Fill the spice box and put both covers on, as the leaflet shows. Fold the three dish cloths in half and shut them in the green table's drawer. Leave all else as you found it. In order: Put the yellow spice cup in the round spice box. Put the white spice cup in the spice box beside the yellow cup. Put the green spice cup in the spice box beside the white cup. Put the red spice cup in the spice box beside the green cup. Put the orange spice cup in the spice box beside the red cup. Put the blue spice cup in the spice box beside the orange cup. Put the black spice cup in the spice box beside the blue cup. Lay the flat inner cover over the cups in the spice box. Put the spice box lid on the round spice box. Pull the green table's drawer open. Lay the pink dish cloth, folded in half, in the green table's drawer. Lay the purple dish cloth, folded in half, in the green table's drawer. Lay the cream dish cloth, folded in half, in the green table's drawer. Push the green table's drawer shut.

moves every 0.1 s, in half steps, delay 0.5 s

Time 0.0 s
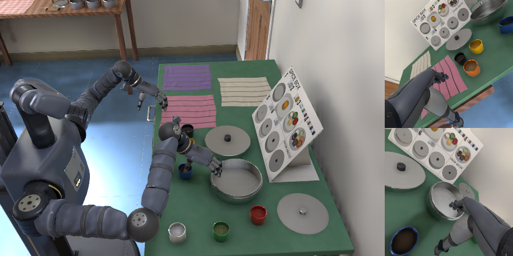C541 R506742467500600500600500500096t515488623i521606624m504606625r487607622l472604602e464715390 L452742563500600500400500500096t515512623i521394624m504394625r487393622l472396602e377747594

hold
E491500
E469498
E437497
E404495
E377494
E362493
E361493
E373493
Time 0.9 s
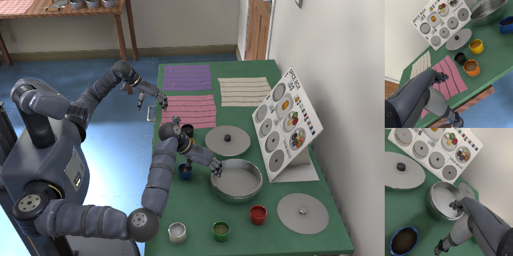C541 R506742467500600500600500500096t515488623i521606624m504606625r487607622l472604602e464715390 L452742563500600500400500500096t515512623i521394624m504394625r487393622l472396602e377747594

E398494
E432496
hold
hold
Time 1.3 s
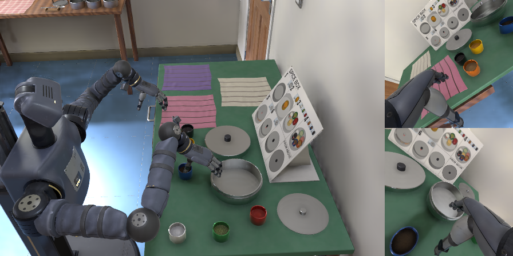C541 R506742467500600500600500500096t515488623i521606624m504606625r487607622l472604602e464715390 L452742563500600500400500500096t515512623i521394624m504394625r487393622l472396602e377747594

hold
hold
hold
hold
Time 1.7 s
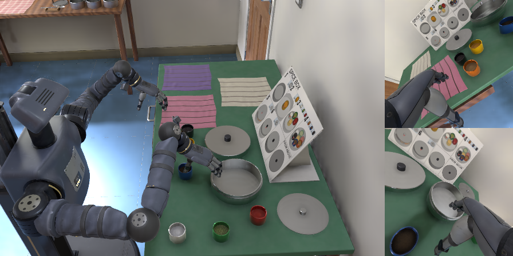C541 R506742467500600500600500500096t515488623i521606624m504606625r487607622l472604602e464715390 L452742563500600500400500500096t515512623i521394624m504394625r487393622l472396602e377747594

hold
E506511
E520535
E535562
E544578
E540571
E526546
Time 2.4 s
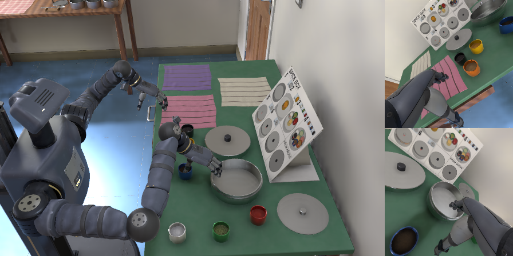C541 R506742467500600500600500500096t515488623i521606624m504606625r487607622l472604602e464715390 L452742563500600500400500500096t515512623i521394624m504394625r487393622l472396602e377747594

hold
hold
hold
hold
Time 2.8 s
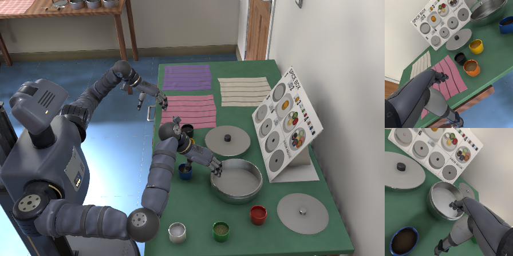C541 R506742467500600500600500500096t515488623i521606624m504606625r487607622l472604602e464715390 L452742563500600500400500500096t515512623i521394624m504394625r487393622l472396602e377747594

hold
hold
R500498500 L500498500
R500490500e500490500 L500490500e500490500
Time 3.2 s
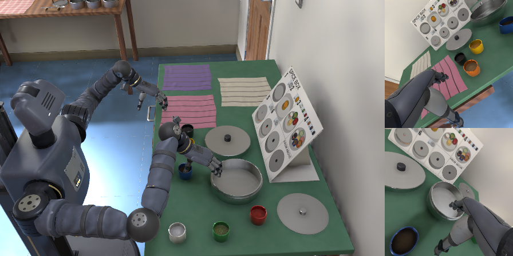C541 R506742467500600500600500500096t515488623i521606624m504606625r487607622l472604602e464715390 L452742563500600500400500500096t515512623i521394624m504394625r487393622l472396602e377747594

R500476500e500476500 L500476500e500476500
R500462500e500464500 L500462500e500462500
R498452500e500454500 L498450498e502454502
R498448500e500452500 L498448498e504450502
R500452498e500454500 L500452500e502454502
R500458500e500458500 L500458500e500458500
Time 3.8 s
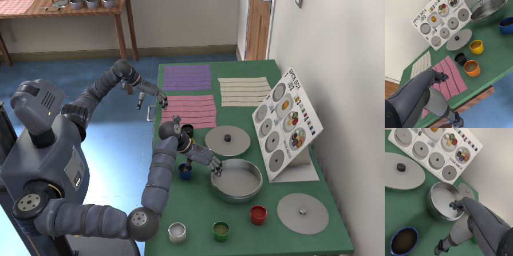C541 R506739467500600500600500500096t515488623i521606624m504606625r487607622l472604602e464713390 L452740563499600500400499500096t515512623i521394624m504394625r487393622l472396602e377745594

R500458500e500458500 L500458500e500458500
R500458500e500460500 L500460500e500460500
R500462498e500462500 L500462500e500462500
R500464500e500464500 L500464500e500464500
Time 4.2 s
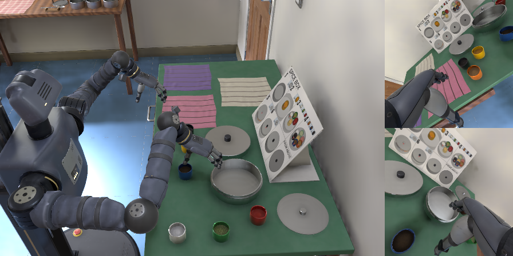C541 R506729467500600500600500500096t515488623i521606624m504606625r487607622l472604602e463703390 L451729563500600500400500500096t515512623i521394624m504394625r487393622l472396602e377734595

R500466500e500466500 L500466500e500466498
R500464500e500464500 L500466500e498466498
R500470500e500466498 L500470500e496468496
R500484500e500478498 L500482498e494480498
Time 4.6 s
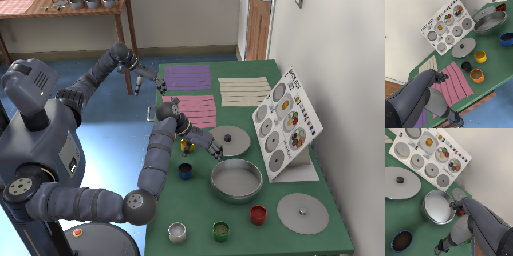C541 R506720467500600500600500500096t515488623i521606624m504606625r487607622l472604602e463694390 L452720563500600500400500500096t515512623i521394624m504394625r487393622l472396602e377725595

L500496498
hold
hold
hold
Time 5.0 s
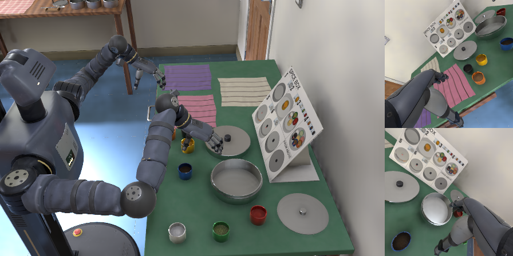C541 R506712467500600500600500500096t515488623i521606624m504606625r487607622l472604602e464686390 L452713563500600500400500500096t515512623i521394624m504394625r487393622l472396602e377718594

hold
B505500500
B517500500
B532500500
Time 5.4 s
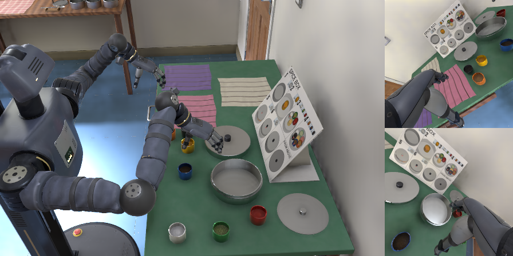C541 R506712467500600500600500500096t515488623i521606624m504606625r487607622l472604602e464685390 L452712563500600500400500500096t515512623i521394624m504394625r487393622l472396602e377717594

B544500501
B552500501
B554500501
B550500500
B541500500
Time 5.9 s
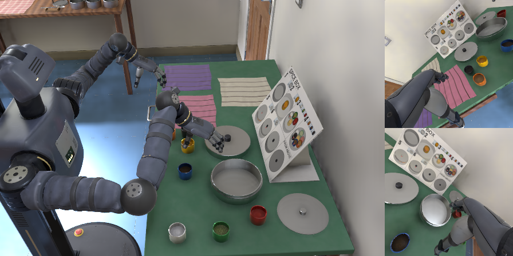C541 R509711467501600500600499500096t515488623i521606624m504606625r487607622l472604602e471685390 L455712563500600500400500500096t515512623i521394624m504394625r487393622l472396602e384717594

B527500500
B511500500
hold
hold
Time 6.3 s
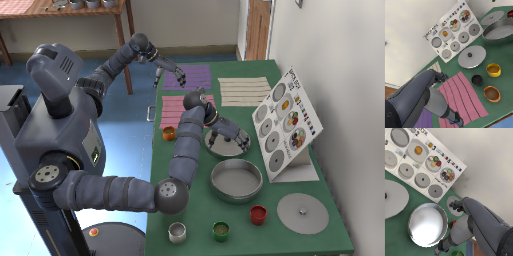C541 R533712467500600500600500500096t515488623i521606624m504606625r487607622l472604602e493685391 L479712563499600500400499500096t515512623i521394624m504394625r487393622l472396602e406717594

B501500500 E505493
E518475
E531458
E533454
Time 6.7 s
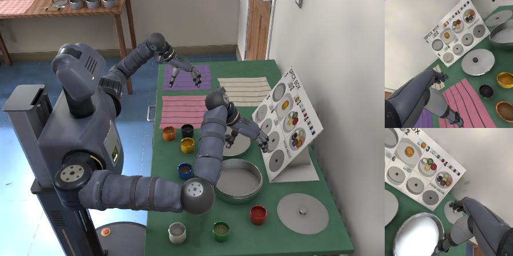C541 R544713467499600500600501500096t515488623i521606624m504606625r487607622l472604602e500685391 L489713563499600500400499500096t515512623i521394624m504394625r487393622l472396602e413717594

E523468
hold
hold
hold
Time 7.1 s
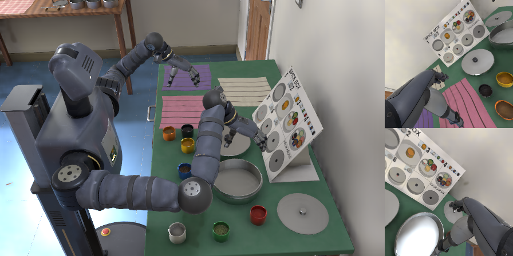C541 R543712467500600500600500500096t515488623i521606624m504606625r487607622l472604602e501685391 L489712563499600500400499500096t515512623i521394624m504394625r487393622l472396602e413717594

hold
hold
hold
hold
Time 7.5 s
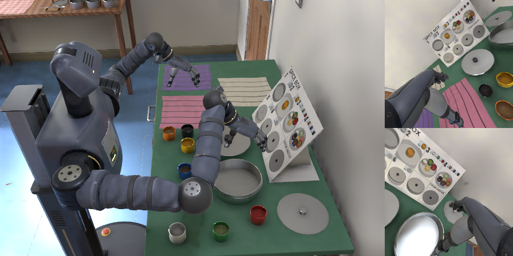C541 R543712467500600500600500500096t515488623i521606624m504606625r487607622l472604602e501685391 L488712563500600500400500500096t515512623i521394624m504394625r487393622l472396602e413717594

Li499500500m500510500r500504501
Li497500500m500534493r500524499l501512505
Li495500500m501555471r501557481l504543504
Li495500500m502548457r502559455l507562480
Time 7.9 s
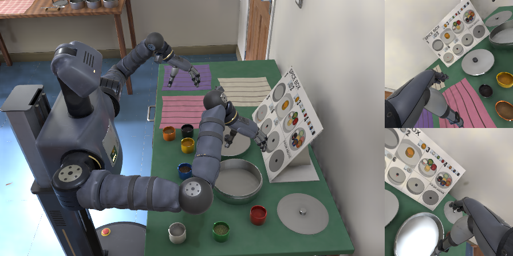C541 R543712467500600500600500500096t515488623i521606624m504606625r487607622l472604602e501685391 L488712563500600500400500500096t515512623i521394624m504394625r487393622l472396602e413717594

Lm502526462r503537450l505549456
Lm501507480r501510468l502521458
Lm500502493r501501489l500501477
Lm500500495l501500495
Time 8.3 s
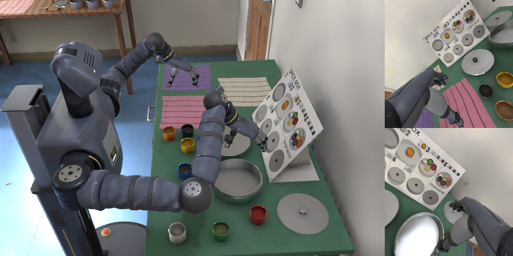C541 R543712467500600500600500500096t515488623i521606624m504606625r487607622l472604602e501685391 L488712563500600500400500500084t515512623i518395624m504431616r487424619l473413608e413717594

Lr500499496l501499497
Ri499500500m500496500 Lr500499496
Ri497500500m500476497r500484501l500495502 Lr500500498l500500498
Ri496500500m501450480r500456492l502471507 Lr500500499l500500499
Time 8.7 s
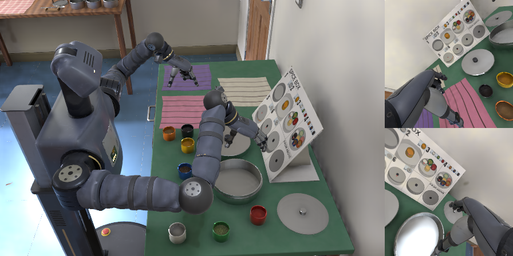C541 R543712467500600500600500500096t515488623i521606624m504606625r487607622l472604602e501685391 L488712563500600500400500500072t515512623i515395624m506456578r490460570l478462563e413717594

Ri495500500m502446456r502438465l506442491
Rm502467457r503453448l507442463
Rm501488475r502480458l505469455
Rr501497481l501493468
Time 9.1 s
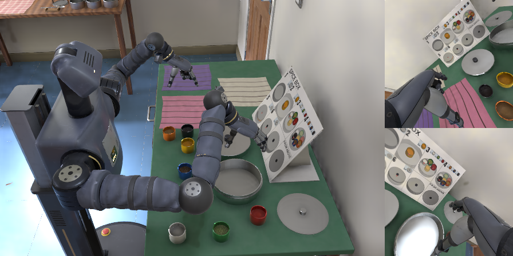C541 R543712467500600500600500500096t515488623i520606624m504598625r487603622l472603603e501685391 L488712563500600500400500500072t515512623i515395624m506456574r490460566l479461560e413717594

Rm500499495l500502488
Rr500500498l500500496
Rr500501496l500500498
Rr500500498
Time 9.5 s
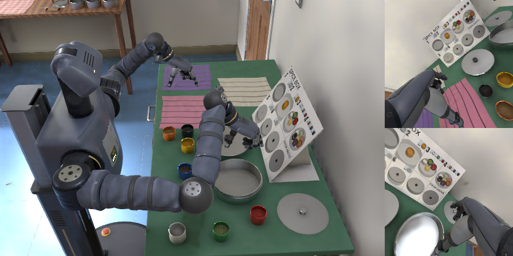C541 R543712467500600500600500500072t515488623i515605624m506545579r490539574l479538573e501685391 L488712563500600500400500500072t515512623i515395624m506456574r490460566l479461560e413717594

Rr500500498
Rr500500499
hold
hold
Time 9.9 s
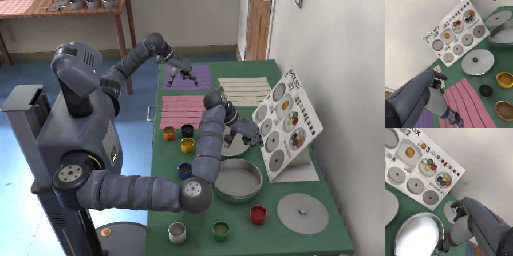C541 R543712467500600500600500500072t515488623i515605624m506544575r490540568l479539561e501685391 L488712563500600500400500500072t515512623i515395624m506456574r490460566l479461560e413717594

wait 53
R496504501504500503500
R492506503507500507500
R489508505509500509500e499498494
R485510506513498510500e498498488
R478514509516498514500e497506481
R472516512519500519500e497508481
R470514514523502522500e495506479 Le498500500
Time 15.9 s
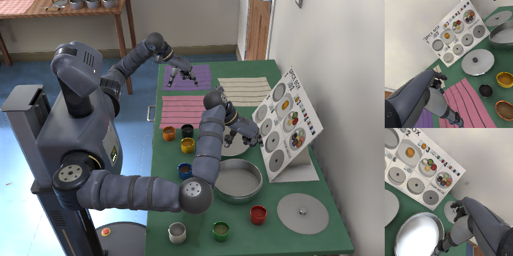C541 R542713468498600502600502500072t515488623i515605624m506544575r490540566l478539560e500686390 L488712563500600500400500500072t515512623i515395624m506456574r490460566l479461560e413717594

R464514513527502526500e494510473
R455512516528502530500e494510473 Le498500502
R451506515532504533500e492508469
R447502517533508537500e491510466
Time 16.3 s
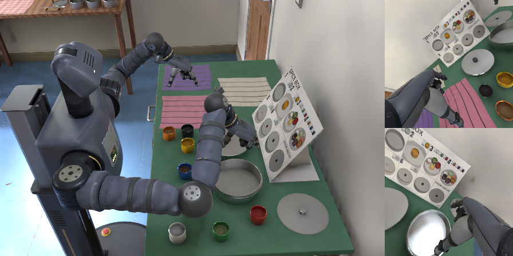C541 R538715470489599512599511502072t515488623i515605624m506544575r490540566l478539560e500687387 L488712563500600500400500500072t515512623i515395624m506456574r490460566l479461560e413717594

R443494516536510542500e489510464
R441488516538512548500e487510462
R441478514539514552500e485512462
R442466512540516556500e483516461
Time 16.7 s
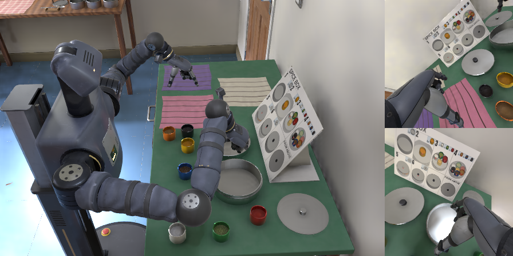C541 R528718474470590532595530504072t515488623i515605624m506544575r490540566l478539560e498689381 L488712563500600500400500500072t515512623i515395624m506456574r490460566l479461560e413717594

R444456508540520560500e480516457
R451448505539522564500e478516456
R460440500538524570500e478514458
R471432494538528576500e474512456
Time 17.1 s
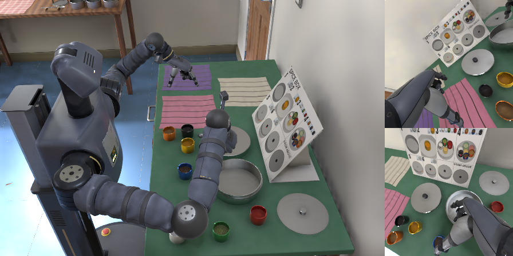C541 R515715479448564557581558509072t515488623i515605624m506544575r490540566l478539560e496691373 L488712563500600500400500500072t515512623i515395624m506456574r490460566l479461560e413717594

R484430486535530580500e470514453
R497428479534530584500e470514457
R510432473534530588500e466514455
R525436467531530591500e464514454
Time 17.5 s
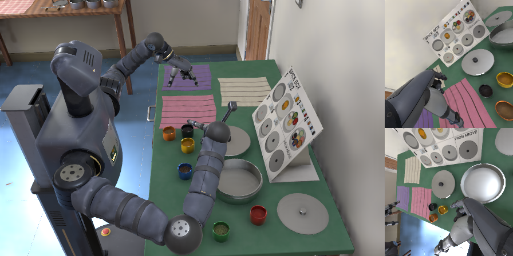C541 R503703481440517578550585520072t515488623i515605624m506544575r490540566l478539560e491694364 L488712563500600500400500500072t515512623i515395624m506456574r490460566l479461560e413717594

R538446459529532593500e462512456
R549456453529532591500e460510456
R558466448530534589500e463508464
R569480443528536585500e462510466
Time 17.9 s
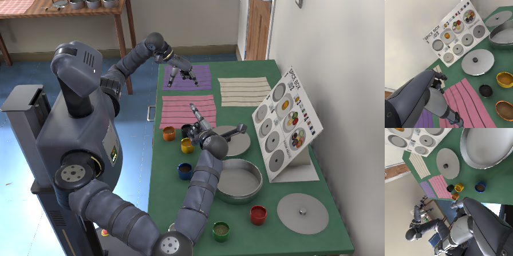C541 R502686478466464587500592538072t515488623i515605624m506544575r490540566l478539560e484696354 L488712563500600500400500500072t515512623i515395624m506456574r490460566l479461560e413717594

R574492438527538581500e462504466
R572510434521540576500e464502471
R566528433518538573500e464502471
R558544432514538573500
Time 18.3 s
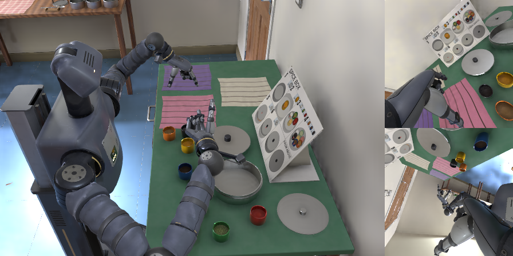C541 R513674469522441578456565562072t515488623i515605624m506544575r490540566l478539560e476698345 L488712563500600500400500500072t515512623i515395624m506456574r490460566l479461560e413717594

R544562432510536574500
R527572435506532574500e465500477
R511582437502530573500e467498479
R492588442500526571500e466498481
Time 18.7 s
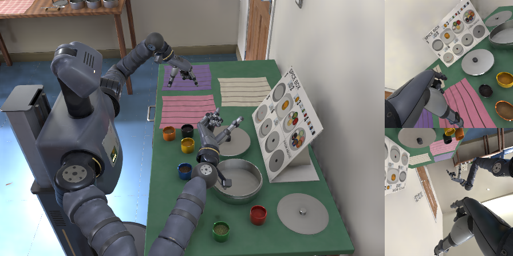C541 R531674454573458554451522584072t515488623i515605624m506544575r490540566l478539560e468698338 L488712563500600500400500500072t515512623i515395624m506456574r490460566l479461560e413717594

R475588448498522570500e466498481
R458586452496518568500e466496483
R446584456495516566500
R437574463493512564500
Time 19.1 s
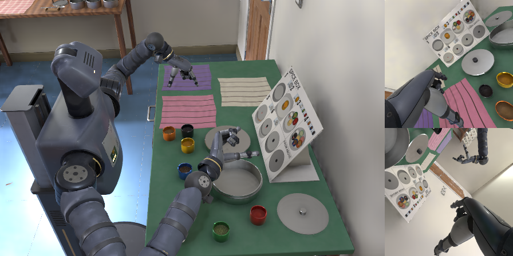C541 R540690439595504530471494595072t515488623i515605624m506544575r490540566l478539560e461697333 L488712563500600500400500500072t515512623i515395624m506456574r490460566l479461560e413717594

R430566468493510562500
R423556473494506558500
R421546474493504551500
R420538478493502548500
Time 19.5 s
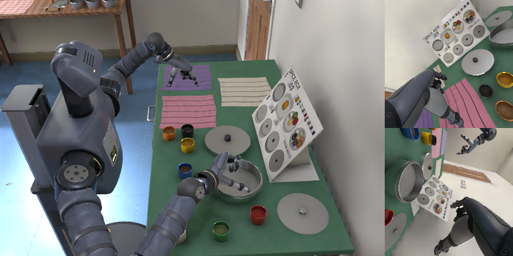C541 R533711427584552515492486599072t515488623i515605624m506544575r490540566l478539560e453697329 L488712563500600500400500500072t515512623i515395624m506456574r490460566l479461560e413717594

R422530481493500546500
R428522484496498542500
R434514484497498536500
R439510485495498532500
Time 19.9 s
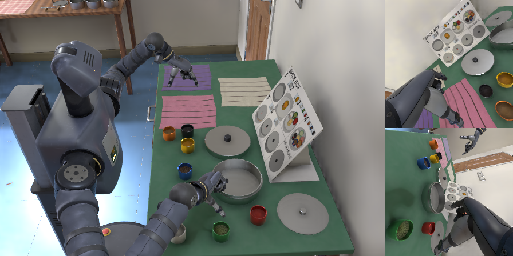C541 R516726420554584507504490599072t515488623i515605624m506544575r490540566l478539560e447695327 L488712563500600500400500500072t515512623i515395624m506456574r490460566l479461560e413717594

R447506488496496528500
R457504492497496524500
R467502493497498518500
R475502494498498514500
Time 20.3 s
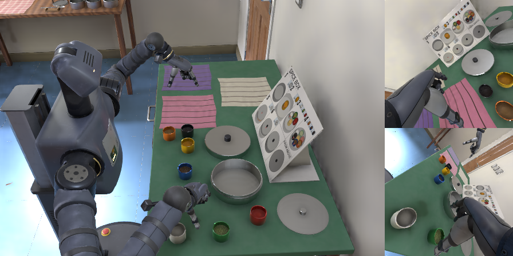C541 R498733415524597503506495600072t515488623i515605624m506544575r490540566l478539560e442693325 L488712563500600500400500500072t515512623i515395624m506456574r490460566l479461560e413717594

R482500495499498508500
R494500499499500504500
hold
R500500500
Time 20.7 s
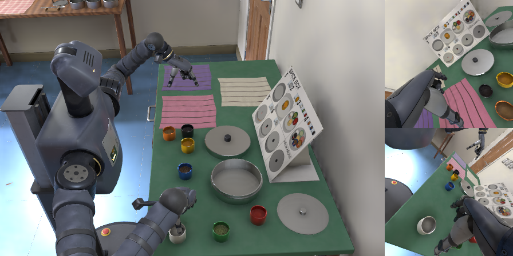C541 R487734413505600501504499600072t515488623i515605624m506544575r490540566l478539560e440693324 L488712563500600500400500500072t515512623i515395624m506456574r490460566l479461560e413717594

hold
hold
R500502500t500505502i500490502 L501506492500504500500t500495502i500510502
R500506500t500512502 L503514482500510500500t500488502
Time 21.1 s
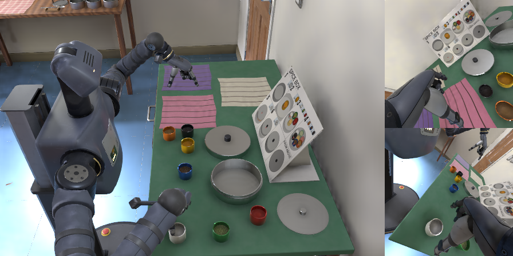C541 R483734412500600500503500600072t515488623i515605624m506544575r490540566l478539560e440693324 L488712563500600500400500500072t515512623i515395624m506456574r490460566l479461560e413717594

R500508500i500491501 L502522472500516500500t500489501i500509501
R500510500t500510500i500495500 L501530464500522500500t500490500i500505500
R500512500t500502500i500496500 L503538454500526500500t500498500i500504500
R500514500t500502499i500497500 L504544446500530500500i500501500
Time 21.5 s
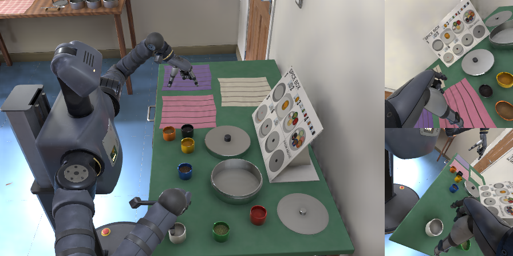C541 R483734412500600500504500600071t515488623i515605624m506544575r490540566l478539560e440693324 L488712563500600500400500500071t515512623i515395624m506456574r490460566l479461560e413717594

R500518500t500502500i500496500 L504546442500532500500t500493501i500508501m500500499r500500499l500500499
R500520500t500513500i500487500m500500497r500501498l500501498 L504546442498534500500t500498500i500502500m500501500r499500500l501500500
R500522500t500503500i500497500m500500499r500501500l501500500 L504546442498534498500t500494500i500507500m500500499r500500499l500500499
R500522500t500498500i500504500m500500501r500500501 L504548442500534498500t500483499i501518499m500500497r500500497l500500498
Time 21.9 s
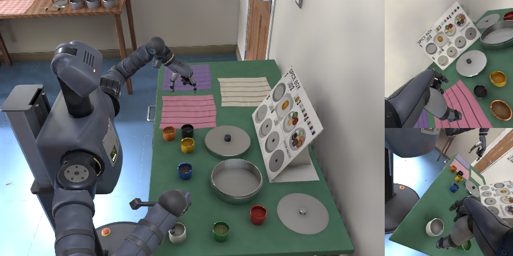C541 R483736412500600500504500600052t515501625i515593625m506544575r490540566l478539560e439693324 L489718556499600500401499514052t515499625i515407625m506456574r490460566l479461560e412719593

R500520500l500500501 L504548442500532500500t500499500i500501500m500499500r500500501l500500501
R500520500m500500501 L504546442498532500500t500506499i500491499m500500501l500500501
R500518500 L506544442498532500500m500500502r500500502
R500516500 L506544444500532500500
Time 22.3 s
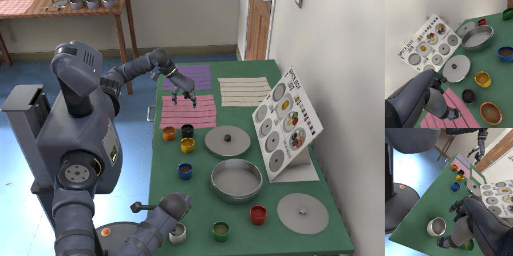C541 R483740412500600500503500600040t515508625i515584626m506544573r490540565l478539559e439694324 L490728544499600500407499537046t515496625i515412626m506457574r490460566l479461559e412720593

R500512500500498500500 L505540450500528498500
R500510500 L504532460498524498500e533468507
R498508500 L502524472498518500500
L503516480498510500500
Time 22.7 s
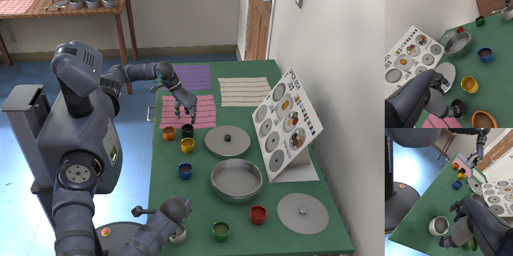C541 R483745412500600500504500600048t515504625i515590626m506544575r490540566l478539560e439695324 L491738531499600500419500559044t515493625i515413625m506456574r490460566l478461559e416714595

L502508488e508512497
R500500500 L501502496500502500500e504498501
Le502496500
hold
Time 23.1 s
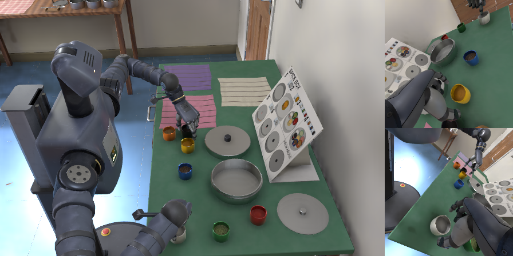C541 R483748412500600500503500600049t515503625i515590626m506544575r490540566l478539560e439696324 L492747521500600501433499574048t515496624i515410625m506456574r490460566l478461560e423707597

L500502500
L500510500
L500520500
L500528500
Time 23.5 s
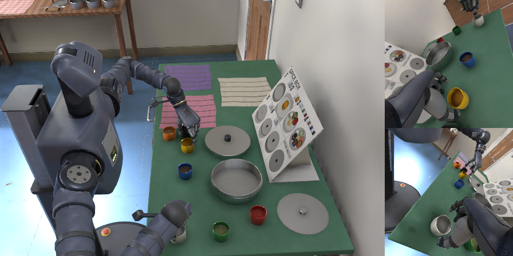C541 R483748412500600500503500600049t515503625i515590626m506544575r490540566l478539560e439696324 L492748519500600500436500577048t515496624i515410625m506456574r490460566l478461560e424708597

L502532500
L502528500
L500524500
hold
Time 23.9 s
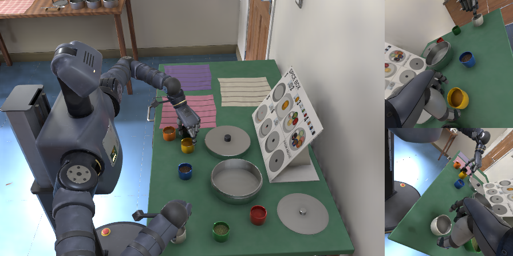C541 R483748412500600500503500600049t515503625i515590626m506544575r490540566l478539560e439696324 L492750519500600500436500577048t515496624i515410625m506456574r490460566l478461560e424709597

L500504500
L500500500
hold
Lt500494500i500506500
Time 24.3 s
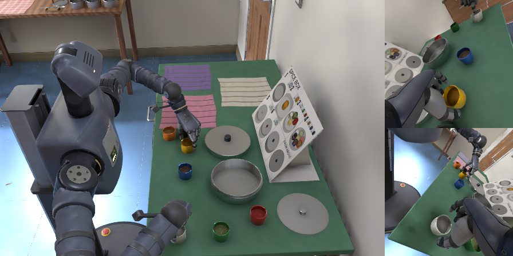C541 R483748412500600500503500600049t515503625i515590626m506544575r490540566l478539560e439696324 L492756519500600500436500577048t515496624i515410625m506456574r490460566l478461560e423712596

Li500507500
Lt500494500i500507500
Lt500495500i500506500
Lt500495500i500506500
Li500505500
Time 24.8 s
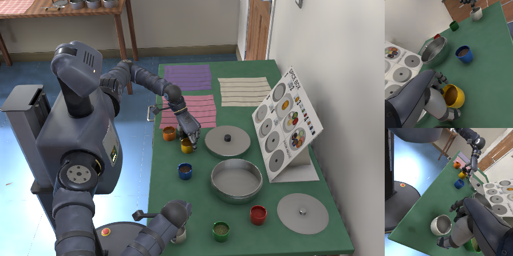C541 R483748412500600500503500600049t515503625i515590626m506544575r490540566l478539560e439696324 L492757519500600500436500576046t515495624i515411625m506456574r490460566l478461560e423712596

Lt499500500i500501500
Lt500493500i500508500m500500499r500500499l501500499
Lt501485498i501516498m500500497r500500497l501500497
Lt502479497i502520497
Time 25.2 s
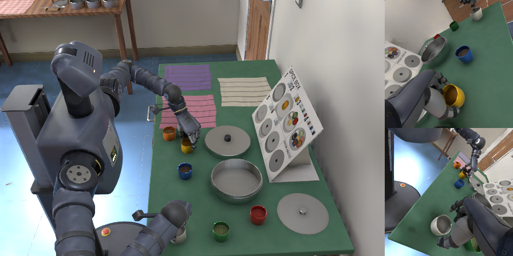C541 R483748412500600500503500600049t515503625i515590626m506544575r490540566l478539560e439696324 L492757519500600500436500577036t515489624i515419625m506456574r490460566l478461560e423712596

Lm500500497r500500497l501500497
Lt502478497i502521496m500500497r500500497l501500498
Lm500500497l501500498
Lm500500497r500500497l500500498
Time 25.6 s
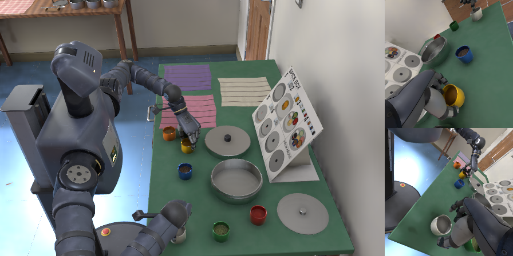C541 R483748412500600500503500600049t515503625i515590626m506544575r490540566l478539560e439696324 L492757519500600500436500577034t515488624i515422625m506456573r490460565l479461558e423712596

Lm500500497l500500498
L500498500
L500490500m500500497r500499498l500499498
L500478500
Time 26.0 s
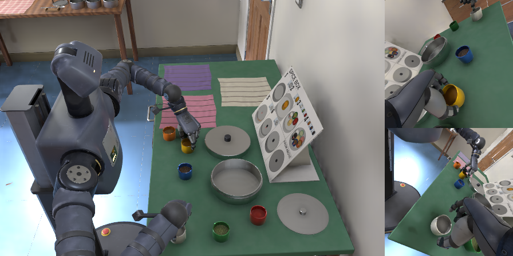C541 R483748412500600500503500600049t515503625i515590626m506544575r490540566l478539560e439696324 L492757519500600500436500577033t515487624i515422625m506456569r490460561l479461555e423712596

L500462500
L500452500498500500500m500499498r500499498l500499499
L500448500
L503448496
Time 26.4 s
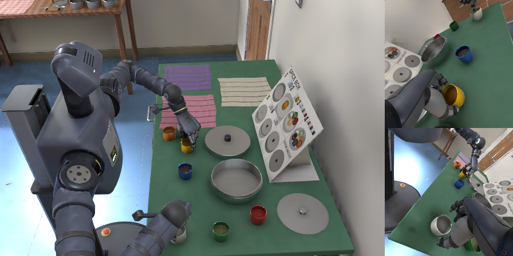C541 R483748412500600500503500600049t515503625i515590626m506544575r490540566l478539560e439696324 L492756519500600500436500577033t515487624i515422625m506456566r490460559l479460553e423712596

L512452488r499498499l500499499
L522458477500498500500
L538472461
L548486444
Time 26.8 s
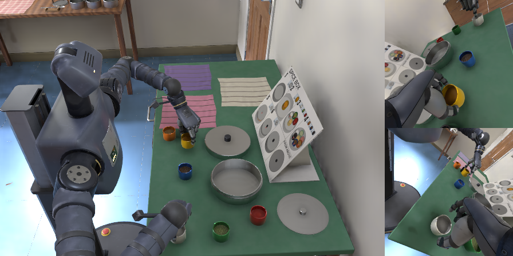C541 R483748412500600500503500600049t515503625i515590626m506544575r490540566l478539560e439696324 L492747519500600499436500576033t515487624i515422625m506455563r490459557l478459551e424707597

L556494435
L558496434
L556498435
L556498435
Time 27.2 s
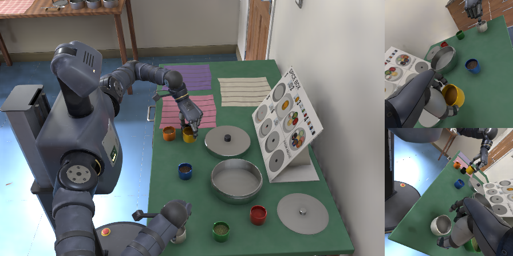C541 R483748412500600500503500600049t515503625i515590626m506544575r490540566l478539560e439696324 L497738514500600499435500576033t515487624i515422625m506455563r490457556l478458551e436717593

L556498435
L556498435
L556500435
L555498437
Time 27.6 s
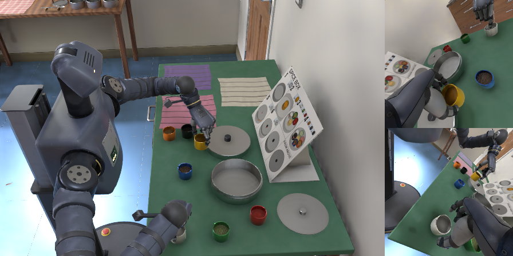C541 R483748412500600500503500600049t515503625i515590626m506544575r490540566l478539560e439696324 L509737500500600500435500576033t515487624i515422625m506455563r490457556l478458550e458728578

L555498437
L555500439
L550504445
L541510453
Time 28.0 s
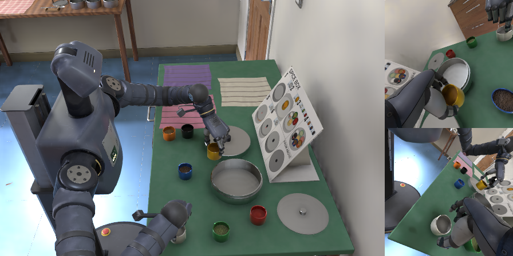C541 R483748412500600500503500600049t515503625i515590626m506544575r490540566l478539560e439696324 L522737486499600500435500576033t515487624i515422625m506455563r490457556l478458550e473730564

L529520468
L517532482
L507538491
L500540498t501479496
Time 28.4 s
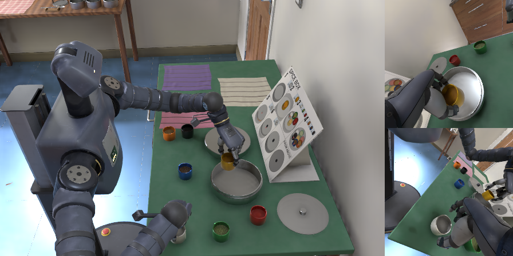C541 R483748412500600500503500600049t515503625i515590626m506544575r490540566l478539560e439696324 L533738473499600500435500576033t515487624i515422625m506455563r490457556l478458550e483729550

L500534500
L500524500
L500512500500500498500
hold
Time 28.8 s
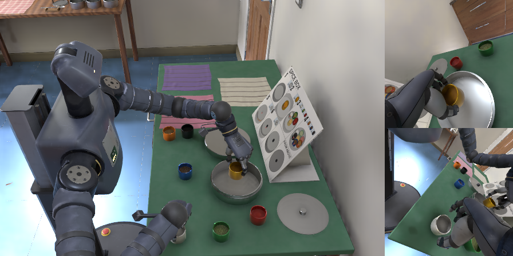C541 R483748412500600500503500600049t515503625i515590626m506544575r490540566l478539560e439696324 L538744468500600500435500576033t515487624i515422625m506455563r490457556l478458550e484731546

hold
hold
hold
L500504500
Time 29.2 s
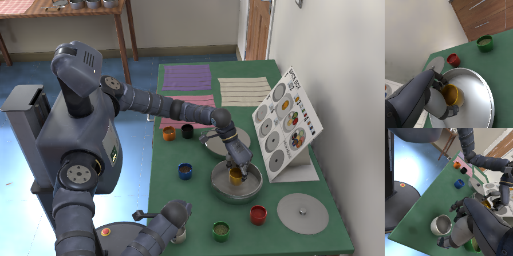C541 R483748412500600500503500600049t515503625i515590626m506544575r490540566l478539560e439696324 L538750468500600500435500576033t515487624i515422625m506455563r490457556l478458550e482734546

L500510500
L498516502500502502500
L498516502
L500516500
L500516500
L498516500
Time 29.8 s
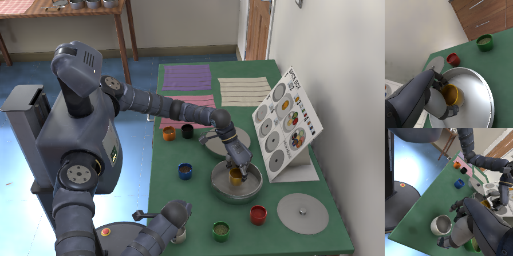C541 R483748412500600500503500600049t515503625i515590626m506544575r490540566l478539560e439696324 L538751468501600500435501576033t515487624i515422625m506455563r490457556l478458550e481734546

L498514502
hold
L500502500
hold
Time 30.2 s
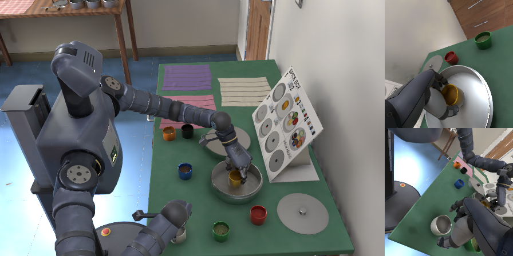C541 R483748412500600500503500600049t515503625i515590626m506544575r490540566l478539560e439696324 L538754468500600500436500577033t515487624i515422625m506455563r490457556l478458550e480736547

hold
Lt500484498i502516498
Lt500495500i501506500
Lt500501500i500499500
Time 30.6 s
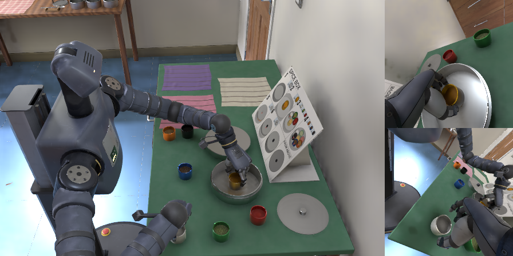C541 R483748412500600500503500600049t515503625i515590626m506544575r490540566l478539560e439696324 L538756468500600500436500577033t515487624i515422625m506455563r490457556l478458550e479737547

Lt500502500i500498500
Lt500503500i500497500
Lt500504500i500496500
Lt500508500i500492500m500501505r500502504l500502504
Lt500506500m500501506r500501504l500501503
Lt500503500m500500506r500502507l501502505
Lm500500506l501501502
Lm500500505r500500504l500500502
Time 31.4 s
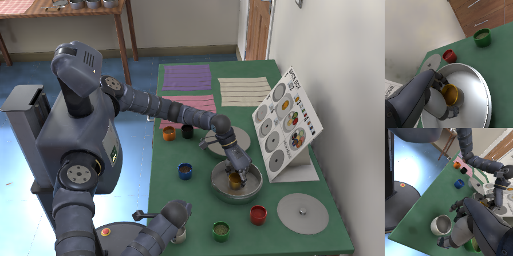C541 R483748412500600500503500600049t515503625i515590626m506544575r490540566l478539560e439696324 L538757468500600500436500577039t515491624i515418625m506455563r490457556l478458550e479737547

Lm500500504r500500502l500500502
Lm500500502r500500502
hold
Lr500500501l501500502
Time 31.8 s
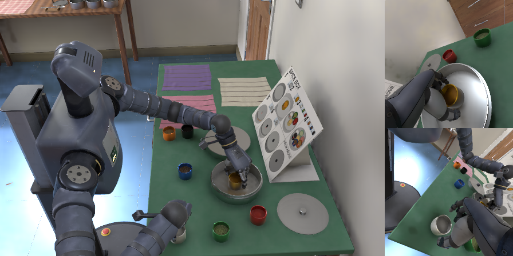C541 R483748412500600500503500600049t515503625i515590626m506544575r490540566l478539560e439696324 L538757468500600500436500577047t515496624i515411625m506456570r490460563l478460556e479737547

R500502500 L500498500r500500501
R502508502 L500488500
R502514502 L500476500
R502520500 L500462500
R502522500 L498452502
R504522503500502498500 L493448505
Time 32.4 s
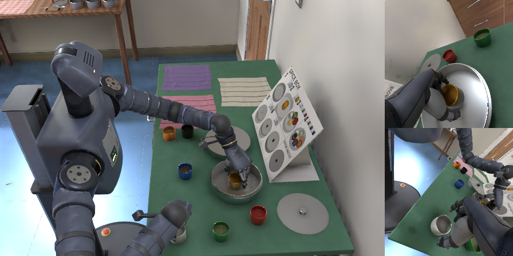C541 R483748412500600500503500600049t515503625i515590626m506544575r490540566l478539560e439696324 L538756468500600500436500577047t515496624i515411625m506456574r490460565l479461558e479737547

R504522503 L488450514500502500500
R502520502500500500500 L473464531500506500500
R502516502 L457480548500510500500
R502510502 L445492561500514500500
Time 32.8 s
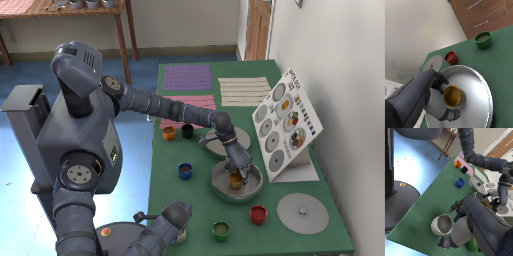C541 R484752412500600500503500600049t515503625i515590626m506544575r490540566l478539560e440697325 L538750468500600500436500577047t515496624i515411625m506456574r490460566l479460559e482733547

L442498564500514500500
L440500566500514500500
L440500566502514502500
L440500566502514502500
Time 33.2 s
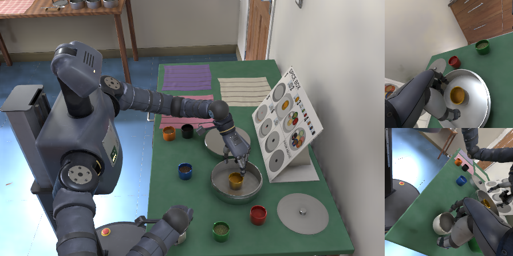C541 R484756413500600500503500600049t515503625i515590626m506544575r490540566l478539560e441699325 L533741472500600500438500578047t515496624i515411625m506456574r490460566l479460559e480731553

L440500566500514502500
L440500566500514502500
L440502566500514500500
L440502566500514500500
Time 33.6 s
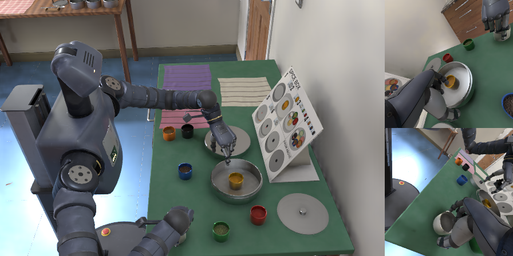C541 R485757413500600500503500600049t515503625i515590626m506544575r490540566l478539560e441699325 L521740487501600500447501584047t515496624i515411625m506456574r490460566l479460559e469731567

L440500566500514502500
L440500566502514502500
L443502562502514502500e410430550
L457500546500510502500
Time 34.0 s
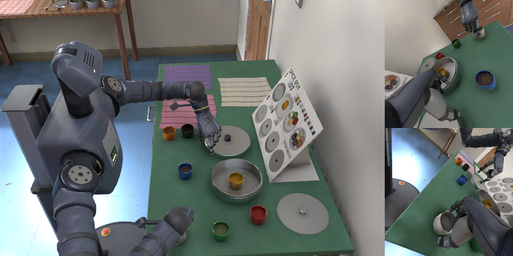C541 R485757413500600500503500600049t515503625i515590626m506544575r490540566l478539560e441699325 L507740501500600500456500590047t515496624i515411625m506456574r490460566l479460559e453726582

L474500529500506500500
R500500500 L483500522500504500500
L481502521500504502500e469390516
L481500519500506502500e474338510
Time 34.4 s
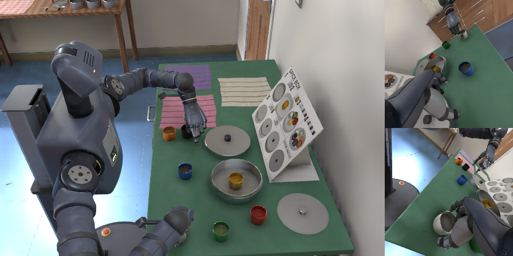C541 R485757413500600500503500600049t515503625i515590626m506544575r490540566l478539560e441699325 L494741515500600500465500594047t515496624i515411625m506456574r490460566l479460559e433713594

L481500518e482350495
L474500527502506500500e476378484
L459500549500510500500e451398479
L449502561500510500500
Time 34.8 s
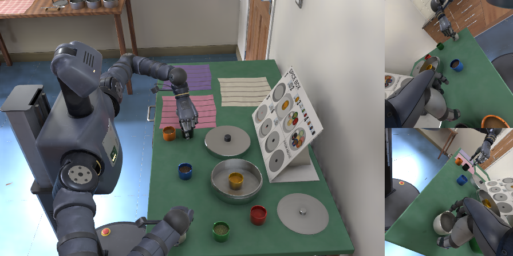C541 R485757413500600500503500600049t515503625i515590626m506544575r490540566l478539560e441699325 L488741522500600499470501595047t515496624i515411625m506456574r490460566l479460559e424696599

L449502557500512498500
L459512545500512500500
L474524529
L486530516
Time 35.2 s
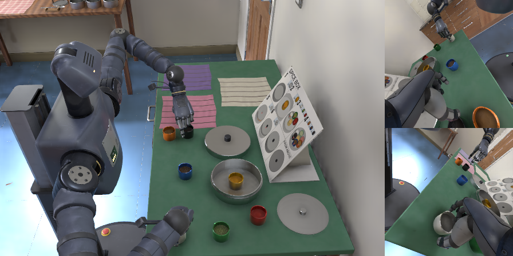C541 R485757413500600500503500600049t515503625i515590626m506544575r490540566l478539560e441699325 L483741527500600500475500597047t515496624i515411625m506456574r490460566l479460559e418667596

L493528507
L498520502
L500510500
hold
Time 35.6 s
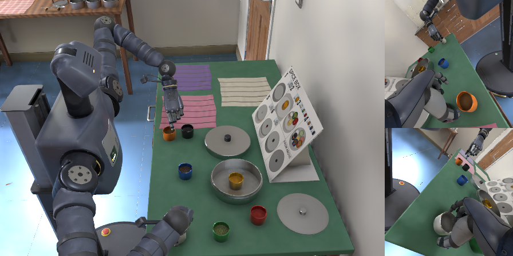C541 R484757413500600500503500600049t515503625i515590626m506544575r490540566l478539560e441699325 L473742538501600499482501598047t515496624i515411625m506456574r490460566l479460559e408660593

hold
hold
Rt500503500i500496500
hold
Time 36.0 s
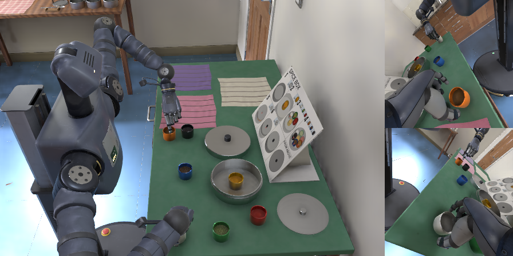C541 R484757413500600500503500600049t515503625i515590626m506544575r490540566l478539560e441699325 L472748540500600500482500598047t515496624i515411625m506456574r490460566l479460559e409661594

Ri500496500
Rt500503500i500496500
Ri500496500
Rt500503500i500496500
Rt500503500i500496500
Ri500495500
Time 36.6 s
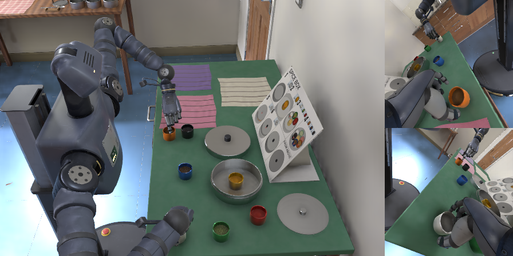C541 R484757413500600500503500600045t515506625i515587626m506544575r490540566l478539560e441699325 L472748540500600500482500598047t515496624i515411625m506456574r490460566l479460559e409661594

Rt500503500i500495500
Rt500503500i500495500
Rt500499500i500500499
Rt500506499i500493499m500500499r500500499l501500499
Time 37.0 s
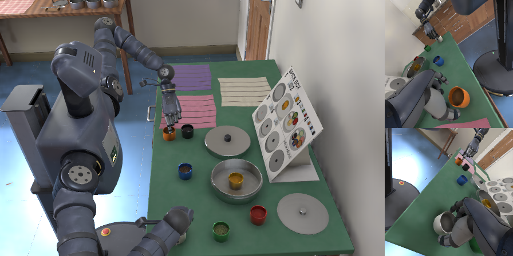C541 R484757413500600500503500600039t515509625i515582626m506544575r490540566l478539560e441699325 L472748540500600500482500598047t515496624i515411625m506456574r490460566l479460559e409661594

Rt500514499i501486498m500500497r500500497l501500497
Rt501521497i502480496
Rm500500497r500500497l501500497
Rt501522497i502479496m500500497r500500497l501500498
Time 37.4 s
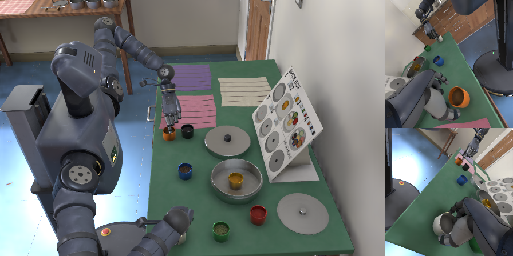C541 R484757413500600500503500600036t515510625i515579625m506544575r490540566l478539560e441699325 L472748540500600500482500598047t515496624i515411625m506456574r490460566l479460559e409661594

Rm500500497r500500497l500500498
Rm500500497r500500497l500500498
hold
R500494500m500500497r500501497l500501498
R502484500
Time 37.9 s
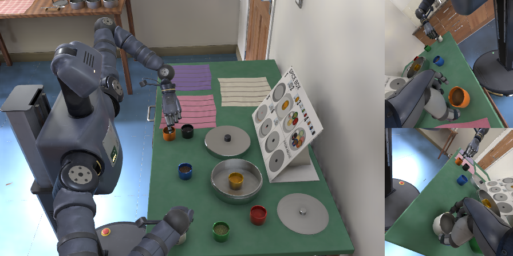C541 R484757413500600500503500600033t515512624i515577625m506544571r490540563l479539556e441699325 L472748540500600500482500598047t515496624i515411625m506456574r490460566l479460559e409661594

R502470500m500500497l500501498
R504456501m500500497r499501498
R506448501
R508446501m500501498r500501499l500501499
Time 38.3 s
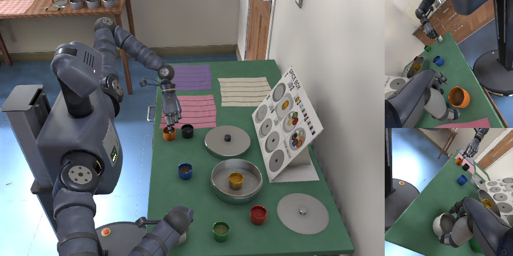C541 R484757413500600500503500600033t515512625i514576625m506544567r490540560l479539554e441699325 L472748540500600500482500598047t515496624i515411625m506456574r490460566l479460559e409661594

R511450506500504502500
R518458515500508502500i503479496r500502499
R523470523500516500500
R530484533500526500500
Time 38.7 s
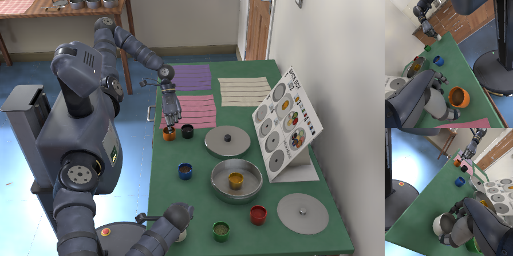C541 R485749413501600500503500600033t515512625i514576625m506544564r490541557l479541552e441697325 L472748540500600500482500598047t515496624i515411625m506456574r490460566l479460559e409661594

R535492539500534500500
R540496546500536500500
R540498548500536498500
R540500548500536498500
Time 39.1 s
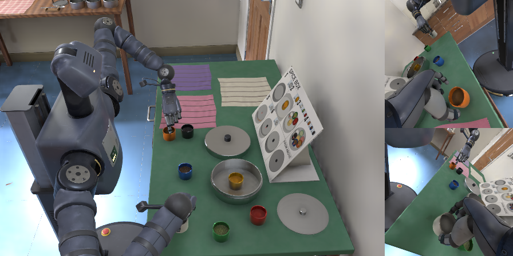C541 R488739415500600500508500600034t515512625i515576625m506545562r490543556l478542551e446697326 L472748540500600500482500598047t515496624i515411625m506456574r490460566l479460559e409661594

R540498546500536500500
R540498546500536500500
R542500546500536498500e559502543
R542500548500536498500
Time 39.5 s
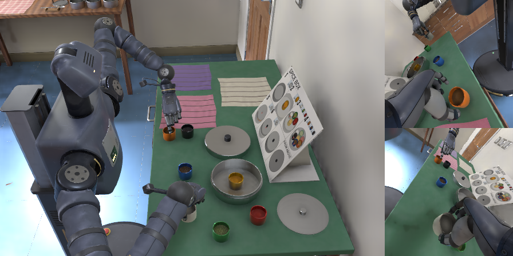C541 R496738424499600500532500595034t515512625i515576625m506545562r490543556l478542551e457699331 L472748540500600500482500598047t515496624i515411625m506456574r490460566l479460559e409661594

R540498548500536500500
R540498546500538500500
R540498546500538498500
R540498548500536498500
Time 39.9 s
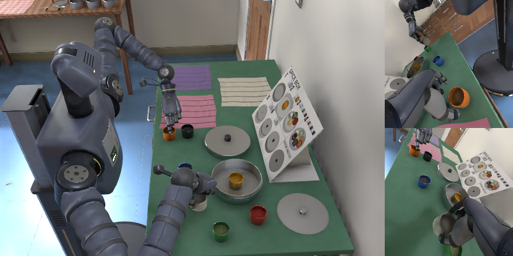C541 R505738434500600500556500583034t515512625i515576625m506545562r490543556l478542551e469701340 L472748540500600500482500598047t515496624i515411625m506456574r490460566l479460559e409661594

R540498546500536500500
R540500546500536500500
R540500546500536498500
R540498548500536498500
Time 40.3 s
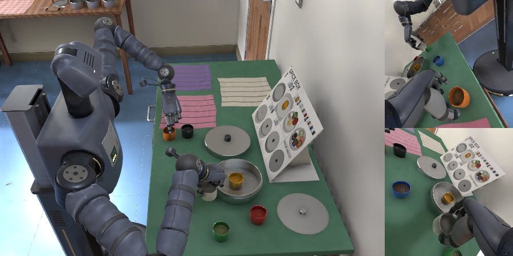C541 R514738445500600500577500564034t515512625i515576625m506545562r490543556l478542551e482702352 L472748540500600500482500598047t515496624i515411625m506456574r490460566l479460559e409661594

R540498548500536500500
R540498546500534500500
R540498546500534500500e525490578
R540498546498536498500e521490578
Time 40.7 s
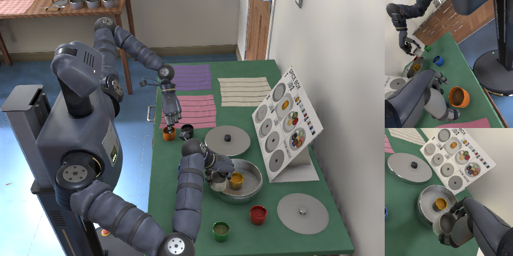C541 R523738455500600500591500541034t515512625i515576625m506545562r490543556l478542551e492703367 L472748540500600500482500598047t515496624i515411625m506456574r490460566l479460559e409661594

R540498546498536498500e517492581
R538500546500536500500e512492583
R534500541500534500500
R528502532500528498500
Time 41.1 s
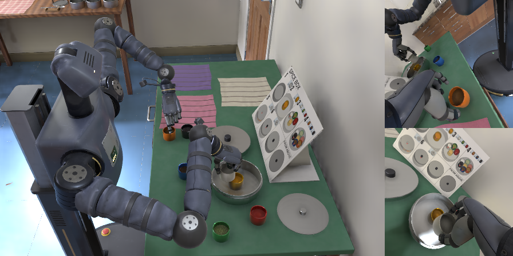C541 R532738465499600500599501516034t515512625i515576625m506545562r490543556l478542551e498702384 L472748540500600500482500598047t515496624i515411625m506456574r490460566l479460559e409661594

R521504523500522498500
R516510518500512498500
R510516512500504500500
R505520505500502500500
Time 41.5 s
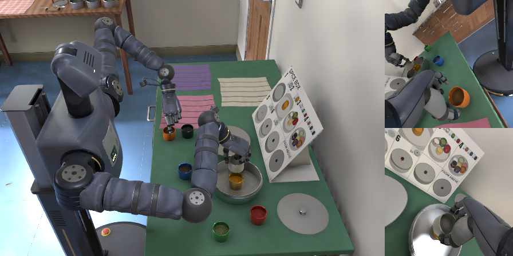C541 R540738475499600500599501488034t515512625i515576625m506545562r490543556l478542551e501700401 L472748540500600500482500598047t515496624i515411625m506456574r490460566l479460559e409661594

R500518502
hold
hold
hold
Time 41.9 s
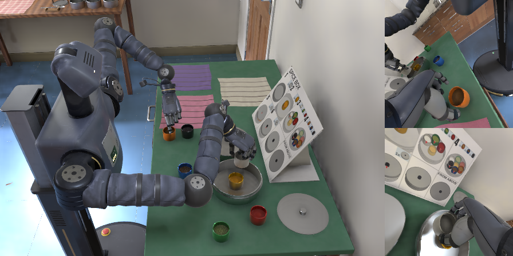C541 R545739481500600500597500475034t515512625i515576625m506545562r490543556l478542551e501701409 L472748540500600500482500598047t515496624i515411625m506456574r490460566l479460559e409661594

hold
R500504500
R500512500502498500500
R498520500
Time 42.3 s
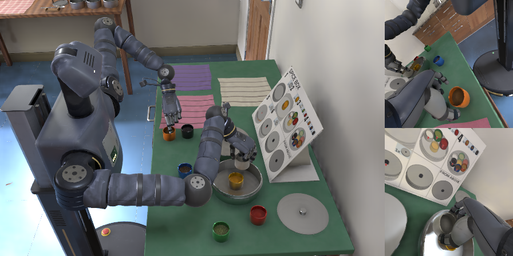C541 R545742481500600500597500474034t515512625i515576625m506545562r490543556l478542551e501702409 L472748540500600500482500598047t515496624i515411625m506456574r490460566l479460559e409661594

R498526500
R500530500
R500530500
R500530500e498510500
R500530500e498508500
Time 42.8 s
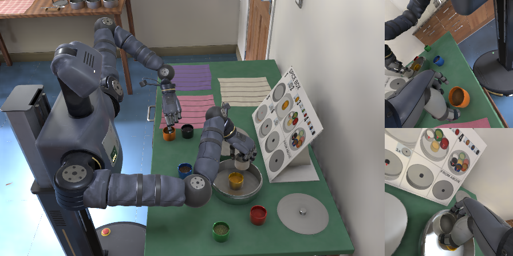C541 R545744481500600500597500475034t515512625i515576625m506545562r490543556l478542551e500704409 L472748540500600500482500598047t515496624i515411625m506456574r490460566l479460559e409661594

R500522500
R498516500
R500512500
R500510498
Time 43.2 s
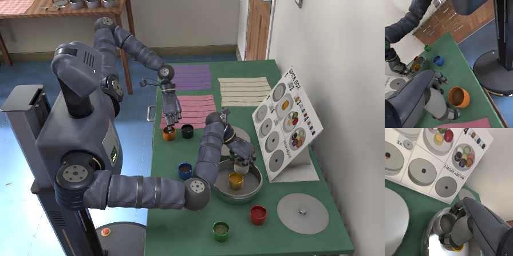C541 R545750481500600501597500475034t515512625i515576625m506545562r490543556l478542551e500707409 L472748540500600500482500598047t515496624i515411625m506456574r490460566l479460559e409661594

hold
hold
R500502500t501516498i502484497
Rt500506500i500495500
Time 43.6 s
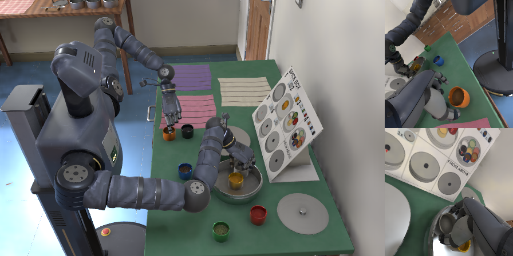C541 R545755481500600501597500475034t515512625i515576625m506545562r490543556l478542551e499709409 L472748540500600500482500598047t515496624i515411625m506456574r490460566l479460559e409661594

Rt500499500i500501500
Rt500498500i500502500
Rt500497500i500503500
Rt500496500i500504500
Rt500493500i500509500m500499505r500498504l500499504
Rt500497500m500498507r500499504l500499503
Rm500498508r500498507l501498506
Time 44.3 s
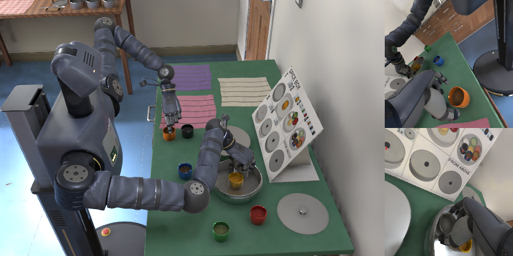C541 R545756481500600501597500475036t515510625i515578626m506545562r490543556l478542551e499709409 L472748540500600500482500598047t515496624i515411625m506456574r490460566l479460559e409661594

Ri500503500m500500506r500499504l500499503
Rm500501505r500500503l500500503
Ri500502500r500500502l500500502
Rr500500502
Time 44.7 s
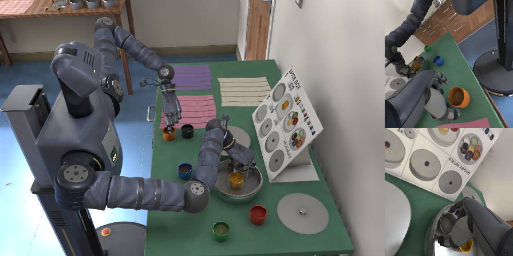C541 R545756481500600500597500475045t515505625i515585626m506544565r490542558l478541553e499709409 L472748540500600500482500598047t515496624i515411625m506456574r490460566l479460559e409661594

Rr500500502
Rr500500502l501500501
R500498500i501500500r500499501
R500488500i500499500
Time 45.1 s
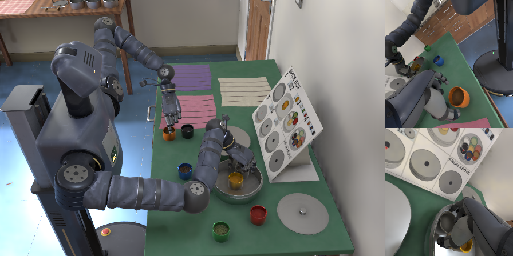C541 R545756481500600501597500475046t515505625i515588626m506543573r490541563l478540557e499709409 L472748540500600500482500598047t515496624i515411625m506456574r490460566l479460559e409661594

R500476500
R498464500
R498456498
R497454493498500500500
R494460487498496500500
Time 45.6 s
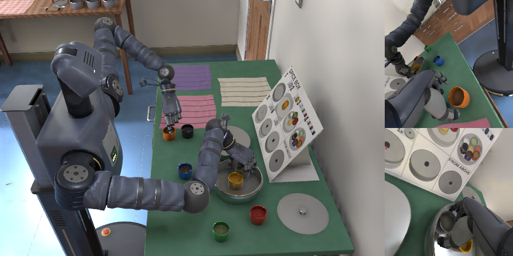C541 R545755481500600501597500475046t515505625i515589626m506544574r490540566l479539559e499709409 L472748540500600500482500598047t515496624i515411625m506456574r490460566l479460559e409661594

R491470477500486500500
R489482466500476500500e502488444
R484494455500470500500e498490427
R481498447500466500500e492500416
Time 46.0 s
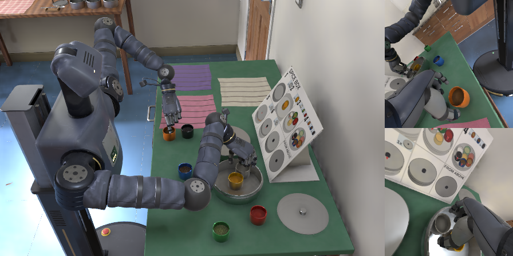C541 R544747481500600500597500475046t515505625i515588626m506544574r490540566l479539559e500705408 L472748540500600500482500598047t515496624i515411625m506456574r490460566l479460559e409661594

R480500443500464500500e486502413
R480500443500464500500
R480500445500464502500
R480500445500464502500
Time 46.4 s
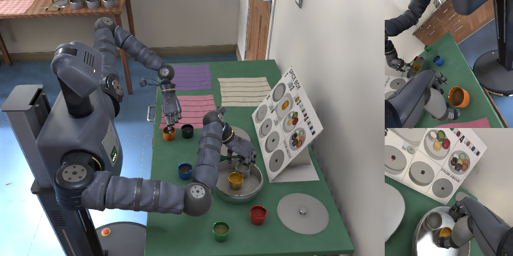C541 R542742474501600500600499490046t515505625i515588626m506544574r490540566l479539559e500702397 L472748540500600500482500598047t515496624i515411625m506456574r490460566l479460559e409661594

R480500445500464502500
R480500445500464500500
R480500443500464500500
R480500443500464502500
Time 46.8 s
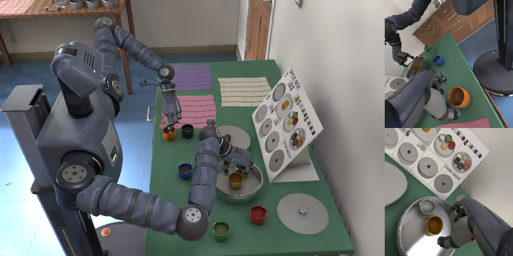C541 R538742462501600500598499518046t515505625i515588626m506544574r490540566l479539559e496703378 L472748540500600500482500598047t515496624i515411625m506456574r490460566l479460559e409662594

R480500445500464502500
R480500445500464500500
R480500443500464500500
R478500442500464502500
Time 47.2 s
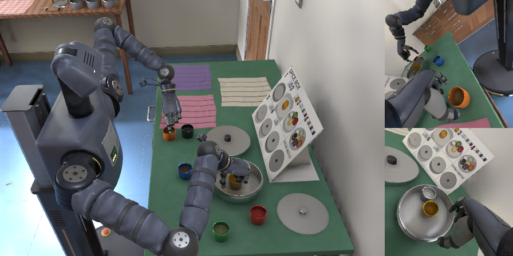C541 R533742449501600500590499544046t515505625i515588626m506544574r490540566l479539559e488703361 L472748540500600500482500598047t515496624i515411625m506456574r490460566l479460559e409662594

R480500445500464502500e453484451
R480500445500464500500
R480500443500464500500
R480500445500464502500
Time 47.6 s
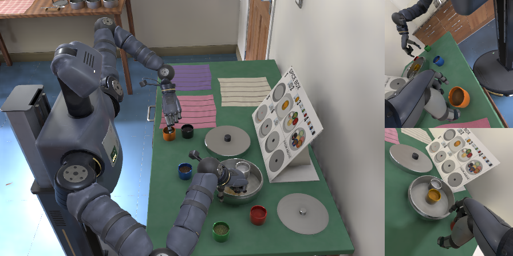C541 R529742437501600500575500567046t515505625i515588626m506544574r490540566l479539559e478702347 L472748540500600500482500598047t515496624i515411625m506456574r490460566l479460559e409661594

R484502453500468500500
R487506462500472500500
R490516472500480502500 L500500500
R493524479500488502500
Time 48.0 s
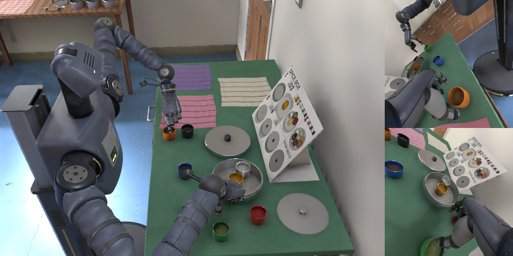C541 R524742425501600500554500584046t515505625i515588626m506544574r490540566l479539559e468700338 L472748540500600500482500598047t515496624i515411625m506456574r490460566l479460559e409662594

R495526489
R499524496
R500514500
hold
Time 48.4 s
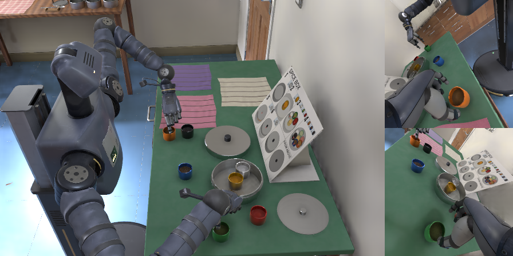C541 R521744416500600500536500593046t515505625i515588626m506544574r490540566l479539559e462700334 L472748540500600500482500598047t515496624i515411625m506456574r490460566l479460559e409662594

hold
hold
R498508498
R498516498
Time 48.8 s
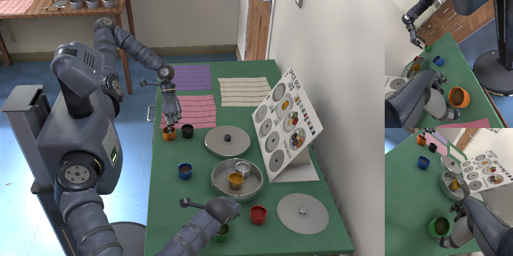C541 R521749415500600500534500594046t515505625i515588626m506544574r490540566l479539559e461702334 L472748540500600500482500598047t515496624i515411625m506456574r490460566l479460559e409662594

R500520498
R500520498
R500520498
R500520500
R500518500
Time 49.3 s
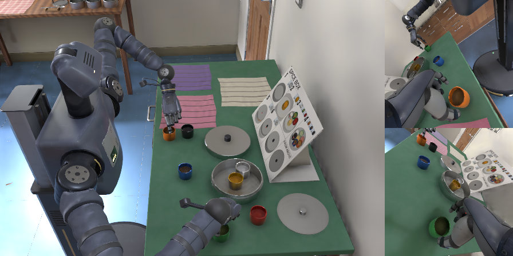C541 R520750415500600500534500594046t515505625i515588626m506544574r490540566l479539559e460702334 L472748540500600500482500598047t515496624i515411625m506456574r490460566l479460559e409662594

R500514500
R500508500
hold
hold
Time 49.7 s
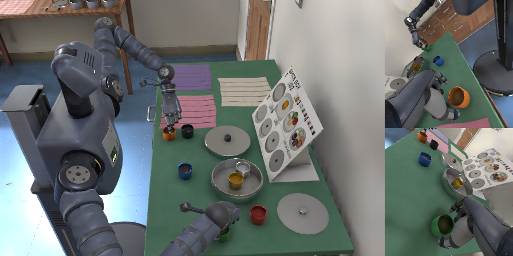C541 R521754414500600500534500594046t515505625i515588626m506544574r490540566l479539559e460704334 L472748540500600500482500598047t515496624i515411625m506456574r490460566l479460559e409662594

R500500500
Rt500503500i500497500
Rt500504500i500496500
Rt500504500
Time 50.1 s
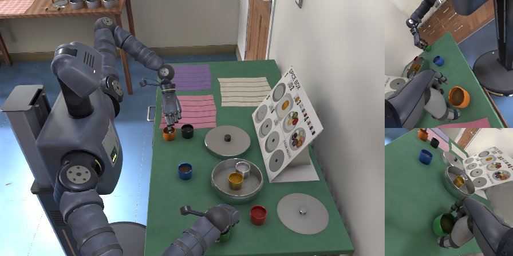C541 R520757414500600500534500594046t515505625i515588626m506544574r490540566l479539559e460704334 L472748540500600500482500598047t515496624i515411625m506456574r490460566l479460559e409662594

Rt500504500i500496500
Rt500503500i500496500
Rt500503500i500496500
Rt500503500i500495500
Rt500503500i500495500
Ri500497500
Rt500510499i501490499m500500498r500501498l500500499
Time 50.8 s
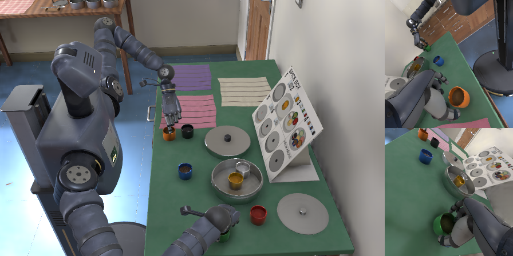C541 R520757414500600500534500594039t515510625i515583626m506544574r490540566l479539559e460704334 L472748540500600500482500598047t515496624i515411625m506456574r490460566l479460559e409662594

Rt501518498i502483497m500500497r500500497l500500497
Rt501520497i502481496m500500497r500500497
Rt501522497i502478496m500500497r500500497l501500497
Ri502479496m500500497r500500497
Rm500500497r500500497l501501498
Rt502522496m500500497r500500497l500500498
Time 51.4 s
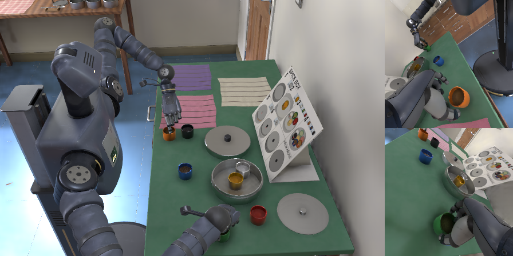C541 R520757414500600500534500594034t515512624i515579625m506544572r490540564l479540558e460704334 L472748540500600500482500598047t515496624i515411625m506456574r490460566l479460559e409662594

hold
R500498500m500500497r500501497l500500498
R500490500
R500478500m500500497l500501498
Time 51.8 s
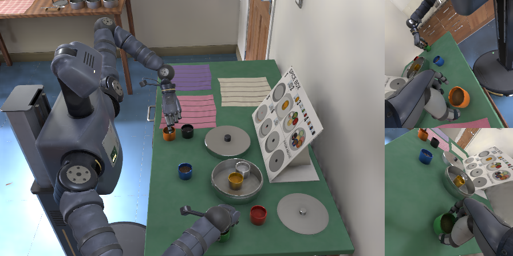C541 R520757414500600500534500594033t515513625i515578625m506544568r490540561l479540555e460704334 L472748540500600500482500598047t515496624i515411625m506456574r490460566l479460559e409662594

R500464500m500501498r499501499
R498452500
R498446500e502478498
R500448502t501522496r500502499l500501499e504476499
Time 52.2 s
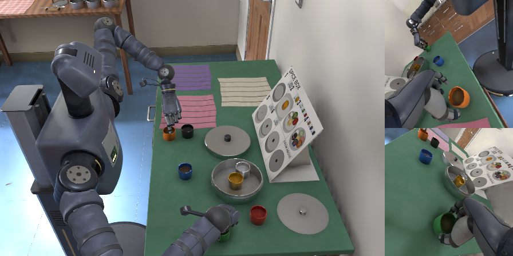C541 R521756414500600500534500594033t515513624i515578625m506544565r491541557l479540552e460704334 L472748540500600500482500598047t515496624i515411625m506456574r490460566l479460559e409662594

R506452511500498500500
R513458524
R524472542500494500500
R534488559500490500500
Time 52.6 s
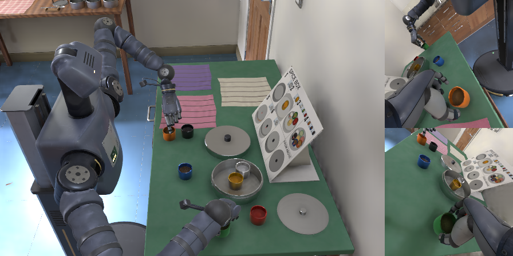C541 R520747414500600500534500594033t515513624i515578625m506545563r490541556l478541551e460701333 L472748540500600500482500598047t515496624i515411625m506456574r490460566l479460559e409661594

R539496568500490500500
R538498570500490500500
R538500570500490500500
R538500570500490498500
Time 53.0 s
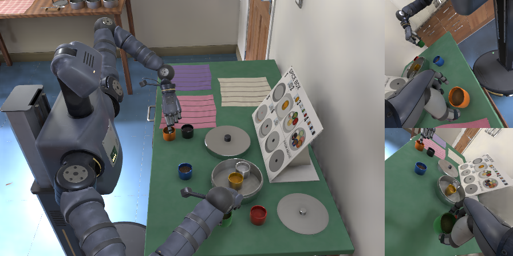C541 R523738419500600500532500595033t515513624i515578625m506545563r490543556l478542550e466699337 L472748540500600500482500598047t515496624i515411625m506456574r490460566l479460559e409661594

R540500570500490498500e551496564
R540500570500490498500
R538498570500490500500
R538498570500490500500
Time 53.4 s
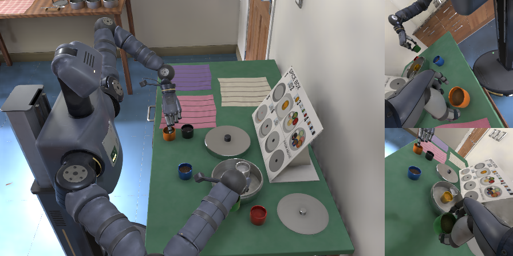C541 R532738434499600500524500597033t515513624i515578625m506545563r490543556l478542550e480700349 L472748540500600500482500598047t515496624i515411625m506456574r490460566l479460559e409661594

R539498568500490498500
R537500568500490498500
R534500561500492498500
R527502550500492498500t500521497
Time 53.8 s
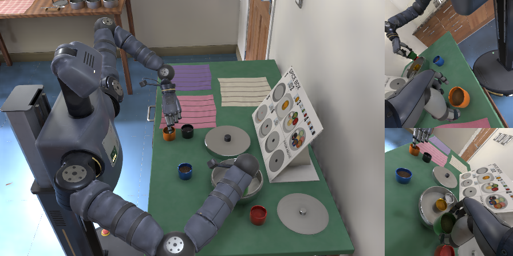C541 R540738450500600500517500599033t515513624i515578625m506545563r490543556l478542550e491700364 L472748540500600500482500598047t515496624i515411625m506456574r490460566l479460559e409661594

R521508535
R513516522500498500500
R507520509e502500512
R502518502
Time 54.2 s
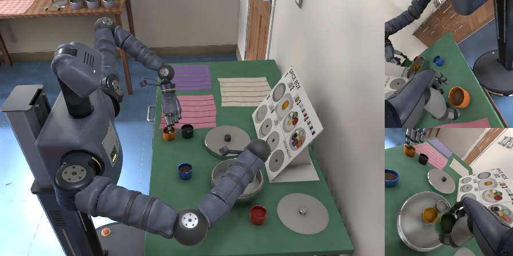C541 R549738465500600500509500600033t515513624i515578625m506545563r490543556l478542550e498700382 L472748540500600500482500598047t515496624i515411625m506456574r490460566l479460559e409661594

R500510500500500498500
hold
hold
R501504496500504500500
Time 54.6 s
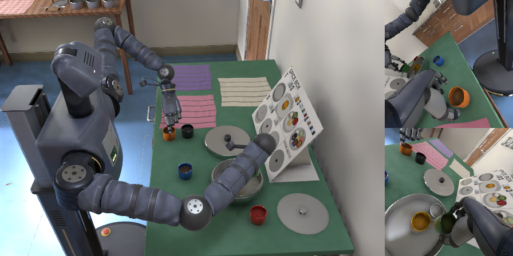C541 R552741470500600500507501600033t514513624i515578625m506545563r490543556l478542550e500700389 L472748540500600500482500598047t515496624i515411625m506456574r490460566l479460559e409662594

R503508494502506500500
R503518494502504502500
R503524496500502502500
R502530498
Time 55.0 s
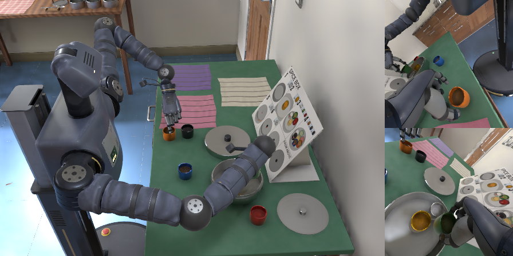C541 R552742470501600500507500600033t514513624i515578625m506545563r490543556l478542550e500701389 L472748540500600500482500598047t515496624i515411625m506456574r490460566l479460559e409662594

R500530500
R500532500
R500530500
R498524500
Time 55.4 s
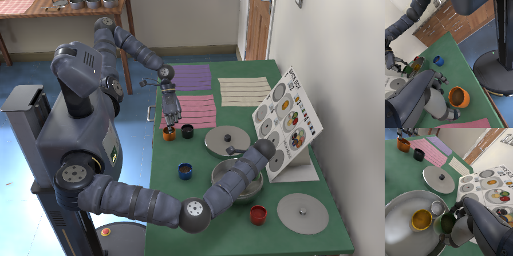C541 R552746469499600500510500600033t514513624i515578625m506545563r490543556l478542550e499703388 L472748540500600500482500598047t515496624i515411625m506456574r490460566l479460559e409662594

R498516500
R500512500
R500510500
hold
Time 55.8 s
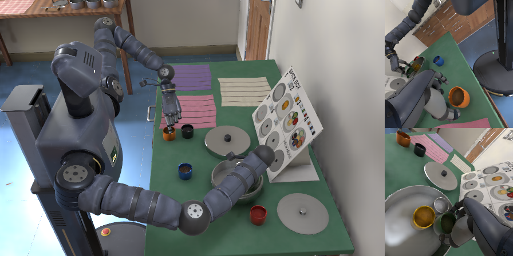C541 R553753469499600500510500600033t514513624i515578625m506545563r490543556l478542550e499706389 L472748540500600500482500598047t515496624i515411625m506456574r490460566l479460559e409662594

R500502500t502522496
hold
hold
Rt501516498i502484498
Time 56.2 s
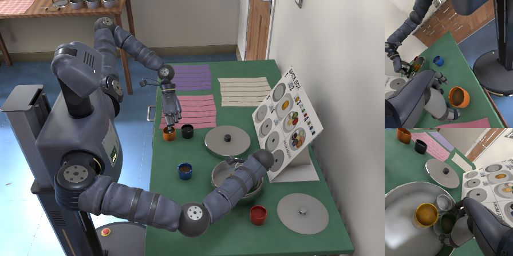C541 R553756469499600500510500600033t514513624i515578625m506545563r490543556l478542550e498708389 L472748540500600500482500598047t515496624i515411625m506456574r490460566l479460559e409662594

Rt500505500i500495500
Rt500499500i500501500
Rt500498500i500502500
Rt500497500i500503500
Rt500496500i500504500
Rt500496500i500505500m500499505r500498504l500498503
Rt500498500m500498507r500499504l500499503
Rt501500500m500498508r500498507l501498506
Rm500500506r500499504l501499503
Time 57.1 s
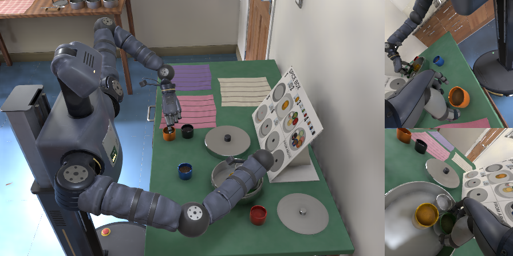C541 R553756469499600500510500600037t514510624i515580625m506545563r490543556l478542550e498708389 L472748540500600500482500598047t515496624i515411625m506456574r490460566l479460559e409662594

Rm500501504r500500503l500500502
R498500498r500500502l500500502
R499500496r500500502
Rm500500501r500500502
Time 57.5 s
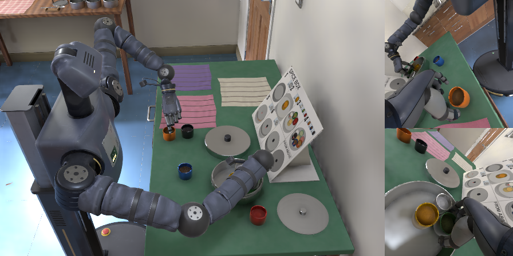C541 R553756469499600500510500600042t514507624i515585625m506543569r490542559l478540553e498708389 L472748540500600500482500598047t515496624i515411625m506456574r490460566l479460559e409662594

R500498498r500500502l500500502
R500494498
R500490500r500499501
R500482500
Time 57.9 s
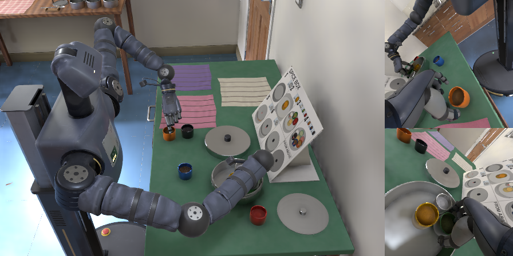C541 R552756469500600500510500600042t515507624i515586625m506544574r490541564l478539557e498708388 L472748540500600500482500598047t515496624i515411625m506456574r490460566l479460559e409662594

R500474500l501500500
R500468500
R500466500
R500478498
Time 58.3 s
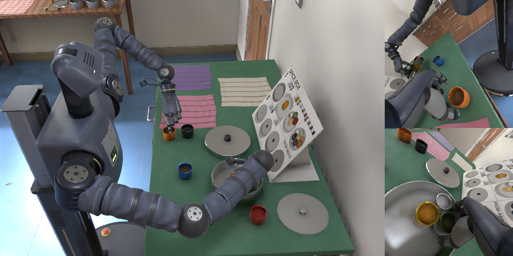C541 R553756469499600500510500600042t515507624i515586625m506544574r490541566l478539559e498708388 L472748540500600500482500598047t515496624i515411625m506456574r490460566l479460559e409662594

hold
R500500500
hold
R500498500t500496500i501505500
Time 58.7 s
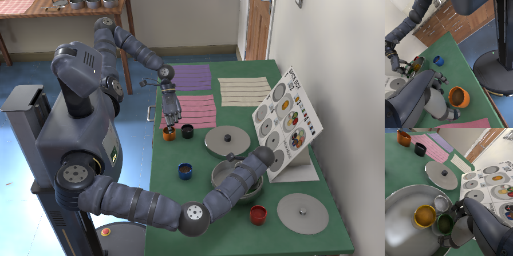C541 R552750469500600500510500600042t515507624i515586625m506544574r490540566l479539559e499705388 L472748540500600500482500598047t515496624i515411625m506456574r490460566l479460559e409662594

R500490500t500495500
R498480498500502498500i500504500e503484494
R499478490500506498500e499482482
R499480478500512500500
R499488465500522500500
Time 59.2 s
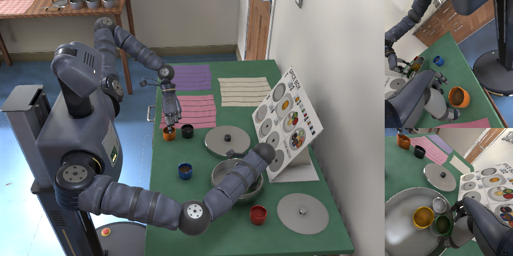C541 R553748469499600500510500600042t515507624i515586625m506544574r490540566l479539559e499705388 L472748540500600500482500598047t515496624i515411625m506456574r490460566l479460559e409662594

R501494454500530500500
R499500447502532500500
R500500445500534500500
R500500445500536500500
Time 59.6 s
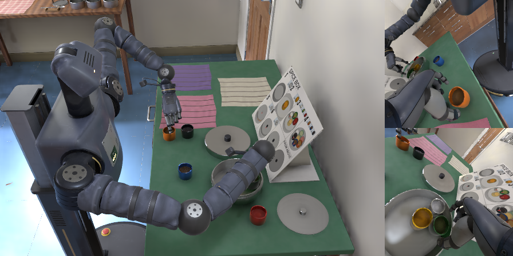C541 R553744467500600500513500599049t515503624i515591625m506544574r490540566l479539559e498702384 L472748540500600500482500598047t515496624i515411625m506456574r490460566l479460559e409662594

R502498446500536500500
R502500444500534500500e477488452
R502500444500534500500e476484454
R500500443500536500500
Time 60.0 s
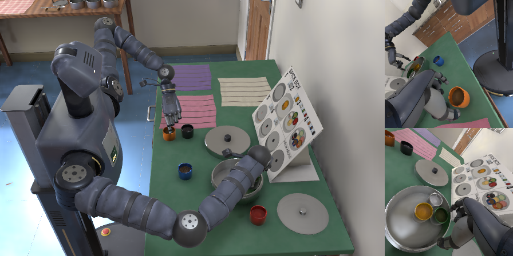C541 R553743457500600500534499594049t515503624i515591625m506544574r490540566l479539559e494701372 L472748540500600500482500598047t515496624i515411625m506456574r490460566l479460559e409661594

R500500445500536500500
R501500452500532500500
R500504458500528502500
R501514468500522502500
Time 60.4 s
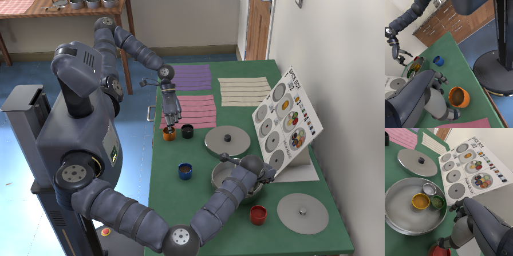C541 R553743445501600500558499581049t515503624i515591625m506544574r490540566l479539559e489698361 L472748540500600500482500598047t515496624i515411625m506456574r490460566l479460559e409661594

R501522478500512500500
R499524490500504500500
R501522496
R500514500
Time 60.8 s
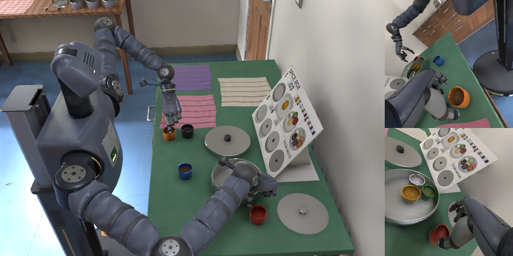C541 R553743434501600500577499564049t515503624i515591625m506544574r490540566l479539559e484698354 L472748540500600500482500598047t515496624i515411625m506456574r490460566l479460559e409662594

hold
hold
hold
R502506498
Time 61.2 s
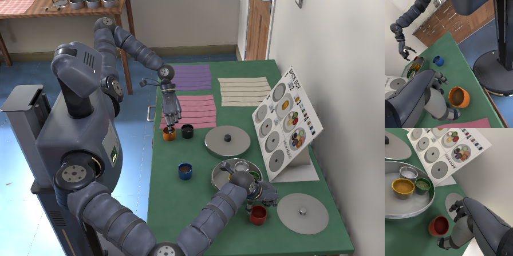C541 R553748430500600501582500557049t515503624i515591625m506544574r490540566l479539559e483700353 L472748540500600500482500598047t515496624i515411625m506456574r490460566l479460559e409662594

R504512499498500500500
R502518500
R502518500
R500518500
R500518500
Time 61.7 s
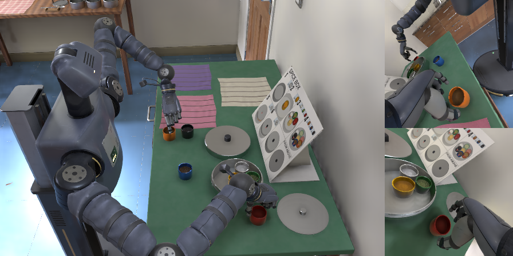C541 R553749430500600500582500558049t515503624i515591625m506544574r490540566l479539559e483700353 L472748540500600500482500598047t515496624i515411625m506456574r490460566l479460559e409662594

R500516500
R500514500
hold
hold
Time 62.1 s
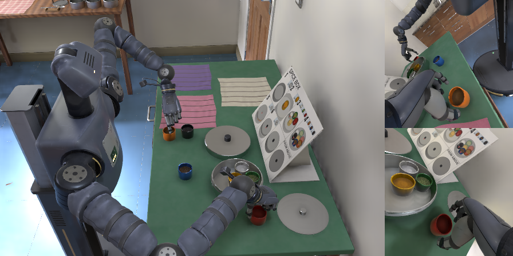C541 R554753429500600499582500558049t515503624i515591625m506544574r490540566l479539559e483702353 L472748540500600500482500598047t515496624i515411625m506456574r490460566l479460559e409662594

hold
Rt500506500i500496500
hold
Ri500496500
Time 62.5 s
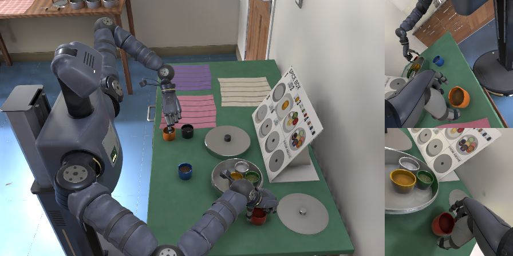C541 R554756430500600500582500558049t515503624i515591625m506544574r490540566l479539559e483703354 L472748540500600500482500598047t515496624i515411625m506456574r490460566l479460559e409662594

Rt500505500i500496500
Rt500504500i500495500
Rt500504500i500495500
Rt500504500i500495500
Ri500495500
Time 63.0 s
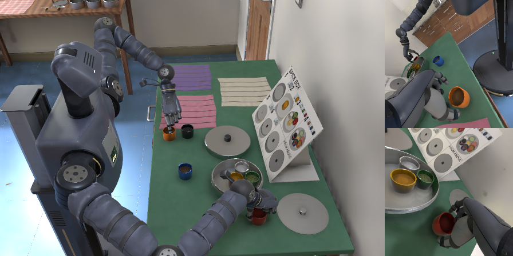C541 R554756430500600500582500558042t515508624i515586625m506544574r490540566l479539559e483703354 L472748540500600500482500598047t515496624i515411625m506456574r490460566l479460559e409662594

Rt500499500i500499500
Rt500506499i501493499m500500499r500500499
Rt501515498i502485498m500500497r500500497l500500497
Rt501521497i502480497
Rm500500497r500500497
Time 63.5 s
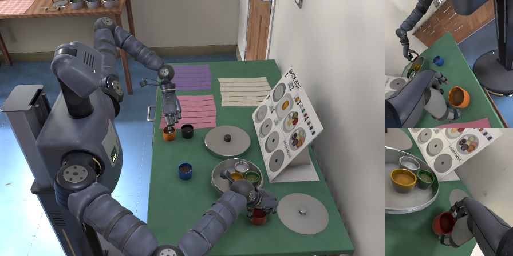C541 R554756430500600500582500558034t515512624i515580625m506544574r490540566l479539559e483703354 L472748540500600500482500598047t515496624i515411625m506456574r490460566l479460559e409662594

Rt501522497i501479497m500500497r500500497l501501498
Ri502479496m500500497r500500497l501501498
Rm500500497r500500497l500501498
hold
R500496500m500500497r500501497l500500498
R500486500
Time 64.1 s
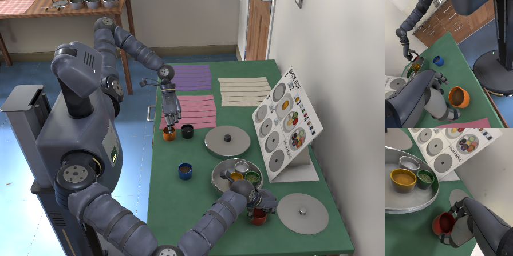C541 R554756430500600500582500558032t515514624i515578625m506544570r490540562l479540556e483703354 L472748540500600500482500598047t515496624i515411625m506456574r490460566l479460559e409662594

R500472500m500500497l500501498
R500460500m500501497r499501498l500501498e501476496
R500450500
R500448500
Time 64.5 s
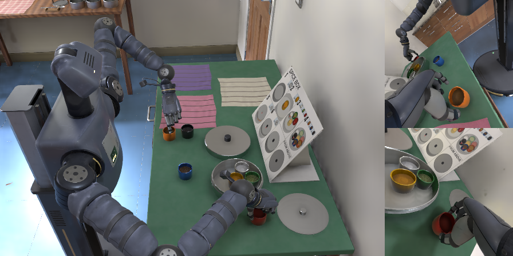C541 R554756430500600500582500558032t515514624i515578625m506544567r490540559l479541554e483703354 L472748540500600500482500598047t515496624i515411625m506456574r490460566l479460559e409662594

R497450506500502500500t502522496r500502499
R495454518502504500500
R491466535502508500500
R486482557500514502500
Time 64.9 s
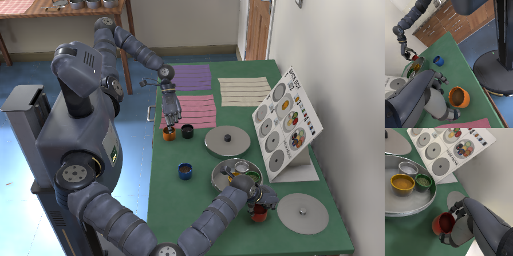C541 R554748430500600500582500558033t515514624i515578625m506545563r490541556l478542551e483699353 L472748540500600500482500598047t515496624i515411625m506456574r490460566l479460559e409661594

R484492568498518500500
R484498572500518500500e533490551
R482500568500518500500
R486502557500516500500
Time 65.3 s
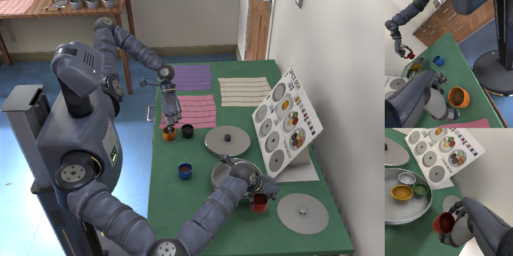C541 R553739433500600501584500555033t515514624i515578625m506545563r490543556l478542551e485696355 L472748540500600500482500598047t515496624i515411625m506456574r490460566l479460559e409661594

R490506543500512500500
R492514529500506500500
R496520516
R497520504
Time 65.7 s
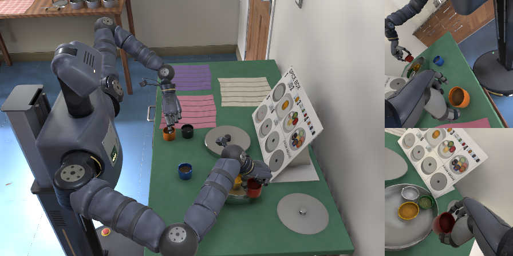C541 R549738449500600500590500543033t515514624i515578625m506545563r490543556l478542551e492694365 L472748540500600500482500598047t515496624i515411625m506456574r490460566l479460559e409661594

R498514500
R500506500
hold
R500500500500502500500
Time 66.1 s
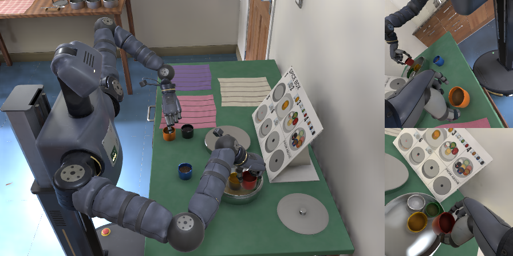C541 R547740456500600500593500538033t515514624i515578625m506545563r490543556l478542551e494695371 L472748540500600500482500598047t515496624i515411625m506456574r490460566l479460559e409661594

hold
hold
R498506500
R498514500500502498500
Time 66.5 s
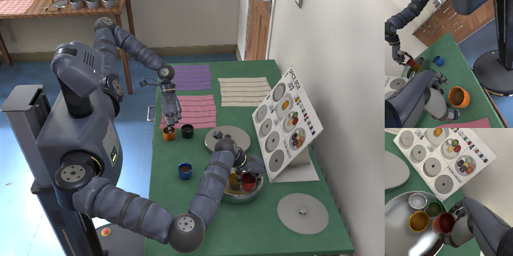C541 R547742456500600500592500538033t515514624i515578625m506545563r490543556l478542551e494697371 L472748540500600500482500598047t515496624i515411625m506456574r490460566l479460559e409661594

R498524500
R498530500
R500534498
R500534498e500510502
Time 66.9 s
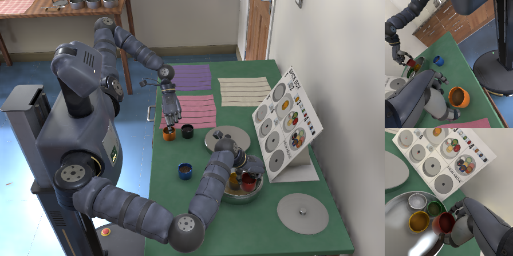C541 R547743456500600500593500537033t515514624i515578625m506545563r490543556l478542551e494697371 L472748540500600500482500598047t515496624i515411625m506456574r490460566l479460559e409661594

R500528500
R500520500
R498516500
R500512500
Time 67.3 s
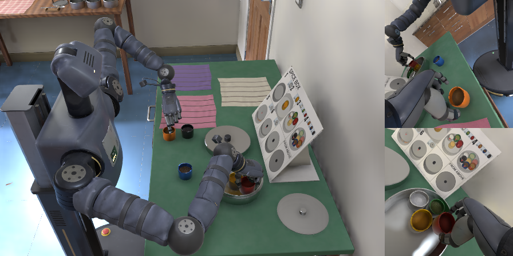C541 R547749456501600500593499536033t515514624i515578625m506545563r490543556l478542551e494700371 L472748540500600500482500598047t515496624i515411625m506456574r490460566l479460559e409661594

R500506500
hold
hold
Rt501516498i501484498
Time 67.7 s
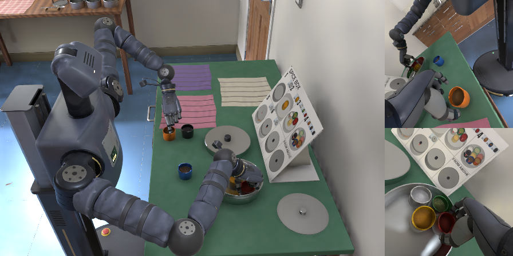C541 R547755455500600500593500536033t515514624i515578625m506545563r490543556l478542551e494702371 L472748540500600500482500598047t515496624i515411625m506456574r490460566l479460559e409662594

Rt500505500i500495500
Rt500499500i500501500
Rt500498500i500502500
Rt500497500i500503500
Rt500496500i500504500
Rt500496500i500505500m500499505r500498504l500500503
Ri500503500m500498507l500499503
Rm500498508r500498507l501498506
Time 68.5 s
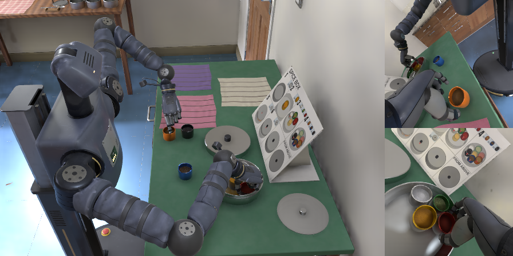C541 R547755456501600500593499536035t515512624i515580626m506545563r490543556l478542551e494703371 L472748540500600500482500598047t515496624i515411625m506456574r490460566l479460559e409662594

Rm500500506l500499503
Rm500501504r500500504l500500503
R498500500r500500502l500500502
Rr500500502
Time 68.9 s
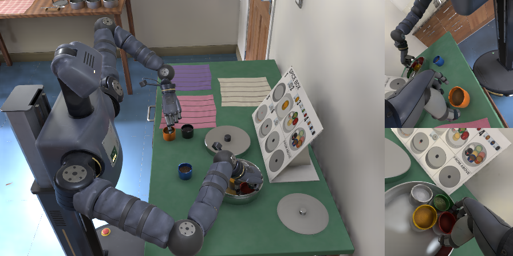C541 R547755456500600500593500536041t515508624i515585626m506544566r490542558l478541552e494703371 L472748540500600500482500598047t515496624i515411625m506456574r490460566l479460559e409662594

R498500498m500500501r500500502
R498498498l500500501
R498494500
R500490500
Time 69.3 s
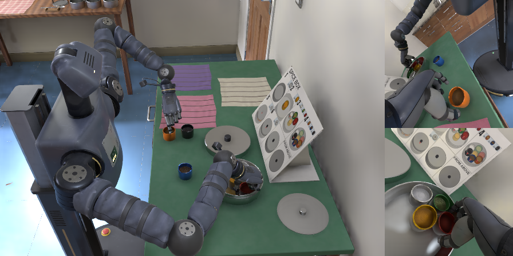C541 R547755456500600500593499536042t515507624i515586626m506543573r490541564l478540557e494703371 L472748540500600500482500598047t515496624i515411625m506456574r490460566l479460559e409662594

R500482500l501499501
R500474500
R500468500
R500468500
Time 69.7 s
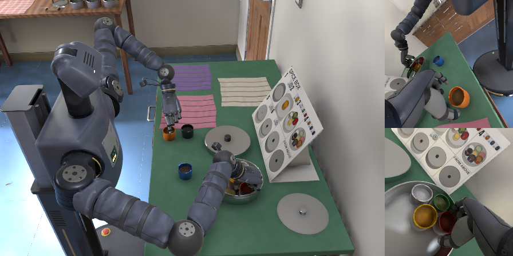C541 R547755455500600500593500536042t515507624i515586626m506544574r490541566l478540559e494703371 L472748540500600500482500598047t515496624i515411625m506456574r490460566l479460559e409662594

R500478500
hold
hold
hold
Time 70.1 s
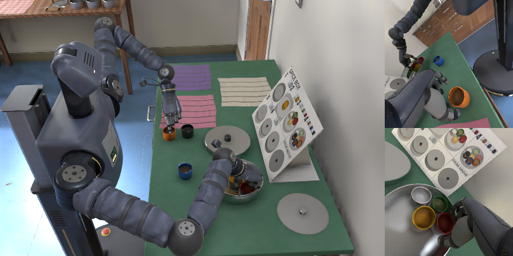C541 R547751455501600500593499536042t515507624i515586626m506544574r490541566l479539560e494700370 L472748540500600500482500598047t515496624i515411625m506456574r490460566l479460559e409662594

R500490498t500508500i500493500 L500502498
R505482497t500503500i500499500 L498504498
R522482491500502502500t500509500i501492500m500500498r500500498l500500498 L498508498
R543488482500504502500t500503500i500495500m501500500r500499500l500501500 L498510498
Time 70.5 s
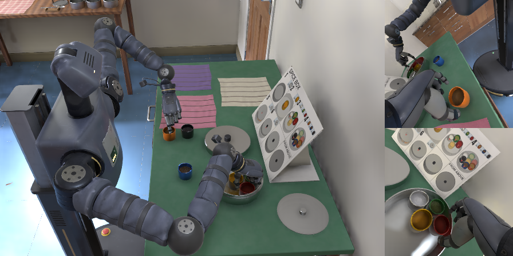C541 R547747455501600500593499536042t515507624i515586626m506544574r490540566l479539560e494699370 L472748540500600500482500598047t515496624i515411625m506456574r490460566l479460559e409662594

R565494473500504500500t500503500m500500501l500500501e505490509 L498510498
R575500468500504500500t500499500i500498500m500500501r500500501l500500501e503492507 L498510498
R578502465500506500500t500508499i501490498m500500499r500501499l500500499e506498515 L498512498
R580502465500506500500t500502500i500499500m499500500r500501500l501500500e507498519 L498510498
R582500463500506498500m500500501 L500508500
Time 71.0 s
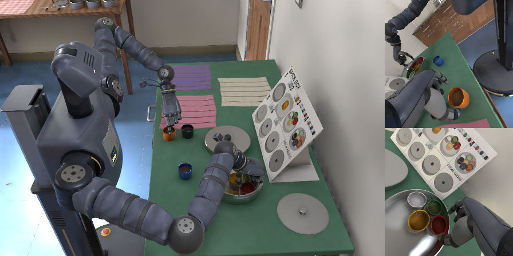C541 R550744454500600500594500535032t515514624i515580626m506544573r490540565l479539559e494697371 L472749539500600500482500598047t515496624i515411625m506456574r490460566l479460559e409662594

R580502463m500500501r500500501 L500510500
R580502465500504498500 L500508500
R576504466500506500500 L500508500
R565506471500506500500 L500508500
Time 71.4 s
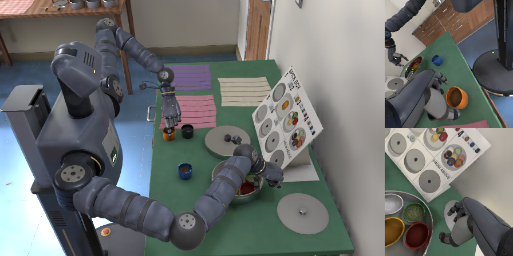C541 R566744447499600500595501532024t515518624i516572625m506544574r490540565l479539559e496696374 L471751539500600500482500598047t515496624i515411625m506456574r490460566l479460559e411663595

R552514477498504498500 L500508500
R532526486 L500508500
R513536494 L500508500
R505534497 L500506500
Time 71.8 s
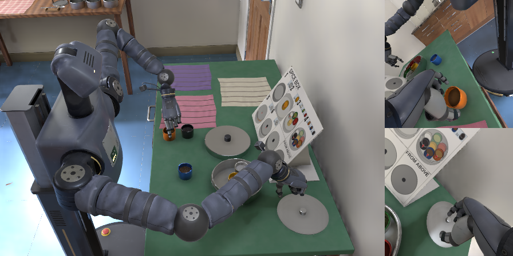C541 R584744439499600500596501529027t515517624i515576626m506543575r490540566l479539560e499697383 L471753539500600500482500598047t515496624i515411625m506456574r490460566l479460559e411664595

R500526498 L500504500
R500512500
L498502500
hold
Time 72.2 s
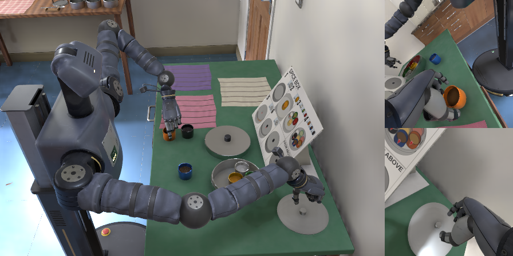C541 R593749435499600500596501526027t515517624i515576626m506543575r490540566l479539560e500699390 L471755539500600500482500598047t515496624i515411625m506456574r490460566l479460559e412665595

hold
Lt500496500i500504500
Lt500495500i500505500
Lt500495500i500505500
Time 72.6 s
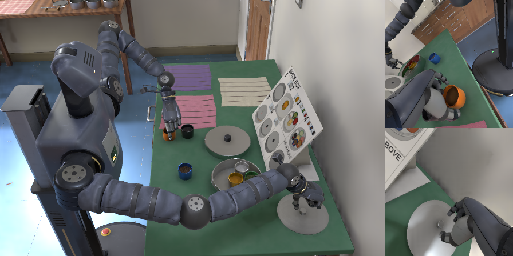C541 R593753435500600499596500526027t515517624i515576626m506543575r490540566l479539560e500701390 L471756539500600500482500598047t515496624i515411625m506456574r490460566l479460559e412666596

Lt500495500i500505500
Lt500496500i500505500
Lt500496500i500505500
Lt500496500i500505500
Lt501500500i500501500
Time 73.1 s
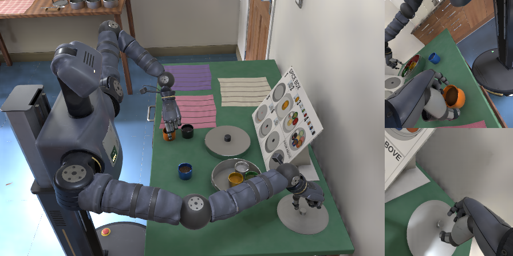C541 R593753435500600499596500526027t515517624i515576626m506543575r490540566l479539560e500701390 L471756539500600500482500598042t515492624i515415625m506456574r490460566l479460559e412666595

Lt501492499i501508499m500500499r500500499
Lt501484499i502515498m500500497r500500497l500500497
Lt501480497i502520496
Lm500500497r500500497
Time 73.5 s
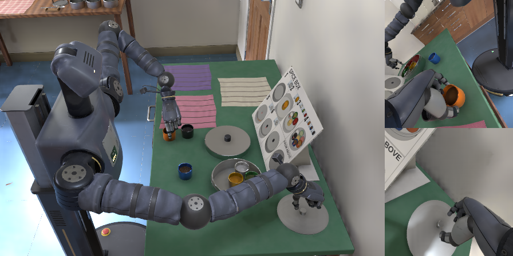C541 R593753435500600499596500526027t515517624i515576626m506543575r490540566l479539560e500701390 L471756539500600500482500598035t515489624i515421625m506456574r490460566l479460559e412666595

Lt501479497i502522496m500500497r500500497l501499498
Lm500500497l501499498
Li502521496m500500497r500500497l501499498
Lm500500497l500500498
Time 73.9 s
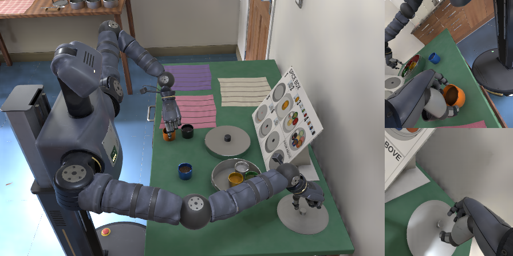C541 R593753435500600499596500526027t515517624i515576626m506543575r490540566l479539560e500701390 L471756539500600500482500598033t515487624i515422625m506456572r490460564l479460557e412666595

Lm500500497r500499497l500500498
Le496512501
Lm500500497r500499498l500499498e489520505
L500494500
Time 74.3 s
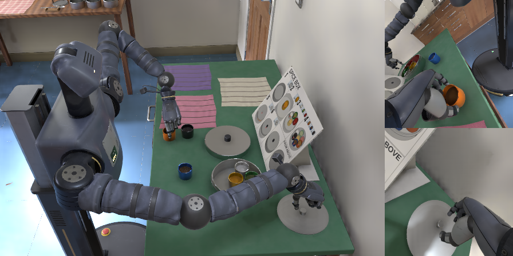C541 R593753435500600499596500526027t515517624i515576626m506543575r490540566l479539560e500701390 L471756539500600500482500598033t515487624i515422625m506456568r490460561l479459554e412666595

L500484500m500499498r500499498e488506500
L500472498
L500458498
L500450500
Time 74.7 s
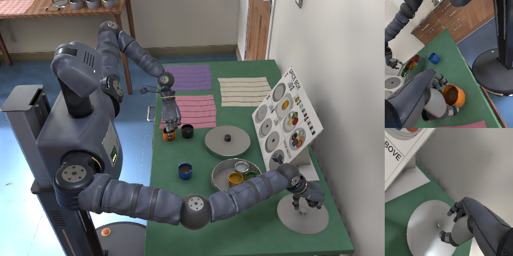C541 R593753435500600499596500526027t515517624i515576626m506543575r490540566l479539560e500701390 L471756539500600500482500598033t515487624i515422625m506456565r490459558l479459552e411668596

L500446498
L505448493
L513454480500496500500
L525468463500490500500
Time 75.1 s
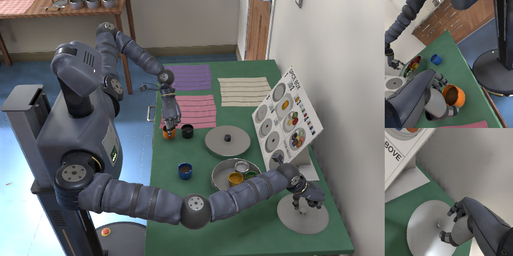C541 R593753435500600499596500526027t515517624i515576626m506543575r490540566l479539560e500701390 L471750539500600500482500598033t515487624i515423625m506455563r490458556l478458551e408667595

L538486447500486500500
L546496436500486502500
L546500432500484500500
L546500432500482500500
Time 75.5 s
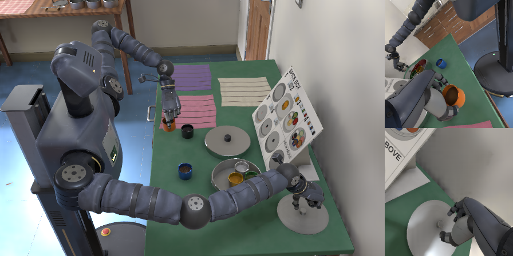C541 R593753435500600499596500526027t515517624i515576626m506543575r490540566l479539560e500701390 L473739537500600500481500598033t515487624i515423625m506455563r490458556l478458551e405665594

R498500500 L548498432498482500500
L550498432498480498500e599656470
L550498430500480498500e604614454
L549498428500482500500
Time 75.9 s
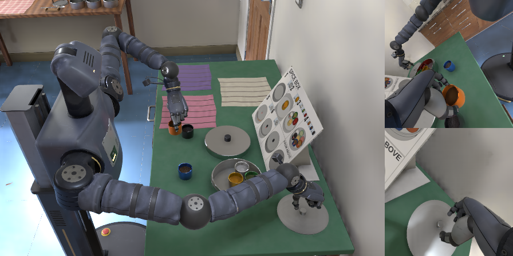C541 R594753435500600499596500526027t515517624i515576626m506543575r490540566l479539560e500701390 L482738524500600501471499596033t515487624i515423625m506455563r490458556l478458551e418679599

L547498428500484500500
L546500430500484498500
L546500432500482498500
L546498432500482500500
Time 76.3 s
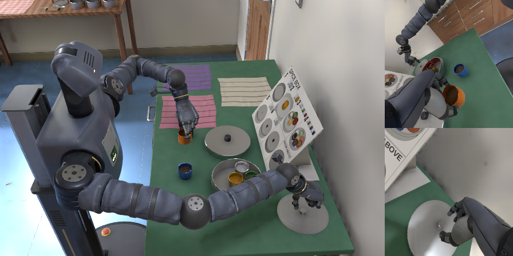C541 R593753435500600499596500526027t515517624i515576626m506543575r490540566l479539560e500701390 L492738510500600500458500591033t515487624i515423625m506455563r490458556l478458551e439712593

L546498432498484500500t500478496r499499500
L546500432498484498500
L546500434500482498500
L546498432500482500500
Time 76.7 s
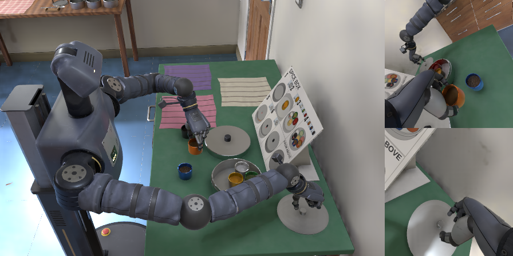C541 R593753435500600499596500526027t515517624i515576626m506543575r490540566l479539560e500701390 L503738494500600501446499584033t515487624i515423625m506455563r490458556l478458551e460724579

L546498432500484500500
L546500432500484498500
L546500434500482498500
L543500438498484498500
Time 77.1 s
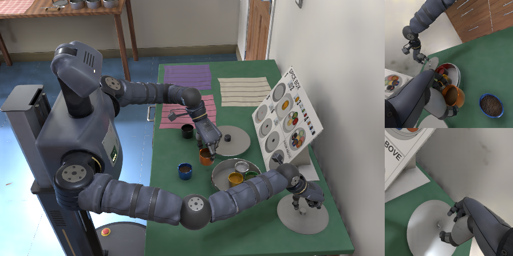C541 R593753435500600499596500526027t515517624i515576626m506543575r490540566l479539560e500701390 L513738480500600500436500577033t514487624i515422625m506455563r490457556l478458551e474728564

L538500445498486498500
L531504456500488500500
L523510469500492500500
L513518482500496498500
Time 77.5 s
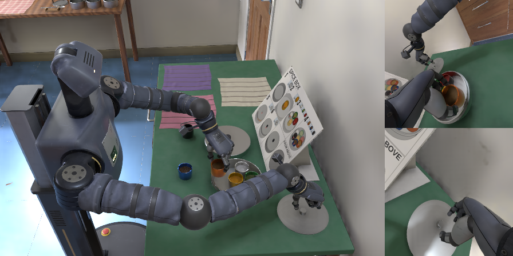C541 R593753435500600499596500526027t515517624i515576626m506543575r490540566l479539560e500701390 L524738465499600501426499568033t514487624i515422625m506455563r489457556l478458551e485728548

L505520493t502479497
L500516500
L498508502
L498502500
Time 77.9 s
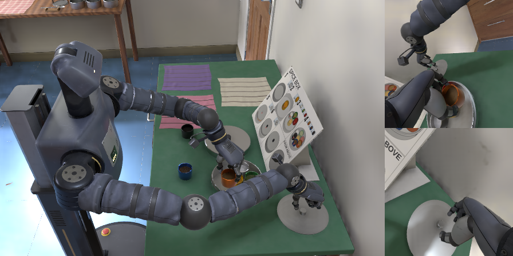C541 R593753435500600499596500526027t515517624i515576626m506543575r490540566l479539560e500701390 L531739455499600501421499561033t514487624i515422625m506455563r489457556l478458551e489727538

hold
hold
L502506502498498502500
L502514502
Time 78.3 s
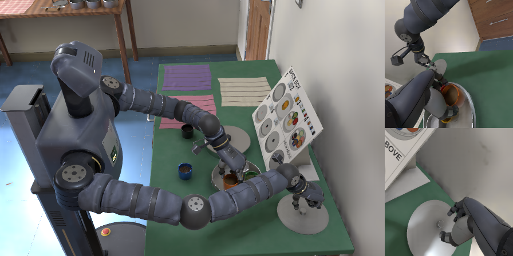C541 R593753435500600499596500526027t515517624i515576626m506543575r490540566l479539560e500701390 L531742454500600501420500561033t514487624i515422625m506455563r489457556l478458551e488728537

L502524502
L500532500
L500536500
L500534500
L498528500t503478496
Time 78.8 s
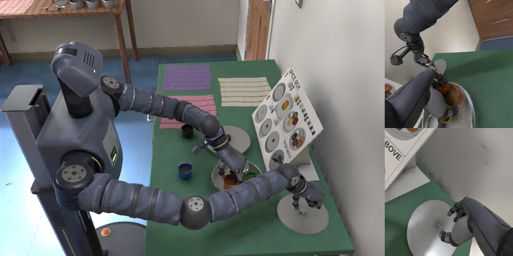C541 R593753435500600499596500526027t515517624i515576626m506543575r490540566l479539560e500701390 L532744454500600500420500560033t514487624i515422625m506455563r489457556l478458551e488729538

L498520500
L498516500
L500512500
L500506500
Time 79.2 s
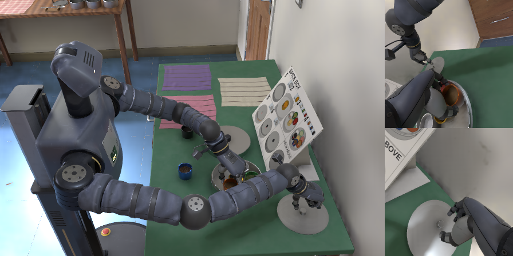C541 R593753435500600499596500526027t515517624i515576626m506543575r490540566l479539560e500701390 L532751454499600500420500560033t514487624i515422625m506455563r489457556l478458551e485733539

hold
hold
Lt501489499i501511499
Lt500501500i500501500
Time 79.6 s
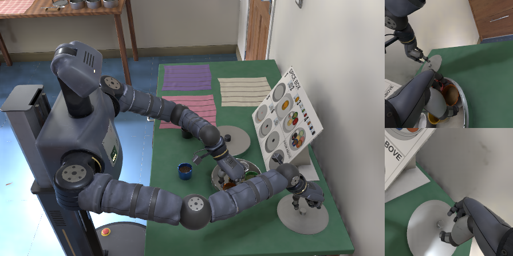C541 R593753435500600499596500526027t515517624i515576626m506543575r490540566l479539560e500701390 L532755454499600500420500560033t515487624i515422625m506455563r489457556l478458551e484735539

Lt500502500i500499500
Lt500502500i500498500
Lt500503500i500497500
Lt500505500i500494500m500501503r500501502l500501501
L500500500t500503500m500501507r500502504l501503503
Lm500502507r500501503l501502505
Lm500500506r500501506
Lt500499500i501498500m500500505l500500502
Lr500501505l500500502
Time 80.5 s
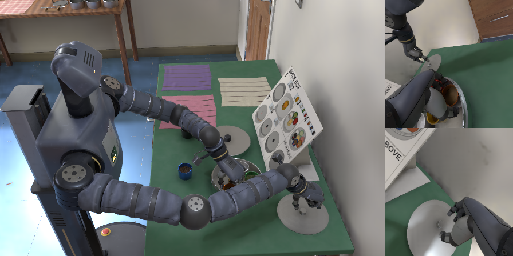C541 R593753435500600499596500526027t515517624i515576626m506543575r490540566l479539560e500701390 L532756454499600500420500560039t515491624i515419625m506455563r489457556l478458551e484735539

Lr500500502
Lm500500501r500500502l501500502
hold
L498500500l500500502
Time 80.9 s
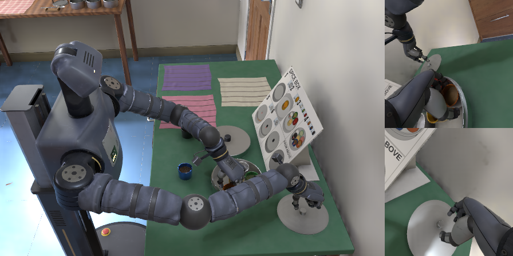C541 R593753435500600499596500526027t515517624i515576626m506543575r490540566l479539560e500701390 L532756454499600500420500560042t515493624i515415625m506457571r490459562l479461556e484735539

hold
L500498500l500500501
L500492500i500501500
L500484500
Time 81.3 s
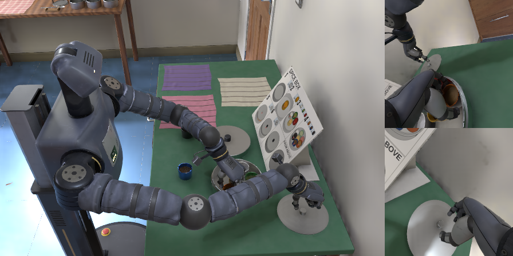C541 R593753435500600499596500526027t515517624i515576626m506543575r490540566l479539560e500701390 L532756454499600500420500560042t515492624i515414625m506457574r490460566l479461558e484735539

L500478500
L500472500
L498466500
L500472500
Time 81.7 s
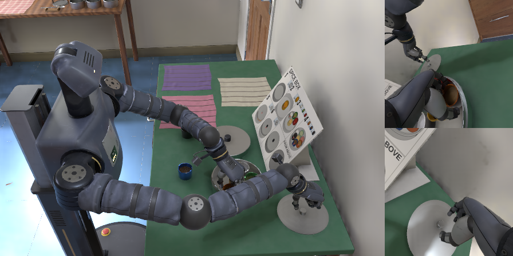C541 R593753435500600499596500526027t515517624i515576626m506543575r490540566l479539560e500701390 L532755454499600500420500560042t515492624i515414625m506457574r490460566l478461559e484735539

L500486500
hold
hold
L500490502t500504500i500496500
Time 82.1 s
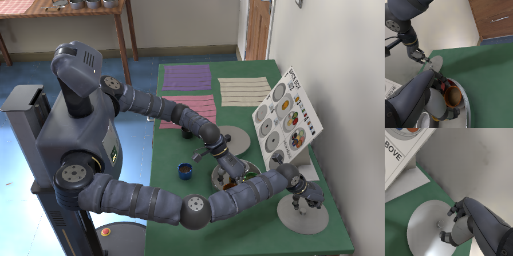C541 R593753435500600499596500526027t515517624i515576626m506543575r490540566l479539560e500701390 L532750454500600500420500560042t515492624i515414625m506457574r490460566l478461559e486732538

L498482502t500505500i500495500
L489480508500506498500
L475484517500514498500
L462490527500522500500
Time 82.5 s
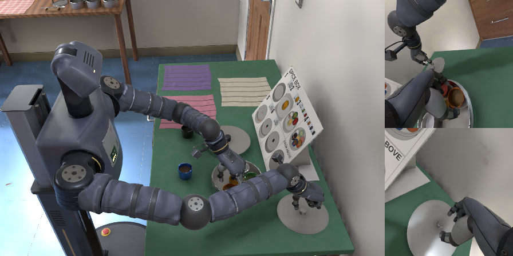C541 R593753435500600499596500526027t515517624i515576626m506543575r490540566l479539560e500701390 L532747454500600500420500560042t515492624i515414625m506457574r490460566l478461559e486731538

L450496535500530500500
L442500540500534500500
L440502540502534500500
L440500540502534500500
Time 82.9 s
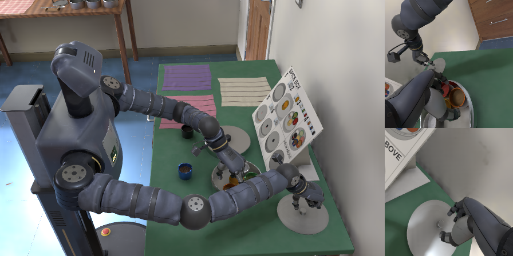C541 R593753435500600499596500526027t515517624i515576626m506543575r490540566l479539560e500701390 L530744455500600500422500562048t515497624i515410625m506457574r490460566l478461559e486730540

L440500540500534502500
L442500540500534502500
L441500542500534502500
L439500542500534502500
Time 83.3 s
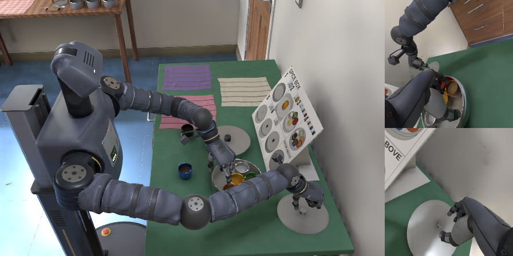C541 R593753435500600499596500526027t515517624i515576626m506543575r490540566l479539560e500701390 L519743463501600500438501578049t515497624i515410625m506457574r490460566l478461559e481731552

L442500540500534500500
L447502535502532500500
L455504530502528502500
L469514522500520502500
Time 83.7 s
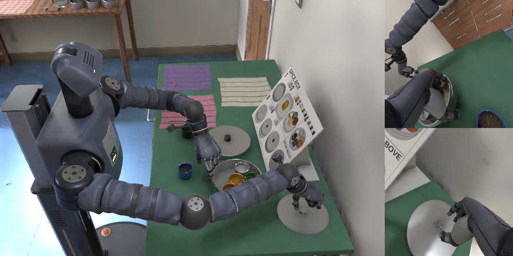C541 R593753435500600499596500526027t515517624i515576626m506543575r490540566l479539560e500701390 L506743472501600500460500592049t515497624i515410625m506457574r490460566l478461559e473730563

L480522515500512500500
L489524506
L496520501
L500512500
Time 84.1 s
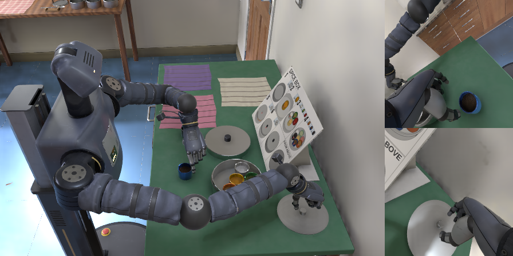C541 R593753435500600499596500526027t515517624i515576626m506543575r490540566l479539560e500701390 L493743480501600500484500599049t515497624i515410625m506457574r490460566l478461559e466728572

hold
hold
hold
L500506498500500502500
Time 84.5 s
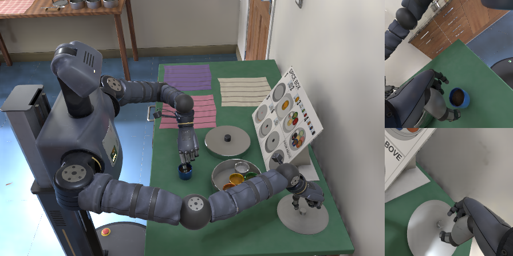C541 R593753435500600499596500526027t515517624i515576626m506543575r490540566l479539560e500701390 L489748483501600500491500600049t515497624i515410625m506457574r490460566l478461559e462729575

L501514496
L501518496
L500518498
L500518500
L500518500
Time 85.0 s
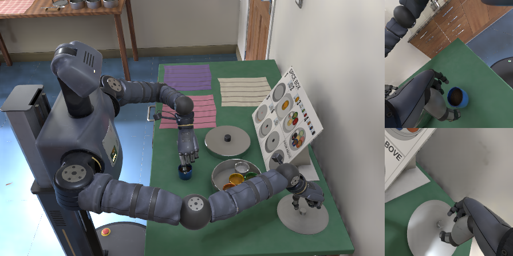C541 R593753435500600499596500526027t515517624i515576626m506543575r490540566l479539560e500701390 L490749483500600500491500600049t515497624i515410625m506457574r490460566l478461559e461730575

L500516500
L500512500
hold
L498502500
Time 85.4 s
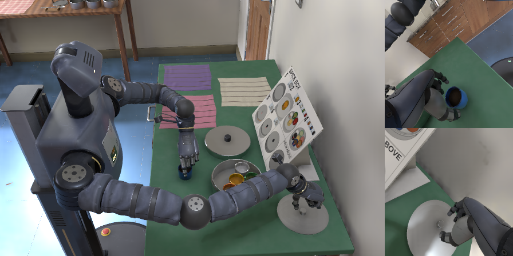C541 R593753435500600499596500526027t515517624i515576626m506543575r490540566l479539560e500701390 L490753482500600500491500600049t515497624i515410625m506457574r490460566l478461559e460731574

hold
hold
L500500500t500495500i500504500
Li500505500
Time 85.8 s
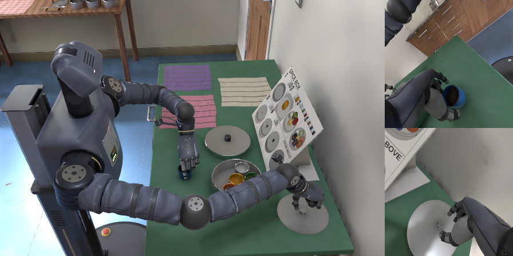C541 R593753435500600499596500526027t515517624i515576626m506543575r490540566l479539560e500701390 L490756482500600500491500600049t515497624i515410625m506457574r490460566l478461559e459732575

Lt500495500i499505500
Lt500495500i499505500
Lt500495500i500505500
Lt500496500i500505500
Lt500496500i500505500
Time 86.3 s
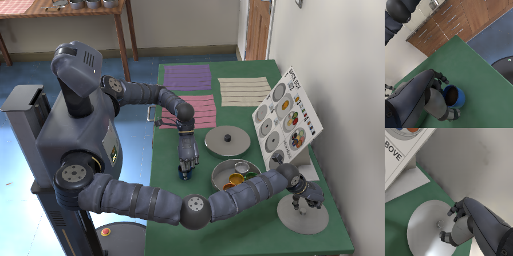C541 R593753435500600499596500526027t515517624i515576626m506543575r490540566l479539560e500701390 L490756482500600500491500600044t515493624i515413625m506457574r490460566l478461559e459732575

Lt500501500i500505500
Lt501497500i501504500
Lt501489499i501510499m500500498r500500498l501500498
Lt501480497i502517497m500500497r500500497
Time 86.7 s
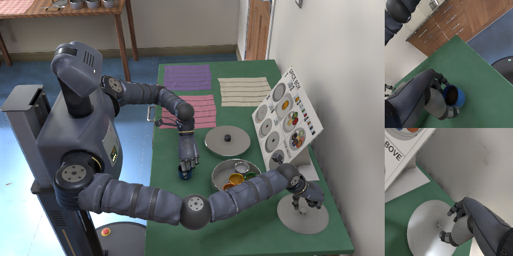C541 R593753435500600499596500526027t515517624i515576626m506543575r490540566l479539560e500701390 L490756482500600500491500600036t515489624i515419625m506457574r490460566l478461559e459732575

Lt501479497i502519497m500500497l501499497
Lt501478497i502521496m500500497r500500497
Lm500500497r500500497l501500498
Lm500500497r500500497l500500498
Lm500500497r500500497l500500498
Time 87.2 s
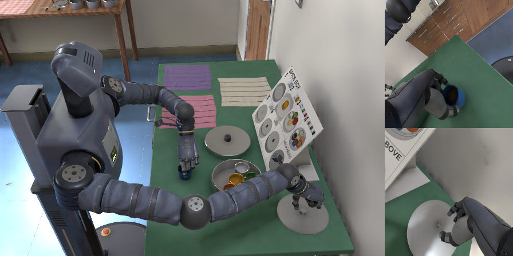C541 R593753435500600499596500526027t515517624i515576626m506543575r490540566l479539560e500701390 L490756482500600500491500600033t515487624i515422625m506457572r490460565l479461558e459732575

hold
L500498500m500500497r500499497l500499498
L500490500
L500478500
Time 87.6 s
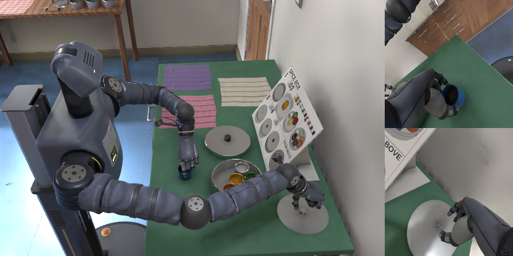C541 R593753435500600499596500526027t515517624i515576626m506543575r490540566l479539560e500701390 L490756482500600500491500600032t515486624i515422625m506457568r490460561l479460555e459732575

L500464500m500499498r500499498l500499498
L500454500
L500448500
L502448498m500499499r500498499
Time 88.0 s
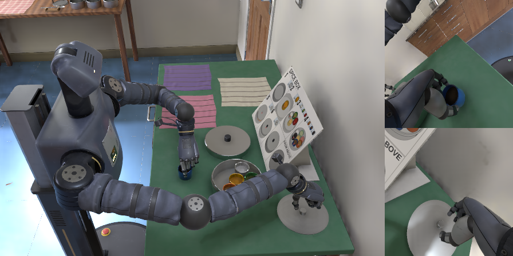C541 R593753435500600499596500526027t515517624i515576626m506543575r490540566l479539560e500701390 L490755482500600500491500600032t515486624i515422625m506457565r490459558l478459553e459732575

L513452494502502500500
L528460488502504500500
L548476479500510500500
L563490471500514500500
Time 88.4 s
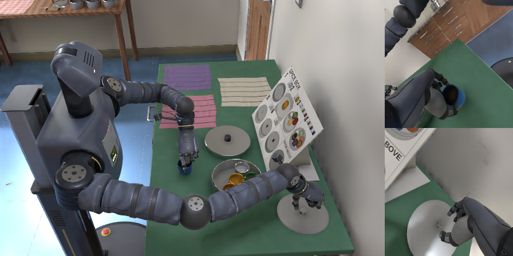C541 R593753435500600499596500526027t515517624i515576626m506543575r490540566l479539560e500701390 L490746482500600500491500600033t515486624i515422625m506456563r490458556l478458551e463729574

L571498468500514500500
L571500468500514500500
L571500468500514500500
L569500470500514498500
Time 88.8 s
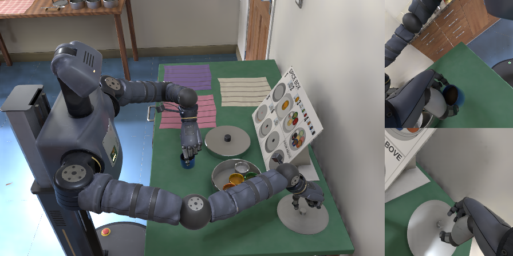C541 R593753435500600499596500526027t515517624i515576626m506543575r490540566l479539560e500701390 L496738480500600500495500600033t515486624i515422625m506455563r490457556l478458551e471726569

L558500474500514498500
L548502479498512498500
L533506484
L522510491500502500500
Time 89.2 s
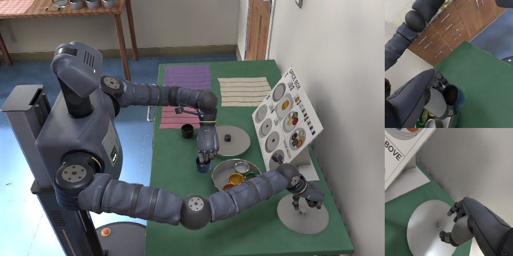C541 R593753435500600499596500526027t515517624i515576626m506543575r490540566l479539560e500701390 L511738473499600500506500600033t515486624i515422625m506455563r490457556l478458551e481725557

L511514495
L502516498
L498510500500500498500
hold
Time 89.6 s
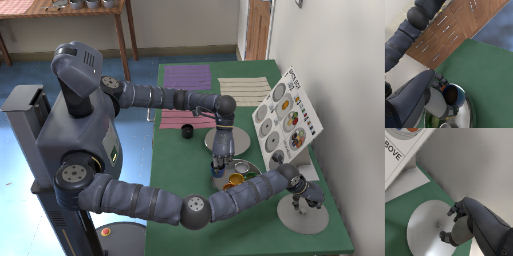C541 R593753435500600499596500526027t515517624i515576626m506543575r490540566l479539560e500701390 L522738468500600500514500599033t515486624i515422625m506455563r490457556l478458551e487723549

hold
hold
hold
L500506498
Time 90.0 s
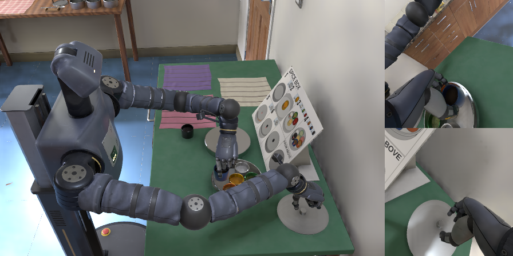C541 R593753435500600499596500526027t515517624i515576626m506543575r490540566l479539560e500701390 L523741467500600500515500599033t515486624i515422625m506455563r490457556l478458551e487724548

L501512496
L501514496
L500516498
L498518500
L498518500
L500518500
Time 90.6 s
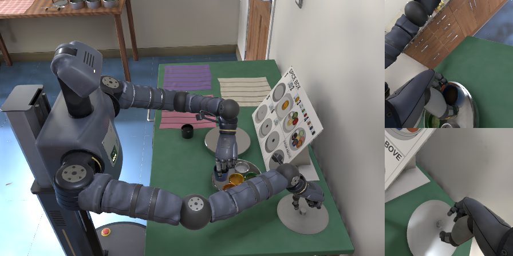C541 R593753435500600499596500526027t515517624i515576626m506543575r490540566l479539560e500701390 L523742467500600500515500599033t515486624i515422625m506455563r490457556l478458551e487724548

L500518500
L500522500
L500528500
L498526500
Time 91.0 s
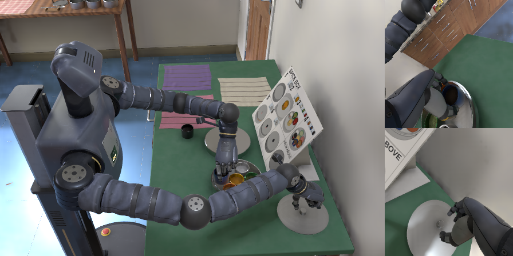C541 R593753435500600499596500526027t515517624i515576626m506543575r490540566l479539560e500701390 L523746466500600500515500599033t515486624i515422625m506455563r490457556l478458551e486726548

L498520498498498500500
L501512496498494500500
L501508496500492500500
L501504496
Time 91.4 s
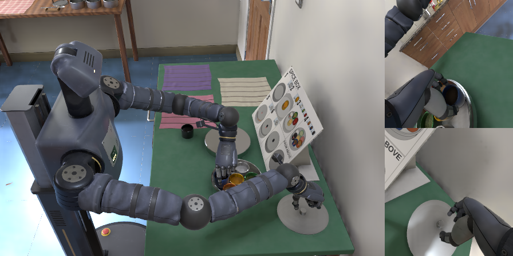C541 R593753435500600499596500526027t515517624i515576626m506543575r490540566l479539560e500701390 L523751466500600500515500599033t515486624i515422625m506455563r490457556l478458551e484728548

L499504496500498500500
hold
hold
hold
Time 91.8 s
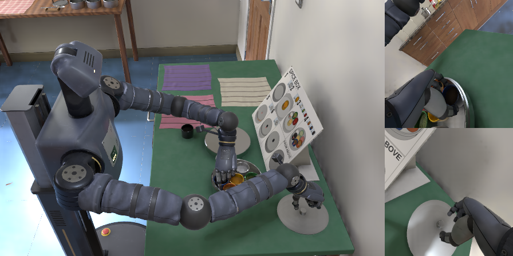C541 R593753435500600499596500526027t515517624i515576626m506543575r490540566l479539560e500701390 L524755466500600500512500599033t515486624i515422625m506455563r490457556l478458551e483730548

hold
hold
L500504500t501489499i501511499
Lt501500500i500501500
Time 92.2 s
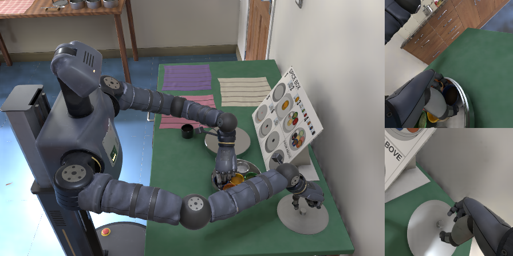C541 R593753435500600499596500526027t515517624i515576626m506543575r490540566l479539560e500701390 L523755465500600500510500599034t515487624i515422625m506455563r490457556l478458551e483730548

Lt500501500i500499500
Lt500502500i500497500
Lt500503500i500496500
Lt500505500i500494500m500501503r500501502l500501501
Lt500503500m500501506r500504504l501503503
Li500495500r500501505l501502505
Lm500500506r500501503
Li501496500m500500505r500499505l500500502
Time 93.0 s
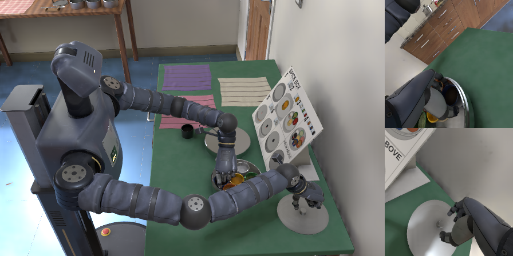C541 R593753435500600499596500526027t515517624i515576626m506543575r490540566l479539560e500701390 L523756465500600500510500599038t515490624i515419625m506455563r490457556l478458551e483731548

Lm500501505l500499503
hold
Lt500499500r500500502l500500503
L498498500
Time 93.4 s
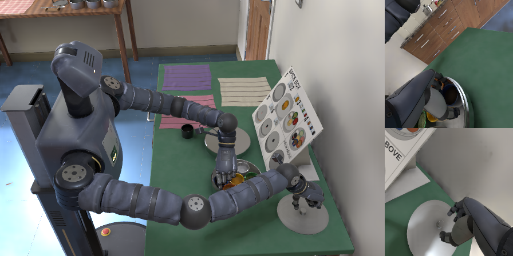C541 R593753435500600499596500526027t515517624i515576626m506543575r490540566l479539560e500701390 L524756466500600500510500599042t515493624i514415626m506456569r490459561l479461555e483731548

Lr500501501
Li501497499
L498496500
L498492500
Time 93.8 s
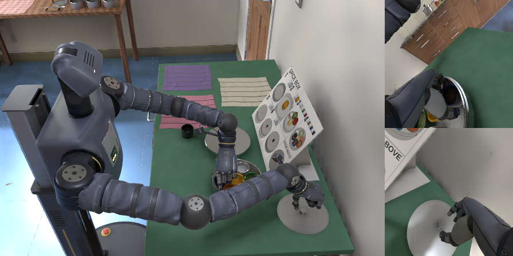C541 R593753435500600499596500526027t515517624i515576626m506543575r490540566l479539560e500701390 L524756466500600500510500599042t515492624i515414626m506457574r490459565l478461559e483731548

L498484498
L498476498
L498470498
L500466500i499501501
L500472502i499502501
hold
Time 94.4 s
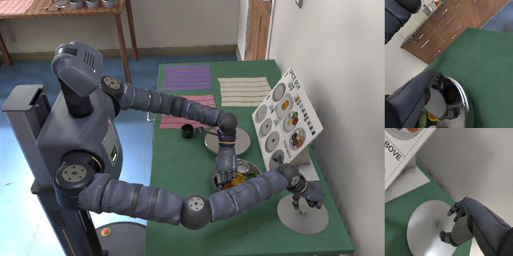C541 R593753435500600499596500526027t515517624i515576626m506543575r490540566l479539560e500701390 L524754466500600500510500599042t515492624i515413625m506457574r490460566l478461559e483730548

hold
L500500500i500501500
hold
L500494500t500505500i500495500
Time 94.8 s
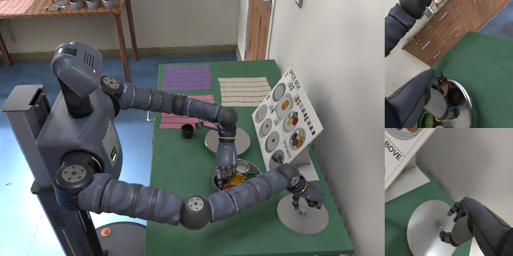C541 R593753435500600499596500526027t515517624i515576626m506543575r490540566l479539560e500701390 L524748466500600500510500599042t515492624i515413625m506457574r490460566l478461559e485727548

L498486500i500495500
L495480509
L488480529
L481486550
L472494567502502500500
L467500576
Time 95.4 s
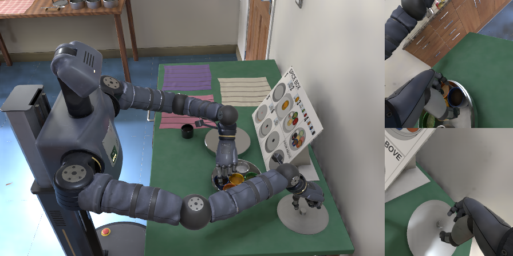C541 R593753435500600499596500526027t515517624i515576626m506543575r490540566l479539560e500701390 L524747466500600500510500599045t515494624i515411626m506457574r490460566l478461559e485727548

L466500580500502500500
L466500580e450490570
L466500580500502502500
L468500580
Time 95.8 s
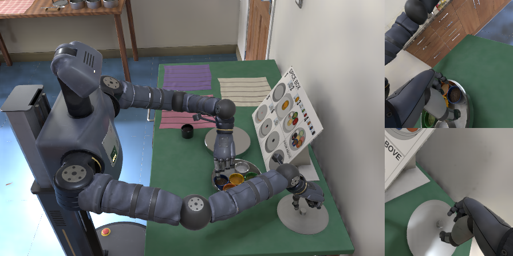C541 R593753435500600499596500526027t515517624i515576626m506543575r490540566l479539560e500701390 L520743473500600500511500599049t515497624i515409626m506457574r490460566l478461559e481726556

L468500580500502502500
L466500580502504500500
L466500580
L466500580
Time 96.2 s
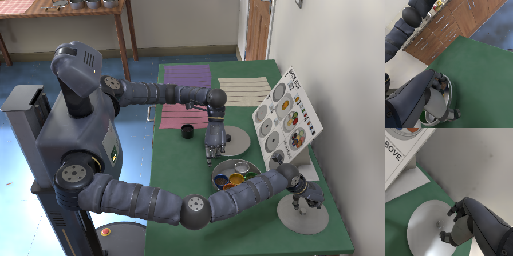C541 R593753435500600499596500526027t515517624i515576626m506543575r490540566l479539560e500701390 L513743491501600500512500599049t515497624i515409626m506457574r490460566l478461559e470724571

L466500580500502502500
L466500580
L466500580500502500500
L467500578
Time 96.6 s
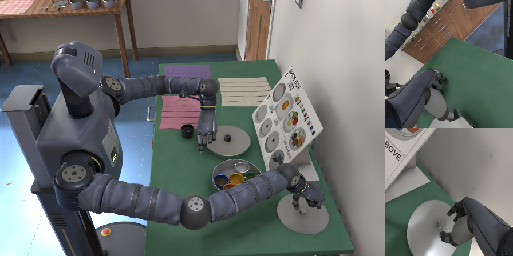C541 R593753435500600499596500526027t515517624i515576626m506543575r490540566l479539560e500701390 L506743508500600500514500599049t515497624i515409626m506457574r490460566l478461559e456720583

L469500572502502502500
L475506559502502502500
L484518542
L490524525500502500500
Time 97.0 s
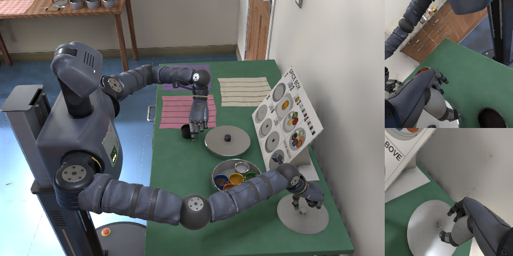C541 R593753435500600499596500526027t515517624i515576626m506543575r490540566l479539560e500701390 L498743526500600500515500599049t515497624i515409626m506457574r490460566l478461559e440711593

L495524509
L498518502
hold
hold
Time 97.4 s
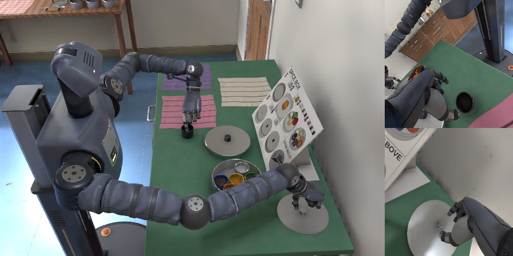C541 R593753435500600499596500526027t515517624i515576626m506543575r490540566l479539560e500701390 L492744540500600500516500599049t515497624i515409626m506457574r490460566l478461559e429700598

hold
hold
hold
L500508500
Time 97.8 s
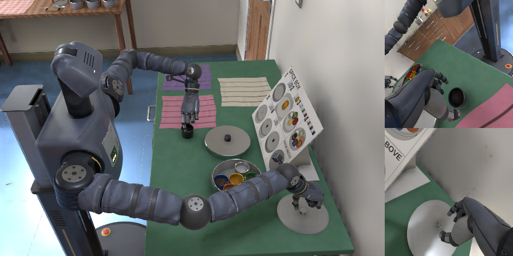C541 R593753435500600499596500526027t515517624i515576626m506543575r490540566l479539560e500701390 L491748542500600500517500599049t515497624i515409626m506457574r490460566l478461559e428700598

L498514500
L498518500
L498518500
L498520500
L498518500
L500516500
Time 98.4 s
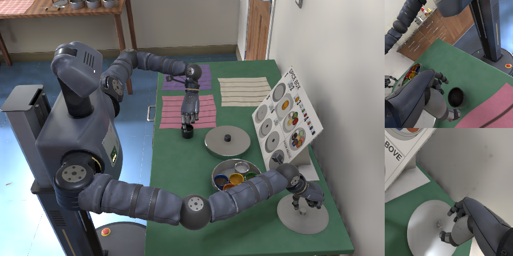C541 R593753435500600499596500526027t515517624i515576626m506543575r490540566l479539560e500701390 L491750542500600500517500599049t515497624i515409626m506457574r490460566l478461559e428700598

L500514500
L500508500
hold
L500500500
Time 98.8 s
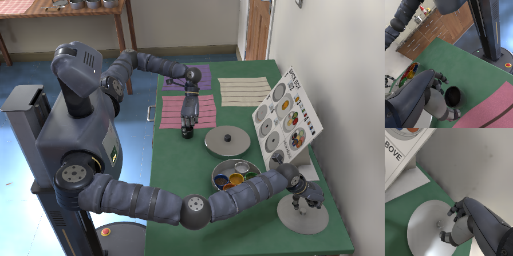C541 R593753435500600499596500526027t515517624i515576626m506543575r490540566l479539560e500701390 L491754542500600500517500599049t515497624i515409626m506457574r490460566l478461559e428700598

hold
Lt500496500i500503500
Lt500495500i500504500
Lt500495500i500504500
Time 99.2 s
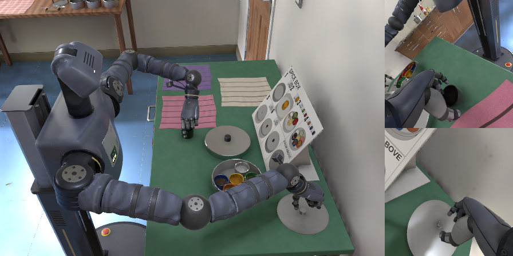C541 R593753435500600499596500526027t515517624i515576626m506543575r490540566l479539560e500701390 L491756542500600500517500599049t515497624i515409626m506457574r490460566l478461559e428701598

Lt500496500i500504500
Lt500496500i500504500
Lt500496500i500504500
Lt500496500i500504500
Li500505500
Lt500502500i500505500
Lt500501500i500501500
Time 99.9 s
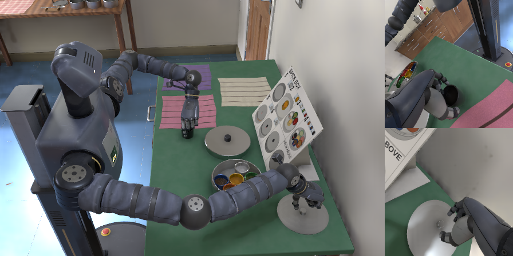C541 R593753435500600499596500526027t515517624i515576626m506543575r490540566l479539560e500701390 L491756542500600500517500599039t515490624i515415626m506457574r490460566l478461559e428701598

Lt501492499i501507499m500500499r500500499l501500499
Lt501483498i501514498m500500497r500500497l501500497
Lt501479497i502519496
Li502519497m500500497r500500497l501500497
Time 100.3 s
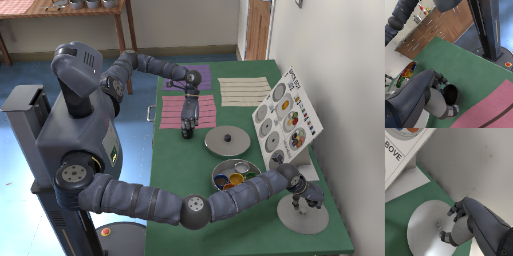C541 R593753435500600499596500526027t515517624i515576626m506543575r490540566l479539560e500701390 L491756542500600500517500599035t515488624i515420626m506457574r490460566l478461559e428701598

Lt501479497i502521496m500500497r500500497
Lm500500497l500500498
Lm500500497r500500497l500500498
L500498500
L500488500m500500497r499499497l500499498
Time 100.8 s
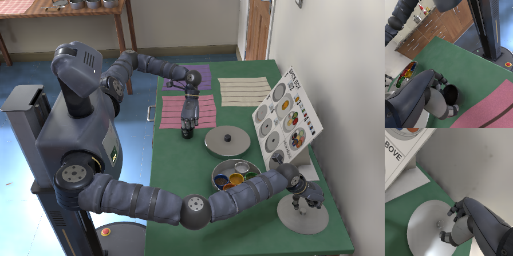C541 R593753435500600499596500526027t515517624i515576626m506543575r490540566l479539560e500701390 L491756543500600500517500599032t515487624i515422625m506457571r490460563l479461557e428701598

L500478500
L498464500m500500497l500499498
L498452498
L500446498m500499498r500499499l500499499
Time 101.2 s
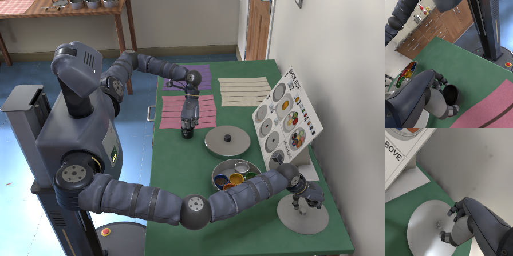C541 R593753435500600499596500526027t515517624i515576626m506543575r490540566l479539560e500701390 L491756543500600500517500599032t515487624i515422625m506457567r491460560l479461554e428701598

L503448496
L508452485500504500500
L518462472500510500500m500499500r500499499e546540486
L529478454500516500500
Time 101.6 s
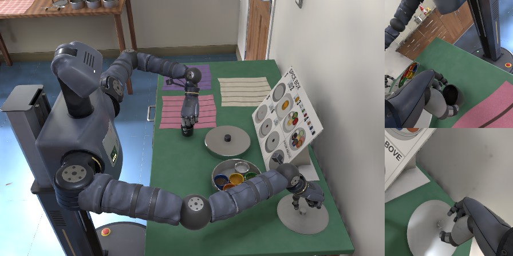C541 R593753435500600499596500526027t515517624i515576626m506543575r490540566l479539560e500701390 L491750543500600500517500599032t515487624i515422625m506457564r490459557l479459552e428699598

L539492437500522500500
L542498429500524500500
L542498429500524500500
L542498429500524500500
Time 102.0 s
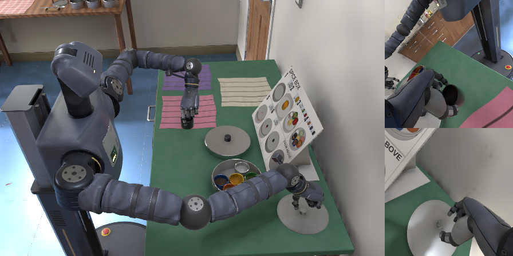C541 R593753435500600499596500526027t515517624i515576626m506543575r490540566l479539560e500701390 L492739540500600500519500598033t515487624i515422625m506456563r490458557l478459551e433703597

L542500429500524500500
L542500431500524500500e579500445
L542500431500524498500e572486448
L540498431500524498500e570478445
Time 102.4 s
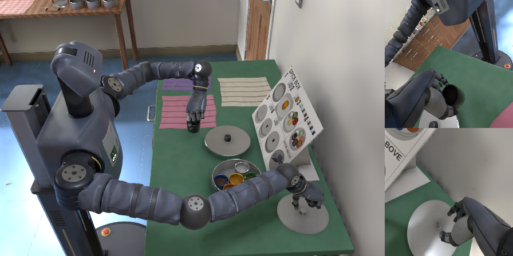C541 R593753435500600499596500526027t515517624i515576626m506543575r490540566l479539560e500701390 L501738527500600500535500594033t515487624i515422625m506455563r490457556l478459551e453716587

L541498429500524500500e567478441
L542498431500524500500e563472438
L542500431500524500500e558470436
L542500431498524498500e554466433
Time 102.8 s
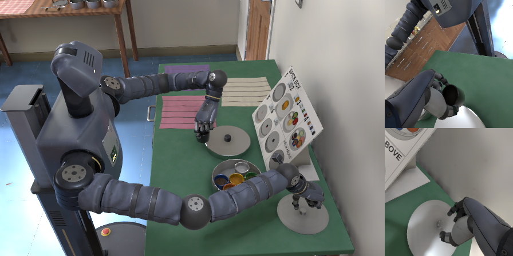C541 R593753435500600499596500526027t515517624i515576626m506543575r490540566l479539560e500701390 L510738512500600500552500586033t515487624i515422625m506455563r490457556l478459551e471718574

L540500435498522498500e548468430
L534500444500520498500e540474433
L527502453500518500500e531478442
L519506466500512500500e520480460
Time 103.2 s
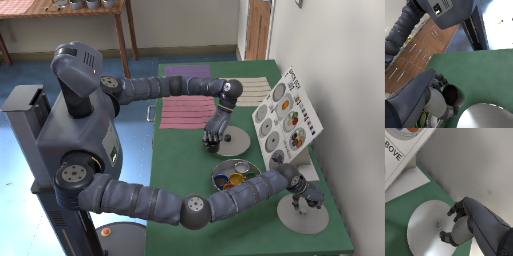C541 R593753435500600499596500526027t515517624i515576626m506543575r490540566l479539560e500701390 L519738497499600501567500575033t515487624i515422625m506455563r490457556l478459551e485712560

L513510480500506498500e509488479
L507514493e503498492
L500516498
hold
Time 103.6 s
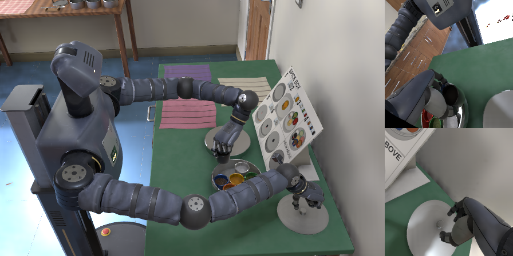C541 R593753435500600499596500526027t515517624i515576626m506543575r490540566l479539560e500701390 L527738483500600500578500563033t515487624i515422625m506455563r490457556l478459551e494706545

L500502500
hold
hold
hold
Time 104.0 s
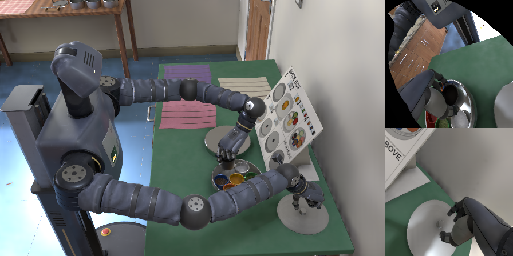C541 R593753435500600499596500526027t515517624i515576626m506543575r490540566l479539560e500701390 L530740480500600501581499559033t515487624i515422625m506455563r490457556l478459551e496705542

hold
L496504499498498502500
L494510499
L494514499
L496516499
L498516500
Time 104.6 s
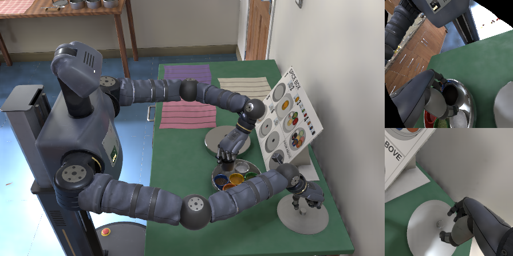C541 R593753435500600499596500526027t515517624i515576626m506543575r490540566l479539560e500701390 L530741479500600501581499559033t515487624i515422625m506455563r490457556l478459551e496705542

L500516500
L500516500
L500516500
L500520500
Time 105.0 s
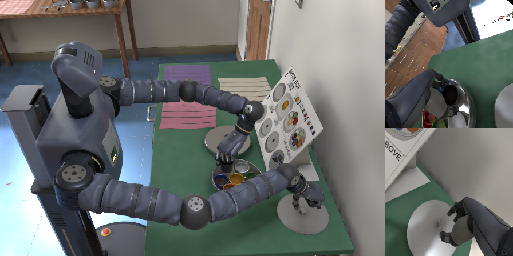C541 R593753435500600499596500526027t515517624i515576626m506543575r490540566l479539560e500701390 L529744479500600500580501560033t515487624i515422625m506455563r490457556l478459551e495707543

L498522498
L498518498
L500512500
L500510500
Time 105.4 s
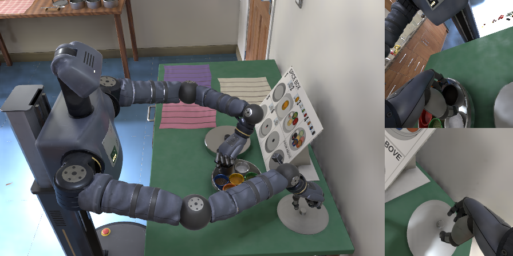C541 R593753435500600499596500526027t515517624i515576626m506543575r490540566l479539560e500701390 L529748479500600500580501560033t515487624i515422625m506455563r490457556l478459551e494709543

L500510500
L500510500
L500510500
L498510500
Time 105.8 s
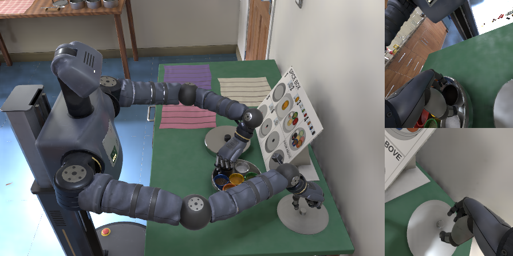C541 R593753435500600499596500526027t515517624i515576626m506543575r490540566l479539560e500701390 L529752479500600500580501560033t515487624i515422625m506455563r490457556l478459551e494711543

L498508500t500478496r500499500
L500504502
hold
L500502500
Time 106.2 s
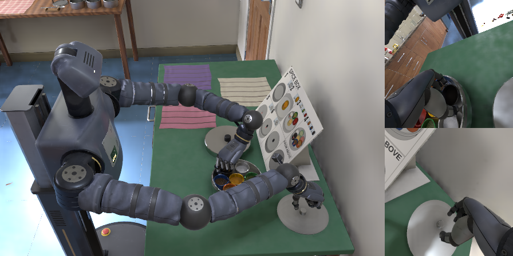C541 R593753435500600499596500526027t515517624i515576626m506543575r490540566l479539560e500701390 L529754479500600500580501560033t515487624i515422625m506455563r490457556l478459551e494712542

hold
hold
Lt500489499i501510499
Lt500499500i500500501
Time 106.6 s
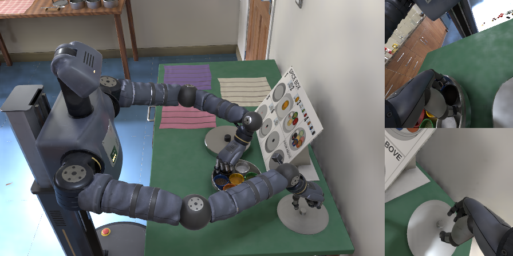C541 R593753435500600499596500526027t515517624i515576626m506543575r490540566l479539560e500701390 L529755479500600500580500560033t514486624i515422625m506455563r490457556l478459551e494713543

Lt500502500i500499500
Lt500503500i500498500
Lt500504500i500497500
Li500497500
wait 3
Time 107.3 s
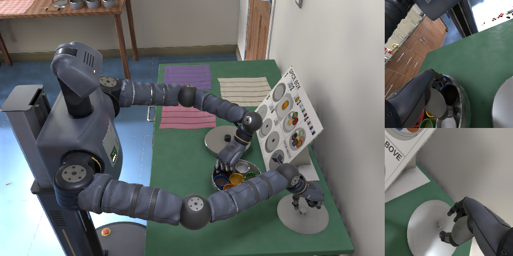C541 R593753435500600499596500526027t515517624i515576626m506543575r490540566l479539560e500701390 L529755479500600500580501560036t514489624i515419625m506455563r490457556l478459551e494713543

hold
hold
hold
hold
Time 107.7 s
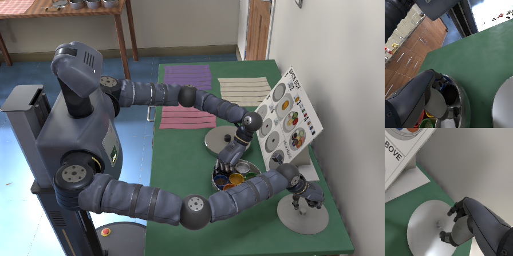C541 R593753435500600499596500526027t515517624i515576626m506543575r490540566l479539560e500701390 L529756479500600500580501560041t514491624i515417625m506455563r490457556l478459551e494713543

hold
L502498500
L502492500
L500484500
L498478500
L500472502
L500466502i500499500m500501504r500501502l500501502
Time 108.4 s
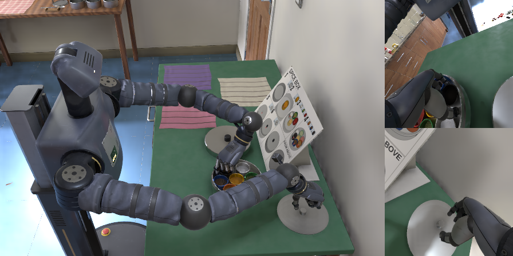C541 R593753435500600499596500526027t515517624i515576626m506543575r490540566l479539560e500701390 L529755479500600500580501560041t514491624i515417625m506455563r490457556l478459551e494713542

L500472500t501500500m500502507r500502506l501503503e504482503
Lm500502507r500501504l501502505
Lm500500506r500503504l500501503
L500500500t500499500m500499504r500502504l500500502
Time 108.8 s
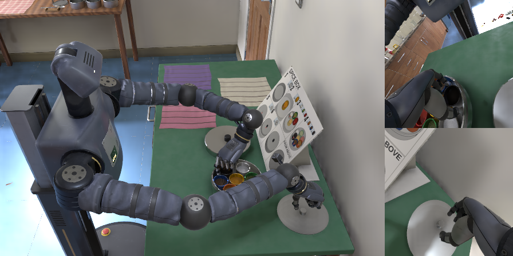C541 R593753435500600499596500526027t515517624i515576626m506543575r490540566l479539560e500701390 L529751479500600500580501560041t514491624i515416625m506455563r490457556l478459551e494711543

Lm500499503l500500502
L498496500500498500500t500495500i500505500m500500502r500499503l501500504
L497492504500494500500
L497488510500488500500t500496500i500505500
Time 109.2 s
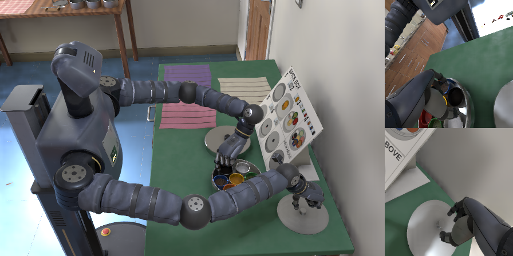C541 R593753435500600499596500526027t515517624i515576626m506543575r490540566l479539560e500701390 L529747479500600500580501560040t515491624i515416625m506457571r490459561l479461556e495709543

L496482514500480500500
L495480520500476500500t501492499i501508499m500500499r500500499l500500499
L498484528500472500500t500499500i500502500m500500501r499500500l500500499
L501492533500468500500i500499500m500500501l500499500
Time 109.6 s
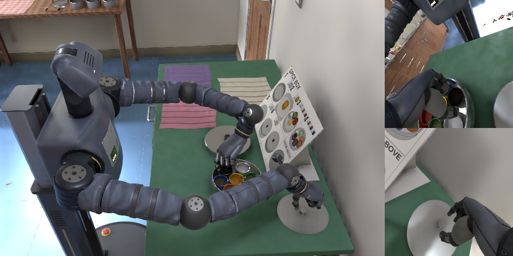C541 R593753435500600499596500526027t515517624i515576626m506543575r490540566l479539560e500701390 L529746480500600500579501562035t515488624i515419625m506457574r490460565l479461559e494708544

L503496537500466500500r500500501l500500501
L504498541500464500500t500501500i500498500
L506498541500464500500
L506500541500466500500e469492548
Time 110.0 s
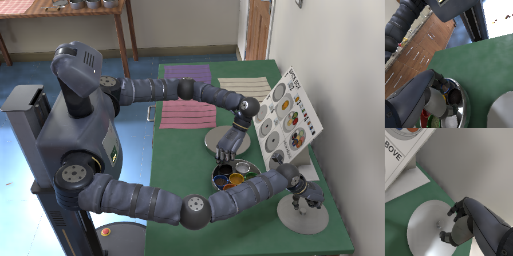C541 R593753435500600499596500526027t515517624i515576626m506543575r490540566l479539560e500701390 L528743484500600500567500574026t515482624i515425625m506457574r490460565l479461559e491708551

L504500541500466500500e469490546
L504498541500466500500e465498544
L504500541500466500500
L506500541500466500500
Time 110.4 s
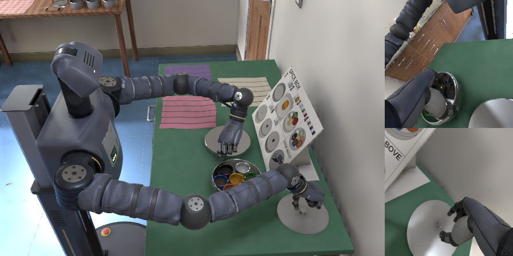C541 R593753435500600499596500526027t515517624i515576626m506543575r490540566l479539560e500701390 L529742492500600500545500589031t515485624i515422625m506457575r490460566l479461560e485709562

L506498539500466500500
L504498539500466500500
L504498541500466500500
L504500541500466500500
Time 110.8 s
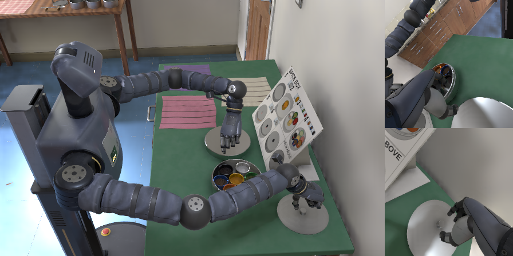C541 R593753435500600499596500526027t515517624i515576626m506543575r490540566l479539560e500701390 L530742501500600500520500598031t515485624i515422625m506457575r490460566l479461560e478708571

L506500541500466500500
L506498541500466500500
L506498541500464498500
L503500537500466498500
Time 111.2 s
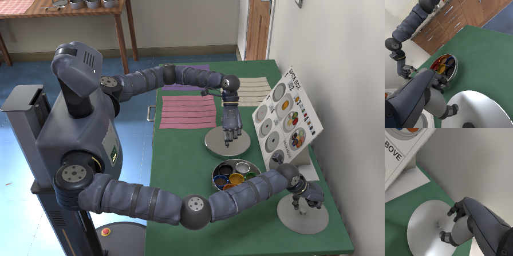C541 R593753435500600499596500526027t515517624i515576626m506543575r490540566l479539560e500701390 L532742510500600500494500600031t515485624i515422625m506457575r490460566l479461560e470707579

L503502533500468500500
L504506527500474500500e478488515
L503514521500484500500
L502520514500492500500
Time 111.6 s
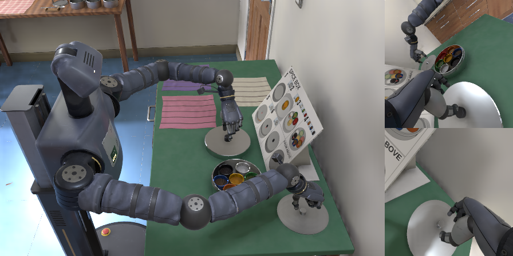C541 R593753435500600499596500526027t515517624i515576626m506543575r490540566l479539560e500701390 L533742519500600500468500595031t515485624i515422625m506457575r490460566l479461560e463706585

L499522506
L500516500
L500508498
hold
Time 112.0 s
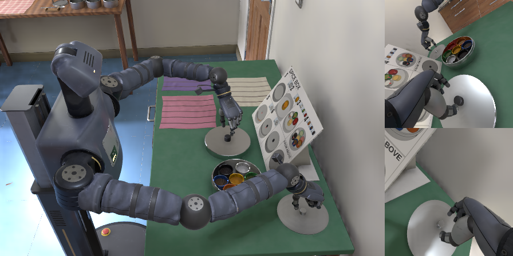C541 R593753435500600499596500526027t515517624i515576626m506543575r490540566l479539560e500701390 L534743525500600500451500587031t515485624i515422625m506457575r490460566l479461560e457704588

hold
hold
hold
R500508500
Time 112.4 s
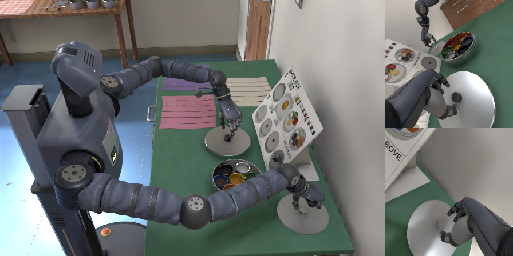C541 R593753435500600499596500526027t515517624i515576626m506543575r490540566l479539560e500701390 L534747526500600500450500586031t515485624i515422625m506457575r490460566l479461560e456705588

R502516500502500500500
R502520502
R502520502
R500518500
R500514500
R500512500
R500512502
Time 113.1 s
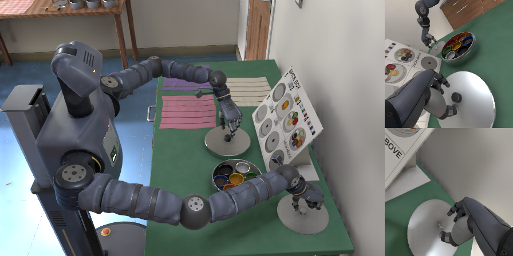C541 R594756435500600500596500526027t515517624i515576626m506543575r490540566l479539560e500703391 L534747526500600500450500586031t515485624i515422625m506457575r490460566l479461560e457705588

R500512500
R500510500
hold
hold
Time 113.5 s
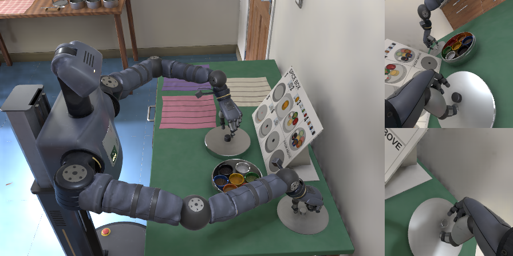C541 R594759435500600500596500526027t515517624i515576626m506543575r490540566l479539560e499704392 L534747526500600500450500586031t515485624i515422625m506457575r490460566l479461560e457705588

hold
Rt500506500i500494500
hold
Rt500506500i500494500
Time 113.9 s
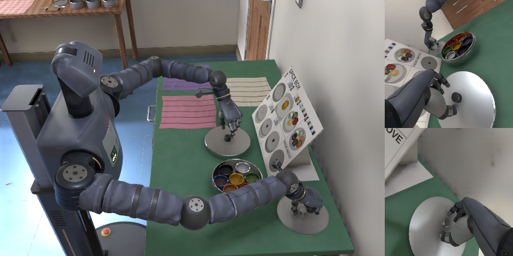C541 R594762435500600500596500526027t515517624i515576626m506543575r490540566l479539560e499705392 L534747526500600500450500586031t515485624i515422625m506457575r490460566l479461560e457705588

Rt500505500i500493500
Rt500504500i500493500
Rt500504500i500493500
Rt499505500i500493500
Rt500505500i500497500
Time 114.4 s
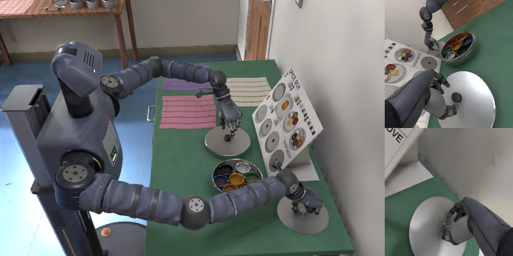C541 R594762435500600500596500526019t515523625i515570626m506543575r490540566l479539560e499705392 L534747526500600500450500586031t515485624i515422625m506457575r490460566l479461560e457705588

Rt500502500i500499499
Rt501508498i502489497m500500499r500500499l500500499
Rt501516495i503480493m500500497r500500497l500500497
Rt502523492i504475490
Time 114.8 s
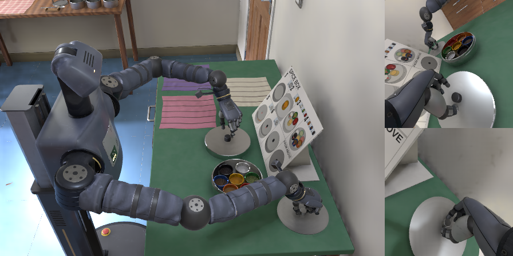C541 R594762435500600500596500526010t515528625i515563626m506543575r490540566l479539560e499705392 L534747526500600500450500586031t515485624i515422625m506457575r490460566l479461560e457705588

Rm500500497r500500497l500500497
Rt502524492i502476490m500500497r500500497l501500497
Rm500500497
Rt509519494i496481492m500500497r500500497l500501498
Rt511518495i501483494m500500497r500500497l500500498
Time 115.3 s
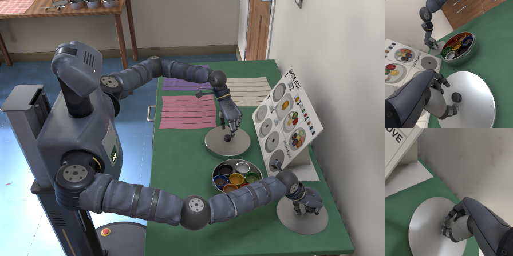C541 R594762435500600500596500526007t516529624i518560626m506544572r490540564l479539557e499705392 L534747526500600500450500586031t515485624i515422625m506457575r490460566l479461560e457705588

Rt510512497i500490497m500500497l500500498
Ri498489496m500500497r499501497l500501498
Rt507514496i501486495m500500497
Rt504516495i502484494l500501499
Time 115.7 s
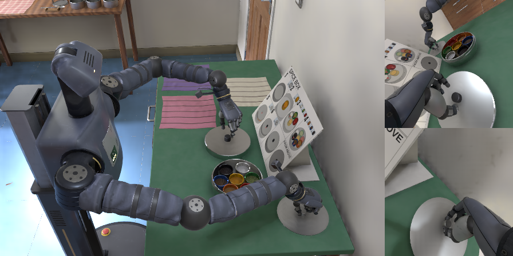C541 R594762435500600500596500526007t511530624i517559626m506544569r491540561l479539555e499705392 L534747526500600500450500586031t515485624i515422625m506457575r490460566l479461560e457705588

Rt503518494i503482493m500501498r500501499l500501499
Rt502521493i503480492r500502499
Rt501514496i502487496l500501499
Rt501511497i502490497
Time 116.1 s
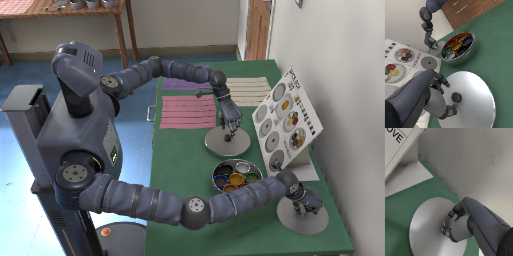C541 R594762435500600500596500526007t517529625i516560626m506544565r490541557l479541552e499705392 L534747526500600500450500586031t515485624i515422625m506457575r490460566l479461560e457705588

hold
Rt500511497i502489496
hold
hold
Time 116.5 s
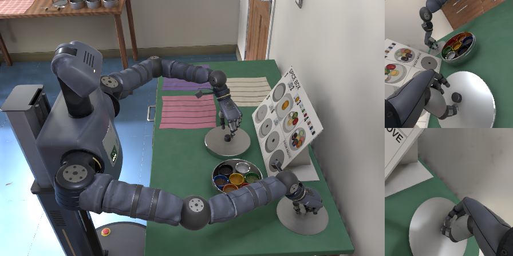C541 R594762435500600500596500526007t518529624i515559626m506545563r490542556l478542551e499705392 L534747526500600500450500586031t515485624i515422625m506457575r490460566l479461560e457705588

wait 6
Rt499511497
hold
hold
hold
hold
hold
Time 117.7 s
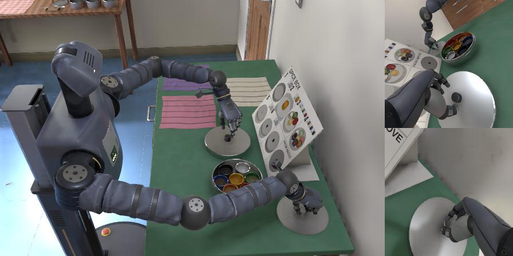C541 R594762435500600500596500526008t518530624i516560626m506545563r490543556l478542551e499705392 L534747526500600500450500586031t515485624i515422625m506457575r490460566l479461560e457705588

hold
hold
hold
Rt499511497i502488496
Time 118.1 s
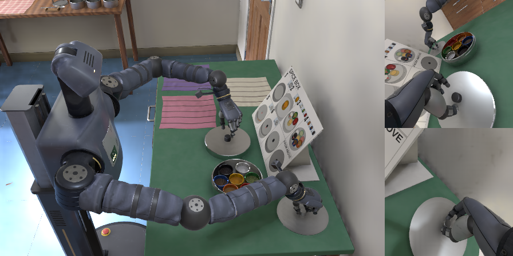C541 R594762435500600500596500526008t517530624i516560626m506545563r490543556l478542551e499705392 L534747526500600500450500586031t515485624i515422625m506457575r490460566l479461560e457705588

hold
hold
hold
hold
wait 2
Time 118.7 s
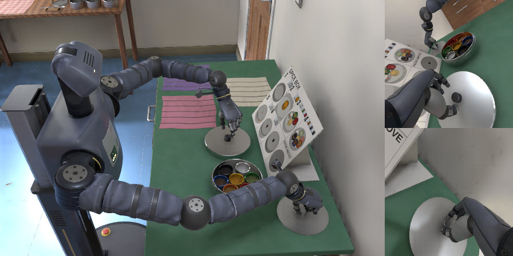C541 R594762435500600500596500526008t517530624i516560626m506545563r490543556l478542551e499705392 L534747526500600500450500586031t515485624i515422625m506457575r490460566l479461560e457705588

hold
Rt500505499i501494499
Rt501500500i500499500
Rt500499500i500501500
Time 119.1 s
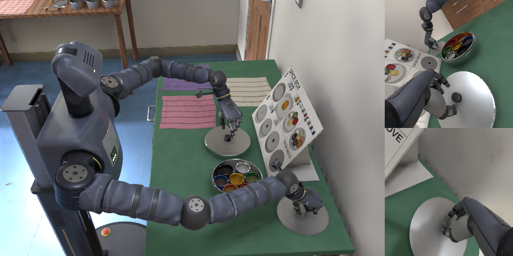C541 R594762435500600500596500526008t516530624i516560626m506545563r490543556l478542551e499705392 L534747526500600500450500586031t515485624i515422625m506457575r490460566l479461560e457705588

Rt500498500i500503500
Rt500497500i500504500
Rt500493499i500509499m500500502r500499502l500499501
Rt499488500i499514499m500497504r500497503l501497503
Rt499492500m500498508r500498506l500499504
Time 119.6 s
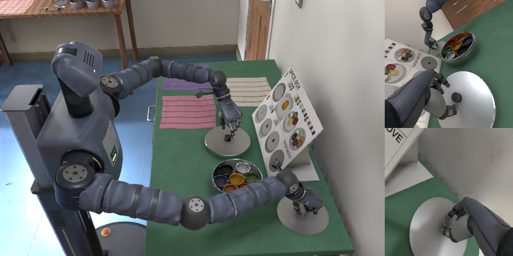C541 R594762435500600500596500526010t516528625i516561626m506545563r490543556l478542551e499705392 L534747526500600500450500586031t515485624i515422625m506457575r490460566l479461560e457705588

Ri499506500m500499507r500499504l500499503
Rm500501506r500500503l501499506
Rr500500502
Rm500501502r500500502
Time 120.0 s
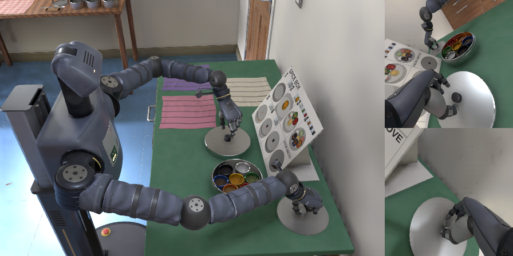C541 R594762435500600500596500526021t516521624i516571625m506544565r490541558l478541552e499705392 L534747526500600500450500586031t515485624i515422625m506457575r490460566l479461560e457705588

Rr500500502
Rr500500502
R500498500r500500502
R500494500
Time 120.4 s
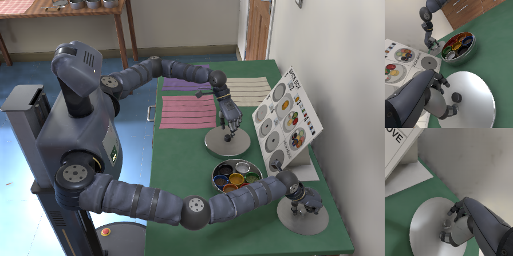C541 R594762435500600500596500526028t515517624i515577625m506543573r490540563l479539558e499705392 L534747526500600500450500586031t515485624i515422625m506457575r490460566l479461560e457705588

R498488500
R498482498
R500484498
hold
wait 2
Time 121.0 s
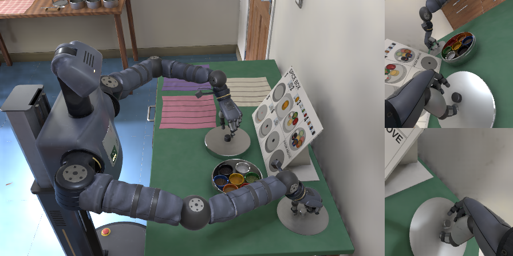C541 R594761435500600500596500526028t515517624i515577625m506544574r490540566l479539559e499705392 L534747526500600500450500586031t515485624i515422625m506457575r490460566l479461560e457705588

hold
Rt500499500i500502500m500500501
Rt500493501i502509501m499501512
Rt500483501i504519501m498514535
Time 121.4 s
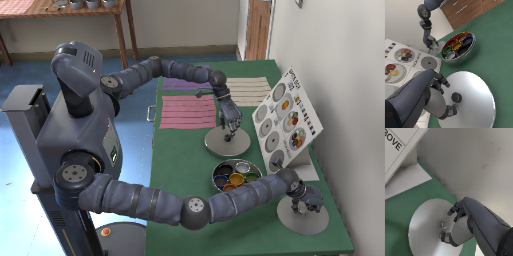C541 R594758435500600500596500526028t515517624i515577625m506544574r490540566l479539559e499704391 L534747526500600500450500586031t515485624i515422625m506457575r490460566l479461560e457705588

Rt500476499i506521500m499536546
Rt500479497i506516498m501557536
Ri505510498m502548516
Rt500494499m501527502
Ri501503499m500510499
hold
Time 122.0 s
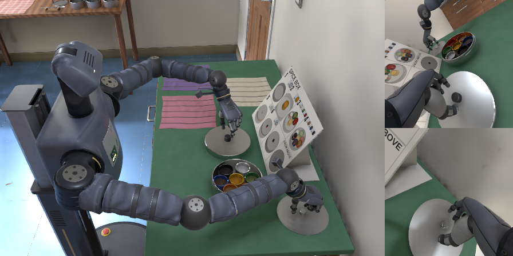C541 R594759435500600500596500526060t515501625i519596627m505557610r490540566l479539559e499704392 L534747526500600500450500586031t515485624i515422625m506457575r490460566l479461560e457705588

Rt500501501i500498501m500499500
R498502498t500509501i500488501m500490500
R498504498t500512501i500485501m500488500
R497506495t500514501i500488500m500488500
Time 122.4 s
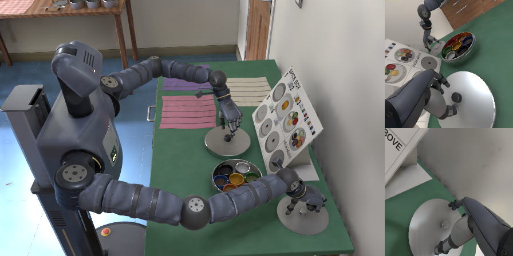C541 R594759435500600500596500526096t515487623i524605624m506605625r490540566l479539559e499704392 L534747526500600500450500586031t515485624i515422625m506457575r490460566l479461560e457705588

R497506495500502498500i500490500m500488500
R498506498i500489500m500488500
R500502498500500500500t500503498i500489500m500488500
R500500500t500510500i500490500m500489500e502492500
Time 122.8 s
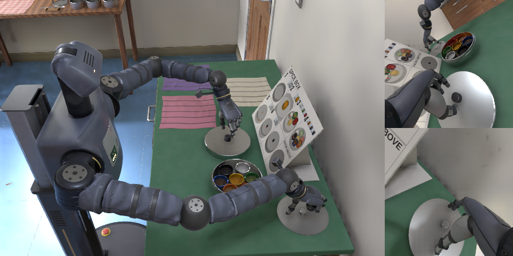C541 R593759435500600500596500526086t515494624i523594626m506597625r490540566l479539559e499704391 L534747526500600500450500586031t515485624i515422625m506457575r490460566l479461560e457705588

Rt500512500i500495500m500495500
Rt500512500i500497500m500496500
Rt500502500i500497500m500497500
Rt500508499i500493499m500493499r500500498l500501498
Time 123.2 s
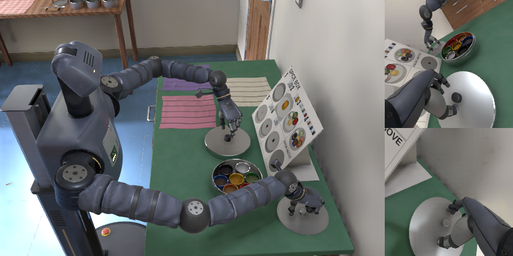C541 R593760434500600500597500526062t515504624i523580626m506582625r490540566l479539559e499705390 L534747526500600500450500586031t515485624i515422625m506457575r490460566l479461560e457705588

Rt500502500i500499500m500499500r500500501l500501500
Rt500510499i500497499m500496499r500500499l500500499
Rt500499500i500504500m500503500r500500501l500500501
hold
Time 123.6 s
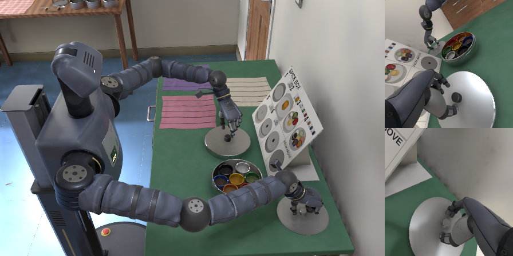C541 R593760434500600500597500526043t515517624i523574626m506575625r490540566l479539559e499704390 L534747526500600500450500586031t515485624i515422625m506457575r490460566l479461560e457705588

Rl500500501
hold
hold
hold
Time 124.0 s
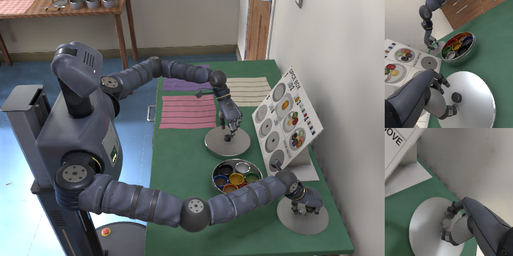C541 R593760434500600500597500526033t515523624i523571625m506571625r490540565l479539559e499704390 L534747526500600500450500586031t515485624i515422625m506457575r490460566l479461560e457705588

hold
hold
R500502500
R500506500
R500508500
R500506500
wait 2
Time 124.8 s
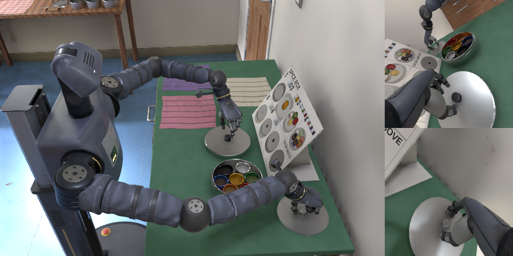C541 R593760434500600500597500526040t515519624i523574625m506574625r490540566l479539559e499704390 L534747526500600500450500586031t515485624i515422625m506457575r490460566l479461560e457705588

R500500500
hold
Rt500504500i500497500m500496500
Rt500505500i500496500
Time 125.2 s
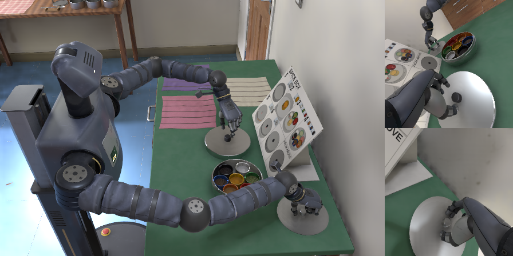C541 R593762434500600500597500526040t515519624i523574625m506574625r490540566l479539559e499705390 L534747526500600500450500586031t515485624i515422625m506457575r490460566l479461560e457705588

Ri500496500m500496500
Rt500504500i500496500m500496500
Ri500496500m500496500
Rt500503500i500496500m500496500
Rt500503500i500496500m500496500
Rt500503500i500496500m500496500
Rt500503500i500496500m500496500
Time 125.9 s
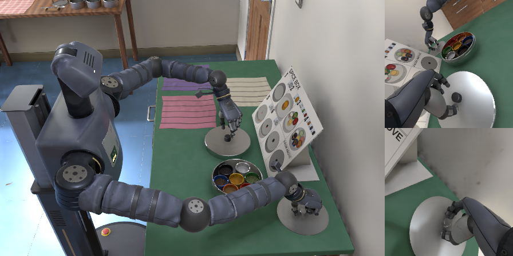C541 R593762434500600500597500526031t515524624i523570625m506570625r490540566l479539559e499705390 L534747526500600500450500586031t515485624i515422625m506457575r490460566l479461560e457705588

Rt500504500i500496500m500496500
Ri500496500m500496500
Rt499501500i500495500m500495500
Rt500503499i500499499m500499499
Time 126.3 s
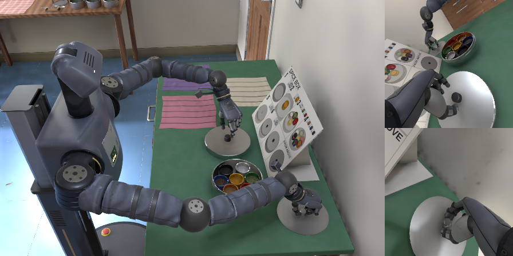C541 R593762434500600500597500526023t515527624i523565625m506565625r490540566l479539559e499705390 L534747526500600500450500586031t515485624i515422625m506457575r490460566l479461560e457705588

Rt500509498i499498499m500498499r500500498l500500498
Rt501515495i499496498m500496497r500500497l501500497
Rt501514496i499494498r500500497
Rt501513496i499493498m500493497r500500497l501501497
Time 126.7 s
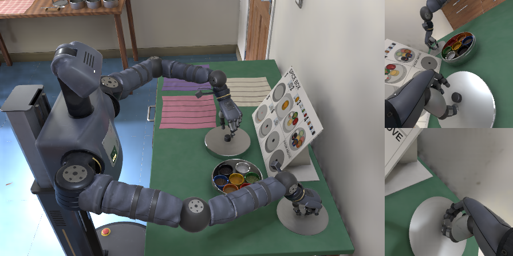C541 R593762434500600500597500526016t515529624i524561626m506561625r490540566l479539559e499705390 L534747526500600500450500586031t515485624i515422625m506457575r490460566l479461560e457705588

Rr500500497
Rr500500497l500500498
Rr500500497l500500498
hold
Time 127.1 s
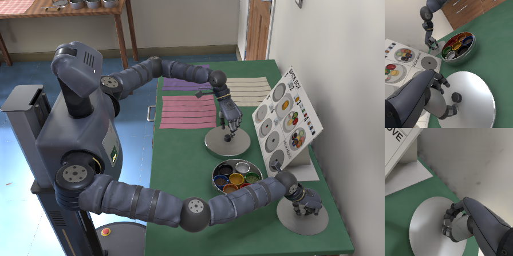C541 R593762434500600500597500526014t515532624i524561625m506561625r490540563l479539557e499705390 L534747526500600500450500586031t515485624i515422625m506457575r490460566l479461560e457705588

R500498500r500501498l500501498
R500488500
R498476500
R498462500r499501499l500501499
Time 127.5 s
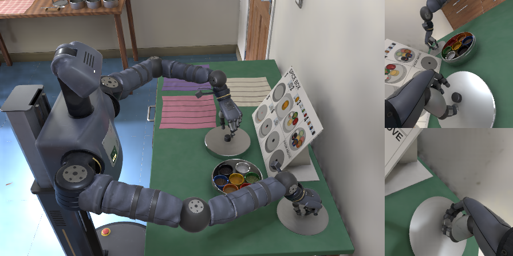C541 R593762434500600500597500526014t515532624i524561625m506561625r490540560l479540554e499705390 L534747526500600500450500586031t515485624i515422625m506457575r490460566l479461560e457705588

R498454500
R498448502498498502500
R494450501r500501499l500500499
R485452504
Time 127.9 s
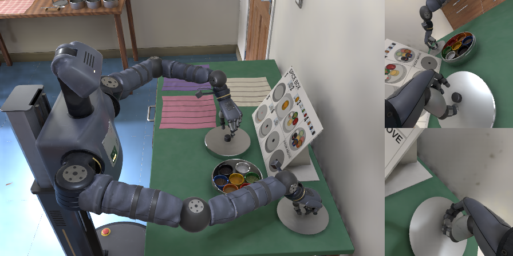C541 R593759434500600500597500526014t515532624i524561625m506561625r490541558l479541552e499704390 L534747526500600500450500586031t515485624i515422625m506457575r490460566l479461560e457705588

R477458505
R458468510
R441480514e487488450
R431490516e483488447
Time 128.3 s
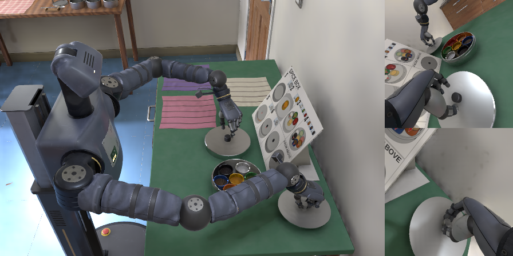C541 R592749435500600499596501527014t515532624i524561625m506561625r490542557l478542551e500699388 L534747526500600500450500586031t515485624i515422625m506457575r490460566l479461560e457705588

R426496520
R424500521
R424502521
R428500526
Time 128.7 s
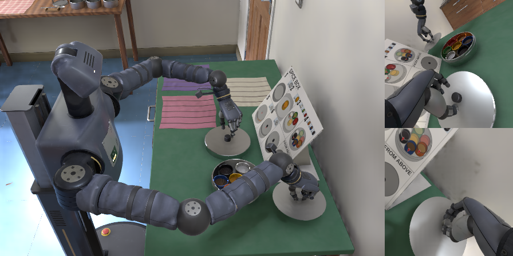C541 R584742437500600499596500526014t515532624i524561625m506561625r490542556l478542551e498696380 L534747526500600500450500586031t515485624i515422625m506457575r490460566l479461560e457705588

R433500533
R440500538e500498500
R447500545e506494513
R452498550e509494520
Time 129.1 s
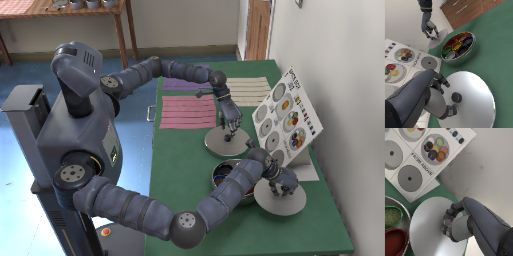C541 R568742441500600499596500526014t515532624i524561625m506561625r490542556l478542551e494695371 L534747526500600500450500586031t515485624i515422625m506457575r490460566l479461560e457705588

R454500550
R456500550
R458498551
R461500545
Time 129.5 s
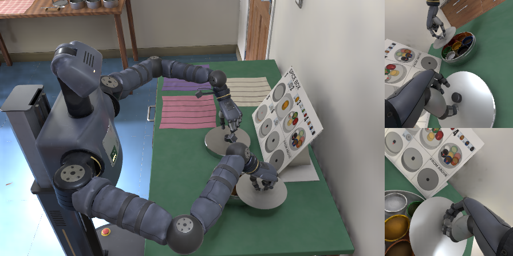C541 R554742449500600499596500526014t515532624i524561625m506561625r490542556l478542551e494695370 L534747526500600500450500586031t515485624i515422625m506457575r490460566l479461560e457705588

R466500538
R474502529
R483506520
R490510511
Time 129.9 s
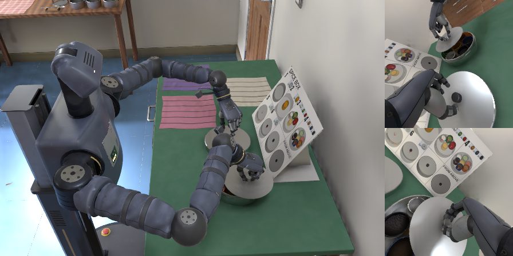C541 R545742460500600499596500526014t515532624i524561625m506561625r490542556l478542551e497695376 L534747526500600500450500586031t515485624i515422625m506457575r490460566l479461560e457705588

R495512505
R498508502
Rt502513497i499493498r500501499
hold
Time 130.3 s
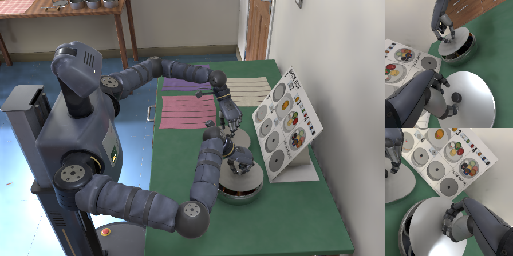C541 R539742467500600499596501526014t515532624i524561625m506561625r490542556l478542551e498696381 L534747526500600500450500586031t515485624i515422625m506457575r490460566l479461560e457705588

hold
hold
R500504498502500498500
R498510498504500499500
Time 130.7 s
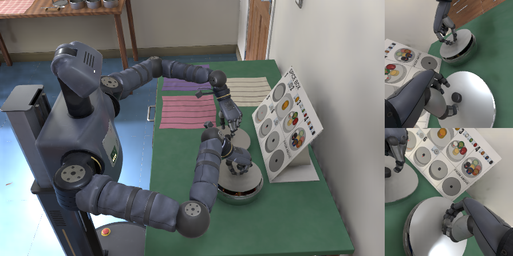C541 R538744467499600499596501527014t515532624i524561625m506560625r490542556l478542551e498697381 L534747526500600500450500586031t515485624i515422625m506457575r490460566l479461560e457705588

R498514498
R500512498502502498500e499500496
R500510500
R500510500
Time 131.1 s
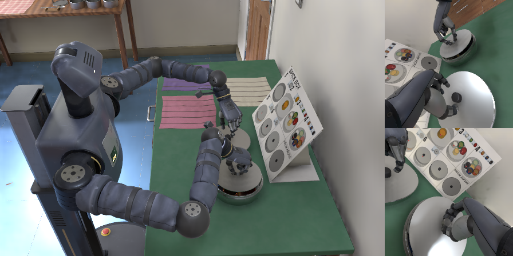C541 R539745467500600500596500527014t516532624i524561625m506560625r490543556l478542551e498698381 L534747526500600500450500586031t515485624i515422625m506457575r490460566l479461560e457705588

R500512500
R500510500
R500510500
R500508500
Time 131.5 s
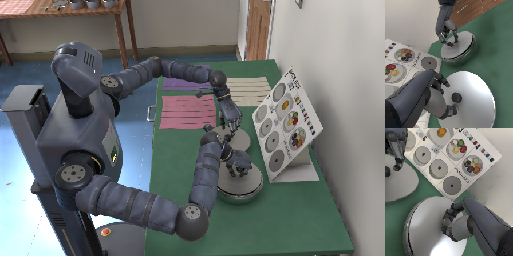C541 R538747467501600502597499526014t516532624i524561625m506560625r490543556l478542551e498698380 L534747526500600500450500586031t515485624i515422625m506457575r490460566l479461560e457705588

R500504500
hold
L500500500
hold
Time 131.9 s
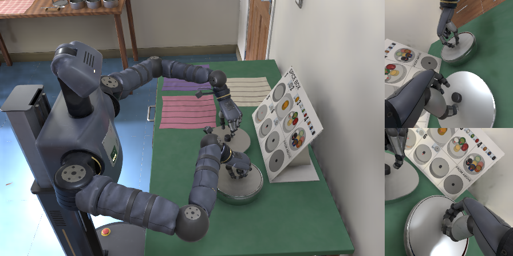C541 R538750467501600502597499526014t516532624i524561625m506560625r490543556l478542551e497700380 L534747526500600500450500586031t515485624i515422625m506457575r490460566l479461560e457705588

hold
R500504500t501507498i499496499m500497499
Rt500499500i500499500m500499500
Rt500498500i500502500m500502500
Rt500498500i500503500m500503500
R498504500t500497500i500504500m500504500
Rt500492500i500508500m500508500r500499502l500499501
Rt500484500i500513500m500513500r500498506l501497503
Rt499483500r500498506l501498505
Rt499485500r500497504
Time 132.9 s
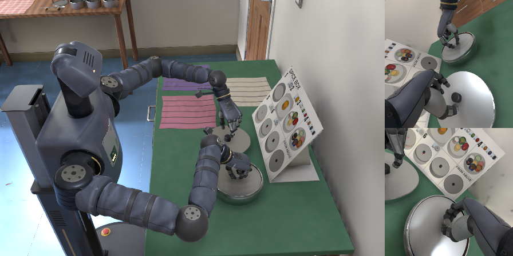C541 R539750467501600502597499526017t516530624i524562625m506561625r490543556l478542551e497700380 L534747526500600500450500586031t515485624i515422625m506457575r490460566l479461560e456705588

Rt499490500r500499504l500500502
Rr500501503l500501503
Rt499497500m500501500r500501503
Rt500499500l500500502
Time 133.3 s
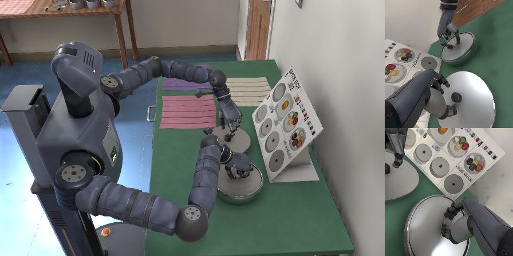C541 R539750468501600502597499526037t516521624i524573626m506573625r490541559l478539553e497700380 L534747526500600500450500586031t515485624i515422625m506457575r490460566l479461560e456705588

Rt500501500l500500501
R498500498t500502500r500500501
R498498498t500503500l501499501
R500492500t500505500i500498500m500498500
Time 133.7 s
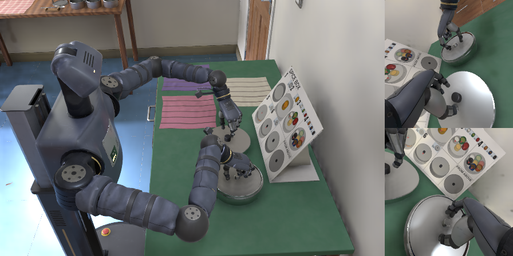C541 R539750467501600502597499526051t515511624i524577625m506576625r490540564l478540557e497700380 L534747526500600500450500586031t515485624i515422625m506457575r490460566l479461560e456705588

R500482500t500510499i499495499m500496499r500500498l501500499
R500482500t501515499i499493499m500493499r500500497l501500497
Rt500500501i500502500m500502500r500500501l500500501
Rm500504501r500500502
R500500500l500500502
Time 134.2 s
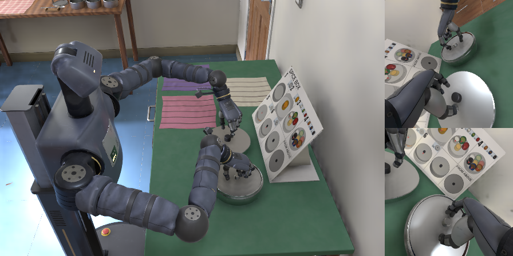C541 R538750467501600502597499526049t515513624i524577625m506577625r490540566l479539559e497700380 L534747526500600500450500586031t515485624i515422625m506457575r490460566l479461560e456705588

hold
R500494500
R500484498498500500500
R499476492498500502500
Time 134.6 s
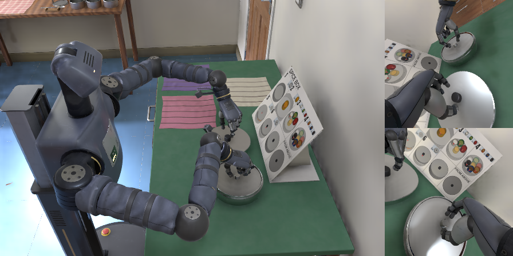C541 R538747467501600502597499526038t515521624i523574625m506574624r490540565l479539558e498699380 L534747526500600500450500586031t515485624i515422625m506457575r490460566l479461560e456705588

R496468485498498502500
R493470477498494500500
R486482468498486500500
R483494453500478502500
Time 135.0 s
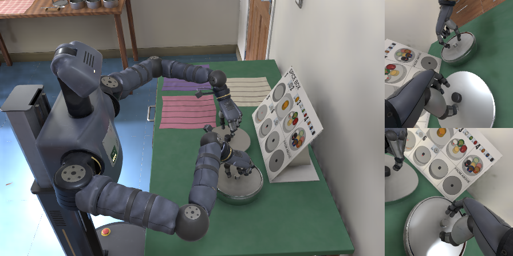C541 R539747467501600502597499526045t515517625i524576625m506577625r490540566l479539560e498698380 L534747526500600500450500586031t515485624i515422625m506457575r490460566l479461560e456705588

R477502436500472502500e465498422
R470508425500468500500e454496413
R467510422500468500500
R469510421500468502500
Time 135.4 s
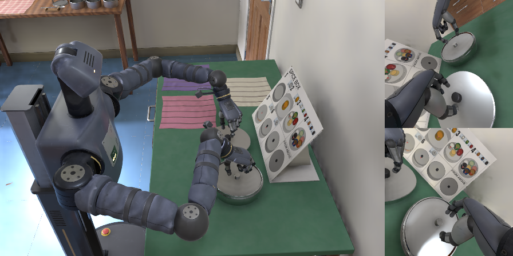C541 R537741463500600500596500529045t515517625i524576625m506577625r490540566l479539560e496695375 L534747526500600500450500586031t515485624i515422625m506457575r490460566l479461560e456705588

R471510421500466502500
R469510423500466500500
R469510423500468500500
R472510427500470502500
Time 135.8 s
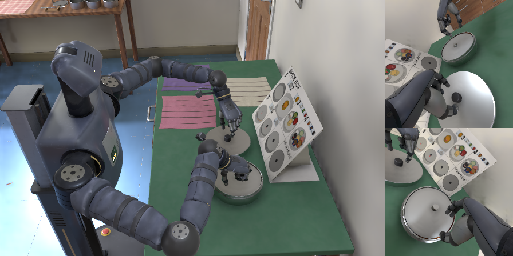C541 R532741449500600499587500549045t515517625i524576625m506577625r490540566l479539560e487695357 L534747526500600500450500586031t515485624i515422625m506457575r490460566l479461560e456705588

R477508438500474502500
R483506453500480500500
R487504466500484500500
R491502478
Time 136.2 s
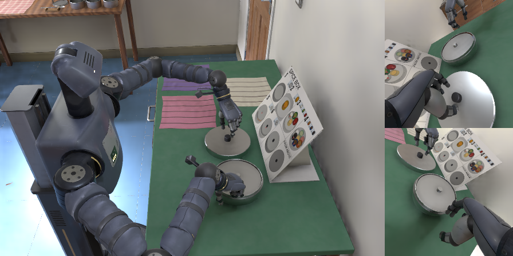C541 R525744432501600499573500569045t515517625i524576625m506577625r490540566l479539560e472696341 L534747526500600500450500586031t515485624i515422625m506457575r490460566l479461560e456705588

hold
R500500500500498500500
hold
hold
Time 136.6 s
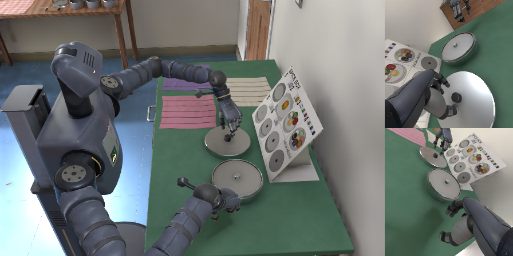C541 R520745420500600500559500581045t515517625i524576625m506577625r490540566l479539560e462695333 L534747526500600500450500586031t515485624i515422625m506457575r490460566l479461560e456705588

hold
hold
Lt500503501i501496501m500500504
Lt500511501i503486501m499497520
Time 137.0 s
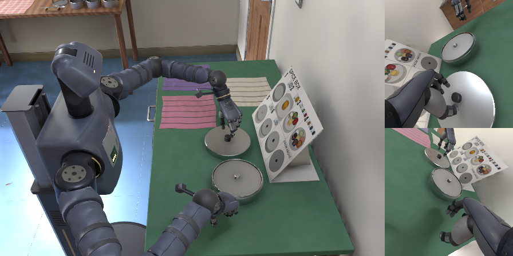C541 R520745418500600500557500582045t515517625i524576625m506577625r490540566l479539560e461695333 L534747526500600500450500586031t515485624i515422625m506457575r490460566l479461560e456705588

Lt501517501i504481501m498475542
Lt501519499i506479498m500452543
Lt500517498i506487498m501443527
Li504493498
Lm501481500
hold
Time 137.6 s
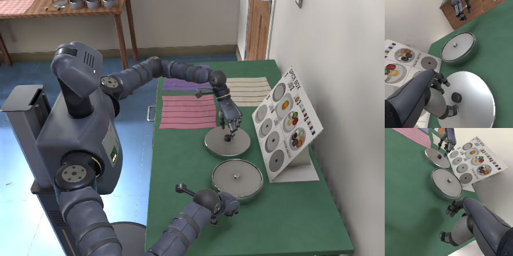C541 R520745418500600500557500582045t515517625i524576625m506577625r490540566l479539560e461695333 L534747526500600500450500586043t515492625i517412627m506456589r490460566l479461560e456705588

Lt500498501i500501501m500500499
L500504500t500487501i500510501m500510500
L500508500t500484501i500513501m500512500
L502512498t500488500i501513500m500513500
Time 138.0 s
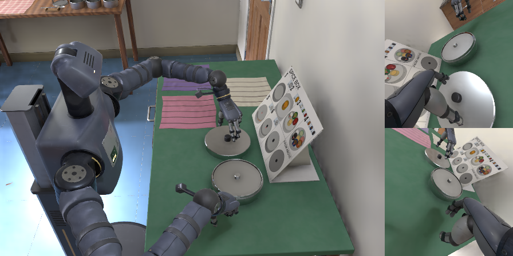C541 R520745418500600500557500582045t515517625i524576625m506577625r490540566l479539560e461695333 L534747526500600500450500586096t515511623i523395625m506397626r490460566l479461560e456705588

L502512498t500494500i501512500m500512500
L500512500i500512500m500512500
L500512500t500498498i500512500m500512500
L500512500t500490500i500505500m500505500
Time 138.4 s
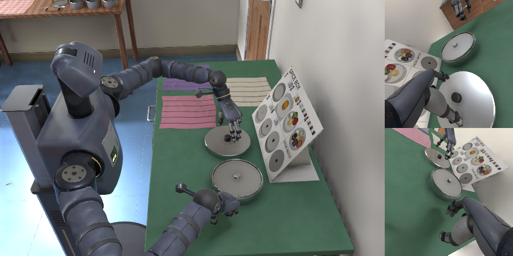C541 R520745418500600500557500582045t515517625i524576625m506577625r490540566l479539560e461695333 L534747526500600500450500586090t515506624i523401625m506400625r490460566l479461560e456705588

L500512500t500488500i500504500m500505500
L502510500t500498500m500502500
L502508500t501494499i499507499m500506499r500500498l500500498
L500508500t500501500i500501500m501500500r500501500l501500500
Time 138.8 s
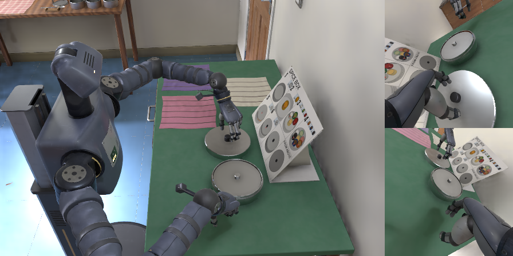C541 R520745418500600500557500582045t515517625i524576625m506577625r490540566l479539560e461695333 L534750526500600500450500586064t515496624i524417625m506416625r490460566l479461560e457706588

L498508500t500491500i500503500m500503500r500500499l500500499
L498508500t500498500i500498500m500499500r500500501l500500501
L500508500t500494500i500502500m500503500r500499500l500500499
L500508500t500501500i500498500m500499500r500500501l500500501
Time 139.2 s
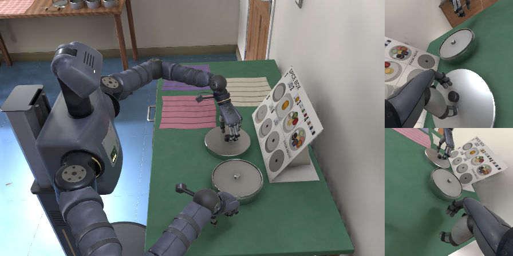C541 R520745418500600500557500582045t515517625i524576625m506577625r490540566l479539560e461695333 L534752526500600500450500586050t515487624i524423625m506422625r490460566l479461560e457707588

L500508500
L500506500
hold
hold
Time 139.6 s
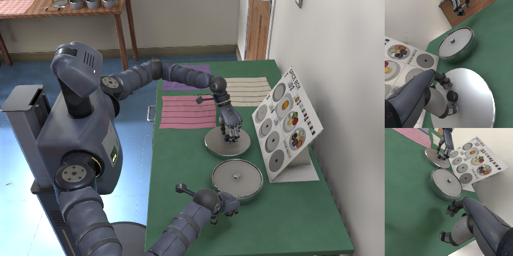C541 R520745418500600500557500582045t515517625i524576625m506577625r490540566l479539560e461695333 L534754526500600500450500586042t515482624i523426625m506424625r490460566l478461559e456708588

Lt500495500i500505500m500505500
hold
Lt500495500
Lt500496500i500504500m500505500
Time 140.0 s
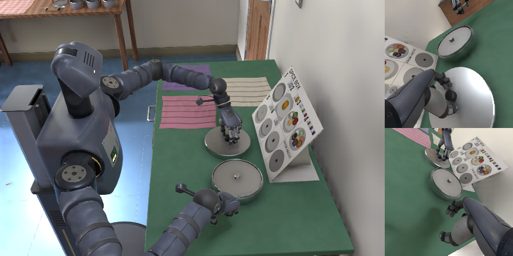C541 R520745418500600500557500582045t515517625i524576625m506577625r490540566l479539560e461695333 L534756526500600500450500586043t515482624i524424625m506424625r490460566l478461560e456708588

Lt500496500i500504500
Lt500496500i500504500m500504500
Lt500496500i500504500m500505500
Lt500501500i500504500
Lt500501500i500504500m500505500
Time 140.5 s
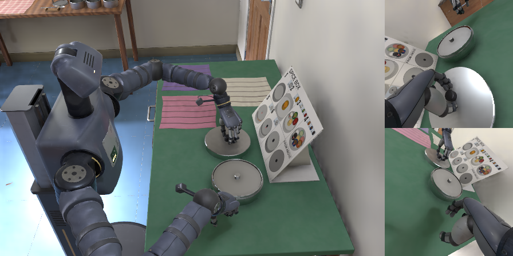C541 R520745418500600500557500582045t515517625i524576625m506577625r490540566l479539560e461695333 L534756526500600500450500586034t515478624i524429625m506429625r490460566l478461560e456708588

Li500504500m500505500
Li500505500m500505500
Li500505500m500499500
Li500505500
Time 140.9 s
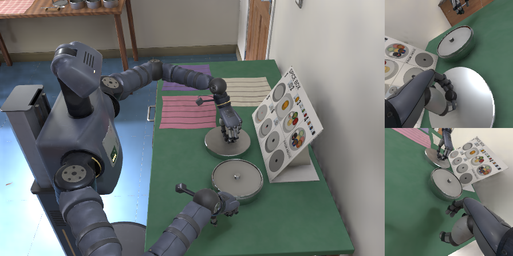C541 R520745418500600500557500582045t515517625i524576625m506577625r490540566l479539560e461695333 L534756526500600500450500586026t515475625i524434625m506435625r490460566l478461560e456708588

Lt500491498i500502499m500504498r500500499l501500499
Lt501482496i499506497m500509497r500500497l501500497
hold
Lt501482495i498508497m499509497r500500497l501500497
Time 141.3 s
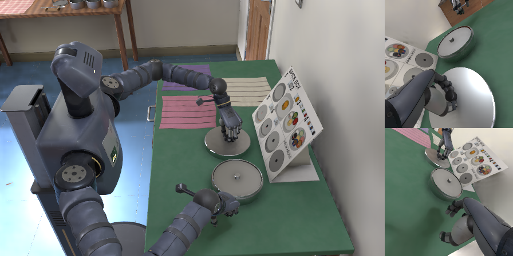C541 R520745418500600500557500582045t515517625i524576625m506577625r490540566l479539560e461695333 L534756526500600500450500586023t515477625i524440626m506438626r490460566l478461560e457708588

Lt501481495i498509497m499510496r500500497l501500497
Lr500500497
Lr500500497l500500498
Lt502480494r500500497l500500498
L500498500t502479494i498509497m500511496l500499498
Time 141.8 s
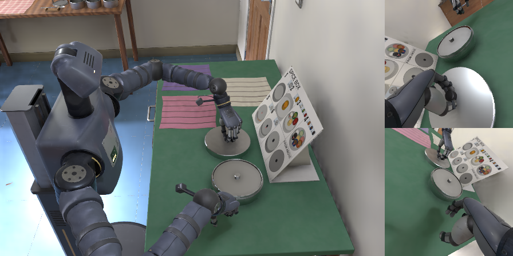C541 R520745418500600500557500582045t515517625i524576625m506577625r490540566l479539560e461695333 L534756526500600500450500586020t515474624i524440625m507438625r490460564l479461557e456708588

L500488500i498510497r500499498l500499498
L500474500t502478493m499511495
L500460500i498510496m499512495r499499498l500499499
L498454500t502477493i498511496r499499499
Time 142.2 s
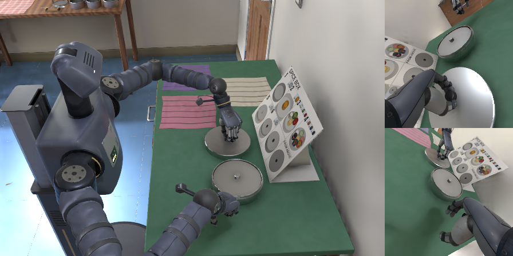C541 R520745418500600500557500582045t515517625i524576625m506577625r490540566l479539560e461695333 L534756526500600500450500586020t515474624i524440625m506439625r491460560l479461554e456708588

L500450500t502475492i498512495m499513494l500499499
L500450498m499513494r500498499l500499499e506480501
L501450496e508480499
L499454490e510482497
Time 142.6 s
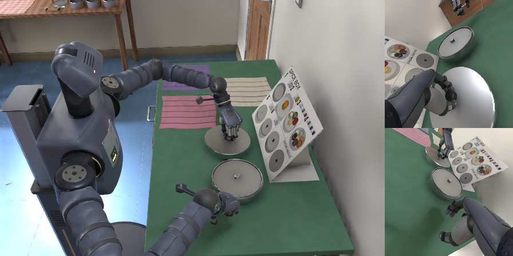C541 R520745418500600500557500582045t515517625i524576625m506577625r490540566l479539560e461695333 L534752526500600500450500586019t515474624i524440625m506439626r491459558l479460552e457707588

L500466470
L503478450500498500500
L505490436
L504496430500496500500
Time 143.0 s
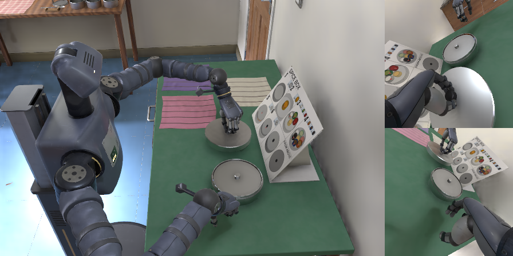C541 R520745418500600500557500582045t515517625i524576625m506577625r490540566l479539560e461695333 L534742526500600500450500586019t515474624i523440625m506439625r490458556l478458551e458703588

L504498430
L504498430
L504498428500498498500
L504500428500496500500
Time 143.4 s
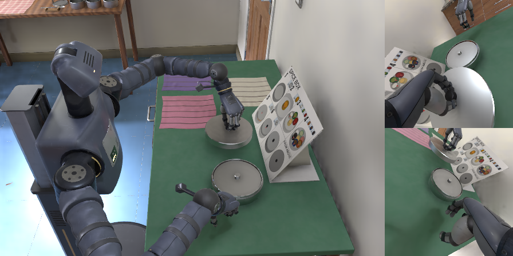C541 R520745418500600500557500582045t515517625i524576625m506577625r490540566l479539560e461695333 L535735518500600500449500586019t515474624i523441625m506439625r490457556l478458551e463702585

L504500430500496500500
L504498430
L504498430498498498500e538496459
L504498430498496500500
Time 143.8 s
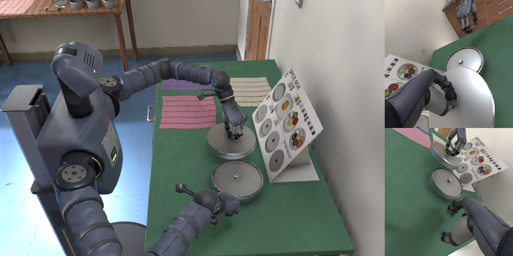C541 R520745418500600500557500582045t515517625i524576625m506577625r490540566l479539560e461695333 L536735503500600500447500585019t515474624i523441625m506439625r490457556l478458551e472704578

L504498430500496500500
L503500434
L502502444500498500500
L502502458
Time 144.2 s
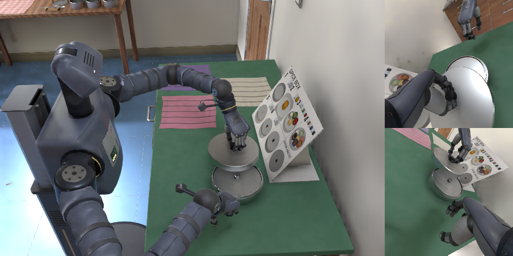C541 R520745418500600500557500582045t515517625i524576625m506577625r490540566l479539560e461695333 L537735487500600500445500584019t515474624i523441625m506439625r490457556l478458551e480704569

L502506474
L500510486498498498500
L499514492
L499516496500500500500
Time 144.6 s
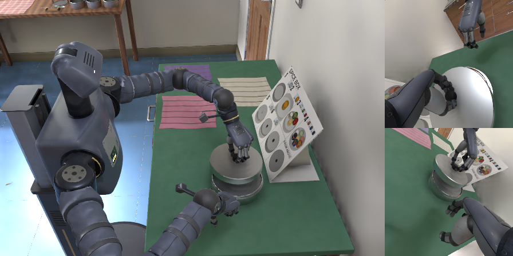C541 R520745418500600500557500582045t515517625i524576625m506577625r490540566l479539560e461695333 L538735472500600501444499583019t515474624i523441625m506439625r490457556l478458551e488705559

L500516500
L500512500
L500506502
hold
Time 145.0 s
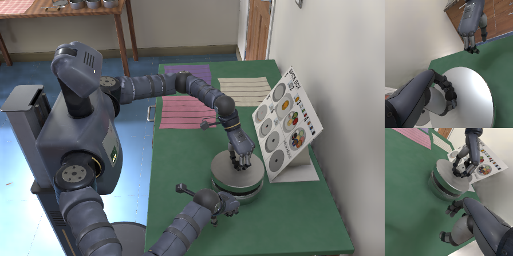C541 R520745418500600500557500582045t515517625i524576625m506577625r490540566l479539560e461695333 L538737467500600500442500582019t515474624i523441625m506439625r490457556l478458551e489706557

hold
hold
hold
L500502498500500498500
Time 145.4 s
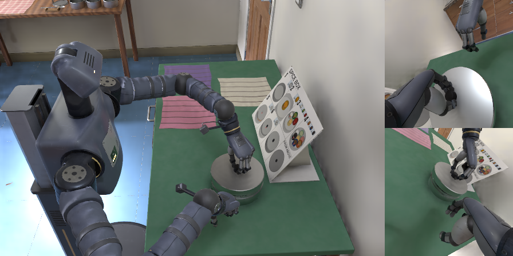C541 R520745418500600500557500582045t515517625i524576625m506577625r490540566l479539560e461695333 L538741467500600500442500582019t515474624i523441625m506439625r490457556l478458551e489707556

L498504498503500496500
L498506498t501475492i498511496
L500506500502500498500
L500506500
L498506500
L498508500
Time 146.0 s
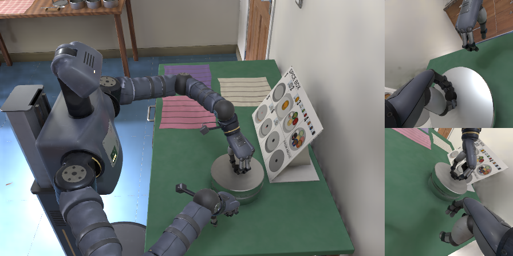C541 R520745418500600500557500582045t515517625i524576625m506577625r490540566l479539560e461695333 L538741467501600500443500582019t515474624i523441625m506439625r490457556l478458551e489708556

L500508500
L500506500
L500506500
hold
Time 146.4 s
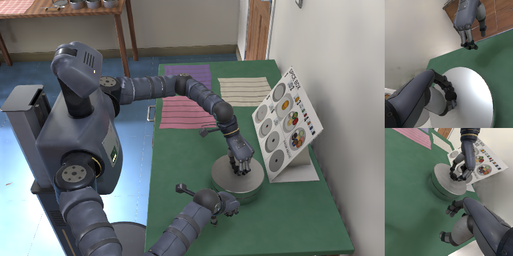C541 R520745418500600500557500582045t515517625i524576625m506577625r490540566l479539560e461695333 L538743467502600502443500582019t515474624i523440625m506439625r490457556l478458551e489708556

Lm500514493
hold
hold
hold
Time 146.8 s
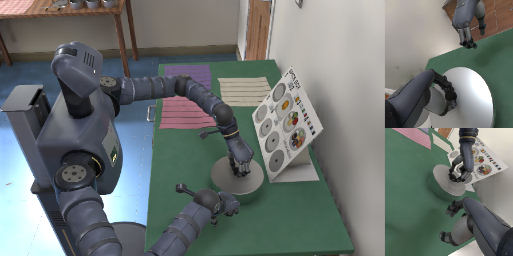C541 R520745418500600500557500582045t515517625i524576625m506577625r490540566l479539560e461695333 L538744466502600502443500582019t515474624i523440625m506439625r490457556l478458551e489709556

L500502502t503467487i498515494m499517491
L500506500t503465486i497516494m499518491
L500508500m498518490
L500512500t503465485
L500514502
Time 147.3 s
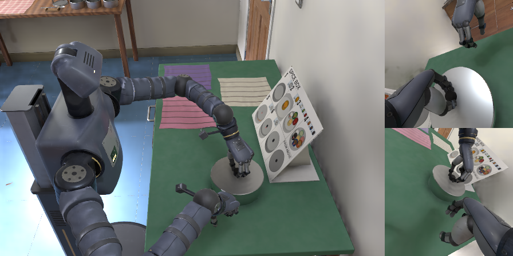C541 R520745418500600500557500582045t515517625i524576625m506577625r490540566l479539560e461695333 L538745466502600502442500582019t515474624i523441625m506439625r490457556l478458551e489709556

L502516502
R502502500 L502520502
L502522502
hold
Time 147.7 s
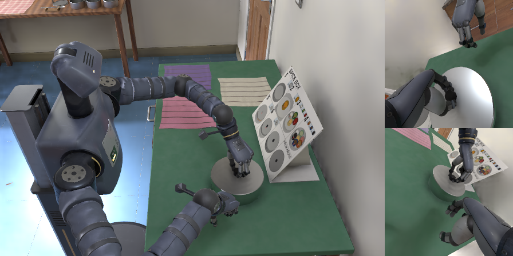C541 R520745418500600500557500582045t515517625i524576625m506577625r490540566l479539560e461695333 L538745466502600502443500582018t514473624i522441625m503440625r490457556l478458551e488709556

hold
hold
Lt504465486i498517493m503517491
hold
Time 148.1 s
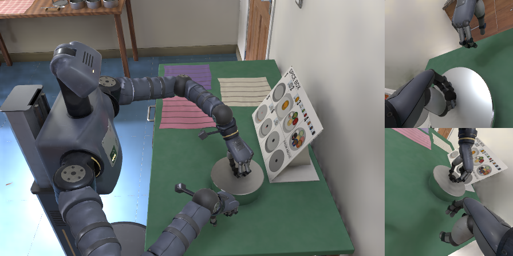C541 R519745418500600500557500582045t515517625i524576625m506577625r490540566l479539560e461695333 L538745466503600501443501582018t514473624i522441625m502440624r490457556l478458551e488710556

hold
L502518502
L502514502
L502510502
L500506502
L500504502
L502500502
L500496502
L500494500
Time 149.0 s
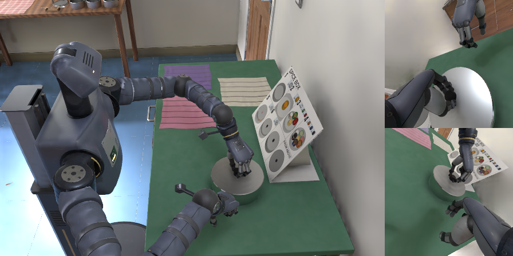C541 R520745418500600500557500582045t515517625i524576625m506577625r490540566l479539560e461696333 L538745466502600501443500582018t514473624i522441625m502441624r490457556l478458551e488710556

L500492498t503465486m503518491
L500492498
L500494500
hold
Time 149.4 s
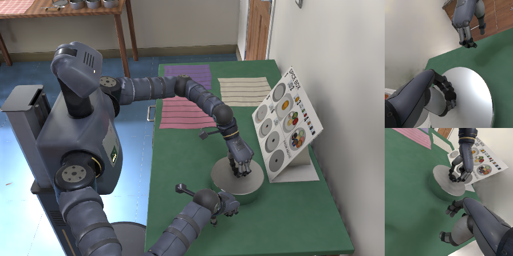C541 R520745418500600500557500582045t515517625i524576625m506577625r490540566l479539560e461696333 L538745467502600502443500582018t514473624i523441625m502441624r490457556l478458551e488709556

hold
hold
hold
L498502500
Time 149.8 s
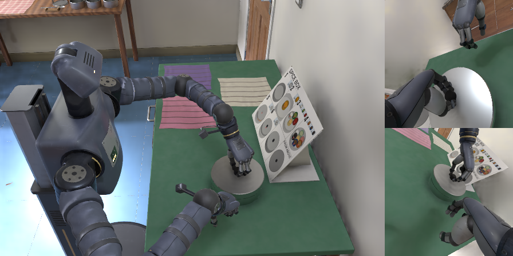C541 R520745418500600500557500582045t515517625i524576625m506577625r490540566l479539560e461695333 L538744466502600502443500582018t514473624i523441625m503440625r490457556l478458551e489709556

L500504500
L500506500e500496502
L500506500
L500506502
L500508502t502466486i498518492
L500510500
L500514500
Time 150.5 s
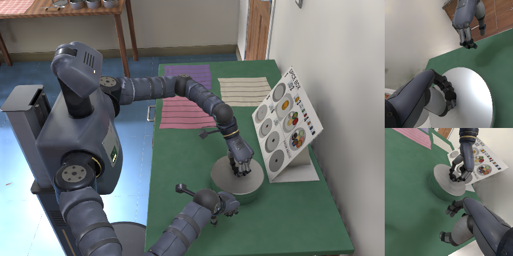C541 R520745418500600500557500582045t515517625i524576625m506577625r490540566l479539560e461695333 L538744467502600502443500582018t514473624i523441625m503440625r490457556l478458551e489709556

L498518500
L500522500
L500526500
L500530502t506464486i496514494m502516492
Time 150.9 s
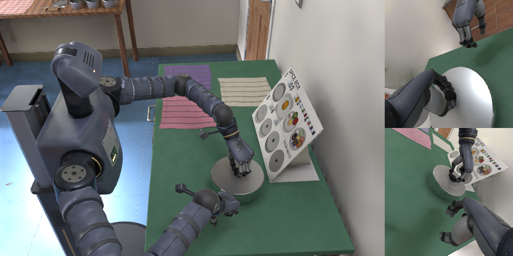C541 R520745418500600500557500582045t515517625i524576625m506577625r490540566l479539560e461695333 L539745467502600501442500582018t514473624i524441625m503440625r490457556l478458551e488709556

L500534502
L500538502
hold
hold
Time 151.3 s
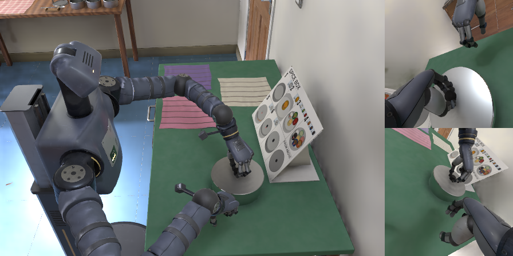C541 R519745418500600500557500582045t515517625i524576625m506577625r490540566l479539560e461695333 L538745466503600502442500582017t513474624i525442624m503440625r490457556l478458551e488709556

hold
hold
hold
L500540502
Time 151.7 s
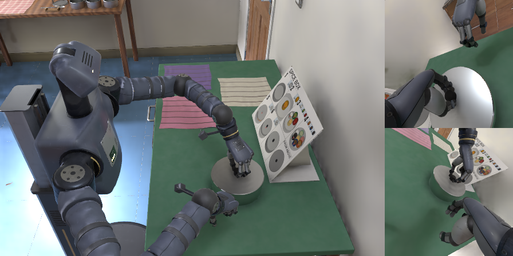C541 R519745418501600500557500582045t515517625i524576625m506577625r490540566l479539560e461695333 L539745467503600502442500582018t514473624i524442625m505439625r490457556l478458551e488709556

L500544502
L500546502
L500550502
L500552502
L500556502
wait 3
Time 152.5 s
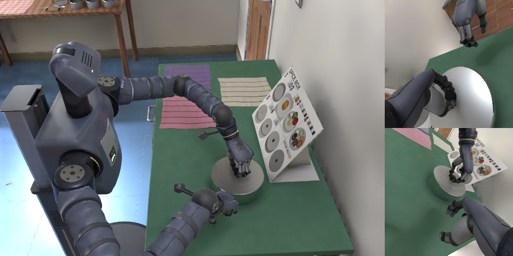C541 R519745418501600500557500582045t515517625i524576625m506577625r490540566l479539560e461695333 L539745467503600502442501582018t514473624i524442625m505440625r490457556l478458551e489709556

L500550502
L500542502
L500536502
L500528502
L500522500
L498514500
L498508500
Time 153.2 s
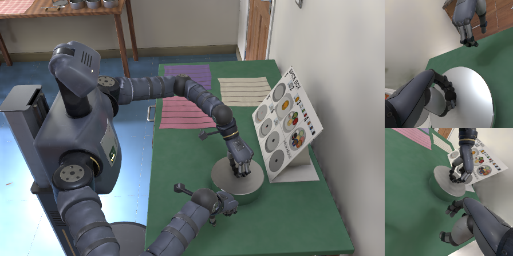C541 R519745418501600500557500582045t515517625i524576625m506577625r490540566l479539560e461695333 L539745467503600502442500582018t514473624i524442625m505440625r490457556l478458551e489709556

L498502500
L498498500
L498496500
L500492500
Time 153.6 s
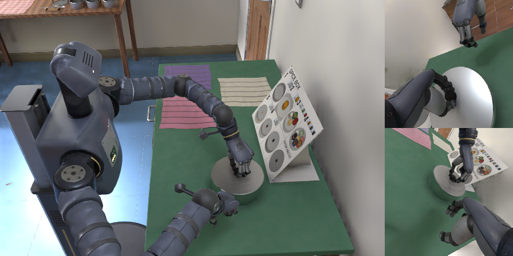C541 R519745418500600500557500582045t515517625i524576625m506577625r490540566l479539560e461695333 L539745467503600502442500582018t514473624i524442625m505439625r490457556l478458551e489709556

L500492500
hold
L498498500
hold
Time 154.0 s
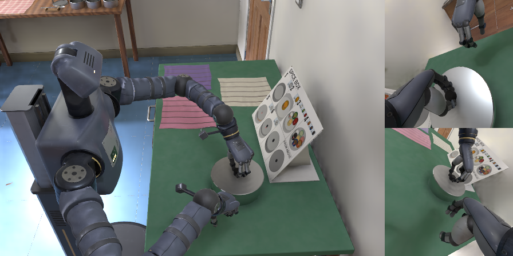C541 R520745418500600500557500582045t515517625i524576625m506577625r490540566l479539560e461695333 L538745467502600502443500582018t514473624i524441625m505439625r490457556l478458551e489709556

Lt503465485i496517493m500518491
hold
hold
L500502500
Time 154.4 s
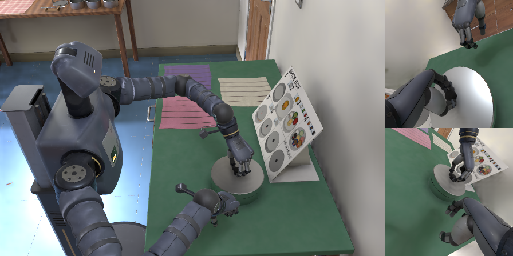C541 R520745418500600500557500582045t515517625i524576625m506577625r490540566l479539560e461695333 L538744467502600502443500582018t515473624i524441625m505439625r490457556l478458551e489708556

L500504500
L500506500
L500508500
L500508500
L500506500
L500508502
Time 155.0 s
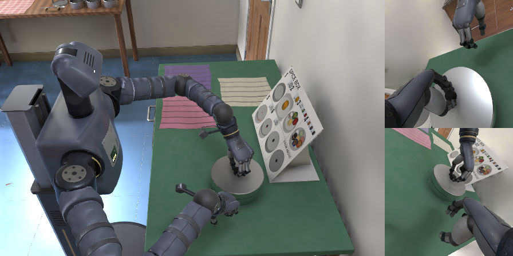C541 R520745418500600500557500582045t515517625i524576625m506577625r490540566l479539560e461695333 L538744467502600502443500582018t515473624i523440625m505439625r490457556l478458551e489709556

hold
hold
Lt501482495i499509497m500509496
Lt500499500i500501500m500501500
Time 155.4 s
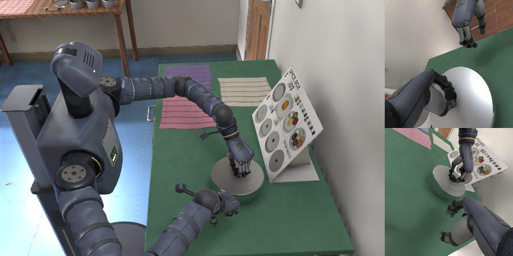C541 R520745418500600500557500582045t515517625i524576625m506577625r490540566l479539560e461695333 L538745466503600502443500582018t515473624i523441625m505439625r490457556l478458551e488709556

Lt500501500i500498500m500499500
Lt500502500i499497500m500497500
Lt500503500i499496500m500497500
Lt500507500i500490500m500491500r500501502l500501501
Lt501516500i500480500m501484500r500501504l501503503
Lt501517500i500478500m501487500l501502505
Lt501514500i500482499m501490500r500501506
Lt501508500i500488499r500501505l500500502
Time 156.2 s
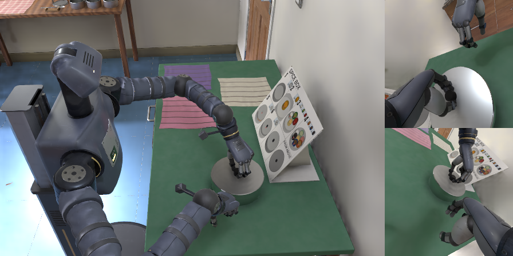C541 R520745418500600500557500582045t515517625i524576625m506577625r490540566l479539560e461695333 L538745466502600502443500582023t514475624i523438625m505436625r490457556l478458551e488709556

Lt500503500i500496500m501496500r500501505l500500502
Lt500496500i500501501m500499500l500500504
Lt500486500i500508501m500504500r500500501l500500502
Lt501473497i500514500m500511498r500500497l500500499
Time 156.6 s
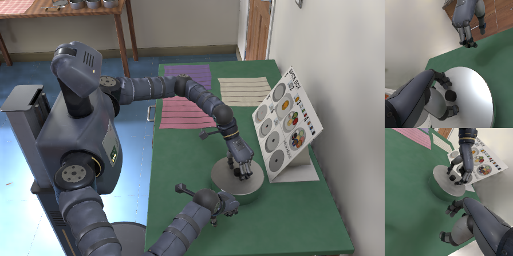C541 R520745418500600500557500582045t515517625i524576625m506577625r490540566l479539560e461695333 L538745467502600502443500582057t515491624i523417625m506422625r490459561l479461555e488709556

Lt502463492i499519499m500516496l501500497
L500508500i499516498r500500497
Lt501484496i499510499m500507499r500500497l501499498
Lt501492499i500503500m500501501l501499498
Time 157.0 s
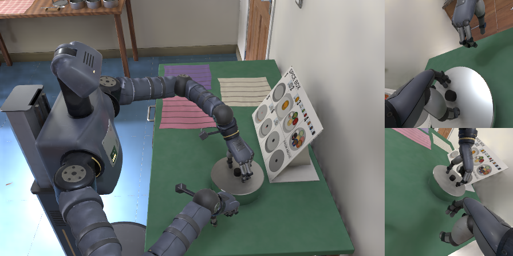C541 R520745418500600500557500582045t515517625i524576625m506577625r490540566l479539560e461695333 L538745467502600502443500582058t515490624i523414625m506420625r490460566l478461559e488709556

L501504496t500498500i501495501m500500501r500500497l500499498
L501500496t500500501i501493501m500498501r500500497l500500498
L501494496t500502500i501493501m500498501l500500498
L501484496t500499500i500500501m500500501r500499499l500499499
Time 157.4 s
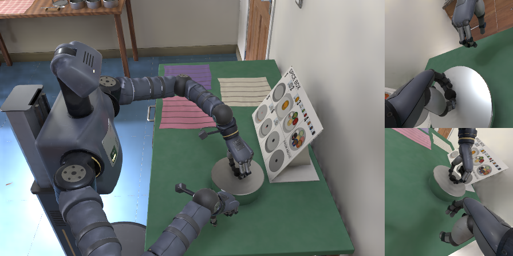C541 R520745418500600500557500582045t515517625i524576625m506577625r490540566l479539560e461695333 L538745467502600501442500582022t516470622i523432624m506434622r490460562l479461556e488709557

L500474498t500508501i500500501m500494502r500500505l500501505
L500468500t499515501i500495500m500489501
L498474500t500515501l500501504
Lt500507500r500500502l500500502
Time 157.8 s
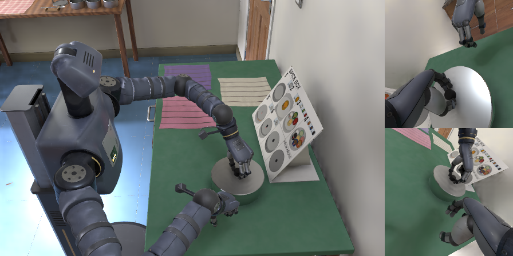C541 R520745418500600500557500582045t515517625i524576625m506577625r490540566l479539560e461695333 L538745467502600502443500582029t515473623i523426625m506432624r490460559l479460553e488709556

Lt500501500r500500502l500500502
Lt500498500
Lr500500502
L500496502
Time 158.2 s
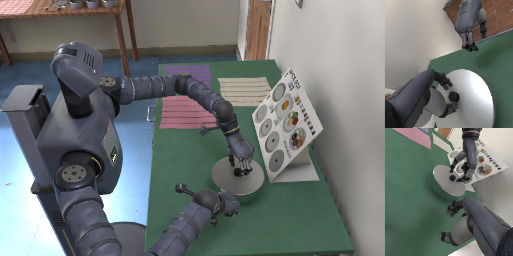C541 R520745418500600500557500582045t515517625i524576625m506577625r490540566l479539560e461695333 L538739466502600502443500582048t515486625i524422625m506423625r490460563l479461557e489706556

L497486508
L492476515498500502500
L484468524497500504500e491480523
L479468535497498504500
L475474547498492502500
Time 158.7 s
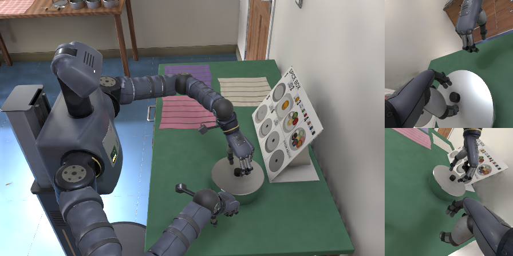C541 R520745418500600500557500582045t515517625i524576625m506577625r490540566l479539560e461695333 L538738466502600502443500582050t515486625i524421625m506421625r490460566l478461559e489706556

L467484558500488502500
L462492569500486500500
L459496577500486500500
L458494579500486502500
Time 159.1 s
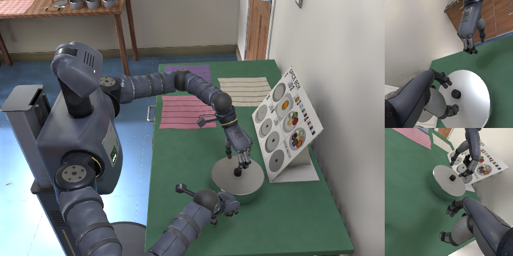C541 R520745418500600500557500582045t515517625i524576625m506577625r490540566l479539560e461695333 L535732472500600500442500581050t515486625i524421625m506421625r490460566l478461559e487703561

L459494577500486502500
L461496575500486500500
L463496572502488500500
L467496562502488502500
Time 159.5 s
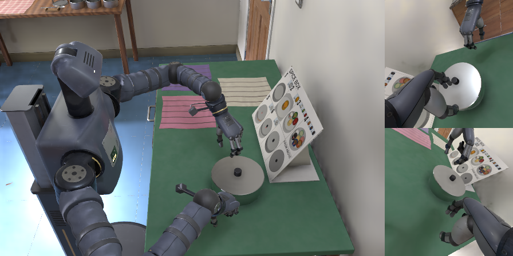C541 R520745418500600500557500582045t515517625i524576625m506577625r490540566l479539560e461695333 L527730486501600500434501575050t515486625i524421625m506421625r490460566l478461559e477702574

L475498549500490502500
L483498534500494500500
L489498519
hold
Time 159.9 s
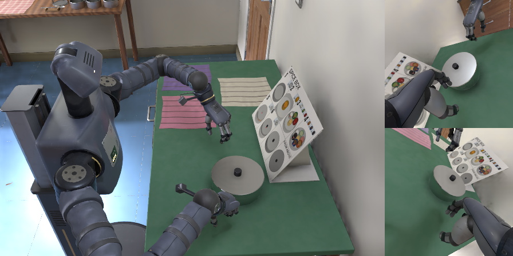C541 R520745418500600500557500582045t515517625i524576625m506577625r490540566l479539560e461695333 L519729502501600500427501568050t515486625i524421625m506421625r490460566l478461559e462700586

hold
hold
E507499
L500500502 E527496
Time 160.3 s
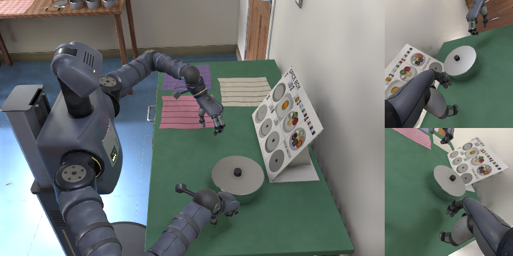C541 R520745418500600500557500582045t515517625i524576625m506577625r490540566l479539560e461695333 L514728510501600500423501564050t515486625i524421625m506421625r490460566l478461559e453698591

E557492
E589488
E618484
E639481
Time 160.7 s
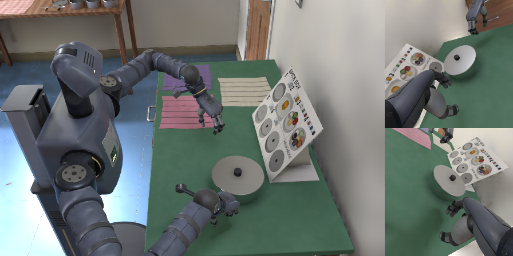C541 R520745418500600500557500582045t515517625i524576625m506577625r490540566l479539560e461695333 L514728510500600500423500564050t515486625i524421625m506421625r490460566l478461559e453698591

E649479
E648479
E636481
E614484
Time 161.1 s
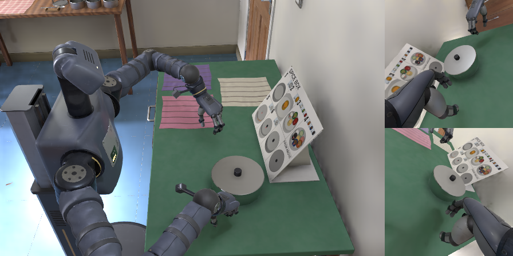C541 R520745418500600500557500582045t515517625i524576625m506577625r490540566l479539560e461695333 L514728511500600500423500564050t515486625i524421625m506421625r490460566l478461559e452698592

E583489
E548494
hold
hold
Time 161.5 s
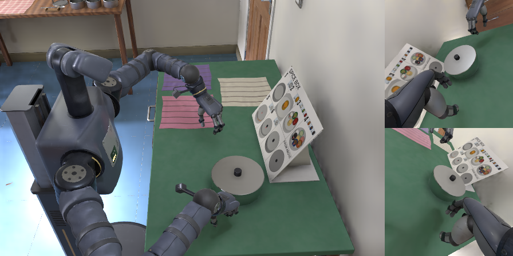C541 R520745418500600500557500582045t515517625i524576625m506577625r490540566l479539560e461695333 L514728511500600500423500564050t515486625i524421625m506421625r490460566l478461559e452698592

hold
hold
hold
hold
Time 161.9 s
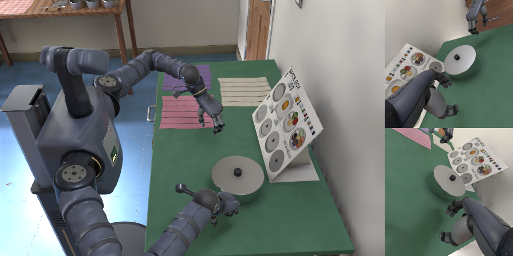C541 R520745418500600500557500582045t515517625i524576625m506577625r490540566l479539560e461695333 L514728511500600500423500564050t515486625i524421625m506421625r490460566l478461559e452698592

R500498500e500492500 L500498500e498492502
R500488500e500482500 L500488500e500482500
R500472500e500470500 L500472500e500470500
R500458500e500458500 L500458500e500458500
R500448500e500452500 L500450500e502452500
R500448500e500454500 L498448500e502454500
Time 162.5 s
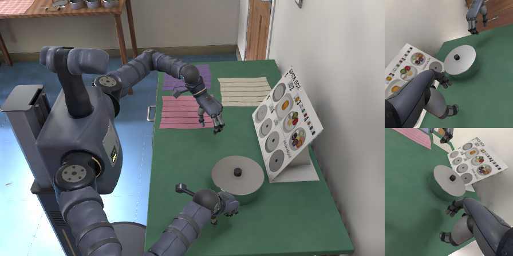C541 R520745418500600500557500582045t515517625i524576625m506577625r490540566l479539560e461695333 L514728511500600500423500564050t515486625i524421625m506421625r490460566l478461559e452697592

R498456500e500460500 L498456500e500460500
R500462500e500462500 L500462500e500462500
R500472500e500466500 L500472500e498466500
R500486500e500478500 L500486500e498478500
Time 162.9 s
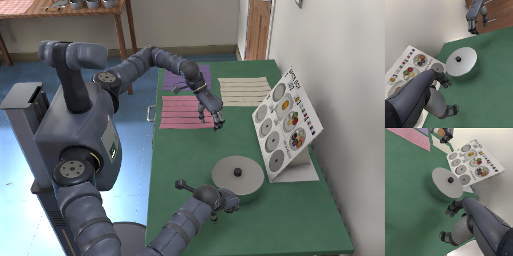C541 R520738418500600500557500582045t515517625i524576625m506577625r490540566l479539560e461686333 L515721511500600500423500564050t515486625i524421625m506421625r490460566l478461559e453689592

hold
hold
hold
hold
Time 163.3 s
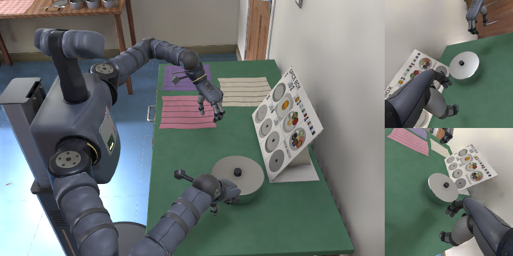C541 R520729418500600500557500582045t515517625i524576625m506577625r490540566l479539560e461678333 L514712511500600500423500564050t515486625i524421625m506421625r490460566l478461559e452681592

B499500500
B494500500
B483500500
B471500501
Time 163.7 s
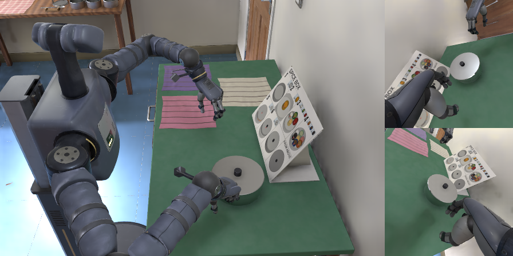C541 R520728418500600500557500582045t515517625i524576625m506577625r490540566l479539560e461677333 L514711511500600500423500564050t515486625i524421625m506421625r490460566l478461559e452680592

B460500501
B451500501
B444500501
B439500501
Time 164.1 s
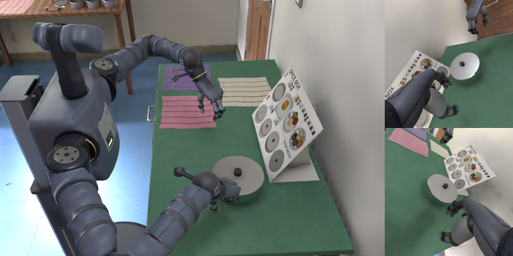C541 R519728418500600500557500582045t515517625i524576625m506577625r490540566l479539560e458677333 L513711511500600500423500564050t515486625i524421625m506421625r490460566l478461559e449680592

B435500501
B435500501
B437500501
B441500501
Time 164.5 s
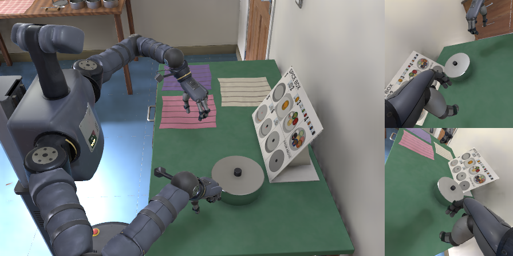C541 R500728418500600500557500582045t515517625i524576625m506577625r490540566l479539560e438677333 L494711511500600500423500564050t515486625i524421625m506421625r490460566l478461559e428680592

B447500501
B456500501
B466500501
B477500500
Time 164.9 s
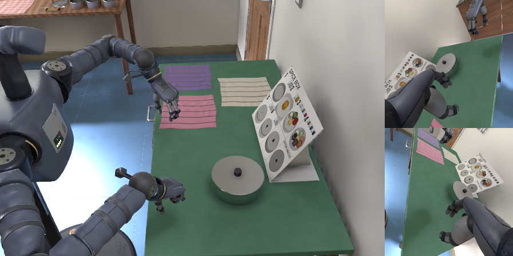C541 R471728418500600500556500583045t515517625i524576625m506577625r490540566l479539560e410677333 L466711511500600500423500564050t515486625i524421625m506421625r490460566l478461559e400680592

L506502499 B488500500
B497500502
B501500507
B501500514
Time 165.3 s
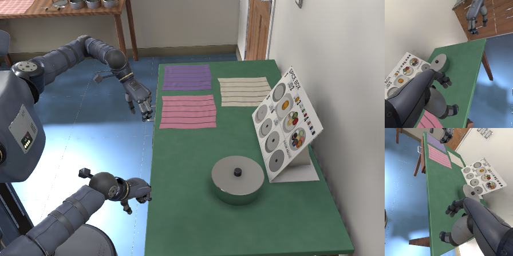C541 R450727418501600500556500583045t515517625i524576625m506577625r490540566l479539560e390677333 L443710511501600500423501564050t515486625i524421625m506421625r490460566l478461559e380680592

B500500521
R496498503 L496498503 B500500528
L496500502500498500500 B500500534
L500500502 B500500540
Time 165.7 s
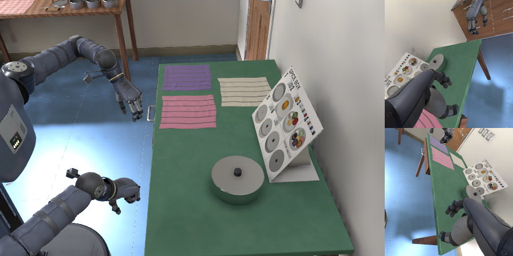C541 R446728419500600500556500583045t515517625i524576625m506577625r490540566l479539560e388677333 L439711511500600500423500563050t515486625i524421625m506421625r490460566l478461559e376680592

B500500546
R500500502 B500500552
B500500557
L498500502 B500500561
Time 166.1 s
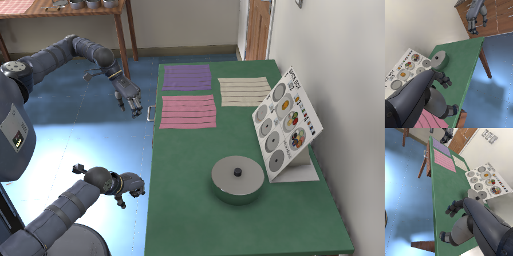C541 R448728427500600500550500587045t515517625i524576625m506577625r490540566l479539560e399677339 L435711519500600500418500558050t515486625i524421625m506421625r490460566l478461559e365680595

B500500566
B500500570
B500500574
B500500576
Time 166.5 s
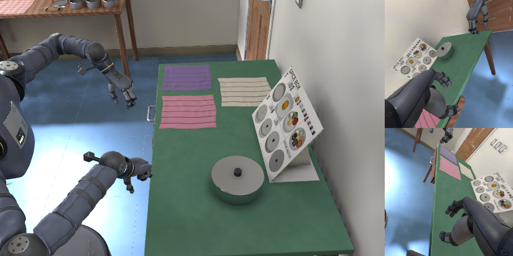C541 R452728446500600500537500593045t515517625i524576625m506577625r490540566l479539560e416677351 L426711534500600500411500545050t515486625i524421625m506421625r490460566l478461559e344679600

B500500579
B500500581
B500500584
B500500585
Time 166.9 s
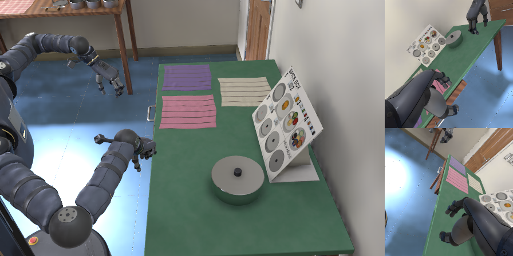C541 R452728471500600500517500599045t515517625i524576625m506577625r490540566l479539560e437677372 L408711553500600500403500526050t515486625i524421625m506421625r490460566l478461559e314679600

B500500585
B500500584
L498500499 B500500584
B500500583
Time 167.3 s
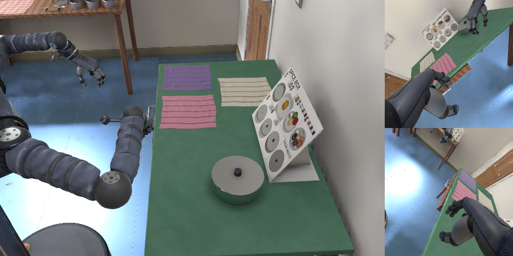C541 R446728501500600500493500600045t515517625i524576625m506577625r490540566l479539560e455677402 L384711570500600500400500502050t515486625i524421625m506421625r490460566l478461559e280679593

B500500581
B500500579
B500500577
B500500573
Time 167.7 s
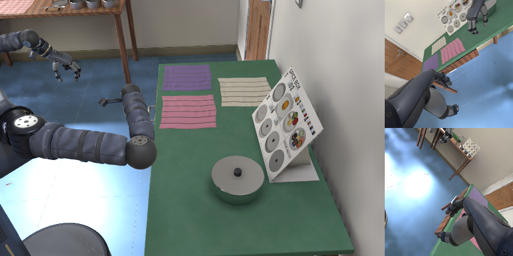C541 R431728530500600500468500595045t515517625i524576625m506577625r490540566l479539560e466677436 L353711581500600500403500476050t515486625i524421625m506421625r490460566l478461559e248679576

B500500569
B500500565
B500500561
B500500555
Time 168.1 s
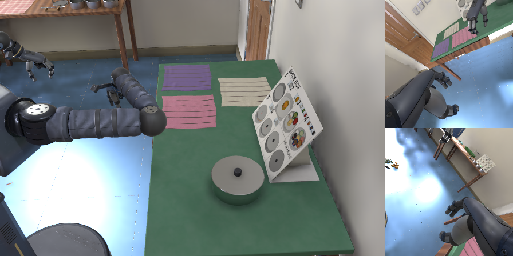C541 R411728553500600500446500584045t515517625i524576625m506577625r490540566l479539560e467677470 L323711583500600500412500453050t515486625i524421625m506421625r490460566l478461559e222679554

B500500550
L502498501 B500500544
B500500539
L502500500 B500500532
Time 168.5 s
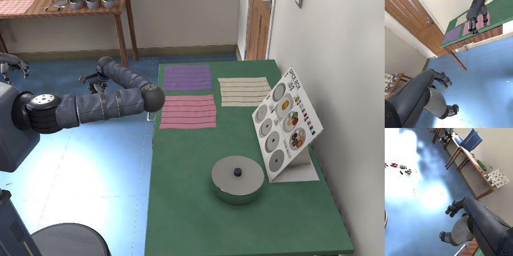C541 R390728569500600500429500571045t515517625i524576625m506577625r490540566l479539560e462677498 L298711580500600500423500436050t515486625i524421625m506421625r490460566l478461559e205679531

R502500500 B500500526
B500500520
B500500513
R502500500 L502500502 B500500506
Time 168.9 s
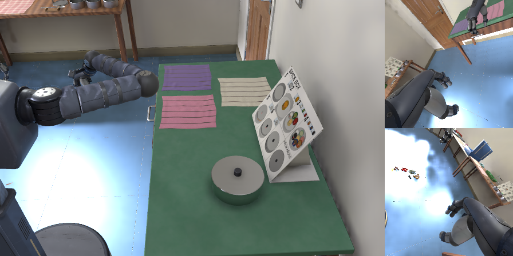C541 R373728577500600500420500560045t515517625i524576625m506577625r490540566l479539560e456677517 L281711575500600500433500425050t515486625i524421625m506421625r490460566l478461559e197679514

B502500501
B507500500
B514500499
B521500499
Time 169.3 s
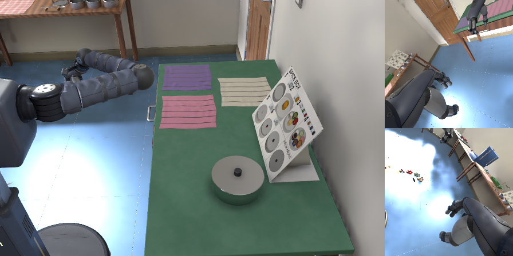C541 R364728580500600500416500554045t515517625i524576625m506577625r490540566l479539560e452677525 L272711571500600500439500421050t515486625i524421625m506421625r490460566l478461559e194680505

B527500499
B533500499
B539500499
B545500499
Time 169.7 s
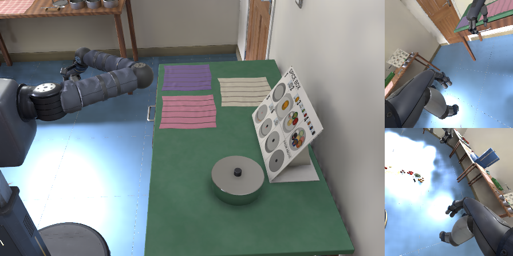C541 R364728581500600501415500553045t515517625i524576625m506577625r490540566l479539560e452677528 L272710572500600500440500420050t515486625i524421625m506421625r490460566l478461559e193680508

B550500500
B554500500
B559500499
R500500500 L500500500 B563500499
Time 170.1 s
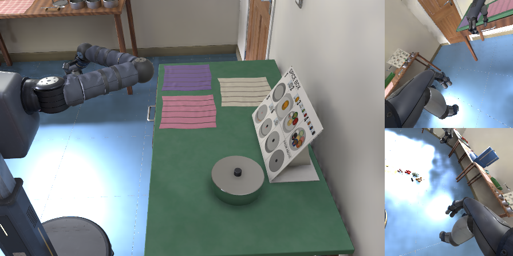C541 R364728594500600500415500553045t515517625i524576625m506577625r490540566l479539560e451677541 L271711585500600500440500420050t515486625i524421625m506421625r490460566l478461559e193680522

B566500499
B568500499
B570500499
B571500499
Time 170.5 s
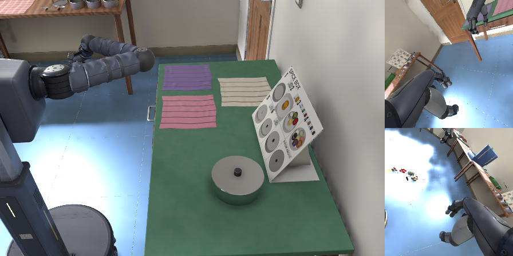C541 R363728617500600500415500553045t515517625i524576625m506577625r490540566l479539560e450677565 L270711608500600500439500420050t515486625i524421625m506421625r490460566l478461559e192680546

B572500499
B573500499
B572500499
B571500499
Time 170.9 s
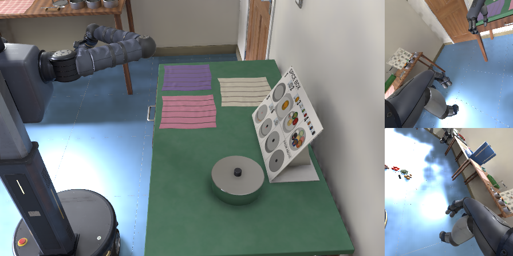C541 R362728646500600500416500554045t515517625i524576625m506577625r490540566l479539560e449677594 L270711637500600500439500421050t515486625i524421625m506421625r490460566l478461559e191680576

B570500499
B567500499
B564500499
B561500499
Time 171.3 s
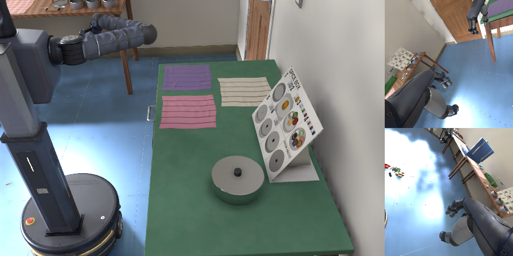C541 R361728677500600500416500554045t515517625i524576625m506577625r490540566l479539560e448677625 L269711669500600500439500421050t515486625i524421625m506421625r490460566l478461559e190680608

B557500500
B552500500
B548500500
B543500499
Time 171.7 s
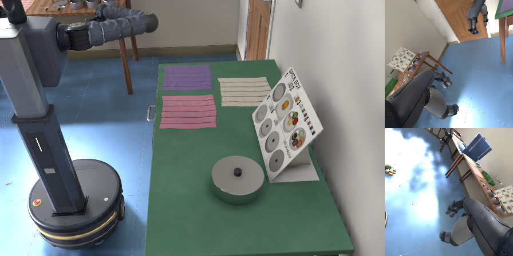C541 R360728707500600500416500554045t515517625i524576625m506577625r490540566l479539560e447677654 L268711699500600500439500421050t515486625i524421625m506421625r490460566l478461559e189680638

B537500499
B530500499
B524500500
B518500500
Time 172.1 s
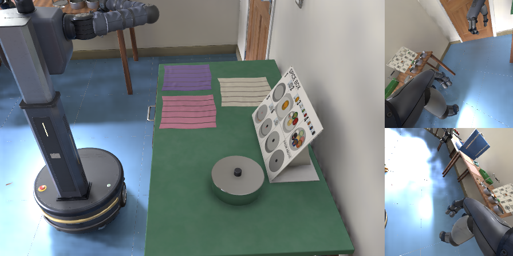C541 R359728732500600500416500554045t515517625i524576625m506577625r490540566l479539560e446677678 L267711723500600500439500421050t515486625i524421625m506421625r490460566l478461559e188680661

B511500500
B505500500
B501500498
B500500492
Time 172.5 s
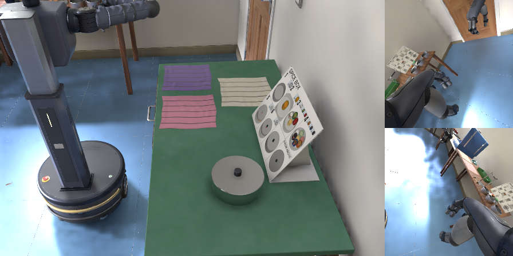C541 R359728747500600500416500554045t515517625i524576625m506577625r490540566l479539560e446677691 L267711739500600500439500421050t515486625i524421625m506421625r490460566l478461559e188680675

B499500484
B500500477
R502500500 L502500502500502500500 B500500471
R502500500 B500500465
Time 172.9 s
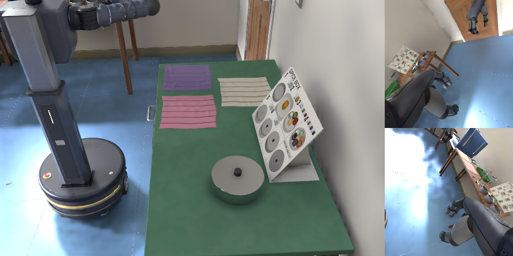C541 R359728751500600500416500554045t515517625i524576625m506577625r490540566l479539560e446677694 L267711743500600500438500421050t515486625i524421625m506421625r490460566l478461559e188680679

R502500500 L502500500 B500500459
B500500453
R502500499 B500500447
B500500442
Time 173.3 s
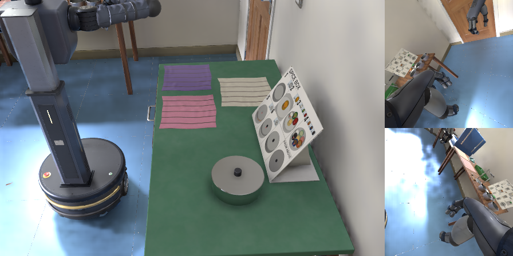C541 R365728748500600500419500559045t515517625i524576625m506577625r490540566l479539560e450677686 L273711745500600500434500425050t515486625i524421625m506421625r490460566l478461559e191680687

L502498499 B500500438
R501500497500502500500 B500500434
B500500430
B500500426
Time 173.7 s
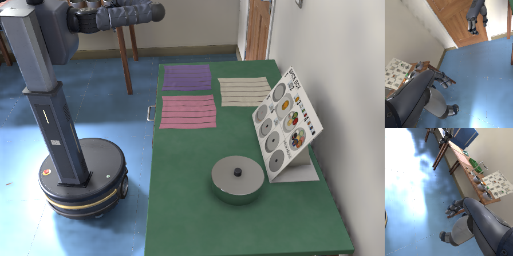C541 R380728742500600500427500569045t515517625i524576625m506577625r490540566l479539560e456677667 L288711751500600500425500434050t515486625i524421625m506421625r490460566l478461559e200680705

B500500423
B500500420
L502500499 B500500418
B500500416
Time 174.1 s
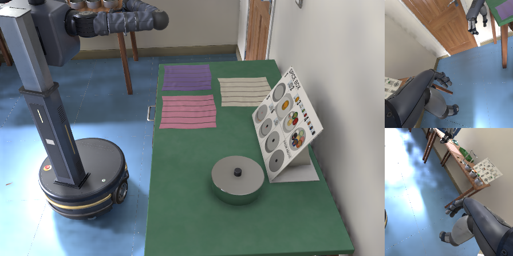C541 R401728728500600500443500582045t515517625i524576625m506577625r490540566l479539560e461677639 L312711755500600500413500450050t515486625i524421625m506421625r490460566l478461559e217680727

B500500416
B500500415
B500500415
B500500416
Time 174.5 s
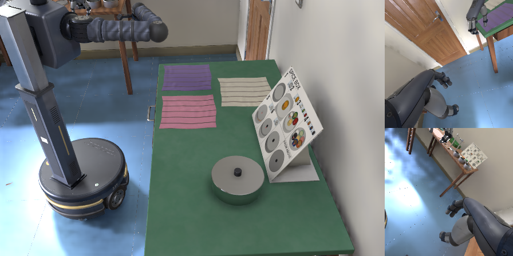C541 R421728706500600500464500593045t515517625i524576625m506577625r490540566l479539560e458677605 L341711753500600500404500472050t515486625i524421625m506421625r490460566l478461559e243680749

B500500418
B500500419
B500500421
B500500424
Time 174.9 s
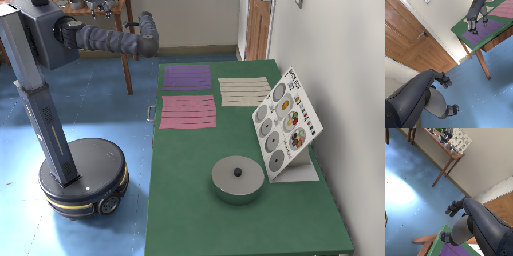C541 R437728678500600500489500599045t515517625i524576625m506577625r490540566l479539560e447677571 L372711744500600500400500497050t515486625i524421625m506421625r490460566l478461559e276680765

B500500428
B500500431
L498500502 B500500435
B500500440
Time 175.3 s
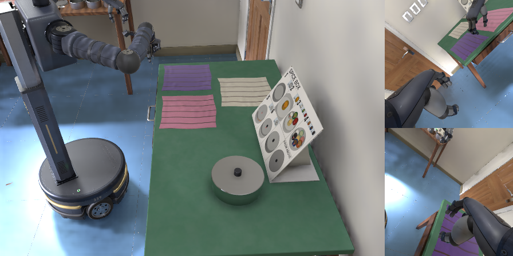C541 R445728647500600500514500599045t515517625i524576625m506577625r490540566l479539560e429677541 L398711727500600500402500522050t515486625i524421625m506421625r490460566l478461559e310680772

B500500446
B500500451
R500498502 B500500456
B500500462
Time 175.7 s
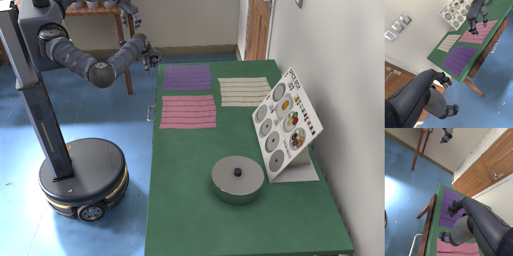C541 R445728620500600500535500594045t515517625i524576625m506577625r490540566l479539560e407677521 L417711708500600500410500543050t515486625i524421625m506421625r490460566l478461559e340680771

L500500502 B500500468
R500500502 B500500475
B500500481
B500500488
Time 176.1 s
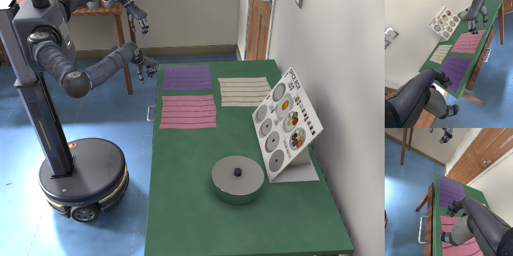C541 R442728600500600500549500587045t515517625i524576625m506577625r490540566l479539560e389677509 L428711692500600500418500557050t515486625i524421625m506421625r490460566l478461559e361680766

R500500502500498500500 L498500502
hold
hold
hold
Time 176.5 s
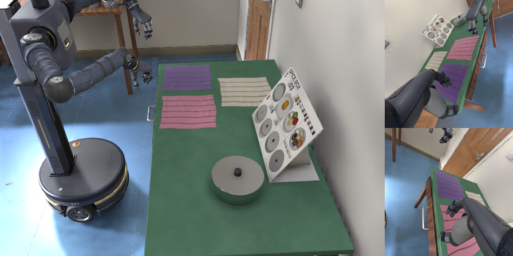C541 R439728589500600500557500582045t515517625i524576625m506577625r490540566l479539560e379677504 L433711682500600500423500564050t515486625i524421625m506421625r490460566l478461559e372680762

hold
hold
E489501
E467502
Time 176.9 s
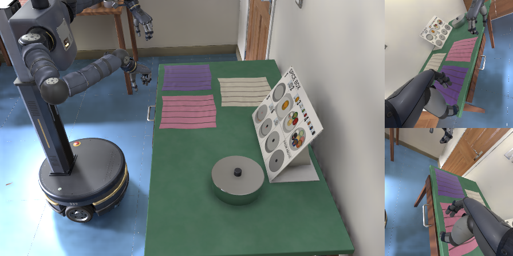C541 R438728588500600500558500582045t515517625i524576625m506577625r490540566l479539560e378677503 L434711680500600500424500565050t515486625i524421625m506421625r490460566l478461559e372680762

E436505
E404508
E376511
E357513
E346514
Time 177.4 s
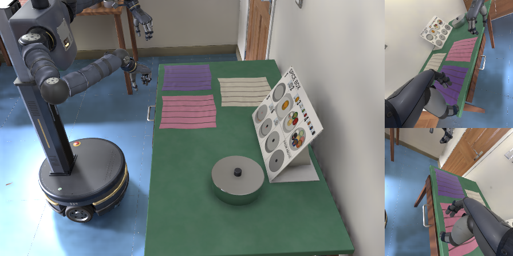C541 R438728588500600500557500582045t515517625i524576625m506577625r490540566l479539560e379677503 L434711680500600500424500565050t515486625i524421625m506421625r490460566l478461559e372680762

E345513
E355512
E373511
E400509
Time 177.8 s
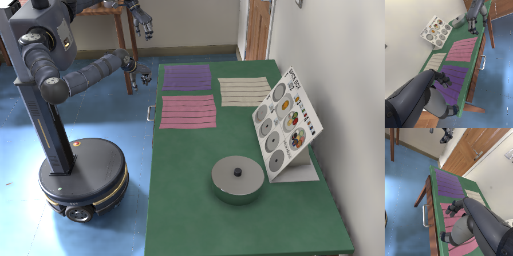C541 R438728588500600500557500582045t515517625i524576625m506577625r490540566l479539560e379677503 L434711680500600500424500565050t515486625i524421625m506421625r490460566l478461559e372680762

E433506
hold
hold
hold
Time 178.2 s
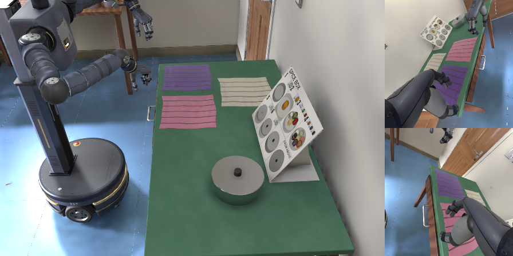C541 R438728588500600500557500582045t515517625i524576625m506577625r490540566l479539560e379677503 L434711680500600500424500565050t515486625i524421625m506421625r490460566l478461559e372680762

hold
hold
hold
hold
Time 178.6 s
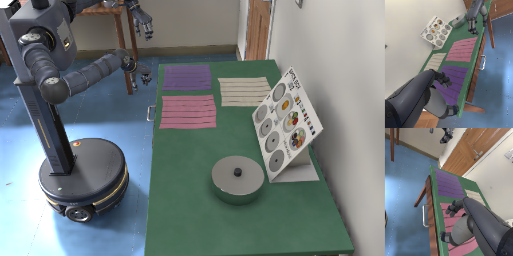C541 R438728588500600500558500582045t515517625i524576625m506577625r490540566l479539560e379677503 L434711680500600500424500565050t515486625i524421625m506421625r490460566l478461559e372680762

R496506502502504498500t500508499i500495500m500495500
R492514506504510494500
R488522512504516492500t500507500i500495500m500495500
R484530516506520488500i500496500m500495500
R480538518510524486500t500502500i500498500m500498500r500500499
R478542522512528484500t500501500i500498500m500498500
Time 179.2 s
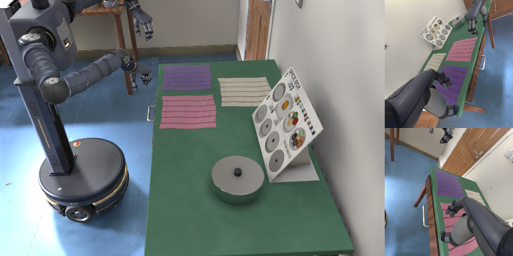C541 R438728588500600500558500582044t515517625i524576625m506577625r490540566l479539560e378677503 L434711680500600500424500565050t515486625i524421625m506421625r490460566l478461559e372680762

R476542524512530482500t500504499i500498500m500498500
R476542524512530482500t500499500i500501500m500499500
R478542524510530482500t500499500i500499500
R478544526510530482500
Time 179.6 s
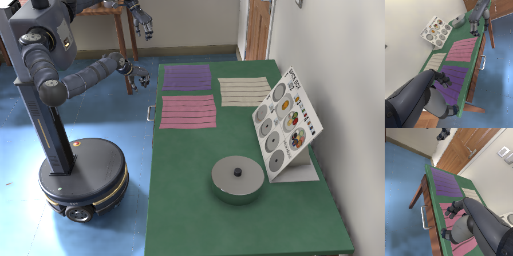C541 R436734591508600504568492573030t515525625i524570625m506570625r490540566l479539560e375681502 L434711680500600500424500565050t515486625i524421625m506421625r490460566l478461559e372680762

R478544524512530482500i500499500
R480542522512530482500
R484540522510530482500e500572534
R490540520510528482500e498568538
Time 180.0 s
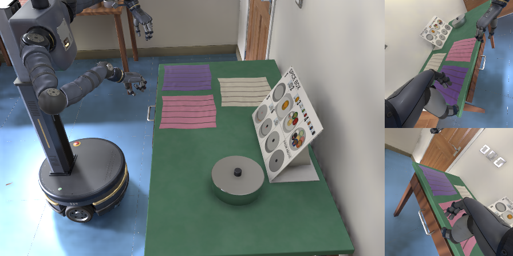C541 R431743596521597509580477556027t515526624i524569625m506568625r490540566l479539560e373693503 L434711680500600500424500565050t515486625i524421625m506421625r490460566l478461559e372680762

R494534516508524484500
R496532512506518488500
R502532512504514490500
R506536512502510490500
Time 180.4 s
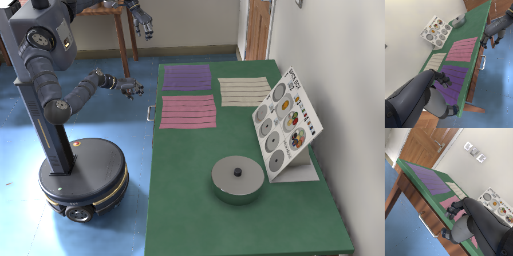C541 R427752601536593511586463534027t515525624i524568625m506568625r490540566l479539560e373709510 L434711680500600500424500565050t515486625i524421625m506421625r490460566l478461559e372680762

R510538510500510490500
R512538510500510490500
R514536508502510490500
R518536506502508490500
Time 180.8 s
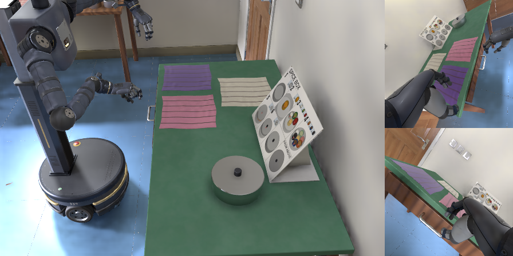C541 R426760605547588509586452517027t515525624i524568625m506568625r490540566l479539560e371720517 L434711680500600500424500565050t515486625i524421625m506421625r490460566l478461559e372680762

R520534506500508490500e504520526
R518534506500510492500e506520528
R514530504502508492500
R510524504502506494500
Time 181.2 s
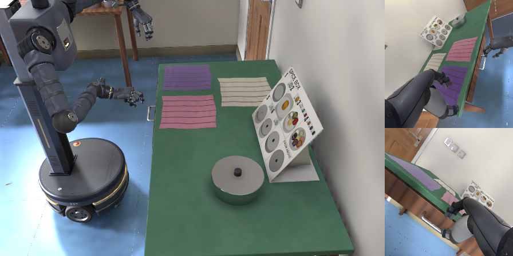C541 R429768607554584506584446510027t515525624i524568625m506568625r490540566l479539560e369728523 L434711680500600500424500565050t515486625i524421625m506421625r490460566l478461559e372680762

R506512502
hold
hold
hold
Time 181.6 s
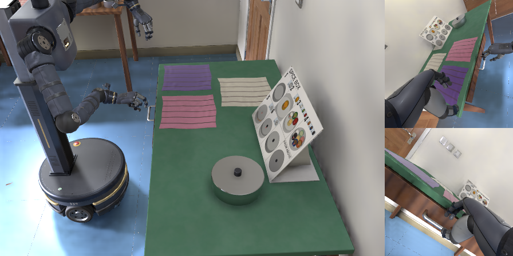C541 R433775608560580503580440504027t515525624i524568625m506568625r490540566l479539560e370732528 L434711680500600500424500565050t515486625i524421625m506421625r490460566l478461559e372680762

hold
R504506500
R510512500
R512514502
R512514502
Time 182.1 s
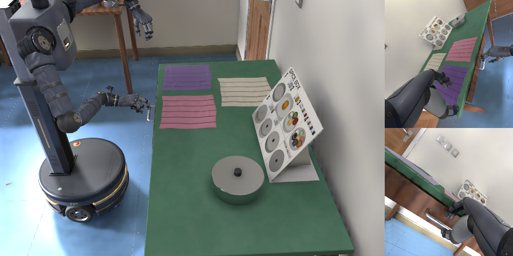C541 R434778608561579502579439502027t515525624i524568625m506568625r490540566l479539560e370733530 L434711680500600500424500565050t515486625i524421625m506421625r490460566l478461559e372680762

R512514500
R512516500
R512516500
R512516500
R510514500
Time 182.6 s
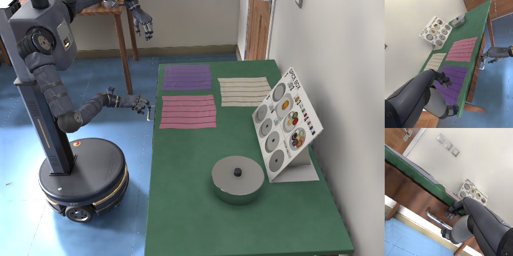C541 R436780608561579502579439502027t515525624i524568625m506568625r490540566l479539560e370734531 L434711680500600500424500565050t515486625i524421625m506421625r490460566l478461559e372680762

R508512500
R506506500
R502502500498500500500
hold
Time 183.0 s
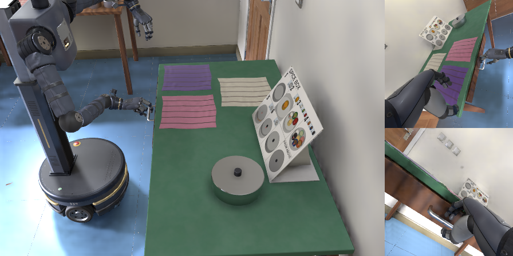C541 R439784608561579502579439502027t515525624i524568625m506568625r490540566l479539560e371735532 L434711680500600500424500565050t515486625i524421625m506421625r490460566l478461559e372680762

hold
Rt500504500i500496500m500496500
Rm500495500
Rt500504500i500495500m500495500
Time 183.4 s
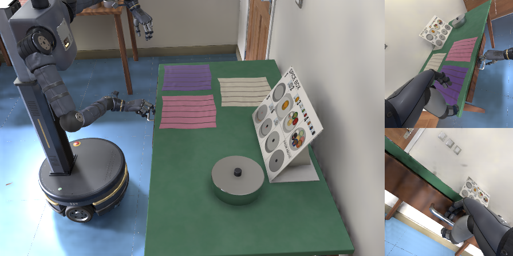C541 R440786608561579502579439502027t515525624i524568625m506568625r490540566l479539560e371735533 L434711680500600500424500565050t515486625i524421625m506421625r490460566l478461559e372680762

Rt500504500i500495500m500495500
Rt500504500i500495500m500495500
Rt500504500i500495500m500495500
Rt500504500i500495500m500495500
Rt500504500i500495500m500495500
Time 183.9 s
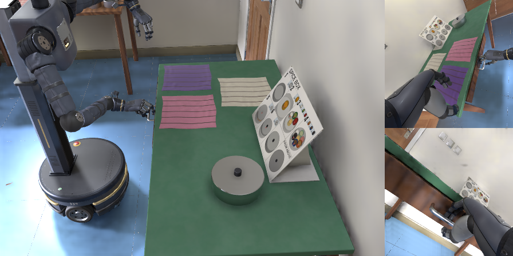C541 R440786609561579502579439503020t515529624i524564625m506564625r490540566l479539560e371735533 L434711680500600500424500565050t515486625i524421625m506421625r490460566l478461559e372680762

Rt500504500i500495500m500495500
Rt500504500i500496500m500495500
Rt500504500i500500499
Rt500504500m500500499
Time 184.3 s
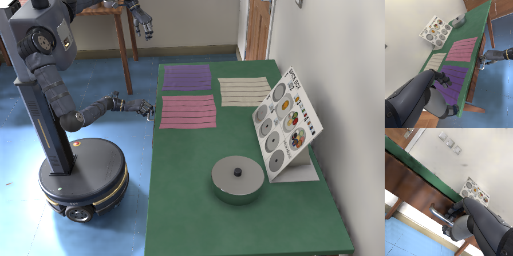C541 R440786608561579502579439503010t515533624i524558625m506558625r490540566l479539560e371735533 L434711680500600500424500565050t515486625i524421625m506421625r490460566l478461559e372680762

Rt500507497i498493498m500496497
Rt502520491i497486496m499489494r500500498l500500498
Rt504532483i495480492m498482490r500500497
Rt504533481i495479490m498482489r500500497l501500497
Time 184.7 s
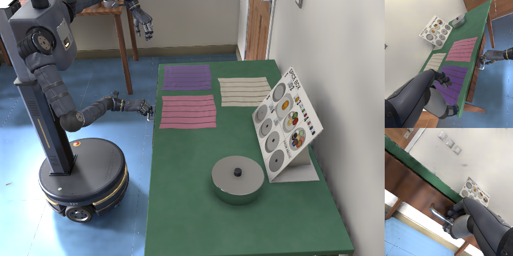C541 R440786608561579501579439503001t515538624i524555626m506553626r490540566l479539560e371735533 L434711680500600500424500565050t515486625i524421625m506421625r490460566l478461559e372680762

Rm498485491r500500497
R496494502500500498500r500500497l501501497
R496492500t504531483r500500497
Ri496480490r500500497l500500498
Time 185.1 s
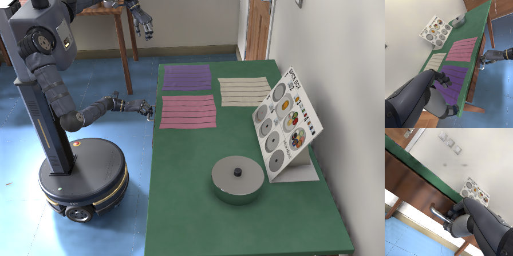C541 R441786608561579501579439503000t516541623i524553626m506551624r490540565l479539558e371735533 L434711680500600500424500565050t515486625i524421625m506421625r490460566l478461559e372680762

Ri496479490r500501497l500500498
hold
R490492500
R482492500r499501498l500501499e500498494
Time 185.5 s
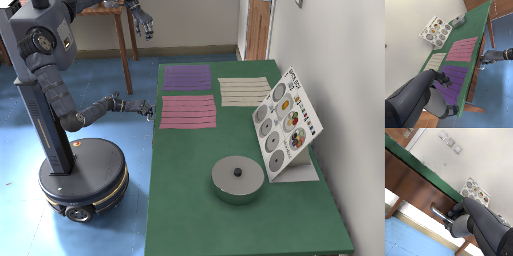C541 R441787608561579501579439503000t516543622i522553625m506549624r490540561l479540555e371735534 L434711681500600500424500565050t515486625i524421625m506421625r490460566l478461559e372680762

R476492500
R470492500
R468492500t503531483m498485491r500502499l500501499
R466492500
R458492500
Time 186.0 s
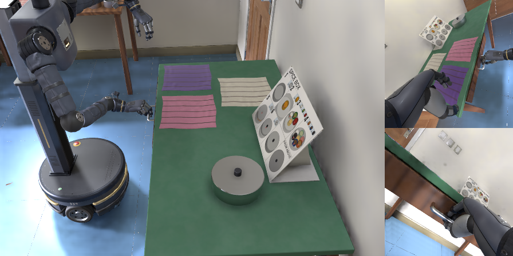C541 R440787608561579501579439502000t516543622i523553626m507549624r491541558l479540553e371735533 L434711681500600500424500565050t515486625i524421625m506421625r490460566l478461559e372680762

R446492500
R440492498
R438492498e478502490
R438492498e480500490
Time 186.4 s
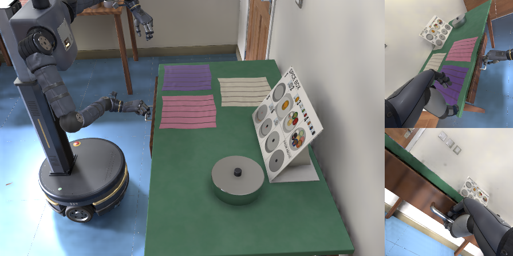C541 R436787608561579501579439502000t516543623i523553626m506549624r490543556l478541551e369736533 L434711681500600500424500565050t515486625i524421625m506421625r490460566l478461559e372680762

R438492498e476502490
R438492500e474504492
R438492500e474504492
R438492498e474504492
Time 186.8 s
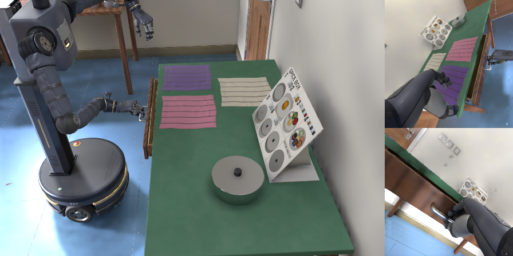C541 R427787608561579501579439502000t516544623i523553626m506549624r490543556l478542551e365737531 L434711680500600500424500565050t515486625i524421625m506421625r490460566l478461559e372680762

R436492498e474504492
R438492500
R438492500
R436492498
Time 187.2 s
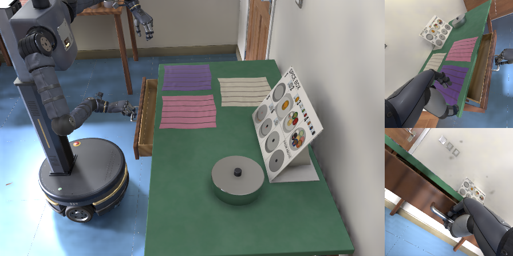C541 R417787608561579501579439502000t516544623i523553626m506549624r490543556l478542551e360738530 L434711680500600500424500565050t515486625i524421625m506421625r490460566l478461559e372680762

R436492498t502530483i494478489m499486491
R438492500
R440492500e478504498
R446492500e484502498
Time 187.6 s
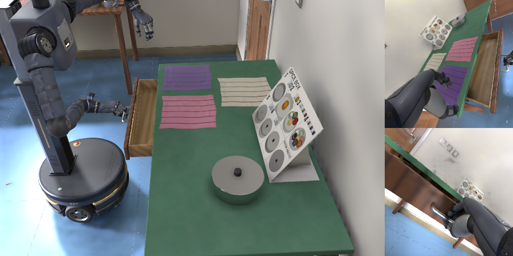C541 R406787607562579501579438502000t516544623i523553626m506549624r490543556l478542551e355739529 L434711681500600500424500565050t515486625i524421625m506421625r490460566l478461559e372680762

R456492500
R470492502
hold
hold
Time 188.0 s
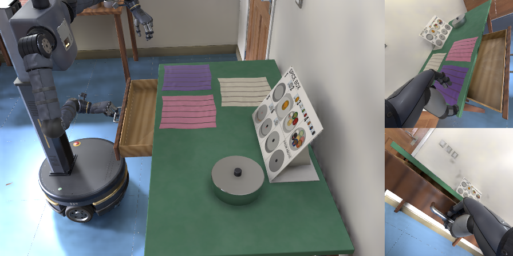C541 R395787607562579501579438502000t516543623i525553626m505548624r490543556l478542551e350740529 L434711680500600500424500565050t515486625i524421625m506421625r490460566l478461559e372680762

hold
R480492502
R472492502
R466492502
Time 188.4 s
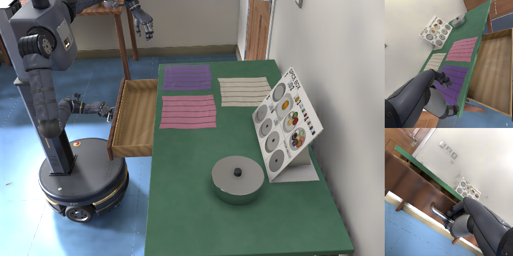C541 R389787607562579501579438502000t516543623i525552626m505548624r490543556l478542551e348740529 L434711680500600500424500565050t515486625i524421625m506421625r490460566l478461559e372680762

R466492502
R466492502
R466492502
R464492502
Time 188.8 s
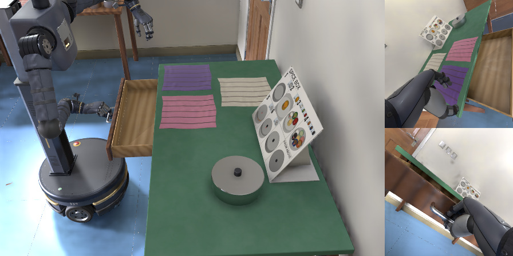C541 R388787607562579501579438502000t516543623i525552626m505548624r490543556l478542551e347740529 L434711680500600500424500565050t515486625i524421625m506421625r490460566l478461559e372680762

R464492502
R466492502
R466492502
R464492502
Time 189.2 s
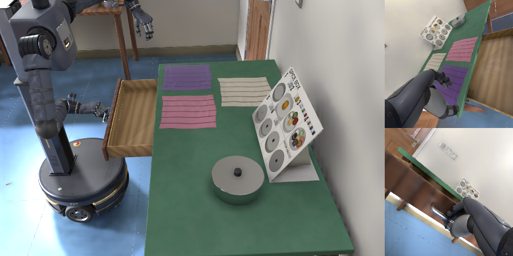C541 R383787606562579501579438502000t516543623i525552626m505548624r490543556l478542551e345741529 L434711680500600500424500565050t515486625i524421625m506421625r490460566l478461559e372680762

R464492502i492477488m499487492e492502500
R466492502
R466492502
R466492502
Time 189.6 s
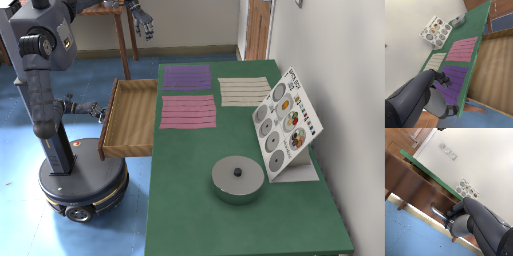C541 R378787606562579501579438502000t516543623i525552626m505548624r490543556l478542551e342741529 L434711680500600500424500565050t515486625i524421625m506421625r490460566l478461559e372680762

R468492502
R476492502
hold
hold
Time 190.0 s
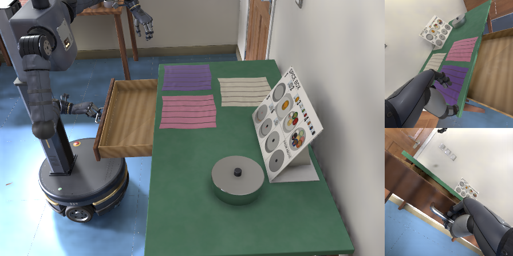C541 R373787606562579501579438502000t516543623i525552626m506548624r490543556l478542551e340741529 L434711680500600500424500565050t515486625i524421625m506421625r490460566l478461559e372680762

R492490502t500523489i494482492m499491495
R496488502t500508497i498494498m499497498
R496488504t500499500i499501500m500501500
Rt499499500i499502500m499502500
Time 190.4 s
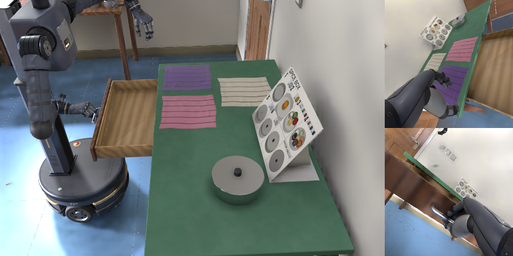C541 R370787606562579501579438502000t516543623i525552625m507548624r490543556l478542551e339741529 L434711680500600500424500565050t515486625i524421625m506421625r490460566l478461559e372680762

Rt499499499i500503499m500503499
Rt500499499i500504500m500503499
Rt500489500i501513500m500515500r500498504l501498502
Rt500483500i499514500m499519499l501498506
Rt499485500m498516499r500498507l500499504
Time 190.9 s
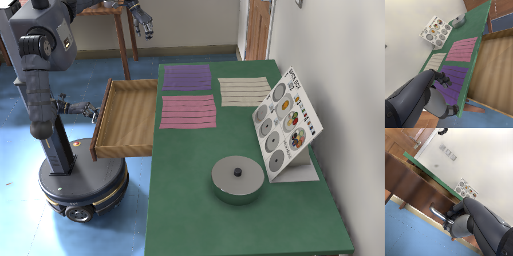C541 R371786606562579501579438503000t516539624i525554626m507551625r490543556l478542551e339741529 L434711680500600500424500565050t515486625i524421625m506421625r490460566l478461559e372680762

Rt499495500i499504500m499505500r500500504l500499503
Rr500500504l500500502
Rt500503501m500500502
Rr500500502l500500502
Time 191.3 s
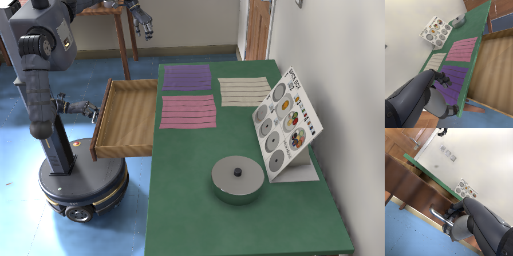C541 R370785606562579501579438503022t516529624i525566626m507565625r490541559l479540554e339741529 L434711680500600500424500565050t515486625i524421625m506421625r490460566l478461559e372680762

Rm500500501r500500502
Rl500500502 Lt500504500i500496500m500495500
R494494500r500499501l501500501 L506502494500498500500t500505500i500495500
R488486498502500500500e482494494 L510506488500496500500
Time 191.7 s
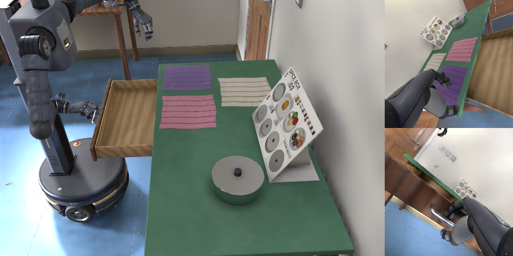C541 R370785606562579501579438503031t515523624i524570626m506570625r490541564l478539557e339741529 L434711680500600500424500565050t515486625i524421625m506421625r490460566l478461559e372680762

R484478498e470492488 L516510480500494500500
R484476496 L520512474500492500500
R486472492 L528516468500490500500
R490468486 L534520462500488500500
R494460480500500502500 L536522458500486500500
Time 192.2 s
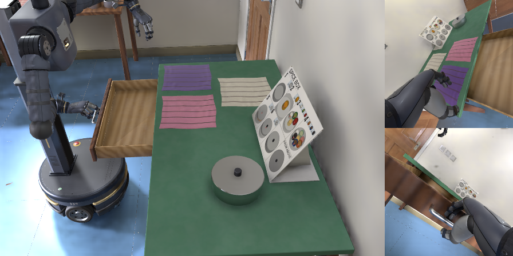C541 R369784606562579501578438503030t515525625i524570626m506569626r490540566l479539559e337741529 L434711680500600500423500564058t515489625i524417625m506417625r490460566l478461559e374680761

R498452474 L538522456500486498500
R502448468 L540522454500486498500
R506450466 L540522454500486498500
R526458468 L540524454500486498500
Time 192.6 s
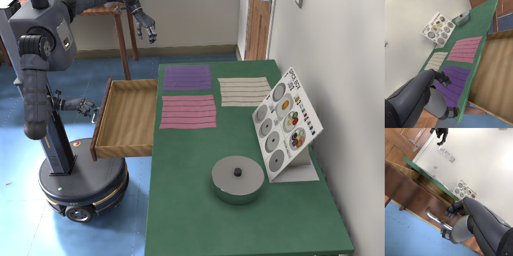C541 R366778605562579502579438502030t515525625i524570626m506570626r490540566l479539559e334739526 L440714674500600500419500559059t515491625i524416625m506416625r490460566l478461559e383683756

R548468470500500502500e530464464 L538524454500486500500
R568482472500498504500e542462466 L538524456500486500500
R580492474500498504500e544462468 L540524456500486498500
R584494474500498504500e540460470 L540524454500484498500
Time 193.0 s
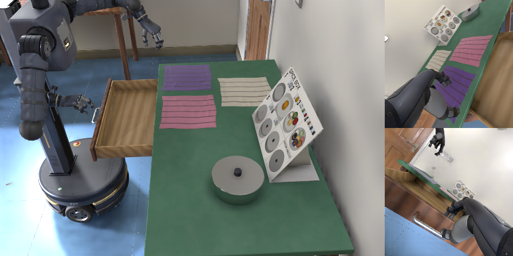C541 R366768599561579502579439502030t515525625i524570626m506570626r490540566l479539559e333732518 L448719664500600500413500550059t515491625i524416625m506416625r490460566l478461559e394687746

R586494473500498504500e538458472 L540522454500484500500
R586494473500500504500e536460476 L538522454500486500500
R586494475500500504500e534462480 L540522454498486498500
R584494476500498504500e530460480 L540524456498486498500
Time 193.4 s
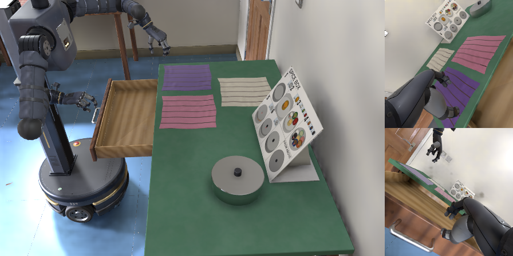C541 R377762593559581503581441503030t515525625i524570626m506570626r490540566l479539559e341724511 L457725654500600500409500540059t515491625i524416625m506416625r490460566l478461559e402691736

R584494474500498504500e528460482 L538524456500486498500
R586494473500498504500e526462486 L538522454500486498500
R586492473500498506500e524464488 L538522454500486498500
R584486474498500510500e526466490 L538522458500486500500
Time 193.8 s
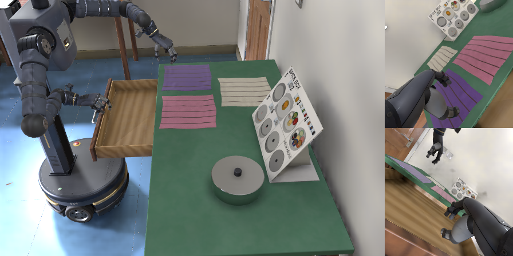C541 R396761587556582503582443504030t515525625i524570626m506570626r490540566l479539559e349715505 L465730644500600500405500530059t515491625i524416625m506416625r490460566l478461559e409694723

R584478476498500514500e528466492 L536522460500486500500
R584472475498500516500e528464492 L530520466500488498500
R582468476500500518500e530464496 L524518472500490498500
R582468476500500520500 L518516478
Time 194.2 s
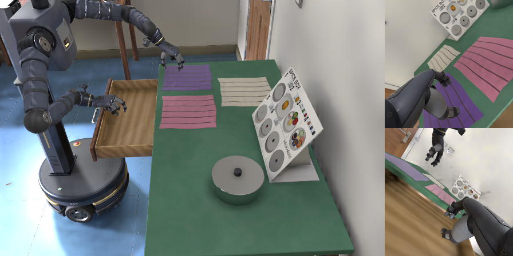C541 R415760581553584504584446505030t515525625i524570626m506570626r490540566l479539559e355707502 L474735634501600500402501519059t515491625i524416625m506416625r490460566l478461559e414696710

R582472476498500520500 L514516482
R584482478498500520500 L512516486500498500500
R588490479498498518500 L512516486
R588494479500498518500 L510516488
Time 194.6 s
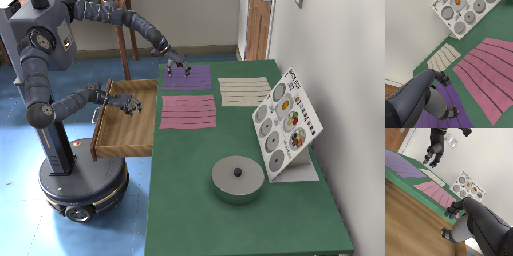C541 R433756576544590503590456506030t515525625i524570626m506570626r490540566l479539559e361700500 L481740626501600500400501510059t515491625i524416625m506416625r490460566l478461559e416697698

R588498479500498518500e554484522 L508518488
R588500479498498518500 L508518488
R588498479498498518500 L510518488
R586500479498498518500 L510518488
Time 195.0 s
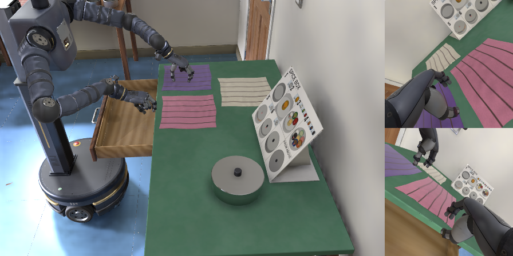C541 R451751570530595502595470506030t515525625i524570626m506570626r490540566l479539559e370696502 L484743622501600500400501508059t515491625i524416625m506416625r490460566l478461559e416698692

R584500480498498516500 L508518488
R574502484498500516500 L508518486
R560504486498500514500 L510518488
R540512490 L508518488
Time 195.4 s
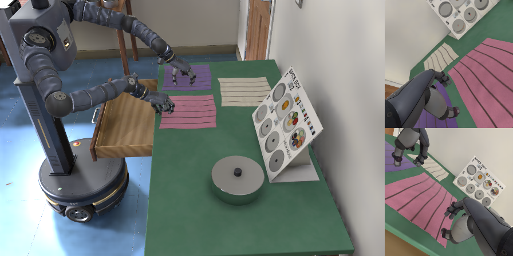C541 R470751566517599502598483508030t515525625i524570626m506570626r490540566l479539559e382693508 L486747619501600500400501507059t515491625i524416625m506416625r490460566l478461559e416699688

R524520492500500502500 L508516488
R510522496 L506514488e500494484
R502520498 L504512492e502490490
R498514500 L504504496e500492496
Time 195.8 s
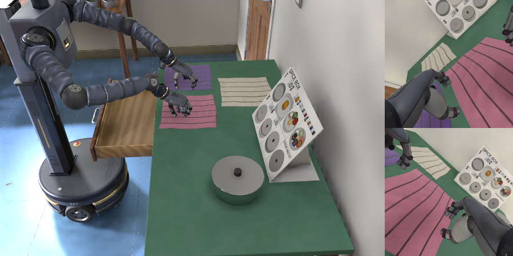C541 R487751562503600501599496510030t515525625i524570626m506570626r490540566l479539559e394691518 L489751616501600500400501508059t515491625i524416625m506416625r490460566l478461559e416700683

hold
hold
hold
hold
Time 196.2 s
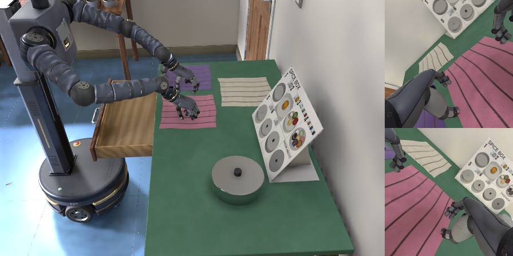C541 R491755561501600501600499510030t515525625i524570626m506570626r490540566l479539559e396693521 L490755614501600500400501508059t515491625i524416625m506416625r490460566l478461559e416699680

hold
R500504502t500496500i499503500m500503500 L500506500
R500508502498502500500t500488500i499511500m500512500 L500512500500498500500e500496498
R500510502t500485500i500514500m500514500 L500514498e500494496
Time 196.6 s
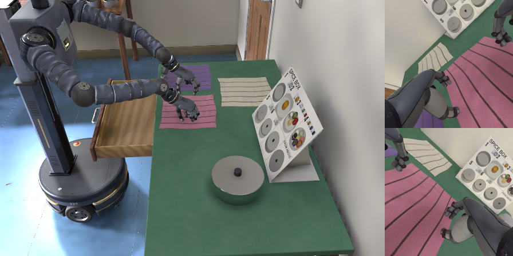C541 R491756561501600501600499510030t515525625i524570626m506570626r490540566l479539559e396694521 L490755613501600500400501507059t515491625i524416625m506416625r490460566l478461559e416699679

R500510502500502500500 L500512500500498498500e502494496
R500510502500502500500 L500512500
R498510502500502500500 L500510500500496500500
R498510504500502500500 L500512498
R500510502500502500500 L500512498
R500508500 L500510500
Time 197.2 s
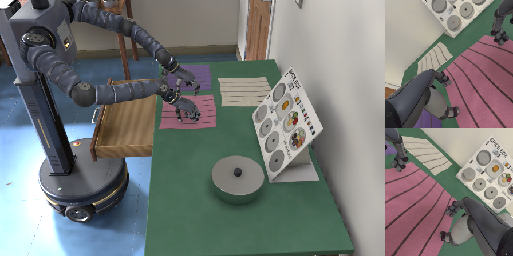C541 R491758561501600500600499509054t515512625i524581626m506582626r490540566l479539559e397694521 L491758613501600500400501506059t515491625i524416625m506416625r490460566l478461559e416698678

R500506500 L500508500
R500504502 L498506500
R500504502 L498506500
R500506500 L500506500
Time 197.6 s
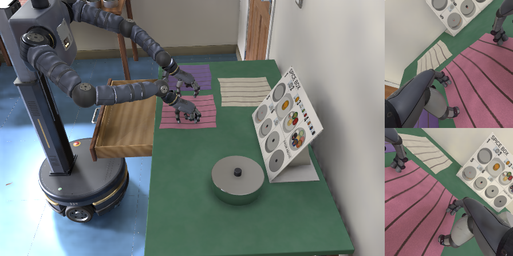C541 R491760562501600500600499507060t515509625i524584626m506584626r490540566l479539559e397696522 L491760613502600500400502504059t515491625i524416625m506416625r490460566l478461559e415699677

R500506500 L500504500
R500504500 L500504500
hold
Rm500500499
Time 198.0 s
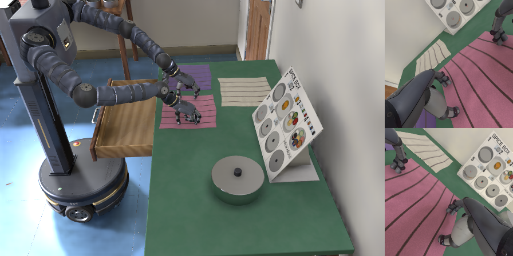C541 R491762562501600500600499507060t515509625i524584626m506584626r490540566l479539559e397696523 L491762613501600500400501504059t515491625i524416625m506416625r490460566l478461559e415700676

hold
hold
hold
R500504500t501500500 L500506502
R500506500 L500508502
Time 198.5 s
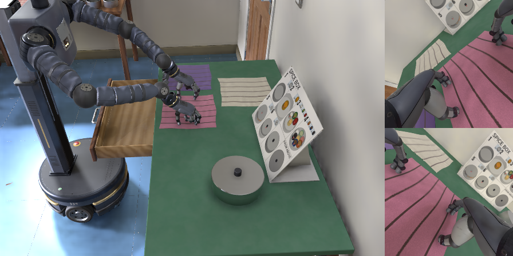C541 R491762562501600500600499507060t515509625i524584626m506584625r490540566l479539559e397696523 L491762613501600500400501505060t514491624i524416625m506416625r490460566l478461559e415700676

hold
Lt501500499
L502508500
Lt501501500
hold
Rt501504500i500496500m500496501 Lt501494501i500505500m500504500
Rt500505500i500495500
Ri500495500m500495500 Li500505500m500505500
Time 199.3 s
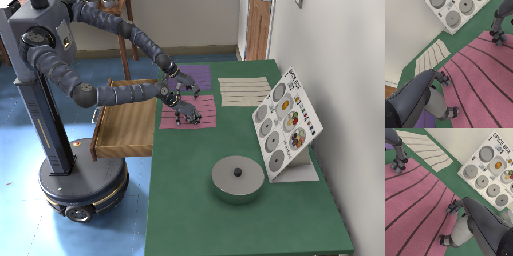C541 R491762562501600500600499507059t515509624i524584626m506584625r490540566l479539559e397696523 L491763613501600500400501505060t514491624i524416625m506416625r490460566l478461559e415700676

Rt500505500i500495500m500494500 Li500505500m500505500
Ri500495500 Li500505500
Ri500494500m500495500 Lt501495500i500505500m500505500
Rt501505500i500494500m500494500 Lt501500500i500505500m500504500
Ri500494500 Li500504500m500504500
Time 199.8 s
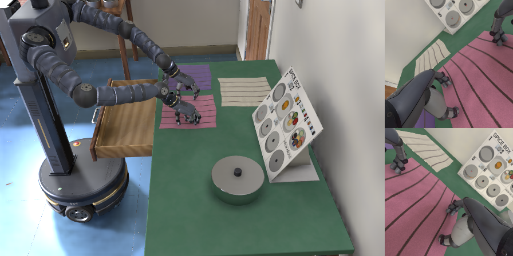C541 R491762562501600500600499507055t515511624i524580626m506582626r490540566l479539559e397697523 L490763613501600500400501505055t514490624i524420625m506420625r490460566l478461559e415700676

Ri500494500m500494500 Li500504500m500504500
Rt500506500i500494500m500494500 Lt501499500i500504500m500504500
Ri500494500m500494499 Li500504500m500504500
Rt500506500i500494500m500493499 Li500504500m500504500
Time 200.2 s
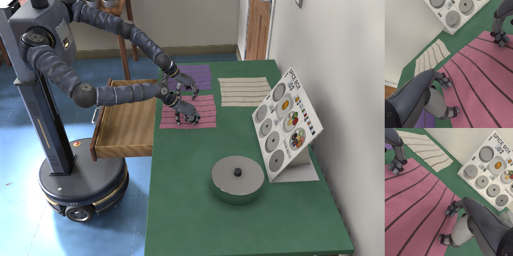C541 R491762562501600500600499507049t514511625i524574626m506577626r490540566l479539559e397697523 L490763613501600500400501505049t514490624i524426625m506425625r490460566l478461559e415700676

Rt500506500i500494500m500493499 Li500504500m500504500
Rt500507500i500494500m500495500 Li500504500m500504500
Rt500507500i500494500m500495500 Li500504500m500504500
Rt500503499i500493499m500495500 Li500505500m500504500
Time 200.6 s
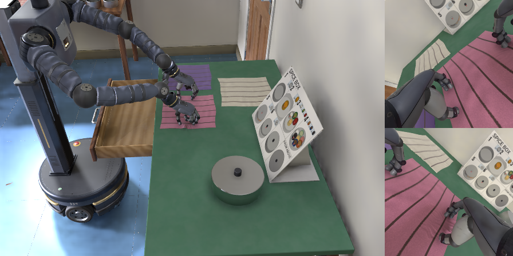C541 R491762562502600500600498507040t515514625i524566626m506572626r490540566l479539559e397697523 L491763613501600500400501505045t514491624i524431625m506430625r490460566l478461559e415700676

Ri499492499m500495500 Li500505500m500504500
Ri499493499m500495500 Li500505500m500504500
Ri499494499m500495500 Li500506499m500505500
Ri500493499m500495500 Li500502499m500505500
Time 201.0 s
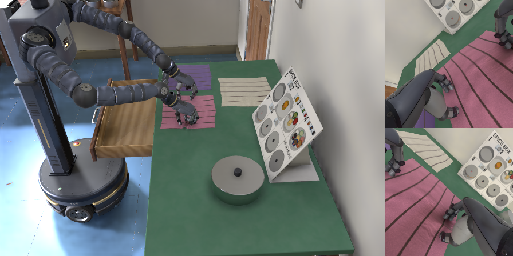C541 R491762562501600500600499507030t515516625i524559626m506564625r490540566l479539559e397696523 L490763613501600500400501505039t514490624i524436625m506435625r490460566l478461559e415700676

Rm500495500 Lm500505500
Rm500494500 Lm500505500
Rt501506500i499500500m500497499 Lm500505500
Rt501513499i498497499m500495497r500501498l500500498 Li500499500m500505500
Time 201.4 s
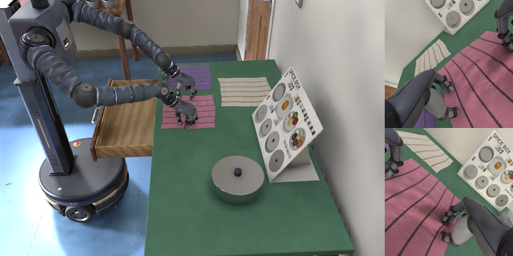C541 R491762562502600500600498507022t515518624i524553626m506558625r490540566l479539559e397697523 L491762613502600500400502504036t514491624i524439626m506440625r490460566l478461559e415700676

Rt501519496i497494497m499492495r500500497 Lt501491500i499501500m500502499
Rt501519496i497492497m499491496r500500497l501500497 Lt501484499i499504499m499505497r500500498l501500499
Rt501514497r500500497 Lt501478498i499508498m499508496r500500497l501500497
Rt501512497m500497499r500500497l501501498 Lt502478497i499508498m499508497
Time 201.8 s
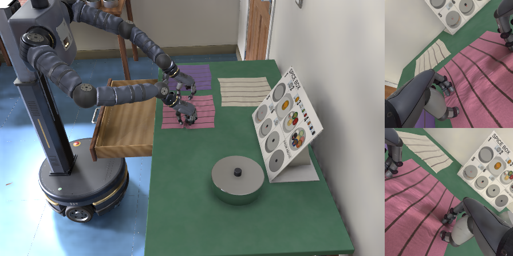C541 R491762562502600500600498507017t515519624i524547625m506554626r490540566l479539559e397697523 L491763613501600500400501505032t514491624i524441625m506445626r490460566l478461559e415700676

Rt501512497i499494497m500496499r500500497l500500498 Lt502480497i499507498m500506498r500500497l501500497
Rt501513496r500500497l500500498 Lt502487497i499506499m500506499r500500497
Rr500500497l500500498 Lt501490497i499505499m500505499l500500498
Rm499495498l500501498 Lt501490498i499505500m499505499r499500497l500500498
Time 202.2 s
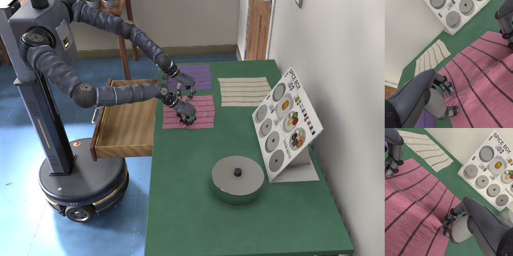C541 R491763562501600500600499507000t515532623i522545624m506546622r490540563l479539557e397697523 L490763612501600500400501505024t514486624i523443624m506450624r491460565l479461559e415700676

Rr499501498l500501498 Lt501488497i499506499l500500498
Li499506499r500499497l500499498
Rl500501499 Lt500487497l500499498
Rr500501499l500501499 Li499505498r500499498
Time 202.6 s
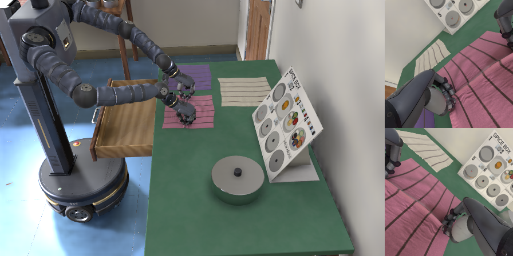C541 R491763562501600500600499507000t515532623i523544624m506546623r491540560l479540554e397697523 L490763613501600500400501505000t516469623i522452623m506457622r491460561l480461555e415700676

Li499505498r499499498l500499499
Rr500501499 Lt501486496i499506498
Rr500501499 Lr500499499l500499499
Rr500502499 Lr500498499
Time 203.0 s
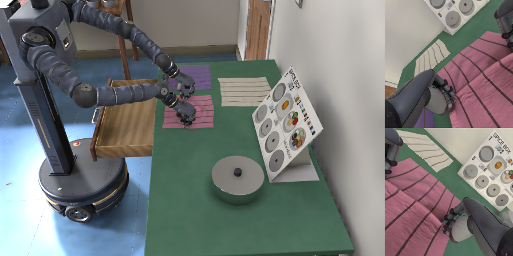C541 R491763562501600500600499507000t515532623i523545624m505545623r490541557l479541552e397697523 L491763613502600500400502505000t516469623i522455624m505458623r490460558l479460553e415700676

Lt500485496
hold
hold
hold
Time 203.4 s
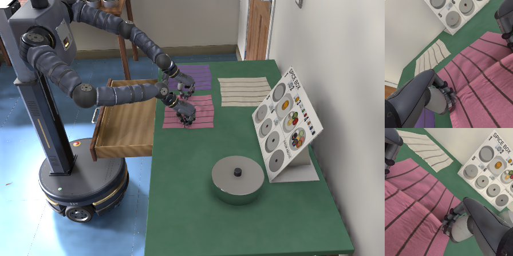C541 R491763562501600500600499507000t515532623i523545624m505545623r490543556l478542551e397697523 L491763613502600500400502505000t516469624i523456623m505458623r490457556l478458551e415700676

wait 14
R502498500 L502502502
R502492500 L502496502
R502488500 L502490502t500485495
R500484500 L500486502
R500484500 L498484500
R500486500 L498486500
R500492500
L500498500
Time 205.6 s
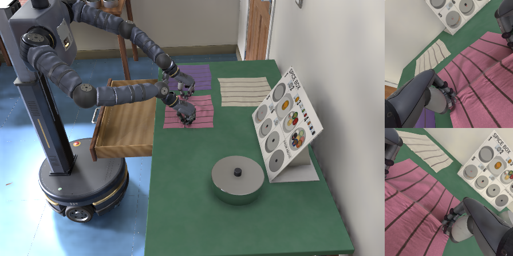C541 R491762562501600500600499507000t516533623i523545624m505544623r490543556l478542551e397696522 L491762613501600500400501504000t516468624i523456623m505458623r490457556l478458551e415700676

hold
hold
hold
Rt501509497i499498499m501500499r500500501 Lt500489496i499502499m500500499r500500501l500500501
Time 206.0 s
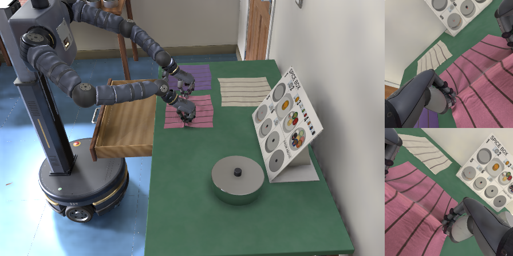C541 R491759562501600500600499507000t515533623i523545624m505544623r490543556l478542551e397695522 L491759613502600500400502504000t516468624i523456623m505458623r490457556l478458551e415699677

Rt500496500i502513503m502516503r500499502l501498502 Lt499502500i503485504m502483503r500500503l501501503
Rt500482502i502531503m501532503r500499505l500499505 Lt499517501i504466504m502466503r500502507l501502507
Rt499475502i501532502m500534502r500498505l500498505 Lt499523501i503465502m501465502r500502508l500502504
Ri499521499m499521500 Li500476499
Ri498513498m500512499r500500502l500500502 Li498487497m500488499r500501503l500500502
Rm500505500r500500502l501500502
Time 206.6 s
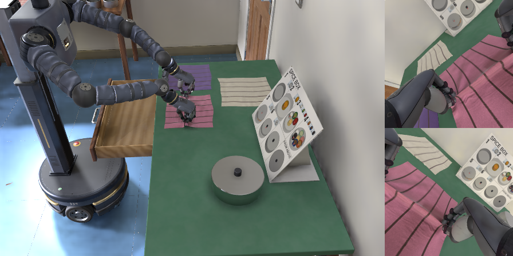C541 R491759562501600500600499507000t516534622i524548624m506548623r490543557l479541551e397695522 L491759613502600500400502504000t516467623i523454624m505454623r490457557l478459552e415699677

Lr500500501
Ri500502500r500500502l500500502 Lm500499500r500500501l500500502
Rr500500502l500500502
Ll501500501
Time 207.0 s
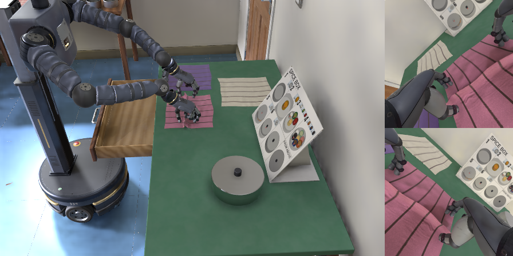C541 R491759562501600500600499507055t515510624i524579626m506581625r490541562l478539556e397695522 L491759613502600500400502504055t515489625i525419626m506419625r490459565l478461556e415699677

Rr500499501
Rr500499501
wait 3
R502498500 L502500500
R504498500e506492502 L504500500
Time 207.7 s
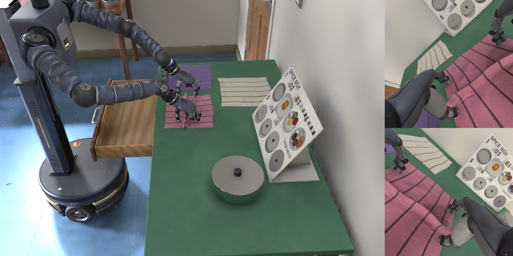C541 R491759562501600500600499507060t515509624i524584625m506584625r490540566l479539560e397695522 L491759613502600500400502504060t515491624i524416625m507416625r490460566l479461559e415699677

R508500500 L508498500
R508500500 L508498502
R508500502 L508500500
R508498500 L508500500
R508498500 L508500500
R508500502 L508500500
R506500502 L506500500
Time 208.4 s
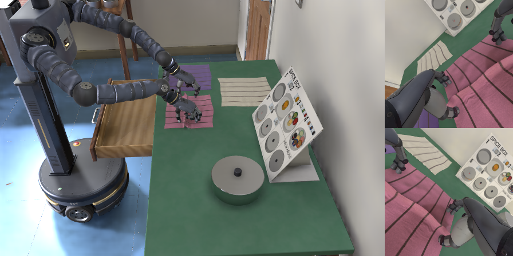C541 R492759562501600500600499507060t515509624i524584625m506584625r490540566l479539560e398694523 L492759613501600500400501504060t515491624i524416625m507416625r490460566l479461559e415699676

hold
hold
hold
hold
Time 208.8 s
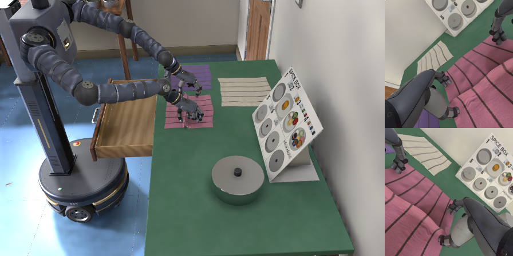C541 R494759562501600500600499507060t515509624i524584625m506584625r490540566l479539560e399694524 L494759613501600500400501504060t515491624i524416625m507416625r490460566l479461559e415698674

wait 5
R500504500 L500502500
R498506500 L500506500
R498508500 L500508500
R500508500 L500506500
R500508500 L498506500498498500500
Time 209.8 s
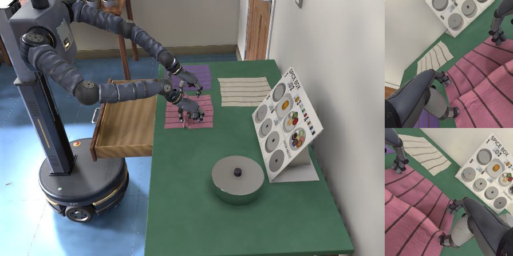C541 R495759562501600500600499507060t515509624i524584625m506584625r490540566l479539560e399694524 L494759613502600500400502504060t515491624i524416625m507416625r490460566l479461559e415698674

R500508500 L498508500
R500508500 L500508500500500500500
R498508500 L500506500
R498508500498502500500 L500506500
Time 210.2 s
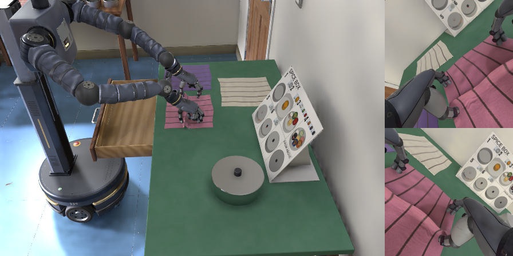C541 R495760562501600500600499507060t515509624i524584625m506584625r490540566l479539560e399695525 L494760613501600500400501504060t515491624i524416625m507416625r490460566l479461559e415699673

R500508500 L500508502
R500506500500500500500
hold
R500506500
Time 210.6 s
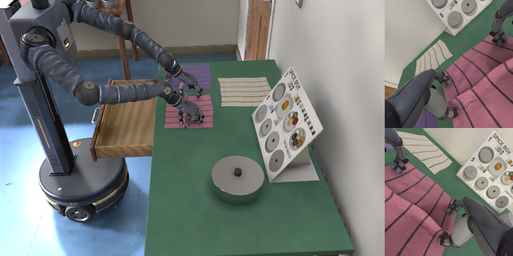C541 R495762562501600500600499507060t515509624i524584625m506584625r490540566l479539560e399696525 L494762613501600500400501504060t515491624i524416625m507416625r490460566l479461559e415700673

Rt501501500
Lt500501500
hold
Rt501505500i500495500m500496500 Lt500496500i500505500m500504500
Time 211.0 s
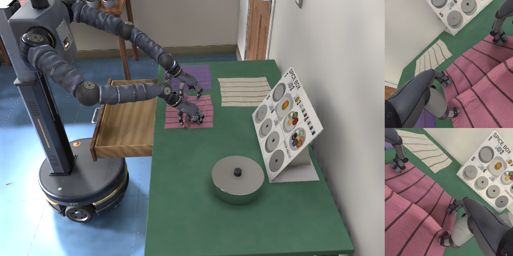C541 R494762562501600500600499506060t515509624i524584625m506584625r490540566l479539560e399696525 L494762613501600499400501504059t515490624i524416625m507416625r490460566l479461559e414700672

Rt501506500m500495500 Lt500495500i500506500m500505500
Ri500495500m500495500 Li500506500m500505500
Ri500495500m500495500 Lt500495500i500505500m500505500
Rt500506500i500495500m500495500 Li500505500m500505500
Ri500495500m500495500 Lt500495500i500504500m500505500
Rt500501500i500495500m500495500 Lt500499500i500504500m500505500
Ri500496500m500494500 Li500504500m500505500
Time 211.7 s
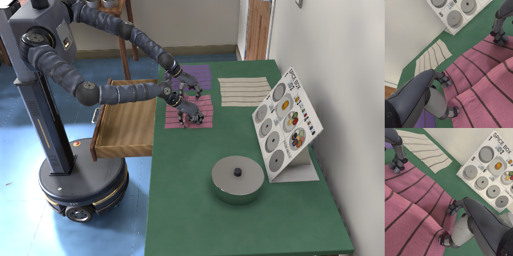C541 R494762562502600500600499507055t515510624i524580625m506581626r490540566l479539560e399696525 L494762613501600499400501504053t515489624i524421625m507421625r490460566l479461559e414700672

Ri500496500 Li500504500m500505500
Ri500496500m500494499 Lt500499500i500504500m500505500
Ri500496500m500494499 Li500504500m500505500
Ri500496500m500494499 Li500504500m500505500
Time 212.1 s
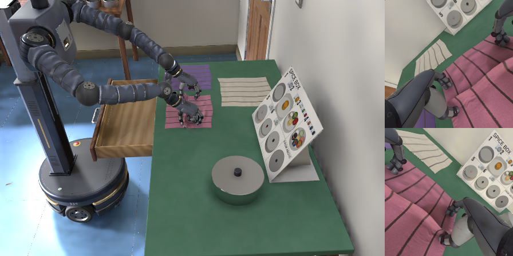C541 R494762562502600500600498507049t514511624i524573625m506577626r490540566l479539560e399696525 L494762613501600499400501504047t515489624i524427625m507427625r490460566l479461559e414700672

Ri500496500m500495500 Li500504500m500505500
Ri500496500m500496500 Li500504500m500505500
Ri500495500m500496500 Li500504500m500505500
Ri500495500m500495500 Li500504500m500506500
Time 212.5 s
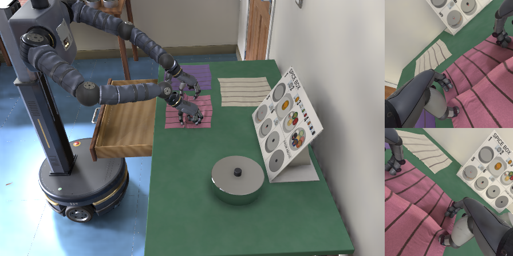C541 R495762562502600500600498507044t514510624i524568625m506572625r490540566l479539560e399696525 L494762613501600499400501504042t515490624i524432625m507433625r490460566l479461559e414700672

Ri500494500m500495500 Li500504500m500506499
Ri500493499m500495500 Li500504500m500502499
Ri500497499m500495500 Li500504500
Rm500495500 Li500504500
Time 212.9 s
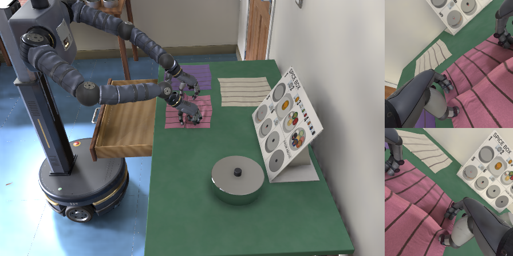C541 R495762562501600500600499506040t514511624i524564626m506566625r490540566l479539560e399696525 L494762613501600499400501504037t515490624i524437625m507438626r490460566l479461559e414700672

Rm500495500 Li500505500
Rm500495500 Li500505500
Rm500494500 Li500505500
Rt501505500m500499499 Li499505500
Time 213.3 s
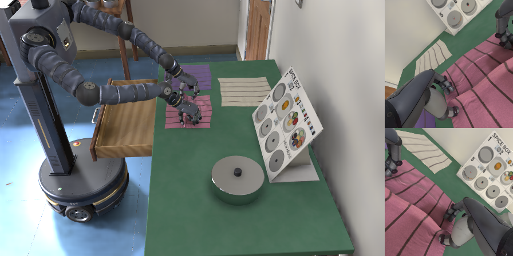C541 R495762562502600500600498506034t514511624i524560626m506560625r490540566l479539560e399696525 L494762613501600500400501504032t515489624i524442625m507441625r490460566l479461559e414700672

Rt501512500i499497500m499496498r500500499l500500499 Li499505499
Rt501518498i499494498m499494496r500500497l500500497 Lt500492500i499502499m499501500
Rt502522496i498491497m499491496l501500497 Lt501485499i499504498m499504499r500500498l500500499
Rt502520496i499492497m500493497r500500497 Lt501479497i498505498m499507497r500500497l500500497
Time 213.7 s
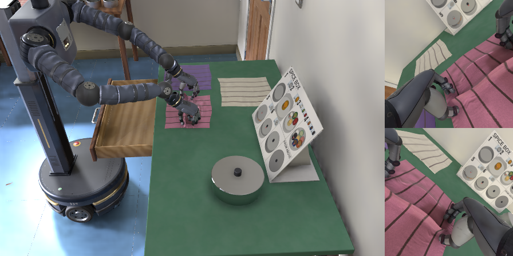C541 R495762562502600500600498507032t514511624i524560625m507556626r490540566l479539560e399696525 L494763613501600499400501504030t515489624i524447626m507441625r490460566l479461559e414700672

Rt501513498i499494499m500494499r500500497l501501498 Lt502477497i498507498m500508497
Rl501500498 Lt501483497i498506498m500507498r500500497l501500497
Rt501510498i499495499m500495499r500500497l500500498 Lt499504502i502498501m501498503r500500502l500500503
Rt501512497i499493498m499493498l500500498 Li502496501m500499503r500500503
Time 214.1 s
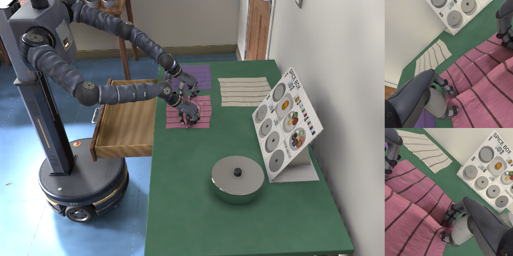C541 R494763562501600500600499506012t515525623i523554623m506550623r490540563l479539557e399696525 L494762613501600500400501504024t515486624i523452624m506442625r490460566l479461559e414700672

Rt501513497i499492499m499493498r500501497l500500498 Lm500501502
Rm499493498l500501498 Lm500504501
Rt501514497i499492498l500501498 Li500498501m500504501
Rt501514496i498492497r499501498 Lt500495499i499500500m500501499
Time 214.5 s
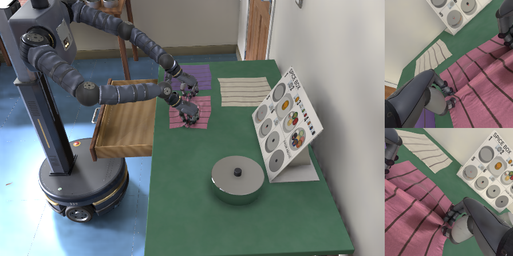C541 R494762562501600500600499506004t515530623i522551624m506546623r491540560l479540555e399696525 L494763613501600500400501504002t516470623i522455624m506450623r490460563l479461557e414700672

Rt501515496i498492497l500501499 Lt501486497i498504498m500504497r500500498l500500498
Ri497492497r499501499 Lt502480495i498508497m499507495r500500497
Rr500502499 Lt502483495r500500497l501500497
Rt502516496 Lr500500497
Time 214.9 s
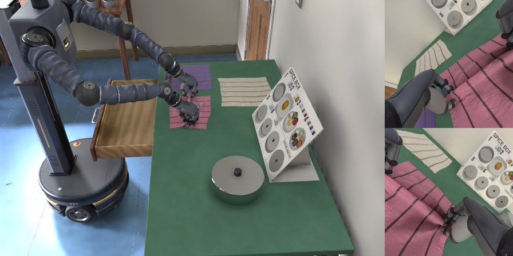C541 R495762562502600500600498506001t515531623i523549625m505544624r491541557l479540552e399696525 L494762613502600500400502504008t515474624i524451625m506450626r490460566l479461560e414700672

Ri498492497 L502502500t501486495i498507497m500505497r500500497l501499498
Lr500500497l500500498
Rt502516495i497491496 Lt501485495m499506497r500500497l500500498
Li497507497l500500498
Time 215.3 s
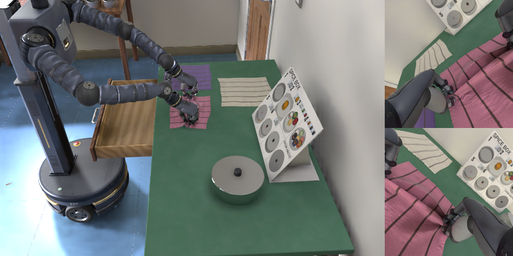C541 R495762562502600500600498507000t515531624i523548625m504544624r490542556l478541551e399696525 L494763613502600500400502504000t515466623i523453625m506453623r490460563l479460558e414700672

Lm499507497r500499497l500499498
Rt502516495 Ll500499498
Ll500499498
Lr499499499l500499498
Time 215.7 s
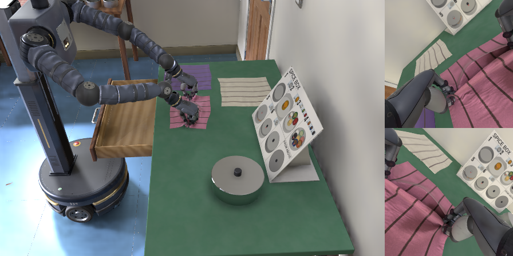C541 R494762562502600500600498507000t515531624i524548625m504544624r490543556l478541551e399696525 L494763613501600500400501504000t515465623i524453624m506453624r490460560l479460555e414700672

hold
Lr500499499
Lr500498499
hold
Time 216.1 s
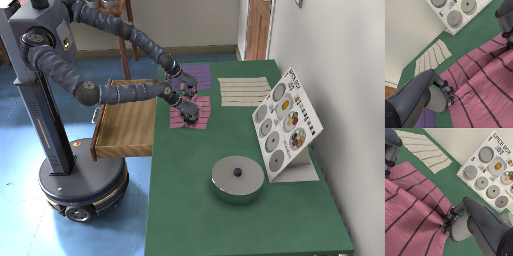C541 R494762562502600500600498507000t515532624i523548625m504544624r490543556l478541551e399696525 L494763613502600500400502504000t515465623i524453625m506454624r490459557l478459552e414700672

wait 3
L504504498
hold
Lt501484495
L502504500
hold
R500506500 L502502500i497508497
R500498498 L502494500m499507497
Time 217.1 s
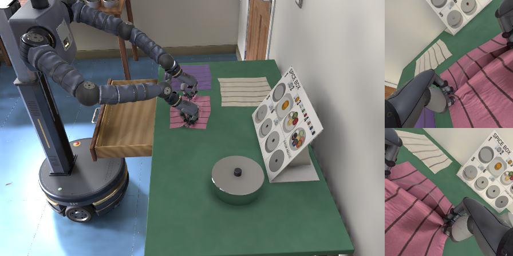C541 R494762562502600500600498507000t515532624i523548625m504544624r490543556l478541551e399696525 L494763613501600500400501504000t515465623i524453625m506454624r490457556l478458551e414700672

R500488498 L500484500
R498478498 L498474500
R498470498 L498468502t501483495
R498466498500500502500 L498468502e510478510
R498466500 L498468500500500502500m499507496e508478508
R498468500 L498468502m499508496
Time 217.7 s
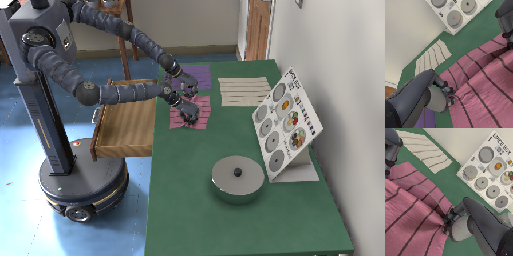C541 R494762562501600500600499507000t515532624i523548625m504544624r490543556l478541551e399696525 L494762613501600500400501504000t515465624i523454624m506454624r490457556l478458551e415699673

R496470498 L496468502t501483494
R494468496 L494468502
R490468496 L490470500
R488470498502500502500 L488470500t501482494
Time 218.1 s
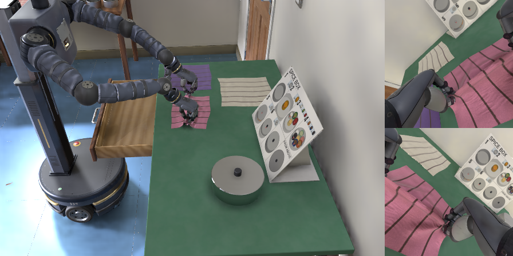C541 R494755561501600500600499506000t515533623i523547625m504544624r490543556l478541551e399693523 L494755613502600500400502504000t515465624i523454624m506454625r490457556l478458551e416695675

R486470498e492480486 L486468500
R482468496500500500500 L482470500
R480470496 L480470498
R478472496 L478472498
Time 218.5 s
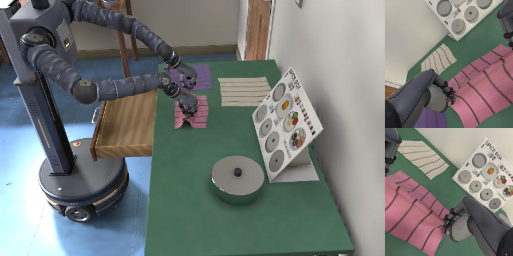C541 R493749561500600500600500506000t515533623i523547625m504544624r490543556l478541551e398690521 L493748613501600500400501504000t516465624i523454624m508454625r490457556l478458551e417693678

R476474496 L476472498
R474476494 L474476496
R472478496 L472478496
R468480496 L468480498
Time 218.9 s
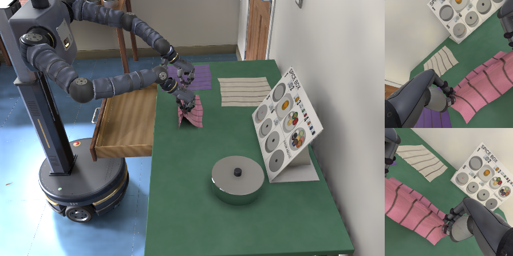C541 R489742560500600500600500506000t515533623i523547625m504544624r490543556l478541551e395687517 L489742612501600500400501504000t516465624i523454624m507454625r490457556l478458551e418691681

R464482496 L466482498e504486514
R462486494 L462486496e502492514
R462490494 L460490494e500498512
R462492494 L460492496
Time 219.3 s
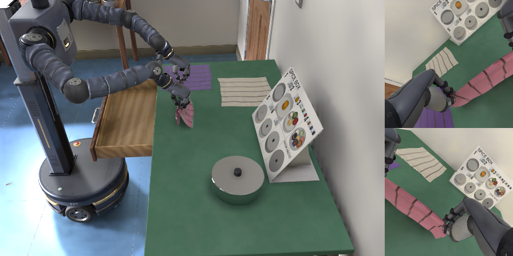C541 R484736560500600500600500506000t515533623i523547625m504544624r490543556l478541551e391684513 L484736611501600500400501504000t516465624i523454624m507454625r490457556l478458551e419689684

R460492494 L462492496
R460494494 L460492496500500502500
R462494494 L460492496
R466494496 L466494496
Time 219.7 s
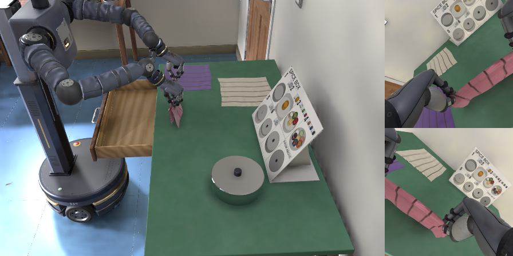C541 R476733559500600500600500506000t515533623i523547625m504544624r490543556l478541551e386683509 L476732611501600500400501504000t516465624i523454624m507454625r490457556l478458551e419688687

R474496498 L474496498
R486498498 L486498500
hold
hold
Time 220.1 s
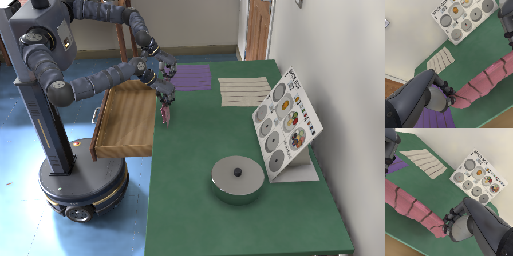C541 R468731558500600500600500506000t515533623i523547625m504544624r490543556l478541551e380682504 L467731610501600500400501504000t516465624i523454624m507454625r490457556l478458551e419688689

hold
hold
hold
hold
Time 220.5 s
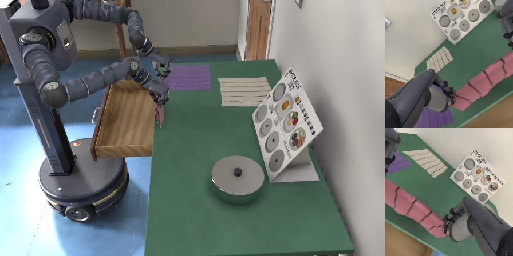C541 R463730557500600500600500506000t515533623i523547625m504544624r490543556l478541551e377681503 L463730609500600500400500503000t516465624i523454624m507454625r490457556l478458551e419688689

hold
hold
hold
hold
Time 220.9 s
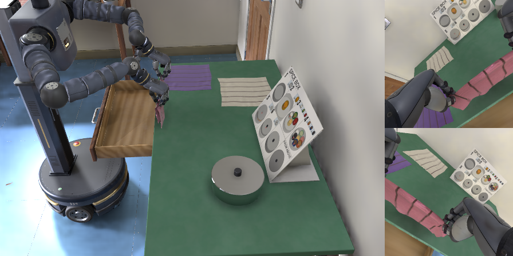C541 R463730557500600500600500506000t515533623i523547625m504544624r490543556l478541551e377681503 L463730609500600500400500504000t516465624i523454624m507454625r490457556l478458551e419688689

hold
hold
hold
hold
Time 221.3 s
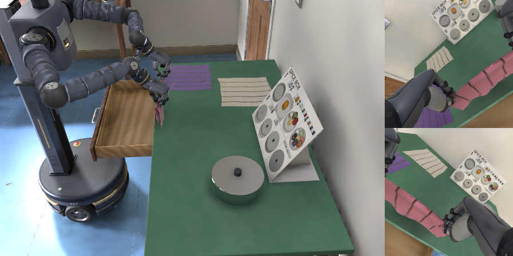C541 R463730557500600500600500506000t515533623i523547625m504544624r490543556l478541551e377681503 L463730609500600500400500504000t516465624i523454624m507454625r490457556l478458551e419688689

hold
hold
hold
hold
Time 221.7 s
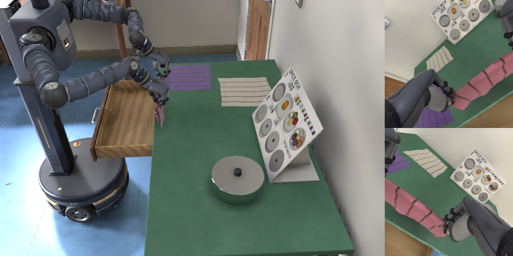C541 R463730557500600500600500506000t515533623i523547625m504544624r490543556l478541551e377681503 L463730609500600500400500504000t516465624i523454624m507454625r490457556l478458551e419688689

R490500498 L490500500
R478500496 L476500498
R466500494 L464500496
R458500496500498500500 L458502496e500500502
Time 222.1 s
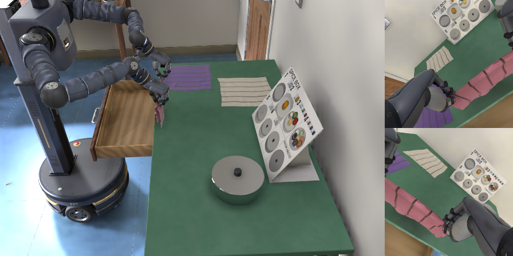C541 R463730557500600500600500506000t515533623i523547625m504544624r490543556l478541551e377681503 L463730609500600500400500504000t516465624i523454624m507454625r490457556l478458551e419688689

R456502494 L456504498500498500500
R458506494500498500500 L458506498
R466518496 L464516496
R476532496 L472528498
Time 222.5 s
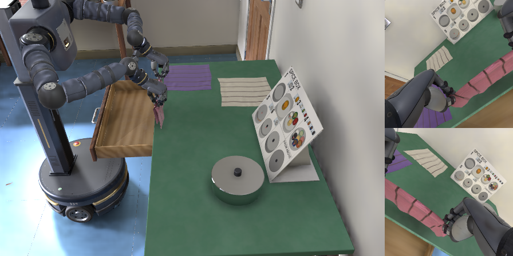C541 R459731556500600500600500506000t515533623i523547625m504544624r490543556l478541551e374681501 L459730608500600500400500504000t516465624i523454624m507454625r490457556l478458551e419689689

R486540498 L482538498
R494544498 L492544500
R496544500e502506502 L496544502
R496544500e504502502 L498544502
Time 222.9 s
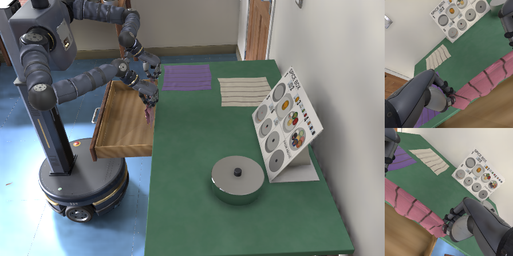C541 R451732556500600500600500508000t515533623i523547625m504544624r490543556l478541551e367681498 L450732608501600500400501502000t516465624i523454624m507454625r490457556l478458551e418691689

R496544500e502508502 L498544502
R496544500 L498544500
R494542500 L494544500e496512498
R490538498 L490540500e496512498
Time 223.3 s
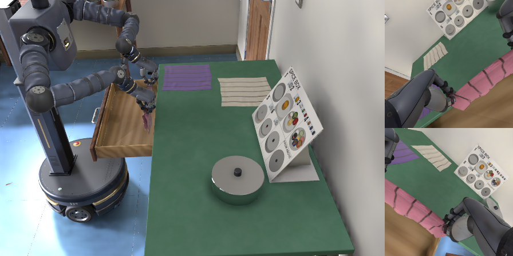C541 R449741555500600500600500508000t515533623i523547625m504544624r490543556l478541551e366682498 L447741607500600500400500503000t516465624i524454624m507454625r490457556l478458551e417696689

R486530498 L490532502e494516500
R486524498 L486526500
R484520498 L484520500
R482520500 L482520500
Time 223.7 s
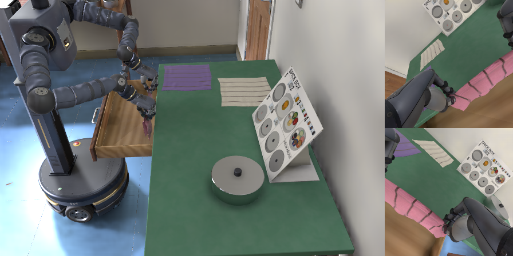C541 R448751555500600500600500508000t515533623i523547625m504544624r490543556l478541551e366684498 L446750607500600500400500502000t516465624i523454624m507454625r490457556l478458551e416700689

R482518500 L482520500
R480518498 L482518502
R480518498 L482518502
R480520500 L480520502
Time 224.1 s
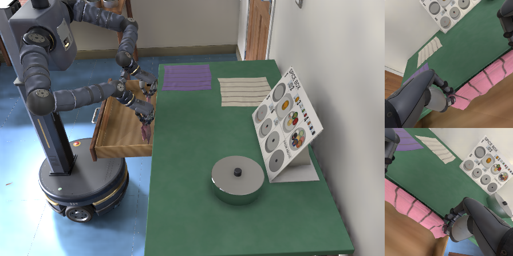C541 R445756555500600500600500508000t515533623i523547625m504544624r490543556l478541551e365686498 L443756607500600500400500502000t516465624i523454624m507454625r490457556l478458551e415703689

R480520498 L480520500
R480520498 L480520500
R478520498 L478520500
R476520498 L476520500
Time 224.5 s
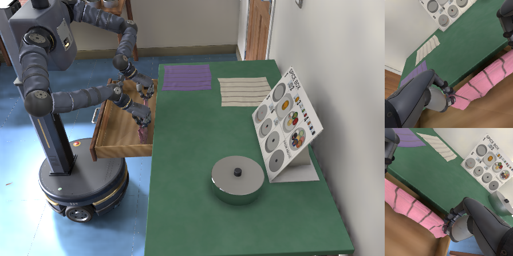C541 R440760555500600500600500508000t515533623i523547625m504544624r490543556l478541551e363686497 L439760607500600500400500503000t516465624i524454624m507454625r490457556l478458551e413706689

R476520498 L476522500
R478520500 L476522502e496508496
R478520500 L478520502
R476520498 L478520500
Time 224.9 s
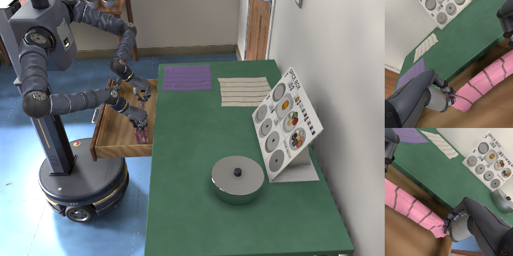C541 R436765555500600500600500508000t515533623i523547625m504544624r490543556l478541551e361687497 L435765607500600500400500503000t516465624i523454624m507454625r490457556l478458551e412709689

R476522498 L476522500
R478520498 L476520500
R480518498 L480518500
R482516498 L484516500
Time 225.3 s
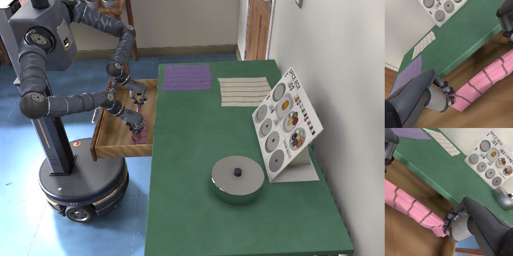C541 R431769555500600500600500508000t515533623i523547625m504544624r490543556l478541551e359688496 L430769607501600500400501502000t516465624i523454624m507454625r490457556l478458551e411711688

L490510500
hold
R500500500 L500500502
hold
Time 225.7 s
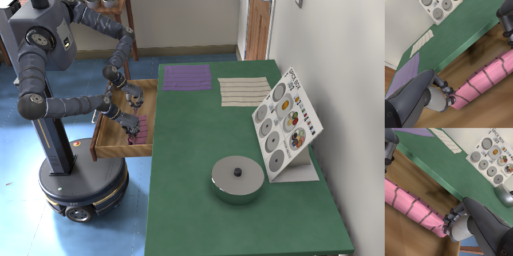C541 R426774555500600500600500508000t515533623i523547625m504544624r490543556l478541551e357689496 L425773607501600500400501503000t516465624i523454624m507454625r490457556l478458551e409715688

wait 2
R494504500 L494506502
R488512498 L488512502
R484516498 L482514500
R482516498 L482516500
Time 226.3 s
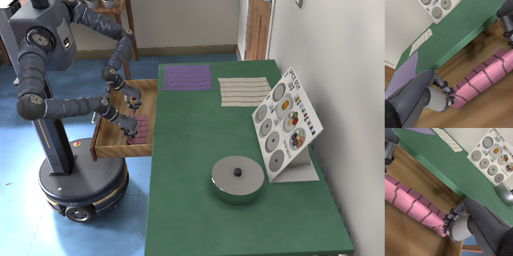C541 R425775555500600500600500508000t515533623i523547625m504544624r490543556l478541551e356689496 L423775607500600500400500503000t516465624i523454624m507454625r490457556l478458551e408716687

R480516498 L482518500502500502500
R482516498500498500500 L482518502
R482518498 L480518502e496506496
R480518498 L480518502
R480518498 L482516500
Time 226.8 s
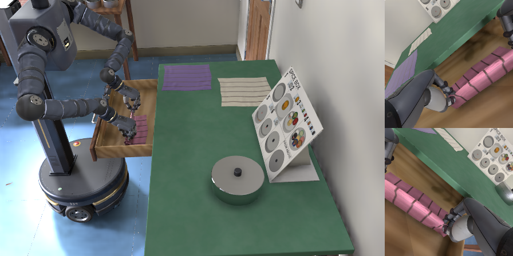C541 R422777554500600500600500508000t515533623i523547625m504544624r490543556l478541551e355690496 L421777607500600500400500503000t516465624i524454624m507454625r490457556l478458551e407718687

R482516498 L482518500
R482516498 L482516502
R482514498 L482516502
R484512498 L484512500
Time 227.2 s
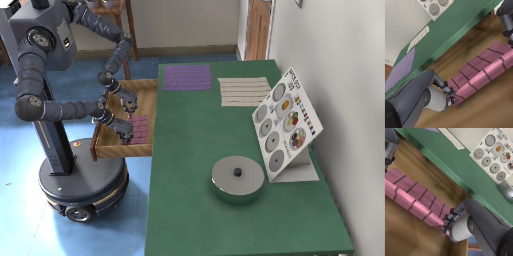C541 R418781554500600500600500509000t515533623i523547625m504544624r490543556l478541551e354690496 L416781607500600500400500502000t516465624i524453624m507454625r490457556l478458551e406720686

R488508498 L486508500
R490506498 L488506502
R488506498 L488506502
R488504498 L488506502
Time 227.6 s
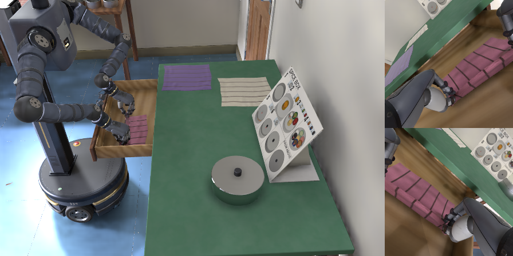C541 R414785554500600500600500509000t515533623i523547625m504544624r490543556l478541551e353691496 L412785607500600501400500502000t516465624i524453624m507454625r490457556l478458551e404722685

R490504498 L490504500
R494502498 L494502500
hold
hold
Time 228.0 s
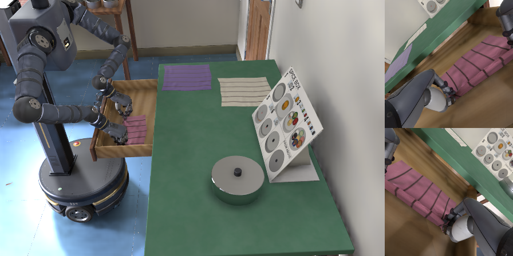C541 R411786554500600500600500509000t515533623i523547625m504544624r490543556l478541551e352692496 L410786606500600500400500502000t516465624i524453624m507454625r490457556l478458551e402724685

hold
Rt502512496i499494497m501496497r500500501 Lt501485495i498505498m498505497r500500501l500500501
Rt501504499i501505501m502507500r500500503l500500502 Lt500495498i500495501m499495499r500501502l501502502
Rt500495501i501516502m501517501r500499506l500499503 Lt499506500i502483502m499482501r500501505l500501504
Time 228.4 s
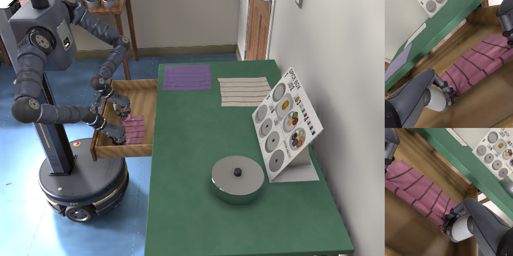C541 R410787554500600500600500509000t515533623i523547625m504544624r490543556l478541551e351691495 L408787606500600501400500503000t516465624i523454624m507454625r490457556l478458551e402725684

Rt499491501i501521501m500521501r500498506l501498507 Lt499511500i501480501m500482500r500502505l500502505
R500500500t499489501i500520500m500518501 Lt499512501i500482500m500482501
Rt500494500i499509499 Lt500506500i499490499m500491500r500500502l500500502
Ri499501499r500500502l500500502 Lt500502500r500500502l501500502
Rm500501500 Lr500500502
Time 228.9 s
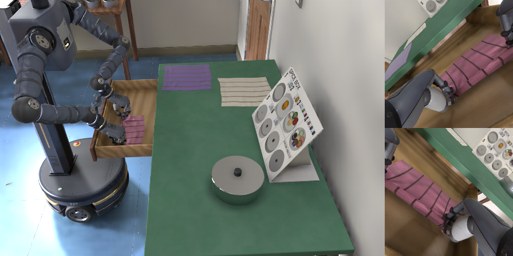C541 R410787554500600500600500508004t516534623i524554626m506552624r490543559l478541553e351691495 L408787606500600501400500502002t516465624i524448626m507447625r490458558l478460553e402725684

Ri500499500r500500502 Lr500500502l501500502
Lr500500502
R498500500r500499501 L498500500l500500501
R496498500r500499501 L496498500r500501501
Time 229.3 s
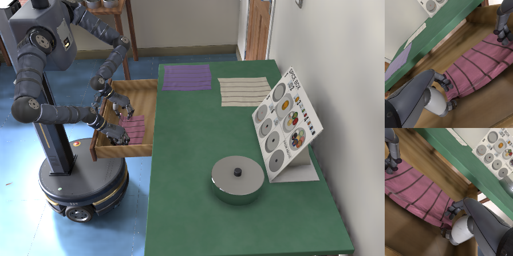C541 R410787554500600500600500509031t515524624i524570625m506570625r490541564l479539559e351691495 L408787606500600501400500503030t515476624i524431625m506430625r490459563l478461558e402725684

R492496500 L492498500r500501501
R490496500 L492496500
R490496500 L490496502e504496498
R492496500 L490494502
R492494500 L492494500
R490492498 L492492500
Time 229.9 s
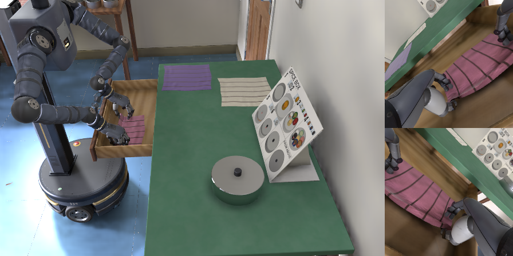C541 R409787554500600500600500509031t515524624i524569625m506570625r490540566l479539560e350691495 L407787606500600501400500503030t515476624i524431625m506430625r490459565l478461559e402725684

R492488498 L490490500
R494484500 L492486500
R496478502 L496478500
R498474500 L500472500
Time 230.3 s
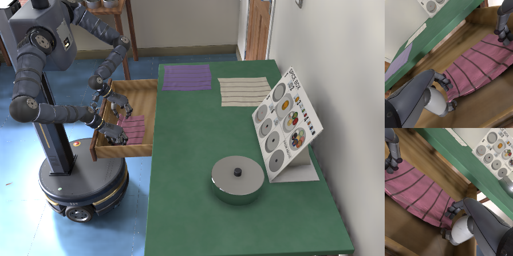C541 R407786554500600500600500509031t515524624i524569625m506570625r490540566l479539560e349690495 L405786607500600501400500503030t515476624i524431625m506430625r490460566l478461559e402724684

R504466500 L504466502
R510460500 L508460502
R514456502 L516456500e516478500
R522456504 L524458498e518474500
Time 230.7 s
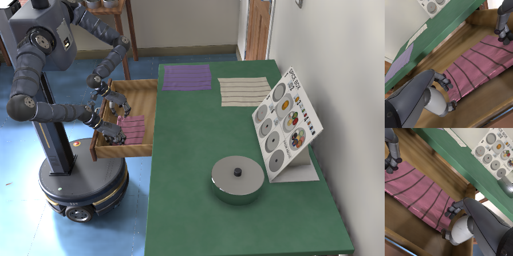C541 R405783554500600500600500509031t515524624i524569625m506570625r490540566l479539560e348687494 L404783607500600501400500503030t515476624i524431625m506430625r490460566l478461559e402724684

R526462502 L526464498e516476502
R528472502 L528470500
R522482502 L522480500
R510492502 L510492500
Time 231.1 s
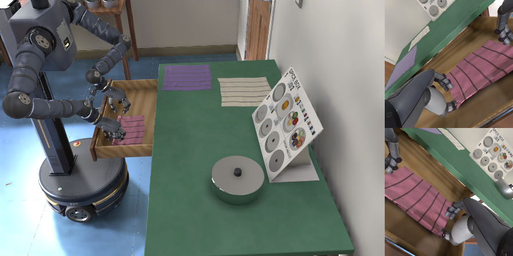C541 R407775553500600500600500509031t515524624i524569625m506570625r490540566l479539560e346683493 L405775607500600501400500503030t515476624i524431625m506430625r490460566l478461559e405721684

hold
hold
hold
hold
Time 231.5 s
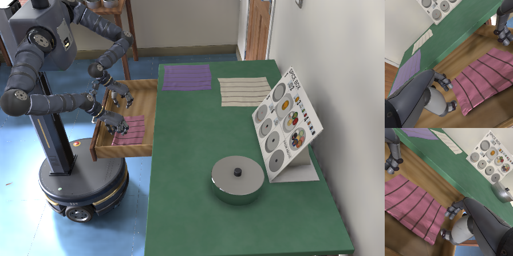C541 R412768554500600500600500509031t515524624i524569625m506570625r490540566l479539560e346682493 L411768606500600501400500503030t515476624i524431625m506430625r490460566l478461559e408716685

hold
L498498500
hold
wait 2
R500506502500500504500t500504500i500495500m500495500 L502506502500498504500t500495500i500505500m500505500
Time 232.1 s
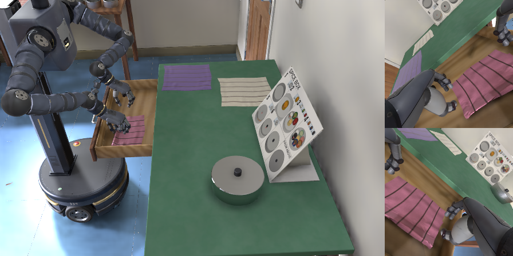C541 R413767554500600500600500509031t515524624i524569625m506570625r490540566l479539560e346682493 L411767606500600501400500503030t515476624i524431625m506430625r490460566l478461559e408716685

R502512504500500510500 L502514502500498510500
R504520504498500516500i500495500m500495500 L504522502500500514500i500505500m500505500
R504526504498502518500t500503500i500497500m500496500 L508526502498500518500t500496500i500503500m500504500
R504528506498502520500t500503500i500498500 L510530502498498520500t500496499i500502499m500502499
R504530506498502520500t500503500m500499500e536518510 L508530502500498520500t500498500i500501500m500501500
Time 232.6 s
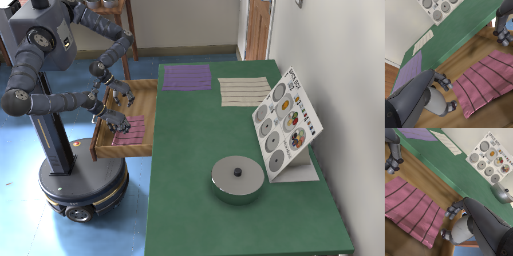C541 R413767554500600500600500509030t515524624i524569625m506569625r490540566l479539560e347682493 L411767606499600501400499503030t515476624i524431625m506430625r490460566l478461559e408717685

R504530506498502520500i500498499m500498499 L506530500500500520500t500497499i500502499m500502499
R504530506498500520500t500507498i500495499m500496498r500500498l500500498 L508530500500498520500t501492498i499505499m500505499r500500497l501500498
R502528504498500520500t500501500i500499500m500499500r499500500l500499500 L508528502500498518500t500499500i500501500m500501500r499500500l501500500
R502524504498502518500t500504499i500499500m500498500r500500499l500500499 L506524502498500516500t500496499i500501500m500502499r500500499l500500499
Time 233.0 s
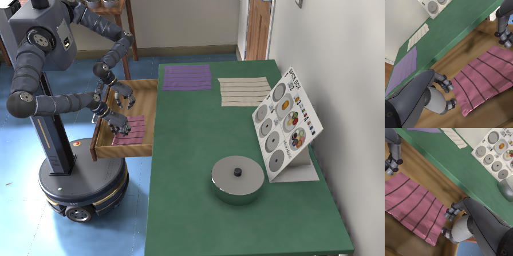C541 R413772555488599499599512508020t515528624i524563625m506563625r490540566l479539560e352686495 L412772607488599500401488502018t515470624i524437625m506437625r490460566l478461559e406719687

R500518502t500498501i500503501m500503501r500500501l500500501 L504518500498500510500t499505502i501497501m500497501r500500502l500500501e500500502
R500512502500500504500t500498501 L502512502500500506500
R500510500 L500508500r500500501
R500508500500500502500 L500508500
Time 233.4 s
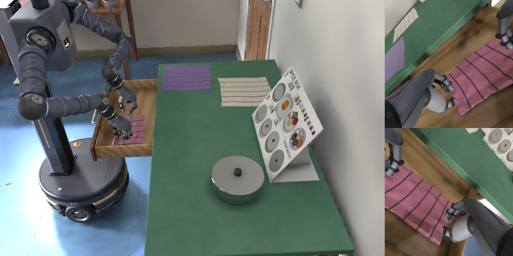C541 R413779556473596498596527507011t515533623i524560625m506560624r490540565l479539559e360690497 L413779607473596500404473500009t516464623i523440624m506440624r490460565l479461558e405721688

R500508500 L500510500
R500508502 L500508500
R498508502 L498508500
R498508500 L498508500
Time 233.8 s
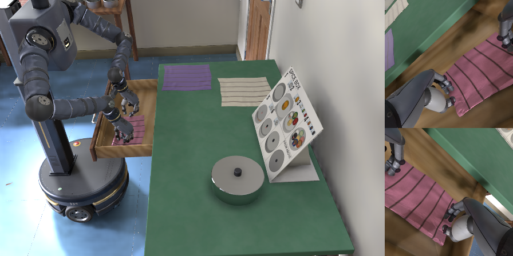C541 R413782557466594498594534506015t515532624i524562626m506562625r490540566l478539559e362693498 L413782607466594500406466501015t515468624i524438625m506438625r490460566l479461559e405721688

R500508500 L500508500
R500508500 L502508500
hold
hold
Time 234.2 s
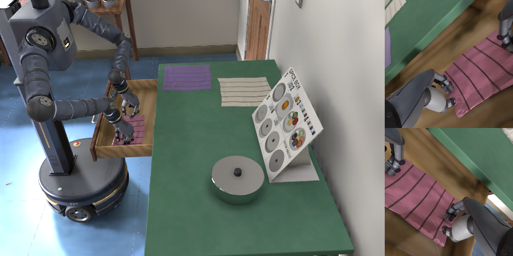C541 R413784557465594498594535506016t515531624i524562626m506563625r490540566l478539559e363693499 L413784607466594500406466501016t515468625i524438625m506438625r490460566l479461559e404722688

hold
hold
hold
R502502500 L500502500
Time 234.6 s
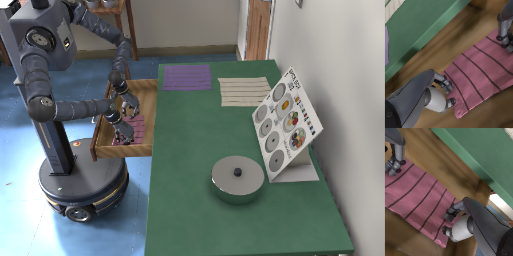C541 R413786557465594498594535506016t515531624i524562626m506563625r490540566l478539559e363694499 L413786607466594500406466501016t515468625i524438625m506438625r490460566l479461559e404722688

R500504500 L500504500
hold
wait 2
R500502500 L498502500
R500504500 L500504500
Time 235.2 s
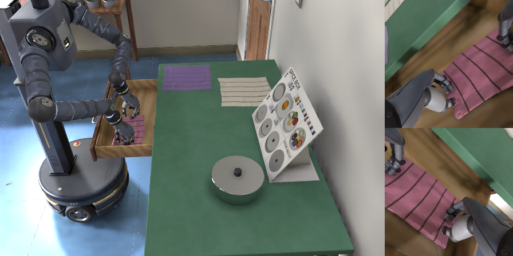C541 R413787557465594498594535506016t515531624i524562626m506563625r490540566l478539559e363694499 L413787607466594500406466500016t515468625i524438625m506438625r490460566l479461559e404722688

R500504500 L500504500
hold
R500500502
hold
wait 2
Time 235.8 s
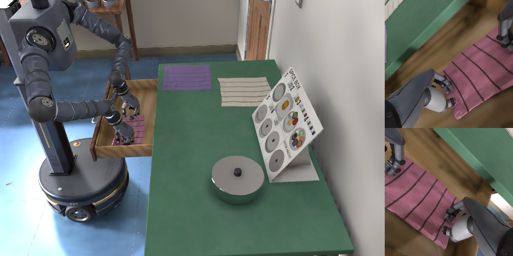C541 R413787557465594498594535506016t515531624i524562626m506563625r490540566l478539559e363695499 L413787607466594500406466500016t515468625i524438625m506438625r490460566l479461559e403723688

R500502500 L500502502
R500504500 L500504502
hold
L500502500
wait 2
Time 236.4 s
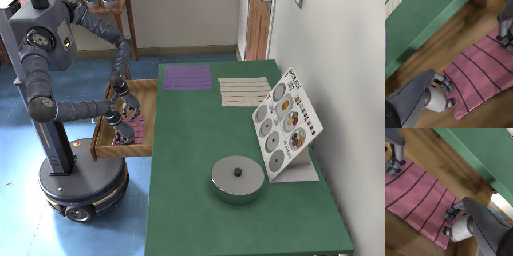C541 R413788557465594498594535506016t515531624i524562626m506563625r490540566l478539559e363695500 L413788607466594500406466501016t515468625i524438625m506438625r490460566l479461559e403723688

R500504500 L500504500
R500506500 L500506500
R498506500i501502500
Li500498501m500498501
Ri501503501
Ri501504501
Lm500497502
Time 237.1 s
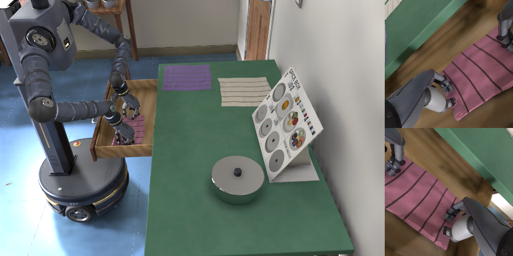C541 R413788557466594498594534506015t515531624i523560625m506562625r490540566l478539559e363695500 L413788607466594499406466501014t515468625i524439625m506439625r490460566l479461559e403723688

Rm500502501 Li500497501
Ri500505501
R496504500 L494506502m500496501
R492504500i500505502 L492506502i500497501
R490504500 L490506500
R488506500m501501501 L488506500i500497500
R488506498i501504501 L486506500
R488506498 L488506502i501497500
R488506498i501503501 L490506502
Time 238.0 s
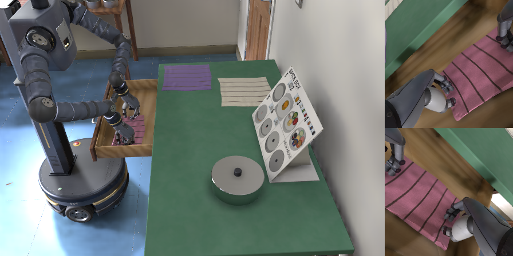C541 R413788557466594498594534506016t515531624i523562625m506562625r490540566l478539559e363695499 L413788607466594499406466501015t515469625i523438625m506438625r490460566l479461559e403723688

R486506498i501503501 L490506502m501498501
R486506498 L488506502i500499501
R488506500m499500500 L488506500
hold
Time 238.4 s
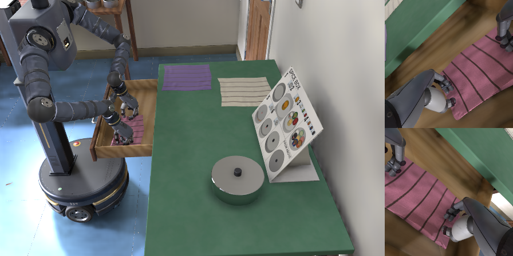C541 R411788557466594498594534506017t515531624i523563626m507563626r490540566l478539559e362695499 L411788607466594499406466501017t515469625i523437625m506437625r490460566l479461559e403724688

Ri501502501 Lm500499502
hold
Lm500499501
R496506498i501503500 Li501499501
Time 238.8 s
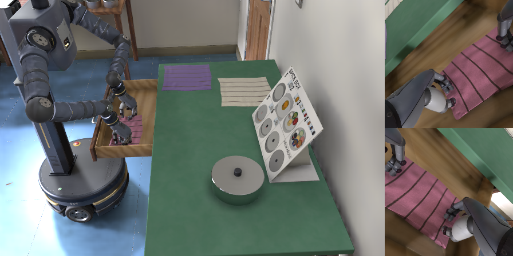C541 R409788557466594498594534506017t515531624i524563626m507563626r490540566l478539559e361694499 L409788607466594499406466501017t515469625i524437625m507437625r490460566l479461559e402724688

Ri500503500
hold
Li501498500
Rm500499500 Lm500497501
R502506498 L502506502i500497500
R510506498 L510504502
R516504498m500501500 L516504502m499497501
R522504498 L522504500
R522504500i501505502 L524504500m500496501e508490496
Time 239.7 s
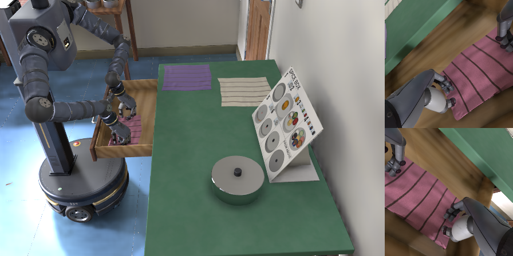C541 R409788557466594498594534506016t515531624i524562625m506562625r490540566l478539559e361694499 L409788607466594499406466501015t515469625i524439626m507438625r490460566l479461559e402724688

R522504500m501502501 L522504502
R522504500i501506502m501503501 L522504502
R522504498i501507502 L522504502i500496501
R522504498m500503501 L522504500m500496502
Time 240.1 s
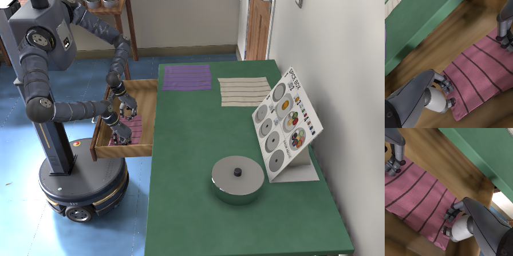C541 R411788557465594498594535506015t515531624i524561625m506561625r490540566l478539559e362695499 L411788607466594499406466501015t515469625i524438625m506439625r490460566l479461559e403724688

R522504498i501508502 L524504500
R522504498 L524504500
R522504498i501508501 L522504502m501495502
R520506500i501508501 L522504502i501496502
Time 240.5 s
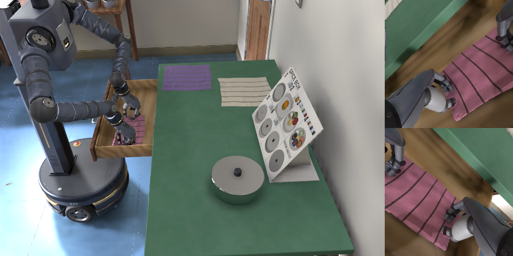C541 R415788557465594498594535506015t515531624i524560625m507561625r490540566l478539559e365696500 L415788607466594500406466501015t515469625i524439625m506438625r490460566l479461559e404722688

R518506500i501508501m500502501 L522504502
R514504498 L516504500
Li501495501
R504506498i501507502
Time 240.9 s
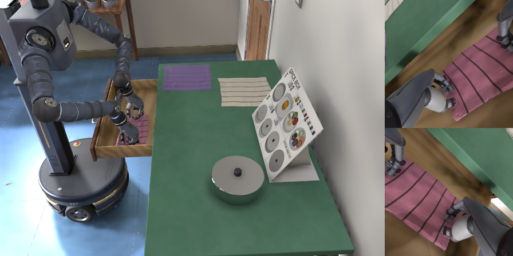C541 R420788557465594498594535506015t515531624i523561625m506562625r490540566l478539559e367697501 L420788607466594499406466501015t515469625i523438625m506438625r490460566l479461559e404721687

hold
L502506502
hold
Rt500499500i501508502m500503501
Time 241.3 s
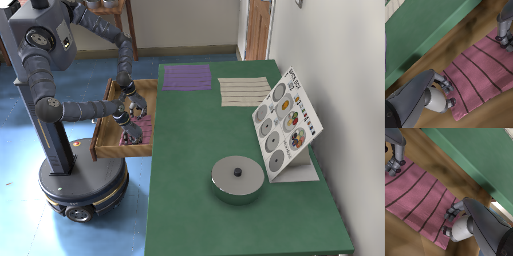C541 R423788557466594498594535506016t515531624i524563625m506562625r490540566l478539559e368697502 L423788607466594499406466501016t515469625i523439626m507437625r490460566l479461559e405721687

R500502500t500491500i501518501m500513500 L502502500t500508500i501486500m500487501
R500496498498500500500t500489500i500522500m500517500 L502496500502500500500t500511500i501481499m499482501
R500492498i500521500m500516500 L502490500i501481499m499482501
R500490498t500496500i500515500 L500488500i500487499m499487500
R498490500500500498500m500502500 L496490502502498498500i499497500
R494492500500500494500i501503500m500495500 L492490500500500494500i499506501m500499500
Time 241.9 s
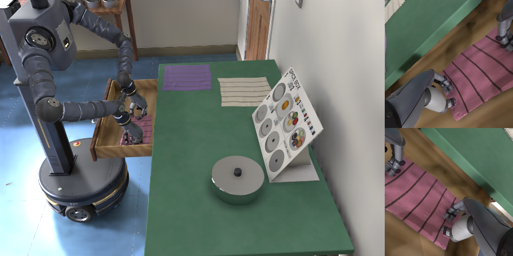C541 R423787557466594498594534506021t515529624i524565625m506565625r490540566l478539559e368697502 L423788607466594499406466501020t515470625i524436626m507435625r490460566l479461559e405721687

R486494498500500488500i500492500m500493500 L486492498500500488500i500509501m501507500
R480494498500500482500i500489500 L480494500500500482500m501509500e500498500
R476496498502500480500i500490500 L474496498500500478500i500504500
R474498498502500478500 L472498498500500478500m500504500
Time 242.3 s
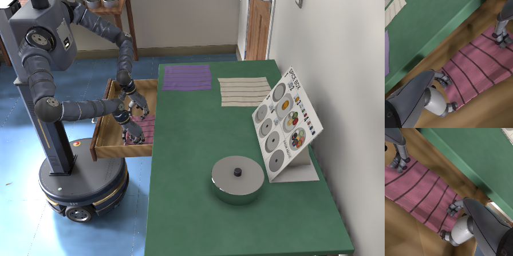C541 R423785557466594498594534506048t515520624i524585626m506581625r490540566l478539559e367696501 L423785607467594501406467500047t514479625i524417625m505417626r490460566l479461559e405720687

R474498498502500476500 L472500498500500478500
R476498500502500478500i500499500 L474500498500500480500
R480500500502500484500 L478498498500500484500
R486500498500500488500 L486498500500500488500
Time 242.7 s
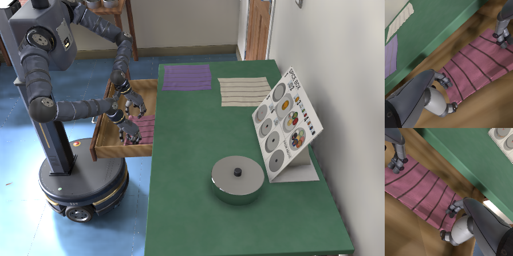C541 R419784556478597498597522506040t515520624i524576626m506574625r490540566l478539559e362694499 L419784607479598500402479500039t515480625i524426625m506425626r490460566l479461559e405720687

R492500500 L492500500
R498500500500500498500 L496502500500500498500
hold
hold
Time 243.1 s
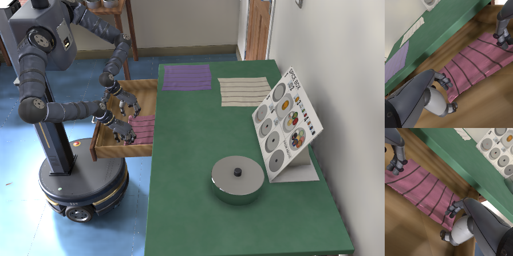C541 R415784556493600499600507506038t515520624i524573626m506574625r490540566l478539559e355693497 L414784606493600500400493500038t515480625i524427625m506427626r490460566l479461559e403722686

hold
R504504500500498496500 L504504500500500496500
R506508500502498494500 L508510500500502494500
R508512500502500492500 L508512500500502492500
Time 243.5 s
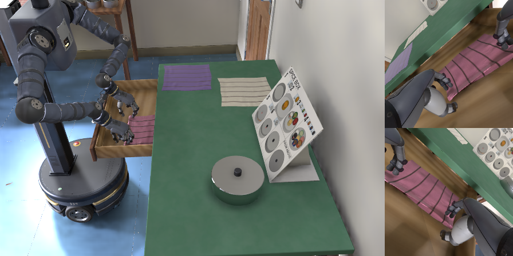C541 R414784556496600499600504506038t515520624i524573626m506574625r490540566l478539559e353693496 L413784606497600500400497500038t515480625i524427625m506427626r490460566l479461559e403723685

R510512500502500492500 L508512500500500492500
R506512500500500494500 L504512500500500494500
R504510500500500496500 L504510502
R502508500 L502508502500500498500e504496498
R500508500e506502502 L502508500
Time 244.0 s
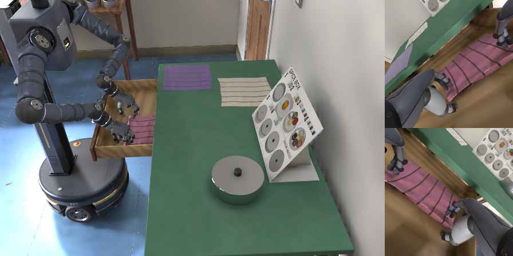C541 R415785556499600500600501507038t515520624i524573626m506574625r490540566l478539559e353694497 L415785606500600500400500501038t515480625i524427625m506427626r490460566l479461559e403723685

R500508500e508500502 L500508498
R500508500 L500508500
hold
L500504502
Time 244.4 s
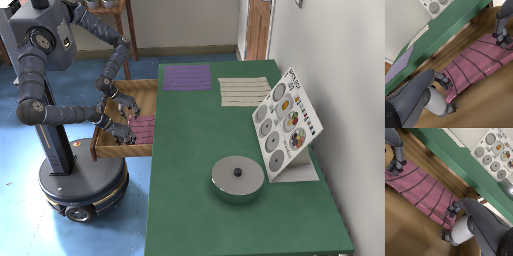C541 R416787556503600500600497507038t515520624i524573626m506574625r490540566l478539559e354696497 L416788606503600500400503501038t515480625i524427625m506427626r490460566l479461559e402724685

Lt501500500
Lm500500499
hold
hold
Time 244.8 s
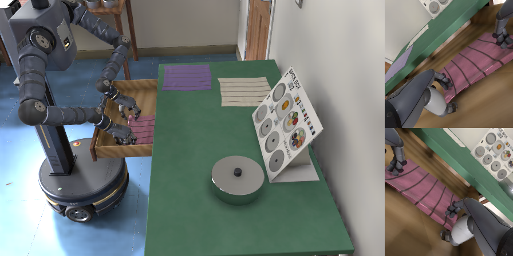C541 R416789556503600500600497507038t515521624i524573626m506574625r490540566l478539559e355696497 L416789606504600500400504501038t514480625i524427625m506427626r490460566l479461559e402724684

Rt501504500i500494500m500495500 Lt501495500i500505500m500504500
hold
Rt500505500i500494500m500495500 Lt500494500i500506500m500504501
Rt500505500i500494500m500495500 Lt500494500i500506500m500504501
Rt500505500i500494500m500495500 Lt500494500i500506500m500505500
Rt500505500i500494500m500495500 Lt500493500i500506500m500506500
Rt500506500i500494500m500495500 Lt500493500i500506500m500506500
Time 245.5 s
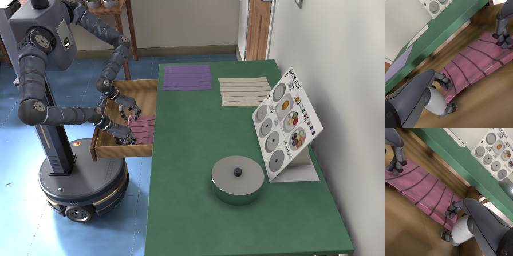C541 R416789556503600500600497507032t515522624i524569626m506570625r490540566l478539559e355696497 L416789606503600500400503501033t515478625i524431626m506430625r490460566l479461559e402724684

Rt500506500i500494500m500495500 Lt500493499i500506500m500505500
Rt500506500i500493500m500495500 Lt500492499i500506500m500506500
Rt500507499i500493499m500495500 Lt500493500i500506500m500506500
Rt500507499i499493499m500495500 Li500507500m500506500
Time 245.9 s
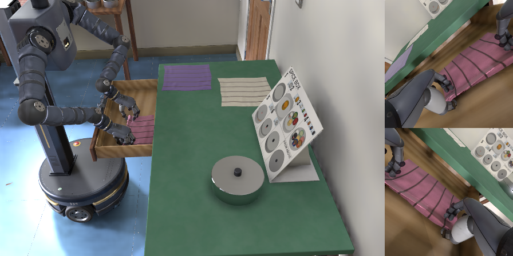C541 R416789556503600500600497507023t515526625i524563626m506564625r490540566l478539559e355696497 L416789606503600500400503501022t515474625i524438626m506435625r490460566l479461559e402724684

Rt500506500i499493499m500495500 Lt500495500i500507499m500505500
R498504500500500500500t500505500m500495500 Lt500492499i499507498m500506499
Rt500507500i500494499m500494500 Lt500492499m500506499
Rt500503499m500494499 Lt500491499m500506500
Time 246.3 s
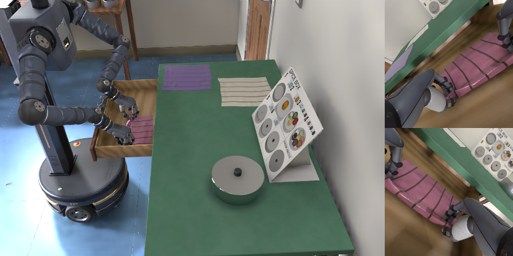C541 R416789556503600500600497507010t515532625i524555626m506558625r490540566l478539559e355696497 L416789606504600500400504501007t515466625i524445626m506442626r490460566l479461559e402724684

Rt501508498i499496499m500497499 Lt500496499m500505500
Rt501516495i498494498m499494497r500500498l501500498 Lt501490497m499503498
Rt502523493i497492497m499491496r500500497 Lt501483494i498506498m499506496r500500498l500500498
Rt502524492i497491496m499491495r500500497l501500497 Lt502476492i497509497m499508495r500500497
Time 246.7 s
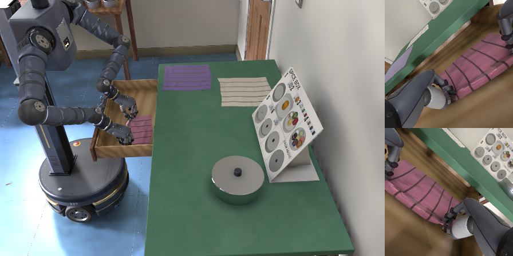C541 R417789556504600500600496507003t515534626i524551626m507554626r490540566l478539559e355696497 L416789606504600500400504501000t515463626i524451625m506448625r490460566l479461559e402724684

R500504498r500500497 Lt502477491m499509495r500500497l501500497
Rr500500497l501500498 Lr500500497
Rr500500497l501500498 Lr500500497l501499498
Rr500500497l500500498 Lr500500497l500500498
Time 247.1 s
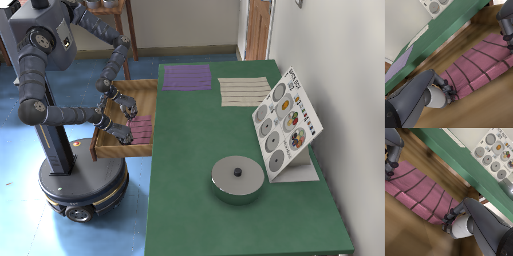C541 R416789556504600500600496507000t515535626i524548625m507552626r490540564l479539558e355696497 L416789606504600500400504501000t515462626i524451625m506449626r490460566l479461559e402724684

Rl500500498 Lr500500497l500500498
Rr500501497l500500498 Ll500500498
Rl500501498 Lr500499497l500499498
Ll500499498
Rr499501499l500501499
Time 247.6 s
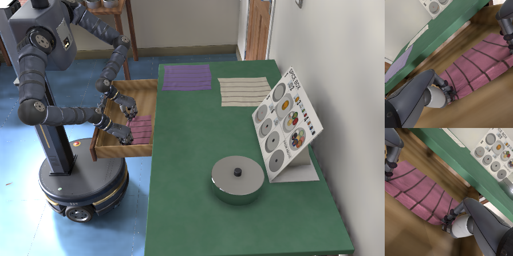C541 R416789556504600501600496507000t515535626i525547625m507552626r490540560l479539555e354696497 L416789606504600500400504501000t514461625i524451625m506449625r490460561l479460555e402724684

Rl500501499 Lr500499499l500499499
Rr500501499 Ll500499499
Rr500502499l500501499 Lr499499499
Lr499499499
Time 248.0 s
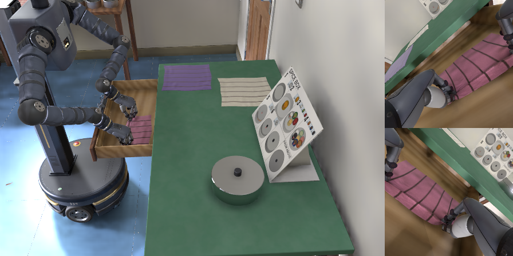C541 R416789556504600501600496507000t515535626i525547625m507552626r490541557l479540552e355696497 L416789606504600500400504501000t514461625i524451625m506449625r490460558l479460553e402724684

Lr500498499
hold
Lr500499500
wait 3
R500496498 L502496502500500502500
R500488498500500502500 L502486504
R500480498500502502500 L500480504500500502500
R500478498498502504500 L498478502
R500476498 L498476502500500504500
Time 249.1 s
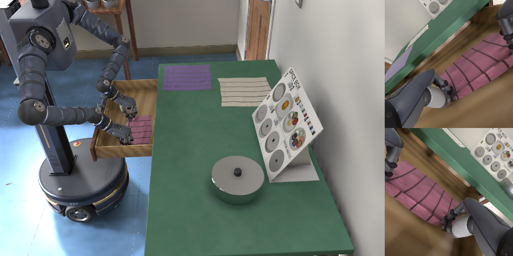C541 R416789556504600501600496507000t515535626i525547625m507552626r490543556l478542551e355696497 L416789606504600500400504501000t514461625i524451625m506449625r490457556l478458551e402724684

R500476498500500502500 L500476502
R500476498500502504500 L500476502
R498474498 L498474502502500504500
R496468498500500504500 L496470502
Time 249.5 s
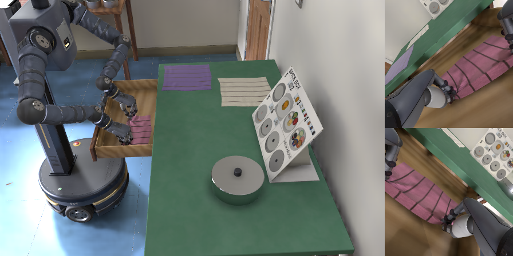C541 R416785556502600500600498506000t515535626i525547625m507552626r490543556l478542551e354694497 L416785606502600500400502501000t514461625i525451625m506450625r490457556l478458551e403723685

R494466498 L494466502500500504500e512484502
R494464500500500504500 L494464502500500504500
R494464500498500504500 L494464502500500504500
R494464498498500504500 L494466502500500504500
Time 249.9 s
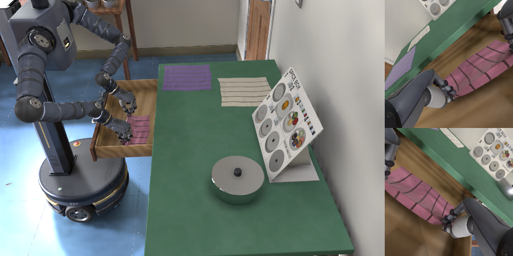C541 R416780556500600500600500505000t515535626i525547625m507552626r490543556l478542551e353691496 L415780606500600500400500501000t515461625i525451625m506450625r490457556l478458551e404721686

R494464498500500504500 L494466500500502504500
R492464498500500504500 L492466500500500504500
R490466498500500504500 L490464500500500504500
R486468498500500504500 L486468500502500504500
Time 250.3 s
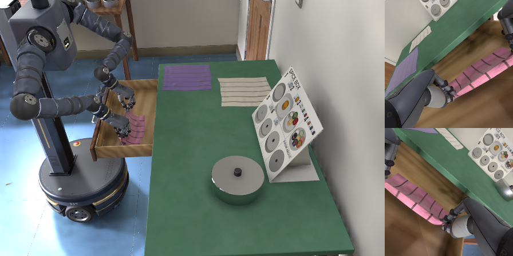C541 R415772556497600500600503505000t515535626i525547625m507552626r490543556l478542551e351686494 L414772606497600500400497501000t515461625i525451625m506450625r490457556l478458551e407718686

R482470500500500506500 L482470500500500506500e506490494
R478472498500500506500 L476474500500500506500e506492494
R474474498500498506500 L474474500500500506500
R472476498500500506500 L474476500
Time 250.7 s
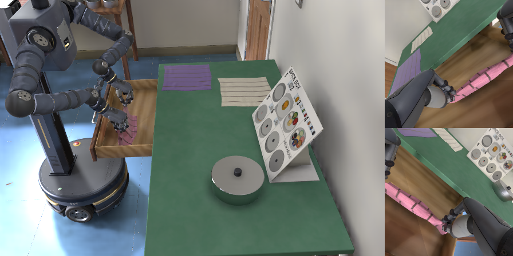C541 R413764555494600499600506505000t515535626i525547625m507552626r490543556l478542551e348682493 L412764606494600500400494501000t515461625i525451625m506449625r490457556l478458551e408716686

R472478498498500504500 L474478500500500504500
R476480498498500504500 L476480500500500506500e504492490
R482484498500500504500 L480484500e508486492
R490490500 L490492502
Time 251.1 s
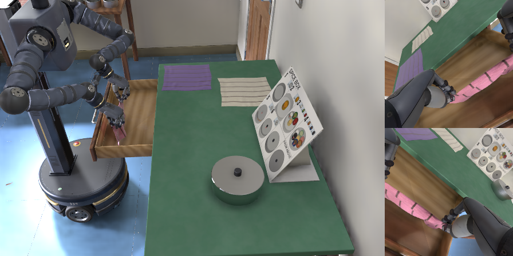C541 R408758555490599500599510506000t515535626i525547625m507552626r490543556l478542551e344678493 L407758606490599500401490501000t515461625i525451625m506449625r490457556l478458551e409715684

hold
hold
hold
L500500500
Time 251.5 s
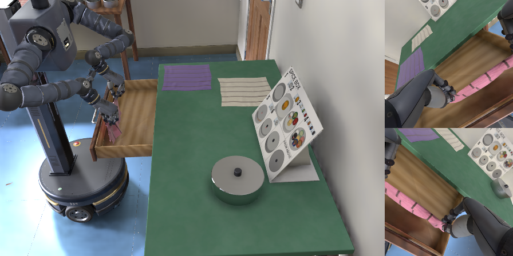C541 R403754555487599499599513505000t515535626i525547625m507552626r490543556l478542551e341675492 L402754606487599500401487501000t515461625i525451625m506449625r490457556l478458551e409714682

hold
hold
hold
hold
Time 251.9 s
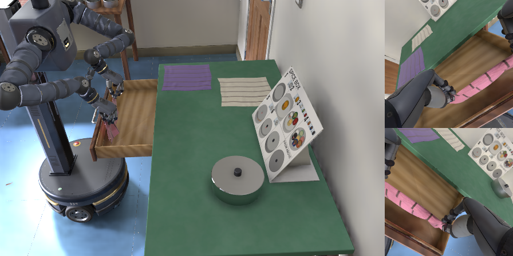C541 R402754555486599499599514505000t515535626i525547625m507552626r490543556l478542551e340674492 L402754606486599500401486501000t515461625i525451625m506449625r490457556l478458551e409713682

hold
hold
hold
hold
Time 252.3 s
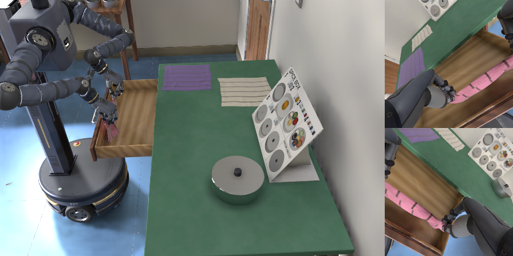C541 R402754555486599499599514505000t515535626i525547625m507552626r490543556l478542551e340674492 L402753606486599500401486501000t515461625i525451625m506449625r490457556l478458551e409713682

hold
hold
hold
hold
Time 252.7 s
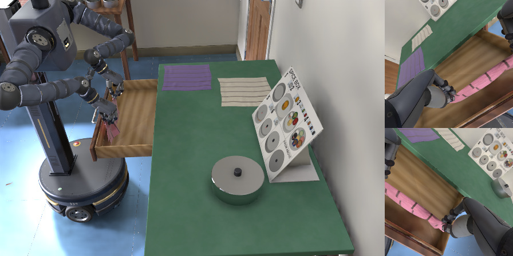C541 R402754555486599499599514505000t515535626i525547625m507552626r490543556l478542551e340674492 L402753606486599500401486501000t515461625i525451625m506449625r490457556l478458551e409713682

hold
hold
R496506498 L494506500e502494498
R490512496500500498500 L488510500500502498500e504490494
R490510496 L484512498500502496500e504490490
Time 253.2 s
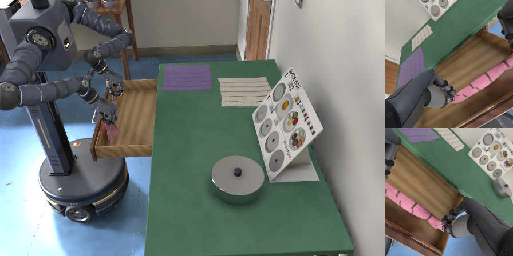C541 R402754555486599499599514505000t515535626i525547625m507552626r490543556l478542551e340674492 L402753606486599500401486501000t515461625i525451625m506449625r490457556l478458551e409713682

R494506498500500498500 L484514500500500496500e504492490
L490510500
hold
hold
hold
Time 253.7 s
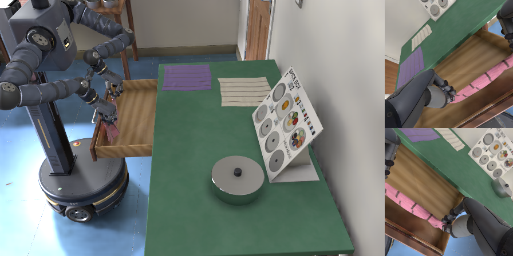C541 R401755555487599499599513505000t515535626i525547625m507552626r490543556l478542551e340674492 L400755606487599500401487502000t515461625i525451625m506449625r490457556l478458551e410712681

hold
hold
hold
hold
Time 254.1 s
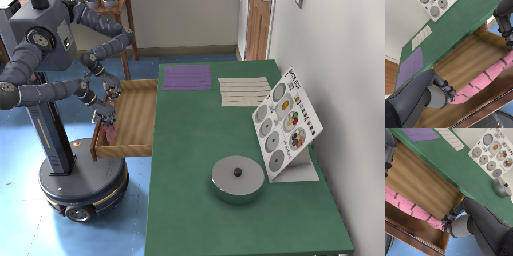C541 R401756555488599499599512505000t515535626i525547625m507552626r490543556l478542551e339674492 L398756606489599500401489501000t515461625i525451625m506449625r490457556l478458551e410712680

hold
hold
hold
hold
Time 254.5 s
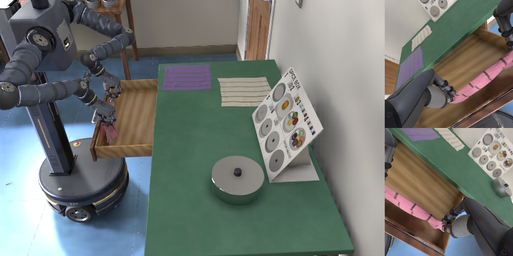C541 R401756555488599499599512505000t515535626i525547625m507552626r490543556l478542551e339674492 L398756606489599500401489501000t515461625i525451625m506449625r490457556l478458551e410712680

hold
hold
hold
hold
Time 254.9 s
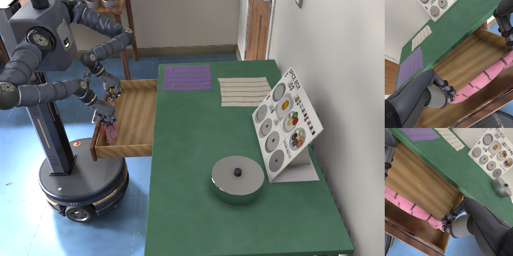C541 R401756555488599499599512505000t515535626i525547625m507552626r490543556l478542551e339674492 L398756606489599500401489501000t515461625i525451625m506449625r490457556l478458551e410712680

L500502502
R500502500e502494500 Le498494502
Re506490500 Le496488502
Re510484500 Le494482504
R502502498e512482502 L500504502e494480504
Re512480502 Le492478504
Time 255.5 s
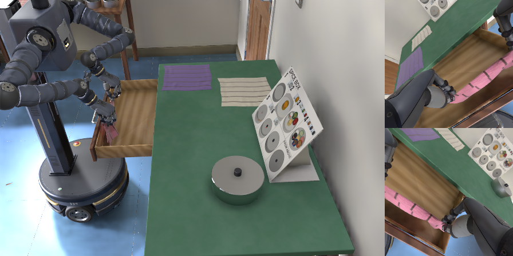C541 R401756555488599499599512505000t515535626i525547625m507552626r490543556l478542551e339674492 L398756606489599500401489501000t515461625i525451625m506449625r490457556l478458551e410712680

Re512482502 Le492480504
Re510484502 L500502502e494482504
R500500500e508486502 Le494486502
Re504490500
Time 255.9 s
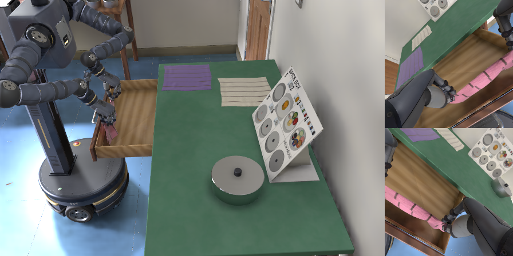C541 R401756555487599499599513505000t515535626i525547625m507552626r490543556l478542551e341671492 L398756606489599500401489501000t515461625i525451625m506449625r490457556l478458551e409708681

hold
hold
hold
hold
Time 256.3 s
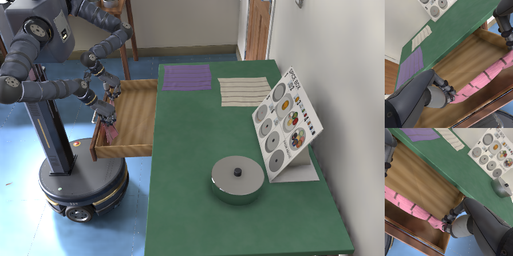C541 R401755555488599499599512505000t515535626i525547625m507552626r490543556l478542551e344667493 L398756606489599500401489501000t515461625i525451625m506449625r490457556l478458551e408704681

hold
R498506498500500498500 L502504502
R496510498 L502508502500500498500
R496512500500500498500 L506512502
R500512500500500496500 L508512500
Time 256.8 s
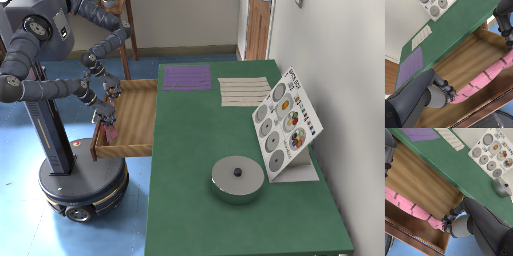C541 R401756555488599499599512505000t515535626i525547625m507552626r490543556l478542551e344667493 L398756606489599500401489501000t515461625i525451625m506449625r490457556l478458551e408703681

R504512500 L512512502
R510512500 L514510502
R514510500 L514508502
R516508500 L516508502
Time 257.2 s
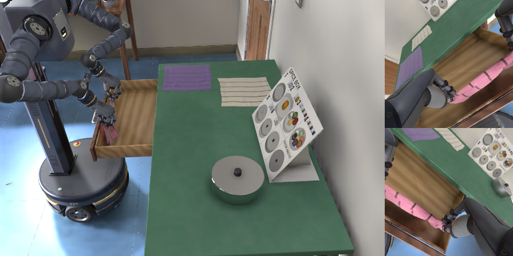C541 R400757555489599499599511505000t515535626i525547625m507552626r490543556l478542551e344668493 L399758606489599500401489501000t515461625i525451625m506449625r490457556l478458551e408704682

R516508500 L516508502
R514508500 L514508502
R514510500 L512510502
R512510500 L510512502
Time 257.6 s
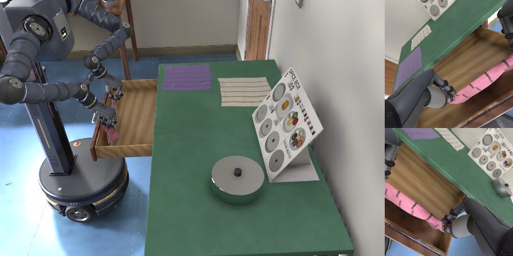C541 R402760555490599499599510505000t515535626i525547625m507552626r490543556l478542551e346669493 L401760606489599500401489501000t515461625i525451625m506449625r490457556l478458551e408704682

R506512500 L506512502
R500512498 L500512502
R496512498 L498512502
R496510500 L498512502
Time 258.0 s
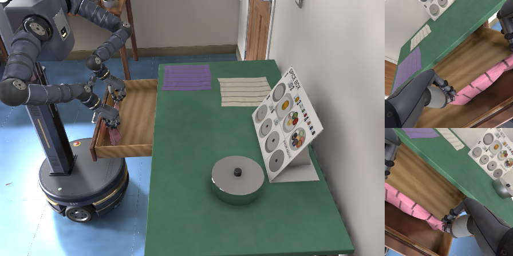C541 R405762555490599499599510505000t515535626i525547625m507552626r490543556l478542551e348672494 L404761606489599500401489501000t515461625i525451625m506449625r490457556l478458551e408704683

R498506500 L498508502
hold
hold
hold
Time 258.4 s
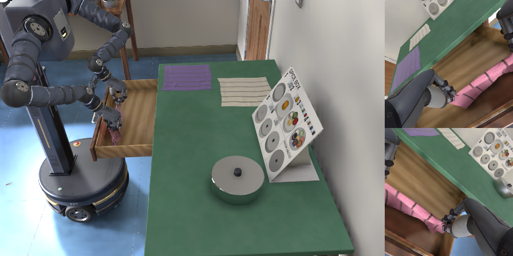C541 R406764555490599499599510505000t515535626i525547625m507552626r490543556l478542551e349673494 L405764606489599500401489501000t515461625i525451625m506449625r490457556l478458551e407705684

hold
hold
hold
R502504500 L502506502
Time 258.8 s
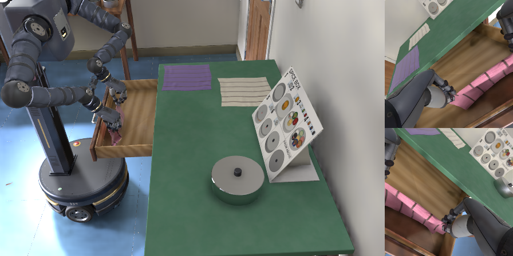C541 R405765555490599499599510505000t515535626i525547625m507552626r490543556l478542551e349674494 L404765606489599500401489501000t515461625i525451625m506449625r490457556l478458551e407705684

R502510500 L504512502
R504512500 L504514502502502498500
R504512500 L504514502
R506512500 L506512502500500500500
R508512500500498502500 L508514502e502498502
R512512500 L512514502
R516512500500500502500 L516514502
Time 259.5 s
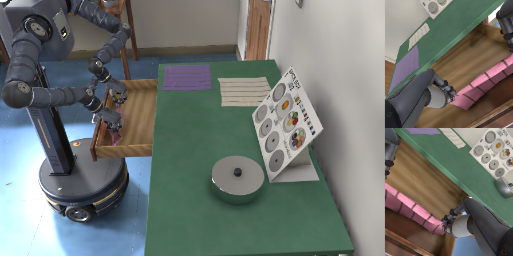C541 R406766555490599499599510505000t515535626i525547625m507552626r490543556l478542551e350675494 L405766606489599500401489501000t515461625i525451625m506449625r490457556l478458551e406706684

R518512500 L518514502500500502500
R516512502 L520514502
R516512500 L518514502
R516512500500500502500 L518514504
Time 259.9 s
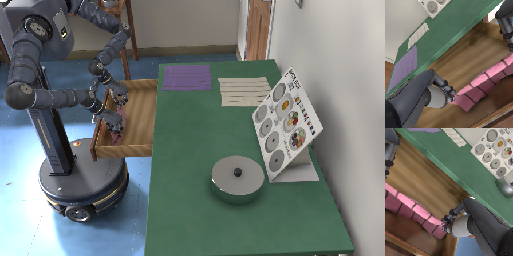C541 R407769555489599499599511506000t515535626i525547625m507552626r490543556l478542551e352677495 L406769606490599501401490502000t515461625i525451625m506449625r490457556l478458551e407706684

R518512500 L518514502500500502500
R518512500 L518514502
R516512500500500502500e518504506 L518514502
R514512500 L518514502
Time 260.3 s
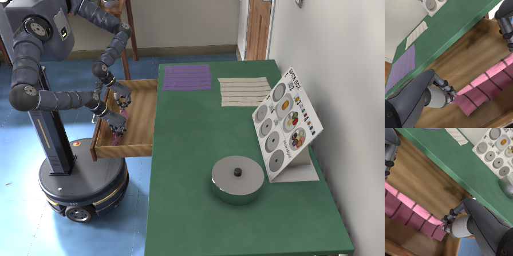C541 R411772555488599499599512506000t515535626i525547625m507552626r490543556l478542551e354679496 L410771606489599501401489501000t515461625i525451625m506449625r490457556l478458551e406706684

R516510500 L516514502500502502500
R512510500 L514512502
R508504500 L510506502
hold
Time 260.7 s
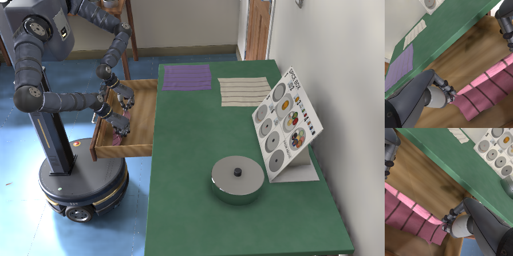C541 R414775556487599499599513506000t515535626i525547625m507552626r490543556l478542551e357681498 L413774606488599501401487501000t515461625i525451625m506449625r490457556l478458551e406706685

hold
hold
hold
R506506502 L506506504
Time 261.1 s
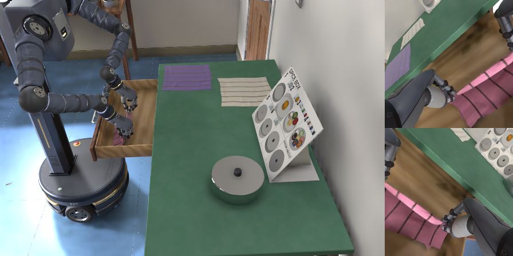C541 R417777556486599499599514506000t515535626i525547625m507552626r490543556l478542551e360683499 L416777606487599501401487502000t515461625i525451625m506449625r490457556l478458551e406706685

R512510504 L512510506
R514512506 L514512508500498498500
R516512506500500498500 L516512508
R516512506 L516514508e504496504
R516512506 L516514508
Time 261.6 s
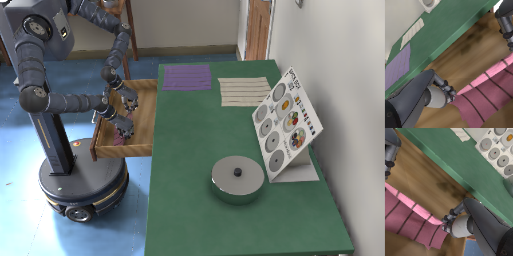C541 R418777556486599499599514506000t515535626i525547625m507552626r490543556l478542551e360683499 L417777606487599501401487502000t515461625i525451625m506449625r490457556l478458551e406706685

R516512506500500498500 L516512508500500498500
R516510508 L516512510
R516512506500500498500 L516512510500500498500
R516512506 L516512508
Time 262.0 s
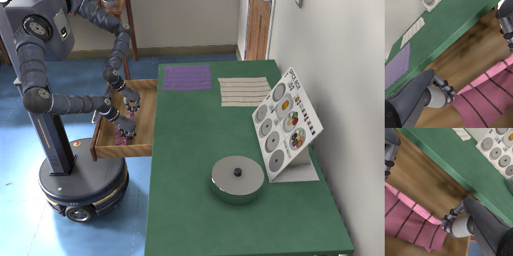C541 R421780557487599499599513506000t515535626i525547625m507552626r490543556l478542551e363686501 L420780608487599500401487501000t515461625i525451625m506449625r490457556l478458551e406706686

R514512506500500498500 L516512508500500498500
R516510506 L516510508
R514508506 L514510508
R514508504 L514508508500500498500
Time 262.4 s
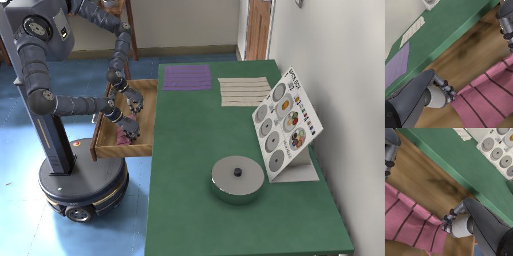C541 R424782559488599499599512506000t515535626i525547625m507552626r490543556l478542551e365689502 L423782609488599500401488501000t515461625i525451625m506449625r490457556l478458551e406706687

R514508506500500498500 L514508508
R514506506 L514508508
R514506504 L514508506
R514506504 L514506506
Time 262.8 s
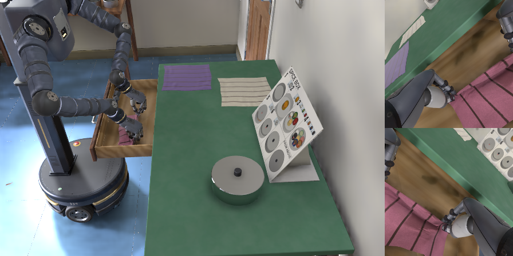C541 R428785560489599500599511506000t515535626i525547625m507552626r490543556l478542551e367691504 L427785611489599500401489501000t515461625i525451625m506449625r490457556l478458551e406707688

R514506506 L514506508500500498500
R514506506500500498500 L514508508
R514506506 L514508508
R512508504 L514506508
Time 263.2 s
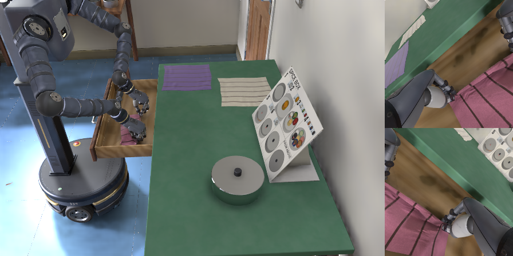C541 R431786561490599500599510506000t515535626i525547625m507552626r490543556l478542551e369693506 L430786612490600500400490501000t515461625i525451625m506449625r490457556l478458551e406707688

R508504502 L508504506e504494500
hold
hold
hold
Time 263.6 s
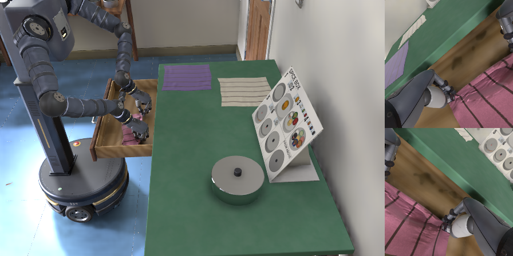C541 R434788563490600500599510505000t515535626i525547625m507552626r490543556l478542551e371695508 L433788613491600500400491501000t515461625i525451625m506449625r490457556l478458551e406707689

Rt501520493i497494498m499493496r500500501l500500501 Lt502481493i497507497m500506496l500500501
Rt500508496i499505500m499502498r500498503l500500503 Lt501495497i500494501m501496499r500501502
Rt500494499i500516502m499513500r500497506l501498506 Lt501510499i500485501m501485500r500501505l500501504
Rt500488499i500519501m500516500r500498508l501498507 Lt500516500i500482500m500483501r500502506l501502505
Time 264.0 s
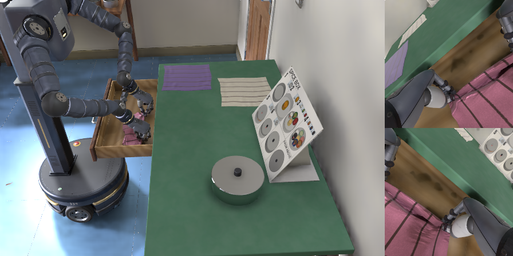C541 R436788563491600500599509506000t515535626i525547625m507552626r490543556l478542551e372695509 L435788614491600500400491501000t515461625i525451625m506449625r490457556l478458551e406706689

Rt499485500i500518500m500514500 Lt499517501i499483500m500486501r500501504
R500500502t500492500i499512499m500506500r500500504l500499503 Lt500509500i499491499m500494500
Rt500498500 Li499497499r500500502l500500502
Ri499502499 Lt500500499
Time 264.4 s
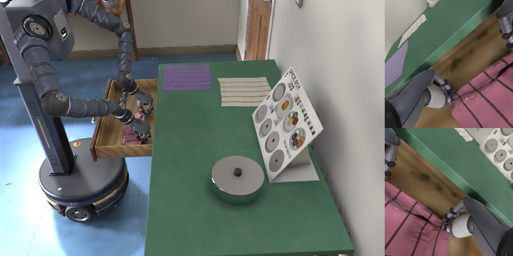C541 R436789563491600499599509505004t516537624i525554626m506557625r490541559l478541554e372695509 L435789614491600500400491501001t516460624i525444626m507444625r490458558l478459553e406706689

Li500501500r500500502l500500502
Ri500499500 Lr500500502
Ri500498501
R500498500 Lt500500501r500501501l501500501
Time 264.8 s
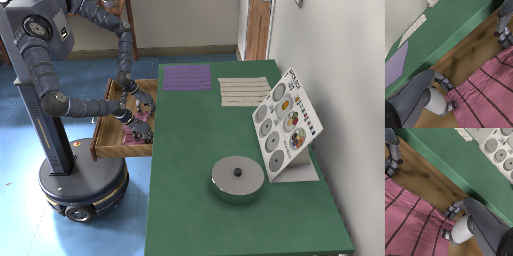C541 R436789563491600500599509505032t515523624i524571625m506570625r490540566l478539559e372695509 L435788614491600500400491501031t515476624i523430625m507431625r490459563l478460557e406706689

R500496500i500498500 L500498500r500501501
R502496500 L502496500l501501501
R502496500 L504494500
R502494500 L502494500
R502490500 L502492500
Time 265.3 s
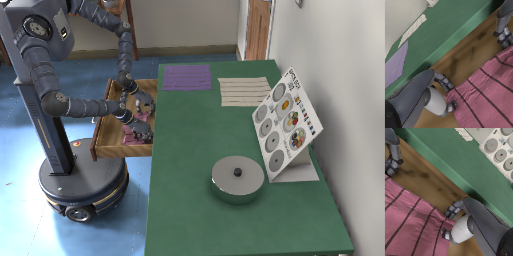C541 R436788563491600500599509506031t515524624i524570626m506569625r490540566l478539559e372695509 L435788614491600500400491501030t515476624i523430625m507431625r490459565l478460559e406706689

R502488500 L502488500
R500484500e504486496 L500482500
R496478502 L496476500
R488470500 L488472502
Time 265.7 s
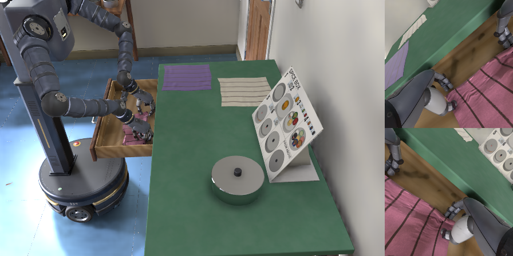C541 R436788563491600500599509506030t515524624i524569625m506569625r490540566l478539559e372695508 L435788614491600500400491501030t515476625i523430625m507431625r490460566l479461560e407706689

R476468498 L474468500
R462468498 L462468500
R450476498 L450474500e502496508
R442484498 L444484500e500502504
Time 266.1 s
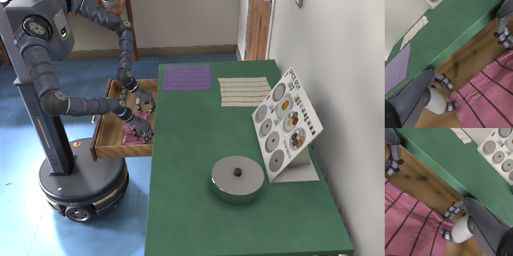C541 R436784563491600500599509505030t515524624i524569625m506569625r490540566l478539559e372692507 L435784614491600500400491501030t515476625i523430625m507431625r490460566l479461560e407704690

R440490496 L442490500e496508502
R446494496 L446494502e494510500
R456496496 L454496500
R470498498 L470500500
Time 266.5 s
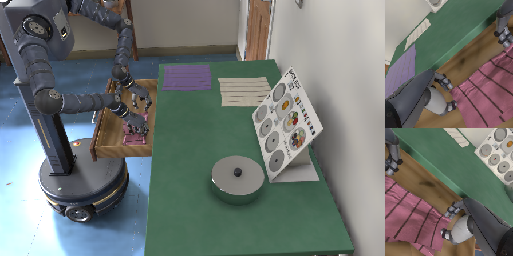C541 R428777563491600500599509506030t515524624i524569625m506569625r490540566l478539559e367688503 L427777614491600500400491501030t515476625i523430625m507431625r490460566l479461560e408703692

R488498500 L486500500
hold
hold
hold
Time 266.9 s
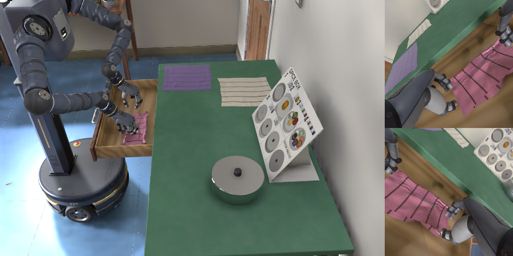C541 R417776562491600499599509505030t515524624i524569625m506569625r490540566l478539559e361686500 L416776614491600500400491501030t515476625i523430625m507431625r490460566l479461560e407705692

hold
R500506496498500502500
R500512492494498506500
R500516488490498508500
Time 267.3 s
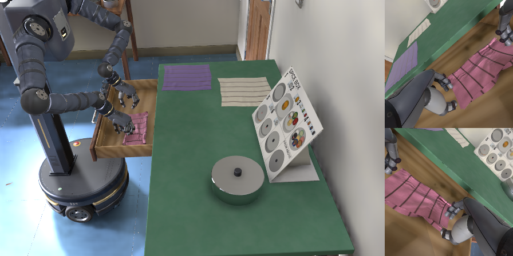C541 R415776562491600499599509505030t515524624i524569625m506569625r490540566l478539559e360685499 L414776614491600500400491501030t515476625i523431625m507431625r490460566l479461560e406706692

R500518484490498510500
R502520482490498510500
R502520480488498510500
R500520482488498510500
R500520482488498510500
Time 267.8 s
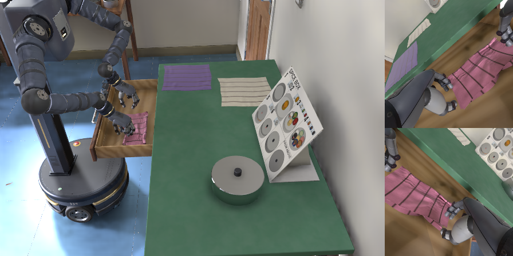C541 R415777560488599496599512506030t515524624i524569625m506569625r490540566l478539559e361686500 L414776614491600500400491501030t515476625i523431625m507431625r490460566l479461560e407706692

R500516486490498510500
R500514490492498508500
R500510494
R500508496
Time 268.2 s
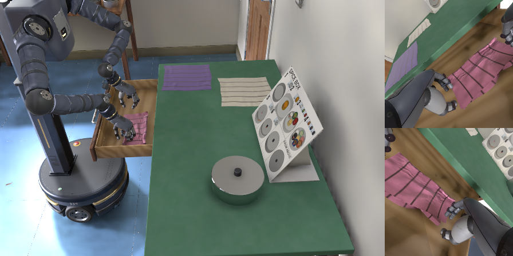C541 R415782556480597488598520506030t515524624i524569625m506569625r490540566l478539559e364688502 L414776614491600500400491501030t515476625i523431625m507431625r490460566l479461560e407706692

R500508498
R500508500
R500508500
R500508500
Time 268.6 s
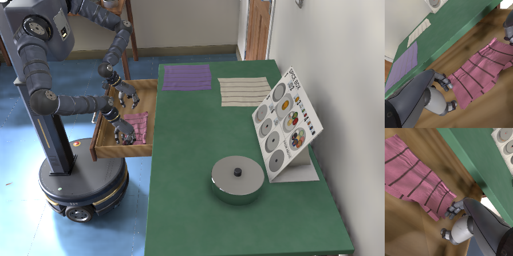C541 R415785553474595481596527506030t515524624i524569625m506569625r490540566l478539559e366689503 L414776614491600500400491501030t515476625i523431625m507431625r490460566l479461560e407706692

R500508502
R498508502
Ri501502501e508500504
Ri501503501
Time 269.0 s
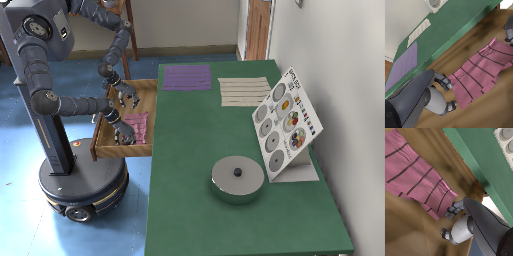C541 R415787553474595481596527506030t515524624i524569625m506569625r490540566l478539559e366690503 L414776614491600500400491501030t515476625i523431625m507431625r490460566l479461560e407706692

Ri501504501
R496506500
Ri501506502
hold
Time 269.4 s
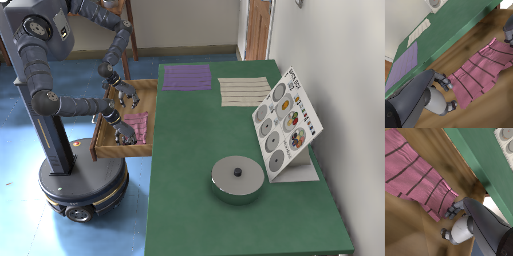C541 R415788553475595481596526506029t515524624i523567624m506569625r490540566l478539559e367690504 L414776614491600500400491501030t515476625i523431625m507431625r490460566l479461560e407706692

Ri502507502
hold
Ri502508502
R492508500
R488508500i502509502
R484508500i502509501
R482510502
R480510502i502507501
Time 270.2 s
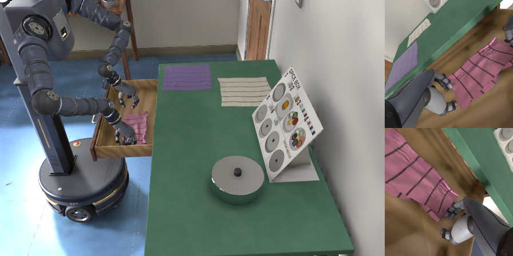C541 R415788553475595482596526506029t515524624i523566625m506569625r490540566l478539559e367690504 L414776614491600500400491501030t515476625i523431625m507431625r490460566l479461560e406706692

R480510502
R480512500i502503501
R478512500
R476512500i501499500
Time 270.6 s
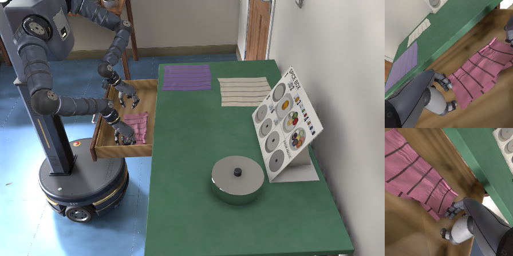C541 R414787553476595481597525506031t515524624i524571626m506569625r490540566l478539559e366689503 L414776614491600500400491501030t515476625i523431625m507431625r490460566l479461560e406706692

R478514500498500506500i501498500
R480512498i500497500
R478512498i500497500
R480512498i500497500
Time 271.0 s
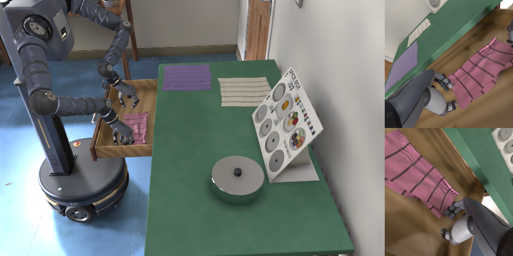C541 R412787553477595482597525506033t515524624i524575626m506569625r490540566l478539559e365689502 L414776614491600500400491501030t515476625i523431625m507431625r490460566l479461560e406706692

R480510500
R480510500
R482508500
R482508500
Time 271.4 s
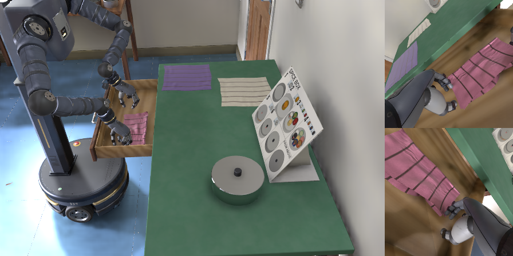C541 R410787553476595481597525505031t515524624i524572626m506569625r490540566l478539559e364689502 L414776614491600500400491501030t515476625i523431625m507431625r490460566l479461560e406706692

R482508500
R482508500
R482508500i500502500
R482508500
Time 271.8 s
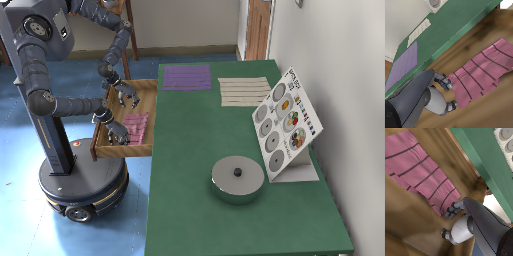C541 R407787553476595481596526506030t515524624i524568625m506569625r490540566l478539559e363689502 L414776614491600500400491501030t515476625i523431625m507431625r490460566l479461560e407706692

R482508500
Ri501503501
hold
hold
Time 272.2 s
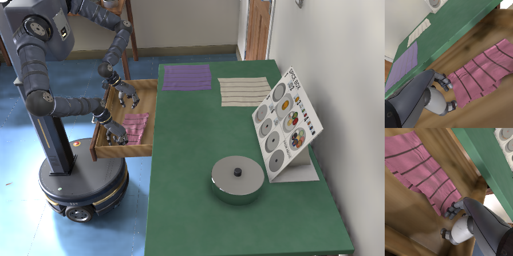C541 R405787554475595481596526505030t515524624i524568625m506569625r490540566l478539559e362689502 L414776614491600500400491501030t515476625i523431625m507431625r490460566l479461560e407706692

hold
hold
R496500498502500500500t500497500i501507501m500503500 L498496498t500503500i500497500m500497500
R498492498504502498500 L494492498500502498500
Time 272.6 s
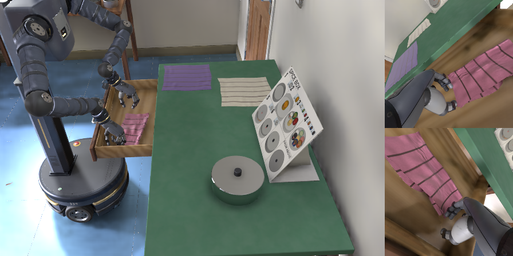C541 R403787554475595481596526505030t515524624i524569625m506569625r490540566l478539559e361689501 L414776614491600500400491501030t515476625i523431625m507431625r490460566l479461560e407706692

R504486500504502496500i501507501 L492488496
R508484502504502496500i500501500 L490486498500502498500
R516484502504502494500i499498500 L488484498500504498500
R524488502504504492500i499497499 L488484498500504498500
R530494502506506492500 L488484496500504498500
R534498504506506492500 L488484494500504498500
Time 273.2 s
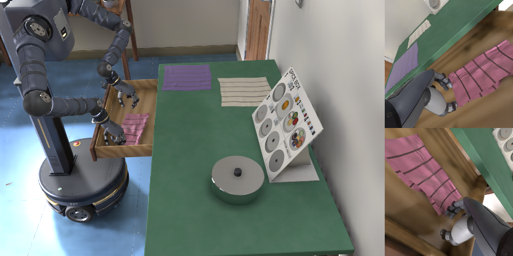C541 R403786554477596484597524505037t515521624i525575626m506572625r490540566l478539559e360688500 L413774614492600500400492502036t515478625i523428625m507428625r490460566l479461560e407705692

R538498504506506492500 L494488496500504498500
R538498504506506492500 L498492496500504498500
R536498504506506492500 L504498498500504498500
R536498504506506492500e514502504 L508504498e506492500
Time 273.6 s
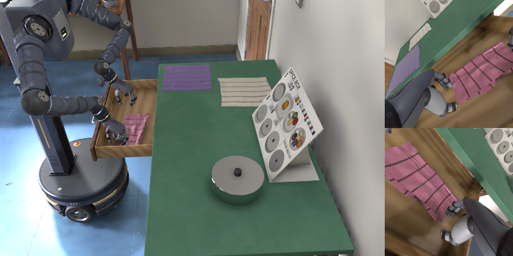C541 R408783555481597488598519503036t515521624i524573625m506572625r490540566l478539559e360687500 L411770613494600501400494505036t515479625i523428625m507428625r490460566l479461560e407705691

R534498504506506492500 L512506498500502500500
R534500502506504492500 L512506498
R526502502504504494500 L512506500500502500500
R522502502 L510508500500502498500
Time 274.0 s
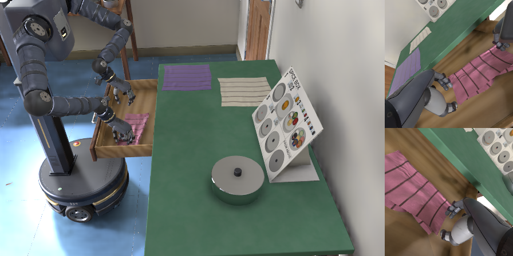C541 R416783556487599493599513499036t515521624i524573625m506572625r490540566l478539559e361689501 L410769612495600501400495508036t515479625i523428625m507428625r490460566l479461560e408704691

R520504504502502498500 L510508498500502498500
R520506502502502496500 L510508498500502500500
R518508502502502496500 L510506500500502500500
R518508502 L510506500
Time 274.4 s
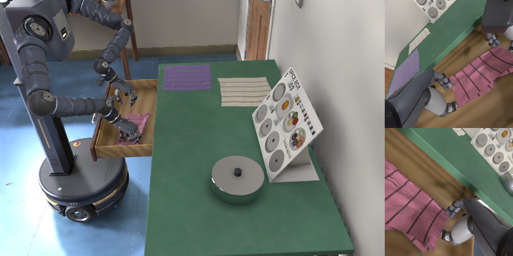C541 R423783556492600497600508496036t515521624i524573625m506572625r490540566l478539559e364689502 L413770612495600501401495509036t515479625i523428625m507428625r490460566l479461560e408703691

R518508504502502496500 L510506500500502498500
R520506502 L510506498
R518506502502502498500 L510506500498502500500
R516506502502502498500 L508506500
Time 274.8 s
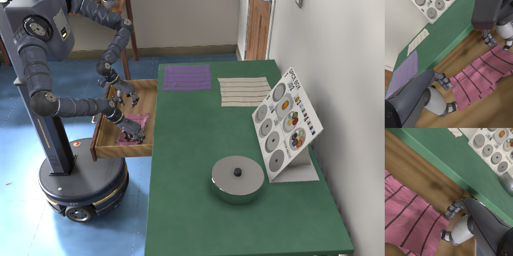C541 R428785557494600499600506495036t515521624i524573625m506572625r490540566l478539559e365691504 L415772612496600501401496511036t515479625i523428625m507428625r490460566l479461560e408703691

R508504502
hold
hold
hold
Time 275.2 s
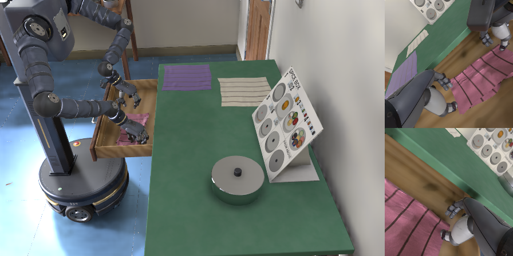C541 R432786557496600500600504493036t515521624i524573625m506572625r490540566l478539559e367693505 L417773611496600501401496512036t515479625i523428625m507428625r490460566l479461560e408703691

L500500500
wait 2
L508506500
R500502500 L518510500
L524514500
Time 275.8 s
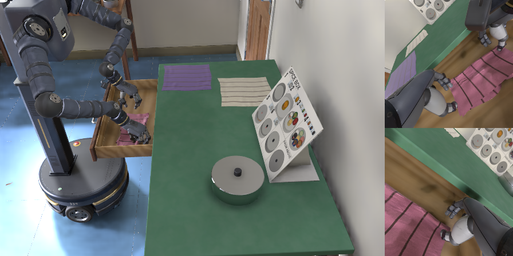C541 R433787558496600501600504493036t515521624i524573625m506572625r490540566l478539559e367694506 L418774611496600500401496512036t515479625i523428625m507428625r490460566l479461560e408703692

R500502500 L526516500e502496496
R500502500 L528518500e502494494
L530518500
R500504500 L528518500
L528518500
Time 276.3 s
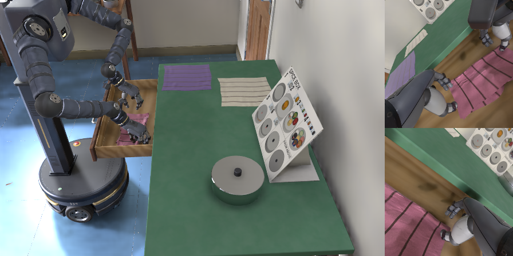C541 R433787557496600501600504493036t515521624i524573625m506572625r490540566l478539559e367694506 L421776611496600500401496512036t515479625i523428625m507428625r490460566l479461560e408703692

R500502502 L526516500
L524516500500502498500
R498502500 L522514500
R500502500 L520512500
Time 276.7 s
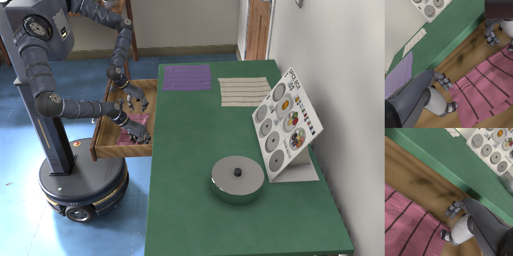C541 R433787557496600501600504493036t515521624i524573625m506572625r490540566l478539559e368694506 L427780611496600500401496512036t515479625i523428625m507428625r490460566l479461560e408703691

R500502500 L518510500
R500502500 L516512500
R500502500 L516512500
R500502500 L514510500
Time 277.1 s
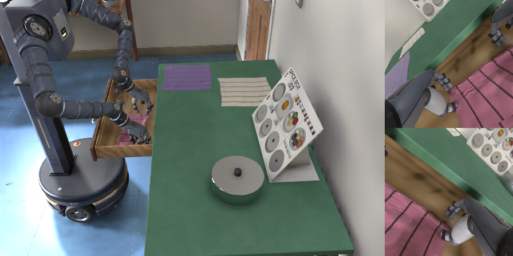C541 R433788557496600501600504493036t515521624i524573625m506572625r490540566l478539559e368694506 L433783611497600501401497513036t515479625i523428625m507428625r490460566l479461560e408704690

R500502500 L510510500
R500502502 L504508500
R500502502 L502508502
R500502500 L500508500e502498494
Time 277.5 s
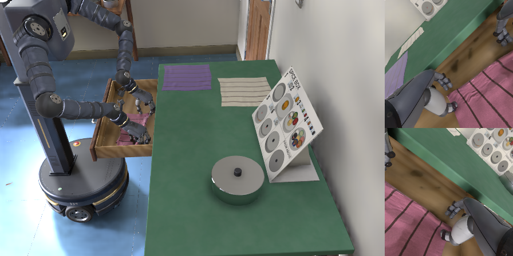C541 R433788557496600501600504493036t515521624i524573625m506572625r490540566l478539559e368695506 L436786611497600501401497513036t515479625i523428625m507428625r490460566l479461560e407704689

R498504500 L500508500
L502506500
hold
L500502500
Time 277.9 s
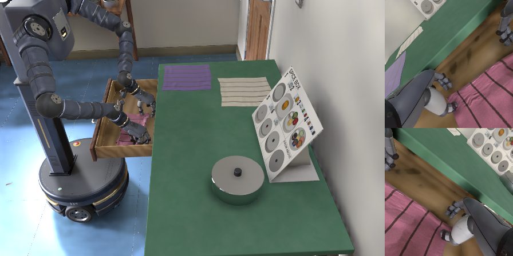C541 R433789558496600501600504493036t515521624i524573625m506572625r490540566l478539559e368695506 L438788611497600500401497513036t515479625i523428625m507428625r490460566l479461560e407705688

Ri500499501
hold
Lt500500499
hold
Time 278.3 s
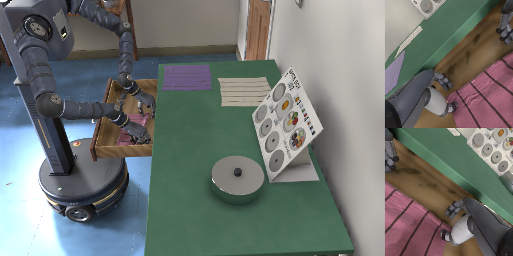C541 R433789558497600501600503493036t515521624i524572625m506572625r490540566l478539559e368695506 L438789611497600500401497513036t515479625i523428625m507428625r490460566l479461560e407705687

hold
R498506500
Rt500504500i500494500m500496500 Lt500497500i500504500m500504500
Ri500493500m500495500 Lm500505500
Rt500504500m500495500 Lt500496500i500505500m500505500
Rt500504500i500492499m500495500 Lt500497500i500505500m500505500
Rt500504500i500492499m500495500 Lt500497500i500505500m500505500
Rt500504500i500493499m500495500 Lt500497500i500505500m500505500
Rt500504500i500494500m500495500 Lt500497500i500505500m500505500
Rt500504500i500495500m500495500 Lt500497500i500505500m500505500
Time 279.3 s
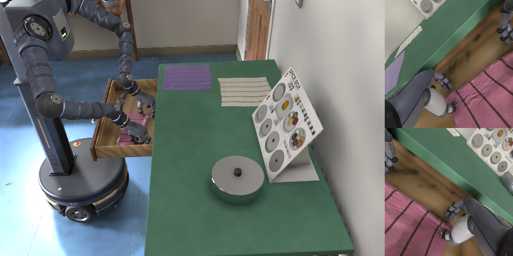C541 R433789558497600501600503493029t515524624i524568626m506568625r490540566l478539559e368695506 L438789611497600500401497513031t515477624i524431625m507432625r490460566l479461560e407705687

R500504498t500505500i500495500m500495500 Lt500496500i500505500m500505500
Rt500505500i500494500m500495500 Lt500496500i500505500m500505500
Rt500506500i500495500m500495500 Lt500495500i500506500m500505500
Rt500507500i500494500m500495500 Lt500495500i500506500m500506500
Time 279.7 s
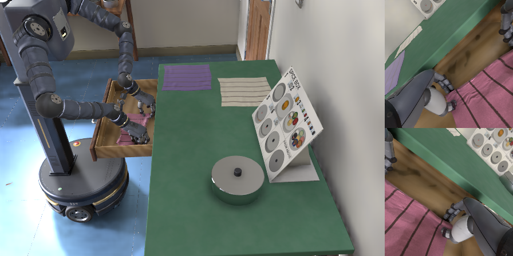C541 R433789558497600501600503493018t515528624i524560625m506562625r490540566l478539559e368695507 L438789611497600500401497513022t515474624i524436625m507438625r490460566l479461560e407705687

Rt500503500i499493499m500494500 Lt500495500i500506500m500506500
Rt500502499m500494499 Lt500494500i500507499m500506500
Rm500493499 Lt500494500i500508498m500506499
Rt502511497m500497498 Lt500493499
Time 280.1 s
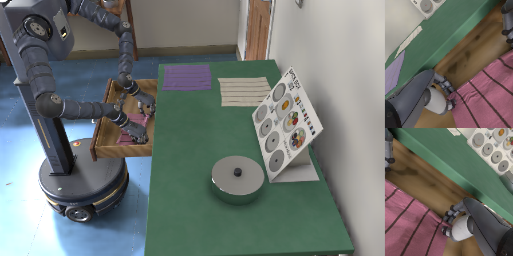C541 R433789558496600501600504493010t515530625i524554626m506556626r490540566l478539559e368695506 L438789611497600500401497513013t515471624i524442626m507443626r490460566l479461560e407705687

Rt503519496i498493498m499496497r500501498l501501498 Lt501491497i498505498m499505497r500500499l500500499
Rt503524493i497491496m499495496r500500497 Lt502484495i496508497m498508496r500500497l500500498
Rt504523493i496490496r500500497l501500497 Lt503479493i496510496m498510495l501500497
Rm499493496r500500497l500500498 Lr500500497
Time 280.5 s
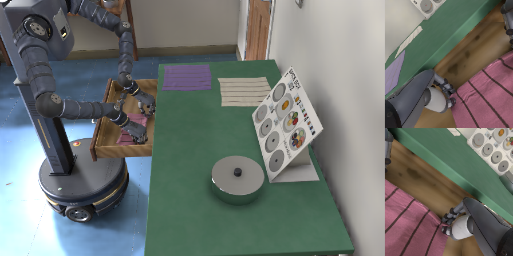C541 R433789558496600501600504493006t514529625i525550626m507551626r490540566l478539559e368695507 L438789611497600500401497513004t514468625i525448626m507450626r490460566l479461560e407705687

Ri497492497r500500497l500500498 Lt503479493r500500497l501500497
Rr500500497l500500498 Lr500500497
Rr500500497l501501498 Lr500500497l500500498
Rl501501498 Lr500500497l500500498
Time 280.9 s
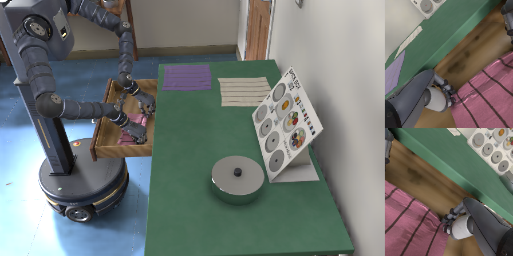C541 R433789558496600501600504493000t513535624i524548625m506550625r490540564l479540558e368695506 L438789611497600500401497513001t514467625i524451625m506452626r490460564l479461558e407705687

Rr500501497l500501498 Ll500500498
Rl500500498 Lr500499498l500499498
Rl500500498
Rr499501499l500501499 Lr499499499l500499499
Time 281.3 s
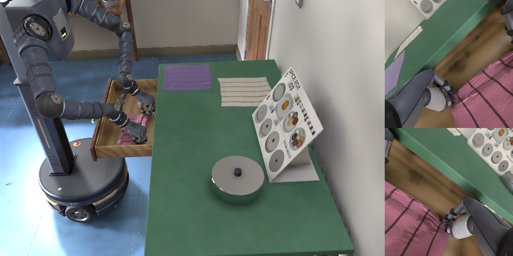C541 R433789558496600501600504493000t513536624i523548625m506550625r490540560l479540555e368695507 L438789611497600500401497513000t514466625i525452625m506452626r490460561l479461555e407705687

Lr499499499l500499499
Rr500501499l500501499
Rr500502499 Lr500499499l500499499
Lr500499499l500499499
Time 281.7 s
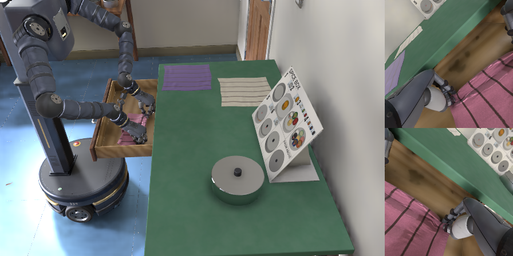C541 R433789558496600501600504493000t513536624i523548625m505550625r490541557l479541551e368695507 L438789611497600500401497513000t514466625i525452625m506452626r490460558l479460552e407705687

Lr500498499
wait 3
R500498498498498500500 L496498500502498502500
R500490498498494500500 L492490500502494502500
R502484500500492500500 L488486500500494500500
R500480502502490500500 L488482500500494500500
R498478502500490502500 L488482500500494502500
R498480500500492502500 L488482498500494502500m500510494
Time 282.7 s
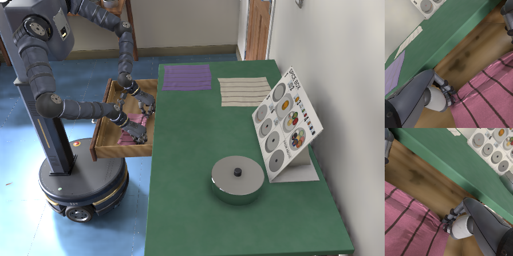C541 R433789558496600500600504494000t513536624i523548625m505550625r490543556l478542551e368695506 L438788611496600501401496512000t514466625i525452625m506452626r490457556l478458551e407705687

R496480500500492502500 L488484500
R492480500500494502500 L486482498500496502500
R490474500500496502500 L486480498500496502500
R486470502500498504500 L484476500500498502500i496509496
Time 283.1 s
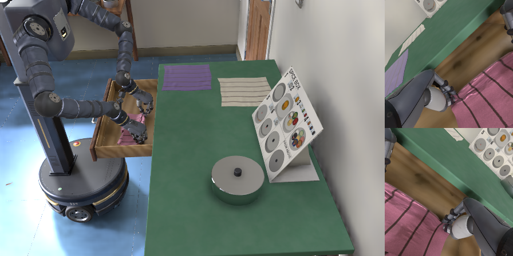C541 R433785558496600500600504500000t513536624i523548625m505550625r490543556l478542551e367692505 L435785611496600501400496508000t514466625i524452625m506452626r490457556l478458551e407704688

R482470500500500506500 L482472500500498504500e510486504
R480470498500500506500e494474488 L480470500500500506500
R480470498500500504500 L480468500500500506500
R480470500500500504500 L480468500500500506500
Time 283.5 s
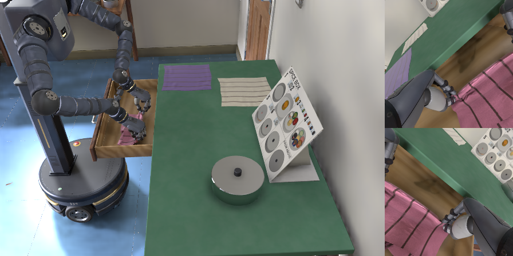C541 R431780558494600500600506505000t513536624i523548625m505550625r490543556l478542551e366688503 L432781611494600501400494505000t515466625i524452625m508452626r490457556l478458551e408704688

R478470500500500506500 L478468500502500504500
R480468500500500506500 L478468498502500504500
R480470498498500506500 L478470498500500506500
R480472500 L478470500500500506500
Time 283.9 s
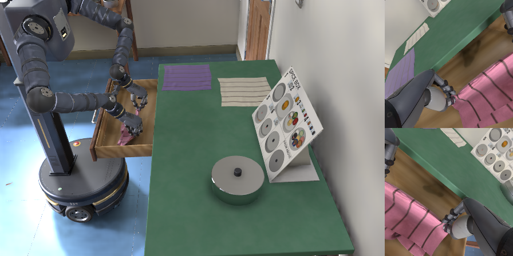C541 R427773558491600500599509505000t513536624i523548625m505550625r490543556l478542551e364683500 L428774611491600500400491504000t515466625i524452625m508452626r490457556l478458551e409701689

R478472500500500504500 L478470500500500504500
R476472500500500506500 L476470498500500504500
R474474498500500506500 L474472498500500506500e506488498
R474474498500500504500 L474472498500500506500
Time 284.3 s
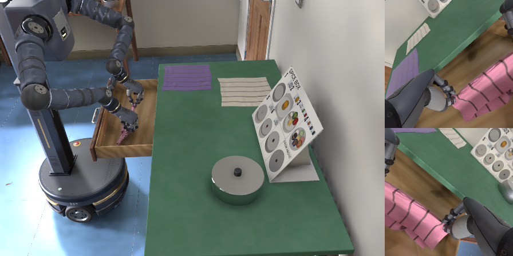C541 R422767558487599499599513505000t513536624i523548625m505550625r490543556l478542551e361679498 L423768610487599501401487504000t515466625i524452625m508452626r490457556l478458551e410699690

R472476498500500504500m500492496 L472474500500500506500
R472476500500500506500 L470476500502500506500
R472478500500500506500 L470476500
R472478500500500506500 L470476498500500504500
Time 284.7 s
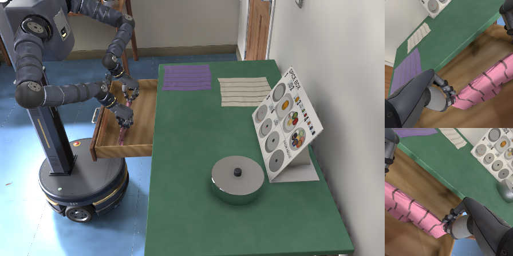C541 R417761558484599499598517505000t513536624i523548625m505550625r490543556l478542551e358676496 L418761610484599501401484504000t515466625i524452625m508452626r490457556l478458551e411697690

R472476498 L472476498500500506500
R472476498500500504500 L470476498500500506500
R472478500500500506500 L470476500500500506500e504492492
R472478500500500506500 L472478500500500506500
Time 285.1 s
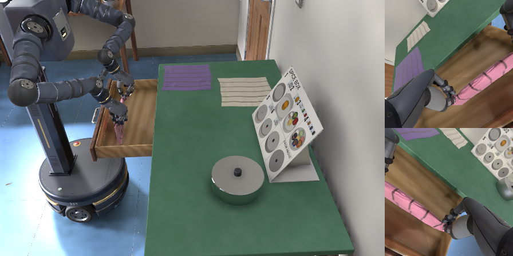C541 R411755557480598499598520505000t514536624i523548625m506551625r490543556l478542551e354672495 L411756610481598501402481504000t515466625i524452625m508452626r490457556l478458551e412696690

R476482500 L476480498
R482486500498500504500 L480484500500500504500
R490492500 L488492500
hold
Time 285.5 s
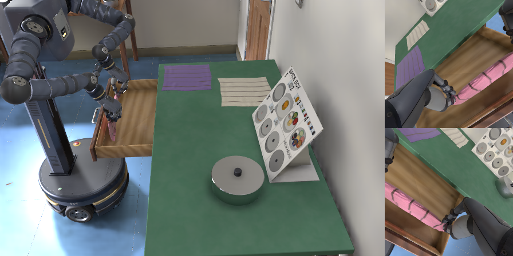C541 R405750557477597499597523505000t514536624i523548625m506551625r490543556l478542551e349668493 L404750610477597501403477504000t515466625i524452625m508452626r490457556l478458551e412696688

hold
hold
hold
hold
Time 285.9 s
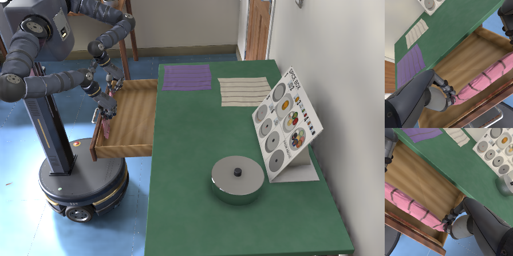C541 R401747557474597499596526505000t514536624i523548625m506551625r490543556l478542551e347666493 L400747610474597501404474504000t515466625i524452625m508452626r490457556l478458551e412695687

hold
hold
hold
hold
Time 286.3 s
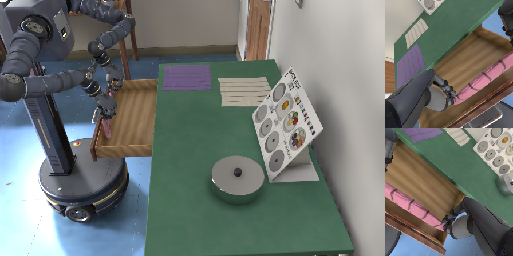C541 R401747557474597499596526505000t514536624i523548625m506551625r490543556l478542551e347666493 L400747610474597501404474504000t515466625i524452625m508452626r490457556l478458551e412696687

hold
hold
hold
hold
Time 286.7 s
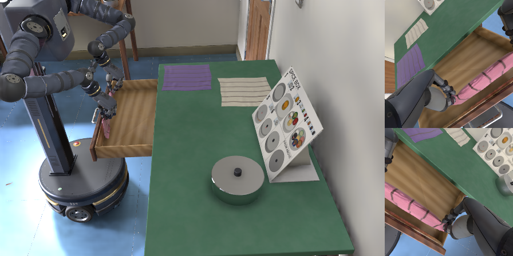C541 R401747557474597499596526505000t514536624i523548625m506551625r490543556l478542551e347666493 L400747610474597501404474504000t515466625i524452625m508452626r490457556l478458551e412696687

hold
hold
hold
hold
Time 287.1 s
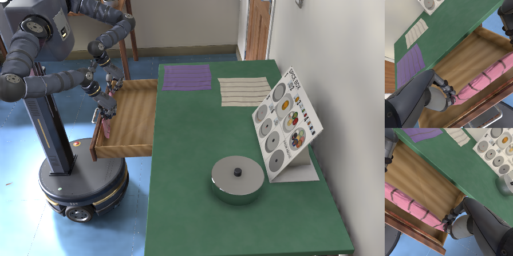C541 R401747557474597499596526505000t514536624i523548625m506551625r490543556l478542551e347666493 L400747610474597501404474504000t515466625i524452625m508452626r490457556l478458551e412696687

hold
hold
hold
R496508500 L496506500
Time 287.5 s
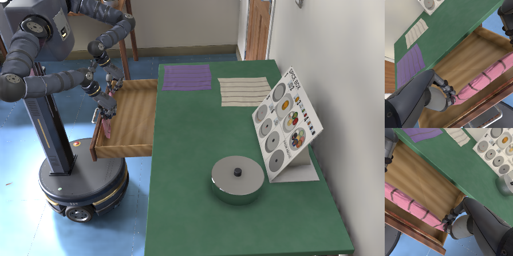C541 R401747557474597499596526505000t514536624i523548625m506551625r490543556l478542551e347666493 L400747610474597501404474504000t515466625i524452625m508452626r490457556l478458551e412696687

R494514500 L494514500
R494518500 L494520500
R494522500 L494522500
R500522500 L500522500500500498500
R508522500500500498500 L508522500
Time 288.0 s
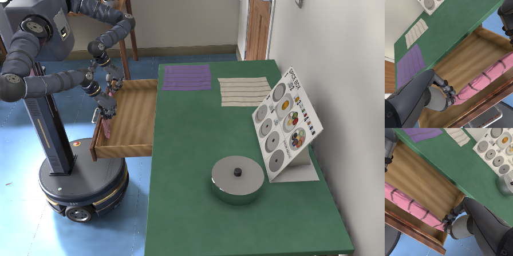C541 R401748557474597499596526505000t514536624i523548625m506551625r490543556l478542551e347666493 L400747610474597501404474504000t515466625i524452625m508452626r490457556l478458551e412696687

R518520500 L516520500
R524518500500500498500 L524518502500500498500
R526516502 L526516502
R526516502500500498500 L526518502500500498500
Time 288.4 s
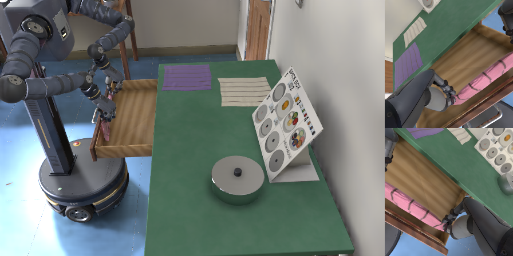C541 R400752557474597499596526505000t514536624i523548625m506551625r490543556l478542551e348668493 L399752609475597501403475504000t515466625i524452625m508452626r490457556l478458551e411698687

R526516502 L526516502
R526516500500500496500 L526516502500500498500e504494504
R526516502 L526516500
R526516500e520508506 L526516500500500498500
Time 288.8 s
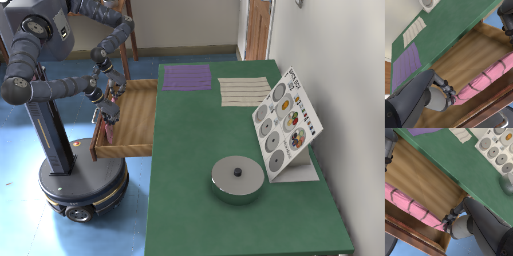C541 R404756557475597499597525505000t514536624i523548625m506551625r490543556l478542551e351671494 L404756609476597501403476504000t515466625i524452625m508452626r490457556l478458551e411699688

R526518500500500498500e522506506 L526518502500500496500
R524518502500500496500 L524518502
R522518502 L524518502500500496500
R524518500500500496500 L524518500
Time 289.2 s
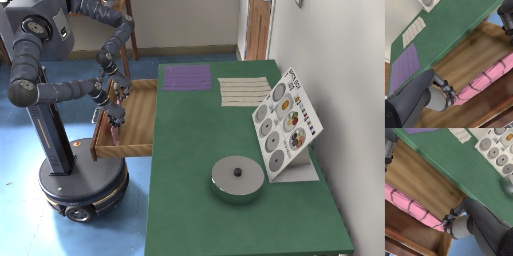C541 R410760557477597499597523505000t514536624i523548625m506551625r490543556l478542551e355674495 L410760610477597501403477504000t515466625i524452625m508452626r490457556l478458551e411698689

R524520502 L522520502500500496500
R524520502500500496500 L522520502
R524518500500500496500 L524520502500500496500
R522518500500500496500 L524520500498500496500
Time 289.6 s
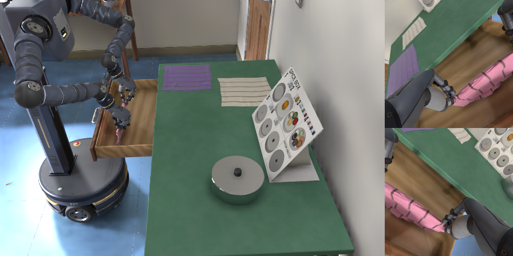C541 R416764557479598499598521505000t514536624i523548625m506551625r490543556l478542551e359676497 L415764610479598501402479504000t515466625i524452625m508452626r490457556l478458551e411699690

R522520502500500496500 L522518500498500496500
R522520502500500496500 L522518502500500496500
R520518500500500496500 L520518502
R518514500 L516514500500500498500
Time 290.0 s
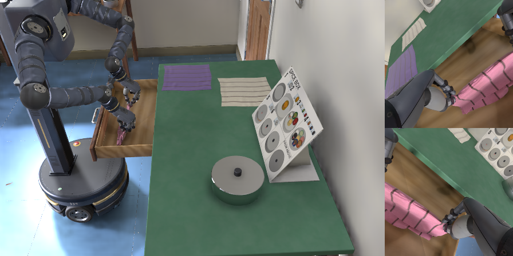C541 R421769557481598499598519505000t514536624i523548625m506551625r490543556l478542551e363680499 L421768610481598502402481504000t515466625i524452625m508452626r490457556l478458551e410700690

R510508500500500498500 L510508500
L504502500500500498500
Le504492498
hold
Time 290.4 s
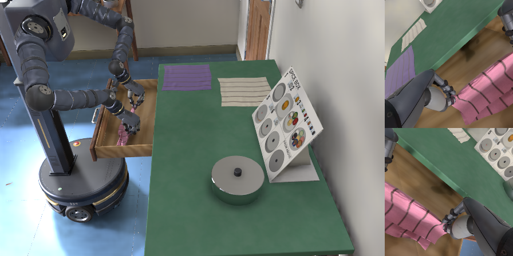C541 R426773557484599499599516505000t514536624i523548625m506551625r490543556l478542551e365683500 L426773610483599501401483504000t515466625i524452625m508452626r490457556l478458551e410701690

hold
hold
hold
R506504500500500498500 L504504502500500498500
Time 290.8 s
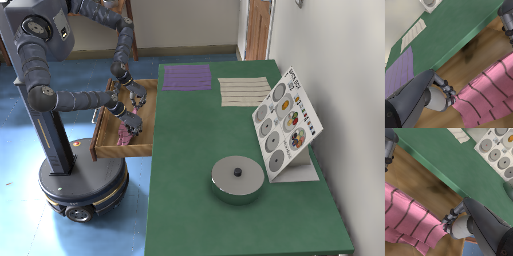C541 R427774557485599499599515505000t514536624i523548625m506551625r490543556l478542551e366683501 L427774610485599501401485504000t515466625i524452625m508452626r490457556l478458551e410701689

R510508500500500496500 L510510502500500496500
R514512502500500496500 L514514500500500496500
R514514502502500496500 L514514500500500496500
R516514500502500494500 L514512500500500494500
R516512500500500494500 L514512502498500494500
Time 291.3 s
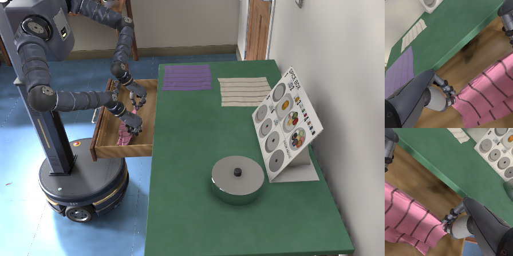C541 R428774557485599499599515505000t514536624i523548625m506551625r490543556l478542551e366684501 L427774610485599501401485504000t515466625i524452625m508452626r490457556l478458551e410700689

R514512502500500494500 L514514500498500494500
R512514502500500494500 L514516502500500494500
R512516500500500494500 L512514500500500494500
R512514500 L510514500
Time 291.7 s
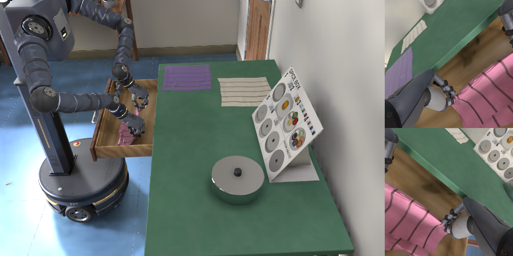C541 R431777558489599500599511505000t514536624i523548625m506551625r490543556l478542551e367686502 L431777610489599501401489504000t515466625i524452625m508452626r490457556l478458551e409702688

R510514500500500496500 L508514500500500498500
R508514500 L508514502500500498500
R506514502500500498500 L508514502500500496500
R506514502500500498500 L506514500
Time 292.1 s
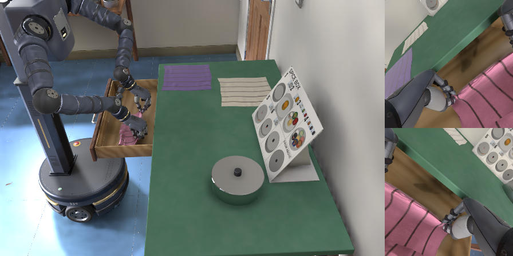C541 R434780558493600500600507505000t514536624i523548625m506551625r490543556l478542551e368689504 L434780610493600501400493504000t515466625i524452625m508452626r490457556l478458551e408703688

R506514502500500498500 L506514500
R506514500500500498500 L506516500500500498500
R506514500500500498500 L506514502
R504514500500500498500 L506512502500500498500
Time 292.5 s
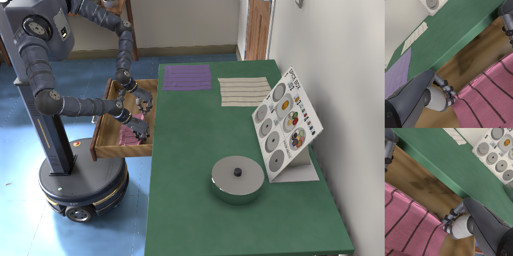C541 R436784558495600500600505505000t514536624i523548625m506551625r490543556l478542551e369691505 L436783611495600501400495504000t515466625i524452625m508452626r490457556l478458551e407705687

R504508500
L500502500
hold
hold
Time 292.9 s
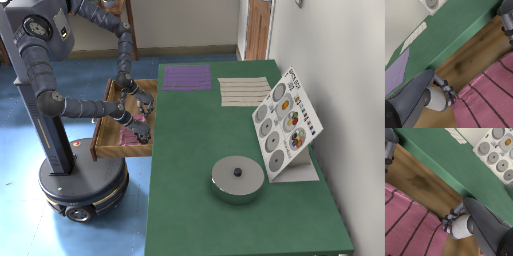C541 R437787558496600500600504505000t514536624i523548625m506551625r490543556l478542551e370693506 L437787611496600501400496504000t515466625i524452625m508452626r490457556l478458551e406706686

hold
R500500500500500496500 L502500500500500496500
R502500500500500490500 L502500500500500492500e502498498
R504500502500500486500 L502500500500500490500e500498498
R504500502502500484500 L504500500498500486500e498502498
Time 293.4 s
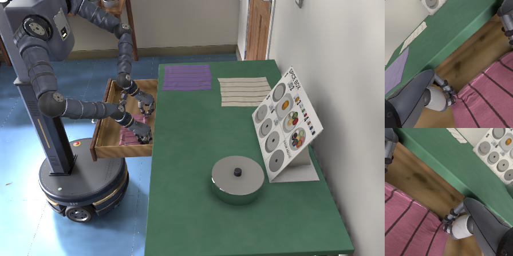C541 R438788558497600500600503505000t514536624i523548625m506551625r490543556l478542551e370694507 L437788611497600501400497504000t515466625i524452625m508452626r490457556l478458551e406707686

R506500502502500482500 L504502500498500484500
R504500500500500482500 L502502500500500484500
R504500502500500486500 L502500500500500488500
R502500502502500490500 L502500500500500492500
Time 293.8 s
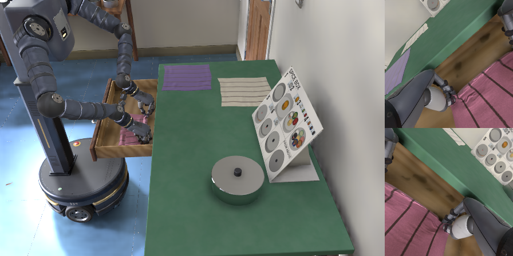C541 R439788558503600500600497505000t514536624i523548625m506551625r490543556l478542551e368695507 L438788611502600501400502504000t515466625i524452625m508452626r490457556l478458551e406706685

R502500502502500494500
hold
hold
hold
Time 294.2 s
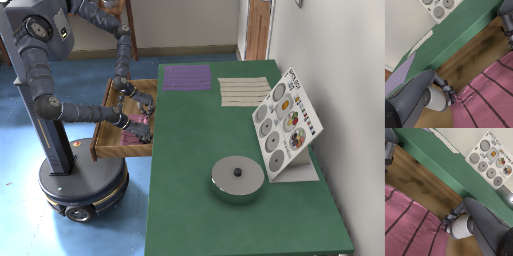C541 R440788558515599500599485505000t514536624i523548625m506551625r490543556l478542551e364698507 L439788611512599500401512504000t515466625i524451625m508452626r490457556l478458551e405708685

Rt503516495i499495498m499494497r500500501l500500501 Lt502482494i498507497m497507495r500500501l500500501
R500498500t502505498i501505501m500504499r500498503l500500503 L502498500500500498500t501493497i500496500m499496498r500502503l501501503
Rt502493500i501517501m500515500r500497508l501498506 Lt500506499i501485501m500483500r500501505l501502507
R500498500500500498500t501488500i501520501m500518500r500498505l501498505 L502498500500500498500t501511500i500483501m500480500r500501505l500502504
R500498500t500487501i500517500m500514501l500499503 Lt500514501i499483499m499482500l500501502
R500498500t500493500i500509499r500500502l500500502 L500498500500500498500t500507501i499491499m499492500r500500502l500500502
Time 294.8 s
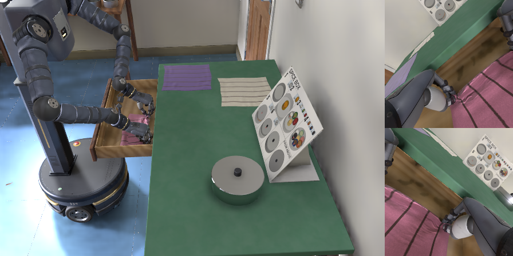C541 R441788559518598501598482505000t514536624i523548625m506551625r490543556l478542551e364699507 L440788611514599500401514504000t515466625i524451625m508452626r490457556l478458551e405708685

L500496500m500499500r500500502
R502498500500500498500r500500502l500500502 L502496500500500498500r500500502
Rr500500502e506496500 L502496502500500496500t500499500i500501500r500500502l501500502
R500498500r500500502
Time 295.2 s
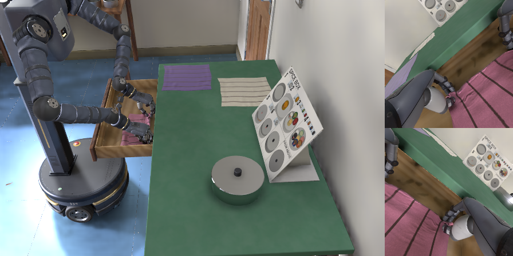C541 R441787559518598501598482505021t515528624i524564626m506566625r490541562l479540556e363699507 L440787611515599500401515504022t515472624i524436626m507434625r490459561l478460556e405708685

Rl501499501 L502498500r500501501
Lm500498501r500501501
hold
hold
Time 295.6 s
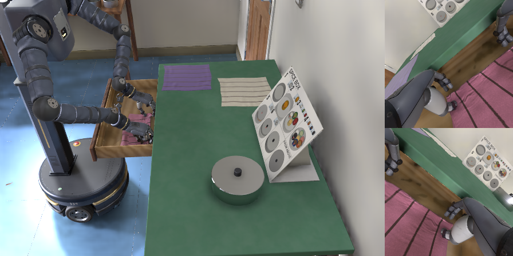C541 R441787559519598501598481505030t515524624i524569625m506570625r490540564l478540558e364699507 L440787611517599500401517504030t515476625i523430625m506432625r490459564l478460558e405708685

Lm500498500
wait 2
R498494500 L500494500
R498486500500502502500 L500490500m500497500
R498482500498502504500 L500486502
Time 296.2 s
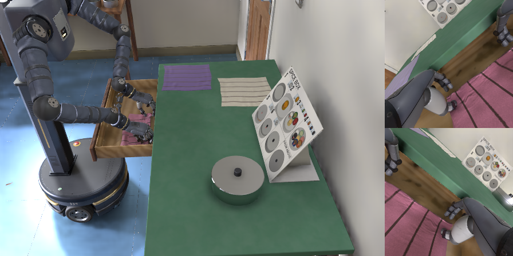C541 R441787558519598501598481505030t515524624i524569625m506570625r490540566l479539560e364698507 L440787611518598500402518504029t515476625i523431625m506431625r490460566l479461560e405708685

R496482500498502504500 L500484502500500502500
R494482498 L502484502
R492484496500502502500m500501500 L502482500
R488488496496506506500 L502480500m500495500
R482492496492508508500 L500480502
R476494496492510508500 L500482504500500500500m501493501
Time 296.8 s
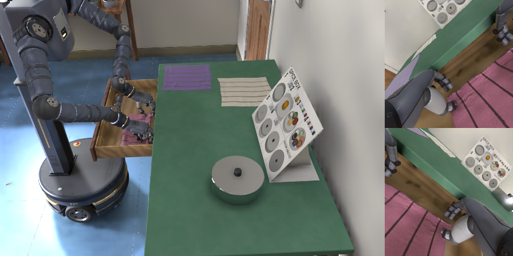C541 R440784558517599501598483504030t515524624i524569625m506569625r490540566l479539560e364696505 L439786611517599500402517504029t515476625i523431625m506432625r490460566l479461560e405708685

R474498492490510510500 L500482504
R472500492490510510500 L496484504500500502500m500492501
R474498492490512508500 L490486506500500504500e508488508
R474500492490510508500 L488488506500500506500
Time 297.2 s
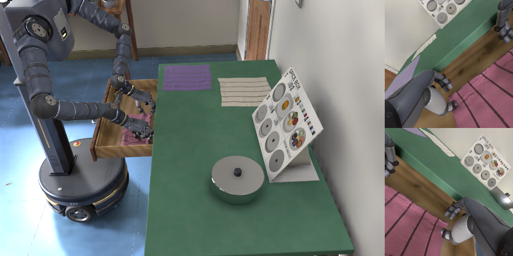C541 R438781558514599498599486501030t515524624i524569625m506570625r490540566l479539560e364694504 L439783611516599500401516504028t515476625i523431625m506434624r490460566l479461560e406707686

R474502494492510508500 L484490506500500506500m500501500
R474504494494510506500 L482490506500500506500m500504500
R476506494496510504500 L482490506500500506500m500505500
R478508492496510504500 L484490506
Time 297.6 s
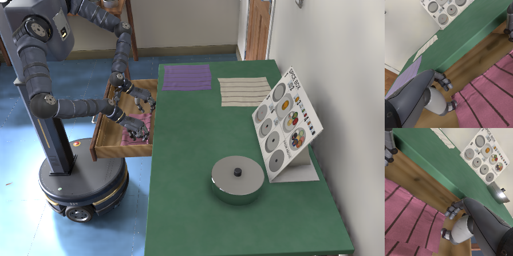C541 R432781556507599491600492494030t515524624i524569625m506570625r490540566l479539560e363694504 L437780611515599500401515504031t515476625i523431625m507428625r490460566l479461560e407705688

R478508492496510504500 L484490504500500504500
R478508492496508504500 L484488504500500506500
R478510494494508504500 L486490506
R478510494496508502500 L488492506500500504500
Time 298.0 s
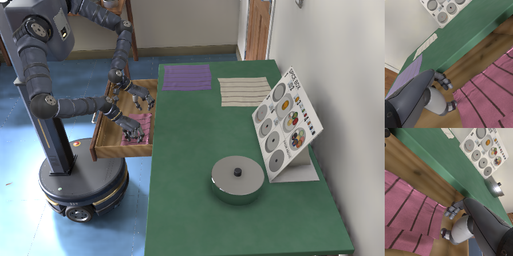C541 R426781554501599485599497487030t515524624i524569625m506570625r490540566l479539560e363695504 L434778613511599500401511504031t515476625i523431625m506428626r490460566l479461560e408704690

R482506496496508502500 L490494504
R490502496
L498498500
hold
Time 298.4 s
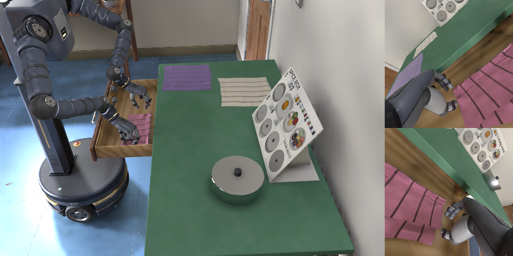C541 R421783552497598482598499480030t515524624i524569625m506570625r490540566l479539560e362696505 L430775614507600500400507504030t515476625i523431625m506431626r490460566l479461560e408704692

hold
hold
R504502502500496498500t500502500i500499500m500499500
R510504502500494496500t501508499i499497500m500496499r500500499l500500499e506496500
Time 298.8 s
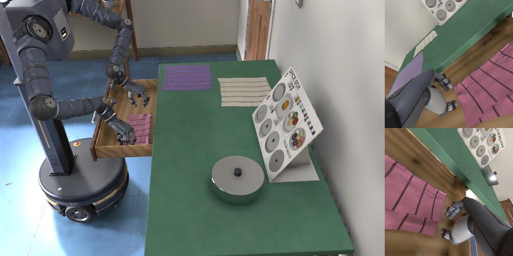C541 R418784551495598480597500476030t515524624i524569625m506570625r490540566l479539560e361697505 L429774614506600500400506504030t515476625i523431625m506431626r490460566l479461560e408703693

R512506502500492496500t500503500i500499500m500498500r500499500l500500499
R514506502500490496500t500508498i499496499m500495498r500500498l500500499
R514506502500488494500t499497500i501500500m500501500r500500501l500500501
R514504502498488494500i500500501m500501501
R512506502498488494500t500495501m500502501r500500501
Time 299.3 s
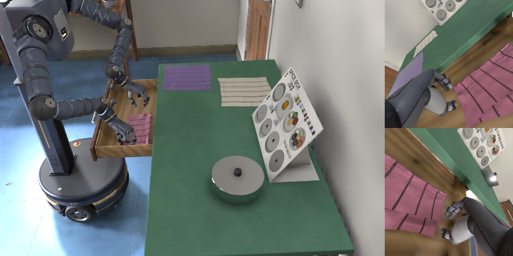C541 R419785551497598479598498478026t515527624i524568625m506568625r490540566l479539559e362697505 L429774614506600500400506504030t515476625i523431625m506431626r490460566l479461560e408703693

R512506502500488494500 L500500500
R510506500500492496500
R508504500500496496500i500500499
R504506502500498498500
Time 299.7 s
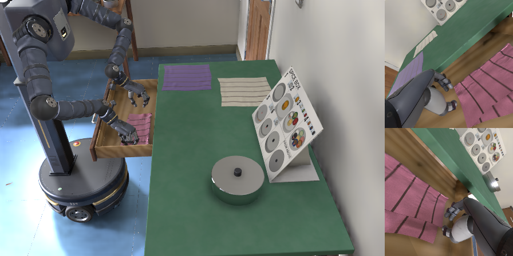C541 R422786551502598479599495486023t515528623i524567625m506567625r490540566l479539560e362697505 L429774614506600500400506504030t515476625i523431625m506431626r490460566l479461560e408703693

R502506500
R502506500
R502506500
R502508500
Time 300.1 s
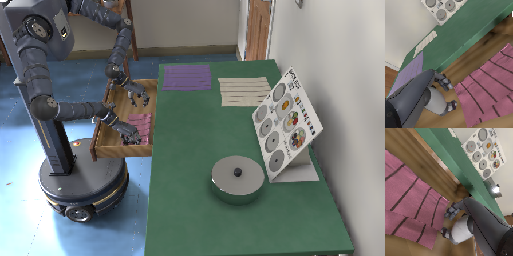C541 R425787552507597479599491492026t515526624i524567626m506567625r490540566l479539560e362697506 L429774614506600500400506504030t515476625i523431625m506431626r490460566l479461560e408703693

R502510500
Ri500501500
Rt502505500i500499500m500498500r500500499l500500499
Rt502509498i500496499m500496498r500500497l501500497
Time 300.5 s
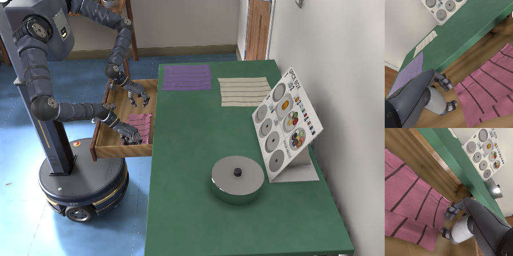C541 R425789552507597479599491493026t515526624i524567625m506567625r490540566l479539560e363698506 L429774614506600500400506504030t515476625i523431625m506431626r490460566l479461560e408703693

Rt503511498m500495498
Rm500497499r500500497l501501497
Rt502502500r500500497l501500497
Rt501498501i500500501m500501501r500500497
Rt501496501i500501501r500500497l500500498
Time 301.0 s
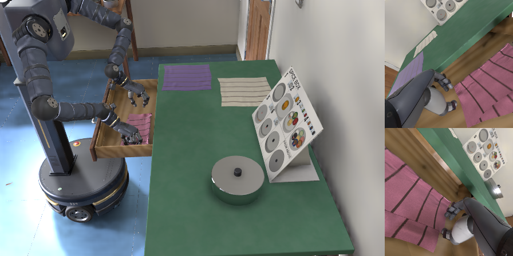C541 R425789552507598479599491493025t513526624i524567625m506566625r490540566l478539559e363698506 L428774615506600500400506504030t515476625i523431625m506431626r490460566l479461560e408703693

Rt501498501i500500501m500500501r500501499l499501499
Rt501504500i500498500m500497500
Rt502510498i499495499m500494498r499501499l500501499
Rt502512496i499493498m500493497r499501498l500501498
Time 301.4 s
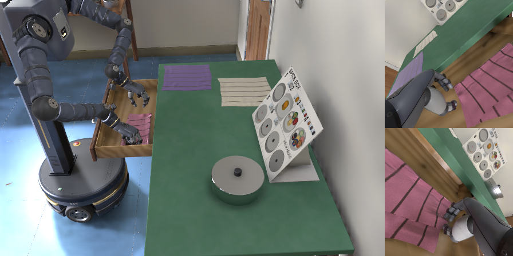C541 R426789552507597479599491493013t515535622i524563624m506562624r490540561l479540555e363699506 L429774614506600500400506504030t515476625i523431625m506431626r490460566l479461560e408703693

Rt501509497m500494498
Ri500496499r500501498l500501498
Rr500501498
Rt500504499i500495499m500498500
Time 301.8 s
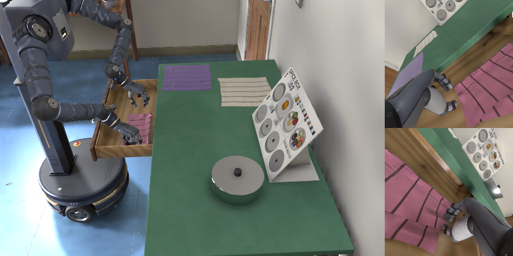C541 R426789552508597479599490493007t515538622i523561624m506560624r490541560l478540554e363699506 L429774615506600500400506504030t515476625i523431625m506431626r490460566l479461560e408703693

Rr500501499
Rt501505499
Ri499494499m499498500
Rt501506498
Rm500497500
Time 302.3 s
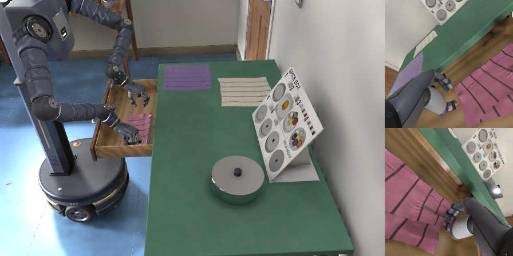C541 R426789552508597479599490493000t516544621i523557624m506554622r490542556l478542551e363699506 L429774614506600500400506504030t515476625i523431625m506431626r490460566l479461560e408703693

Rt501507497i499493498m500497499
hold
Rt501508497
hold
Rm500498499
Ri499493498
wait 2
R496502500m500497499
R496496502
R500490502
R502484502t500504499i499495499m500500501
R502482502t500500501i500497499m500502501
R502484502
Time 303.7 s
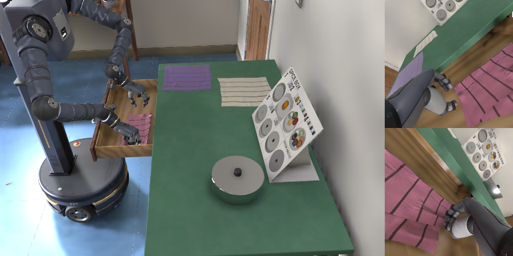C541 R426789552508597479599490493000t516544621i523556625m506552623r490543556l478542551e363698506 L429774614506600500400506504030t515476625i523431625m506431626r490460566l479461560e408703693

R502486502t500501500m500500499
R502486502t500502499i499497499m500499500
R502484502
R502484502500500502500
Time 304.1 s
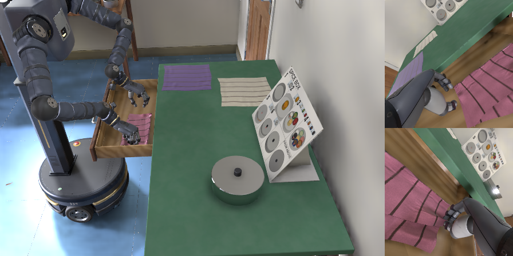C541 R426786552507597479599491493000t516543622i524556625m506552624r490543556l478542551e362697506 L429774614506600500400506504030t515476625i523431625m506431626r490460566l479461560e408703693

R502482504
R502482504500500504500
R502482504500500506500
R502480504
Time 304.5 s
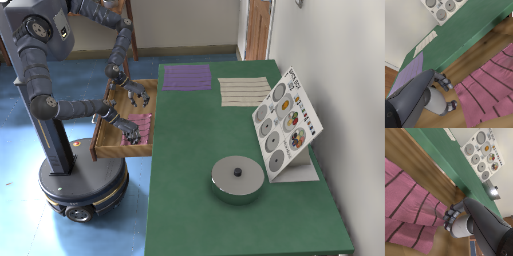C541 R427783553507597479599491493000t515542623i524555625m506552624r490543556l478542551e362696505 L429774614506600500400506504030t515476625i523431625m506431626r490460566l479461560e408703693

R500480502500500504500
R500480502500500506500
R500480504e508486496
R500482504500500504500
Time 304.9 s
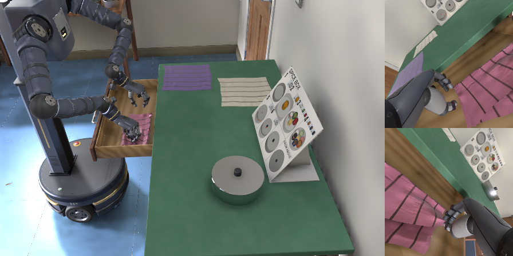C541 R427779553504598479600494493000t515542623i523555625m506552624r490543556l478542551e363694504 L429774614506600500400506504030t515476625i523431625m506431626r490460566l479461560e408703693

R502482504500500504500
R502484504502500504500
R500490502
R500496500
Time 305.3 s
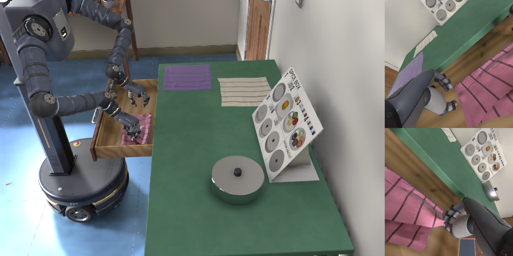C541 R427775554501598479600497493000t515542623i523555625m506552624r490543556l478542551e364692503 L429774614506600500400506504030t515476625i523431625m506431626r490460566l479461560e408703693

hold
hold
hold
R494504504500498502500
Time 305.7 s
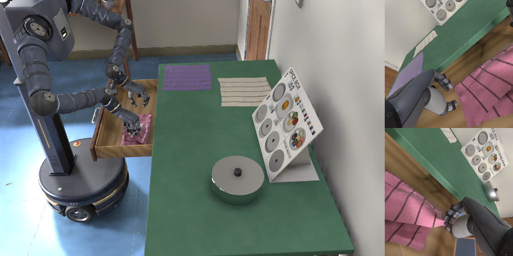C541 R427771555499598480600500493000t515542623i523555625m506552624r490543556l478542551e365690503 L429774614506600500400506504030t515476625i523431625m506431626r490460566l479461560e408703693

R490506506500498504500
R488508508502496504500
R488508508502496504500
R488508508502496504500
R488508508502496504500
R488510508502496504500
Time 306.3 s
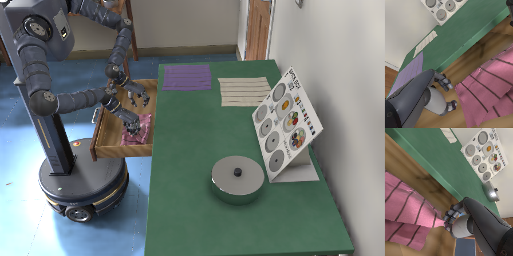C541 R426772555498598480600501494000t515542623i523555625m506552624r490543556l478542551e365690503 L429774614506600500400506504030t515476625i523431625m506431626r490460566l479461560e408703693

R488510508504496504500
R490510506502496504500
R490510502502496504500
R490512502
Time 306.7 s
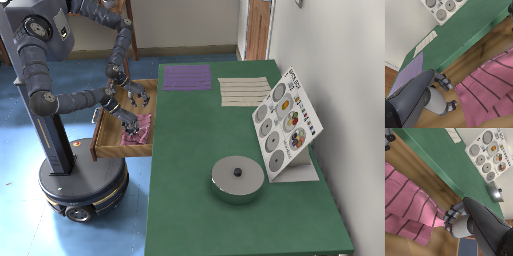C541 R424774557496598481600504497000t515542623i523555625m506552624r490543556l478542551e364691503 L429774614506600500400506504030t515476625i523431625m506431626r490460566l479461560e408703693

R490512500
R490512500500498500500
R492512498
R492512498
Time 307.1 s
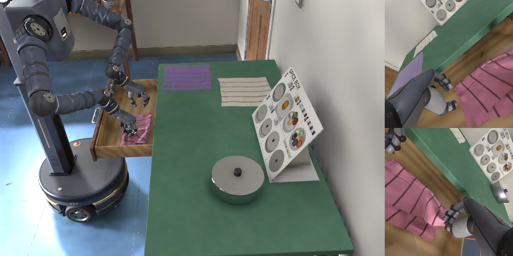C541 R421776558493598483600507500000t515542623i523555625m506552624r490543556l478542551e364691503 L429774614506600500400506504030t515476625i523431625m506431626r490460566l479461560e408703693

R492510498502498502500
R492510500
R492512498
R492512498500498500500
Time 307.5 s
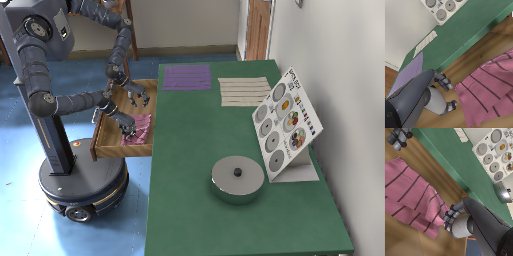C541 R419779558493598483600507501000t515542623i523555625m506552624r490543556l478542551e363692503 L429774614506600500400506504030t515476625i523431625m506431626r490460566l479461560e408703693

R494510498
R494510498502500500500
R494510498
R496510496
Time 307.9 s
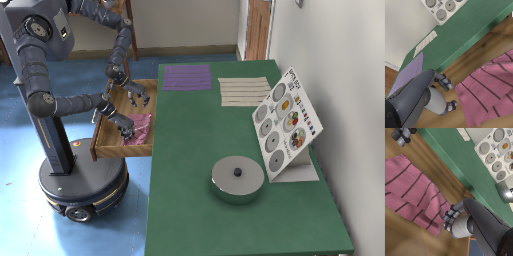C541 R417781558492598484600508502000t515542623i523555625m506552624r490543556l478542551e362692503 L429774614506600500400506504030t515476625i523431625m506431626r490460566l479461560e408703693

R496508496
R496508496
R496508496502500500500
R496508496
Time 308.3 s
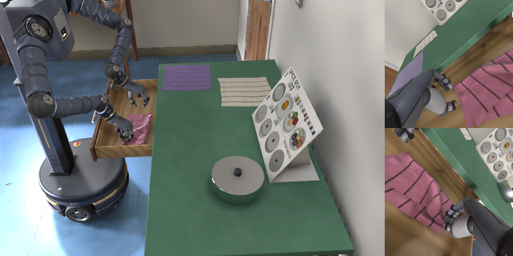C541 R416783558492599485600508503000t515542623i523555625m506552624r490543556l478542551e361693503 L429774614506600500400506504030t515476625i523431625m506431626r490460566l479461560e408703693

R496508496
hold
hold
hold
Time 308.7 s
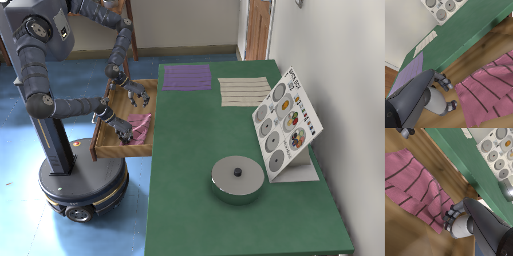C541 R415785557492599485600508503000t515542623i523555625m506552624r490543556l478542551e361693503 L429774614506600500400506504030t515476625i523431625m506431626r490460566l479461560e408703693

hold
hold
R500502500 L494502498498498504500
R500502500502500500500 L486506496496498508500
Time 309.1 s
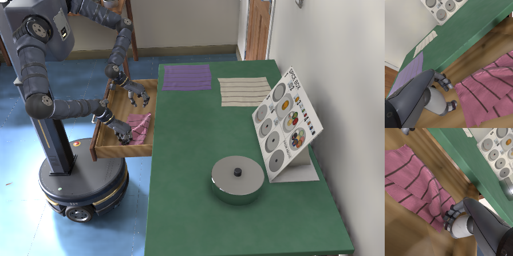C541 R414787556492599486600508503000t515542623i523555625m506552624r490543556l478542551e360693503 L429774614506600500400506504030t515476625i523431625m506431626r490460566l479461560e408703693

R498502500 L480508494494498510500
R498502500502500500500 L478508492492498512500e498504504
R500504500 L476508492492498514500e498504504
R500504500502500500500 L476510494492498514500e494506504
L476510492492498512500
R500502502502500500500 L476510492492498512500
R500502500 L474510494492498514500
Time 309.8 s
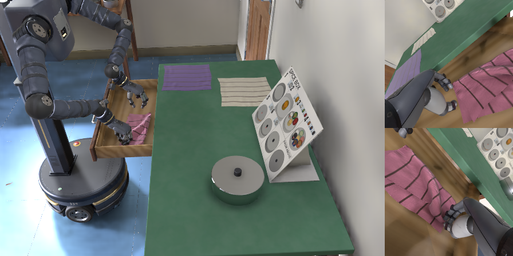C541 R414787556492599487600508503000t515542623i523555625m506552624r490543556l478542551e360693502 L425776613500600497400500503030t515476625i523431625m506431626r490460566l479461560e407705693

R500502500502500498500 L476510492492498514500
R500502500 L478510492492498512500
R500502500502500500500 L480510494494498512500
R498502500 L484510496496498508500
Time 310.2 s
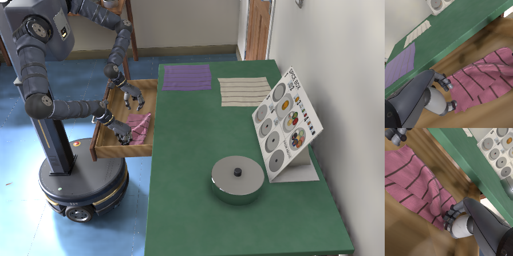C541 R414788556492599488600508503000t515542623i523555625m506552624r490543556l478542551e360693503 L420778611490599490400490501030t515476625i523431625m506431626r490460566l479461560e405707694

R500504500502500500500 L490510496
L492508496
R498504500t501505499i500497500 L492508496
R498506500502500500500t501506498i499496499m500498499 L492510496
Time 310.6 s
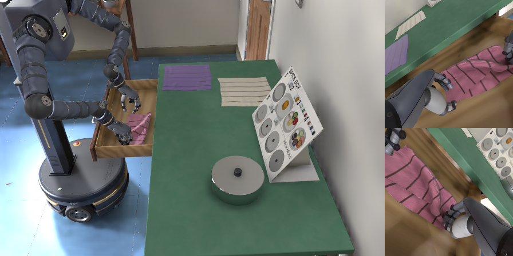C541 R414788556493599489600507504000t515542623i523555625m506552624r490543556l478542551e359693502 L414780609481597485402480501030t515476625i523431625m506431626r490460566l479461560e404709696

Rt501508497 L494512496
R496508500502500500500t501511496i499495498m500496498 L496512498
Rt501512495i499494497 L496510498
R496510500502502502500t502513495m500496498 L494510498
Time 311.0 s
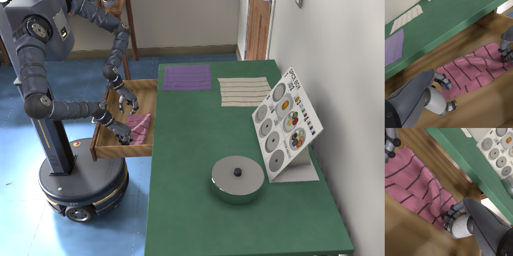C541 R414788556493599491600507504000t515542623i523555624m506552624r490543556l478542551e359693502 L412782609478596483402478500030t515476625i523431625m506431626r490460566l479461560e402711695

L494510498
Ri499493498 L498506498
hold
hold
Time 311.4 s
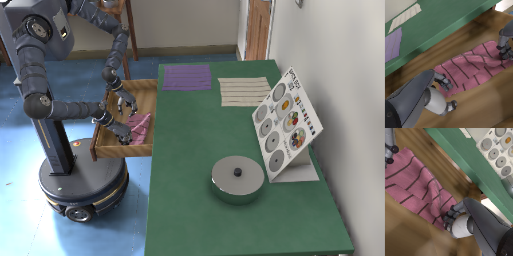C541 R414789556494599492600506504000t515542623i523554625m506550623r490543556l478542551e359693502 L410784608478596483402478500030t515476625i523431625m506431626r490460566l479461560e401712694

hold
hold
R496510502
hold
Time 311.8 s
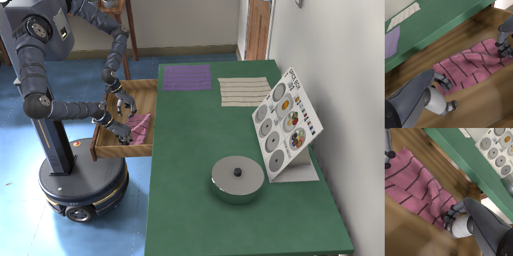C541 R414789556494600493600506503000t515542623i523554624m507550623r490543556l478542551e358693502 L409786607478596483402478500030t515476625i523431625m506431626r490460566l479461560e401713694

L500502500e506496500
L500506500
L500506498500500502500
L500506500
L500506500
L500506500
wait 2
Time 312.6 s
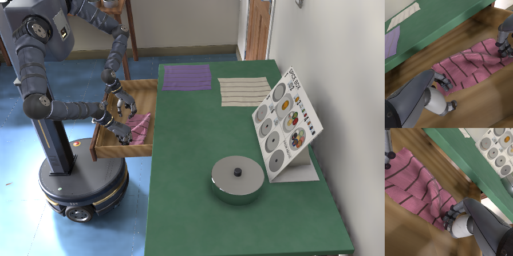C541 R415789556494600493600506503000t515542623i523554624m507550623r490543556l478542551e358693502 L409787607478596483402478500030t515476625i523431625m506431626r490460566l479461560e401713693

hold
L500502504
L498502508m500499500
L498502510
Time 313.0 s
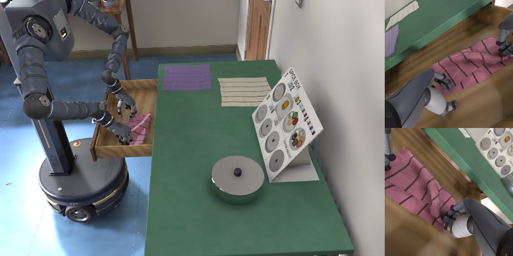C541 R415789556494600493600506503000t515542623i523554624m507550623r490543556l478542551e358693502 L409787607478596483402478500029t515476625i523431625m506431625r490460566l479461560e401713693

L500502510
L500502508m500498501
L500502508
L500502508
L500502508
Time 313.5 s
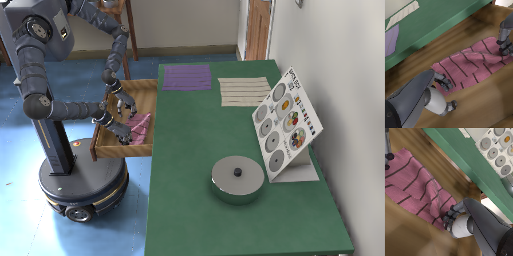C541 R415789556494600493600506503000t515542623i523554624m507550623r490543556l478542551e358693502 L409787609478596483403478500029t515476625i523431625m506431625r490460566l479461560e401713694

L500502506m499498501
hold
L500502502500500500500
hold
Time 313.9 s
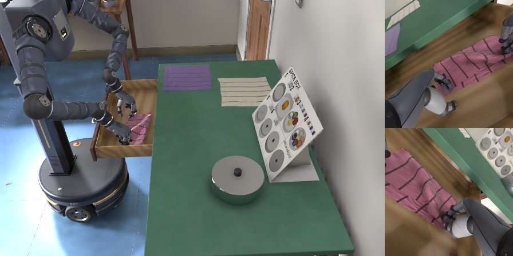C541 R415789556494600493600506503000t515542623i523554625m507550623r490543556l478542551e358693502 L409787610478596483403478500029t515476625i523431625m507431625r490460566l479461560e401713696

Lm500498501
hold
hold
L502504504
L502504506
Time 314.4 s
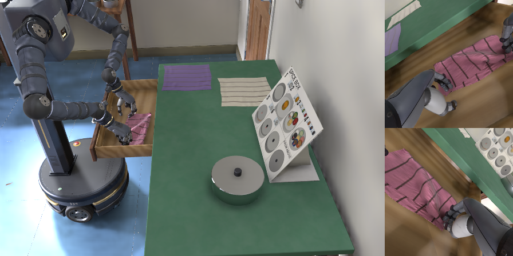C541 R415789557494600493600506503000t515542623i523554625m507550623r490543556l478542551e358693502 L409787611478596483402478501030t515476625i523431625m506431625r490460566l479461560e401713697

L500502508
L500502510
L500502510m500497501
L500502508
L502504508
L502504508
L500502510
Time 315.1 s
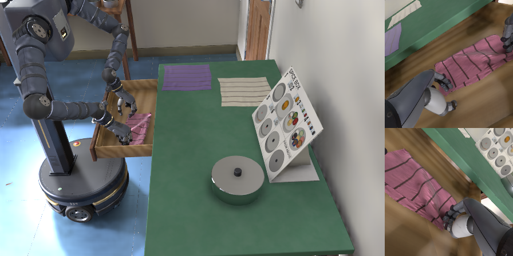C541 R415789557494600493600506503000t515542623i523554625m507550623r490543556l478542551e358693502 L409787612478596483402478500030t515476625i523431625m506431625r490460566l479461560e400713698

L500502510
Lm500498501
hold
hold
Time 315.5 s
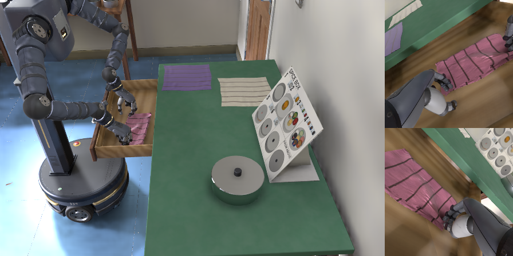C541 R415789557494600493600506503000t515542623i523554625m507550623r490543556l478542551e358693502 L409787614478596483402478501030t515476625i523431625m506431625r490460566l479461560e400713700

hold
hold
R494508500t501510496i499496498m499499499
R494506500t500498499i500504500m500508501r500499502l500500502 L502500500
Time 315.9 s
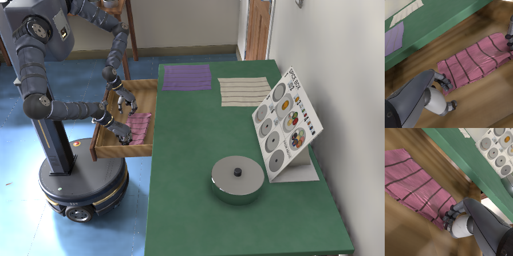C541 R415789557494600493600506503000t515542623i523554625m507550623r490543556l478542551e358693502 L409787615478596483402478500030t515476625i523431625m506430625r490460566l479461560e400712701

R494504500t500485501i500514501m501518502r500498507l501497505
R494502500t500480502i500516501m500519502r500498509l501497507 L500498500
R494500500500500500500t500483502i500517501m500513501
R496500498i501514501r500499503l500500504 L500498500e504492500
R498500498t500497500i501511501r500500501 L502496500
R498498498r500500501 Lm500501500
R498498500 L500496500m500502499
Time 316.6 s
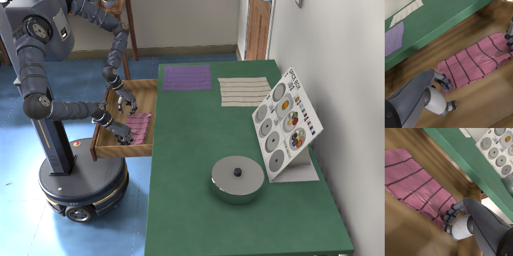C541 R414789557493600493600507503018t515530624i523562624m507566625r490540562l479539556e358693502 L409787615478596483402478500030t515476625i523431625m506430626r490460566l479461560e400712701

R498498500
Ri500500501
Ri500498500
Ri500495500
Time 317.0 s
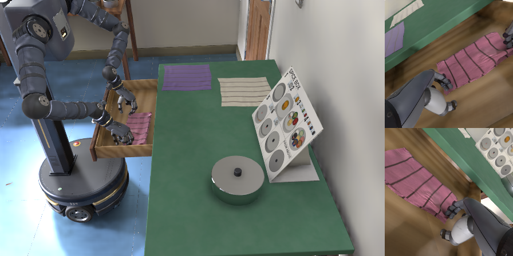C541 R413788557494600493600507503036t515522624i524575625m506571625r490540566l478539560e358692501 L409787616478596483403478500031t515476625i523431625m506429626r490460566l479461560e401711701

Ri500495499
hold
Ri500498500
hold
R500494500t500492500i500508500m500508500 L500496500t500508500i500492500m500492500
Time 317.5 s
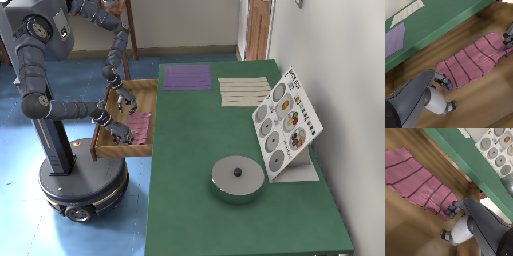C541 R412788557493600493600507503036t515522624i524576626m506571625r490540566l478539560e357692501 L409786616478596483403478500030t515476625i523431625m506431625r490460566l479461560e401711701

R498486502i500508500 L502488502t500510500i500490500m500490500
R498482502t500494500 L504482504
R498480502 L504480504
R500478504 L504480504
R502478506 L506480506
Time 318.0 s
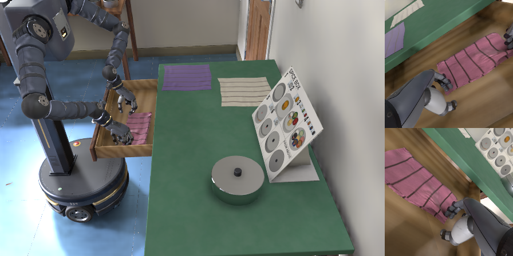C541 R412788557493600493600507503035t515522624i524572626m506571625r490540566l478539560e357692501 L409786616478596483403478500030t515476625i523431625m506430625r490460566l479461560e401711701

R508476512e510488496 L508478510500500498500
R514472518502498500500 L512474514504502496500
R520466524504498500500 L518470520506502494500e516476510
R522464528504500500500 L522466524508500492500e516472512
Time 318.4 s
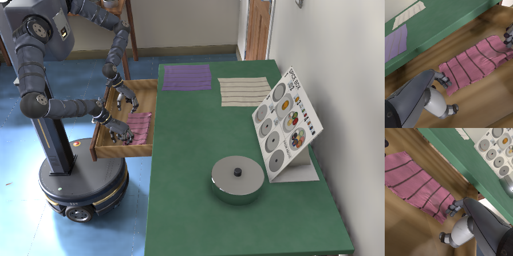C541 R412784557493600493600507503049t515515624i524579625m506579625r490540566l478539560e357690500 L410782616478596483402478500049t515485625i523421625m506421625r490460566l479461560e402709703

R524464532504500498500 L524466526508500492500e512474514
R524464532504500498500 L524464526508502492500e512474516
R522464532504498500500 L524466528508502492500e512474518
R522464530504498500500 L524466526508502490500e510474516
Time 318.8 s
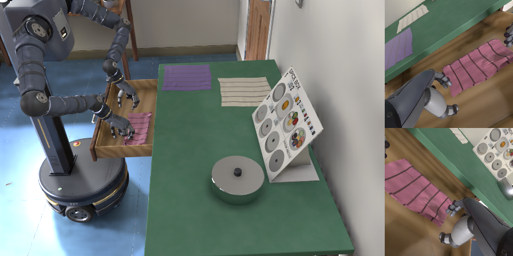C541 R414778560494600494600507504050t515514624i524579625m506579625r490540566l478539560e359688500 L412777619480597485402480501049t515485625i523421625m506421625r490460566l479461560e404706705

R522468526504500500500 L520470522506500492500e508478514
R516476520504500498500 L516478518504500494500
R508486514 L510486510
R504494506 L504494504
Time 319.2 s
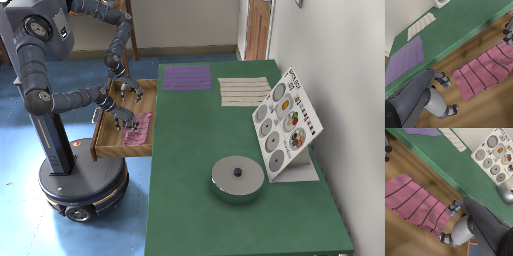C541 R420770567494600497600506504050t515514624i524579625m506579625r490540566l478539560e363688501 L418769625486599491401486500049t515485625i523421625m506421625r490460566l479461560e407700709

L500498502502500500500
R500500498
hold
hold
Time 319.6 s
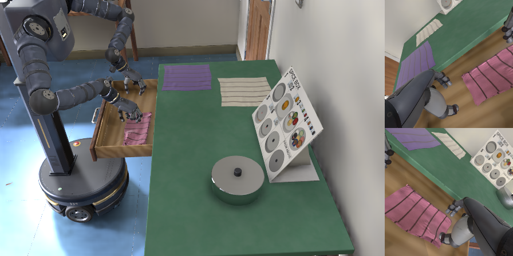C541 R424764572495600500600505505050t515514624i524579625m506579625r490540566l478539560e366688502 L422764629491599495400491501049t515485625i523421625m506421625r490460566l479461560e408696711

hold
R506498508t500495500i500505500m500506500 L506498508t500505500i500495500m500495500
R514494520 L514494516
R526488534m500504500 L526490530502500498500
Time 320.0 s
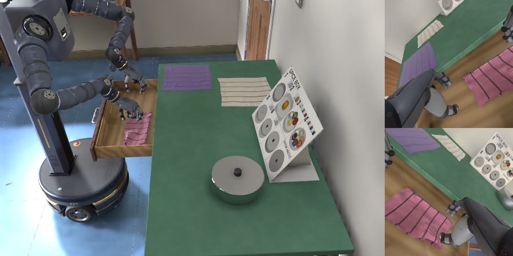C541 R424763572495600500600505505050t515514624i524579625m506579625r490540566l478539560e366688502 L422763630491600495400491501049t515485625i523421625m506421625r490460566l479461560e408696711

R534484544500498498500 L534486540
R540480552 L542482548502502496500e496468542
R544480558500500498500 L546480554502502496500e494462546
R546478562500500498500 L548478556502502496500
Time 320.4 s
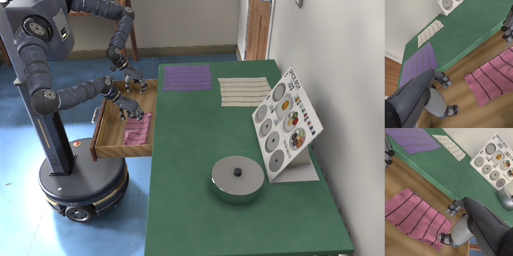C541 R425763574495600500600505505057t515511624i524583625m506583625r490540566l478539560e368689504 L423762631491600496400491500057t515489625i523417625m506417625r490460566l479461560e408695713

R546480560500498498500 L548478556504502498500
R548480560500498496500 L548480556504500498500
R548482560e552508552 L550482556504500496500
R552486558e552504554 L552486554
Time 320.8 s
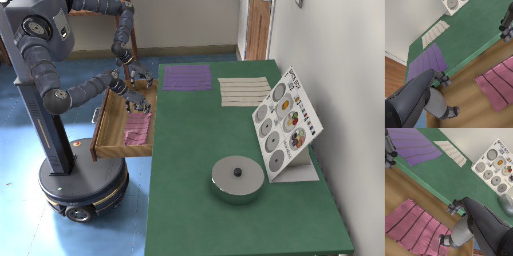C541 R434759585496600500600504506059t515510624i524584625m506584625r490540566l478539560e378694511 L432759641494600497400494501059t515490625i523416625m506416625r490460566l479461560e407689722

R554490556500500498500 L556490552500502498500
R556496554 L558496550500502498500
R558500552500500498500 L560500548500500496500e494482516
R558502552 L560500546500500496500
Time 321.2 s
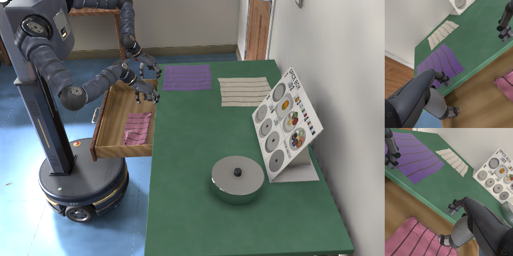C541 R444755598498600500600502506059t515510624i524584625m506584625r490540566l478539560e389697522 L443755653496600500400496502059t515490625i523416625m506416625r490460566l479461560e404683731

R560500550500500496500 L560502546
R560500552 L562502546500500498500
R560502552e530492564 L562502548
R558502552 L560500548500502496500
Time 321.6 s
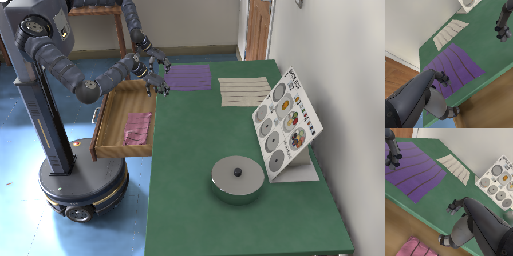C541 R457754610498600500600502507059t515510624i524584625m506584625r490540566l478539560e399698535 L456753665498600500400498503059t515490625i523416625m506416625r490460566l479461560e402678736

R558502550500500498500 L560502546
R556500550502500496500 L556502544
R552500546 L554502540500500498500
R542504534 L544504532
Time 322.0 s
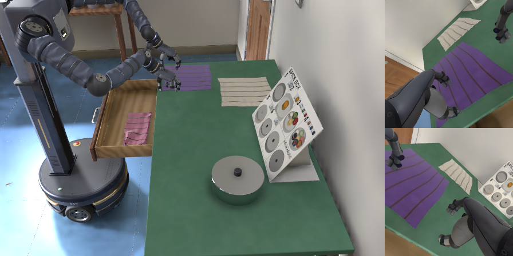C541 R470754621500600500600500507059t515510624i524584625m506584625r490540566l478539560e406698549 L469754675499600500400499503059t515490625i523416625m506416625r490460566l479461560e401677737

R532506524500500498500 L534506522500500498500e508496490
R522506518 L524506514
R518506514 L518504512
R516508510 L516508510
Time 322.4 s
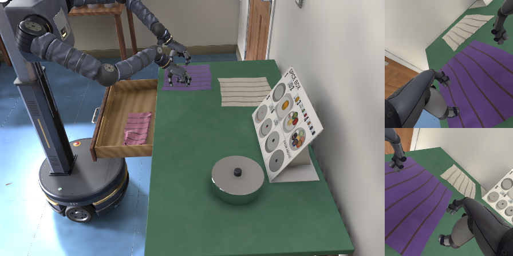C541 R482755632501600500600499507059t515510624i524584625m506584625r490540566l478539560e411697564 L482754684500600500400500504059t515490625i523416625m506416625r490460566l479461560e402676736

R516510508 L516510506
R516512508 L516512504
R514512508 L516512504
R514512506 L514512506
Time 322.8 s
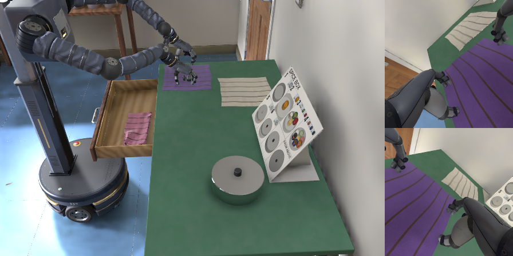C541 R488756636501600500600499507059t515510624i524584625m506584625r490540566l478539560e412696573 L488756688501600500400501504059t515490625i523416625m506416625r490460566l479461560e404676734

R512510504 L512510504500500498500
R506506504 L506506502
R502502502 L502502500
hold
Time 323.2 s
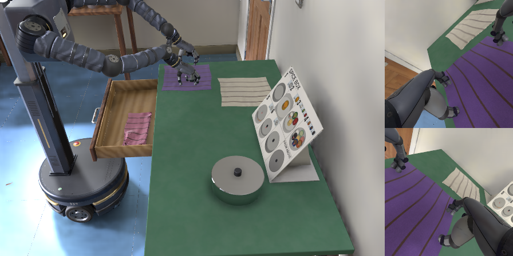C541 R492759638501600500600499507059t515510624i524584625m506584625r490540566l478539560e412696578 L492758690501600500400501504059t515490625i523416625m506416625r490460566l479461560e405678732

hold
hold
R500502500 L500502500
R500506500 L500506500
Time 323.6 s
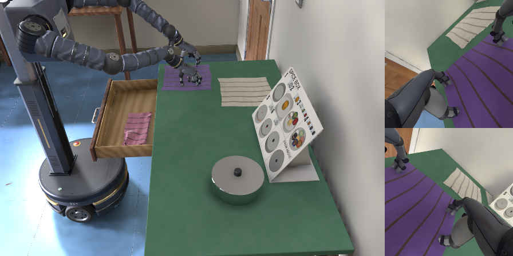C541 R494760639501600500600499507059t515510624i524584625m506584625r490540566l478539560e412696581 L494760690502600500400502504059t515490625i523416625m506416625r490460566l479461560e406679730

R500508500e502494502 L500508500
R498506500e504490500 L500508500
R500506500e504490502 L498508500
R500506500 L498508500
R500506500 L498508500
R498506500 L500506500
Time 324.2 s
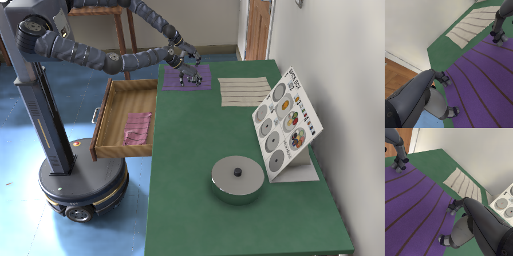C541 R493761639501600500600499507059t515510624i524584625m506584625r490540566l478539560e412695582 L494761690502600500400502504059t515490625i523416625m506416625r490460566l479461560e406680730

hold
hold
L500506500
hold
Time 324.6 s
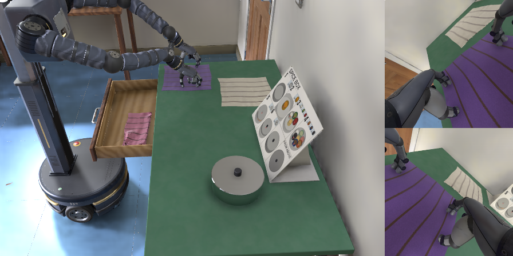C541 R494762639502600500600498507059t515510624i524584625m506584625r490540566l478539560e412694582 L494762690502600500400502504059t515490625i523416625m506416625r490460566l479461560e406680729

Rt500498500 Lt501501499
hold
Rt500505500i500496500m500496500 Lt501495500i500505500m500504500
Ri500495500m500495500 Lt500494500m500505500
Ri500495500m500495500 Li500505500m500505500
Rt500505500i500495500m500495500 Lt500494500i500505500m500505500
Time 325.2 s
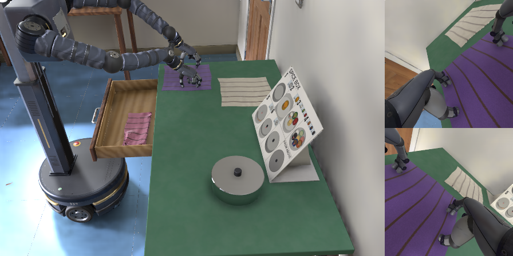C541 R493763639501600500600499507059t515510624i524584625m506584625r490540566l478539560e412694582 L494762690502600500400502504060t515491624i523416625m506416625r490460566l479461560e406680729

Ri500495500m500495500 Lm500505500
Ri500495500m500495500 Li500504500m500505500
Rt501500500i500495500m500496500 Lt501499500i500504500m500505500
Ri500495500m500496500 Li500504500m500505500
Ri500495500m500496500 Li500504500m500505500
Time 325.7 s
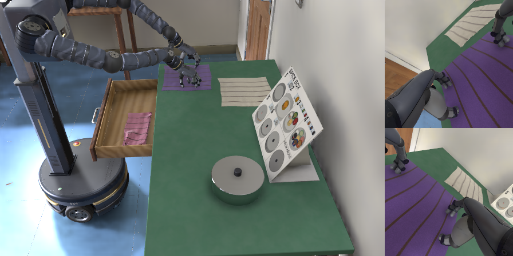C541 R493763639501600500600499507051t514512624i524578625m506578625r490540566l478539560e412694582 L493762690502600500400502504052t514489624i523422625m506421625r490460566l479461560e406680729

Ri500494500m500496500 Li500504500m500505500
Ri500494500m500496500 Li500504500m500505500
Ri500494500m500496500 Li500504500m500506499
Ri500493499m500496500 Li500504500m500506499
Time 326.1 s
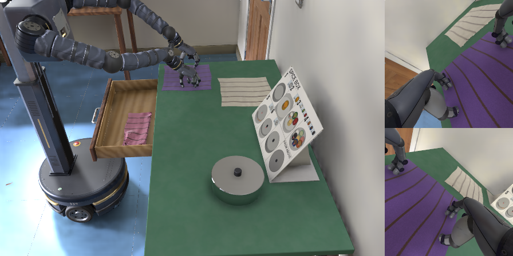C541 R493763639501600500600499507046t515511624i524572626m506572625r490540566l478539560e412694582 L493762690502600500400502504047t514490624i523428625m506427625r490460566l479461560e406680729

Ri499492499m500496500 Li500504500m500506499
Ri499493499m500496500 Li500504500m500504500
Ri500495500m500496500 Li500504500m500504500
Ri500496500m500496500 Li500504500m500504500
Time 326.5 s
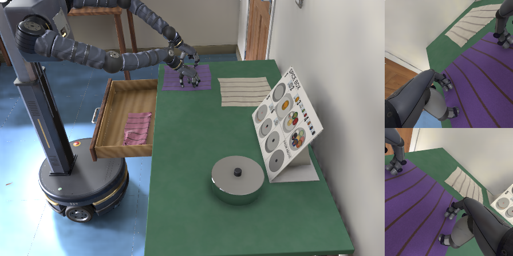C541 R493763639502600500600498507042t515511624i524567626m506567625r490540566l478539560e412694582 L494762690502600500400502504043t515491624i523433625m506432626r490460566l479461560e406680729

Ri500496500m500495500 Li500504500m500504500
Ri500495500m500495500 Li500505500m500504500
Ri500495500m500495500 Li500505500m500504500
Ri500494499m500495500 Li500506500m500504501
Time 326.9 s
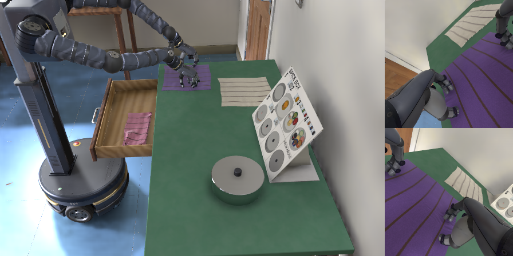C541 R493763639501600500600499507034t515511624i524559625m506562625r490540566l478539560e412694582 L493762690502600500400502504037t515490624i523437625m506439625r490460566l479461560e406680729

Ri499493499m500495500 Li500507499m500504500
Ri499493499m500495500 Li500508499m500505500
Rm500495500 Li500502499m500506500
Ri500496499m500495500 Lm500505500
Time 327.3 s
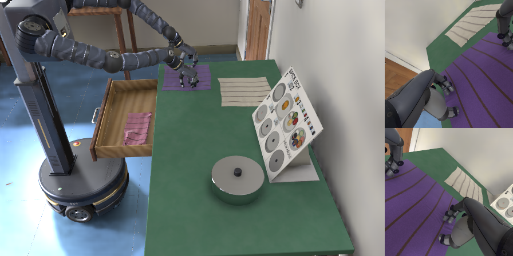C541 R494762639502600500600498507030t515511624i524555626m506556625r490540566l478539560e412694582 L494762690502600500400502504032t515489624i524441626m506444625r490460566l479461560e406680729

Rt500510500i500499500m500498499 Lt500492500i499504499m500501499
R498506500t501518499i499496499m499495497r500500498l501500498 Lt501485499i498507498m499503497r500500499l500500498
Rt501523497i497492497m499492496r500500497 L496506500t501479497i498510497m499506496r500500497
Rt502523496m499491496r500500497l501500497 Lt502478497i498509497m499507497l501500497
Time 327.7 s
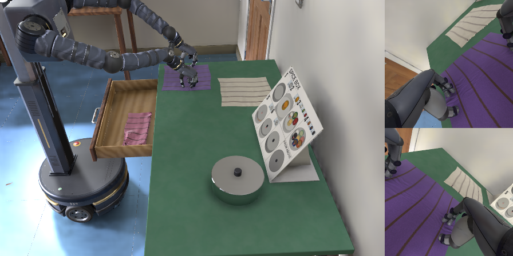C541 R494762639502600500600498507023t515512624i523548625m507551626r490540566l478539560e412694582 L494762690502600500400502504026t515489624i524446626m507449625r490460566l479461560e406681729

Rt501516496m499493497r500500497l501500497 Lt501485497i499507498m499507498r500500497
Rt499497501i502505502m501504503r500500502l500500502 Lt500490498i499506498m500505499r500500497l501500498
Rt500503501i501502501m501503503l500500502 Lm500504499l500500498
Rt499501502i502504502m501505504l500500503 Lt500489498i498505498r500500497l500500498
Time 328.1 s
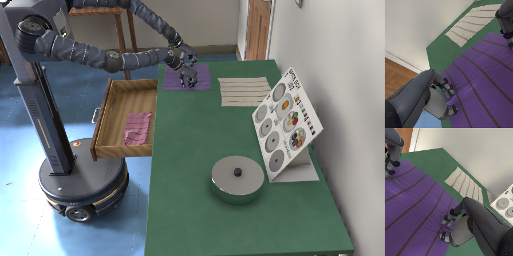C541 R493763639501600500600499507004t515525624i522543623m506546623r490540565l479539558e412694582 L493762690502600500400502504010t515478623i523452624m506453623r490460564l479461558e406681729

Rt499503502i501502501 Lt500488497l500500498
R502502500t500505501m500502501 L502502500t500487497r500499497l500499498
Rt500507500 L502502500l500499498
Rt500509499 Ll500499498
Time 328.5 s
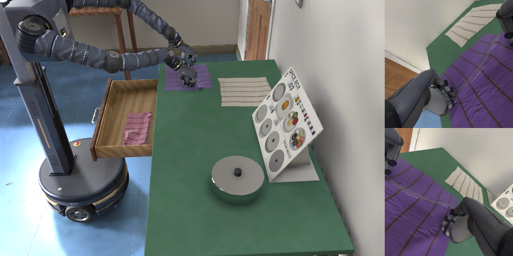C541 R493763639501600500600499507000t516532623i523545624m506544624r490540565l479539558e412695582 L493762690502600500400502504000t516470623i523456623m506459622r490460561l479460555e406681729

Rt500509498i499498500m500498499 Lr499499499
Rt501514495i498495498m499495497r500501498l500500498 Lt500487496l500499499
Rt502519493i497493497m499492496r500500497 Lr500499499
Rt502519493i497493497m499493496r500500497l501500497 Lr500499499
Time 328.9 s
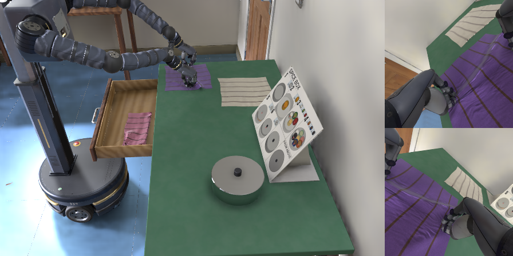C541 R493762639501600500600499507000t515534626i524547624m506546625r490540566l479539560e412694582 L493762690502600500400502504000t516469623i523456624m506458623r490459558l479460553e406680729

Rm499493496r500500497
R502504498500500498500r500500497l501501498 Lr500499499
R502506498500500494500r500500497l500500498
R502506498500500494500r500500497l500500498
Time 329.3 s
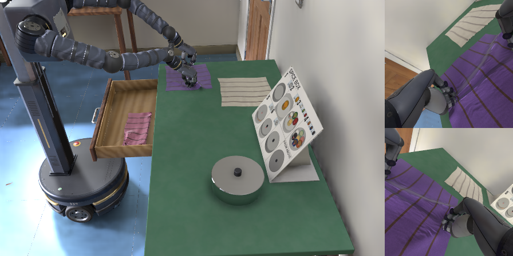C541 R493763639501600500600499507000t515539624i523546624m506545625r490540564l479539558e412694582 L493762690502600500400502504000t516468623i523456624m506458623r490458557l478459551e406680729

R502508498500500496500t502518493l500500498
Rr500501497l500501498
Rl500501498
Rl500501498
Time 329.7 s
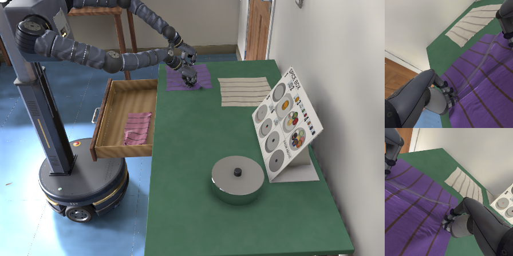C541 R493762639503600500600497507000t515539625i523546624m506545625r490540561l479540555e412695582 L493762690502600500400502504000t516468623i523456624m506458623r490457556l478458551e406680729

Rr499501499
Rm499494496
Rt501508496i501501500m500503499r500500501l500500501
Rt500488500i503520503m501521502r500501504l501498503
Rt500473501i501535502m500536502r500499505l500499504
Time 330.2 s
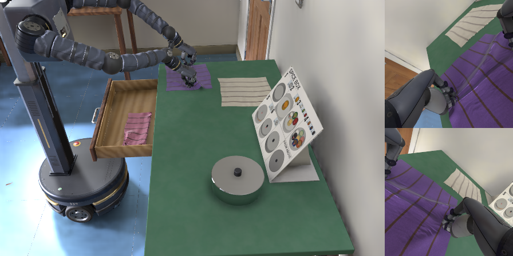C541 R493762639505600500600495507000t515539624i523546624m506545625r490541557l478541551e412695581 L493762690502600500400502504000t516468623i523456624m506458623r490457556l478458551e406680729

Rt500470501i500533500m500532501r500497505l500499504
Rt500469500i498524499m498525499r500497504
Rt499472498i499511498m498510498r500499503
Rt499474498i500503500m499503500l501500502
Rt499479498m500499500r500501501
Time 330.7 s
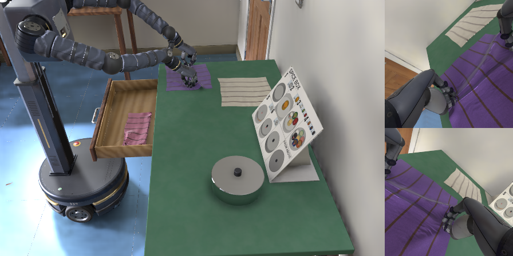C541 R493763639505600500600495507014t516533624i525561626m508563626r490541560l479539554e412695581 L493762690502600500400502504000t516468623i523456624m506458623r490457556l478458551e406680729

Rt500484498r500501501
Rt500489499i500499500r500501501l500500502
Rm500499500r500501501
Rt499495500
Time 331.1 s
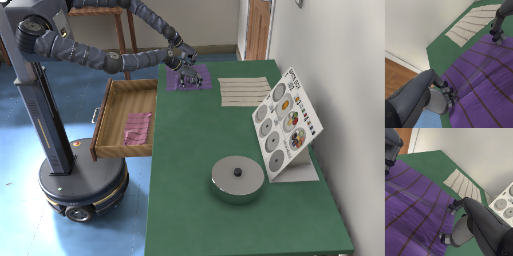C541 R494762639505600500600495507061t515509623i524586625m506586625r490539564l478539557e412695581 L493762690502600500400502504000t516468623i523456624m506458623r490457556l478458551e406680729

Rt499496500
Rt499499500
Rt500501500
Rt500502500
Rt500503500
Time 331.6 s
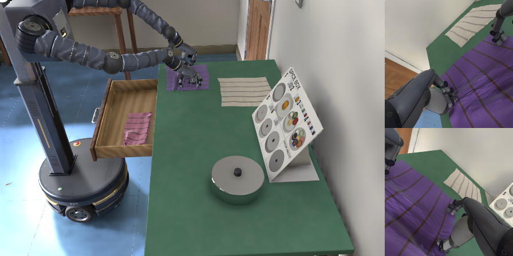C541 R494762639505600500600495507067t515502623i524584626m506584625r490540566l479539560e412695581 L493762690502600500400502504000t516468623i523456624m506458623r490457556l478458551e406680729

Rt500503500
Rt500503500
Rt500504500
Rt500505500
Rt500505500
Rt500506500
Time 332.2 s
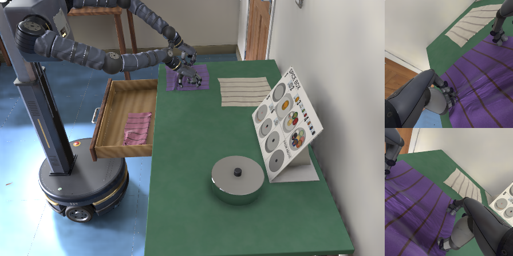C541 R493763639504600500600495507064t515505623i524584626m506584625r490540566l479539560e412695581 L493762690502600500400502504000t516468623i523456624m506458623r490457556l478458551e406680729

Rt501506500
Rt501507500
hold
Rt501508500
Rt501509500
hold
Rt501510501
Rt501508501i500497500m500497500
R504506498t501504501i500495500m500495500
R502504496500502500500t501502500i500495500m500495500
R500502496i500499500m501500500
R498498498500500502500t500508500i500498500m500499500r500500499l500500499
R494498500t500504500i500498500m500498500r499500500l501500500
R494496500500500502500t499506500m500497500r500500501
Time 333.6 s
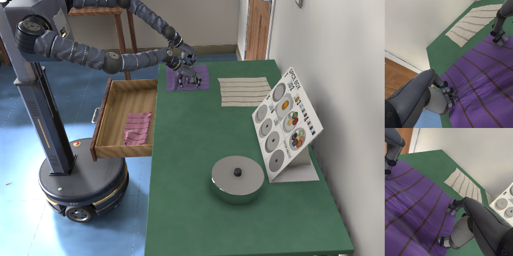C541 R493762639504600500600496507061t515507624i524583626m506583625r490540566l479539560e412695581 L493762690502600500400502504000t516468623i523456624m506458623r490457556l478458551e406680729

R494498500498500504500t500503500i500498500m500499500r500500501
R494500500t500510499i500495499m500496499r500500498l500500498
R492502500500500504500t500501500i500499500m500499500r500500499l499500500
R492502498t500500501i500501500l500500501
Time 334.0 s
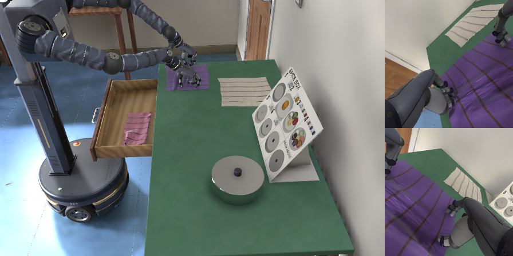C541 R492762639502600500600498506053t515511624i524579626m506580625r490540566l478539559e412695580 L493762690502600500400502504000t516468623i523456624m506458623r490457556l478458551e406680729

Rt500498501r500500501l500500501
Rm500501500
hold
hold
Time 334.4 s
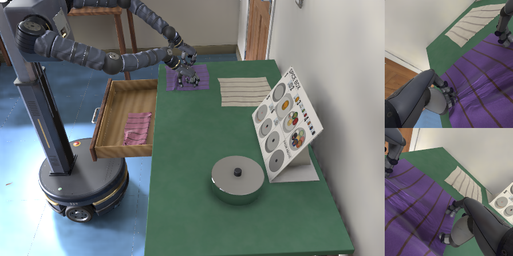C541 R491762639501600500600499506042t515518624i524575625m506576625r490540565l479539559e412695579 L493762690502600500400502504000t516468623i523456624m506458623r490457556l478458551e406680729

R500502500
R500506500
R500508500
R500508502
R500508502
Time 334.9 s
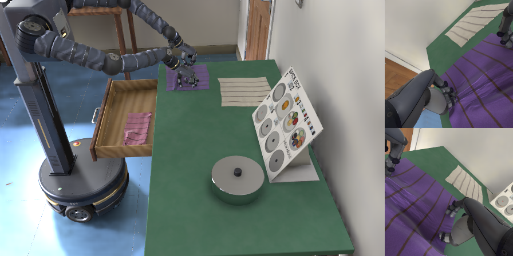C541 R490762638499600500600501506046t515516625i524577625m506577625r490540566l478539560e412695579 L493762690502600500400502504000t516468623i523456624m506458623r490457556l478458551e406680729

R500510500i500501500
R500512500
Rt500501499
Rm500501501
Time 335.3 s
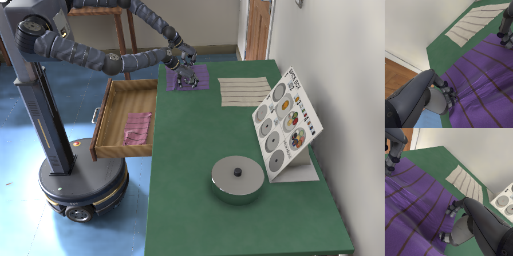C541 R490763638500600500600500506046t515516625i524577625m506577625r490540566l478539560e412695579 L493762690502600500400502504000t516468623i523456624m506458623r490457556l478458551e406680729

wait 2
Rt500505500i500496500m500496500
hold
Ri500496500m500496500
Ri500496500m500495500
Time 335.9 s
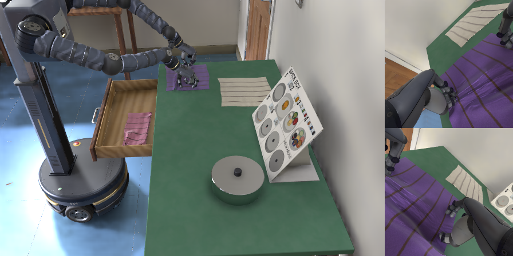C541 R490763638500600500600500506046t515516624i524576625m506577625r490540566l478539560e412695579 L493762690502600500400502504000t516468623i523456624m506458623r490457556l478458551e406680729

Rt500505500i500495500
Rm500498500
Rt500505500i500495500m500501500
Ri500499500m500501500
Rt500505500
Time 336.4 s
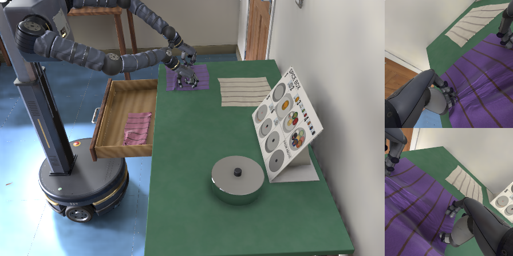C541 R490763638500600500600500506044t515517624i524575625m506576625r490540566l478539560e412695579 L493762690502600500400502504000t516468623i523456624m506458623r490457556l478458551e406680729

Rt500505500
hold
Rt501506500i500499500
hold
R500512500t501503500i500498500m500499500
Rt501507498i500495499m500496499r500500499l501500499
Rt501512498i500493499m500494499r500500497l501500497
hold
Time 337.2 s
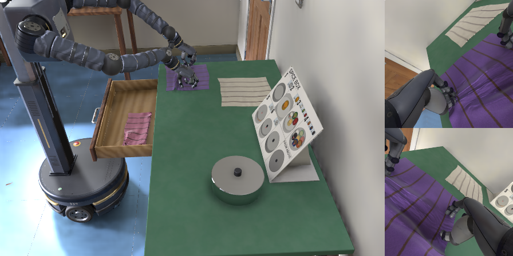C541 R490762638500600500600500506040t515521625i523576626m506576625r490540566l478539560e412695579 L493762690502600500400502504000t516468623i523456624m506458623r490457556l478458551e406680729

Ri500493499r500500497l501500497
Rt500505499i500493499m500498500r500500497l501500498
Ri499492499m500498500l500500498
Rt500503499m500497499r500500497l500500498
Ri499492499l500500498
Rt500502500i500492499m500498500r500501497l500501498
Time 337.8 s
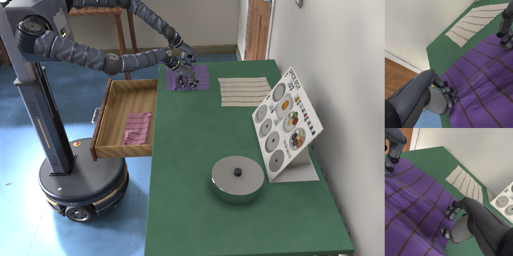C541 R490763638500600500600500506026t515531623i524574625m506570624r490540563l479539557e412695579 L493762690502600500400502504000t516468623i523456624m506458623r490457556l478458551e406680729

Rt499497502i500501500m500498502r500500507l500500506
hold
Rt500499502m500497501
R502502500500500500500t500501501m500498500 L502502500
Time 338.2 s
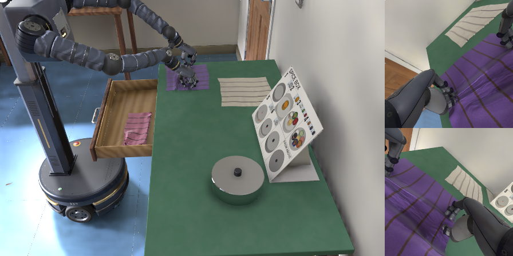C541 R491763639501600500600499506020t516535622i523573625m506567624r490540559l479540554e412695579 L493762690502600500400502504000t516468623i523456624m506458623r490457556l478458551e406680729

Rt500502501m501500500
Rt500504500m500501500
Rt500505500
Rt500506499
Rt500502500i500494501m500499500
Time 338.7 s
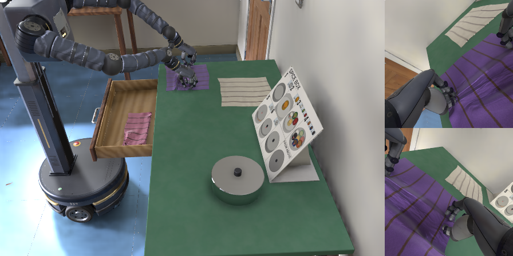C541 R490763639501600500600499506021t515534624i523574625m506566626r490540566l479539560e412695579 L493762690502600500400502504000t516468623i523456624m506458623r490457556l478458551e406680729

R502502500t500482499i501500500m500507500
R500498500t501474498i500504500m500511500
R500496500500500498500t501473497
R500494500t500487498i500504500
R498496500t499501501
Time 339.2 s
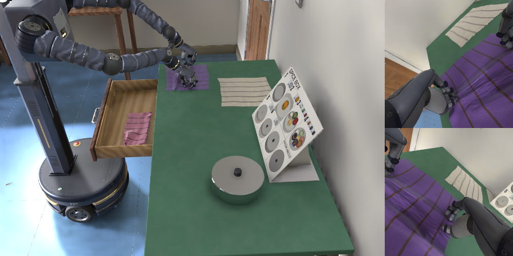C541 R490762639501600500600499506019t515536625i523573626m506566625r490540566l479539560e412695579 L493762690502600500400502504000t516468623i523456624m506458623r490457556l478458551e406680729

R498500500t499506502
R498502500t500506501
hold
hold
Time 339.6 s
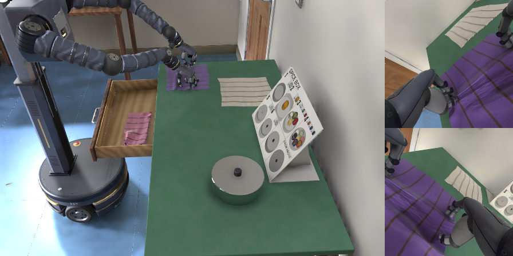C541 R490762639501600500600499506052t516509623i524577626m506577626r490540566l479539560e412695578 L494762690502600500400502504000t516468623i523456624m506458623r490457556l478458551e406680729

hold
hold
R500504500
R500506500
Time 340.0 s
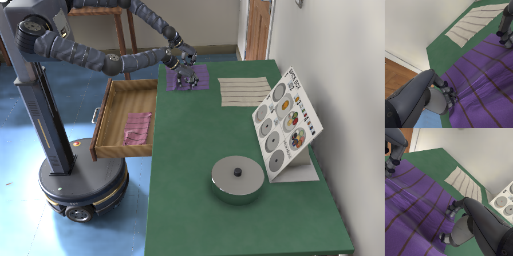C541 R490762639502600500600498506046t515516624i524577626m506577626r490540566l479539560e412695578 L494762690502600500400502504000t516468623i523456624m506458623r490457556l478458551e406680729

R500508500
R500508500
R500508500
R500510500
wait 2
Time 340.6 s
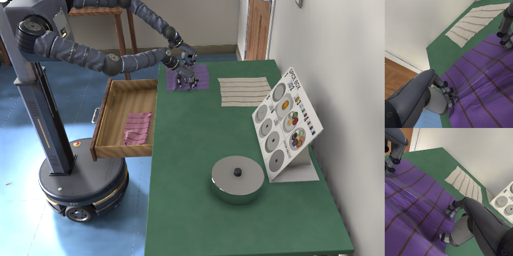C541 R490762639502600500600498506046t515516624i524577626m506577626r490540566l479539560e412696578 L494762690502600500400502504000t516468623i523456624m506458623r490457556l478458551e406680729

hold
R504510500t500504500i500495500m500495500
R506510500
R506510500i500494500m500495500
R508510500t501501500i500494500m500495500
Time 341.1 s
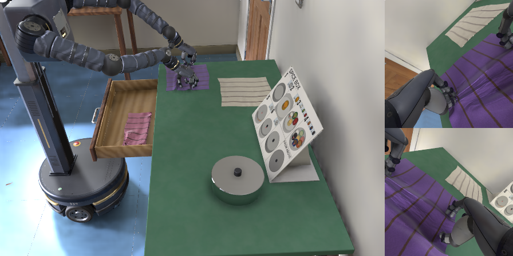C541 R490763639501600500600499506046t515516624i524577626m506577625r490540566l479539560e412696579 L493762690502600500400502504000t516468623i523456624m506458623r490457556l478458551e406680729

R510510498i500494500m500495500 L502502500
R508510498t501502500i500494500m500495500
R508510498498500498500t501503500i500494500m500495500
R508510498t501503500i500493500m500495500
R508510500t501503500i500493500m500495500
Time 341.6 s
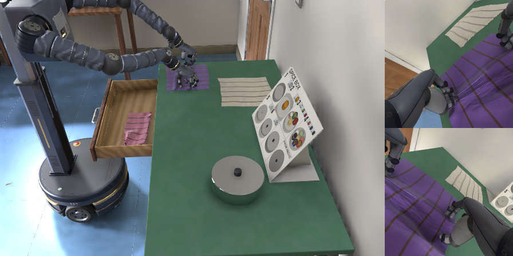C541 R491763639501600500600499506043t514514624i524572626m506572625r490540566l479539560e412695580 L493762690502600500400502504000t516468623i523456624m506458623r490457556l478458551e406680729

R508512500i500493499m500495500
R506512500i500492499m500495500
R506512500m500495500
R506512500t500505500i499499500m500495500
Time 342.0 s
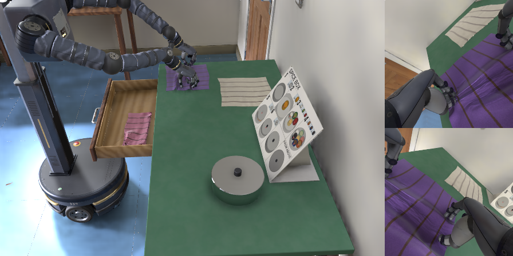C541 R492763639502600500600498506042t514509624i524565626m506566625r490540566l479539560e412695582 L493762690502600500400502504000t516468623i523456624m506458623r490457556l478458551e406680729

R506512500m500495500
R506510500t500505500m500495500
R506510500m500495500
Rm500495500
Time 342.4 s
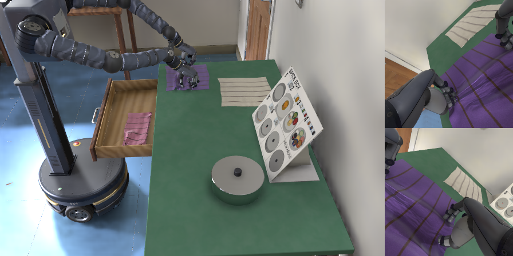C541 R494763639502600500600498506037t515507624i524559626m506560625r490540566l479539560e412695584 L493762690502600500400502504000t516468623i523456624m506458623r490457556l478458551e406680729

R502510498m500495500
Rt501510500i500497499m500498499
Rt501518499i499493498m500495497r500500498l500500498
Rt502526497i499489497m499491495r500500497
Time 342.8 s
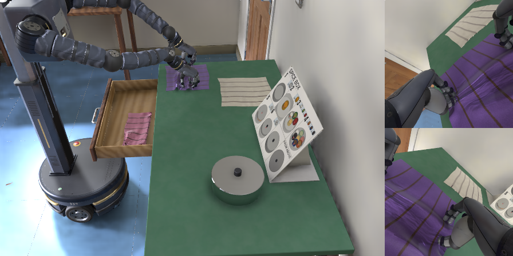C541 R495763639502600499600498506034t514507624i523557625m506555626r490540566l479539560e412694586 L493762690502600500400502504000t516468623i523456624m506458623r490457556l478458551e406680729

Rt502527496i499491497m499491496r500500497l501500497
Rt502524496i499492498m500493498r500500497
Rt502516497i499494499m500494499r500500497l501501497
Rt501511497i499494499r500500497
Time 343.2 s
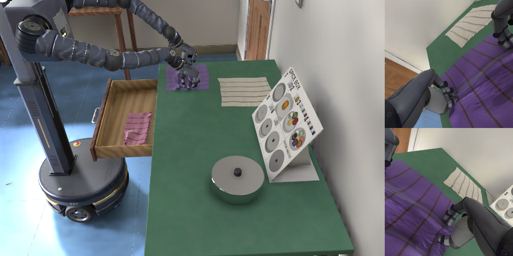C541 R496763639502600500600498506029t514509624i523556625m506551625r490540566l479539560e412694586 L493762690502600500400502504000t516468623i523456624m506458623r490457556l478458551e406680729

Rt502514496i498494498r500500497l500500498
Rt502515496i498494498r500500497l500500498
Rl500500498
Rt502516496r500501498l500501498
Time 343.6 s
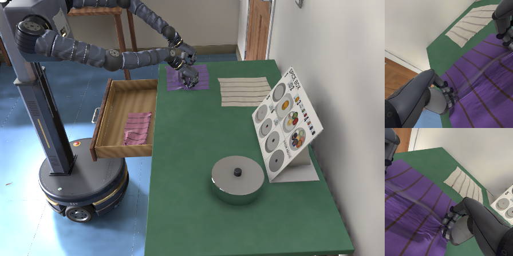C541 R495763639501600500600499506000t515530622i522545622m506542622r490540562l479540557e412694586 L493762690502600500400502504000t516468623i523456624m506458623r490457556l478458551e406680729

Rl500501498
Rt502517495 L500500500
Rr499501499l500501499 L500498500
L500496500
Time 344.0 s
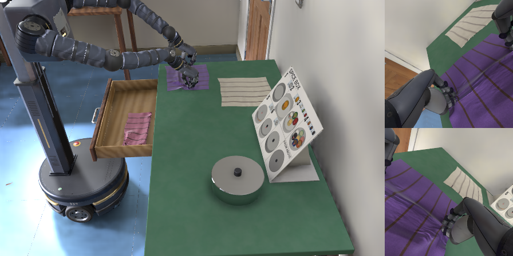C541 R495763639502600500600498506000t515530623i522543623m505541622r491540559l479540554e412694586 L493762690502600500400502504000t516468623i523456624m506458623r490457556l478458551e406680729

Rr499501499 L500496500
Rr500502499 L500496500
L500496500
L502496500500500498500
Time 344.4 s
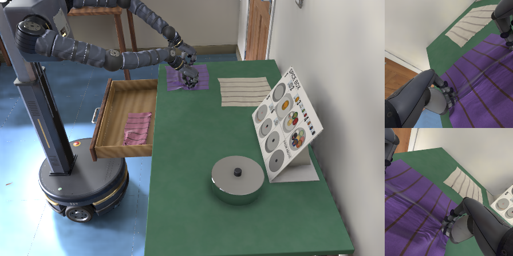C541 R495763639502600500600498506000t515530623i522543623m505542623r490541557l478541551e412694586 L493762690502600500400502504000t516468623i523456624m506458623r490457556l478458551e406680730

hold
hold
hold
hold
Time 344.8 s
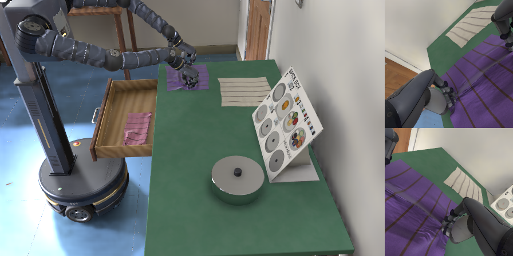C541 R495763639502600500600498506000t515530623i522543623m505542623r490543556l478542551e412694586 L493761690502600500400502504000t516468623i523456624m506458623r490457556l478458551e406680730

hold
L502504500
hold
L502502500
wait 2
L500502500t500488497i498504498m499502499
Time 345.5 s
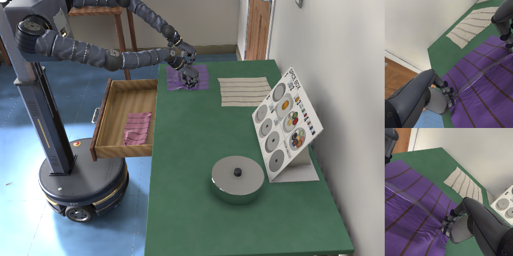C541 R495763639502600500600498506000t515530623i522543623m505542623r490543556l478542551e412694586 L493760690503600500400503504000t516468623i523456624m506458623r490457556l478458551e405680731

L498502500t500495498i501495501m501492501r500501502l500500501
L496502500t499506501i503479504m501478503r500502507l501502505
L496502500t499513501i501473502m500475502r500502506l501503506
L496502500i500482501m499481501l501502506
L496500500i499489499m499487500r500500502
L496500500m500493500r500500502
L496502500r500500502l500500501
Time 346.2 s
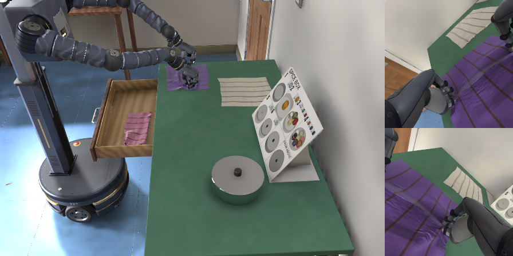C541 R495763639502600500600498506000t515530623i522543623m505542623r490543556l478542551e412694586 L493760690503600500400503504000t516466622i523452624m506454623r490458557l478458552e405680731

L496502500r500500502l500500501
L496502500r500500502
hold
L500502500
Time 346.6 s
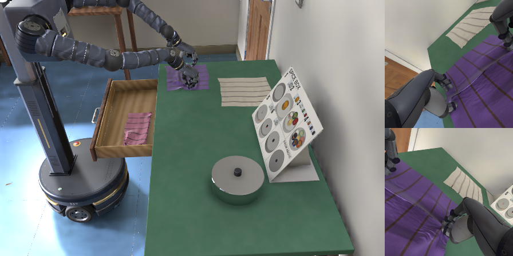C541 R495763639502600500600498506000t515530623i522543623m505542623r490543556l478542551e412694586 L491760690503600500400503504035t515479624i524429626m506429625r490459563l479461558e404680732

hold
hold
hold
hold
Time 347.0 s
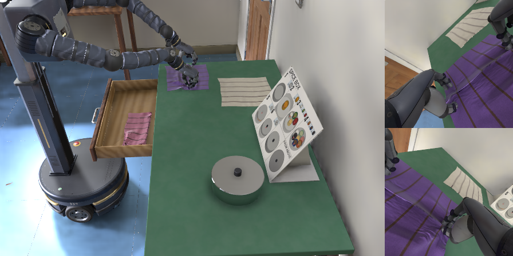C541 R495763639502600500600498506000t515530623i522543623m505542623r490543556l478542551e412694586 L490760690503600500400503504038t515480624i524427626m506426625r490460565l479461560e404680733

hold
L502504500
L502506500
L500508500
L500508500
L502508500
L502506500
L502508498
L502508500
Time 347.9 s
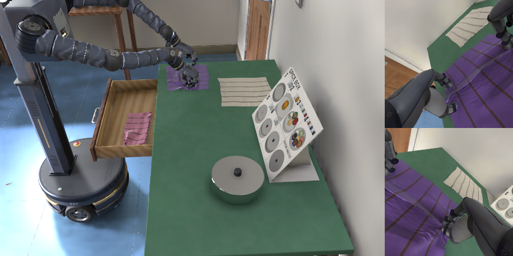C541 R495763639502600500600498506000t515530623i522543623m505542623r490543556l478542551e412694586 L490761690503600500400503504038t515480624i524427626m506426625r490460566l479461560e404680733

hold
Lt500499501
L502508500
hold
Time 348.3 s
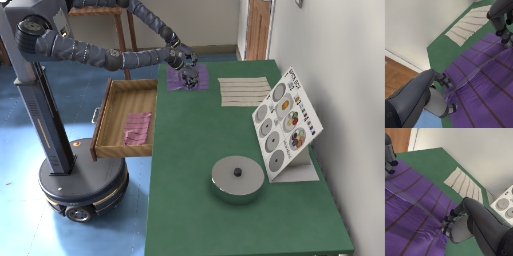C541 R495763639502600500600498506000t515530623i522543623m505542623r490543556l478542551e412694586 L490762690503600500400503504038t515480624i524427626m506426625r490460566l479461560e404681732

hold
R502510500500500500500
hold
Lt501499500
Lt501494499i500506499m500504500
L504510502i500507499m500505500
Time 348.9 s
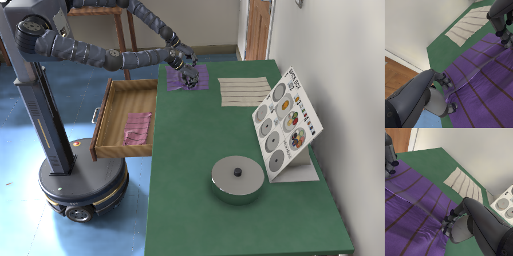C541 R495763639502600500600498506000t515530623i522543623m505542623r490543556l478542551e412694586 L490762690503600500400503504038t514480625i524427626m506426625r490460566l479461560e404681732

L506510500t501494500i500506500m500505500
L510510500t500499500i500505500m500505500
L510510500i500505500m500505500
L510510502500500500500i500506500m500505500
L510510502i500505500m500505500
L510510502i499505500m500505500
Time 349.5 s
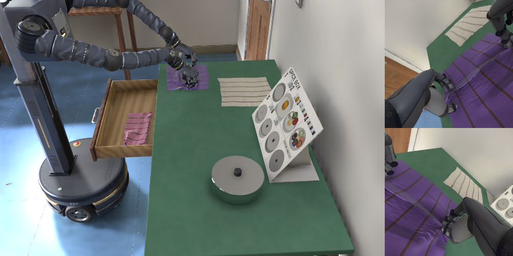C541 R495763639502600500600498506000t515530623i522543623m505542623r490543556l478542551e412694586 L490762690503600500400503504033t515480625i524433625m506431625r490460566l479461560e404681732

L510510502t501495499i499506500m500505500
L512510502i500505500m500505500
L512510502i500506500m500505500
L512508500t501494500i500506500m500505500
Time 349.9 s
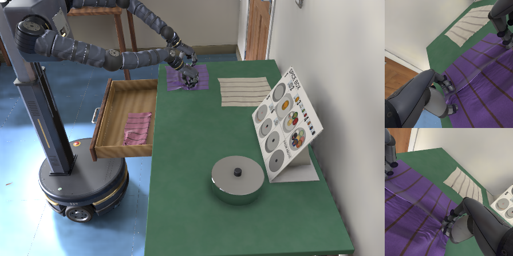C541 R495763639502600500600498506000t515530623i522543623m505542623r490543556l478542551e412694586 L491762690502600500400502504031t514485625i524440626m506437625r490460566l479461560e405681731

L510508500i500506499m500505500
L508508500i500505499m500505500
Lm500505500
Lm500505500
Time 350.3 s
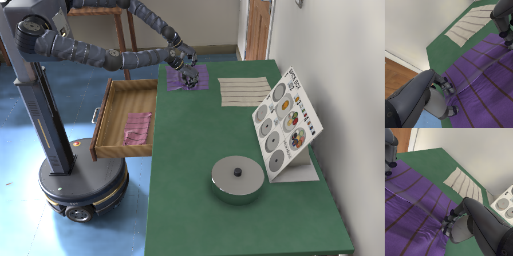C541 R495763639502600500600498506000t515530623i522543623m505542623r490543556l478542551e412694586 L493762690502600500400502504028t515488625i524446626m506444625r490460566l479461560e406681729

Lt501486499i499501500m500502499
Lt501479497i498505498m499506496r500500498l500499498
L502510502t502472495i497509496m499509495r500500497l501500497
Lt502474494i498508496m499509495l501500497
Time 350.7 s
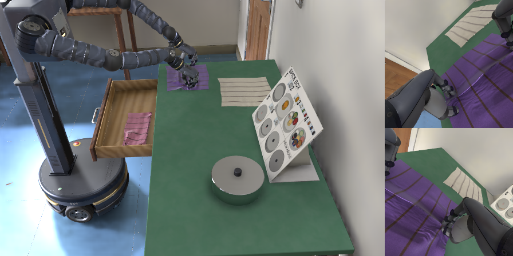C541 R495763639502600500600498506000t515530623i522543623m505542623r490543556l478542551e412694586 L494762690502600500400502504023t514489625i524452625m506449626r490460566l479461560e406681729

L504508502t502481495m500507497r500500497l501500497
Lt502483495i498503498r500500497
Lt501482495m500503499l500500498
Li497504498r500500497l500500498
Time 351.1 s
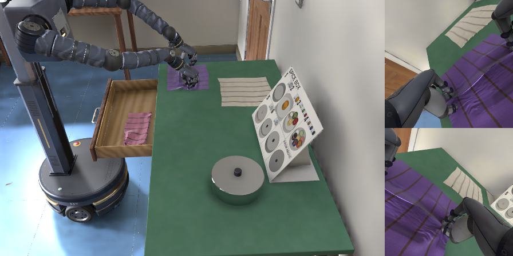C541 R495763639502600500600498506000t515530623i522543623m505542623r490543556l478542551e412694586 L494762690502600500400502504002t515474624i522458623m505456623r490459564l479461558e406681729

Li498506497l500500498
Lr500499497l500499498
Ll500499498
Lr499499498
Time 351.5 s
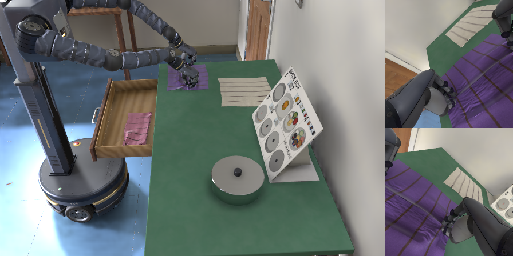C541 R495763639502600500600498506000t515530623i522543623m505542623r490543556l478542551e412694586 L494763690503600500400502504000t516470623i522457623m505460621r491460561l479461555e406681729

R502502498 L502500502r499499499l500499499
R500494498 L502490502
R500482500 L502482500r500498499l500499499
R500474500 L500474498
R498470500 L496470500i497506497e502480508
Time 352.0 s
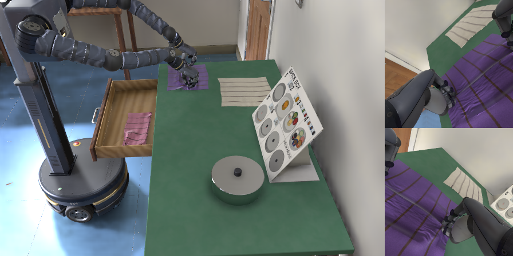C541 R495763639502600500600498506000t515530623i522543623m505542623r490543556l478542551e412694586 L494763690503600500400503504000t516470623i523456623m505459622r490459557l479460552e406681729

R496472500 L496472500500500502500
R498472500 L498472500
R498472500 L496472500i498507497
R496470500500500502500 L494468500
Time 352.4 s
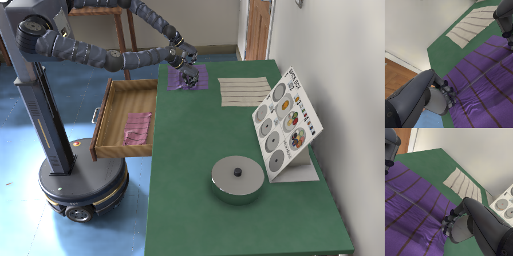C541 R496760639502600500600498506000t515531623i522543623m505542623r490543556l478542551e412693583 L494759690502600500400502504000t516469623i523456623m505459622r490457556l478458551e406680730

R492464500 L492464500
R490460500e510480482 L492460500500500502500t501484495
R490460498500500502500 L492460500
R492462498 L490462500
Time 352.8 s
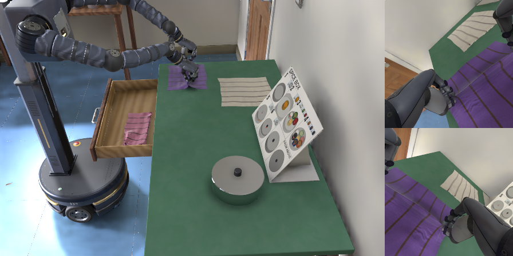C541 R495753639502600500600498506000t515531623i522543623m505542623r490543556l478542551e414691580 L494753690502600500400502504000t516469623i521455624m505459622r490457556l478458551e405676732

R490462500 L490460500500500502500
R488460498500500502500 L488462498e496476510
R486462496 L486462496e496474510
R482462494 L482464494
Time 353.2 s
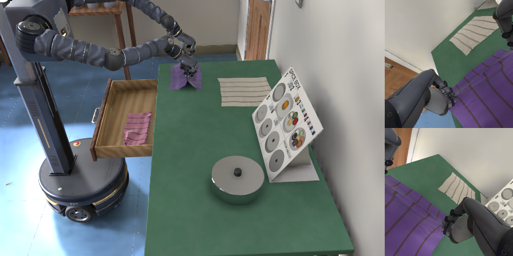C541 R493745639501600500600499506000t515531623i522543623m505542623r490543556l478542551e415688577 L492745690501600500400501504000t516469623i520455624m505459622r490457556l478458551e404672735

R478464492 L478464490
R474466490 L472466488
R470468486 L470468486
R468472482 L466474482
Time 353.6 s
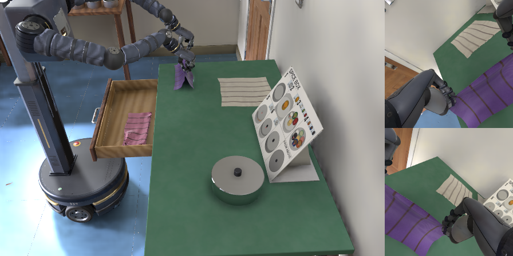C541 R491737639500600500600500506000t515531623i522543623m505542623r490543556l478542551e416685573 L489736690500600500400500504000t516469623i520455624m505459622r490457556l478458551e403667738

R466478480 L464478480
R460486476e496494460 L462486474
R456492472 L458492472
R456496468 L456496470
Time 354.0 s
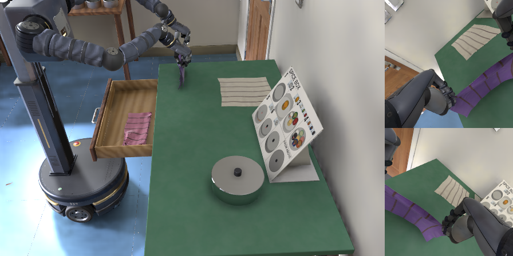C541 R485729637500600500600500506000t515531623i522543623m505542623r490543556l478542551e416683567 L484729687500600500400500504000t516469623i520455624m505459622r490457556l478458551e400663741

R456500468 L456500468
R456500468 L456502466e502496498
R456500468 L456500468e502496498
R456500468 L456498468e502500498
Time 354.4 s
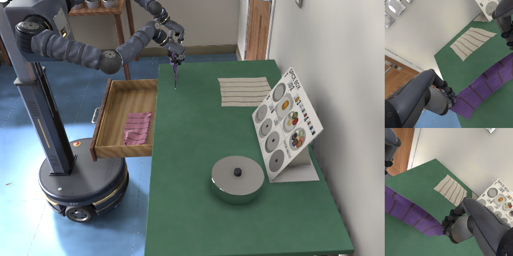C541 R477726631500600500600500506000t515531623i522543623m505542623r490543556l478542551e415682557 L475726682500600500400500504000t516469623i520455624m505459622r490457556l478458551e398662744

R456500468 L456500468e504500496
R456500468 L456500468
R456500468 L456500468
R458504470 L458504468
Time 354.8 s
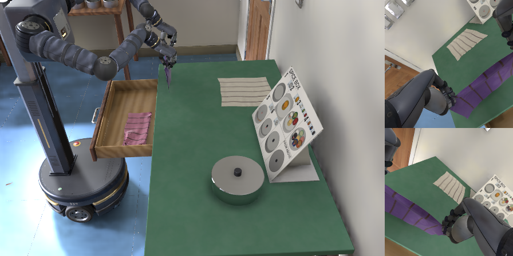C541 R467726624500600500600500506000t515531623i522543623m505542623r490543556l478542551e412684548 L466725675500600500400500504000t516469623i520455624m505459622r490457556l478458551e398662744

R460510472 L460512470
R468520476e482502470 L468520478
R478526482 L478526484
R486530490 L488532490
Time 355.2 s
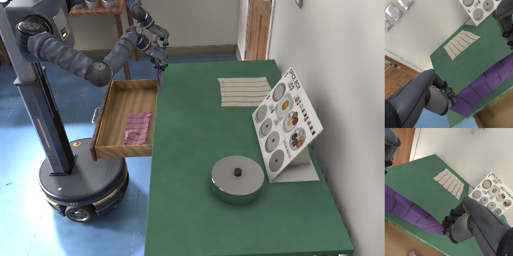C541 R457726617500600500600500506000t515531623i522543623m505542623r490543556l478542551e407685539 L456725668500600500400500504000t516469623i520455624m505459622r490457556l478458551e399662743

R492534494 L492534494
R496536496 L494534496e504512494
R496536496 L496536496
R496536496 L498534496
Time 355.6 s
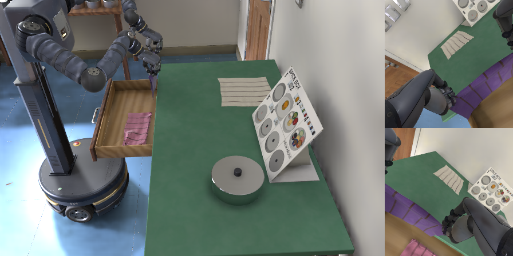C541 R450729612500600500600500506000t515531623i522543623m505542623r490543556l478542551e403686532 L449729663500600500400500504000t516469623i520455624m505459622r490457556l478458551e401665741

R498536496 L496536496
R498532496 L498532498
R496526498 L498528498
R498516498 L498516498
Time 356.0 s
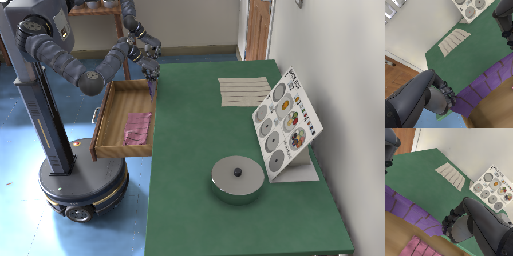C541 R449737611500600500600500506000t515531623i522543623m505542623r490543556l478542551e401690531 L448737662500600500400500504000t516469623i520455624m505459622r490457556l478458551e402668739

hold
hold
R500500500
hold
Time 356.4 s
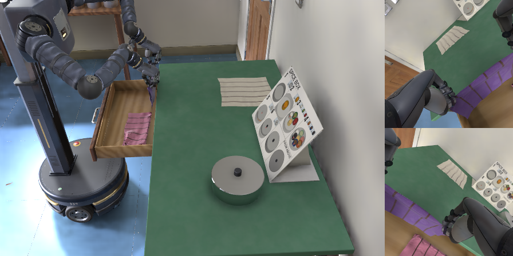C541 R448744610500600500600500506000t515531623i522543623m505542623r490543556l478542551e399693531 L447744661500600500400500504000t516469623i520455624m505459622r490457556l478458551e402673738

hold
hold
hold
hold
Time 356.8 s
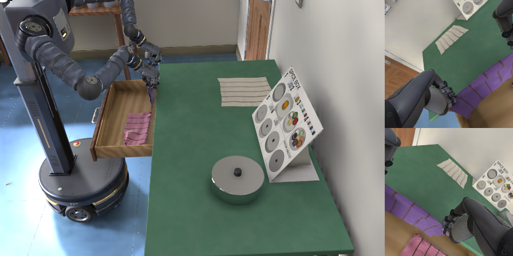C541 R448745610500600500600500506000t515531623i522543623m505542623r490543556l478542551e399693531 L447745661500600500400500504000t516469623i520455624m505459622r490457556l478458551e402673738

hold
L498498500
hold
L500498500
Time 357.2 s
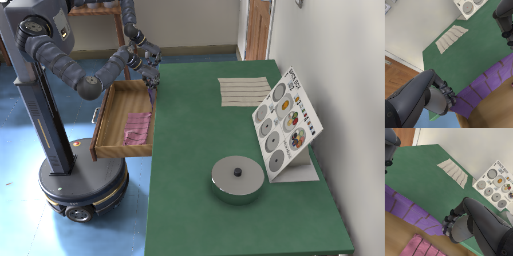C541 R448745610500600500600500506000t515531623i522543623m505542623r490543556l478542551e399693531 L447745661500600500400500504000t516469623i520455624m505459622r490457556l478458551e402673738

hold
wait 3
R500510500 L500510500
R500520500 L500520500
R500526500 L500526500
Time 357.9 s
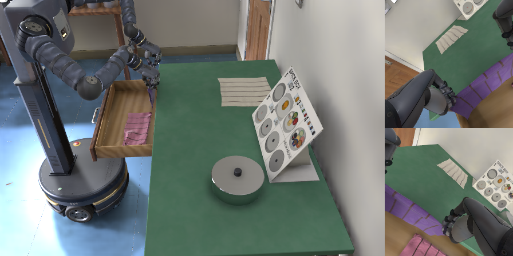C541 R448745610500600500600500506000t515531623i522543623m505542623r490543556l478542551e399693531 L447744661500600500400500504000t516469623i520455624m505459622r490457556l478458551e402673738

R500528498 L500528498e502510494
R500530498 L498530498e502510494
R498530500 L498530500
R496528500 L496528500
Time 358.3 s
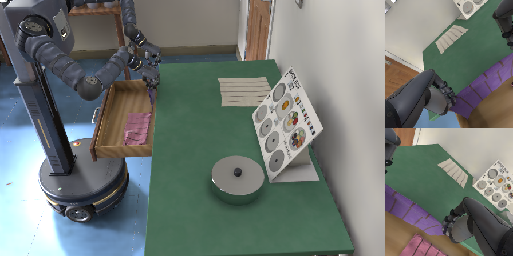C541 R448747610500600500600500506000t515531623i522543623m505542623r490543556l478542551e399694531 L447747661500600501400500504000t516469623i520455624m505459622r490457556l478458551e402674737

R492524500 L494524500
R490520500e498504498 L492520498
R488518500 L488520498
R488516498 L486518500
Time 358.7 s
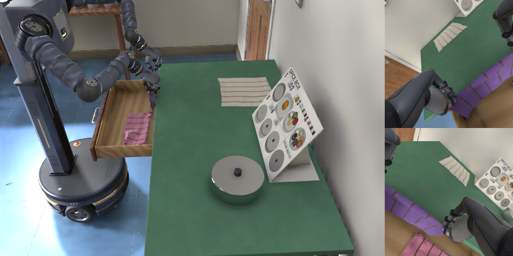C541 R448753610500600500600500506000t515531623i522543623m505542623r490543556l478542551e397697532 L447753661500600501400500504000t516469623i521455624m505459622r490457556l478458551e402677736

R488518498 L486516500
R486518500 L486518500
R486518500 L486518500
R486516500 L486516500
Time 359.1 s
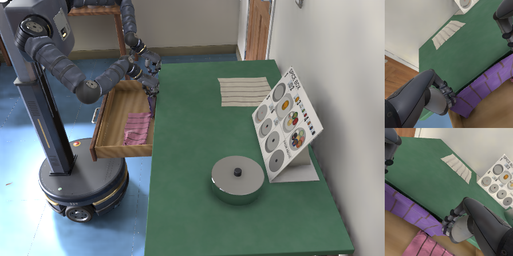C541 R447758610500600500600500506000t515531623i522543623m505542623r490543556l478542551e397699532 L445758661500600500400500504000t516469623i520455624m505459622r490457556l478458551e402681735

R486516498 L486516500e500504498
R484516498 L484518500
R482518498 L484516498
R480518498 L480518498
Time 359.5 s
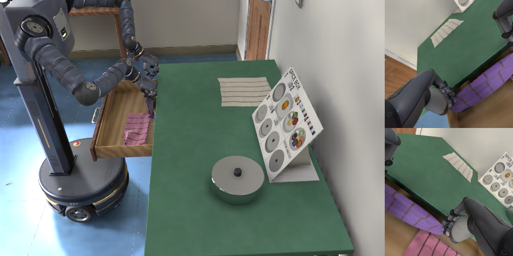C541 R444762610500600500600500506000t515531623i522543623m505542623r490543556l478542551e395701532 L442762661500600500400500504000t516469623i521455624m505459622r490457556l478458551e401683735

R480518500 L480518500
R482518500 L480518500
R482518500 L480516500
R480516500 L480516498
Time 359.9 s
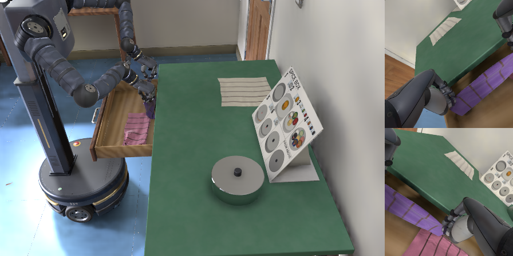C541 R440766610500600500600500506000t515531623i522543623m505542623r490543556l478542551e393703531 L439765661500600501400500504000t516469623i521455624m505459622r490457556l478458551e400685735

R480516498 L480518498
R480518498 L482518500
R480518500e496504498 L480518500
R482516500 L482514500498500500500
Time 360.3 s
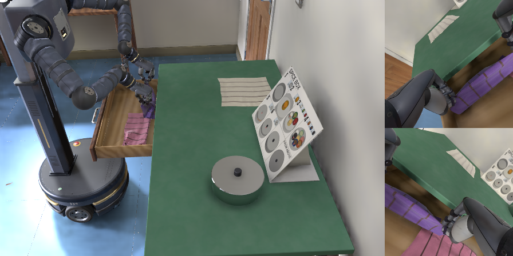C541 R436770610500600500600500506000t515531623i522543623m505542623r490543556l478542551e391705531 L435769661500600501400500504000t516469623i521455624m505459622r490457556l478458551e399688735

R486512500 L484514500
R492508500
L498502500
hold
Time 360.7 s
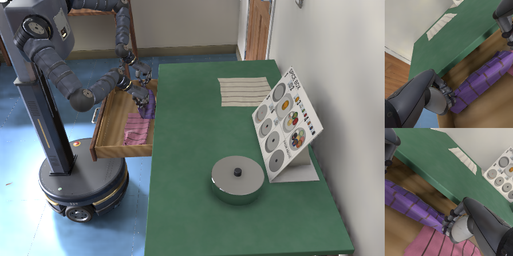C541 R432774610500600500600500506000t515531623i522543623m505542623r490543556l478542551e389707531 L430773661500600501400500504000t516469623i521455624m505459622r490457556l478458551e398691735

hold
hold
R496504500 L494504500
R494508500500498502500 L488510500500498502500e504500494
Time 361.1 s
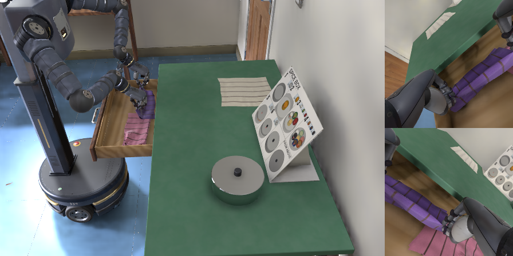C541 R430775610500600500600500506000t515531623i522543623m505542623r490543556l478542551e388708531 L428775660500600500400500504000t516469623i521455624m505459622r490457556l478458551e397693735

R492512500 L486512498e504504490
R492512500500498502500 L488510498500496502500
R492512500500498502500 L486512500
R492510500500498502500 L484512500500498502500
R492510500500498502500 L484514498502498502500
R492512500500498502500 L486512498500496502500
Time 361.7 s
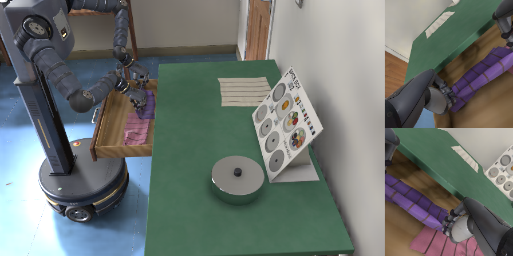C541 R429777610499600500600501507000t515531623i522543623m505542623r490543556l478542551e388708531 L427776660499600500400499503000t516469623i521455624m505459622r490457556l478458551e397693734

R492512500500498502500 L486512500500496502500
R492512500500496502500 L488512500500498502500
R494510500500496502500 L488512500500498504500
R496510500500498504500 L490512500500496504500
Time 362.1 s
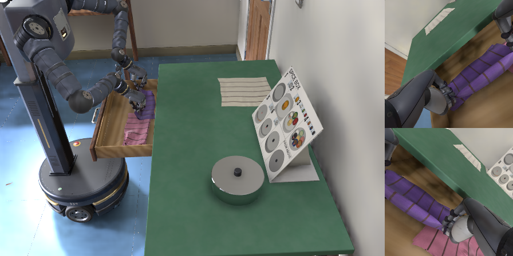C541 R427779610498600500600502508000t515531623i522543623m505542623r490543556l478542551e387709531 L424779660498600500400498501000t516469623i521455624m505459622r490457556l478458551e396696733

R496510500500498504500 L490512500500496504500
R494510500500496504500 L490510498500496504500
R494510500498496504500 L492510498
R496508500498496502500 L492510500500496502500
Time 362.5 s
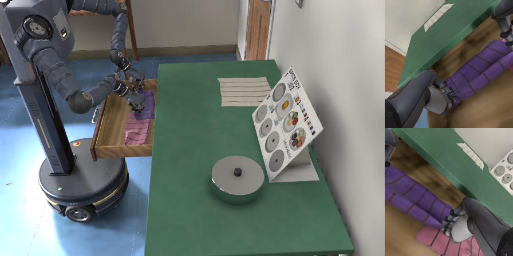C541 R426782610496600500599504511000t515531623i522543623m505542623r490543556l478542551e386710531 L421782660496600500400496499000t516469623i521455624m505459622r490457556l478458551e395698733

R496508500500496502500 L492512500500496504500
R496508500 L492510500
R498506500500500502500 L496506498500498502500
hold
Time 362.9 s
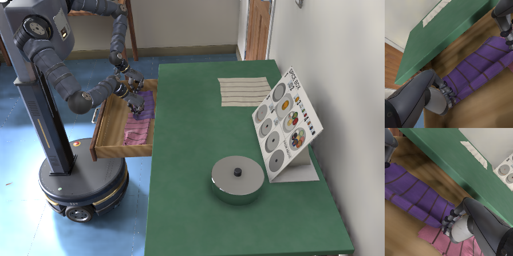C541 R424784610493600499599507513000t515531623i522543623m505542623r490543556l478542551e386710531 L419784660493600500400493496000t516469623i520455624m505459622r490457556l478458551e395700732

L500498500500500500500
R500498500
hold
L500500500
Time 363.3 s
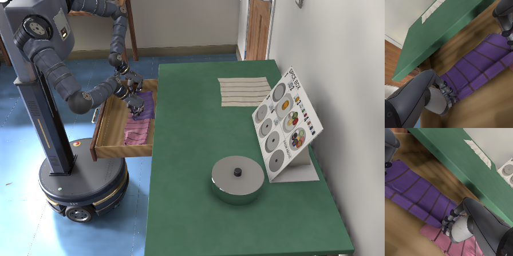C541 R423786610492600499599509515000t515531623i522543623m505542623r490543556l478542551e386710531 L417787660491600500401491494000t516469623i520455624m505459622r490457556l478458551e394701731

hold
hold
R498500500t501515496i499497499m500498498r500500501 L498500500t501486496i500506497m500501499r500500501l500500501
R494500500t501508499i502509503m501508501r500498503l500500502 L494500500t500492499i503495501m501491502r500501502
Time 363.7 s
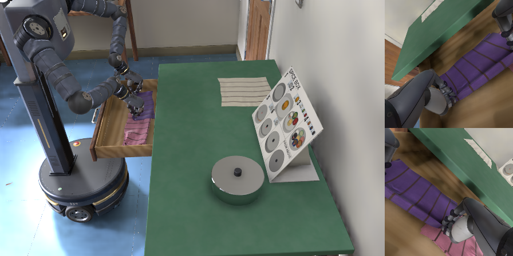C541 R423786610491600499599509515000t515531623i522543623m505542623r490543556l478542551e386710531 L417787660491600500401491493000t516469623i521455624m505459622r490457556l478458551e394701731

R492500498t500500501i502517503m501517502r500498505l501497505 L492502500t499500501i503484502m501482503r500501505l501502505
R492500498t500496501i502519503m501518502r500498508l501498504 L494502498t498504501i501482501m501482502r500502505l501502508
R494500498i500516500m500516502l501498506 L494500498t499507501i500484500m500484501
R494502500i500509499r500500504 L494500498i500492500r500500502l500501504e504496498
R494500500m500504500r500500502 L492500500i500498500r500500502
R494500500i500501500l500500501 L494500500
R492500498 L492502500r500500502
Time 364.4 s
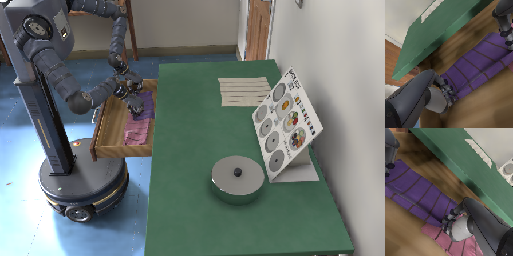C541 R422786609491600499599509515005t516533624i524553626m506554624r490541560l479540554e386710531 L416787660491600500401491493005t516466624i524445625m506446624r490458559l479460554e394701731

R492500500 L494502500m500501500r500500502
R496500500
L498500500r500501501
Lr500501501
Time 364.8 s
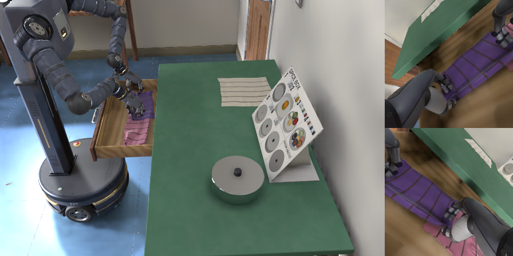C541 R421786609491600499599509515022t515528624i524566625m506565625r490540566l479539559e385711530 L414787659491600500401491494022t515472624i523434625m506434625r490459563l478461559e394701731

hold
hold
R494500500 L496500498
R490500498 L490500498
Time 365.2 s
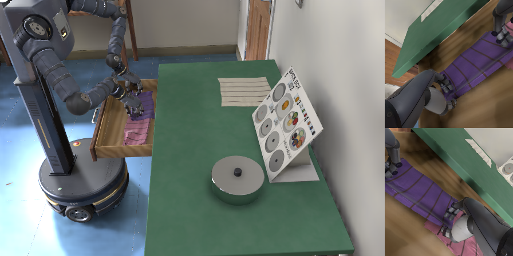C541 R420786609491600499599509515023t515528624i524566626m506565625r490540566l479539559e385711530 L413787659491600500401491494022t515472624i523435625m506435625r490460566l478461559e394702731

R488500498 L486498498
R488498498 L486498498
R486498498e500496496 L486500498
R486500498 L486500498
R488500498 L486496498
R488496498 L488494498
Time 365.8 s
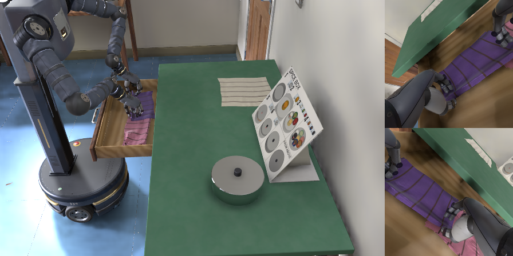C541 R419786609491600499599509515023t515528624i524566626m506565625r490540566l479539559e384711530 L412787659491600500401491493022t515472624i523435625m506435625r490460566l479461559e393702731

R488492498 L490488498
R490488498 L492482498
R494482500 L496476500
R496476500 L498474500e508486506
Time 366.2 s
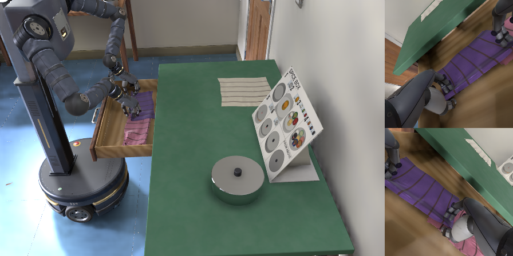C541 R416786609491600499599509515023t515528624i524566626m506565625r490540566l479539559e383711529 L409787659491600500401491494022t515472624i523435625m506435625r490460566l479461559e393703731

R500474500 L502474500e510484506
R502474498 L506472500500502500500e508484506
R508472496500502500500 L514470502e506480510
R512470496500504500500 L522468504500504500500e508476510
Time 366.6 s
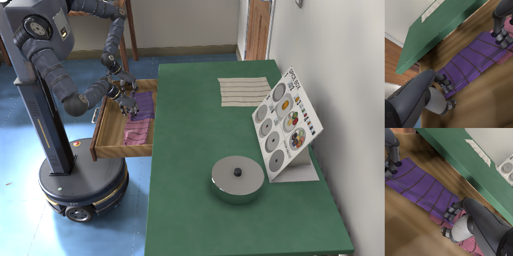C541 R413784608491600499599509515023t515528624i524566626m506565625r490540566l479539559e383710528 L407784658491600500401491493022t515472624i523435625m506435625r490460566l479461559e392703732

R516468496500506498500 L526468504500506498500e508474510
R518466496500506498500 L526468502500506498500
R518468494500506500500 L526468502500504498500
R518470494500506500500 L524470504500504500500
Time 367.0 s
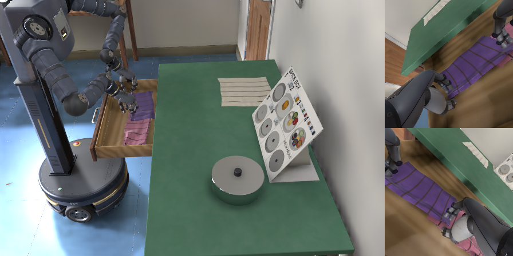C541 R414778608491600499599509514023t515528624i524566626m506565625r490540566l479539559e383708526 L408778658491600500401491494022t515472624i523435625m506435625r490460566l479461559e394699733

R516472496500506498500 L522474504500504500500
R512478496 L516480502
R506490498500502500500 L508488502500502498500
R502498498 L502496500
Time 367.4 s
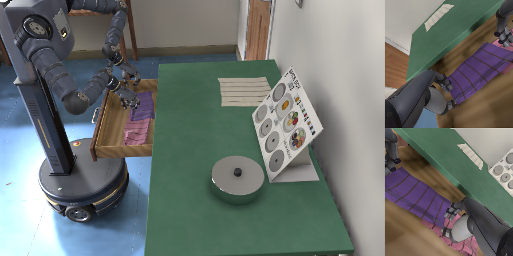C541 R417771607492600499599508510023t515528624i524566626m506565625r490540566l479539559e385706525 L413771659492600500400492498022t515472624i523435625m506435625r490460566l479461559e396693736

R500500500 L500500500500500500500
hold
hold
R504490500t500492500i500508500m500508500 L506490500t500509500i500490500m500490500
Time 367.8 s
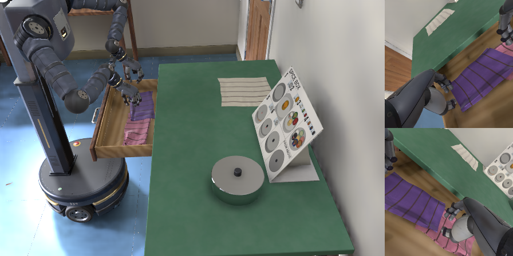C541 R420766606493600499600507507023t515528624i524566626m506565625r490540566l479539559e386704525 L417766660493600500400493500022t515472624i523435625m506435625r490460566l479461559e396690737

R510476498t500488500i500512500m500512500e510486498 L510478500t500511500i500488500m500488500
R516460498500502498500e516478496 L518460498500500498500e510474502
R520448498 L524448498500502498500e512466504
R528436496500502496500 L532434496500502498500t500502500e514458504
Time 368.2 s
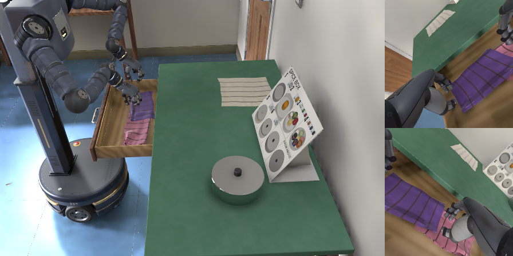C541 R420766606493600500600507507023t515528624i524566626m506565625r490540566l479539559e386704525 L418765660493600500400493501022t515472624i523435625m506435625r490460566l479461559e396690737

R536428496 L540428496500502496500
R548430498500500498500 L550430494
R560436498500502498500 L562436494500502498500
R572444498500502496500 L576444496500502498500
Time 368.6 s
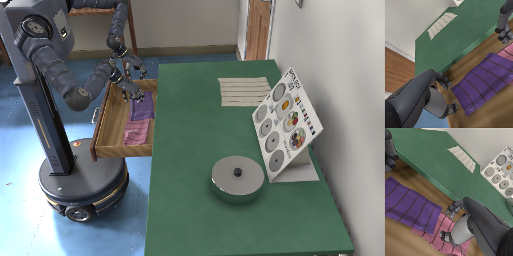C541 R424758606494600500600507506045t515517624i524577626m506577625r490540566l479539559e389700524 L421758660494600500400494501044t515483624i523423625m506423625r490460566l479461559e398685738

R580452498e526466510 L584452496500500496500e520464490
R586460497e528468514 L588460493500500496500e520468482
R590466495500500498500e526474518 L592466493e520476480
R592470497500500496500e526480522 L594470495500500498500e520482476
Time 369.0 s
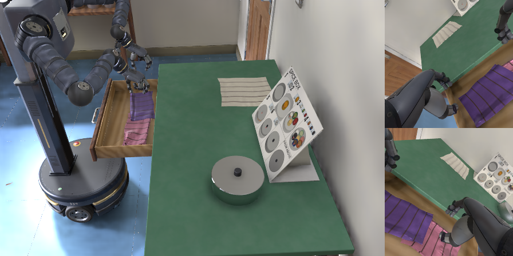C541 R434743605496600500600504505046t515516624i524578626m506577625r490540566l479539559e393693524 L432743658496600500400496502045t515484624i523423625m506423625r490460566l479461559e401676738

R592470497e526480526 L594470495500500496500e520482474
R592468499500500496500e526480528 L594470495
R592470497 L594470495500502496500
R592472497 L592470495
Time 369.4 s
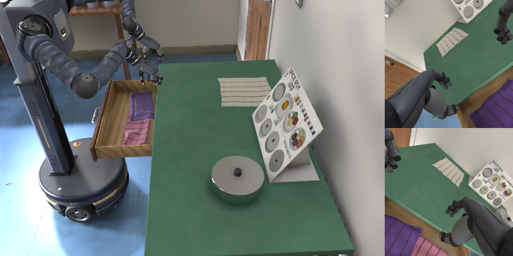C541 R452734604497600500600503504046t515516624i524578626m506577625r490540566l479539559e399687527 L451733657498600500400498503045t515484624i523423625m506423625r490460566l479461559e405670735

R592470497500500496500 L592470495
R590470497 L592470495500500496500
R586472497500500496500 L590470495e524488448
R576474498 L578474496e522486448
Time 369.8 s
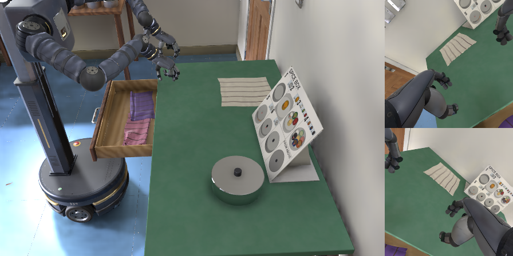C541 R473727604499600499600501504046t515516624i524578626m506577625r490540566l479539559e406683534 L472727656499600500400499504046t515484624i523423625m506423625r490460566l479461559e410666728

R562478498 L564480496500500496500
R544484498 L546486498
R530490500500500498500 L532490500
R516494500 L516494500
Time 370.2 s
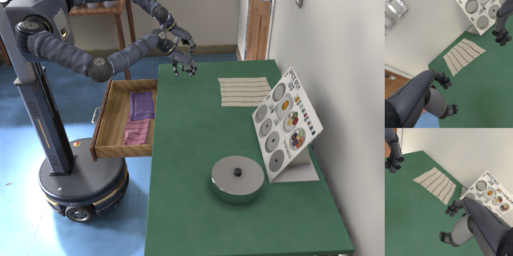C541 R493721603500600500600500505046t515516624i524578626m506577625r490540566l479539559e412678544 L492721655500600500400500504046t515484624i523423625m506423625r490460566l479461559e415664718

hold
R498500498500500498500
R498500500
B501500500
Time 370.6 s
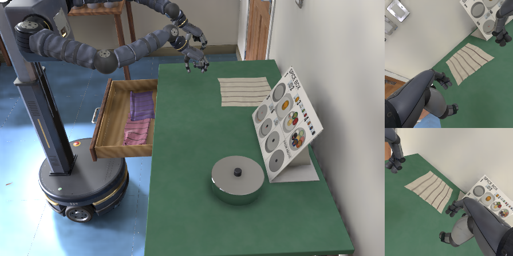C541 R503718603501600500600499505046t515516624i524578626m506577625r490540566l479539559e415675551 L503717654502600500400502504046t515484624i523423625m506423625r490460566l479461559e417663709

B507500500
B517500500
B529500500
B541500500
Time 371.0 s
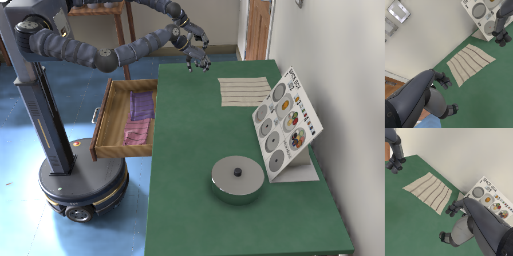C541 R504717603502600500600498505046t515516624i524578626m506577625r490540566l479539559e415675552 L504717654502600500400502504046t515484624i523423625m506423625r490460566l479461559e418663709

B550500499
L506504500 B555500499
B557500499
B557500500
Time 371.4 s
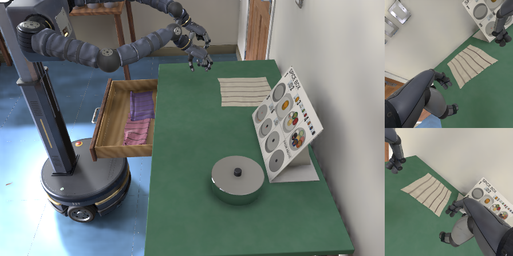C541 R510716603503600500600497505046t515516624i524578626m506577625r490540566l479539559e422675552 L510716654503600500400503504046t515484624i523423625m506423625r490460566l479461559e424663709

B554500500
B549500500
B541500500
B530500500
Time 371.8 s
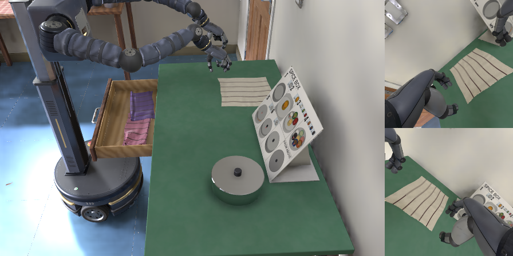C541 R534718602502600500600498505046t515516624i524578626m506577625r490540566l479539559e445675551 L534717654502600500400502504046t515484624i523423625m506423625r490460566l479461559e448663709

B518500499
hold
hold
hold
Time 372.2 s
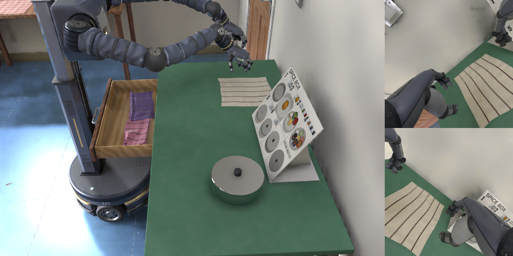C541 R556718602502600500600498505046t515516624i524578626m506577625r490540566l479539559e467675551 L556718654502600500400502504046t515484624i523423625m506423625r490460566l479461559e469663708

hold
hold
hold
hold
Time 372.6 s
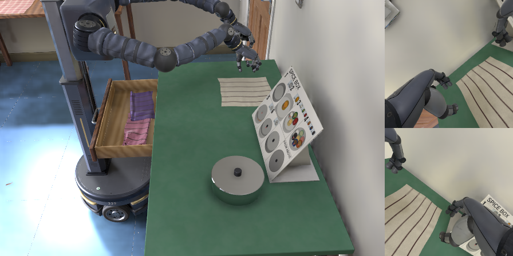C541 R560718602502600500600498505046t515516624i524578626m506577625r490540566l479539559e471675551 L560717653502600500400502504046t515484624i523423625m506423625r490460566l479461559e474663708

hold
hold
hold
R502502500 L502502500
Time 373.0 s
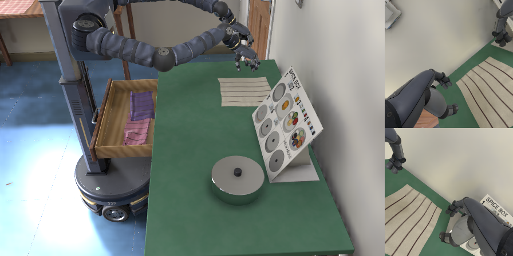C541 R560718602502600500600498504046t515516624i524578626m506577625r490540566l479539559e471675551 L560717653502600500400502504046t515484624i523423625m506423625r490460566l479461559e474663708

R500510500e500508500 L500510500e500508500
R498520500e500522500 L498520500e500522500
R498534500e500534500 L498534500e500534500
R500544500e500540500 L500544500e500542500
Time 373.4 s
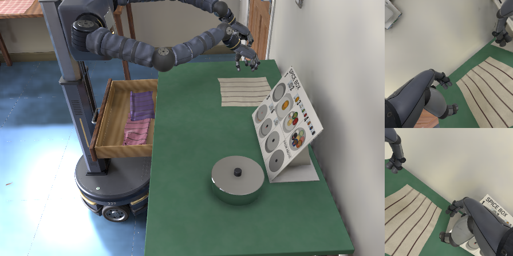C541 R560717602502600500600498504046t515516624i524578626m506577625r490540566l479539559e471675551 L560717653502600500400502504046t515484624i523423625m506423625r490460566l479461559e474663708

R502548500e500544500 L502548500e500544500
R502546500e500544500 L500546500e500544500
R500544500e500544500 L500544500e500544500
R498540500e500544500 L500542500e500544500
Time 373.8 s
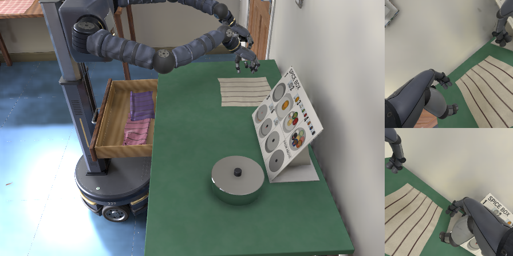C541 R560722602502600500600498505046t515516624i524578626m506577625r490540566l479539559e471680551 L560721653502600500400502504046t515484624i523423625m506423625r490460566l479461559e474668708

R498540500e500542500 L500540500e500542500
R500540500e500540500 L498540500e500540500
R500540500e500540500 L498540500e500540500
R500538500e500540500 L500538500e500540500
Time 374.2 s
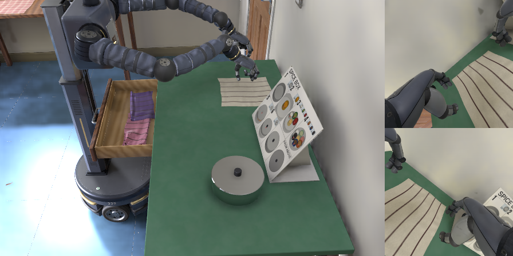C541 R560732602502600500600498505046t515516624i524578626m506577625r490540566l479539559e471689551 L560732653502600500400502504046t515484624i523423625m506423625r490460566l479461559e474677708

R500538500e500540500 L500540500e500540500
R500538500e500540500 L500538500e500540500
R500540500e500540500 L500540500e500540500
R500540500e500540500 L500540500e500540500
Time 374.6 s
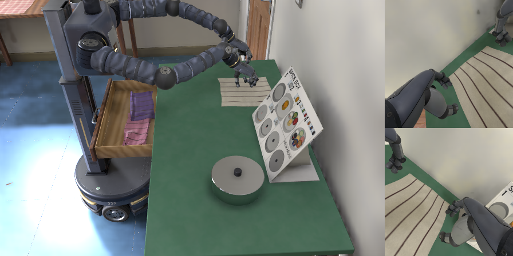C541 R560741602502600500600498504046t515516624i524578626m506577625r490540566l479539559e471698551 L560741653502600500400502504046t515484624i523423625m506423625r490460566l479461559e474687708

R500532500e500536500 L500532500e500536500
R500518500e502526500 L500518500e500526500
hold
R498500500 L498500500
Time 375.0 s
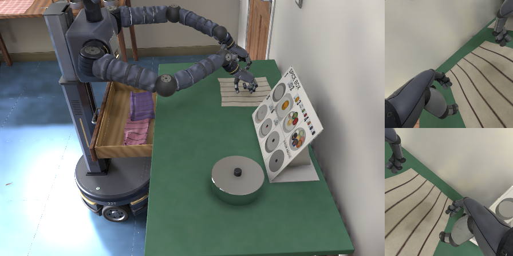C541 R560750602502600500600498505046t515516624i524578626m506577625r490540566l479539559e471707551 L560750653502600500400502504046t515484624i523423625m506423625r490460566l479461559e474695708

hold
hold
hold
R508508500 L508508500
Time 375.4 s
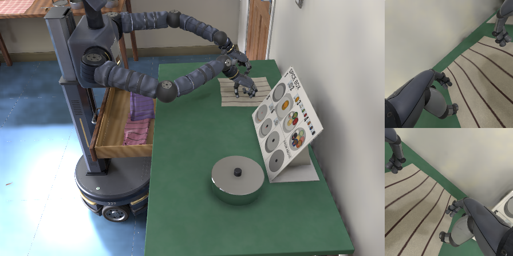C541 R560755602502600500600498505046t515516624i524578626m506577625r490540566l479539559e471713551 L560755653502600500400502504046t515484624i523423625m506423625r490460566l479461559e474701708

R514512498 L516512498
R520516498 L520516498
R524516498 L522518496
R522518500 L524518498
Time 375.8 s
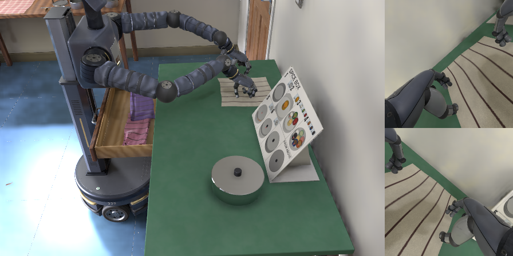C541 R560755602502600500600498505046t515516624i524578626m506577625r490540566l479539559e471713551 L560754653502600500400502504046t515484624i523423625m506423625r490460566l479461559e474701708

R520516500500500500500 L522516498
R514514498 L516514498
R508508498 L508512500
R502508500 L504508500
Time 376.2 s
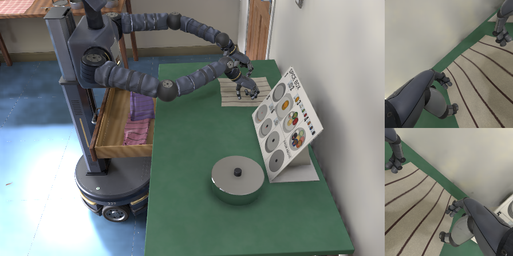C541 R564758602502600500600498504046t515516624i524578626m506577625r490540566l479539559e472713555 L564758653502600500400502504046t515484624i523423625m506423625r490460566l479461559e475703704

R500508500 L502506500
R502508500 L502508500
R502508500 L502508500
R500508500 L500508500
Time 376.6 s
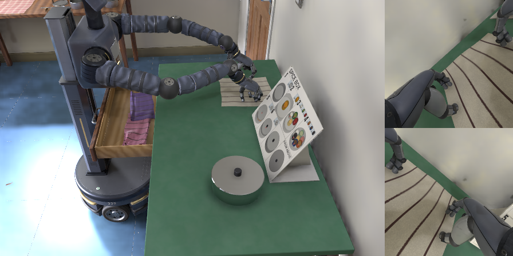C541 R567761601501600500600499505046t515516624i524578626m506577625r490540566l479539559e473714559 L568761653502600500400502505046t515484624i523423625m506423625r490460566l479461559e476705699

R500510500 L500510500
hold
hold
hold
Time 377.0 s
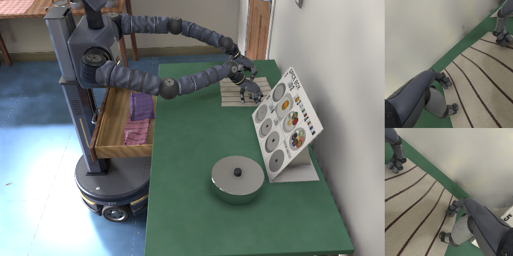C541 R568762601502600500600498505046t515516624i524578626m506577625r490540566l479539559e473715560 L568762653502600500400502504046t515484624i523423625m506423625r490460566l479461559e476706698

R504510500t500506500i500494500m500495500 L504510500t500495500i500504500m500504500
R506510500 L506510500
R508510500i500494500m500495500 L508510500i500504500m500504500
R510510500t500501500i500494500m500495500 L510510500t501499500i500504500m500504500
R512510498i500494500m500495500 L512510500i500504500m500504500
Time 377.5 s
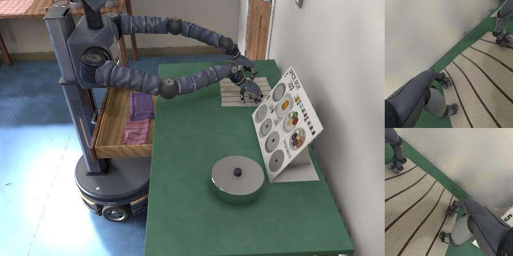C541 R568763601502600500600498505046t515516624i524578626m506577625r490540566l479539559e473715560 L568762653502600500400502504046t515484624i523423625m506423625r490460566l479461559e476706698

R512510498i500494500m500495500 L512510502t501498500i500504500m500504500
R512510498t500503500i500494500m500495500 L512510502t501498500i500504500m500504500
R510510500t500503500i500493500m500495500 L510510500t500497500i500504500m500504500
R510510500i500493499m500495500 L510510500t500497500i500504500m500504500
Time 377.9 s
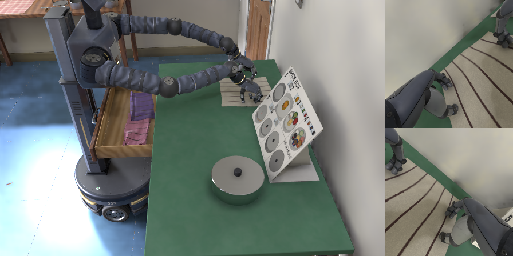C541 R568762602501600500600499505041t514514625i524570626m506571625r490540566l479539559e473714562 L569762652502600500400502504042t514485624i523428625m506428625r490460566l479461559e476707696

R510510500i500493499m500495500 L512510500i500504500m500504500
R510510500i500493499m500495500 L512510502t501496500i500504500m500504500
R510508498t501504500i500495500m500495500 L512510500t501496500i500504500m500504500
R512508498i500495500m500495500 L512510500i500504500m500504500
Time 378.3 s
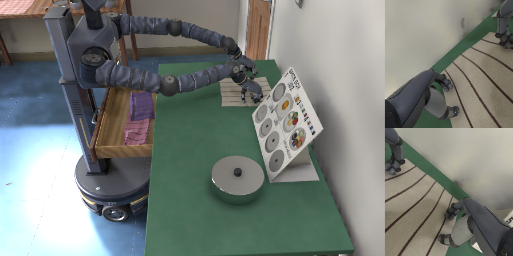C541 R570762602501600500600499505038t514510625i524563626m506565625r490540566l479539559e473714564 L570762652502600500400502504043t515491624i523433625m506433625r490460566l479461559e476707694

R512508500i500495500m500495500 L510510500t500496500i500504500m500504500
R510508500i500495500m500495500 L510510500t500496500i500504500m500504500
R510508500i500496500m500495500 L510510500i500504500m500504500
Ri500496499m500495500 Li500504500m500504500
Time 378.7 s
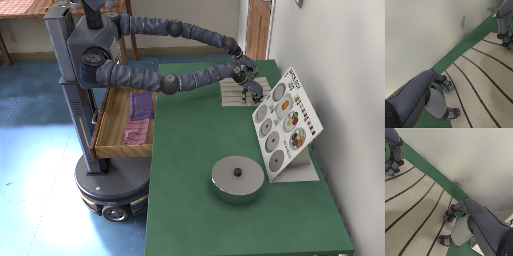C541 R571763602501600500600499504034t515508625i524555625m506558625r490540566l479539559e474713566 L572762652502600500400502504042t515495624i523438625m506438625r490460566l479461559e476707691

Rm500495500 Li500504500m500504500
Rt500512499i499498499m500497499 Li500505500m500504500
Rt501520498i498495498m499494497r500500498l500500498 Li500505500m500505500
Rt501527496i497492497m499490495r500500497 L502510500i500505499m500505500
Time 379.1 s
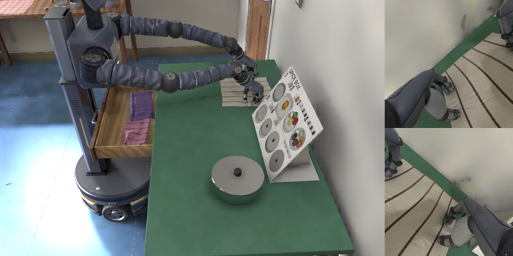C541 R573763602501600500600499505028t515508625i524549625m506552625r490540566l479539559e474712569 L573763652502600500400502504038t514497624i523444625m506444625r490460566l479461559e476707688

Rt502526495m499491495r500500497l501500497 Lt500493500m500501499
Rt502519496i498495498m499493497r500500497 Lt501485500i499504499m500505498r500500499l500500499
Rt502516496m499496498r500500497l501501497 Lt501477498i498506498m500508496r500500497l501500497
Rr500500497 L502510502t502472496i497509496m499510495
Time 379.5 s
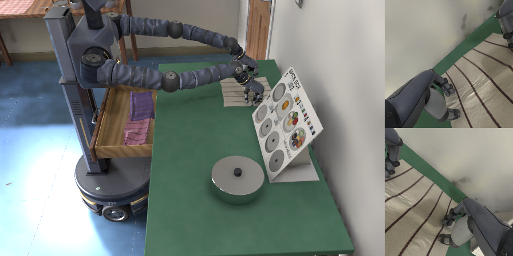C541 R573763602502600500600498505017t515514624i523545624m506547624r490540565l479539559e474712569 L574762652502600500400502504033t515495624i524448626m506447626r490460566l479461559e476707688

Rt502516496r500500497l500500498 Lt502474496i498509496m499509496r500500497l501499497
Rt501515496r500501497l500500498 Lt502482496m499507498r500500497l501499497
Rl500500498 Lt501487498r500500497
Rr500501498l500501498 Lt502485497i498502499r500500497l500500498
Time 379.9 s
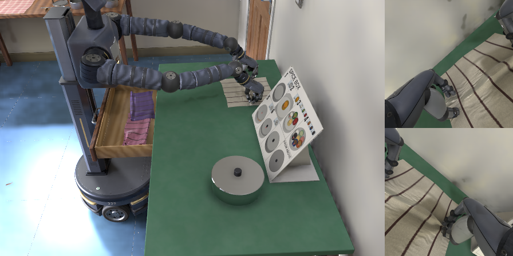C541 R573763602502600500600498505000t515528623i523542623m505541622r490540562l479539556e474712569 L573762652502600500400502505020t514488624i523454624m506452624r490460565l479461558e476707688

Rr499501498 Lt502484496r500500497l500500498
Rl500501499 Lt502484496l500500498
R502504500r499501499l500501499 L504506502i498504498r499499498l500499498
R502494500r500502499e500488500 L504496502e500488502
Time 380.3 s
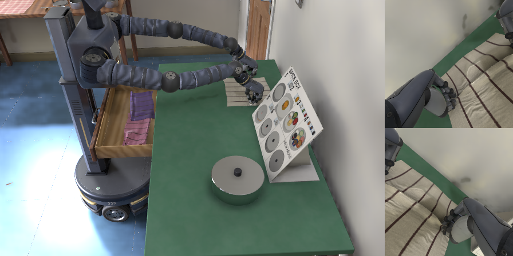C541 R573763602502600500600498505000t516530623i523542623m504541622r491541558l479540553e474712569 L574763652502600500400502505000t515473623i522459622m506460621r491460561l479460555e476707688

R502480500e500472500 L502482502l500499499e500474502
R502464500e500460500 L500464500r500499499l500499499e500462502
R498452500e500456498 L498452500e500456502
R498444500e500454498 L500444500r500498499e500452502
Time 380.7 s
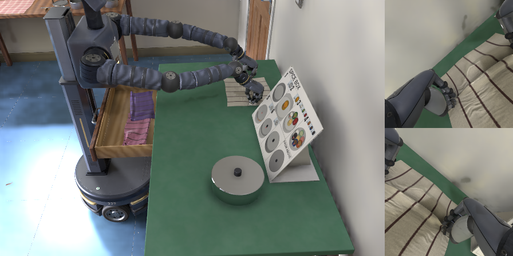C541 R573763602502600500600498505000t516530623i523543623m504541622r490542556l478541551e474712569 L574763652502600500400502505000t515471623i521458623m506459622r490460558l479460552e476707688

R500448500e500454500 L500450500e500452502
R500454500e500454500 L500454500e500454502
R500456500e500456500 L500456500e500456500
R500456500e500458500 L500458500e500458500
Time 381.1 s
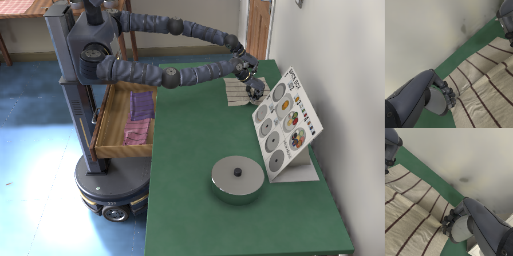C541 R573756602502600500600498504000t516531623i523543623m504541622r490543556l478541551e474705569 L574756652502600500400502504000t515471623i521457623m506459622r490459556l478459551e476700688

R500460500e500460500 L498460500e500460500
R500460500e500460500 L500460500e500460500
R500462500e500462500 L500462500e500462500
R498464500e500464500 L500464500e500464500
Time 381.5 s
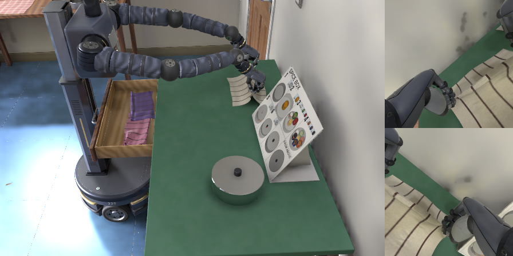C541 R573745601502600500600498504000t516531623i523543623m504541622r490543556l478541551e474695568 L574745652502600500400502504000t515471623i521457623m506459622r490457556l478459551e476689689

R498462500e500460500 L500460500e500462500
R500458500e500458502 L500460500e500460500
R500460500e500460502 L498462500e500460500
R500470500e500464504 L498470500e500464498
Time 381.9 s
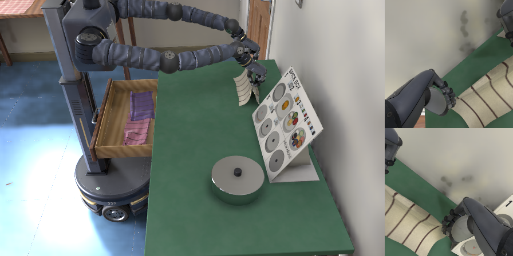C541 R573736602502600500600498505000t516531623i523543623m504541622r490543556l478541551e474686568 L574736652502600500400502504000t515471623i521457623m506459622r490457556l478459551e476681689

R500484500e500476502 L500484500e498478496
L500496500
hold
hold
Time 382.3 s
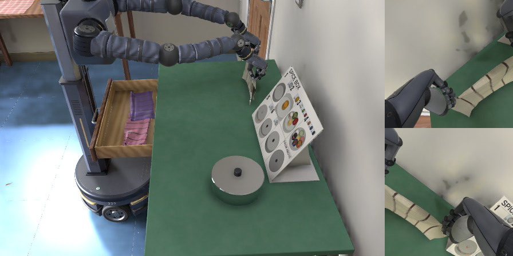C541 R573728601502600500600498504000t516531623i523543623m504541622r490543556l478541551e474677568 L574728652502600500400502505000t515471623i521457623m506459622r490457556l478459551e476672688

hold
hold
hold
hold
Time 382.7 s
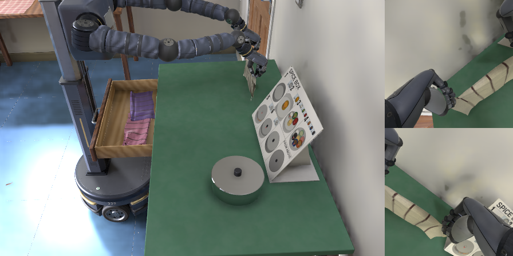C541 R573726601502600500600498504000t516531623i523543623m504541622r490543556l478541551e474674569 L574726652502600500400502504000t515471623i521457623m506459622r490457556l478459551e476669688

hold
hold
hold
hold
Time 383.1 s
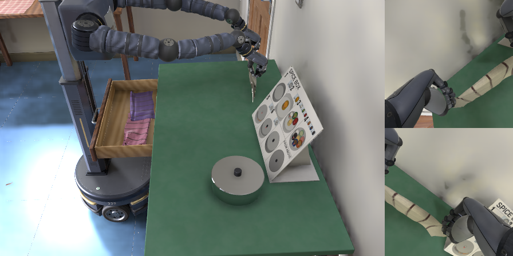C541 R573726602502600500600498504000t516531623i523543623m504541622r490543556l478541551e474674569 L574726652502600500400502504000t515471623i521457623m506459622r490457556l478459551e476669688

hold
hold
hold
hold
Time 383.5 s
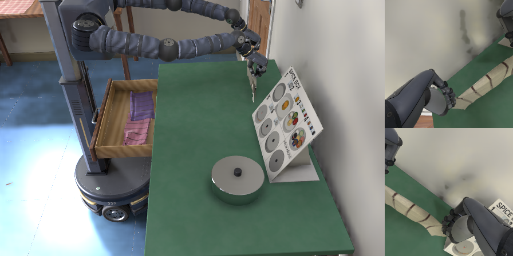C541 R573726601502600500600498504000t516531623i523543623m504541622r490543556l478541551e474674569 L574726652502600500400502504000t515471623i521457623m506459622r490457556l478459551e476669688

hold
hold
hold
hold
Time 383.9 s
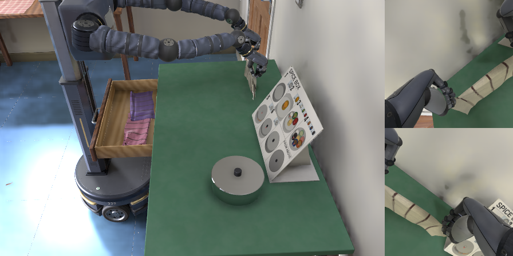C541 R574726601502600500600498504000t516531623i523543623m504541622r490543556l478541551e474674569 L574726652502600500400502504000t515471623i521457623m506459622r490457556l478459551e476669688

hold
hold
hold
hold
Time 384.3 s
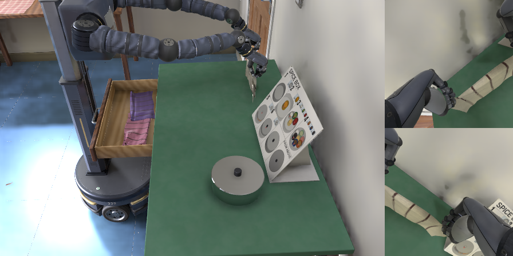C541 R573726601502600500600498504000t516531623i523543623m504541622r490543556l478541551e474674569 L574726652502600500400502504000t515471623i521457623m506459622r490457556l478459551e476669688

hold
hold
hold
B497500500
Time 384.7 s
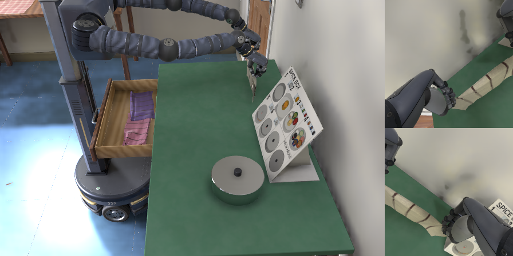C541 R573726601502600500600498504000t516531623i523543623m504541622r490543556l478541551e474674569 L574726652502600500400502504000t515471623i521457623m506459622r490457556l478459551e476669688

B489500500
B477500500
B465500500
B456500500
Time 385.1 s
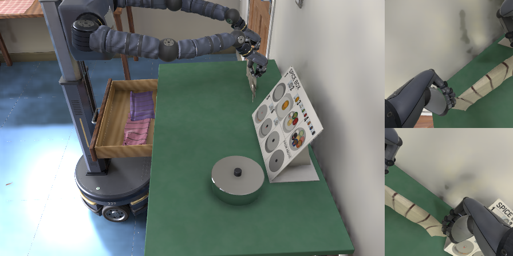C541 R573726601502600500600498504000t516531623i523543623m504541622r490543556l478541551e474674569 L574726652502600500400502504000t515471623i521457623m506459622r490457556l478459551e476669688

R484490500 B448500499
B441500499
B437500499
B435500500
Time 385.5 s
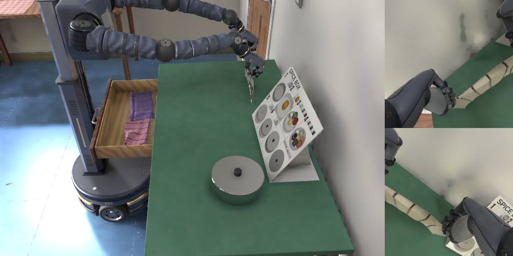C541 R566727602501600500600499505000t516531623i523543623m504541622r490543556l478541551e465674569 L567727652501600500400501504000t515471623i521457623m506459622r490457556l478459551e467669688

B434500500
B436500500
B441500499
B447500499
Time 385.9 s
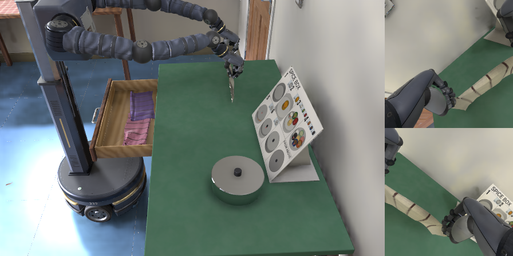C541 R539725601502600500600498504000t516531623i523543623m504541622r490543556l478541551e440674568 L540725652502600500400502505000t515471623i521457623m506459622r490457556l478459551e442669689

B454500500
B464500500
B475500500
B486500500
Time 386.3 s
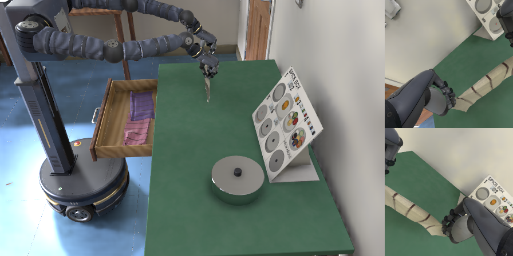C541 R512726602502600500600498504000t516531623i523543623m504541622r490543556l478541551e413674569 L512726652502600500400502505000t515471623i521457623m506459622r490457556l478459551e415669688

hold
hold
hold
hold
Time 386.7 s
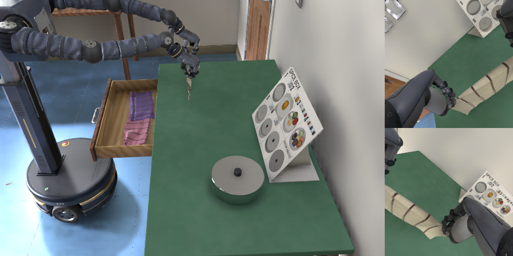C541 R495725602502600500600498504000t516531623i523543623m504541622r490543556l478541551e396674569 L495725652503600500400503505000t515471623i521457623m506459622r490457556l478459551e398669689

hold
hold
hold
hold
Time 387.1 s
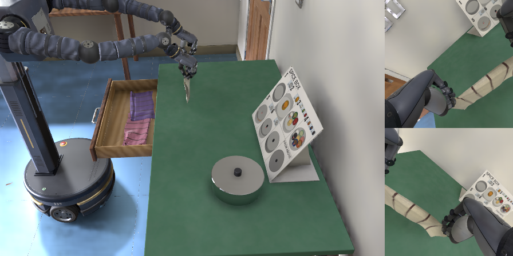C541 R494726602501600500600499504000t516531623i523543623m504541622r490543556l478541551e395674569 L495726653502600500400502505000t515471623i521457623m506459622r490457556l478459551e397669689

hold
hold
hold
hold
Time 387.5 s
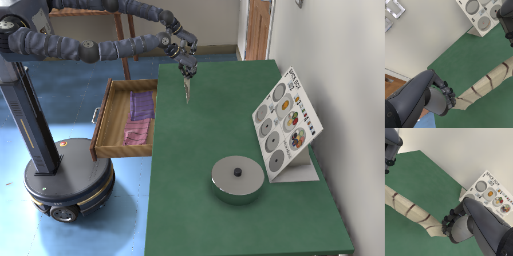C541 R494726602502600500600498504000t516531623i523543623m504541622r490543556l478541551e395674569 L495726653502600500400502505000t515471623i521457623m506459622r490457556l478459551e397669689

hold
hold
hold
hold
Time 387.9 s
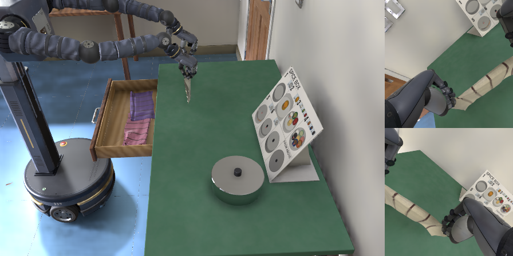C541 R494726602502600500600498504000t516531623i523543623m504541622r490543556l478541551e395674569 L495726653502600500400502505000t515471623i521457623m506459622r490457556l478459551e397669689

hold
hold
hold
hold
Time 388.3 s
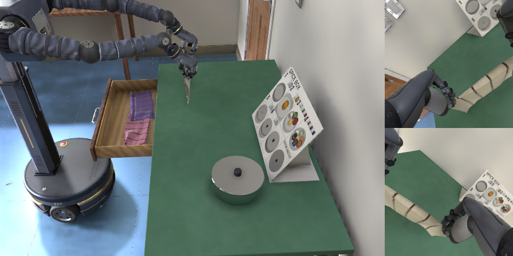C541 R494726602502600500600498504000t516531623i523543623m504541622r490543556l478541551e395674569 L495726653502600500400502505000t515471623i521457623m506459622r490457556l478459551e397669689

hold
hold
hold
hold
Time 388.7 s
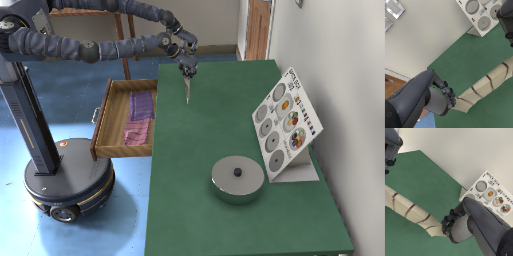C541 R494726602502600500600498504000t516531623i523543623m504541622r490543556l478541551e395674569 L495726653502600500400502505000t515471623i521457623m506459622r490457556l478459551e397669689

hold
R492500492 L492498492
R482498482 L482498482
R472500470 L470498472
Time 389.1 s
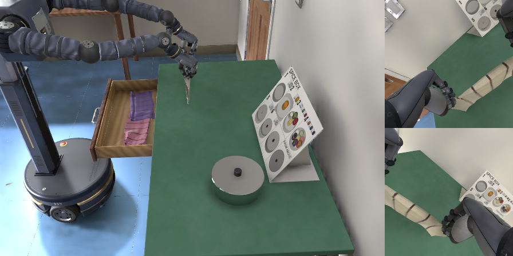C541 R494726602502600500600498504000t516531623i523543623m504541622r490543556l478541551e395674569 L495726653502600500400502505000t515471623i521457623m506459622r490457556l478459551e397669689

R464500464 L462498464500500502500
R459498461500500502500 L460498463
R459498461 L457500461
R459500461 L458500463500500502500
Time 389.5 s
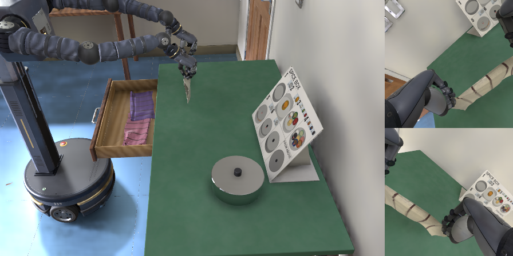C541 R492726600502600500600498504000t516531623i523543623m504541622r490543556l478541551e394675564 L493726651502600500400502505000t515471623i521457623m506459622r490457556l478459551e397669691

R459500461 L457498461
R459498461500500502500 L457498461500500502500
R459498461 L457498461e502492498
R459498461 L460498463e502488496
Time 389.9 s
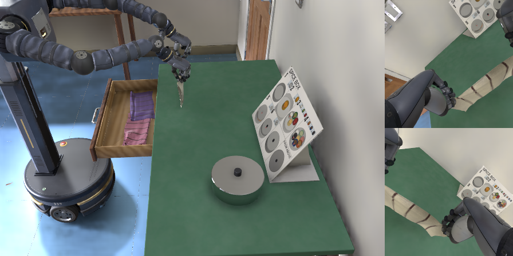C541 R484725592501600500600499504000t516531623i523543623m504541622r490543556l478541551e390678549 L485726643502600500400502505000t515471623i521457623m506459622r490457556l478459551e397668695

R462500462502500502500 L460500463
R462500462 L460500463500500502500
R462500464500498502500 L462500462
R462502464 L462500462
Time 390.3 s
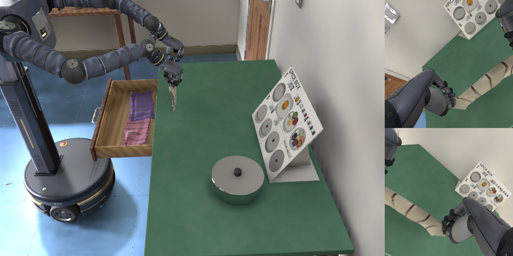C541 R475725583501600499600499504000t516531623i523543623m504541622r490543556l478541551e384680536 L475725634500600500400500504000t515471623i521457623m506459622r490457556l478459551e397667696

R462502464e467494458 L460502465
R462500462e465492458 L462502464
R462500462e465490460 L462500464
R462500464e464492462 L462500462
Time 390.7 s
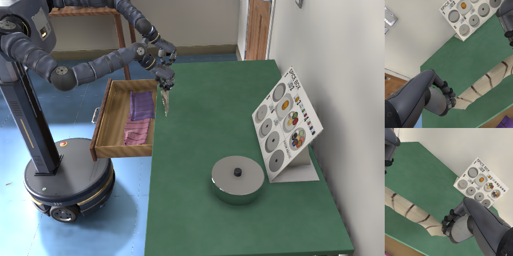C541 R467725575500600500600500505000t516531623i523543623m504541622r490543556l478541551e377680526 L467725626500600500400500504000t515471623i521457623m506459622r490457556l478459551e397666694

R464502464 L462502462
R466508466 L464506466
R468514470 L466512468
R474520476 L474520476e500504482
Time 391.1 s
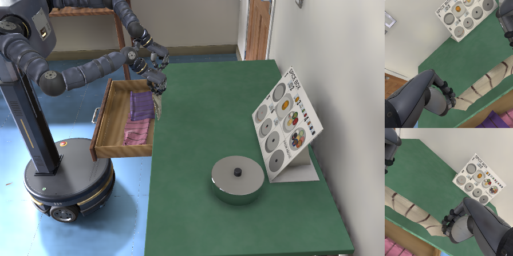C541 R459726567500600500600500505000t516531623i523543623m504541622r490543556l478541551e369679517 L458726618500600500400500504000t515471623i521457623m506459622r490457556l478459551e397667691

R484526484 L482526482
R490530490 L490530488
R494534496 L494534494
R496534496 L496534496
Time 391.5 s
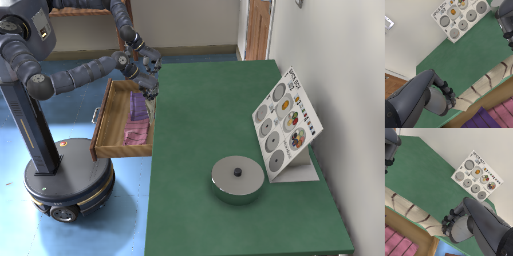C541 R451727560500600500600500505000t516531623i523543623m504541622r490543556l478541551e361678510 L451727611500600500400500504000t515471623i521457623m506459622r490457556l478459551e397668687

R496534496 L496534498
R496534496 L496534498
R496534498 L496536496
R496530498 L496530498
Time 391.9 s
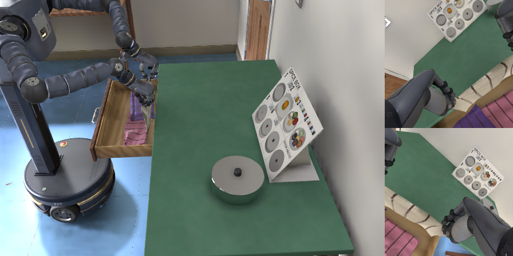C541 R448734557500600500600500505000t516531623i523543623m504541622r490543556l478541551e358680508 L448733608500600500400500504000t515471623i521457623m506459622r490457556l478459551e397671685

R498524498 L496524500
R498514500 L498512500
hold
hold
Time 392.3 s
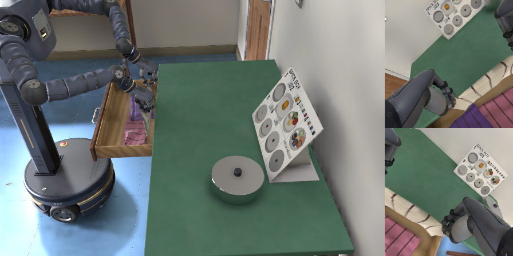C541 R447741556500600500600500505000t516531623i523543623m504541622r490543556l478541551e357683509 L447741607500600500400500504000t515471623i521457623m506459622r490457556l478459551e396675683

R500498500 L500500500
hold
hold
hold
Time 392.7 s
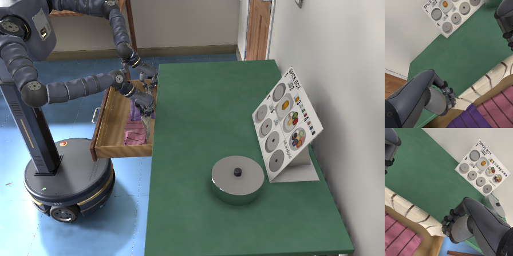C541 R447745556500600500600500505000t516531623i523543623m504541622r490543556l478541551e357684509 L447744607500600500400500504000t515471623i521457623m506459622r490457556l478459551e396677683

R500500500
R500510500 L500508500
R500520500 L500520500e498504496
R502526502 L502528500
R502530502 L502530500
R498530500 L498530500
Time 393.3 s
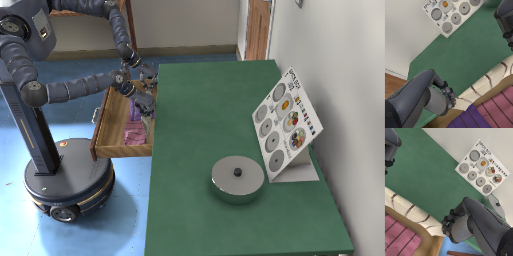C541 R447744556500600500600500505000t516531623i523543623m504541622r490543556l478541551e357684509 L447744607500600500400500504000t515471623i521457623m506459622r490457556l478459551e396677683

R496528498 L496526500
R492524500 L492524500
R490520500 L490520500
R488518500 L488520500
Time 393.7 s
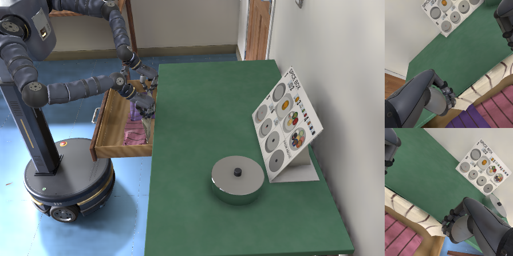C541 R447749556500600500600500505000t516531623i523543623m504541622r490543556l478541551e357686510 L447749607500600500400500504000t515471623i521457623m506459622r490457556l478459551e395679681

R486518500 L486518500
R486518500 L486518500
R486516500 L488516500
R486518500 L486518500
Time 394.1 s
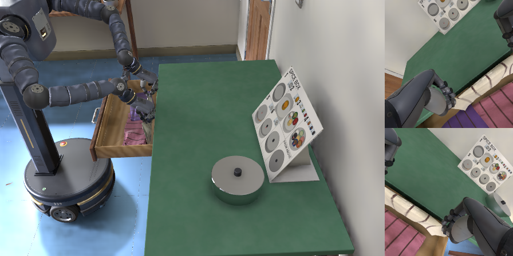C541 R446755556500600500600500505000t516531623i523543623m504541622r490543556l478541551e356688510 L446755607500600500400500504000t515471623i521457623m506459622r490457556l478459551e394683681

R486518500 L486518500e498504500
R484518500 L484518500
R482518498e492498494 L484518500
R482518498 L480518500
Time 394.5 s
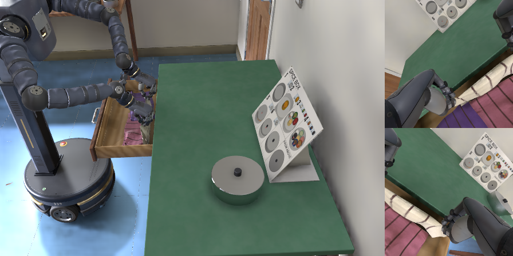C541 R443759556500600500600500505000t516531623i523543623m504541622r490543556l478541551e355690510 L443759606500600500400500504000t515471623i521457623m506459622r490457556l478459551e393685681

R482518500 L480518500
R480520502 L480520500
R480518500 L482520500
R480518498 L480518500
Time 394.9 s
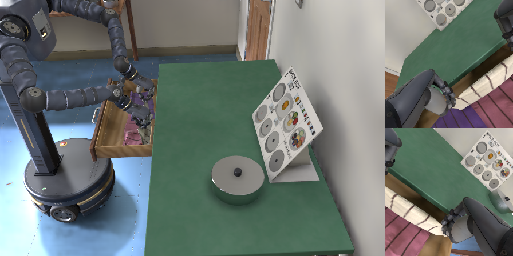C541 R440763556500600500600500505000t516531623i523543623m504541622r490543556l478541551e353691509 L440763606500600500400500504000t515471623i521457623m506459622r490457556l478459551e393687681

R480518500 L480518500
R480518500 L480518500
R482518500 L482518500
R484518500 L482516500
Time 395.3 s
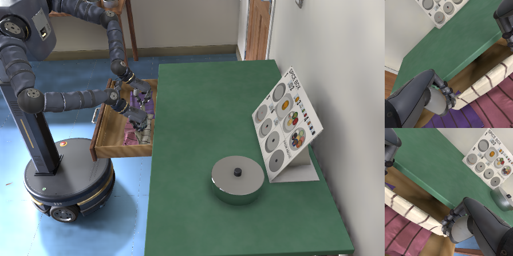C541 R436767556500600500600500505000t516531623i523543623m504541622r490543556l478541551e351692508 L436767606500600500400500504000t515471623i521457623m506459622r490457556l478459551e392690681

R486514500 L484514500e498504498
R490508500 L490508500
hold
L500500500
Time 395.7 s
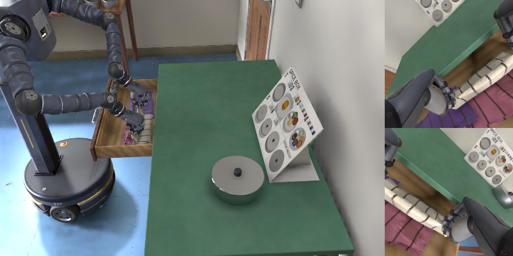C541 R432771556500600500600500505000t516531623i523543623m504541622r490543556l478541551e348693508 L431771606500600501400500504000t515471623i521457623m506459622r490457556l478459551e391693681

hold
L500500500
hold
hold
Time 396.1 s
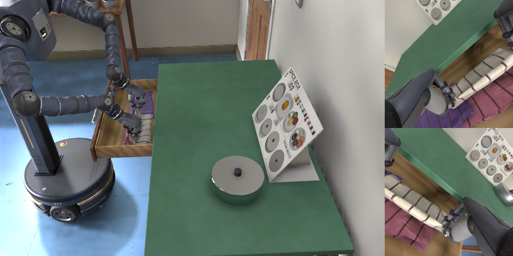C541 R429774556500600500600500505000t516531623i523543623m504541622r490543556l478541551e347694508 L429774606500600500400500504000t515471623i521457623m506459622r490457556l478459551e390693681

R496506500 L494506500
R492512500500500502500 L490510500498500502500
R488516502 L488514500
R488516502500500502500 L488514500500498502500
R488516500500500504500 L486514500
R488516500 L486514500500498504500
R488516500500500502500 L486514500500498504500
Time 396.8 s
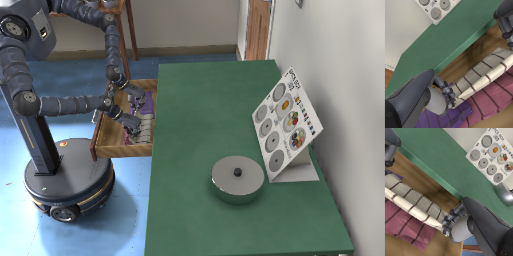C541 R428775556499600500600501505000t516531623i523543623m504541622r490543556l478541551e347694508 L428775606499600500400499504000t515471623i521457623m506459622r490457556l478459551e390694681

R490516500500500504500 L488514500500498504500
R492514500 L490514500
R494514502500500504500 L492514500500500504500
R494514500500498504500 L494512500500498504500e490518500
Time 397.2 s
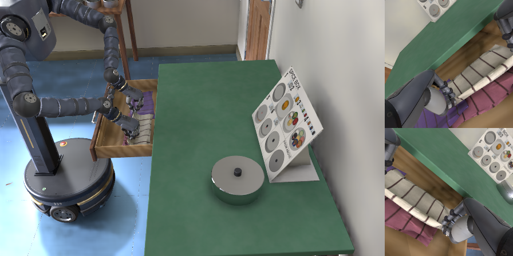C541 R426779556497600500600503505000t516531623i523543623m504541622r490543556l478541551e346695508 L425778606497600500400497503000t515471623i521457623m506459622r490457556l478459551e389696680

R494514500498498504500 L494512500500498504500e488522500
R494514500498498504500 L492514500500498504500
R494512502500500504500 L494512500500498504500
hold
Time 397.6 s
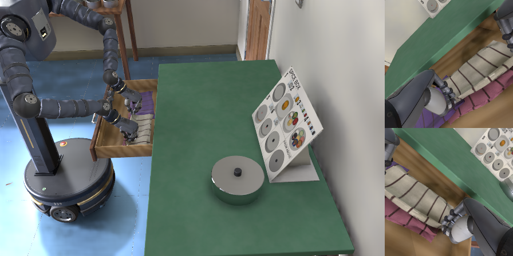C541 R424782556495600500600505505000t516531623i523543623m504541622r490543556l478541551e346696509 L422781606495600500400495502000t515471623i521457623m506459622r490457556l478459551e388698680

hold
hold
R500500500
hold
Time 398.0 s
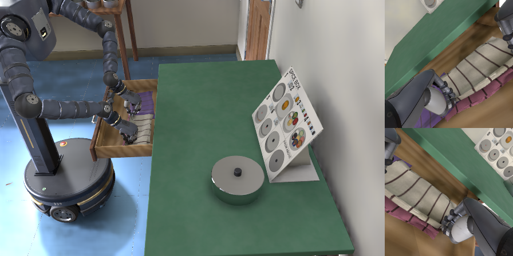C541 R423785556492600499599508506000t516531623i523543623m504541622r490543556l478541551e347697509 L421784606492600500400492500000t515471623i521457623m506459622r490457556l478459551e386702680

hold
R498500500 L496500500
R494500500t500510498i499501500m501503501r500499502l500499501 L494500500t501489497i501499500m500497500r500501502l500501501
R492500500t500503500i501511502m502514503r500498506l501499503 L494500502t500496500i503487503m501486503r500501503l501501503
R494500500t499497501i501518502m502522503r500499506l501498507 L494500502t500501501i502481503m501481503r500502508l501502507
R494500500t499494502i501517502m501519502r500498507l500499505 L492500500t499505502i501480502m500479503r500501505l500501505
R494500500t499495501i500513500m500512501r500499505 L492500500t500504501i500488500m499487501
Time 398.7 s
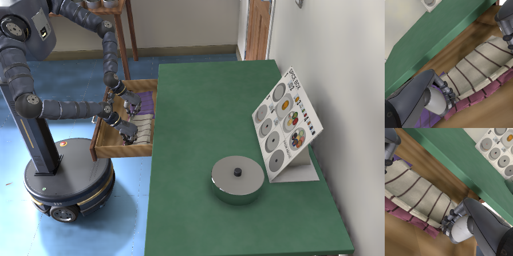C541 R422785556491600499599509506000t516531623i523543623m504541622r490543556l478541551e347697509 L421784606491600500400491501000t515471623i521457623m506459622r490457556l478459551e386702680

R494500500r500499503l500500502 L494500500m499494500r500500502l500500502
R494498500r500500502 L494500500m500499500
R492498500r500500501 L494500500r500500502
R494500498l500500501 L494500500r500500502l501500501
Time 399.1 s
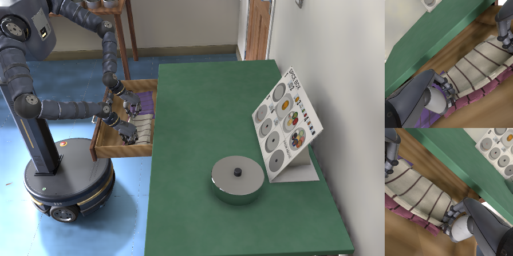C541 R421785556491600499599509506015t515530624i524560625m506561625r490541563l479539557e346697509 L419784606491600500400491500015t515470624i523440626m507440625r490459563l479461557e385702680

hold
R498500500
hold
Rl501500501
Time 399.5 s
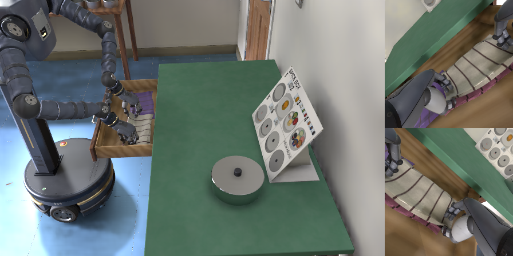C541 R419785556491600499599509506022t515529624i524566625m506566625r490540566l478539558e345697508 L418784606491600500400491500022t515471624i523434625m506434625r490459565l478461558e385702680

hold
R494500500 L494498500
R490500500 L488498500
R488498500 L486500500
R488498500 L486500500
R488498500 L486498500
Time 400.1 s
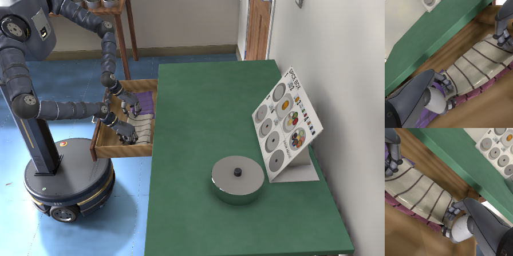C541 R419785556491600499599509506022t515528624i524566625m506566625r490540566l479539560e344697508 L417784606491600500400491500022t515472624i523434625m506434625r490459566l479461559e385702680

R488498500 L486498500
R488498500 L488496500
R488498500 L488494500
R488494500 L490488500
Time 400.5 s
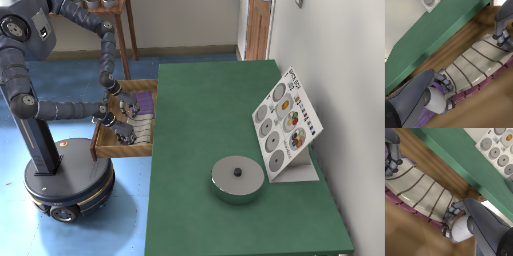C541 R416785556491600499599509506022t515528624i524566625m506566625r490540566l479539560e343696507 L415784606491600500400491500022t515472624i523434625m506434625r490459566l479461559e385703681

R490488500 L490482500
R492482500 L494478500
R494478500e500482490 L496476500e510484504
R496476500 L498474504
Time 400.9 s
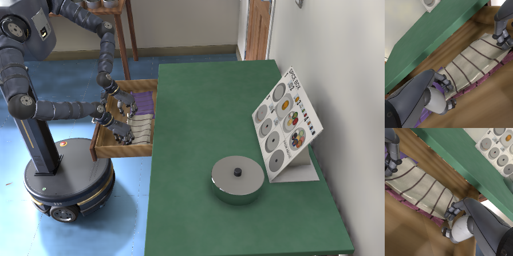C541 R414785556491600499599509506022t515528624i524566625m506566625r490540566l479539560e341696506 L412783606491600500400491500022t515472624i523434625m506434625r490459566l479461559e385703682

R498476502 L496472512
R496474506500500498500 L494468524500500498500
R492470510500500496500 L492466534500500496500
R488466516500500494500 L493464540500500496500
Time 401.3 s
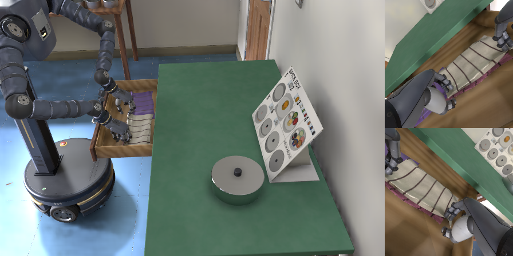C541 R412781556492600499599509506022t515528624i524566625m506566625r490540566l479539560e340693505 L410779606491600500400491500022t515472624i523434625m506434625r490459566l479461559e386701683

R486464520500500492500 L493462542500500496500
R484464522502500492500 L493462542e509474544
R484464520502502492500 L493462542500500496500e507474544
R484464520500502490500 L493464544e505476544
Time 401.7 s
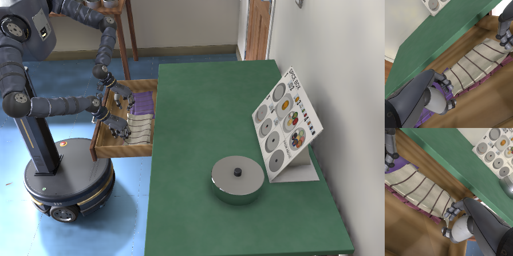C541 R411775557493600499600507506022t515528624i524566625m506566625r490540566l479539560e339691503 L409772611493600500400493501022t515472624i523434625m506434625r490459566l479461559e388698689

R484464522500500490500 L493464544500500496500
R484464522500500492500 L493464542
R486464520500500492500 L492466538500500496500
R488472516500500492500 L494472532
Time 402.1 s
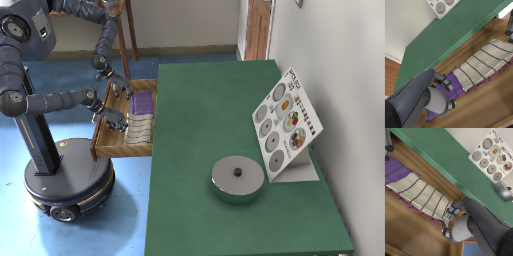C541 R408767561499600500600501505022t515528624i524566625m506566625r490540566l479539560e336689501 L408763620496600500400496500022t515472624i523434625m506434625r490459566l479461559e390693699

R490480512 L496480522
R494490506502500498500 L498490510
hold
L500500500
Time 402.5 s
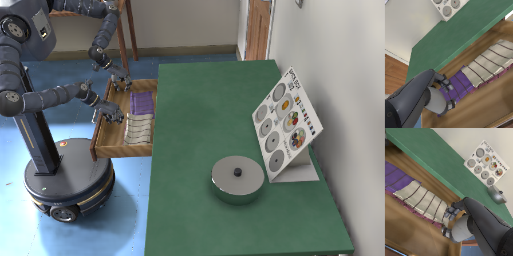C541 R405759566506600500600494505022t515528624i524566625m506566625r490540566l479539560e335688500 L406756629499600499400499500022t515472624i523434625m506434625r490459566l479461559e389689708

hold
hold
R492500508500500496500t500497500i500502500m500503500 L498500506500500498500
R482500518500502492500 L498498512
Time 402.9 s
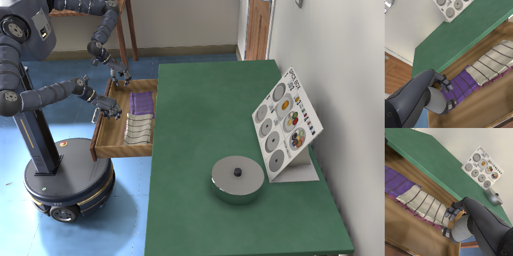C541 R404757567509600501599491505022t515528624i524566625m506566625r490540566l479539560e334687500 L406753632500600500400500500022t515472624i523434625m506434625r490459566l479461559e389688711

R468502528500502486500 L496496518
R458502537500500482500 L496496522500500498500e496490518
R453500543500500480500 L494496528e494488524
R451500545502500478500 L492496534500500496500e490492530
R451502545502500476500 L492496536
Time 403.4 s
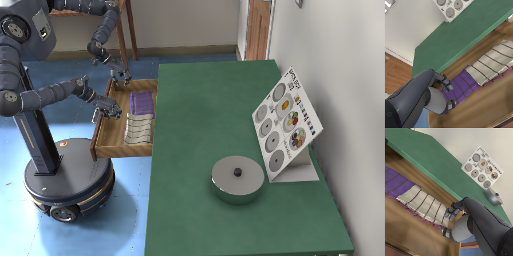C541 R403757568511599501599489505025t515527624i524567625m506567625r490540566l479539560e333688500 L406753633500600500400500500022t515472624i523434625m506434625r490459566l479461559e389688713

R451500545500502476500e484548522 L492494538500500496500
R451502545500502478500 L492494538
R453506545502500478500 L490496538500500496500
R457512541502500480500 L492496538
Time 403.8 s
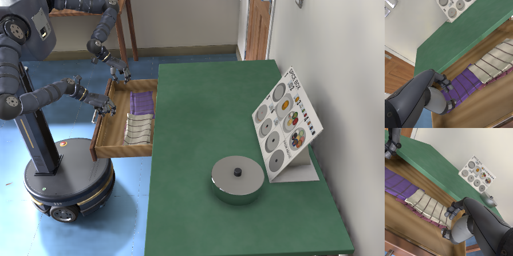C541 R395757576524597501597476504028t515525624i524568625m506569625r490540566l479539560e329695502 L405752638502600500400502500022t515472624i523434625m506434625r490459566l479461559e387686718

R462516534500500484500 L492494538502500498500
R468522530500500490500 L492494536502500496500e484488532
R470526528500500492500 L492496536500500496500e482486534
R472528526500500492500 L492494538500500496500e480484536
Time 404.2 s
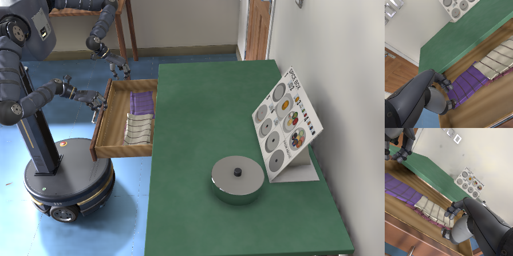C541 R384757586540591501591460503028t515525624i524568625m506569625r490540566l479539560e325706508 L403751646505600500400505500022t515472624i523434625m506434625r490459566l479461559e384684726

R472530526500500492500 L492494538500500496500
R472530524500500492500 L492494538
R472530526500500492500 L492496538500500498500
R472530526500500492500 L492496538500500496500
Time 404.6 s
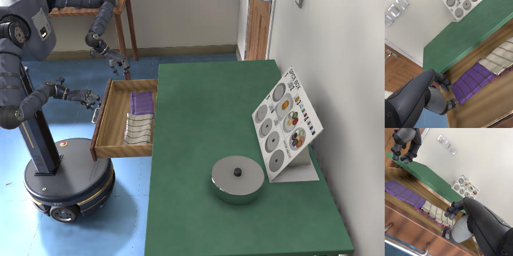C541 R377761594550587501587450502028t515525624i524568625m506569625r490540566l479539560e321715514 L402750655507600500400507501022t515472624i523434625m506434625r490459566l479461559e380682734

R472530526502500494500 L490496538500500496500
R476530524502500494500e494522528 L492494538500500496500
R482530520500500492500 L492494536500500496500
R490526514 L494494536500500496500
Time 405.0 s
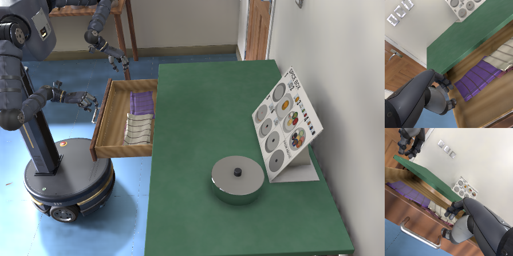C541 R371767599555583501583445502028t515525624i524568625m506569625r490540566l479539560e317721520 L400749663510600500400510501022t515472624i523434625m506434625r490459566l479461559e374679742

R498522510500500498500 L492496538e466480530
R506520506 L492496536500500498500
R510518504 L494494534500500496500
R512518500 L494496530
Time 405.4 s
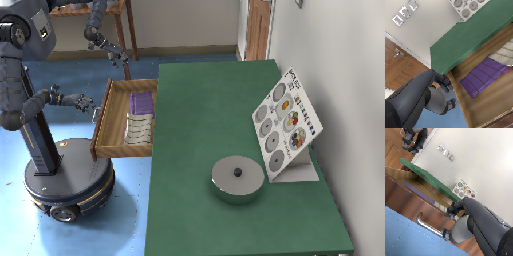C541 R365774605560580502580440502028t515525624i524568625m506569625r490540566l479539560e315726527 L399747671513599500401513501022t515472624i523434625m506434625r490459566l479461559e367677750

R512518500 L494496524500500498500
R512516500 L496498518
R510512500 L498498512500500498500
R506506500 L498500506
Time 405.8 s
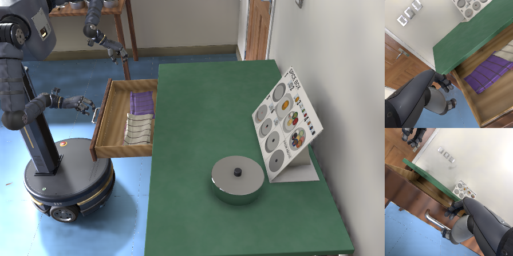C541 R366779607562579502579438502028t515525624i524568625m506569625r490540566l479539560e315728530 L397746679515599500401515501022t515472624i523434625m506434625r490459566l479461559e359674756

R502502500
L500500500
hold
hold
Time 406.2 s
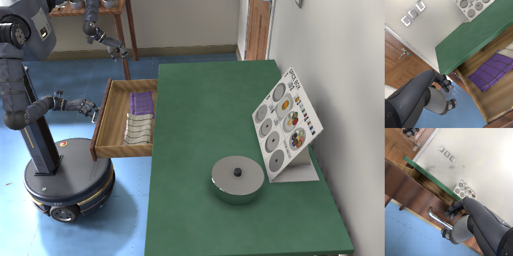C541 R368782607562579502579438502028t515525624i524568625m506569625r490540566l479539560e316729531 L396746684517599500401517501022t515472624i523434625m506434625r490459566l479461559e353672760

R502504500
R504508500
R506508500
R506508500
R506508500
R506508500
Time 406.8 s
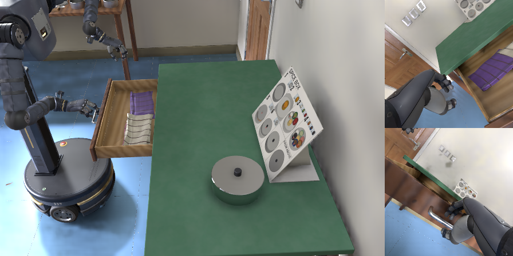C541 R369783607561579502579438502028t515525624i524568625m506569625r490540566l479539560e316729531 L396746685517598500402517501022t515472624i523434625m506434625r490459566l479461559e353672760

hold
hold
Rm501501500
hold
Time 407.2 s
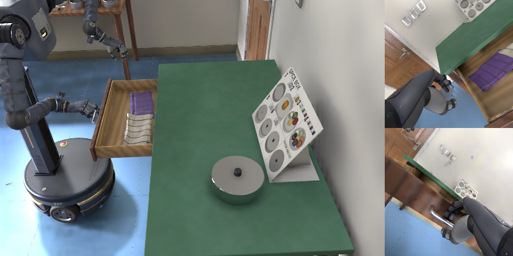C541 R370785607562579502579438502028t515525624i524568625m506569625r490540566l479539560e317729532 L396746685517598500402517501022t515472624i523434625m506434625r490459566l479461559e353672760

Rt500504500i500497500m500497500
Rm500496500
Rt500504500i500496500
Rt500504500i500496500m500496500
Rm500496500
Rt500503500i500496500m500496500
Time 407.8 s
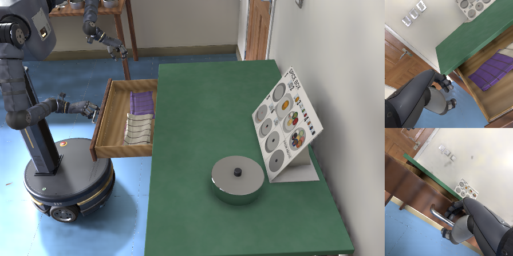C541 R370786607562579502579438502026t515526624i524567625m506567625r490540566l479539560e317730532 L396746685517598500402517501022t515472624i523434625m506434625r490459566l479461559e353672760

Rt500504500i500496500m500496500
Rt500504500i500496500m500496500
Rt500504500i500496500m500496500
Rt500504500i500496500m500496500
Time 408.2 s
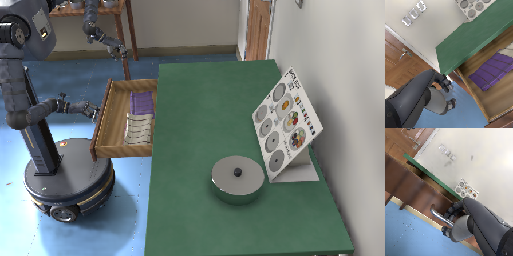C541 R371786607562579502579438502015t515531624i524562625m506561625r490540566l479539560e317729532 L396746685517598500402517501022t515472624i523434625m506434625r490459566l479461559e353672760

Rt500504500i500496500m500496500
Rt500501500i500496500m500496500
Rt500499500i500496500
Rt501508498i499497499m500498499r500500499l500500499
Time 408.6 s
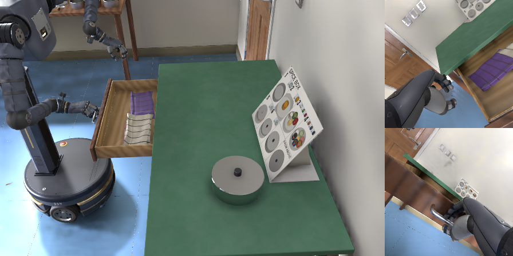C541 R371786607561579502579438502006t515536624i524558625m506556625r490540566l479539560e317729532 L396746685517598500402517501022t515472624i523434625m506434625r490459566l479461559e353672760

Rt502523491i497491496m499492495r500500497l500500498
Rt504535482i496486492m498486491l500500497
Rt505536480i496484492m498485491r500500497
R502496500i496484492r500500497l501501497
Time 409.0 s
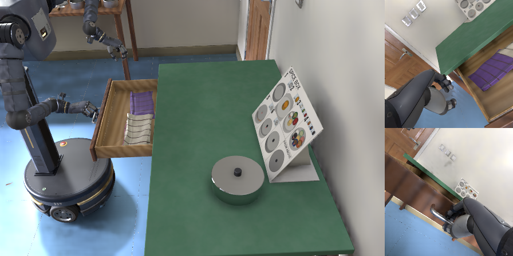C541 R371786607562579502579438502001t515536625i524553626m506552625r490540566l479539560e317729532 L396746685517598500402517501022t515472624i523434625m506434625r490459566l479461559e353672760

R512494502t504533482r500500497
R524492502m498487492r500500497l501501498
R538492502t504534481r500500497l500500498
R552490501l500500498e530498502
R558490501r500501497l500500498
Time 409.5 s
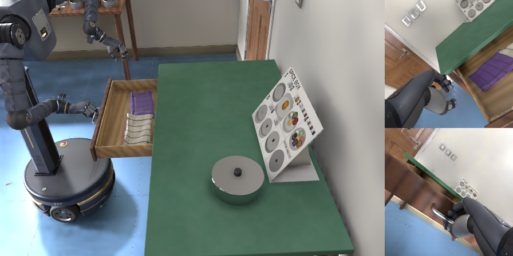C541 R371786607561579502579439502000t516542623i524552624m507549623r490540563l479539557e317730532 L396746685517599500401517501022t515472624i523434625m506434625r490459566l479461559e353672760

R558490501l500501498
R556490501m500490493
R554490501r499501499
R556490501l500501499
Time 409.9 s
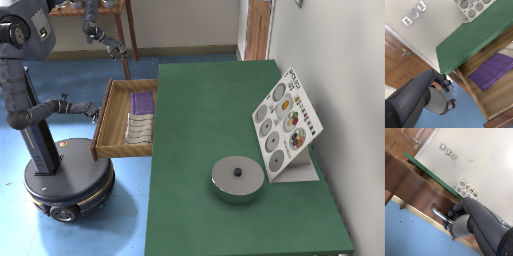C541 R375787607561579502579439502000t515542623i523549623m505546622r490540559l479540554e320730533 L396745684517598500402517501022t515472624i523434625m506434625r490459566l479461559e353672760

R558490501r499502499
R558490501
R556490501t505534481e532496504
R556490501
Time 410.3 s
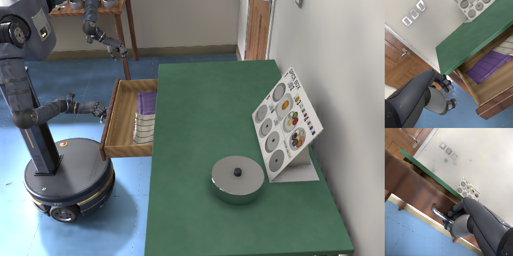C541 R384787607561579502579439502000t515542623i523549623m505545622r491541557l479541552e325730534 L396746685517598500402517501022t515472624i523434625m506434625r490459566l479461559e353672760

R556490501
R556490501
R556490501
R556488499
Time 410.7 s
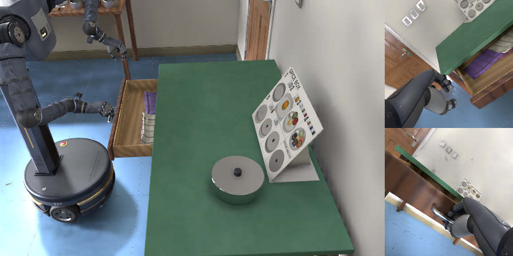C541 R394787608561579502579439502000t515542623i523549623m505545621r490543556l478542551e329730535 L396746685517598500402517501022t515472624i523434625m506434625r490459566l479461559e353672760

R556488499
R556490501
R558488501e534494510
R556488499
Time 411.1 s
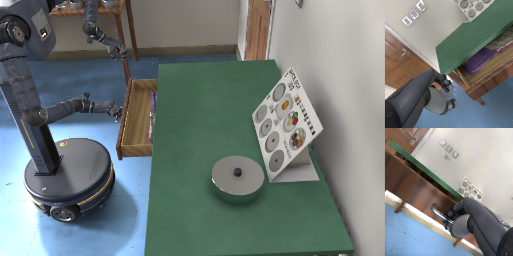C541 R404787608561579502579439502000t515542623i523549623m505545621r490543556l478542551e334730537 L396746684517598500402517501022t515472624i523434625m506434625r490459566l479461559e353672760

R556488499
R556488499
R556488501
R556488499
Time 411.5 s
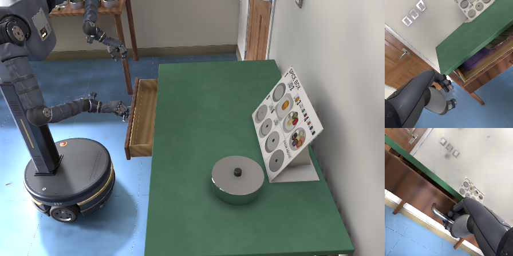C541 R413787608561579502579439502000t515542623i523549623m505545621r490543556l478542551e339729539 L396746685517598500402517501022t515472624i523434625m506434625r490459566l479461559e353673760

R554488499
R544488499
R532488500
R526488500
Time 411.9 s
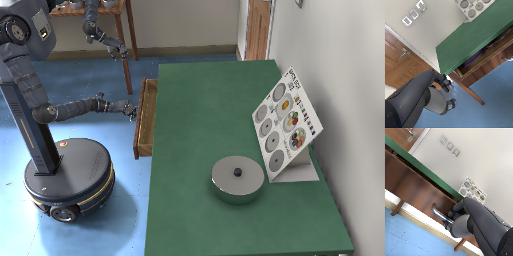C541 R423787609561579502579439502000t515542623i523549623m505545621r490543556l478542551e343729542 L396746685517598500402517501022t515472624i523434625m506434625r490459566l479461559e353673760

R526488500e518492502
R526488498e518490502
R526488498
R524488500
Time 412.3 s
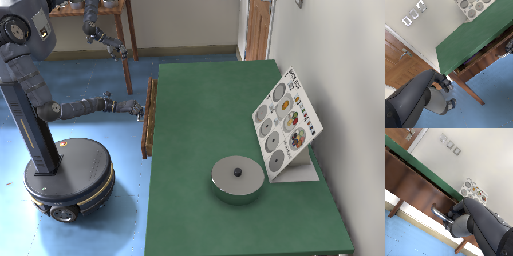C541 R430787609561579502579439502000t515542623i523549623m505545621r490543556l478542551e347728544 L396746685517598500402517501022t515472624i523434625m506434625r490459566l479461559e353673760

R524488500
R524488498
R524488498
R524488500
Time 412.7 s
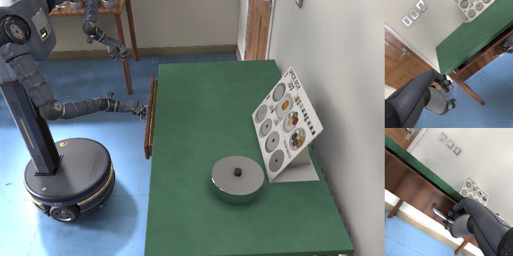C541 R433787609561579502579439502000t515542623i523549623m505544621r490543556l478542551e349728545 L396746685517598500402517501022t515472624i523434625m506434625r490459566l479461559e353672760

R524488498
hold
R514488498
hold
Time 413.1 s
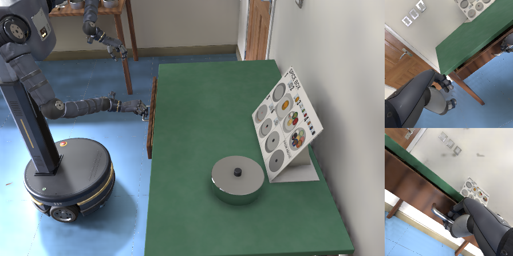C541 R436787609561579502579439502000t515542623i523549623m505544621r490543556l478542551e350727546 L396746685517598500402517501022t515472624i523434625m506434625r490459566l479461559e353672760

hold
R514488498
R518488498
R520488498
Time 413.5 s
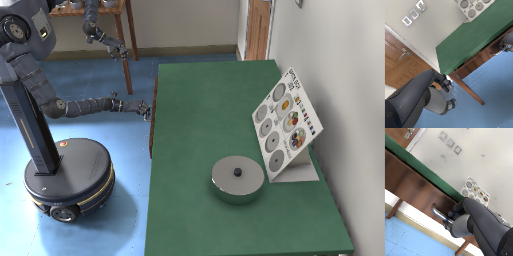C541 R438787609561579502579439502000t515542623i523549623m505544621r490543556l478542551e351727547 L396746685517598500402517501022t515472624i523434625m506434625r490459566l479461559e353672760

R520488498
R520486498
R520486498
R520486498
R518486498
R518486498
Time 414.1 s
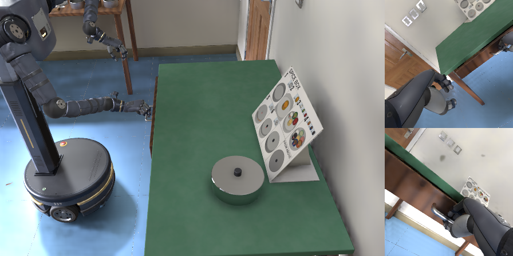C541 R439787609561579502579439502000t515542623i523549623m505544621r490543556l478542551e352727547 L396746685517598500402517501022t515472624i523434625m506434625r490459566l479461559e353672760

R520486498
R520486498
R520484498
hold
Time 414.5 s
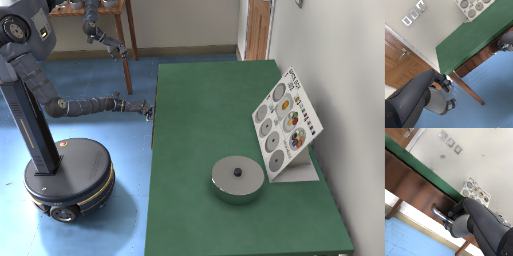C541 R441787609561579502579439502000t515542623i523548623m505544621r490543556l478542551e352727548 L396746685517598500402517501022t515472624i523434625m506434625r490459566l479461559e353672760

hold
hold
hold
hold
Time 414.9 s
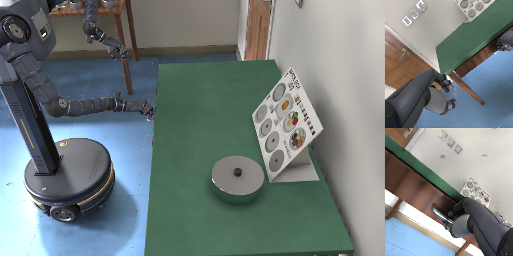C541 R442787609561579502579439502000t515542623i523548623m505544621r490543556l478542551e353727549 L396746685517598500402517501022t515472624i523434625m506434625r490459566l479461559e353672760

R516486498t504531484i498490495m500494496r500500501l500500501
R512488498t502514493i500501499m500505500r500498503l501498502
R510490498t500494500i501512502m501518504r500498505l501497507
R506492500t499486501i499514502r500498508l501498507
R502496500t499486501i500515502m501516503
R496502500t499490501m501515503r500500504l500500502
R496504500t500497501i500505501m501516504r500500502l500500501
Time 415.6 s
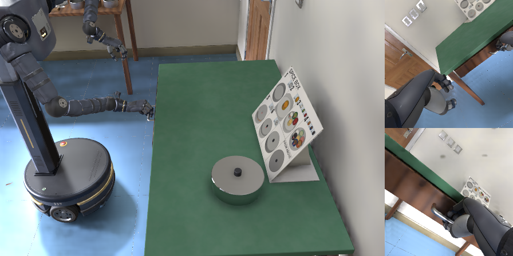C541 R442787609561579502579439502000t516541623i525548623m505545621r490542557l478542552e353727549 L396746685517598500402517501022t515472624i523434625m506434625r490459566l479461559e353672760

R498504500t500501500m501516504
Rm501515504
Rm501514504
Rm501514503
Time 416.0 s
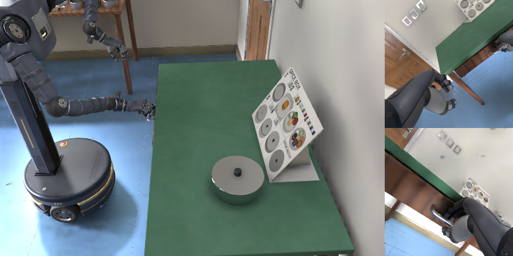C541 R442787609562579502579438502020t515526624i524565625m506557622r490540565l479539559e353727549 L396746685517598500402517501022t515472624i523434625m506434625r490459566l479461559e353672760

Rm501514503
Rm501514503
Rm501514503
Rm501515503
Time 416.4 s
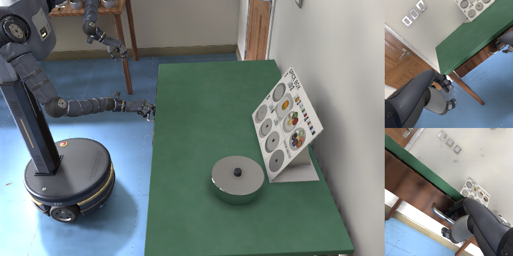C541 R441787609562579502579438502023t515527624i524567626m506564624r490540566l479539559e352727549 L396746684517598500402517501022t515472624i523434625m506434625r490459566l479461559e353672760

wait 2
R502492500m502515503
R498486500
R496482498m501514503
R494484498
R492484498m500508501e504492486
R492486498m500504500
R490486498m500499500
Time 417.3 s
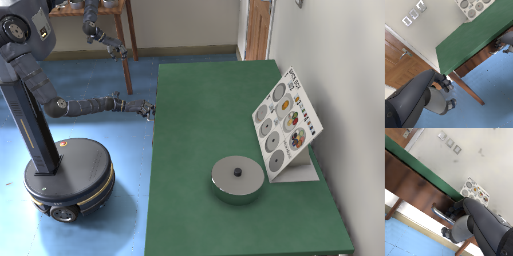C541 R440786609562579502579438502025t515527624i524567626m507569626r490540566l479539559e351727548 L396746685517598500402517501022t515472624i523434625m506434625r490459566l479461559e353672760

R488488498m499495499
R486486498m499491498
R488486498m499491498
R488486496
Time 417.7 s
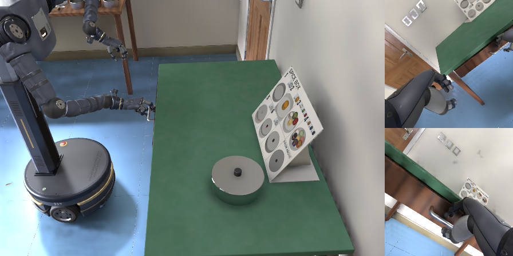C541 R439783609562579502579438502030t515527624i524567626m507578628r490540566l479539559e352726545 L396746685517598500402517501022t515472624i523434625m506434625r490459566l479461559e353672760

R486486494500500502500
R480480488500500504500
R474474480500500506500
R472472474500500506500
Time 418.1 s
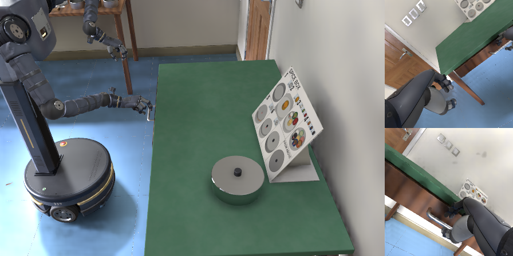C541 R436779609561579502579438502026t515527624i524567626m506569626r490540566l479539559e350726542 L396746685517598500402517501022t515472624i523434625m506434625r490459566l479461559e353672760

R470472474500500506500
R470470474498500506500
R472470472498500508500
R472470472500500508500e491474460
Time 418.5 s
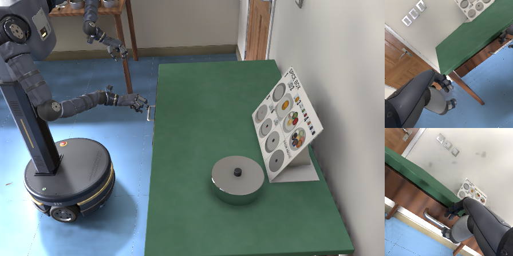C541 R432775606559580502580441502024t515527624i524567626m506567625r490540566l479539559e348724537 L396746685517599499402517501022t515472624i523434625m506434625r490459566l479461559e353672760

R470470474500500506500e492474462
R470470474500500506500
R472470472500500508500
R472470472500500508500
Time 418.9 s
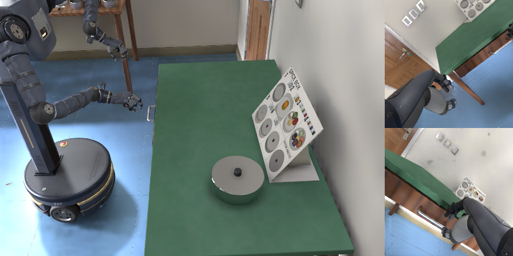C541 R425769600555583501583445502024t515527624i524567626m506567625r490540566l479539559e344720529 L396746685517598499402517501022t515472624i523434625m506434625r490459566l479461559e353672760

R472472474500500506500
R476478480500500506500
R482484484
R490490492
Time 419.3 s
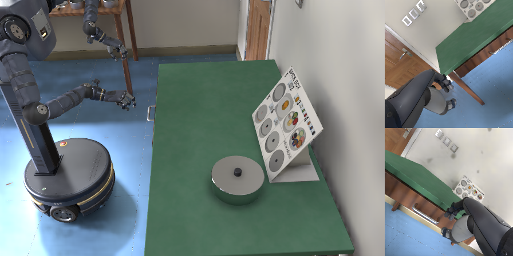C541 R418762595551586501586449502024t515527624i524566626m506567625r490540566l479539559e342714520 L396746685517598499402517501022t515472624i523434625m506434625r490459566l479461559e353672760

hold
hold
hold
hold
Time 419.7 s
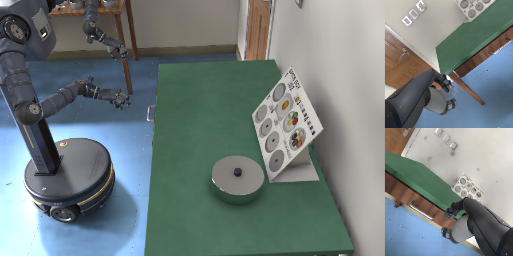C541 R413757590547588502588453502024t515527624i524566626m506567625r490540566l479539559e339710515 L396746685517598500402517501022t515472624i523434625m506434625r490459566l479461559e353672760

hold
hold
hold
hold
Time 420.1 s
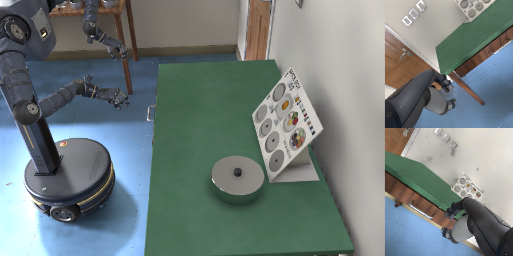C541 R413757590547588502588453502024t515527624i524566626m506567625r490540566l479539559e339709514 L396746685517598500402517501022t515472624i523434625m506434625r490459566l479461559e353672760

hold
hold
hold
hold
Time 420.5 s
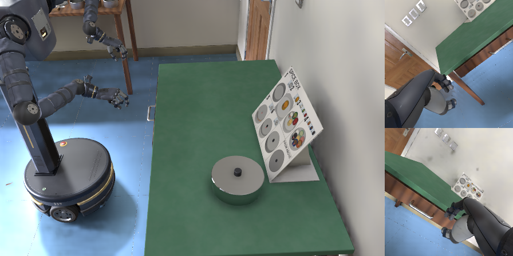C541 R413757590547588502588453502024t515527624i524566626m506567625r490540566l479539559e339709514 L396746685517598500402517501022t515472624i523434625m506434625r490459566l479461559e353672760

hold
hold
hold
hold
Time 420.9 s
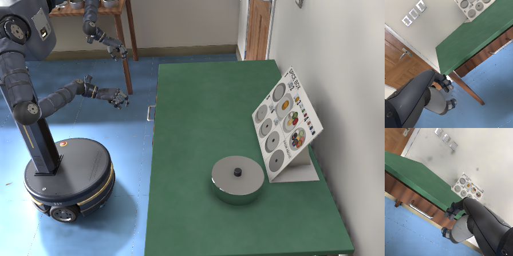C541 R413757590547588502588453502024t515527624i524566626m506567625r490540566l479539559e339709514 L396746685517598500402517501022t515472624i523434625m506434625r490459566l479461559e353672760

done
